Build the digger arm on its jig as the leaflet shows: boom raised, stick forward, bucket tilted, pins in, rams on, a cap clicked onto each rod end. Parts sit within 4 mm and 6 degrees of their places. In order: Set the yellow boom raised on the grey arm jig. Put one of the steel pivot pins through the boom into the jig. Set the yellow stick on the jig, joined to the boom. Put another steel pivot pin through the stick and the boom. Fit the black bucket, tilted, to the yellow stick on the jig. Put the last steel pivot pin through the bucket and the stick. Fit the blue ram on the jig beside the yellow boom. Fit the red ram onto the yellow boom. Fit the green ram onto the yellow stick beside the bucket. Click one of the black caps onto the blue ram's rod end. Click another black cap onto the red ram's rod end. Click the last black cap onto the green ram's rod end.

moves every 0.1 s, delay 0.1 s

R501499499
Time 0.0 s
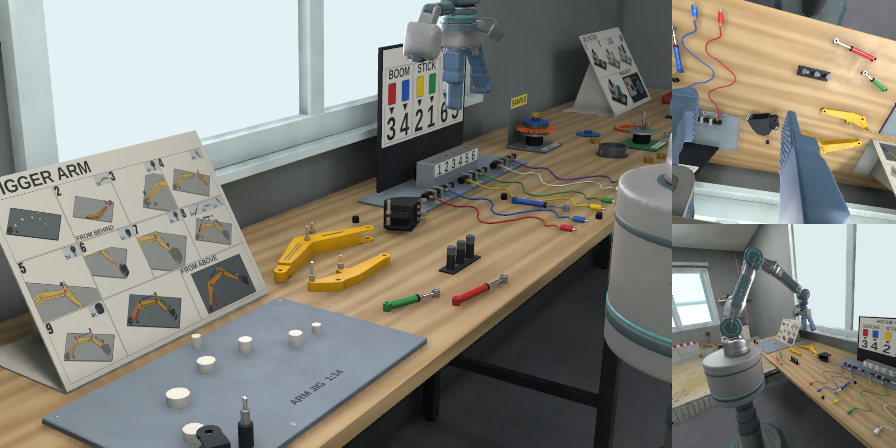C518 R561578658501600499437500422090e615457604

B498504502
B492515507
B484529513
B477541517
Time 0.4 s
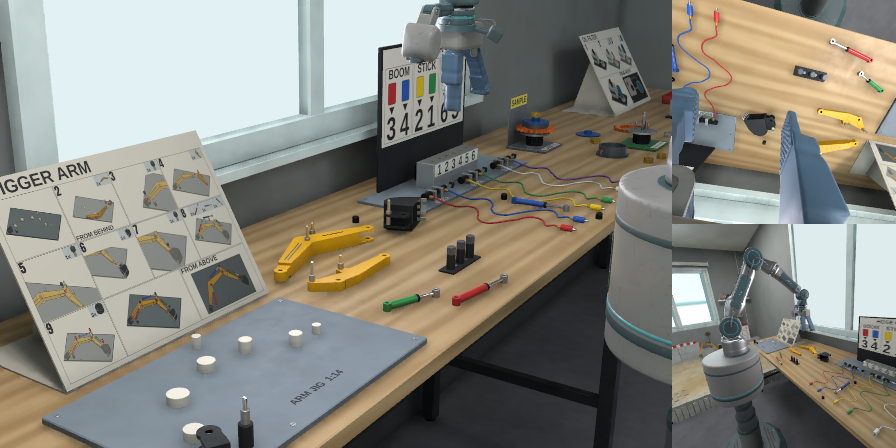C518 R559578653501600499438499422090e614457601

B474547520
B474547520
B477541518
B483531514
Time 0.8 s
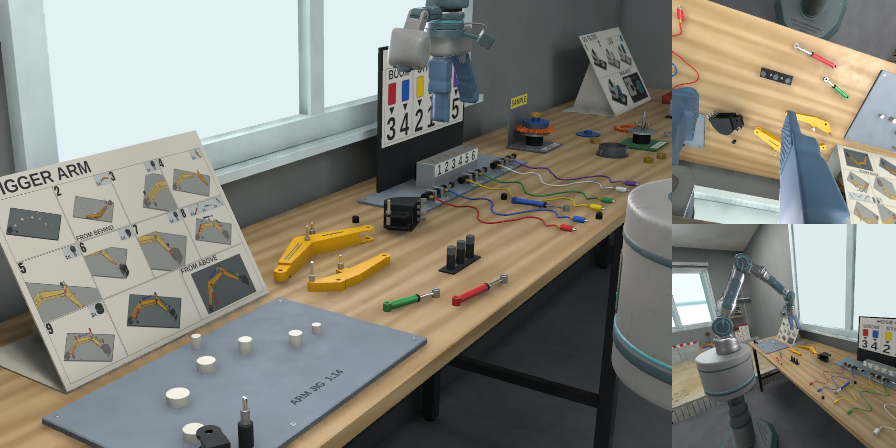C518 R550578624501600500442500418090e609457577

B491516507
hold
hold
hold
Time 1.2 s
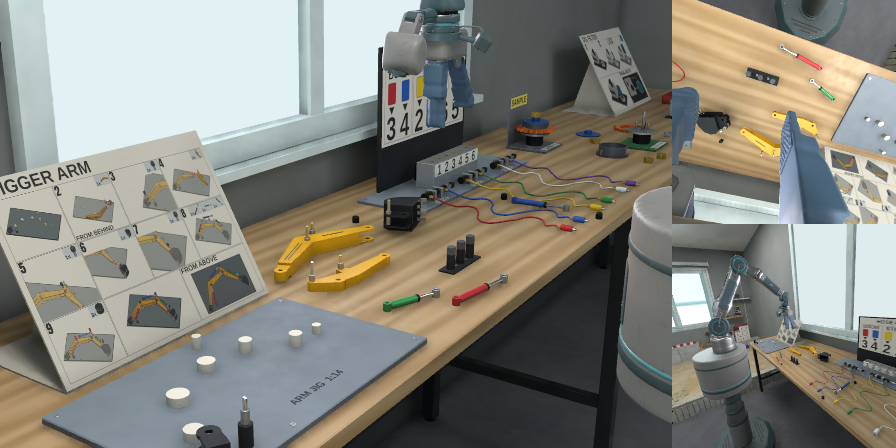C518 R548578616501600499444500417090e607457567

hold
hold
hold
hold
R499491500501497500460
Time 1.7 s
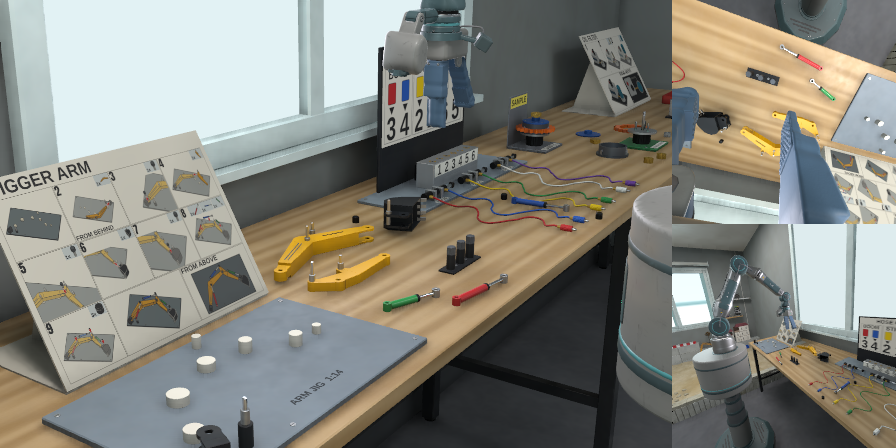C518 R548578616501600499444500417090e607457567

R496484501503493501500
R490486503505486499500
R485493505507480497500
R478500507507476495500
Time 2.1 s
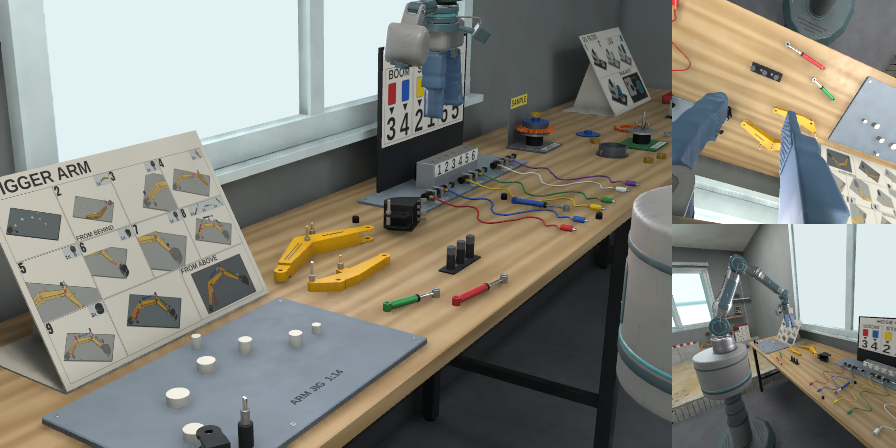C518 R546573617501600503453503412053e608456565

R475504508507474494500
R473509509507473493500
R472512509507473492500
R470515510506473492500
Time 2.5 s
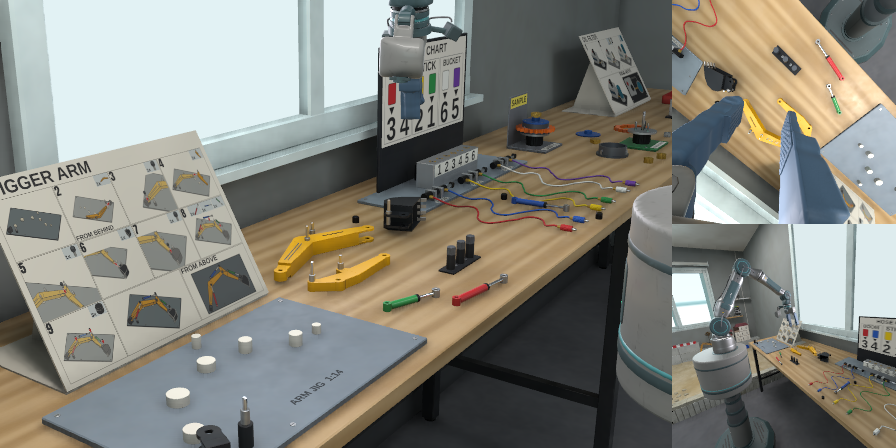C518 R536575621506599514490515402050e599460567

R469517510506474491500
R469520511507474491500
R468522510507474491500
R468524511506474490500
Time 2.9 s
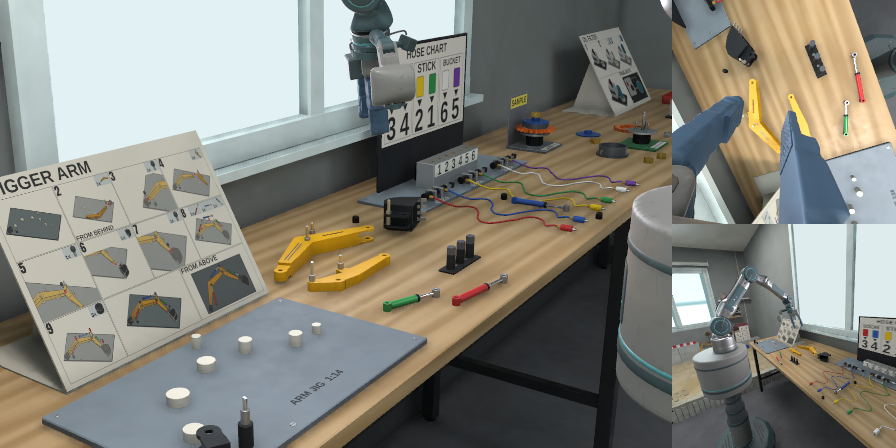C518 R522583625511596526531522407050e585470569

R468527511506475489500
R469530511507475489500
R470532511507475489500
R472535510506475488500
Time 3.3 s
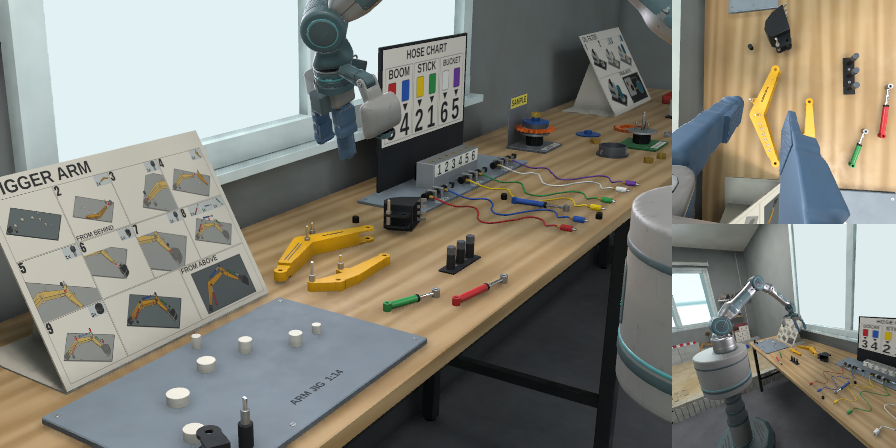C518 R508595630514591539566521428050e571484570

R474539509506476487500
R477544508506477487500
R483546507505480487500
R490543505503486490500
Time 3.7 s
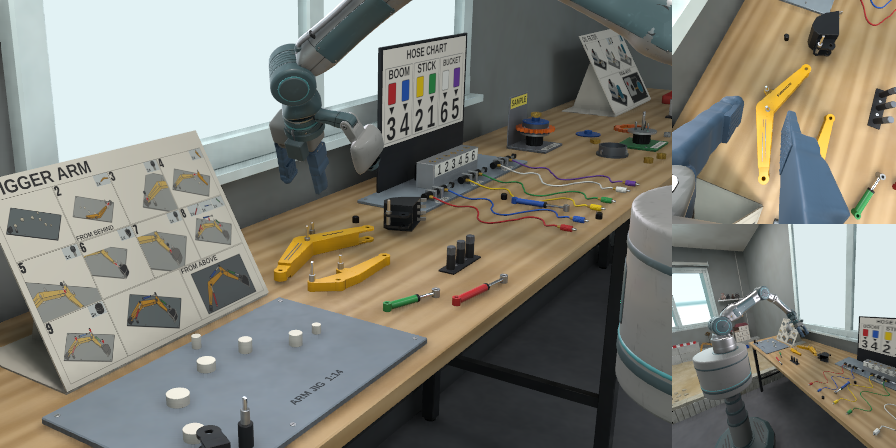C518 R496612634515584551590509457050e559502571

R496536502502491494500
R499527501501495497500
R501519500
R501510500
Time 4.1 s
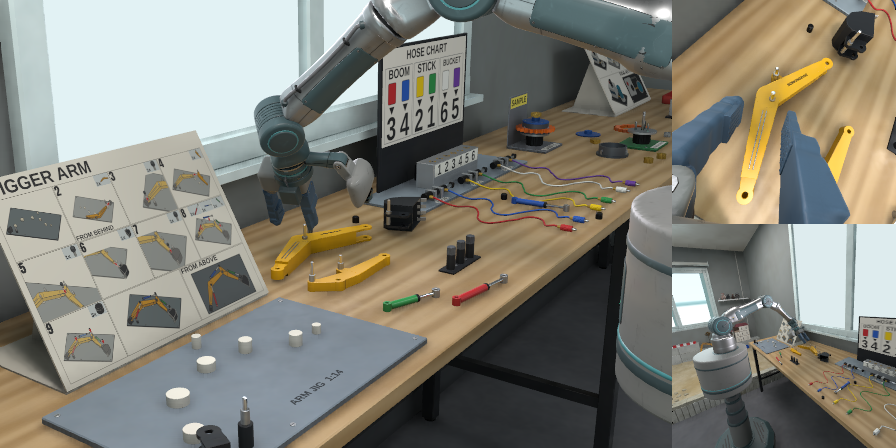C518 R493628635517581556596499472050e553517571

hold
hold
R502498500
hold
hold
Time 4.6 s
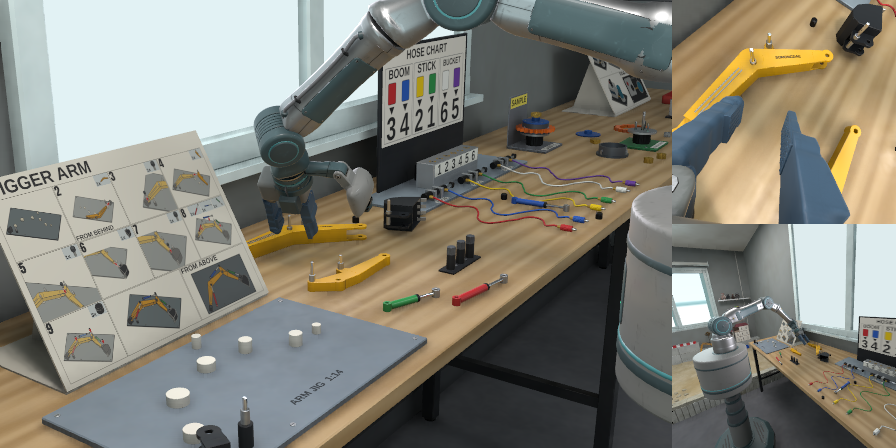C518 R493631635517581556596500472050e552519571

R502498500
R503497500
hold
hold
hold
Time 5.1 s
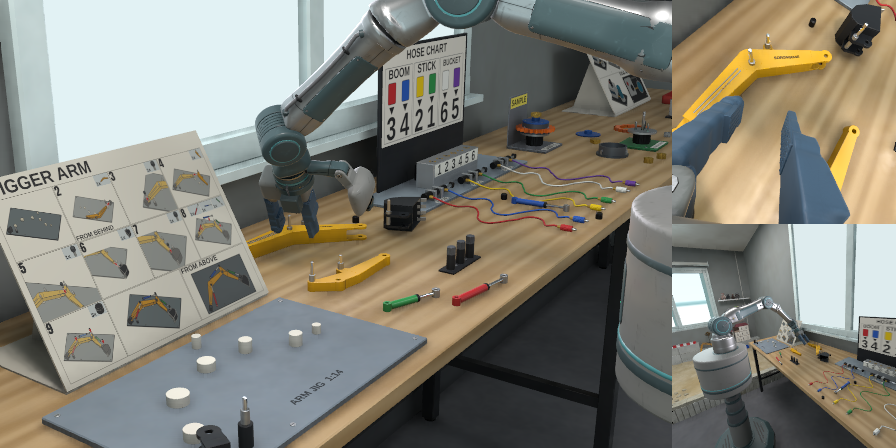C518 R494630635517581556596500472050e552518571

R501491500
R501483500
R501477500501500501500
R502477500
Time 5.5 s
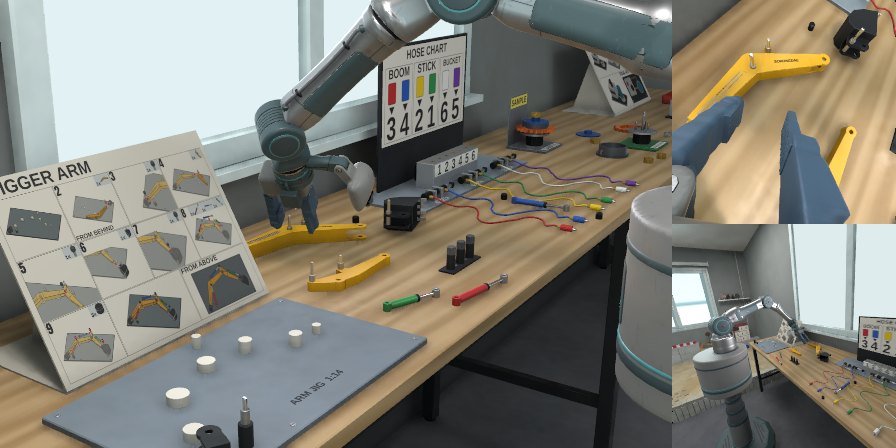C518 R493627635517581556596500472050e553516571

R502482500
R502490500499501499500
hold
R501499500500500500500
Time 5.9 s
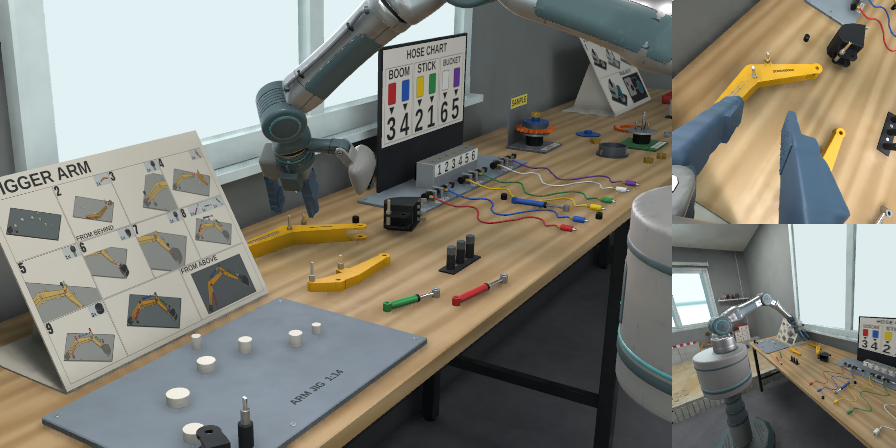C518 R494620635517581556596500472050e555511571

hold
hold
R501498500 B501500500
B508500500
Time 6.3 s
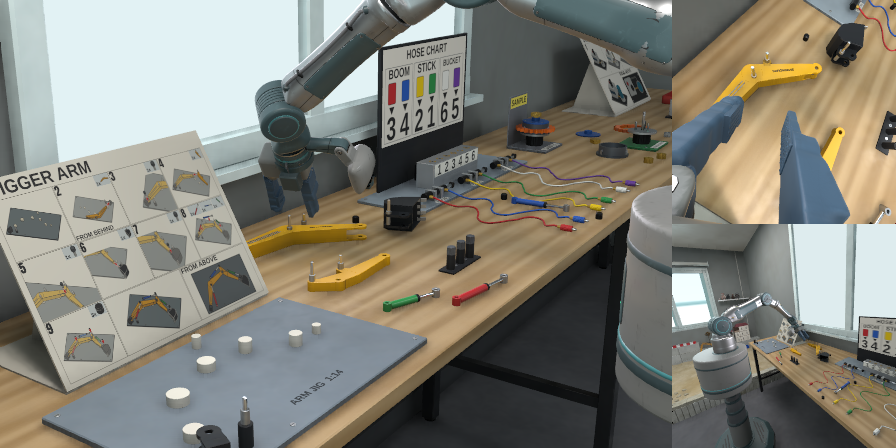C518 R494620635517581556596500472050e555511571

B521500499
B531500499
B532500499
B523500499
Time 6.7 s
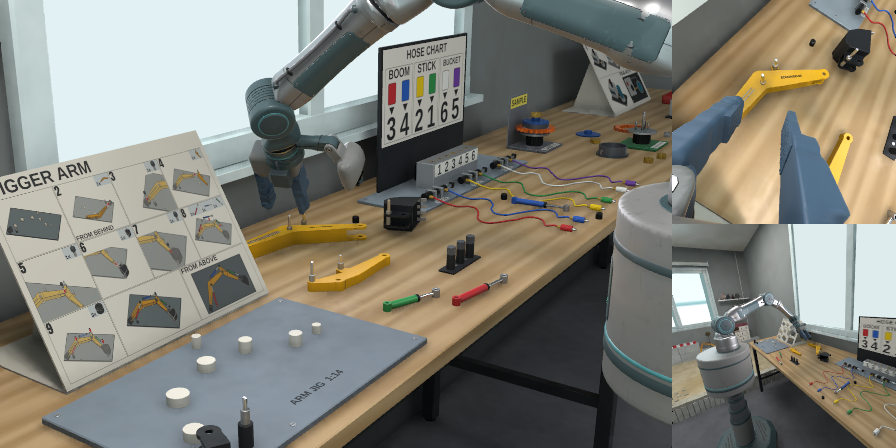C518 R487620640517581556596500472050e548512575

hold
hold
hold
hold
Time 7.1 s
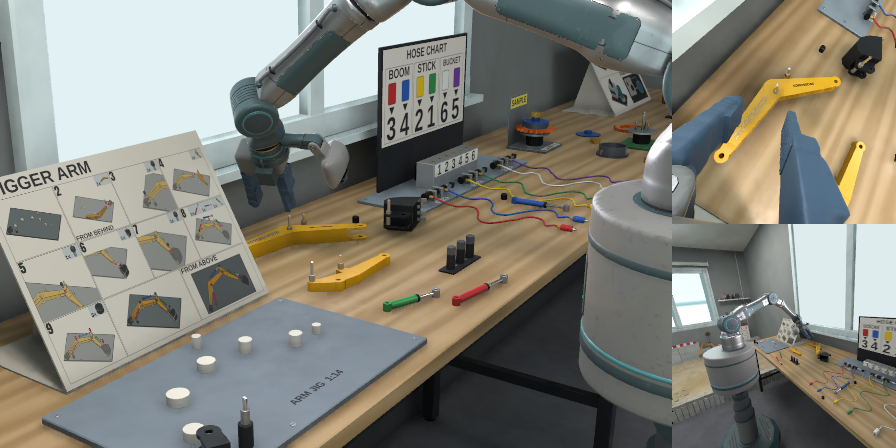C518 R483620643517581556596500471050e544511578

hold
hold
hold
R501493501498502502500
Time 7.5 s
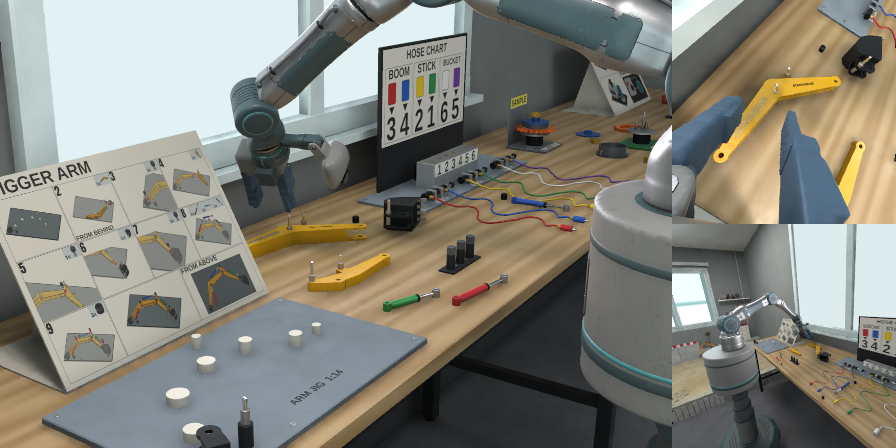C518 R483621643517581556596500471050e544512578

R500489502495505503500
R500491506490509506500
R499499509485513508500
R498506513482515510500
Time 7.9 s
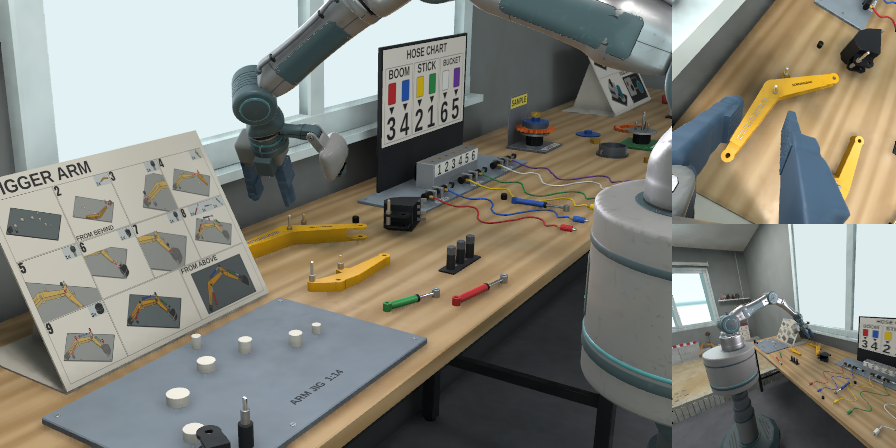C518 R482618644517585549593502464050e545510581

R497511513481515511500
R496513512481514512500
R496514510481512512500
R497516508483509511500
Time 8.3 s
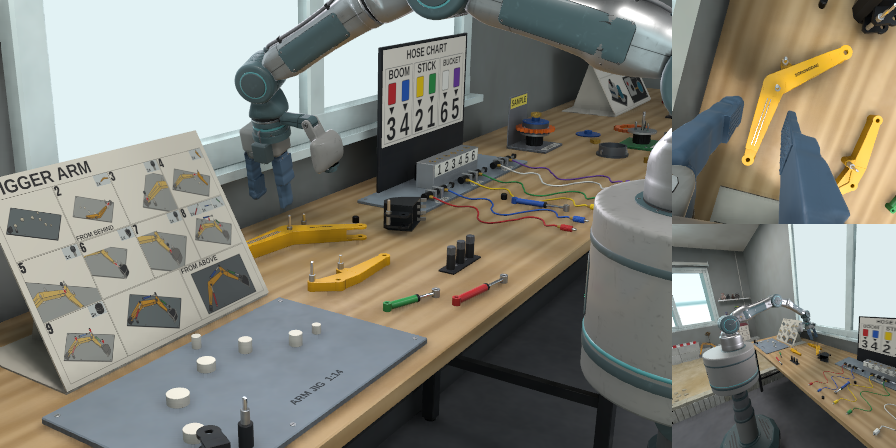C518 R480622649511597521583503444050e548518592

R498517505486507509500
R500517501492504506500
R501515500496502503500
R501509498
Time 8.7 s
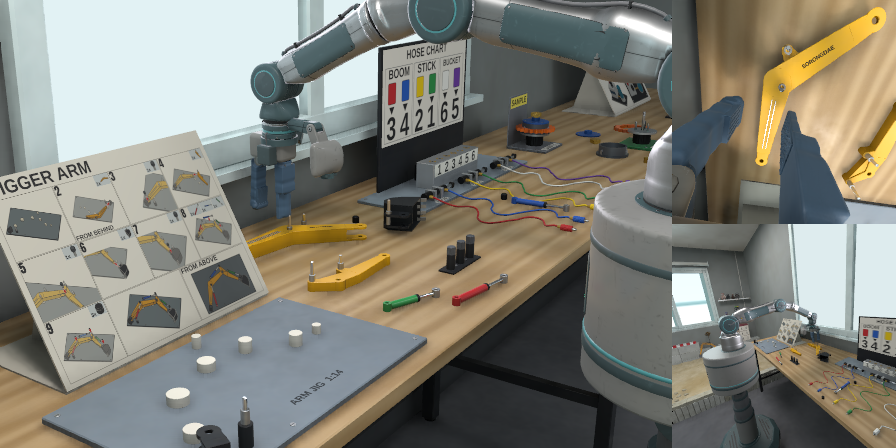C518 R479630652501600501576500435050e551527601

R501503499
hold
hold
R502505498
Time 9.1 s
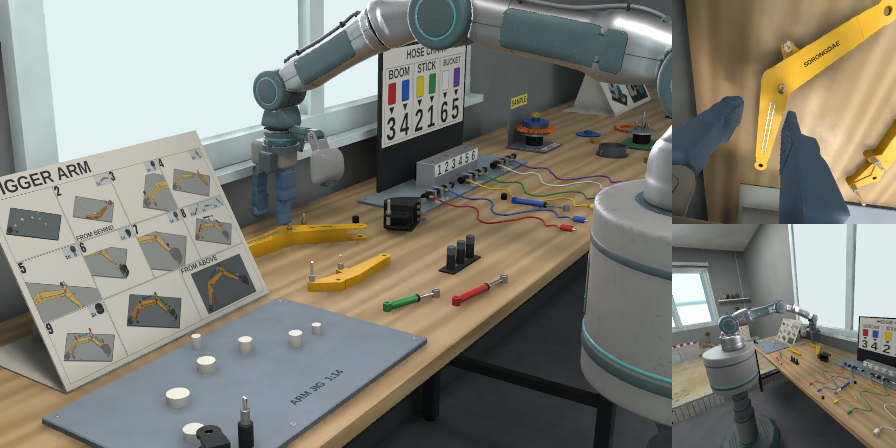C518 R479632652500600500576500435050e551529601

R502512497
R501516497
R501515498
R501515499
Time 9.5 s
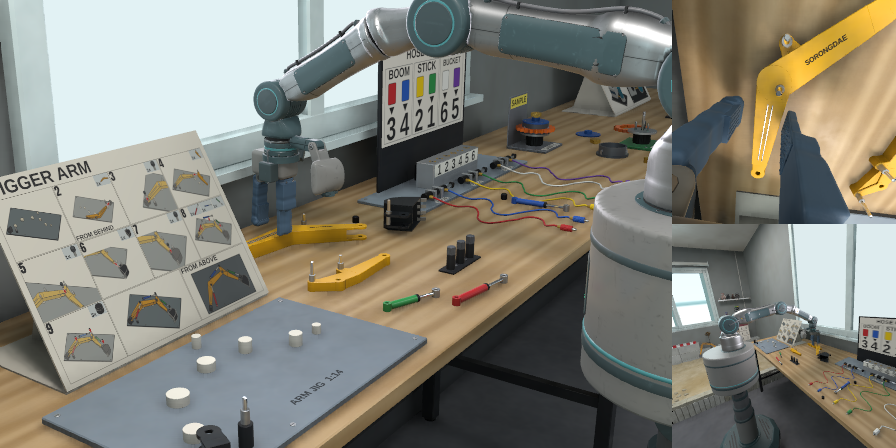C518 R479638651500600500576500435050e550532602

R501516499
R500513500
R500508500
R501503499
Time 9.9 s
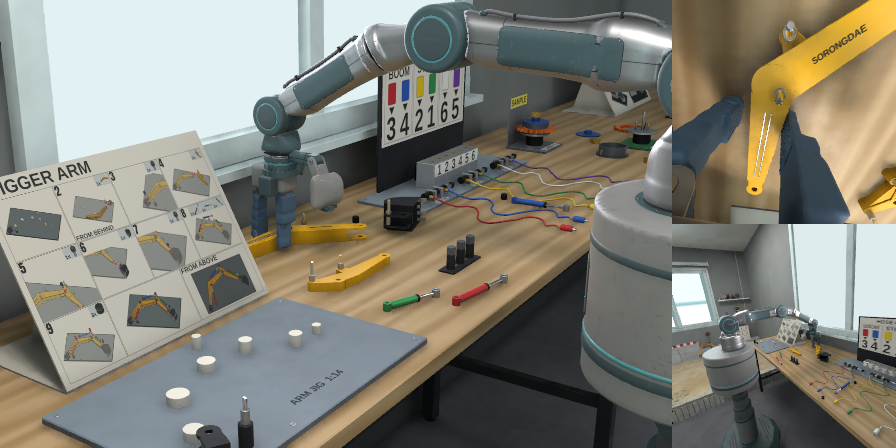C518 R479644651500600500576500435050e549538602

hold
hold
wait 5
R501499499501500500460
R501499499501500500460
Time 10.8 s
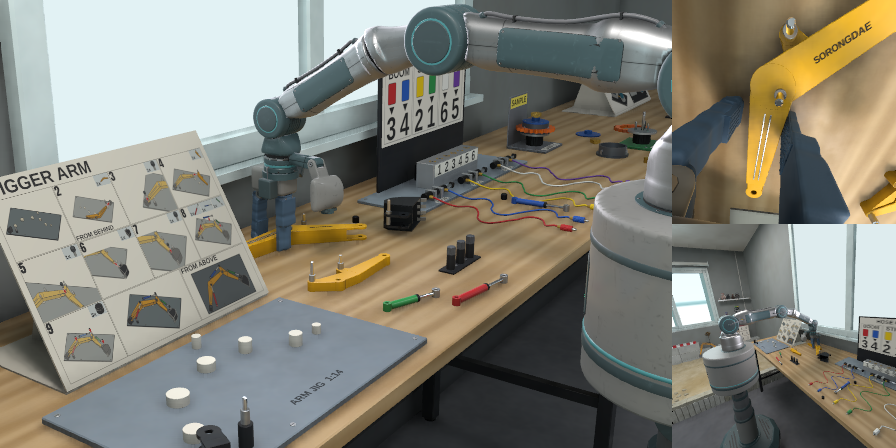C518 R479645651500600500576500435050e549539602

R501498498500500500460
R502498499500500500463
hold
hold
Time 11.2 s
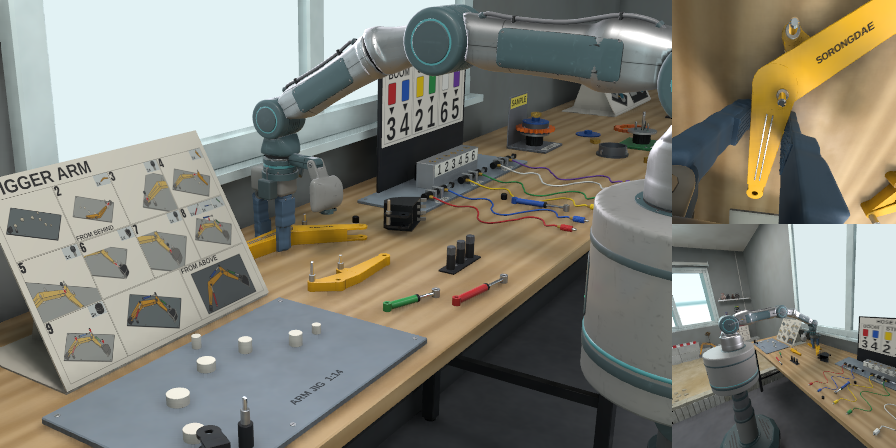C518 R479645651500600500576500435037e549539602

hold
R501498499
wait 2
R502487498
R503475497
R507459492500499501500
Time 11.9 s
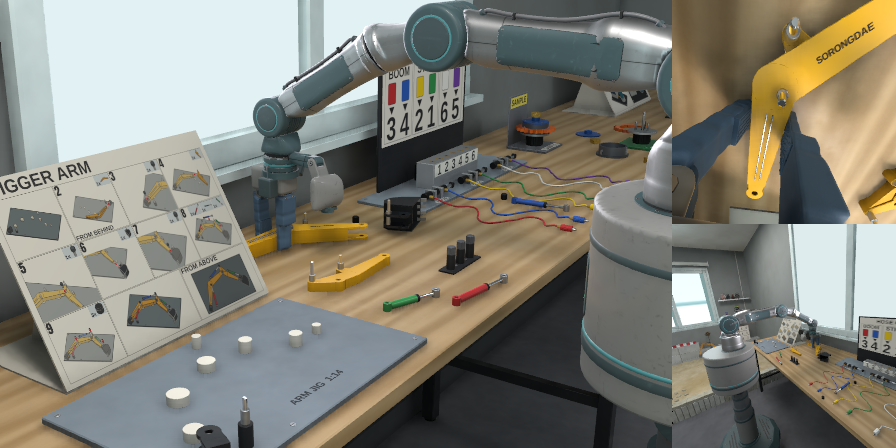C518 R479643651500600500576500435037e549538602

R513451484500498500500
R517450474501495499500
R520455465500493499500
R521463458500491499500
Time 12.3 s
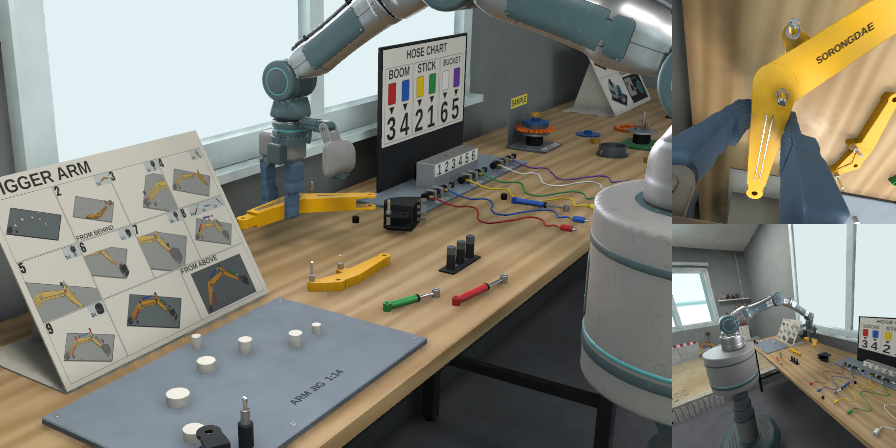C518 R484625643499600501579501439037e553514598

R521468453500491499500
R519473449500490498500
R516476447500490498500
R513479444500490499500
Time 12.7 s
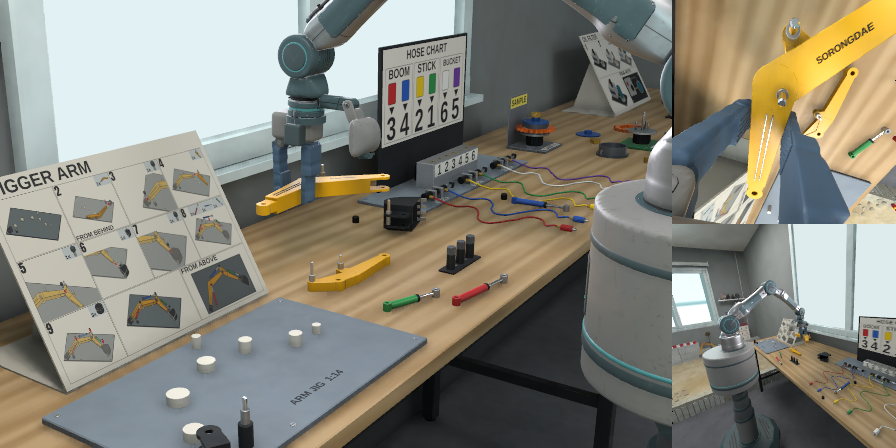C518 R492613623499600501587501450037e559492587

R510482443500490499500
R508485442499490499500
R506487442499490499500
R503489441500489500500
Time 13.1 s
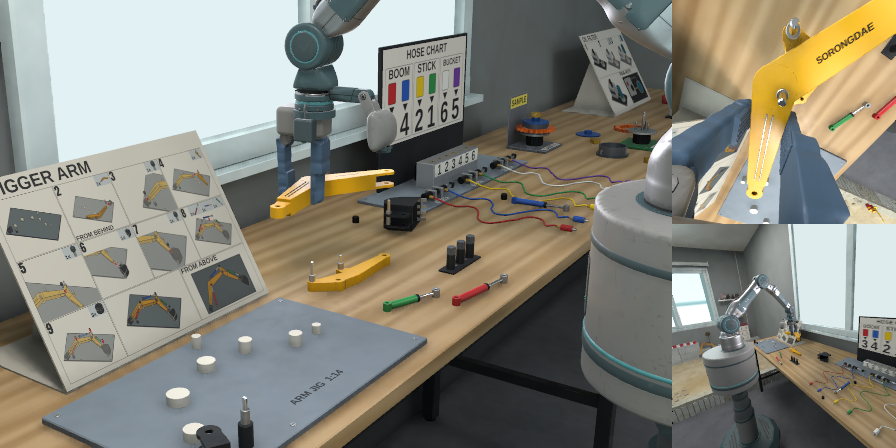C518 R497607600500600500593500463037e563479574

R501490440500489500500
R498492440500490499500
R496494441500490499500
R493496442500489500500
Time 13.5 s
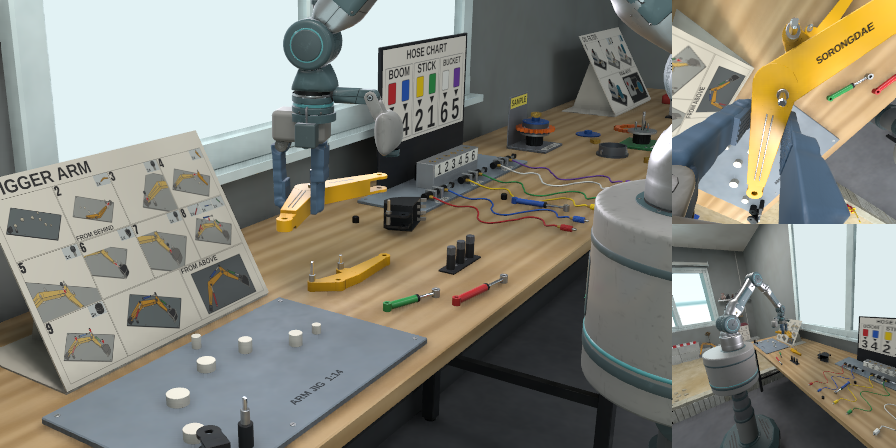C518 R496604575500600501597500478037e564473561

R491497442499489500500
R489498442499490500500
R486500443500490500500
R483502444500489501500
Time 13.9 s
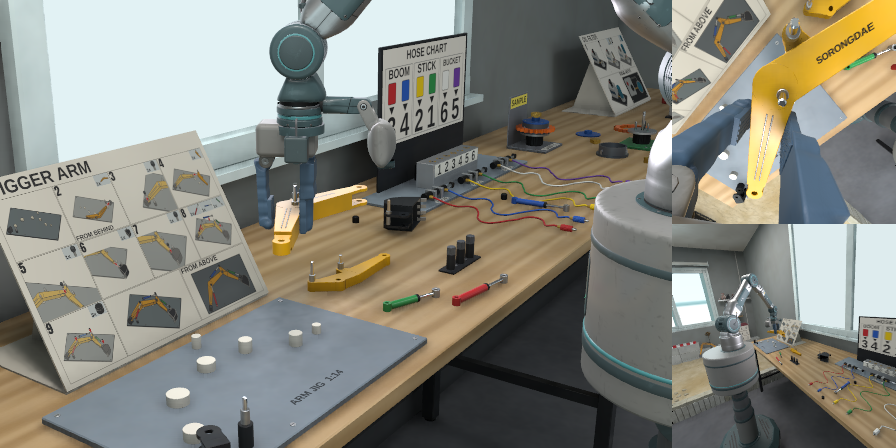C518 R492604550500600500600500493037e562473548

R481504444500489501500
R478506446500489501500
R476509448500489500500
R474512450499488500500
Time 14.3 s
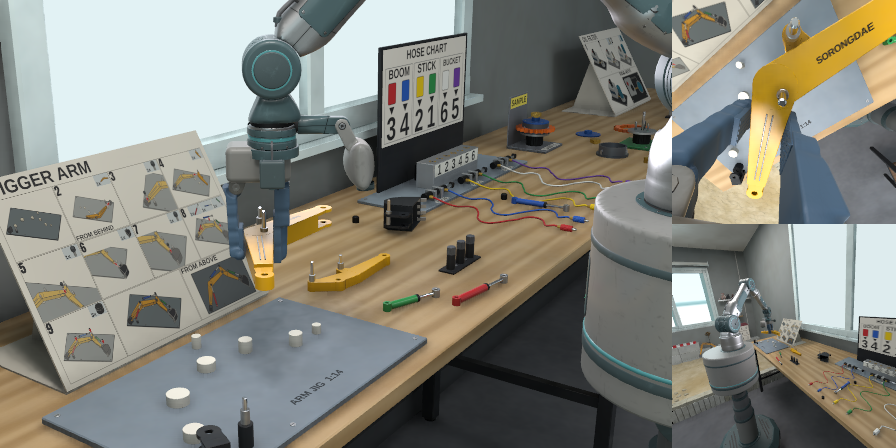C518 R484607527500600501600500509037e557479536

R471514453499488501500
R469518456500489501500
R468523460500489501500
R469529467500489501500
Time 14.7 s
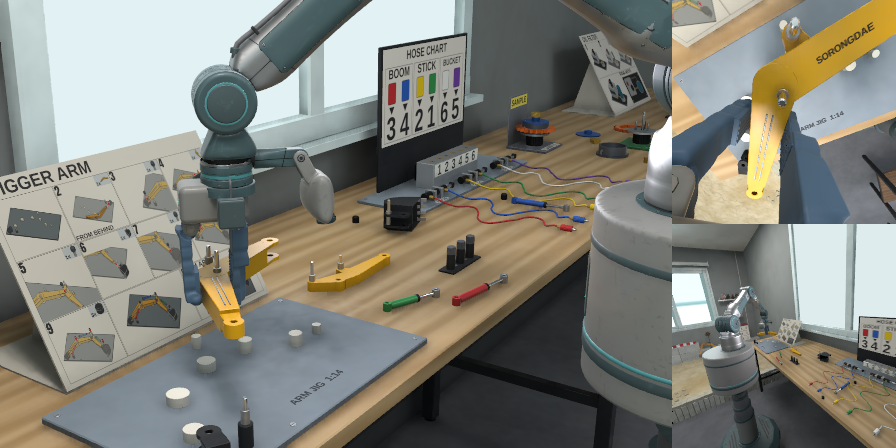C518 R471614507501600500597499526037e548493526

R471533476500490502500
R479533485500493502500
R487530492500496501500
R494523497500498501500
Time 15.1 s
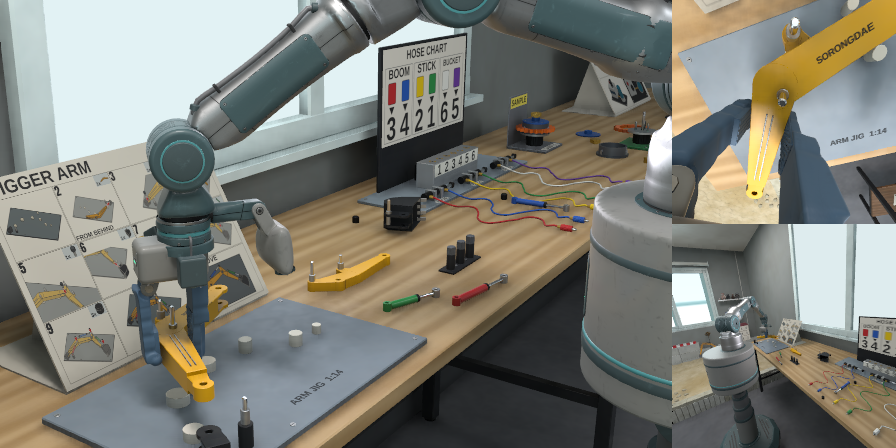C518 R460629498501600500592499538037e540513519

R499517500
R501508501
R501501501
hold
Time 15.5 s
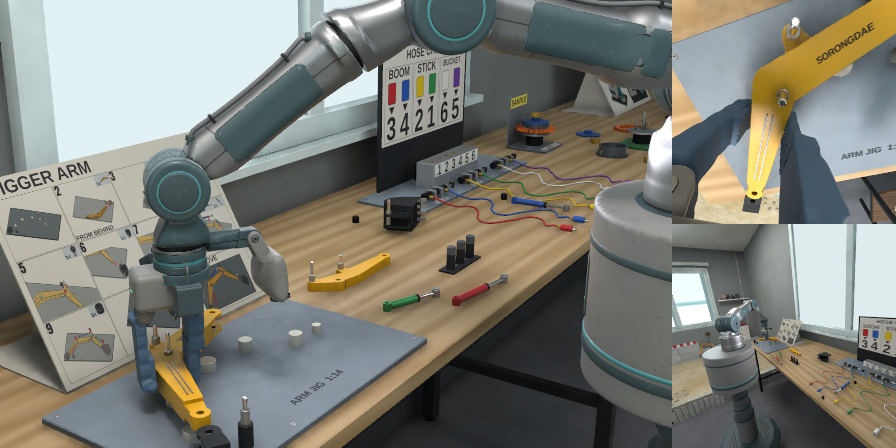C518 R459636497500600500592500539037e538521518

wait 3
R501496501
R501496502
hold
hold
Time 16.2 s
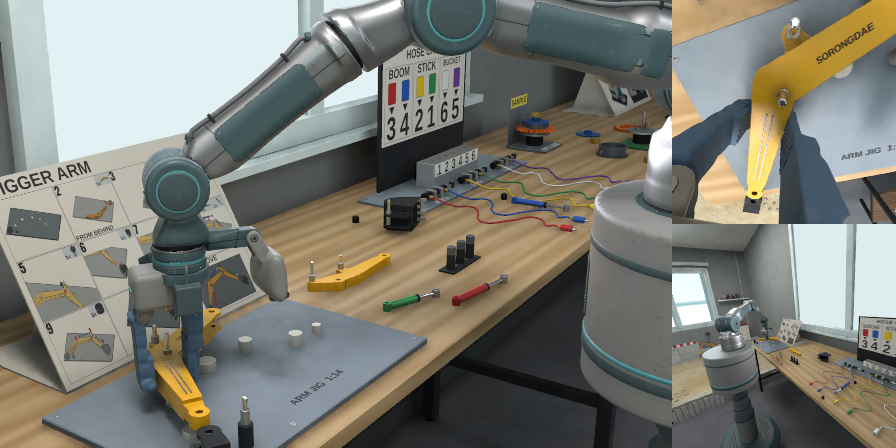C518 R459636498500600500592500539037e538521518

hold
R502501500501500501500
R502504500
R503506500501500500500
R502504499
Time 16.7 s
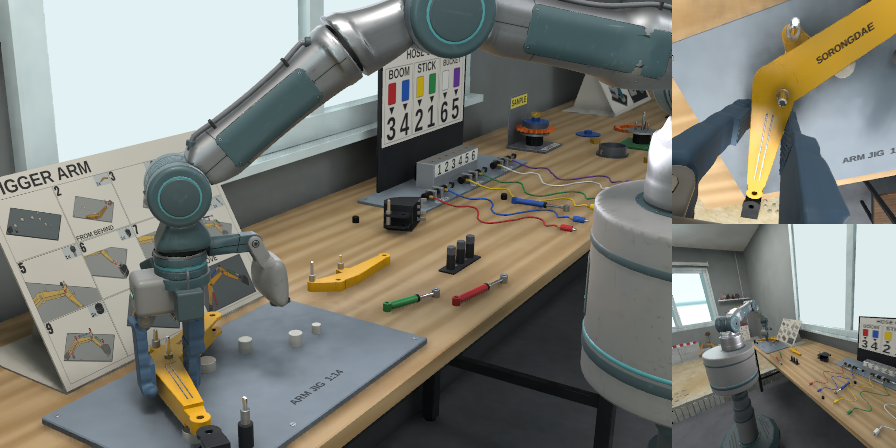C518 R459638498500600500592500539037e538522518

R502502499
hold
hold
R503499499
R504500497
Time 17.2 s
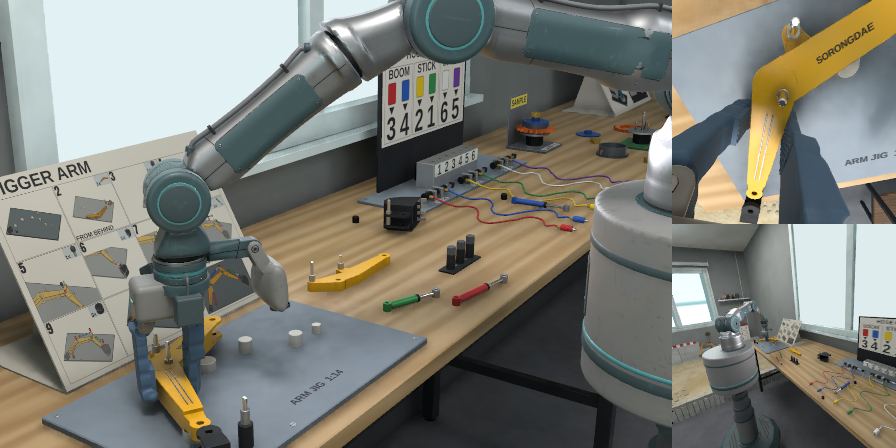C518 R459639497500600501592500539037e537523518

R505500495
R505500495
R504500495
R504500494
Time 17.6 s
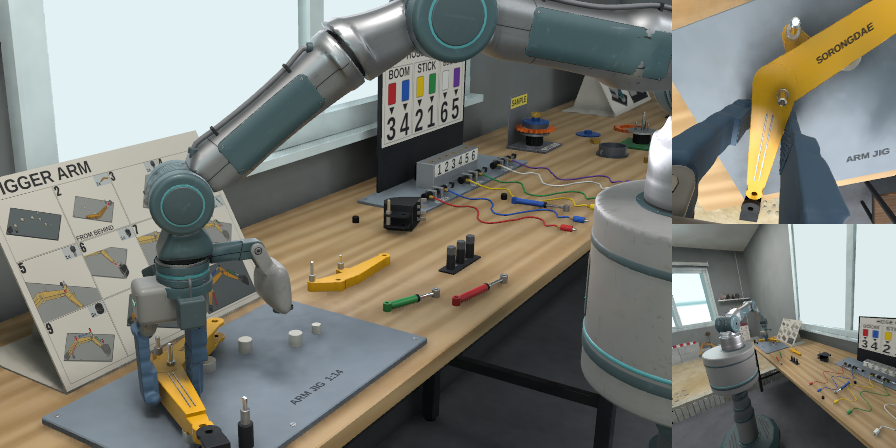C518 R460639496500600501592499539037e538523517

R505500494
R505500494
R504500495
R504499495
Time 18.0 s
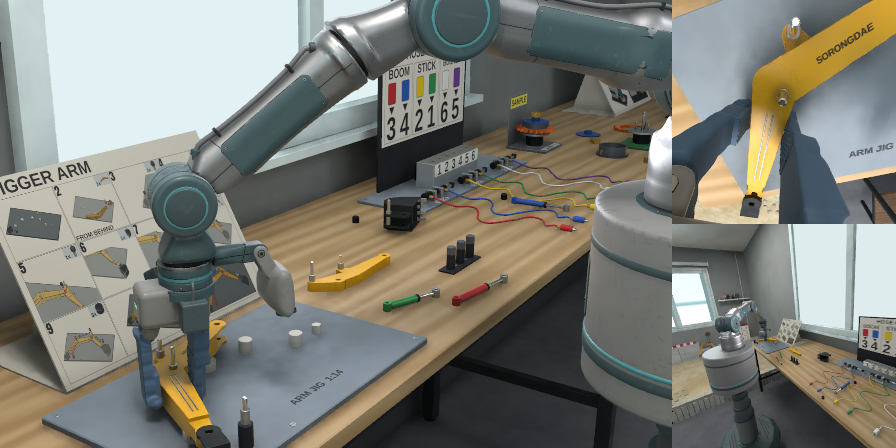C518 R461639493500600501592499539037e538523515

R504499495
R501497502
hold
hold
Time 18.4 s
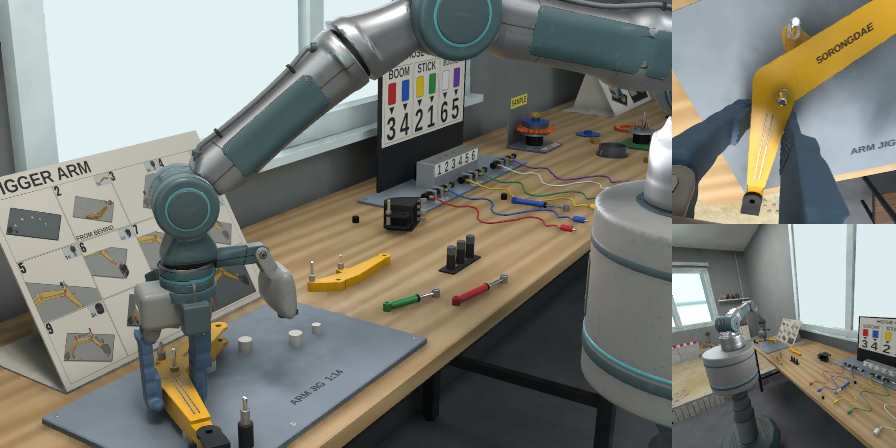C518 R462639492500600501592499539037e539522515

R501497501501500501500
hold
hold
R503497496
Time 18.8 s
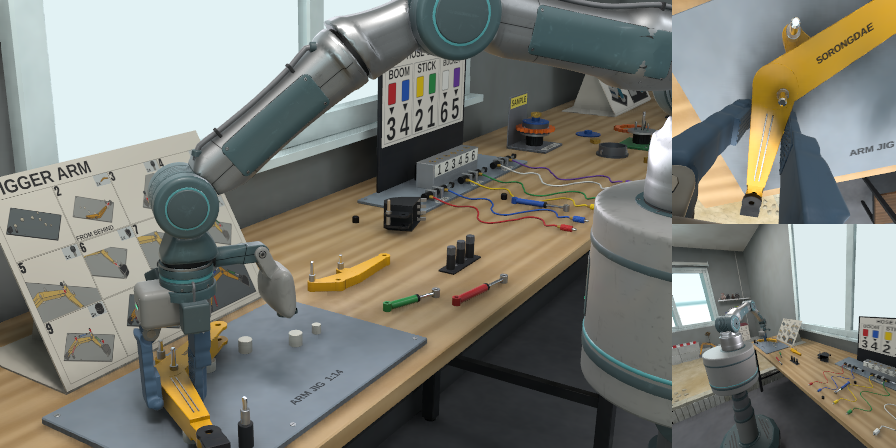C518 R462639493500600502592499539037e538522515

R505497492
R505497492
hold
R501497500500501500500
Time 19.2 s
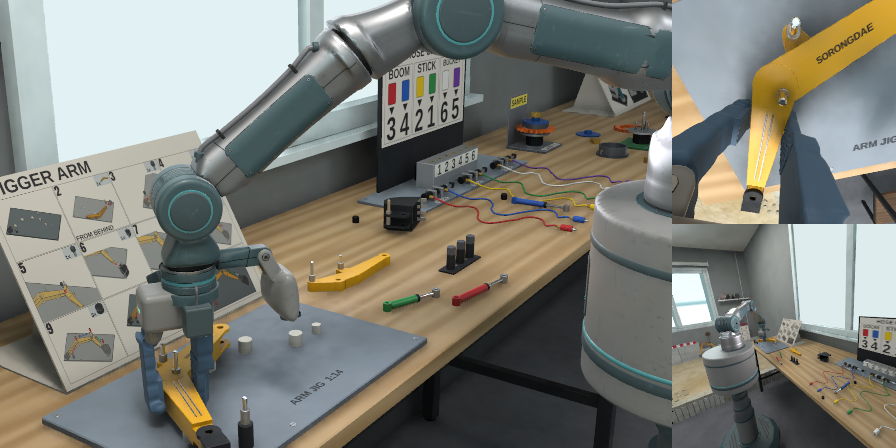C518 R463639490500600502592500539037e539522514

hold
hold
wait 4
R502498500500500500513
hold
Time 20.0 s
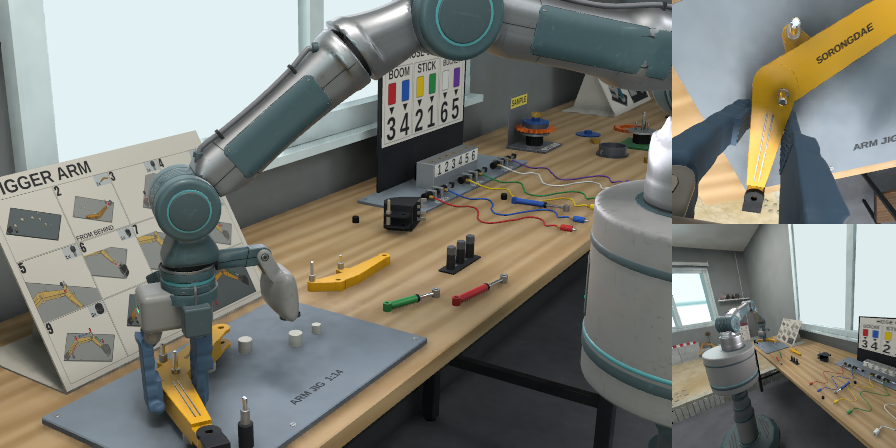C518 R463639490500600502592499538037e539522514

hold
hold
hold
R503498501
R504497502
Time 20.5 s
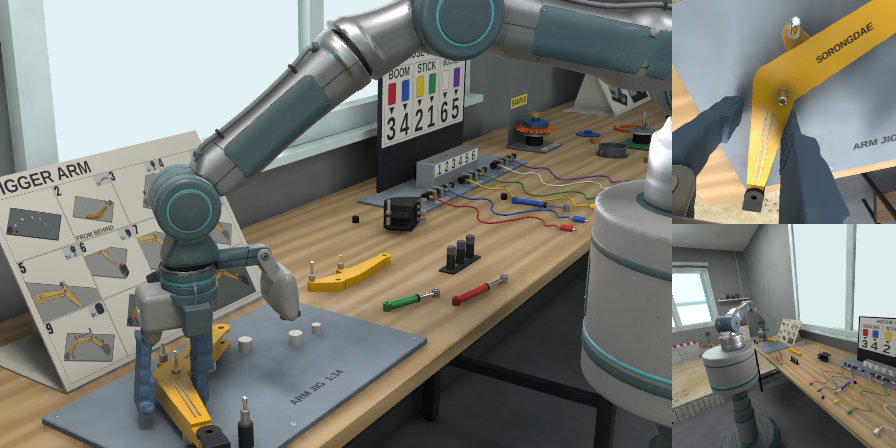C518 R463639490500600502592499539050e539522513

R504490502
R502483501
R502479500
R502481500
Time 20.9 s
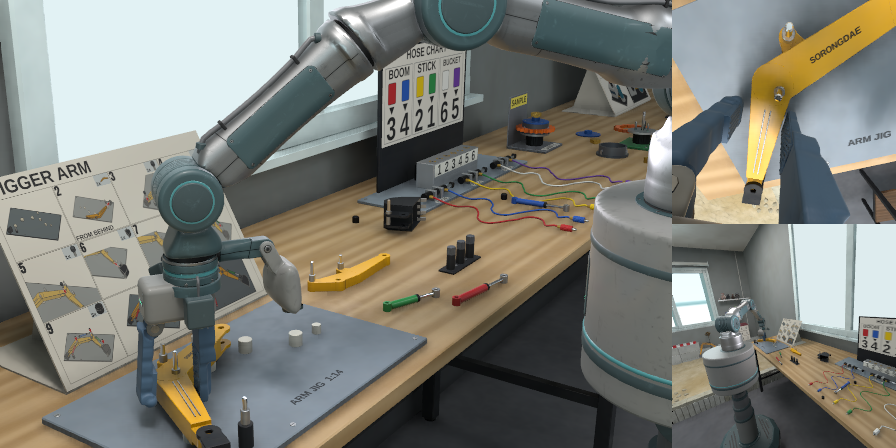C518 R463636491500600502592499538050e540519514

R501487500
R501494501
hold
hold
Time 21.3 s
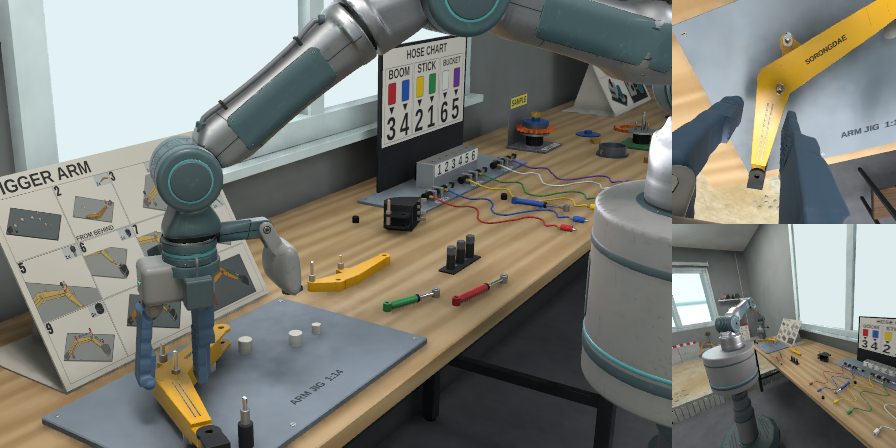C518 R463631491500600502592499539050e541515514

R502488504500500501469
R502478511499502501500
R506474527499505500500
R511479543500508499500
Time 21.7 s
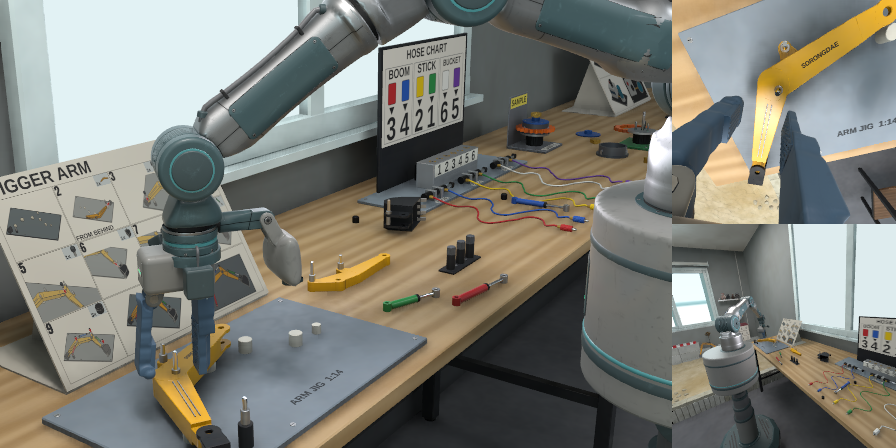C518 R463627493499600501593500538047e542511516

R516484553500510498500
R521488556501510497500
R526491556501510495500
R528493555501511495500
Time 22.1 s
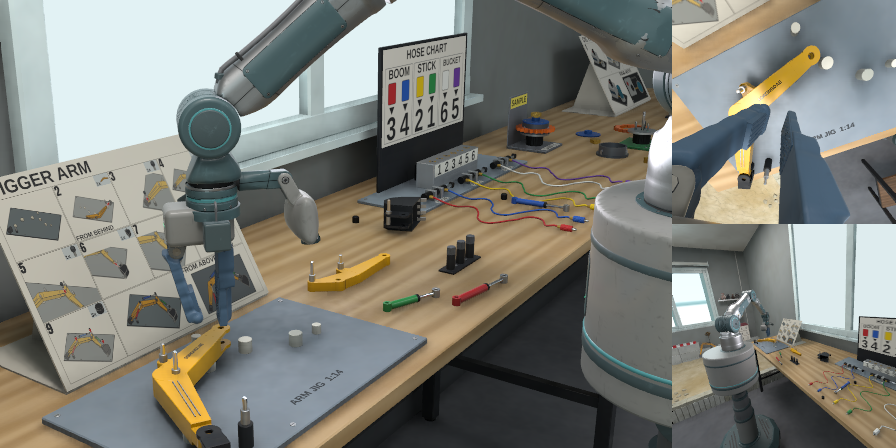C518 R469620513502600501597498525019e544499527

R530495555501511495500
R532496554500511495500
R534497553500511495500
R535498553501512495500
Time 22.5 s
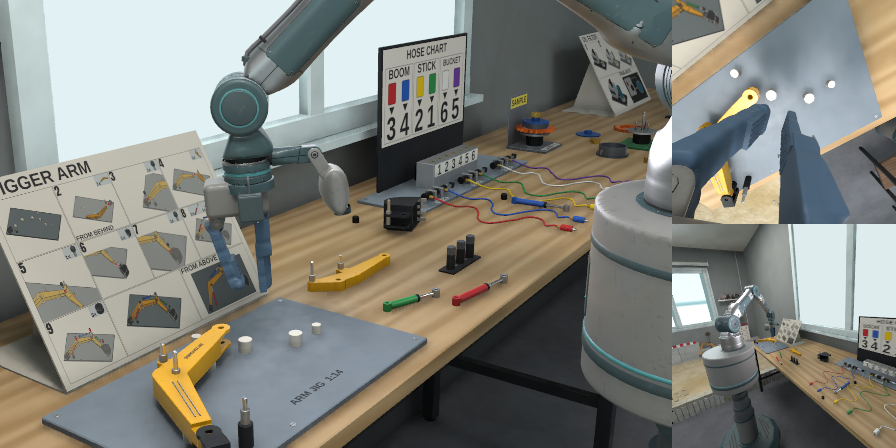C518 R481618536509600500599491509019e548491540

R536499552501512496500
R537499551500512496500
R538499550500512496500
R538500549500513496500
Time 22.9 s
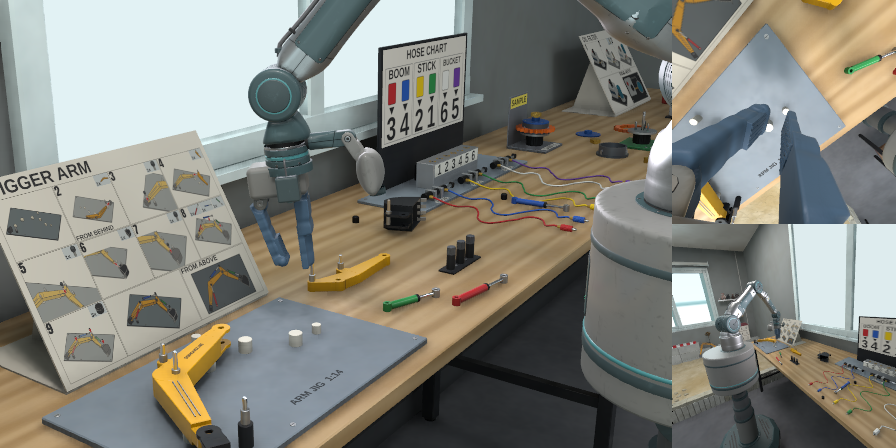C518 R496618558514599498599486492019e552485552

R539501548500514496500
R540501548500514496500
R541501547500514496500
R542502546500514497500
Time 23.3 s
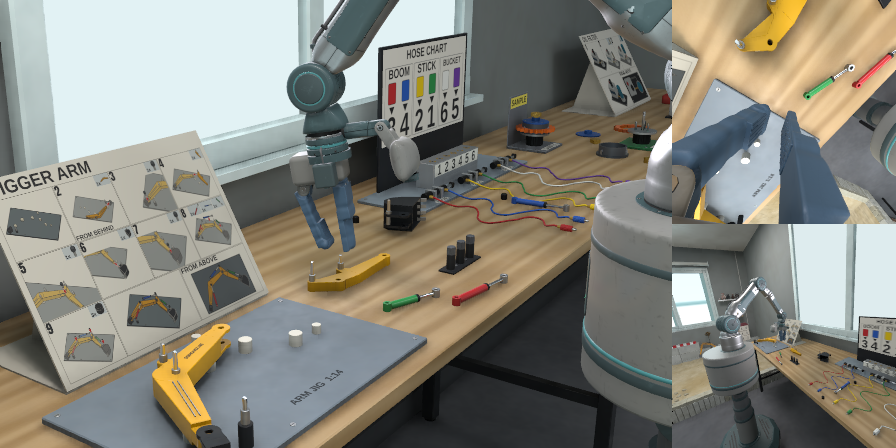C518 R512619579518598494594481473019e558481566

R543504545500515497500
R544504544499515497500
R545504543499516497500
R545505542500516498500
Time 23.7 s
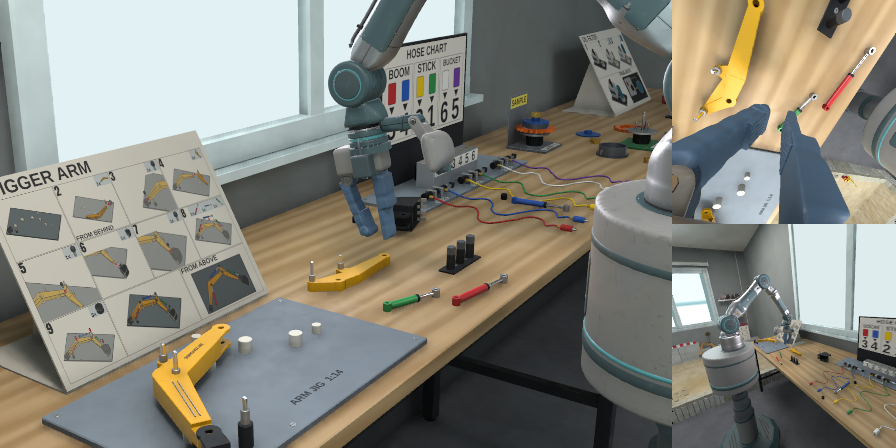C518 R529620598520597488585476453019e565480580

R544507539500516498500
R542508535500515498500
R537510528500513498500
R531510521500510498500
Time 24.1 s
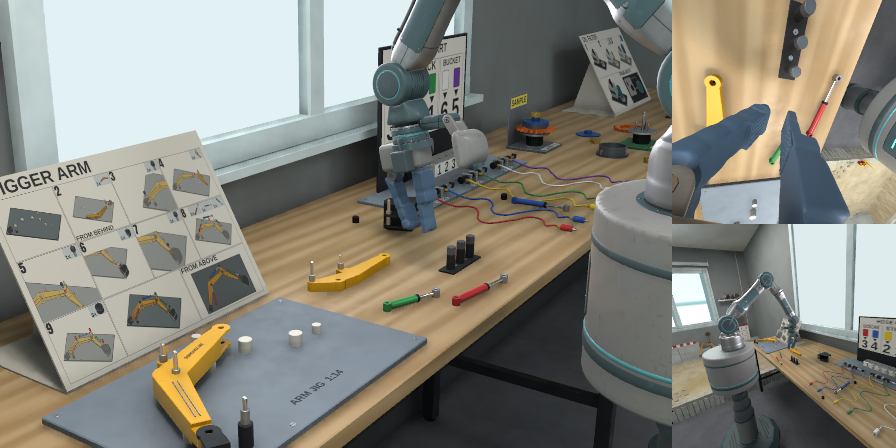C518 R547623614519596482571474435019e574480594

R521511513500507498500
R513511508500504498500
R506507503500502499500
hold
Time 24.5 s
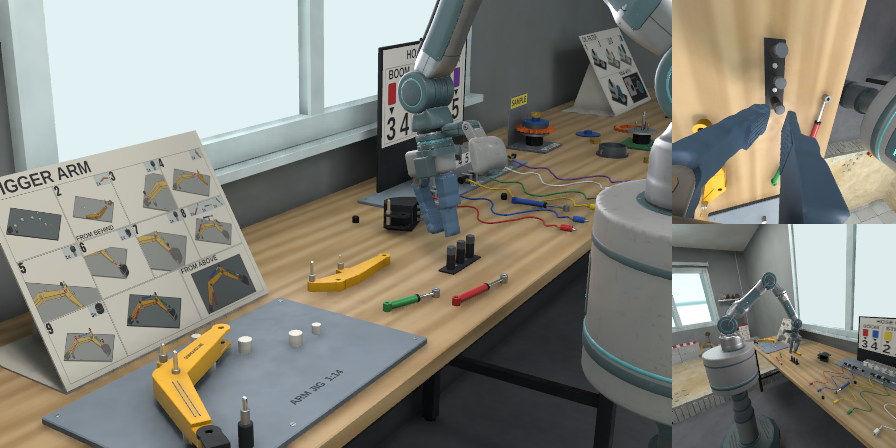C518 R557628621519596479563471427019e577484601

hold
hold
hold
hold
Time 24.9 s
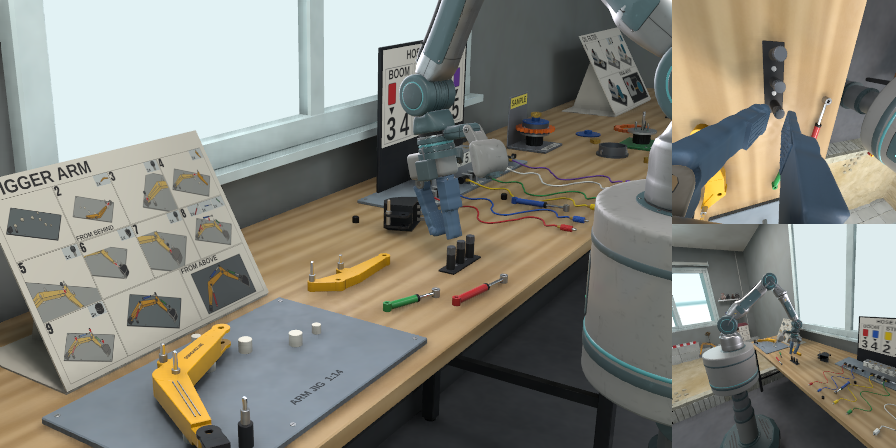C518 R557629622519596479562471427019e577484602

hold
R500499498
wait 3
R502505494
R504511490
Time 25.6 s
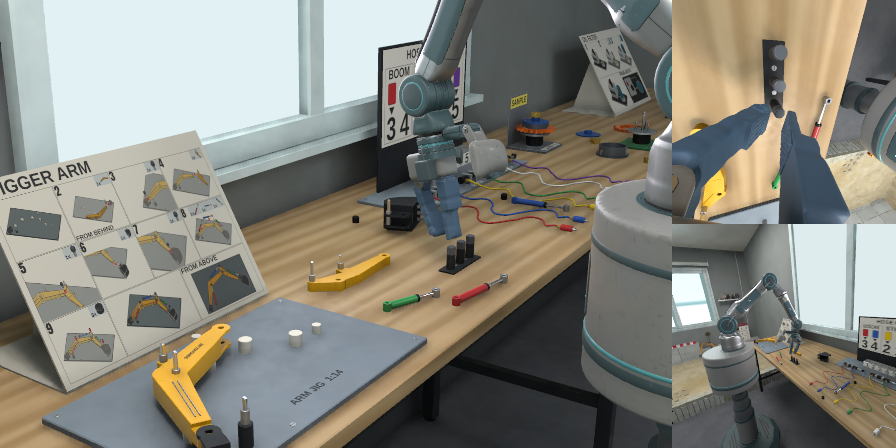C518 R557629621519596479562471427019e577484602

R503513492
R501512497
R500510499
R500507499
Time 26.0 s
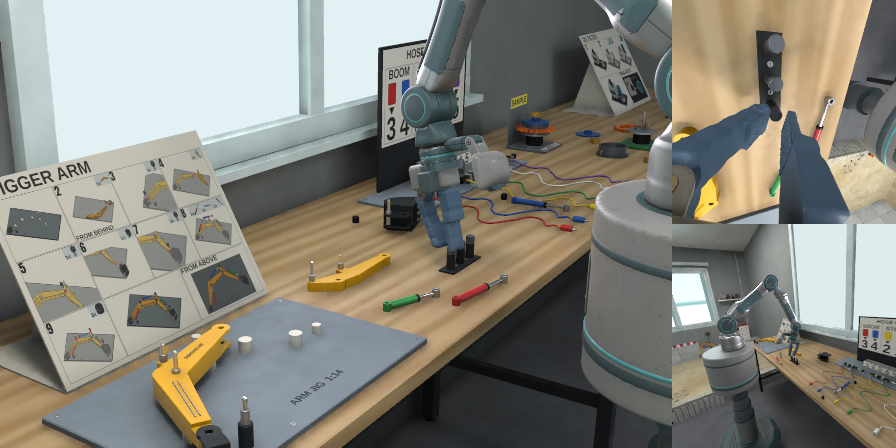C518 R558634619519596478562471427019e575487603

R500503499500500500500
hold
hold
hold
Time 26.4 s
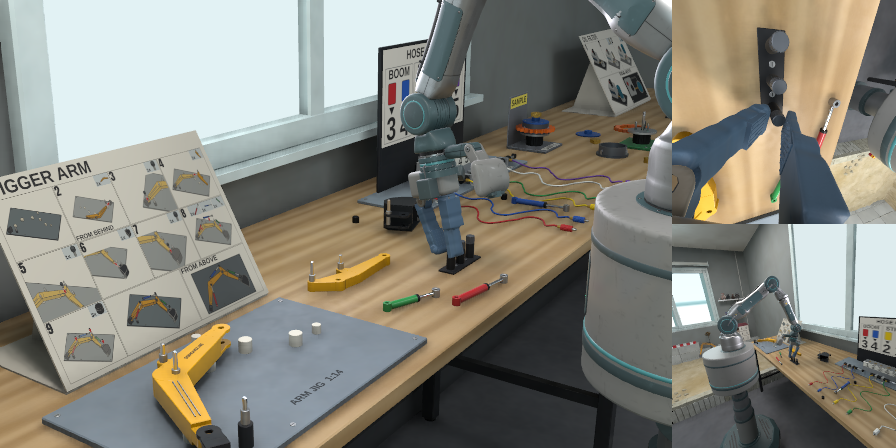C518 R558637619519596478562471427019e574489604

R501499499500500500492
hold
hold
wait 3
R500499499500500500495
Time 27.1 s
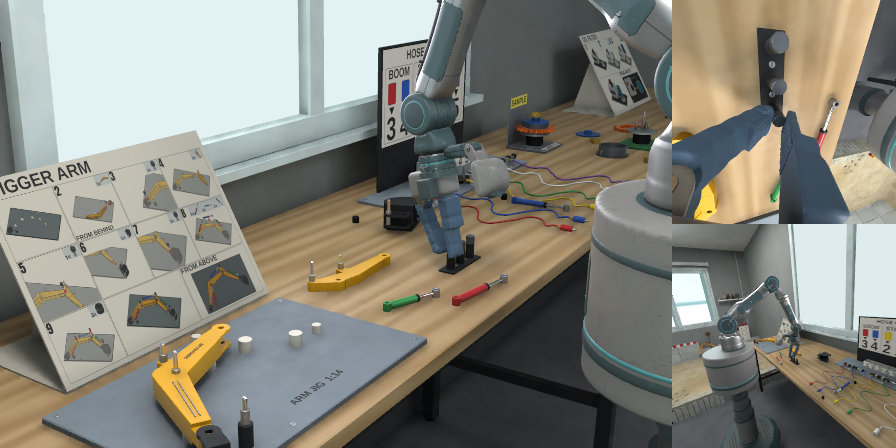C518 R558637619519596478562471427015e574489604

hold
hold
R501491499
R501484499
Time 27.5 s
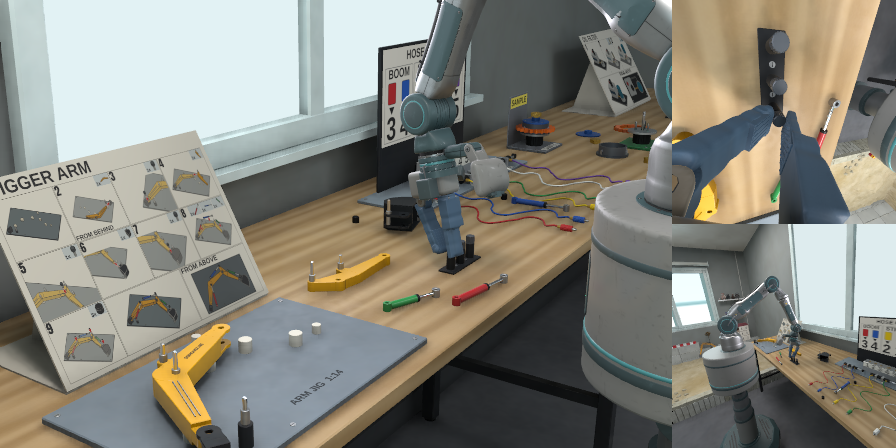C518 R558637619519596478562471427015e574489604

R501479498
R501480498
R501482499
R500485498
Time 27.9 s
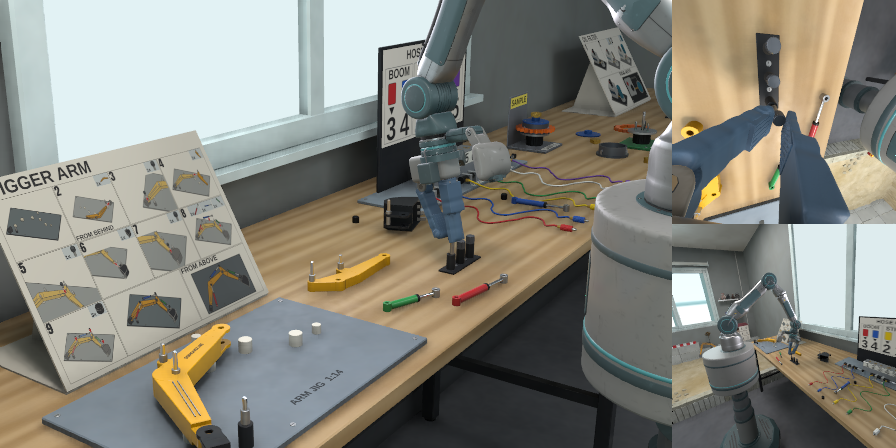C518 R558629619519596478562471427014e577483601

R495483496
R489480490500502500500
R477481478500507500500
R466485465500513500500
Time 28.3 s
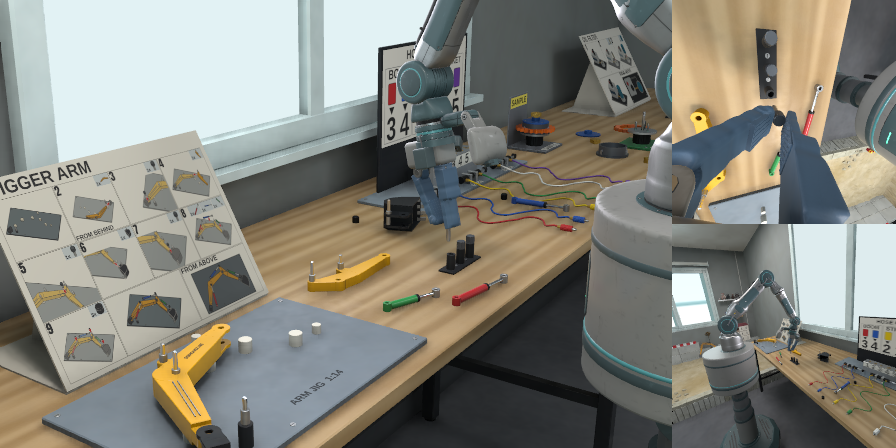C518 R555622616519596478560471426014e578479597

R459489457499516500500
R458491453499517501500
R459493451499517501500
R460494450499517501500
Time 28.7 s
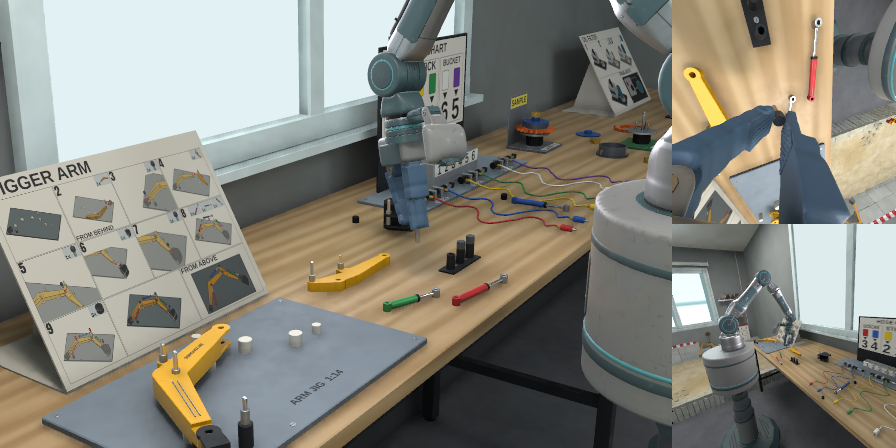C518 R538618598514596475541471414014e573476586

R461495450499516502500
R462495449499516502500
R463496448499516501500
R463496447499516501500
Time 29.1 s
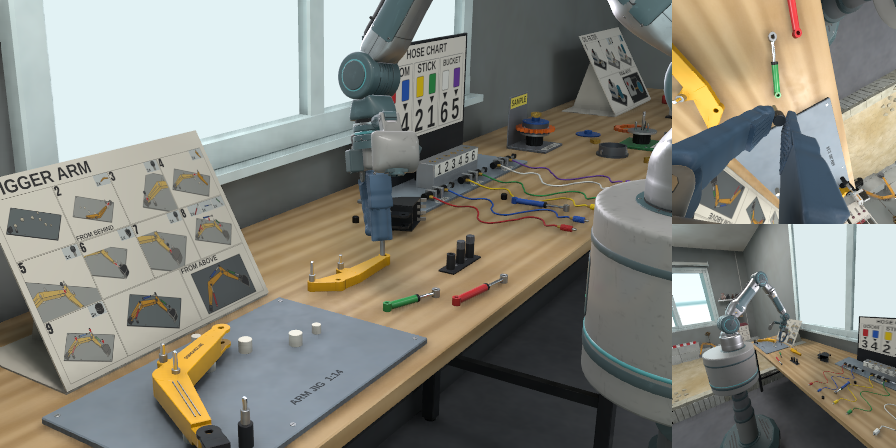C518 R522616577508596472520472406014e567475575

R464497447499515501500
R466497447499515501500
R467498447499516502500
R467498446499516502500
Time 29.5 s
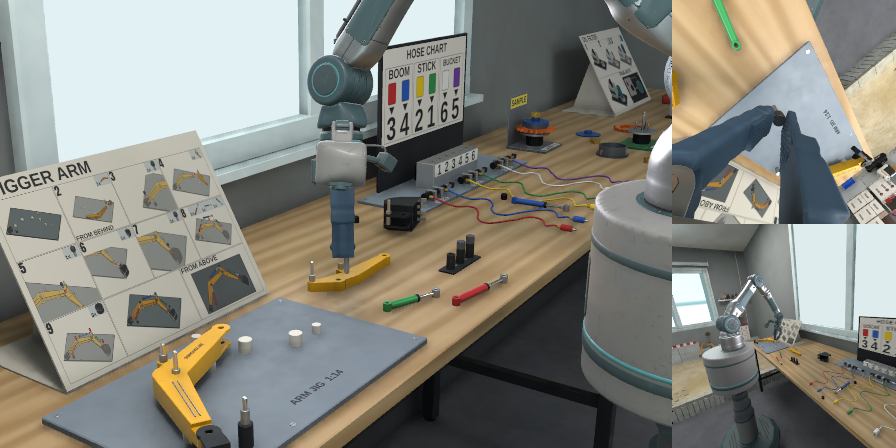C518 R507615555501596472499472404014e562476562

R468498446499516501500
R468498445499516501500
R470499445499516501500
R471499444499516501500
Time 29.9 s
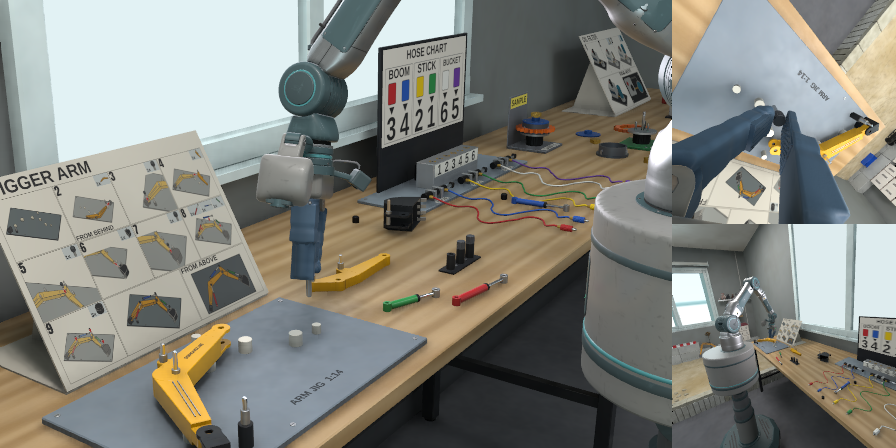C518 R493615531495596472477472407014e557479549

R472499444499517502500
R473499444499517502500
R474500444499518501500
R475500443499518501500
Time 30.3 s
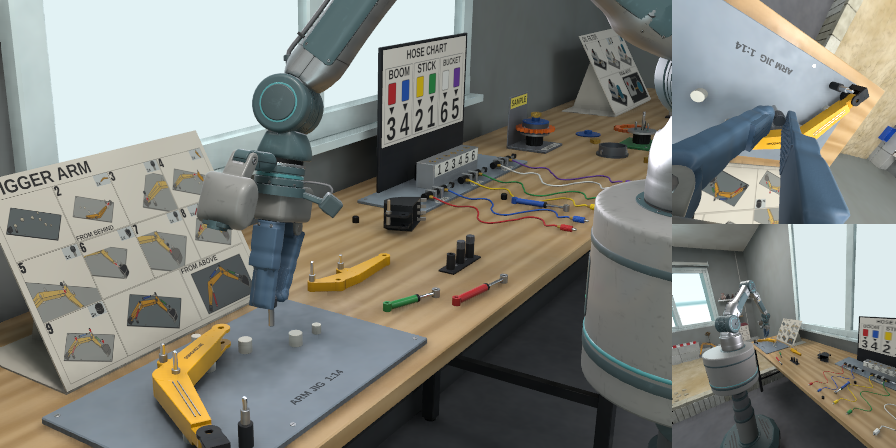C518 R481616508487596474455472415014e554483535

R478501444499518501500
R481501447500518501500
R484501450500518501500
R487502453499518501500
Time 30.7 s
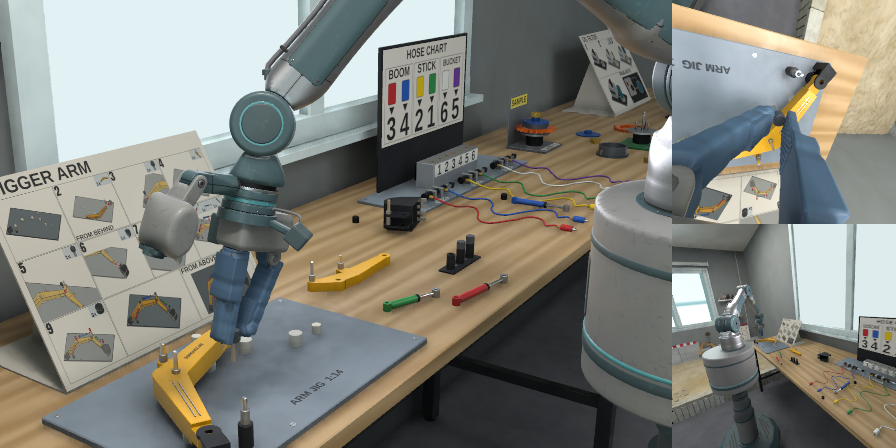C518 R472617485482596479434472430014e552489520

R490503458499518501500
R493503464499517501500
R497504472500515501500
R499504479500512501500
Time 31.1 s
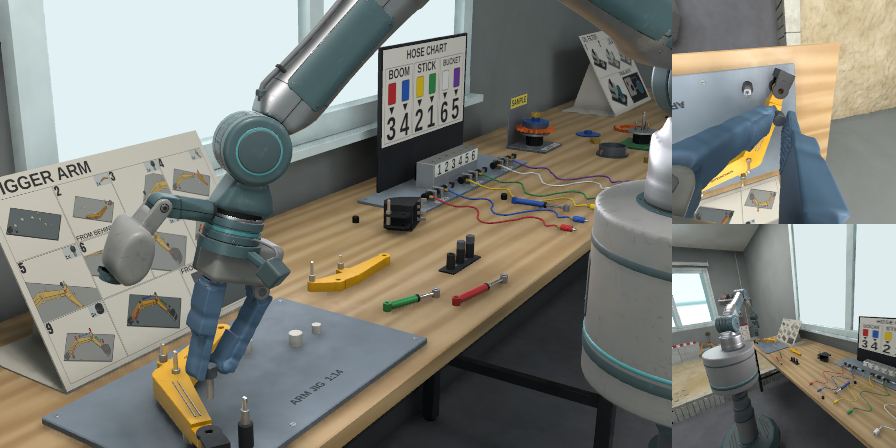C518 R468619468477596484418472450014e552496509

R501507488500508501500
R502509494500504501500
R502507498
hold
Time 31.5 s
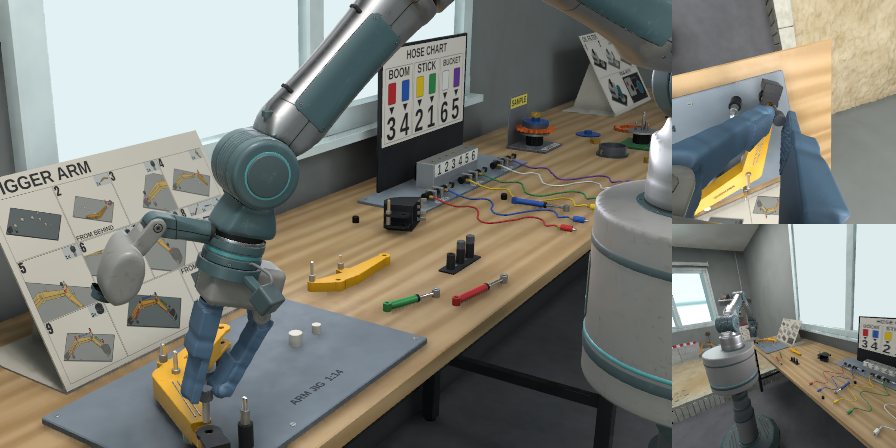C518 R468623463474596487414471458014e552500504

R501498500
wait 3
R502498501
hold
R502498501
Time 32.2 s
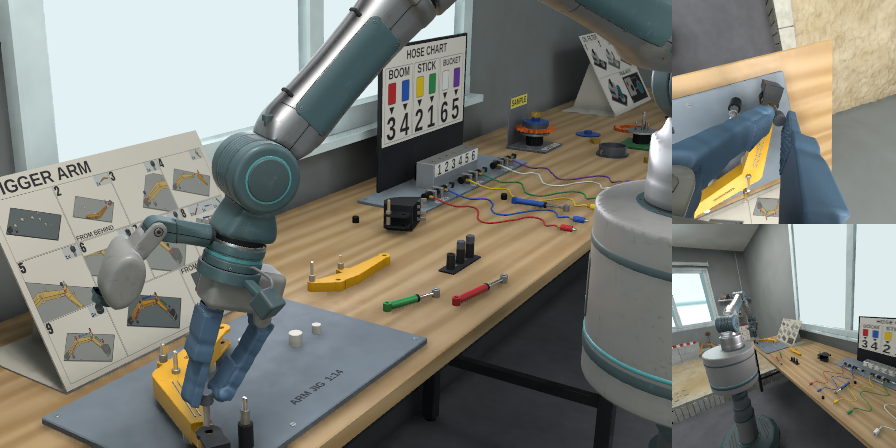C518 R468623463474596487414471458014e552501504

R502498501
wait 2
R501500501500501499500
R502502502501501497500
R502504502501500495500
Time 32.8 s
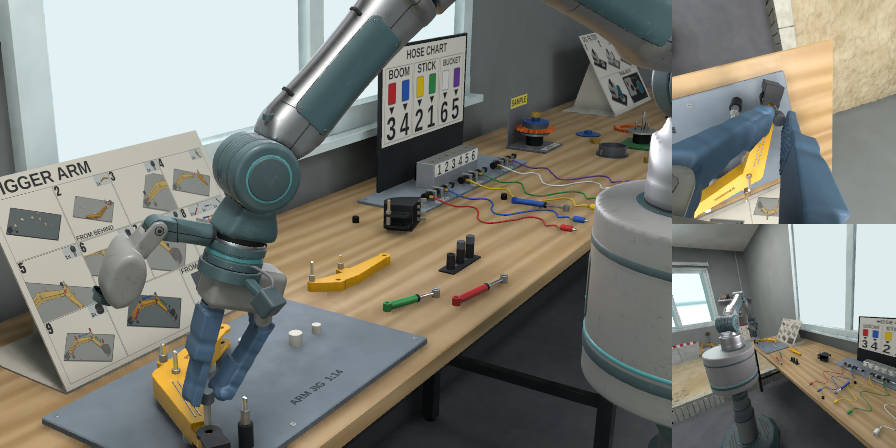C518 R468623463475596487414472458014e551501504

R501504501
R501504501
R502504501
R502504501
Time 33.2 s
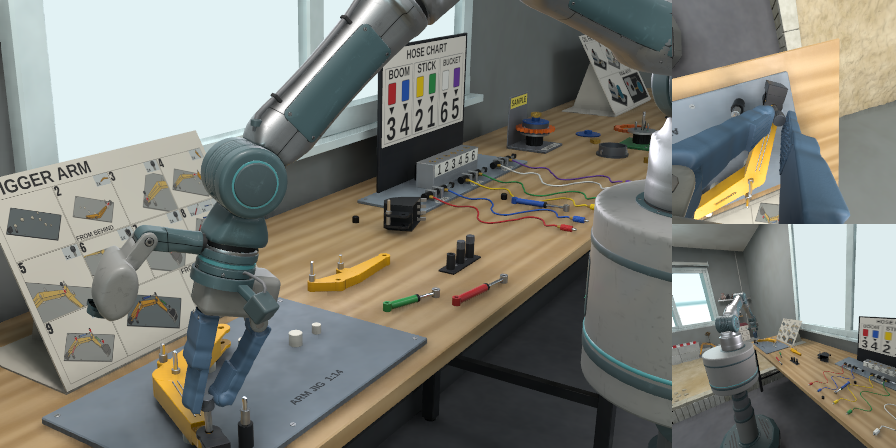C518 R468625464479597488412476458014e550504504

R502504500
R501504500
R502505500
R502505501
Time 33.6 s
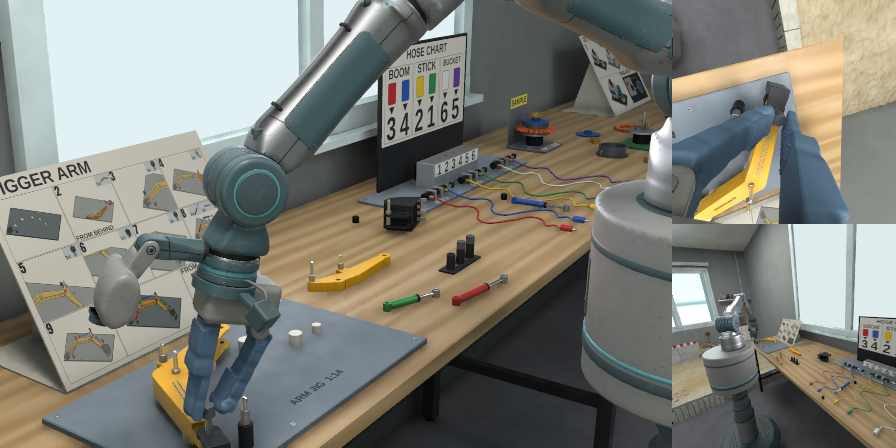C518 R468628464479597488412476458014e549505503

R502504501
R501504500
R501504500
R501504500
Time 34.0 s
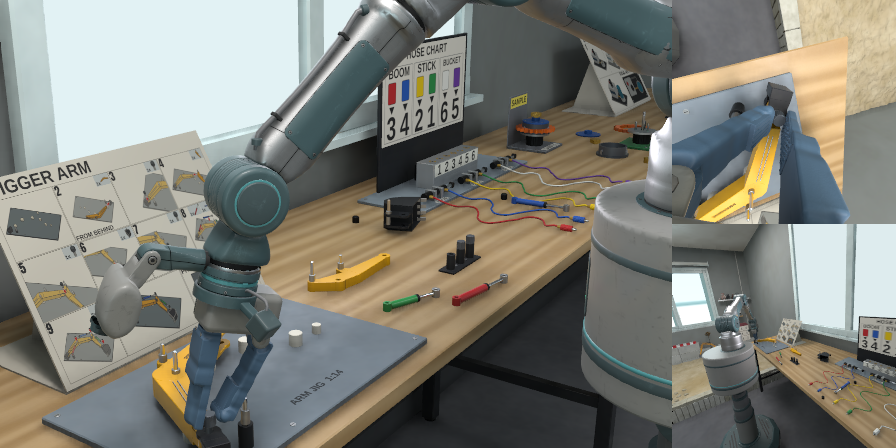C518 R468630464479597488412476458014e549507503

R502502500500500500500
hold
R501499501
hold
R501499501500500500510
R502499501500500500504
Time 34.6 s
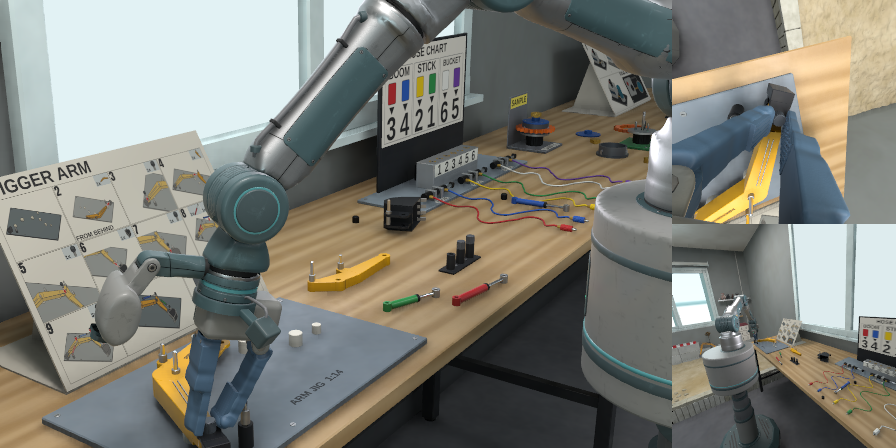C518 R468632464479597488412476458014e548508503

R502498501
R502497500
hold
hold
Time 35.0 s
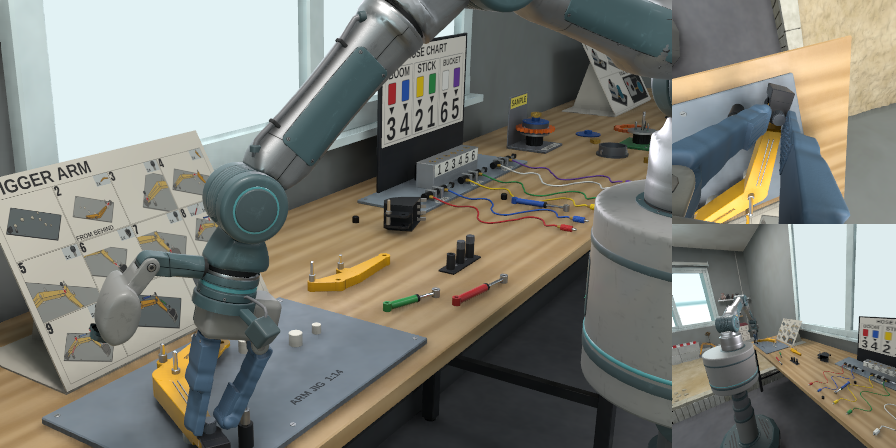C518 R468632464479597488412476458018e548508503

hold
hold
hold
R501491501
R501484501
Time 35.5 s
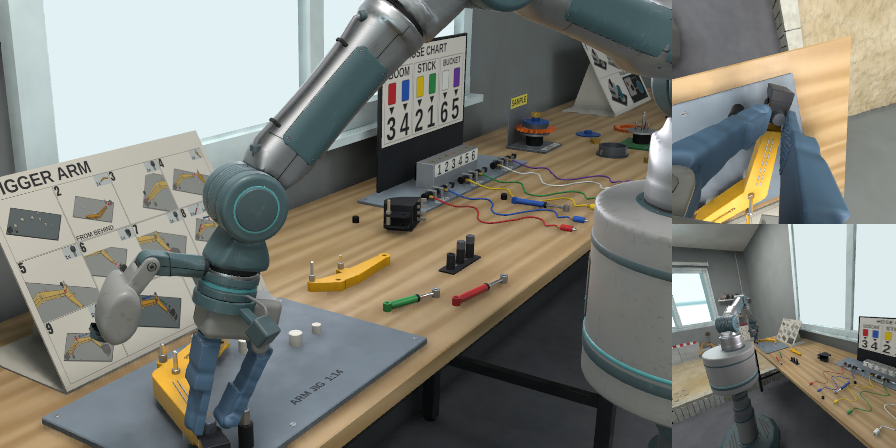C518 R469632464479597488412476458018e548508503

R501478501
R502479500
R502487500
hold
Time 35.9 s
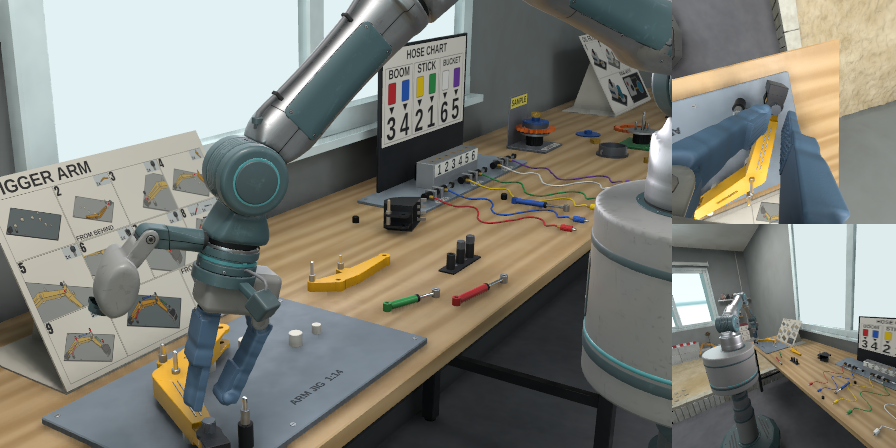C518 R469624464479597488412476458018e550503504

R501499500
hold
R502497501500500500523
R504490506501499500500
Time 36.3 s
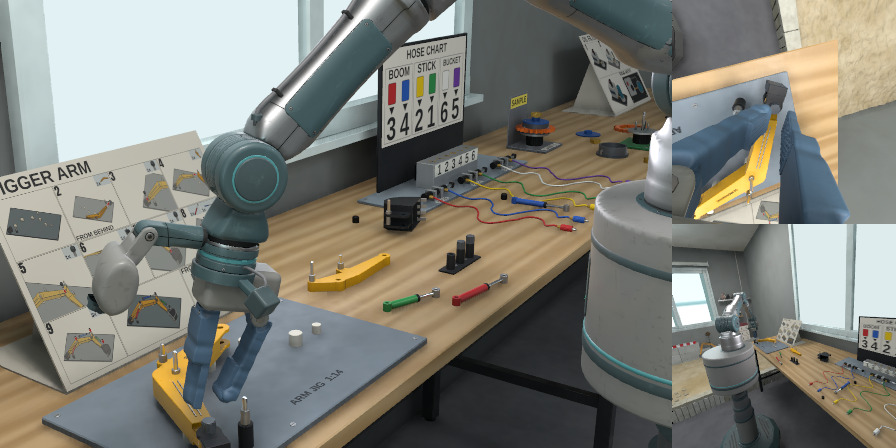C518 R469624464479597488412476458018e550503504

R506483514501496500500
R511483529503488501500
R516488543505480501500
R520492552506477500500
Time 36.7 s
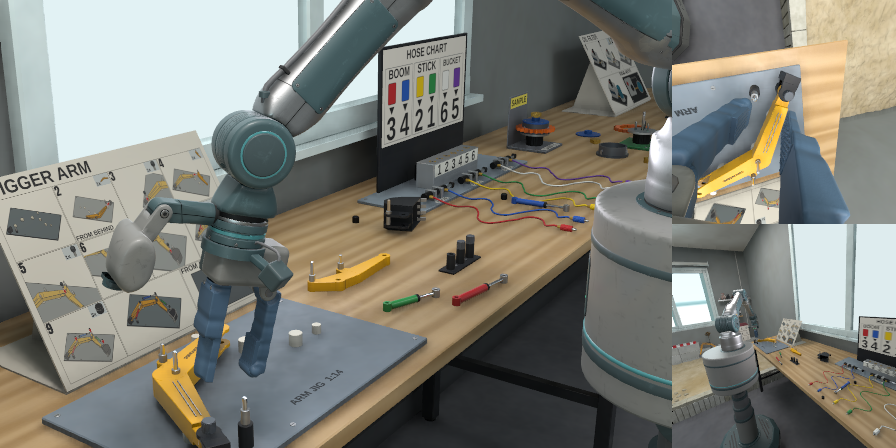C518 R472619472480597489418477447041e552496508

R521494557506477500500
R522496558506477499500
R522498558506478499500
R522499558506479499500
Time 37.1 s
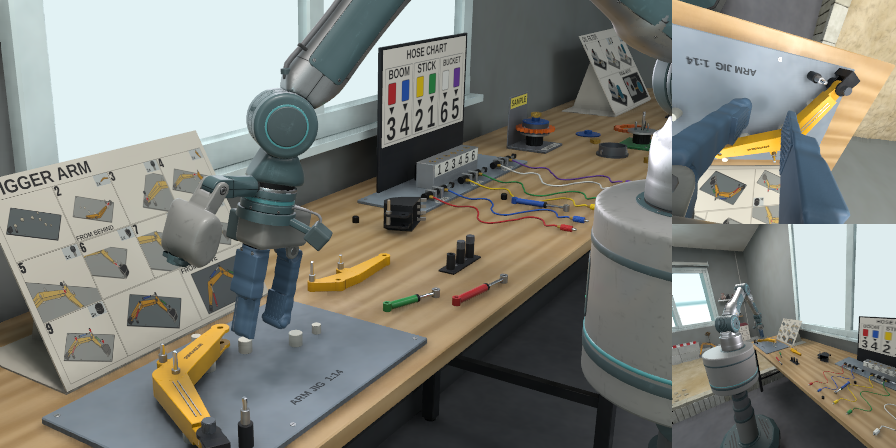C518 R480617496484598490441482421041e555486519

R522500558505479499500
R522500558505479499500
R522501559505480499500
R522501559505480499500
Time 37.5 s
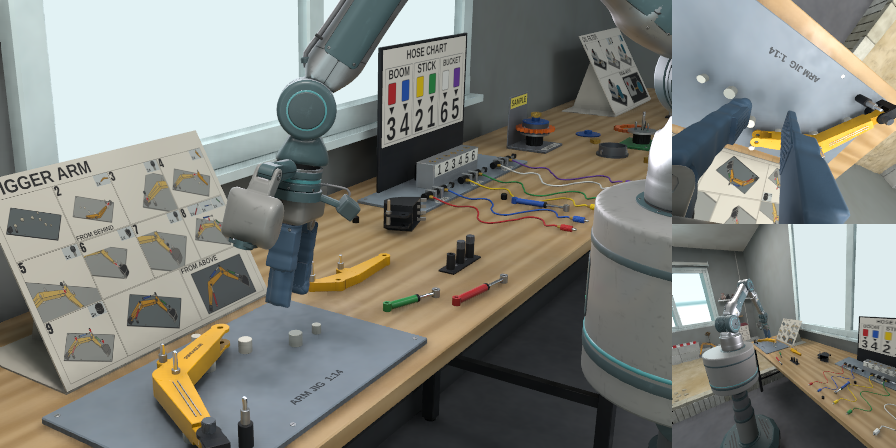C518 R489617521487599492469488406041e557480532

R522501558505480499500
R522502558504480499500
R521503558504480499500
R522503559504479499500
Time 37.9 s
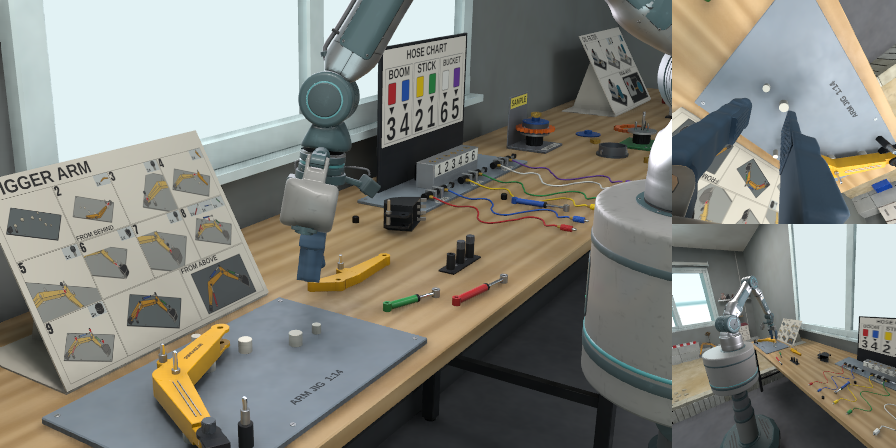C518 R497618545489599493498493400041e559477545

R522503559505479498500
R522503559505479498500
R522505558504479498500
R522506558504478498500
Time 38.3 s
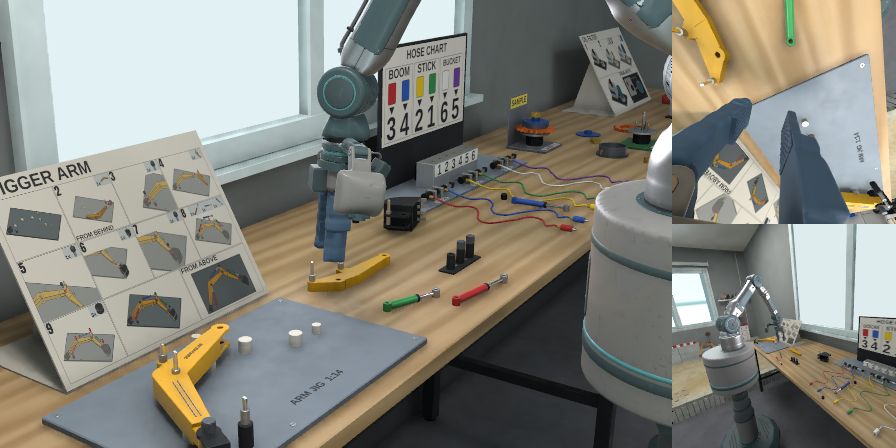C518 R506620570493600496529498404041e561476559

R522506558504477498500
R522506558504476498500
R522508558503476498500
R520509554503475498500
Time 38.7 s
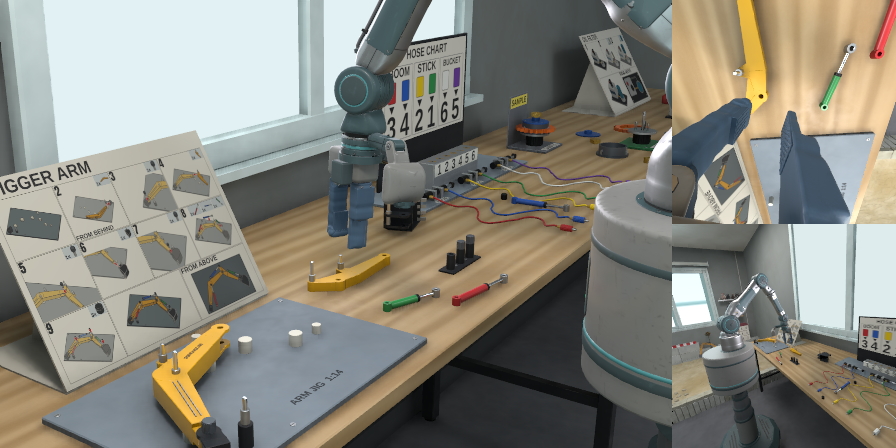C518 R515623594496600497559500420041e564478573

R518511548503475497500
R514511537503478497500
R509512526503482498500
R505513514503489499500
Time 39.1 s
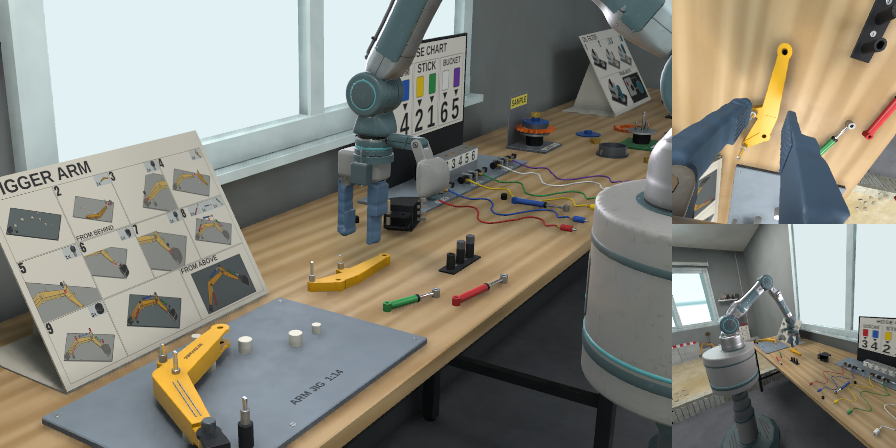C518 R521628612500600498583500444041e565483585

R503514506
R501509501501499500500
hold
hold
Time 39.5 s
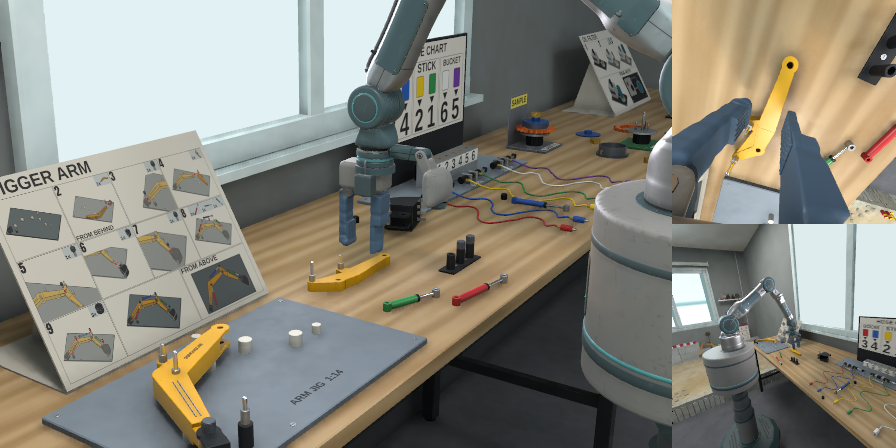C518 R522633615500600500587500450041e563487588

hold
hold
hold
R500499499
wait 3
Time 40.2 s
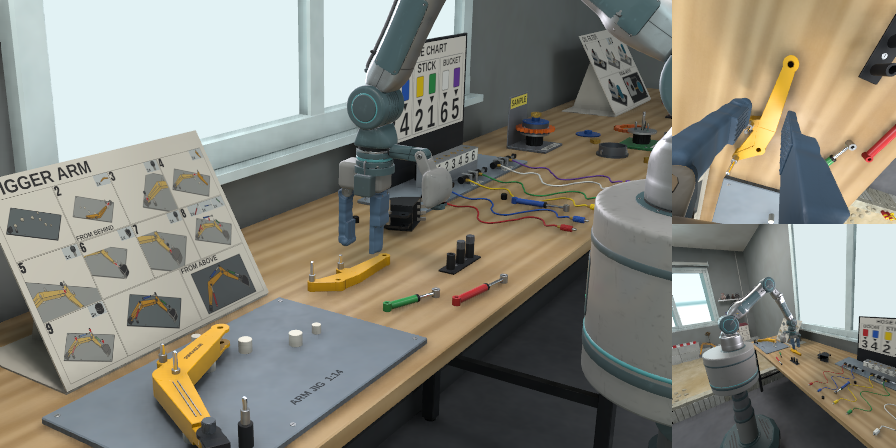C518 R522633615500600500587500450041e563487588

R501504500
R501509500500501500500
R501513500
R501514500
R501516500
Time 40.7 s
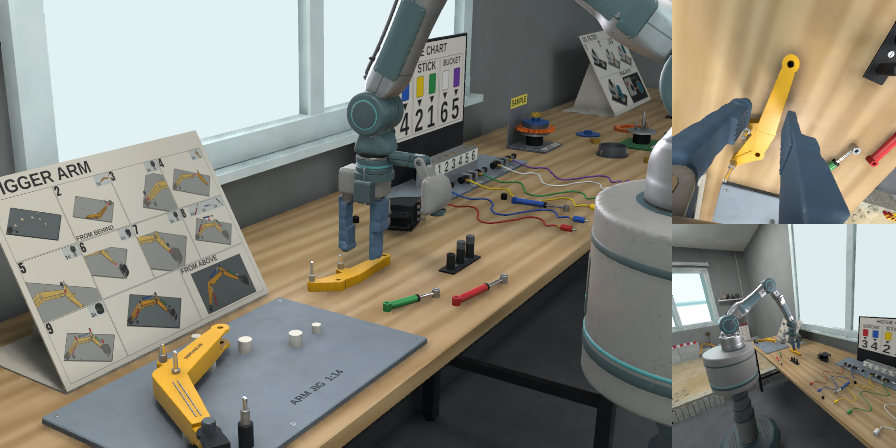C518 R522637615500600500586500449041e562489589

R500516500
R499513500
R500509500
hold
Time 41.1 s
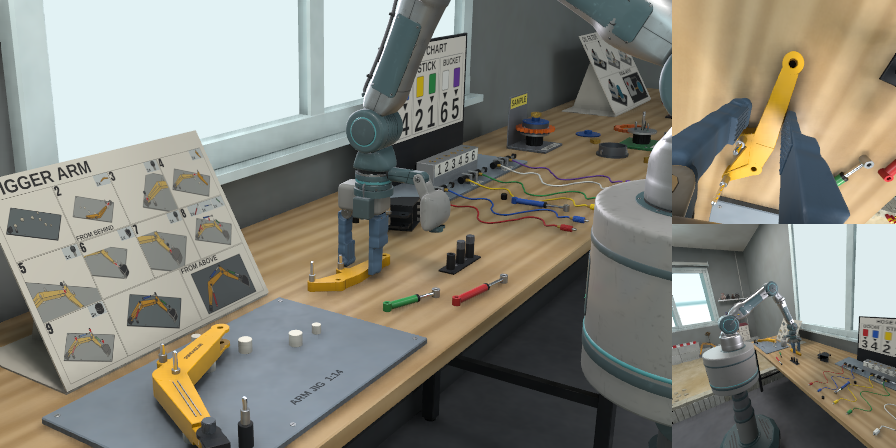C518 R521644615500600500586500449041e559495591

R501500500
hold
hold
R500499500500500500460
hold
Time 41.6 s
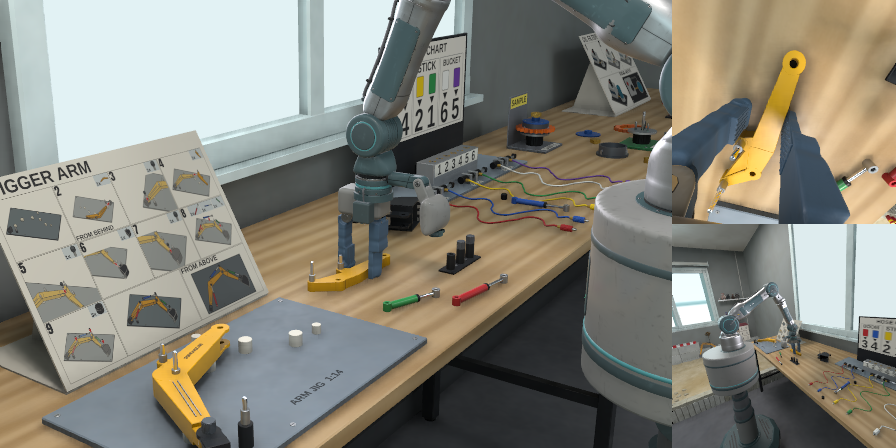C518 R521645615500600500586500449041e558496591

hold
hold
hold
hold
hold
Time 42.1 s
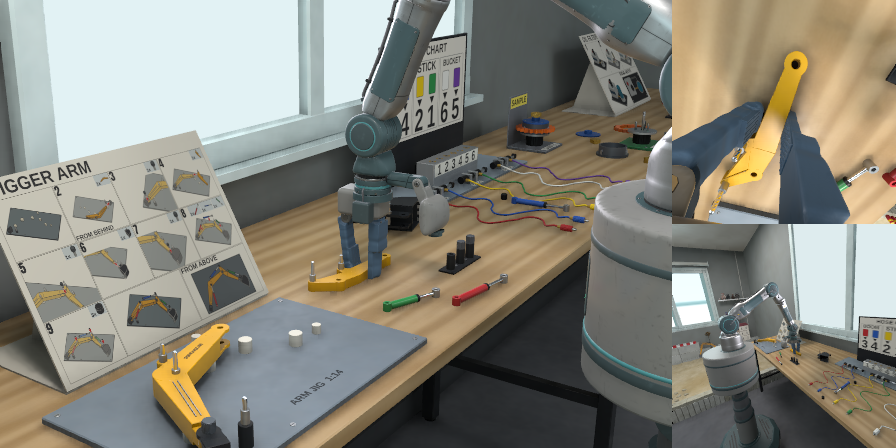C518 R521645615500600500586500449027e558496591

hold
R501489498
R499479495
R495472483500504501500
R491472470500508500500
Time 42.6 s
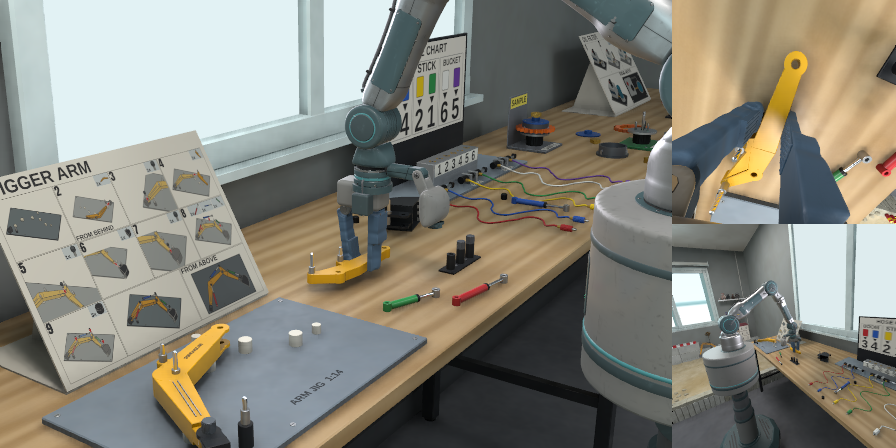C518 R521640614500600500586500449027e560493590

R486476459500511500500
R484482453499511500500
R483488451499511501500
R484490451499511501500
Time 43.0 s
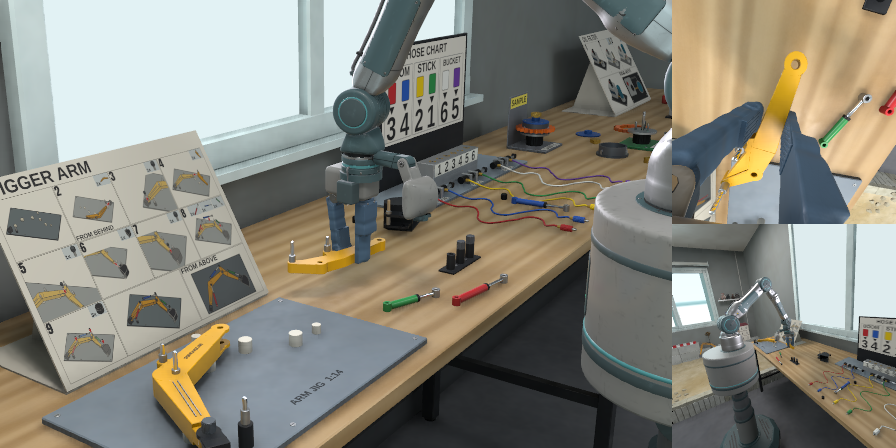C518 R515631596500600501577500436027e559485578

R484492450499511501500
R483494450499510500500
R483495450499510500500
R484496450498510501500
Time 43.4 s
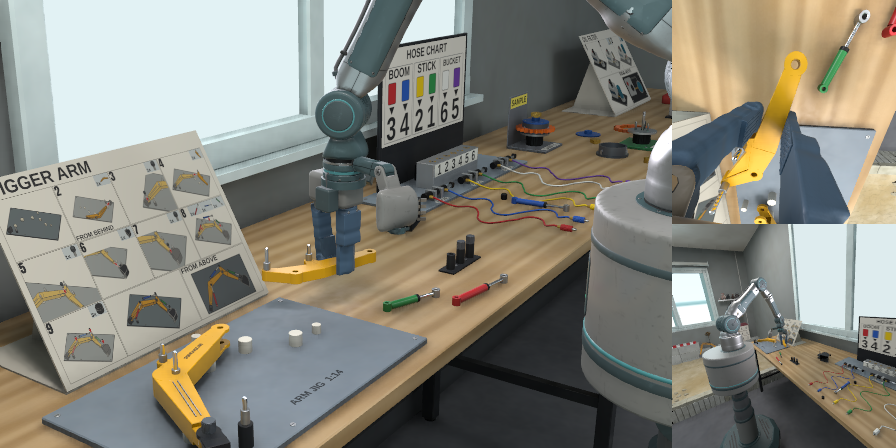C518 R508629576501600501566501425027e556483564

R484497450498511501500
R484499451499511501500
R484501452499511501500
R486503455499511501500
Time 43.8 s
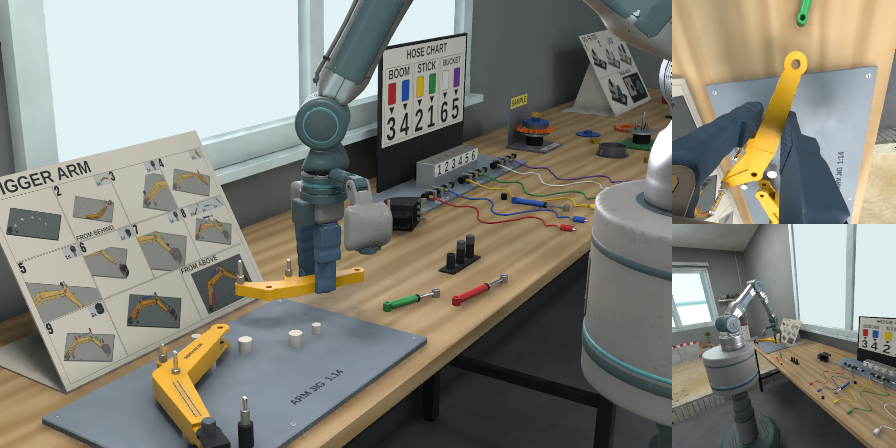C518 R501629554501600501552501415027e553484551

R488505463499511501500
R491508472499510500500
R495510483499507500500
R499510493
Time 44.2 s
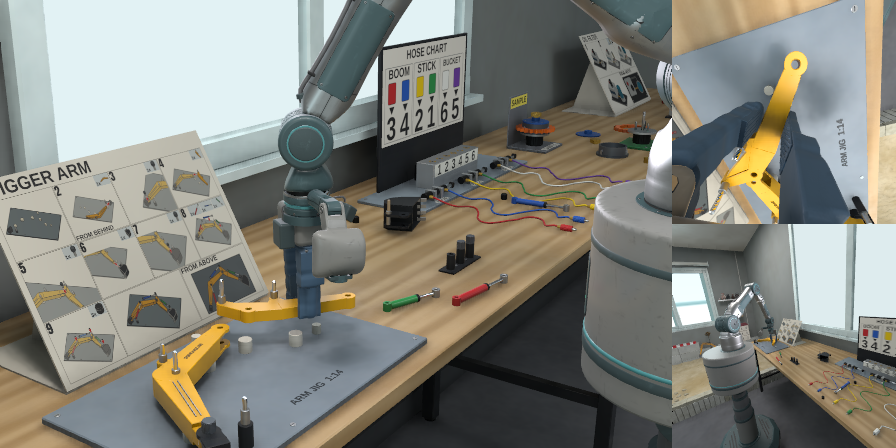C518 R495632540501600501538500408027e550488542

R501507499
R501501500500500501500
R501498500
hold
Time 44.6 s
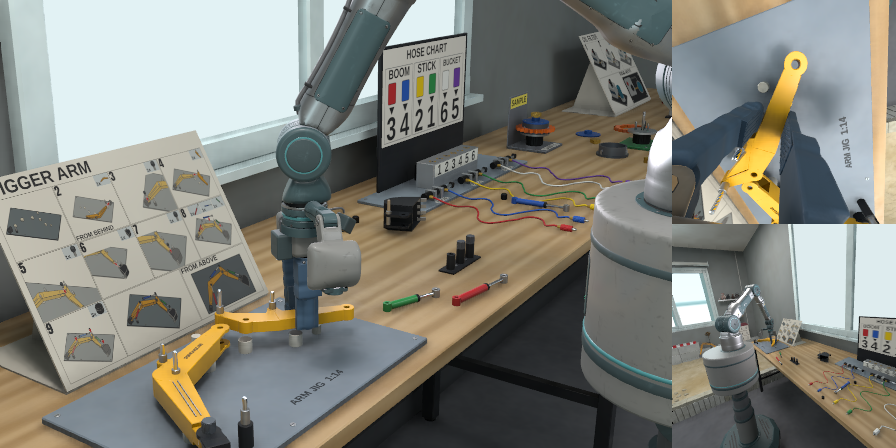C518 R495635539501600500537500407027e548491541

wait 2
R502498501
R502498502
R502498501500500501500
hold
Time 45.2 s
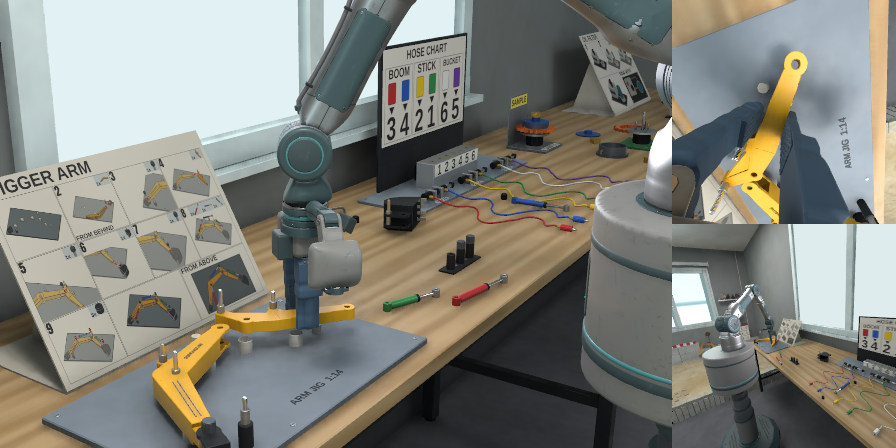C518 R495635539501600500537500407027e548491541

R501498500
hold
R500500500
R497504498501501499500
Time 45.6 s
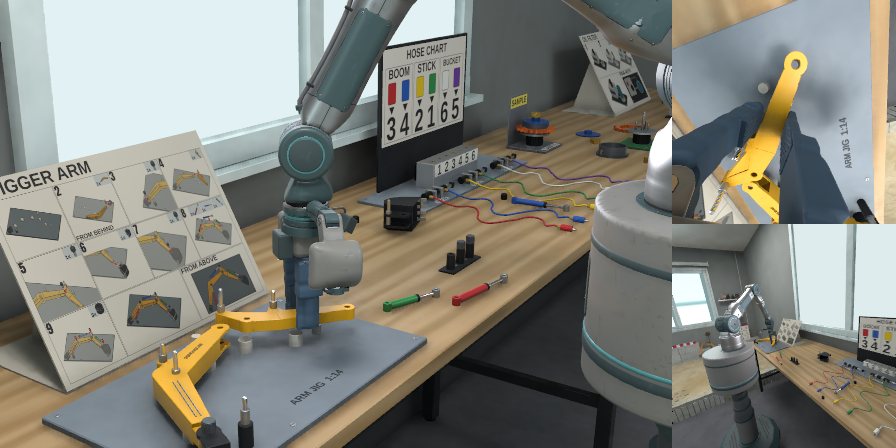C518 R495635539500600500537500407027e548491541

R496507497
R497507498501501499500
R500504500500500500500
R501501500
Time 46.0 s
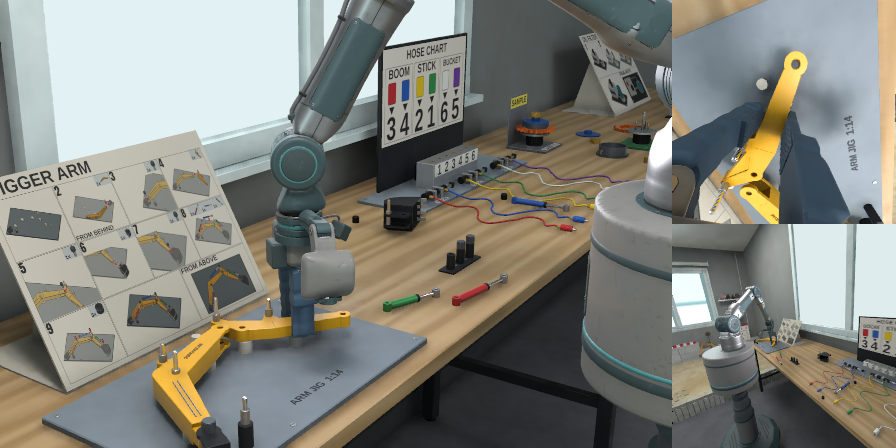C518 R494638538502600502536501407027e546494540

hold
hold
R500501500
R498501499
R497501498
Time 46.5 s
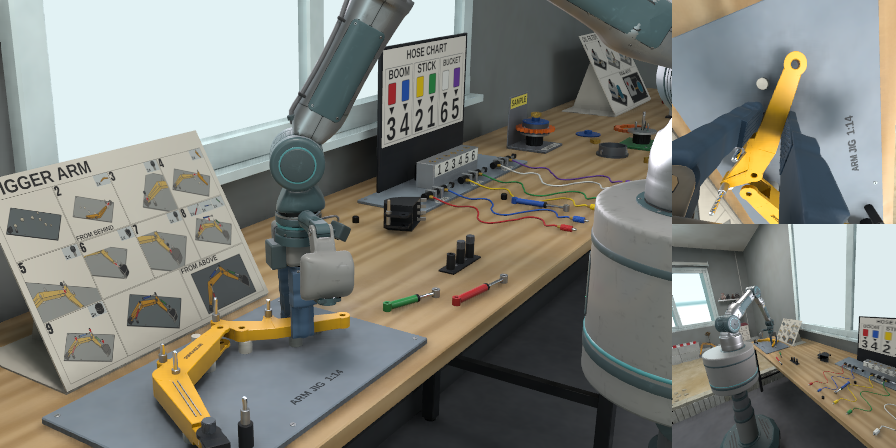C518 R494638538502600501536501407027e546494540

R497501498
R497501499
R497501499501500501500
hold
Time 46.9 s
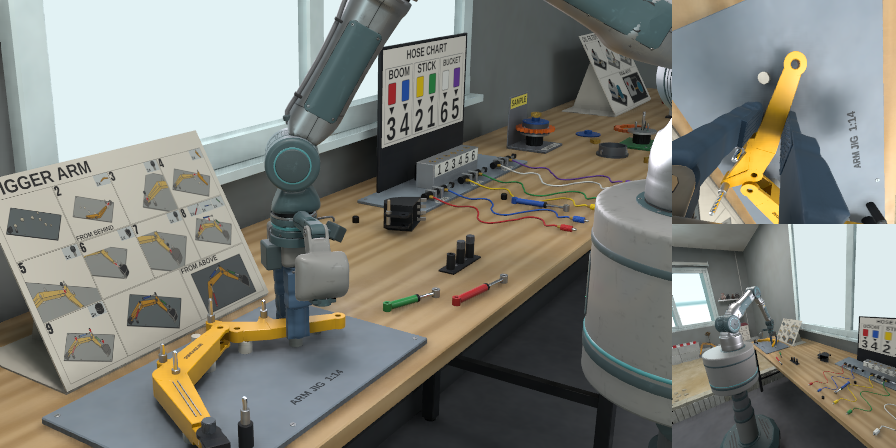C518 R492638538502600501536501407027e545495539

R500501499501500501500
hold
hold
R500501499
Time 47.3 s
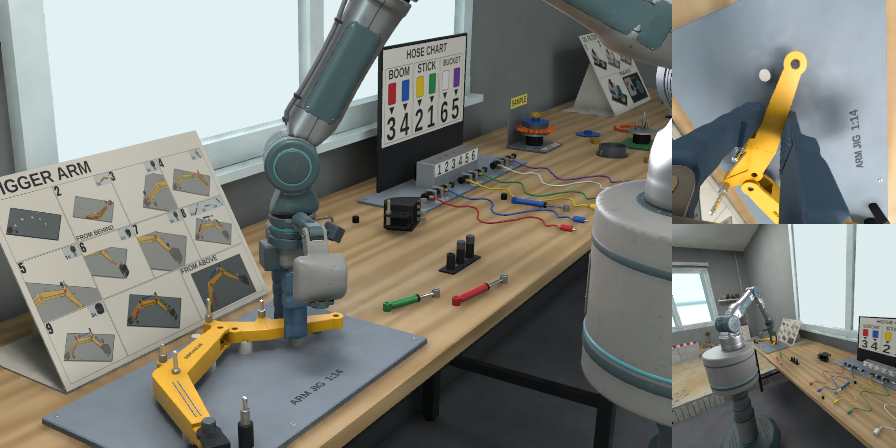C518 R491638538501600503536502407027e545495539

R499501498500500501500
R497500498
R496500497
R495500498
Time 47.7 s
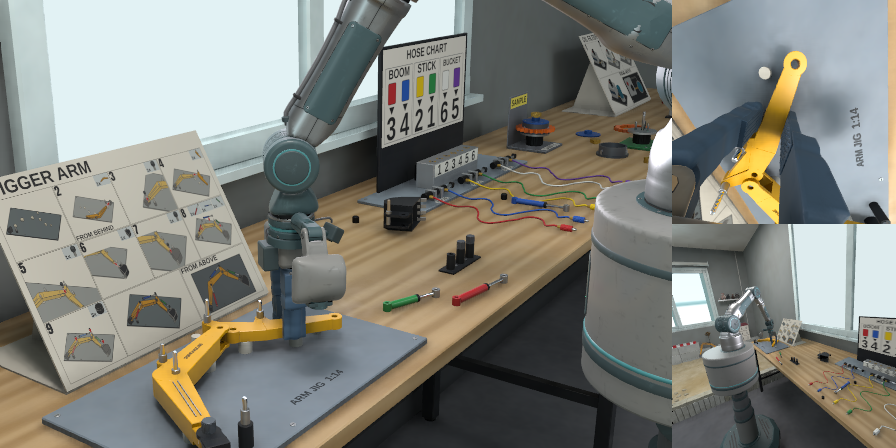C518 R490638537501600503536502407027e545495538

R496500498
R496499498499500501500
R496499498
R496499498499500500500
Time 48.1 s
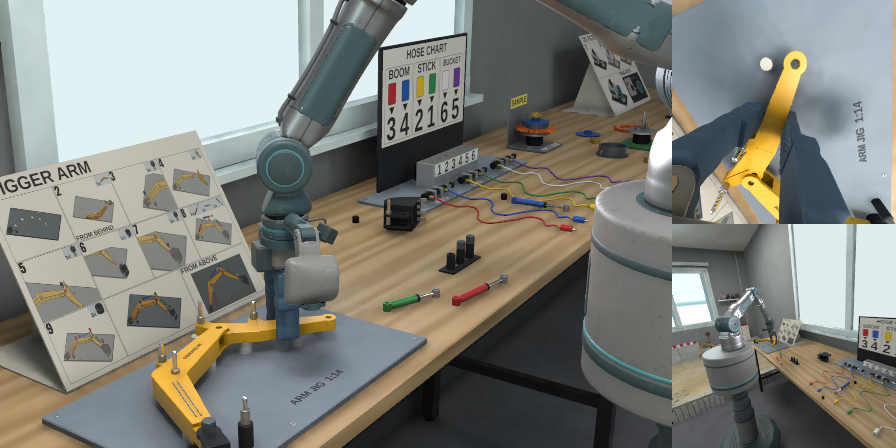C518 R488638536500600502536502407027e545496538

R498499498
R499499499499500500500
hold
R500499500
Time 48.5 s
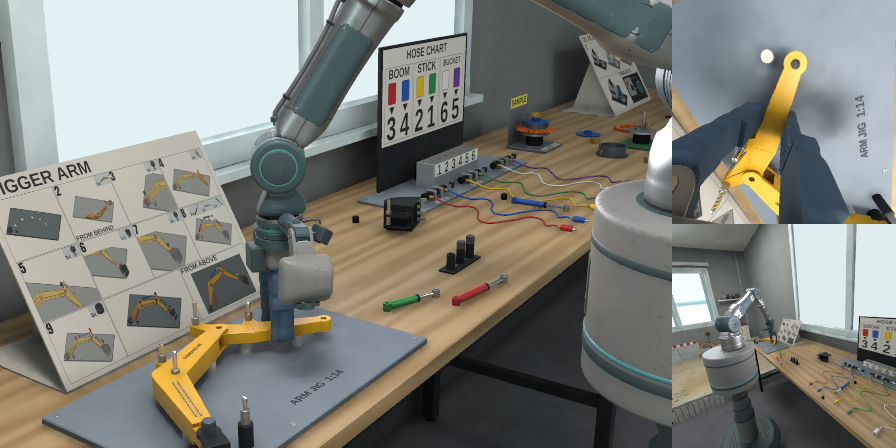C518 R487638535501600501536501407027e544497538

hold
hold
R500499501
R499499501
hold
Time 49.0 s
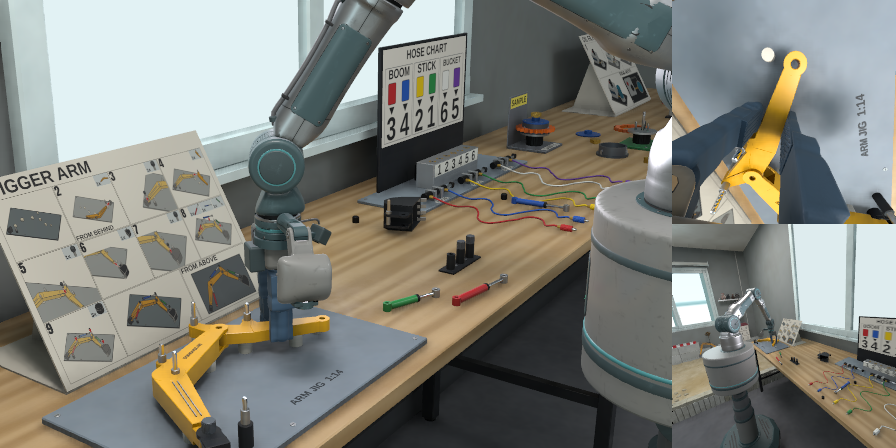C518 R486638535501600501536500407027e544498538

R501499501
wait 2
R502499500500501500513
hold
R501499500500500500500
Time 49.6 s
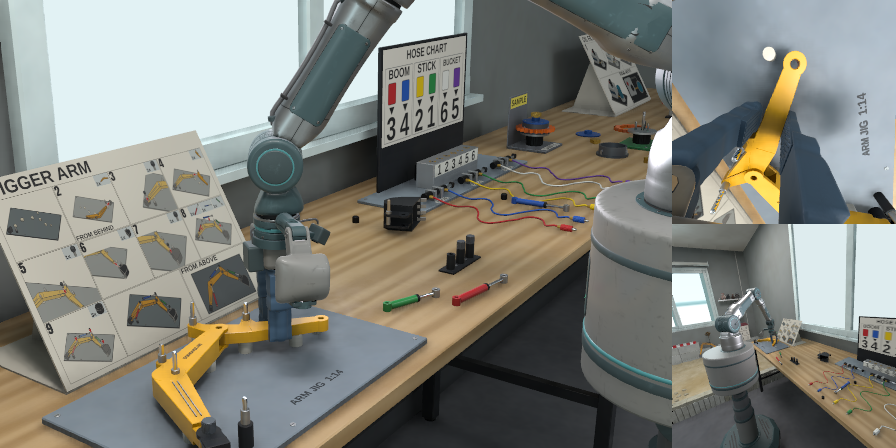C518 R486638535501600501535500406035e544498538

hold
R501498500
R502497498
R503492497
R502485498
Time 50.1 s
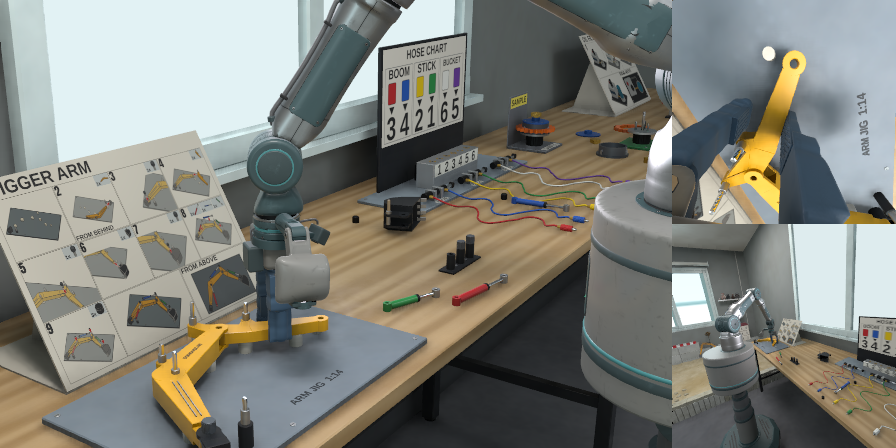C518 R486638535501600501536500407040e544498538

R501480500
R501480501
R501485501
R502492500
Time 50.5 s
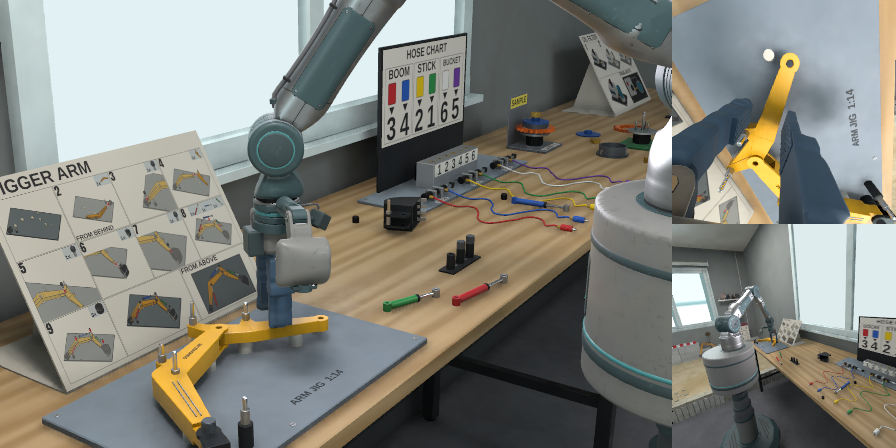C518 R486631535501600501536500407040e547493538

hold
hold
hold
R505490506499501500479
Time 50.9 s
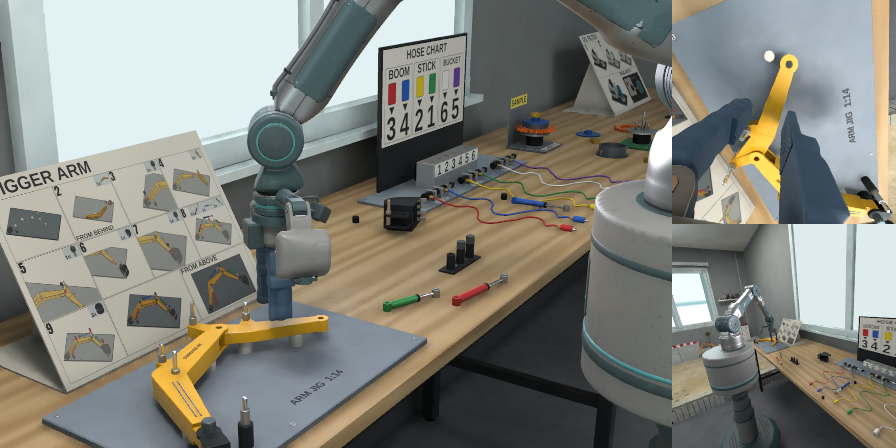C518 R486629535501600501536500407040e547492538

R511482513498503500500
R522481526497506499500
R531486537496509498500
R537491545495512497500
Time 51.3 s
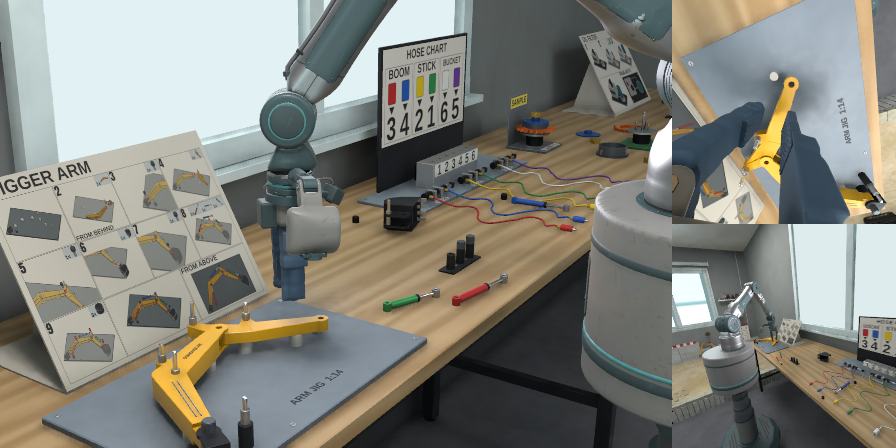C518 R492624542502600497530497405019e551486542

R540494548495514496500
R541496549495514496500
R541497549495515497500
R541498550496516497500
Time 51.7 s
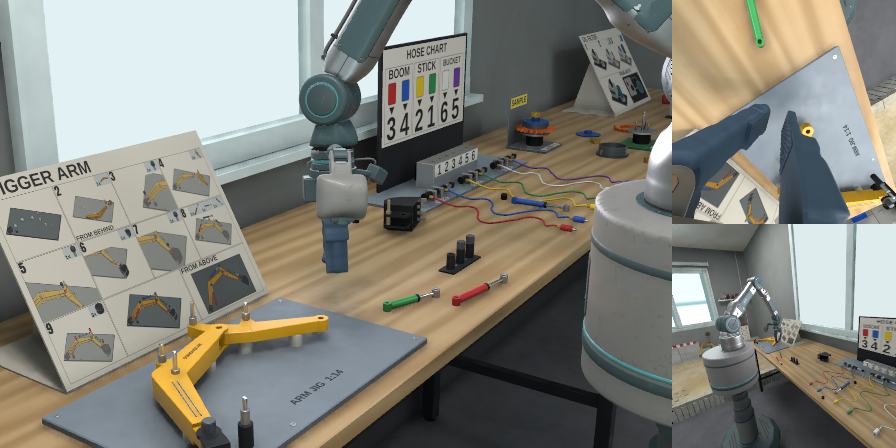C518 R508622562505599489510488401019e557480557

R541499550496516497500
R541499549496517498500
R541500549497518499500
R541500550497518500500
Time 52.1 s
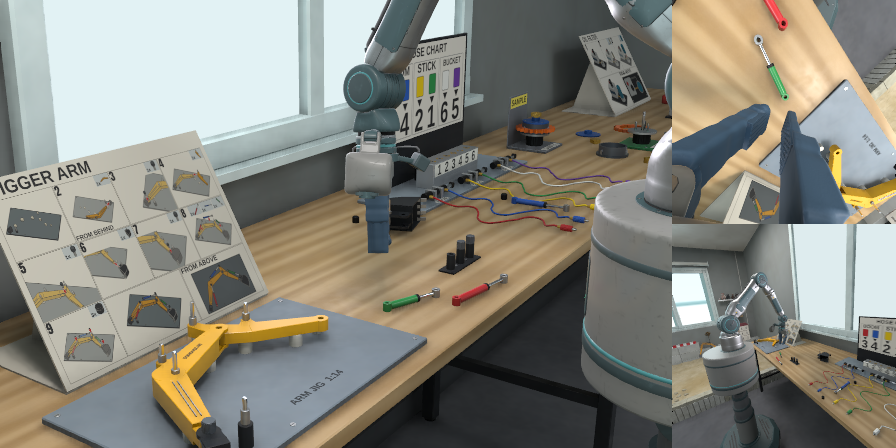C518 R525622583503598481485481403019e565476573

R540501550497518500500
R540501550498519501500
R540502550499519501500
R539503550499519502500
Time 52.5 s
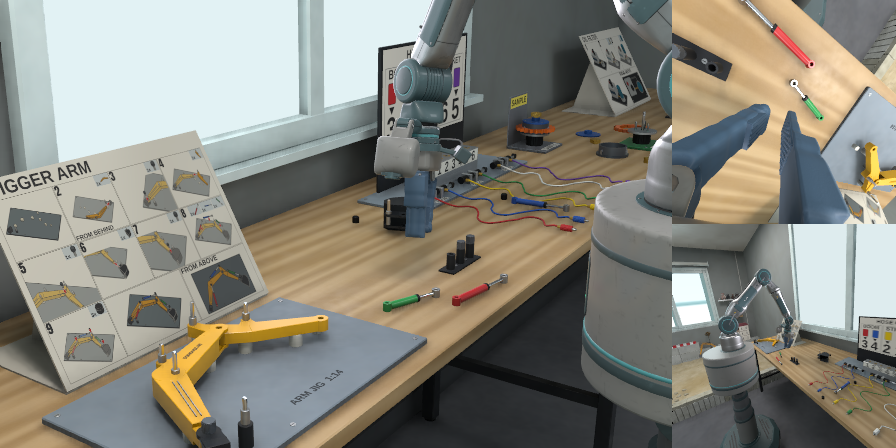C518 R541622604496597476459476412019e576475589

R539504549499519502500
R538505548500518503500
R535506545501517503500
R530506538502515503500
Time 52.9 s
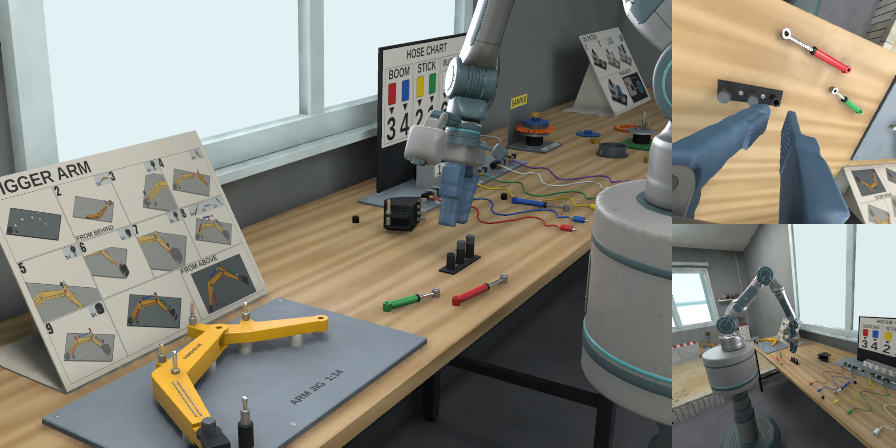C518 R557624625485596476438472427019e589477604

R524507531502512502500
R517508522501508501500
R510509514501505501500
R505505506501503500500
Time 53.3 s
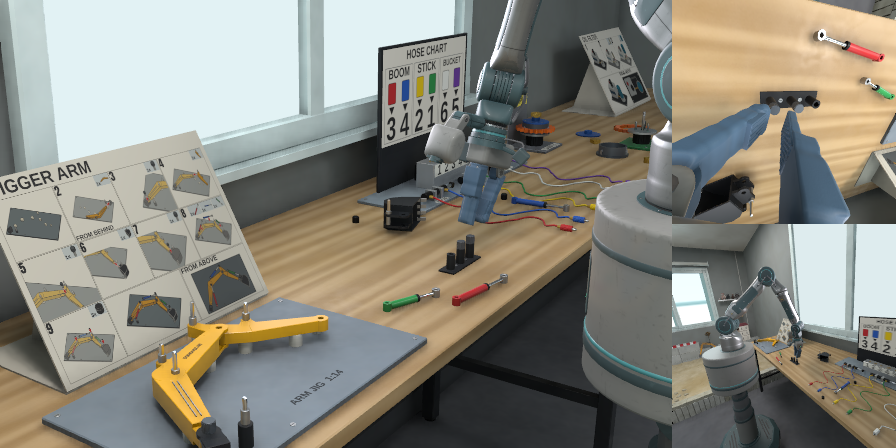C518 R566628638478596480428470437019e598480613

hold
hold
hold
hold
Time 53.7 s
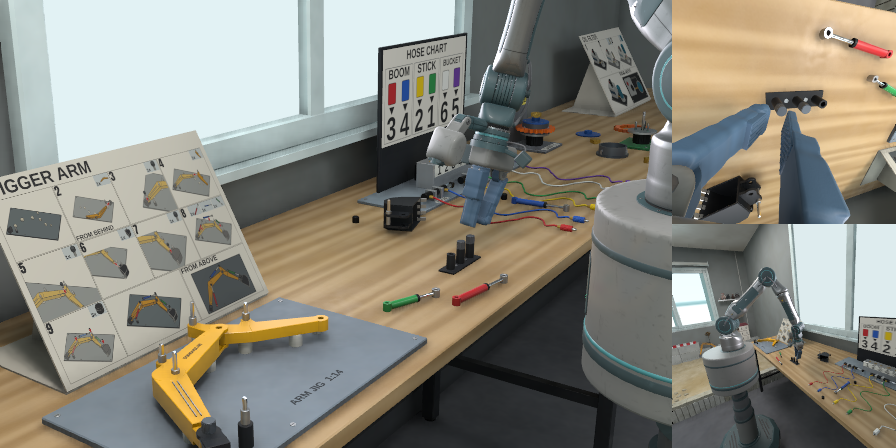C518 R567629639478596481427471438019e599481614

hold
R500499498
R499499497
hold
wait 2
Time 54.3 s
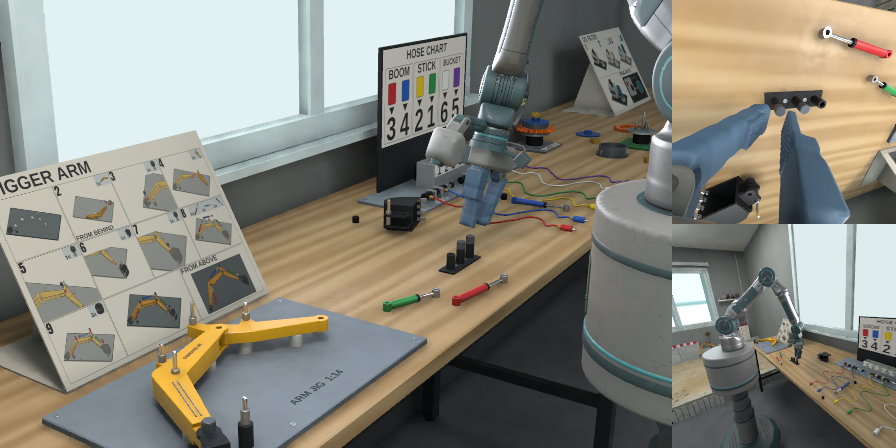C518 R567629638478596481427471438019e598481614

R496505496500499500500
R492511493
R493514493
R498512496
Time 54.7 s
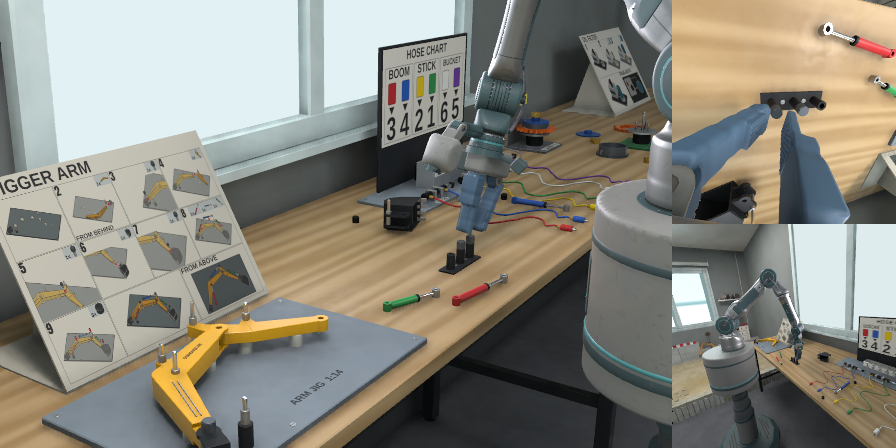C518 R564632637479596481428471437019e597483615

R501509499
R501506500
R501503499
hold
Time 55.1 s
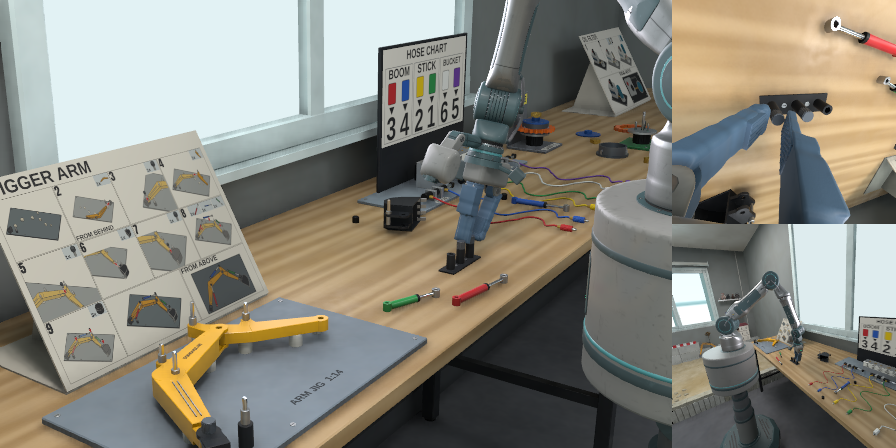C518 R564636636478596481427471438019e595486617

hold
hold
R500499499500500501492
hold
hold
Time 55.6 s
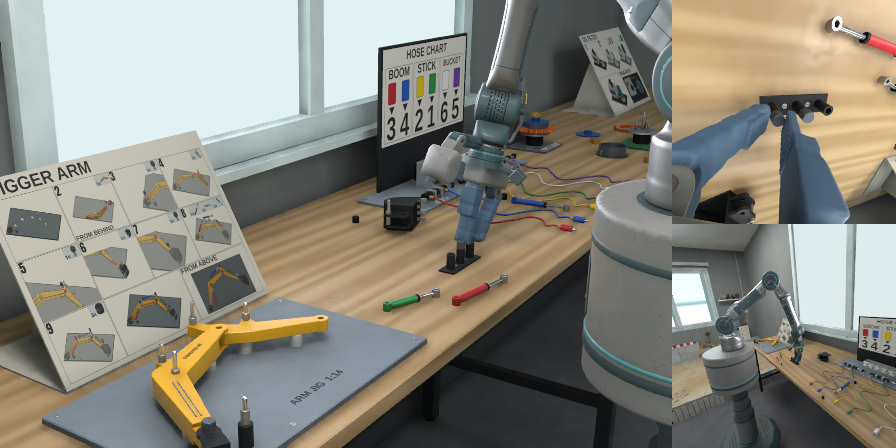C518 R564637637478596481428470438016e595487617

hold
hold
R500499498500500500496
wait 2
R500491498
R500484498
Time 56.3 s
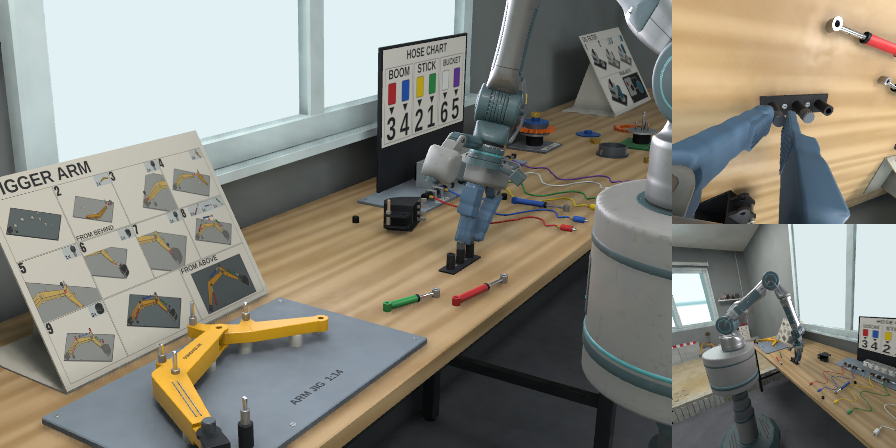C518 R564637637478596481428470438015e595487617

R500479498
R500479499
R500482499
R499485499
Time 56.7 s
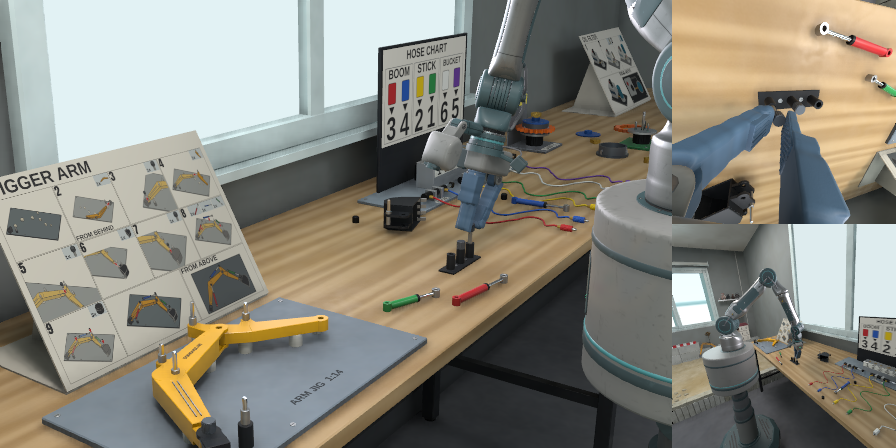C518 R564629636478596481428470438014e597481613

R495484497
R488480494
R473481486
R459484479
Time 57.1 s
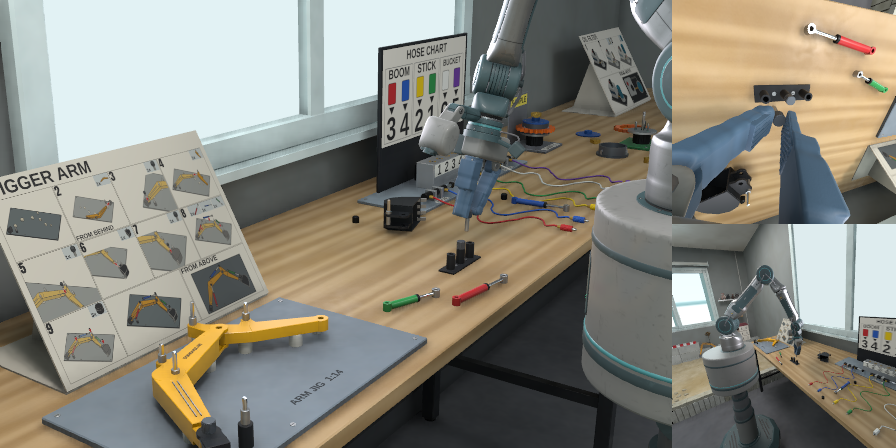C518 R562623636478596481428470438014e598477609

R451488472
R449490469
R449491466
R450493465
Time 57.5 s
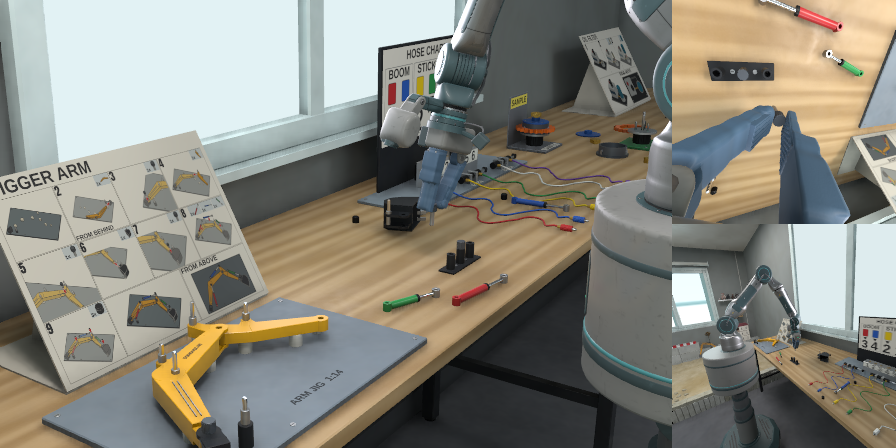C518 R543618625479596481427471438014e588474599

R451495463
R451496462
R452496460
R454496459
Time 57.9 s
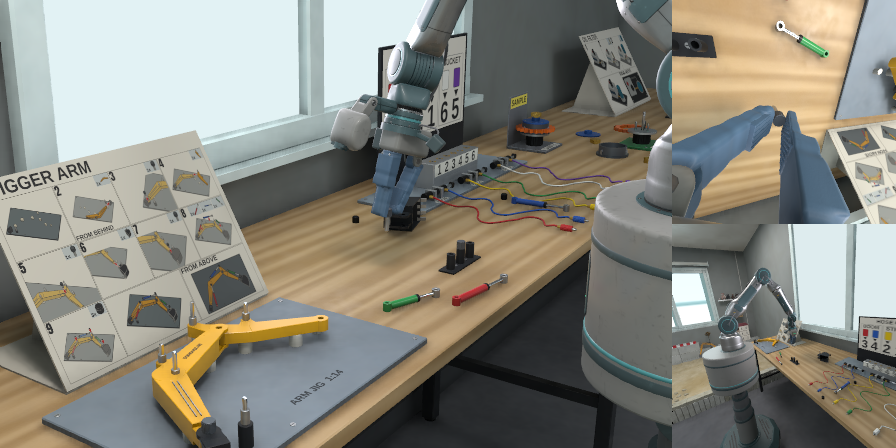C518 R522616610479596481427472438014e577475589

R455497458
R455498458
R457498456
R458498456
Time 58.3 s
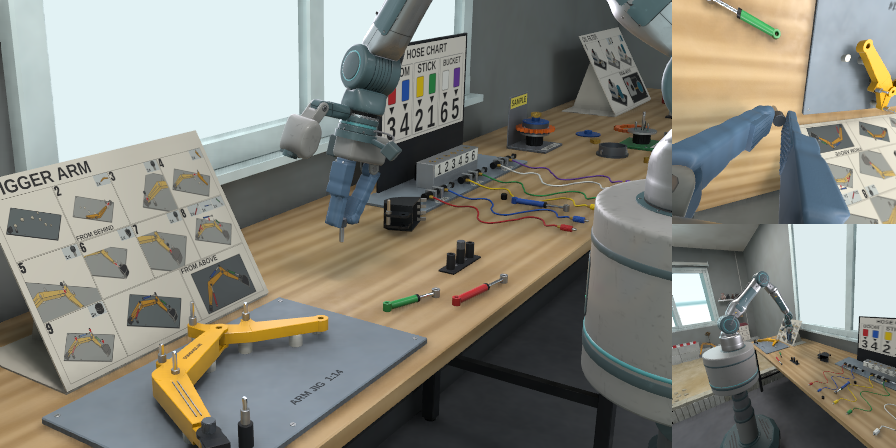C518 R503615593479596481427472437014e567477578

R459498455
R460500454
R462500452
R464500451
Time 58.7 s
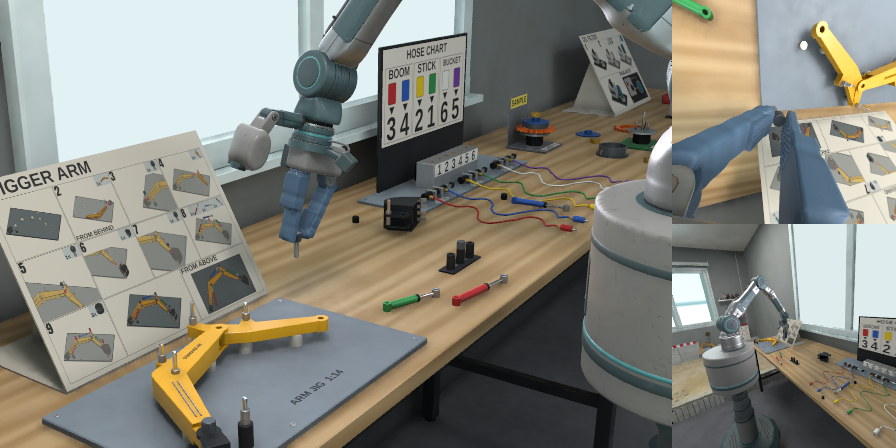C518 R485615573479596482427472437014e559481567

R466501450
R468502450
R472502450
R476503452499500501500
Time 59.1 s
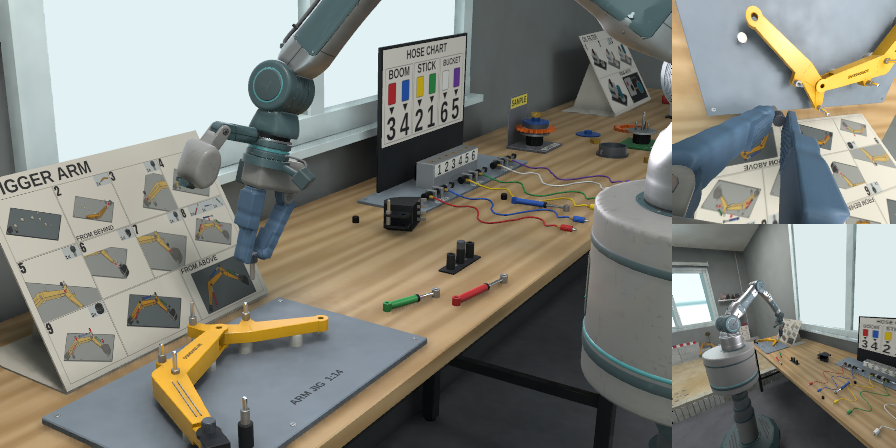C518 R470616552479596482427472437014e551487555

R483505457
R490507465
R496510478
R499511490
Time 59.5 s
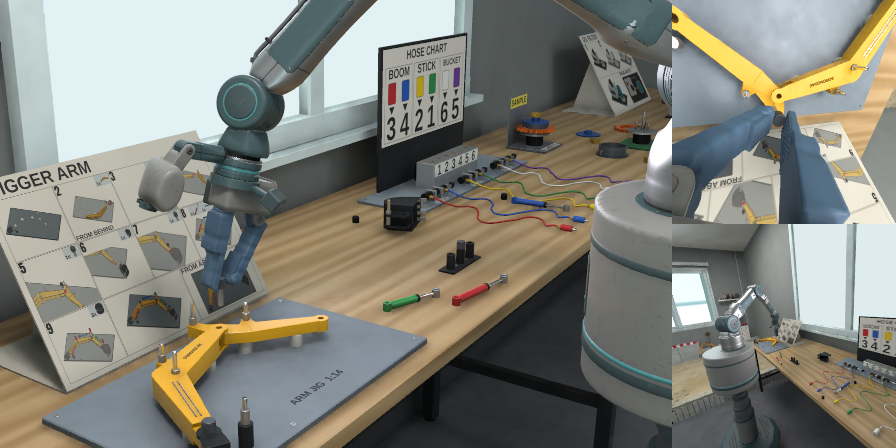C518 R462619534479596482427472437014e547492545

R501508497
hold
hold
hold
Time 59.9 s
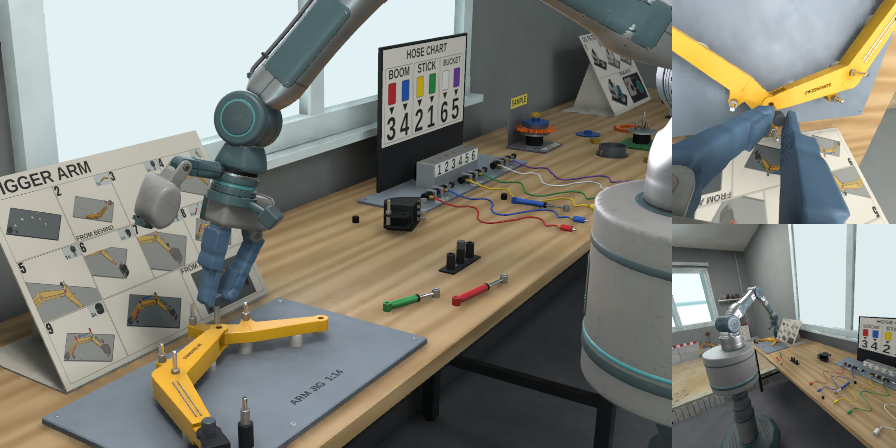C518 R462623531478596481427471438014e545495543

hold
hold
R502498502
hold
hold
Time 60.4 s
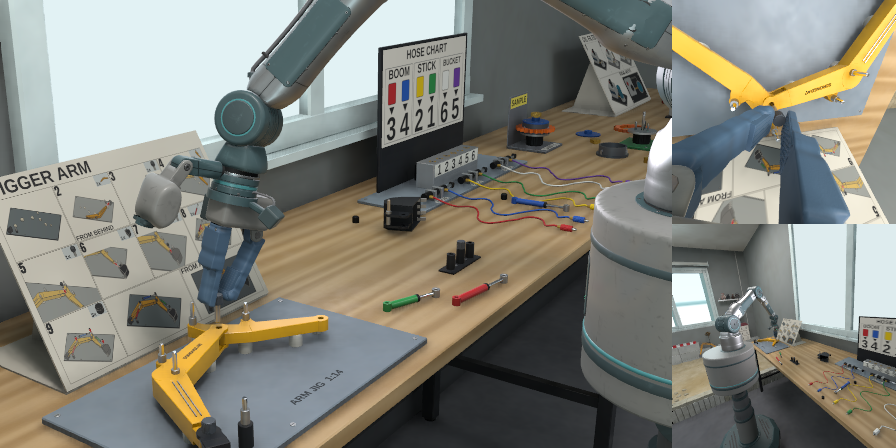C518 R462623531478596481427471437014e545495544

hold
hold
R502500500501500497500
R502503499503500494500
R501505499503500495500
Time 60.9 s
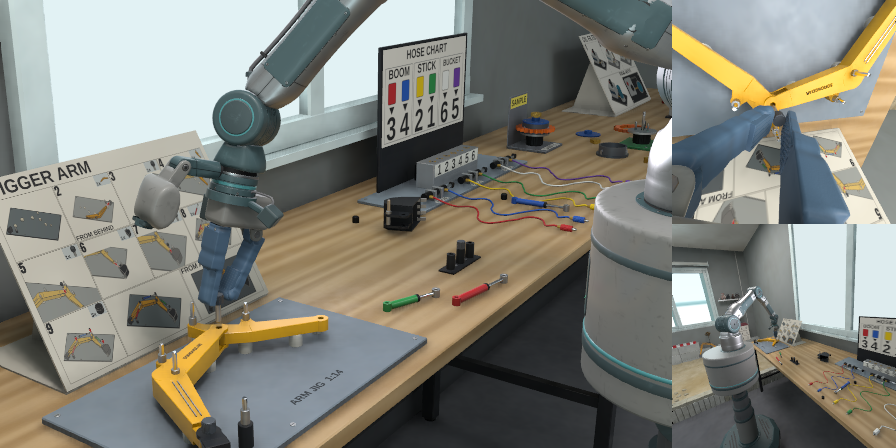C518 R462623532481597482427474437014e545495543

R501505500
R502504501
R502503501
R501504500
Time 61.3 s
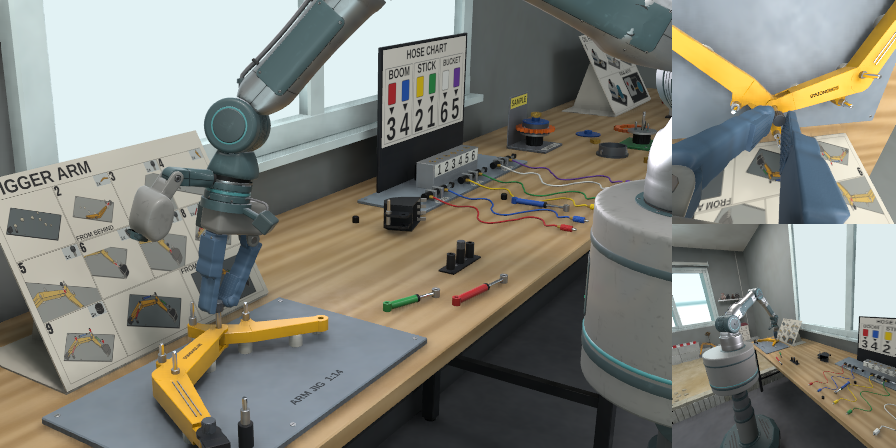C518 R462626531484597484426478437014e543498542

R501504500
R502505500
R502505500
R502505500
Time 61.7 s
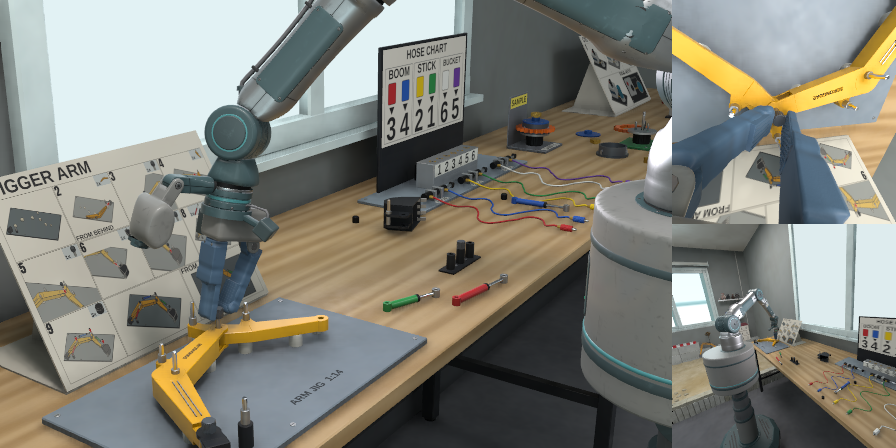C518 R462629531484597484426478437014e542500542

R501504500
R501504500
R502504500
R502503500
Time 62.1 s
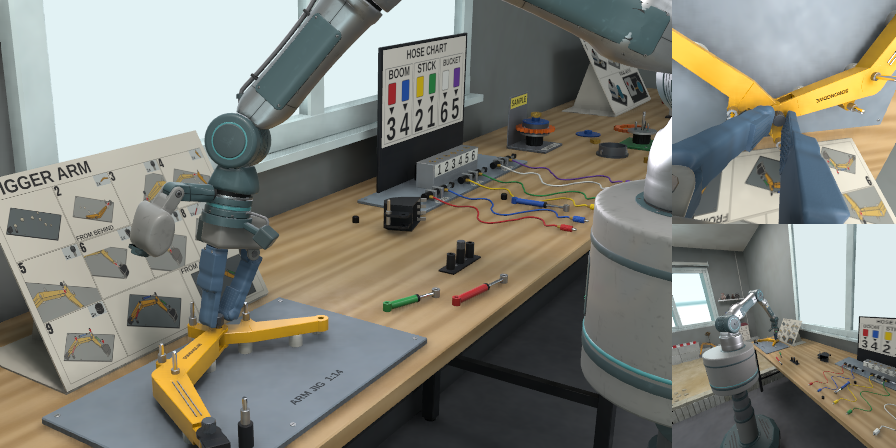C518 R462631531484597484426478437014e542502542

hold
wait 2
R503498501
hold
R503498500
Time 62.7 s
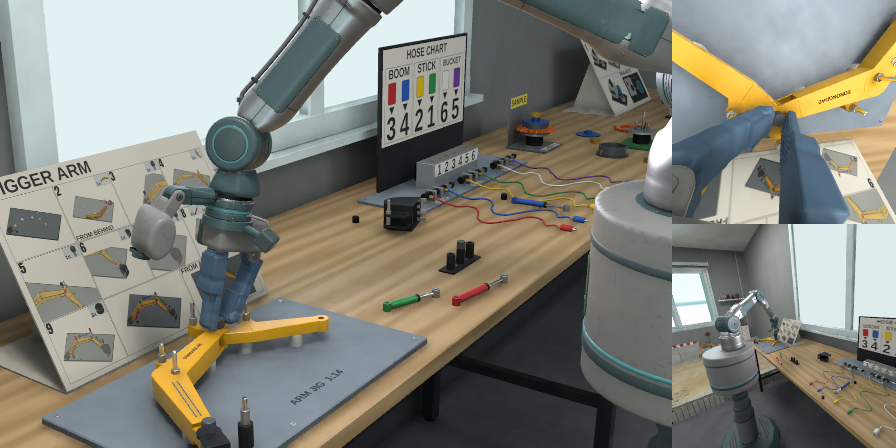C518 R462632531484597484426478437014e541502542

hold
hold
hold
R502497500500500500510
R502497500500500500504
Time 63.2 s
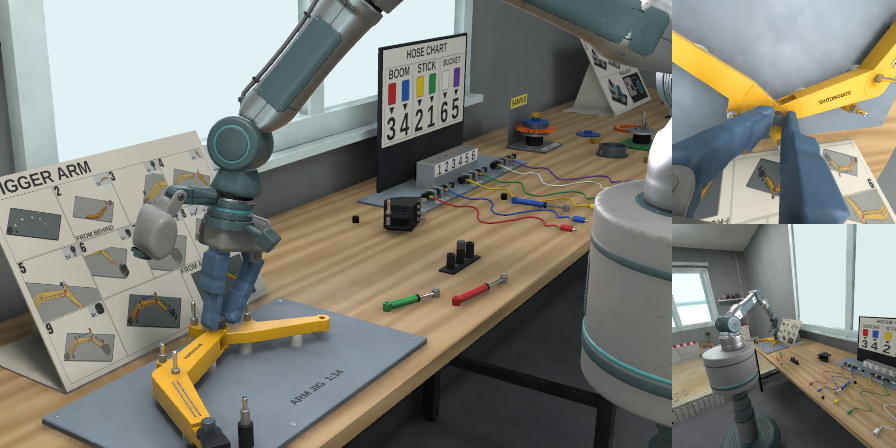C518 R463632531484597484426478437014e541502542

hold
R501497501
hold
hold
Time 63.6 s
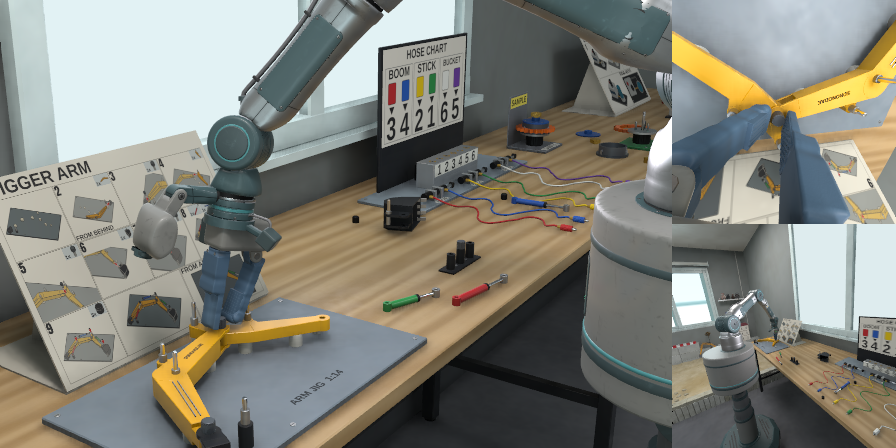C518 R463632531484597484426478437018e542502542

hold
hold
R502491500
R502484500
R501479500
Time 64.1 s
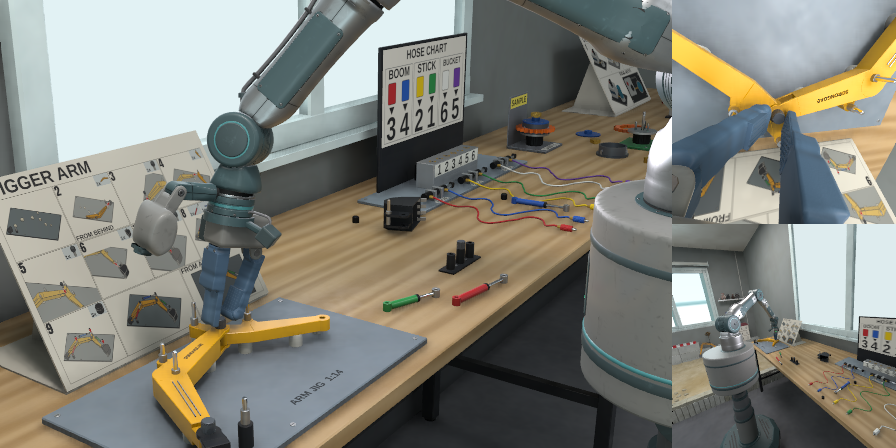C518 R463630531484597484426478437018e542501542

R502480500
R502487500
R501494500
hold
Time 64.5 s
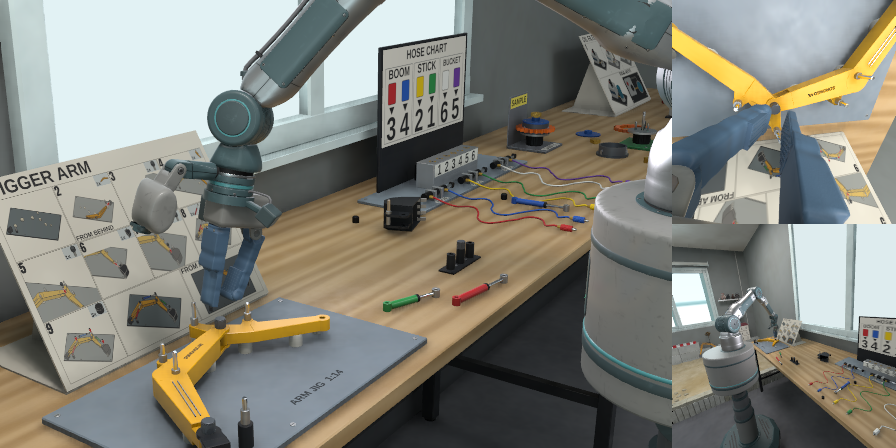C518 R463623531484597484426478437018e544496542

hold
R505491506499502500540
R509483515498505499540
R516482530497511497540
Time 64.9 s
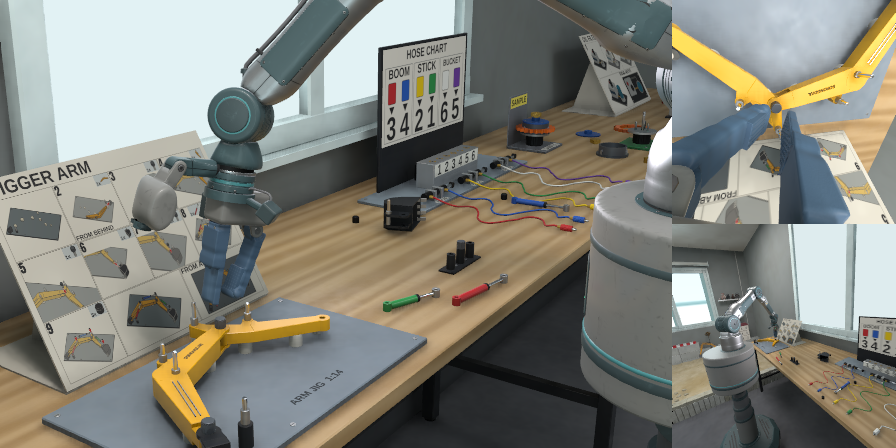C518 R464622533484597484425477438026e545495543

R522487543495516494540
R526491552494519493522
R527494555494520493500
R528495555494520494500
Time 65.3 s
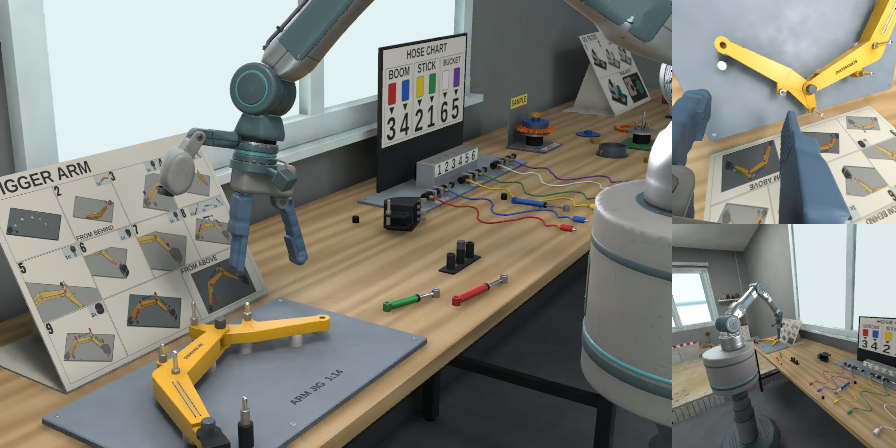C518 R473617551487597480411480460081e549489553

R528496555494519494500
R529497556495519495500
R528497556495519495500
R528498555495519496500
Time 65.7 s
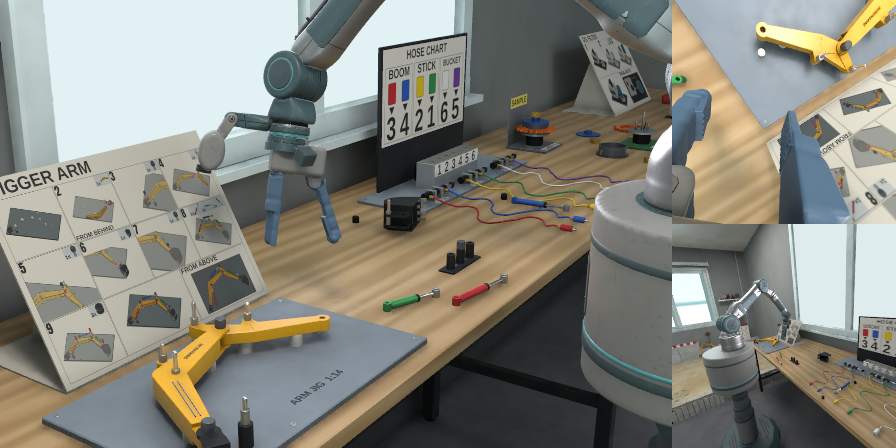C518 R484616575488596475402485489081e555486568

R527499556495520497500
R528499556495520497500
R528499556495519497500
R527499556495519498500
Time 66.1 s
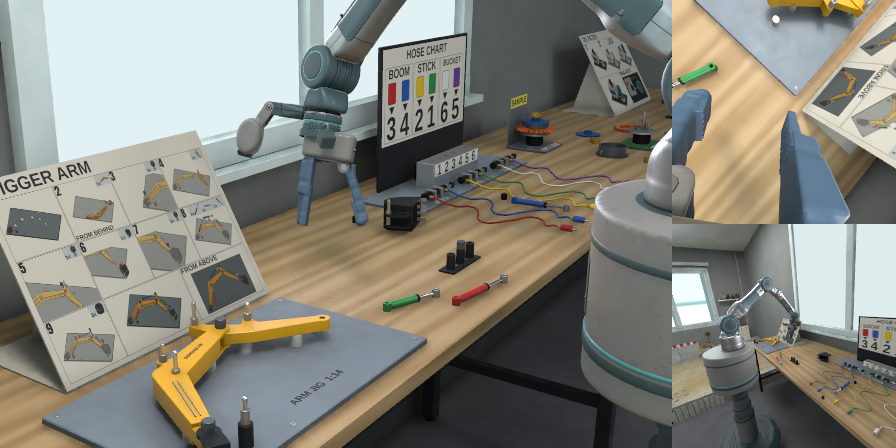C518 R495615599485594471402490519081e561486583

R527500555495519499500
R527500555496519500500
R527500556496519500500
R526500556496519500500
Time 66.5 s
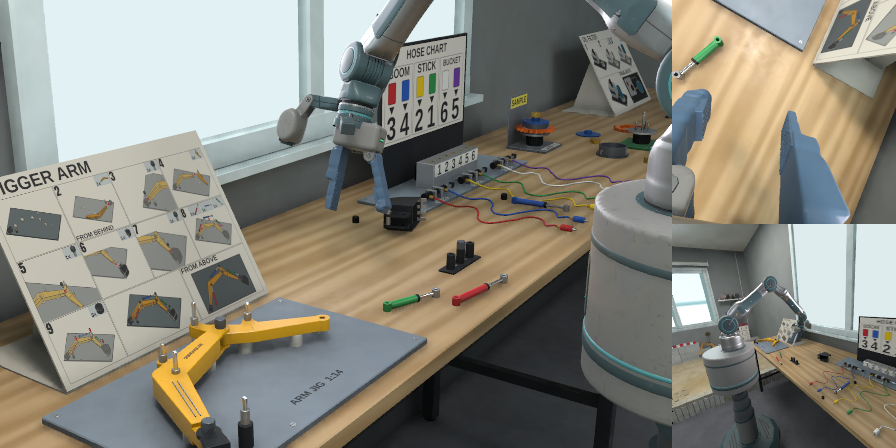C518 R506616622478592469412494546081e569487597

R526501556496518501500
R526501555497518502500
R526501555497518502500
R526502555497517503500
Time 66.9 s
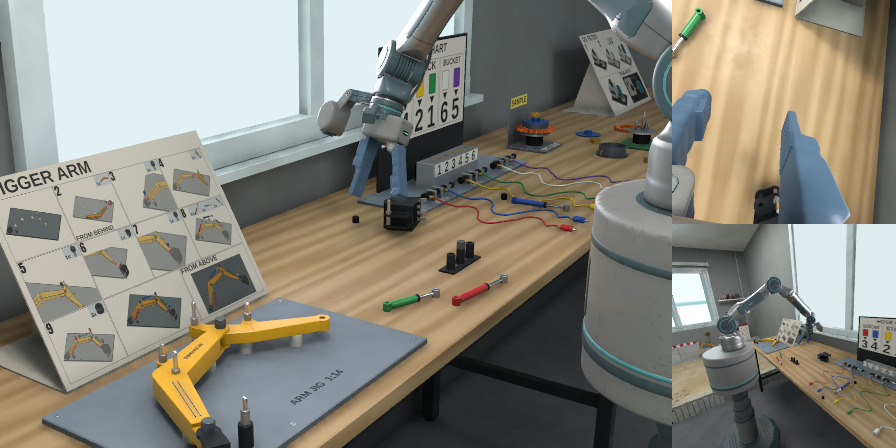C518 R516616647468590471428496569081e578491610

R526502555497517503500
R526503555498517504500
R525502555498517504500
R524503553498516504500
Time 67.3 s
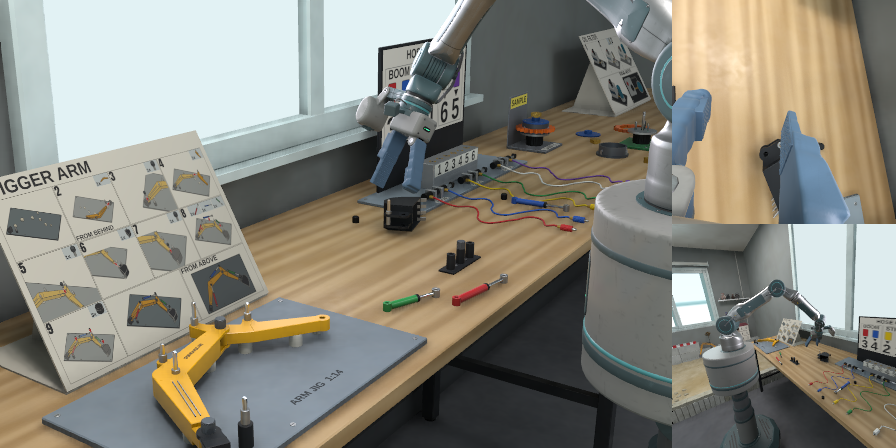C518 R527618671456587475447497585081e588498622

R523505549498515505500
R519506541497514505500
R516507533497512504500
R509510521498508503500
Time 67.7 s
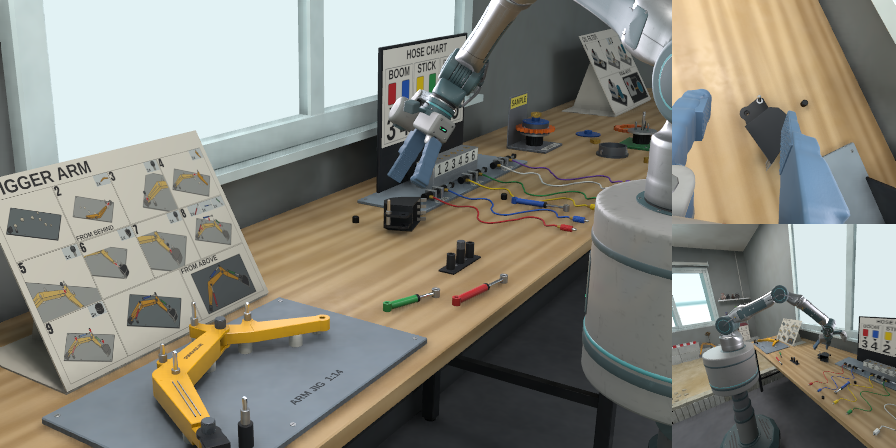C518 R535621691447582481466500594081e597508631

R504512510
R501508502
hold
hold
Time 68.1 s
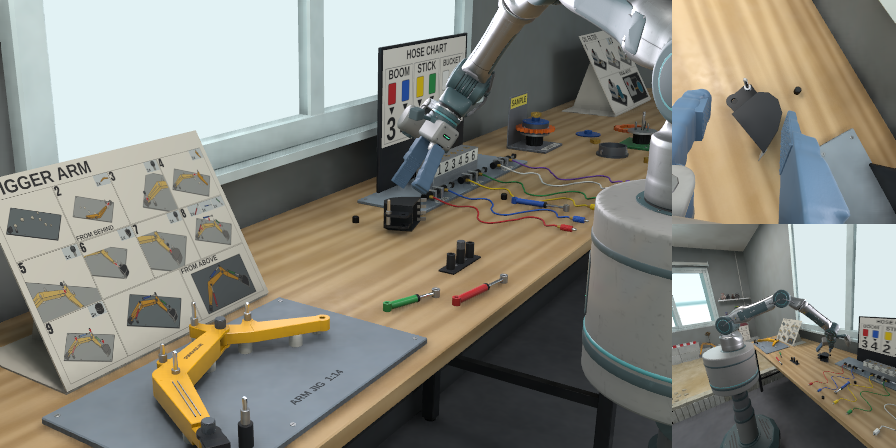C518 R537625695444581483471500596081e599515635

hold
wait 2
R500499497
R500499496
hold
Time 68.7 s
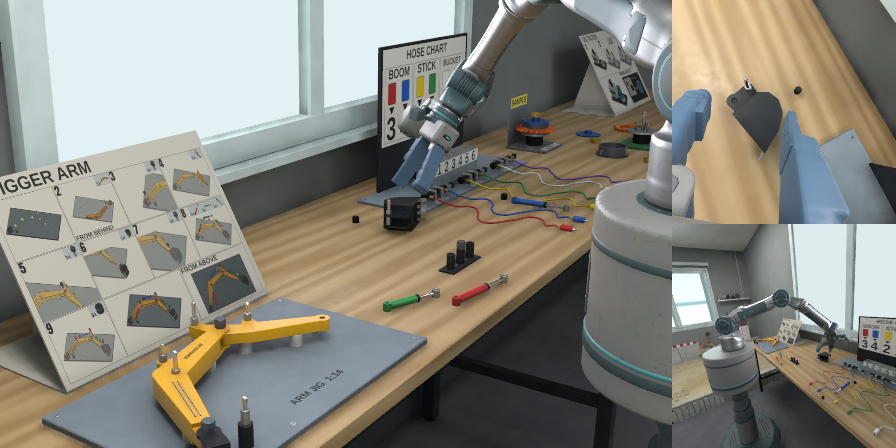C518 R537625695444581483471500596081e599514635

R500498498
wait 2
R498503500
R496508500
R497512499
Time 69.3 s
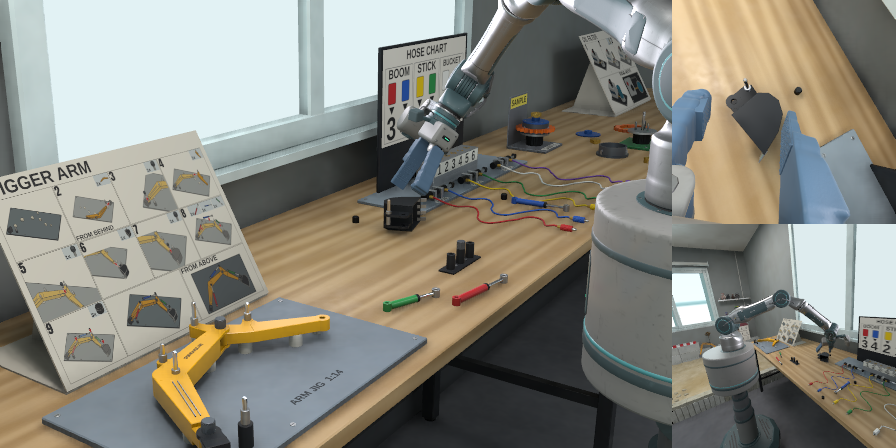C518 R536626695444581483471500596081e599515635

R499512499
R501514498
R501514498
R501511498
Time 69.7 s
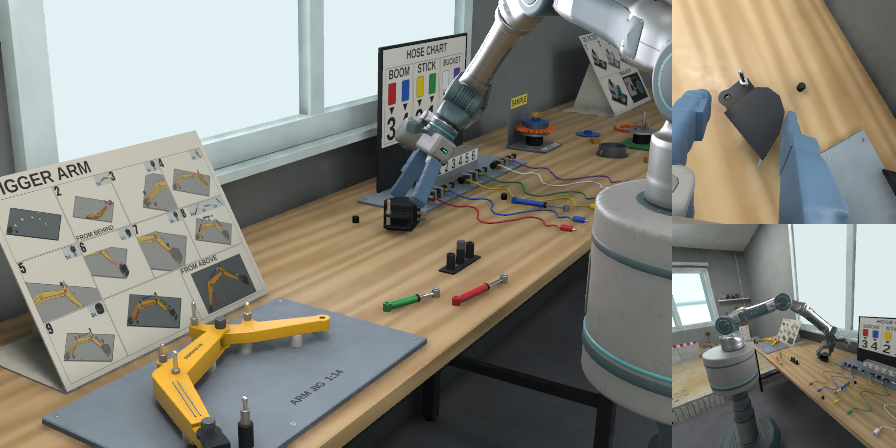C518 R536633695444581483471500596081e598520636

R501508498
R501503498
hold
hold
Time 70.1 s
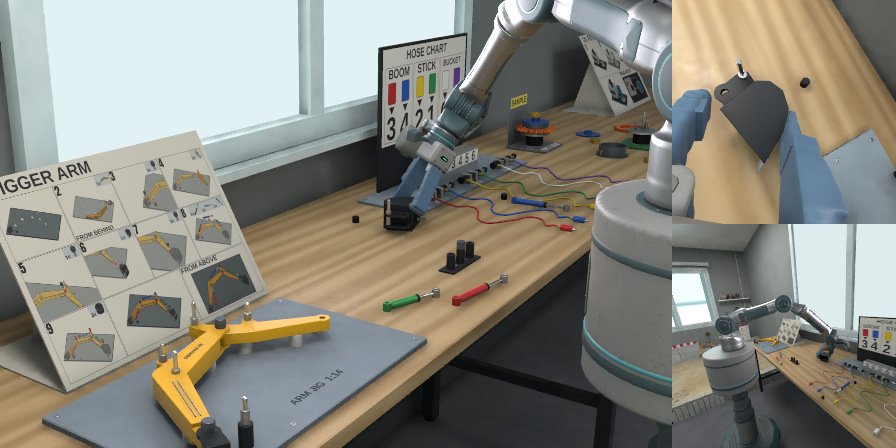C518 R536636695444581483471500596081e598522637

R500498499500500501460
R500498499500500501460
R500499498500500500460
hold
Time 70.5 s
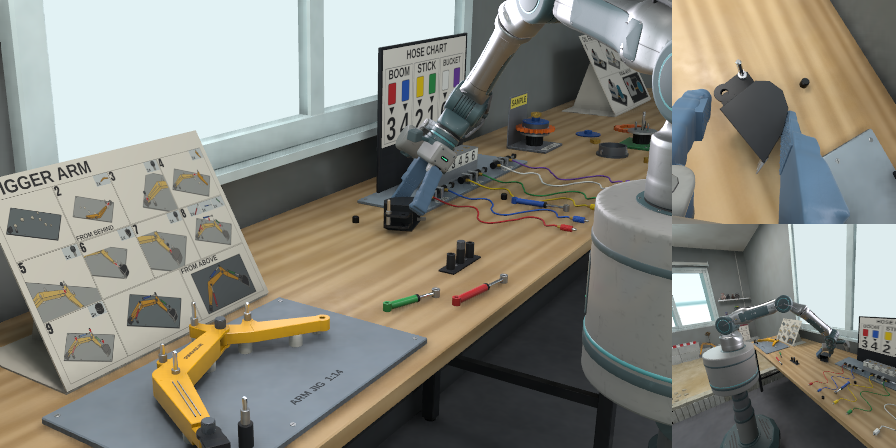C518 R536636695443581483471500596076e598523637

R500499499501500500460
R500499499501500500490
R501499499500501500490
R501499499500501500490
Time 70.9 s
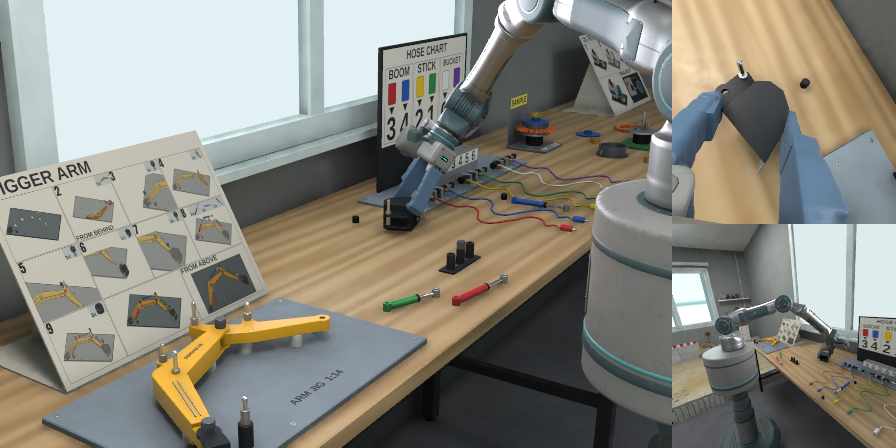C518 R536636695444581483471500596070e598523637

hold
hold
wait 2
R500489496
R499480492500498500500
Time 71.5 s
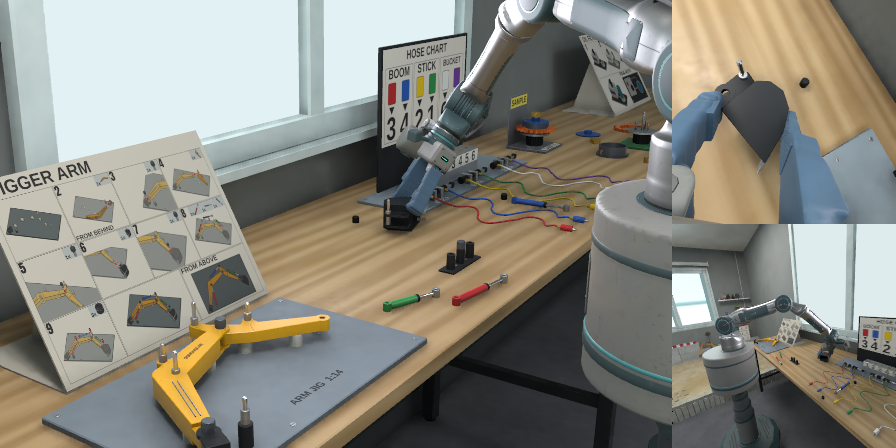C518 R536636695443581483472500596070e598522637

R499478488500491500500
R500485483500483499500
R499490482500479500500
R499492481500478500500
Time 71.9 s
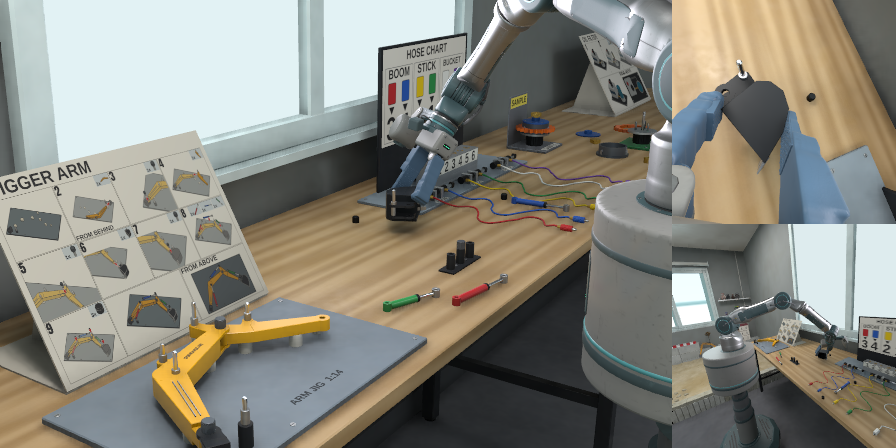C518 R536629690448581475456500590070e598518635

R500493479500478500500
R500493478500478500500
R500494477500477500500
R500495478500477500500
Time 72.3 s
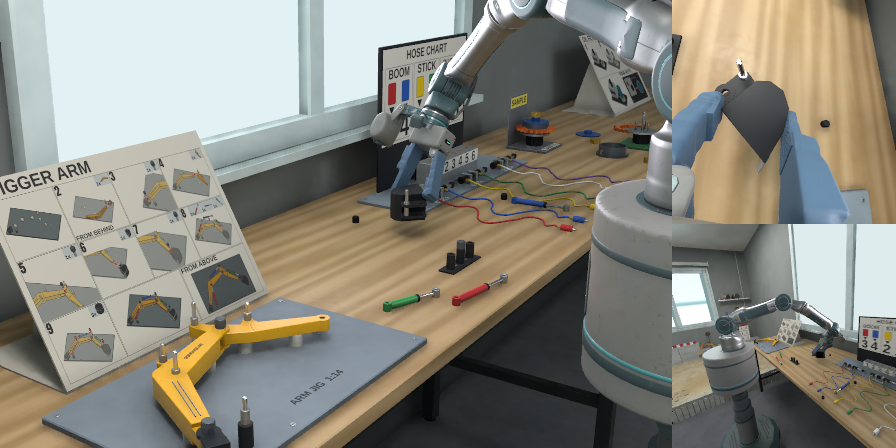C518 R536627681458581459429499571070e594520635

R500495477500478500500
R500495477500478500500
R500495476500478500500
R500495476500478500500
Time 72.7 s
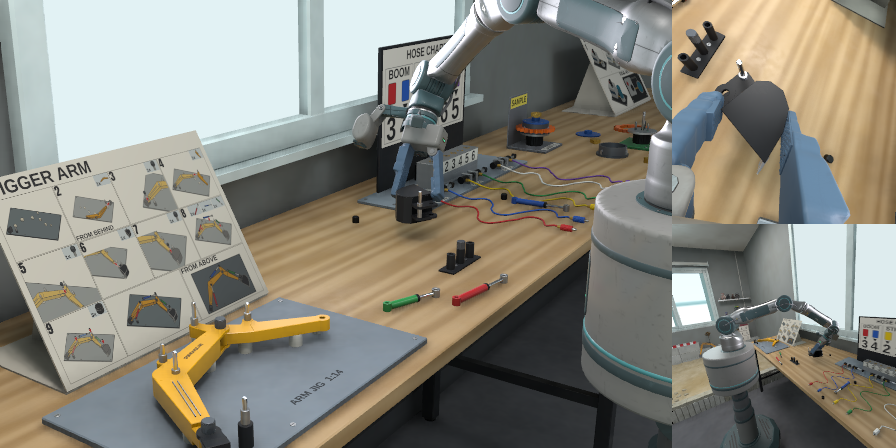C518 R536625672474582448410499544070e590522633

R501495476500477500500
R501496476500477500500
R500496476500478500500
R500496475500478500500
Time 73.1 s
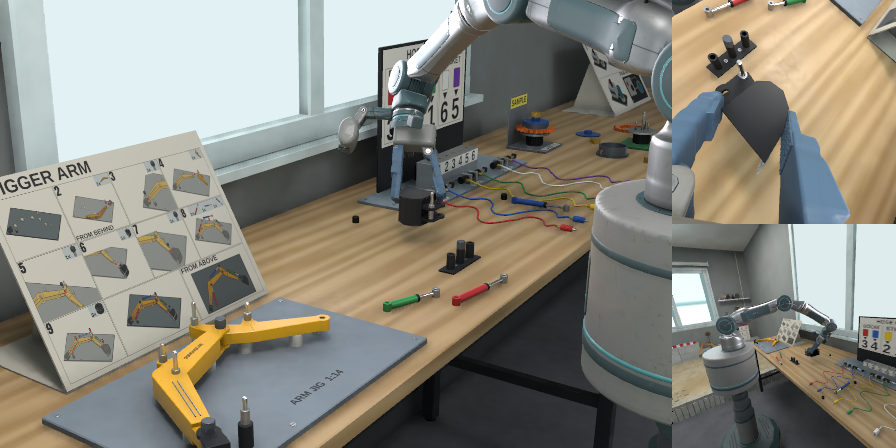C518 R536624663492582443401498511070e583522630

R501496475500478500500
R501496476500478500500
R501497476500478499500
R500497476500477499500
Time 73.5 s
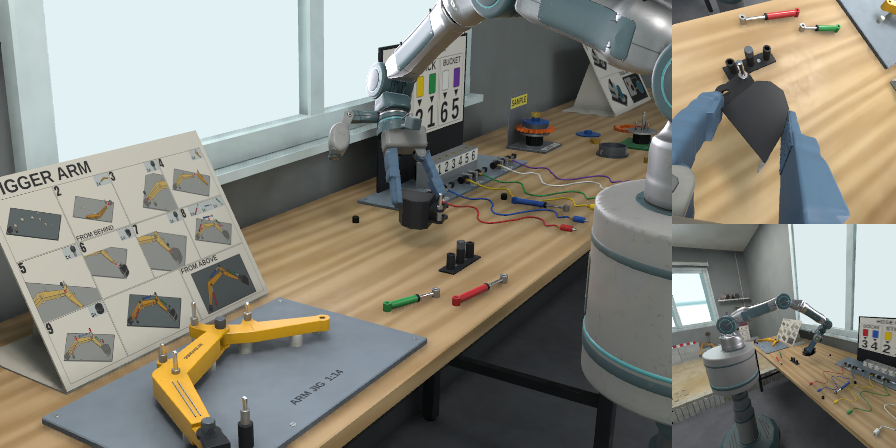C518 R536624653510582443402497479070e577519625

R500497475500477500500
R500496476500478500500
R500497476500478500500
R499497476500478500500
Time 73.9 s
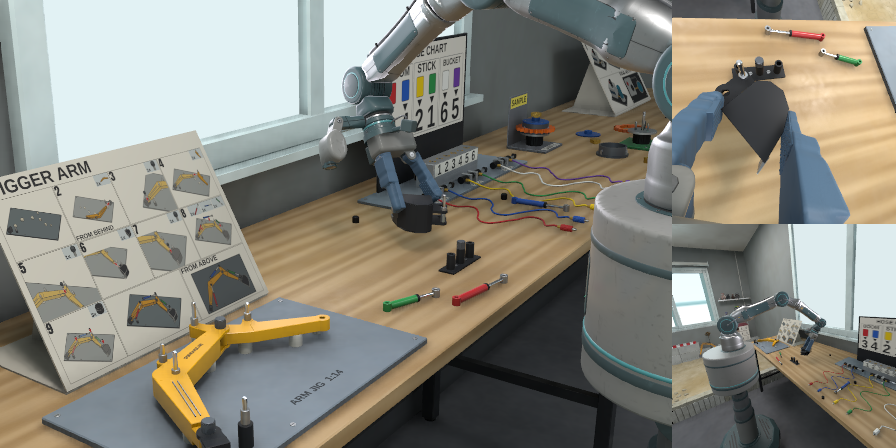C518 R536623643528582450415497448070e570515618

R500497476500478500500
R500497476500478500500
R499497476500478500500
R499497476500478499500
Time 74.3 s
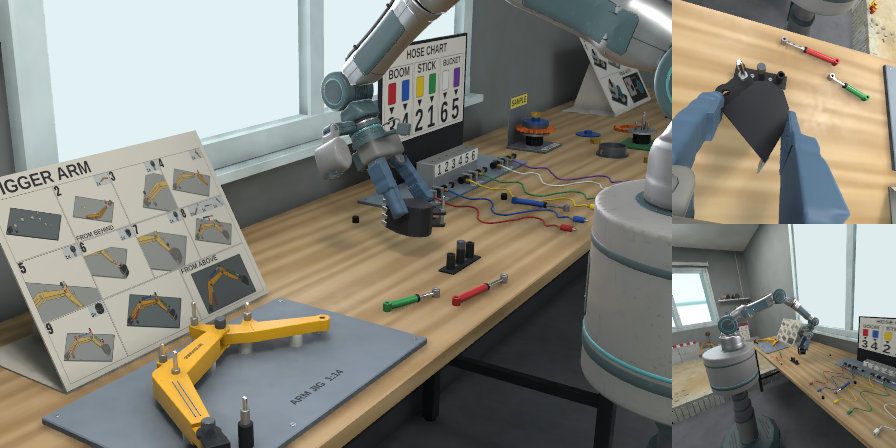C518 R536623634542582461436496423070e564510609

R499497477500477499500
R499498477500477500500
R499497477500478500500
R499497477500478500500
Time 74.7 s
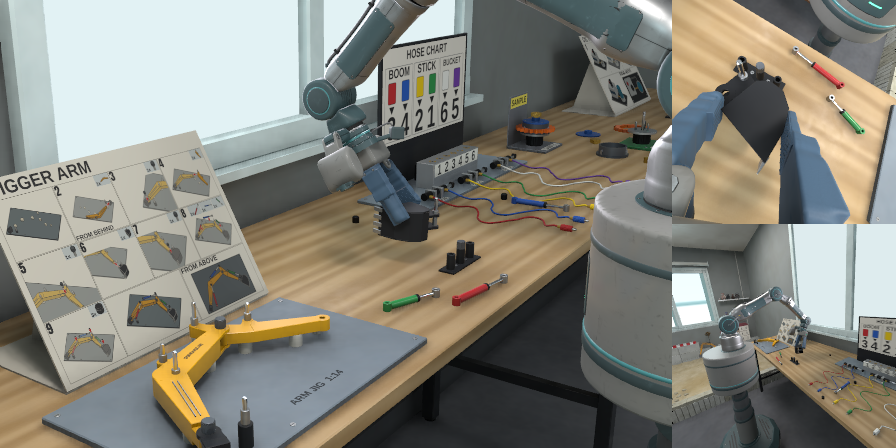C518 R535622624553582477466496406070e558505599

R499498478500478500500
R499498478500478500500
R498498478500478500500
R498498478500478500500
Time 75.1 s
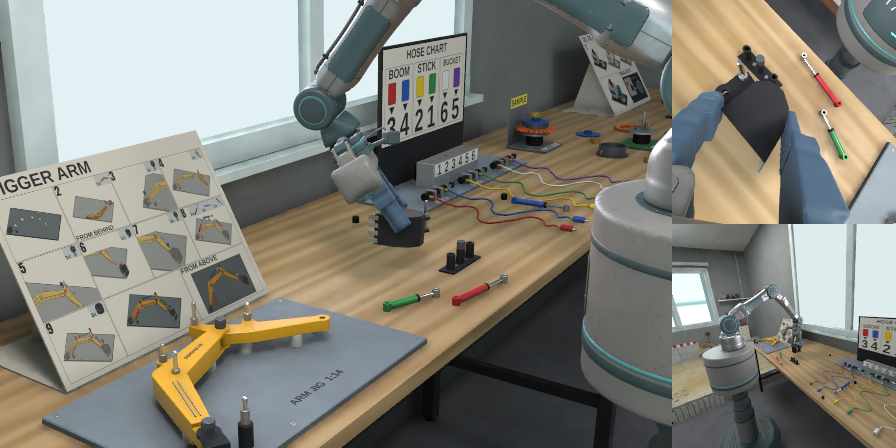C518 R535622615557582496498496400070e555499588

R498498478500478500500
R498498478500478500500
R498498478500478500500
R498498479500478500500
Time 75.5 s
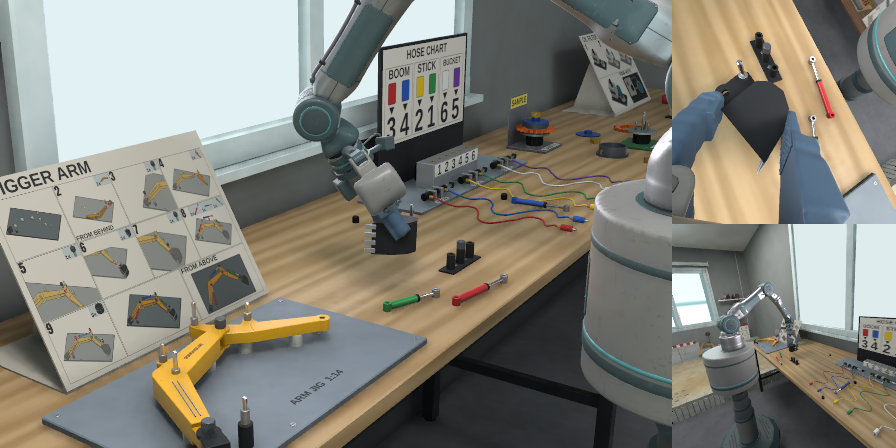C518 R534622606555582514531496405070e552494577

R498499479500478500500
R498499479499479500500
R497499479499479500500
R497498480500478500500
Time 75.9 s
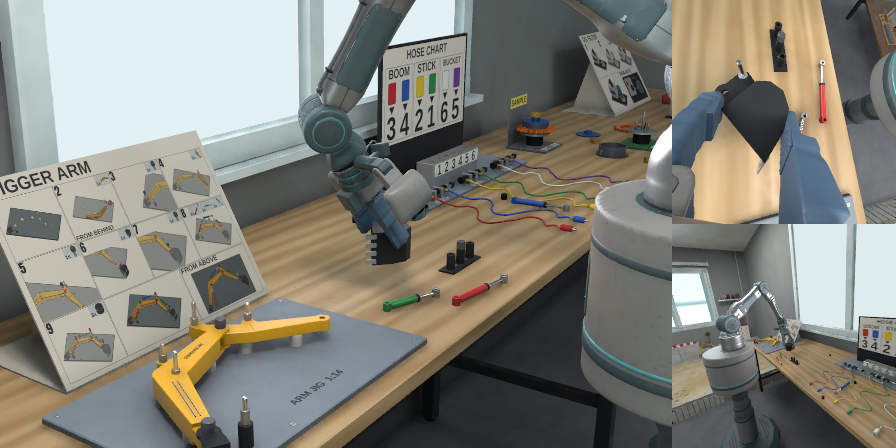C518 R532622597548583530560495420070e552489566

R498499479500478500500
R498499479500478500500
R497499480500478500500
R497499481500478500500
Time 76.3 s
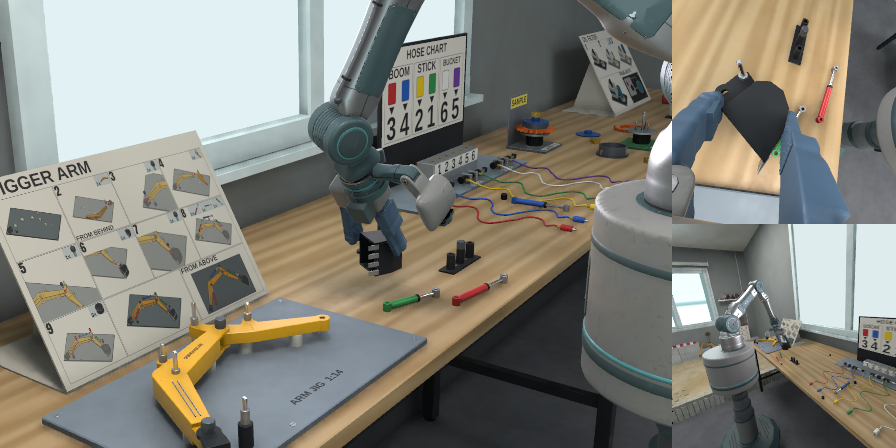C518 R531622588535582544583494444070e552485555

R497499481499478500500
R497499481499478500500
R497499481500478500500
R497500481500478500500
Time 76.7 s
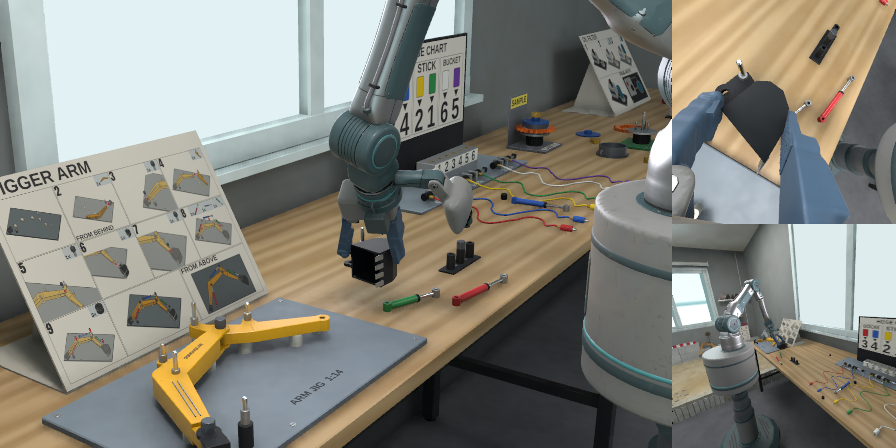C518 R529623580519583553597494475070e554482546

R497500482500478500500
R498500482500478500500
R498500483500478500500
R498500484500480500500
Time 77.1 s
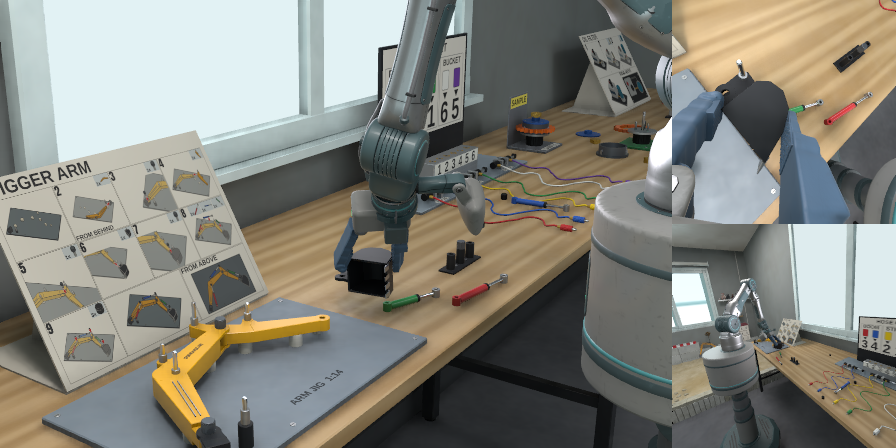C518 R527624572501583556599493508070e556480539

R499499490500487500500
hold
R501499500
hold
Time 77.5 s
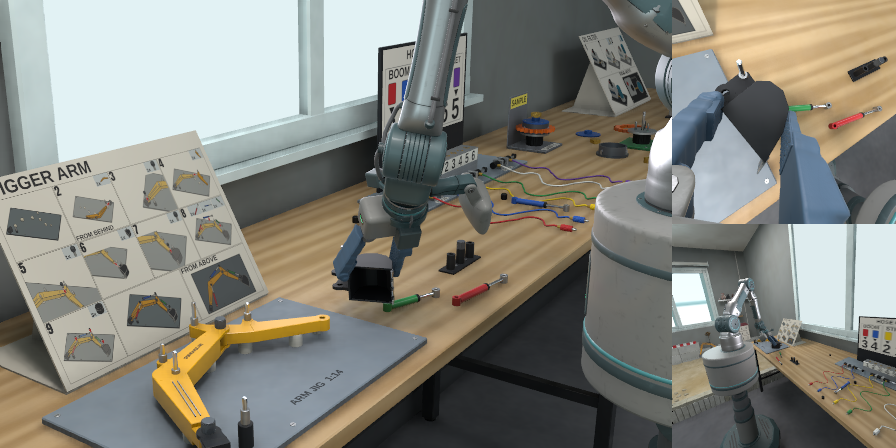C518 R527624569493583556597493523070e557479535

R501499499500498500500
R500499494500490500500
R498499488500482500500
R498500485500479500500
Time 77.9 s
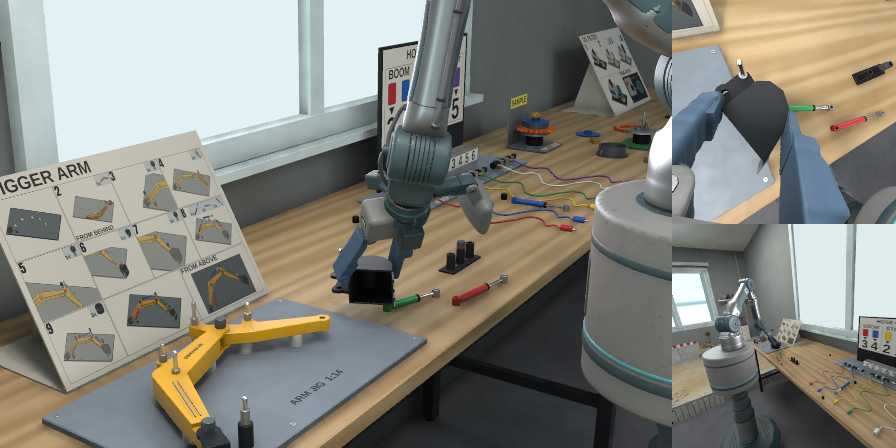C518 R526624567488583554594492533070e558479535

R498501486500478500500
R498502488500479500500
R499502489500480500500
R500501491500483500500
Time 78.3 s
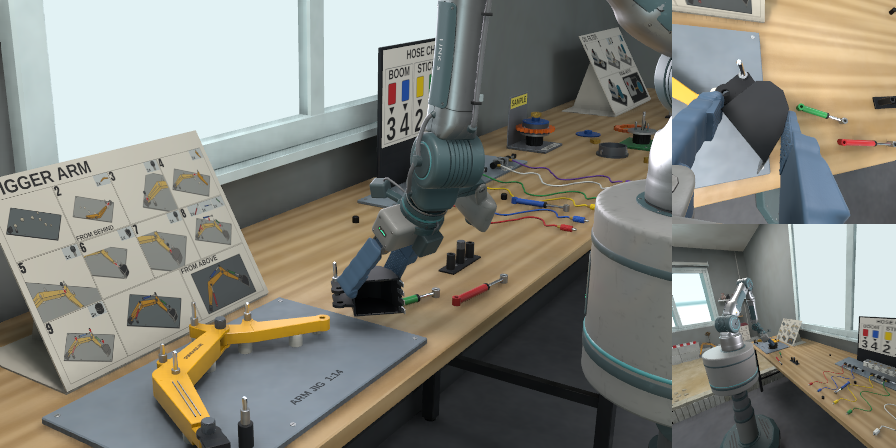C518 R525625561472583548579492560070e559478532

R500502493500486501500
R500506496500491501500
R501509498500495500500
R501506499
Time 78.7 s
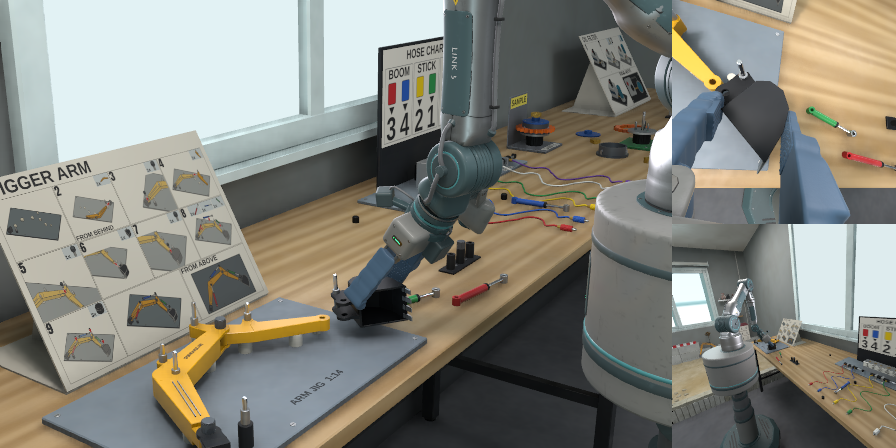C518 R524628559464583542567492574070e558479532

hold
hold
hold
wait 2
R502498502
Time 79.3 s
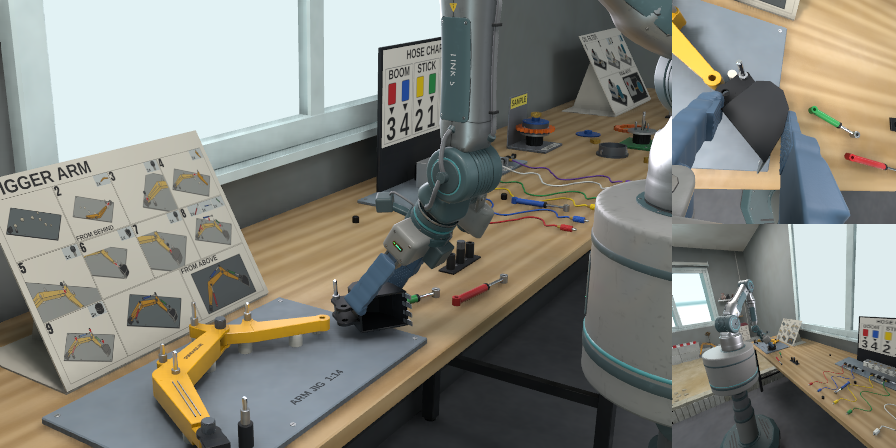C518 R524629558463583542567492574070e556481532

R502498503
hold
hold
hold
R498499499
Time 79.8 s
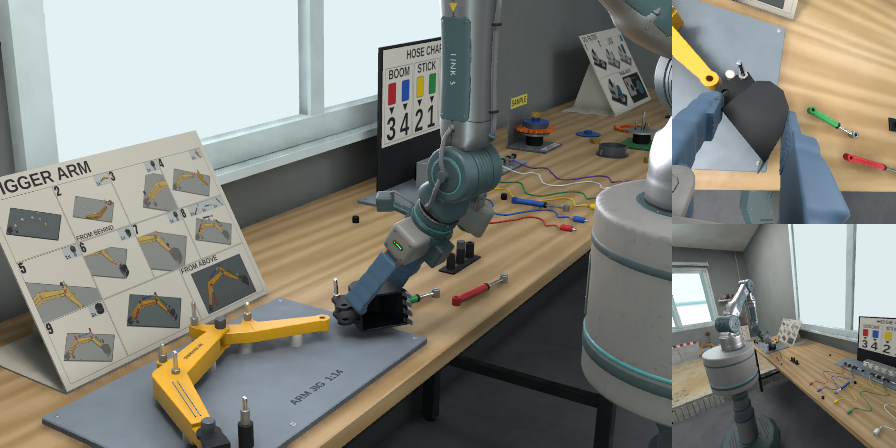C518 R524629559464583542567492574070e556481533

R495501498500500499500
R494501497
R495500498
R497499499
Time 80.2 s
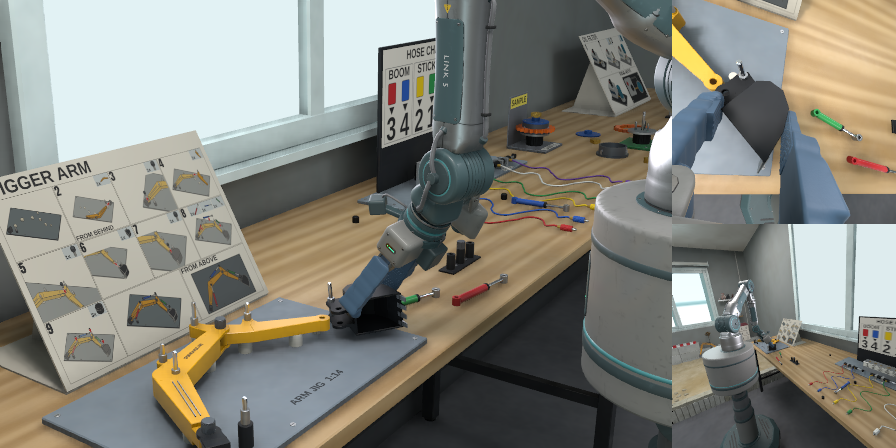C518 R522630558465584542567491574070e555482532

R498498499
R499499499
R500501500
R501502500
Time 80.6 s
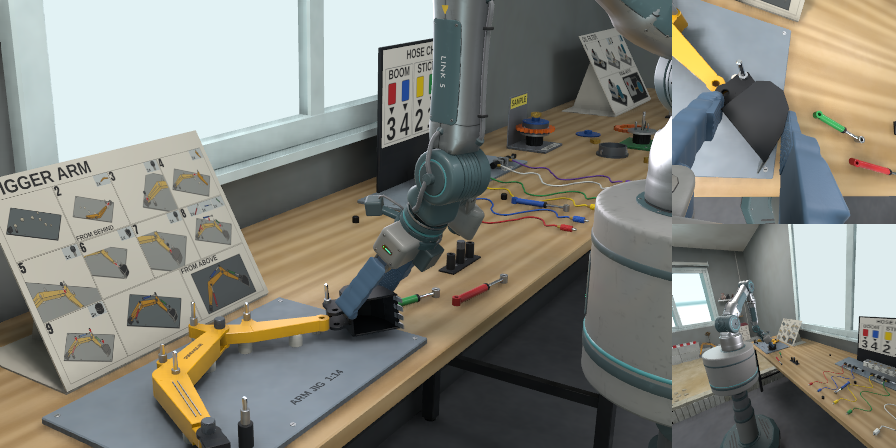C518 R521631558465584542566491574070e555482532

R501501500
hold
hold
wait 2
R501500500
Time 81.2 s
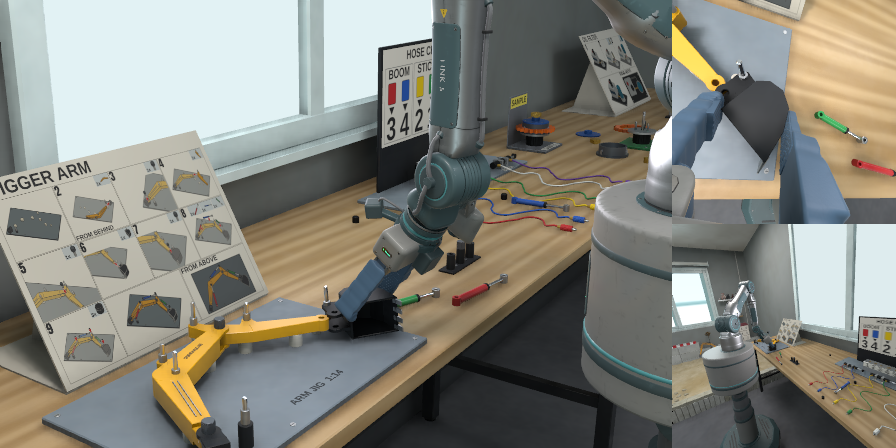C518 R521631558464583542567491574070e554483532

R501501500500499501500
R500502500499499502500
R500502500499500502500
R500502500499500502500
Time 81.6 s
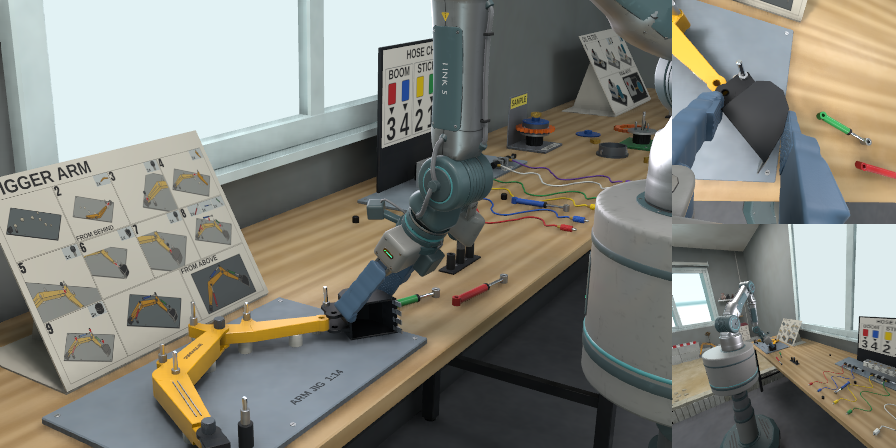C518 R520632558462583540566494575070e554484532

R499501500499500503500
R500501500
hold
hold
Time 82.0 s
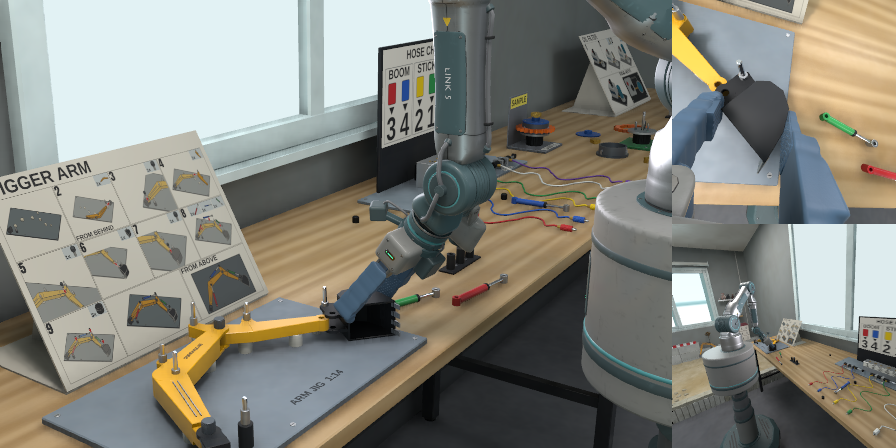C518 R520633557459582540566497575070e553485532

R500500500500500500500
R499500500500500501500
R497501500
R494501499499500501500
R492500499
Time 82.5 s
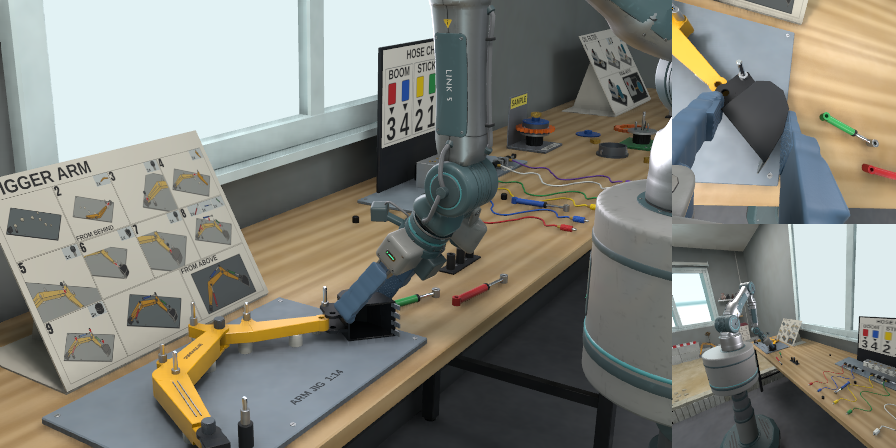C518 R520633557458582540567498575070e552485532

R500499500500500500500
R501500501500500501500
hold
hold
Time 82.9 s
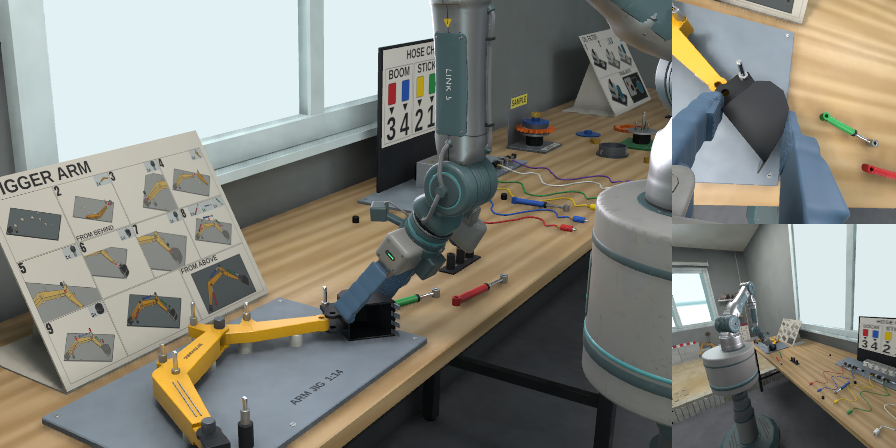C518 R520633557458582540567498575070e552485532

hold
R501499500
hold
R502499501
hold
R501498501499500501500
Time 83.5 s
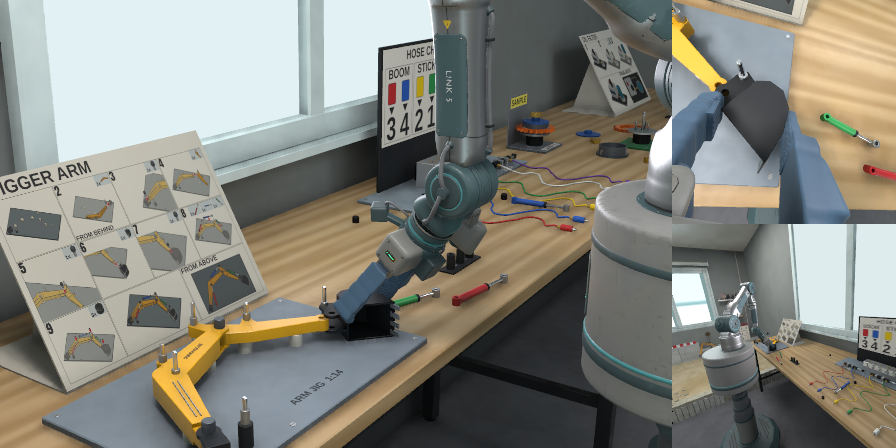C518 R520633557458581540567498575070e552486532

R498499500
R496499499
R495499498500500502500
R495499498
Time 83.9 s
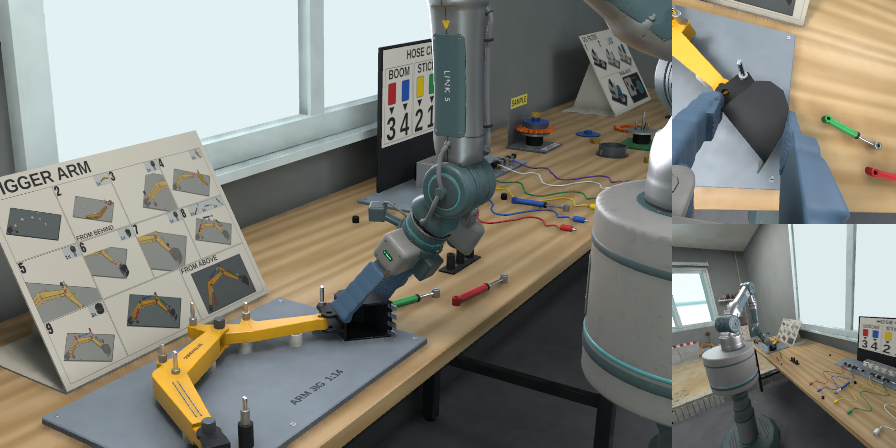C518 R519633557457581539567499574070e552486532

R495499498499500501500
R496500499
R497500499
hold
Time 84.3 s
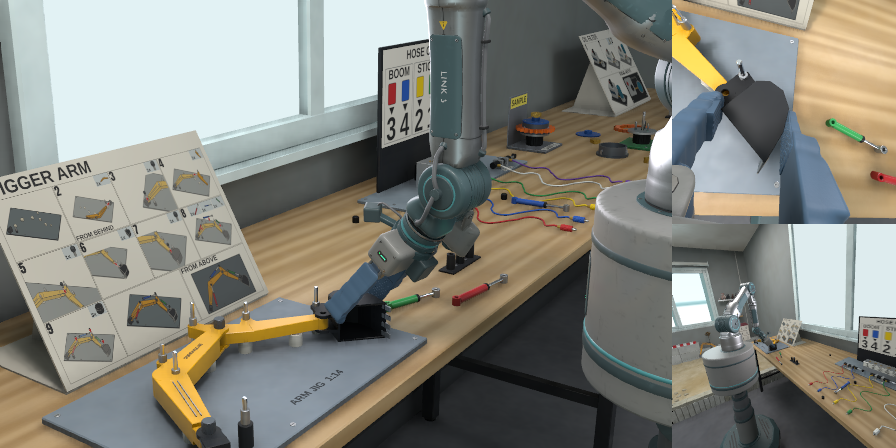C518 R517633557456581539567500574070e552486532

R500501500
hold
hold
R499501502499499501500
R498501504499497501500
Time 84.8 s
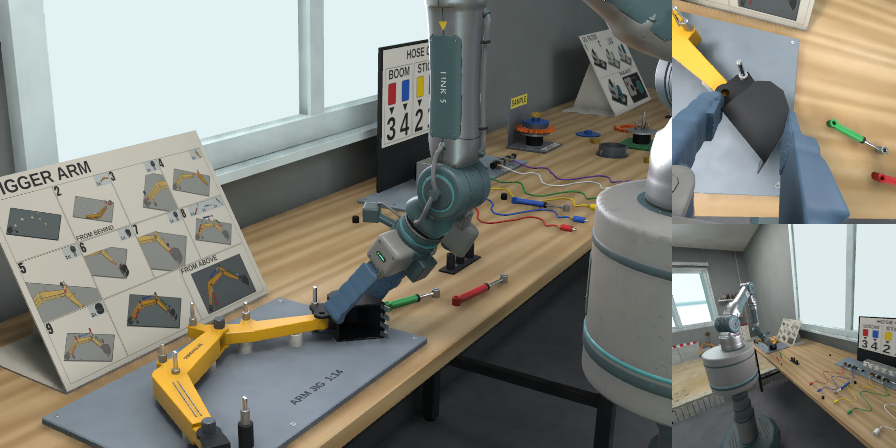C518 R516633557456581539567500574070e552486532

hold
hold
hold
R500501503500500500500
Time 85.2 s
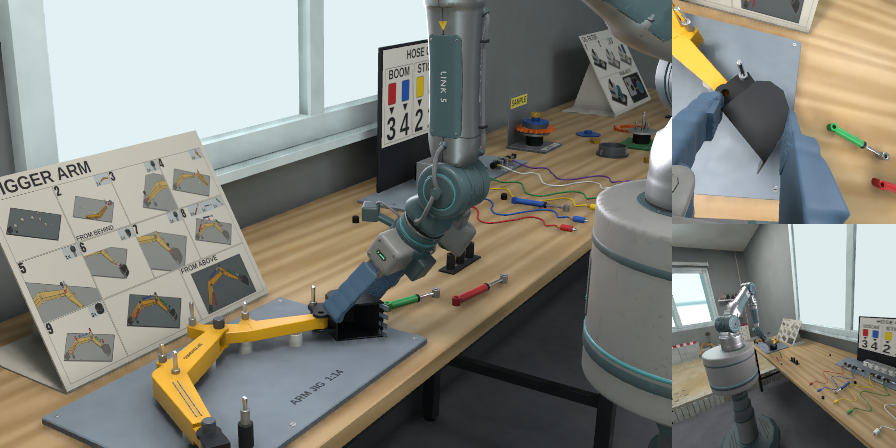C518 R515633557455581538565501576070e552486533

R500501504
R500501504
hold
hold
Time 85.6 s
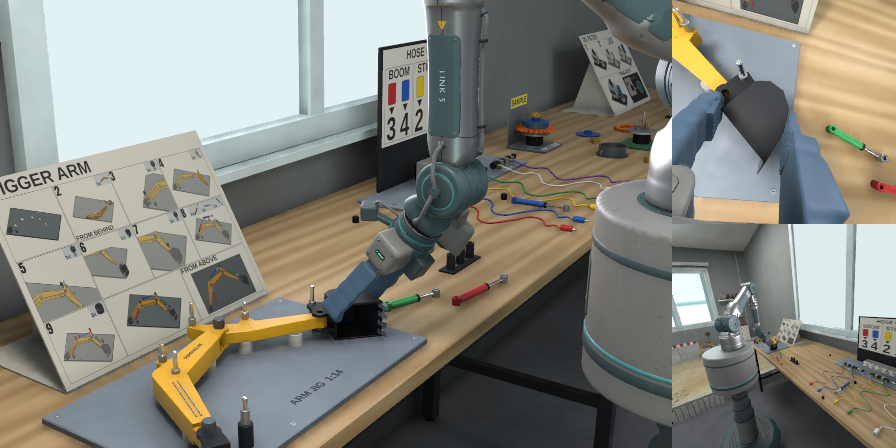C518 R515633558455581538564501576070e552486534

R501501504500498500500
R500501506500497501500
hold
R501501502500499500500
hold
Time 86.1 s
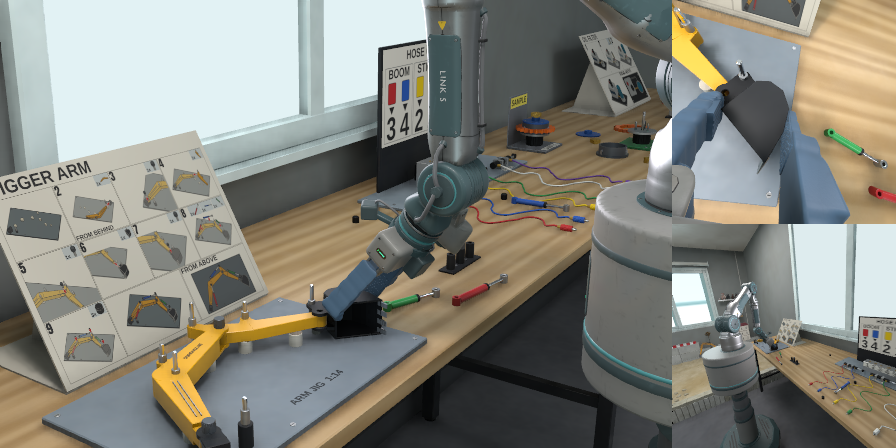C518 R515633559453581536562501578070e551486536

hold
R501498500
hold
hold
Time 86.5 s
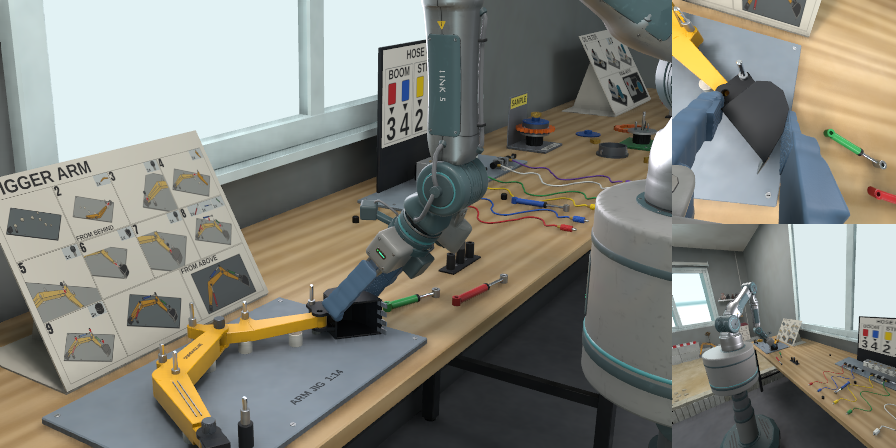C518 R515633559454581536562500579070e551486536

hold
R502499500500500501511
hold
hold
hold
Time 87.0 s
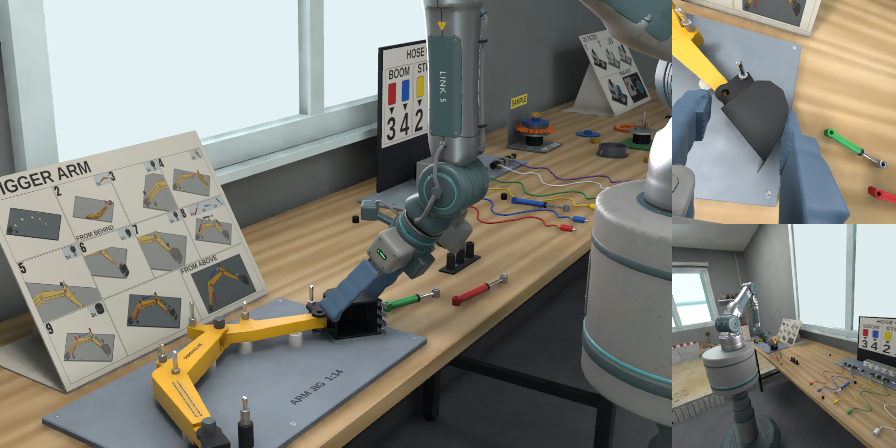C518 R515633559453580536562501579081e551486536

hold
R502499502
R503498504
R503492503
R502484501
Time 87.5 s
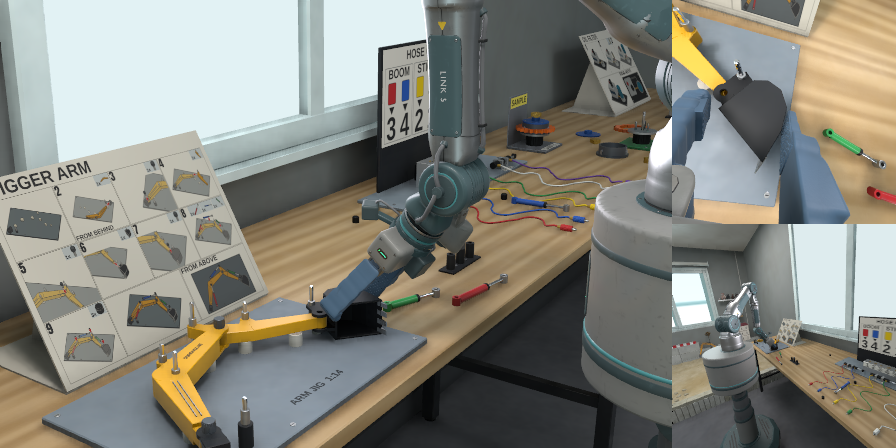C518 R515633560453580536562501579081e551486537

R502480500
R501481500
R501487501
hold
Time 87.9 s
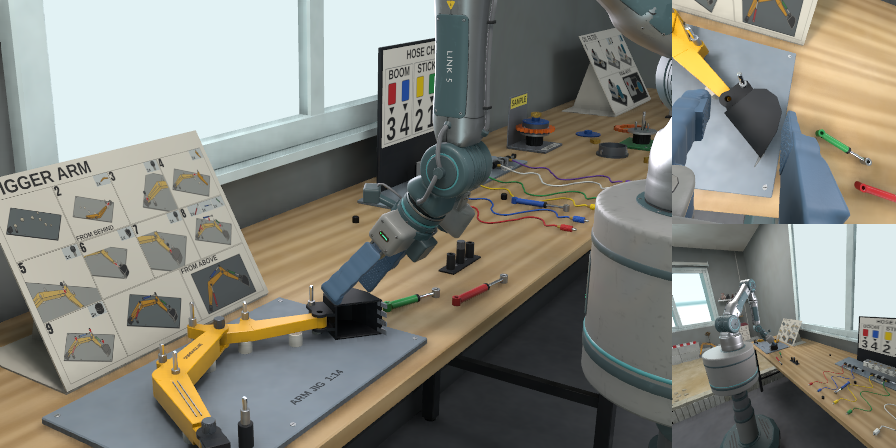C518 R515626560453580536562501579081e556480537

hold
hold
R500498499499500500500
R500499499499500501500
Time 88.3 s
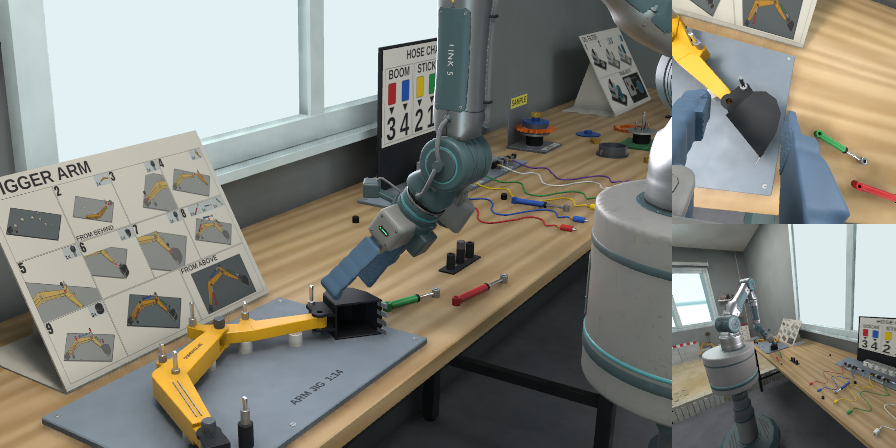C518 R515625560453580536562501579081e557479537

R500504499
R501511500
R500514500
R501515500
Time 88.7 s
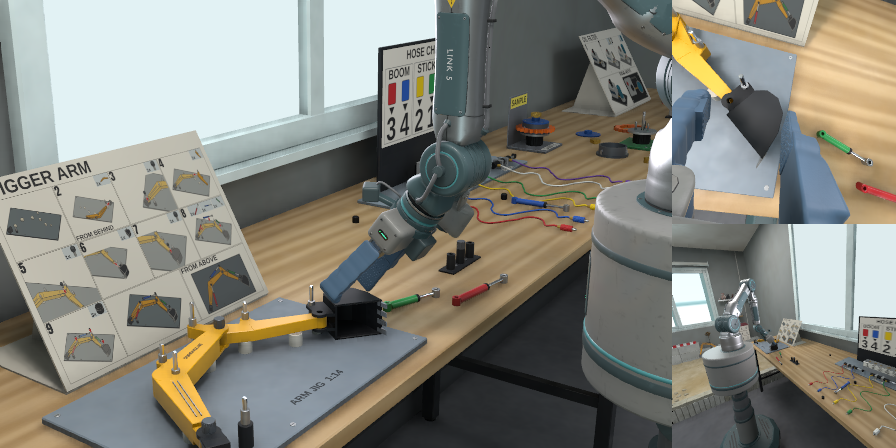C518 R515627560452580536562502579081e555481537

R501512499
R501508499
R501503499
hold
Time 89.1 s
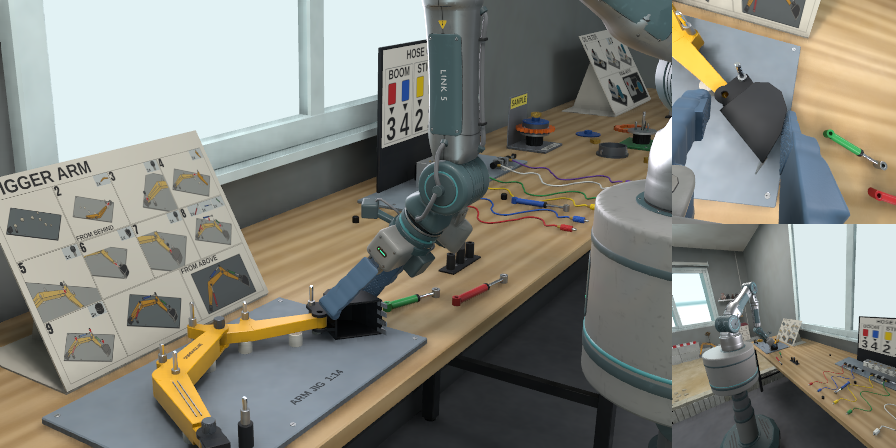C518 R515633560452580536562502579081e551486537

hold
hold
R501499501500500500460
R501499500500500500460
R501499500500500500460
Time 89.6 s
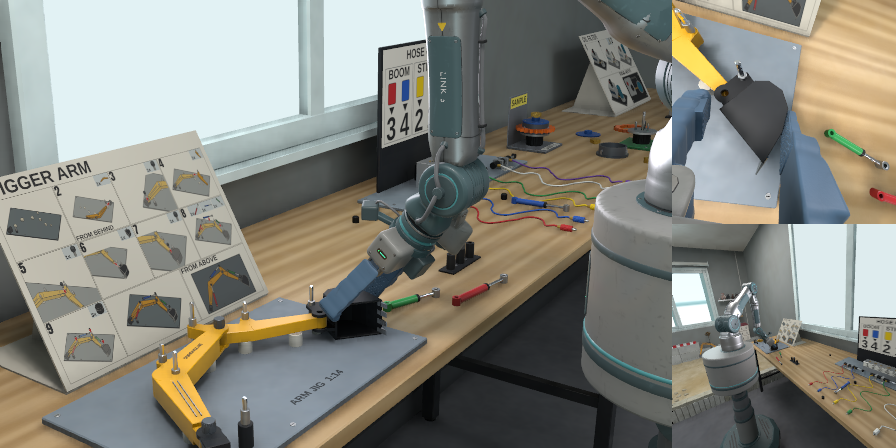C518 R515633560452580536562502579081e551487537

R502499500500500500460
R502499500500500501490
R502499500500500501490
R501499500500500500490
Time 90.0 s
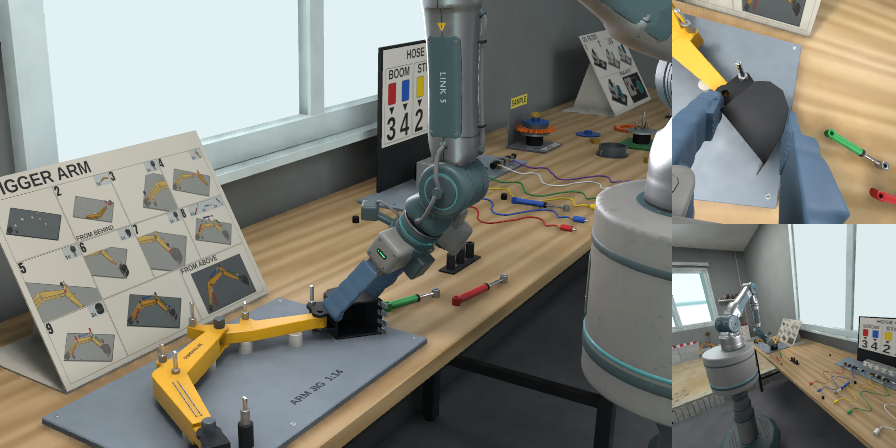C518 R515633559452580536562502579070e551487536

hold
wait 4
R501498501
R502497500
R503498497499502500500
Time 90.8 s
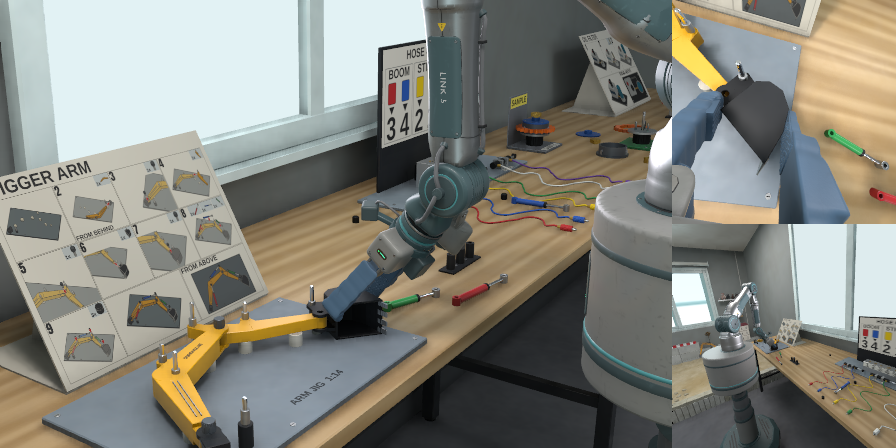C518 R515633559452580536562501579070e551487536

R504498495499503501500
R504498494500503501500
R505498495500502500500
R504498495500502500500
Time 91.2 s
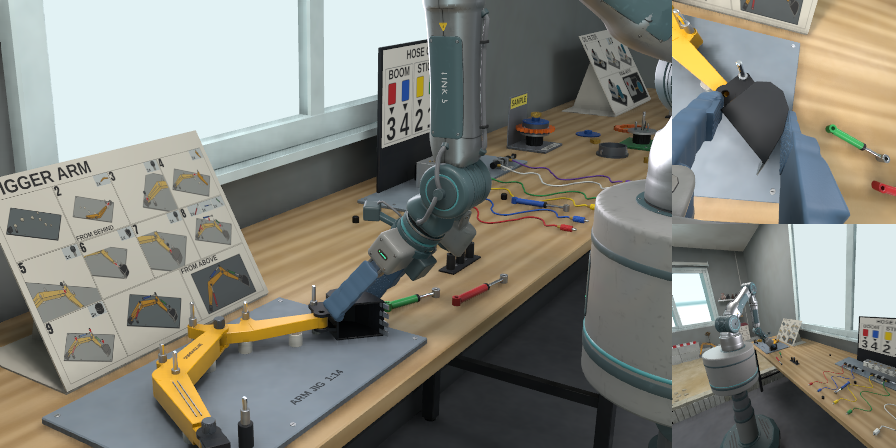C518 R516633558454580537565502576070e551487534

R504498495499503501500
R504499495499503501500
R504499495500502500500
R503499497500501500500
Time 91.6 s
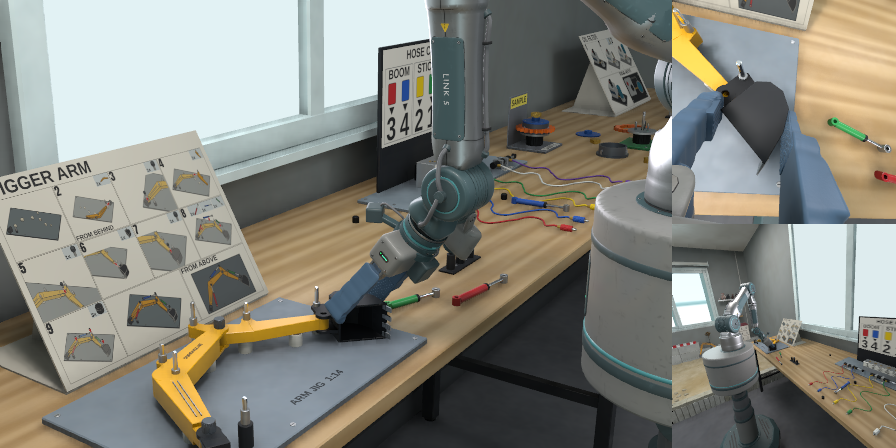C518 R517633556455580539568502574070e552487531

R502500499
hold
hold
R500500502
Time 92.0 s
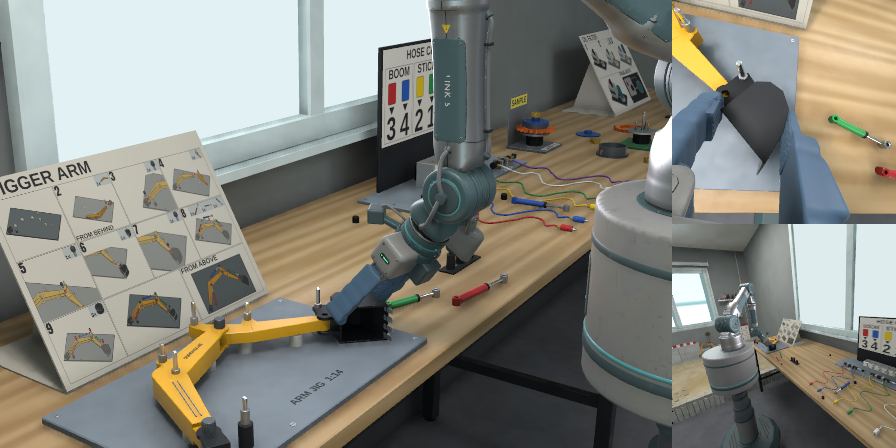C518 R517633555455580540568502573070e552487530

R499500503499499500500
R498500503499498500500
R498500503
hold
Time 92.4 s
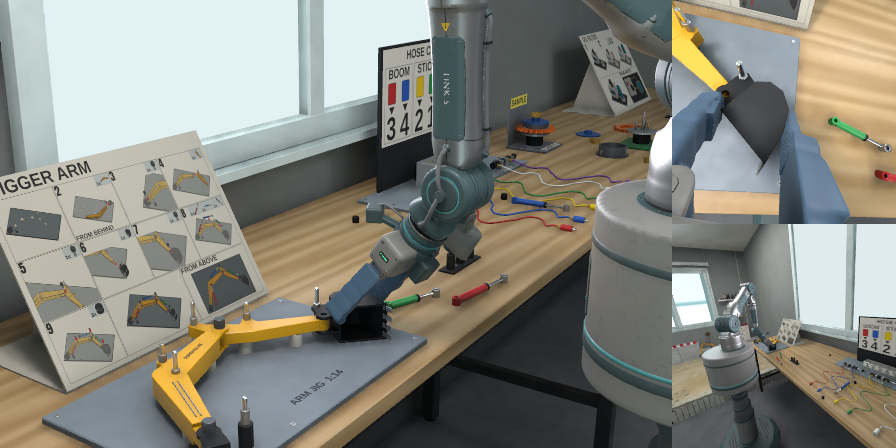C518 R517633556455581539567502574070e552486531

R500500501500500501500
hold
hold
R502500500
R503500499
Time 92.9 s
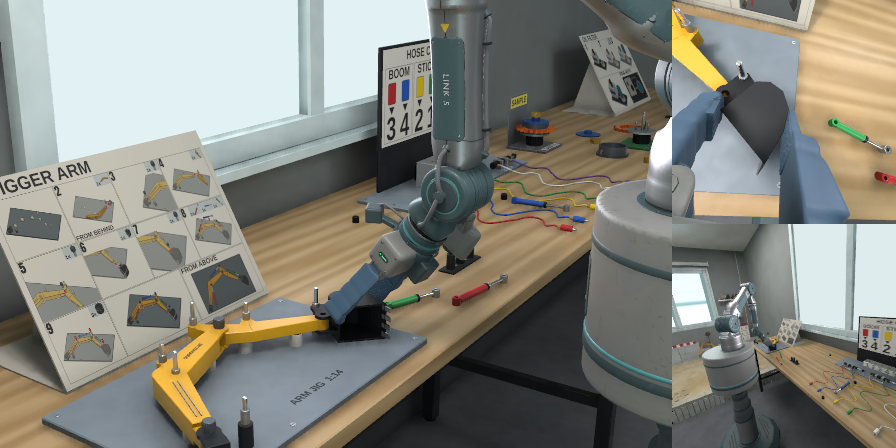C518 R516633556455580539567502574070e552487531

R503500499500500499500
R502500499500500498500
hold
hold
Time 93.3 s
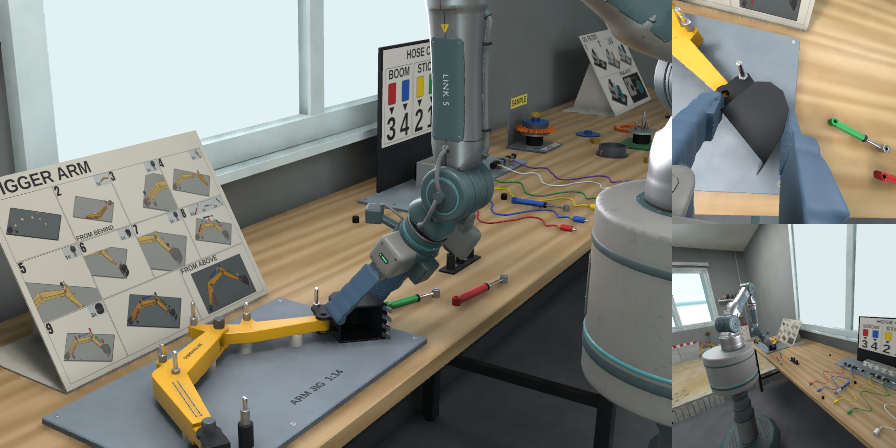C518 R517633556455580540567501574070e552487531

R501500500
R500500501
R499500502
hold
hold
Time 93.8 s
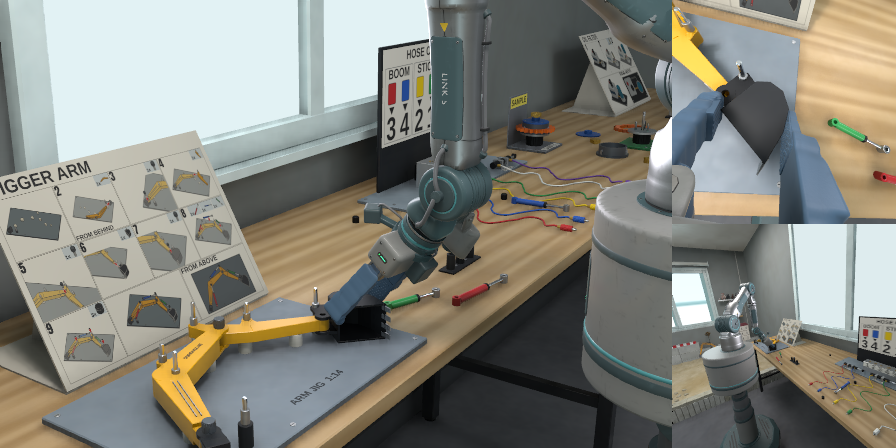C518 R516633556456581539567501574070e552487531

hold
R501499500500500500500
hold
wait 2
R501499501500500500511
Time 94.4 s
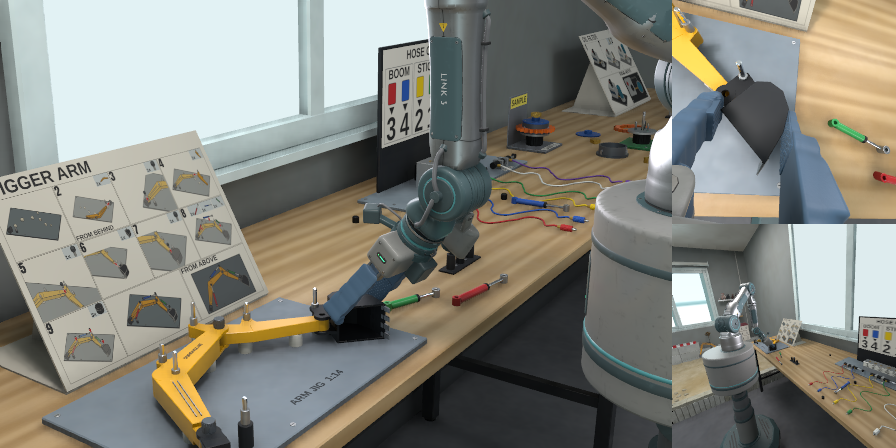C518 R516633556456580540567500574070e552487531

hold
hold
hold
R502498500
R503498502
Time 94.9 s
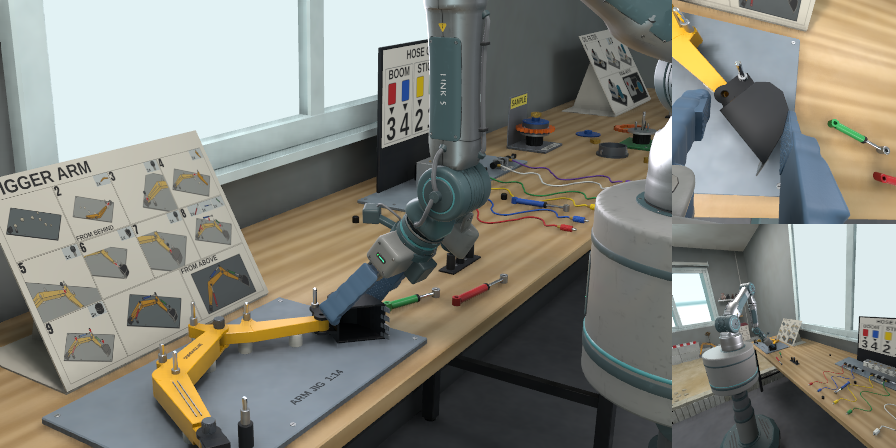C518 R516633556456580540567500574081e552487531

R503495503
R502487502
R501481500
R501480500
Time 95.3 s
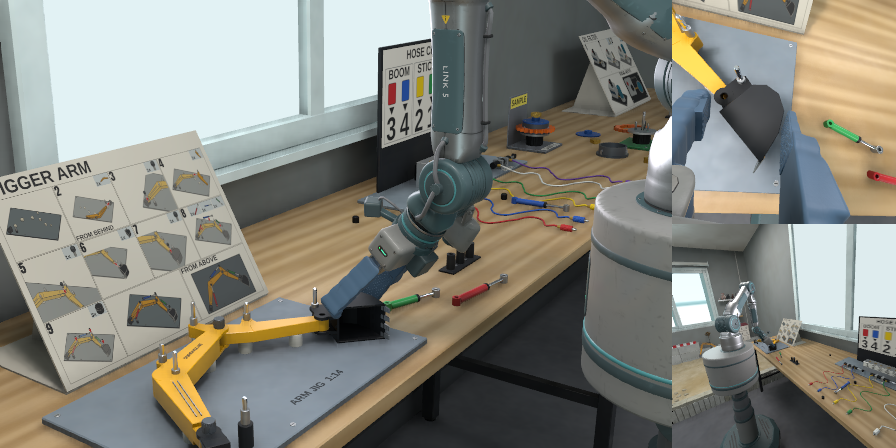C518 R517630557456580540567500574081e553484532

R502484500
hold
R501496500
hold
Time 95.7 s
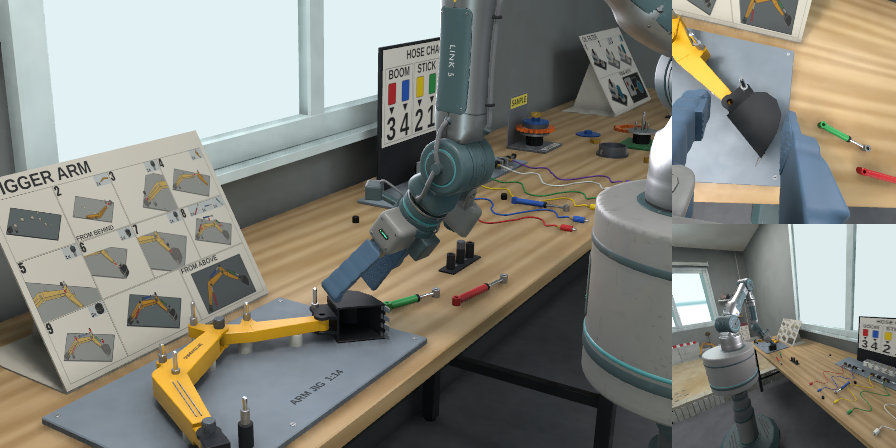C518 R517625557456581540567500574081e558479533

hold
R503491504501499500460
R506483509502499498460
R513482520504500494460
R519487531507501489460
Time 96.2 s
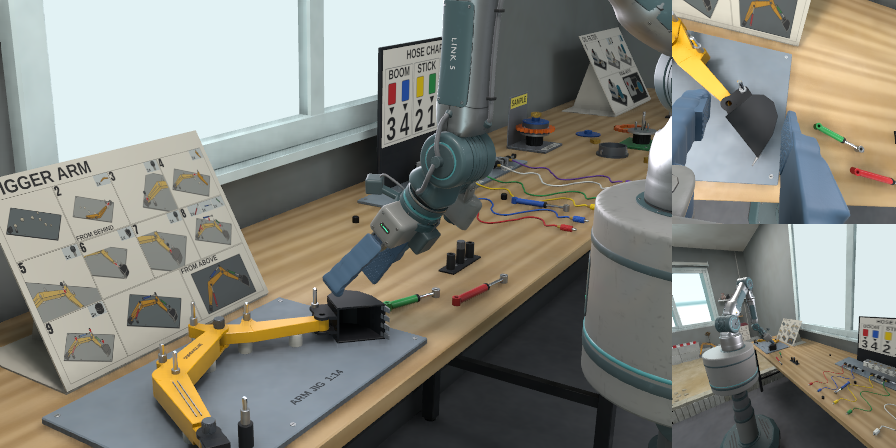C518 R517622558456580540566498575079e561476534

R525492541507502486460
R529495546506504484500
R532497551504506484500
R533499552502508484500
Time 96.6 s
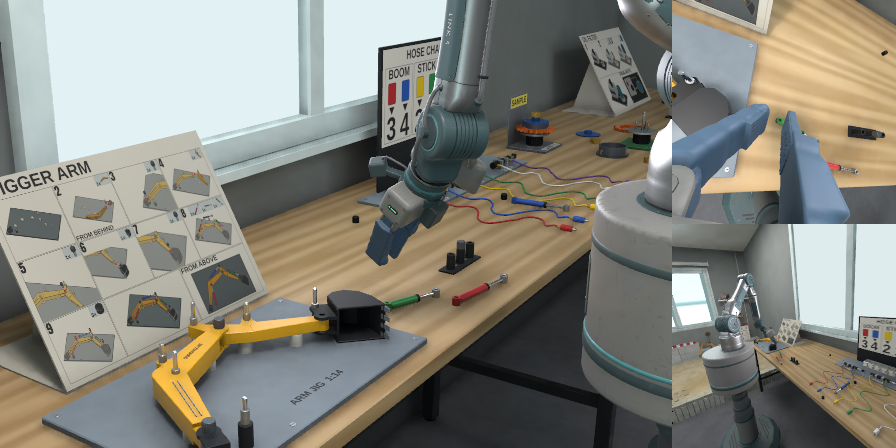C518 R527618574473583549566479572020e564471543

R534501552499509485500
R533503551497509486500
R533504551494510488500
R533505551493510490500
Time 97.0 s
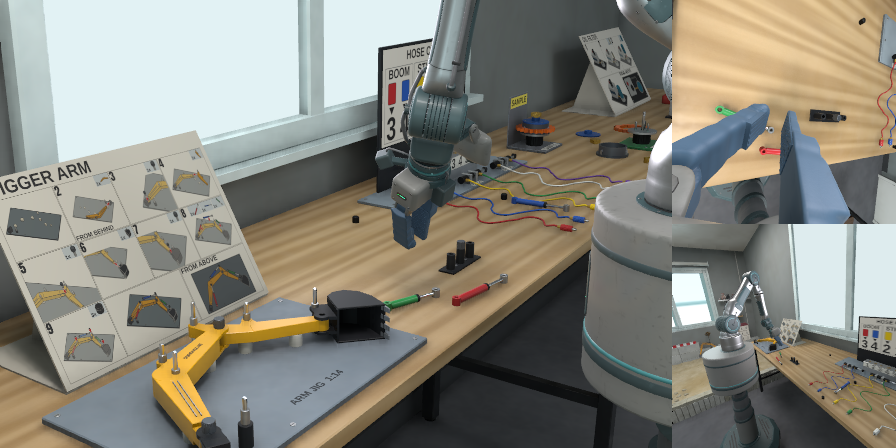C518 R540619596498587549567465565020e566471558

R533506550492509491500
R531507548491509493500
R527509543490507495500
R524509537490505497500
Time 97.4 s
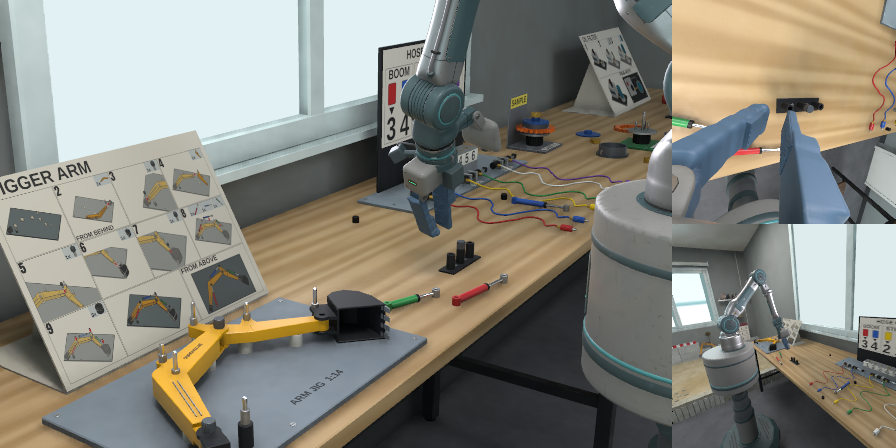C518 R553622617515592537572464560020e571473577

R518509528491503499500
R513509519493501500500
R508510511495500499500
R505509506496500499500
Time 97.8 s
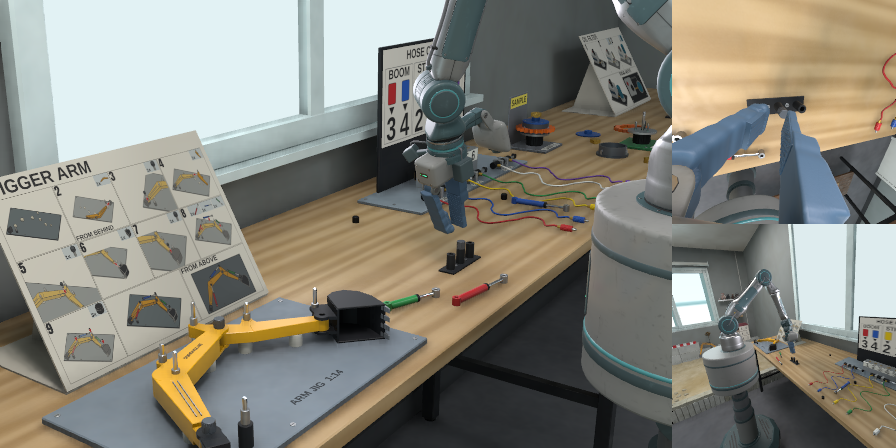C518 R561626629519596522574471561020e576477591

R502505502
hold
hold
hold
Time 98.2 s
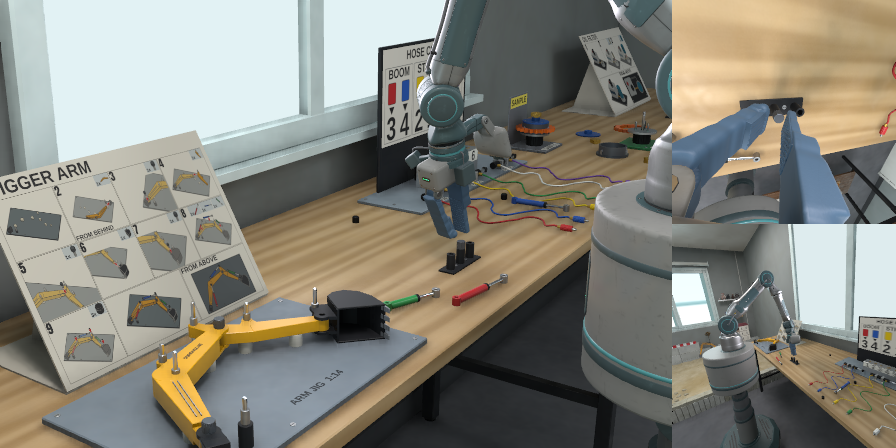C518 R562629631520596519574473562020e576479595

hold
hold
R500499499
R500499498
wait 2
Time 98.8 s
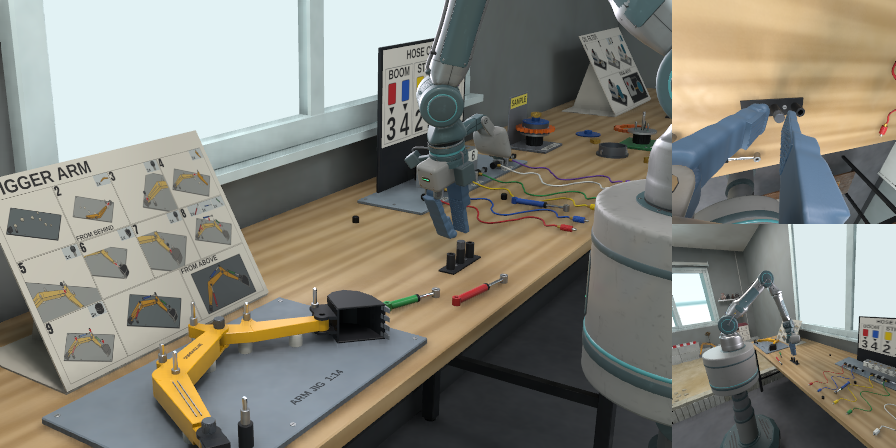C518 R562629631520596519574472562020e576479594

hold
R505505503500501499500
R509511507
R508514506
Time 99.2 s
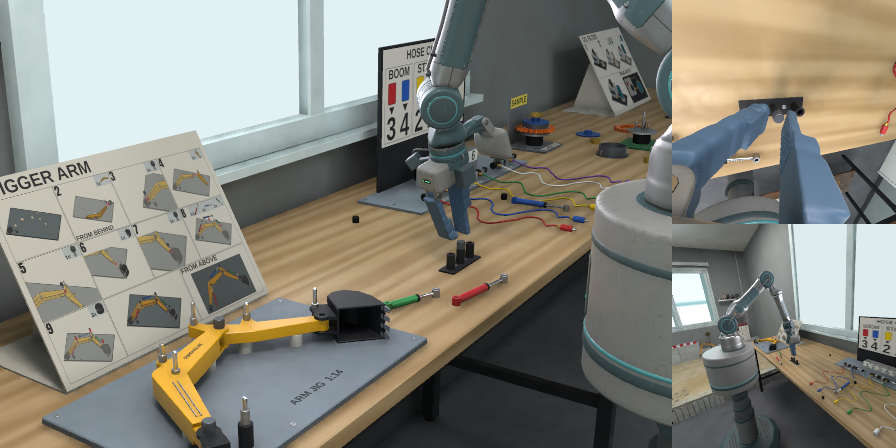C518 R563631632521596519574472561020e575480595

R504513502
R501510499
R499507498
hold
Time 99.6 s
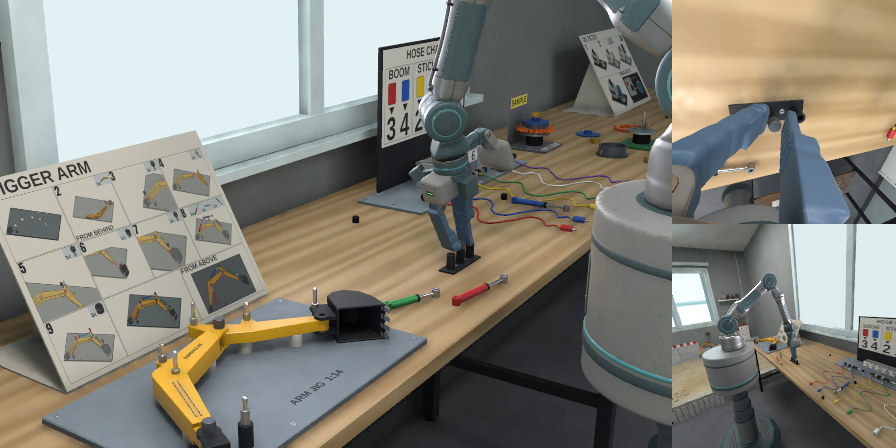C518 R564636633521596519574472561020e574484599

R500500499
hold
hold
R501499499500500500492
hold
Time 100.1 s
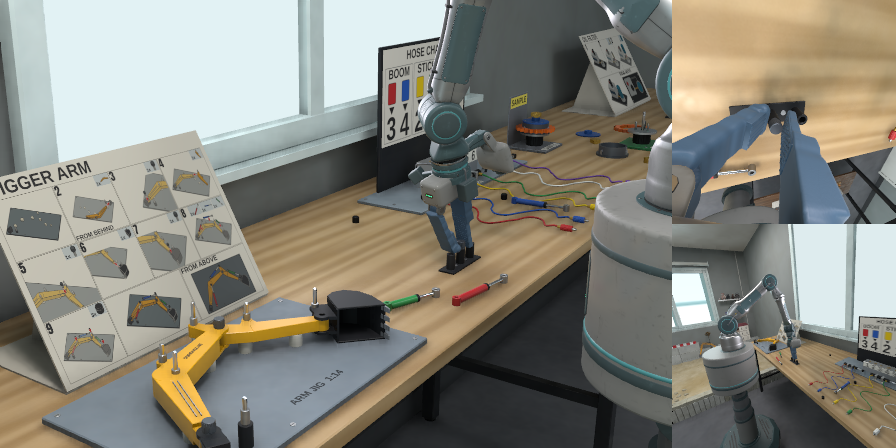C518 R564637633521596519574472561020e573485599

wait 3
R501499499500500500496
hold
hold
R501492499
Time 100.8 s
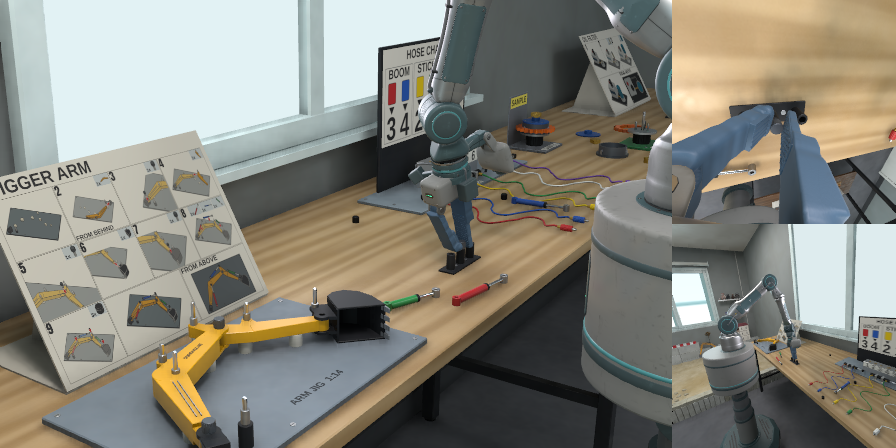C518 R564637633521596518574472561015e573485599

R501484499
R501479499
R501480499
R500483500
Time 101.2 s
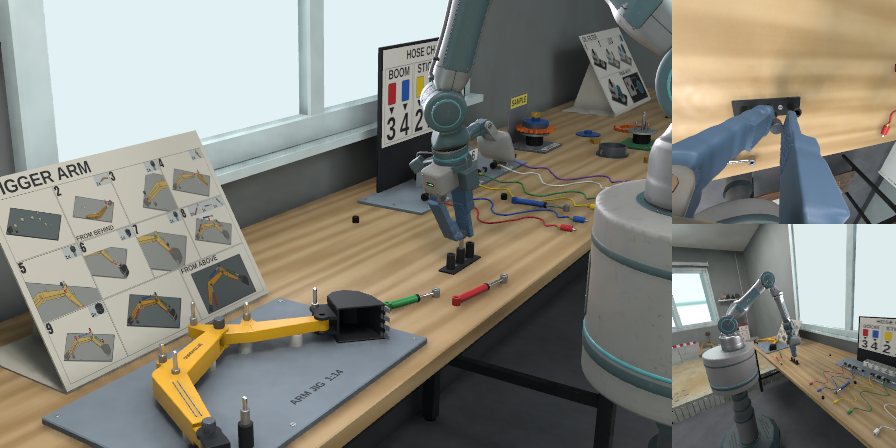C518 R564631633521596519574472561015e576481597

R500485500
R499480499
R497472499
R487462499501499500500
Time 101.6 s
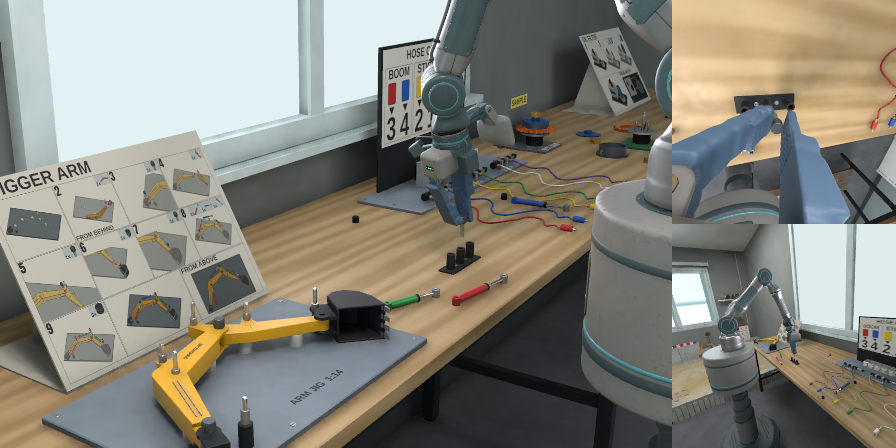C518 R564623633521596519574472561014e579476594

R476456498500498500500
R463455495500496499500
R454460492500494499500
R448466487500492500500
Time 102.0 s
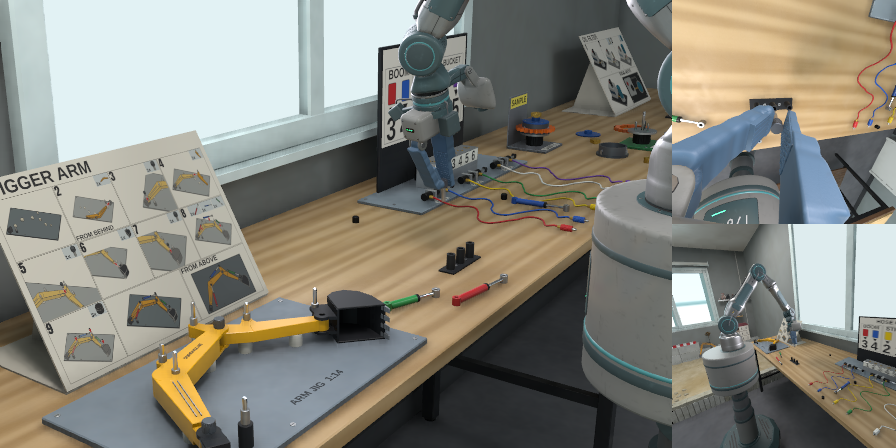C518 R552606632521596520571471564014e583468585

R446471483500491501500
R445475479500491501500
R446479474499491500500
R448484469499490500500
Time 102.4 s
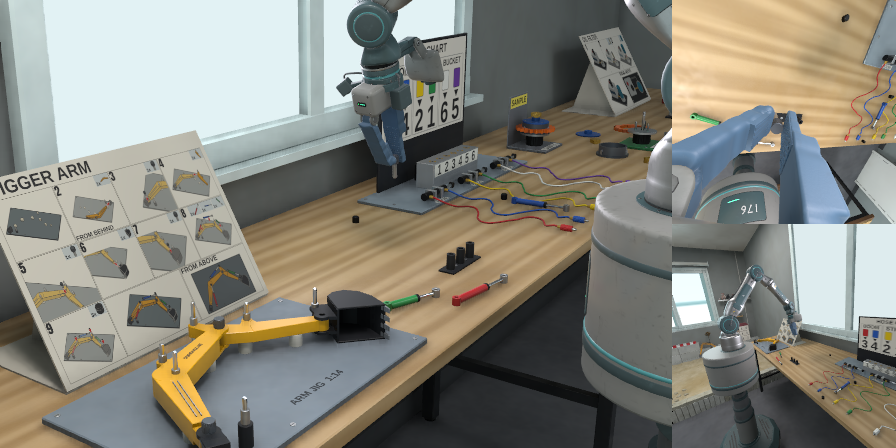C518 R529594624518596523562471573014e578467576

R450487465500490501500
R453491460500489501500
R456493455500489501500
R461498450499489501500
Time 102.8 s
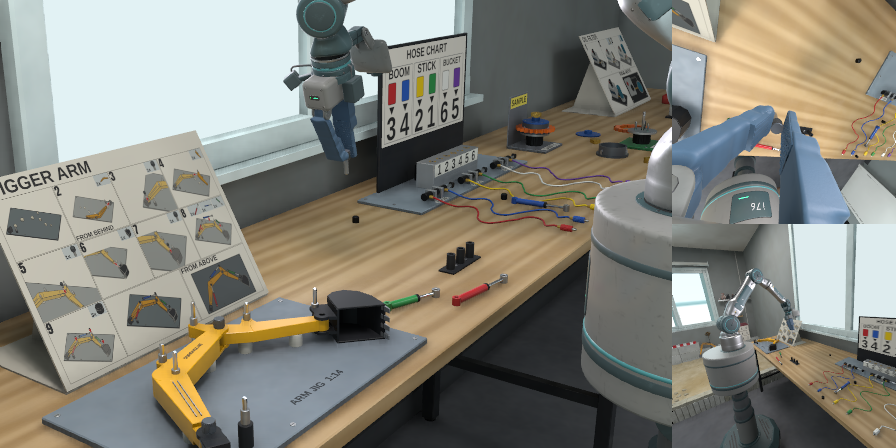C518 R507589609515596525550471582014e571470568

R467501447499489501500
R474505444499488501500
R480508442500488500500
R489513441500488500500
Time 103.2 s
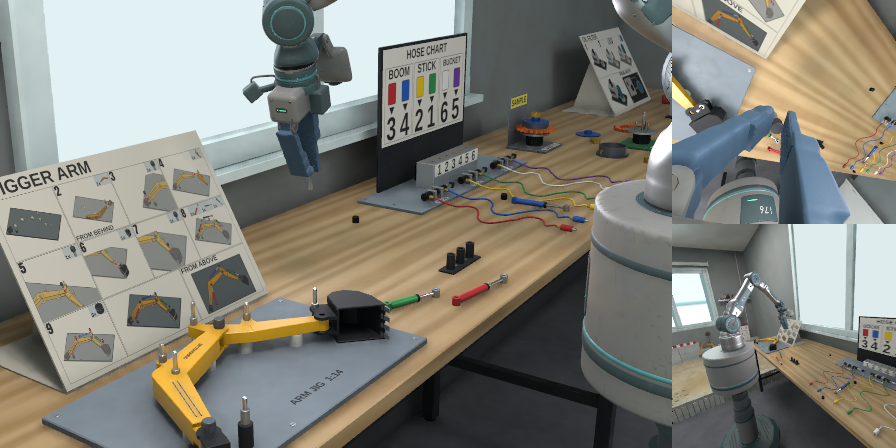C518 R494591586510596527536471589014e564473557

R496518441499488501500
R505524444499488501500
R511529447499489500500
R516534455499490500500
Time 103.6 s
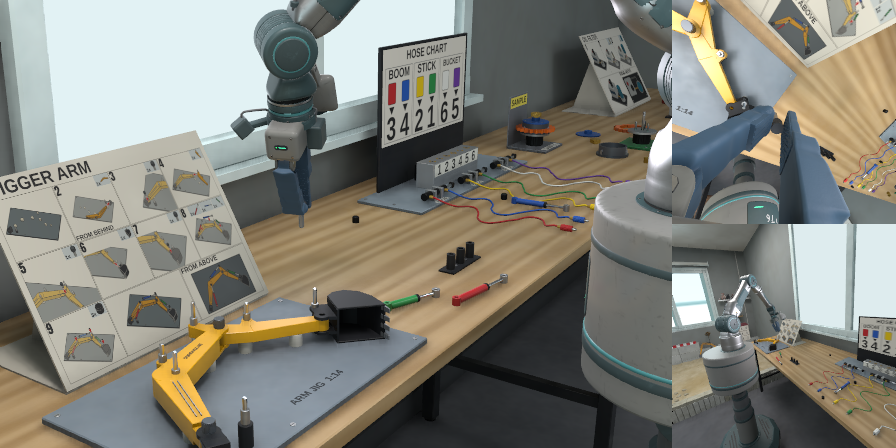C518 R493600561505596529519471594014e561474544

R517537463499491500500
R515537475499494501500
R511534485499497501500
R507527494499498500500
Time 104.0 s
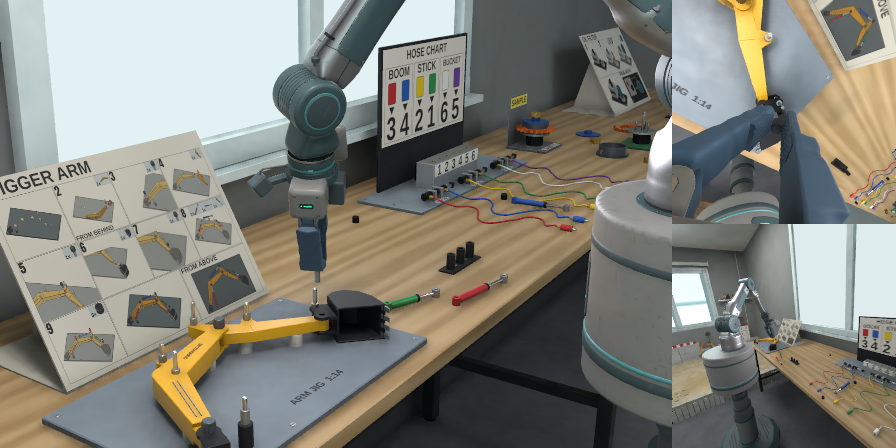C518 R499616547502596529509471595014e558479535

R503519498
R502510500
hold
hold
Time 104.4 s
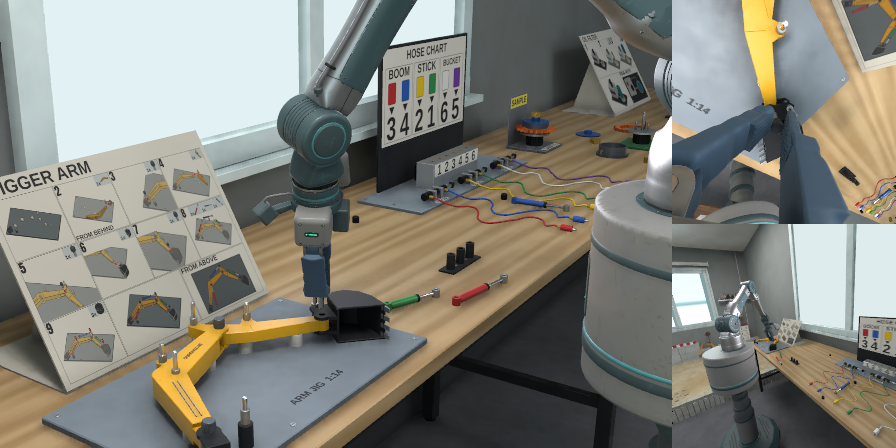C518 R500623546502596529508471596014e554483534

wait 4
R502498501
hold
hold
hold
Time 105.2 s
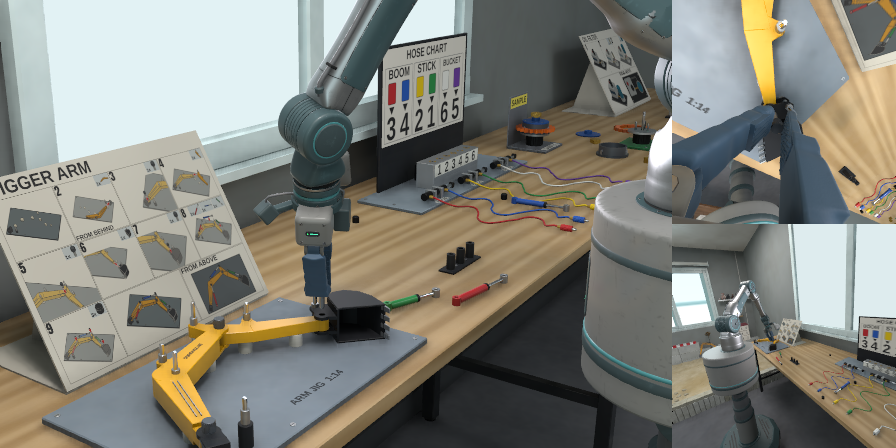C518 R500623546502596528508471596014e554483534

R501500500497500500500
R501503499493500500500
R501504500490500501500
R501503500493500501500
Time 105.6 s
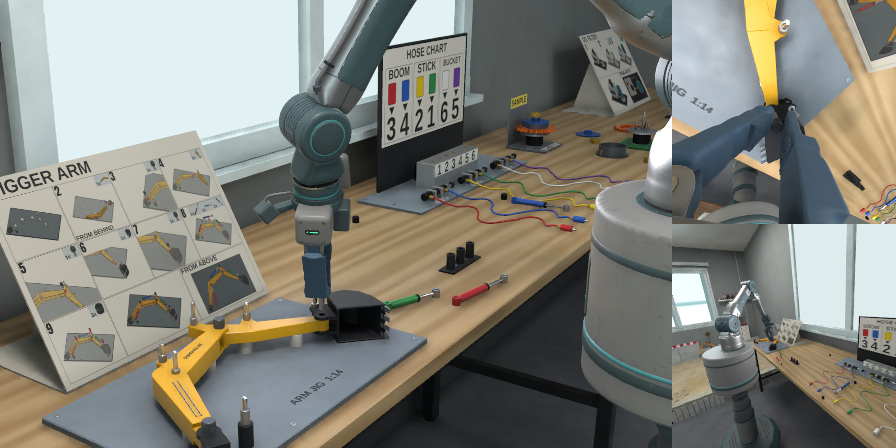C518 R500624546502597522508478597014e554483536

R501501500
R501501499
R501501500
R501501501
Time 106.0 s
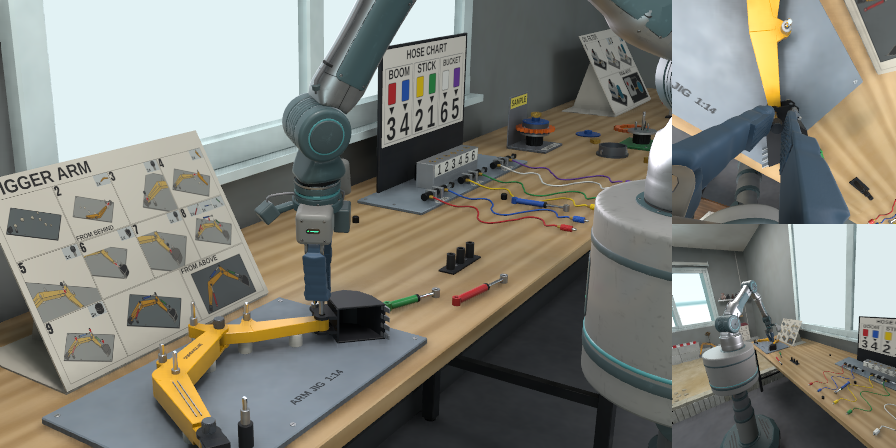C518 R500625546501598518508482598014e553483538

R502501501
hold
hold
hold
R500498501
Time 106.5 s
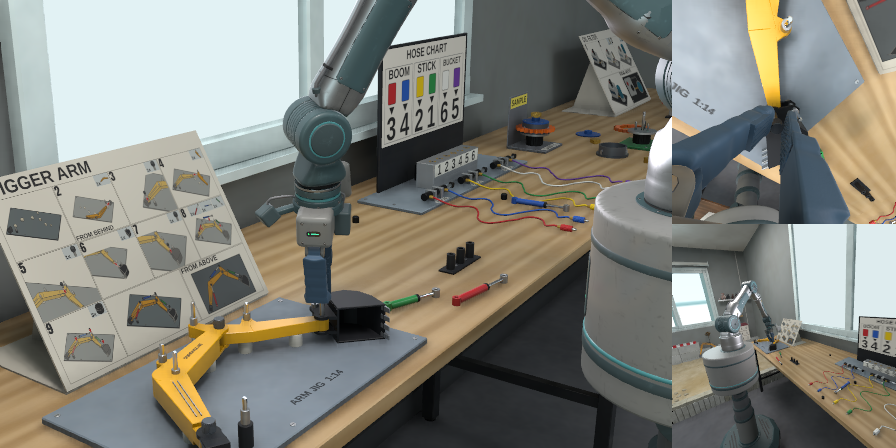C518 R500626546501598518508482598014e553484538

R500499503
hold
hold
hold
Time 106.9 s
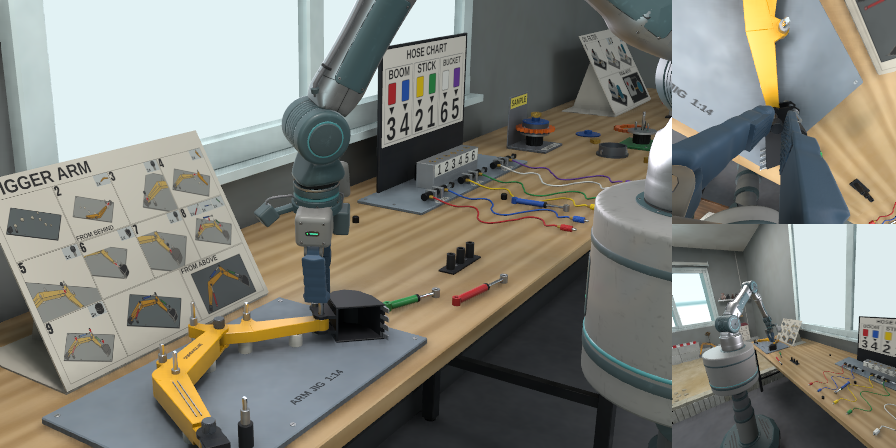C518 R500626547501598518508482598014e553484538

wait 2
R501500500
R501501500
R501502500
R501503500
R502504500
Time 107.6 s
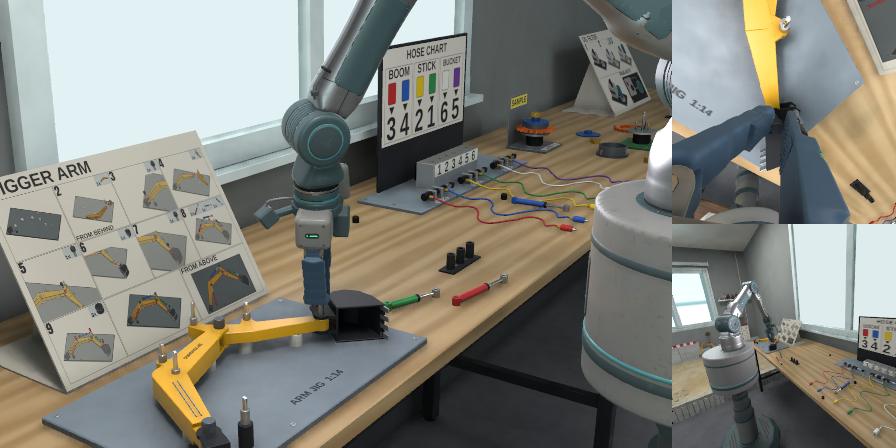C518 R500627547501598518508482598014e552485538

R502504500
R502504501
R501505501
R501505500
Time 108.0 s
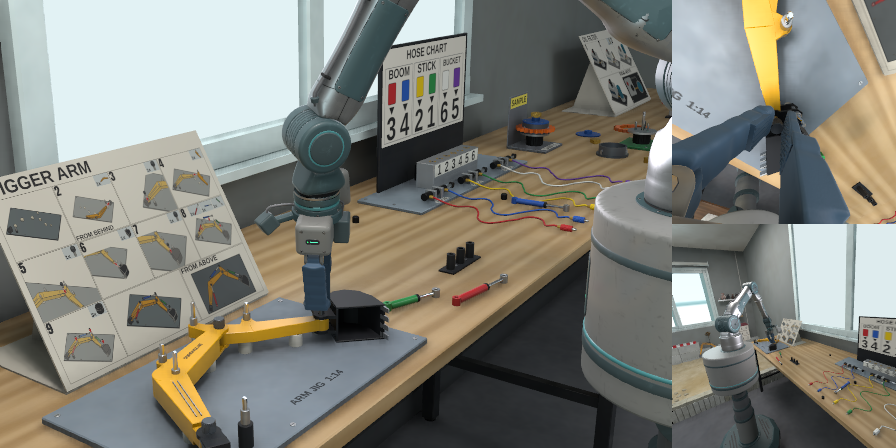C518 R500630547501598518508482598014e551486538

R501504500
R501502500
hold
hold
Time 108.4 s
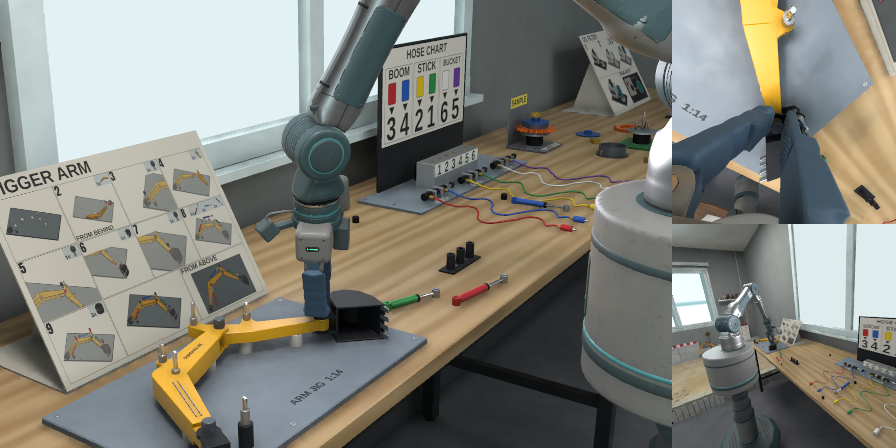C518 R500632547501598518508482598014e550488538

R502498499
R503497498
R504497498
hold
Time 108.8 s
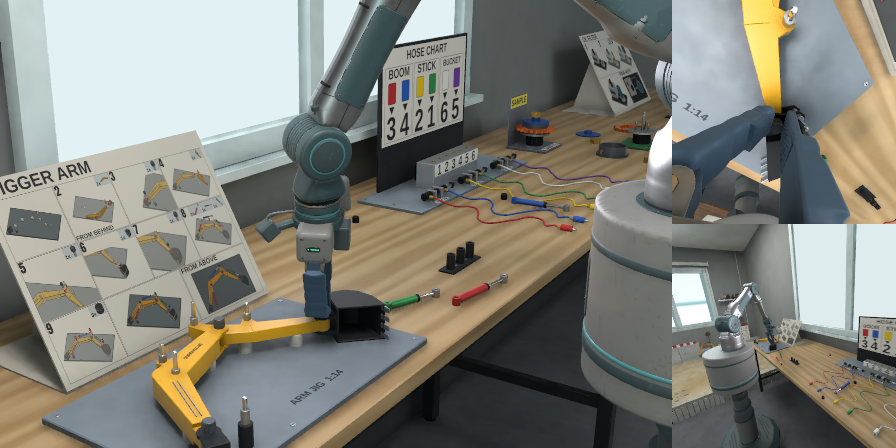C518 R500632546501598518508482598014e550488538

hold
R502499500
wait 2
R502498500500500500510
R502497500500500500504
R501497500
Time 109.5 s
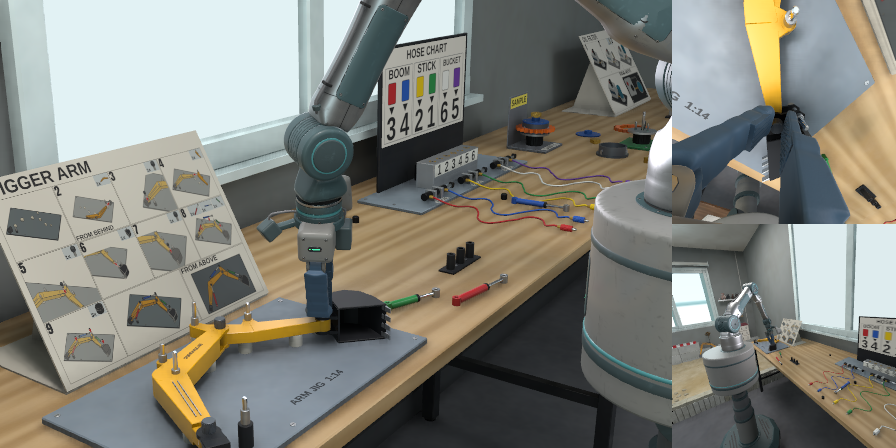C518 R500632546501598518508482598014e551487538

hold
hold
hold
hold
hold
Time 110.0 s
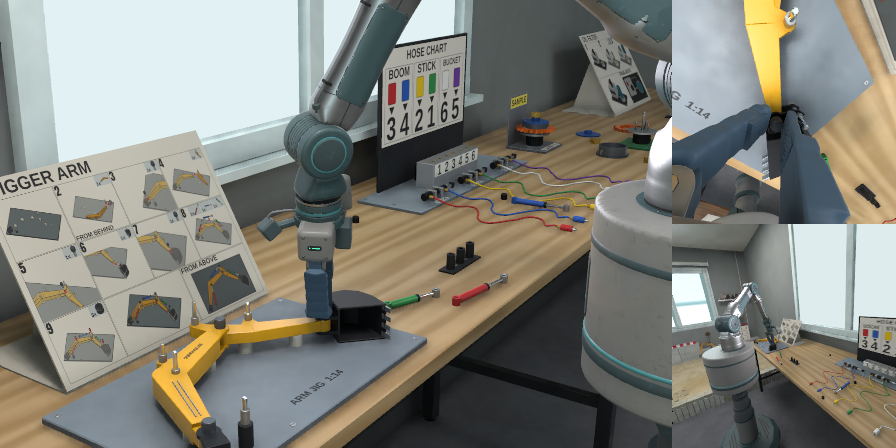C518 R500631546501598518508482598018e551487538

R501491500
R502482500
R502475500
R502473501
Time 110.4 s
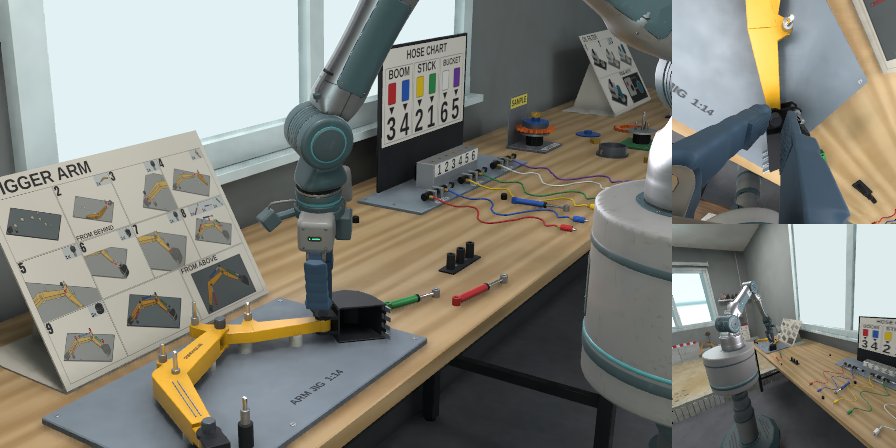C518 R501627546501598518508482598018e552485538

R501469501
R501466500
R501472500
R502482500
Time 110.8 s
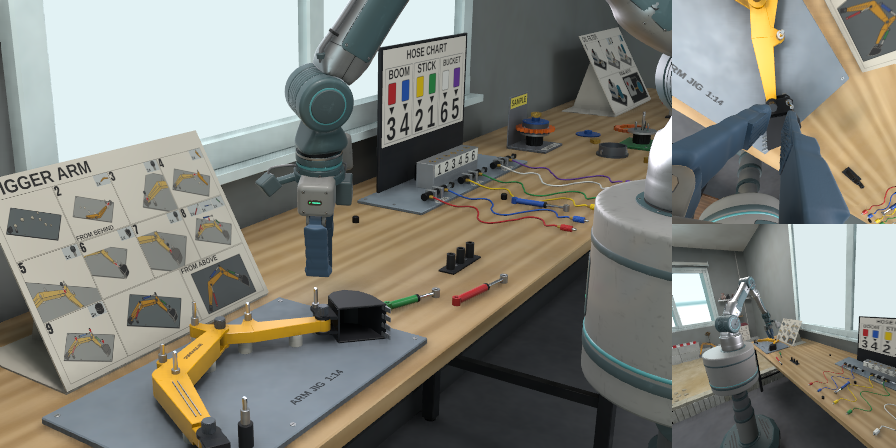C518 R500614546501598518508482598018e559477538

R501492501
hold
hold
hold
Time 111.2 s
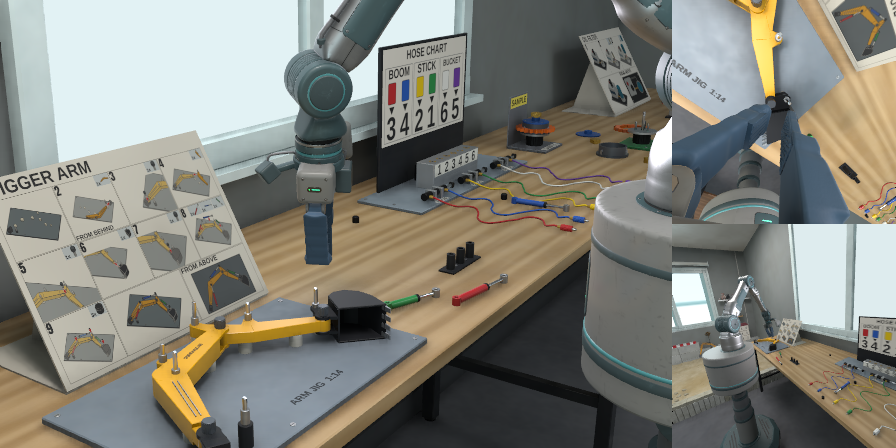C518 R500611546501598518508482598018e561475539

B499500500
B490500500
B475500499
R504497498500500500500 B460500499
B452500499
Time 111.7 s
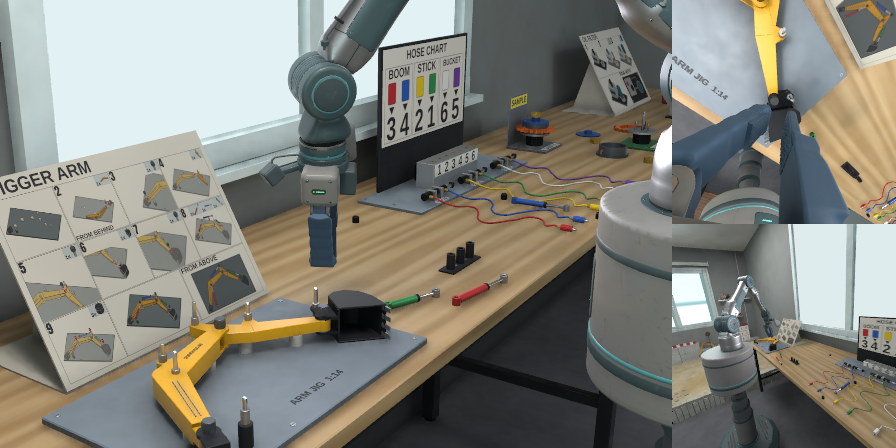C518 R504612544502598518508482598018e565475536

B450500499
B457500499
B470500499
hold
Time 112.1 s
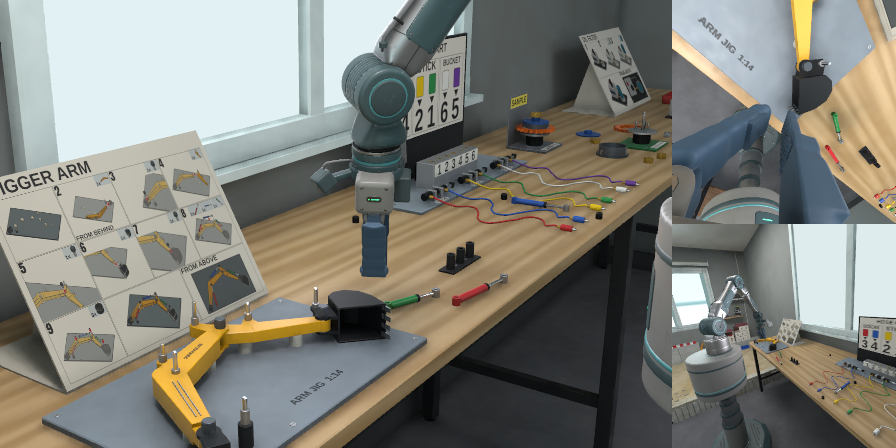C518 R521611532501598518508482598018e581475525

hold
hold
hold
hold
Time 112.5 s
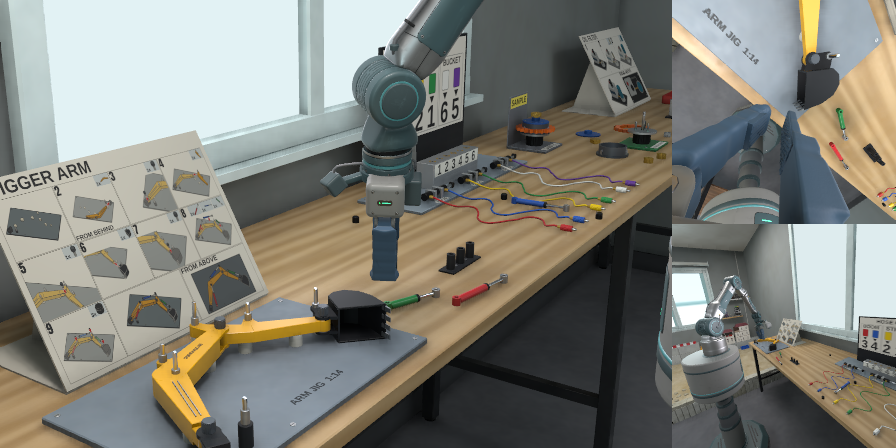C518 R523612532502598518508482598018e583475524

R504491504500503501496
R505487509500508502500
R508487514500516503500
R510492517500523504500
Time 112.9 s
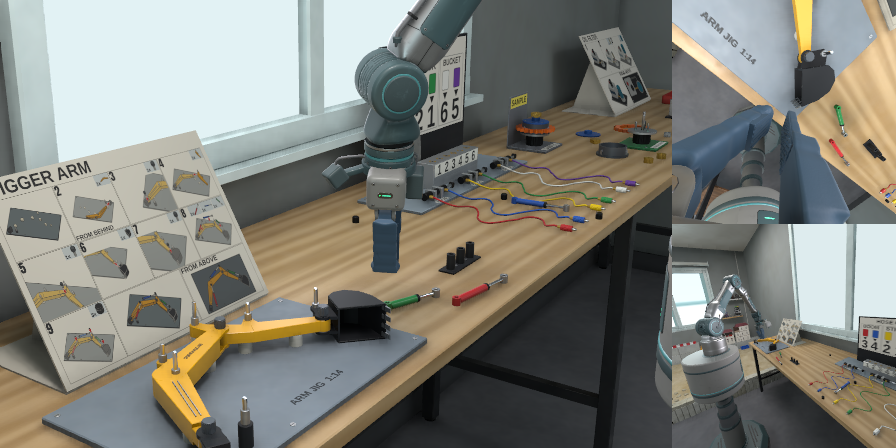C518 R524609533501598518514482597014e586473525

R511494521501527504500
R513496523501529504500
R514496525501530504500
R515496526501530504500
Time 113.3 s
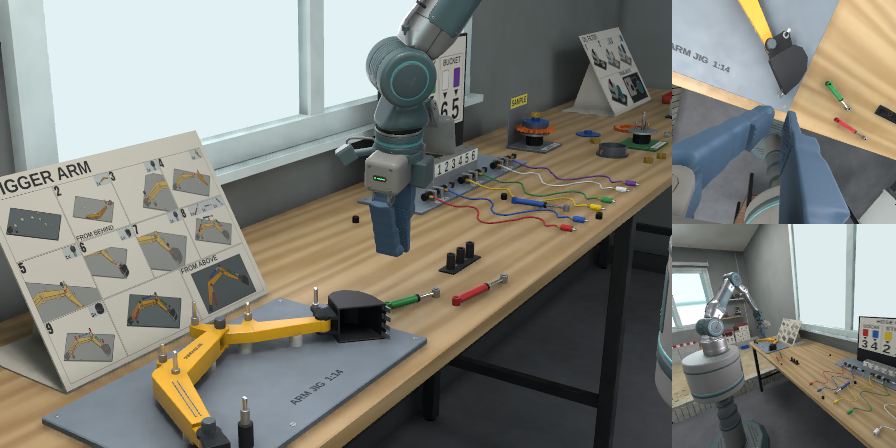C518 R528606541502598518550483585014e588470529

R516498527501530503500
R515498528501530503500
R515498529501530503500
R516499529501530503500
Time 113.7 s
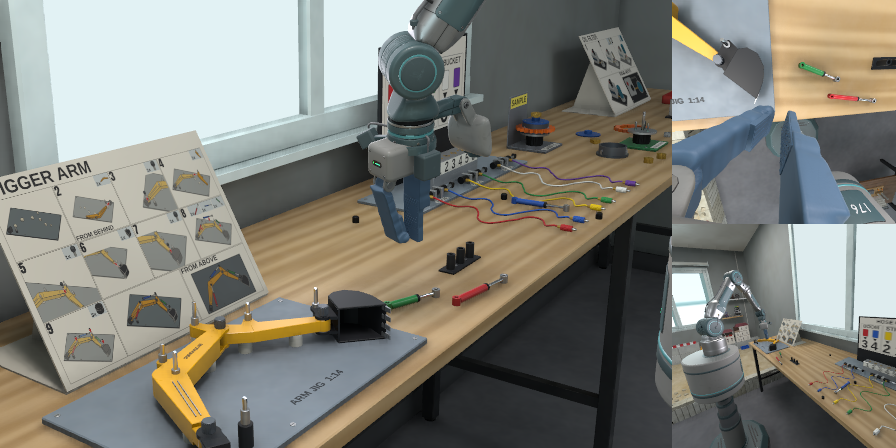C518 R534606553505598518583486555014e591469535

R517499529502530503500
R517499530502530503500
R517500530502530504500
R517500531502530504500
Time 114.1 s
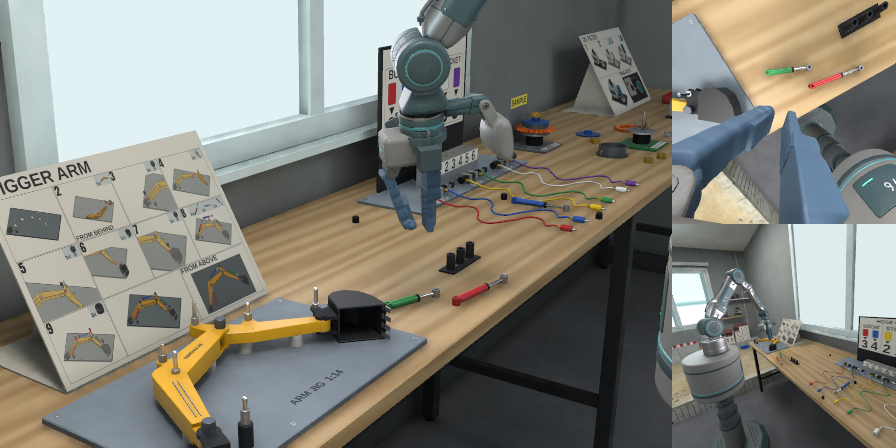C518 R540606565508598517599490513014e593468542

R517500531502529503500
R517500531502529503500
R517501531503530503500
R517501532503530503500
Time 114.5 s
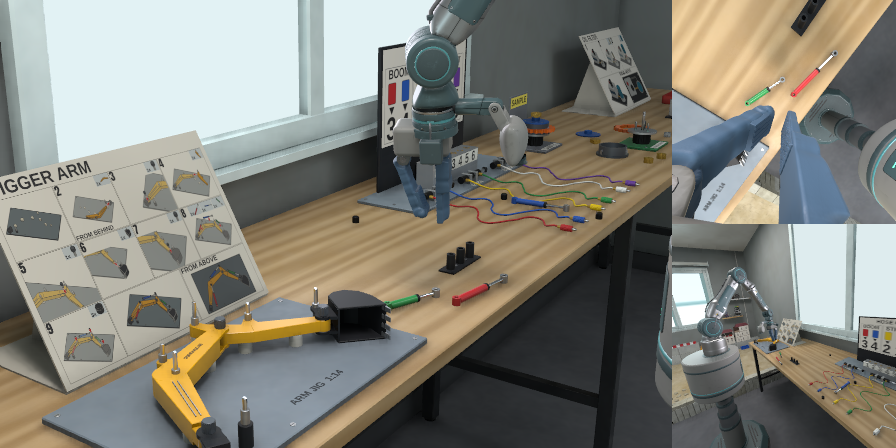C518 R546606578510598516595495469014e595467549

R517501532503530504500
R517501532503529504500
R517501531503529504500
R517501532503530503500
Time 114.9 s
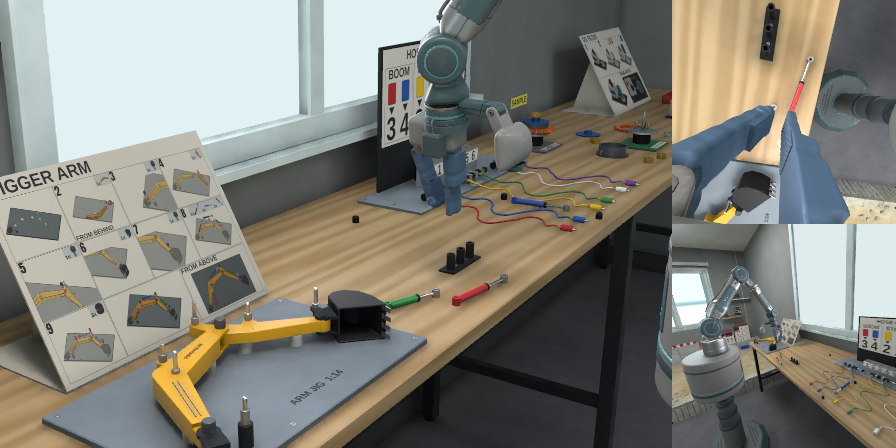C518 R553607592511598515572502431014e598468557

R517501532503530503500
R517501532504529504500
R518501532504529504500
R518502532504529504500
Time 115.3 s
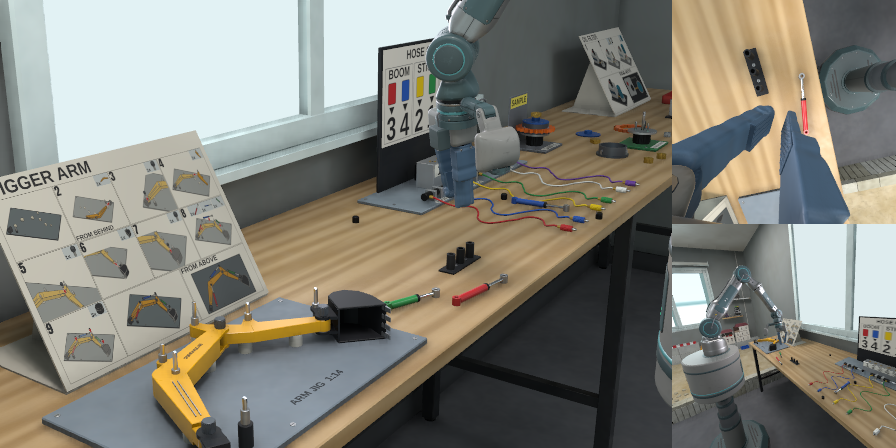C518 R560608605513598514535508407014e600469565

R517502533504530504500
R517502533504530504500
R518502533504529504500
R518502532505529505500
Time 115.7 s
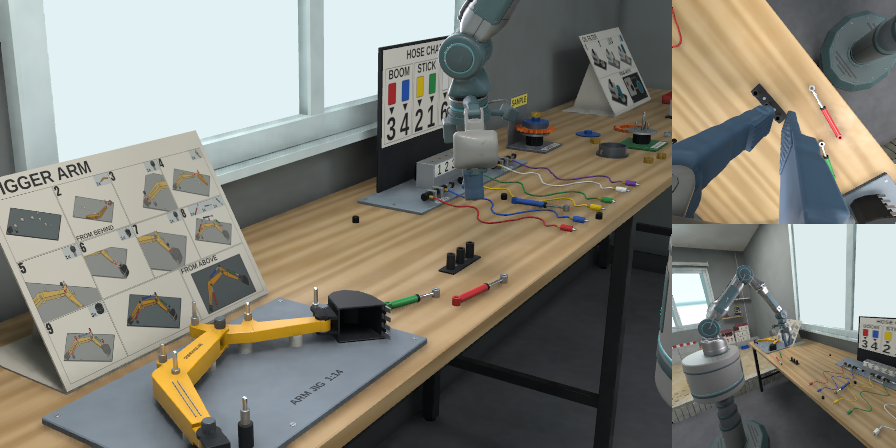C518 R567610619513598513491514401014e603471573

R517502532505529505500
R517502533505529505500
R517503534505529505500
R518503533505529505500
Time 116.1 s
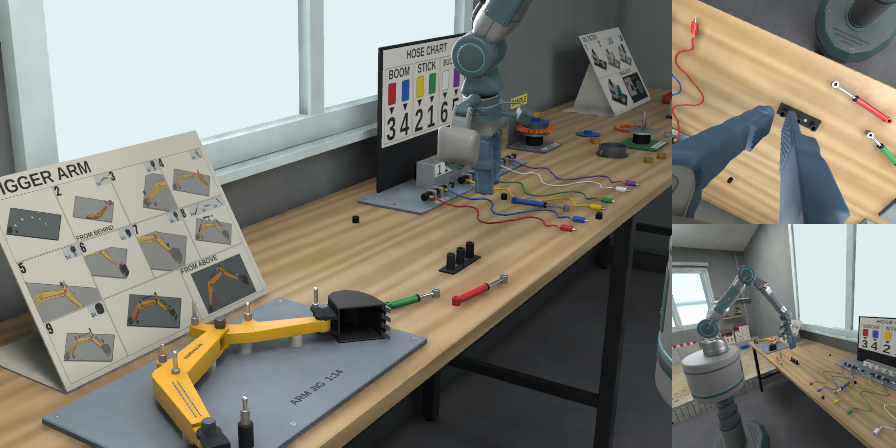C518 R574611634512598514449518416014e607474581

R517503533505529505500
R517502533505529505500
R517503533505529505500
R517503533506529505500
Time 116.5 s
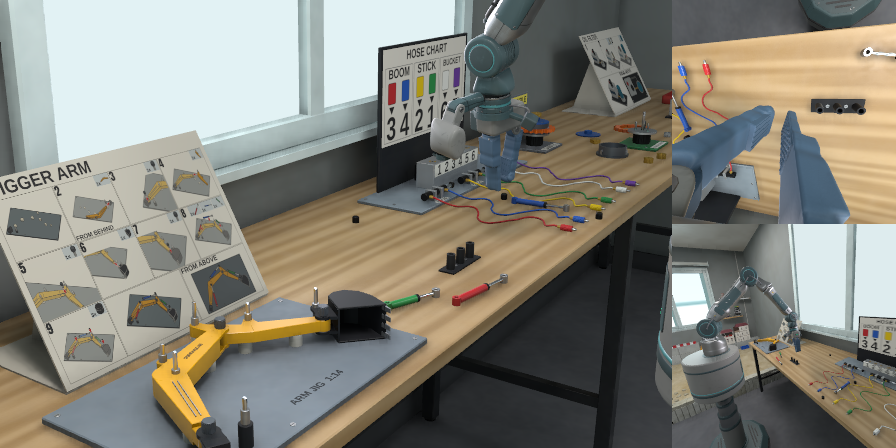C518 R581613648511598515417517447014e611478588

R518504533506529506500
R518503533506529506500
R517503533506529506500
R516503533506529506500
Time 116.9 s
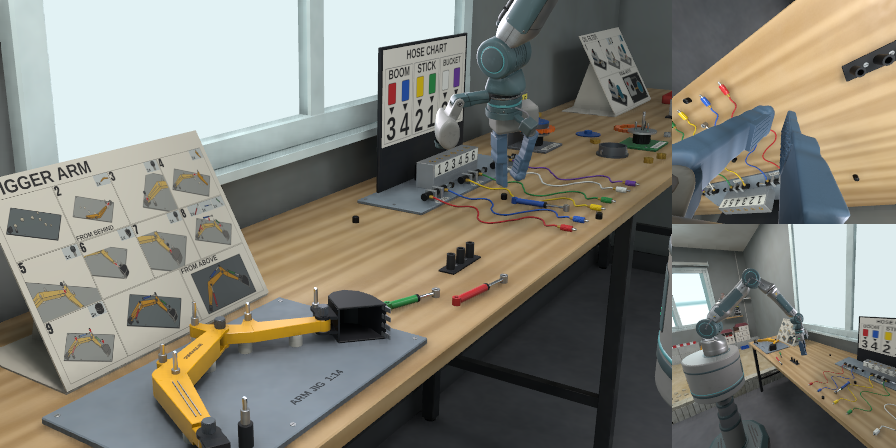C518 R588615663510598518401512488014e615482596

R517504533507529507500
R518504533507528507500
R517504532506528507500
R516504532506528507500
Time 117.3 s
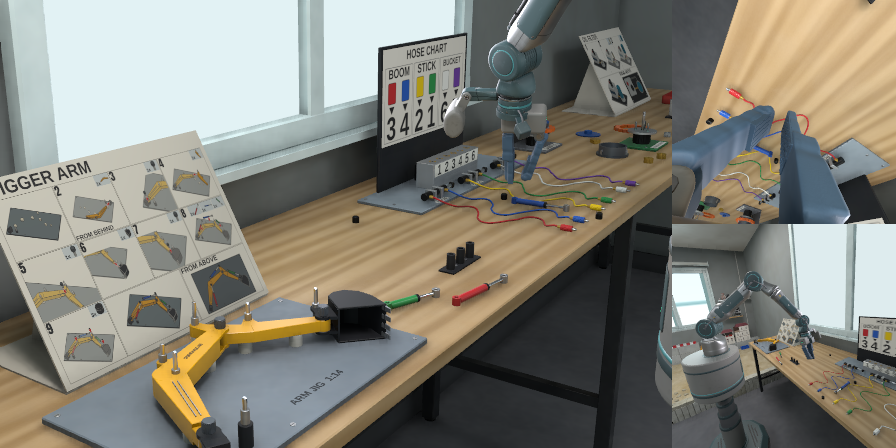C518 R595618678509597522405502531014e619487603

R516505531507528508500
R516505531507528508500
R517505531507528508500
R516505530507528509500
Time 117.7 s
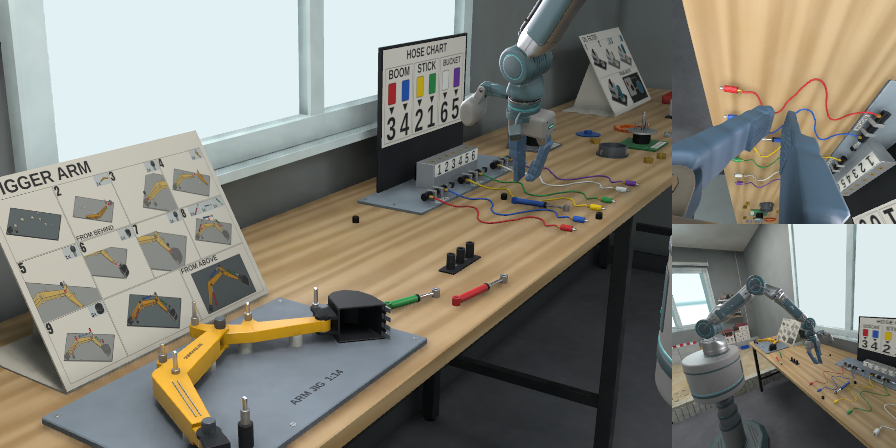C518 R602620692508596526427488567014e623494609

R515506529507528509500
R514505526507526508500
R509503516505516505500
R503499505502506502500
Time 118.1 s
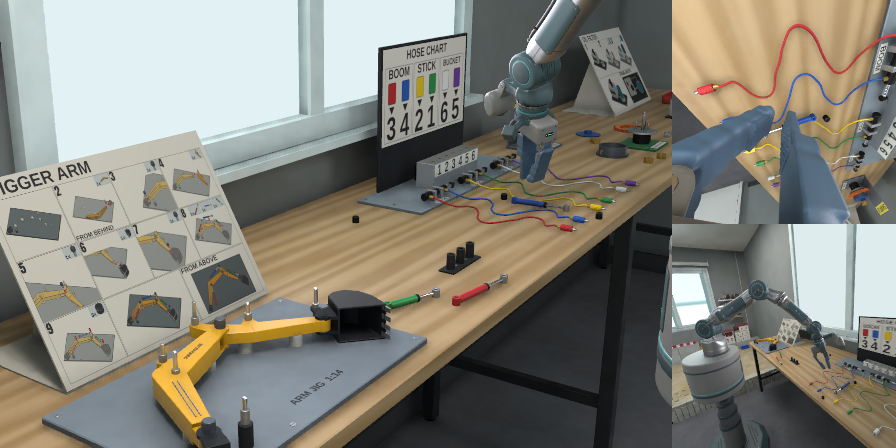C518 R608624705508595531462474589014e626501615

hold
hold
hold
hold
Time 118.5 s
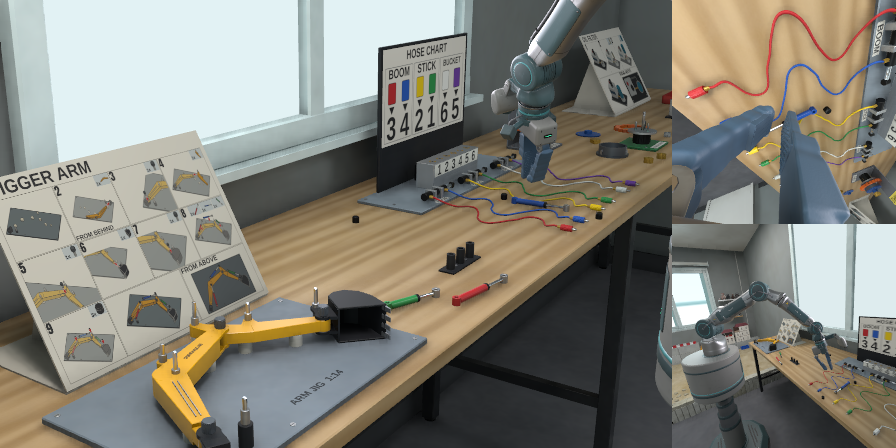C518 R609624706508594532467472590014e626502615

R500499498
R500499497
hold
hold
hold
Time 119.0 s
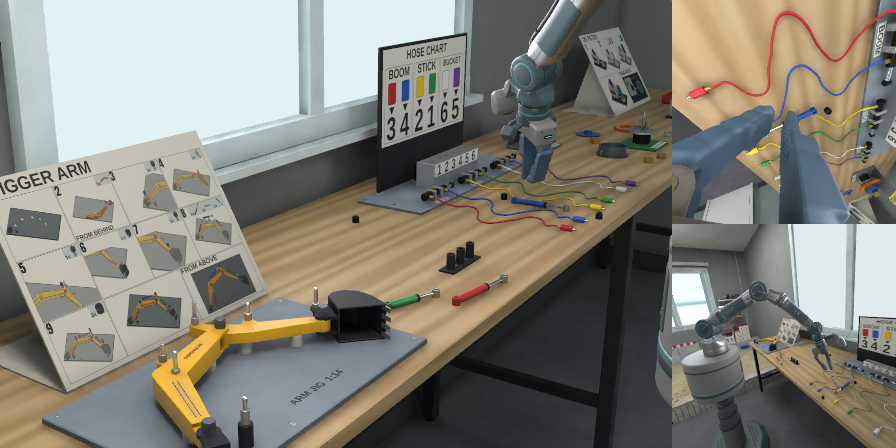C518 R608624706508594532467472590014e626502615

R506502510503511504500
R511506521505523509500
R514509526506528511500
R513508524506528511500
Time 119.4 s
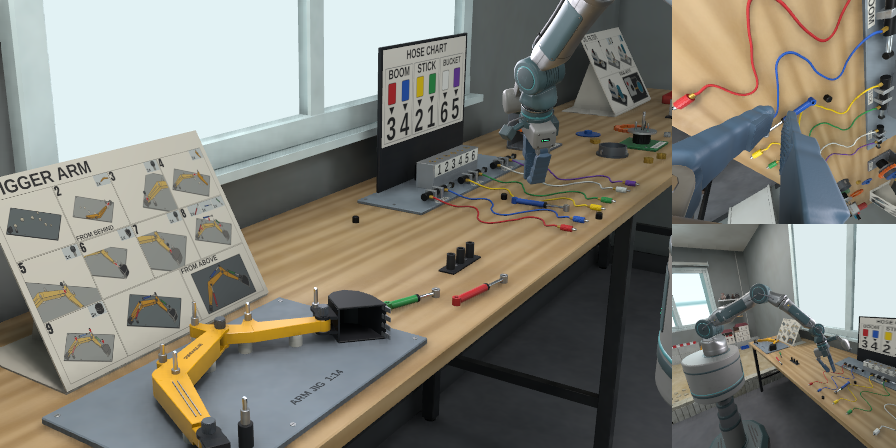C518 R611626712508594534490467594014e628505617

R511508521506526510500
R510509518506525510500
R507510513505521509500
R506510509504517507500
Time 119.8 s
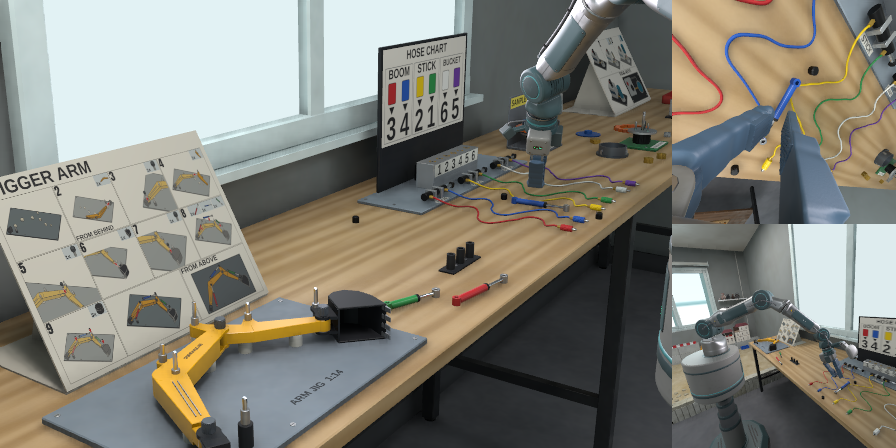C518 R616631721508592538531461587014e630514622

R504511506502512504500
R503511504501507502500
R502507502501502501500
R501501500
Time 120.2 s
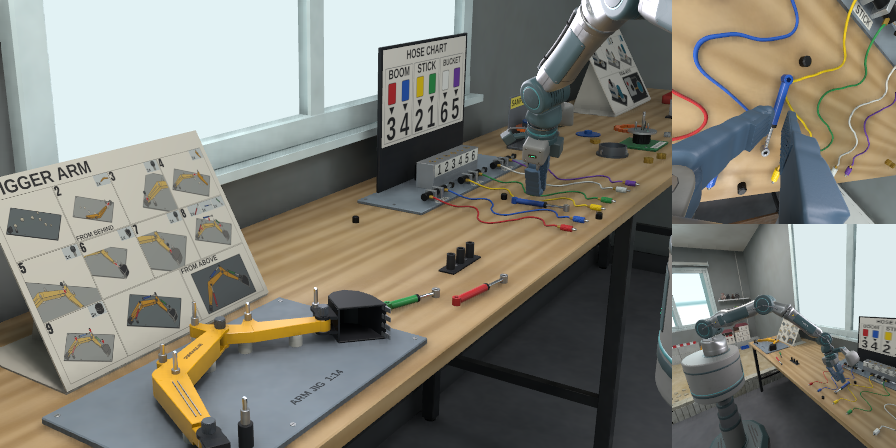C518 R617636724509592539546461580014e631520624

hold
hold
R499504504500501500500
R499511508500502500500
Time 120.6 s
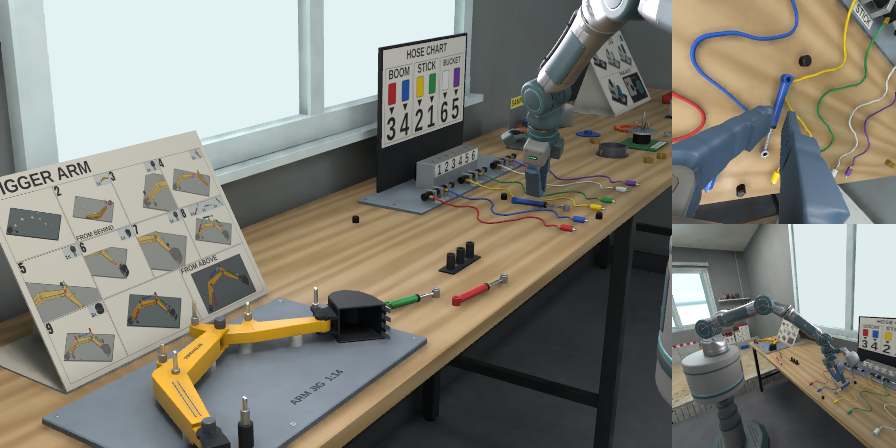C518 R617636725508591540545461580014e631521624

R500515506
R500514502
R500510498
R500507497
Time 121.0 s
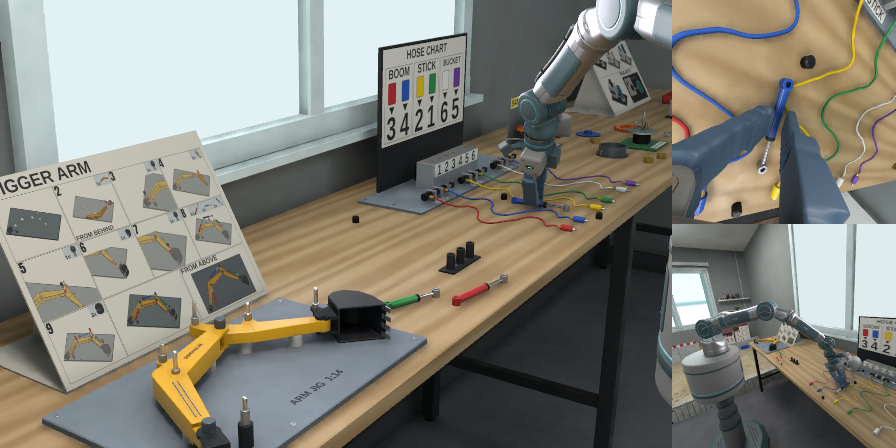C518 R617643727509592539547461579014e630529626

R500503498
hold
hold
R500500499501500500486
hold
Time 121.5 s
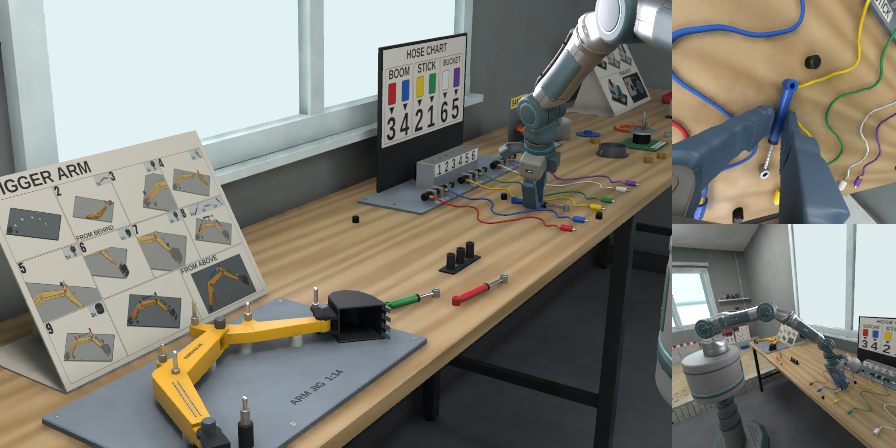C518 R617644727509592539547461579014e630530626

hold
hold
hold
hold
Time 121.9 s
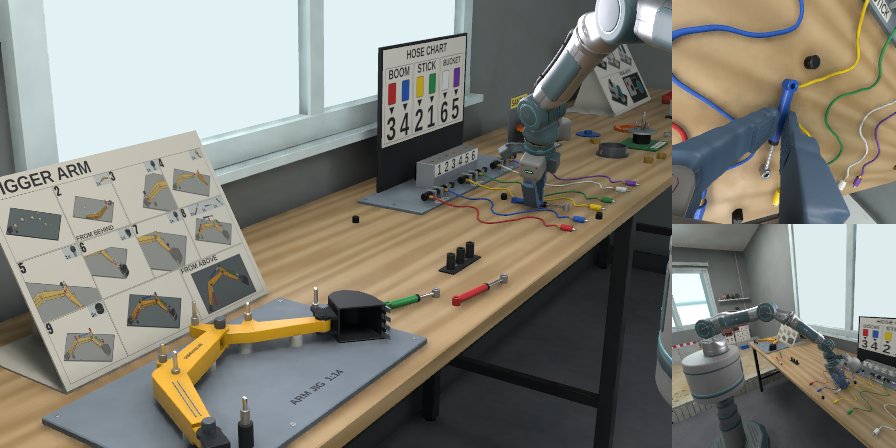C518 R617644727509591540547461579008e630530626

R498489496
R492478493500499500500
R478470484499495500500
R464471473497491499500
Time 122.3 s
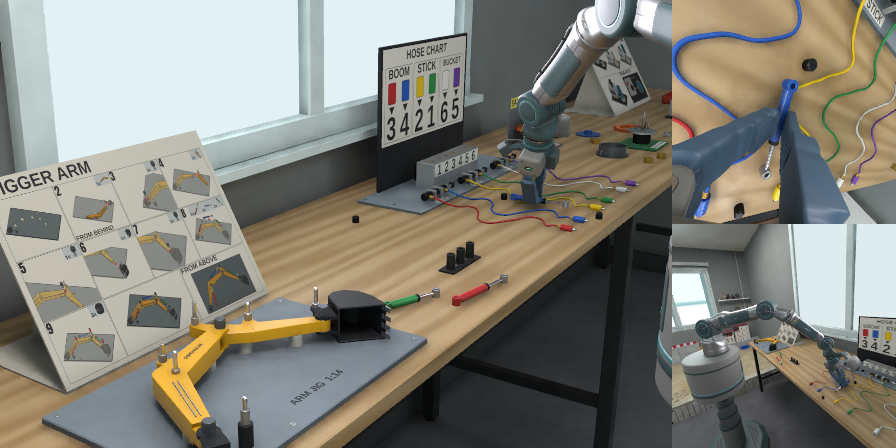C518 R615641726509591540546460579008e629526625

R455476465496488498500
R452482461496487498500
R451486458496487498500
R451487456496487499500
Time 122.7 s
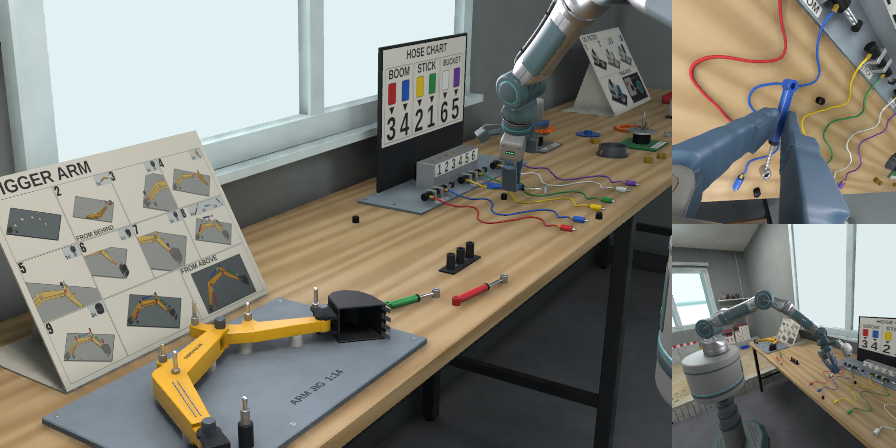C518 R598631713505593538532463587008e621512618

R452489455495487499500
R453490454496487498500
R453491453496487498500
R453491453497487499500
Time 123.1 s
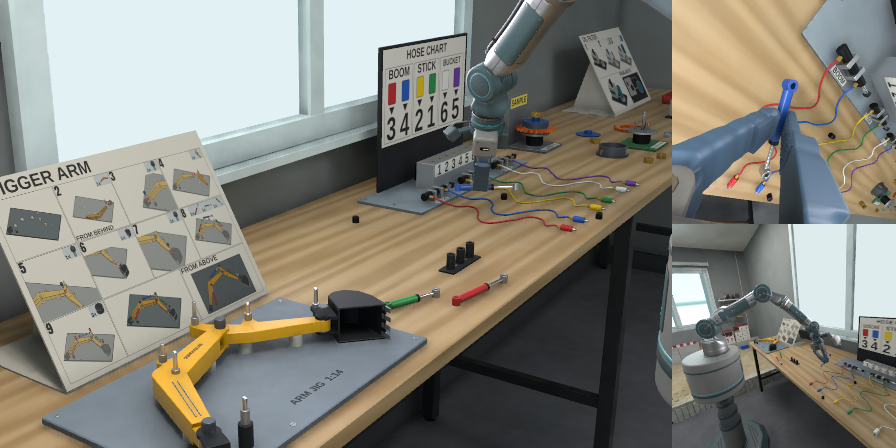C518 R578627695501594533514467593008e612503610

R455492452497487499500
R455493452497486499500
R455494451498486499500
R456494451498486499500
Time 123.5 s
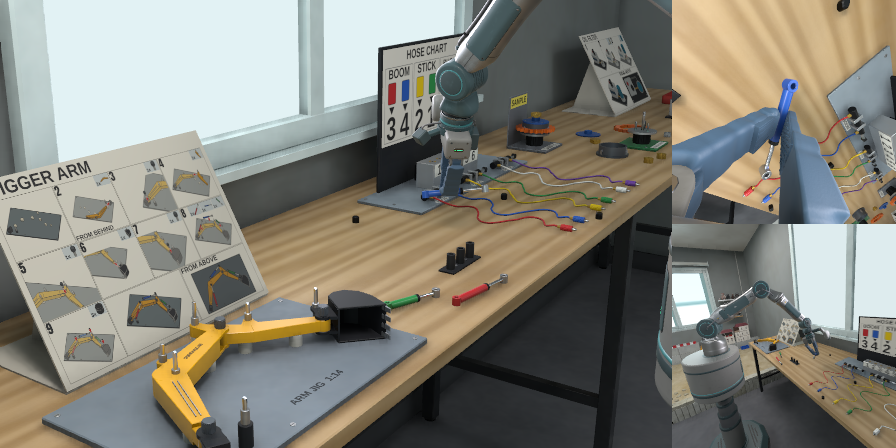C518 R559624675497596529495471595008e602497600

R456494450498486499500
R457493450499487500500
R457494449499487500500
R458495449499486500500
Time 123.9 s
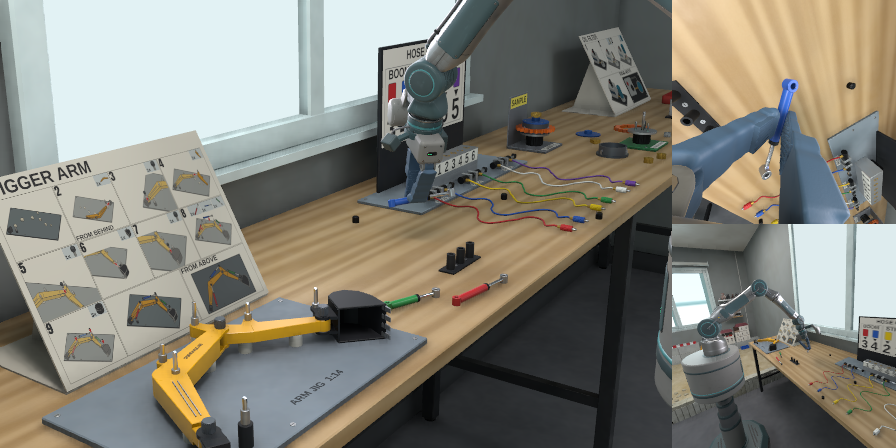C518 R540622655493596527476472593008e594493589

R458495450499486500500
R459495449499486501500
R459495448500486501500
R460495448500486501500
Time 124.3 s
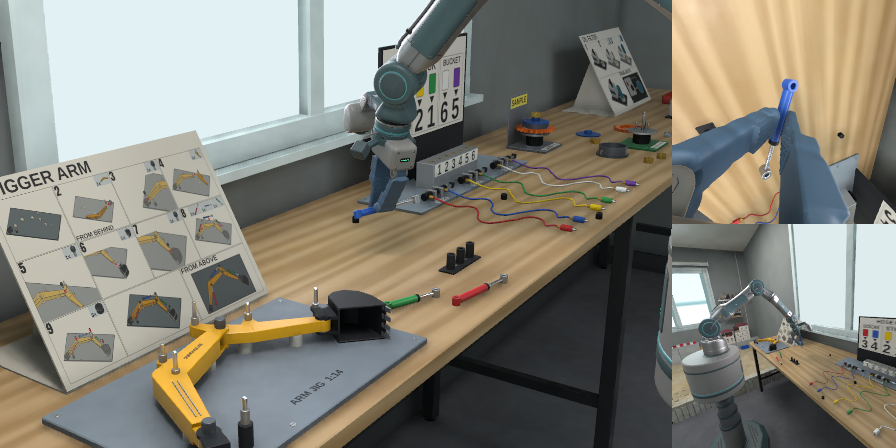C518 R523621634488596524457473586008e586491578

R460496448500486502500
R461496448500486502500
R462496448500486502500
R462496447501486502500
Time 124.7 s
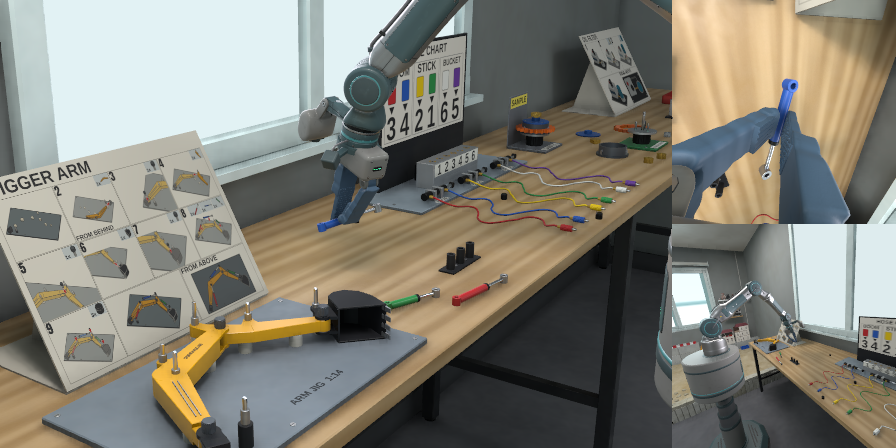C518 R505619612482596522441472575008e579491566

R462496447501487503500
R463496447500487503500
R464497447500487504500
R464497446501487504500
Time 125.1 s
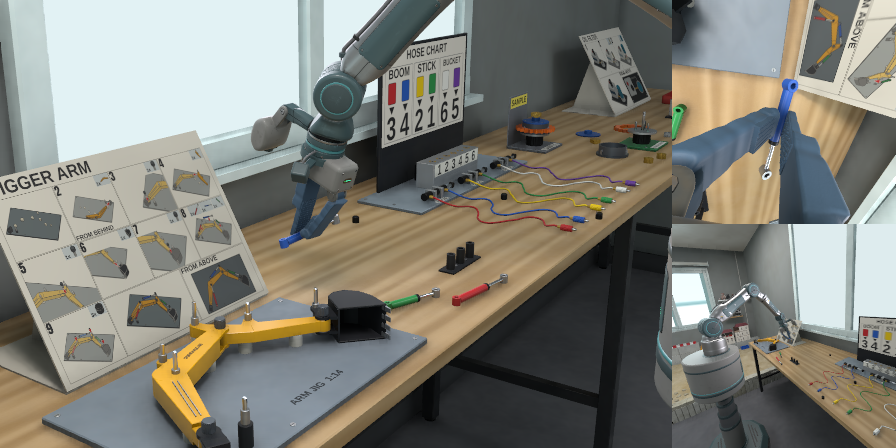C518 R489618589475595519428469562008e573493555

R465497446501487504500
R466497445501487504500
R467497445500487505500
R467498445500487505500
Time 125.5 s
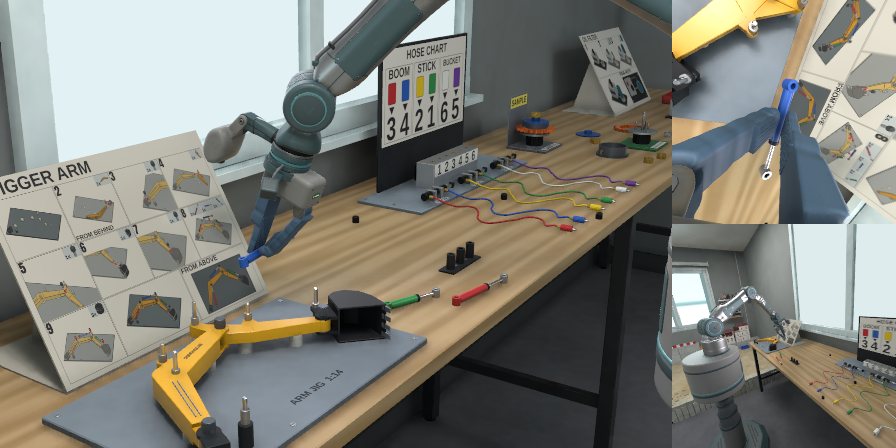C518 R474618566467593515419464547008e568497543

R468498444500488505500
R470499444501488505500
R472499445501488506500
R475500448501488505500
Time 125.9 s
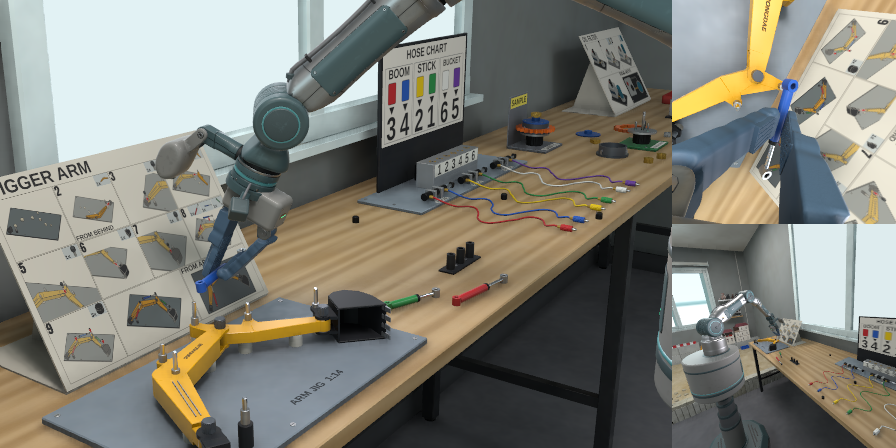C518 R460618542459591510414459531008e564503532

R480502454500489505500
R486504463500491504500
R492507477500494502500
R497509488500497501500
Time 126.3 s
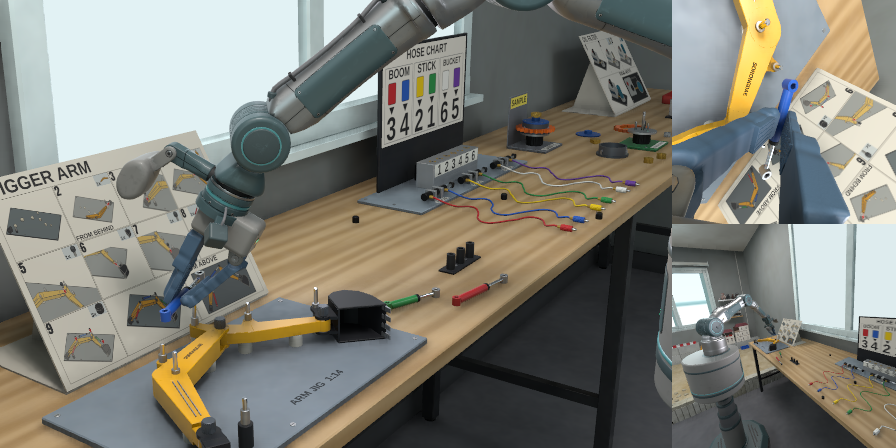C518 R451620522453588504413453517008e561510523

R500507496
hold
hold
hold
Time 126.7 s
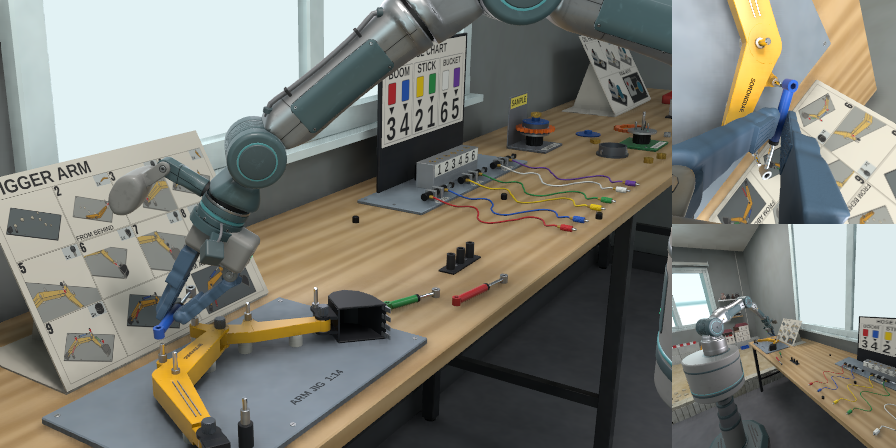C518 R449623519452588503413452514008e560513522

hold
hold
R502498501
R503498502
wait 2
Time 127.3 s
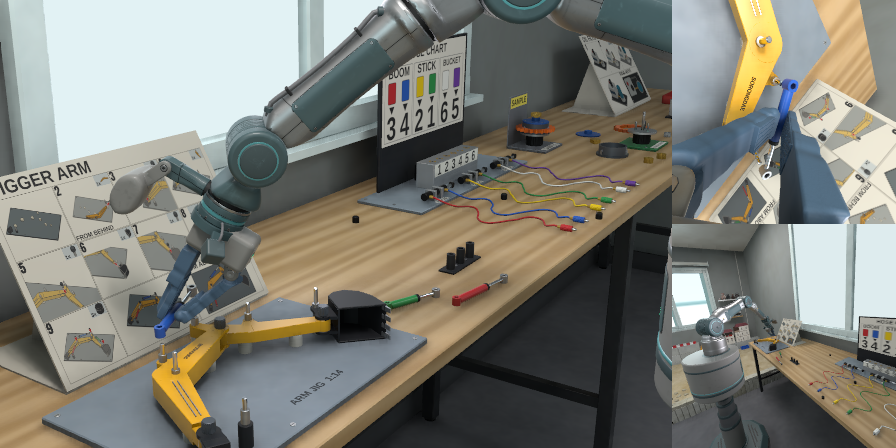C518 R450623519452588503413452514008e560512522

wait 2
R502501501
R502503501
R502504501
R502504500
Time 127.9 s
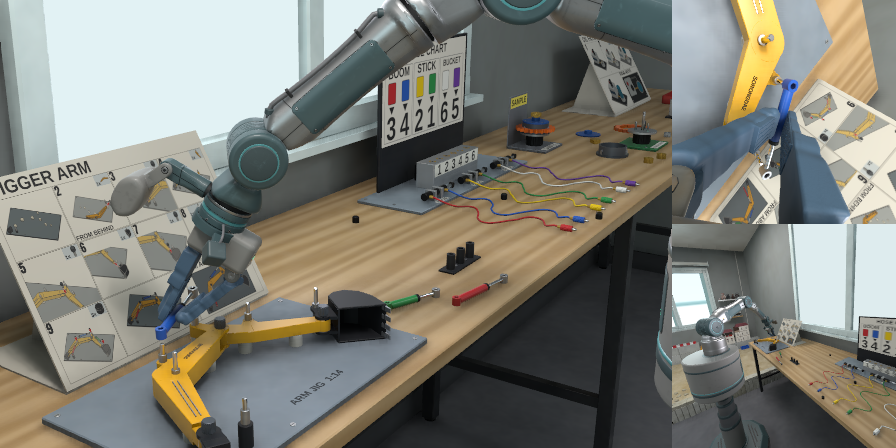C518 R450624520452588503413453514008e560513522

R502504500
R501504500499500500500
R501503500498500500500
R502503501497500500500
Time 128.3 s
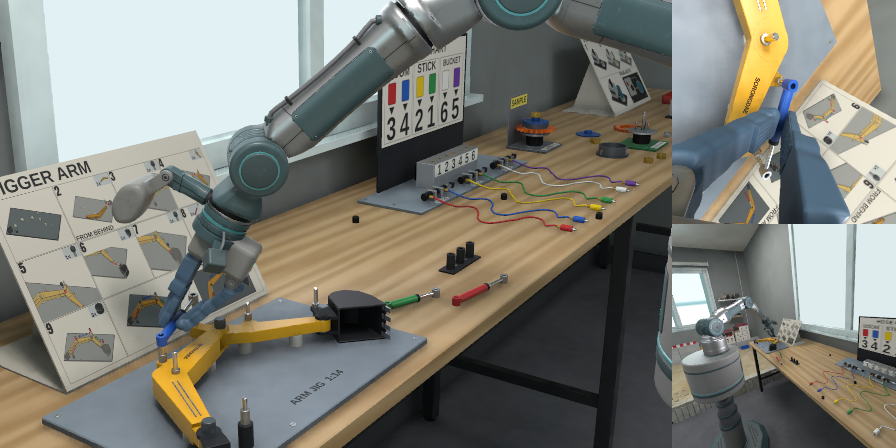C518 R450626519452588502413453515008e559515522

R502503500497500501500
R501503500497500501500
R501503500
R501501500499500500500
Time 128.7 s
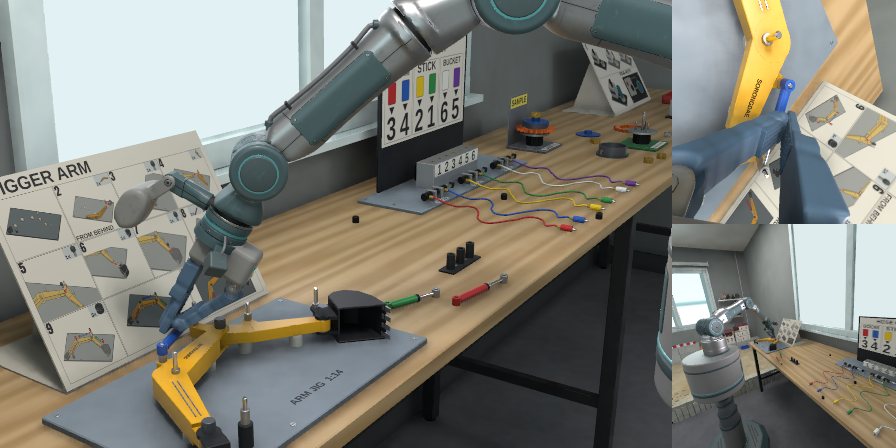C518 R450629520452588499413453517000e559516524

hold
hold
R502497500500500500514
R501496500
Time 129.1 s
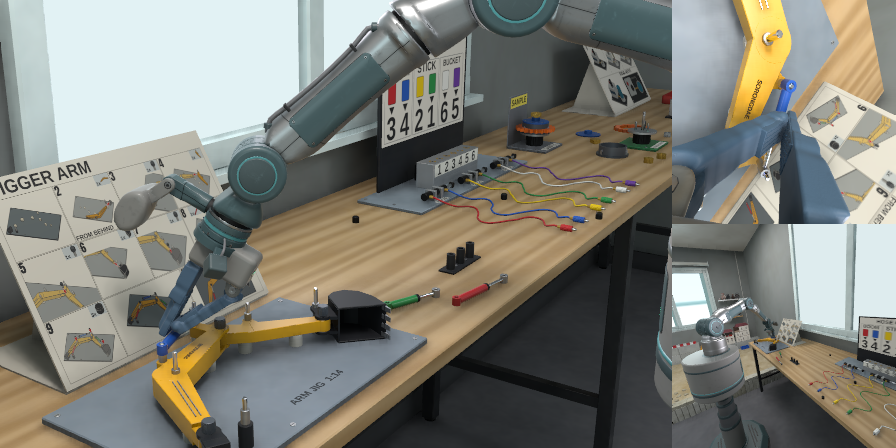C518 R450629519452588498413453517000e558516524

hold
hold
hold
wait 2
R502489500
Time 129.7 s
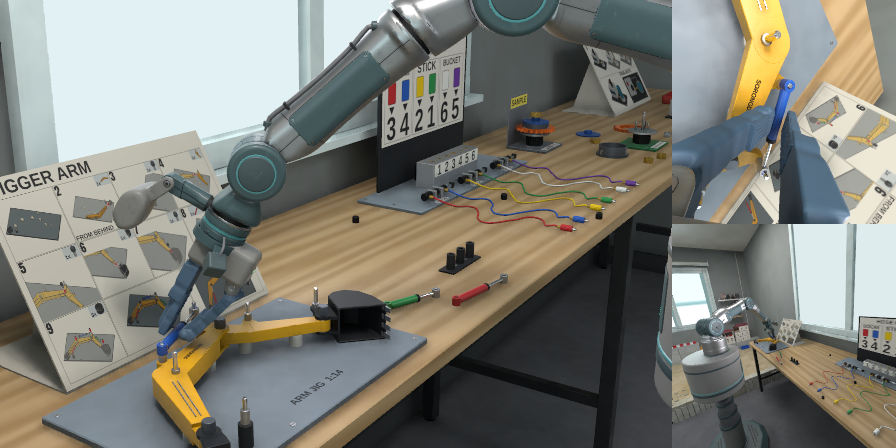C518 R450629519452588498413453517014e559516524

R503481501
R507476504
R514479508500501500500
R526483516500502500500
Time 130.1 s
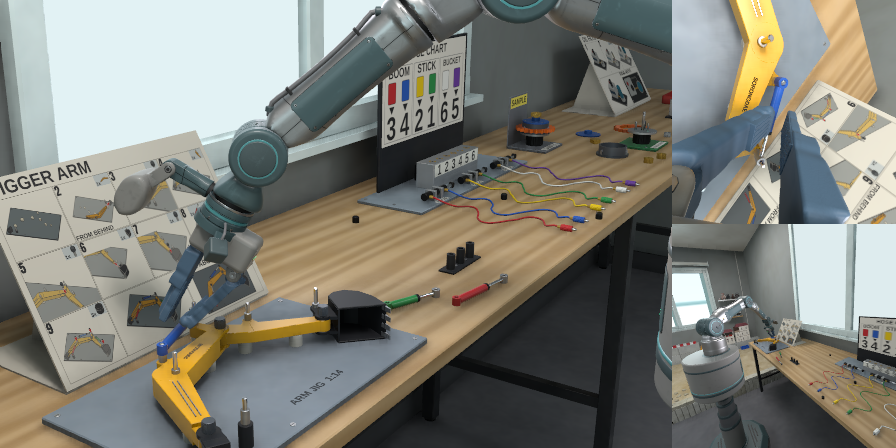C518 R451623520452588498413453517014e560511524

R540488524500503499500
R549493530500503499500
R552496532500504498500
R553499533500505497500
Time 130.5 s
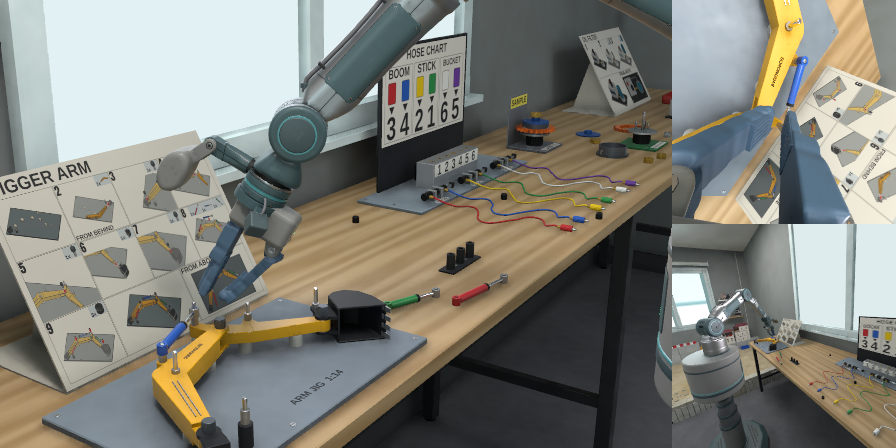C518 R465618529452588500414453520014e567497529

R553500532500505497500
R554502532500506497500
R554503533500506497500
R553504533501507497500
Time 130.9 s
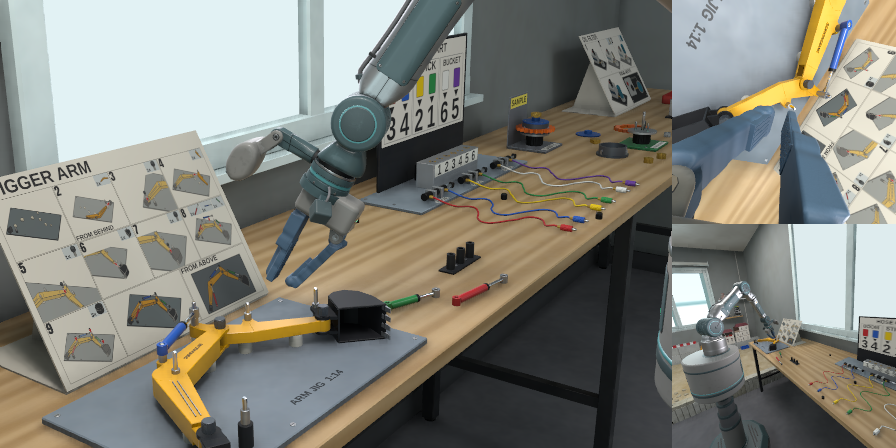C518 R487618543455589503415456527014e575485535

R553504534500507497500
R554505534500508497500
R554506535500508498500
R554506535501508498500
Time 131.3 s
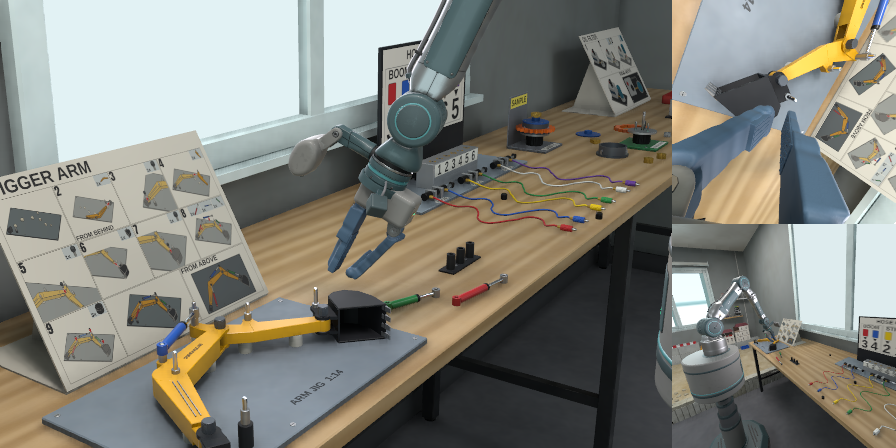C518 R509620556458591508416458536014e582478542

R554506535501509498500
R553507534501510498500
R553509534501510498500
R553510534501510498500
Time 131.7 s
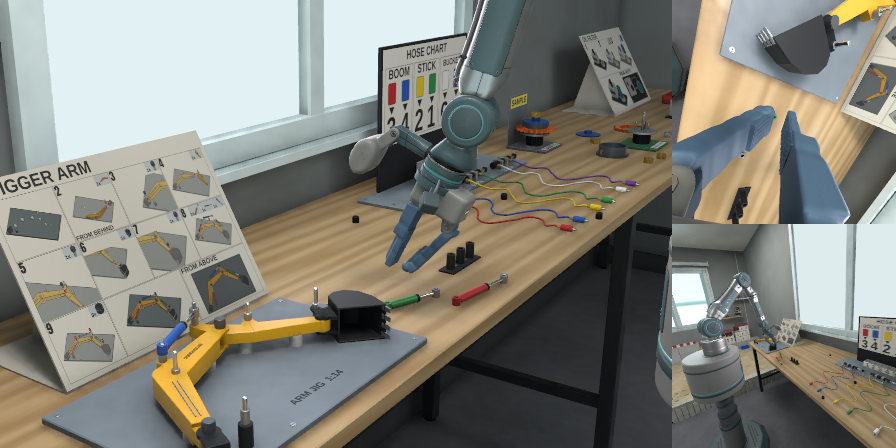C518 R531623570461591514421460546014e587475551

R553511533502510498500
R551512532503511498500
R547513529503510498500
R539515525503509498500
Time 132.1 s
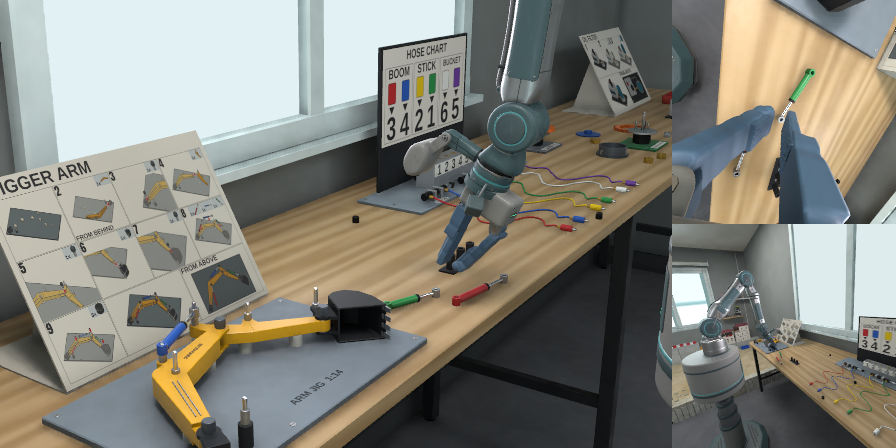C518 R552628584465592521428460556014e591475562

R531516520502507498500
R521517513502505498500
R512515507501503498500
R505508502
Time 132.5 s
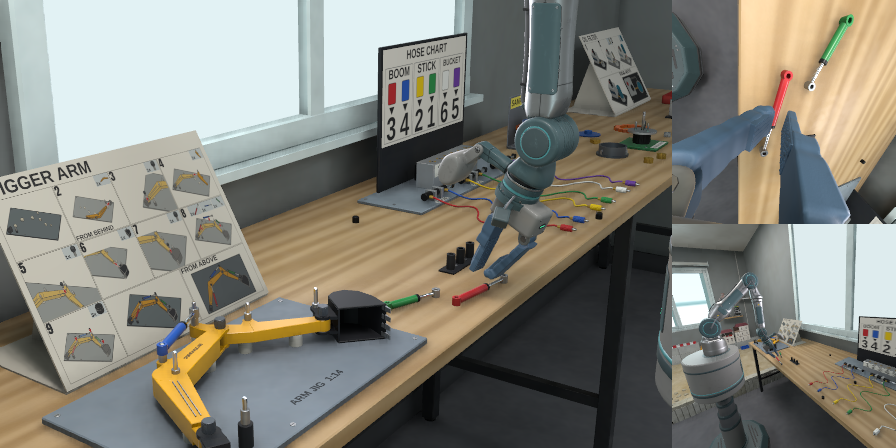C518 R566634592470592526433460562014e591480571

R501502500
hold
hold
hold
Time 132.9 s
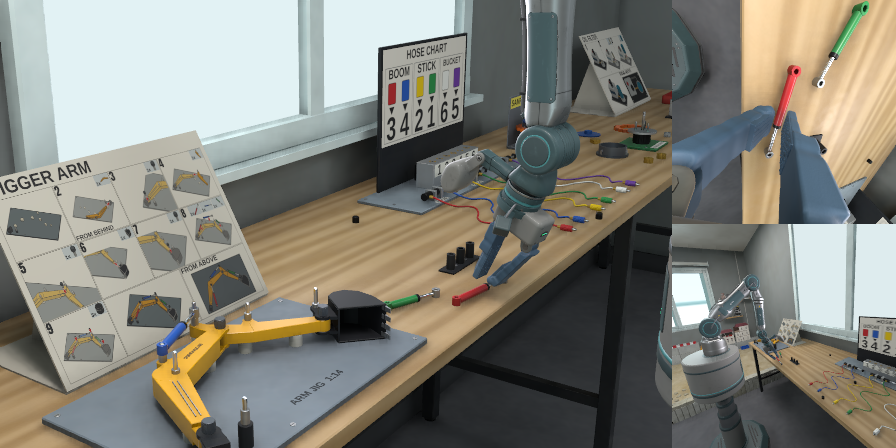C518 R567637593471592527433461563014e590483572

hold
hold
R500499499
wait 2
R501499499
hold
R497502502
R491508507
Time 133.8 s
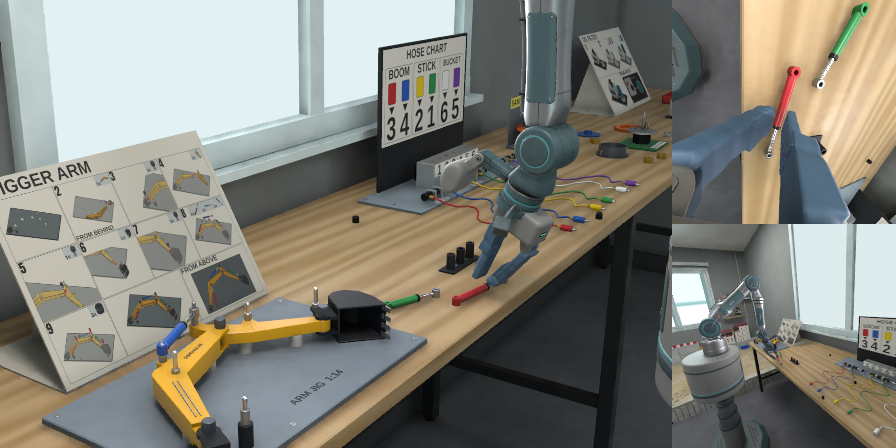C518 R566637593471592527433461563014e589483572

R491513509
R495514505
R500512501
R501510499
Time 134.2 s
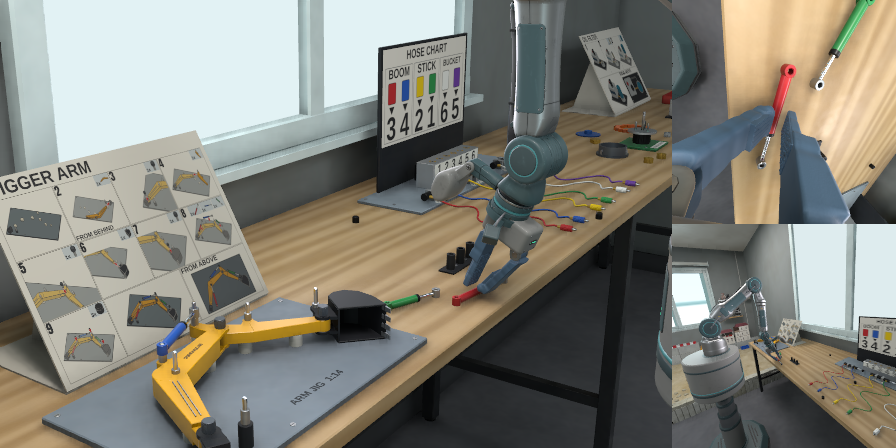C518 R563642595471592527433461563014e586488575

R502506499
R501502499
hold
hold
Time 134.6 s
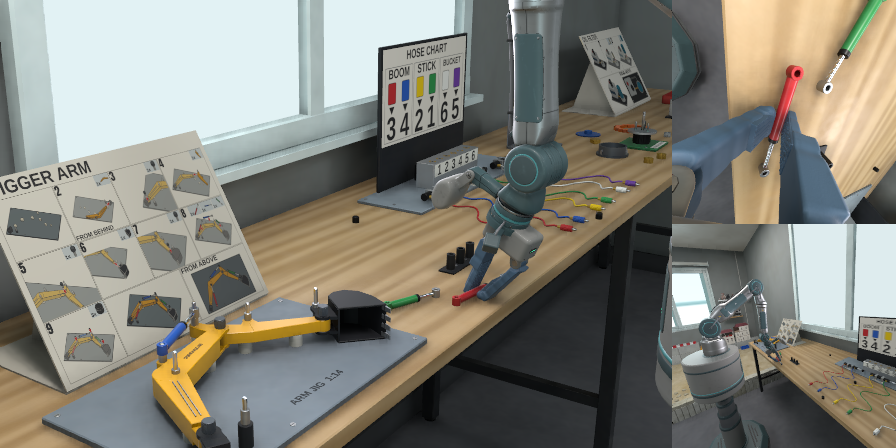C518 R563645595472592527433461563013e585490576

R500501500500500500487
hold
hold
hold
hold
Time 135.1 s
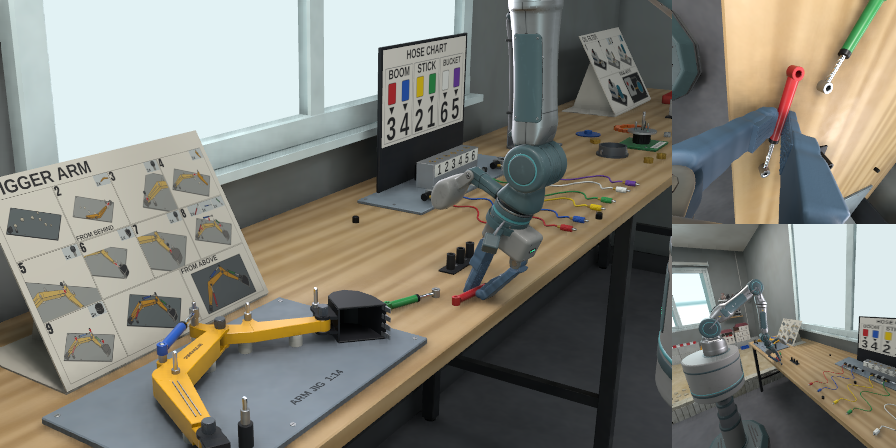C518 R563645595472592527433461563010e585490575

hold
R499490498501499501500
R496478495502498501500
R488469484503491500500
R478467472503484498500
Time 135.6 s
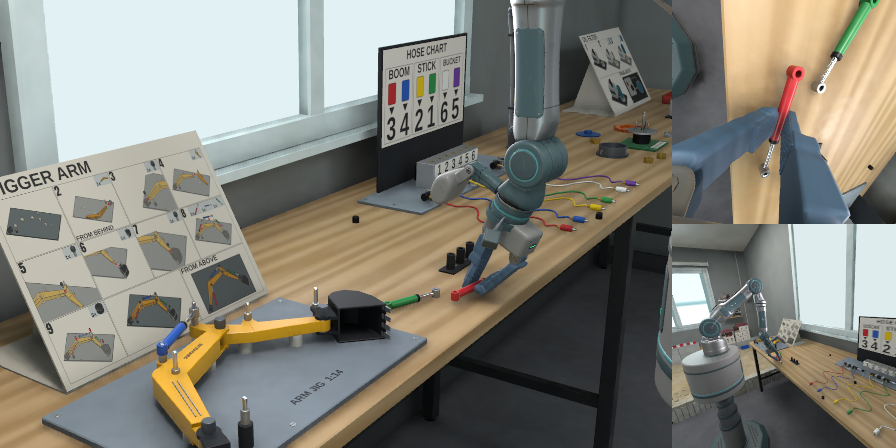C518 R562641594470591527432460562009e586487573

R468471462504479497500
R463477456504477497500
R461482454503477497500
R460485454502478498500
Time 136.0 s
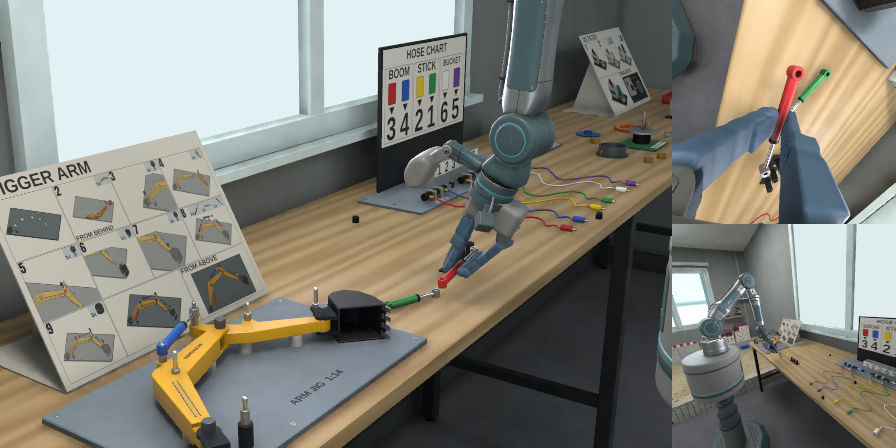C518 R550629580467591524417460538009e587477557

R460487453502478499500
R460488453502479500500
R460489453501480501500
R460490453501481501500
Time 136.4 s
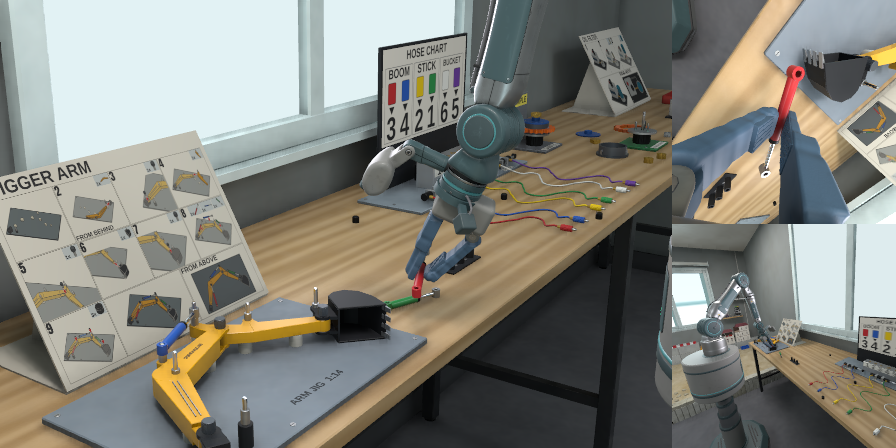C518 R534624560463591517408461508009e585474543

R460491453500483500500
R460491452497485500500
R460492452495488500500
R460492453494490499500
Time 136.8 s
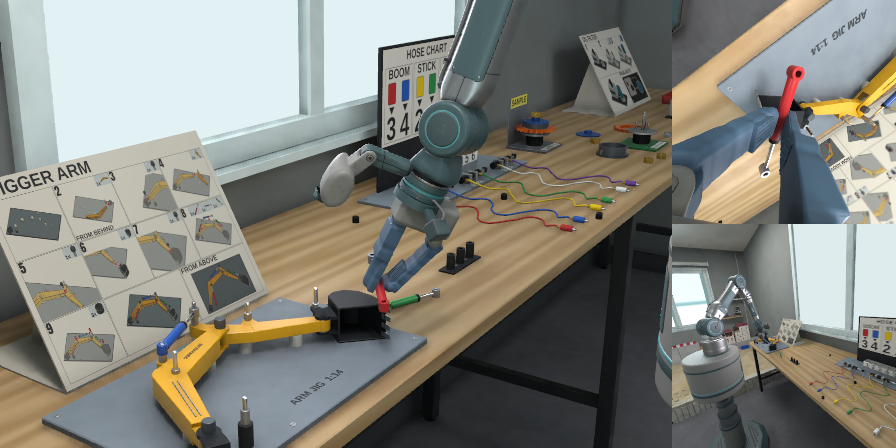C518 R517621540460592507409462485009e583476533

R459492451494490499500
R458492450495490499500
R458493450496487501500
R459493452498485503500
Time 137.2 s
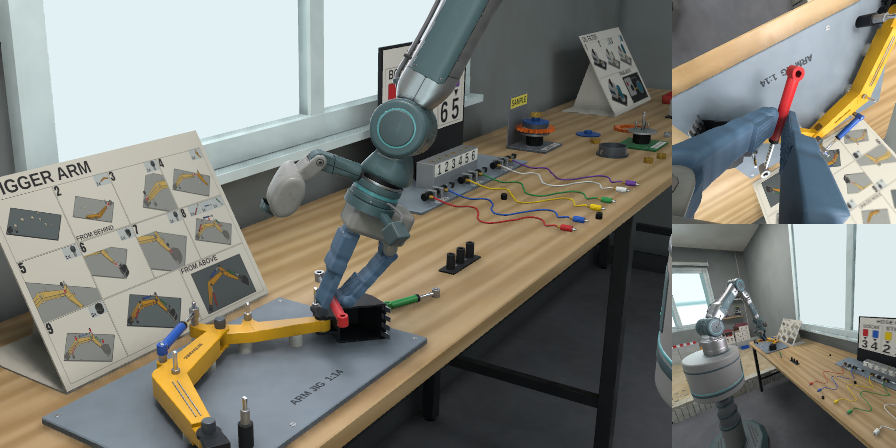C518 R501620520463593495411463474009e578481525

R459495453498484504500
R460497453498483505500
R461499455498482505500
R464500457498483505500
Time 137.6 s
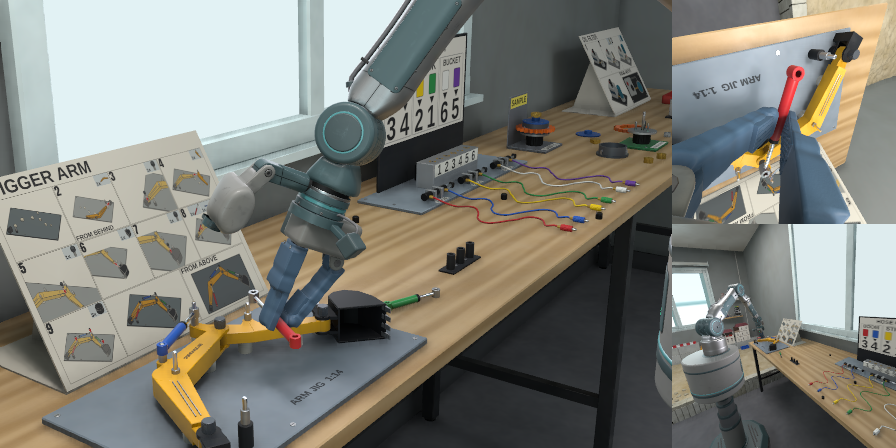C518 R483619500462591484421459455009e572489518

R469502464498484505500
R476504472498486504500
R485508484498491503500
R493511493499495501500
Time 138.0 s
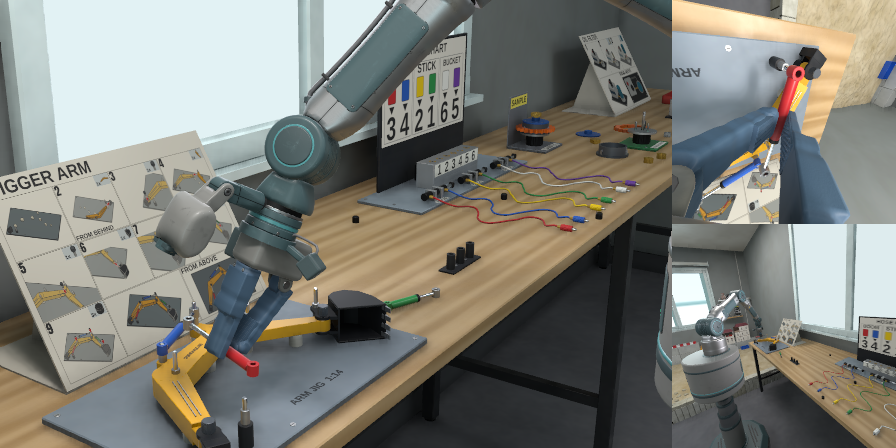C518 R470620483462588473436454439009e566500513

R499508499
R500502501
hold
hold
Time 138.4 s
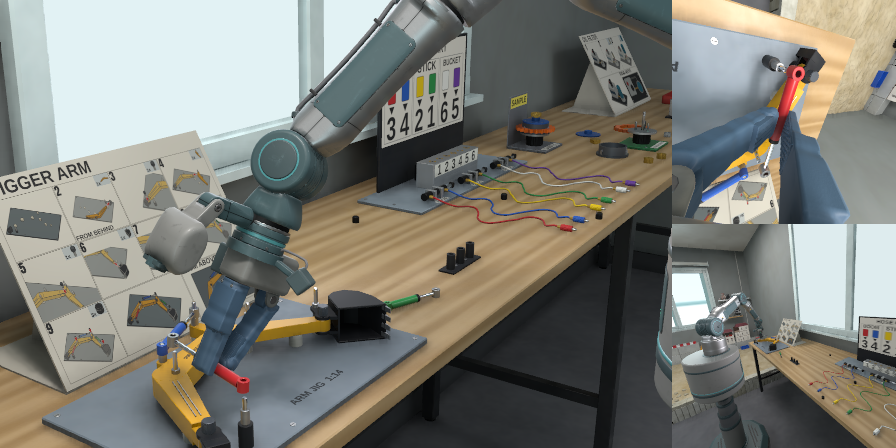C518 R468623481463588470439453436009e564505513

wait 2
R503498502
hold
R502498501
hold
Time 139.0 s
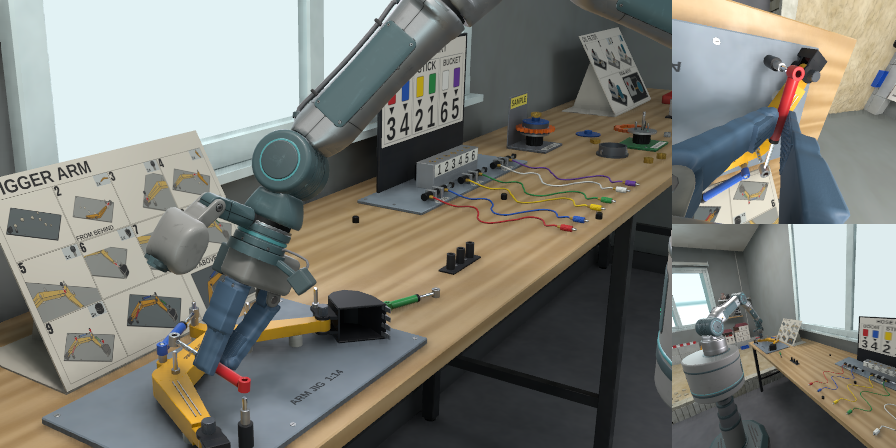C518 R468624482463588471439453436009e564504513

hold
hold
R502501501501501501500
R501503501503501501500
R501504500
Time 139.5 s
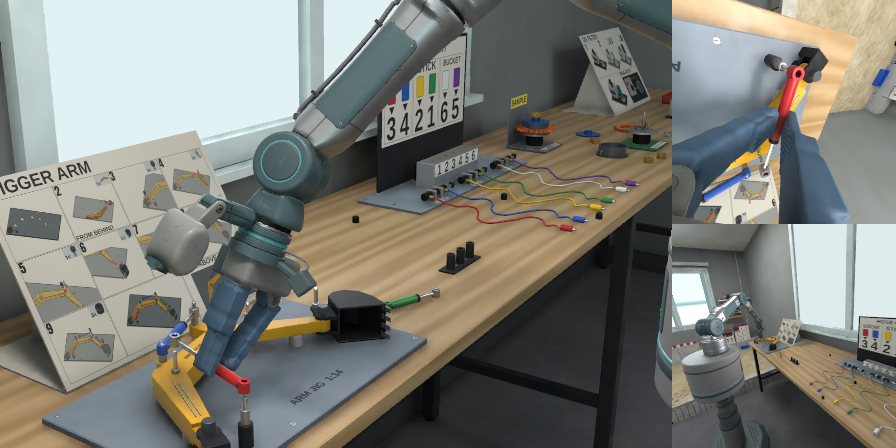C518 R468624482462588472439453436009e564505513

R501504500
R502504501
R502504501
R502504500499500499500
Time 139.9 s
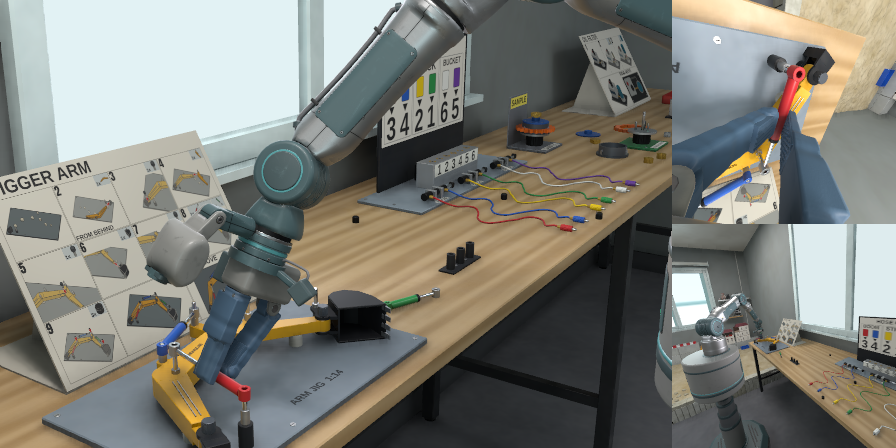C518 R468627482462588473439454436009e564506512

R502503500498500498500
R502503500498500498500
R502503500498500498500
R501504500
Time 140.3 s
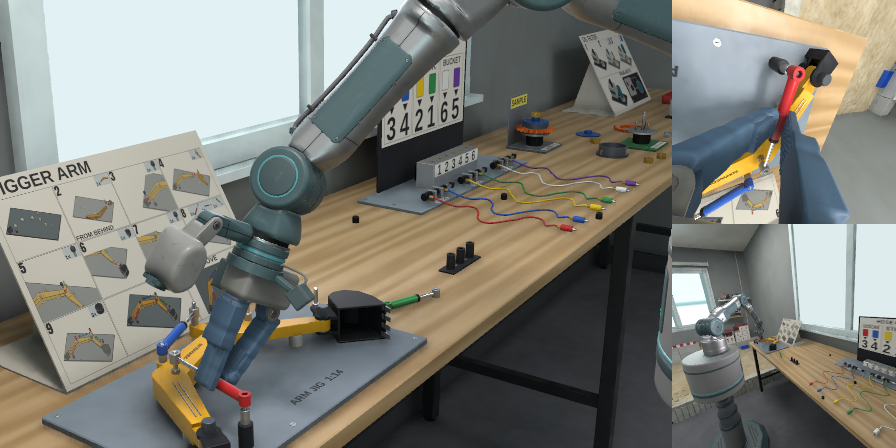C518 R468629482464589471437454437009e563508512

R501503500499500499500
R502501500
R502499500499500500500
hold
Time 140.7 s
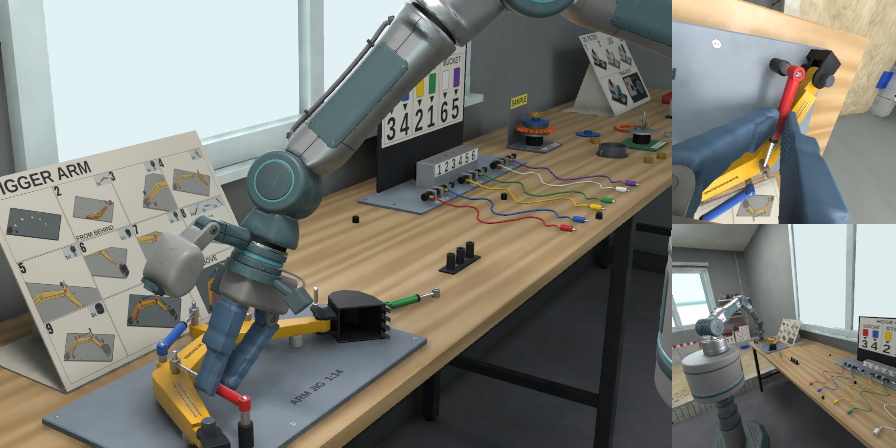C518 R468630482465589470437454437009e562510513

hold
R502498500500500500510
R502497500500500500505
hold
hold
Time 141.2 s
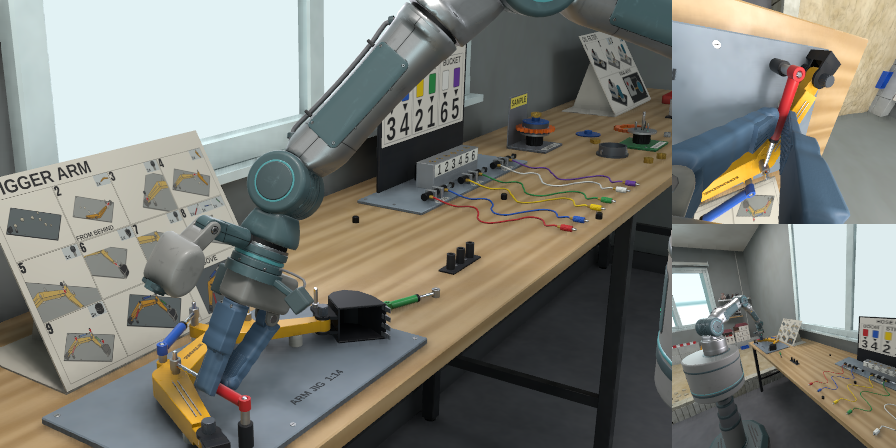C518 R468630482465589470437454438010e562510513

R501498501
hold
hold
hold
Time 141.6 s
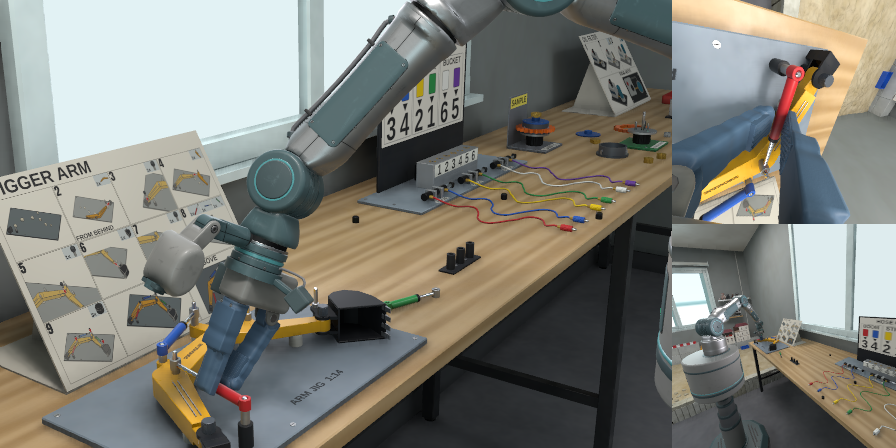C518 R468630482465589470437454438014e562510513

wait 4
R502489500
R502480500
R502473500
R502473500
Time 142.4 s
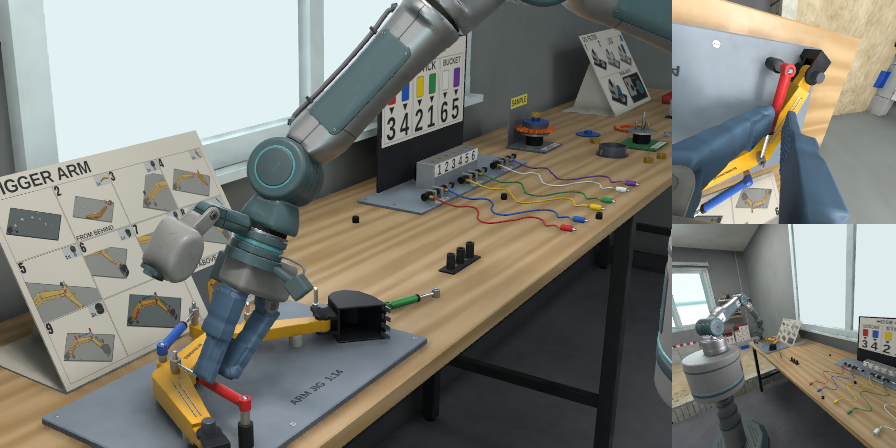C518 R468625482465589470437454438014e563507513

R501468500
R501467500
R501473500
R502483500
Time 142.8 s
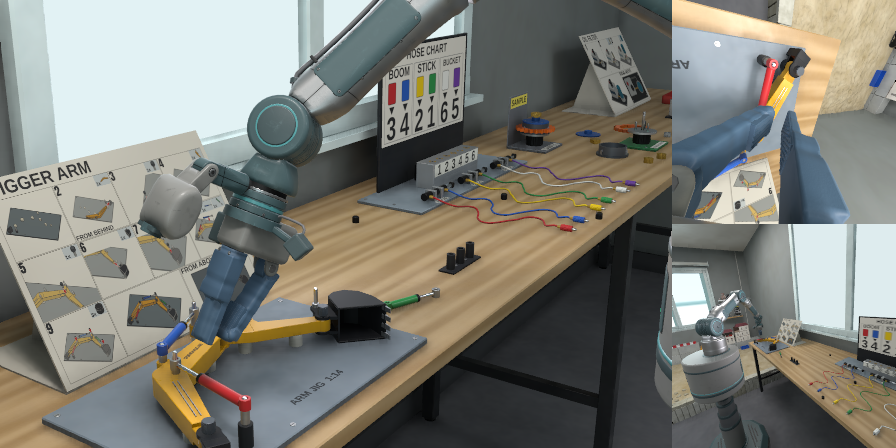C518 R468613482465589470437454438014e567499514

R501492500
R501496500
hold
hold
B501499500
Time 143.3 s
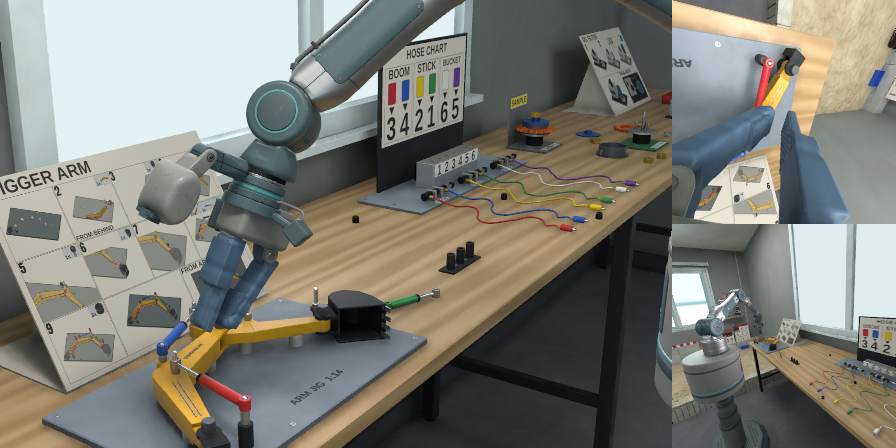C518 R468610482465589470437454438014e568497514

B508495500
B521488500
B534481500
R500499504 B543475499
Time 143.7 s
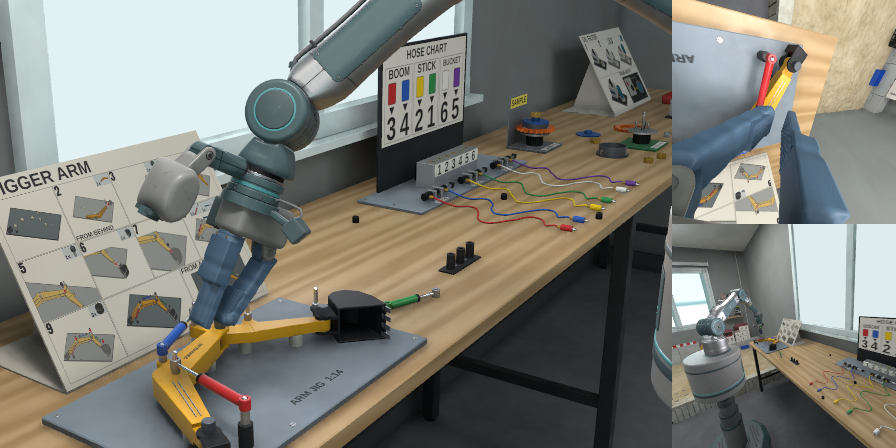C518 R467610485465589470437454437014e566497518

B546473499
B543475499
B534481499
B520488500
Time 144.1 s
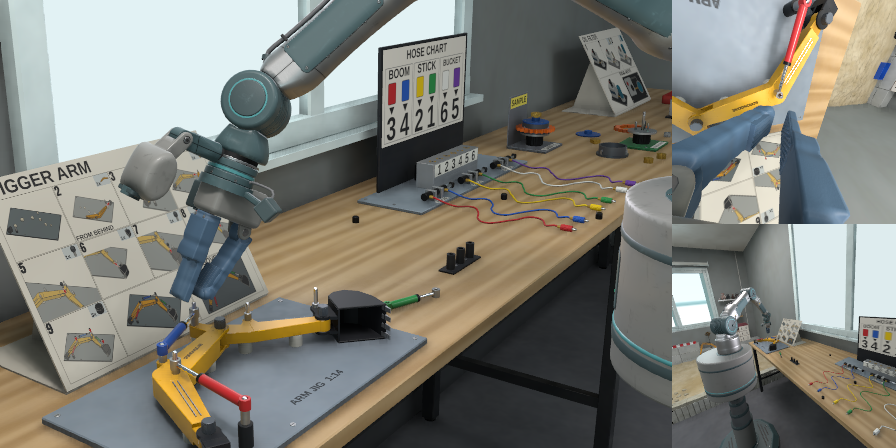C518 R457610506465589470436454438014e557497537

hold
hold
hold
hold
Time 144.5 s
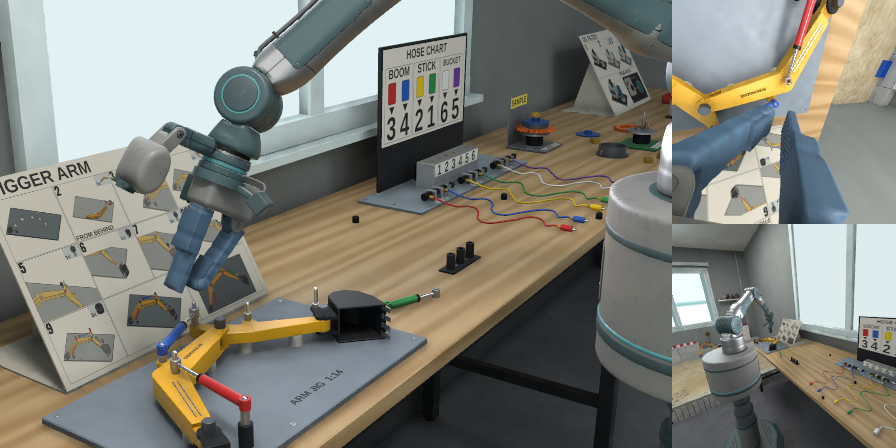C518 R455610510465589470437454438014e555497542

hold
hold
hold
R506490504501498500500
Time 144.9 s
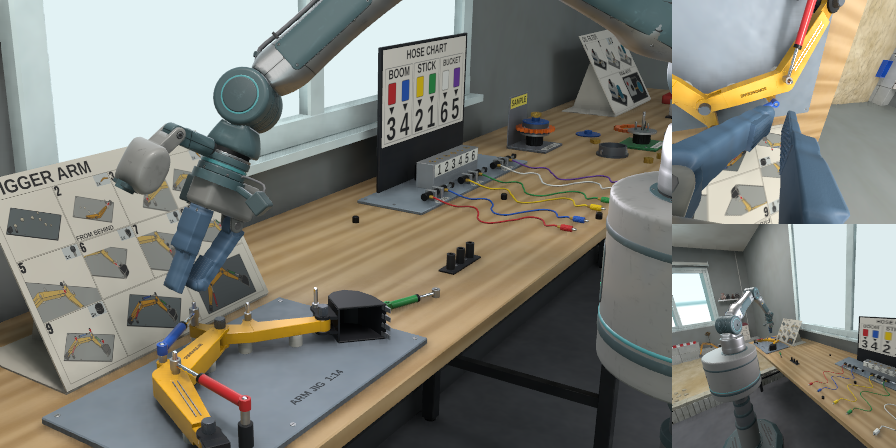C518 R455610511465589470437454438014e555497542

R512483510502495500500
R524483521503489499500
R536490531505482498500
R544497539506478497500
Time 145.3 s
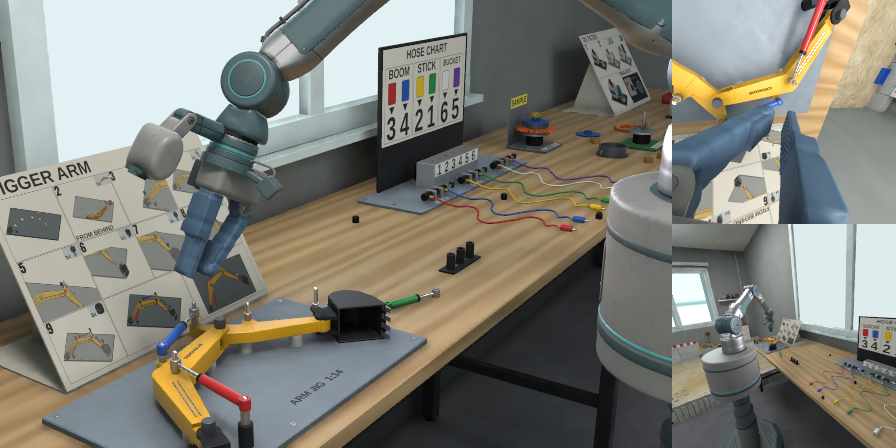C518 R460605515468590470442456432014e558491545

R547502541506477497500
R548506542505478497500
R548508541504479497500
R548510542504479497500
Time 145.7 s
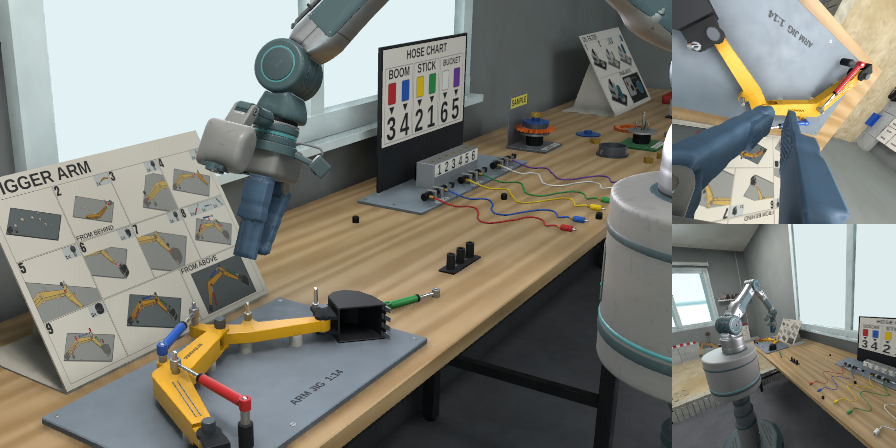C518 R478606532480593469466463413014e563483554

R548511542503479497500
R548513541502480497500
R547513541502480497500
R547514541502479497500
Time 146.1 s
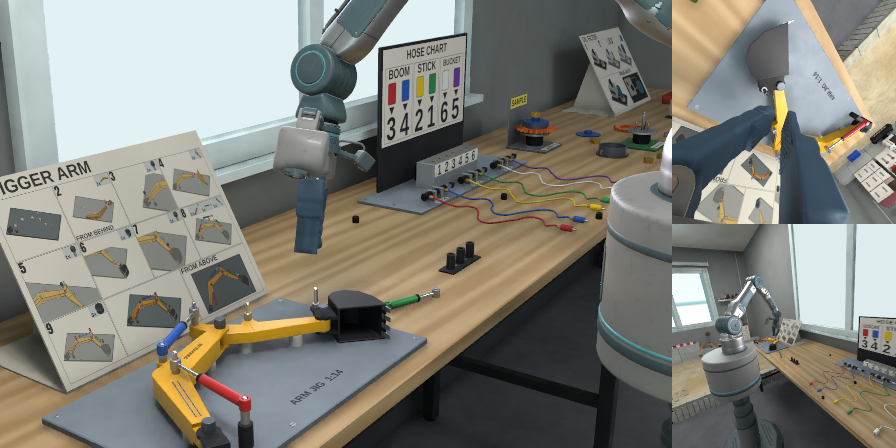C518 R498611549492594468492467406014e566479564

R547516541501479497500
R546519540500478497500
R546522540499478497500
R543524537498478497500
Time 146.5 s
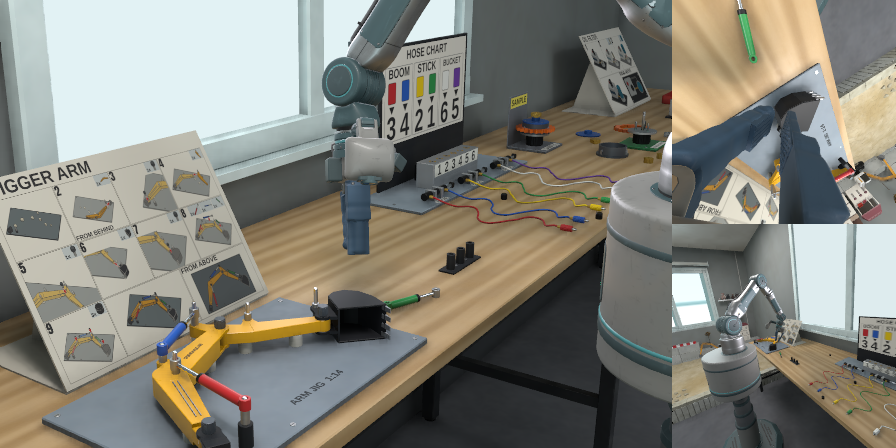C518 R516618566505595468520467408014e568479574

R539526533498478497500
R531528526498480497500
R522528519498484497500
R513524511499490498500
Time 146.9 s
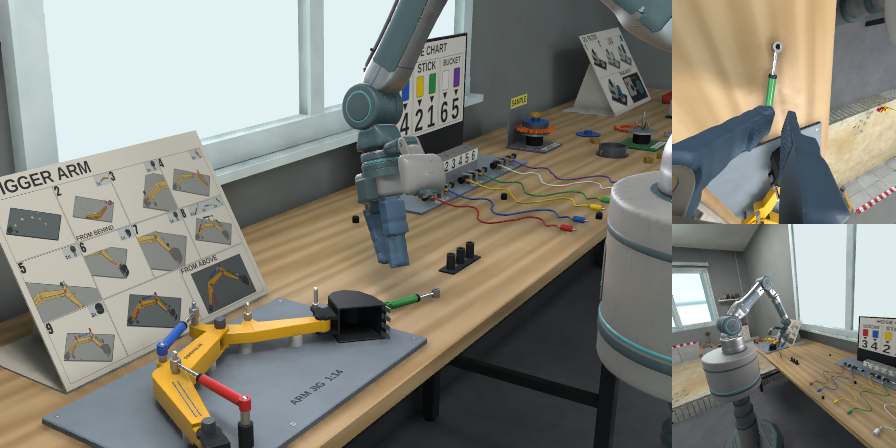C518 R532628580518593467546463420014e565486584

R507519505500495499500
R503510501
hold
hold
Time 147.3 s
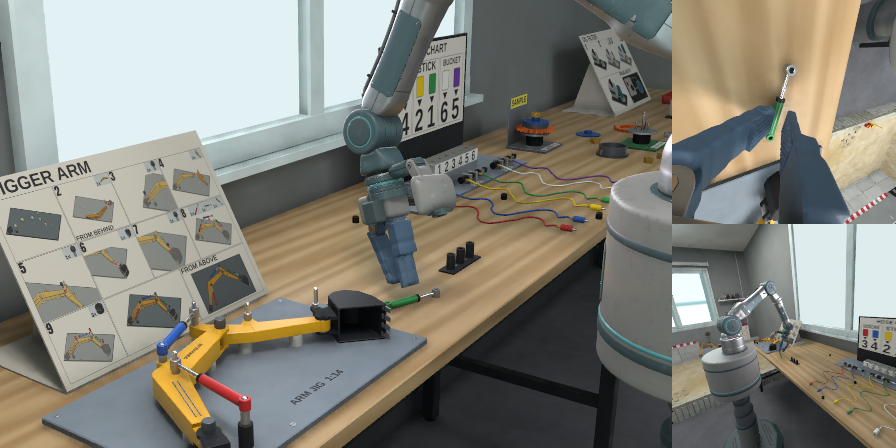C518 R535637583523592468553460425014e561493588

hold
R504504496
R506510492
R505513494
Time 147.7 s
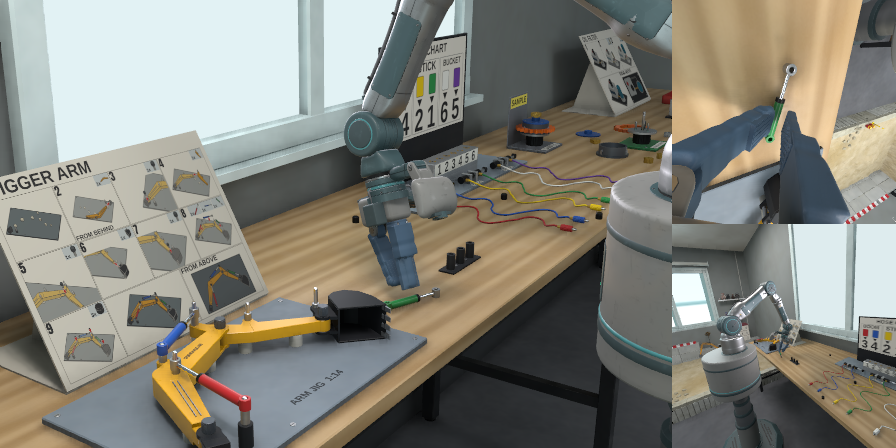C518 R536638582523592468553461425014e561493587

R503514498
R501512500
R501508500
R501503500500500501500
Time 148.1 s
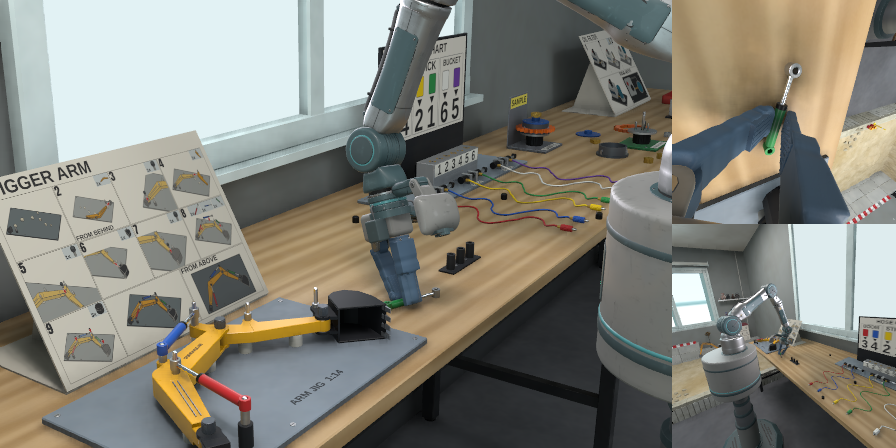C518 R536644581523592468553461425014e559497588

hold
hold
R501500500500500500487
hold
hold
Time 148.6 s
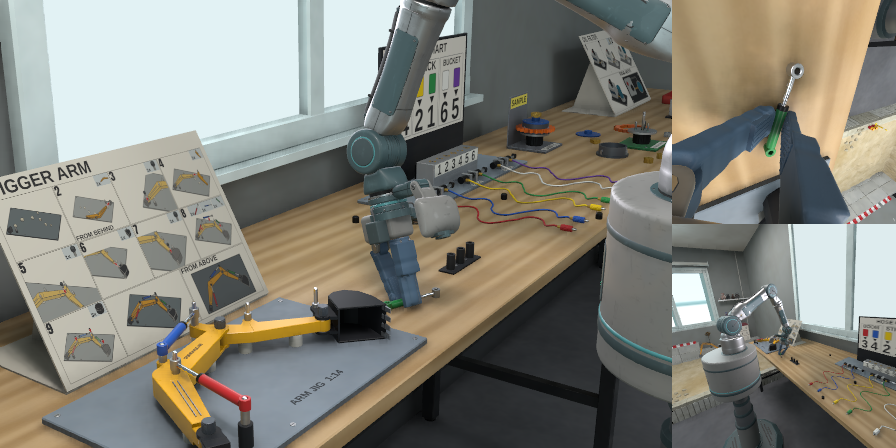C518 R536644581522592468553461425013e558498588

hold
hold
hold
R501488500500500501500
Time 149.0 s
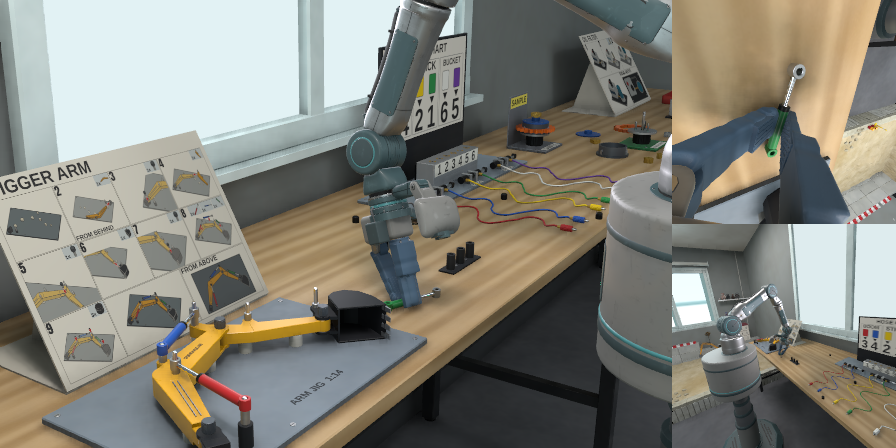C518 R536645581523592468553461425009e558498588

R498476498500501502500
R490464492500503501500
R480460484500505500500
R468463476499505499500
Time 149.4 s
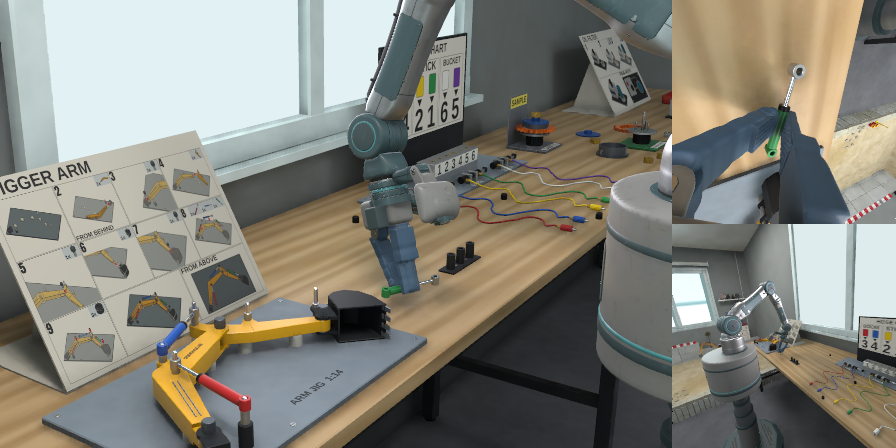C518 R535636579520593468552462424009e562491585

R460469470498505499500
R455476467498505499500
R454481466498505499500
R454485465498505499500
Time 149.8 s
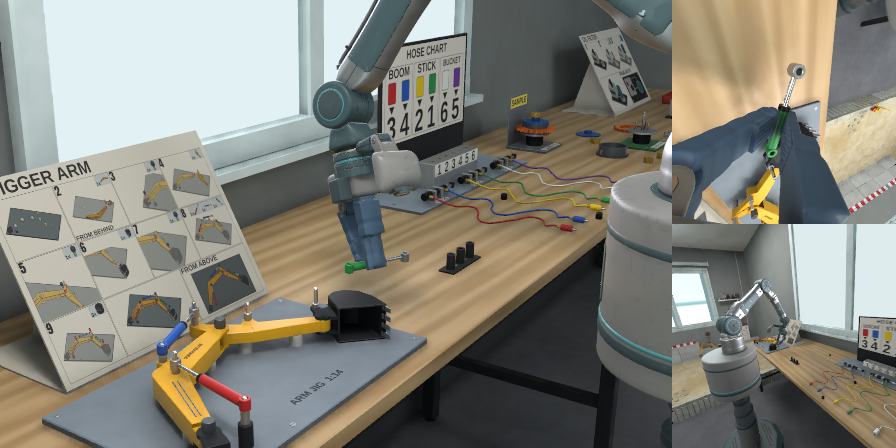C518 R518623568520592466546461420009e562488576

R454488465497506498500
R455492466497506498500
R457496468497506498500
R464501472498507497500
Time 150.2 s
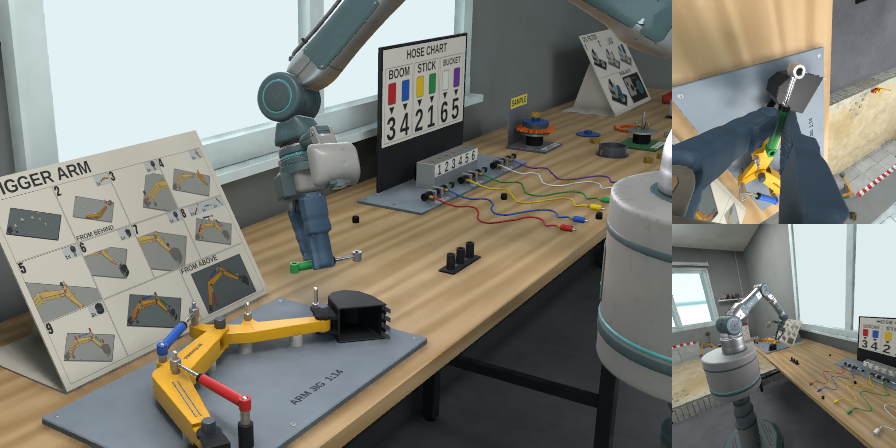C518 R499618553520590462538457418009e555495568

R472506478498507496500
R484511487498505497500
R493513495498503498500
R500509499
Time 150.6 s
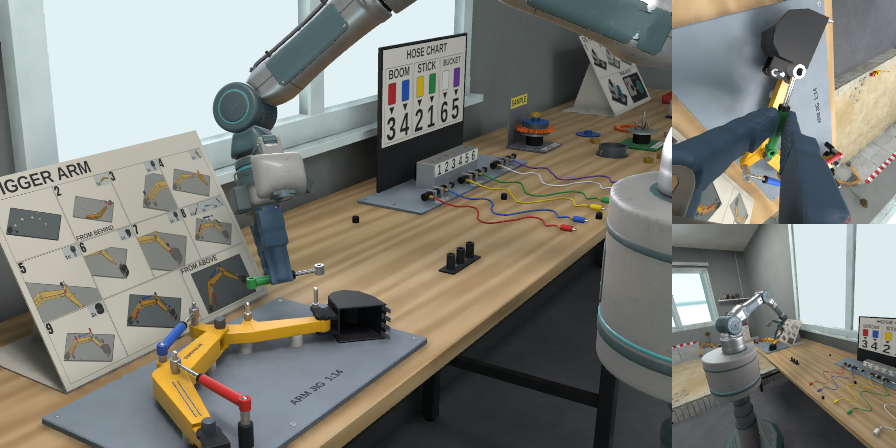C518 R486621543522588459528454416009e549508564

hold
hold
R501498500
hold
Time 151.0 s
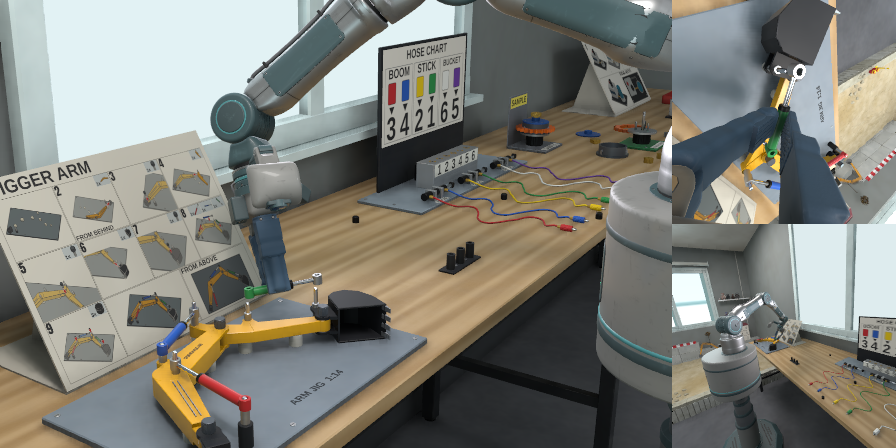C518 R485624543522588457527452416009e548510564

R500499500502499500500
R500500501503498500500
R500501501
R501502500
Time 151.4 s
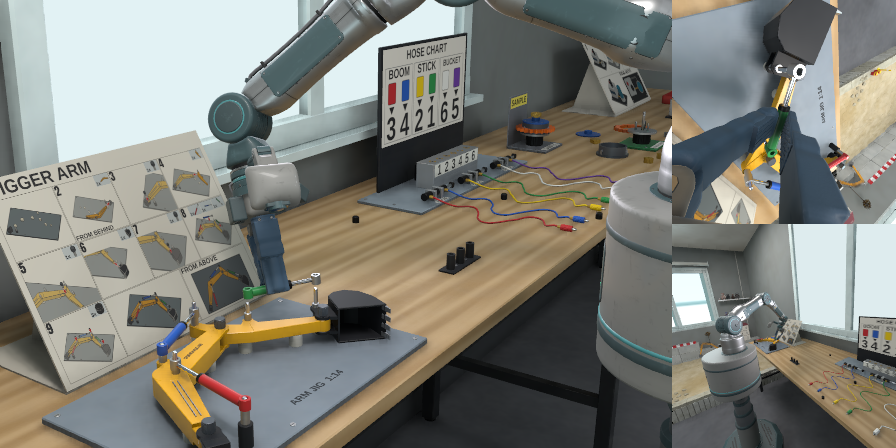C518 R485624543523589460528454415009e547511563

R501503500
R502504500
R502504501
R501503501
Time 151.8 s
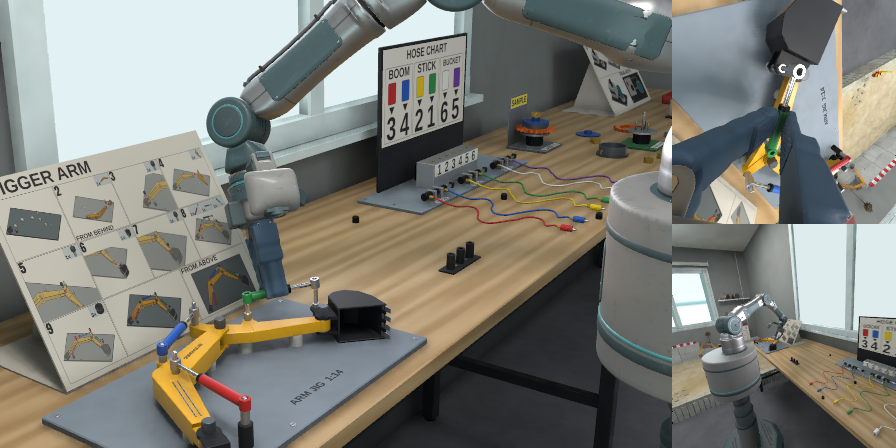C518 R485626543523589460528455415009e547512563

R501504500500500502500
R501504500499500504500
R501503500499500504500
R501503501499500503500
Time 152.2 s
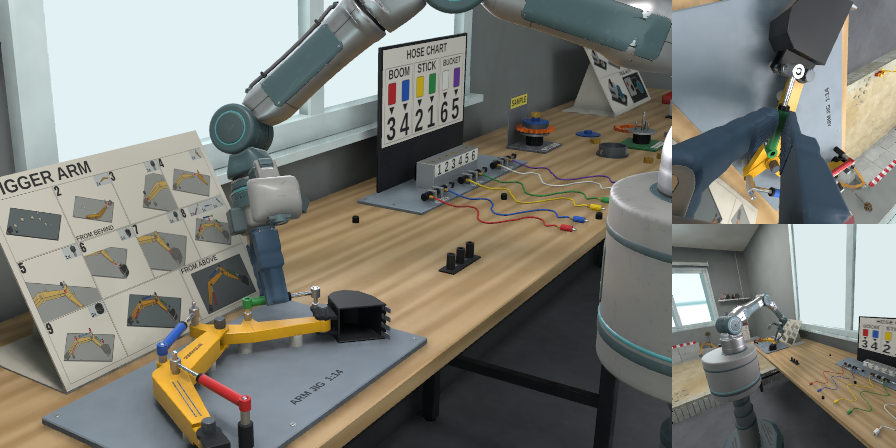C518 R485628543521589460529455416009e547512564

R502504500499500502500
R501503500499500502500
R501501500499500502500
hold
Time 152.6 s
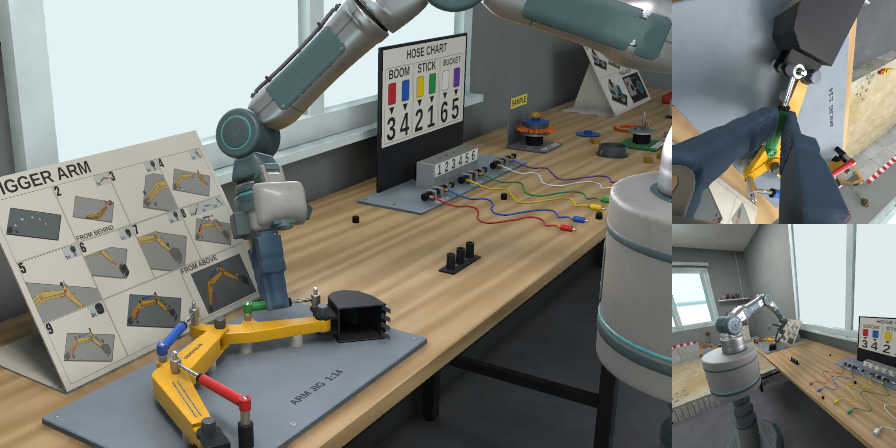C518 R485630543518589458531455416009e547512564

hold
R502499500500500500510
R502498500500500500505
hold
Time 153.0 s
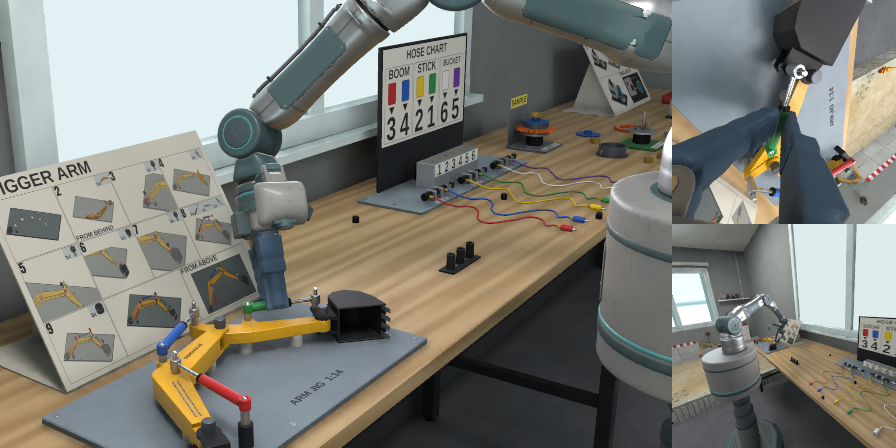C518 R485630543517589458531454416008e547512564

hold
hold
hold
hold
R501489500500500501504
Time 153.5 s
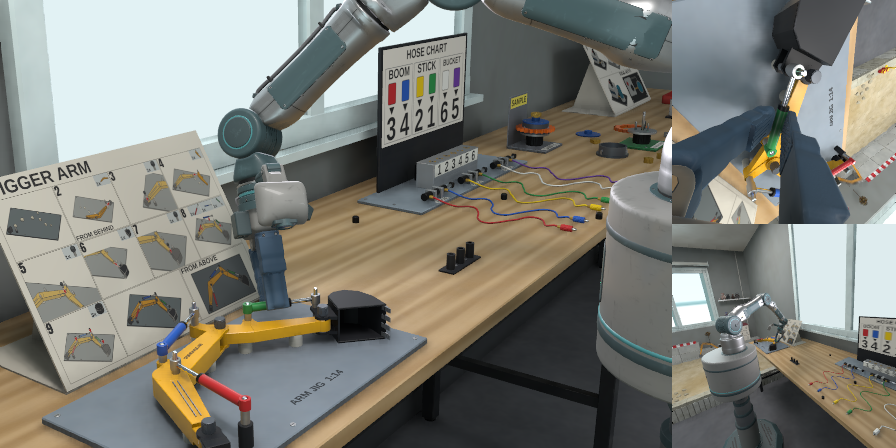C518 R485630543517589458531454417014e547512564

R502481501501500500500
R505477506501502499500
R509480513502506498500
R517485526504514495500
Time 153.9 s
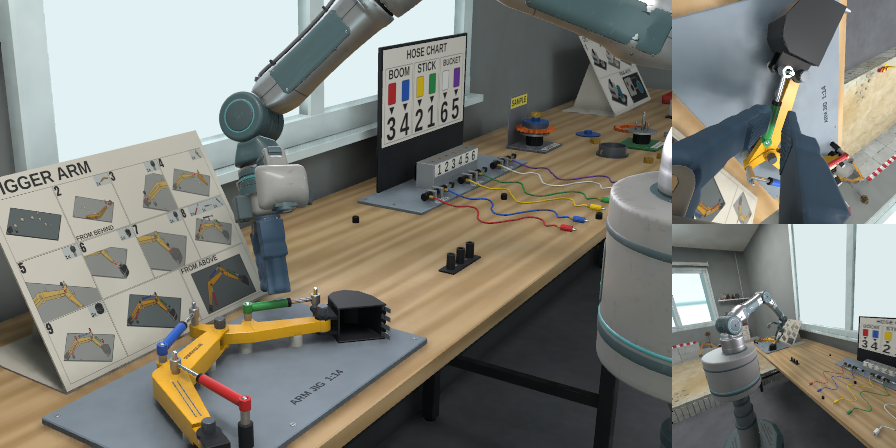C518 R486623545517589458528455415018e549507564

R524489538507521492500
R530493547508525490500
R533495552508527489500
R535496555508527490500
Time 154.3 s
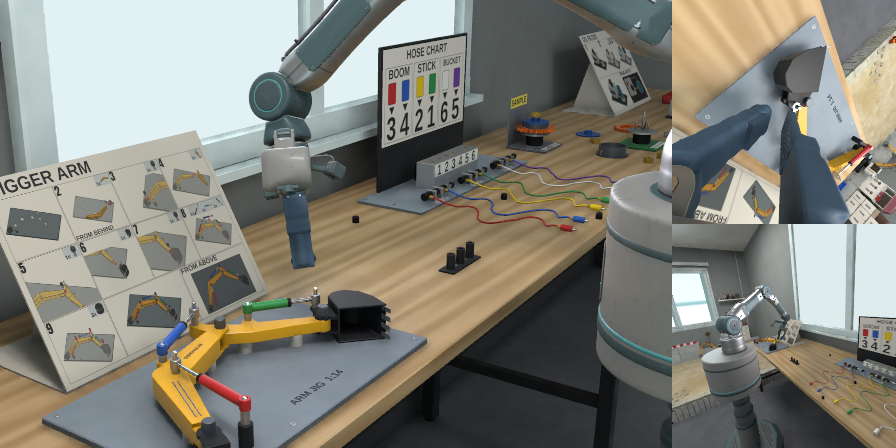C518 R496620561515591462495463407018e554497571

R535497557508527491500
R536498556507527491500
R535499556506527491500
R535500557506526492500
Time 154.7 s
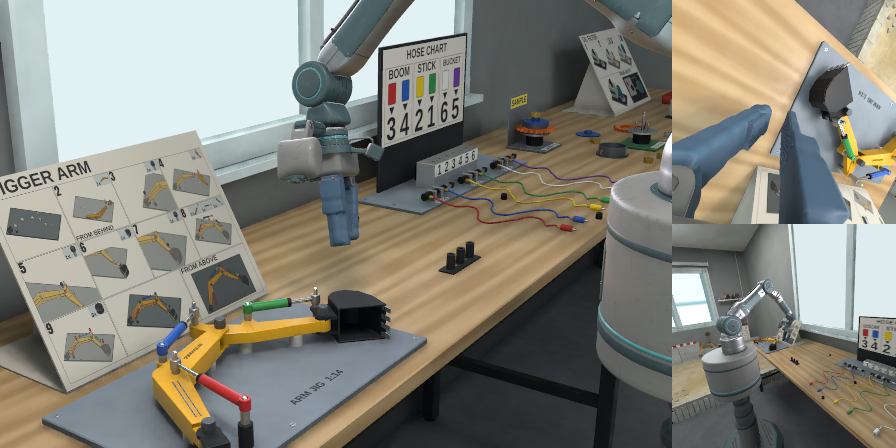C518 R510619585513593466454475415018e562490583

R535501557506526493500
R536501556506526494500
R535500556507526494500
R535501557507527495500
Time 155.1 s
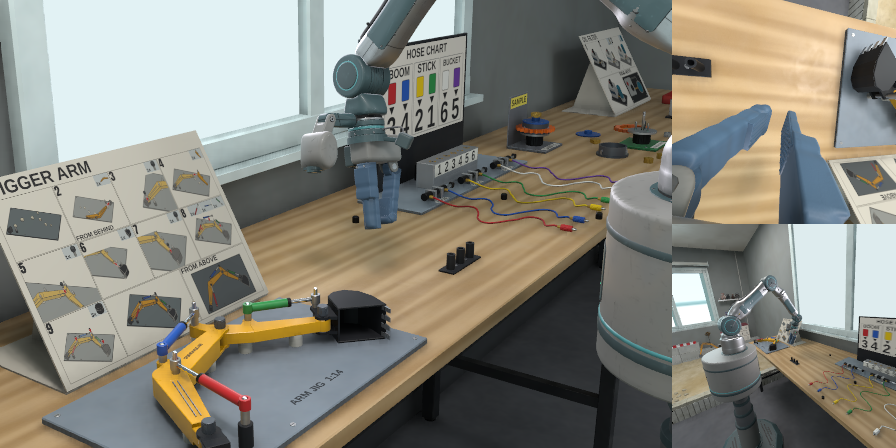C518 R524620608509595469423487437018e570486596

R535502557506527495500
R535502557506526496500
R535502556506526496500
R535502556507526497500
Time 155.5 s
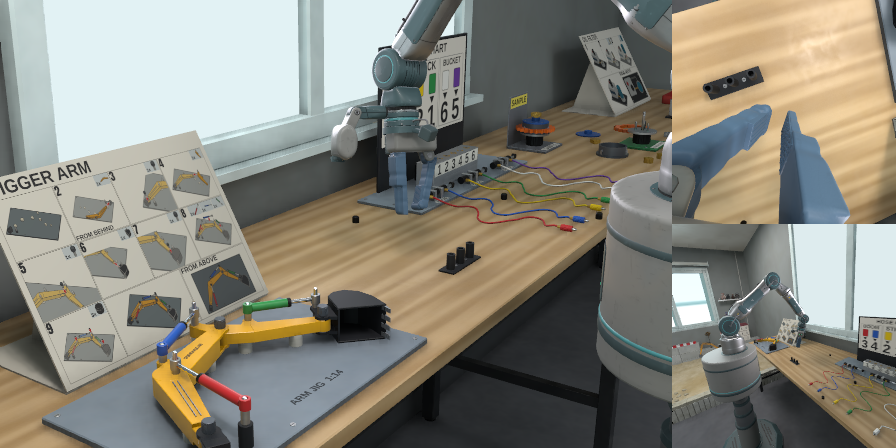C518 R538621632504596474404497471018e580485608

R535503557507526497500
R534503557507526498500
R534503557507526498500
R534503556508526498500
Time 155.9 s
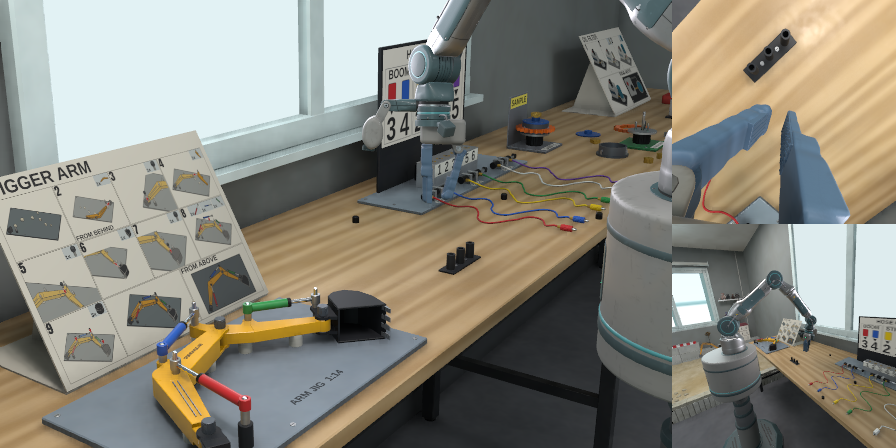C518 R553622656499598481400501510018e590485619

R534503556508525498500
R534504556508525499500
R534504557508525500500
R535504557509525500500
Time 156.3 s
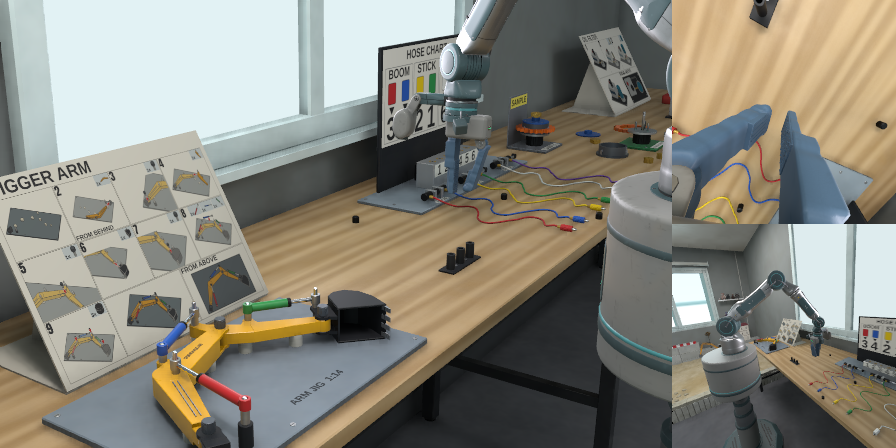C518 R567624680496600492411500546018e600488629

R535504557509524500500
R534505556509524501500
R534506557510525502500
R534506557510525502500
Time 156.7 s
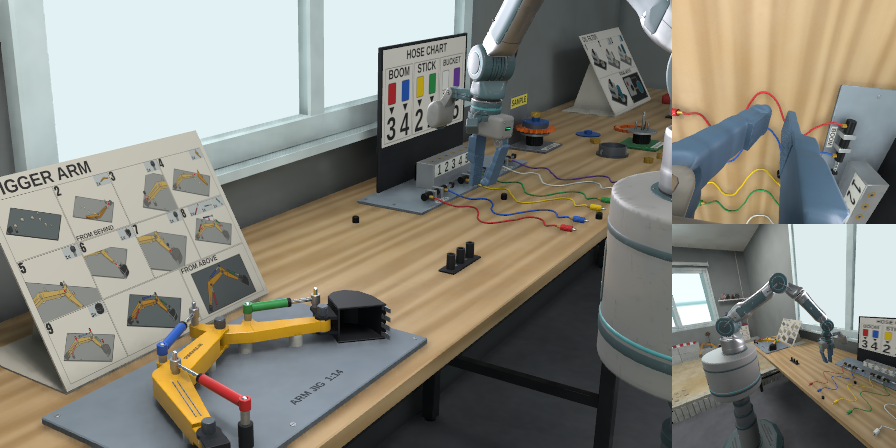C518 R581627704494600505433492574018e609494637

R534507556510525502500
R533509554511525503500
R531510550511524504500
R525510541509521504500
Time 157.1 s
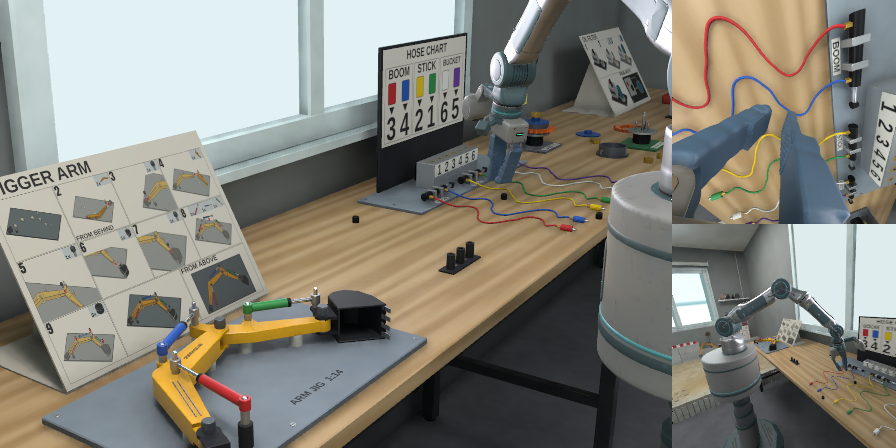C518 R595631728495598520465479591018e616503645

R519510532508518503500
R512511521506513502500
R507511511503507501500
R503506505502503501500
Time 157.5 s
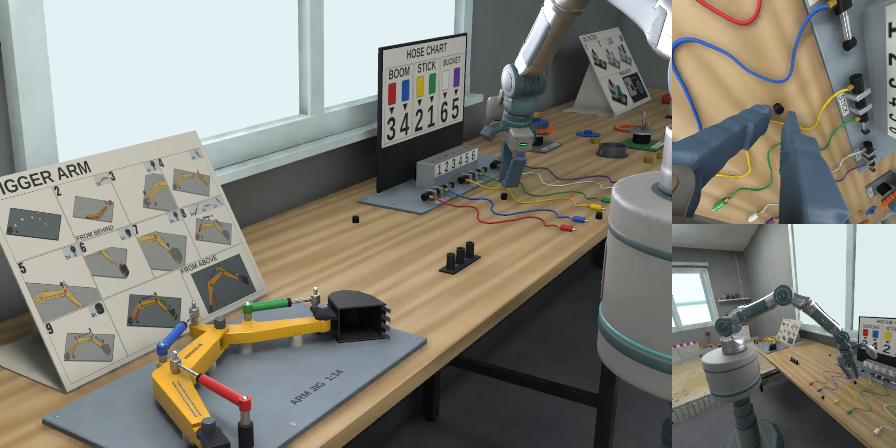C518 R602636740497596529489470595018e621511650

hold
R500498499
hold
hold
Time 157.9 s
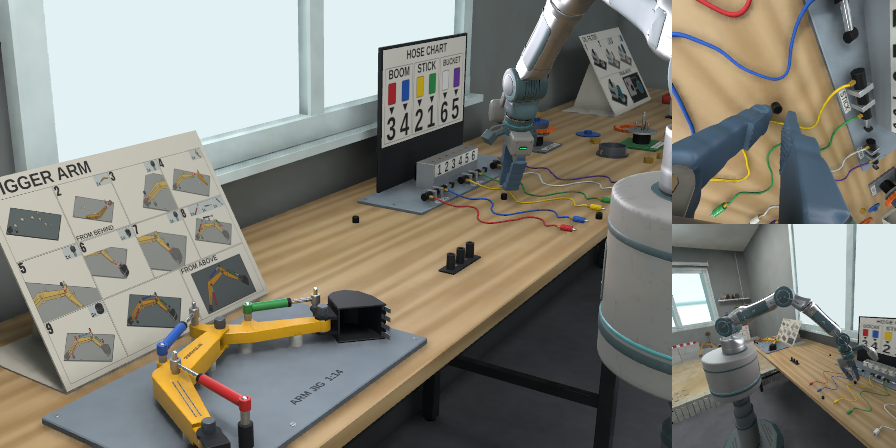C518 R603638741496595531490469595018e621513651

hold
R499498498
hold
R499498498
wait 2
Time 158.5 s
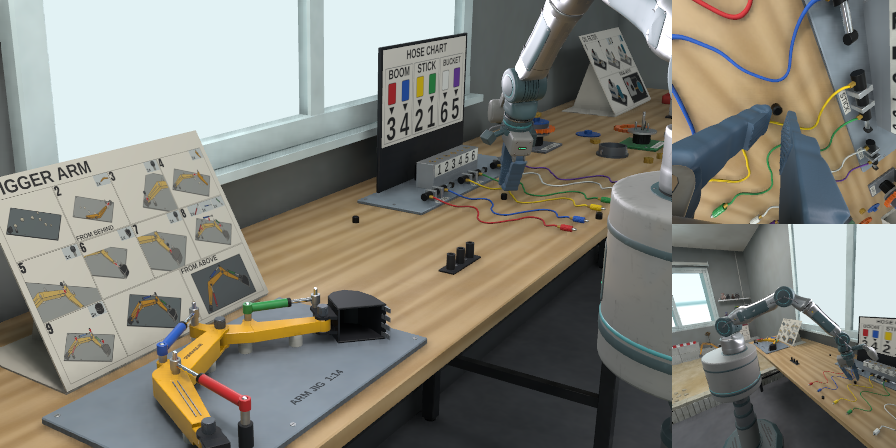C518 R602638741496595531490469595018e621513651

hold
R499504502
R497510504
R498514503500500499500
R499512501
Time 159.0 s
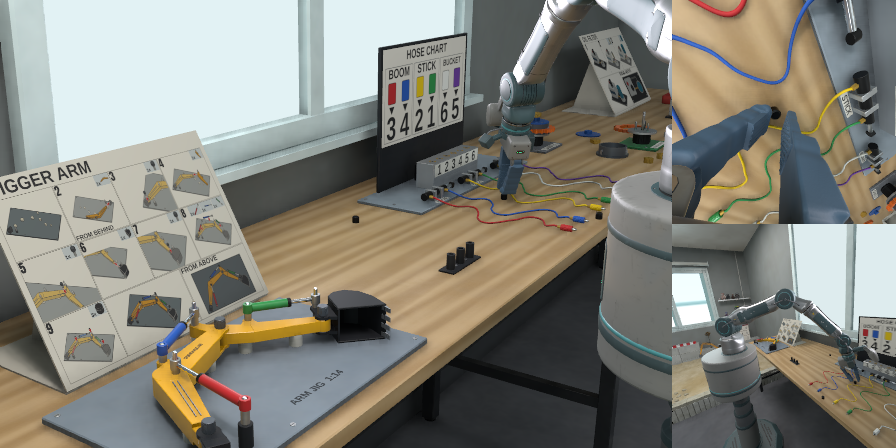C518 R602641742497595530490470595018e620516652

R500509498
R500506498
hold
R500500498
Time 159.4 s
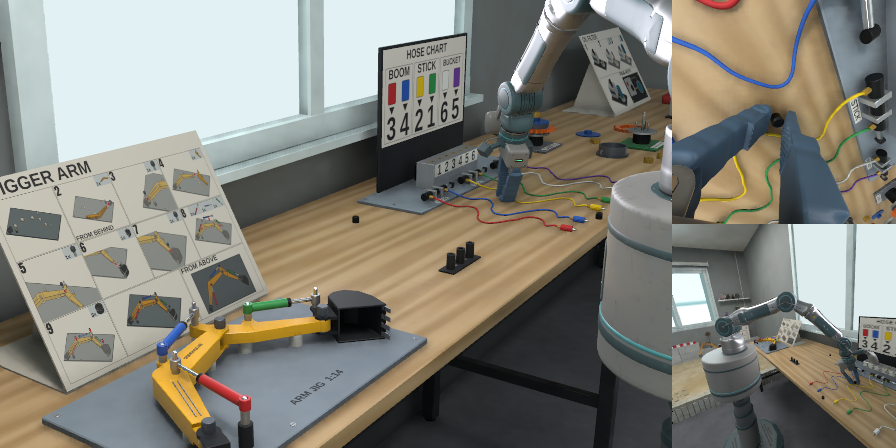C518 R602645742497595530490469595017e620520653

hold
hold
R500499499500500500492
hold
hold
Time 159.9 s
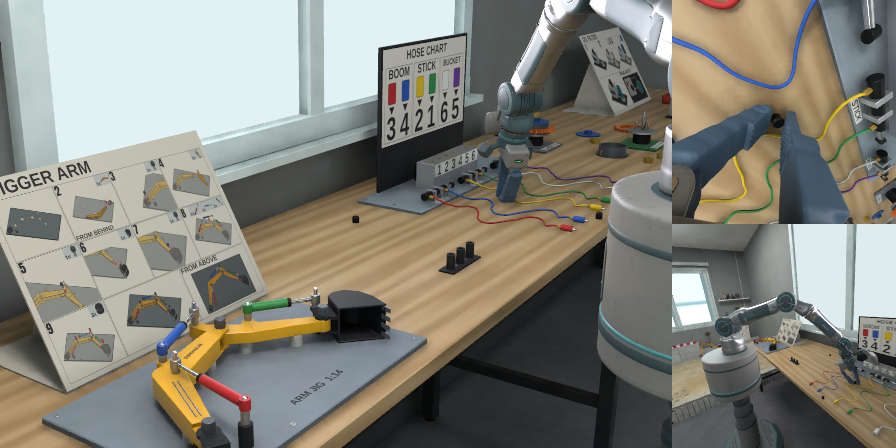C518 R602645742497595530490469595017e619520653

hold
hold
hold
R498487497
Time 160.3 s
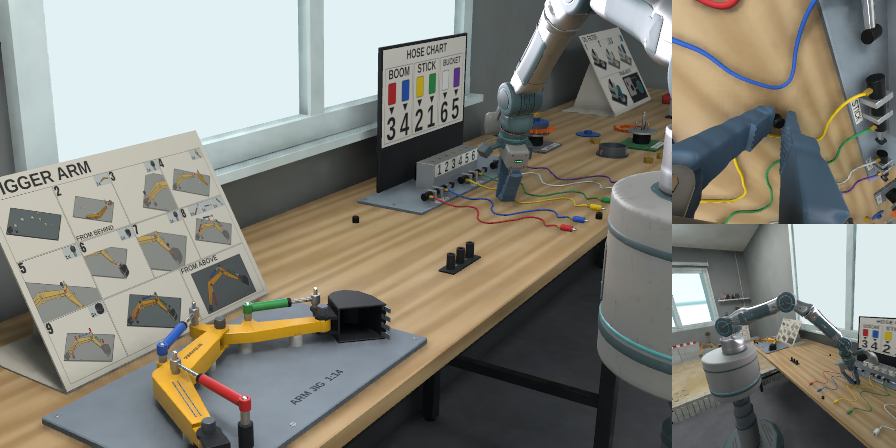C518 R602645742497595530490469595013e619520653

R493476494
R479470484500496500500
R465472473500492500500
R456476465500490500500
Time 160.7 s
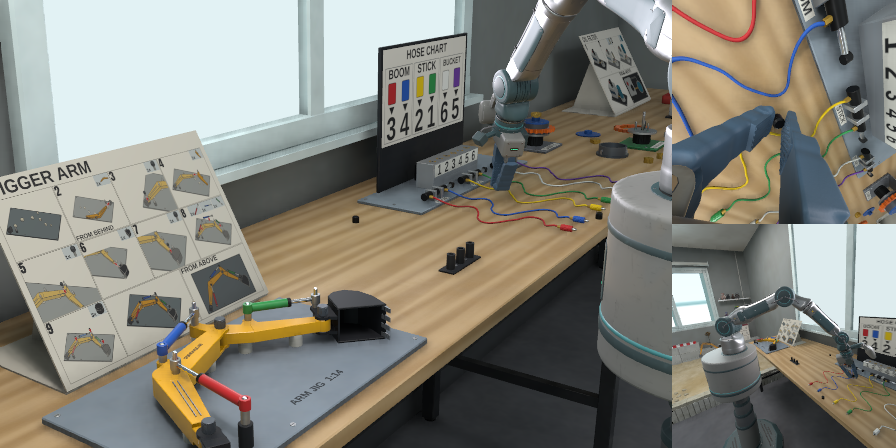C518 R596636738496595531486469594013e618513650

R453481460499490500500
R453485456499490500500
R453487455499489500500
R454489453500489501500
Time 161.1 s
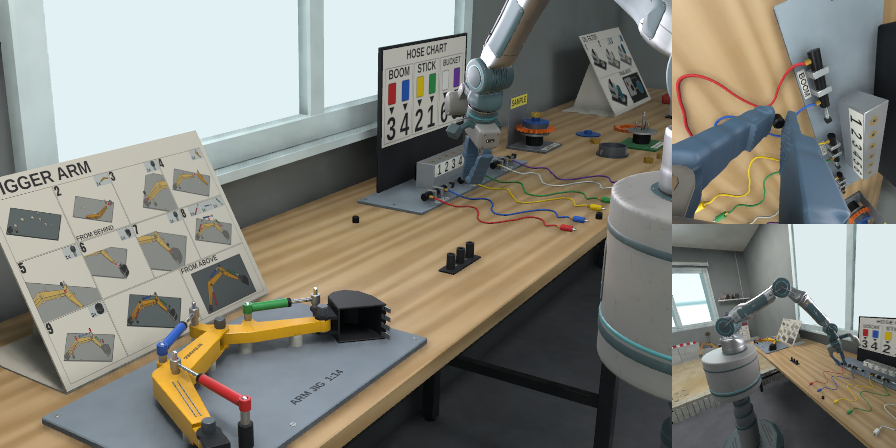C518 R576629721492595530472469591014e608500641

R455490453499490501500
R455491452499491500500
R456491451499491500500
R456492450500491501500
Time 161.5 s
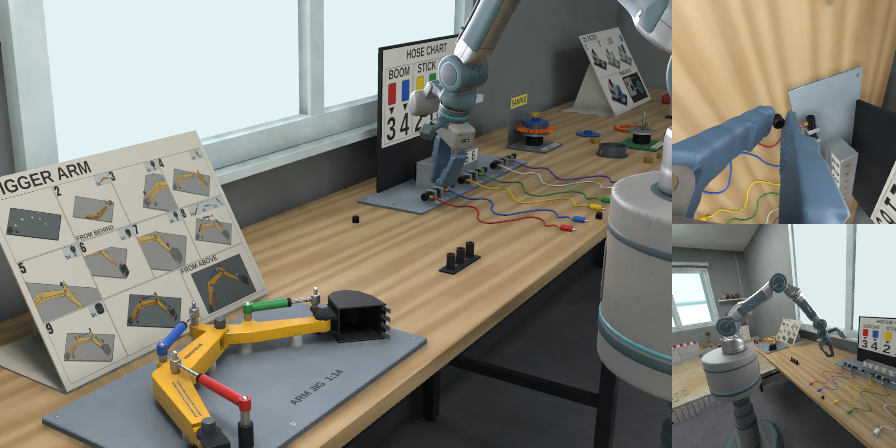C518 R557626701488595528459469586013e599492631

R457492450500491501500
R458493450499491500500
R458494449499491500500
R459494448499491500500
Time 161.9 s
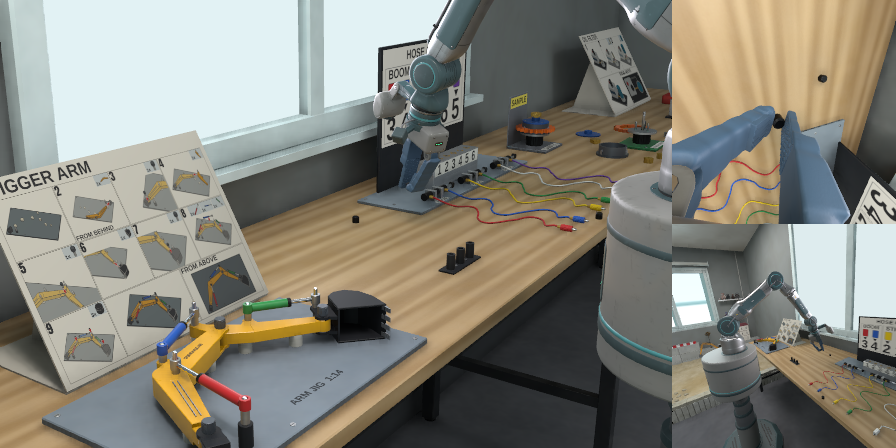C518 R539623681484595526449469580013e589487620

R459494447499491500500
R460494447500491501500
R460495447500491501500
R461495447499490500500
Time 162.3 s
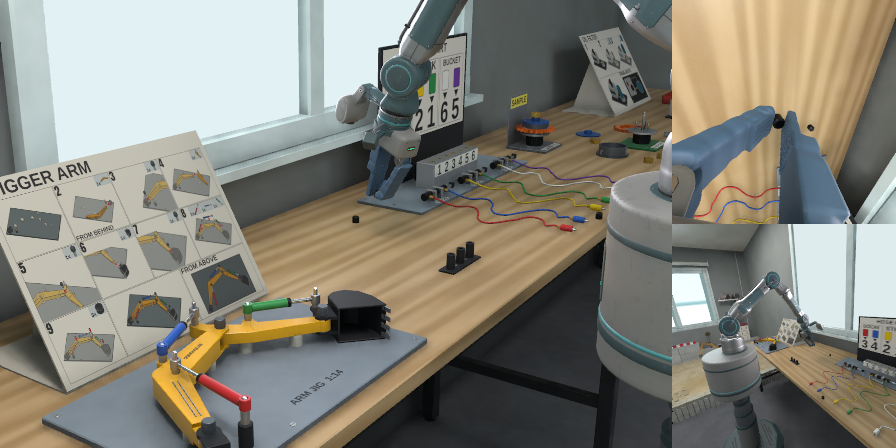C518 R522621659480595524439469573013e581484608

R462495446499491500500
R463496446499491501500
R463496446500491501500
R463496446500491500500
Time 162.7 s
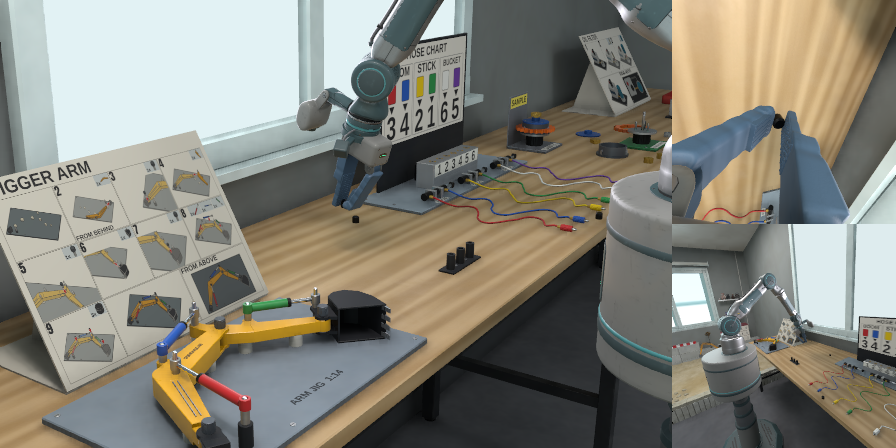C518 R506619636478595521429469564013e573483596

R464496445499491500500
R465497445499490501500
R465496445499490501500
R467497444499491500500
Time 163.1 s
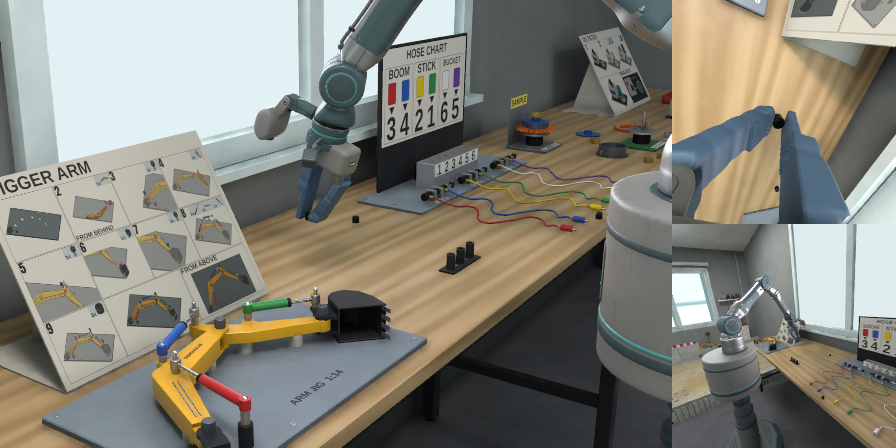C518 R490618613475595518421469553013e566484583

R467497444500491501500
R468497444500490501500
R469497444499490501500
R470497443499490500500
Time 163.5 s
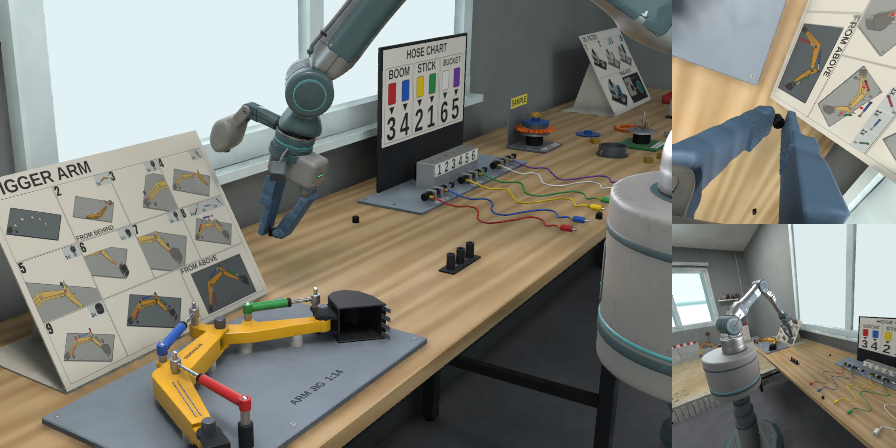C518 R476617589473595515415469542013e561488571

R470498443499489501500
R471499442499489501500
R473500442500488501500
R475500443500488501500
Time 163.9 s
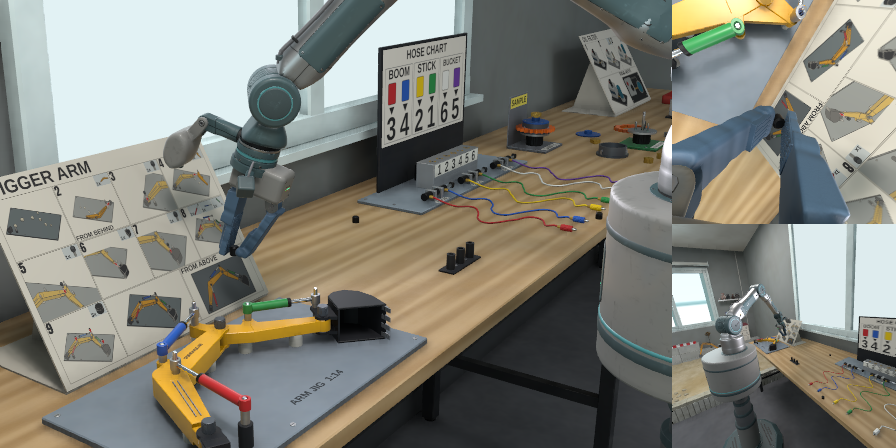C518 R463618565471595510409470529013e556493559

R478501446499488501500
R484503454499488500500
R488504463499489501500
R493507475499493501500
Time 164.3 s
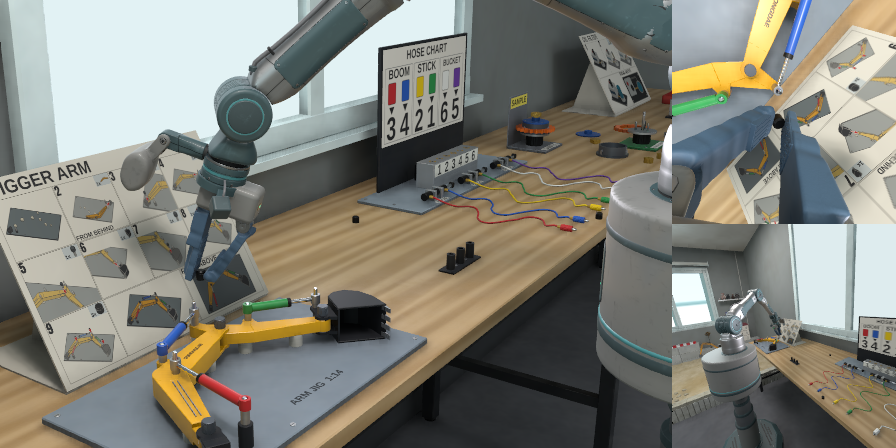C518 R454619543470595505405470512013e552501548

R498510487500496501500
R501507495
hold
R502498501499500500500
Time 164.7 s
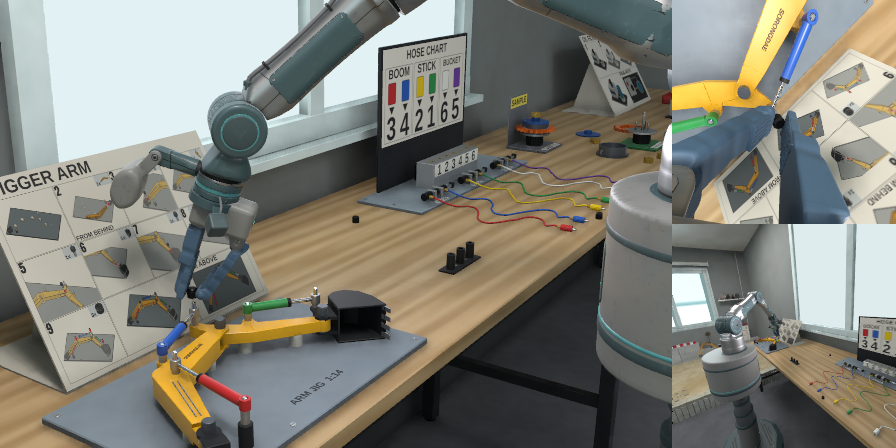C518 R453623538469595503405469507013e550505545

hold
hold
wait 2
R502498501
R502498502
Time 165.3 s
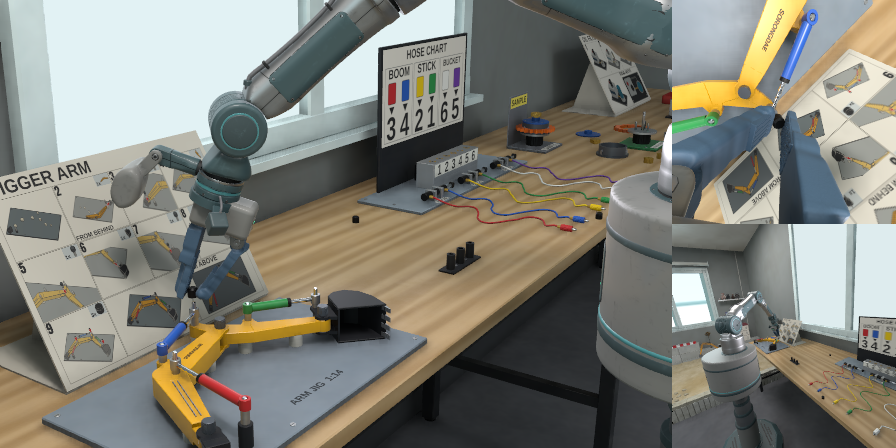C518 R453623538469595502405469507013e550505546

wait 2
R502498500
hold
R502499499
R501502499
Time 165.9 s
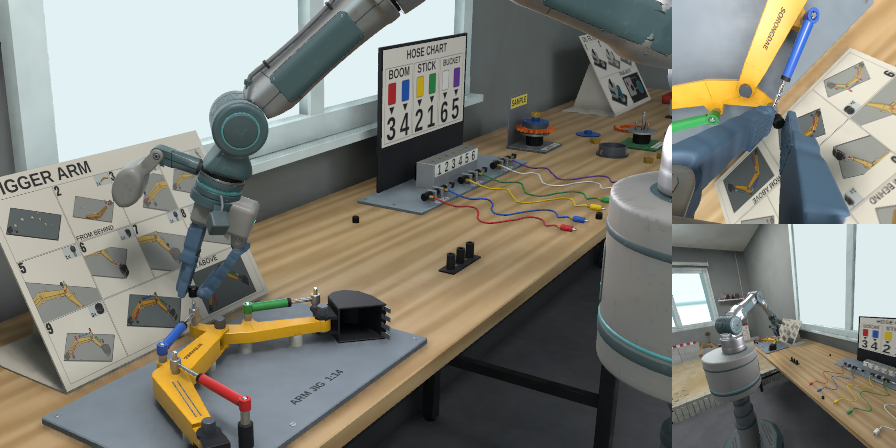C518 R453623538469595502405469507013e550505546

R501503499500500501500
R501504500
R502503500
R502503500
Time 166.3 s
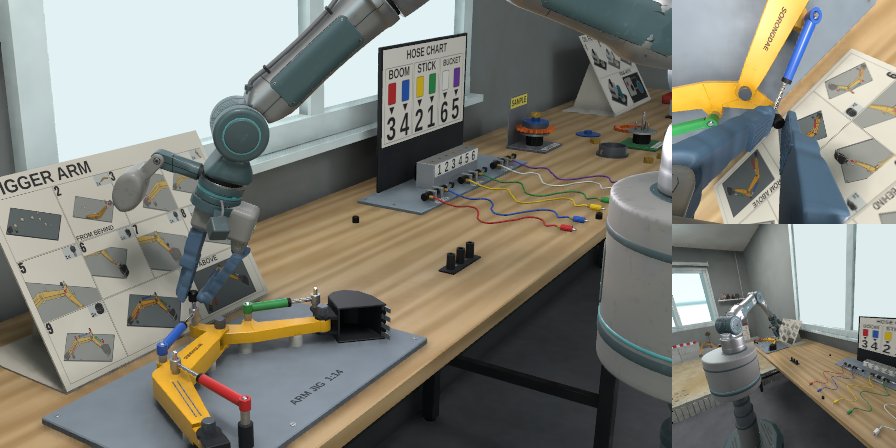C518 R453624538469595502405469507013e550506545

R502503500
R502505500
R502505500
R501500500
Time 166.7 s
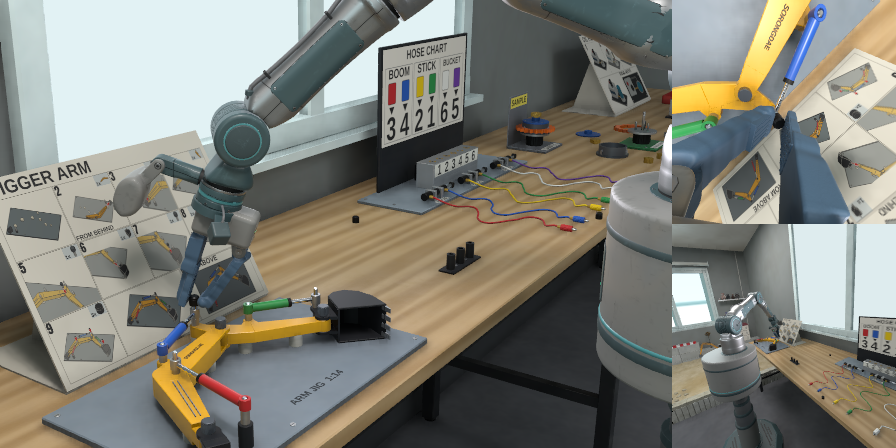C518 R453627538469595502405469507013e549507545

hold
hold
R501500500500500500490
R501502500
R501504500
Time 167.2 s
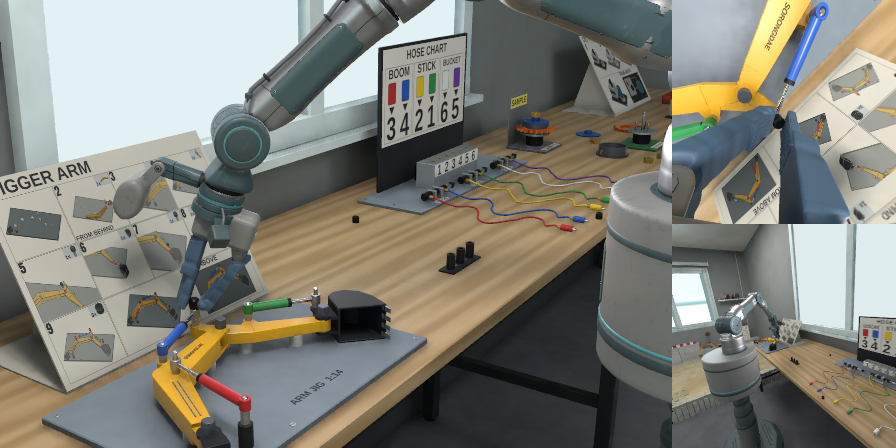C518 R453627538469595502405469507013e549508545

R501506500
R501508500
R501510500
hold
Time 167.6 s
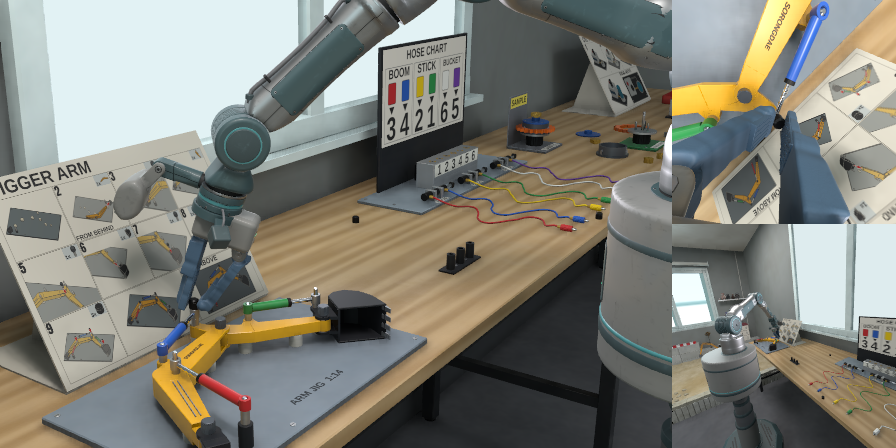C518 R453627538468595502405468507013e549508545

R502510500
hold
R501499500500500500500
hold
hold
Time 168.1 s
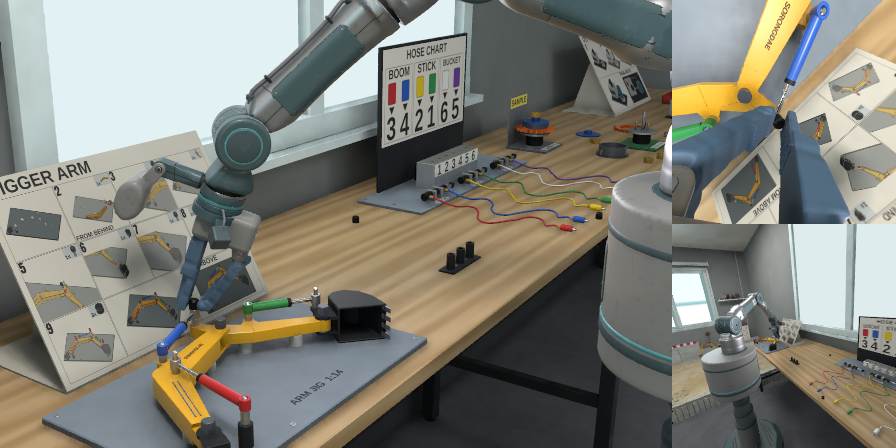C518 R453627538468595502405468507013e549508545

hold
hold
hold
R503498500
R503496500
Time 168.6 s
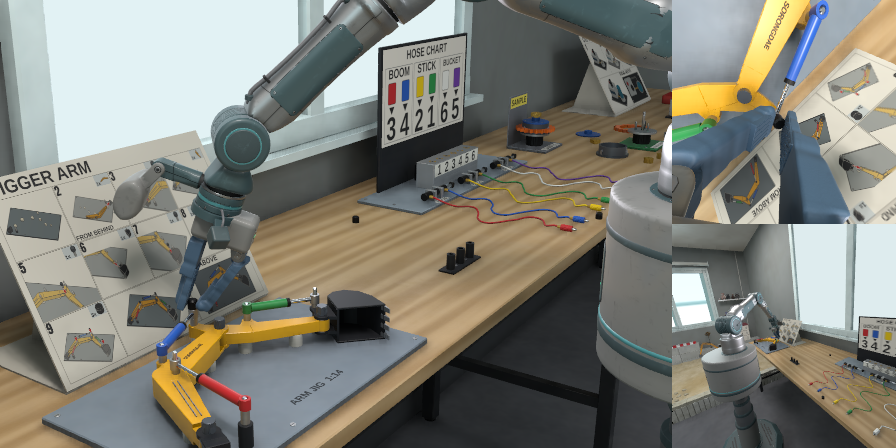C518 R453627538468595502406468507013e549508545

hold
hold
hold
R501497500500500500510
R501498500500500500505
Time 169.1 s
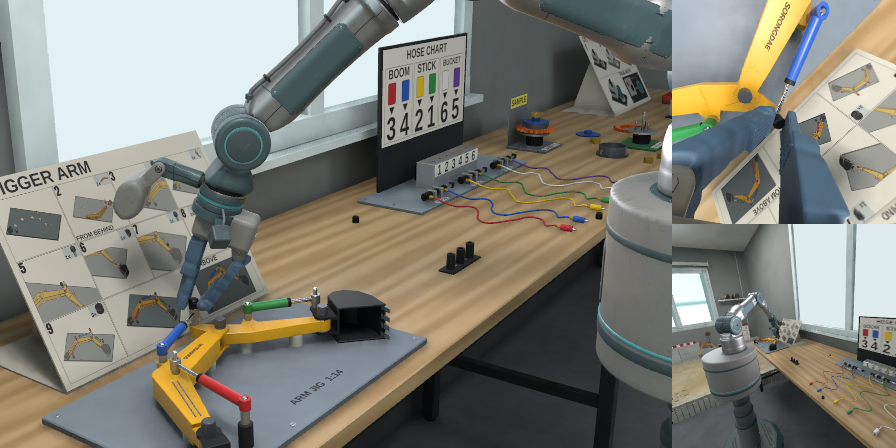C518 R453627538468595502405468507013e549507545

hold
R502499501
hold
hold
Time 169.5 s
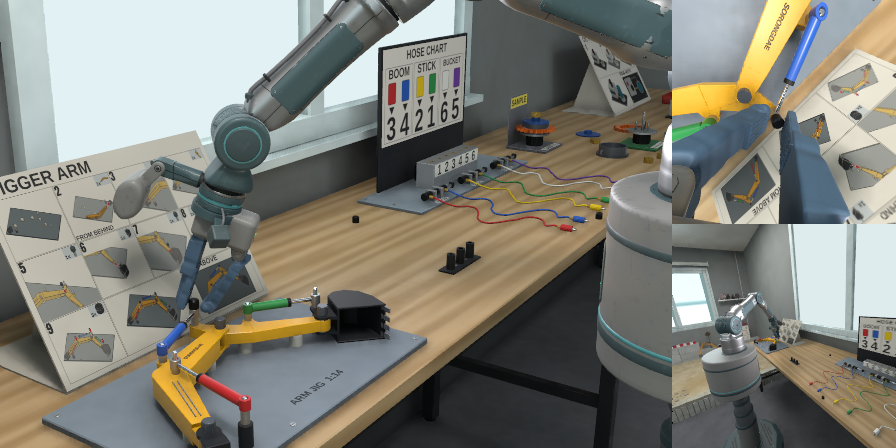C518 R453627538468595502405468507018e549507545

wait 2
R502491500
R503483501
R507478505500501499500
R513480511500502498500
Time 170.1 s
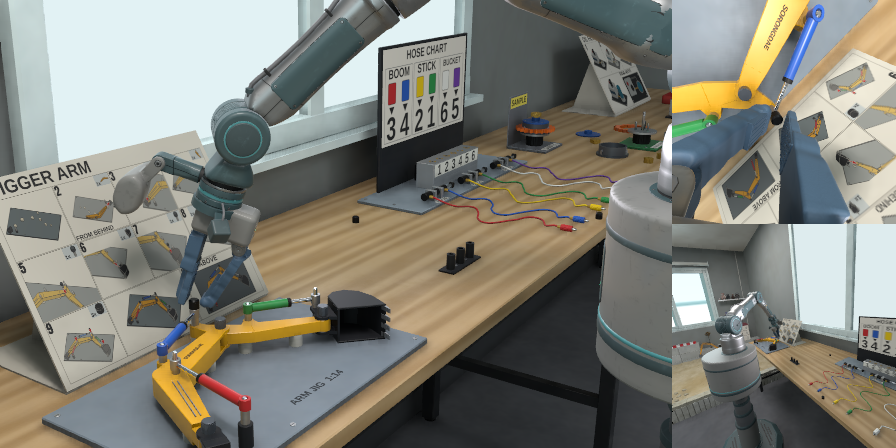C518 R453624538468595502405468507018e550505546

R523484525500503497500
R533488538501505496500
R538492548501506495500
R538496551500507495500
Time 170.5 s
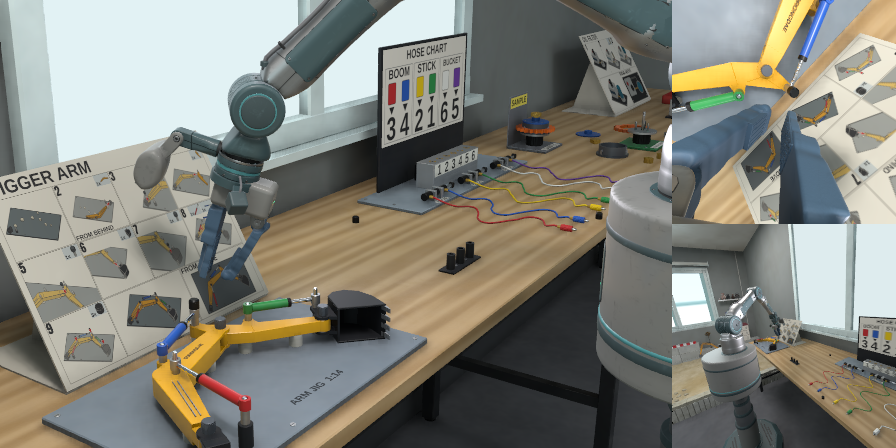C518 R462617548472596504405472511018e554495550

R536499554500509495500
R535500556500509495500
R534500557500509495500
R533501557500510496500
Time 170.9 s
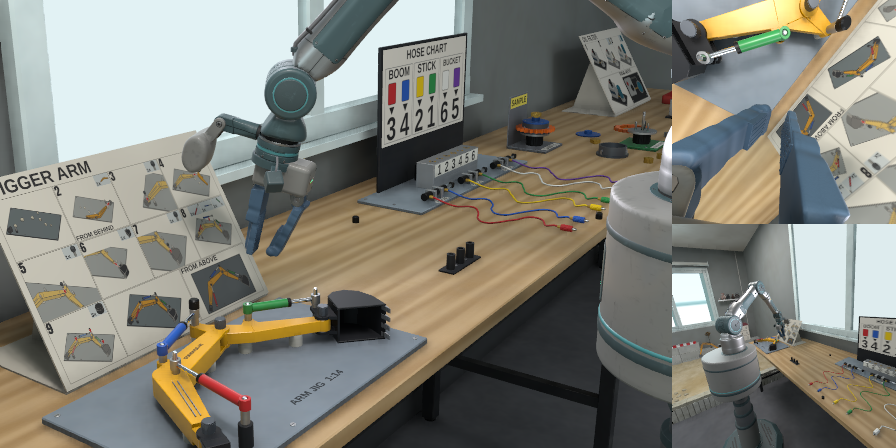C518 R477617570479598506405478522018e559488562

R531502557500511497500
R529503558500511497500
R528503559500511498500
R527503559500511498500
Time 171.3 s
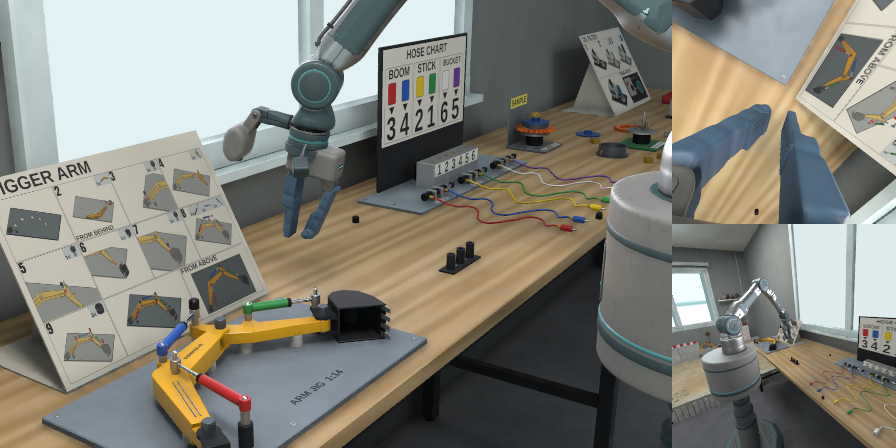C518 R489618594485599508409483537018e563485574

R527503559501511499500
R525504559501511500500
R524504560501511500500
R523505561501511501500
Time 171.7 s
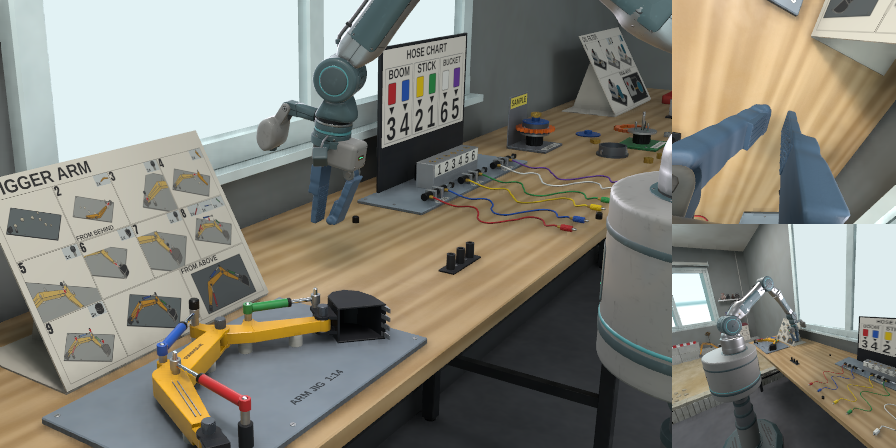C518 R500620619487599510416484551018e567485588

R522506561501511501500
R521506561502511502500
R519506561503511502500
R517507561503510503500
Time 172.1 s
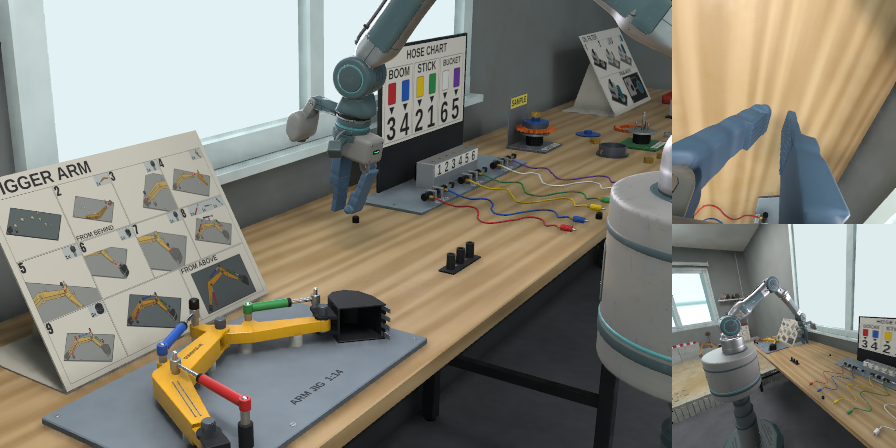C518 R508623645488598513425482564018e571489602

R515508561503509503500
R514510561504509503500
R511511559504508504500
R508512555504507504500
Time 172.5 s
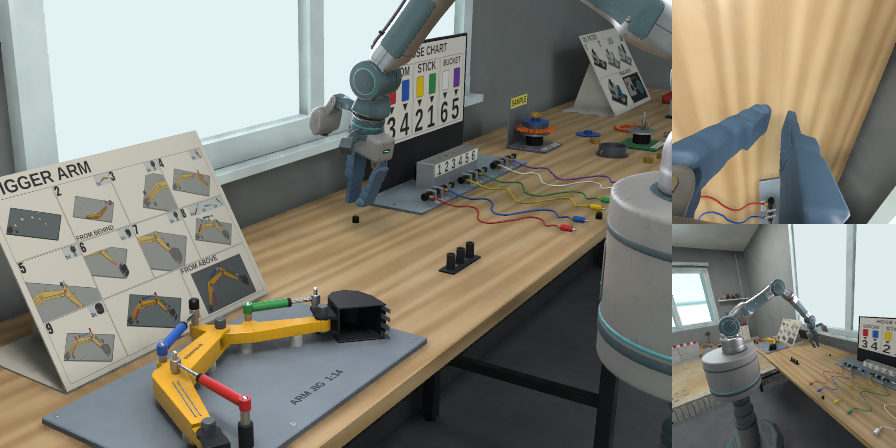C518 R515627671486597518436477573018e575497615

R504513546504505504500
R501515536504503503500
R500515523504502502500
R499513512
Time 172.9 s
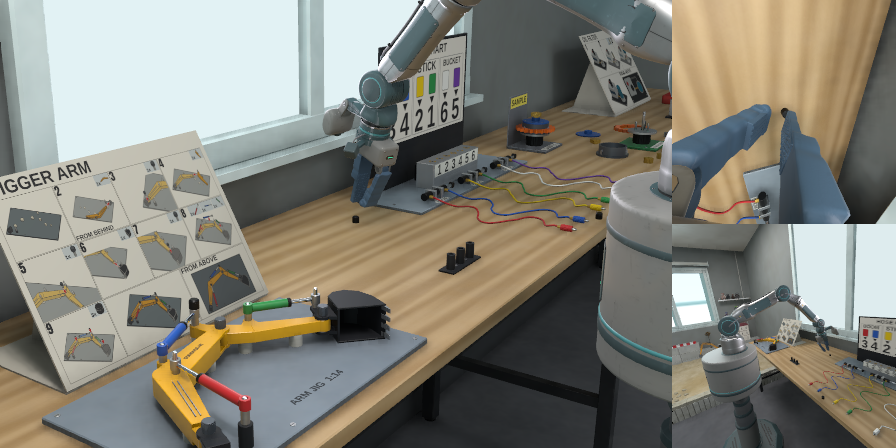C518 R517634692483596523443471577018e577508625

R499507504
hold
hold
hold
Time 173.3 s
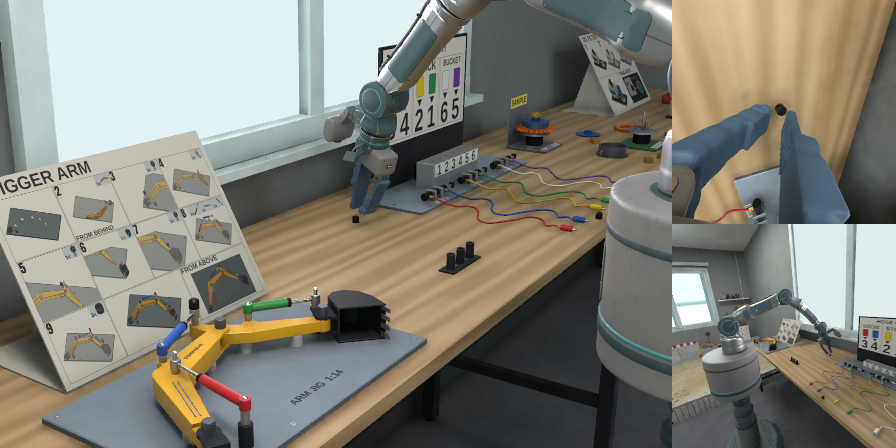C518 R516638695482595525444469577018e577512627

hold
hold
R499499498
R499499497
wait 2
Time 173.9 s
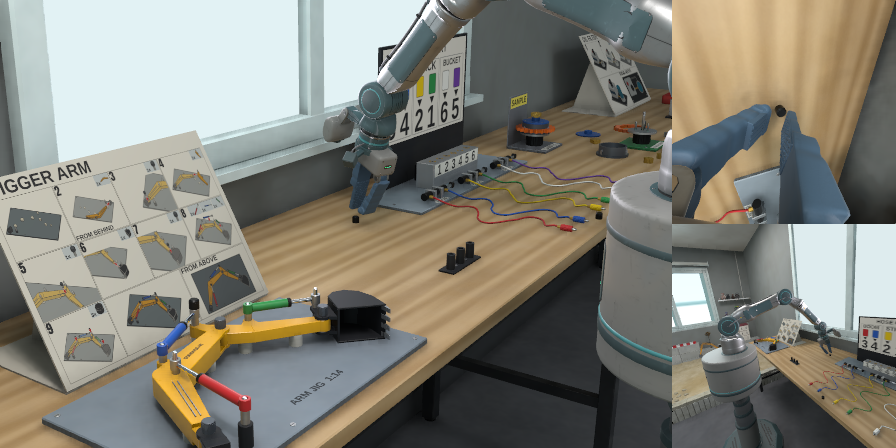C518 R516638695482595525444469577018e576512627

hold
R496504504
R493509509
R495513507
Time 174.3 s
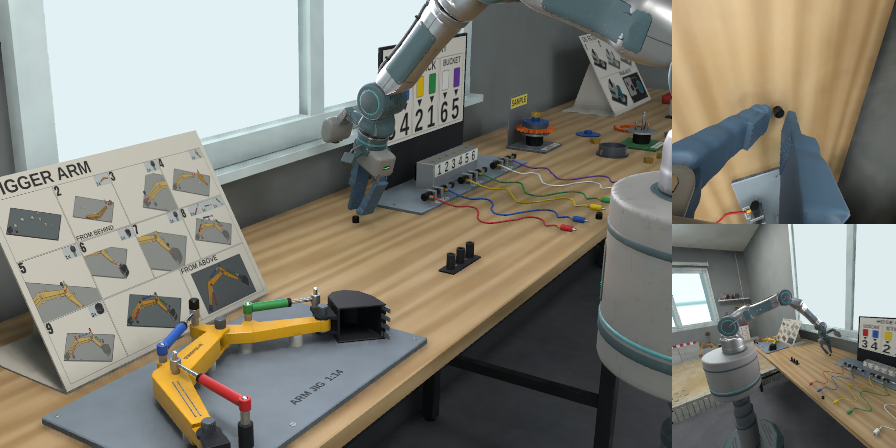C518 R515639696482595525444469577018e576514627

R499512502
R501509498
R501506498
hold
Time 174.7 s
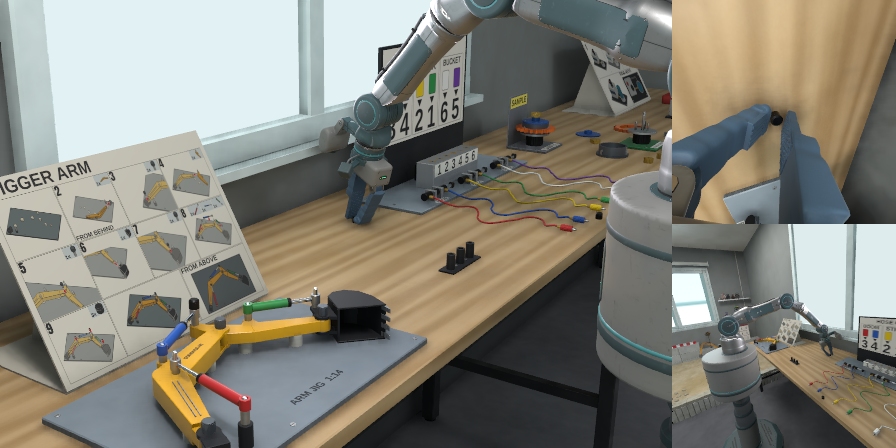C518 R514644698482595525444469577018e575520628

hold
R500499499
hold
R500499499500501500491
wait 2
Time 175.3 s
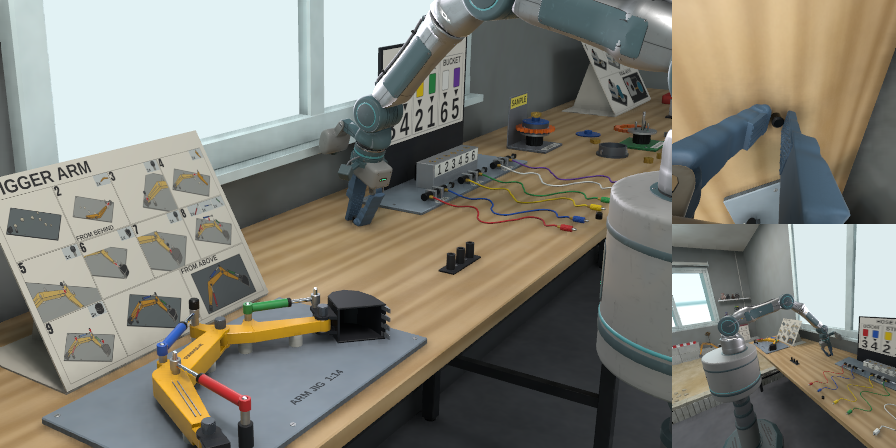C518 R514645698482595525444469577018e575520629

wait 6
R501498499
hold
hold
R500488496
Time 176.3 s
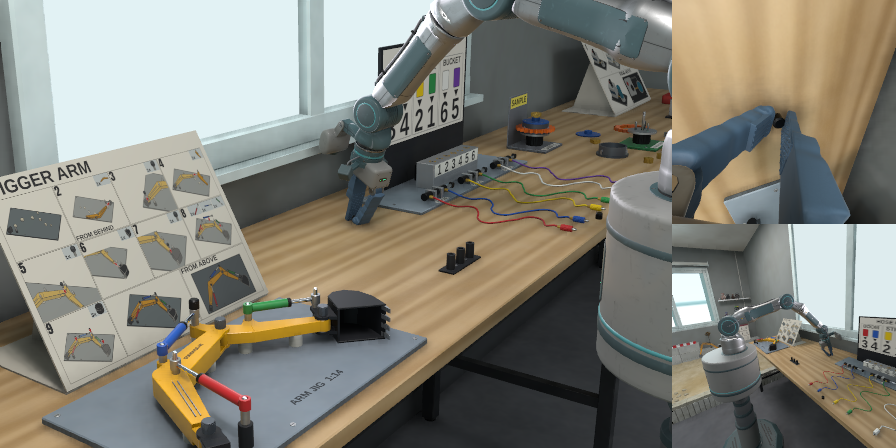C518 R514645698482595525444469577014e575520629

R499476491500499500500
R493468476500496500500
R488470460500493500500
R483474448500491500500
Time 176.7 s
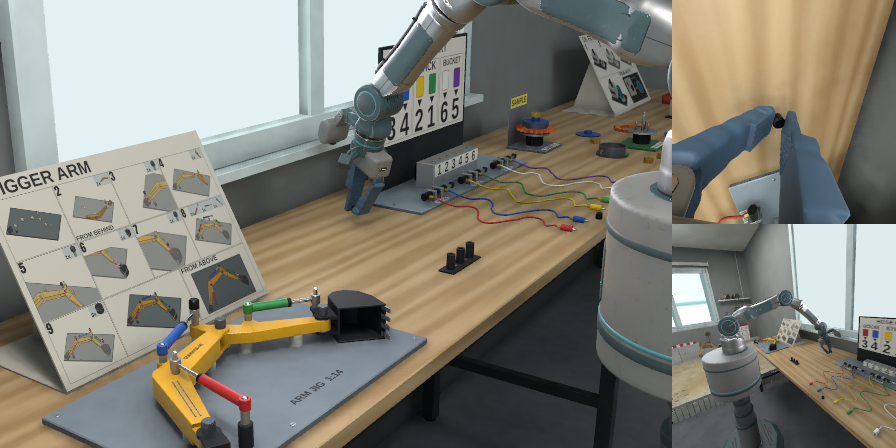C518 R513637693481595525443469576014e575512625

R482480442500490500500
R482484440499489500500
R482487439499490499500
R481488439499490499500
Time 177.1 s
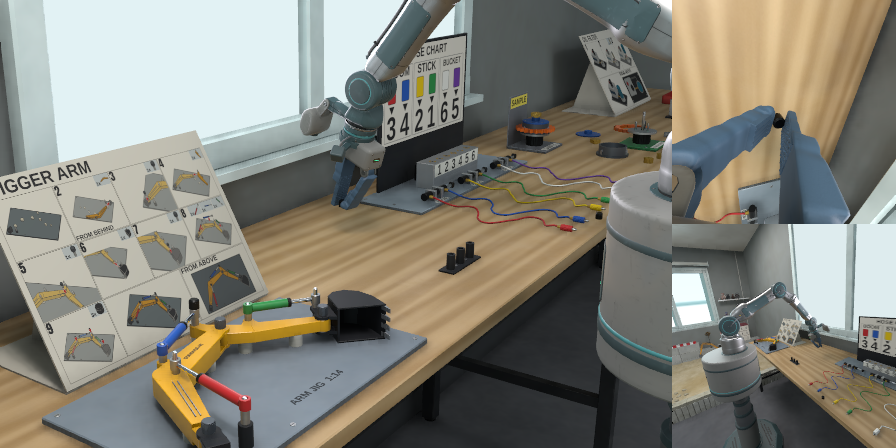C518 R506629670478595523433468567014e572499613

R481490438499491500500
R481491438499491500500
R482492438499491500500
R481492439499491500500
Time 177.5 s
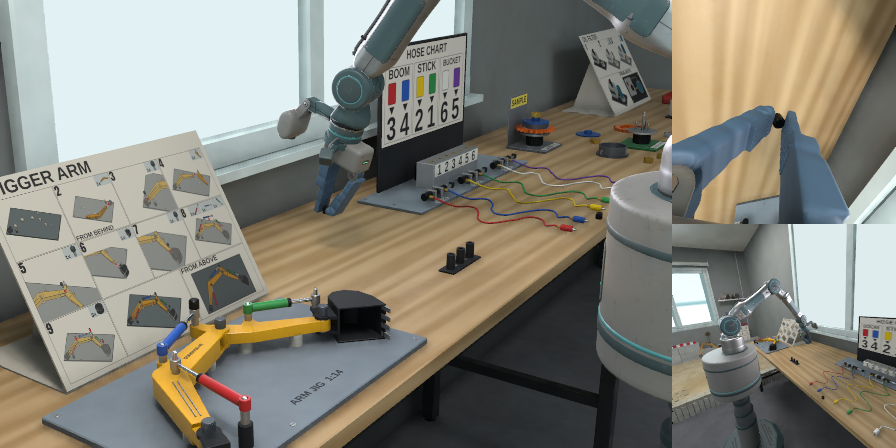C518 R498624644476595519424469557014e568491600

R482492439499491500500
R481492438500491500500
R482494438500491500500
R482494438499492501500
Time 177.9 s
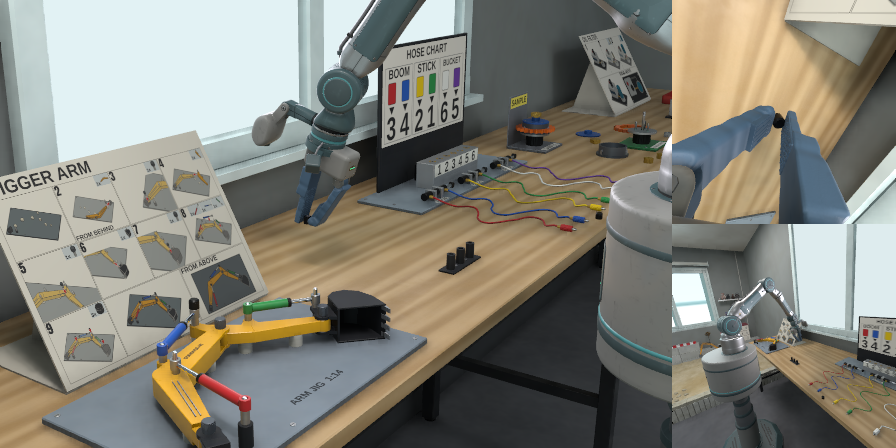C518 R490622619474595516417469547014e565487586

R482494439499492501500
R482494439499491500500
R482495439499491500500
R483495439499491500500
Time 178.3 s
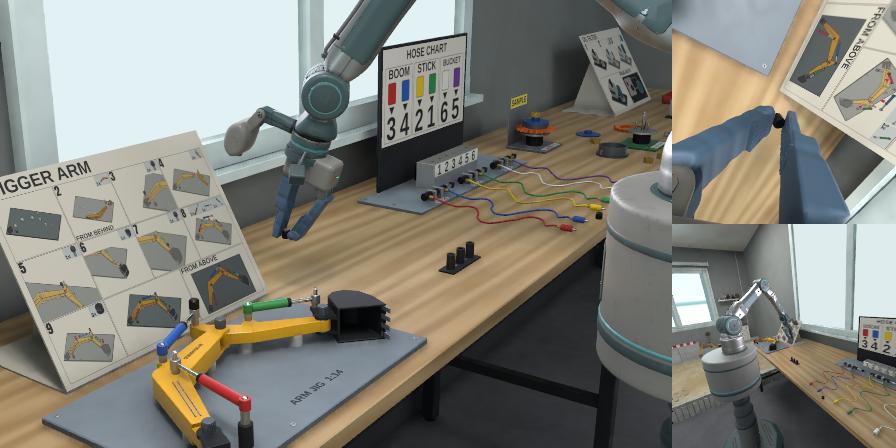C518 R482620593472595512412469536014e562486572

R483495439499491500500
R483495438499491501500
R482496438499491501500
R482496439500491501500
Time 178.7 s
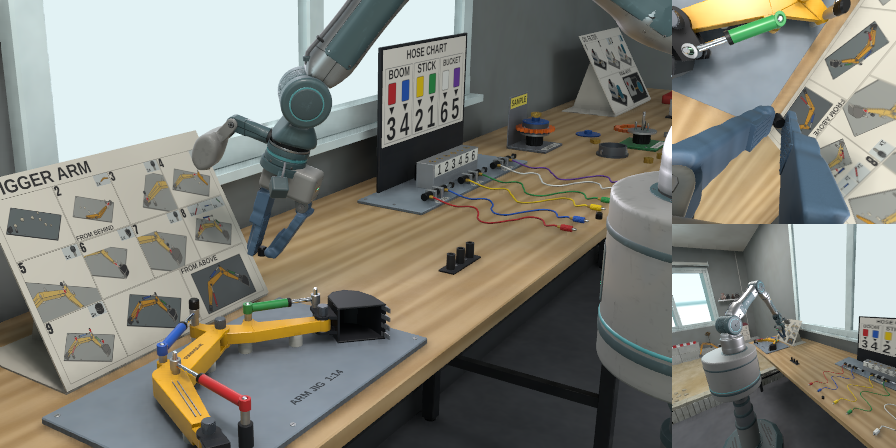C518 R474618566471595508408469524014e559488559

R483497440500491500500
R483497439499490500500
R483497439499490500500
R483498439499490501500
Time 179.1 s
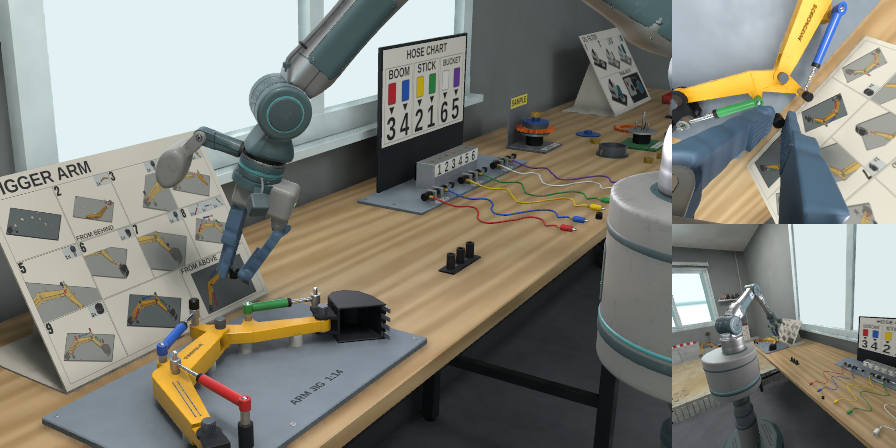C518 R466617540470595505405470512014e557492546

R483499439499489501500
R483500441499488501500
R484501445499489501500
R487502453500489501500
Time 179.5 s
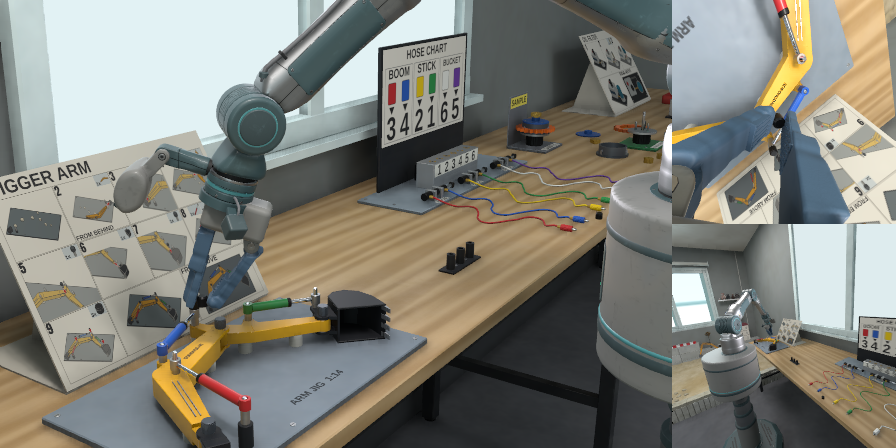C518 R459618515470595500405470497014e554501534

R490504462500490501500
R494508476499493501500
R498511488499496500500
R500507497
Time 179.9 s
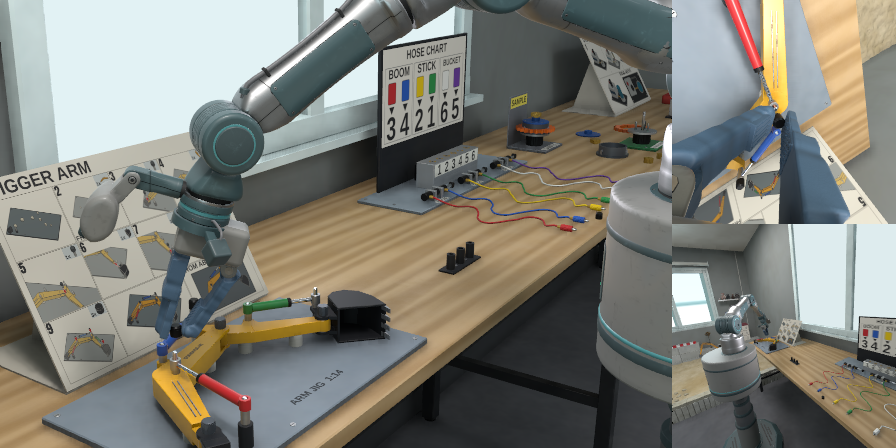C518 R454621498470595496406470484014e552511527

hold
hold
hold
hold
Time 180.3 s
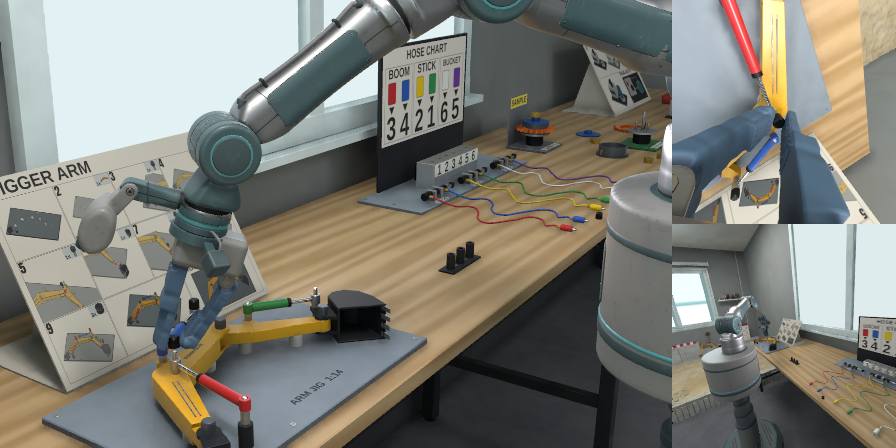C518 R453623497470595495406470482014e551513526

hold
R502498501
R502498502
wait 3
R502499500
R501502501500500501500
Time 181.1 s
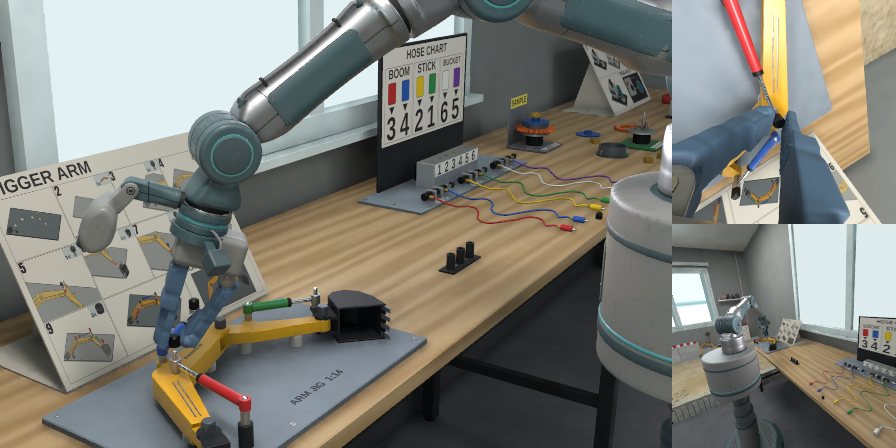C518 R453623498470595495406470482014e551512527

R501504502
R501504501
R502503500
R502503500
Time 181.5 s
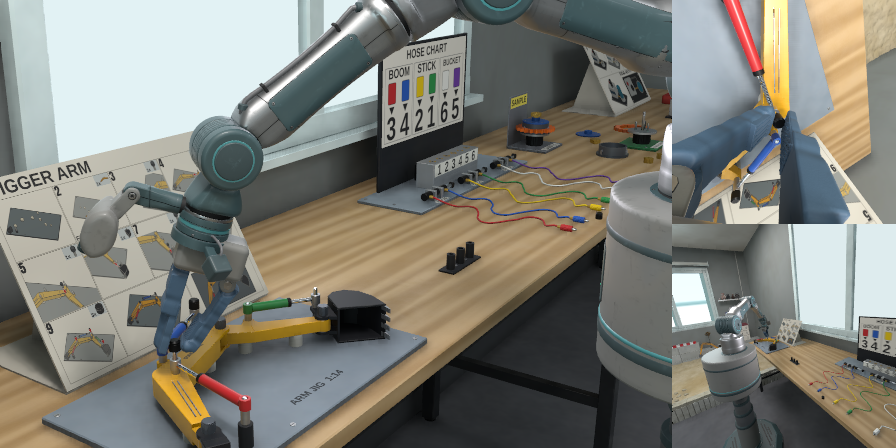C518 R453625498469595495407469482014e551513527

R502503501
R502504501
R502503500
R502501500
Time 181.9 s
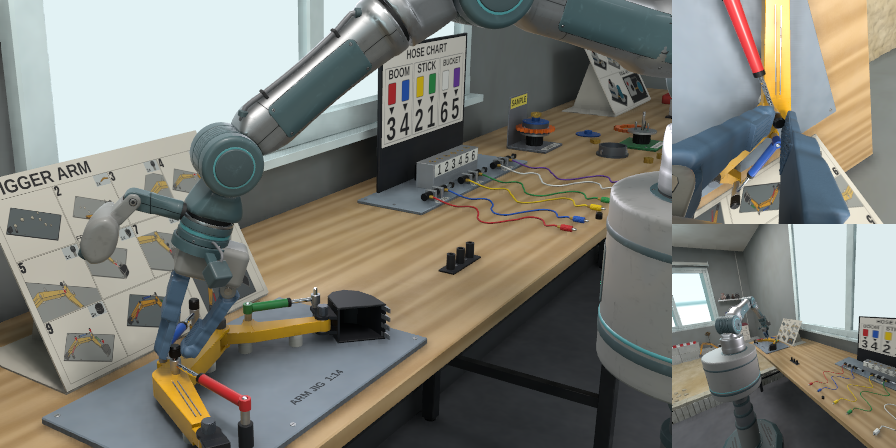C518 R453627498469595495407469482014e551514527

hold
hold
R502500501500500500490
R502502501
R502504501
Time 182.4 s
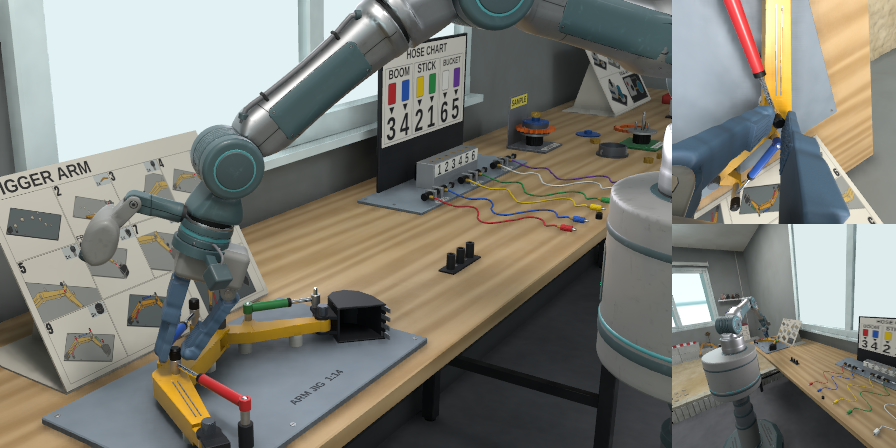C518 R453627498469595495407469482013e551515526

R501505500
R501507500
R501509500
R502509500
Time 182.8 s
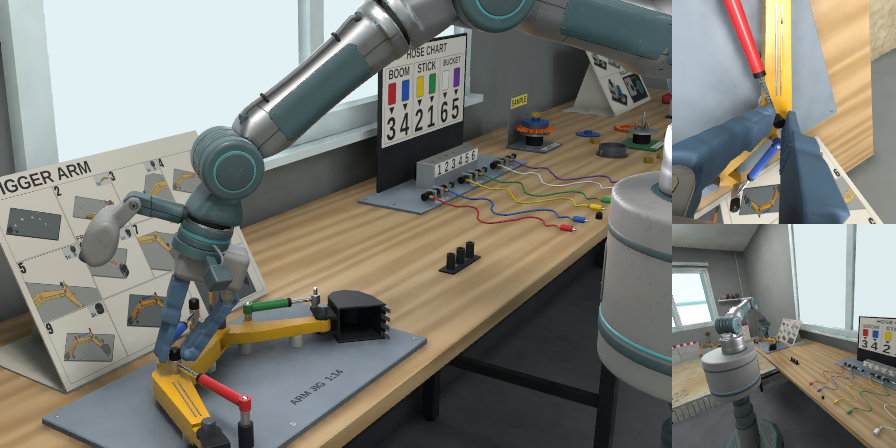C518 R453627498469595494407468482013e550516526

R502510501
hold
hold
R502502501
R502496500
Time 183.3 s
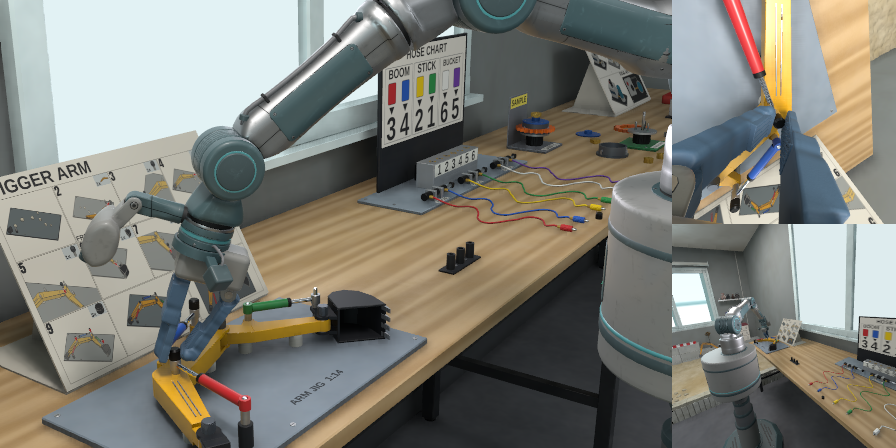C518 R453627498469595494407468483013e550516526

R502495500
hold
hold
R502495501500500501510
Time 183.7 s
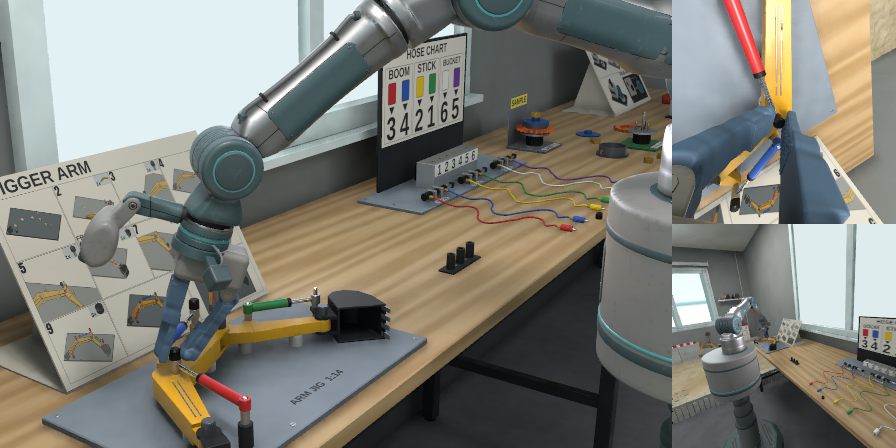C518 R453627498469595495407469482013e551515526

R502496501500500500505
hold
hold
hold
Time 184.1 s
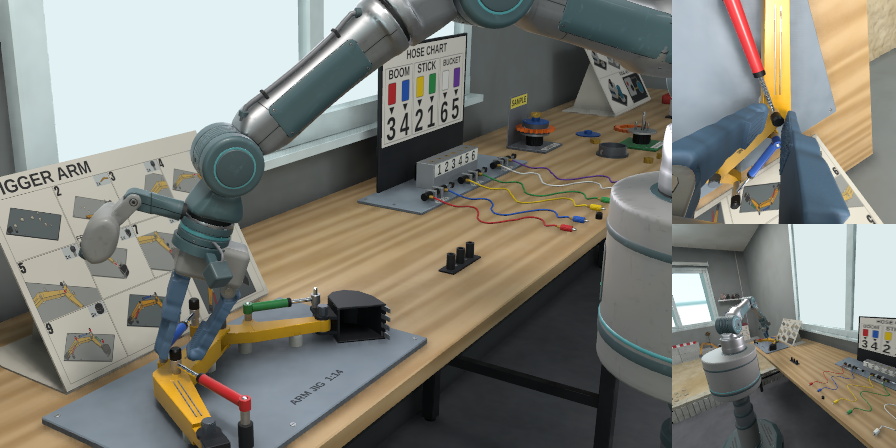C518 R453626498469595495407469482018e551514526

R501499500
hold
hold
hold
R502490500
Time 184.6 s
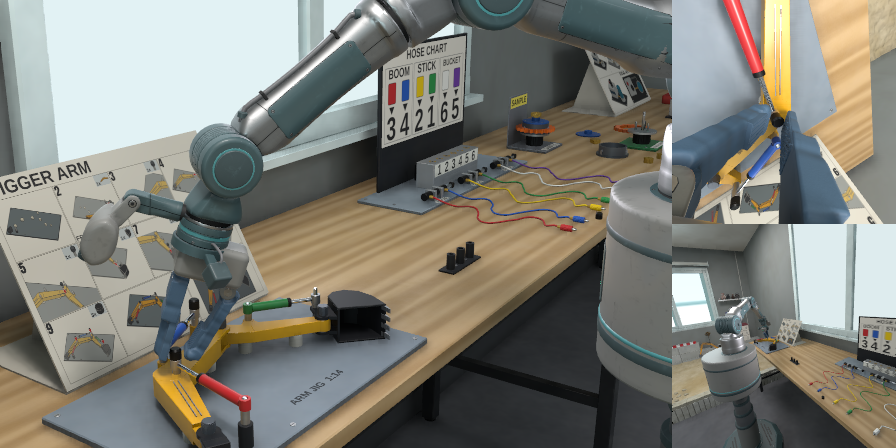C518 R453627498469595495407469482018e551515526

R503483501
R507479506500499500500
R514481513500498498500
R525485525501496496500
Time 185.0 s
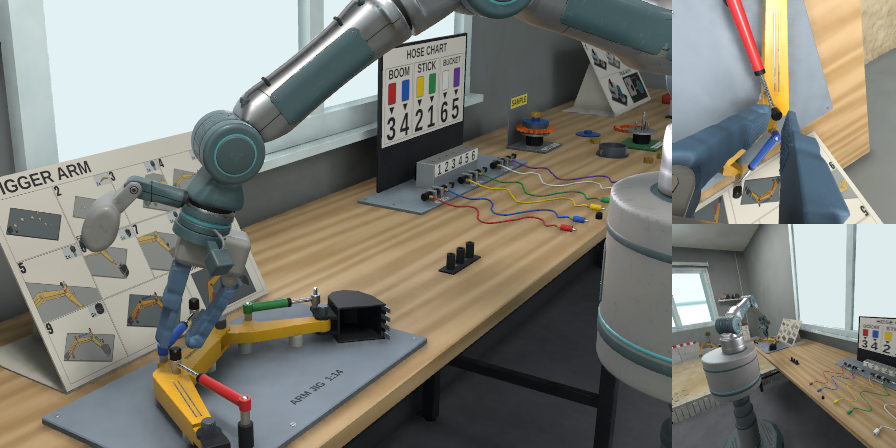C518 R454622499469595495407469482018e552510527

R536490536502494493500
R544493543502494492500
R546495546501495491500
R547497546501496491500
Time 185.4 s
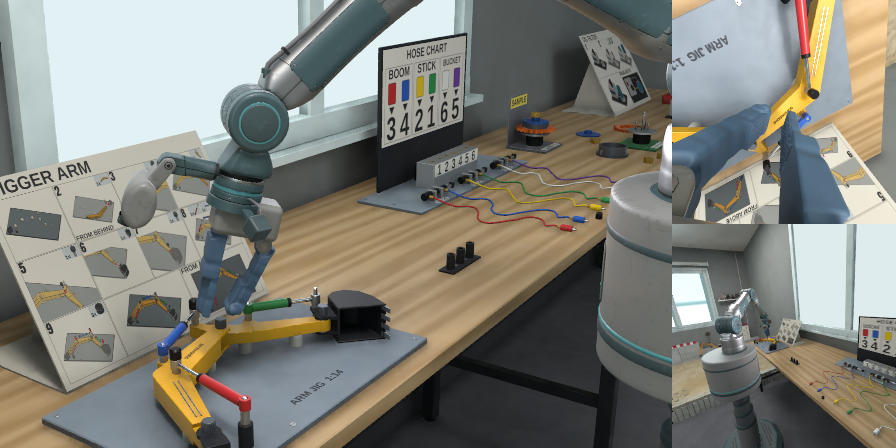C518 R468617512477597494406477475018e556497535

R547498546501497491500
R547499546500498491500
R547499547500499491500
R547500547499500492500
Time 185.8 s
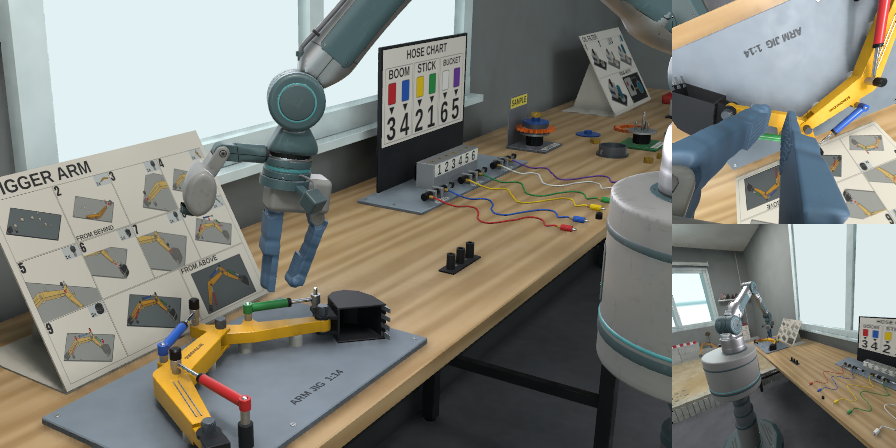C518 R487617532489599494405488470018e562486545

R547500546499501493500
R547500547499501493500
R547500547498502493500
R547501546497504493500
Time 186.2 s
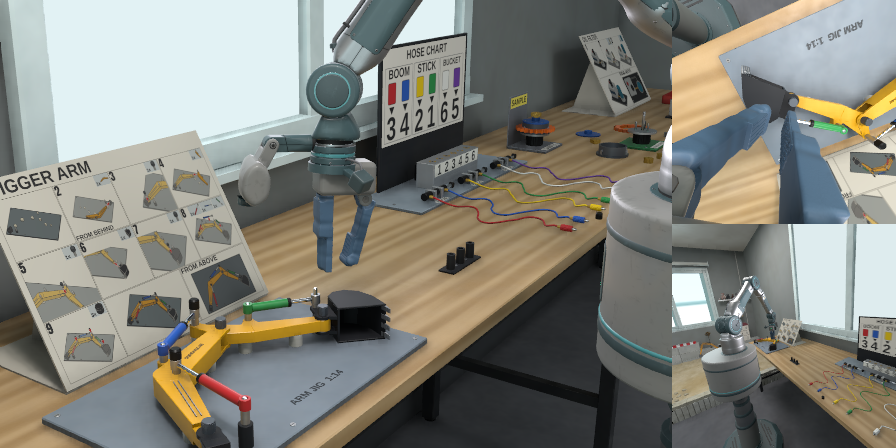C518 R506617551499600492405496471018e567478557

R547501546497505494500
R547501546497505495500
R546501547497506495500
R546502546497508496500
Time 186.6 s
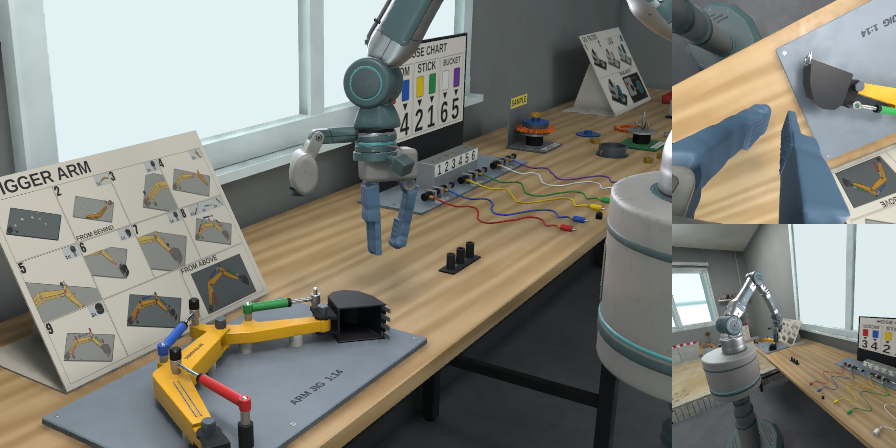C518 R525617571506599487403502477018e573474570

R546502546497508496500
R547501546497509497500
R546502547497510498500
R546502547497512499500
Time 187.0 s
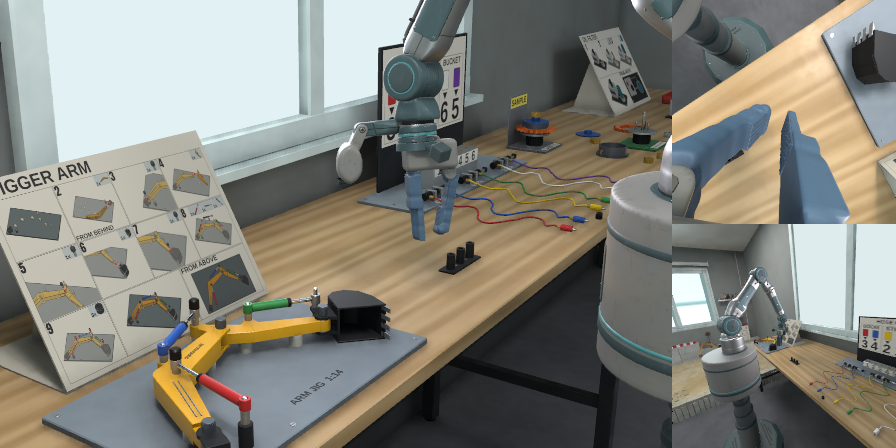C518 R544618590508598480401506488018e580471584

R545503547497512500500
R545503546497512501500
R545503546498513501500
R545503547499513502500
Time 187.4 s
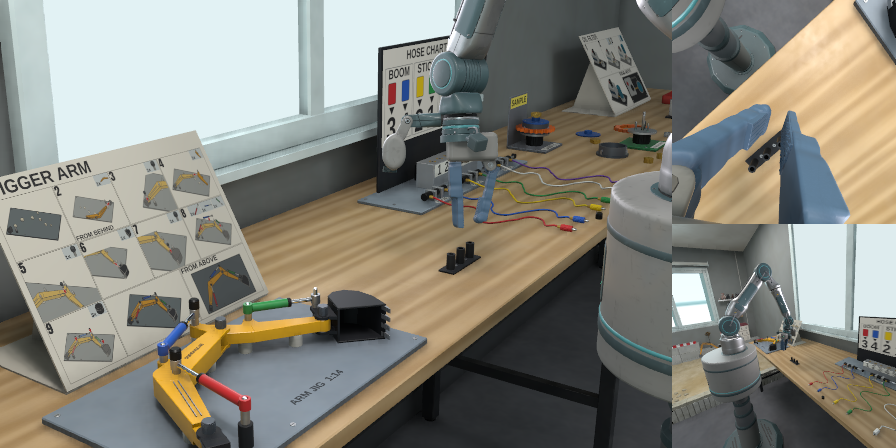C518 R562620609503596473400505505018e590471601

R544503547500513503500
R544504547501513503500
R544504547502512503500
R544504547503511503500
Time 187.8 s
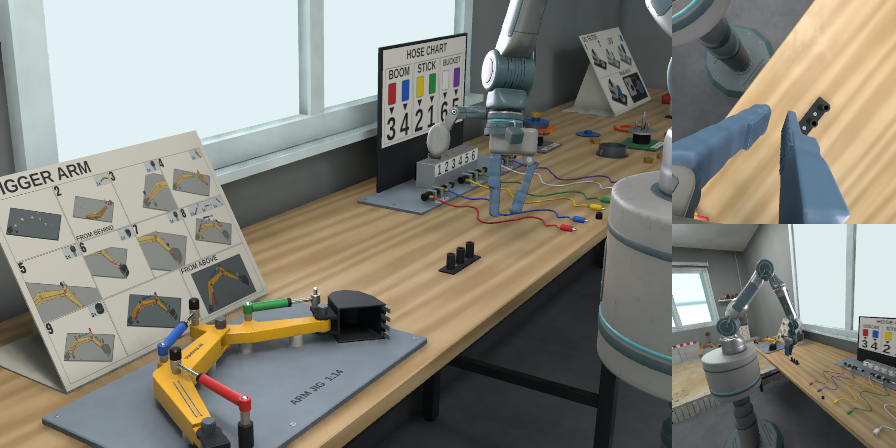C518 R580621629493596472403500524018e605472615

R544504547504511504500
R544505547505510504500
R544505548506509504500
R544505548507508503500
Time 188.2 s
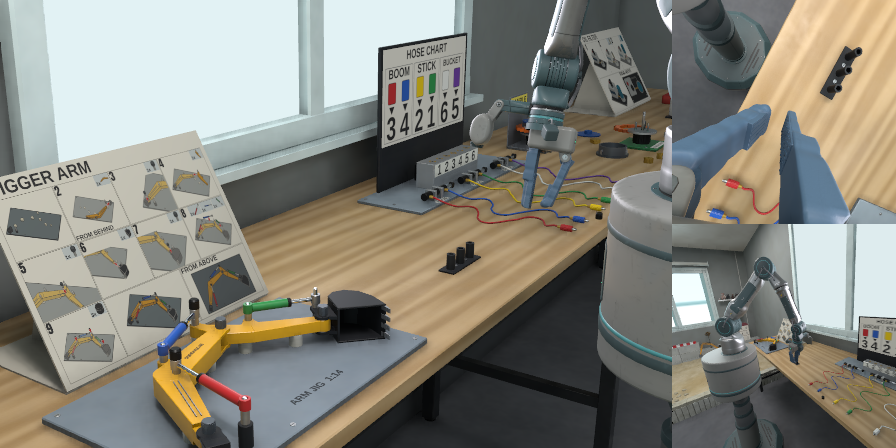C518 R598623649483596477408493539018e621475626

R545505547508507503500
R544506547509505503500
R544506548509504502500
R545507548510503501500
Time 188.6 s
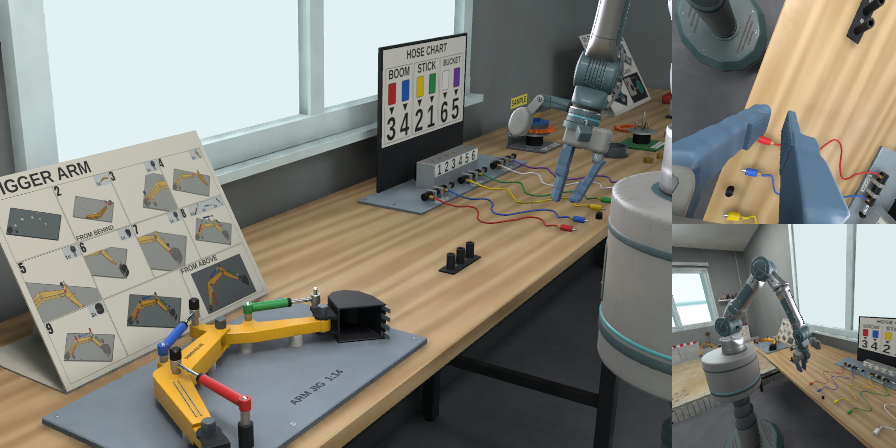C518 R617626669475596489413483547018e636479633

R545508547510502501500
R543509545511500501500
R540510543511499500500
R534511536510498500500
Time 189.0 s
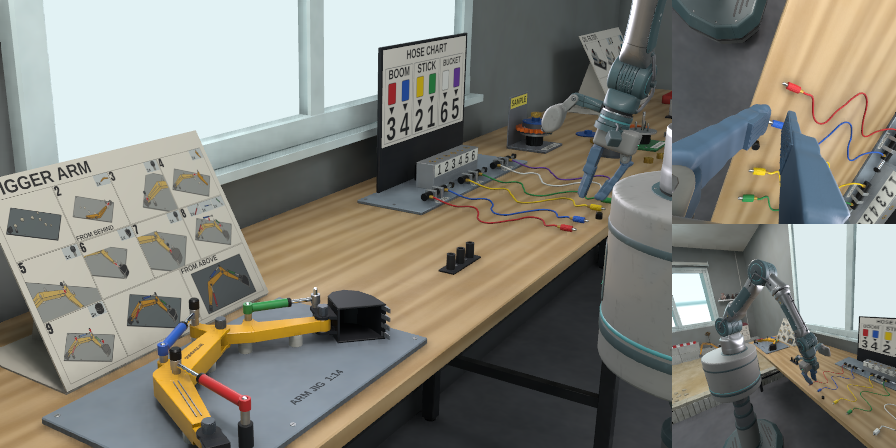C518 R635630689472596502415474546018e649486638

R527512529508497500500
R518513519506497499500
R511512511
R505507505
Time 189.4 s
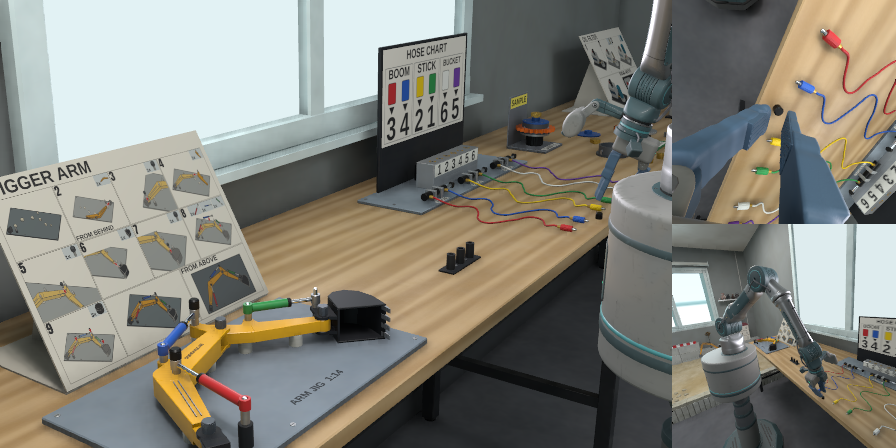C518 R646635702471595511413469539018e656494643

R501501501501500500500
R500498499
hold
R499499499
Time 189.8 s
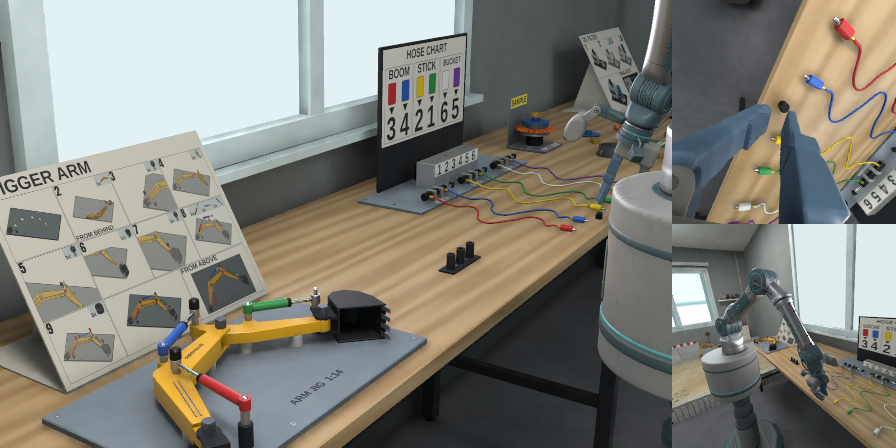C518 R647637703472595512413469539018e657496644

R494502499
R490504499
R489506498
R492507498
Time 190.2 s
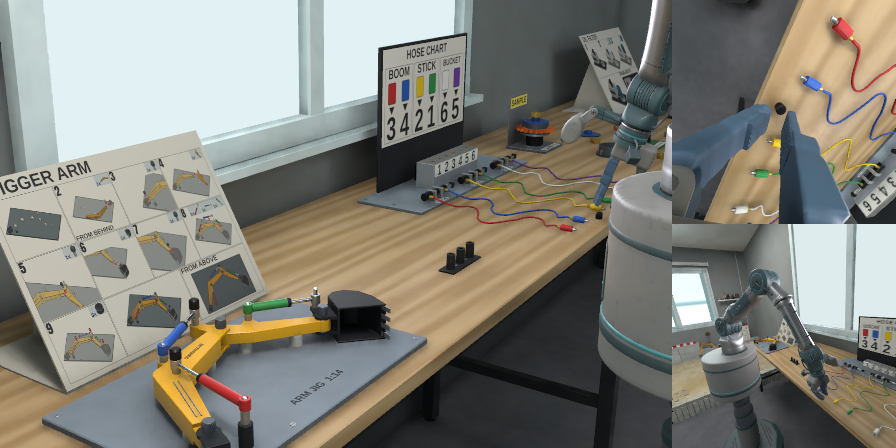C518 R645638703472595513413469539018e656496645

R496510498
R499511499
R500509499
R500506499
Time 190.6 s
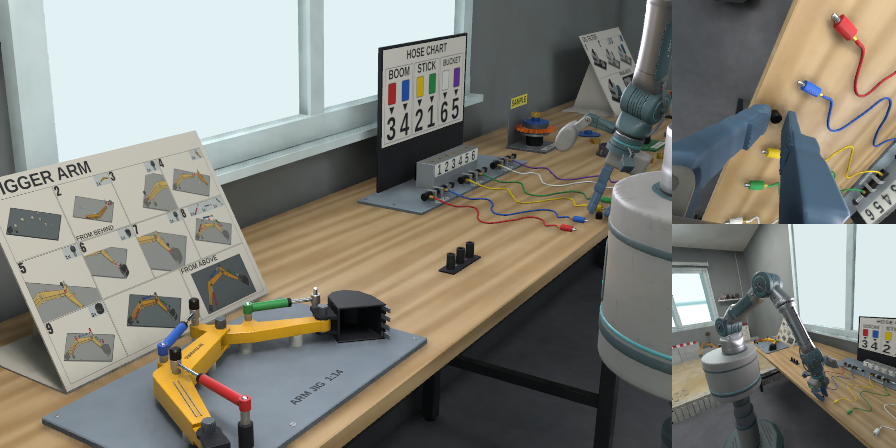C518 R643643703472595512413469539018e654500647

R500503499
hold
hold
R500500499500500500492
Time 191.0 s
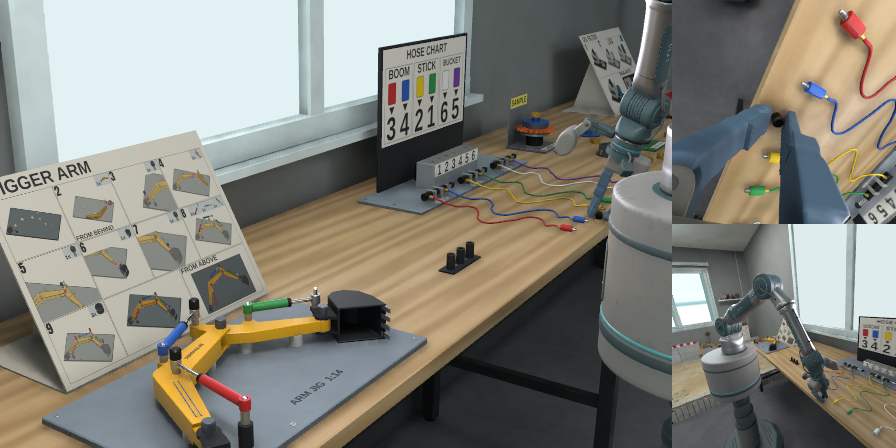C518 R643645703472595513413469539018e655501647

hold
hold
hold
hold
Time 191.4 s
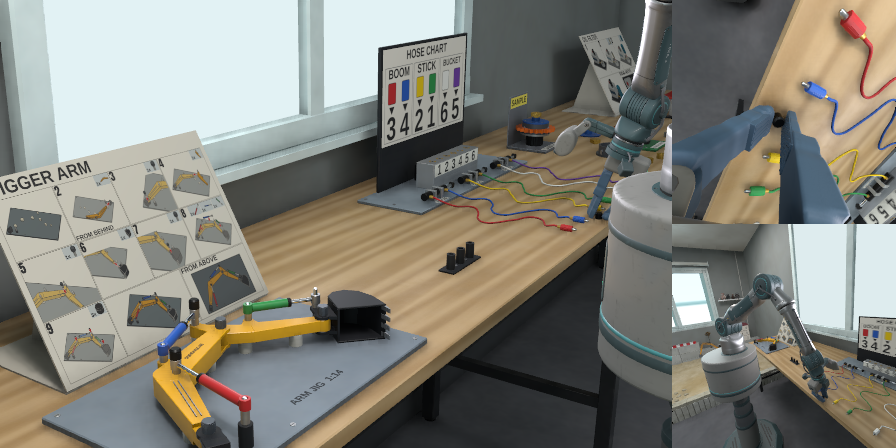C518 R643645703472595512413469539014e654501647

hold
R500500498501500500495
hold
R500500498500500500500
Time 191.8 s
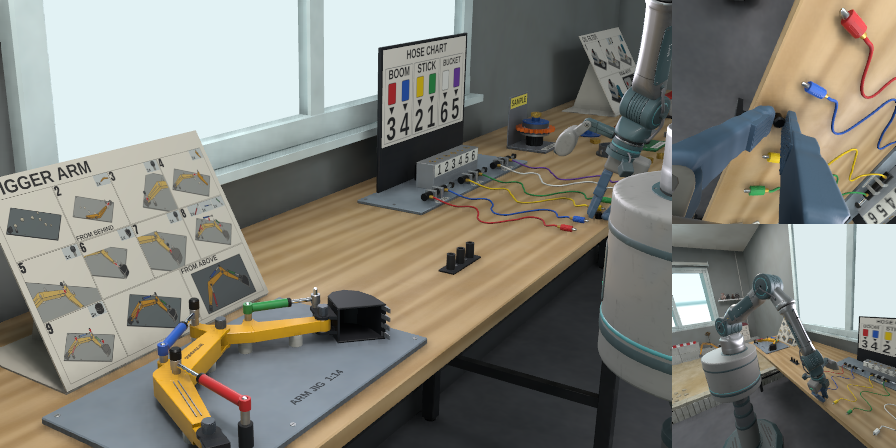C518 R643645703472595513413469539014e655501647

hold
hold
R497488497
R492477495500499500500
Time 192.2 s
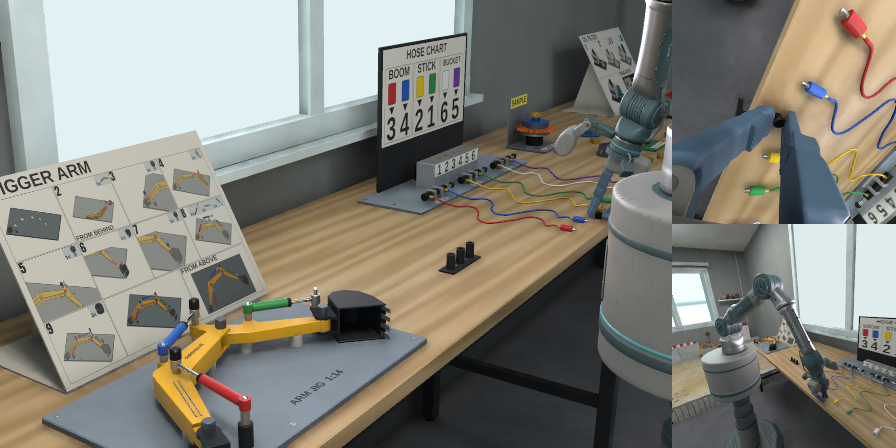C518 R643645703472595513413469539014e655501647

R477469488500495500500
R461470479500491500500
R451475472500489500500
R447480467499488500500
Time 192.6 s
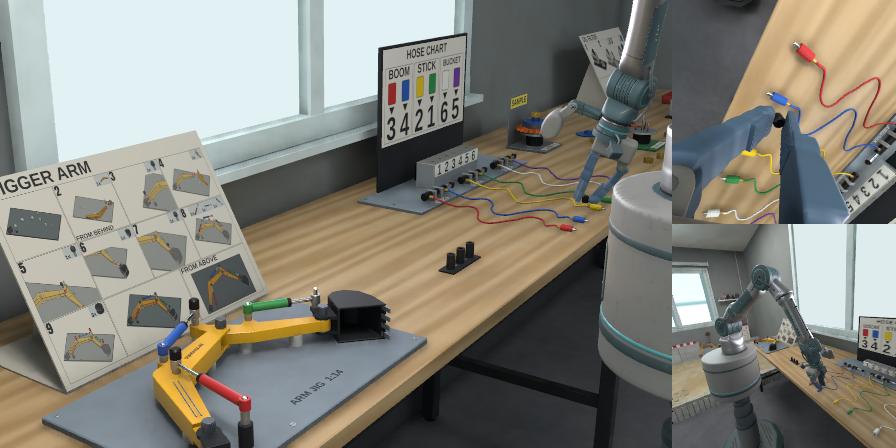C518 R631633697471595511410469531014e648491642

R446484463499487501500
R447486461500488501500
R448488460500488501500
R448490458499488501500
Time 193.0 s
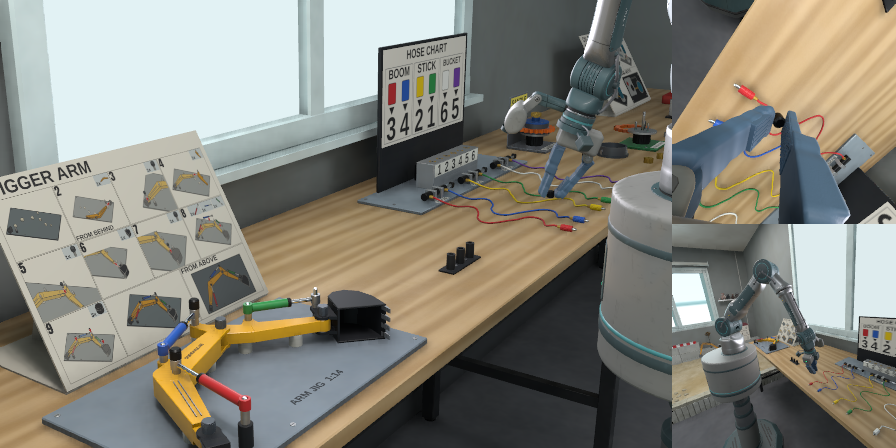C518 R609627682470595506406470515014e635482635

R449491457499489501500
R449491457500489501500
R450491456500489501500
R451492455499489501500
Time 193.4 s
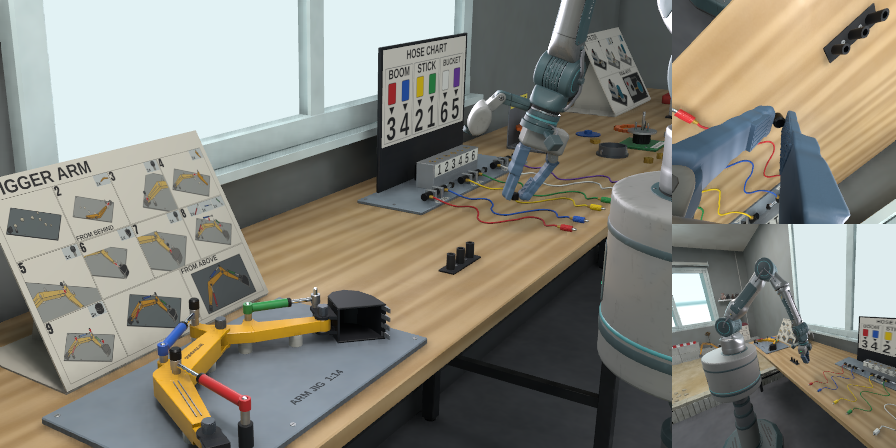C518 R587623664470595501405470499014e621476627

R451493454499489501500
R452494453499489501500
R453494452500489501500
R453493452500489501500
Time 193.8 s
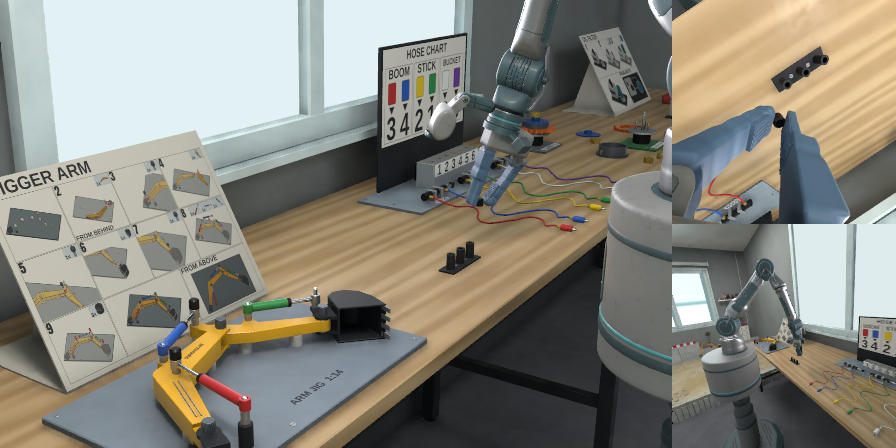C518 R567621645470595495406470484014e608472617

R454494451499489501500
R454495450499489501500
R455495450499489501500
R455495449500489501500
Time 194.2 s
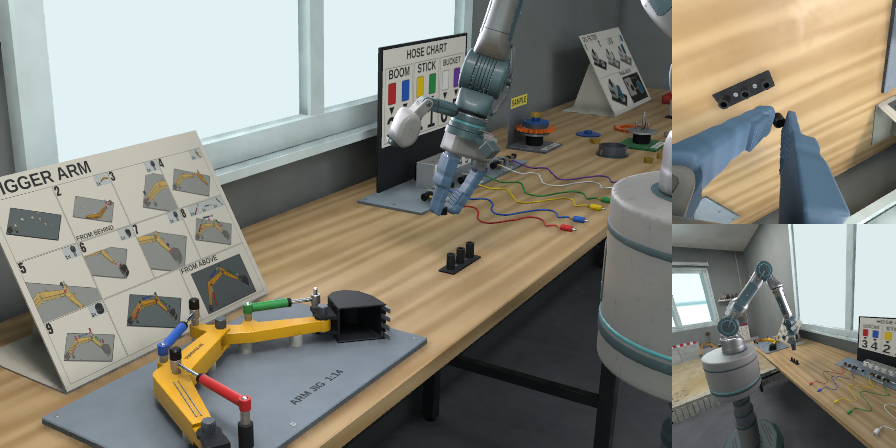C518 R548619624471595491410470469014e595470605

R456495449499489501500
R457495448499489501500
R458496448499489501500
R459497447499489501500
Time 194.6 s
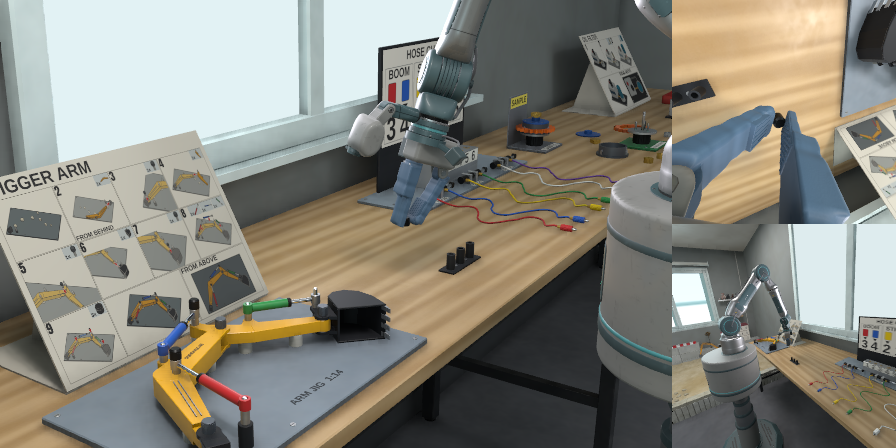C518 R530618603473595486416470455014e585470592

R460497447499488501500
R461497446499487501500
R462498445499487501500
R464499444499487501500
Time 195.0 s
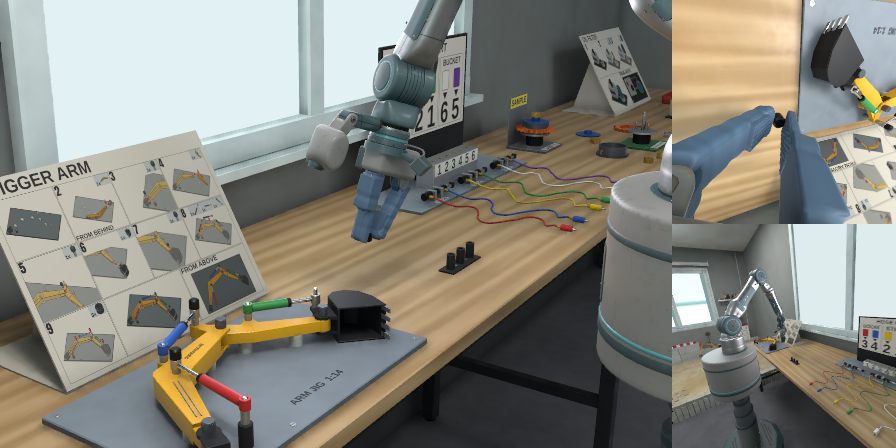C518 R514617580476595482425470441014e576473579

R468500445499487501500
R471501448499486501500
R477503454499487500500
R483505463499488500500
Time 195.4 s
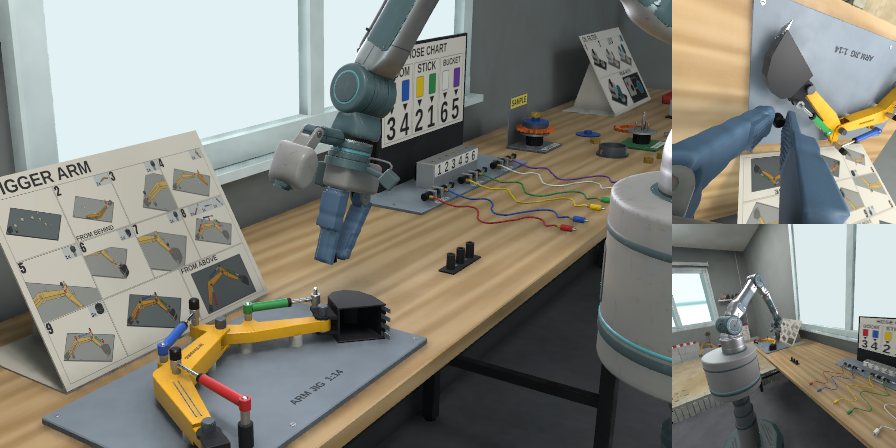C518 R501618557480595477438470427014e568478567

R490508476499492501500
R495510488500495501500
R499507496
hold
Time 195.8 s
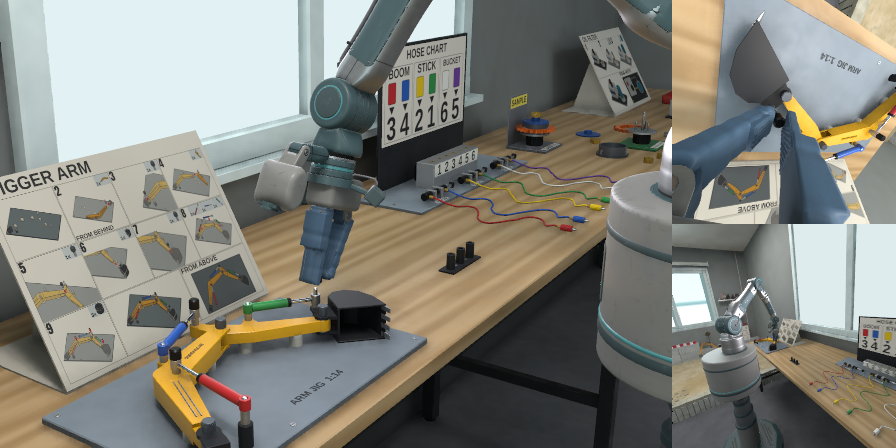C518 R497622548483595475446470421014e563483561

hold
hold
R501500502
R500501503499500501500
R501501502
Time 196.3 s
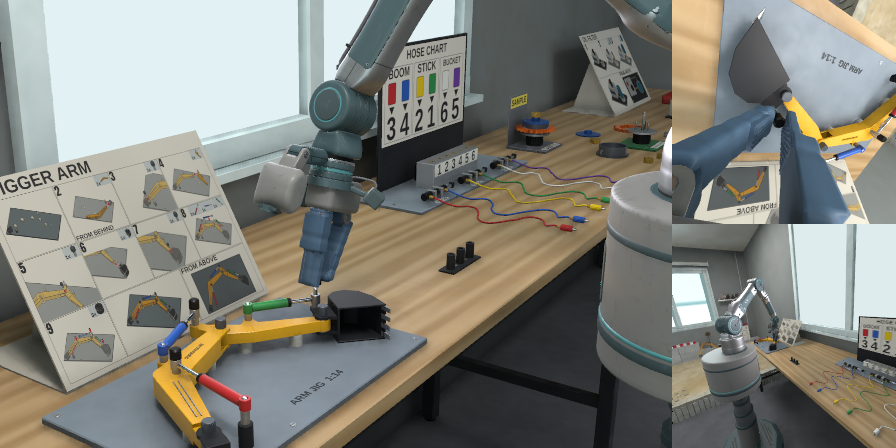C518 R497623548483595475446469421014e563483561

R501501501
R501502500
R501504500
R502504500
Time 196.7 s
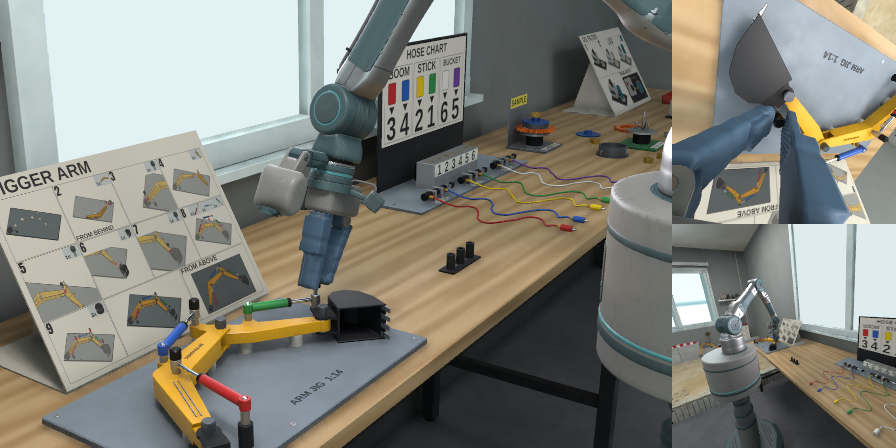C518 R496624549482595474447469422014e562484562

R502503501
R502503500
R502503500
R501502500
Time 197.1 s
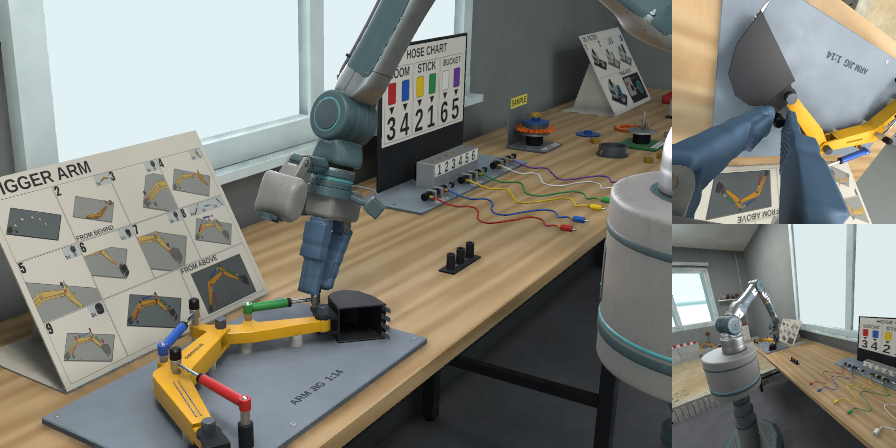C518 R496626549482595474447468422014e561485562

hold
hold
R502501500501500500490
R502503500
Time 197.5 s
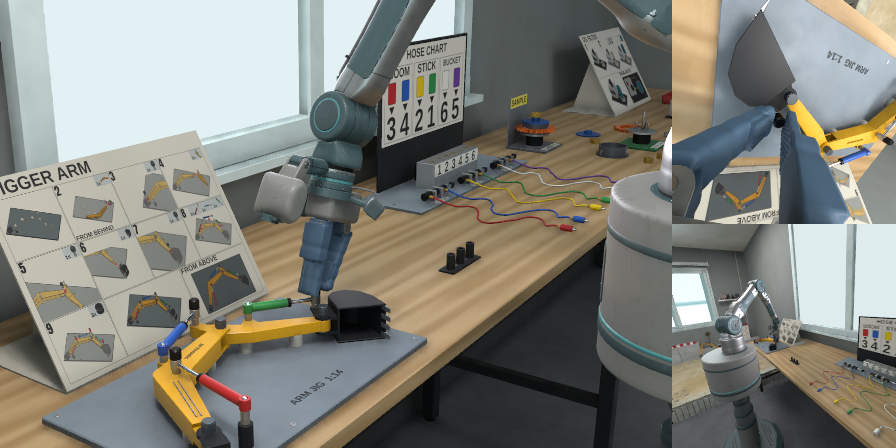C518 R496627549482595474447468422013e561486562

R502505500500500500500
R502507500
R502508500
R502510500
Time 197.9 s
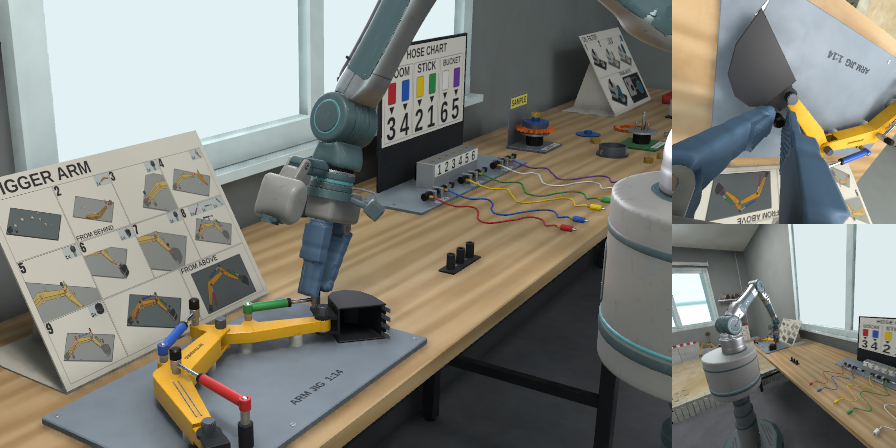C518 R496627549482595474447468422013e560486562

R502511500
R501499500500500500500
hold
hold
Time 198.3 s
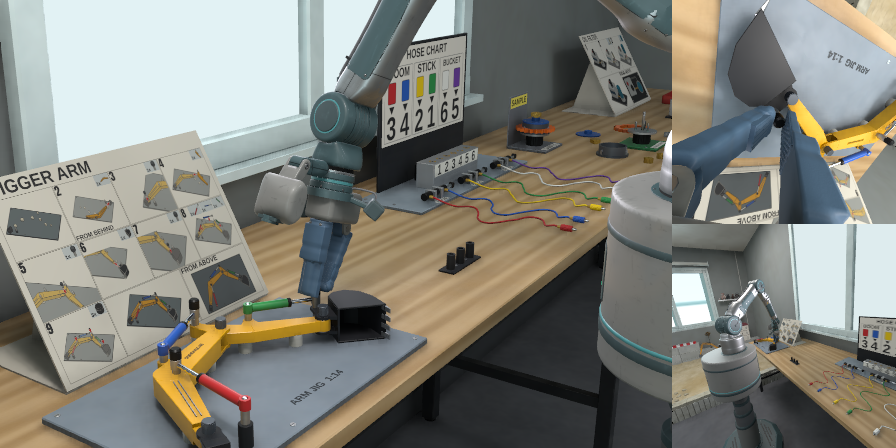C518 R496627549482595474447468422013e560486562

hold
hold
hold
R503498500
R503496500
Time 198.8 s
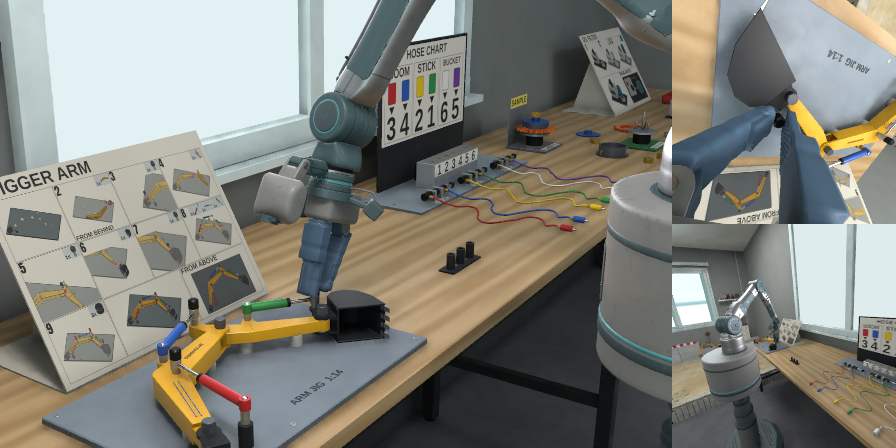C518 R496627549482595474447468422013e561486562

hold
hold
hold
R502498501500500500510
R502498501500500500505
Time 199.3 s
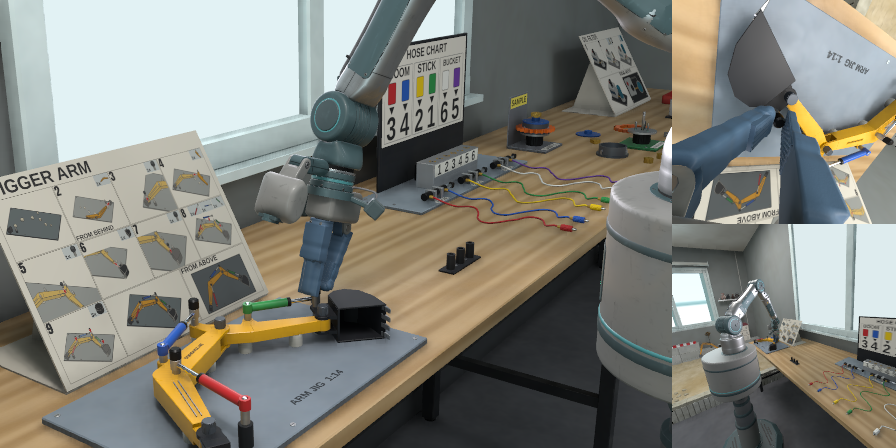C518 R496627549482595474447468422013e561486562

hold
R501498500
hold
hold
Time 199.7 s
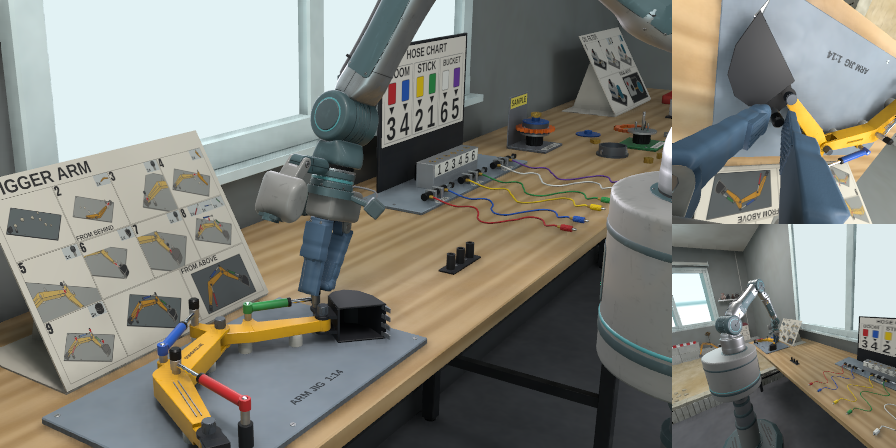C518 R496626549482595474447468422018e561486562

hold
R502499500
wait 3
R501494500
R501489500
R502485500
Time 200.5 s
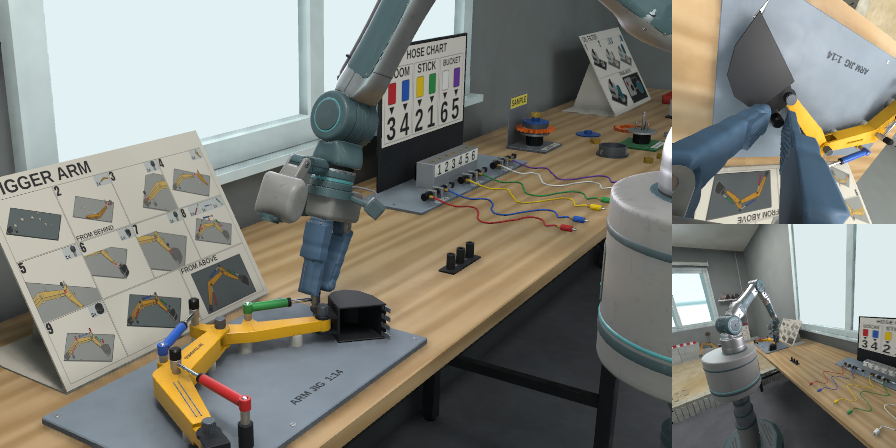C518 R496626549482595474447469422018e561485562

R502485501
R501490501
hold
hold
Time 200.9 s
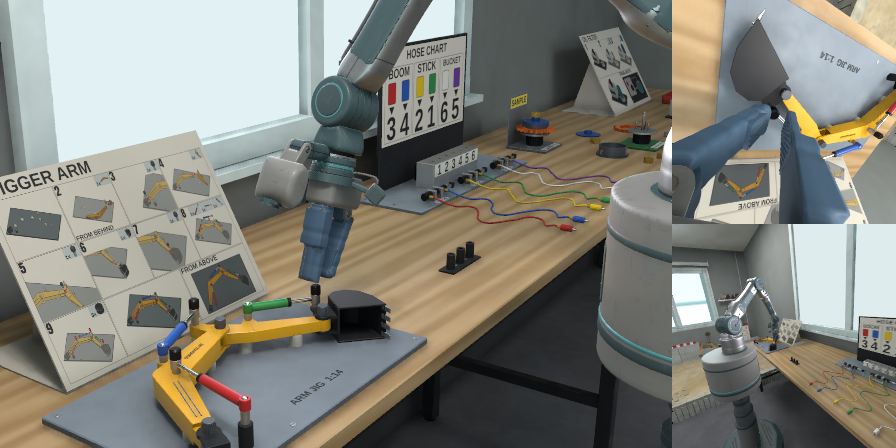C518 R497621549482595474447468422018e564482562

hold
R502488500500500501517
R504475500500500502500
R512463500500500503500
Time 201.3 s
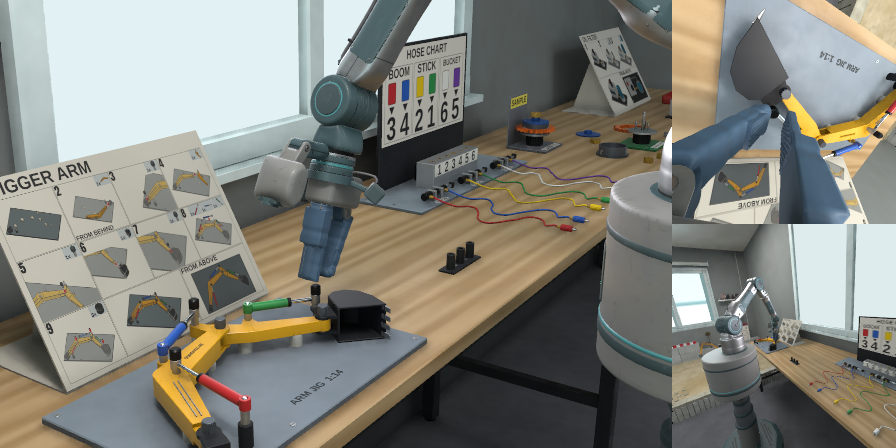C518 R496620549481595474447468422018e565481562

R523458500500500503500
R533460501
R541467501
R541478501500500498500
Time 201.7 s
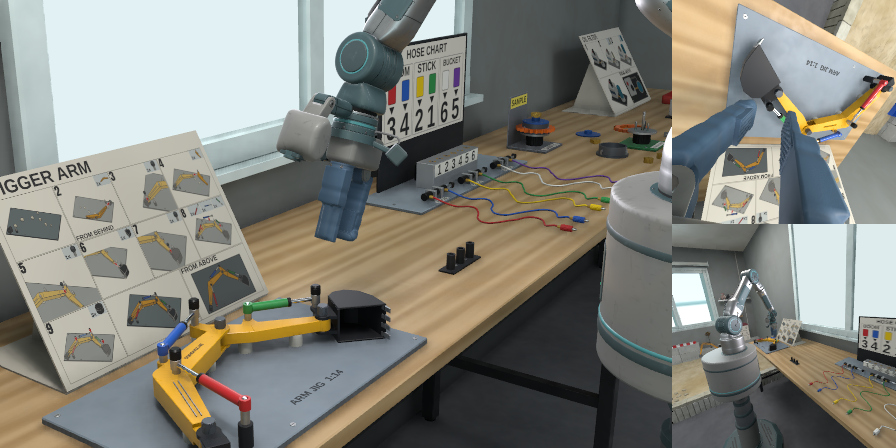C518 R505604549477594475448466422035e578468561

R536487500500500497500
R527497500500500496500
R519503500
R510504500500500498500
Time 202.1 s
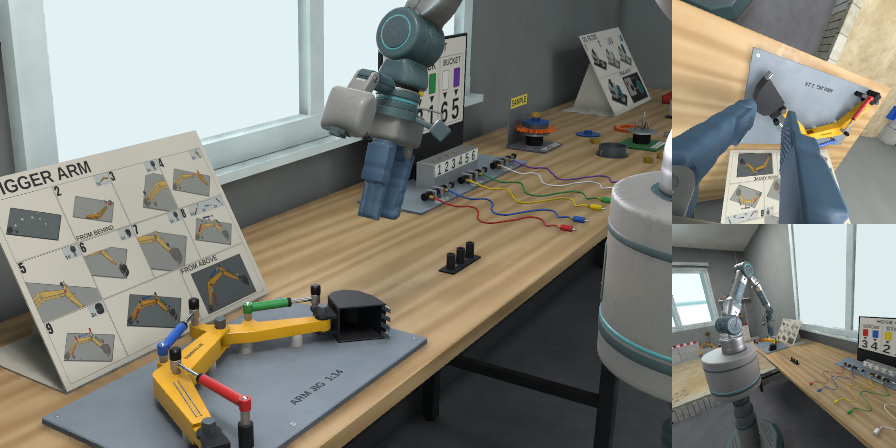C518 R519598549480595475447468422035e589460561

R504501500
hold
R502499500
hold
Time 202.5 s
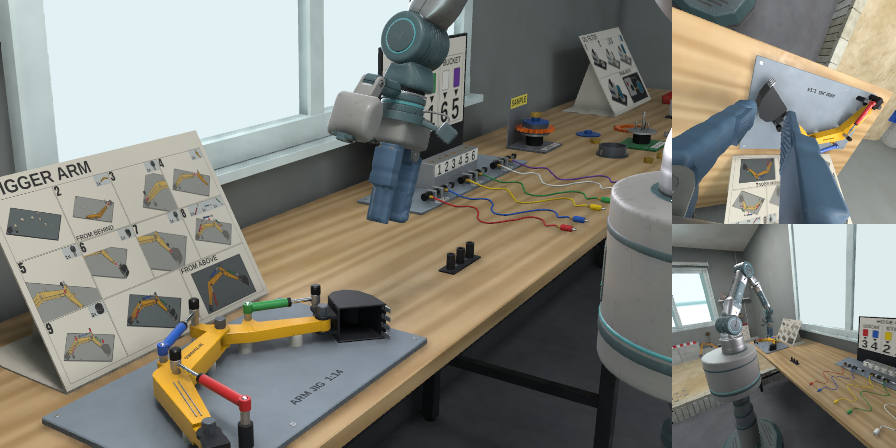C518 R521599549481595475446469422035e589460561

hold
hold
hold
hold
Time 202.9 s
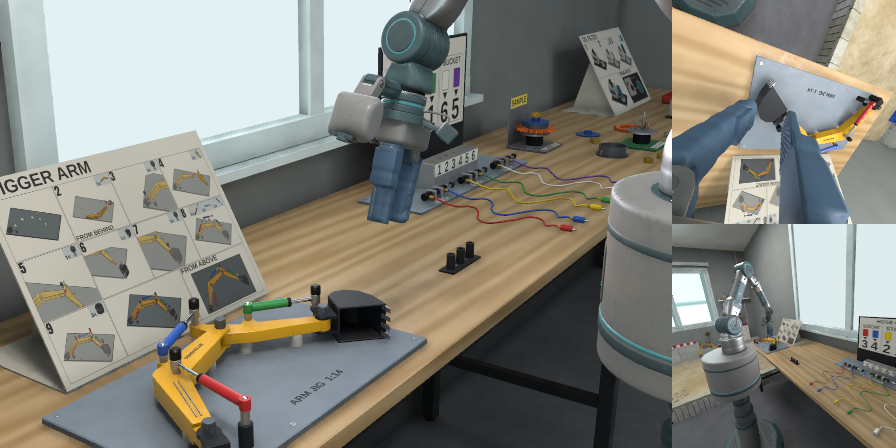C518 R521599549482595475446469422035e589460561

hold
hold
hold
hold
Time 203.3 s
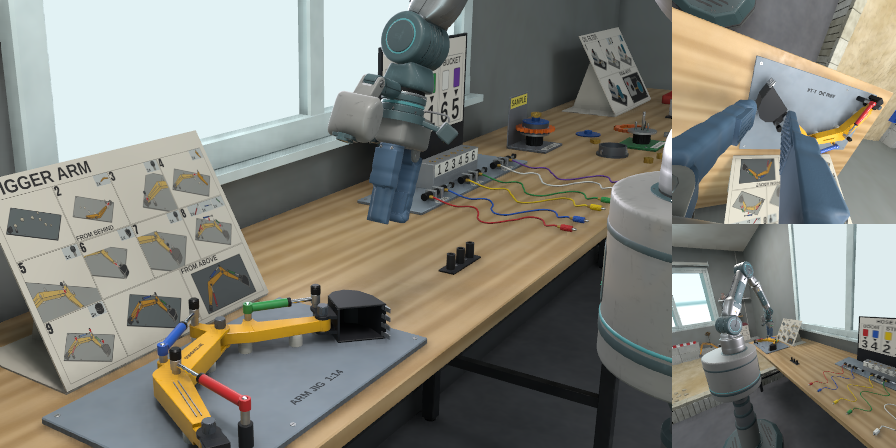C518 R521599549482595475446469422035e589460561

done
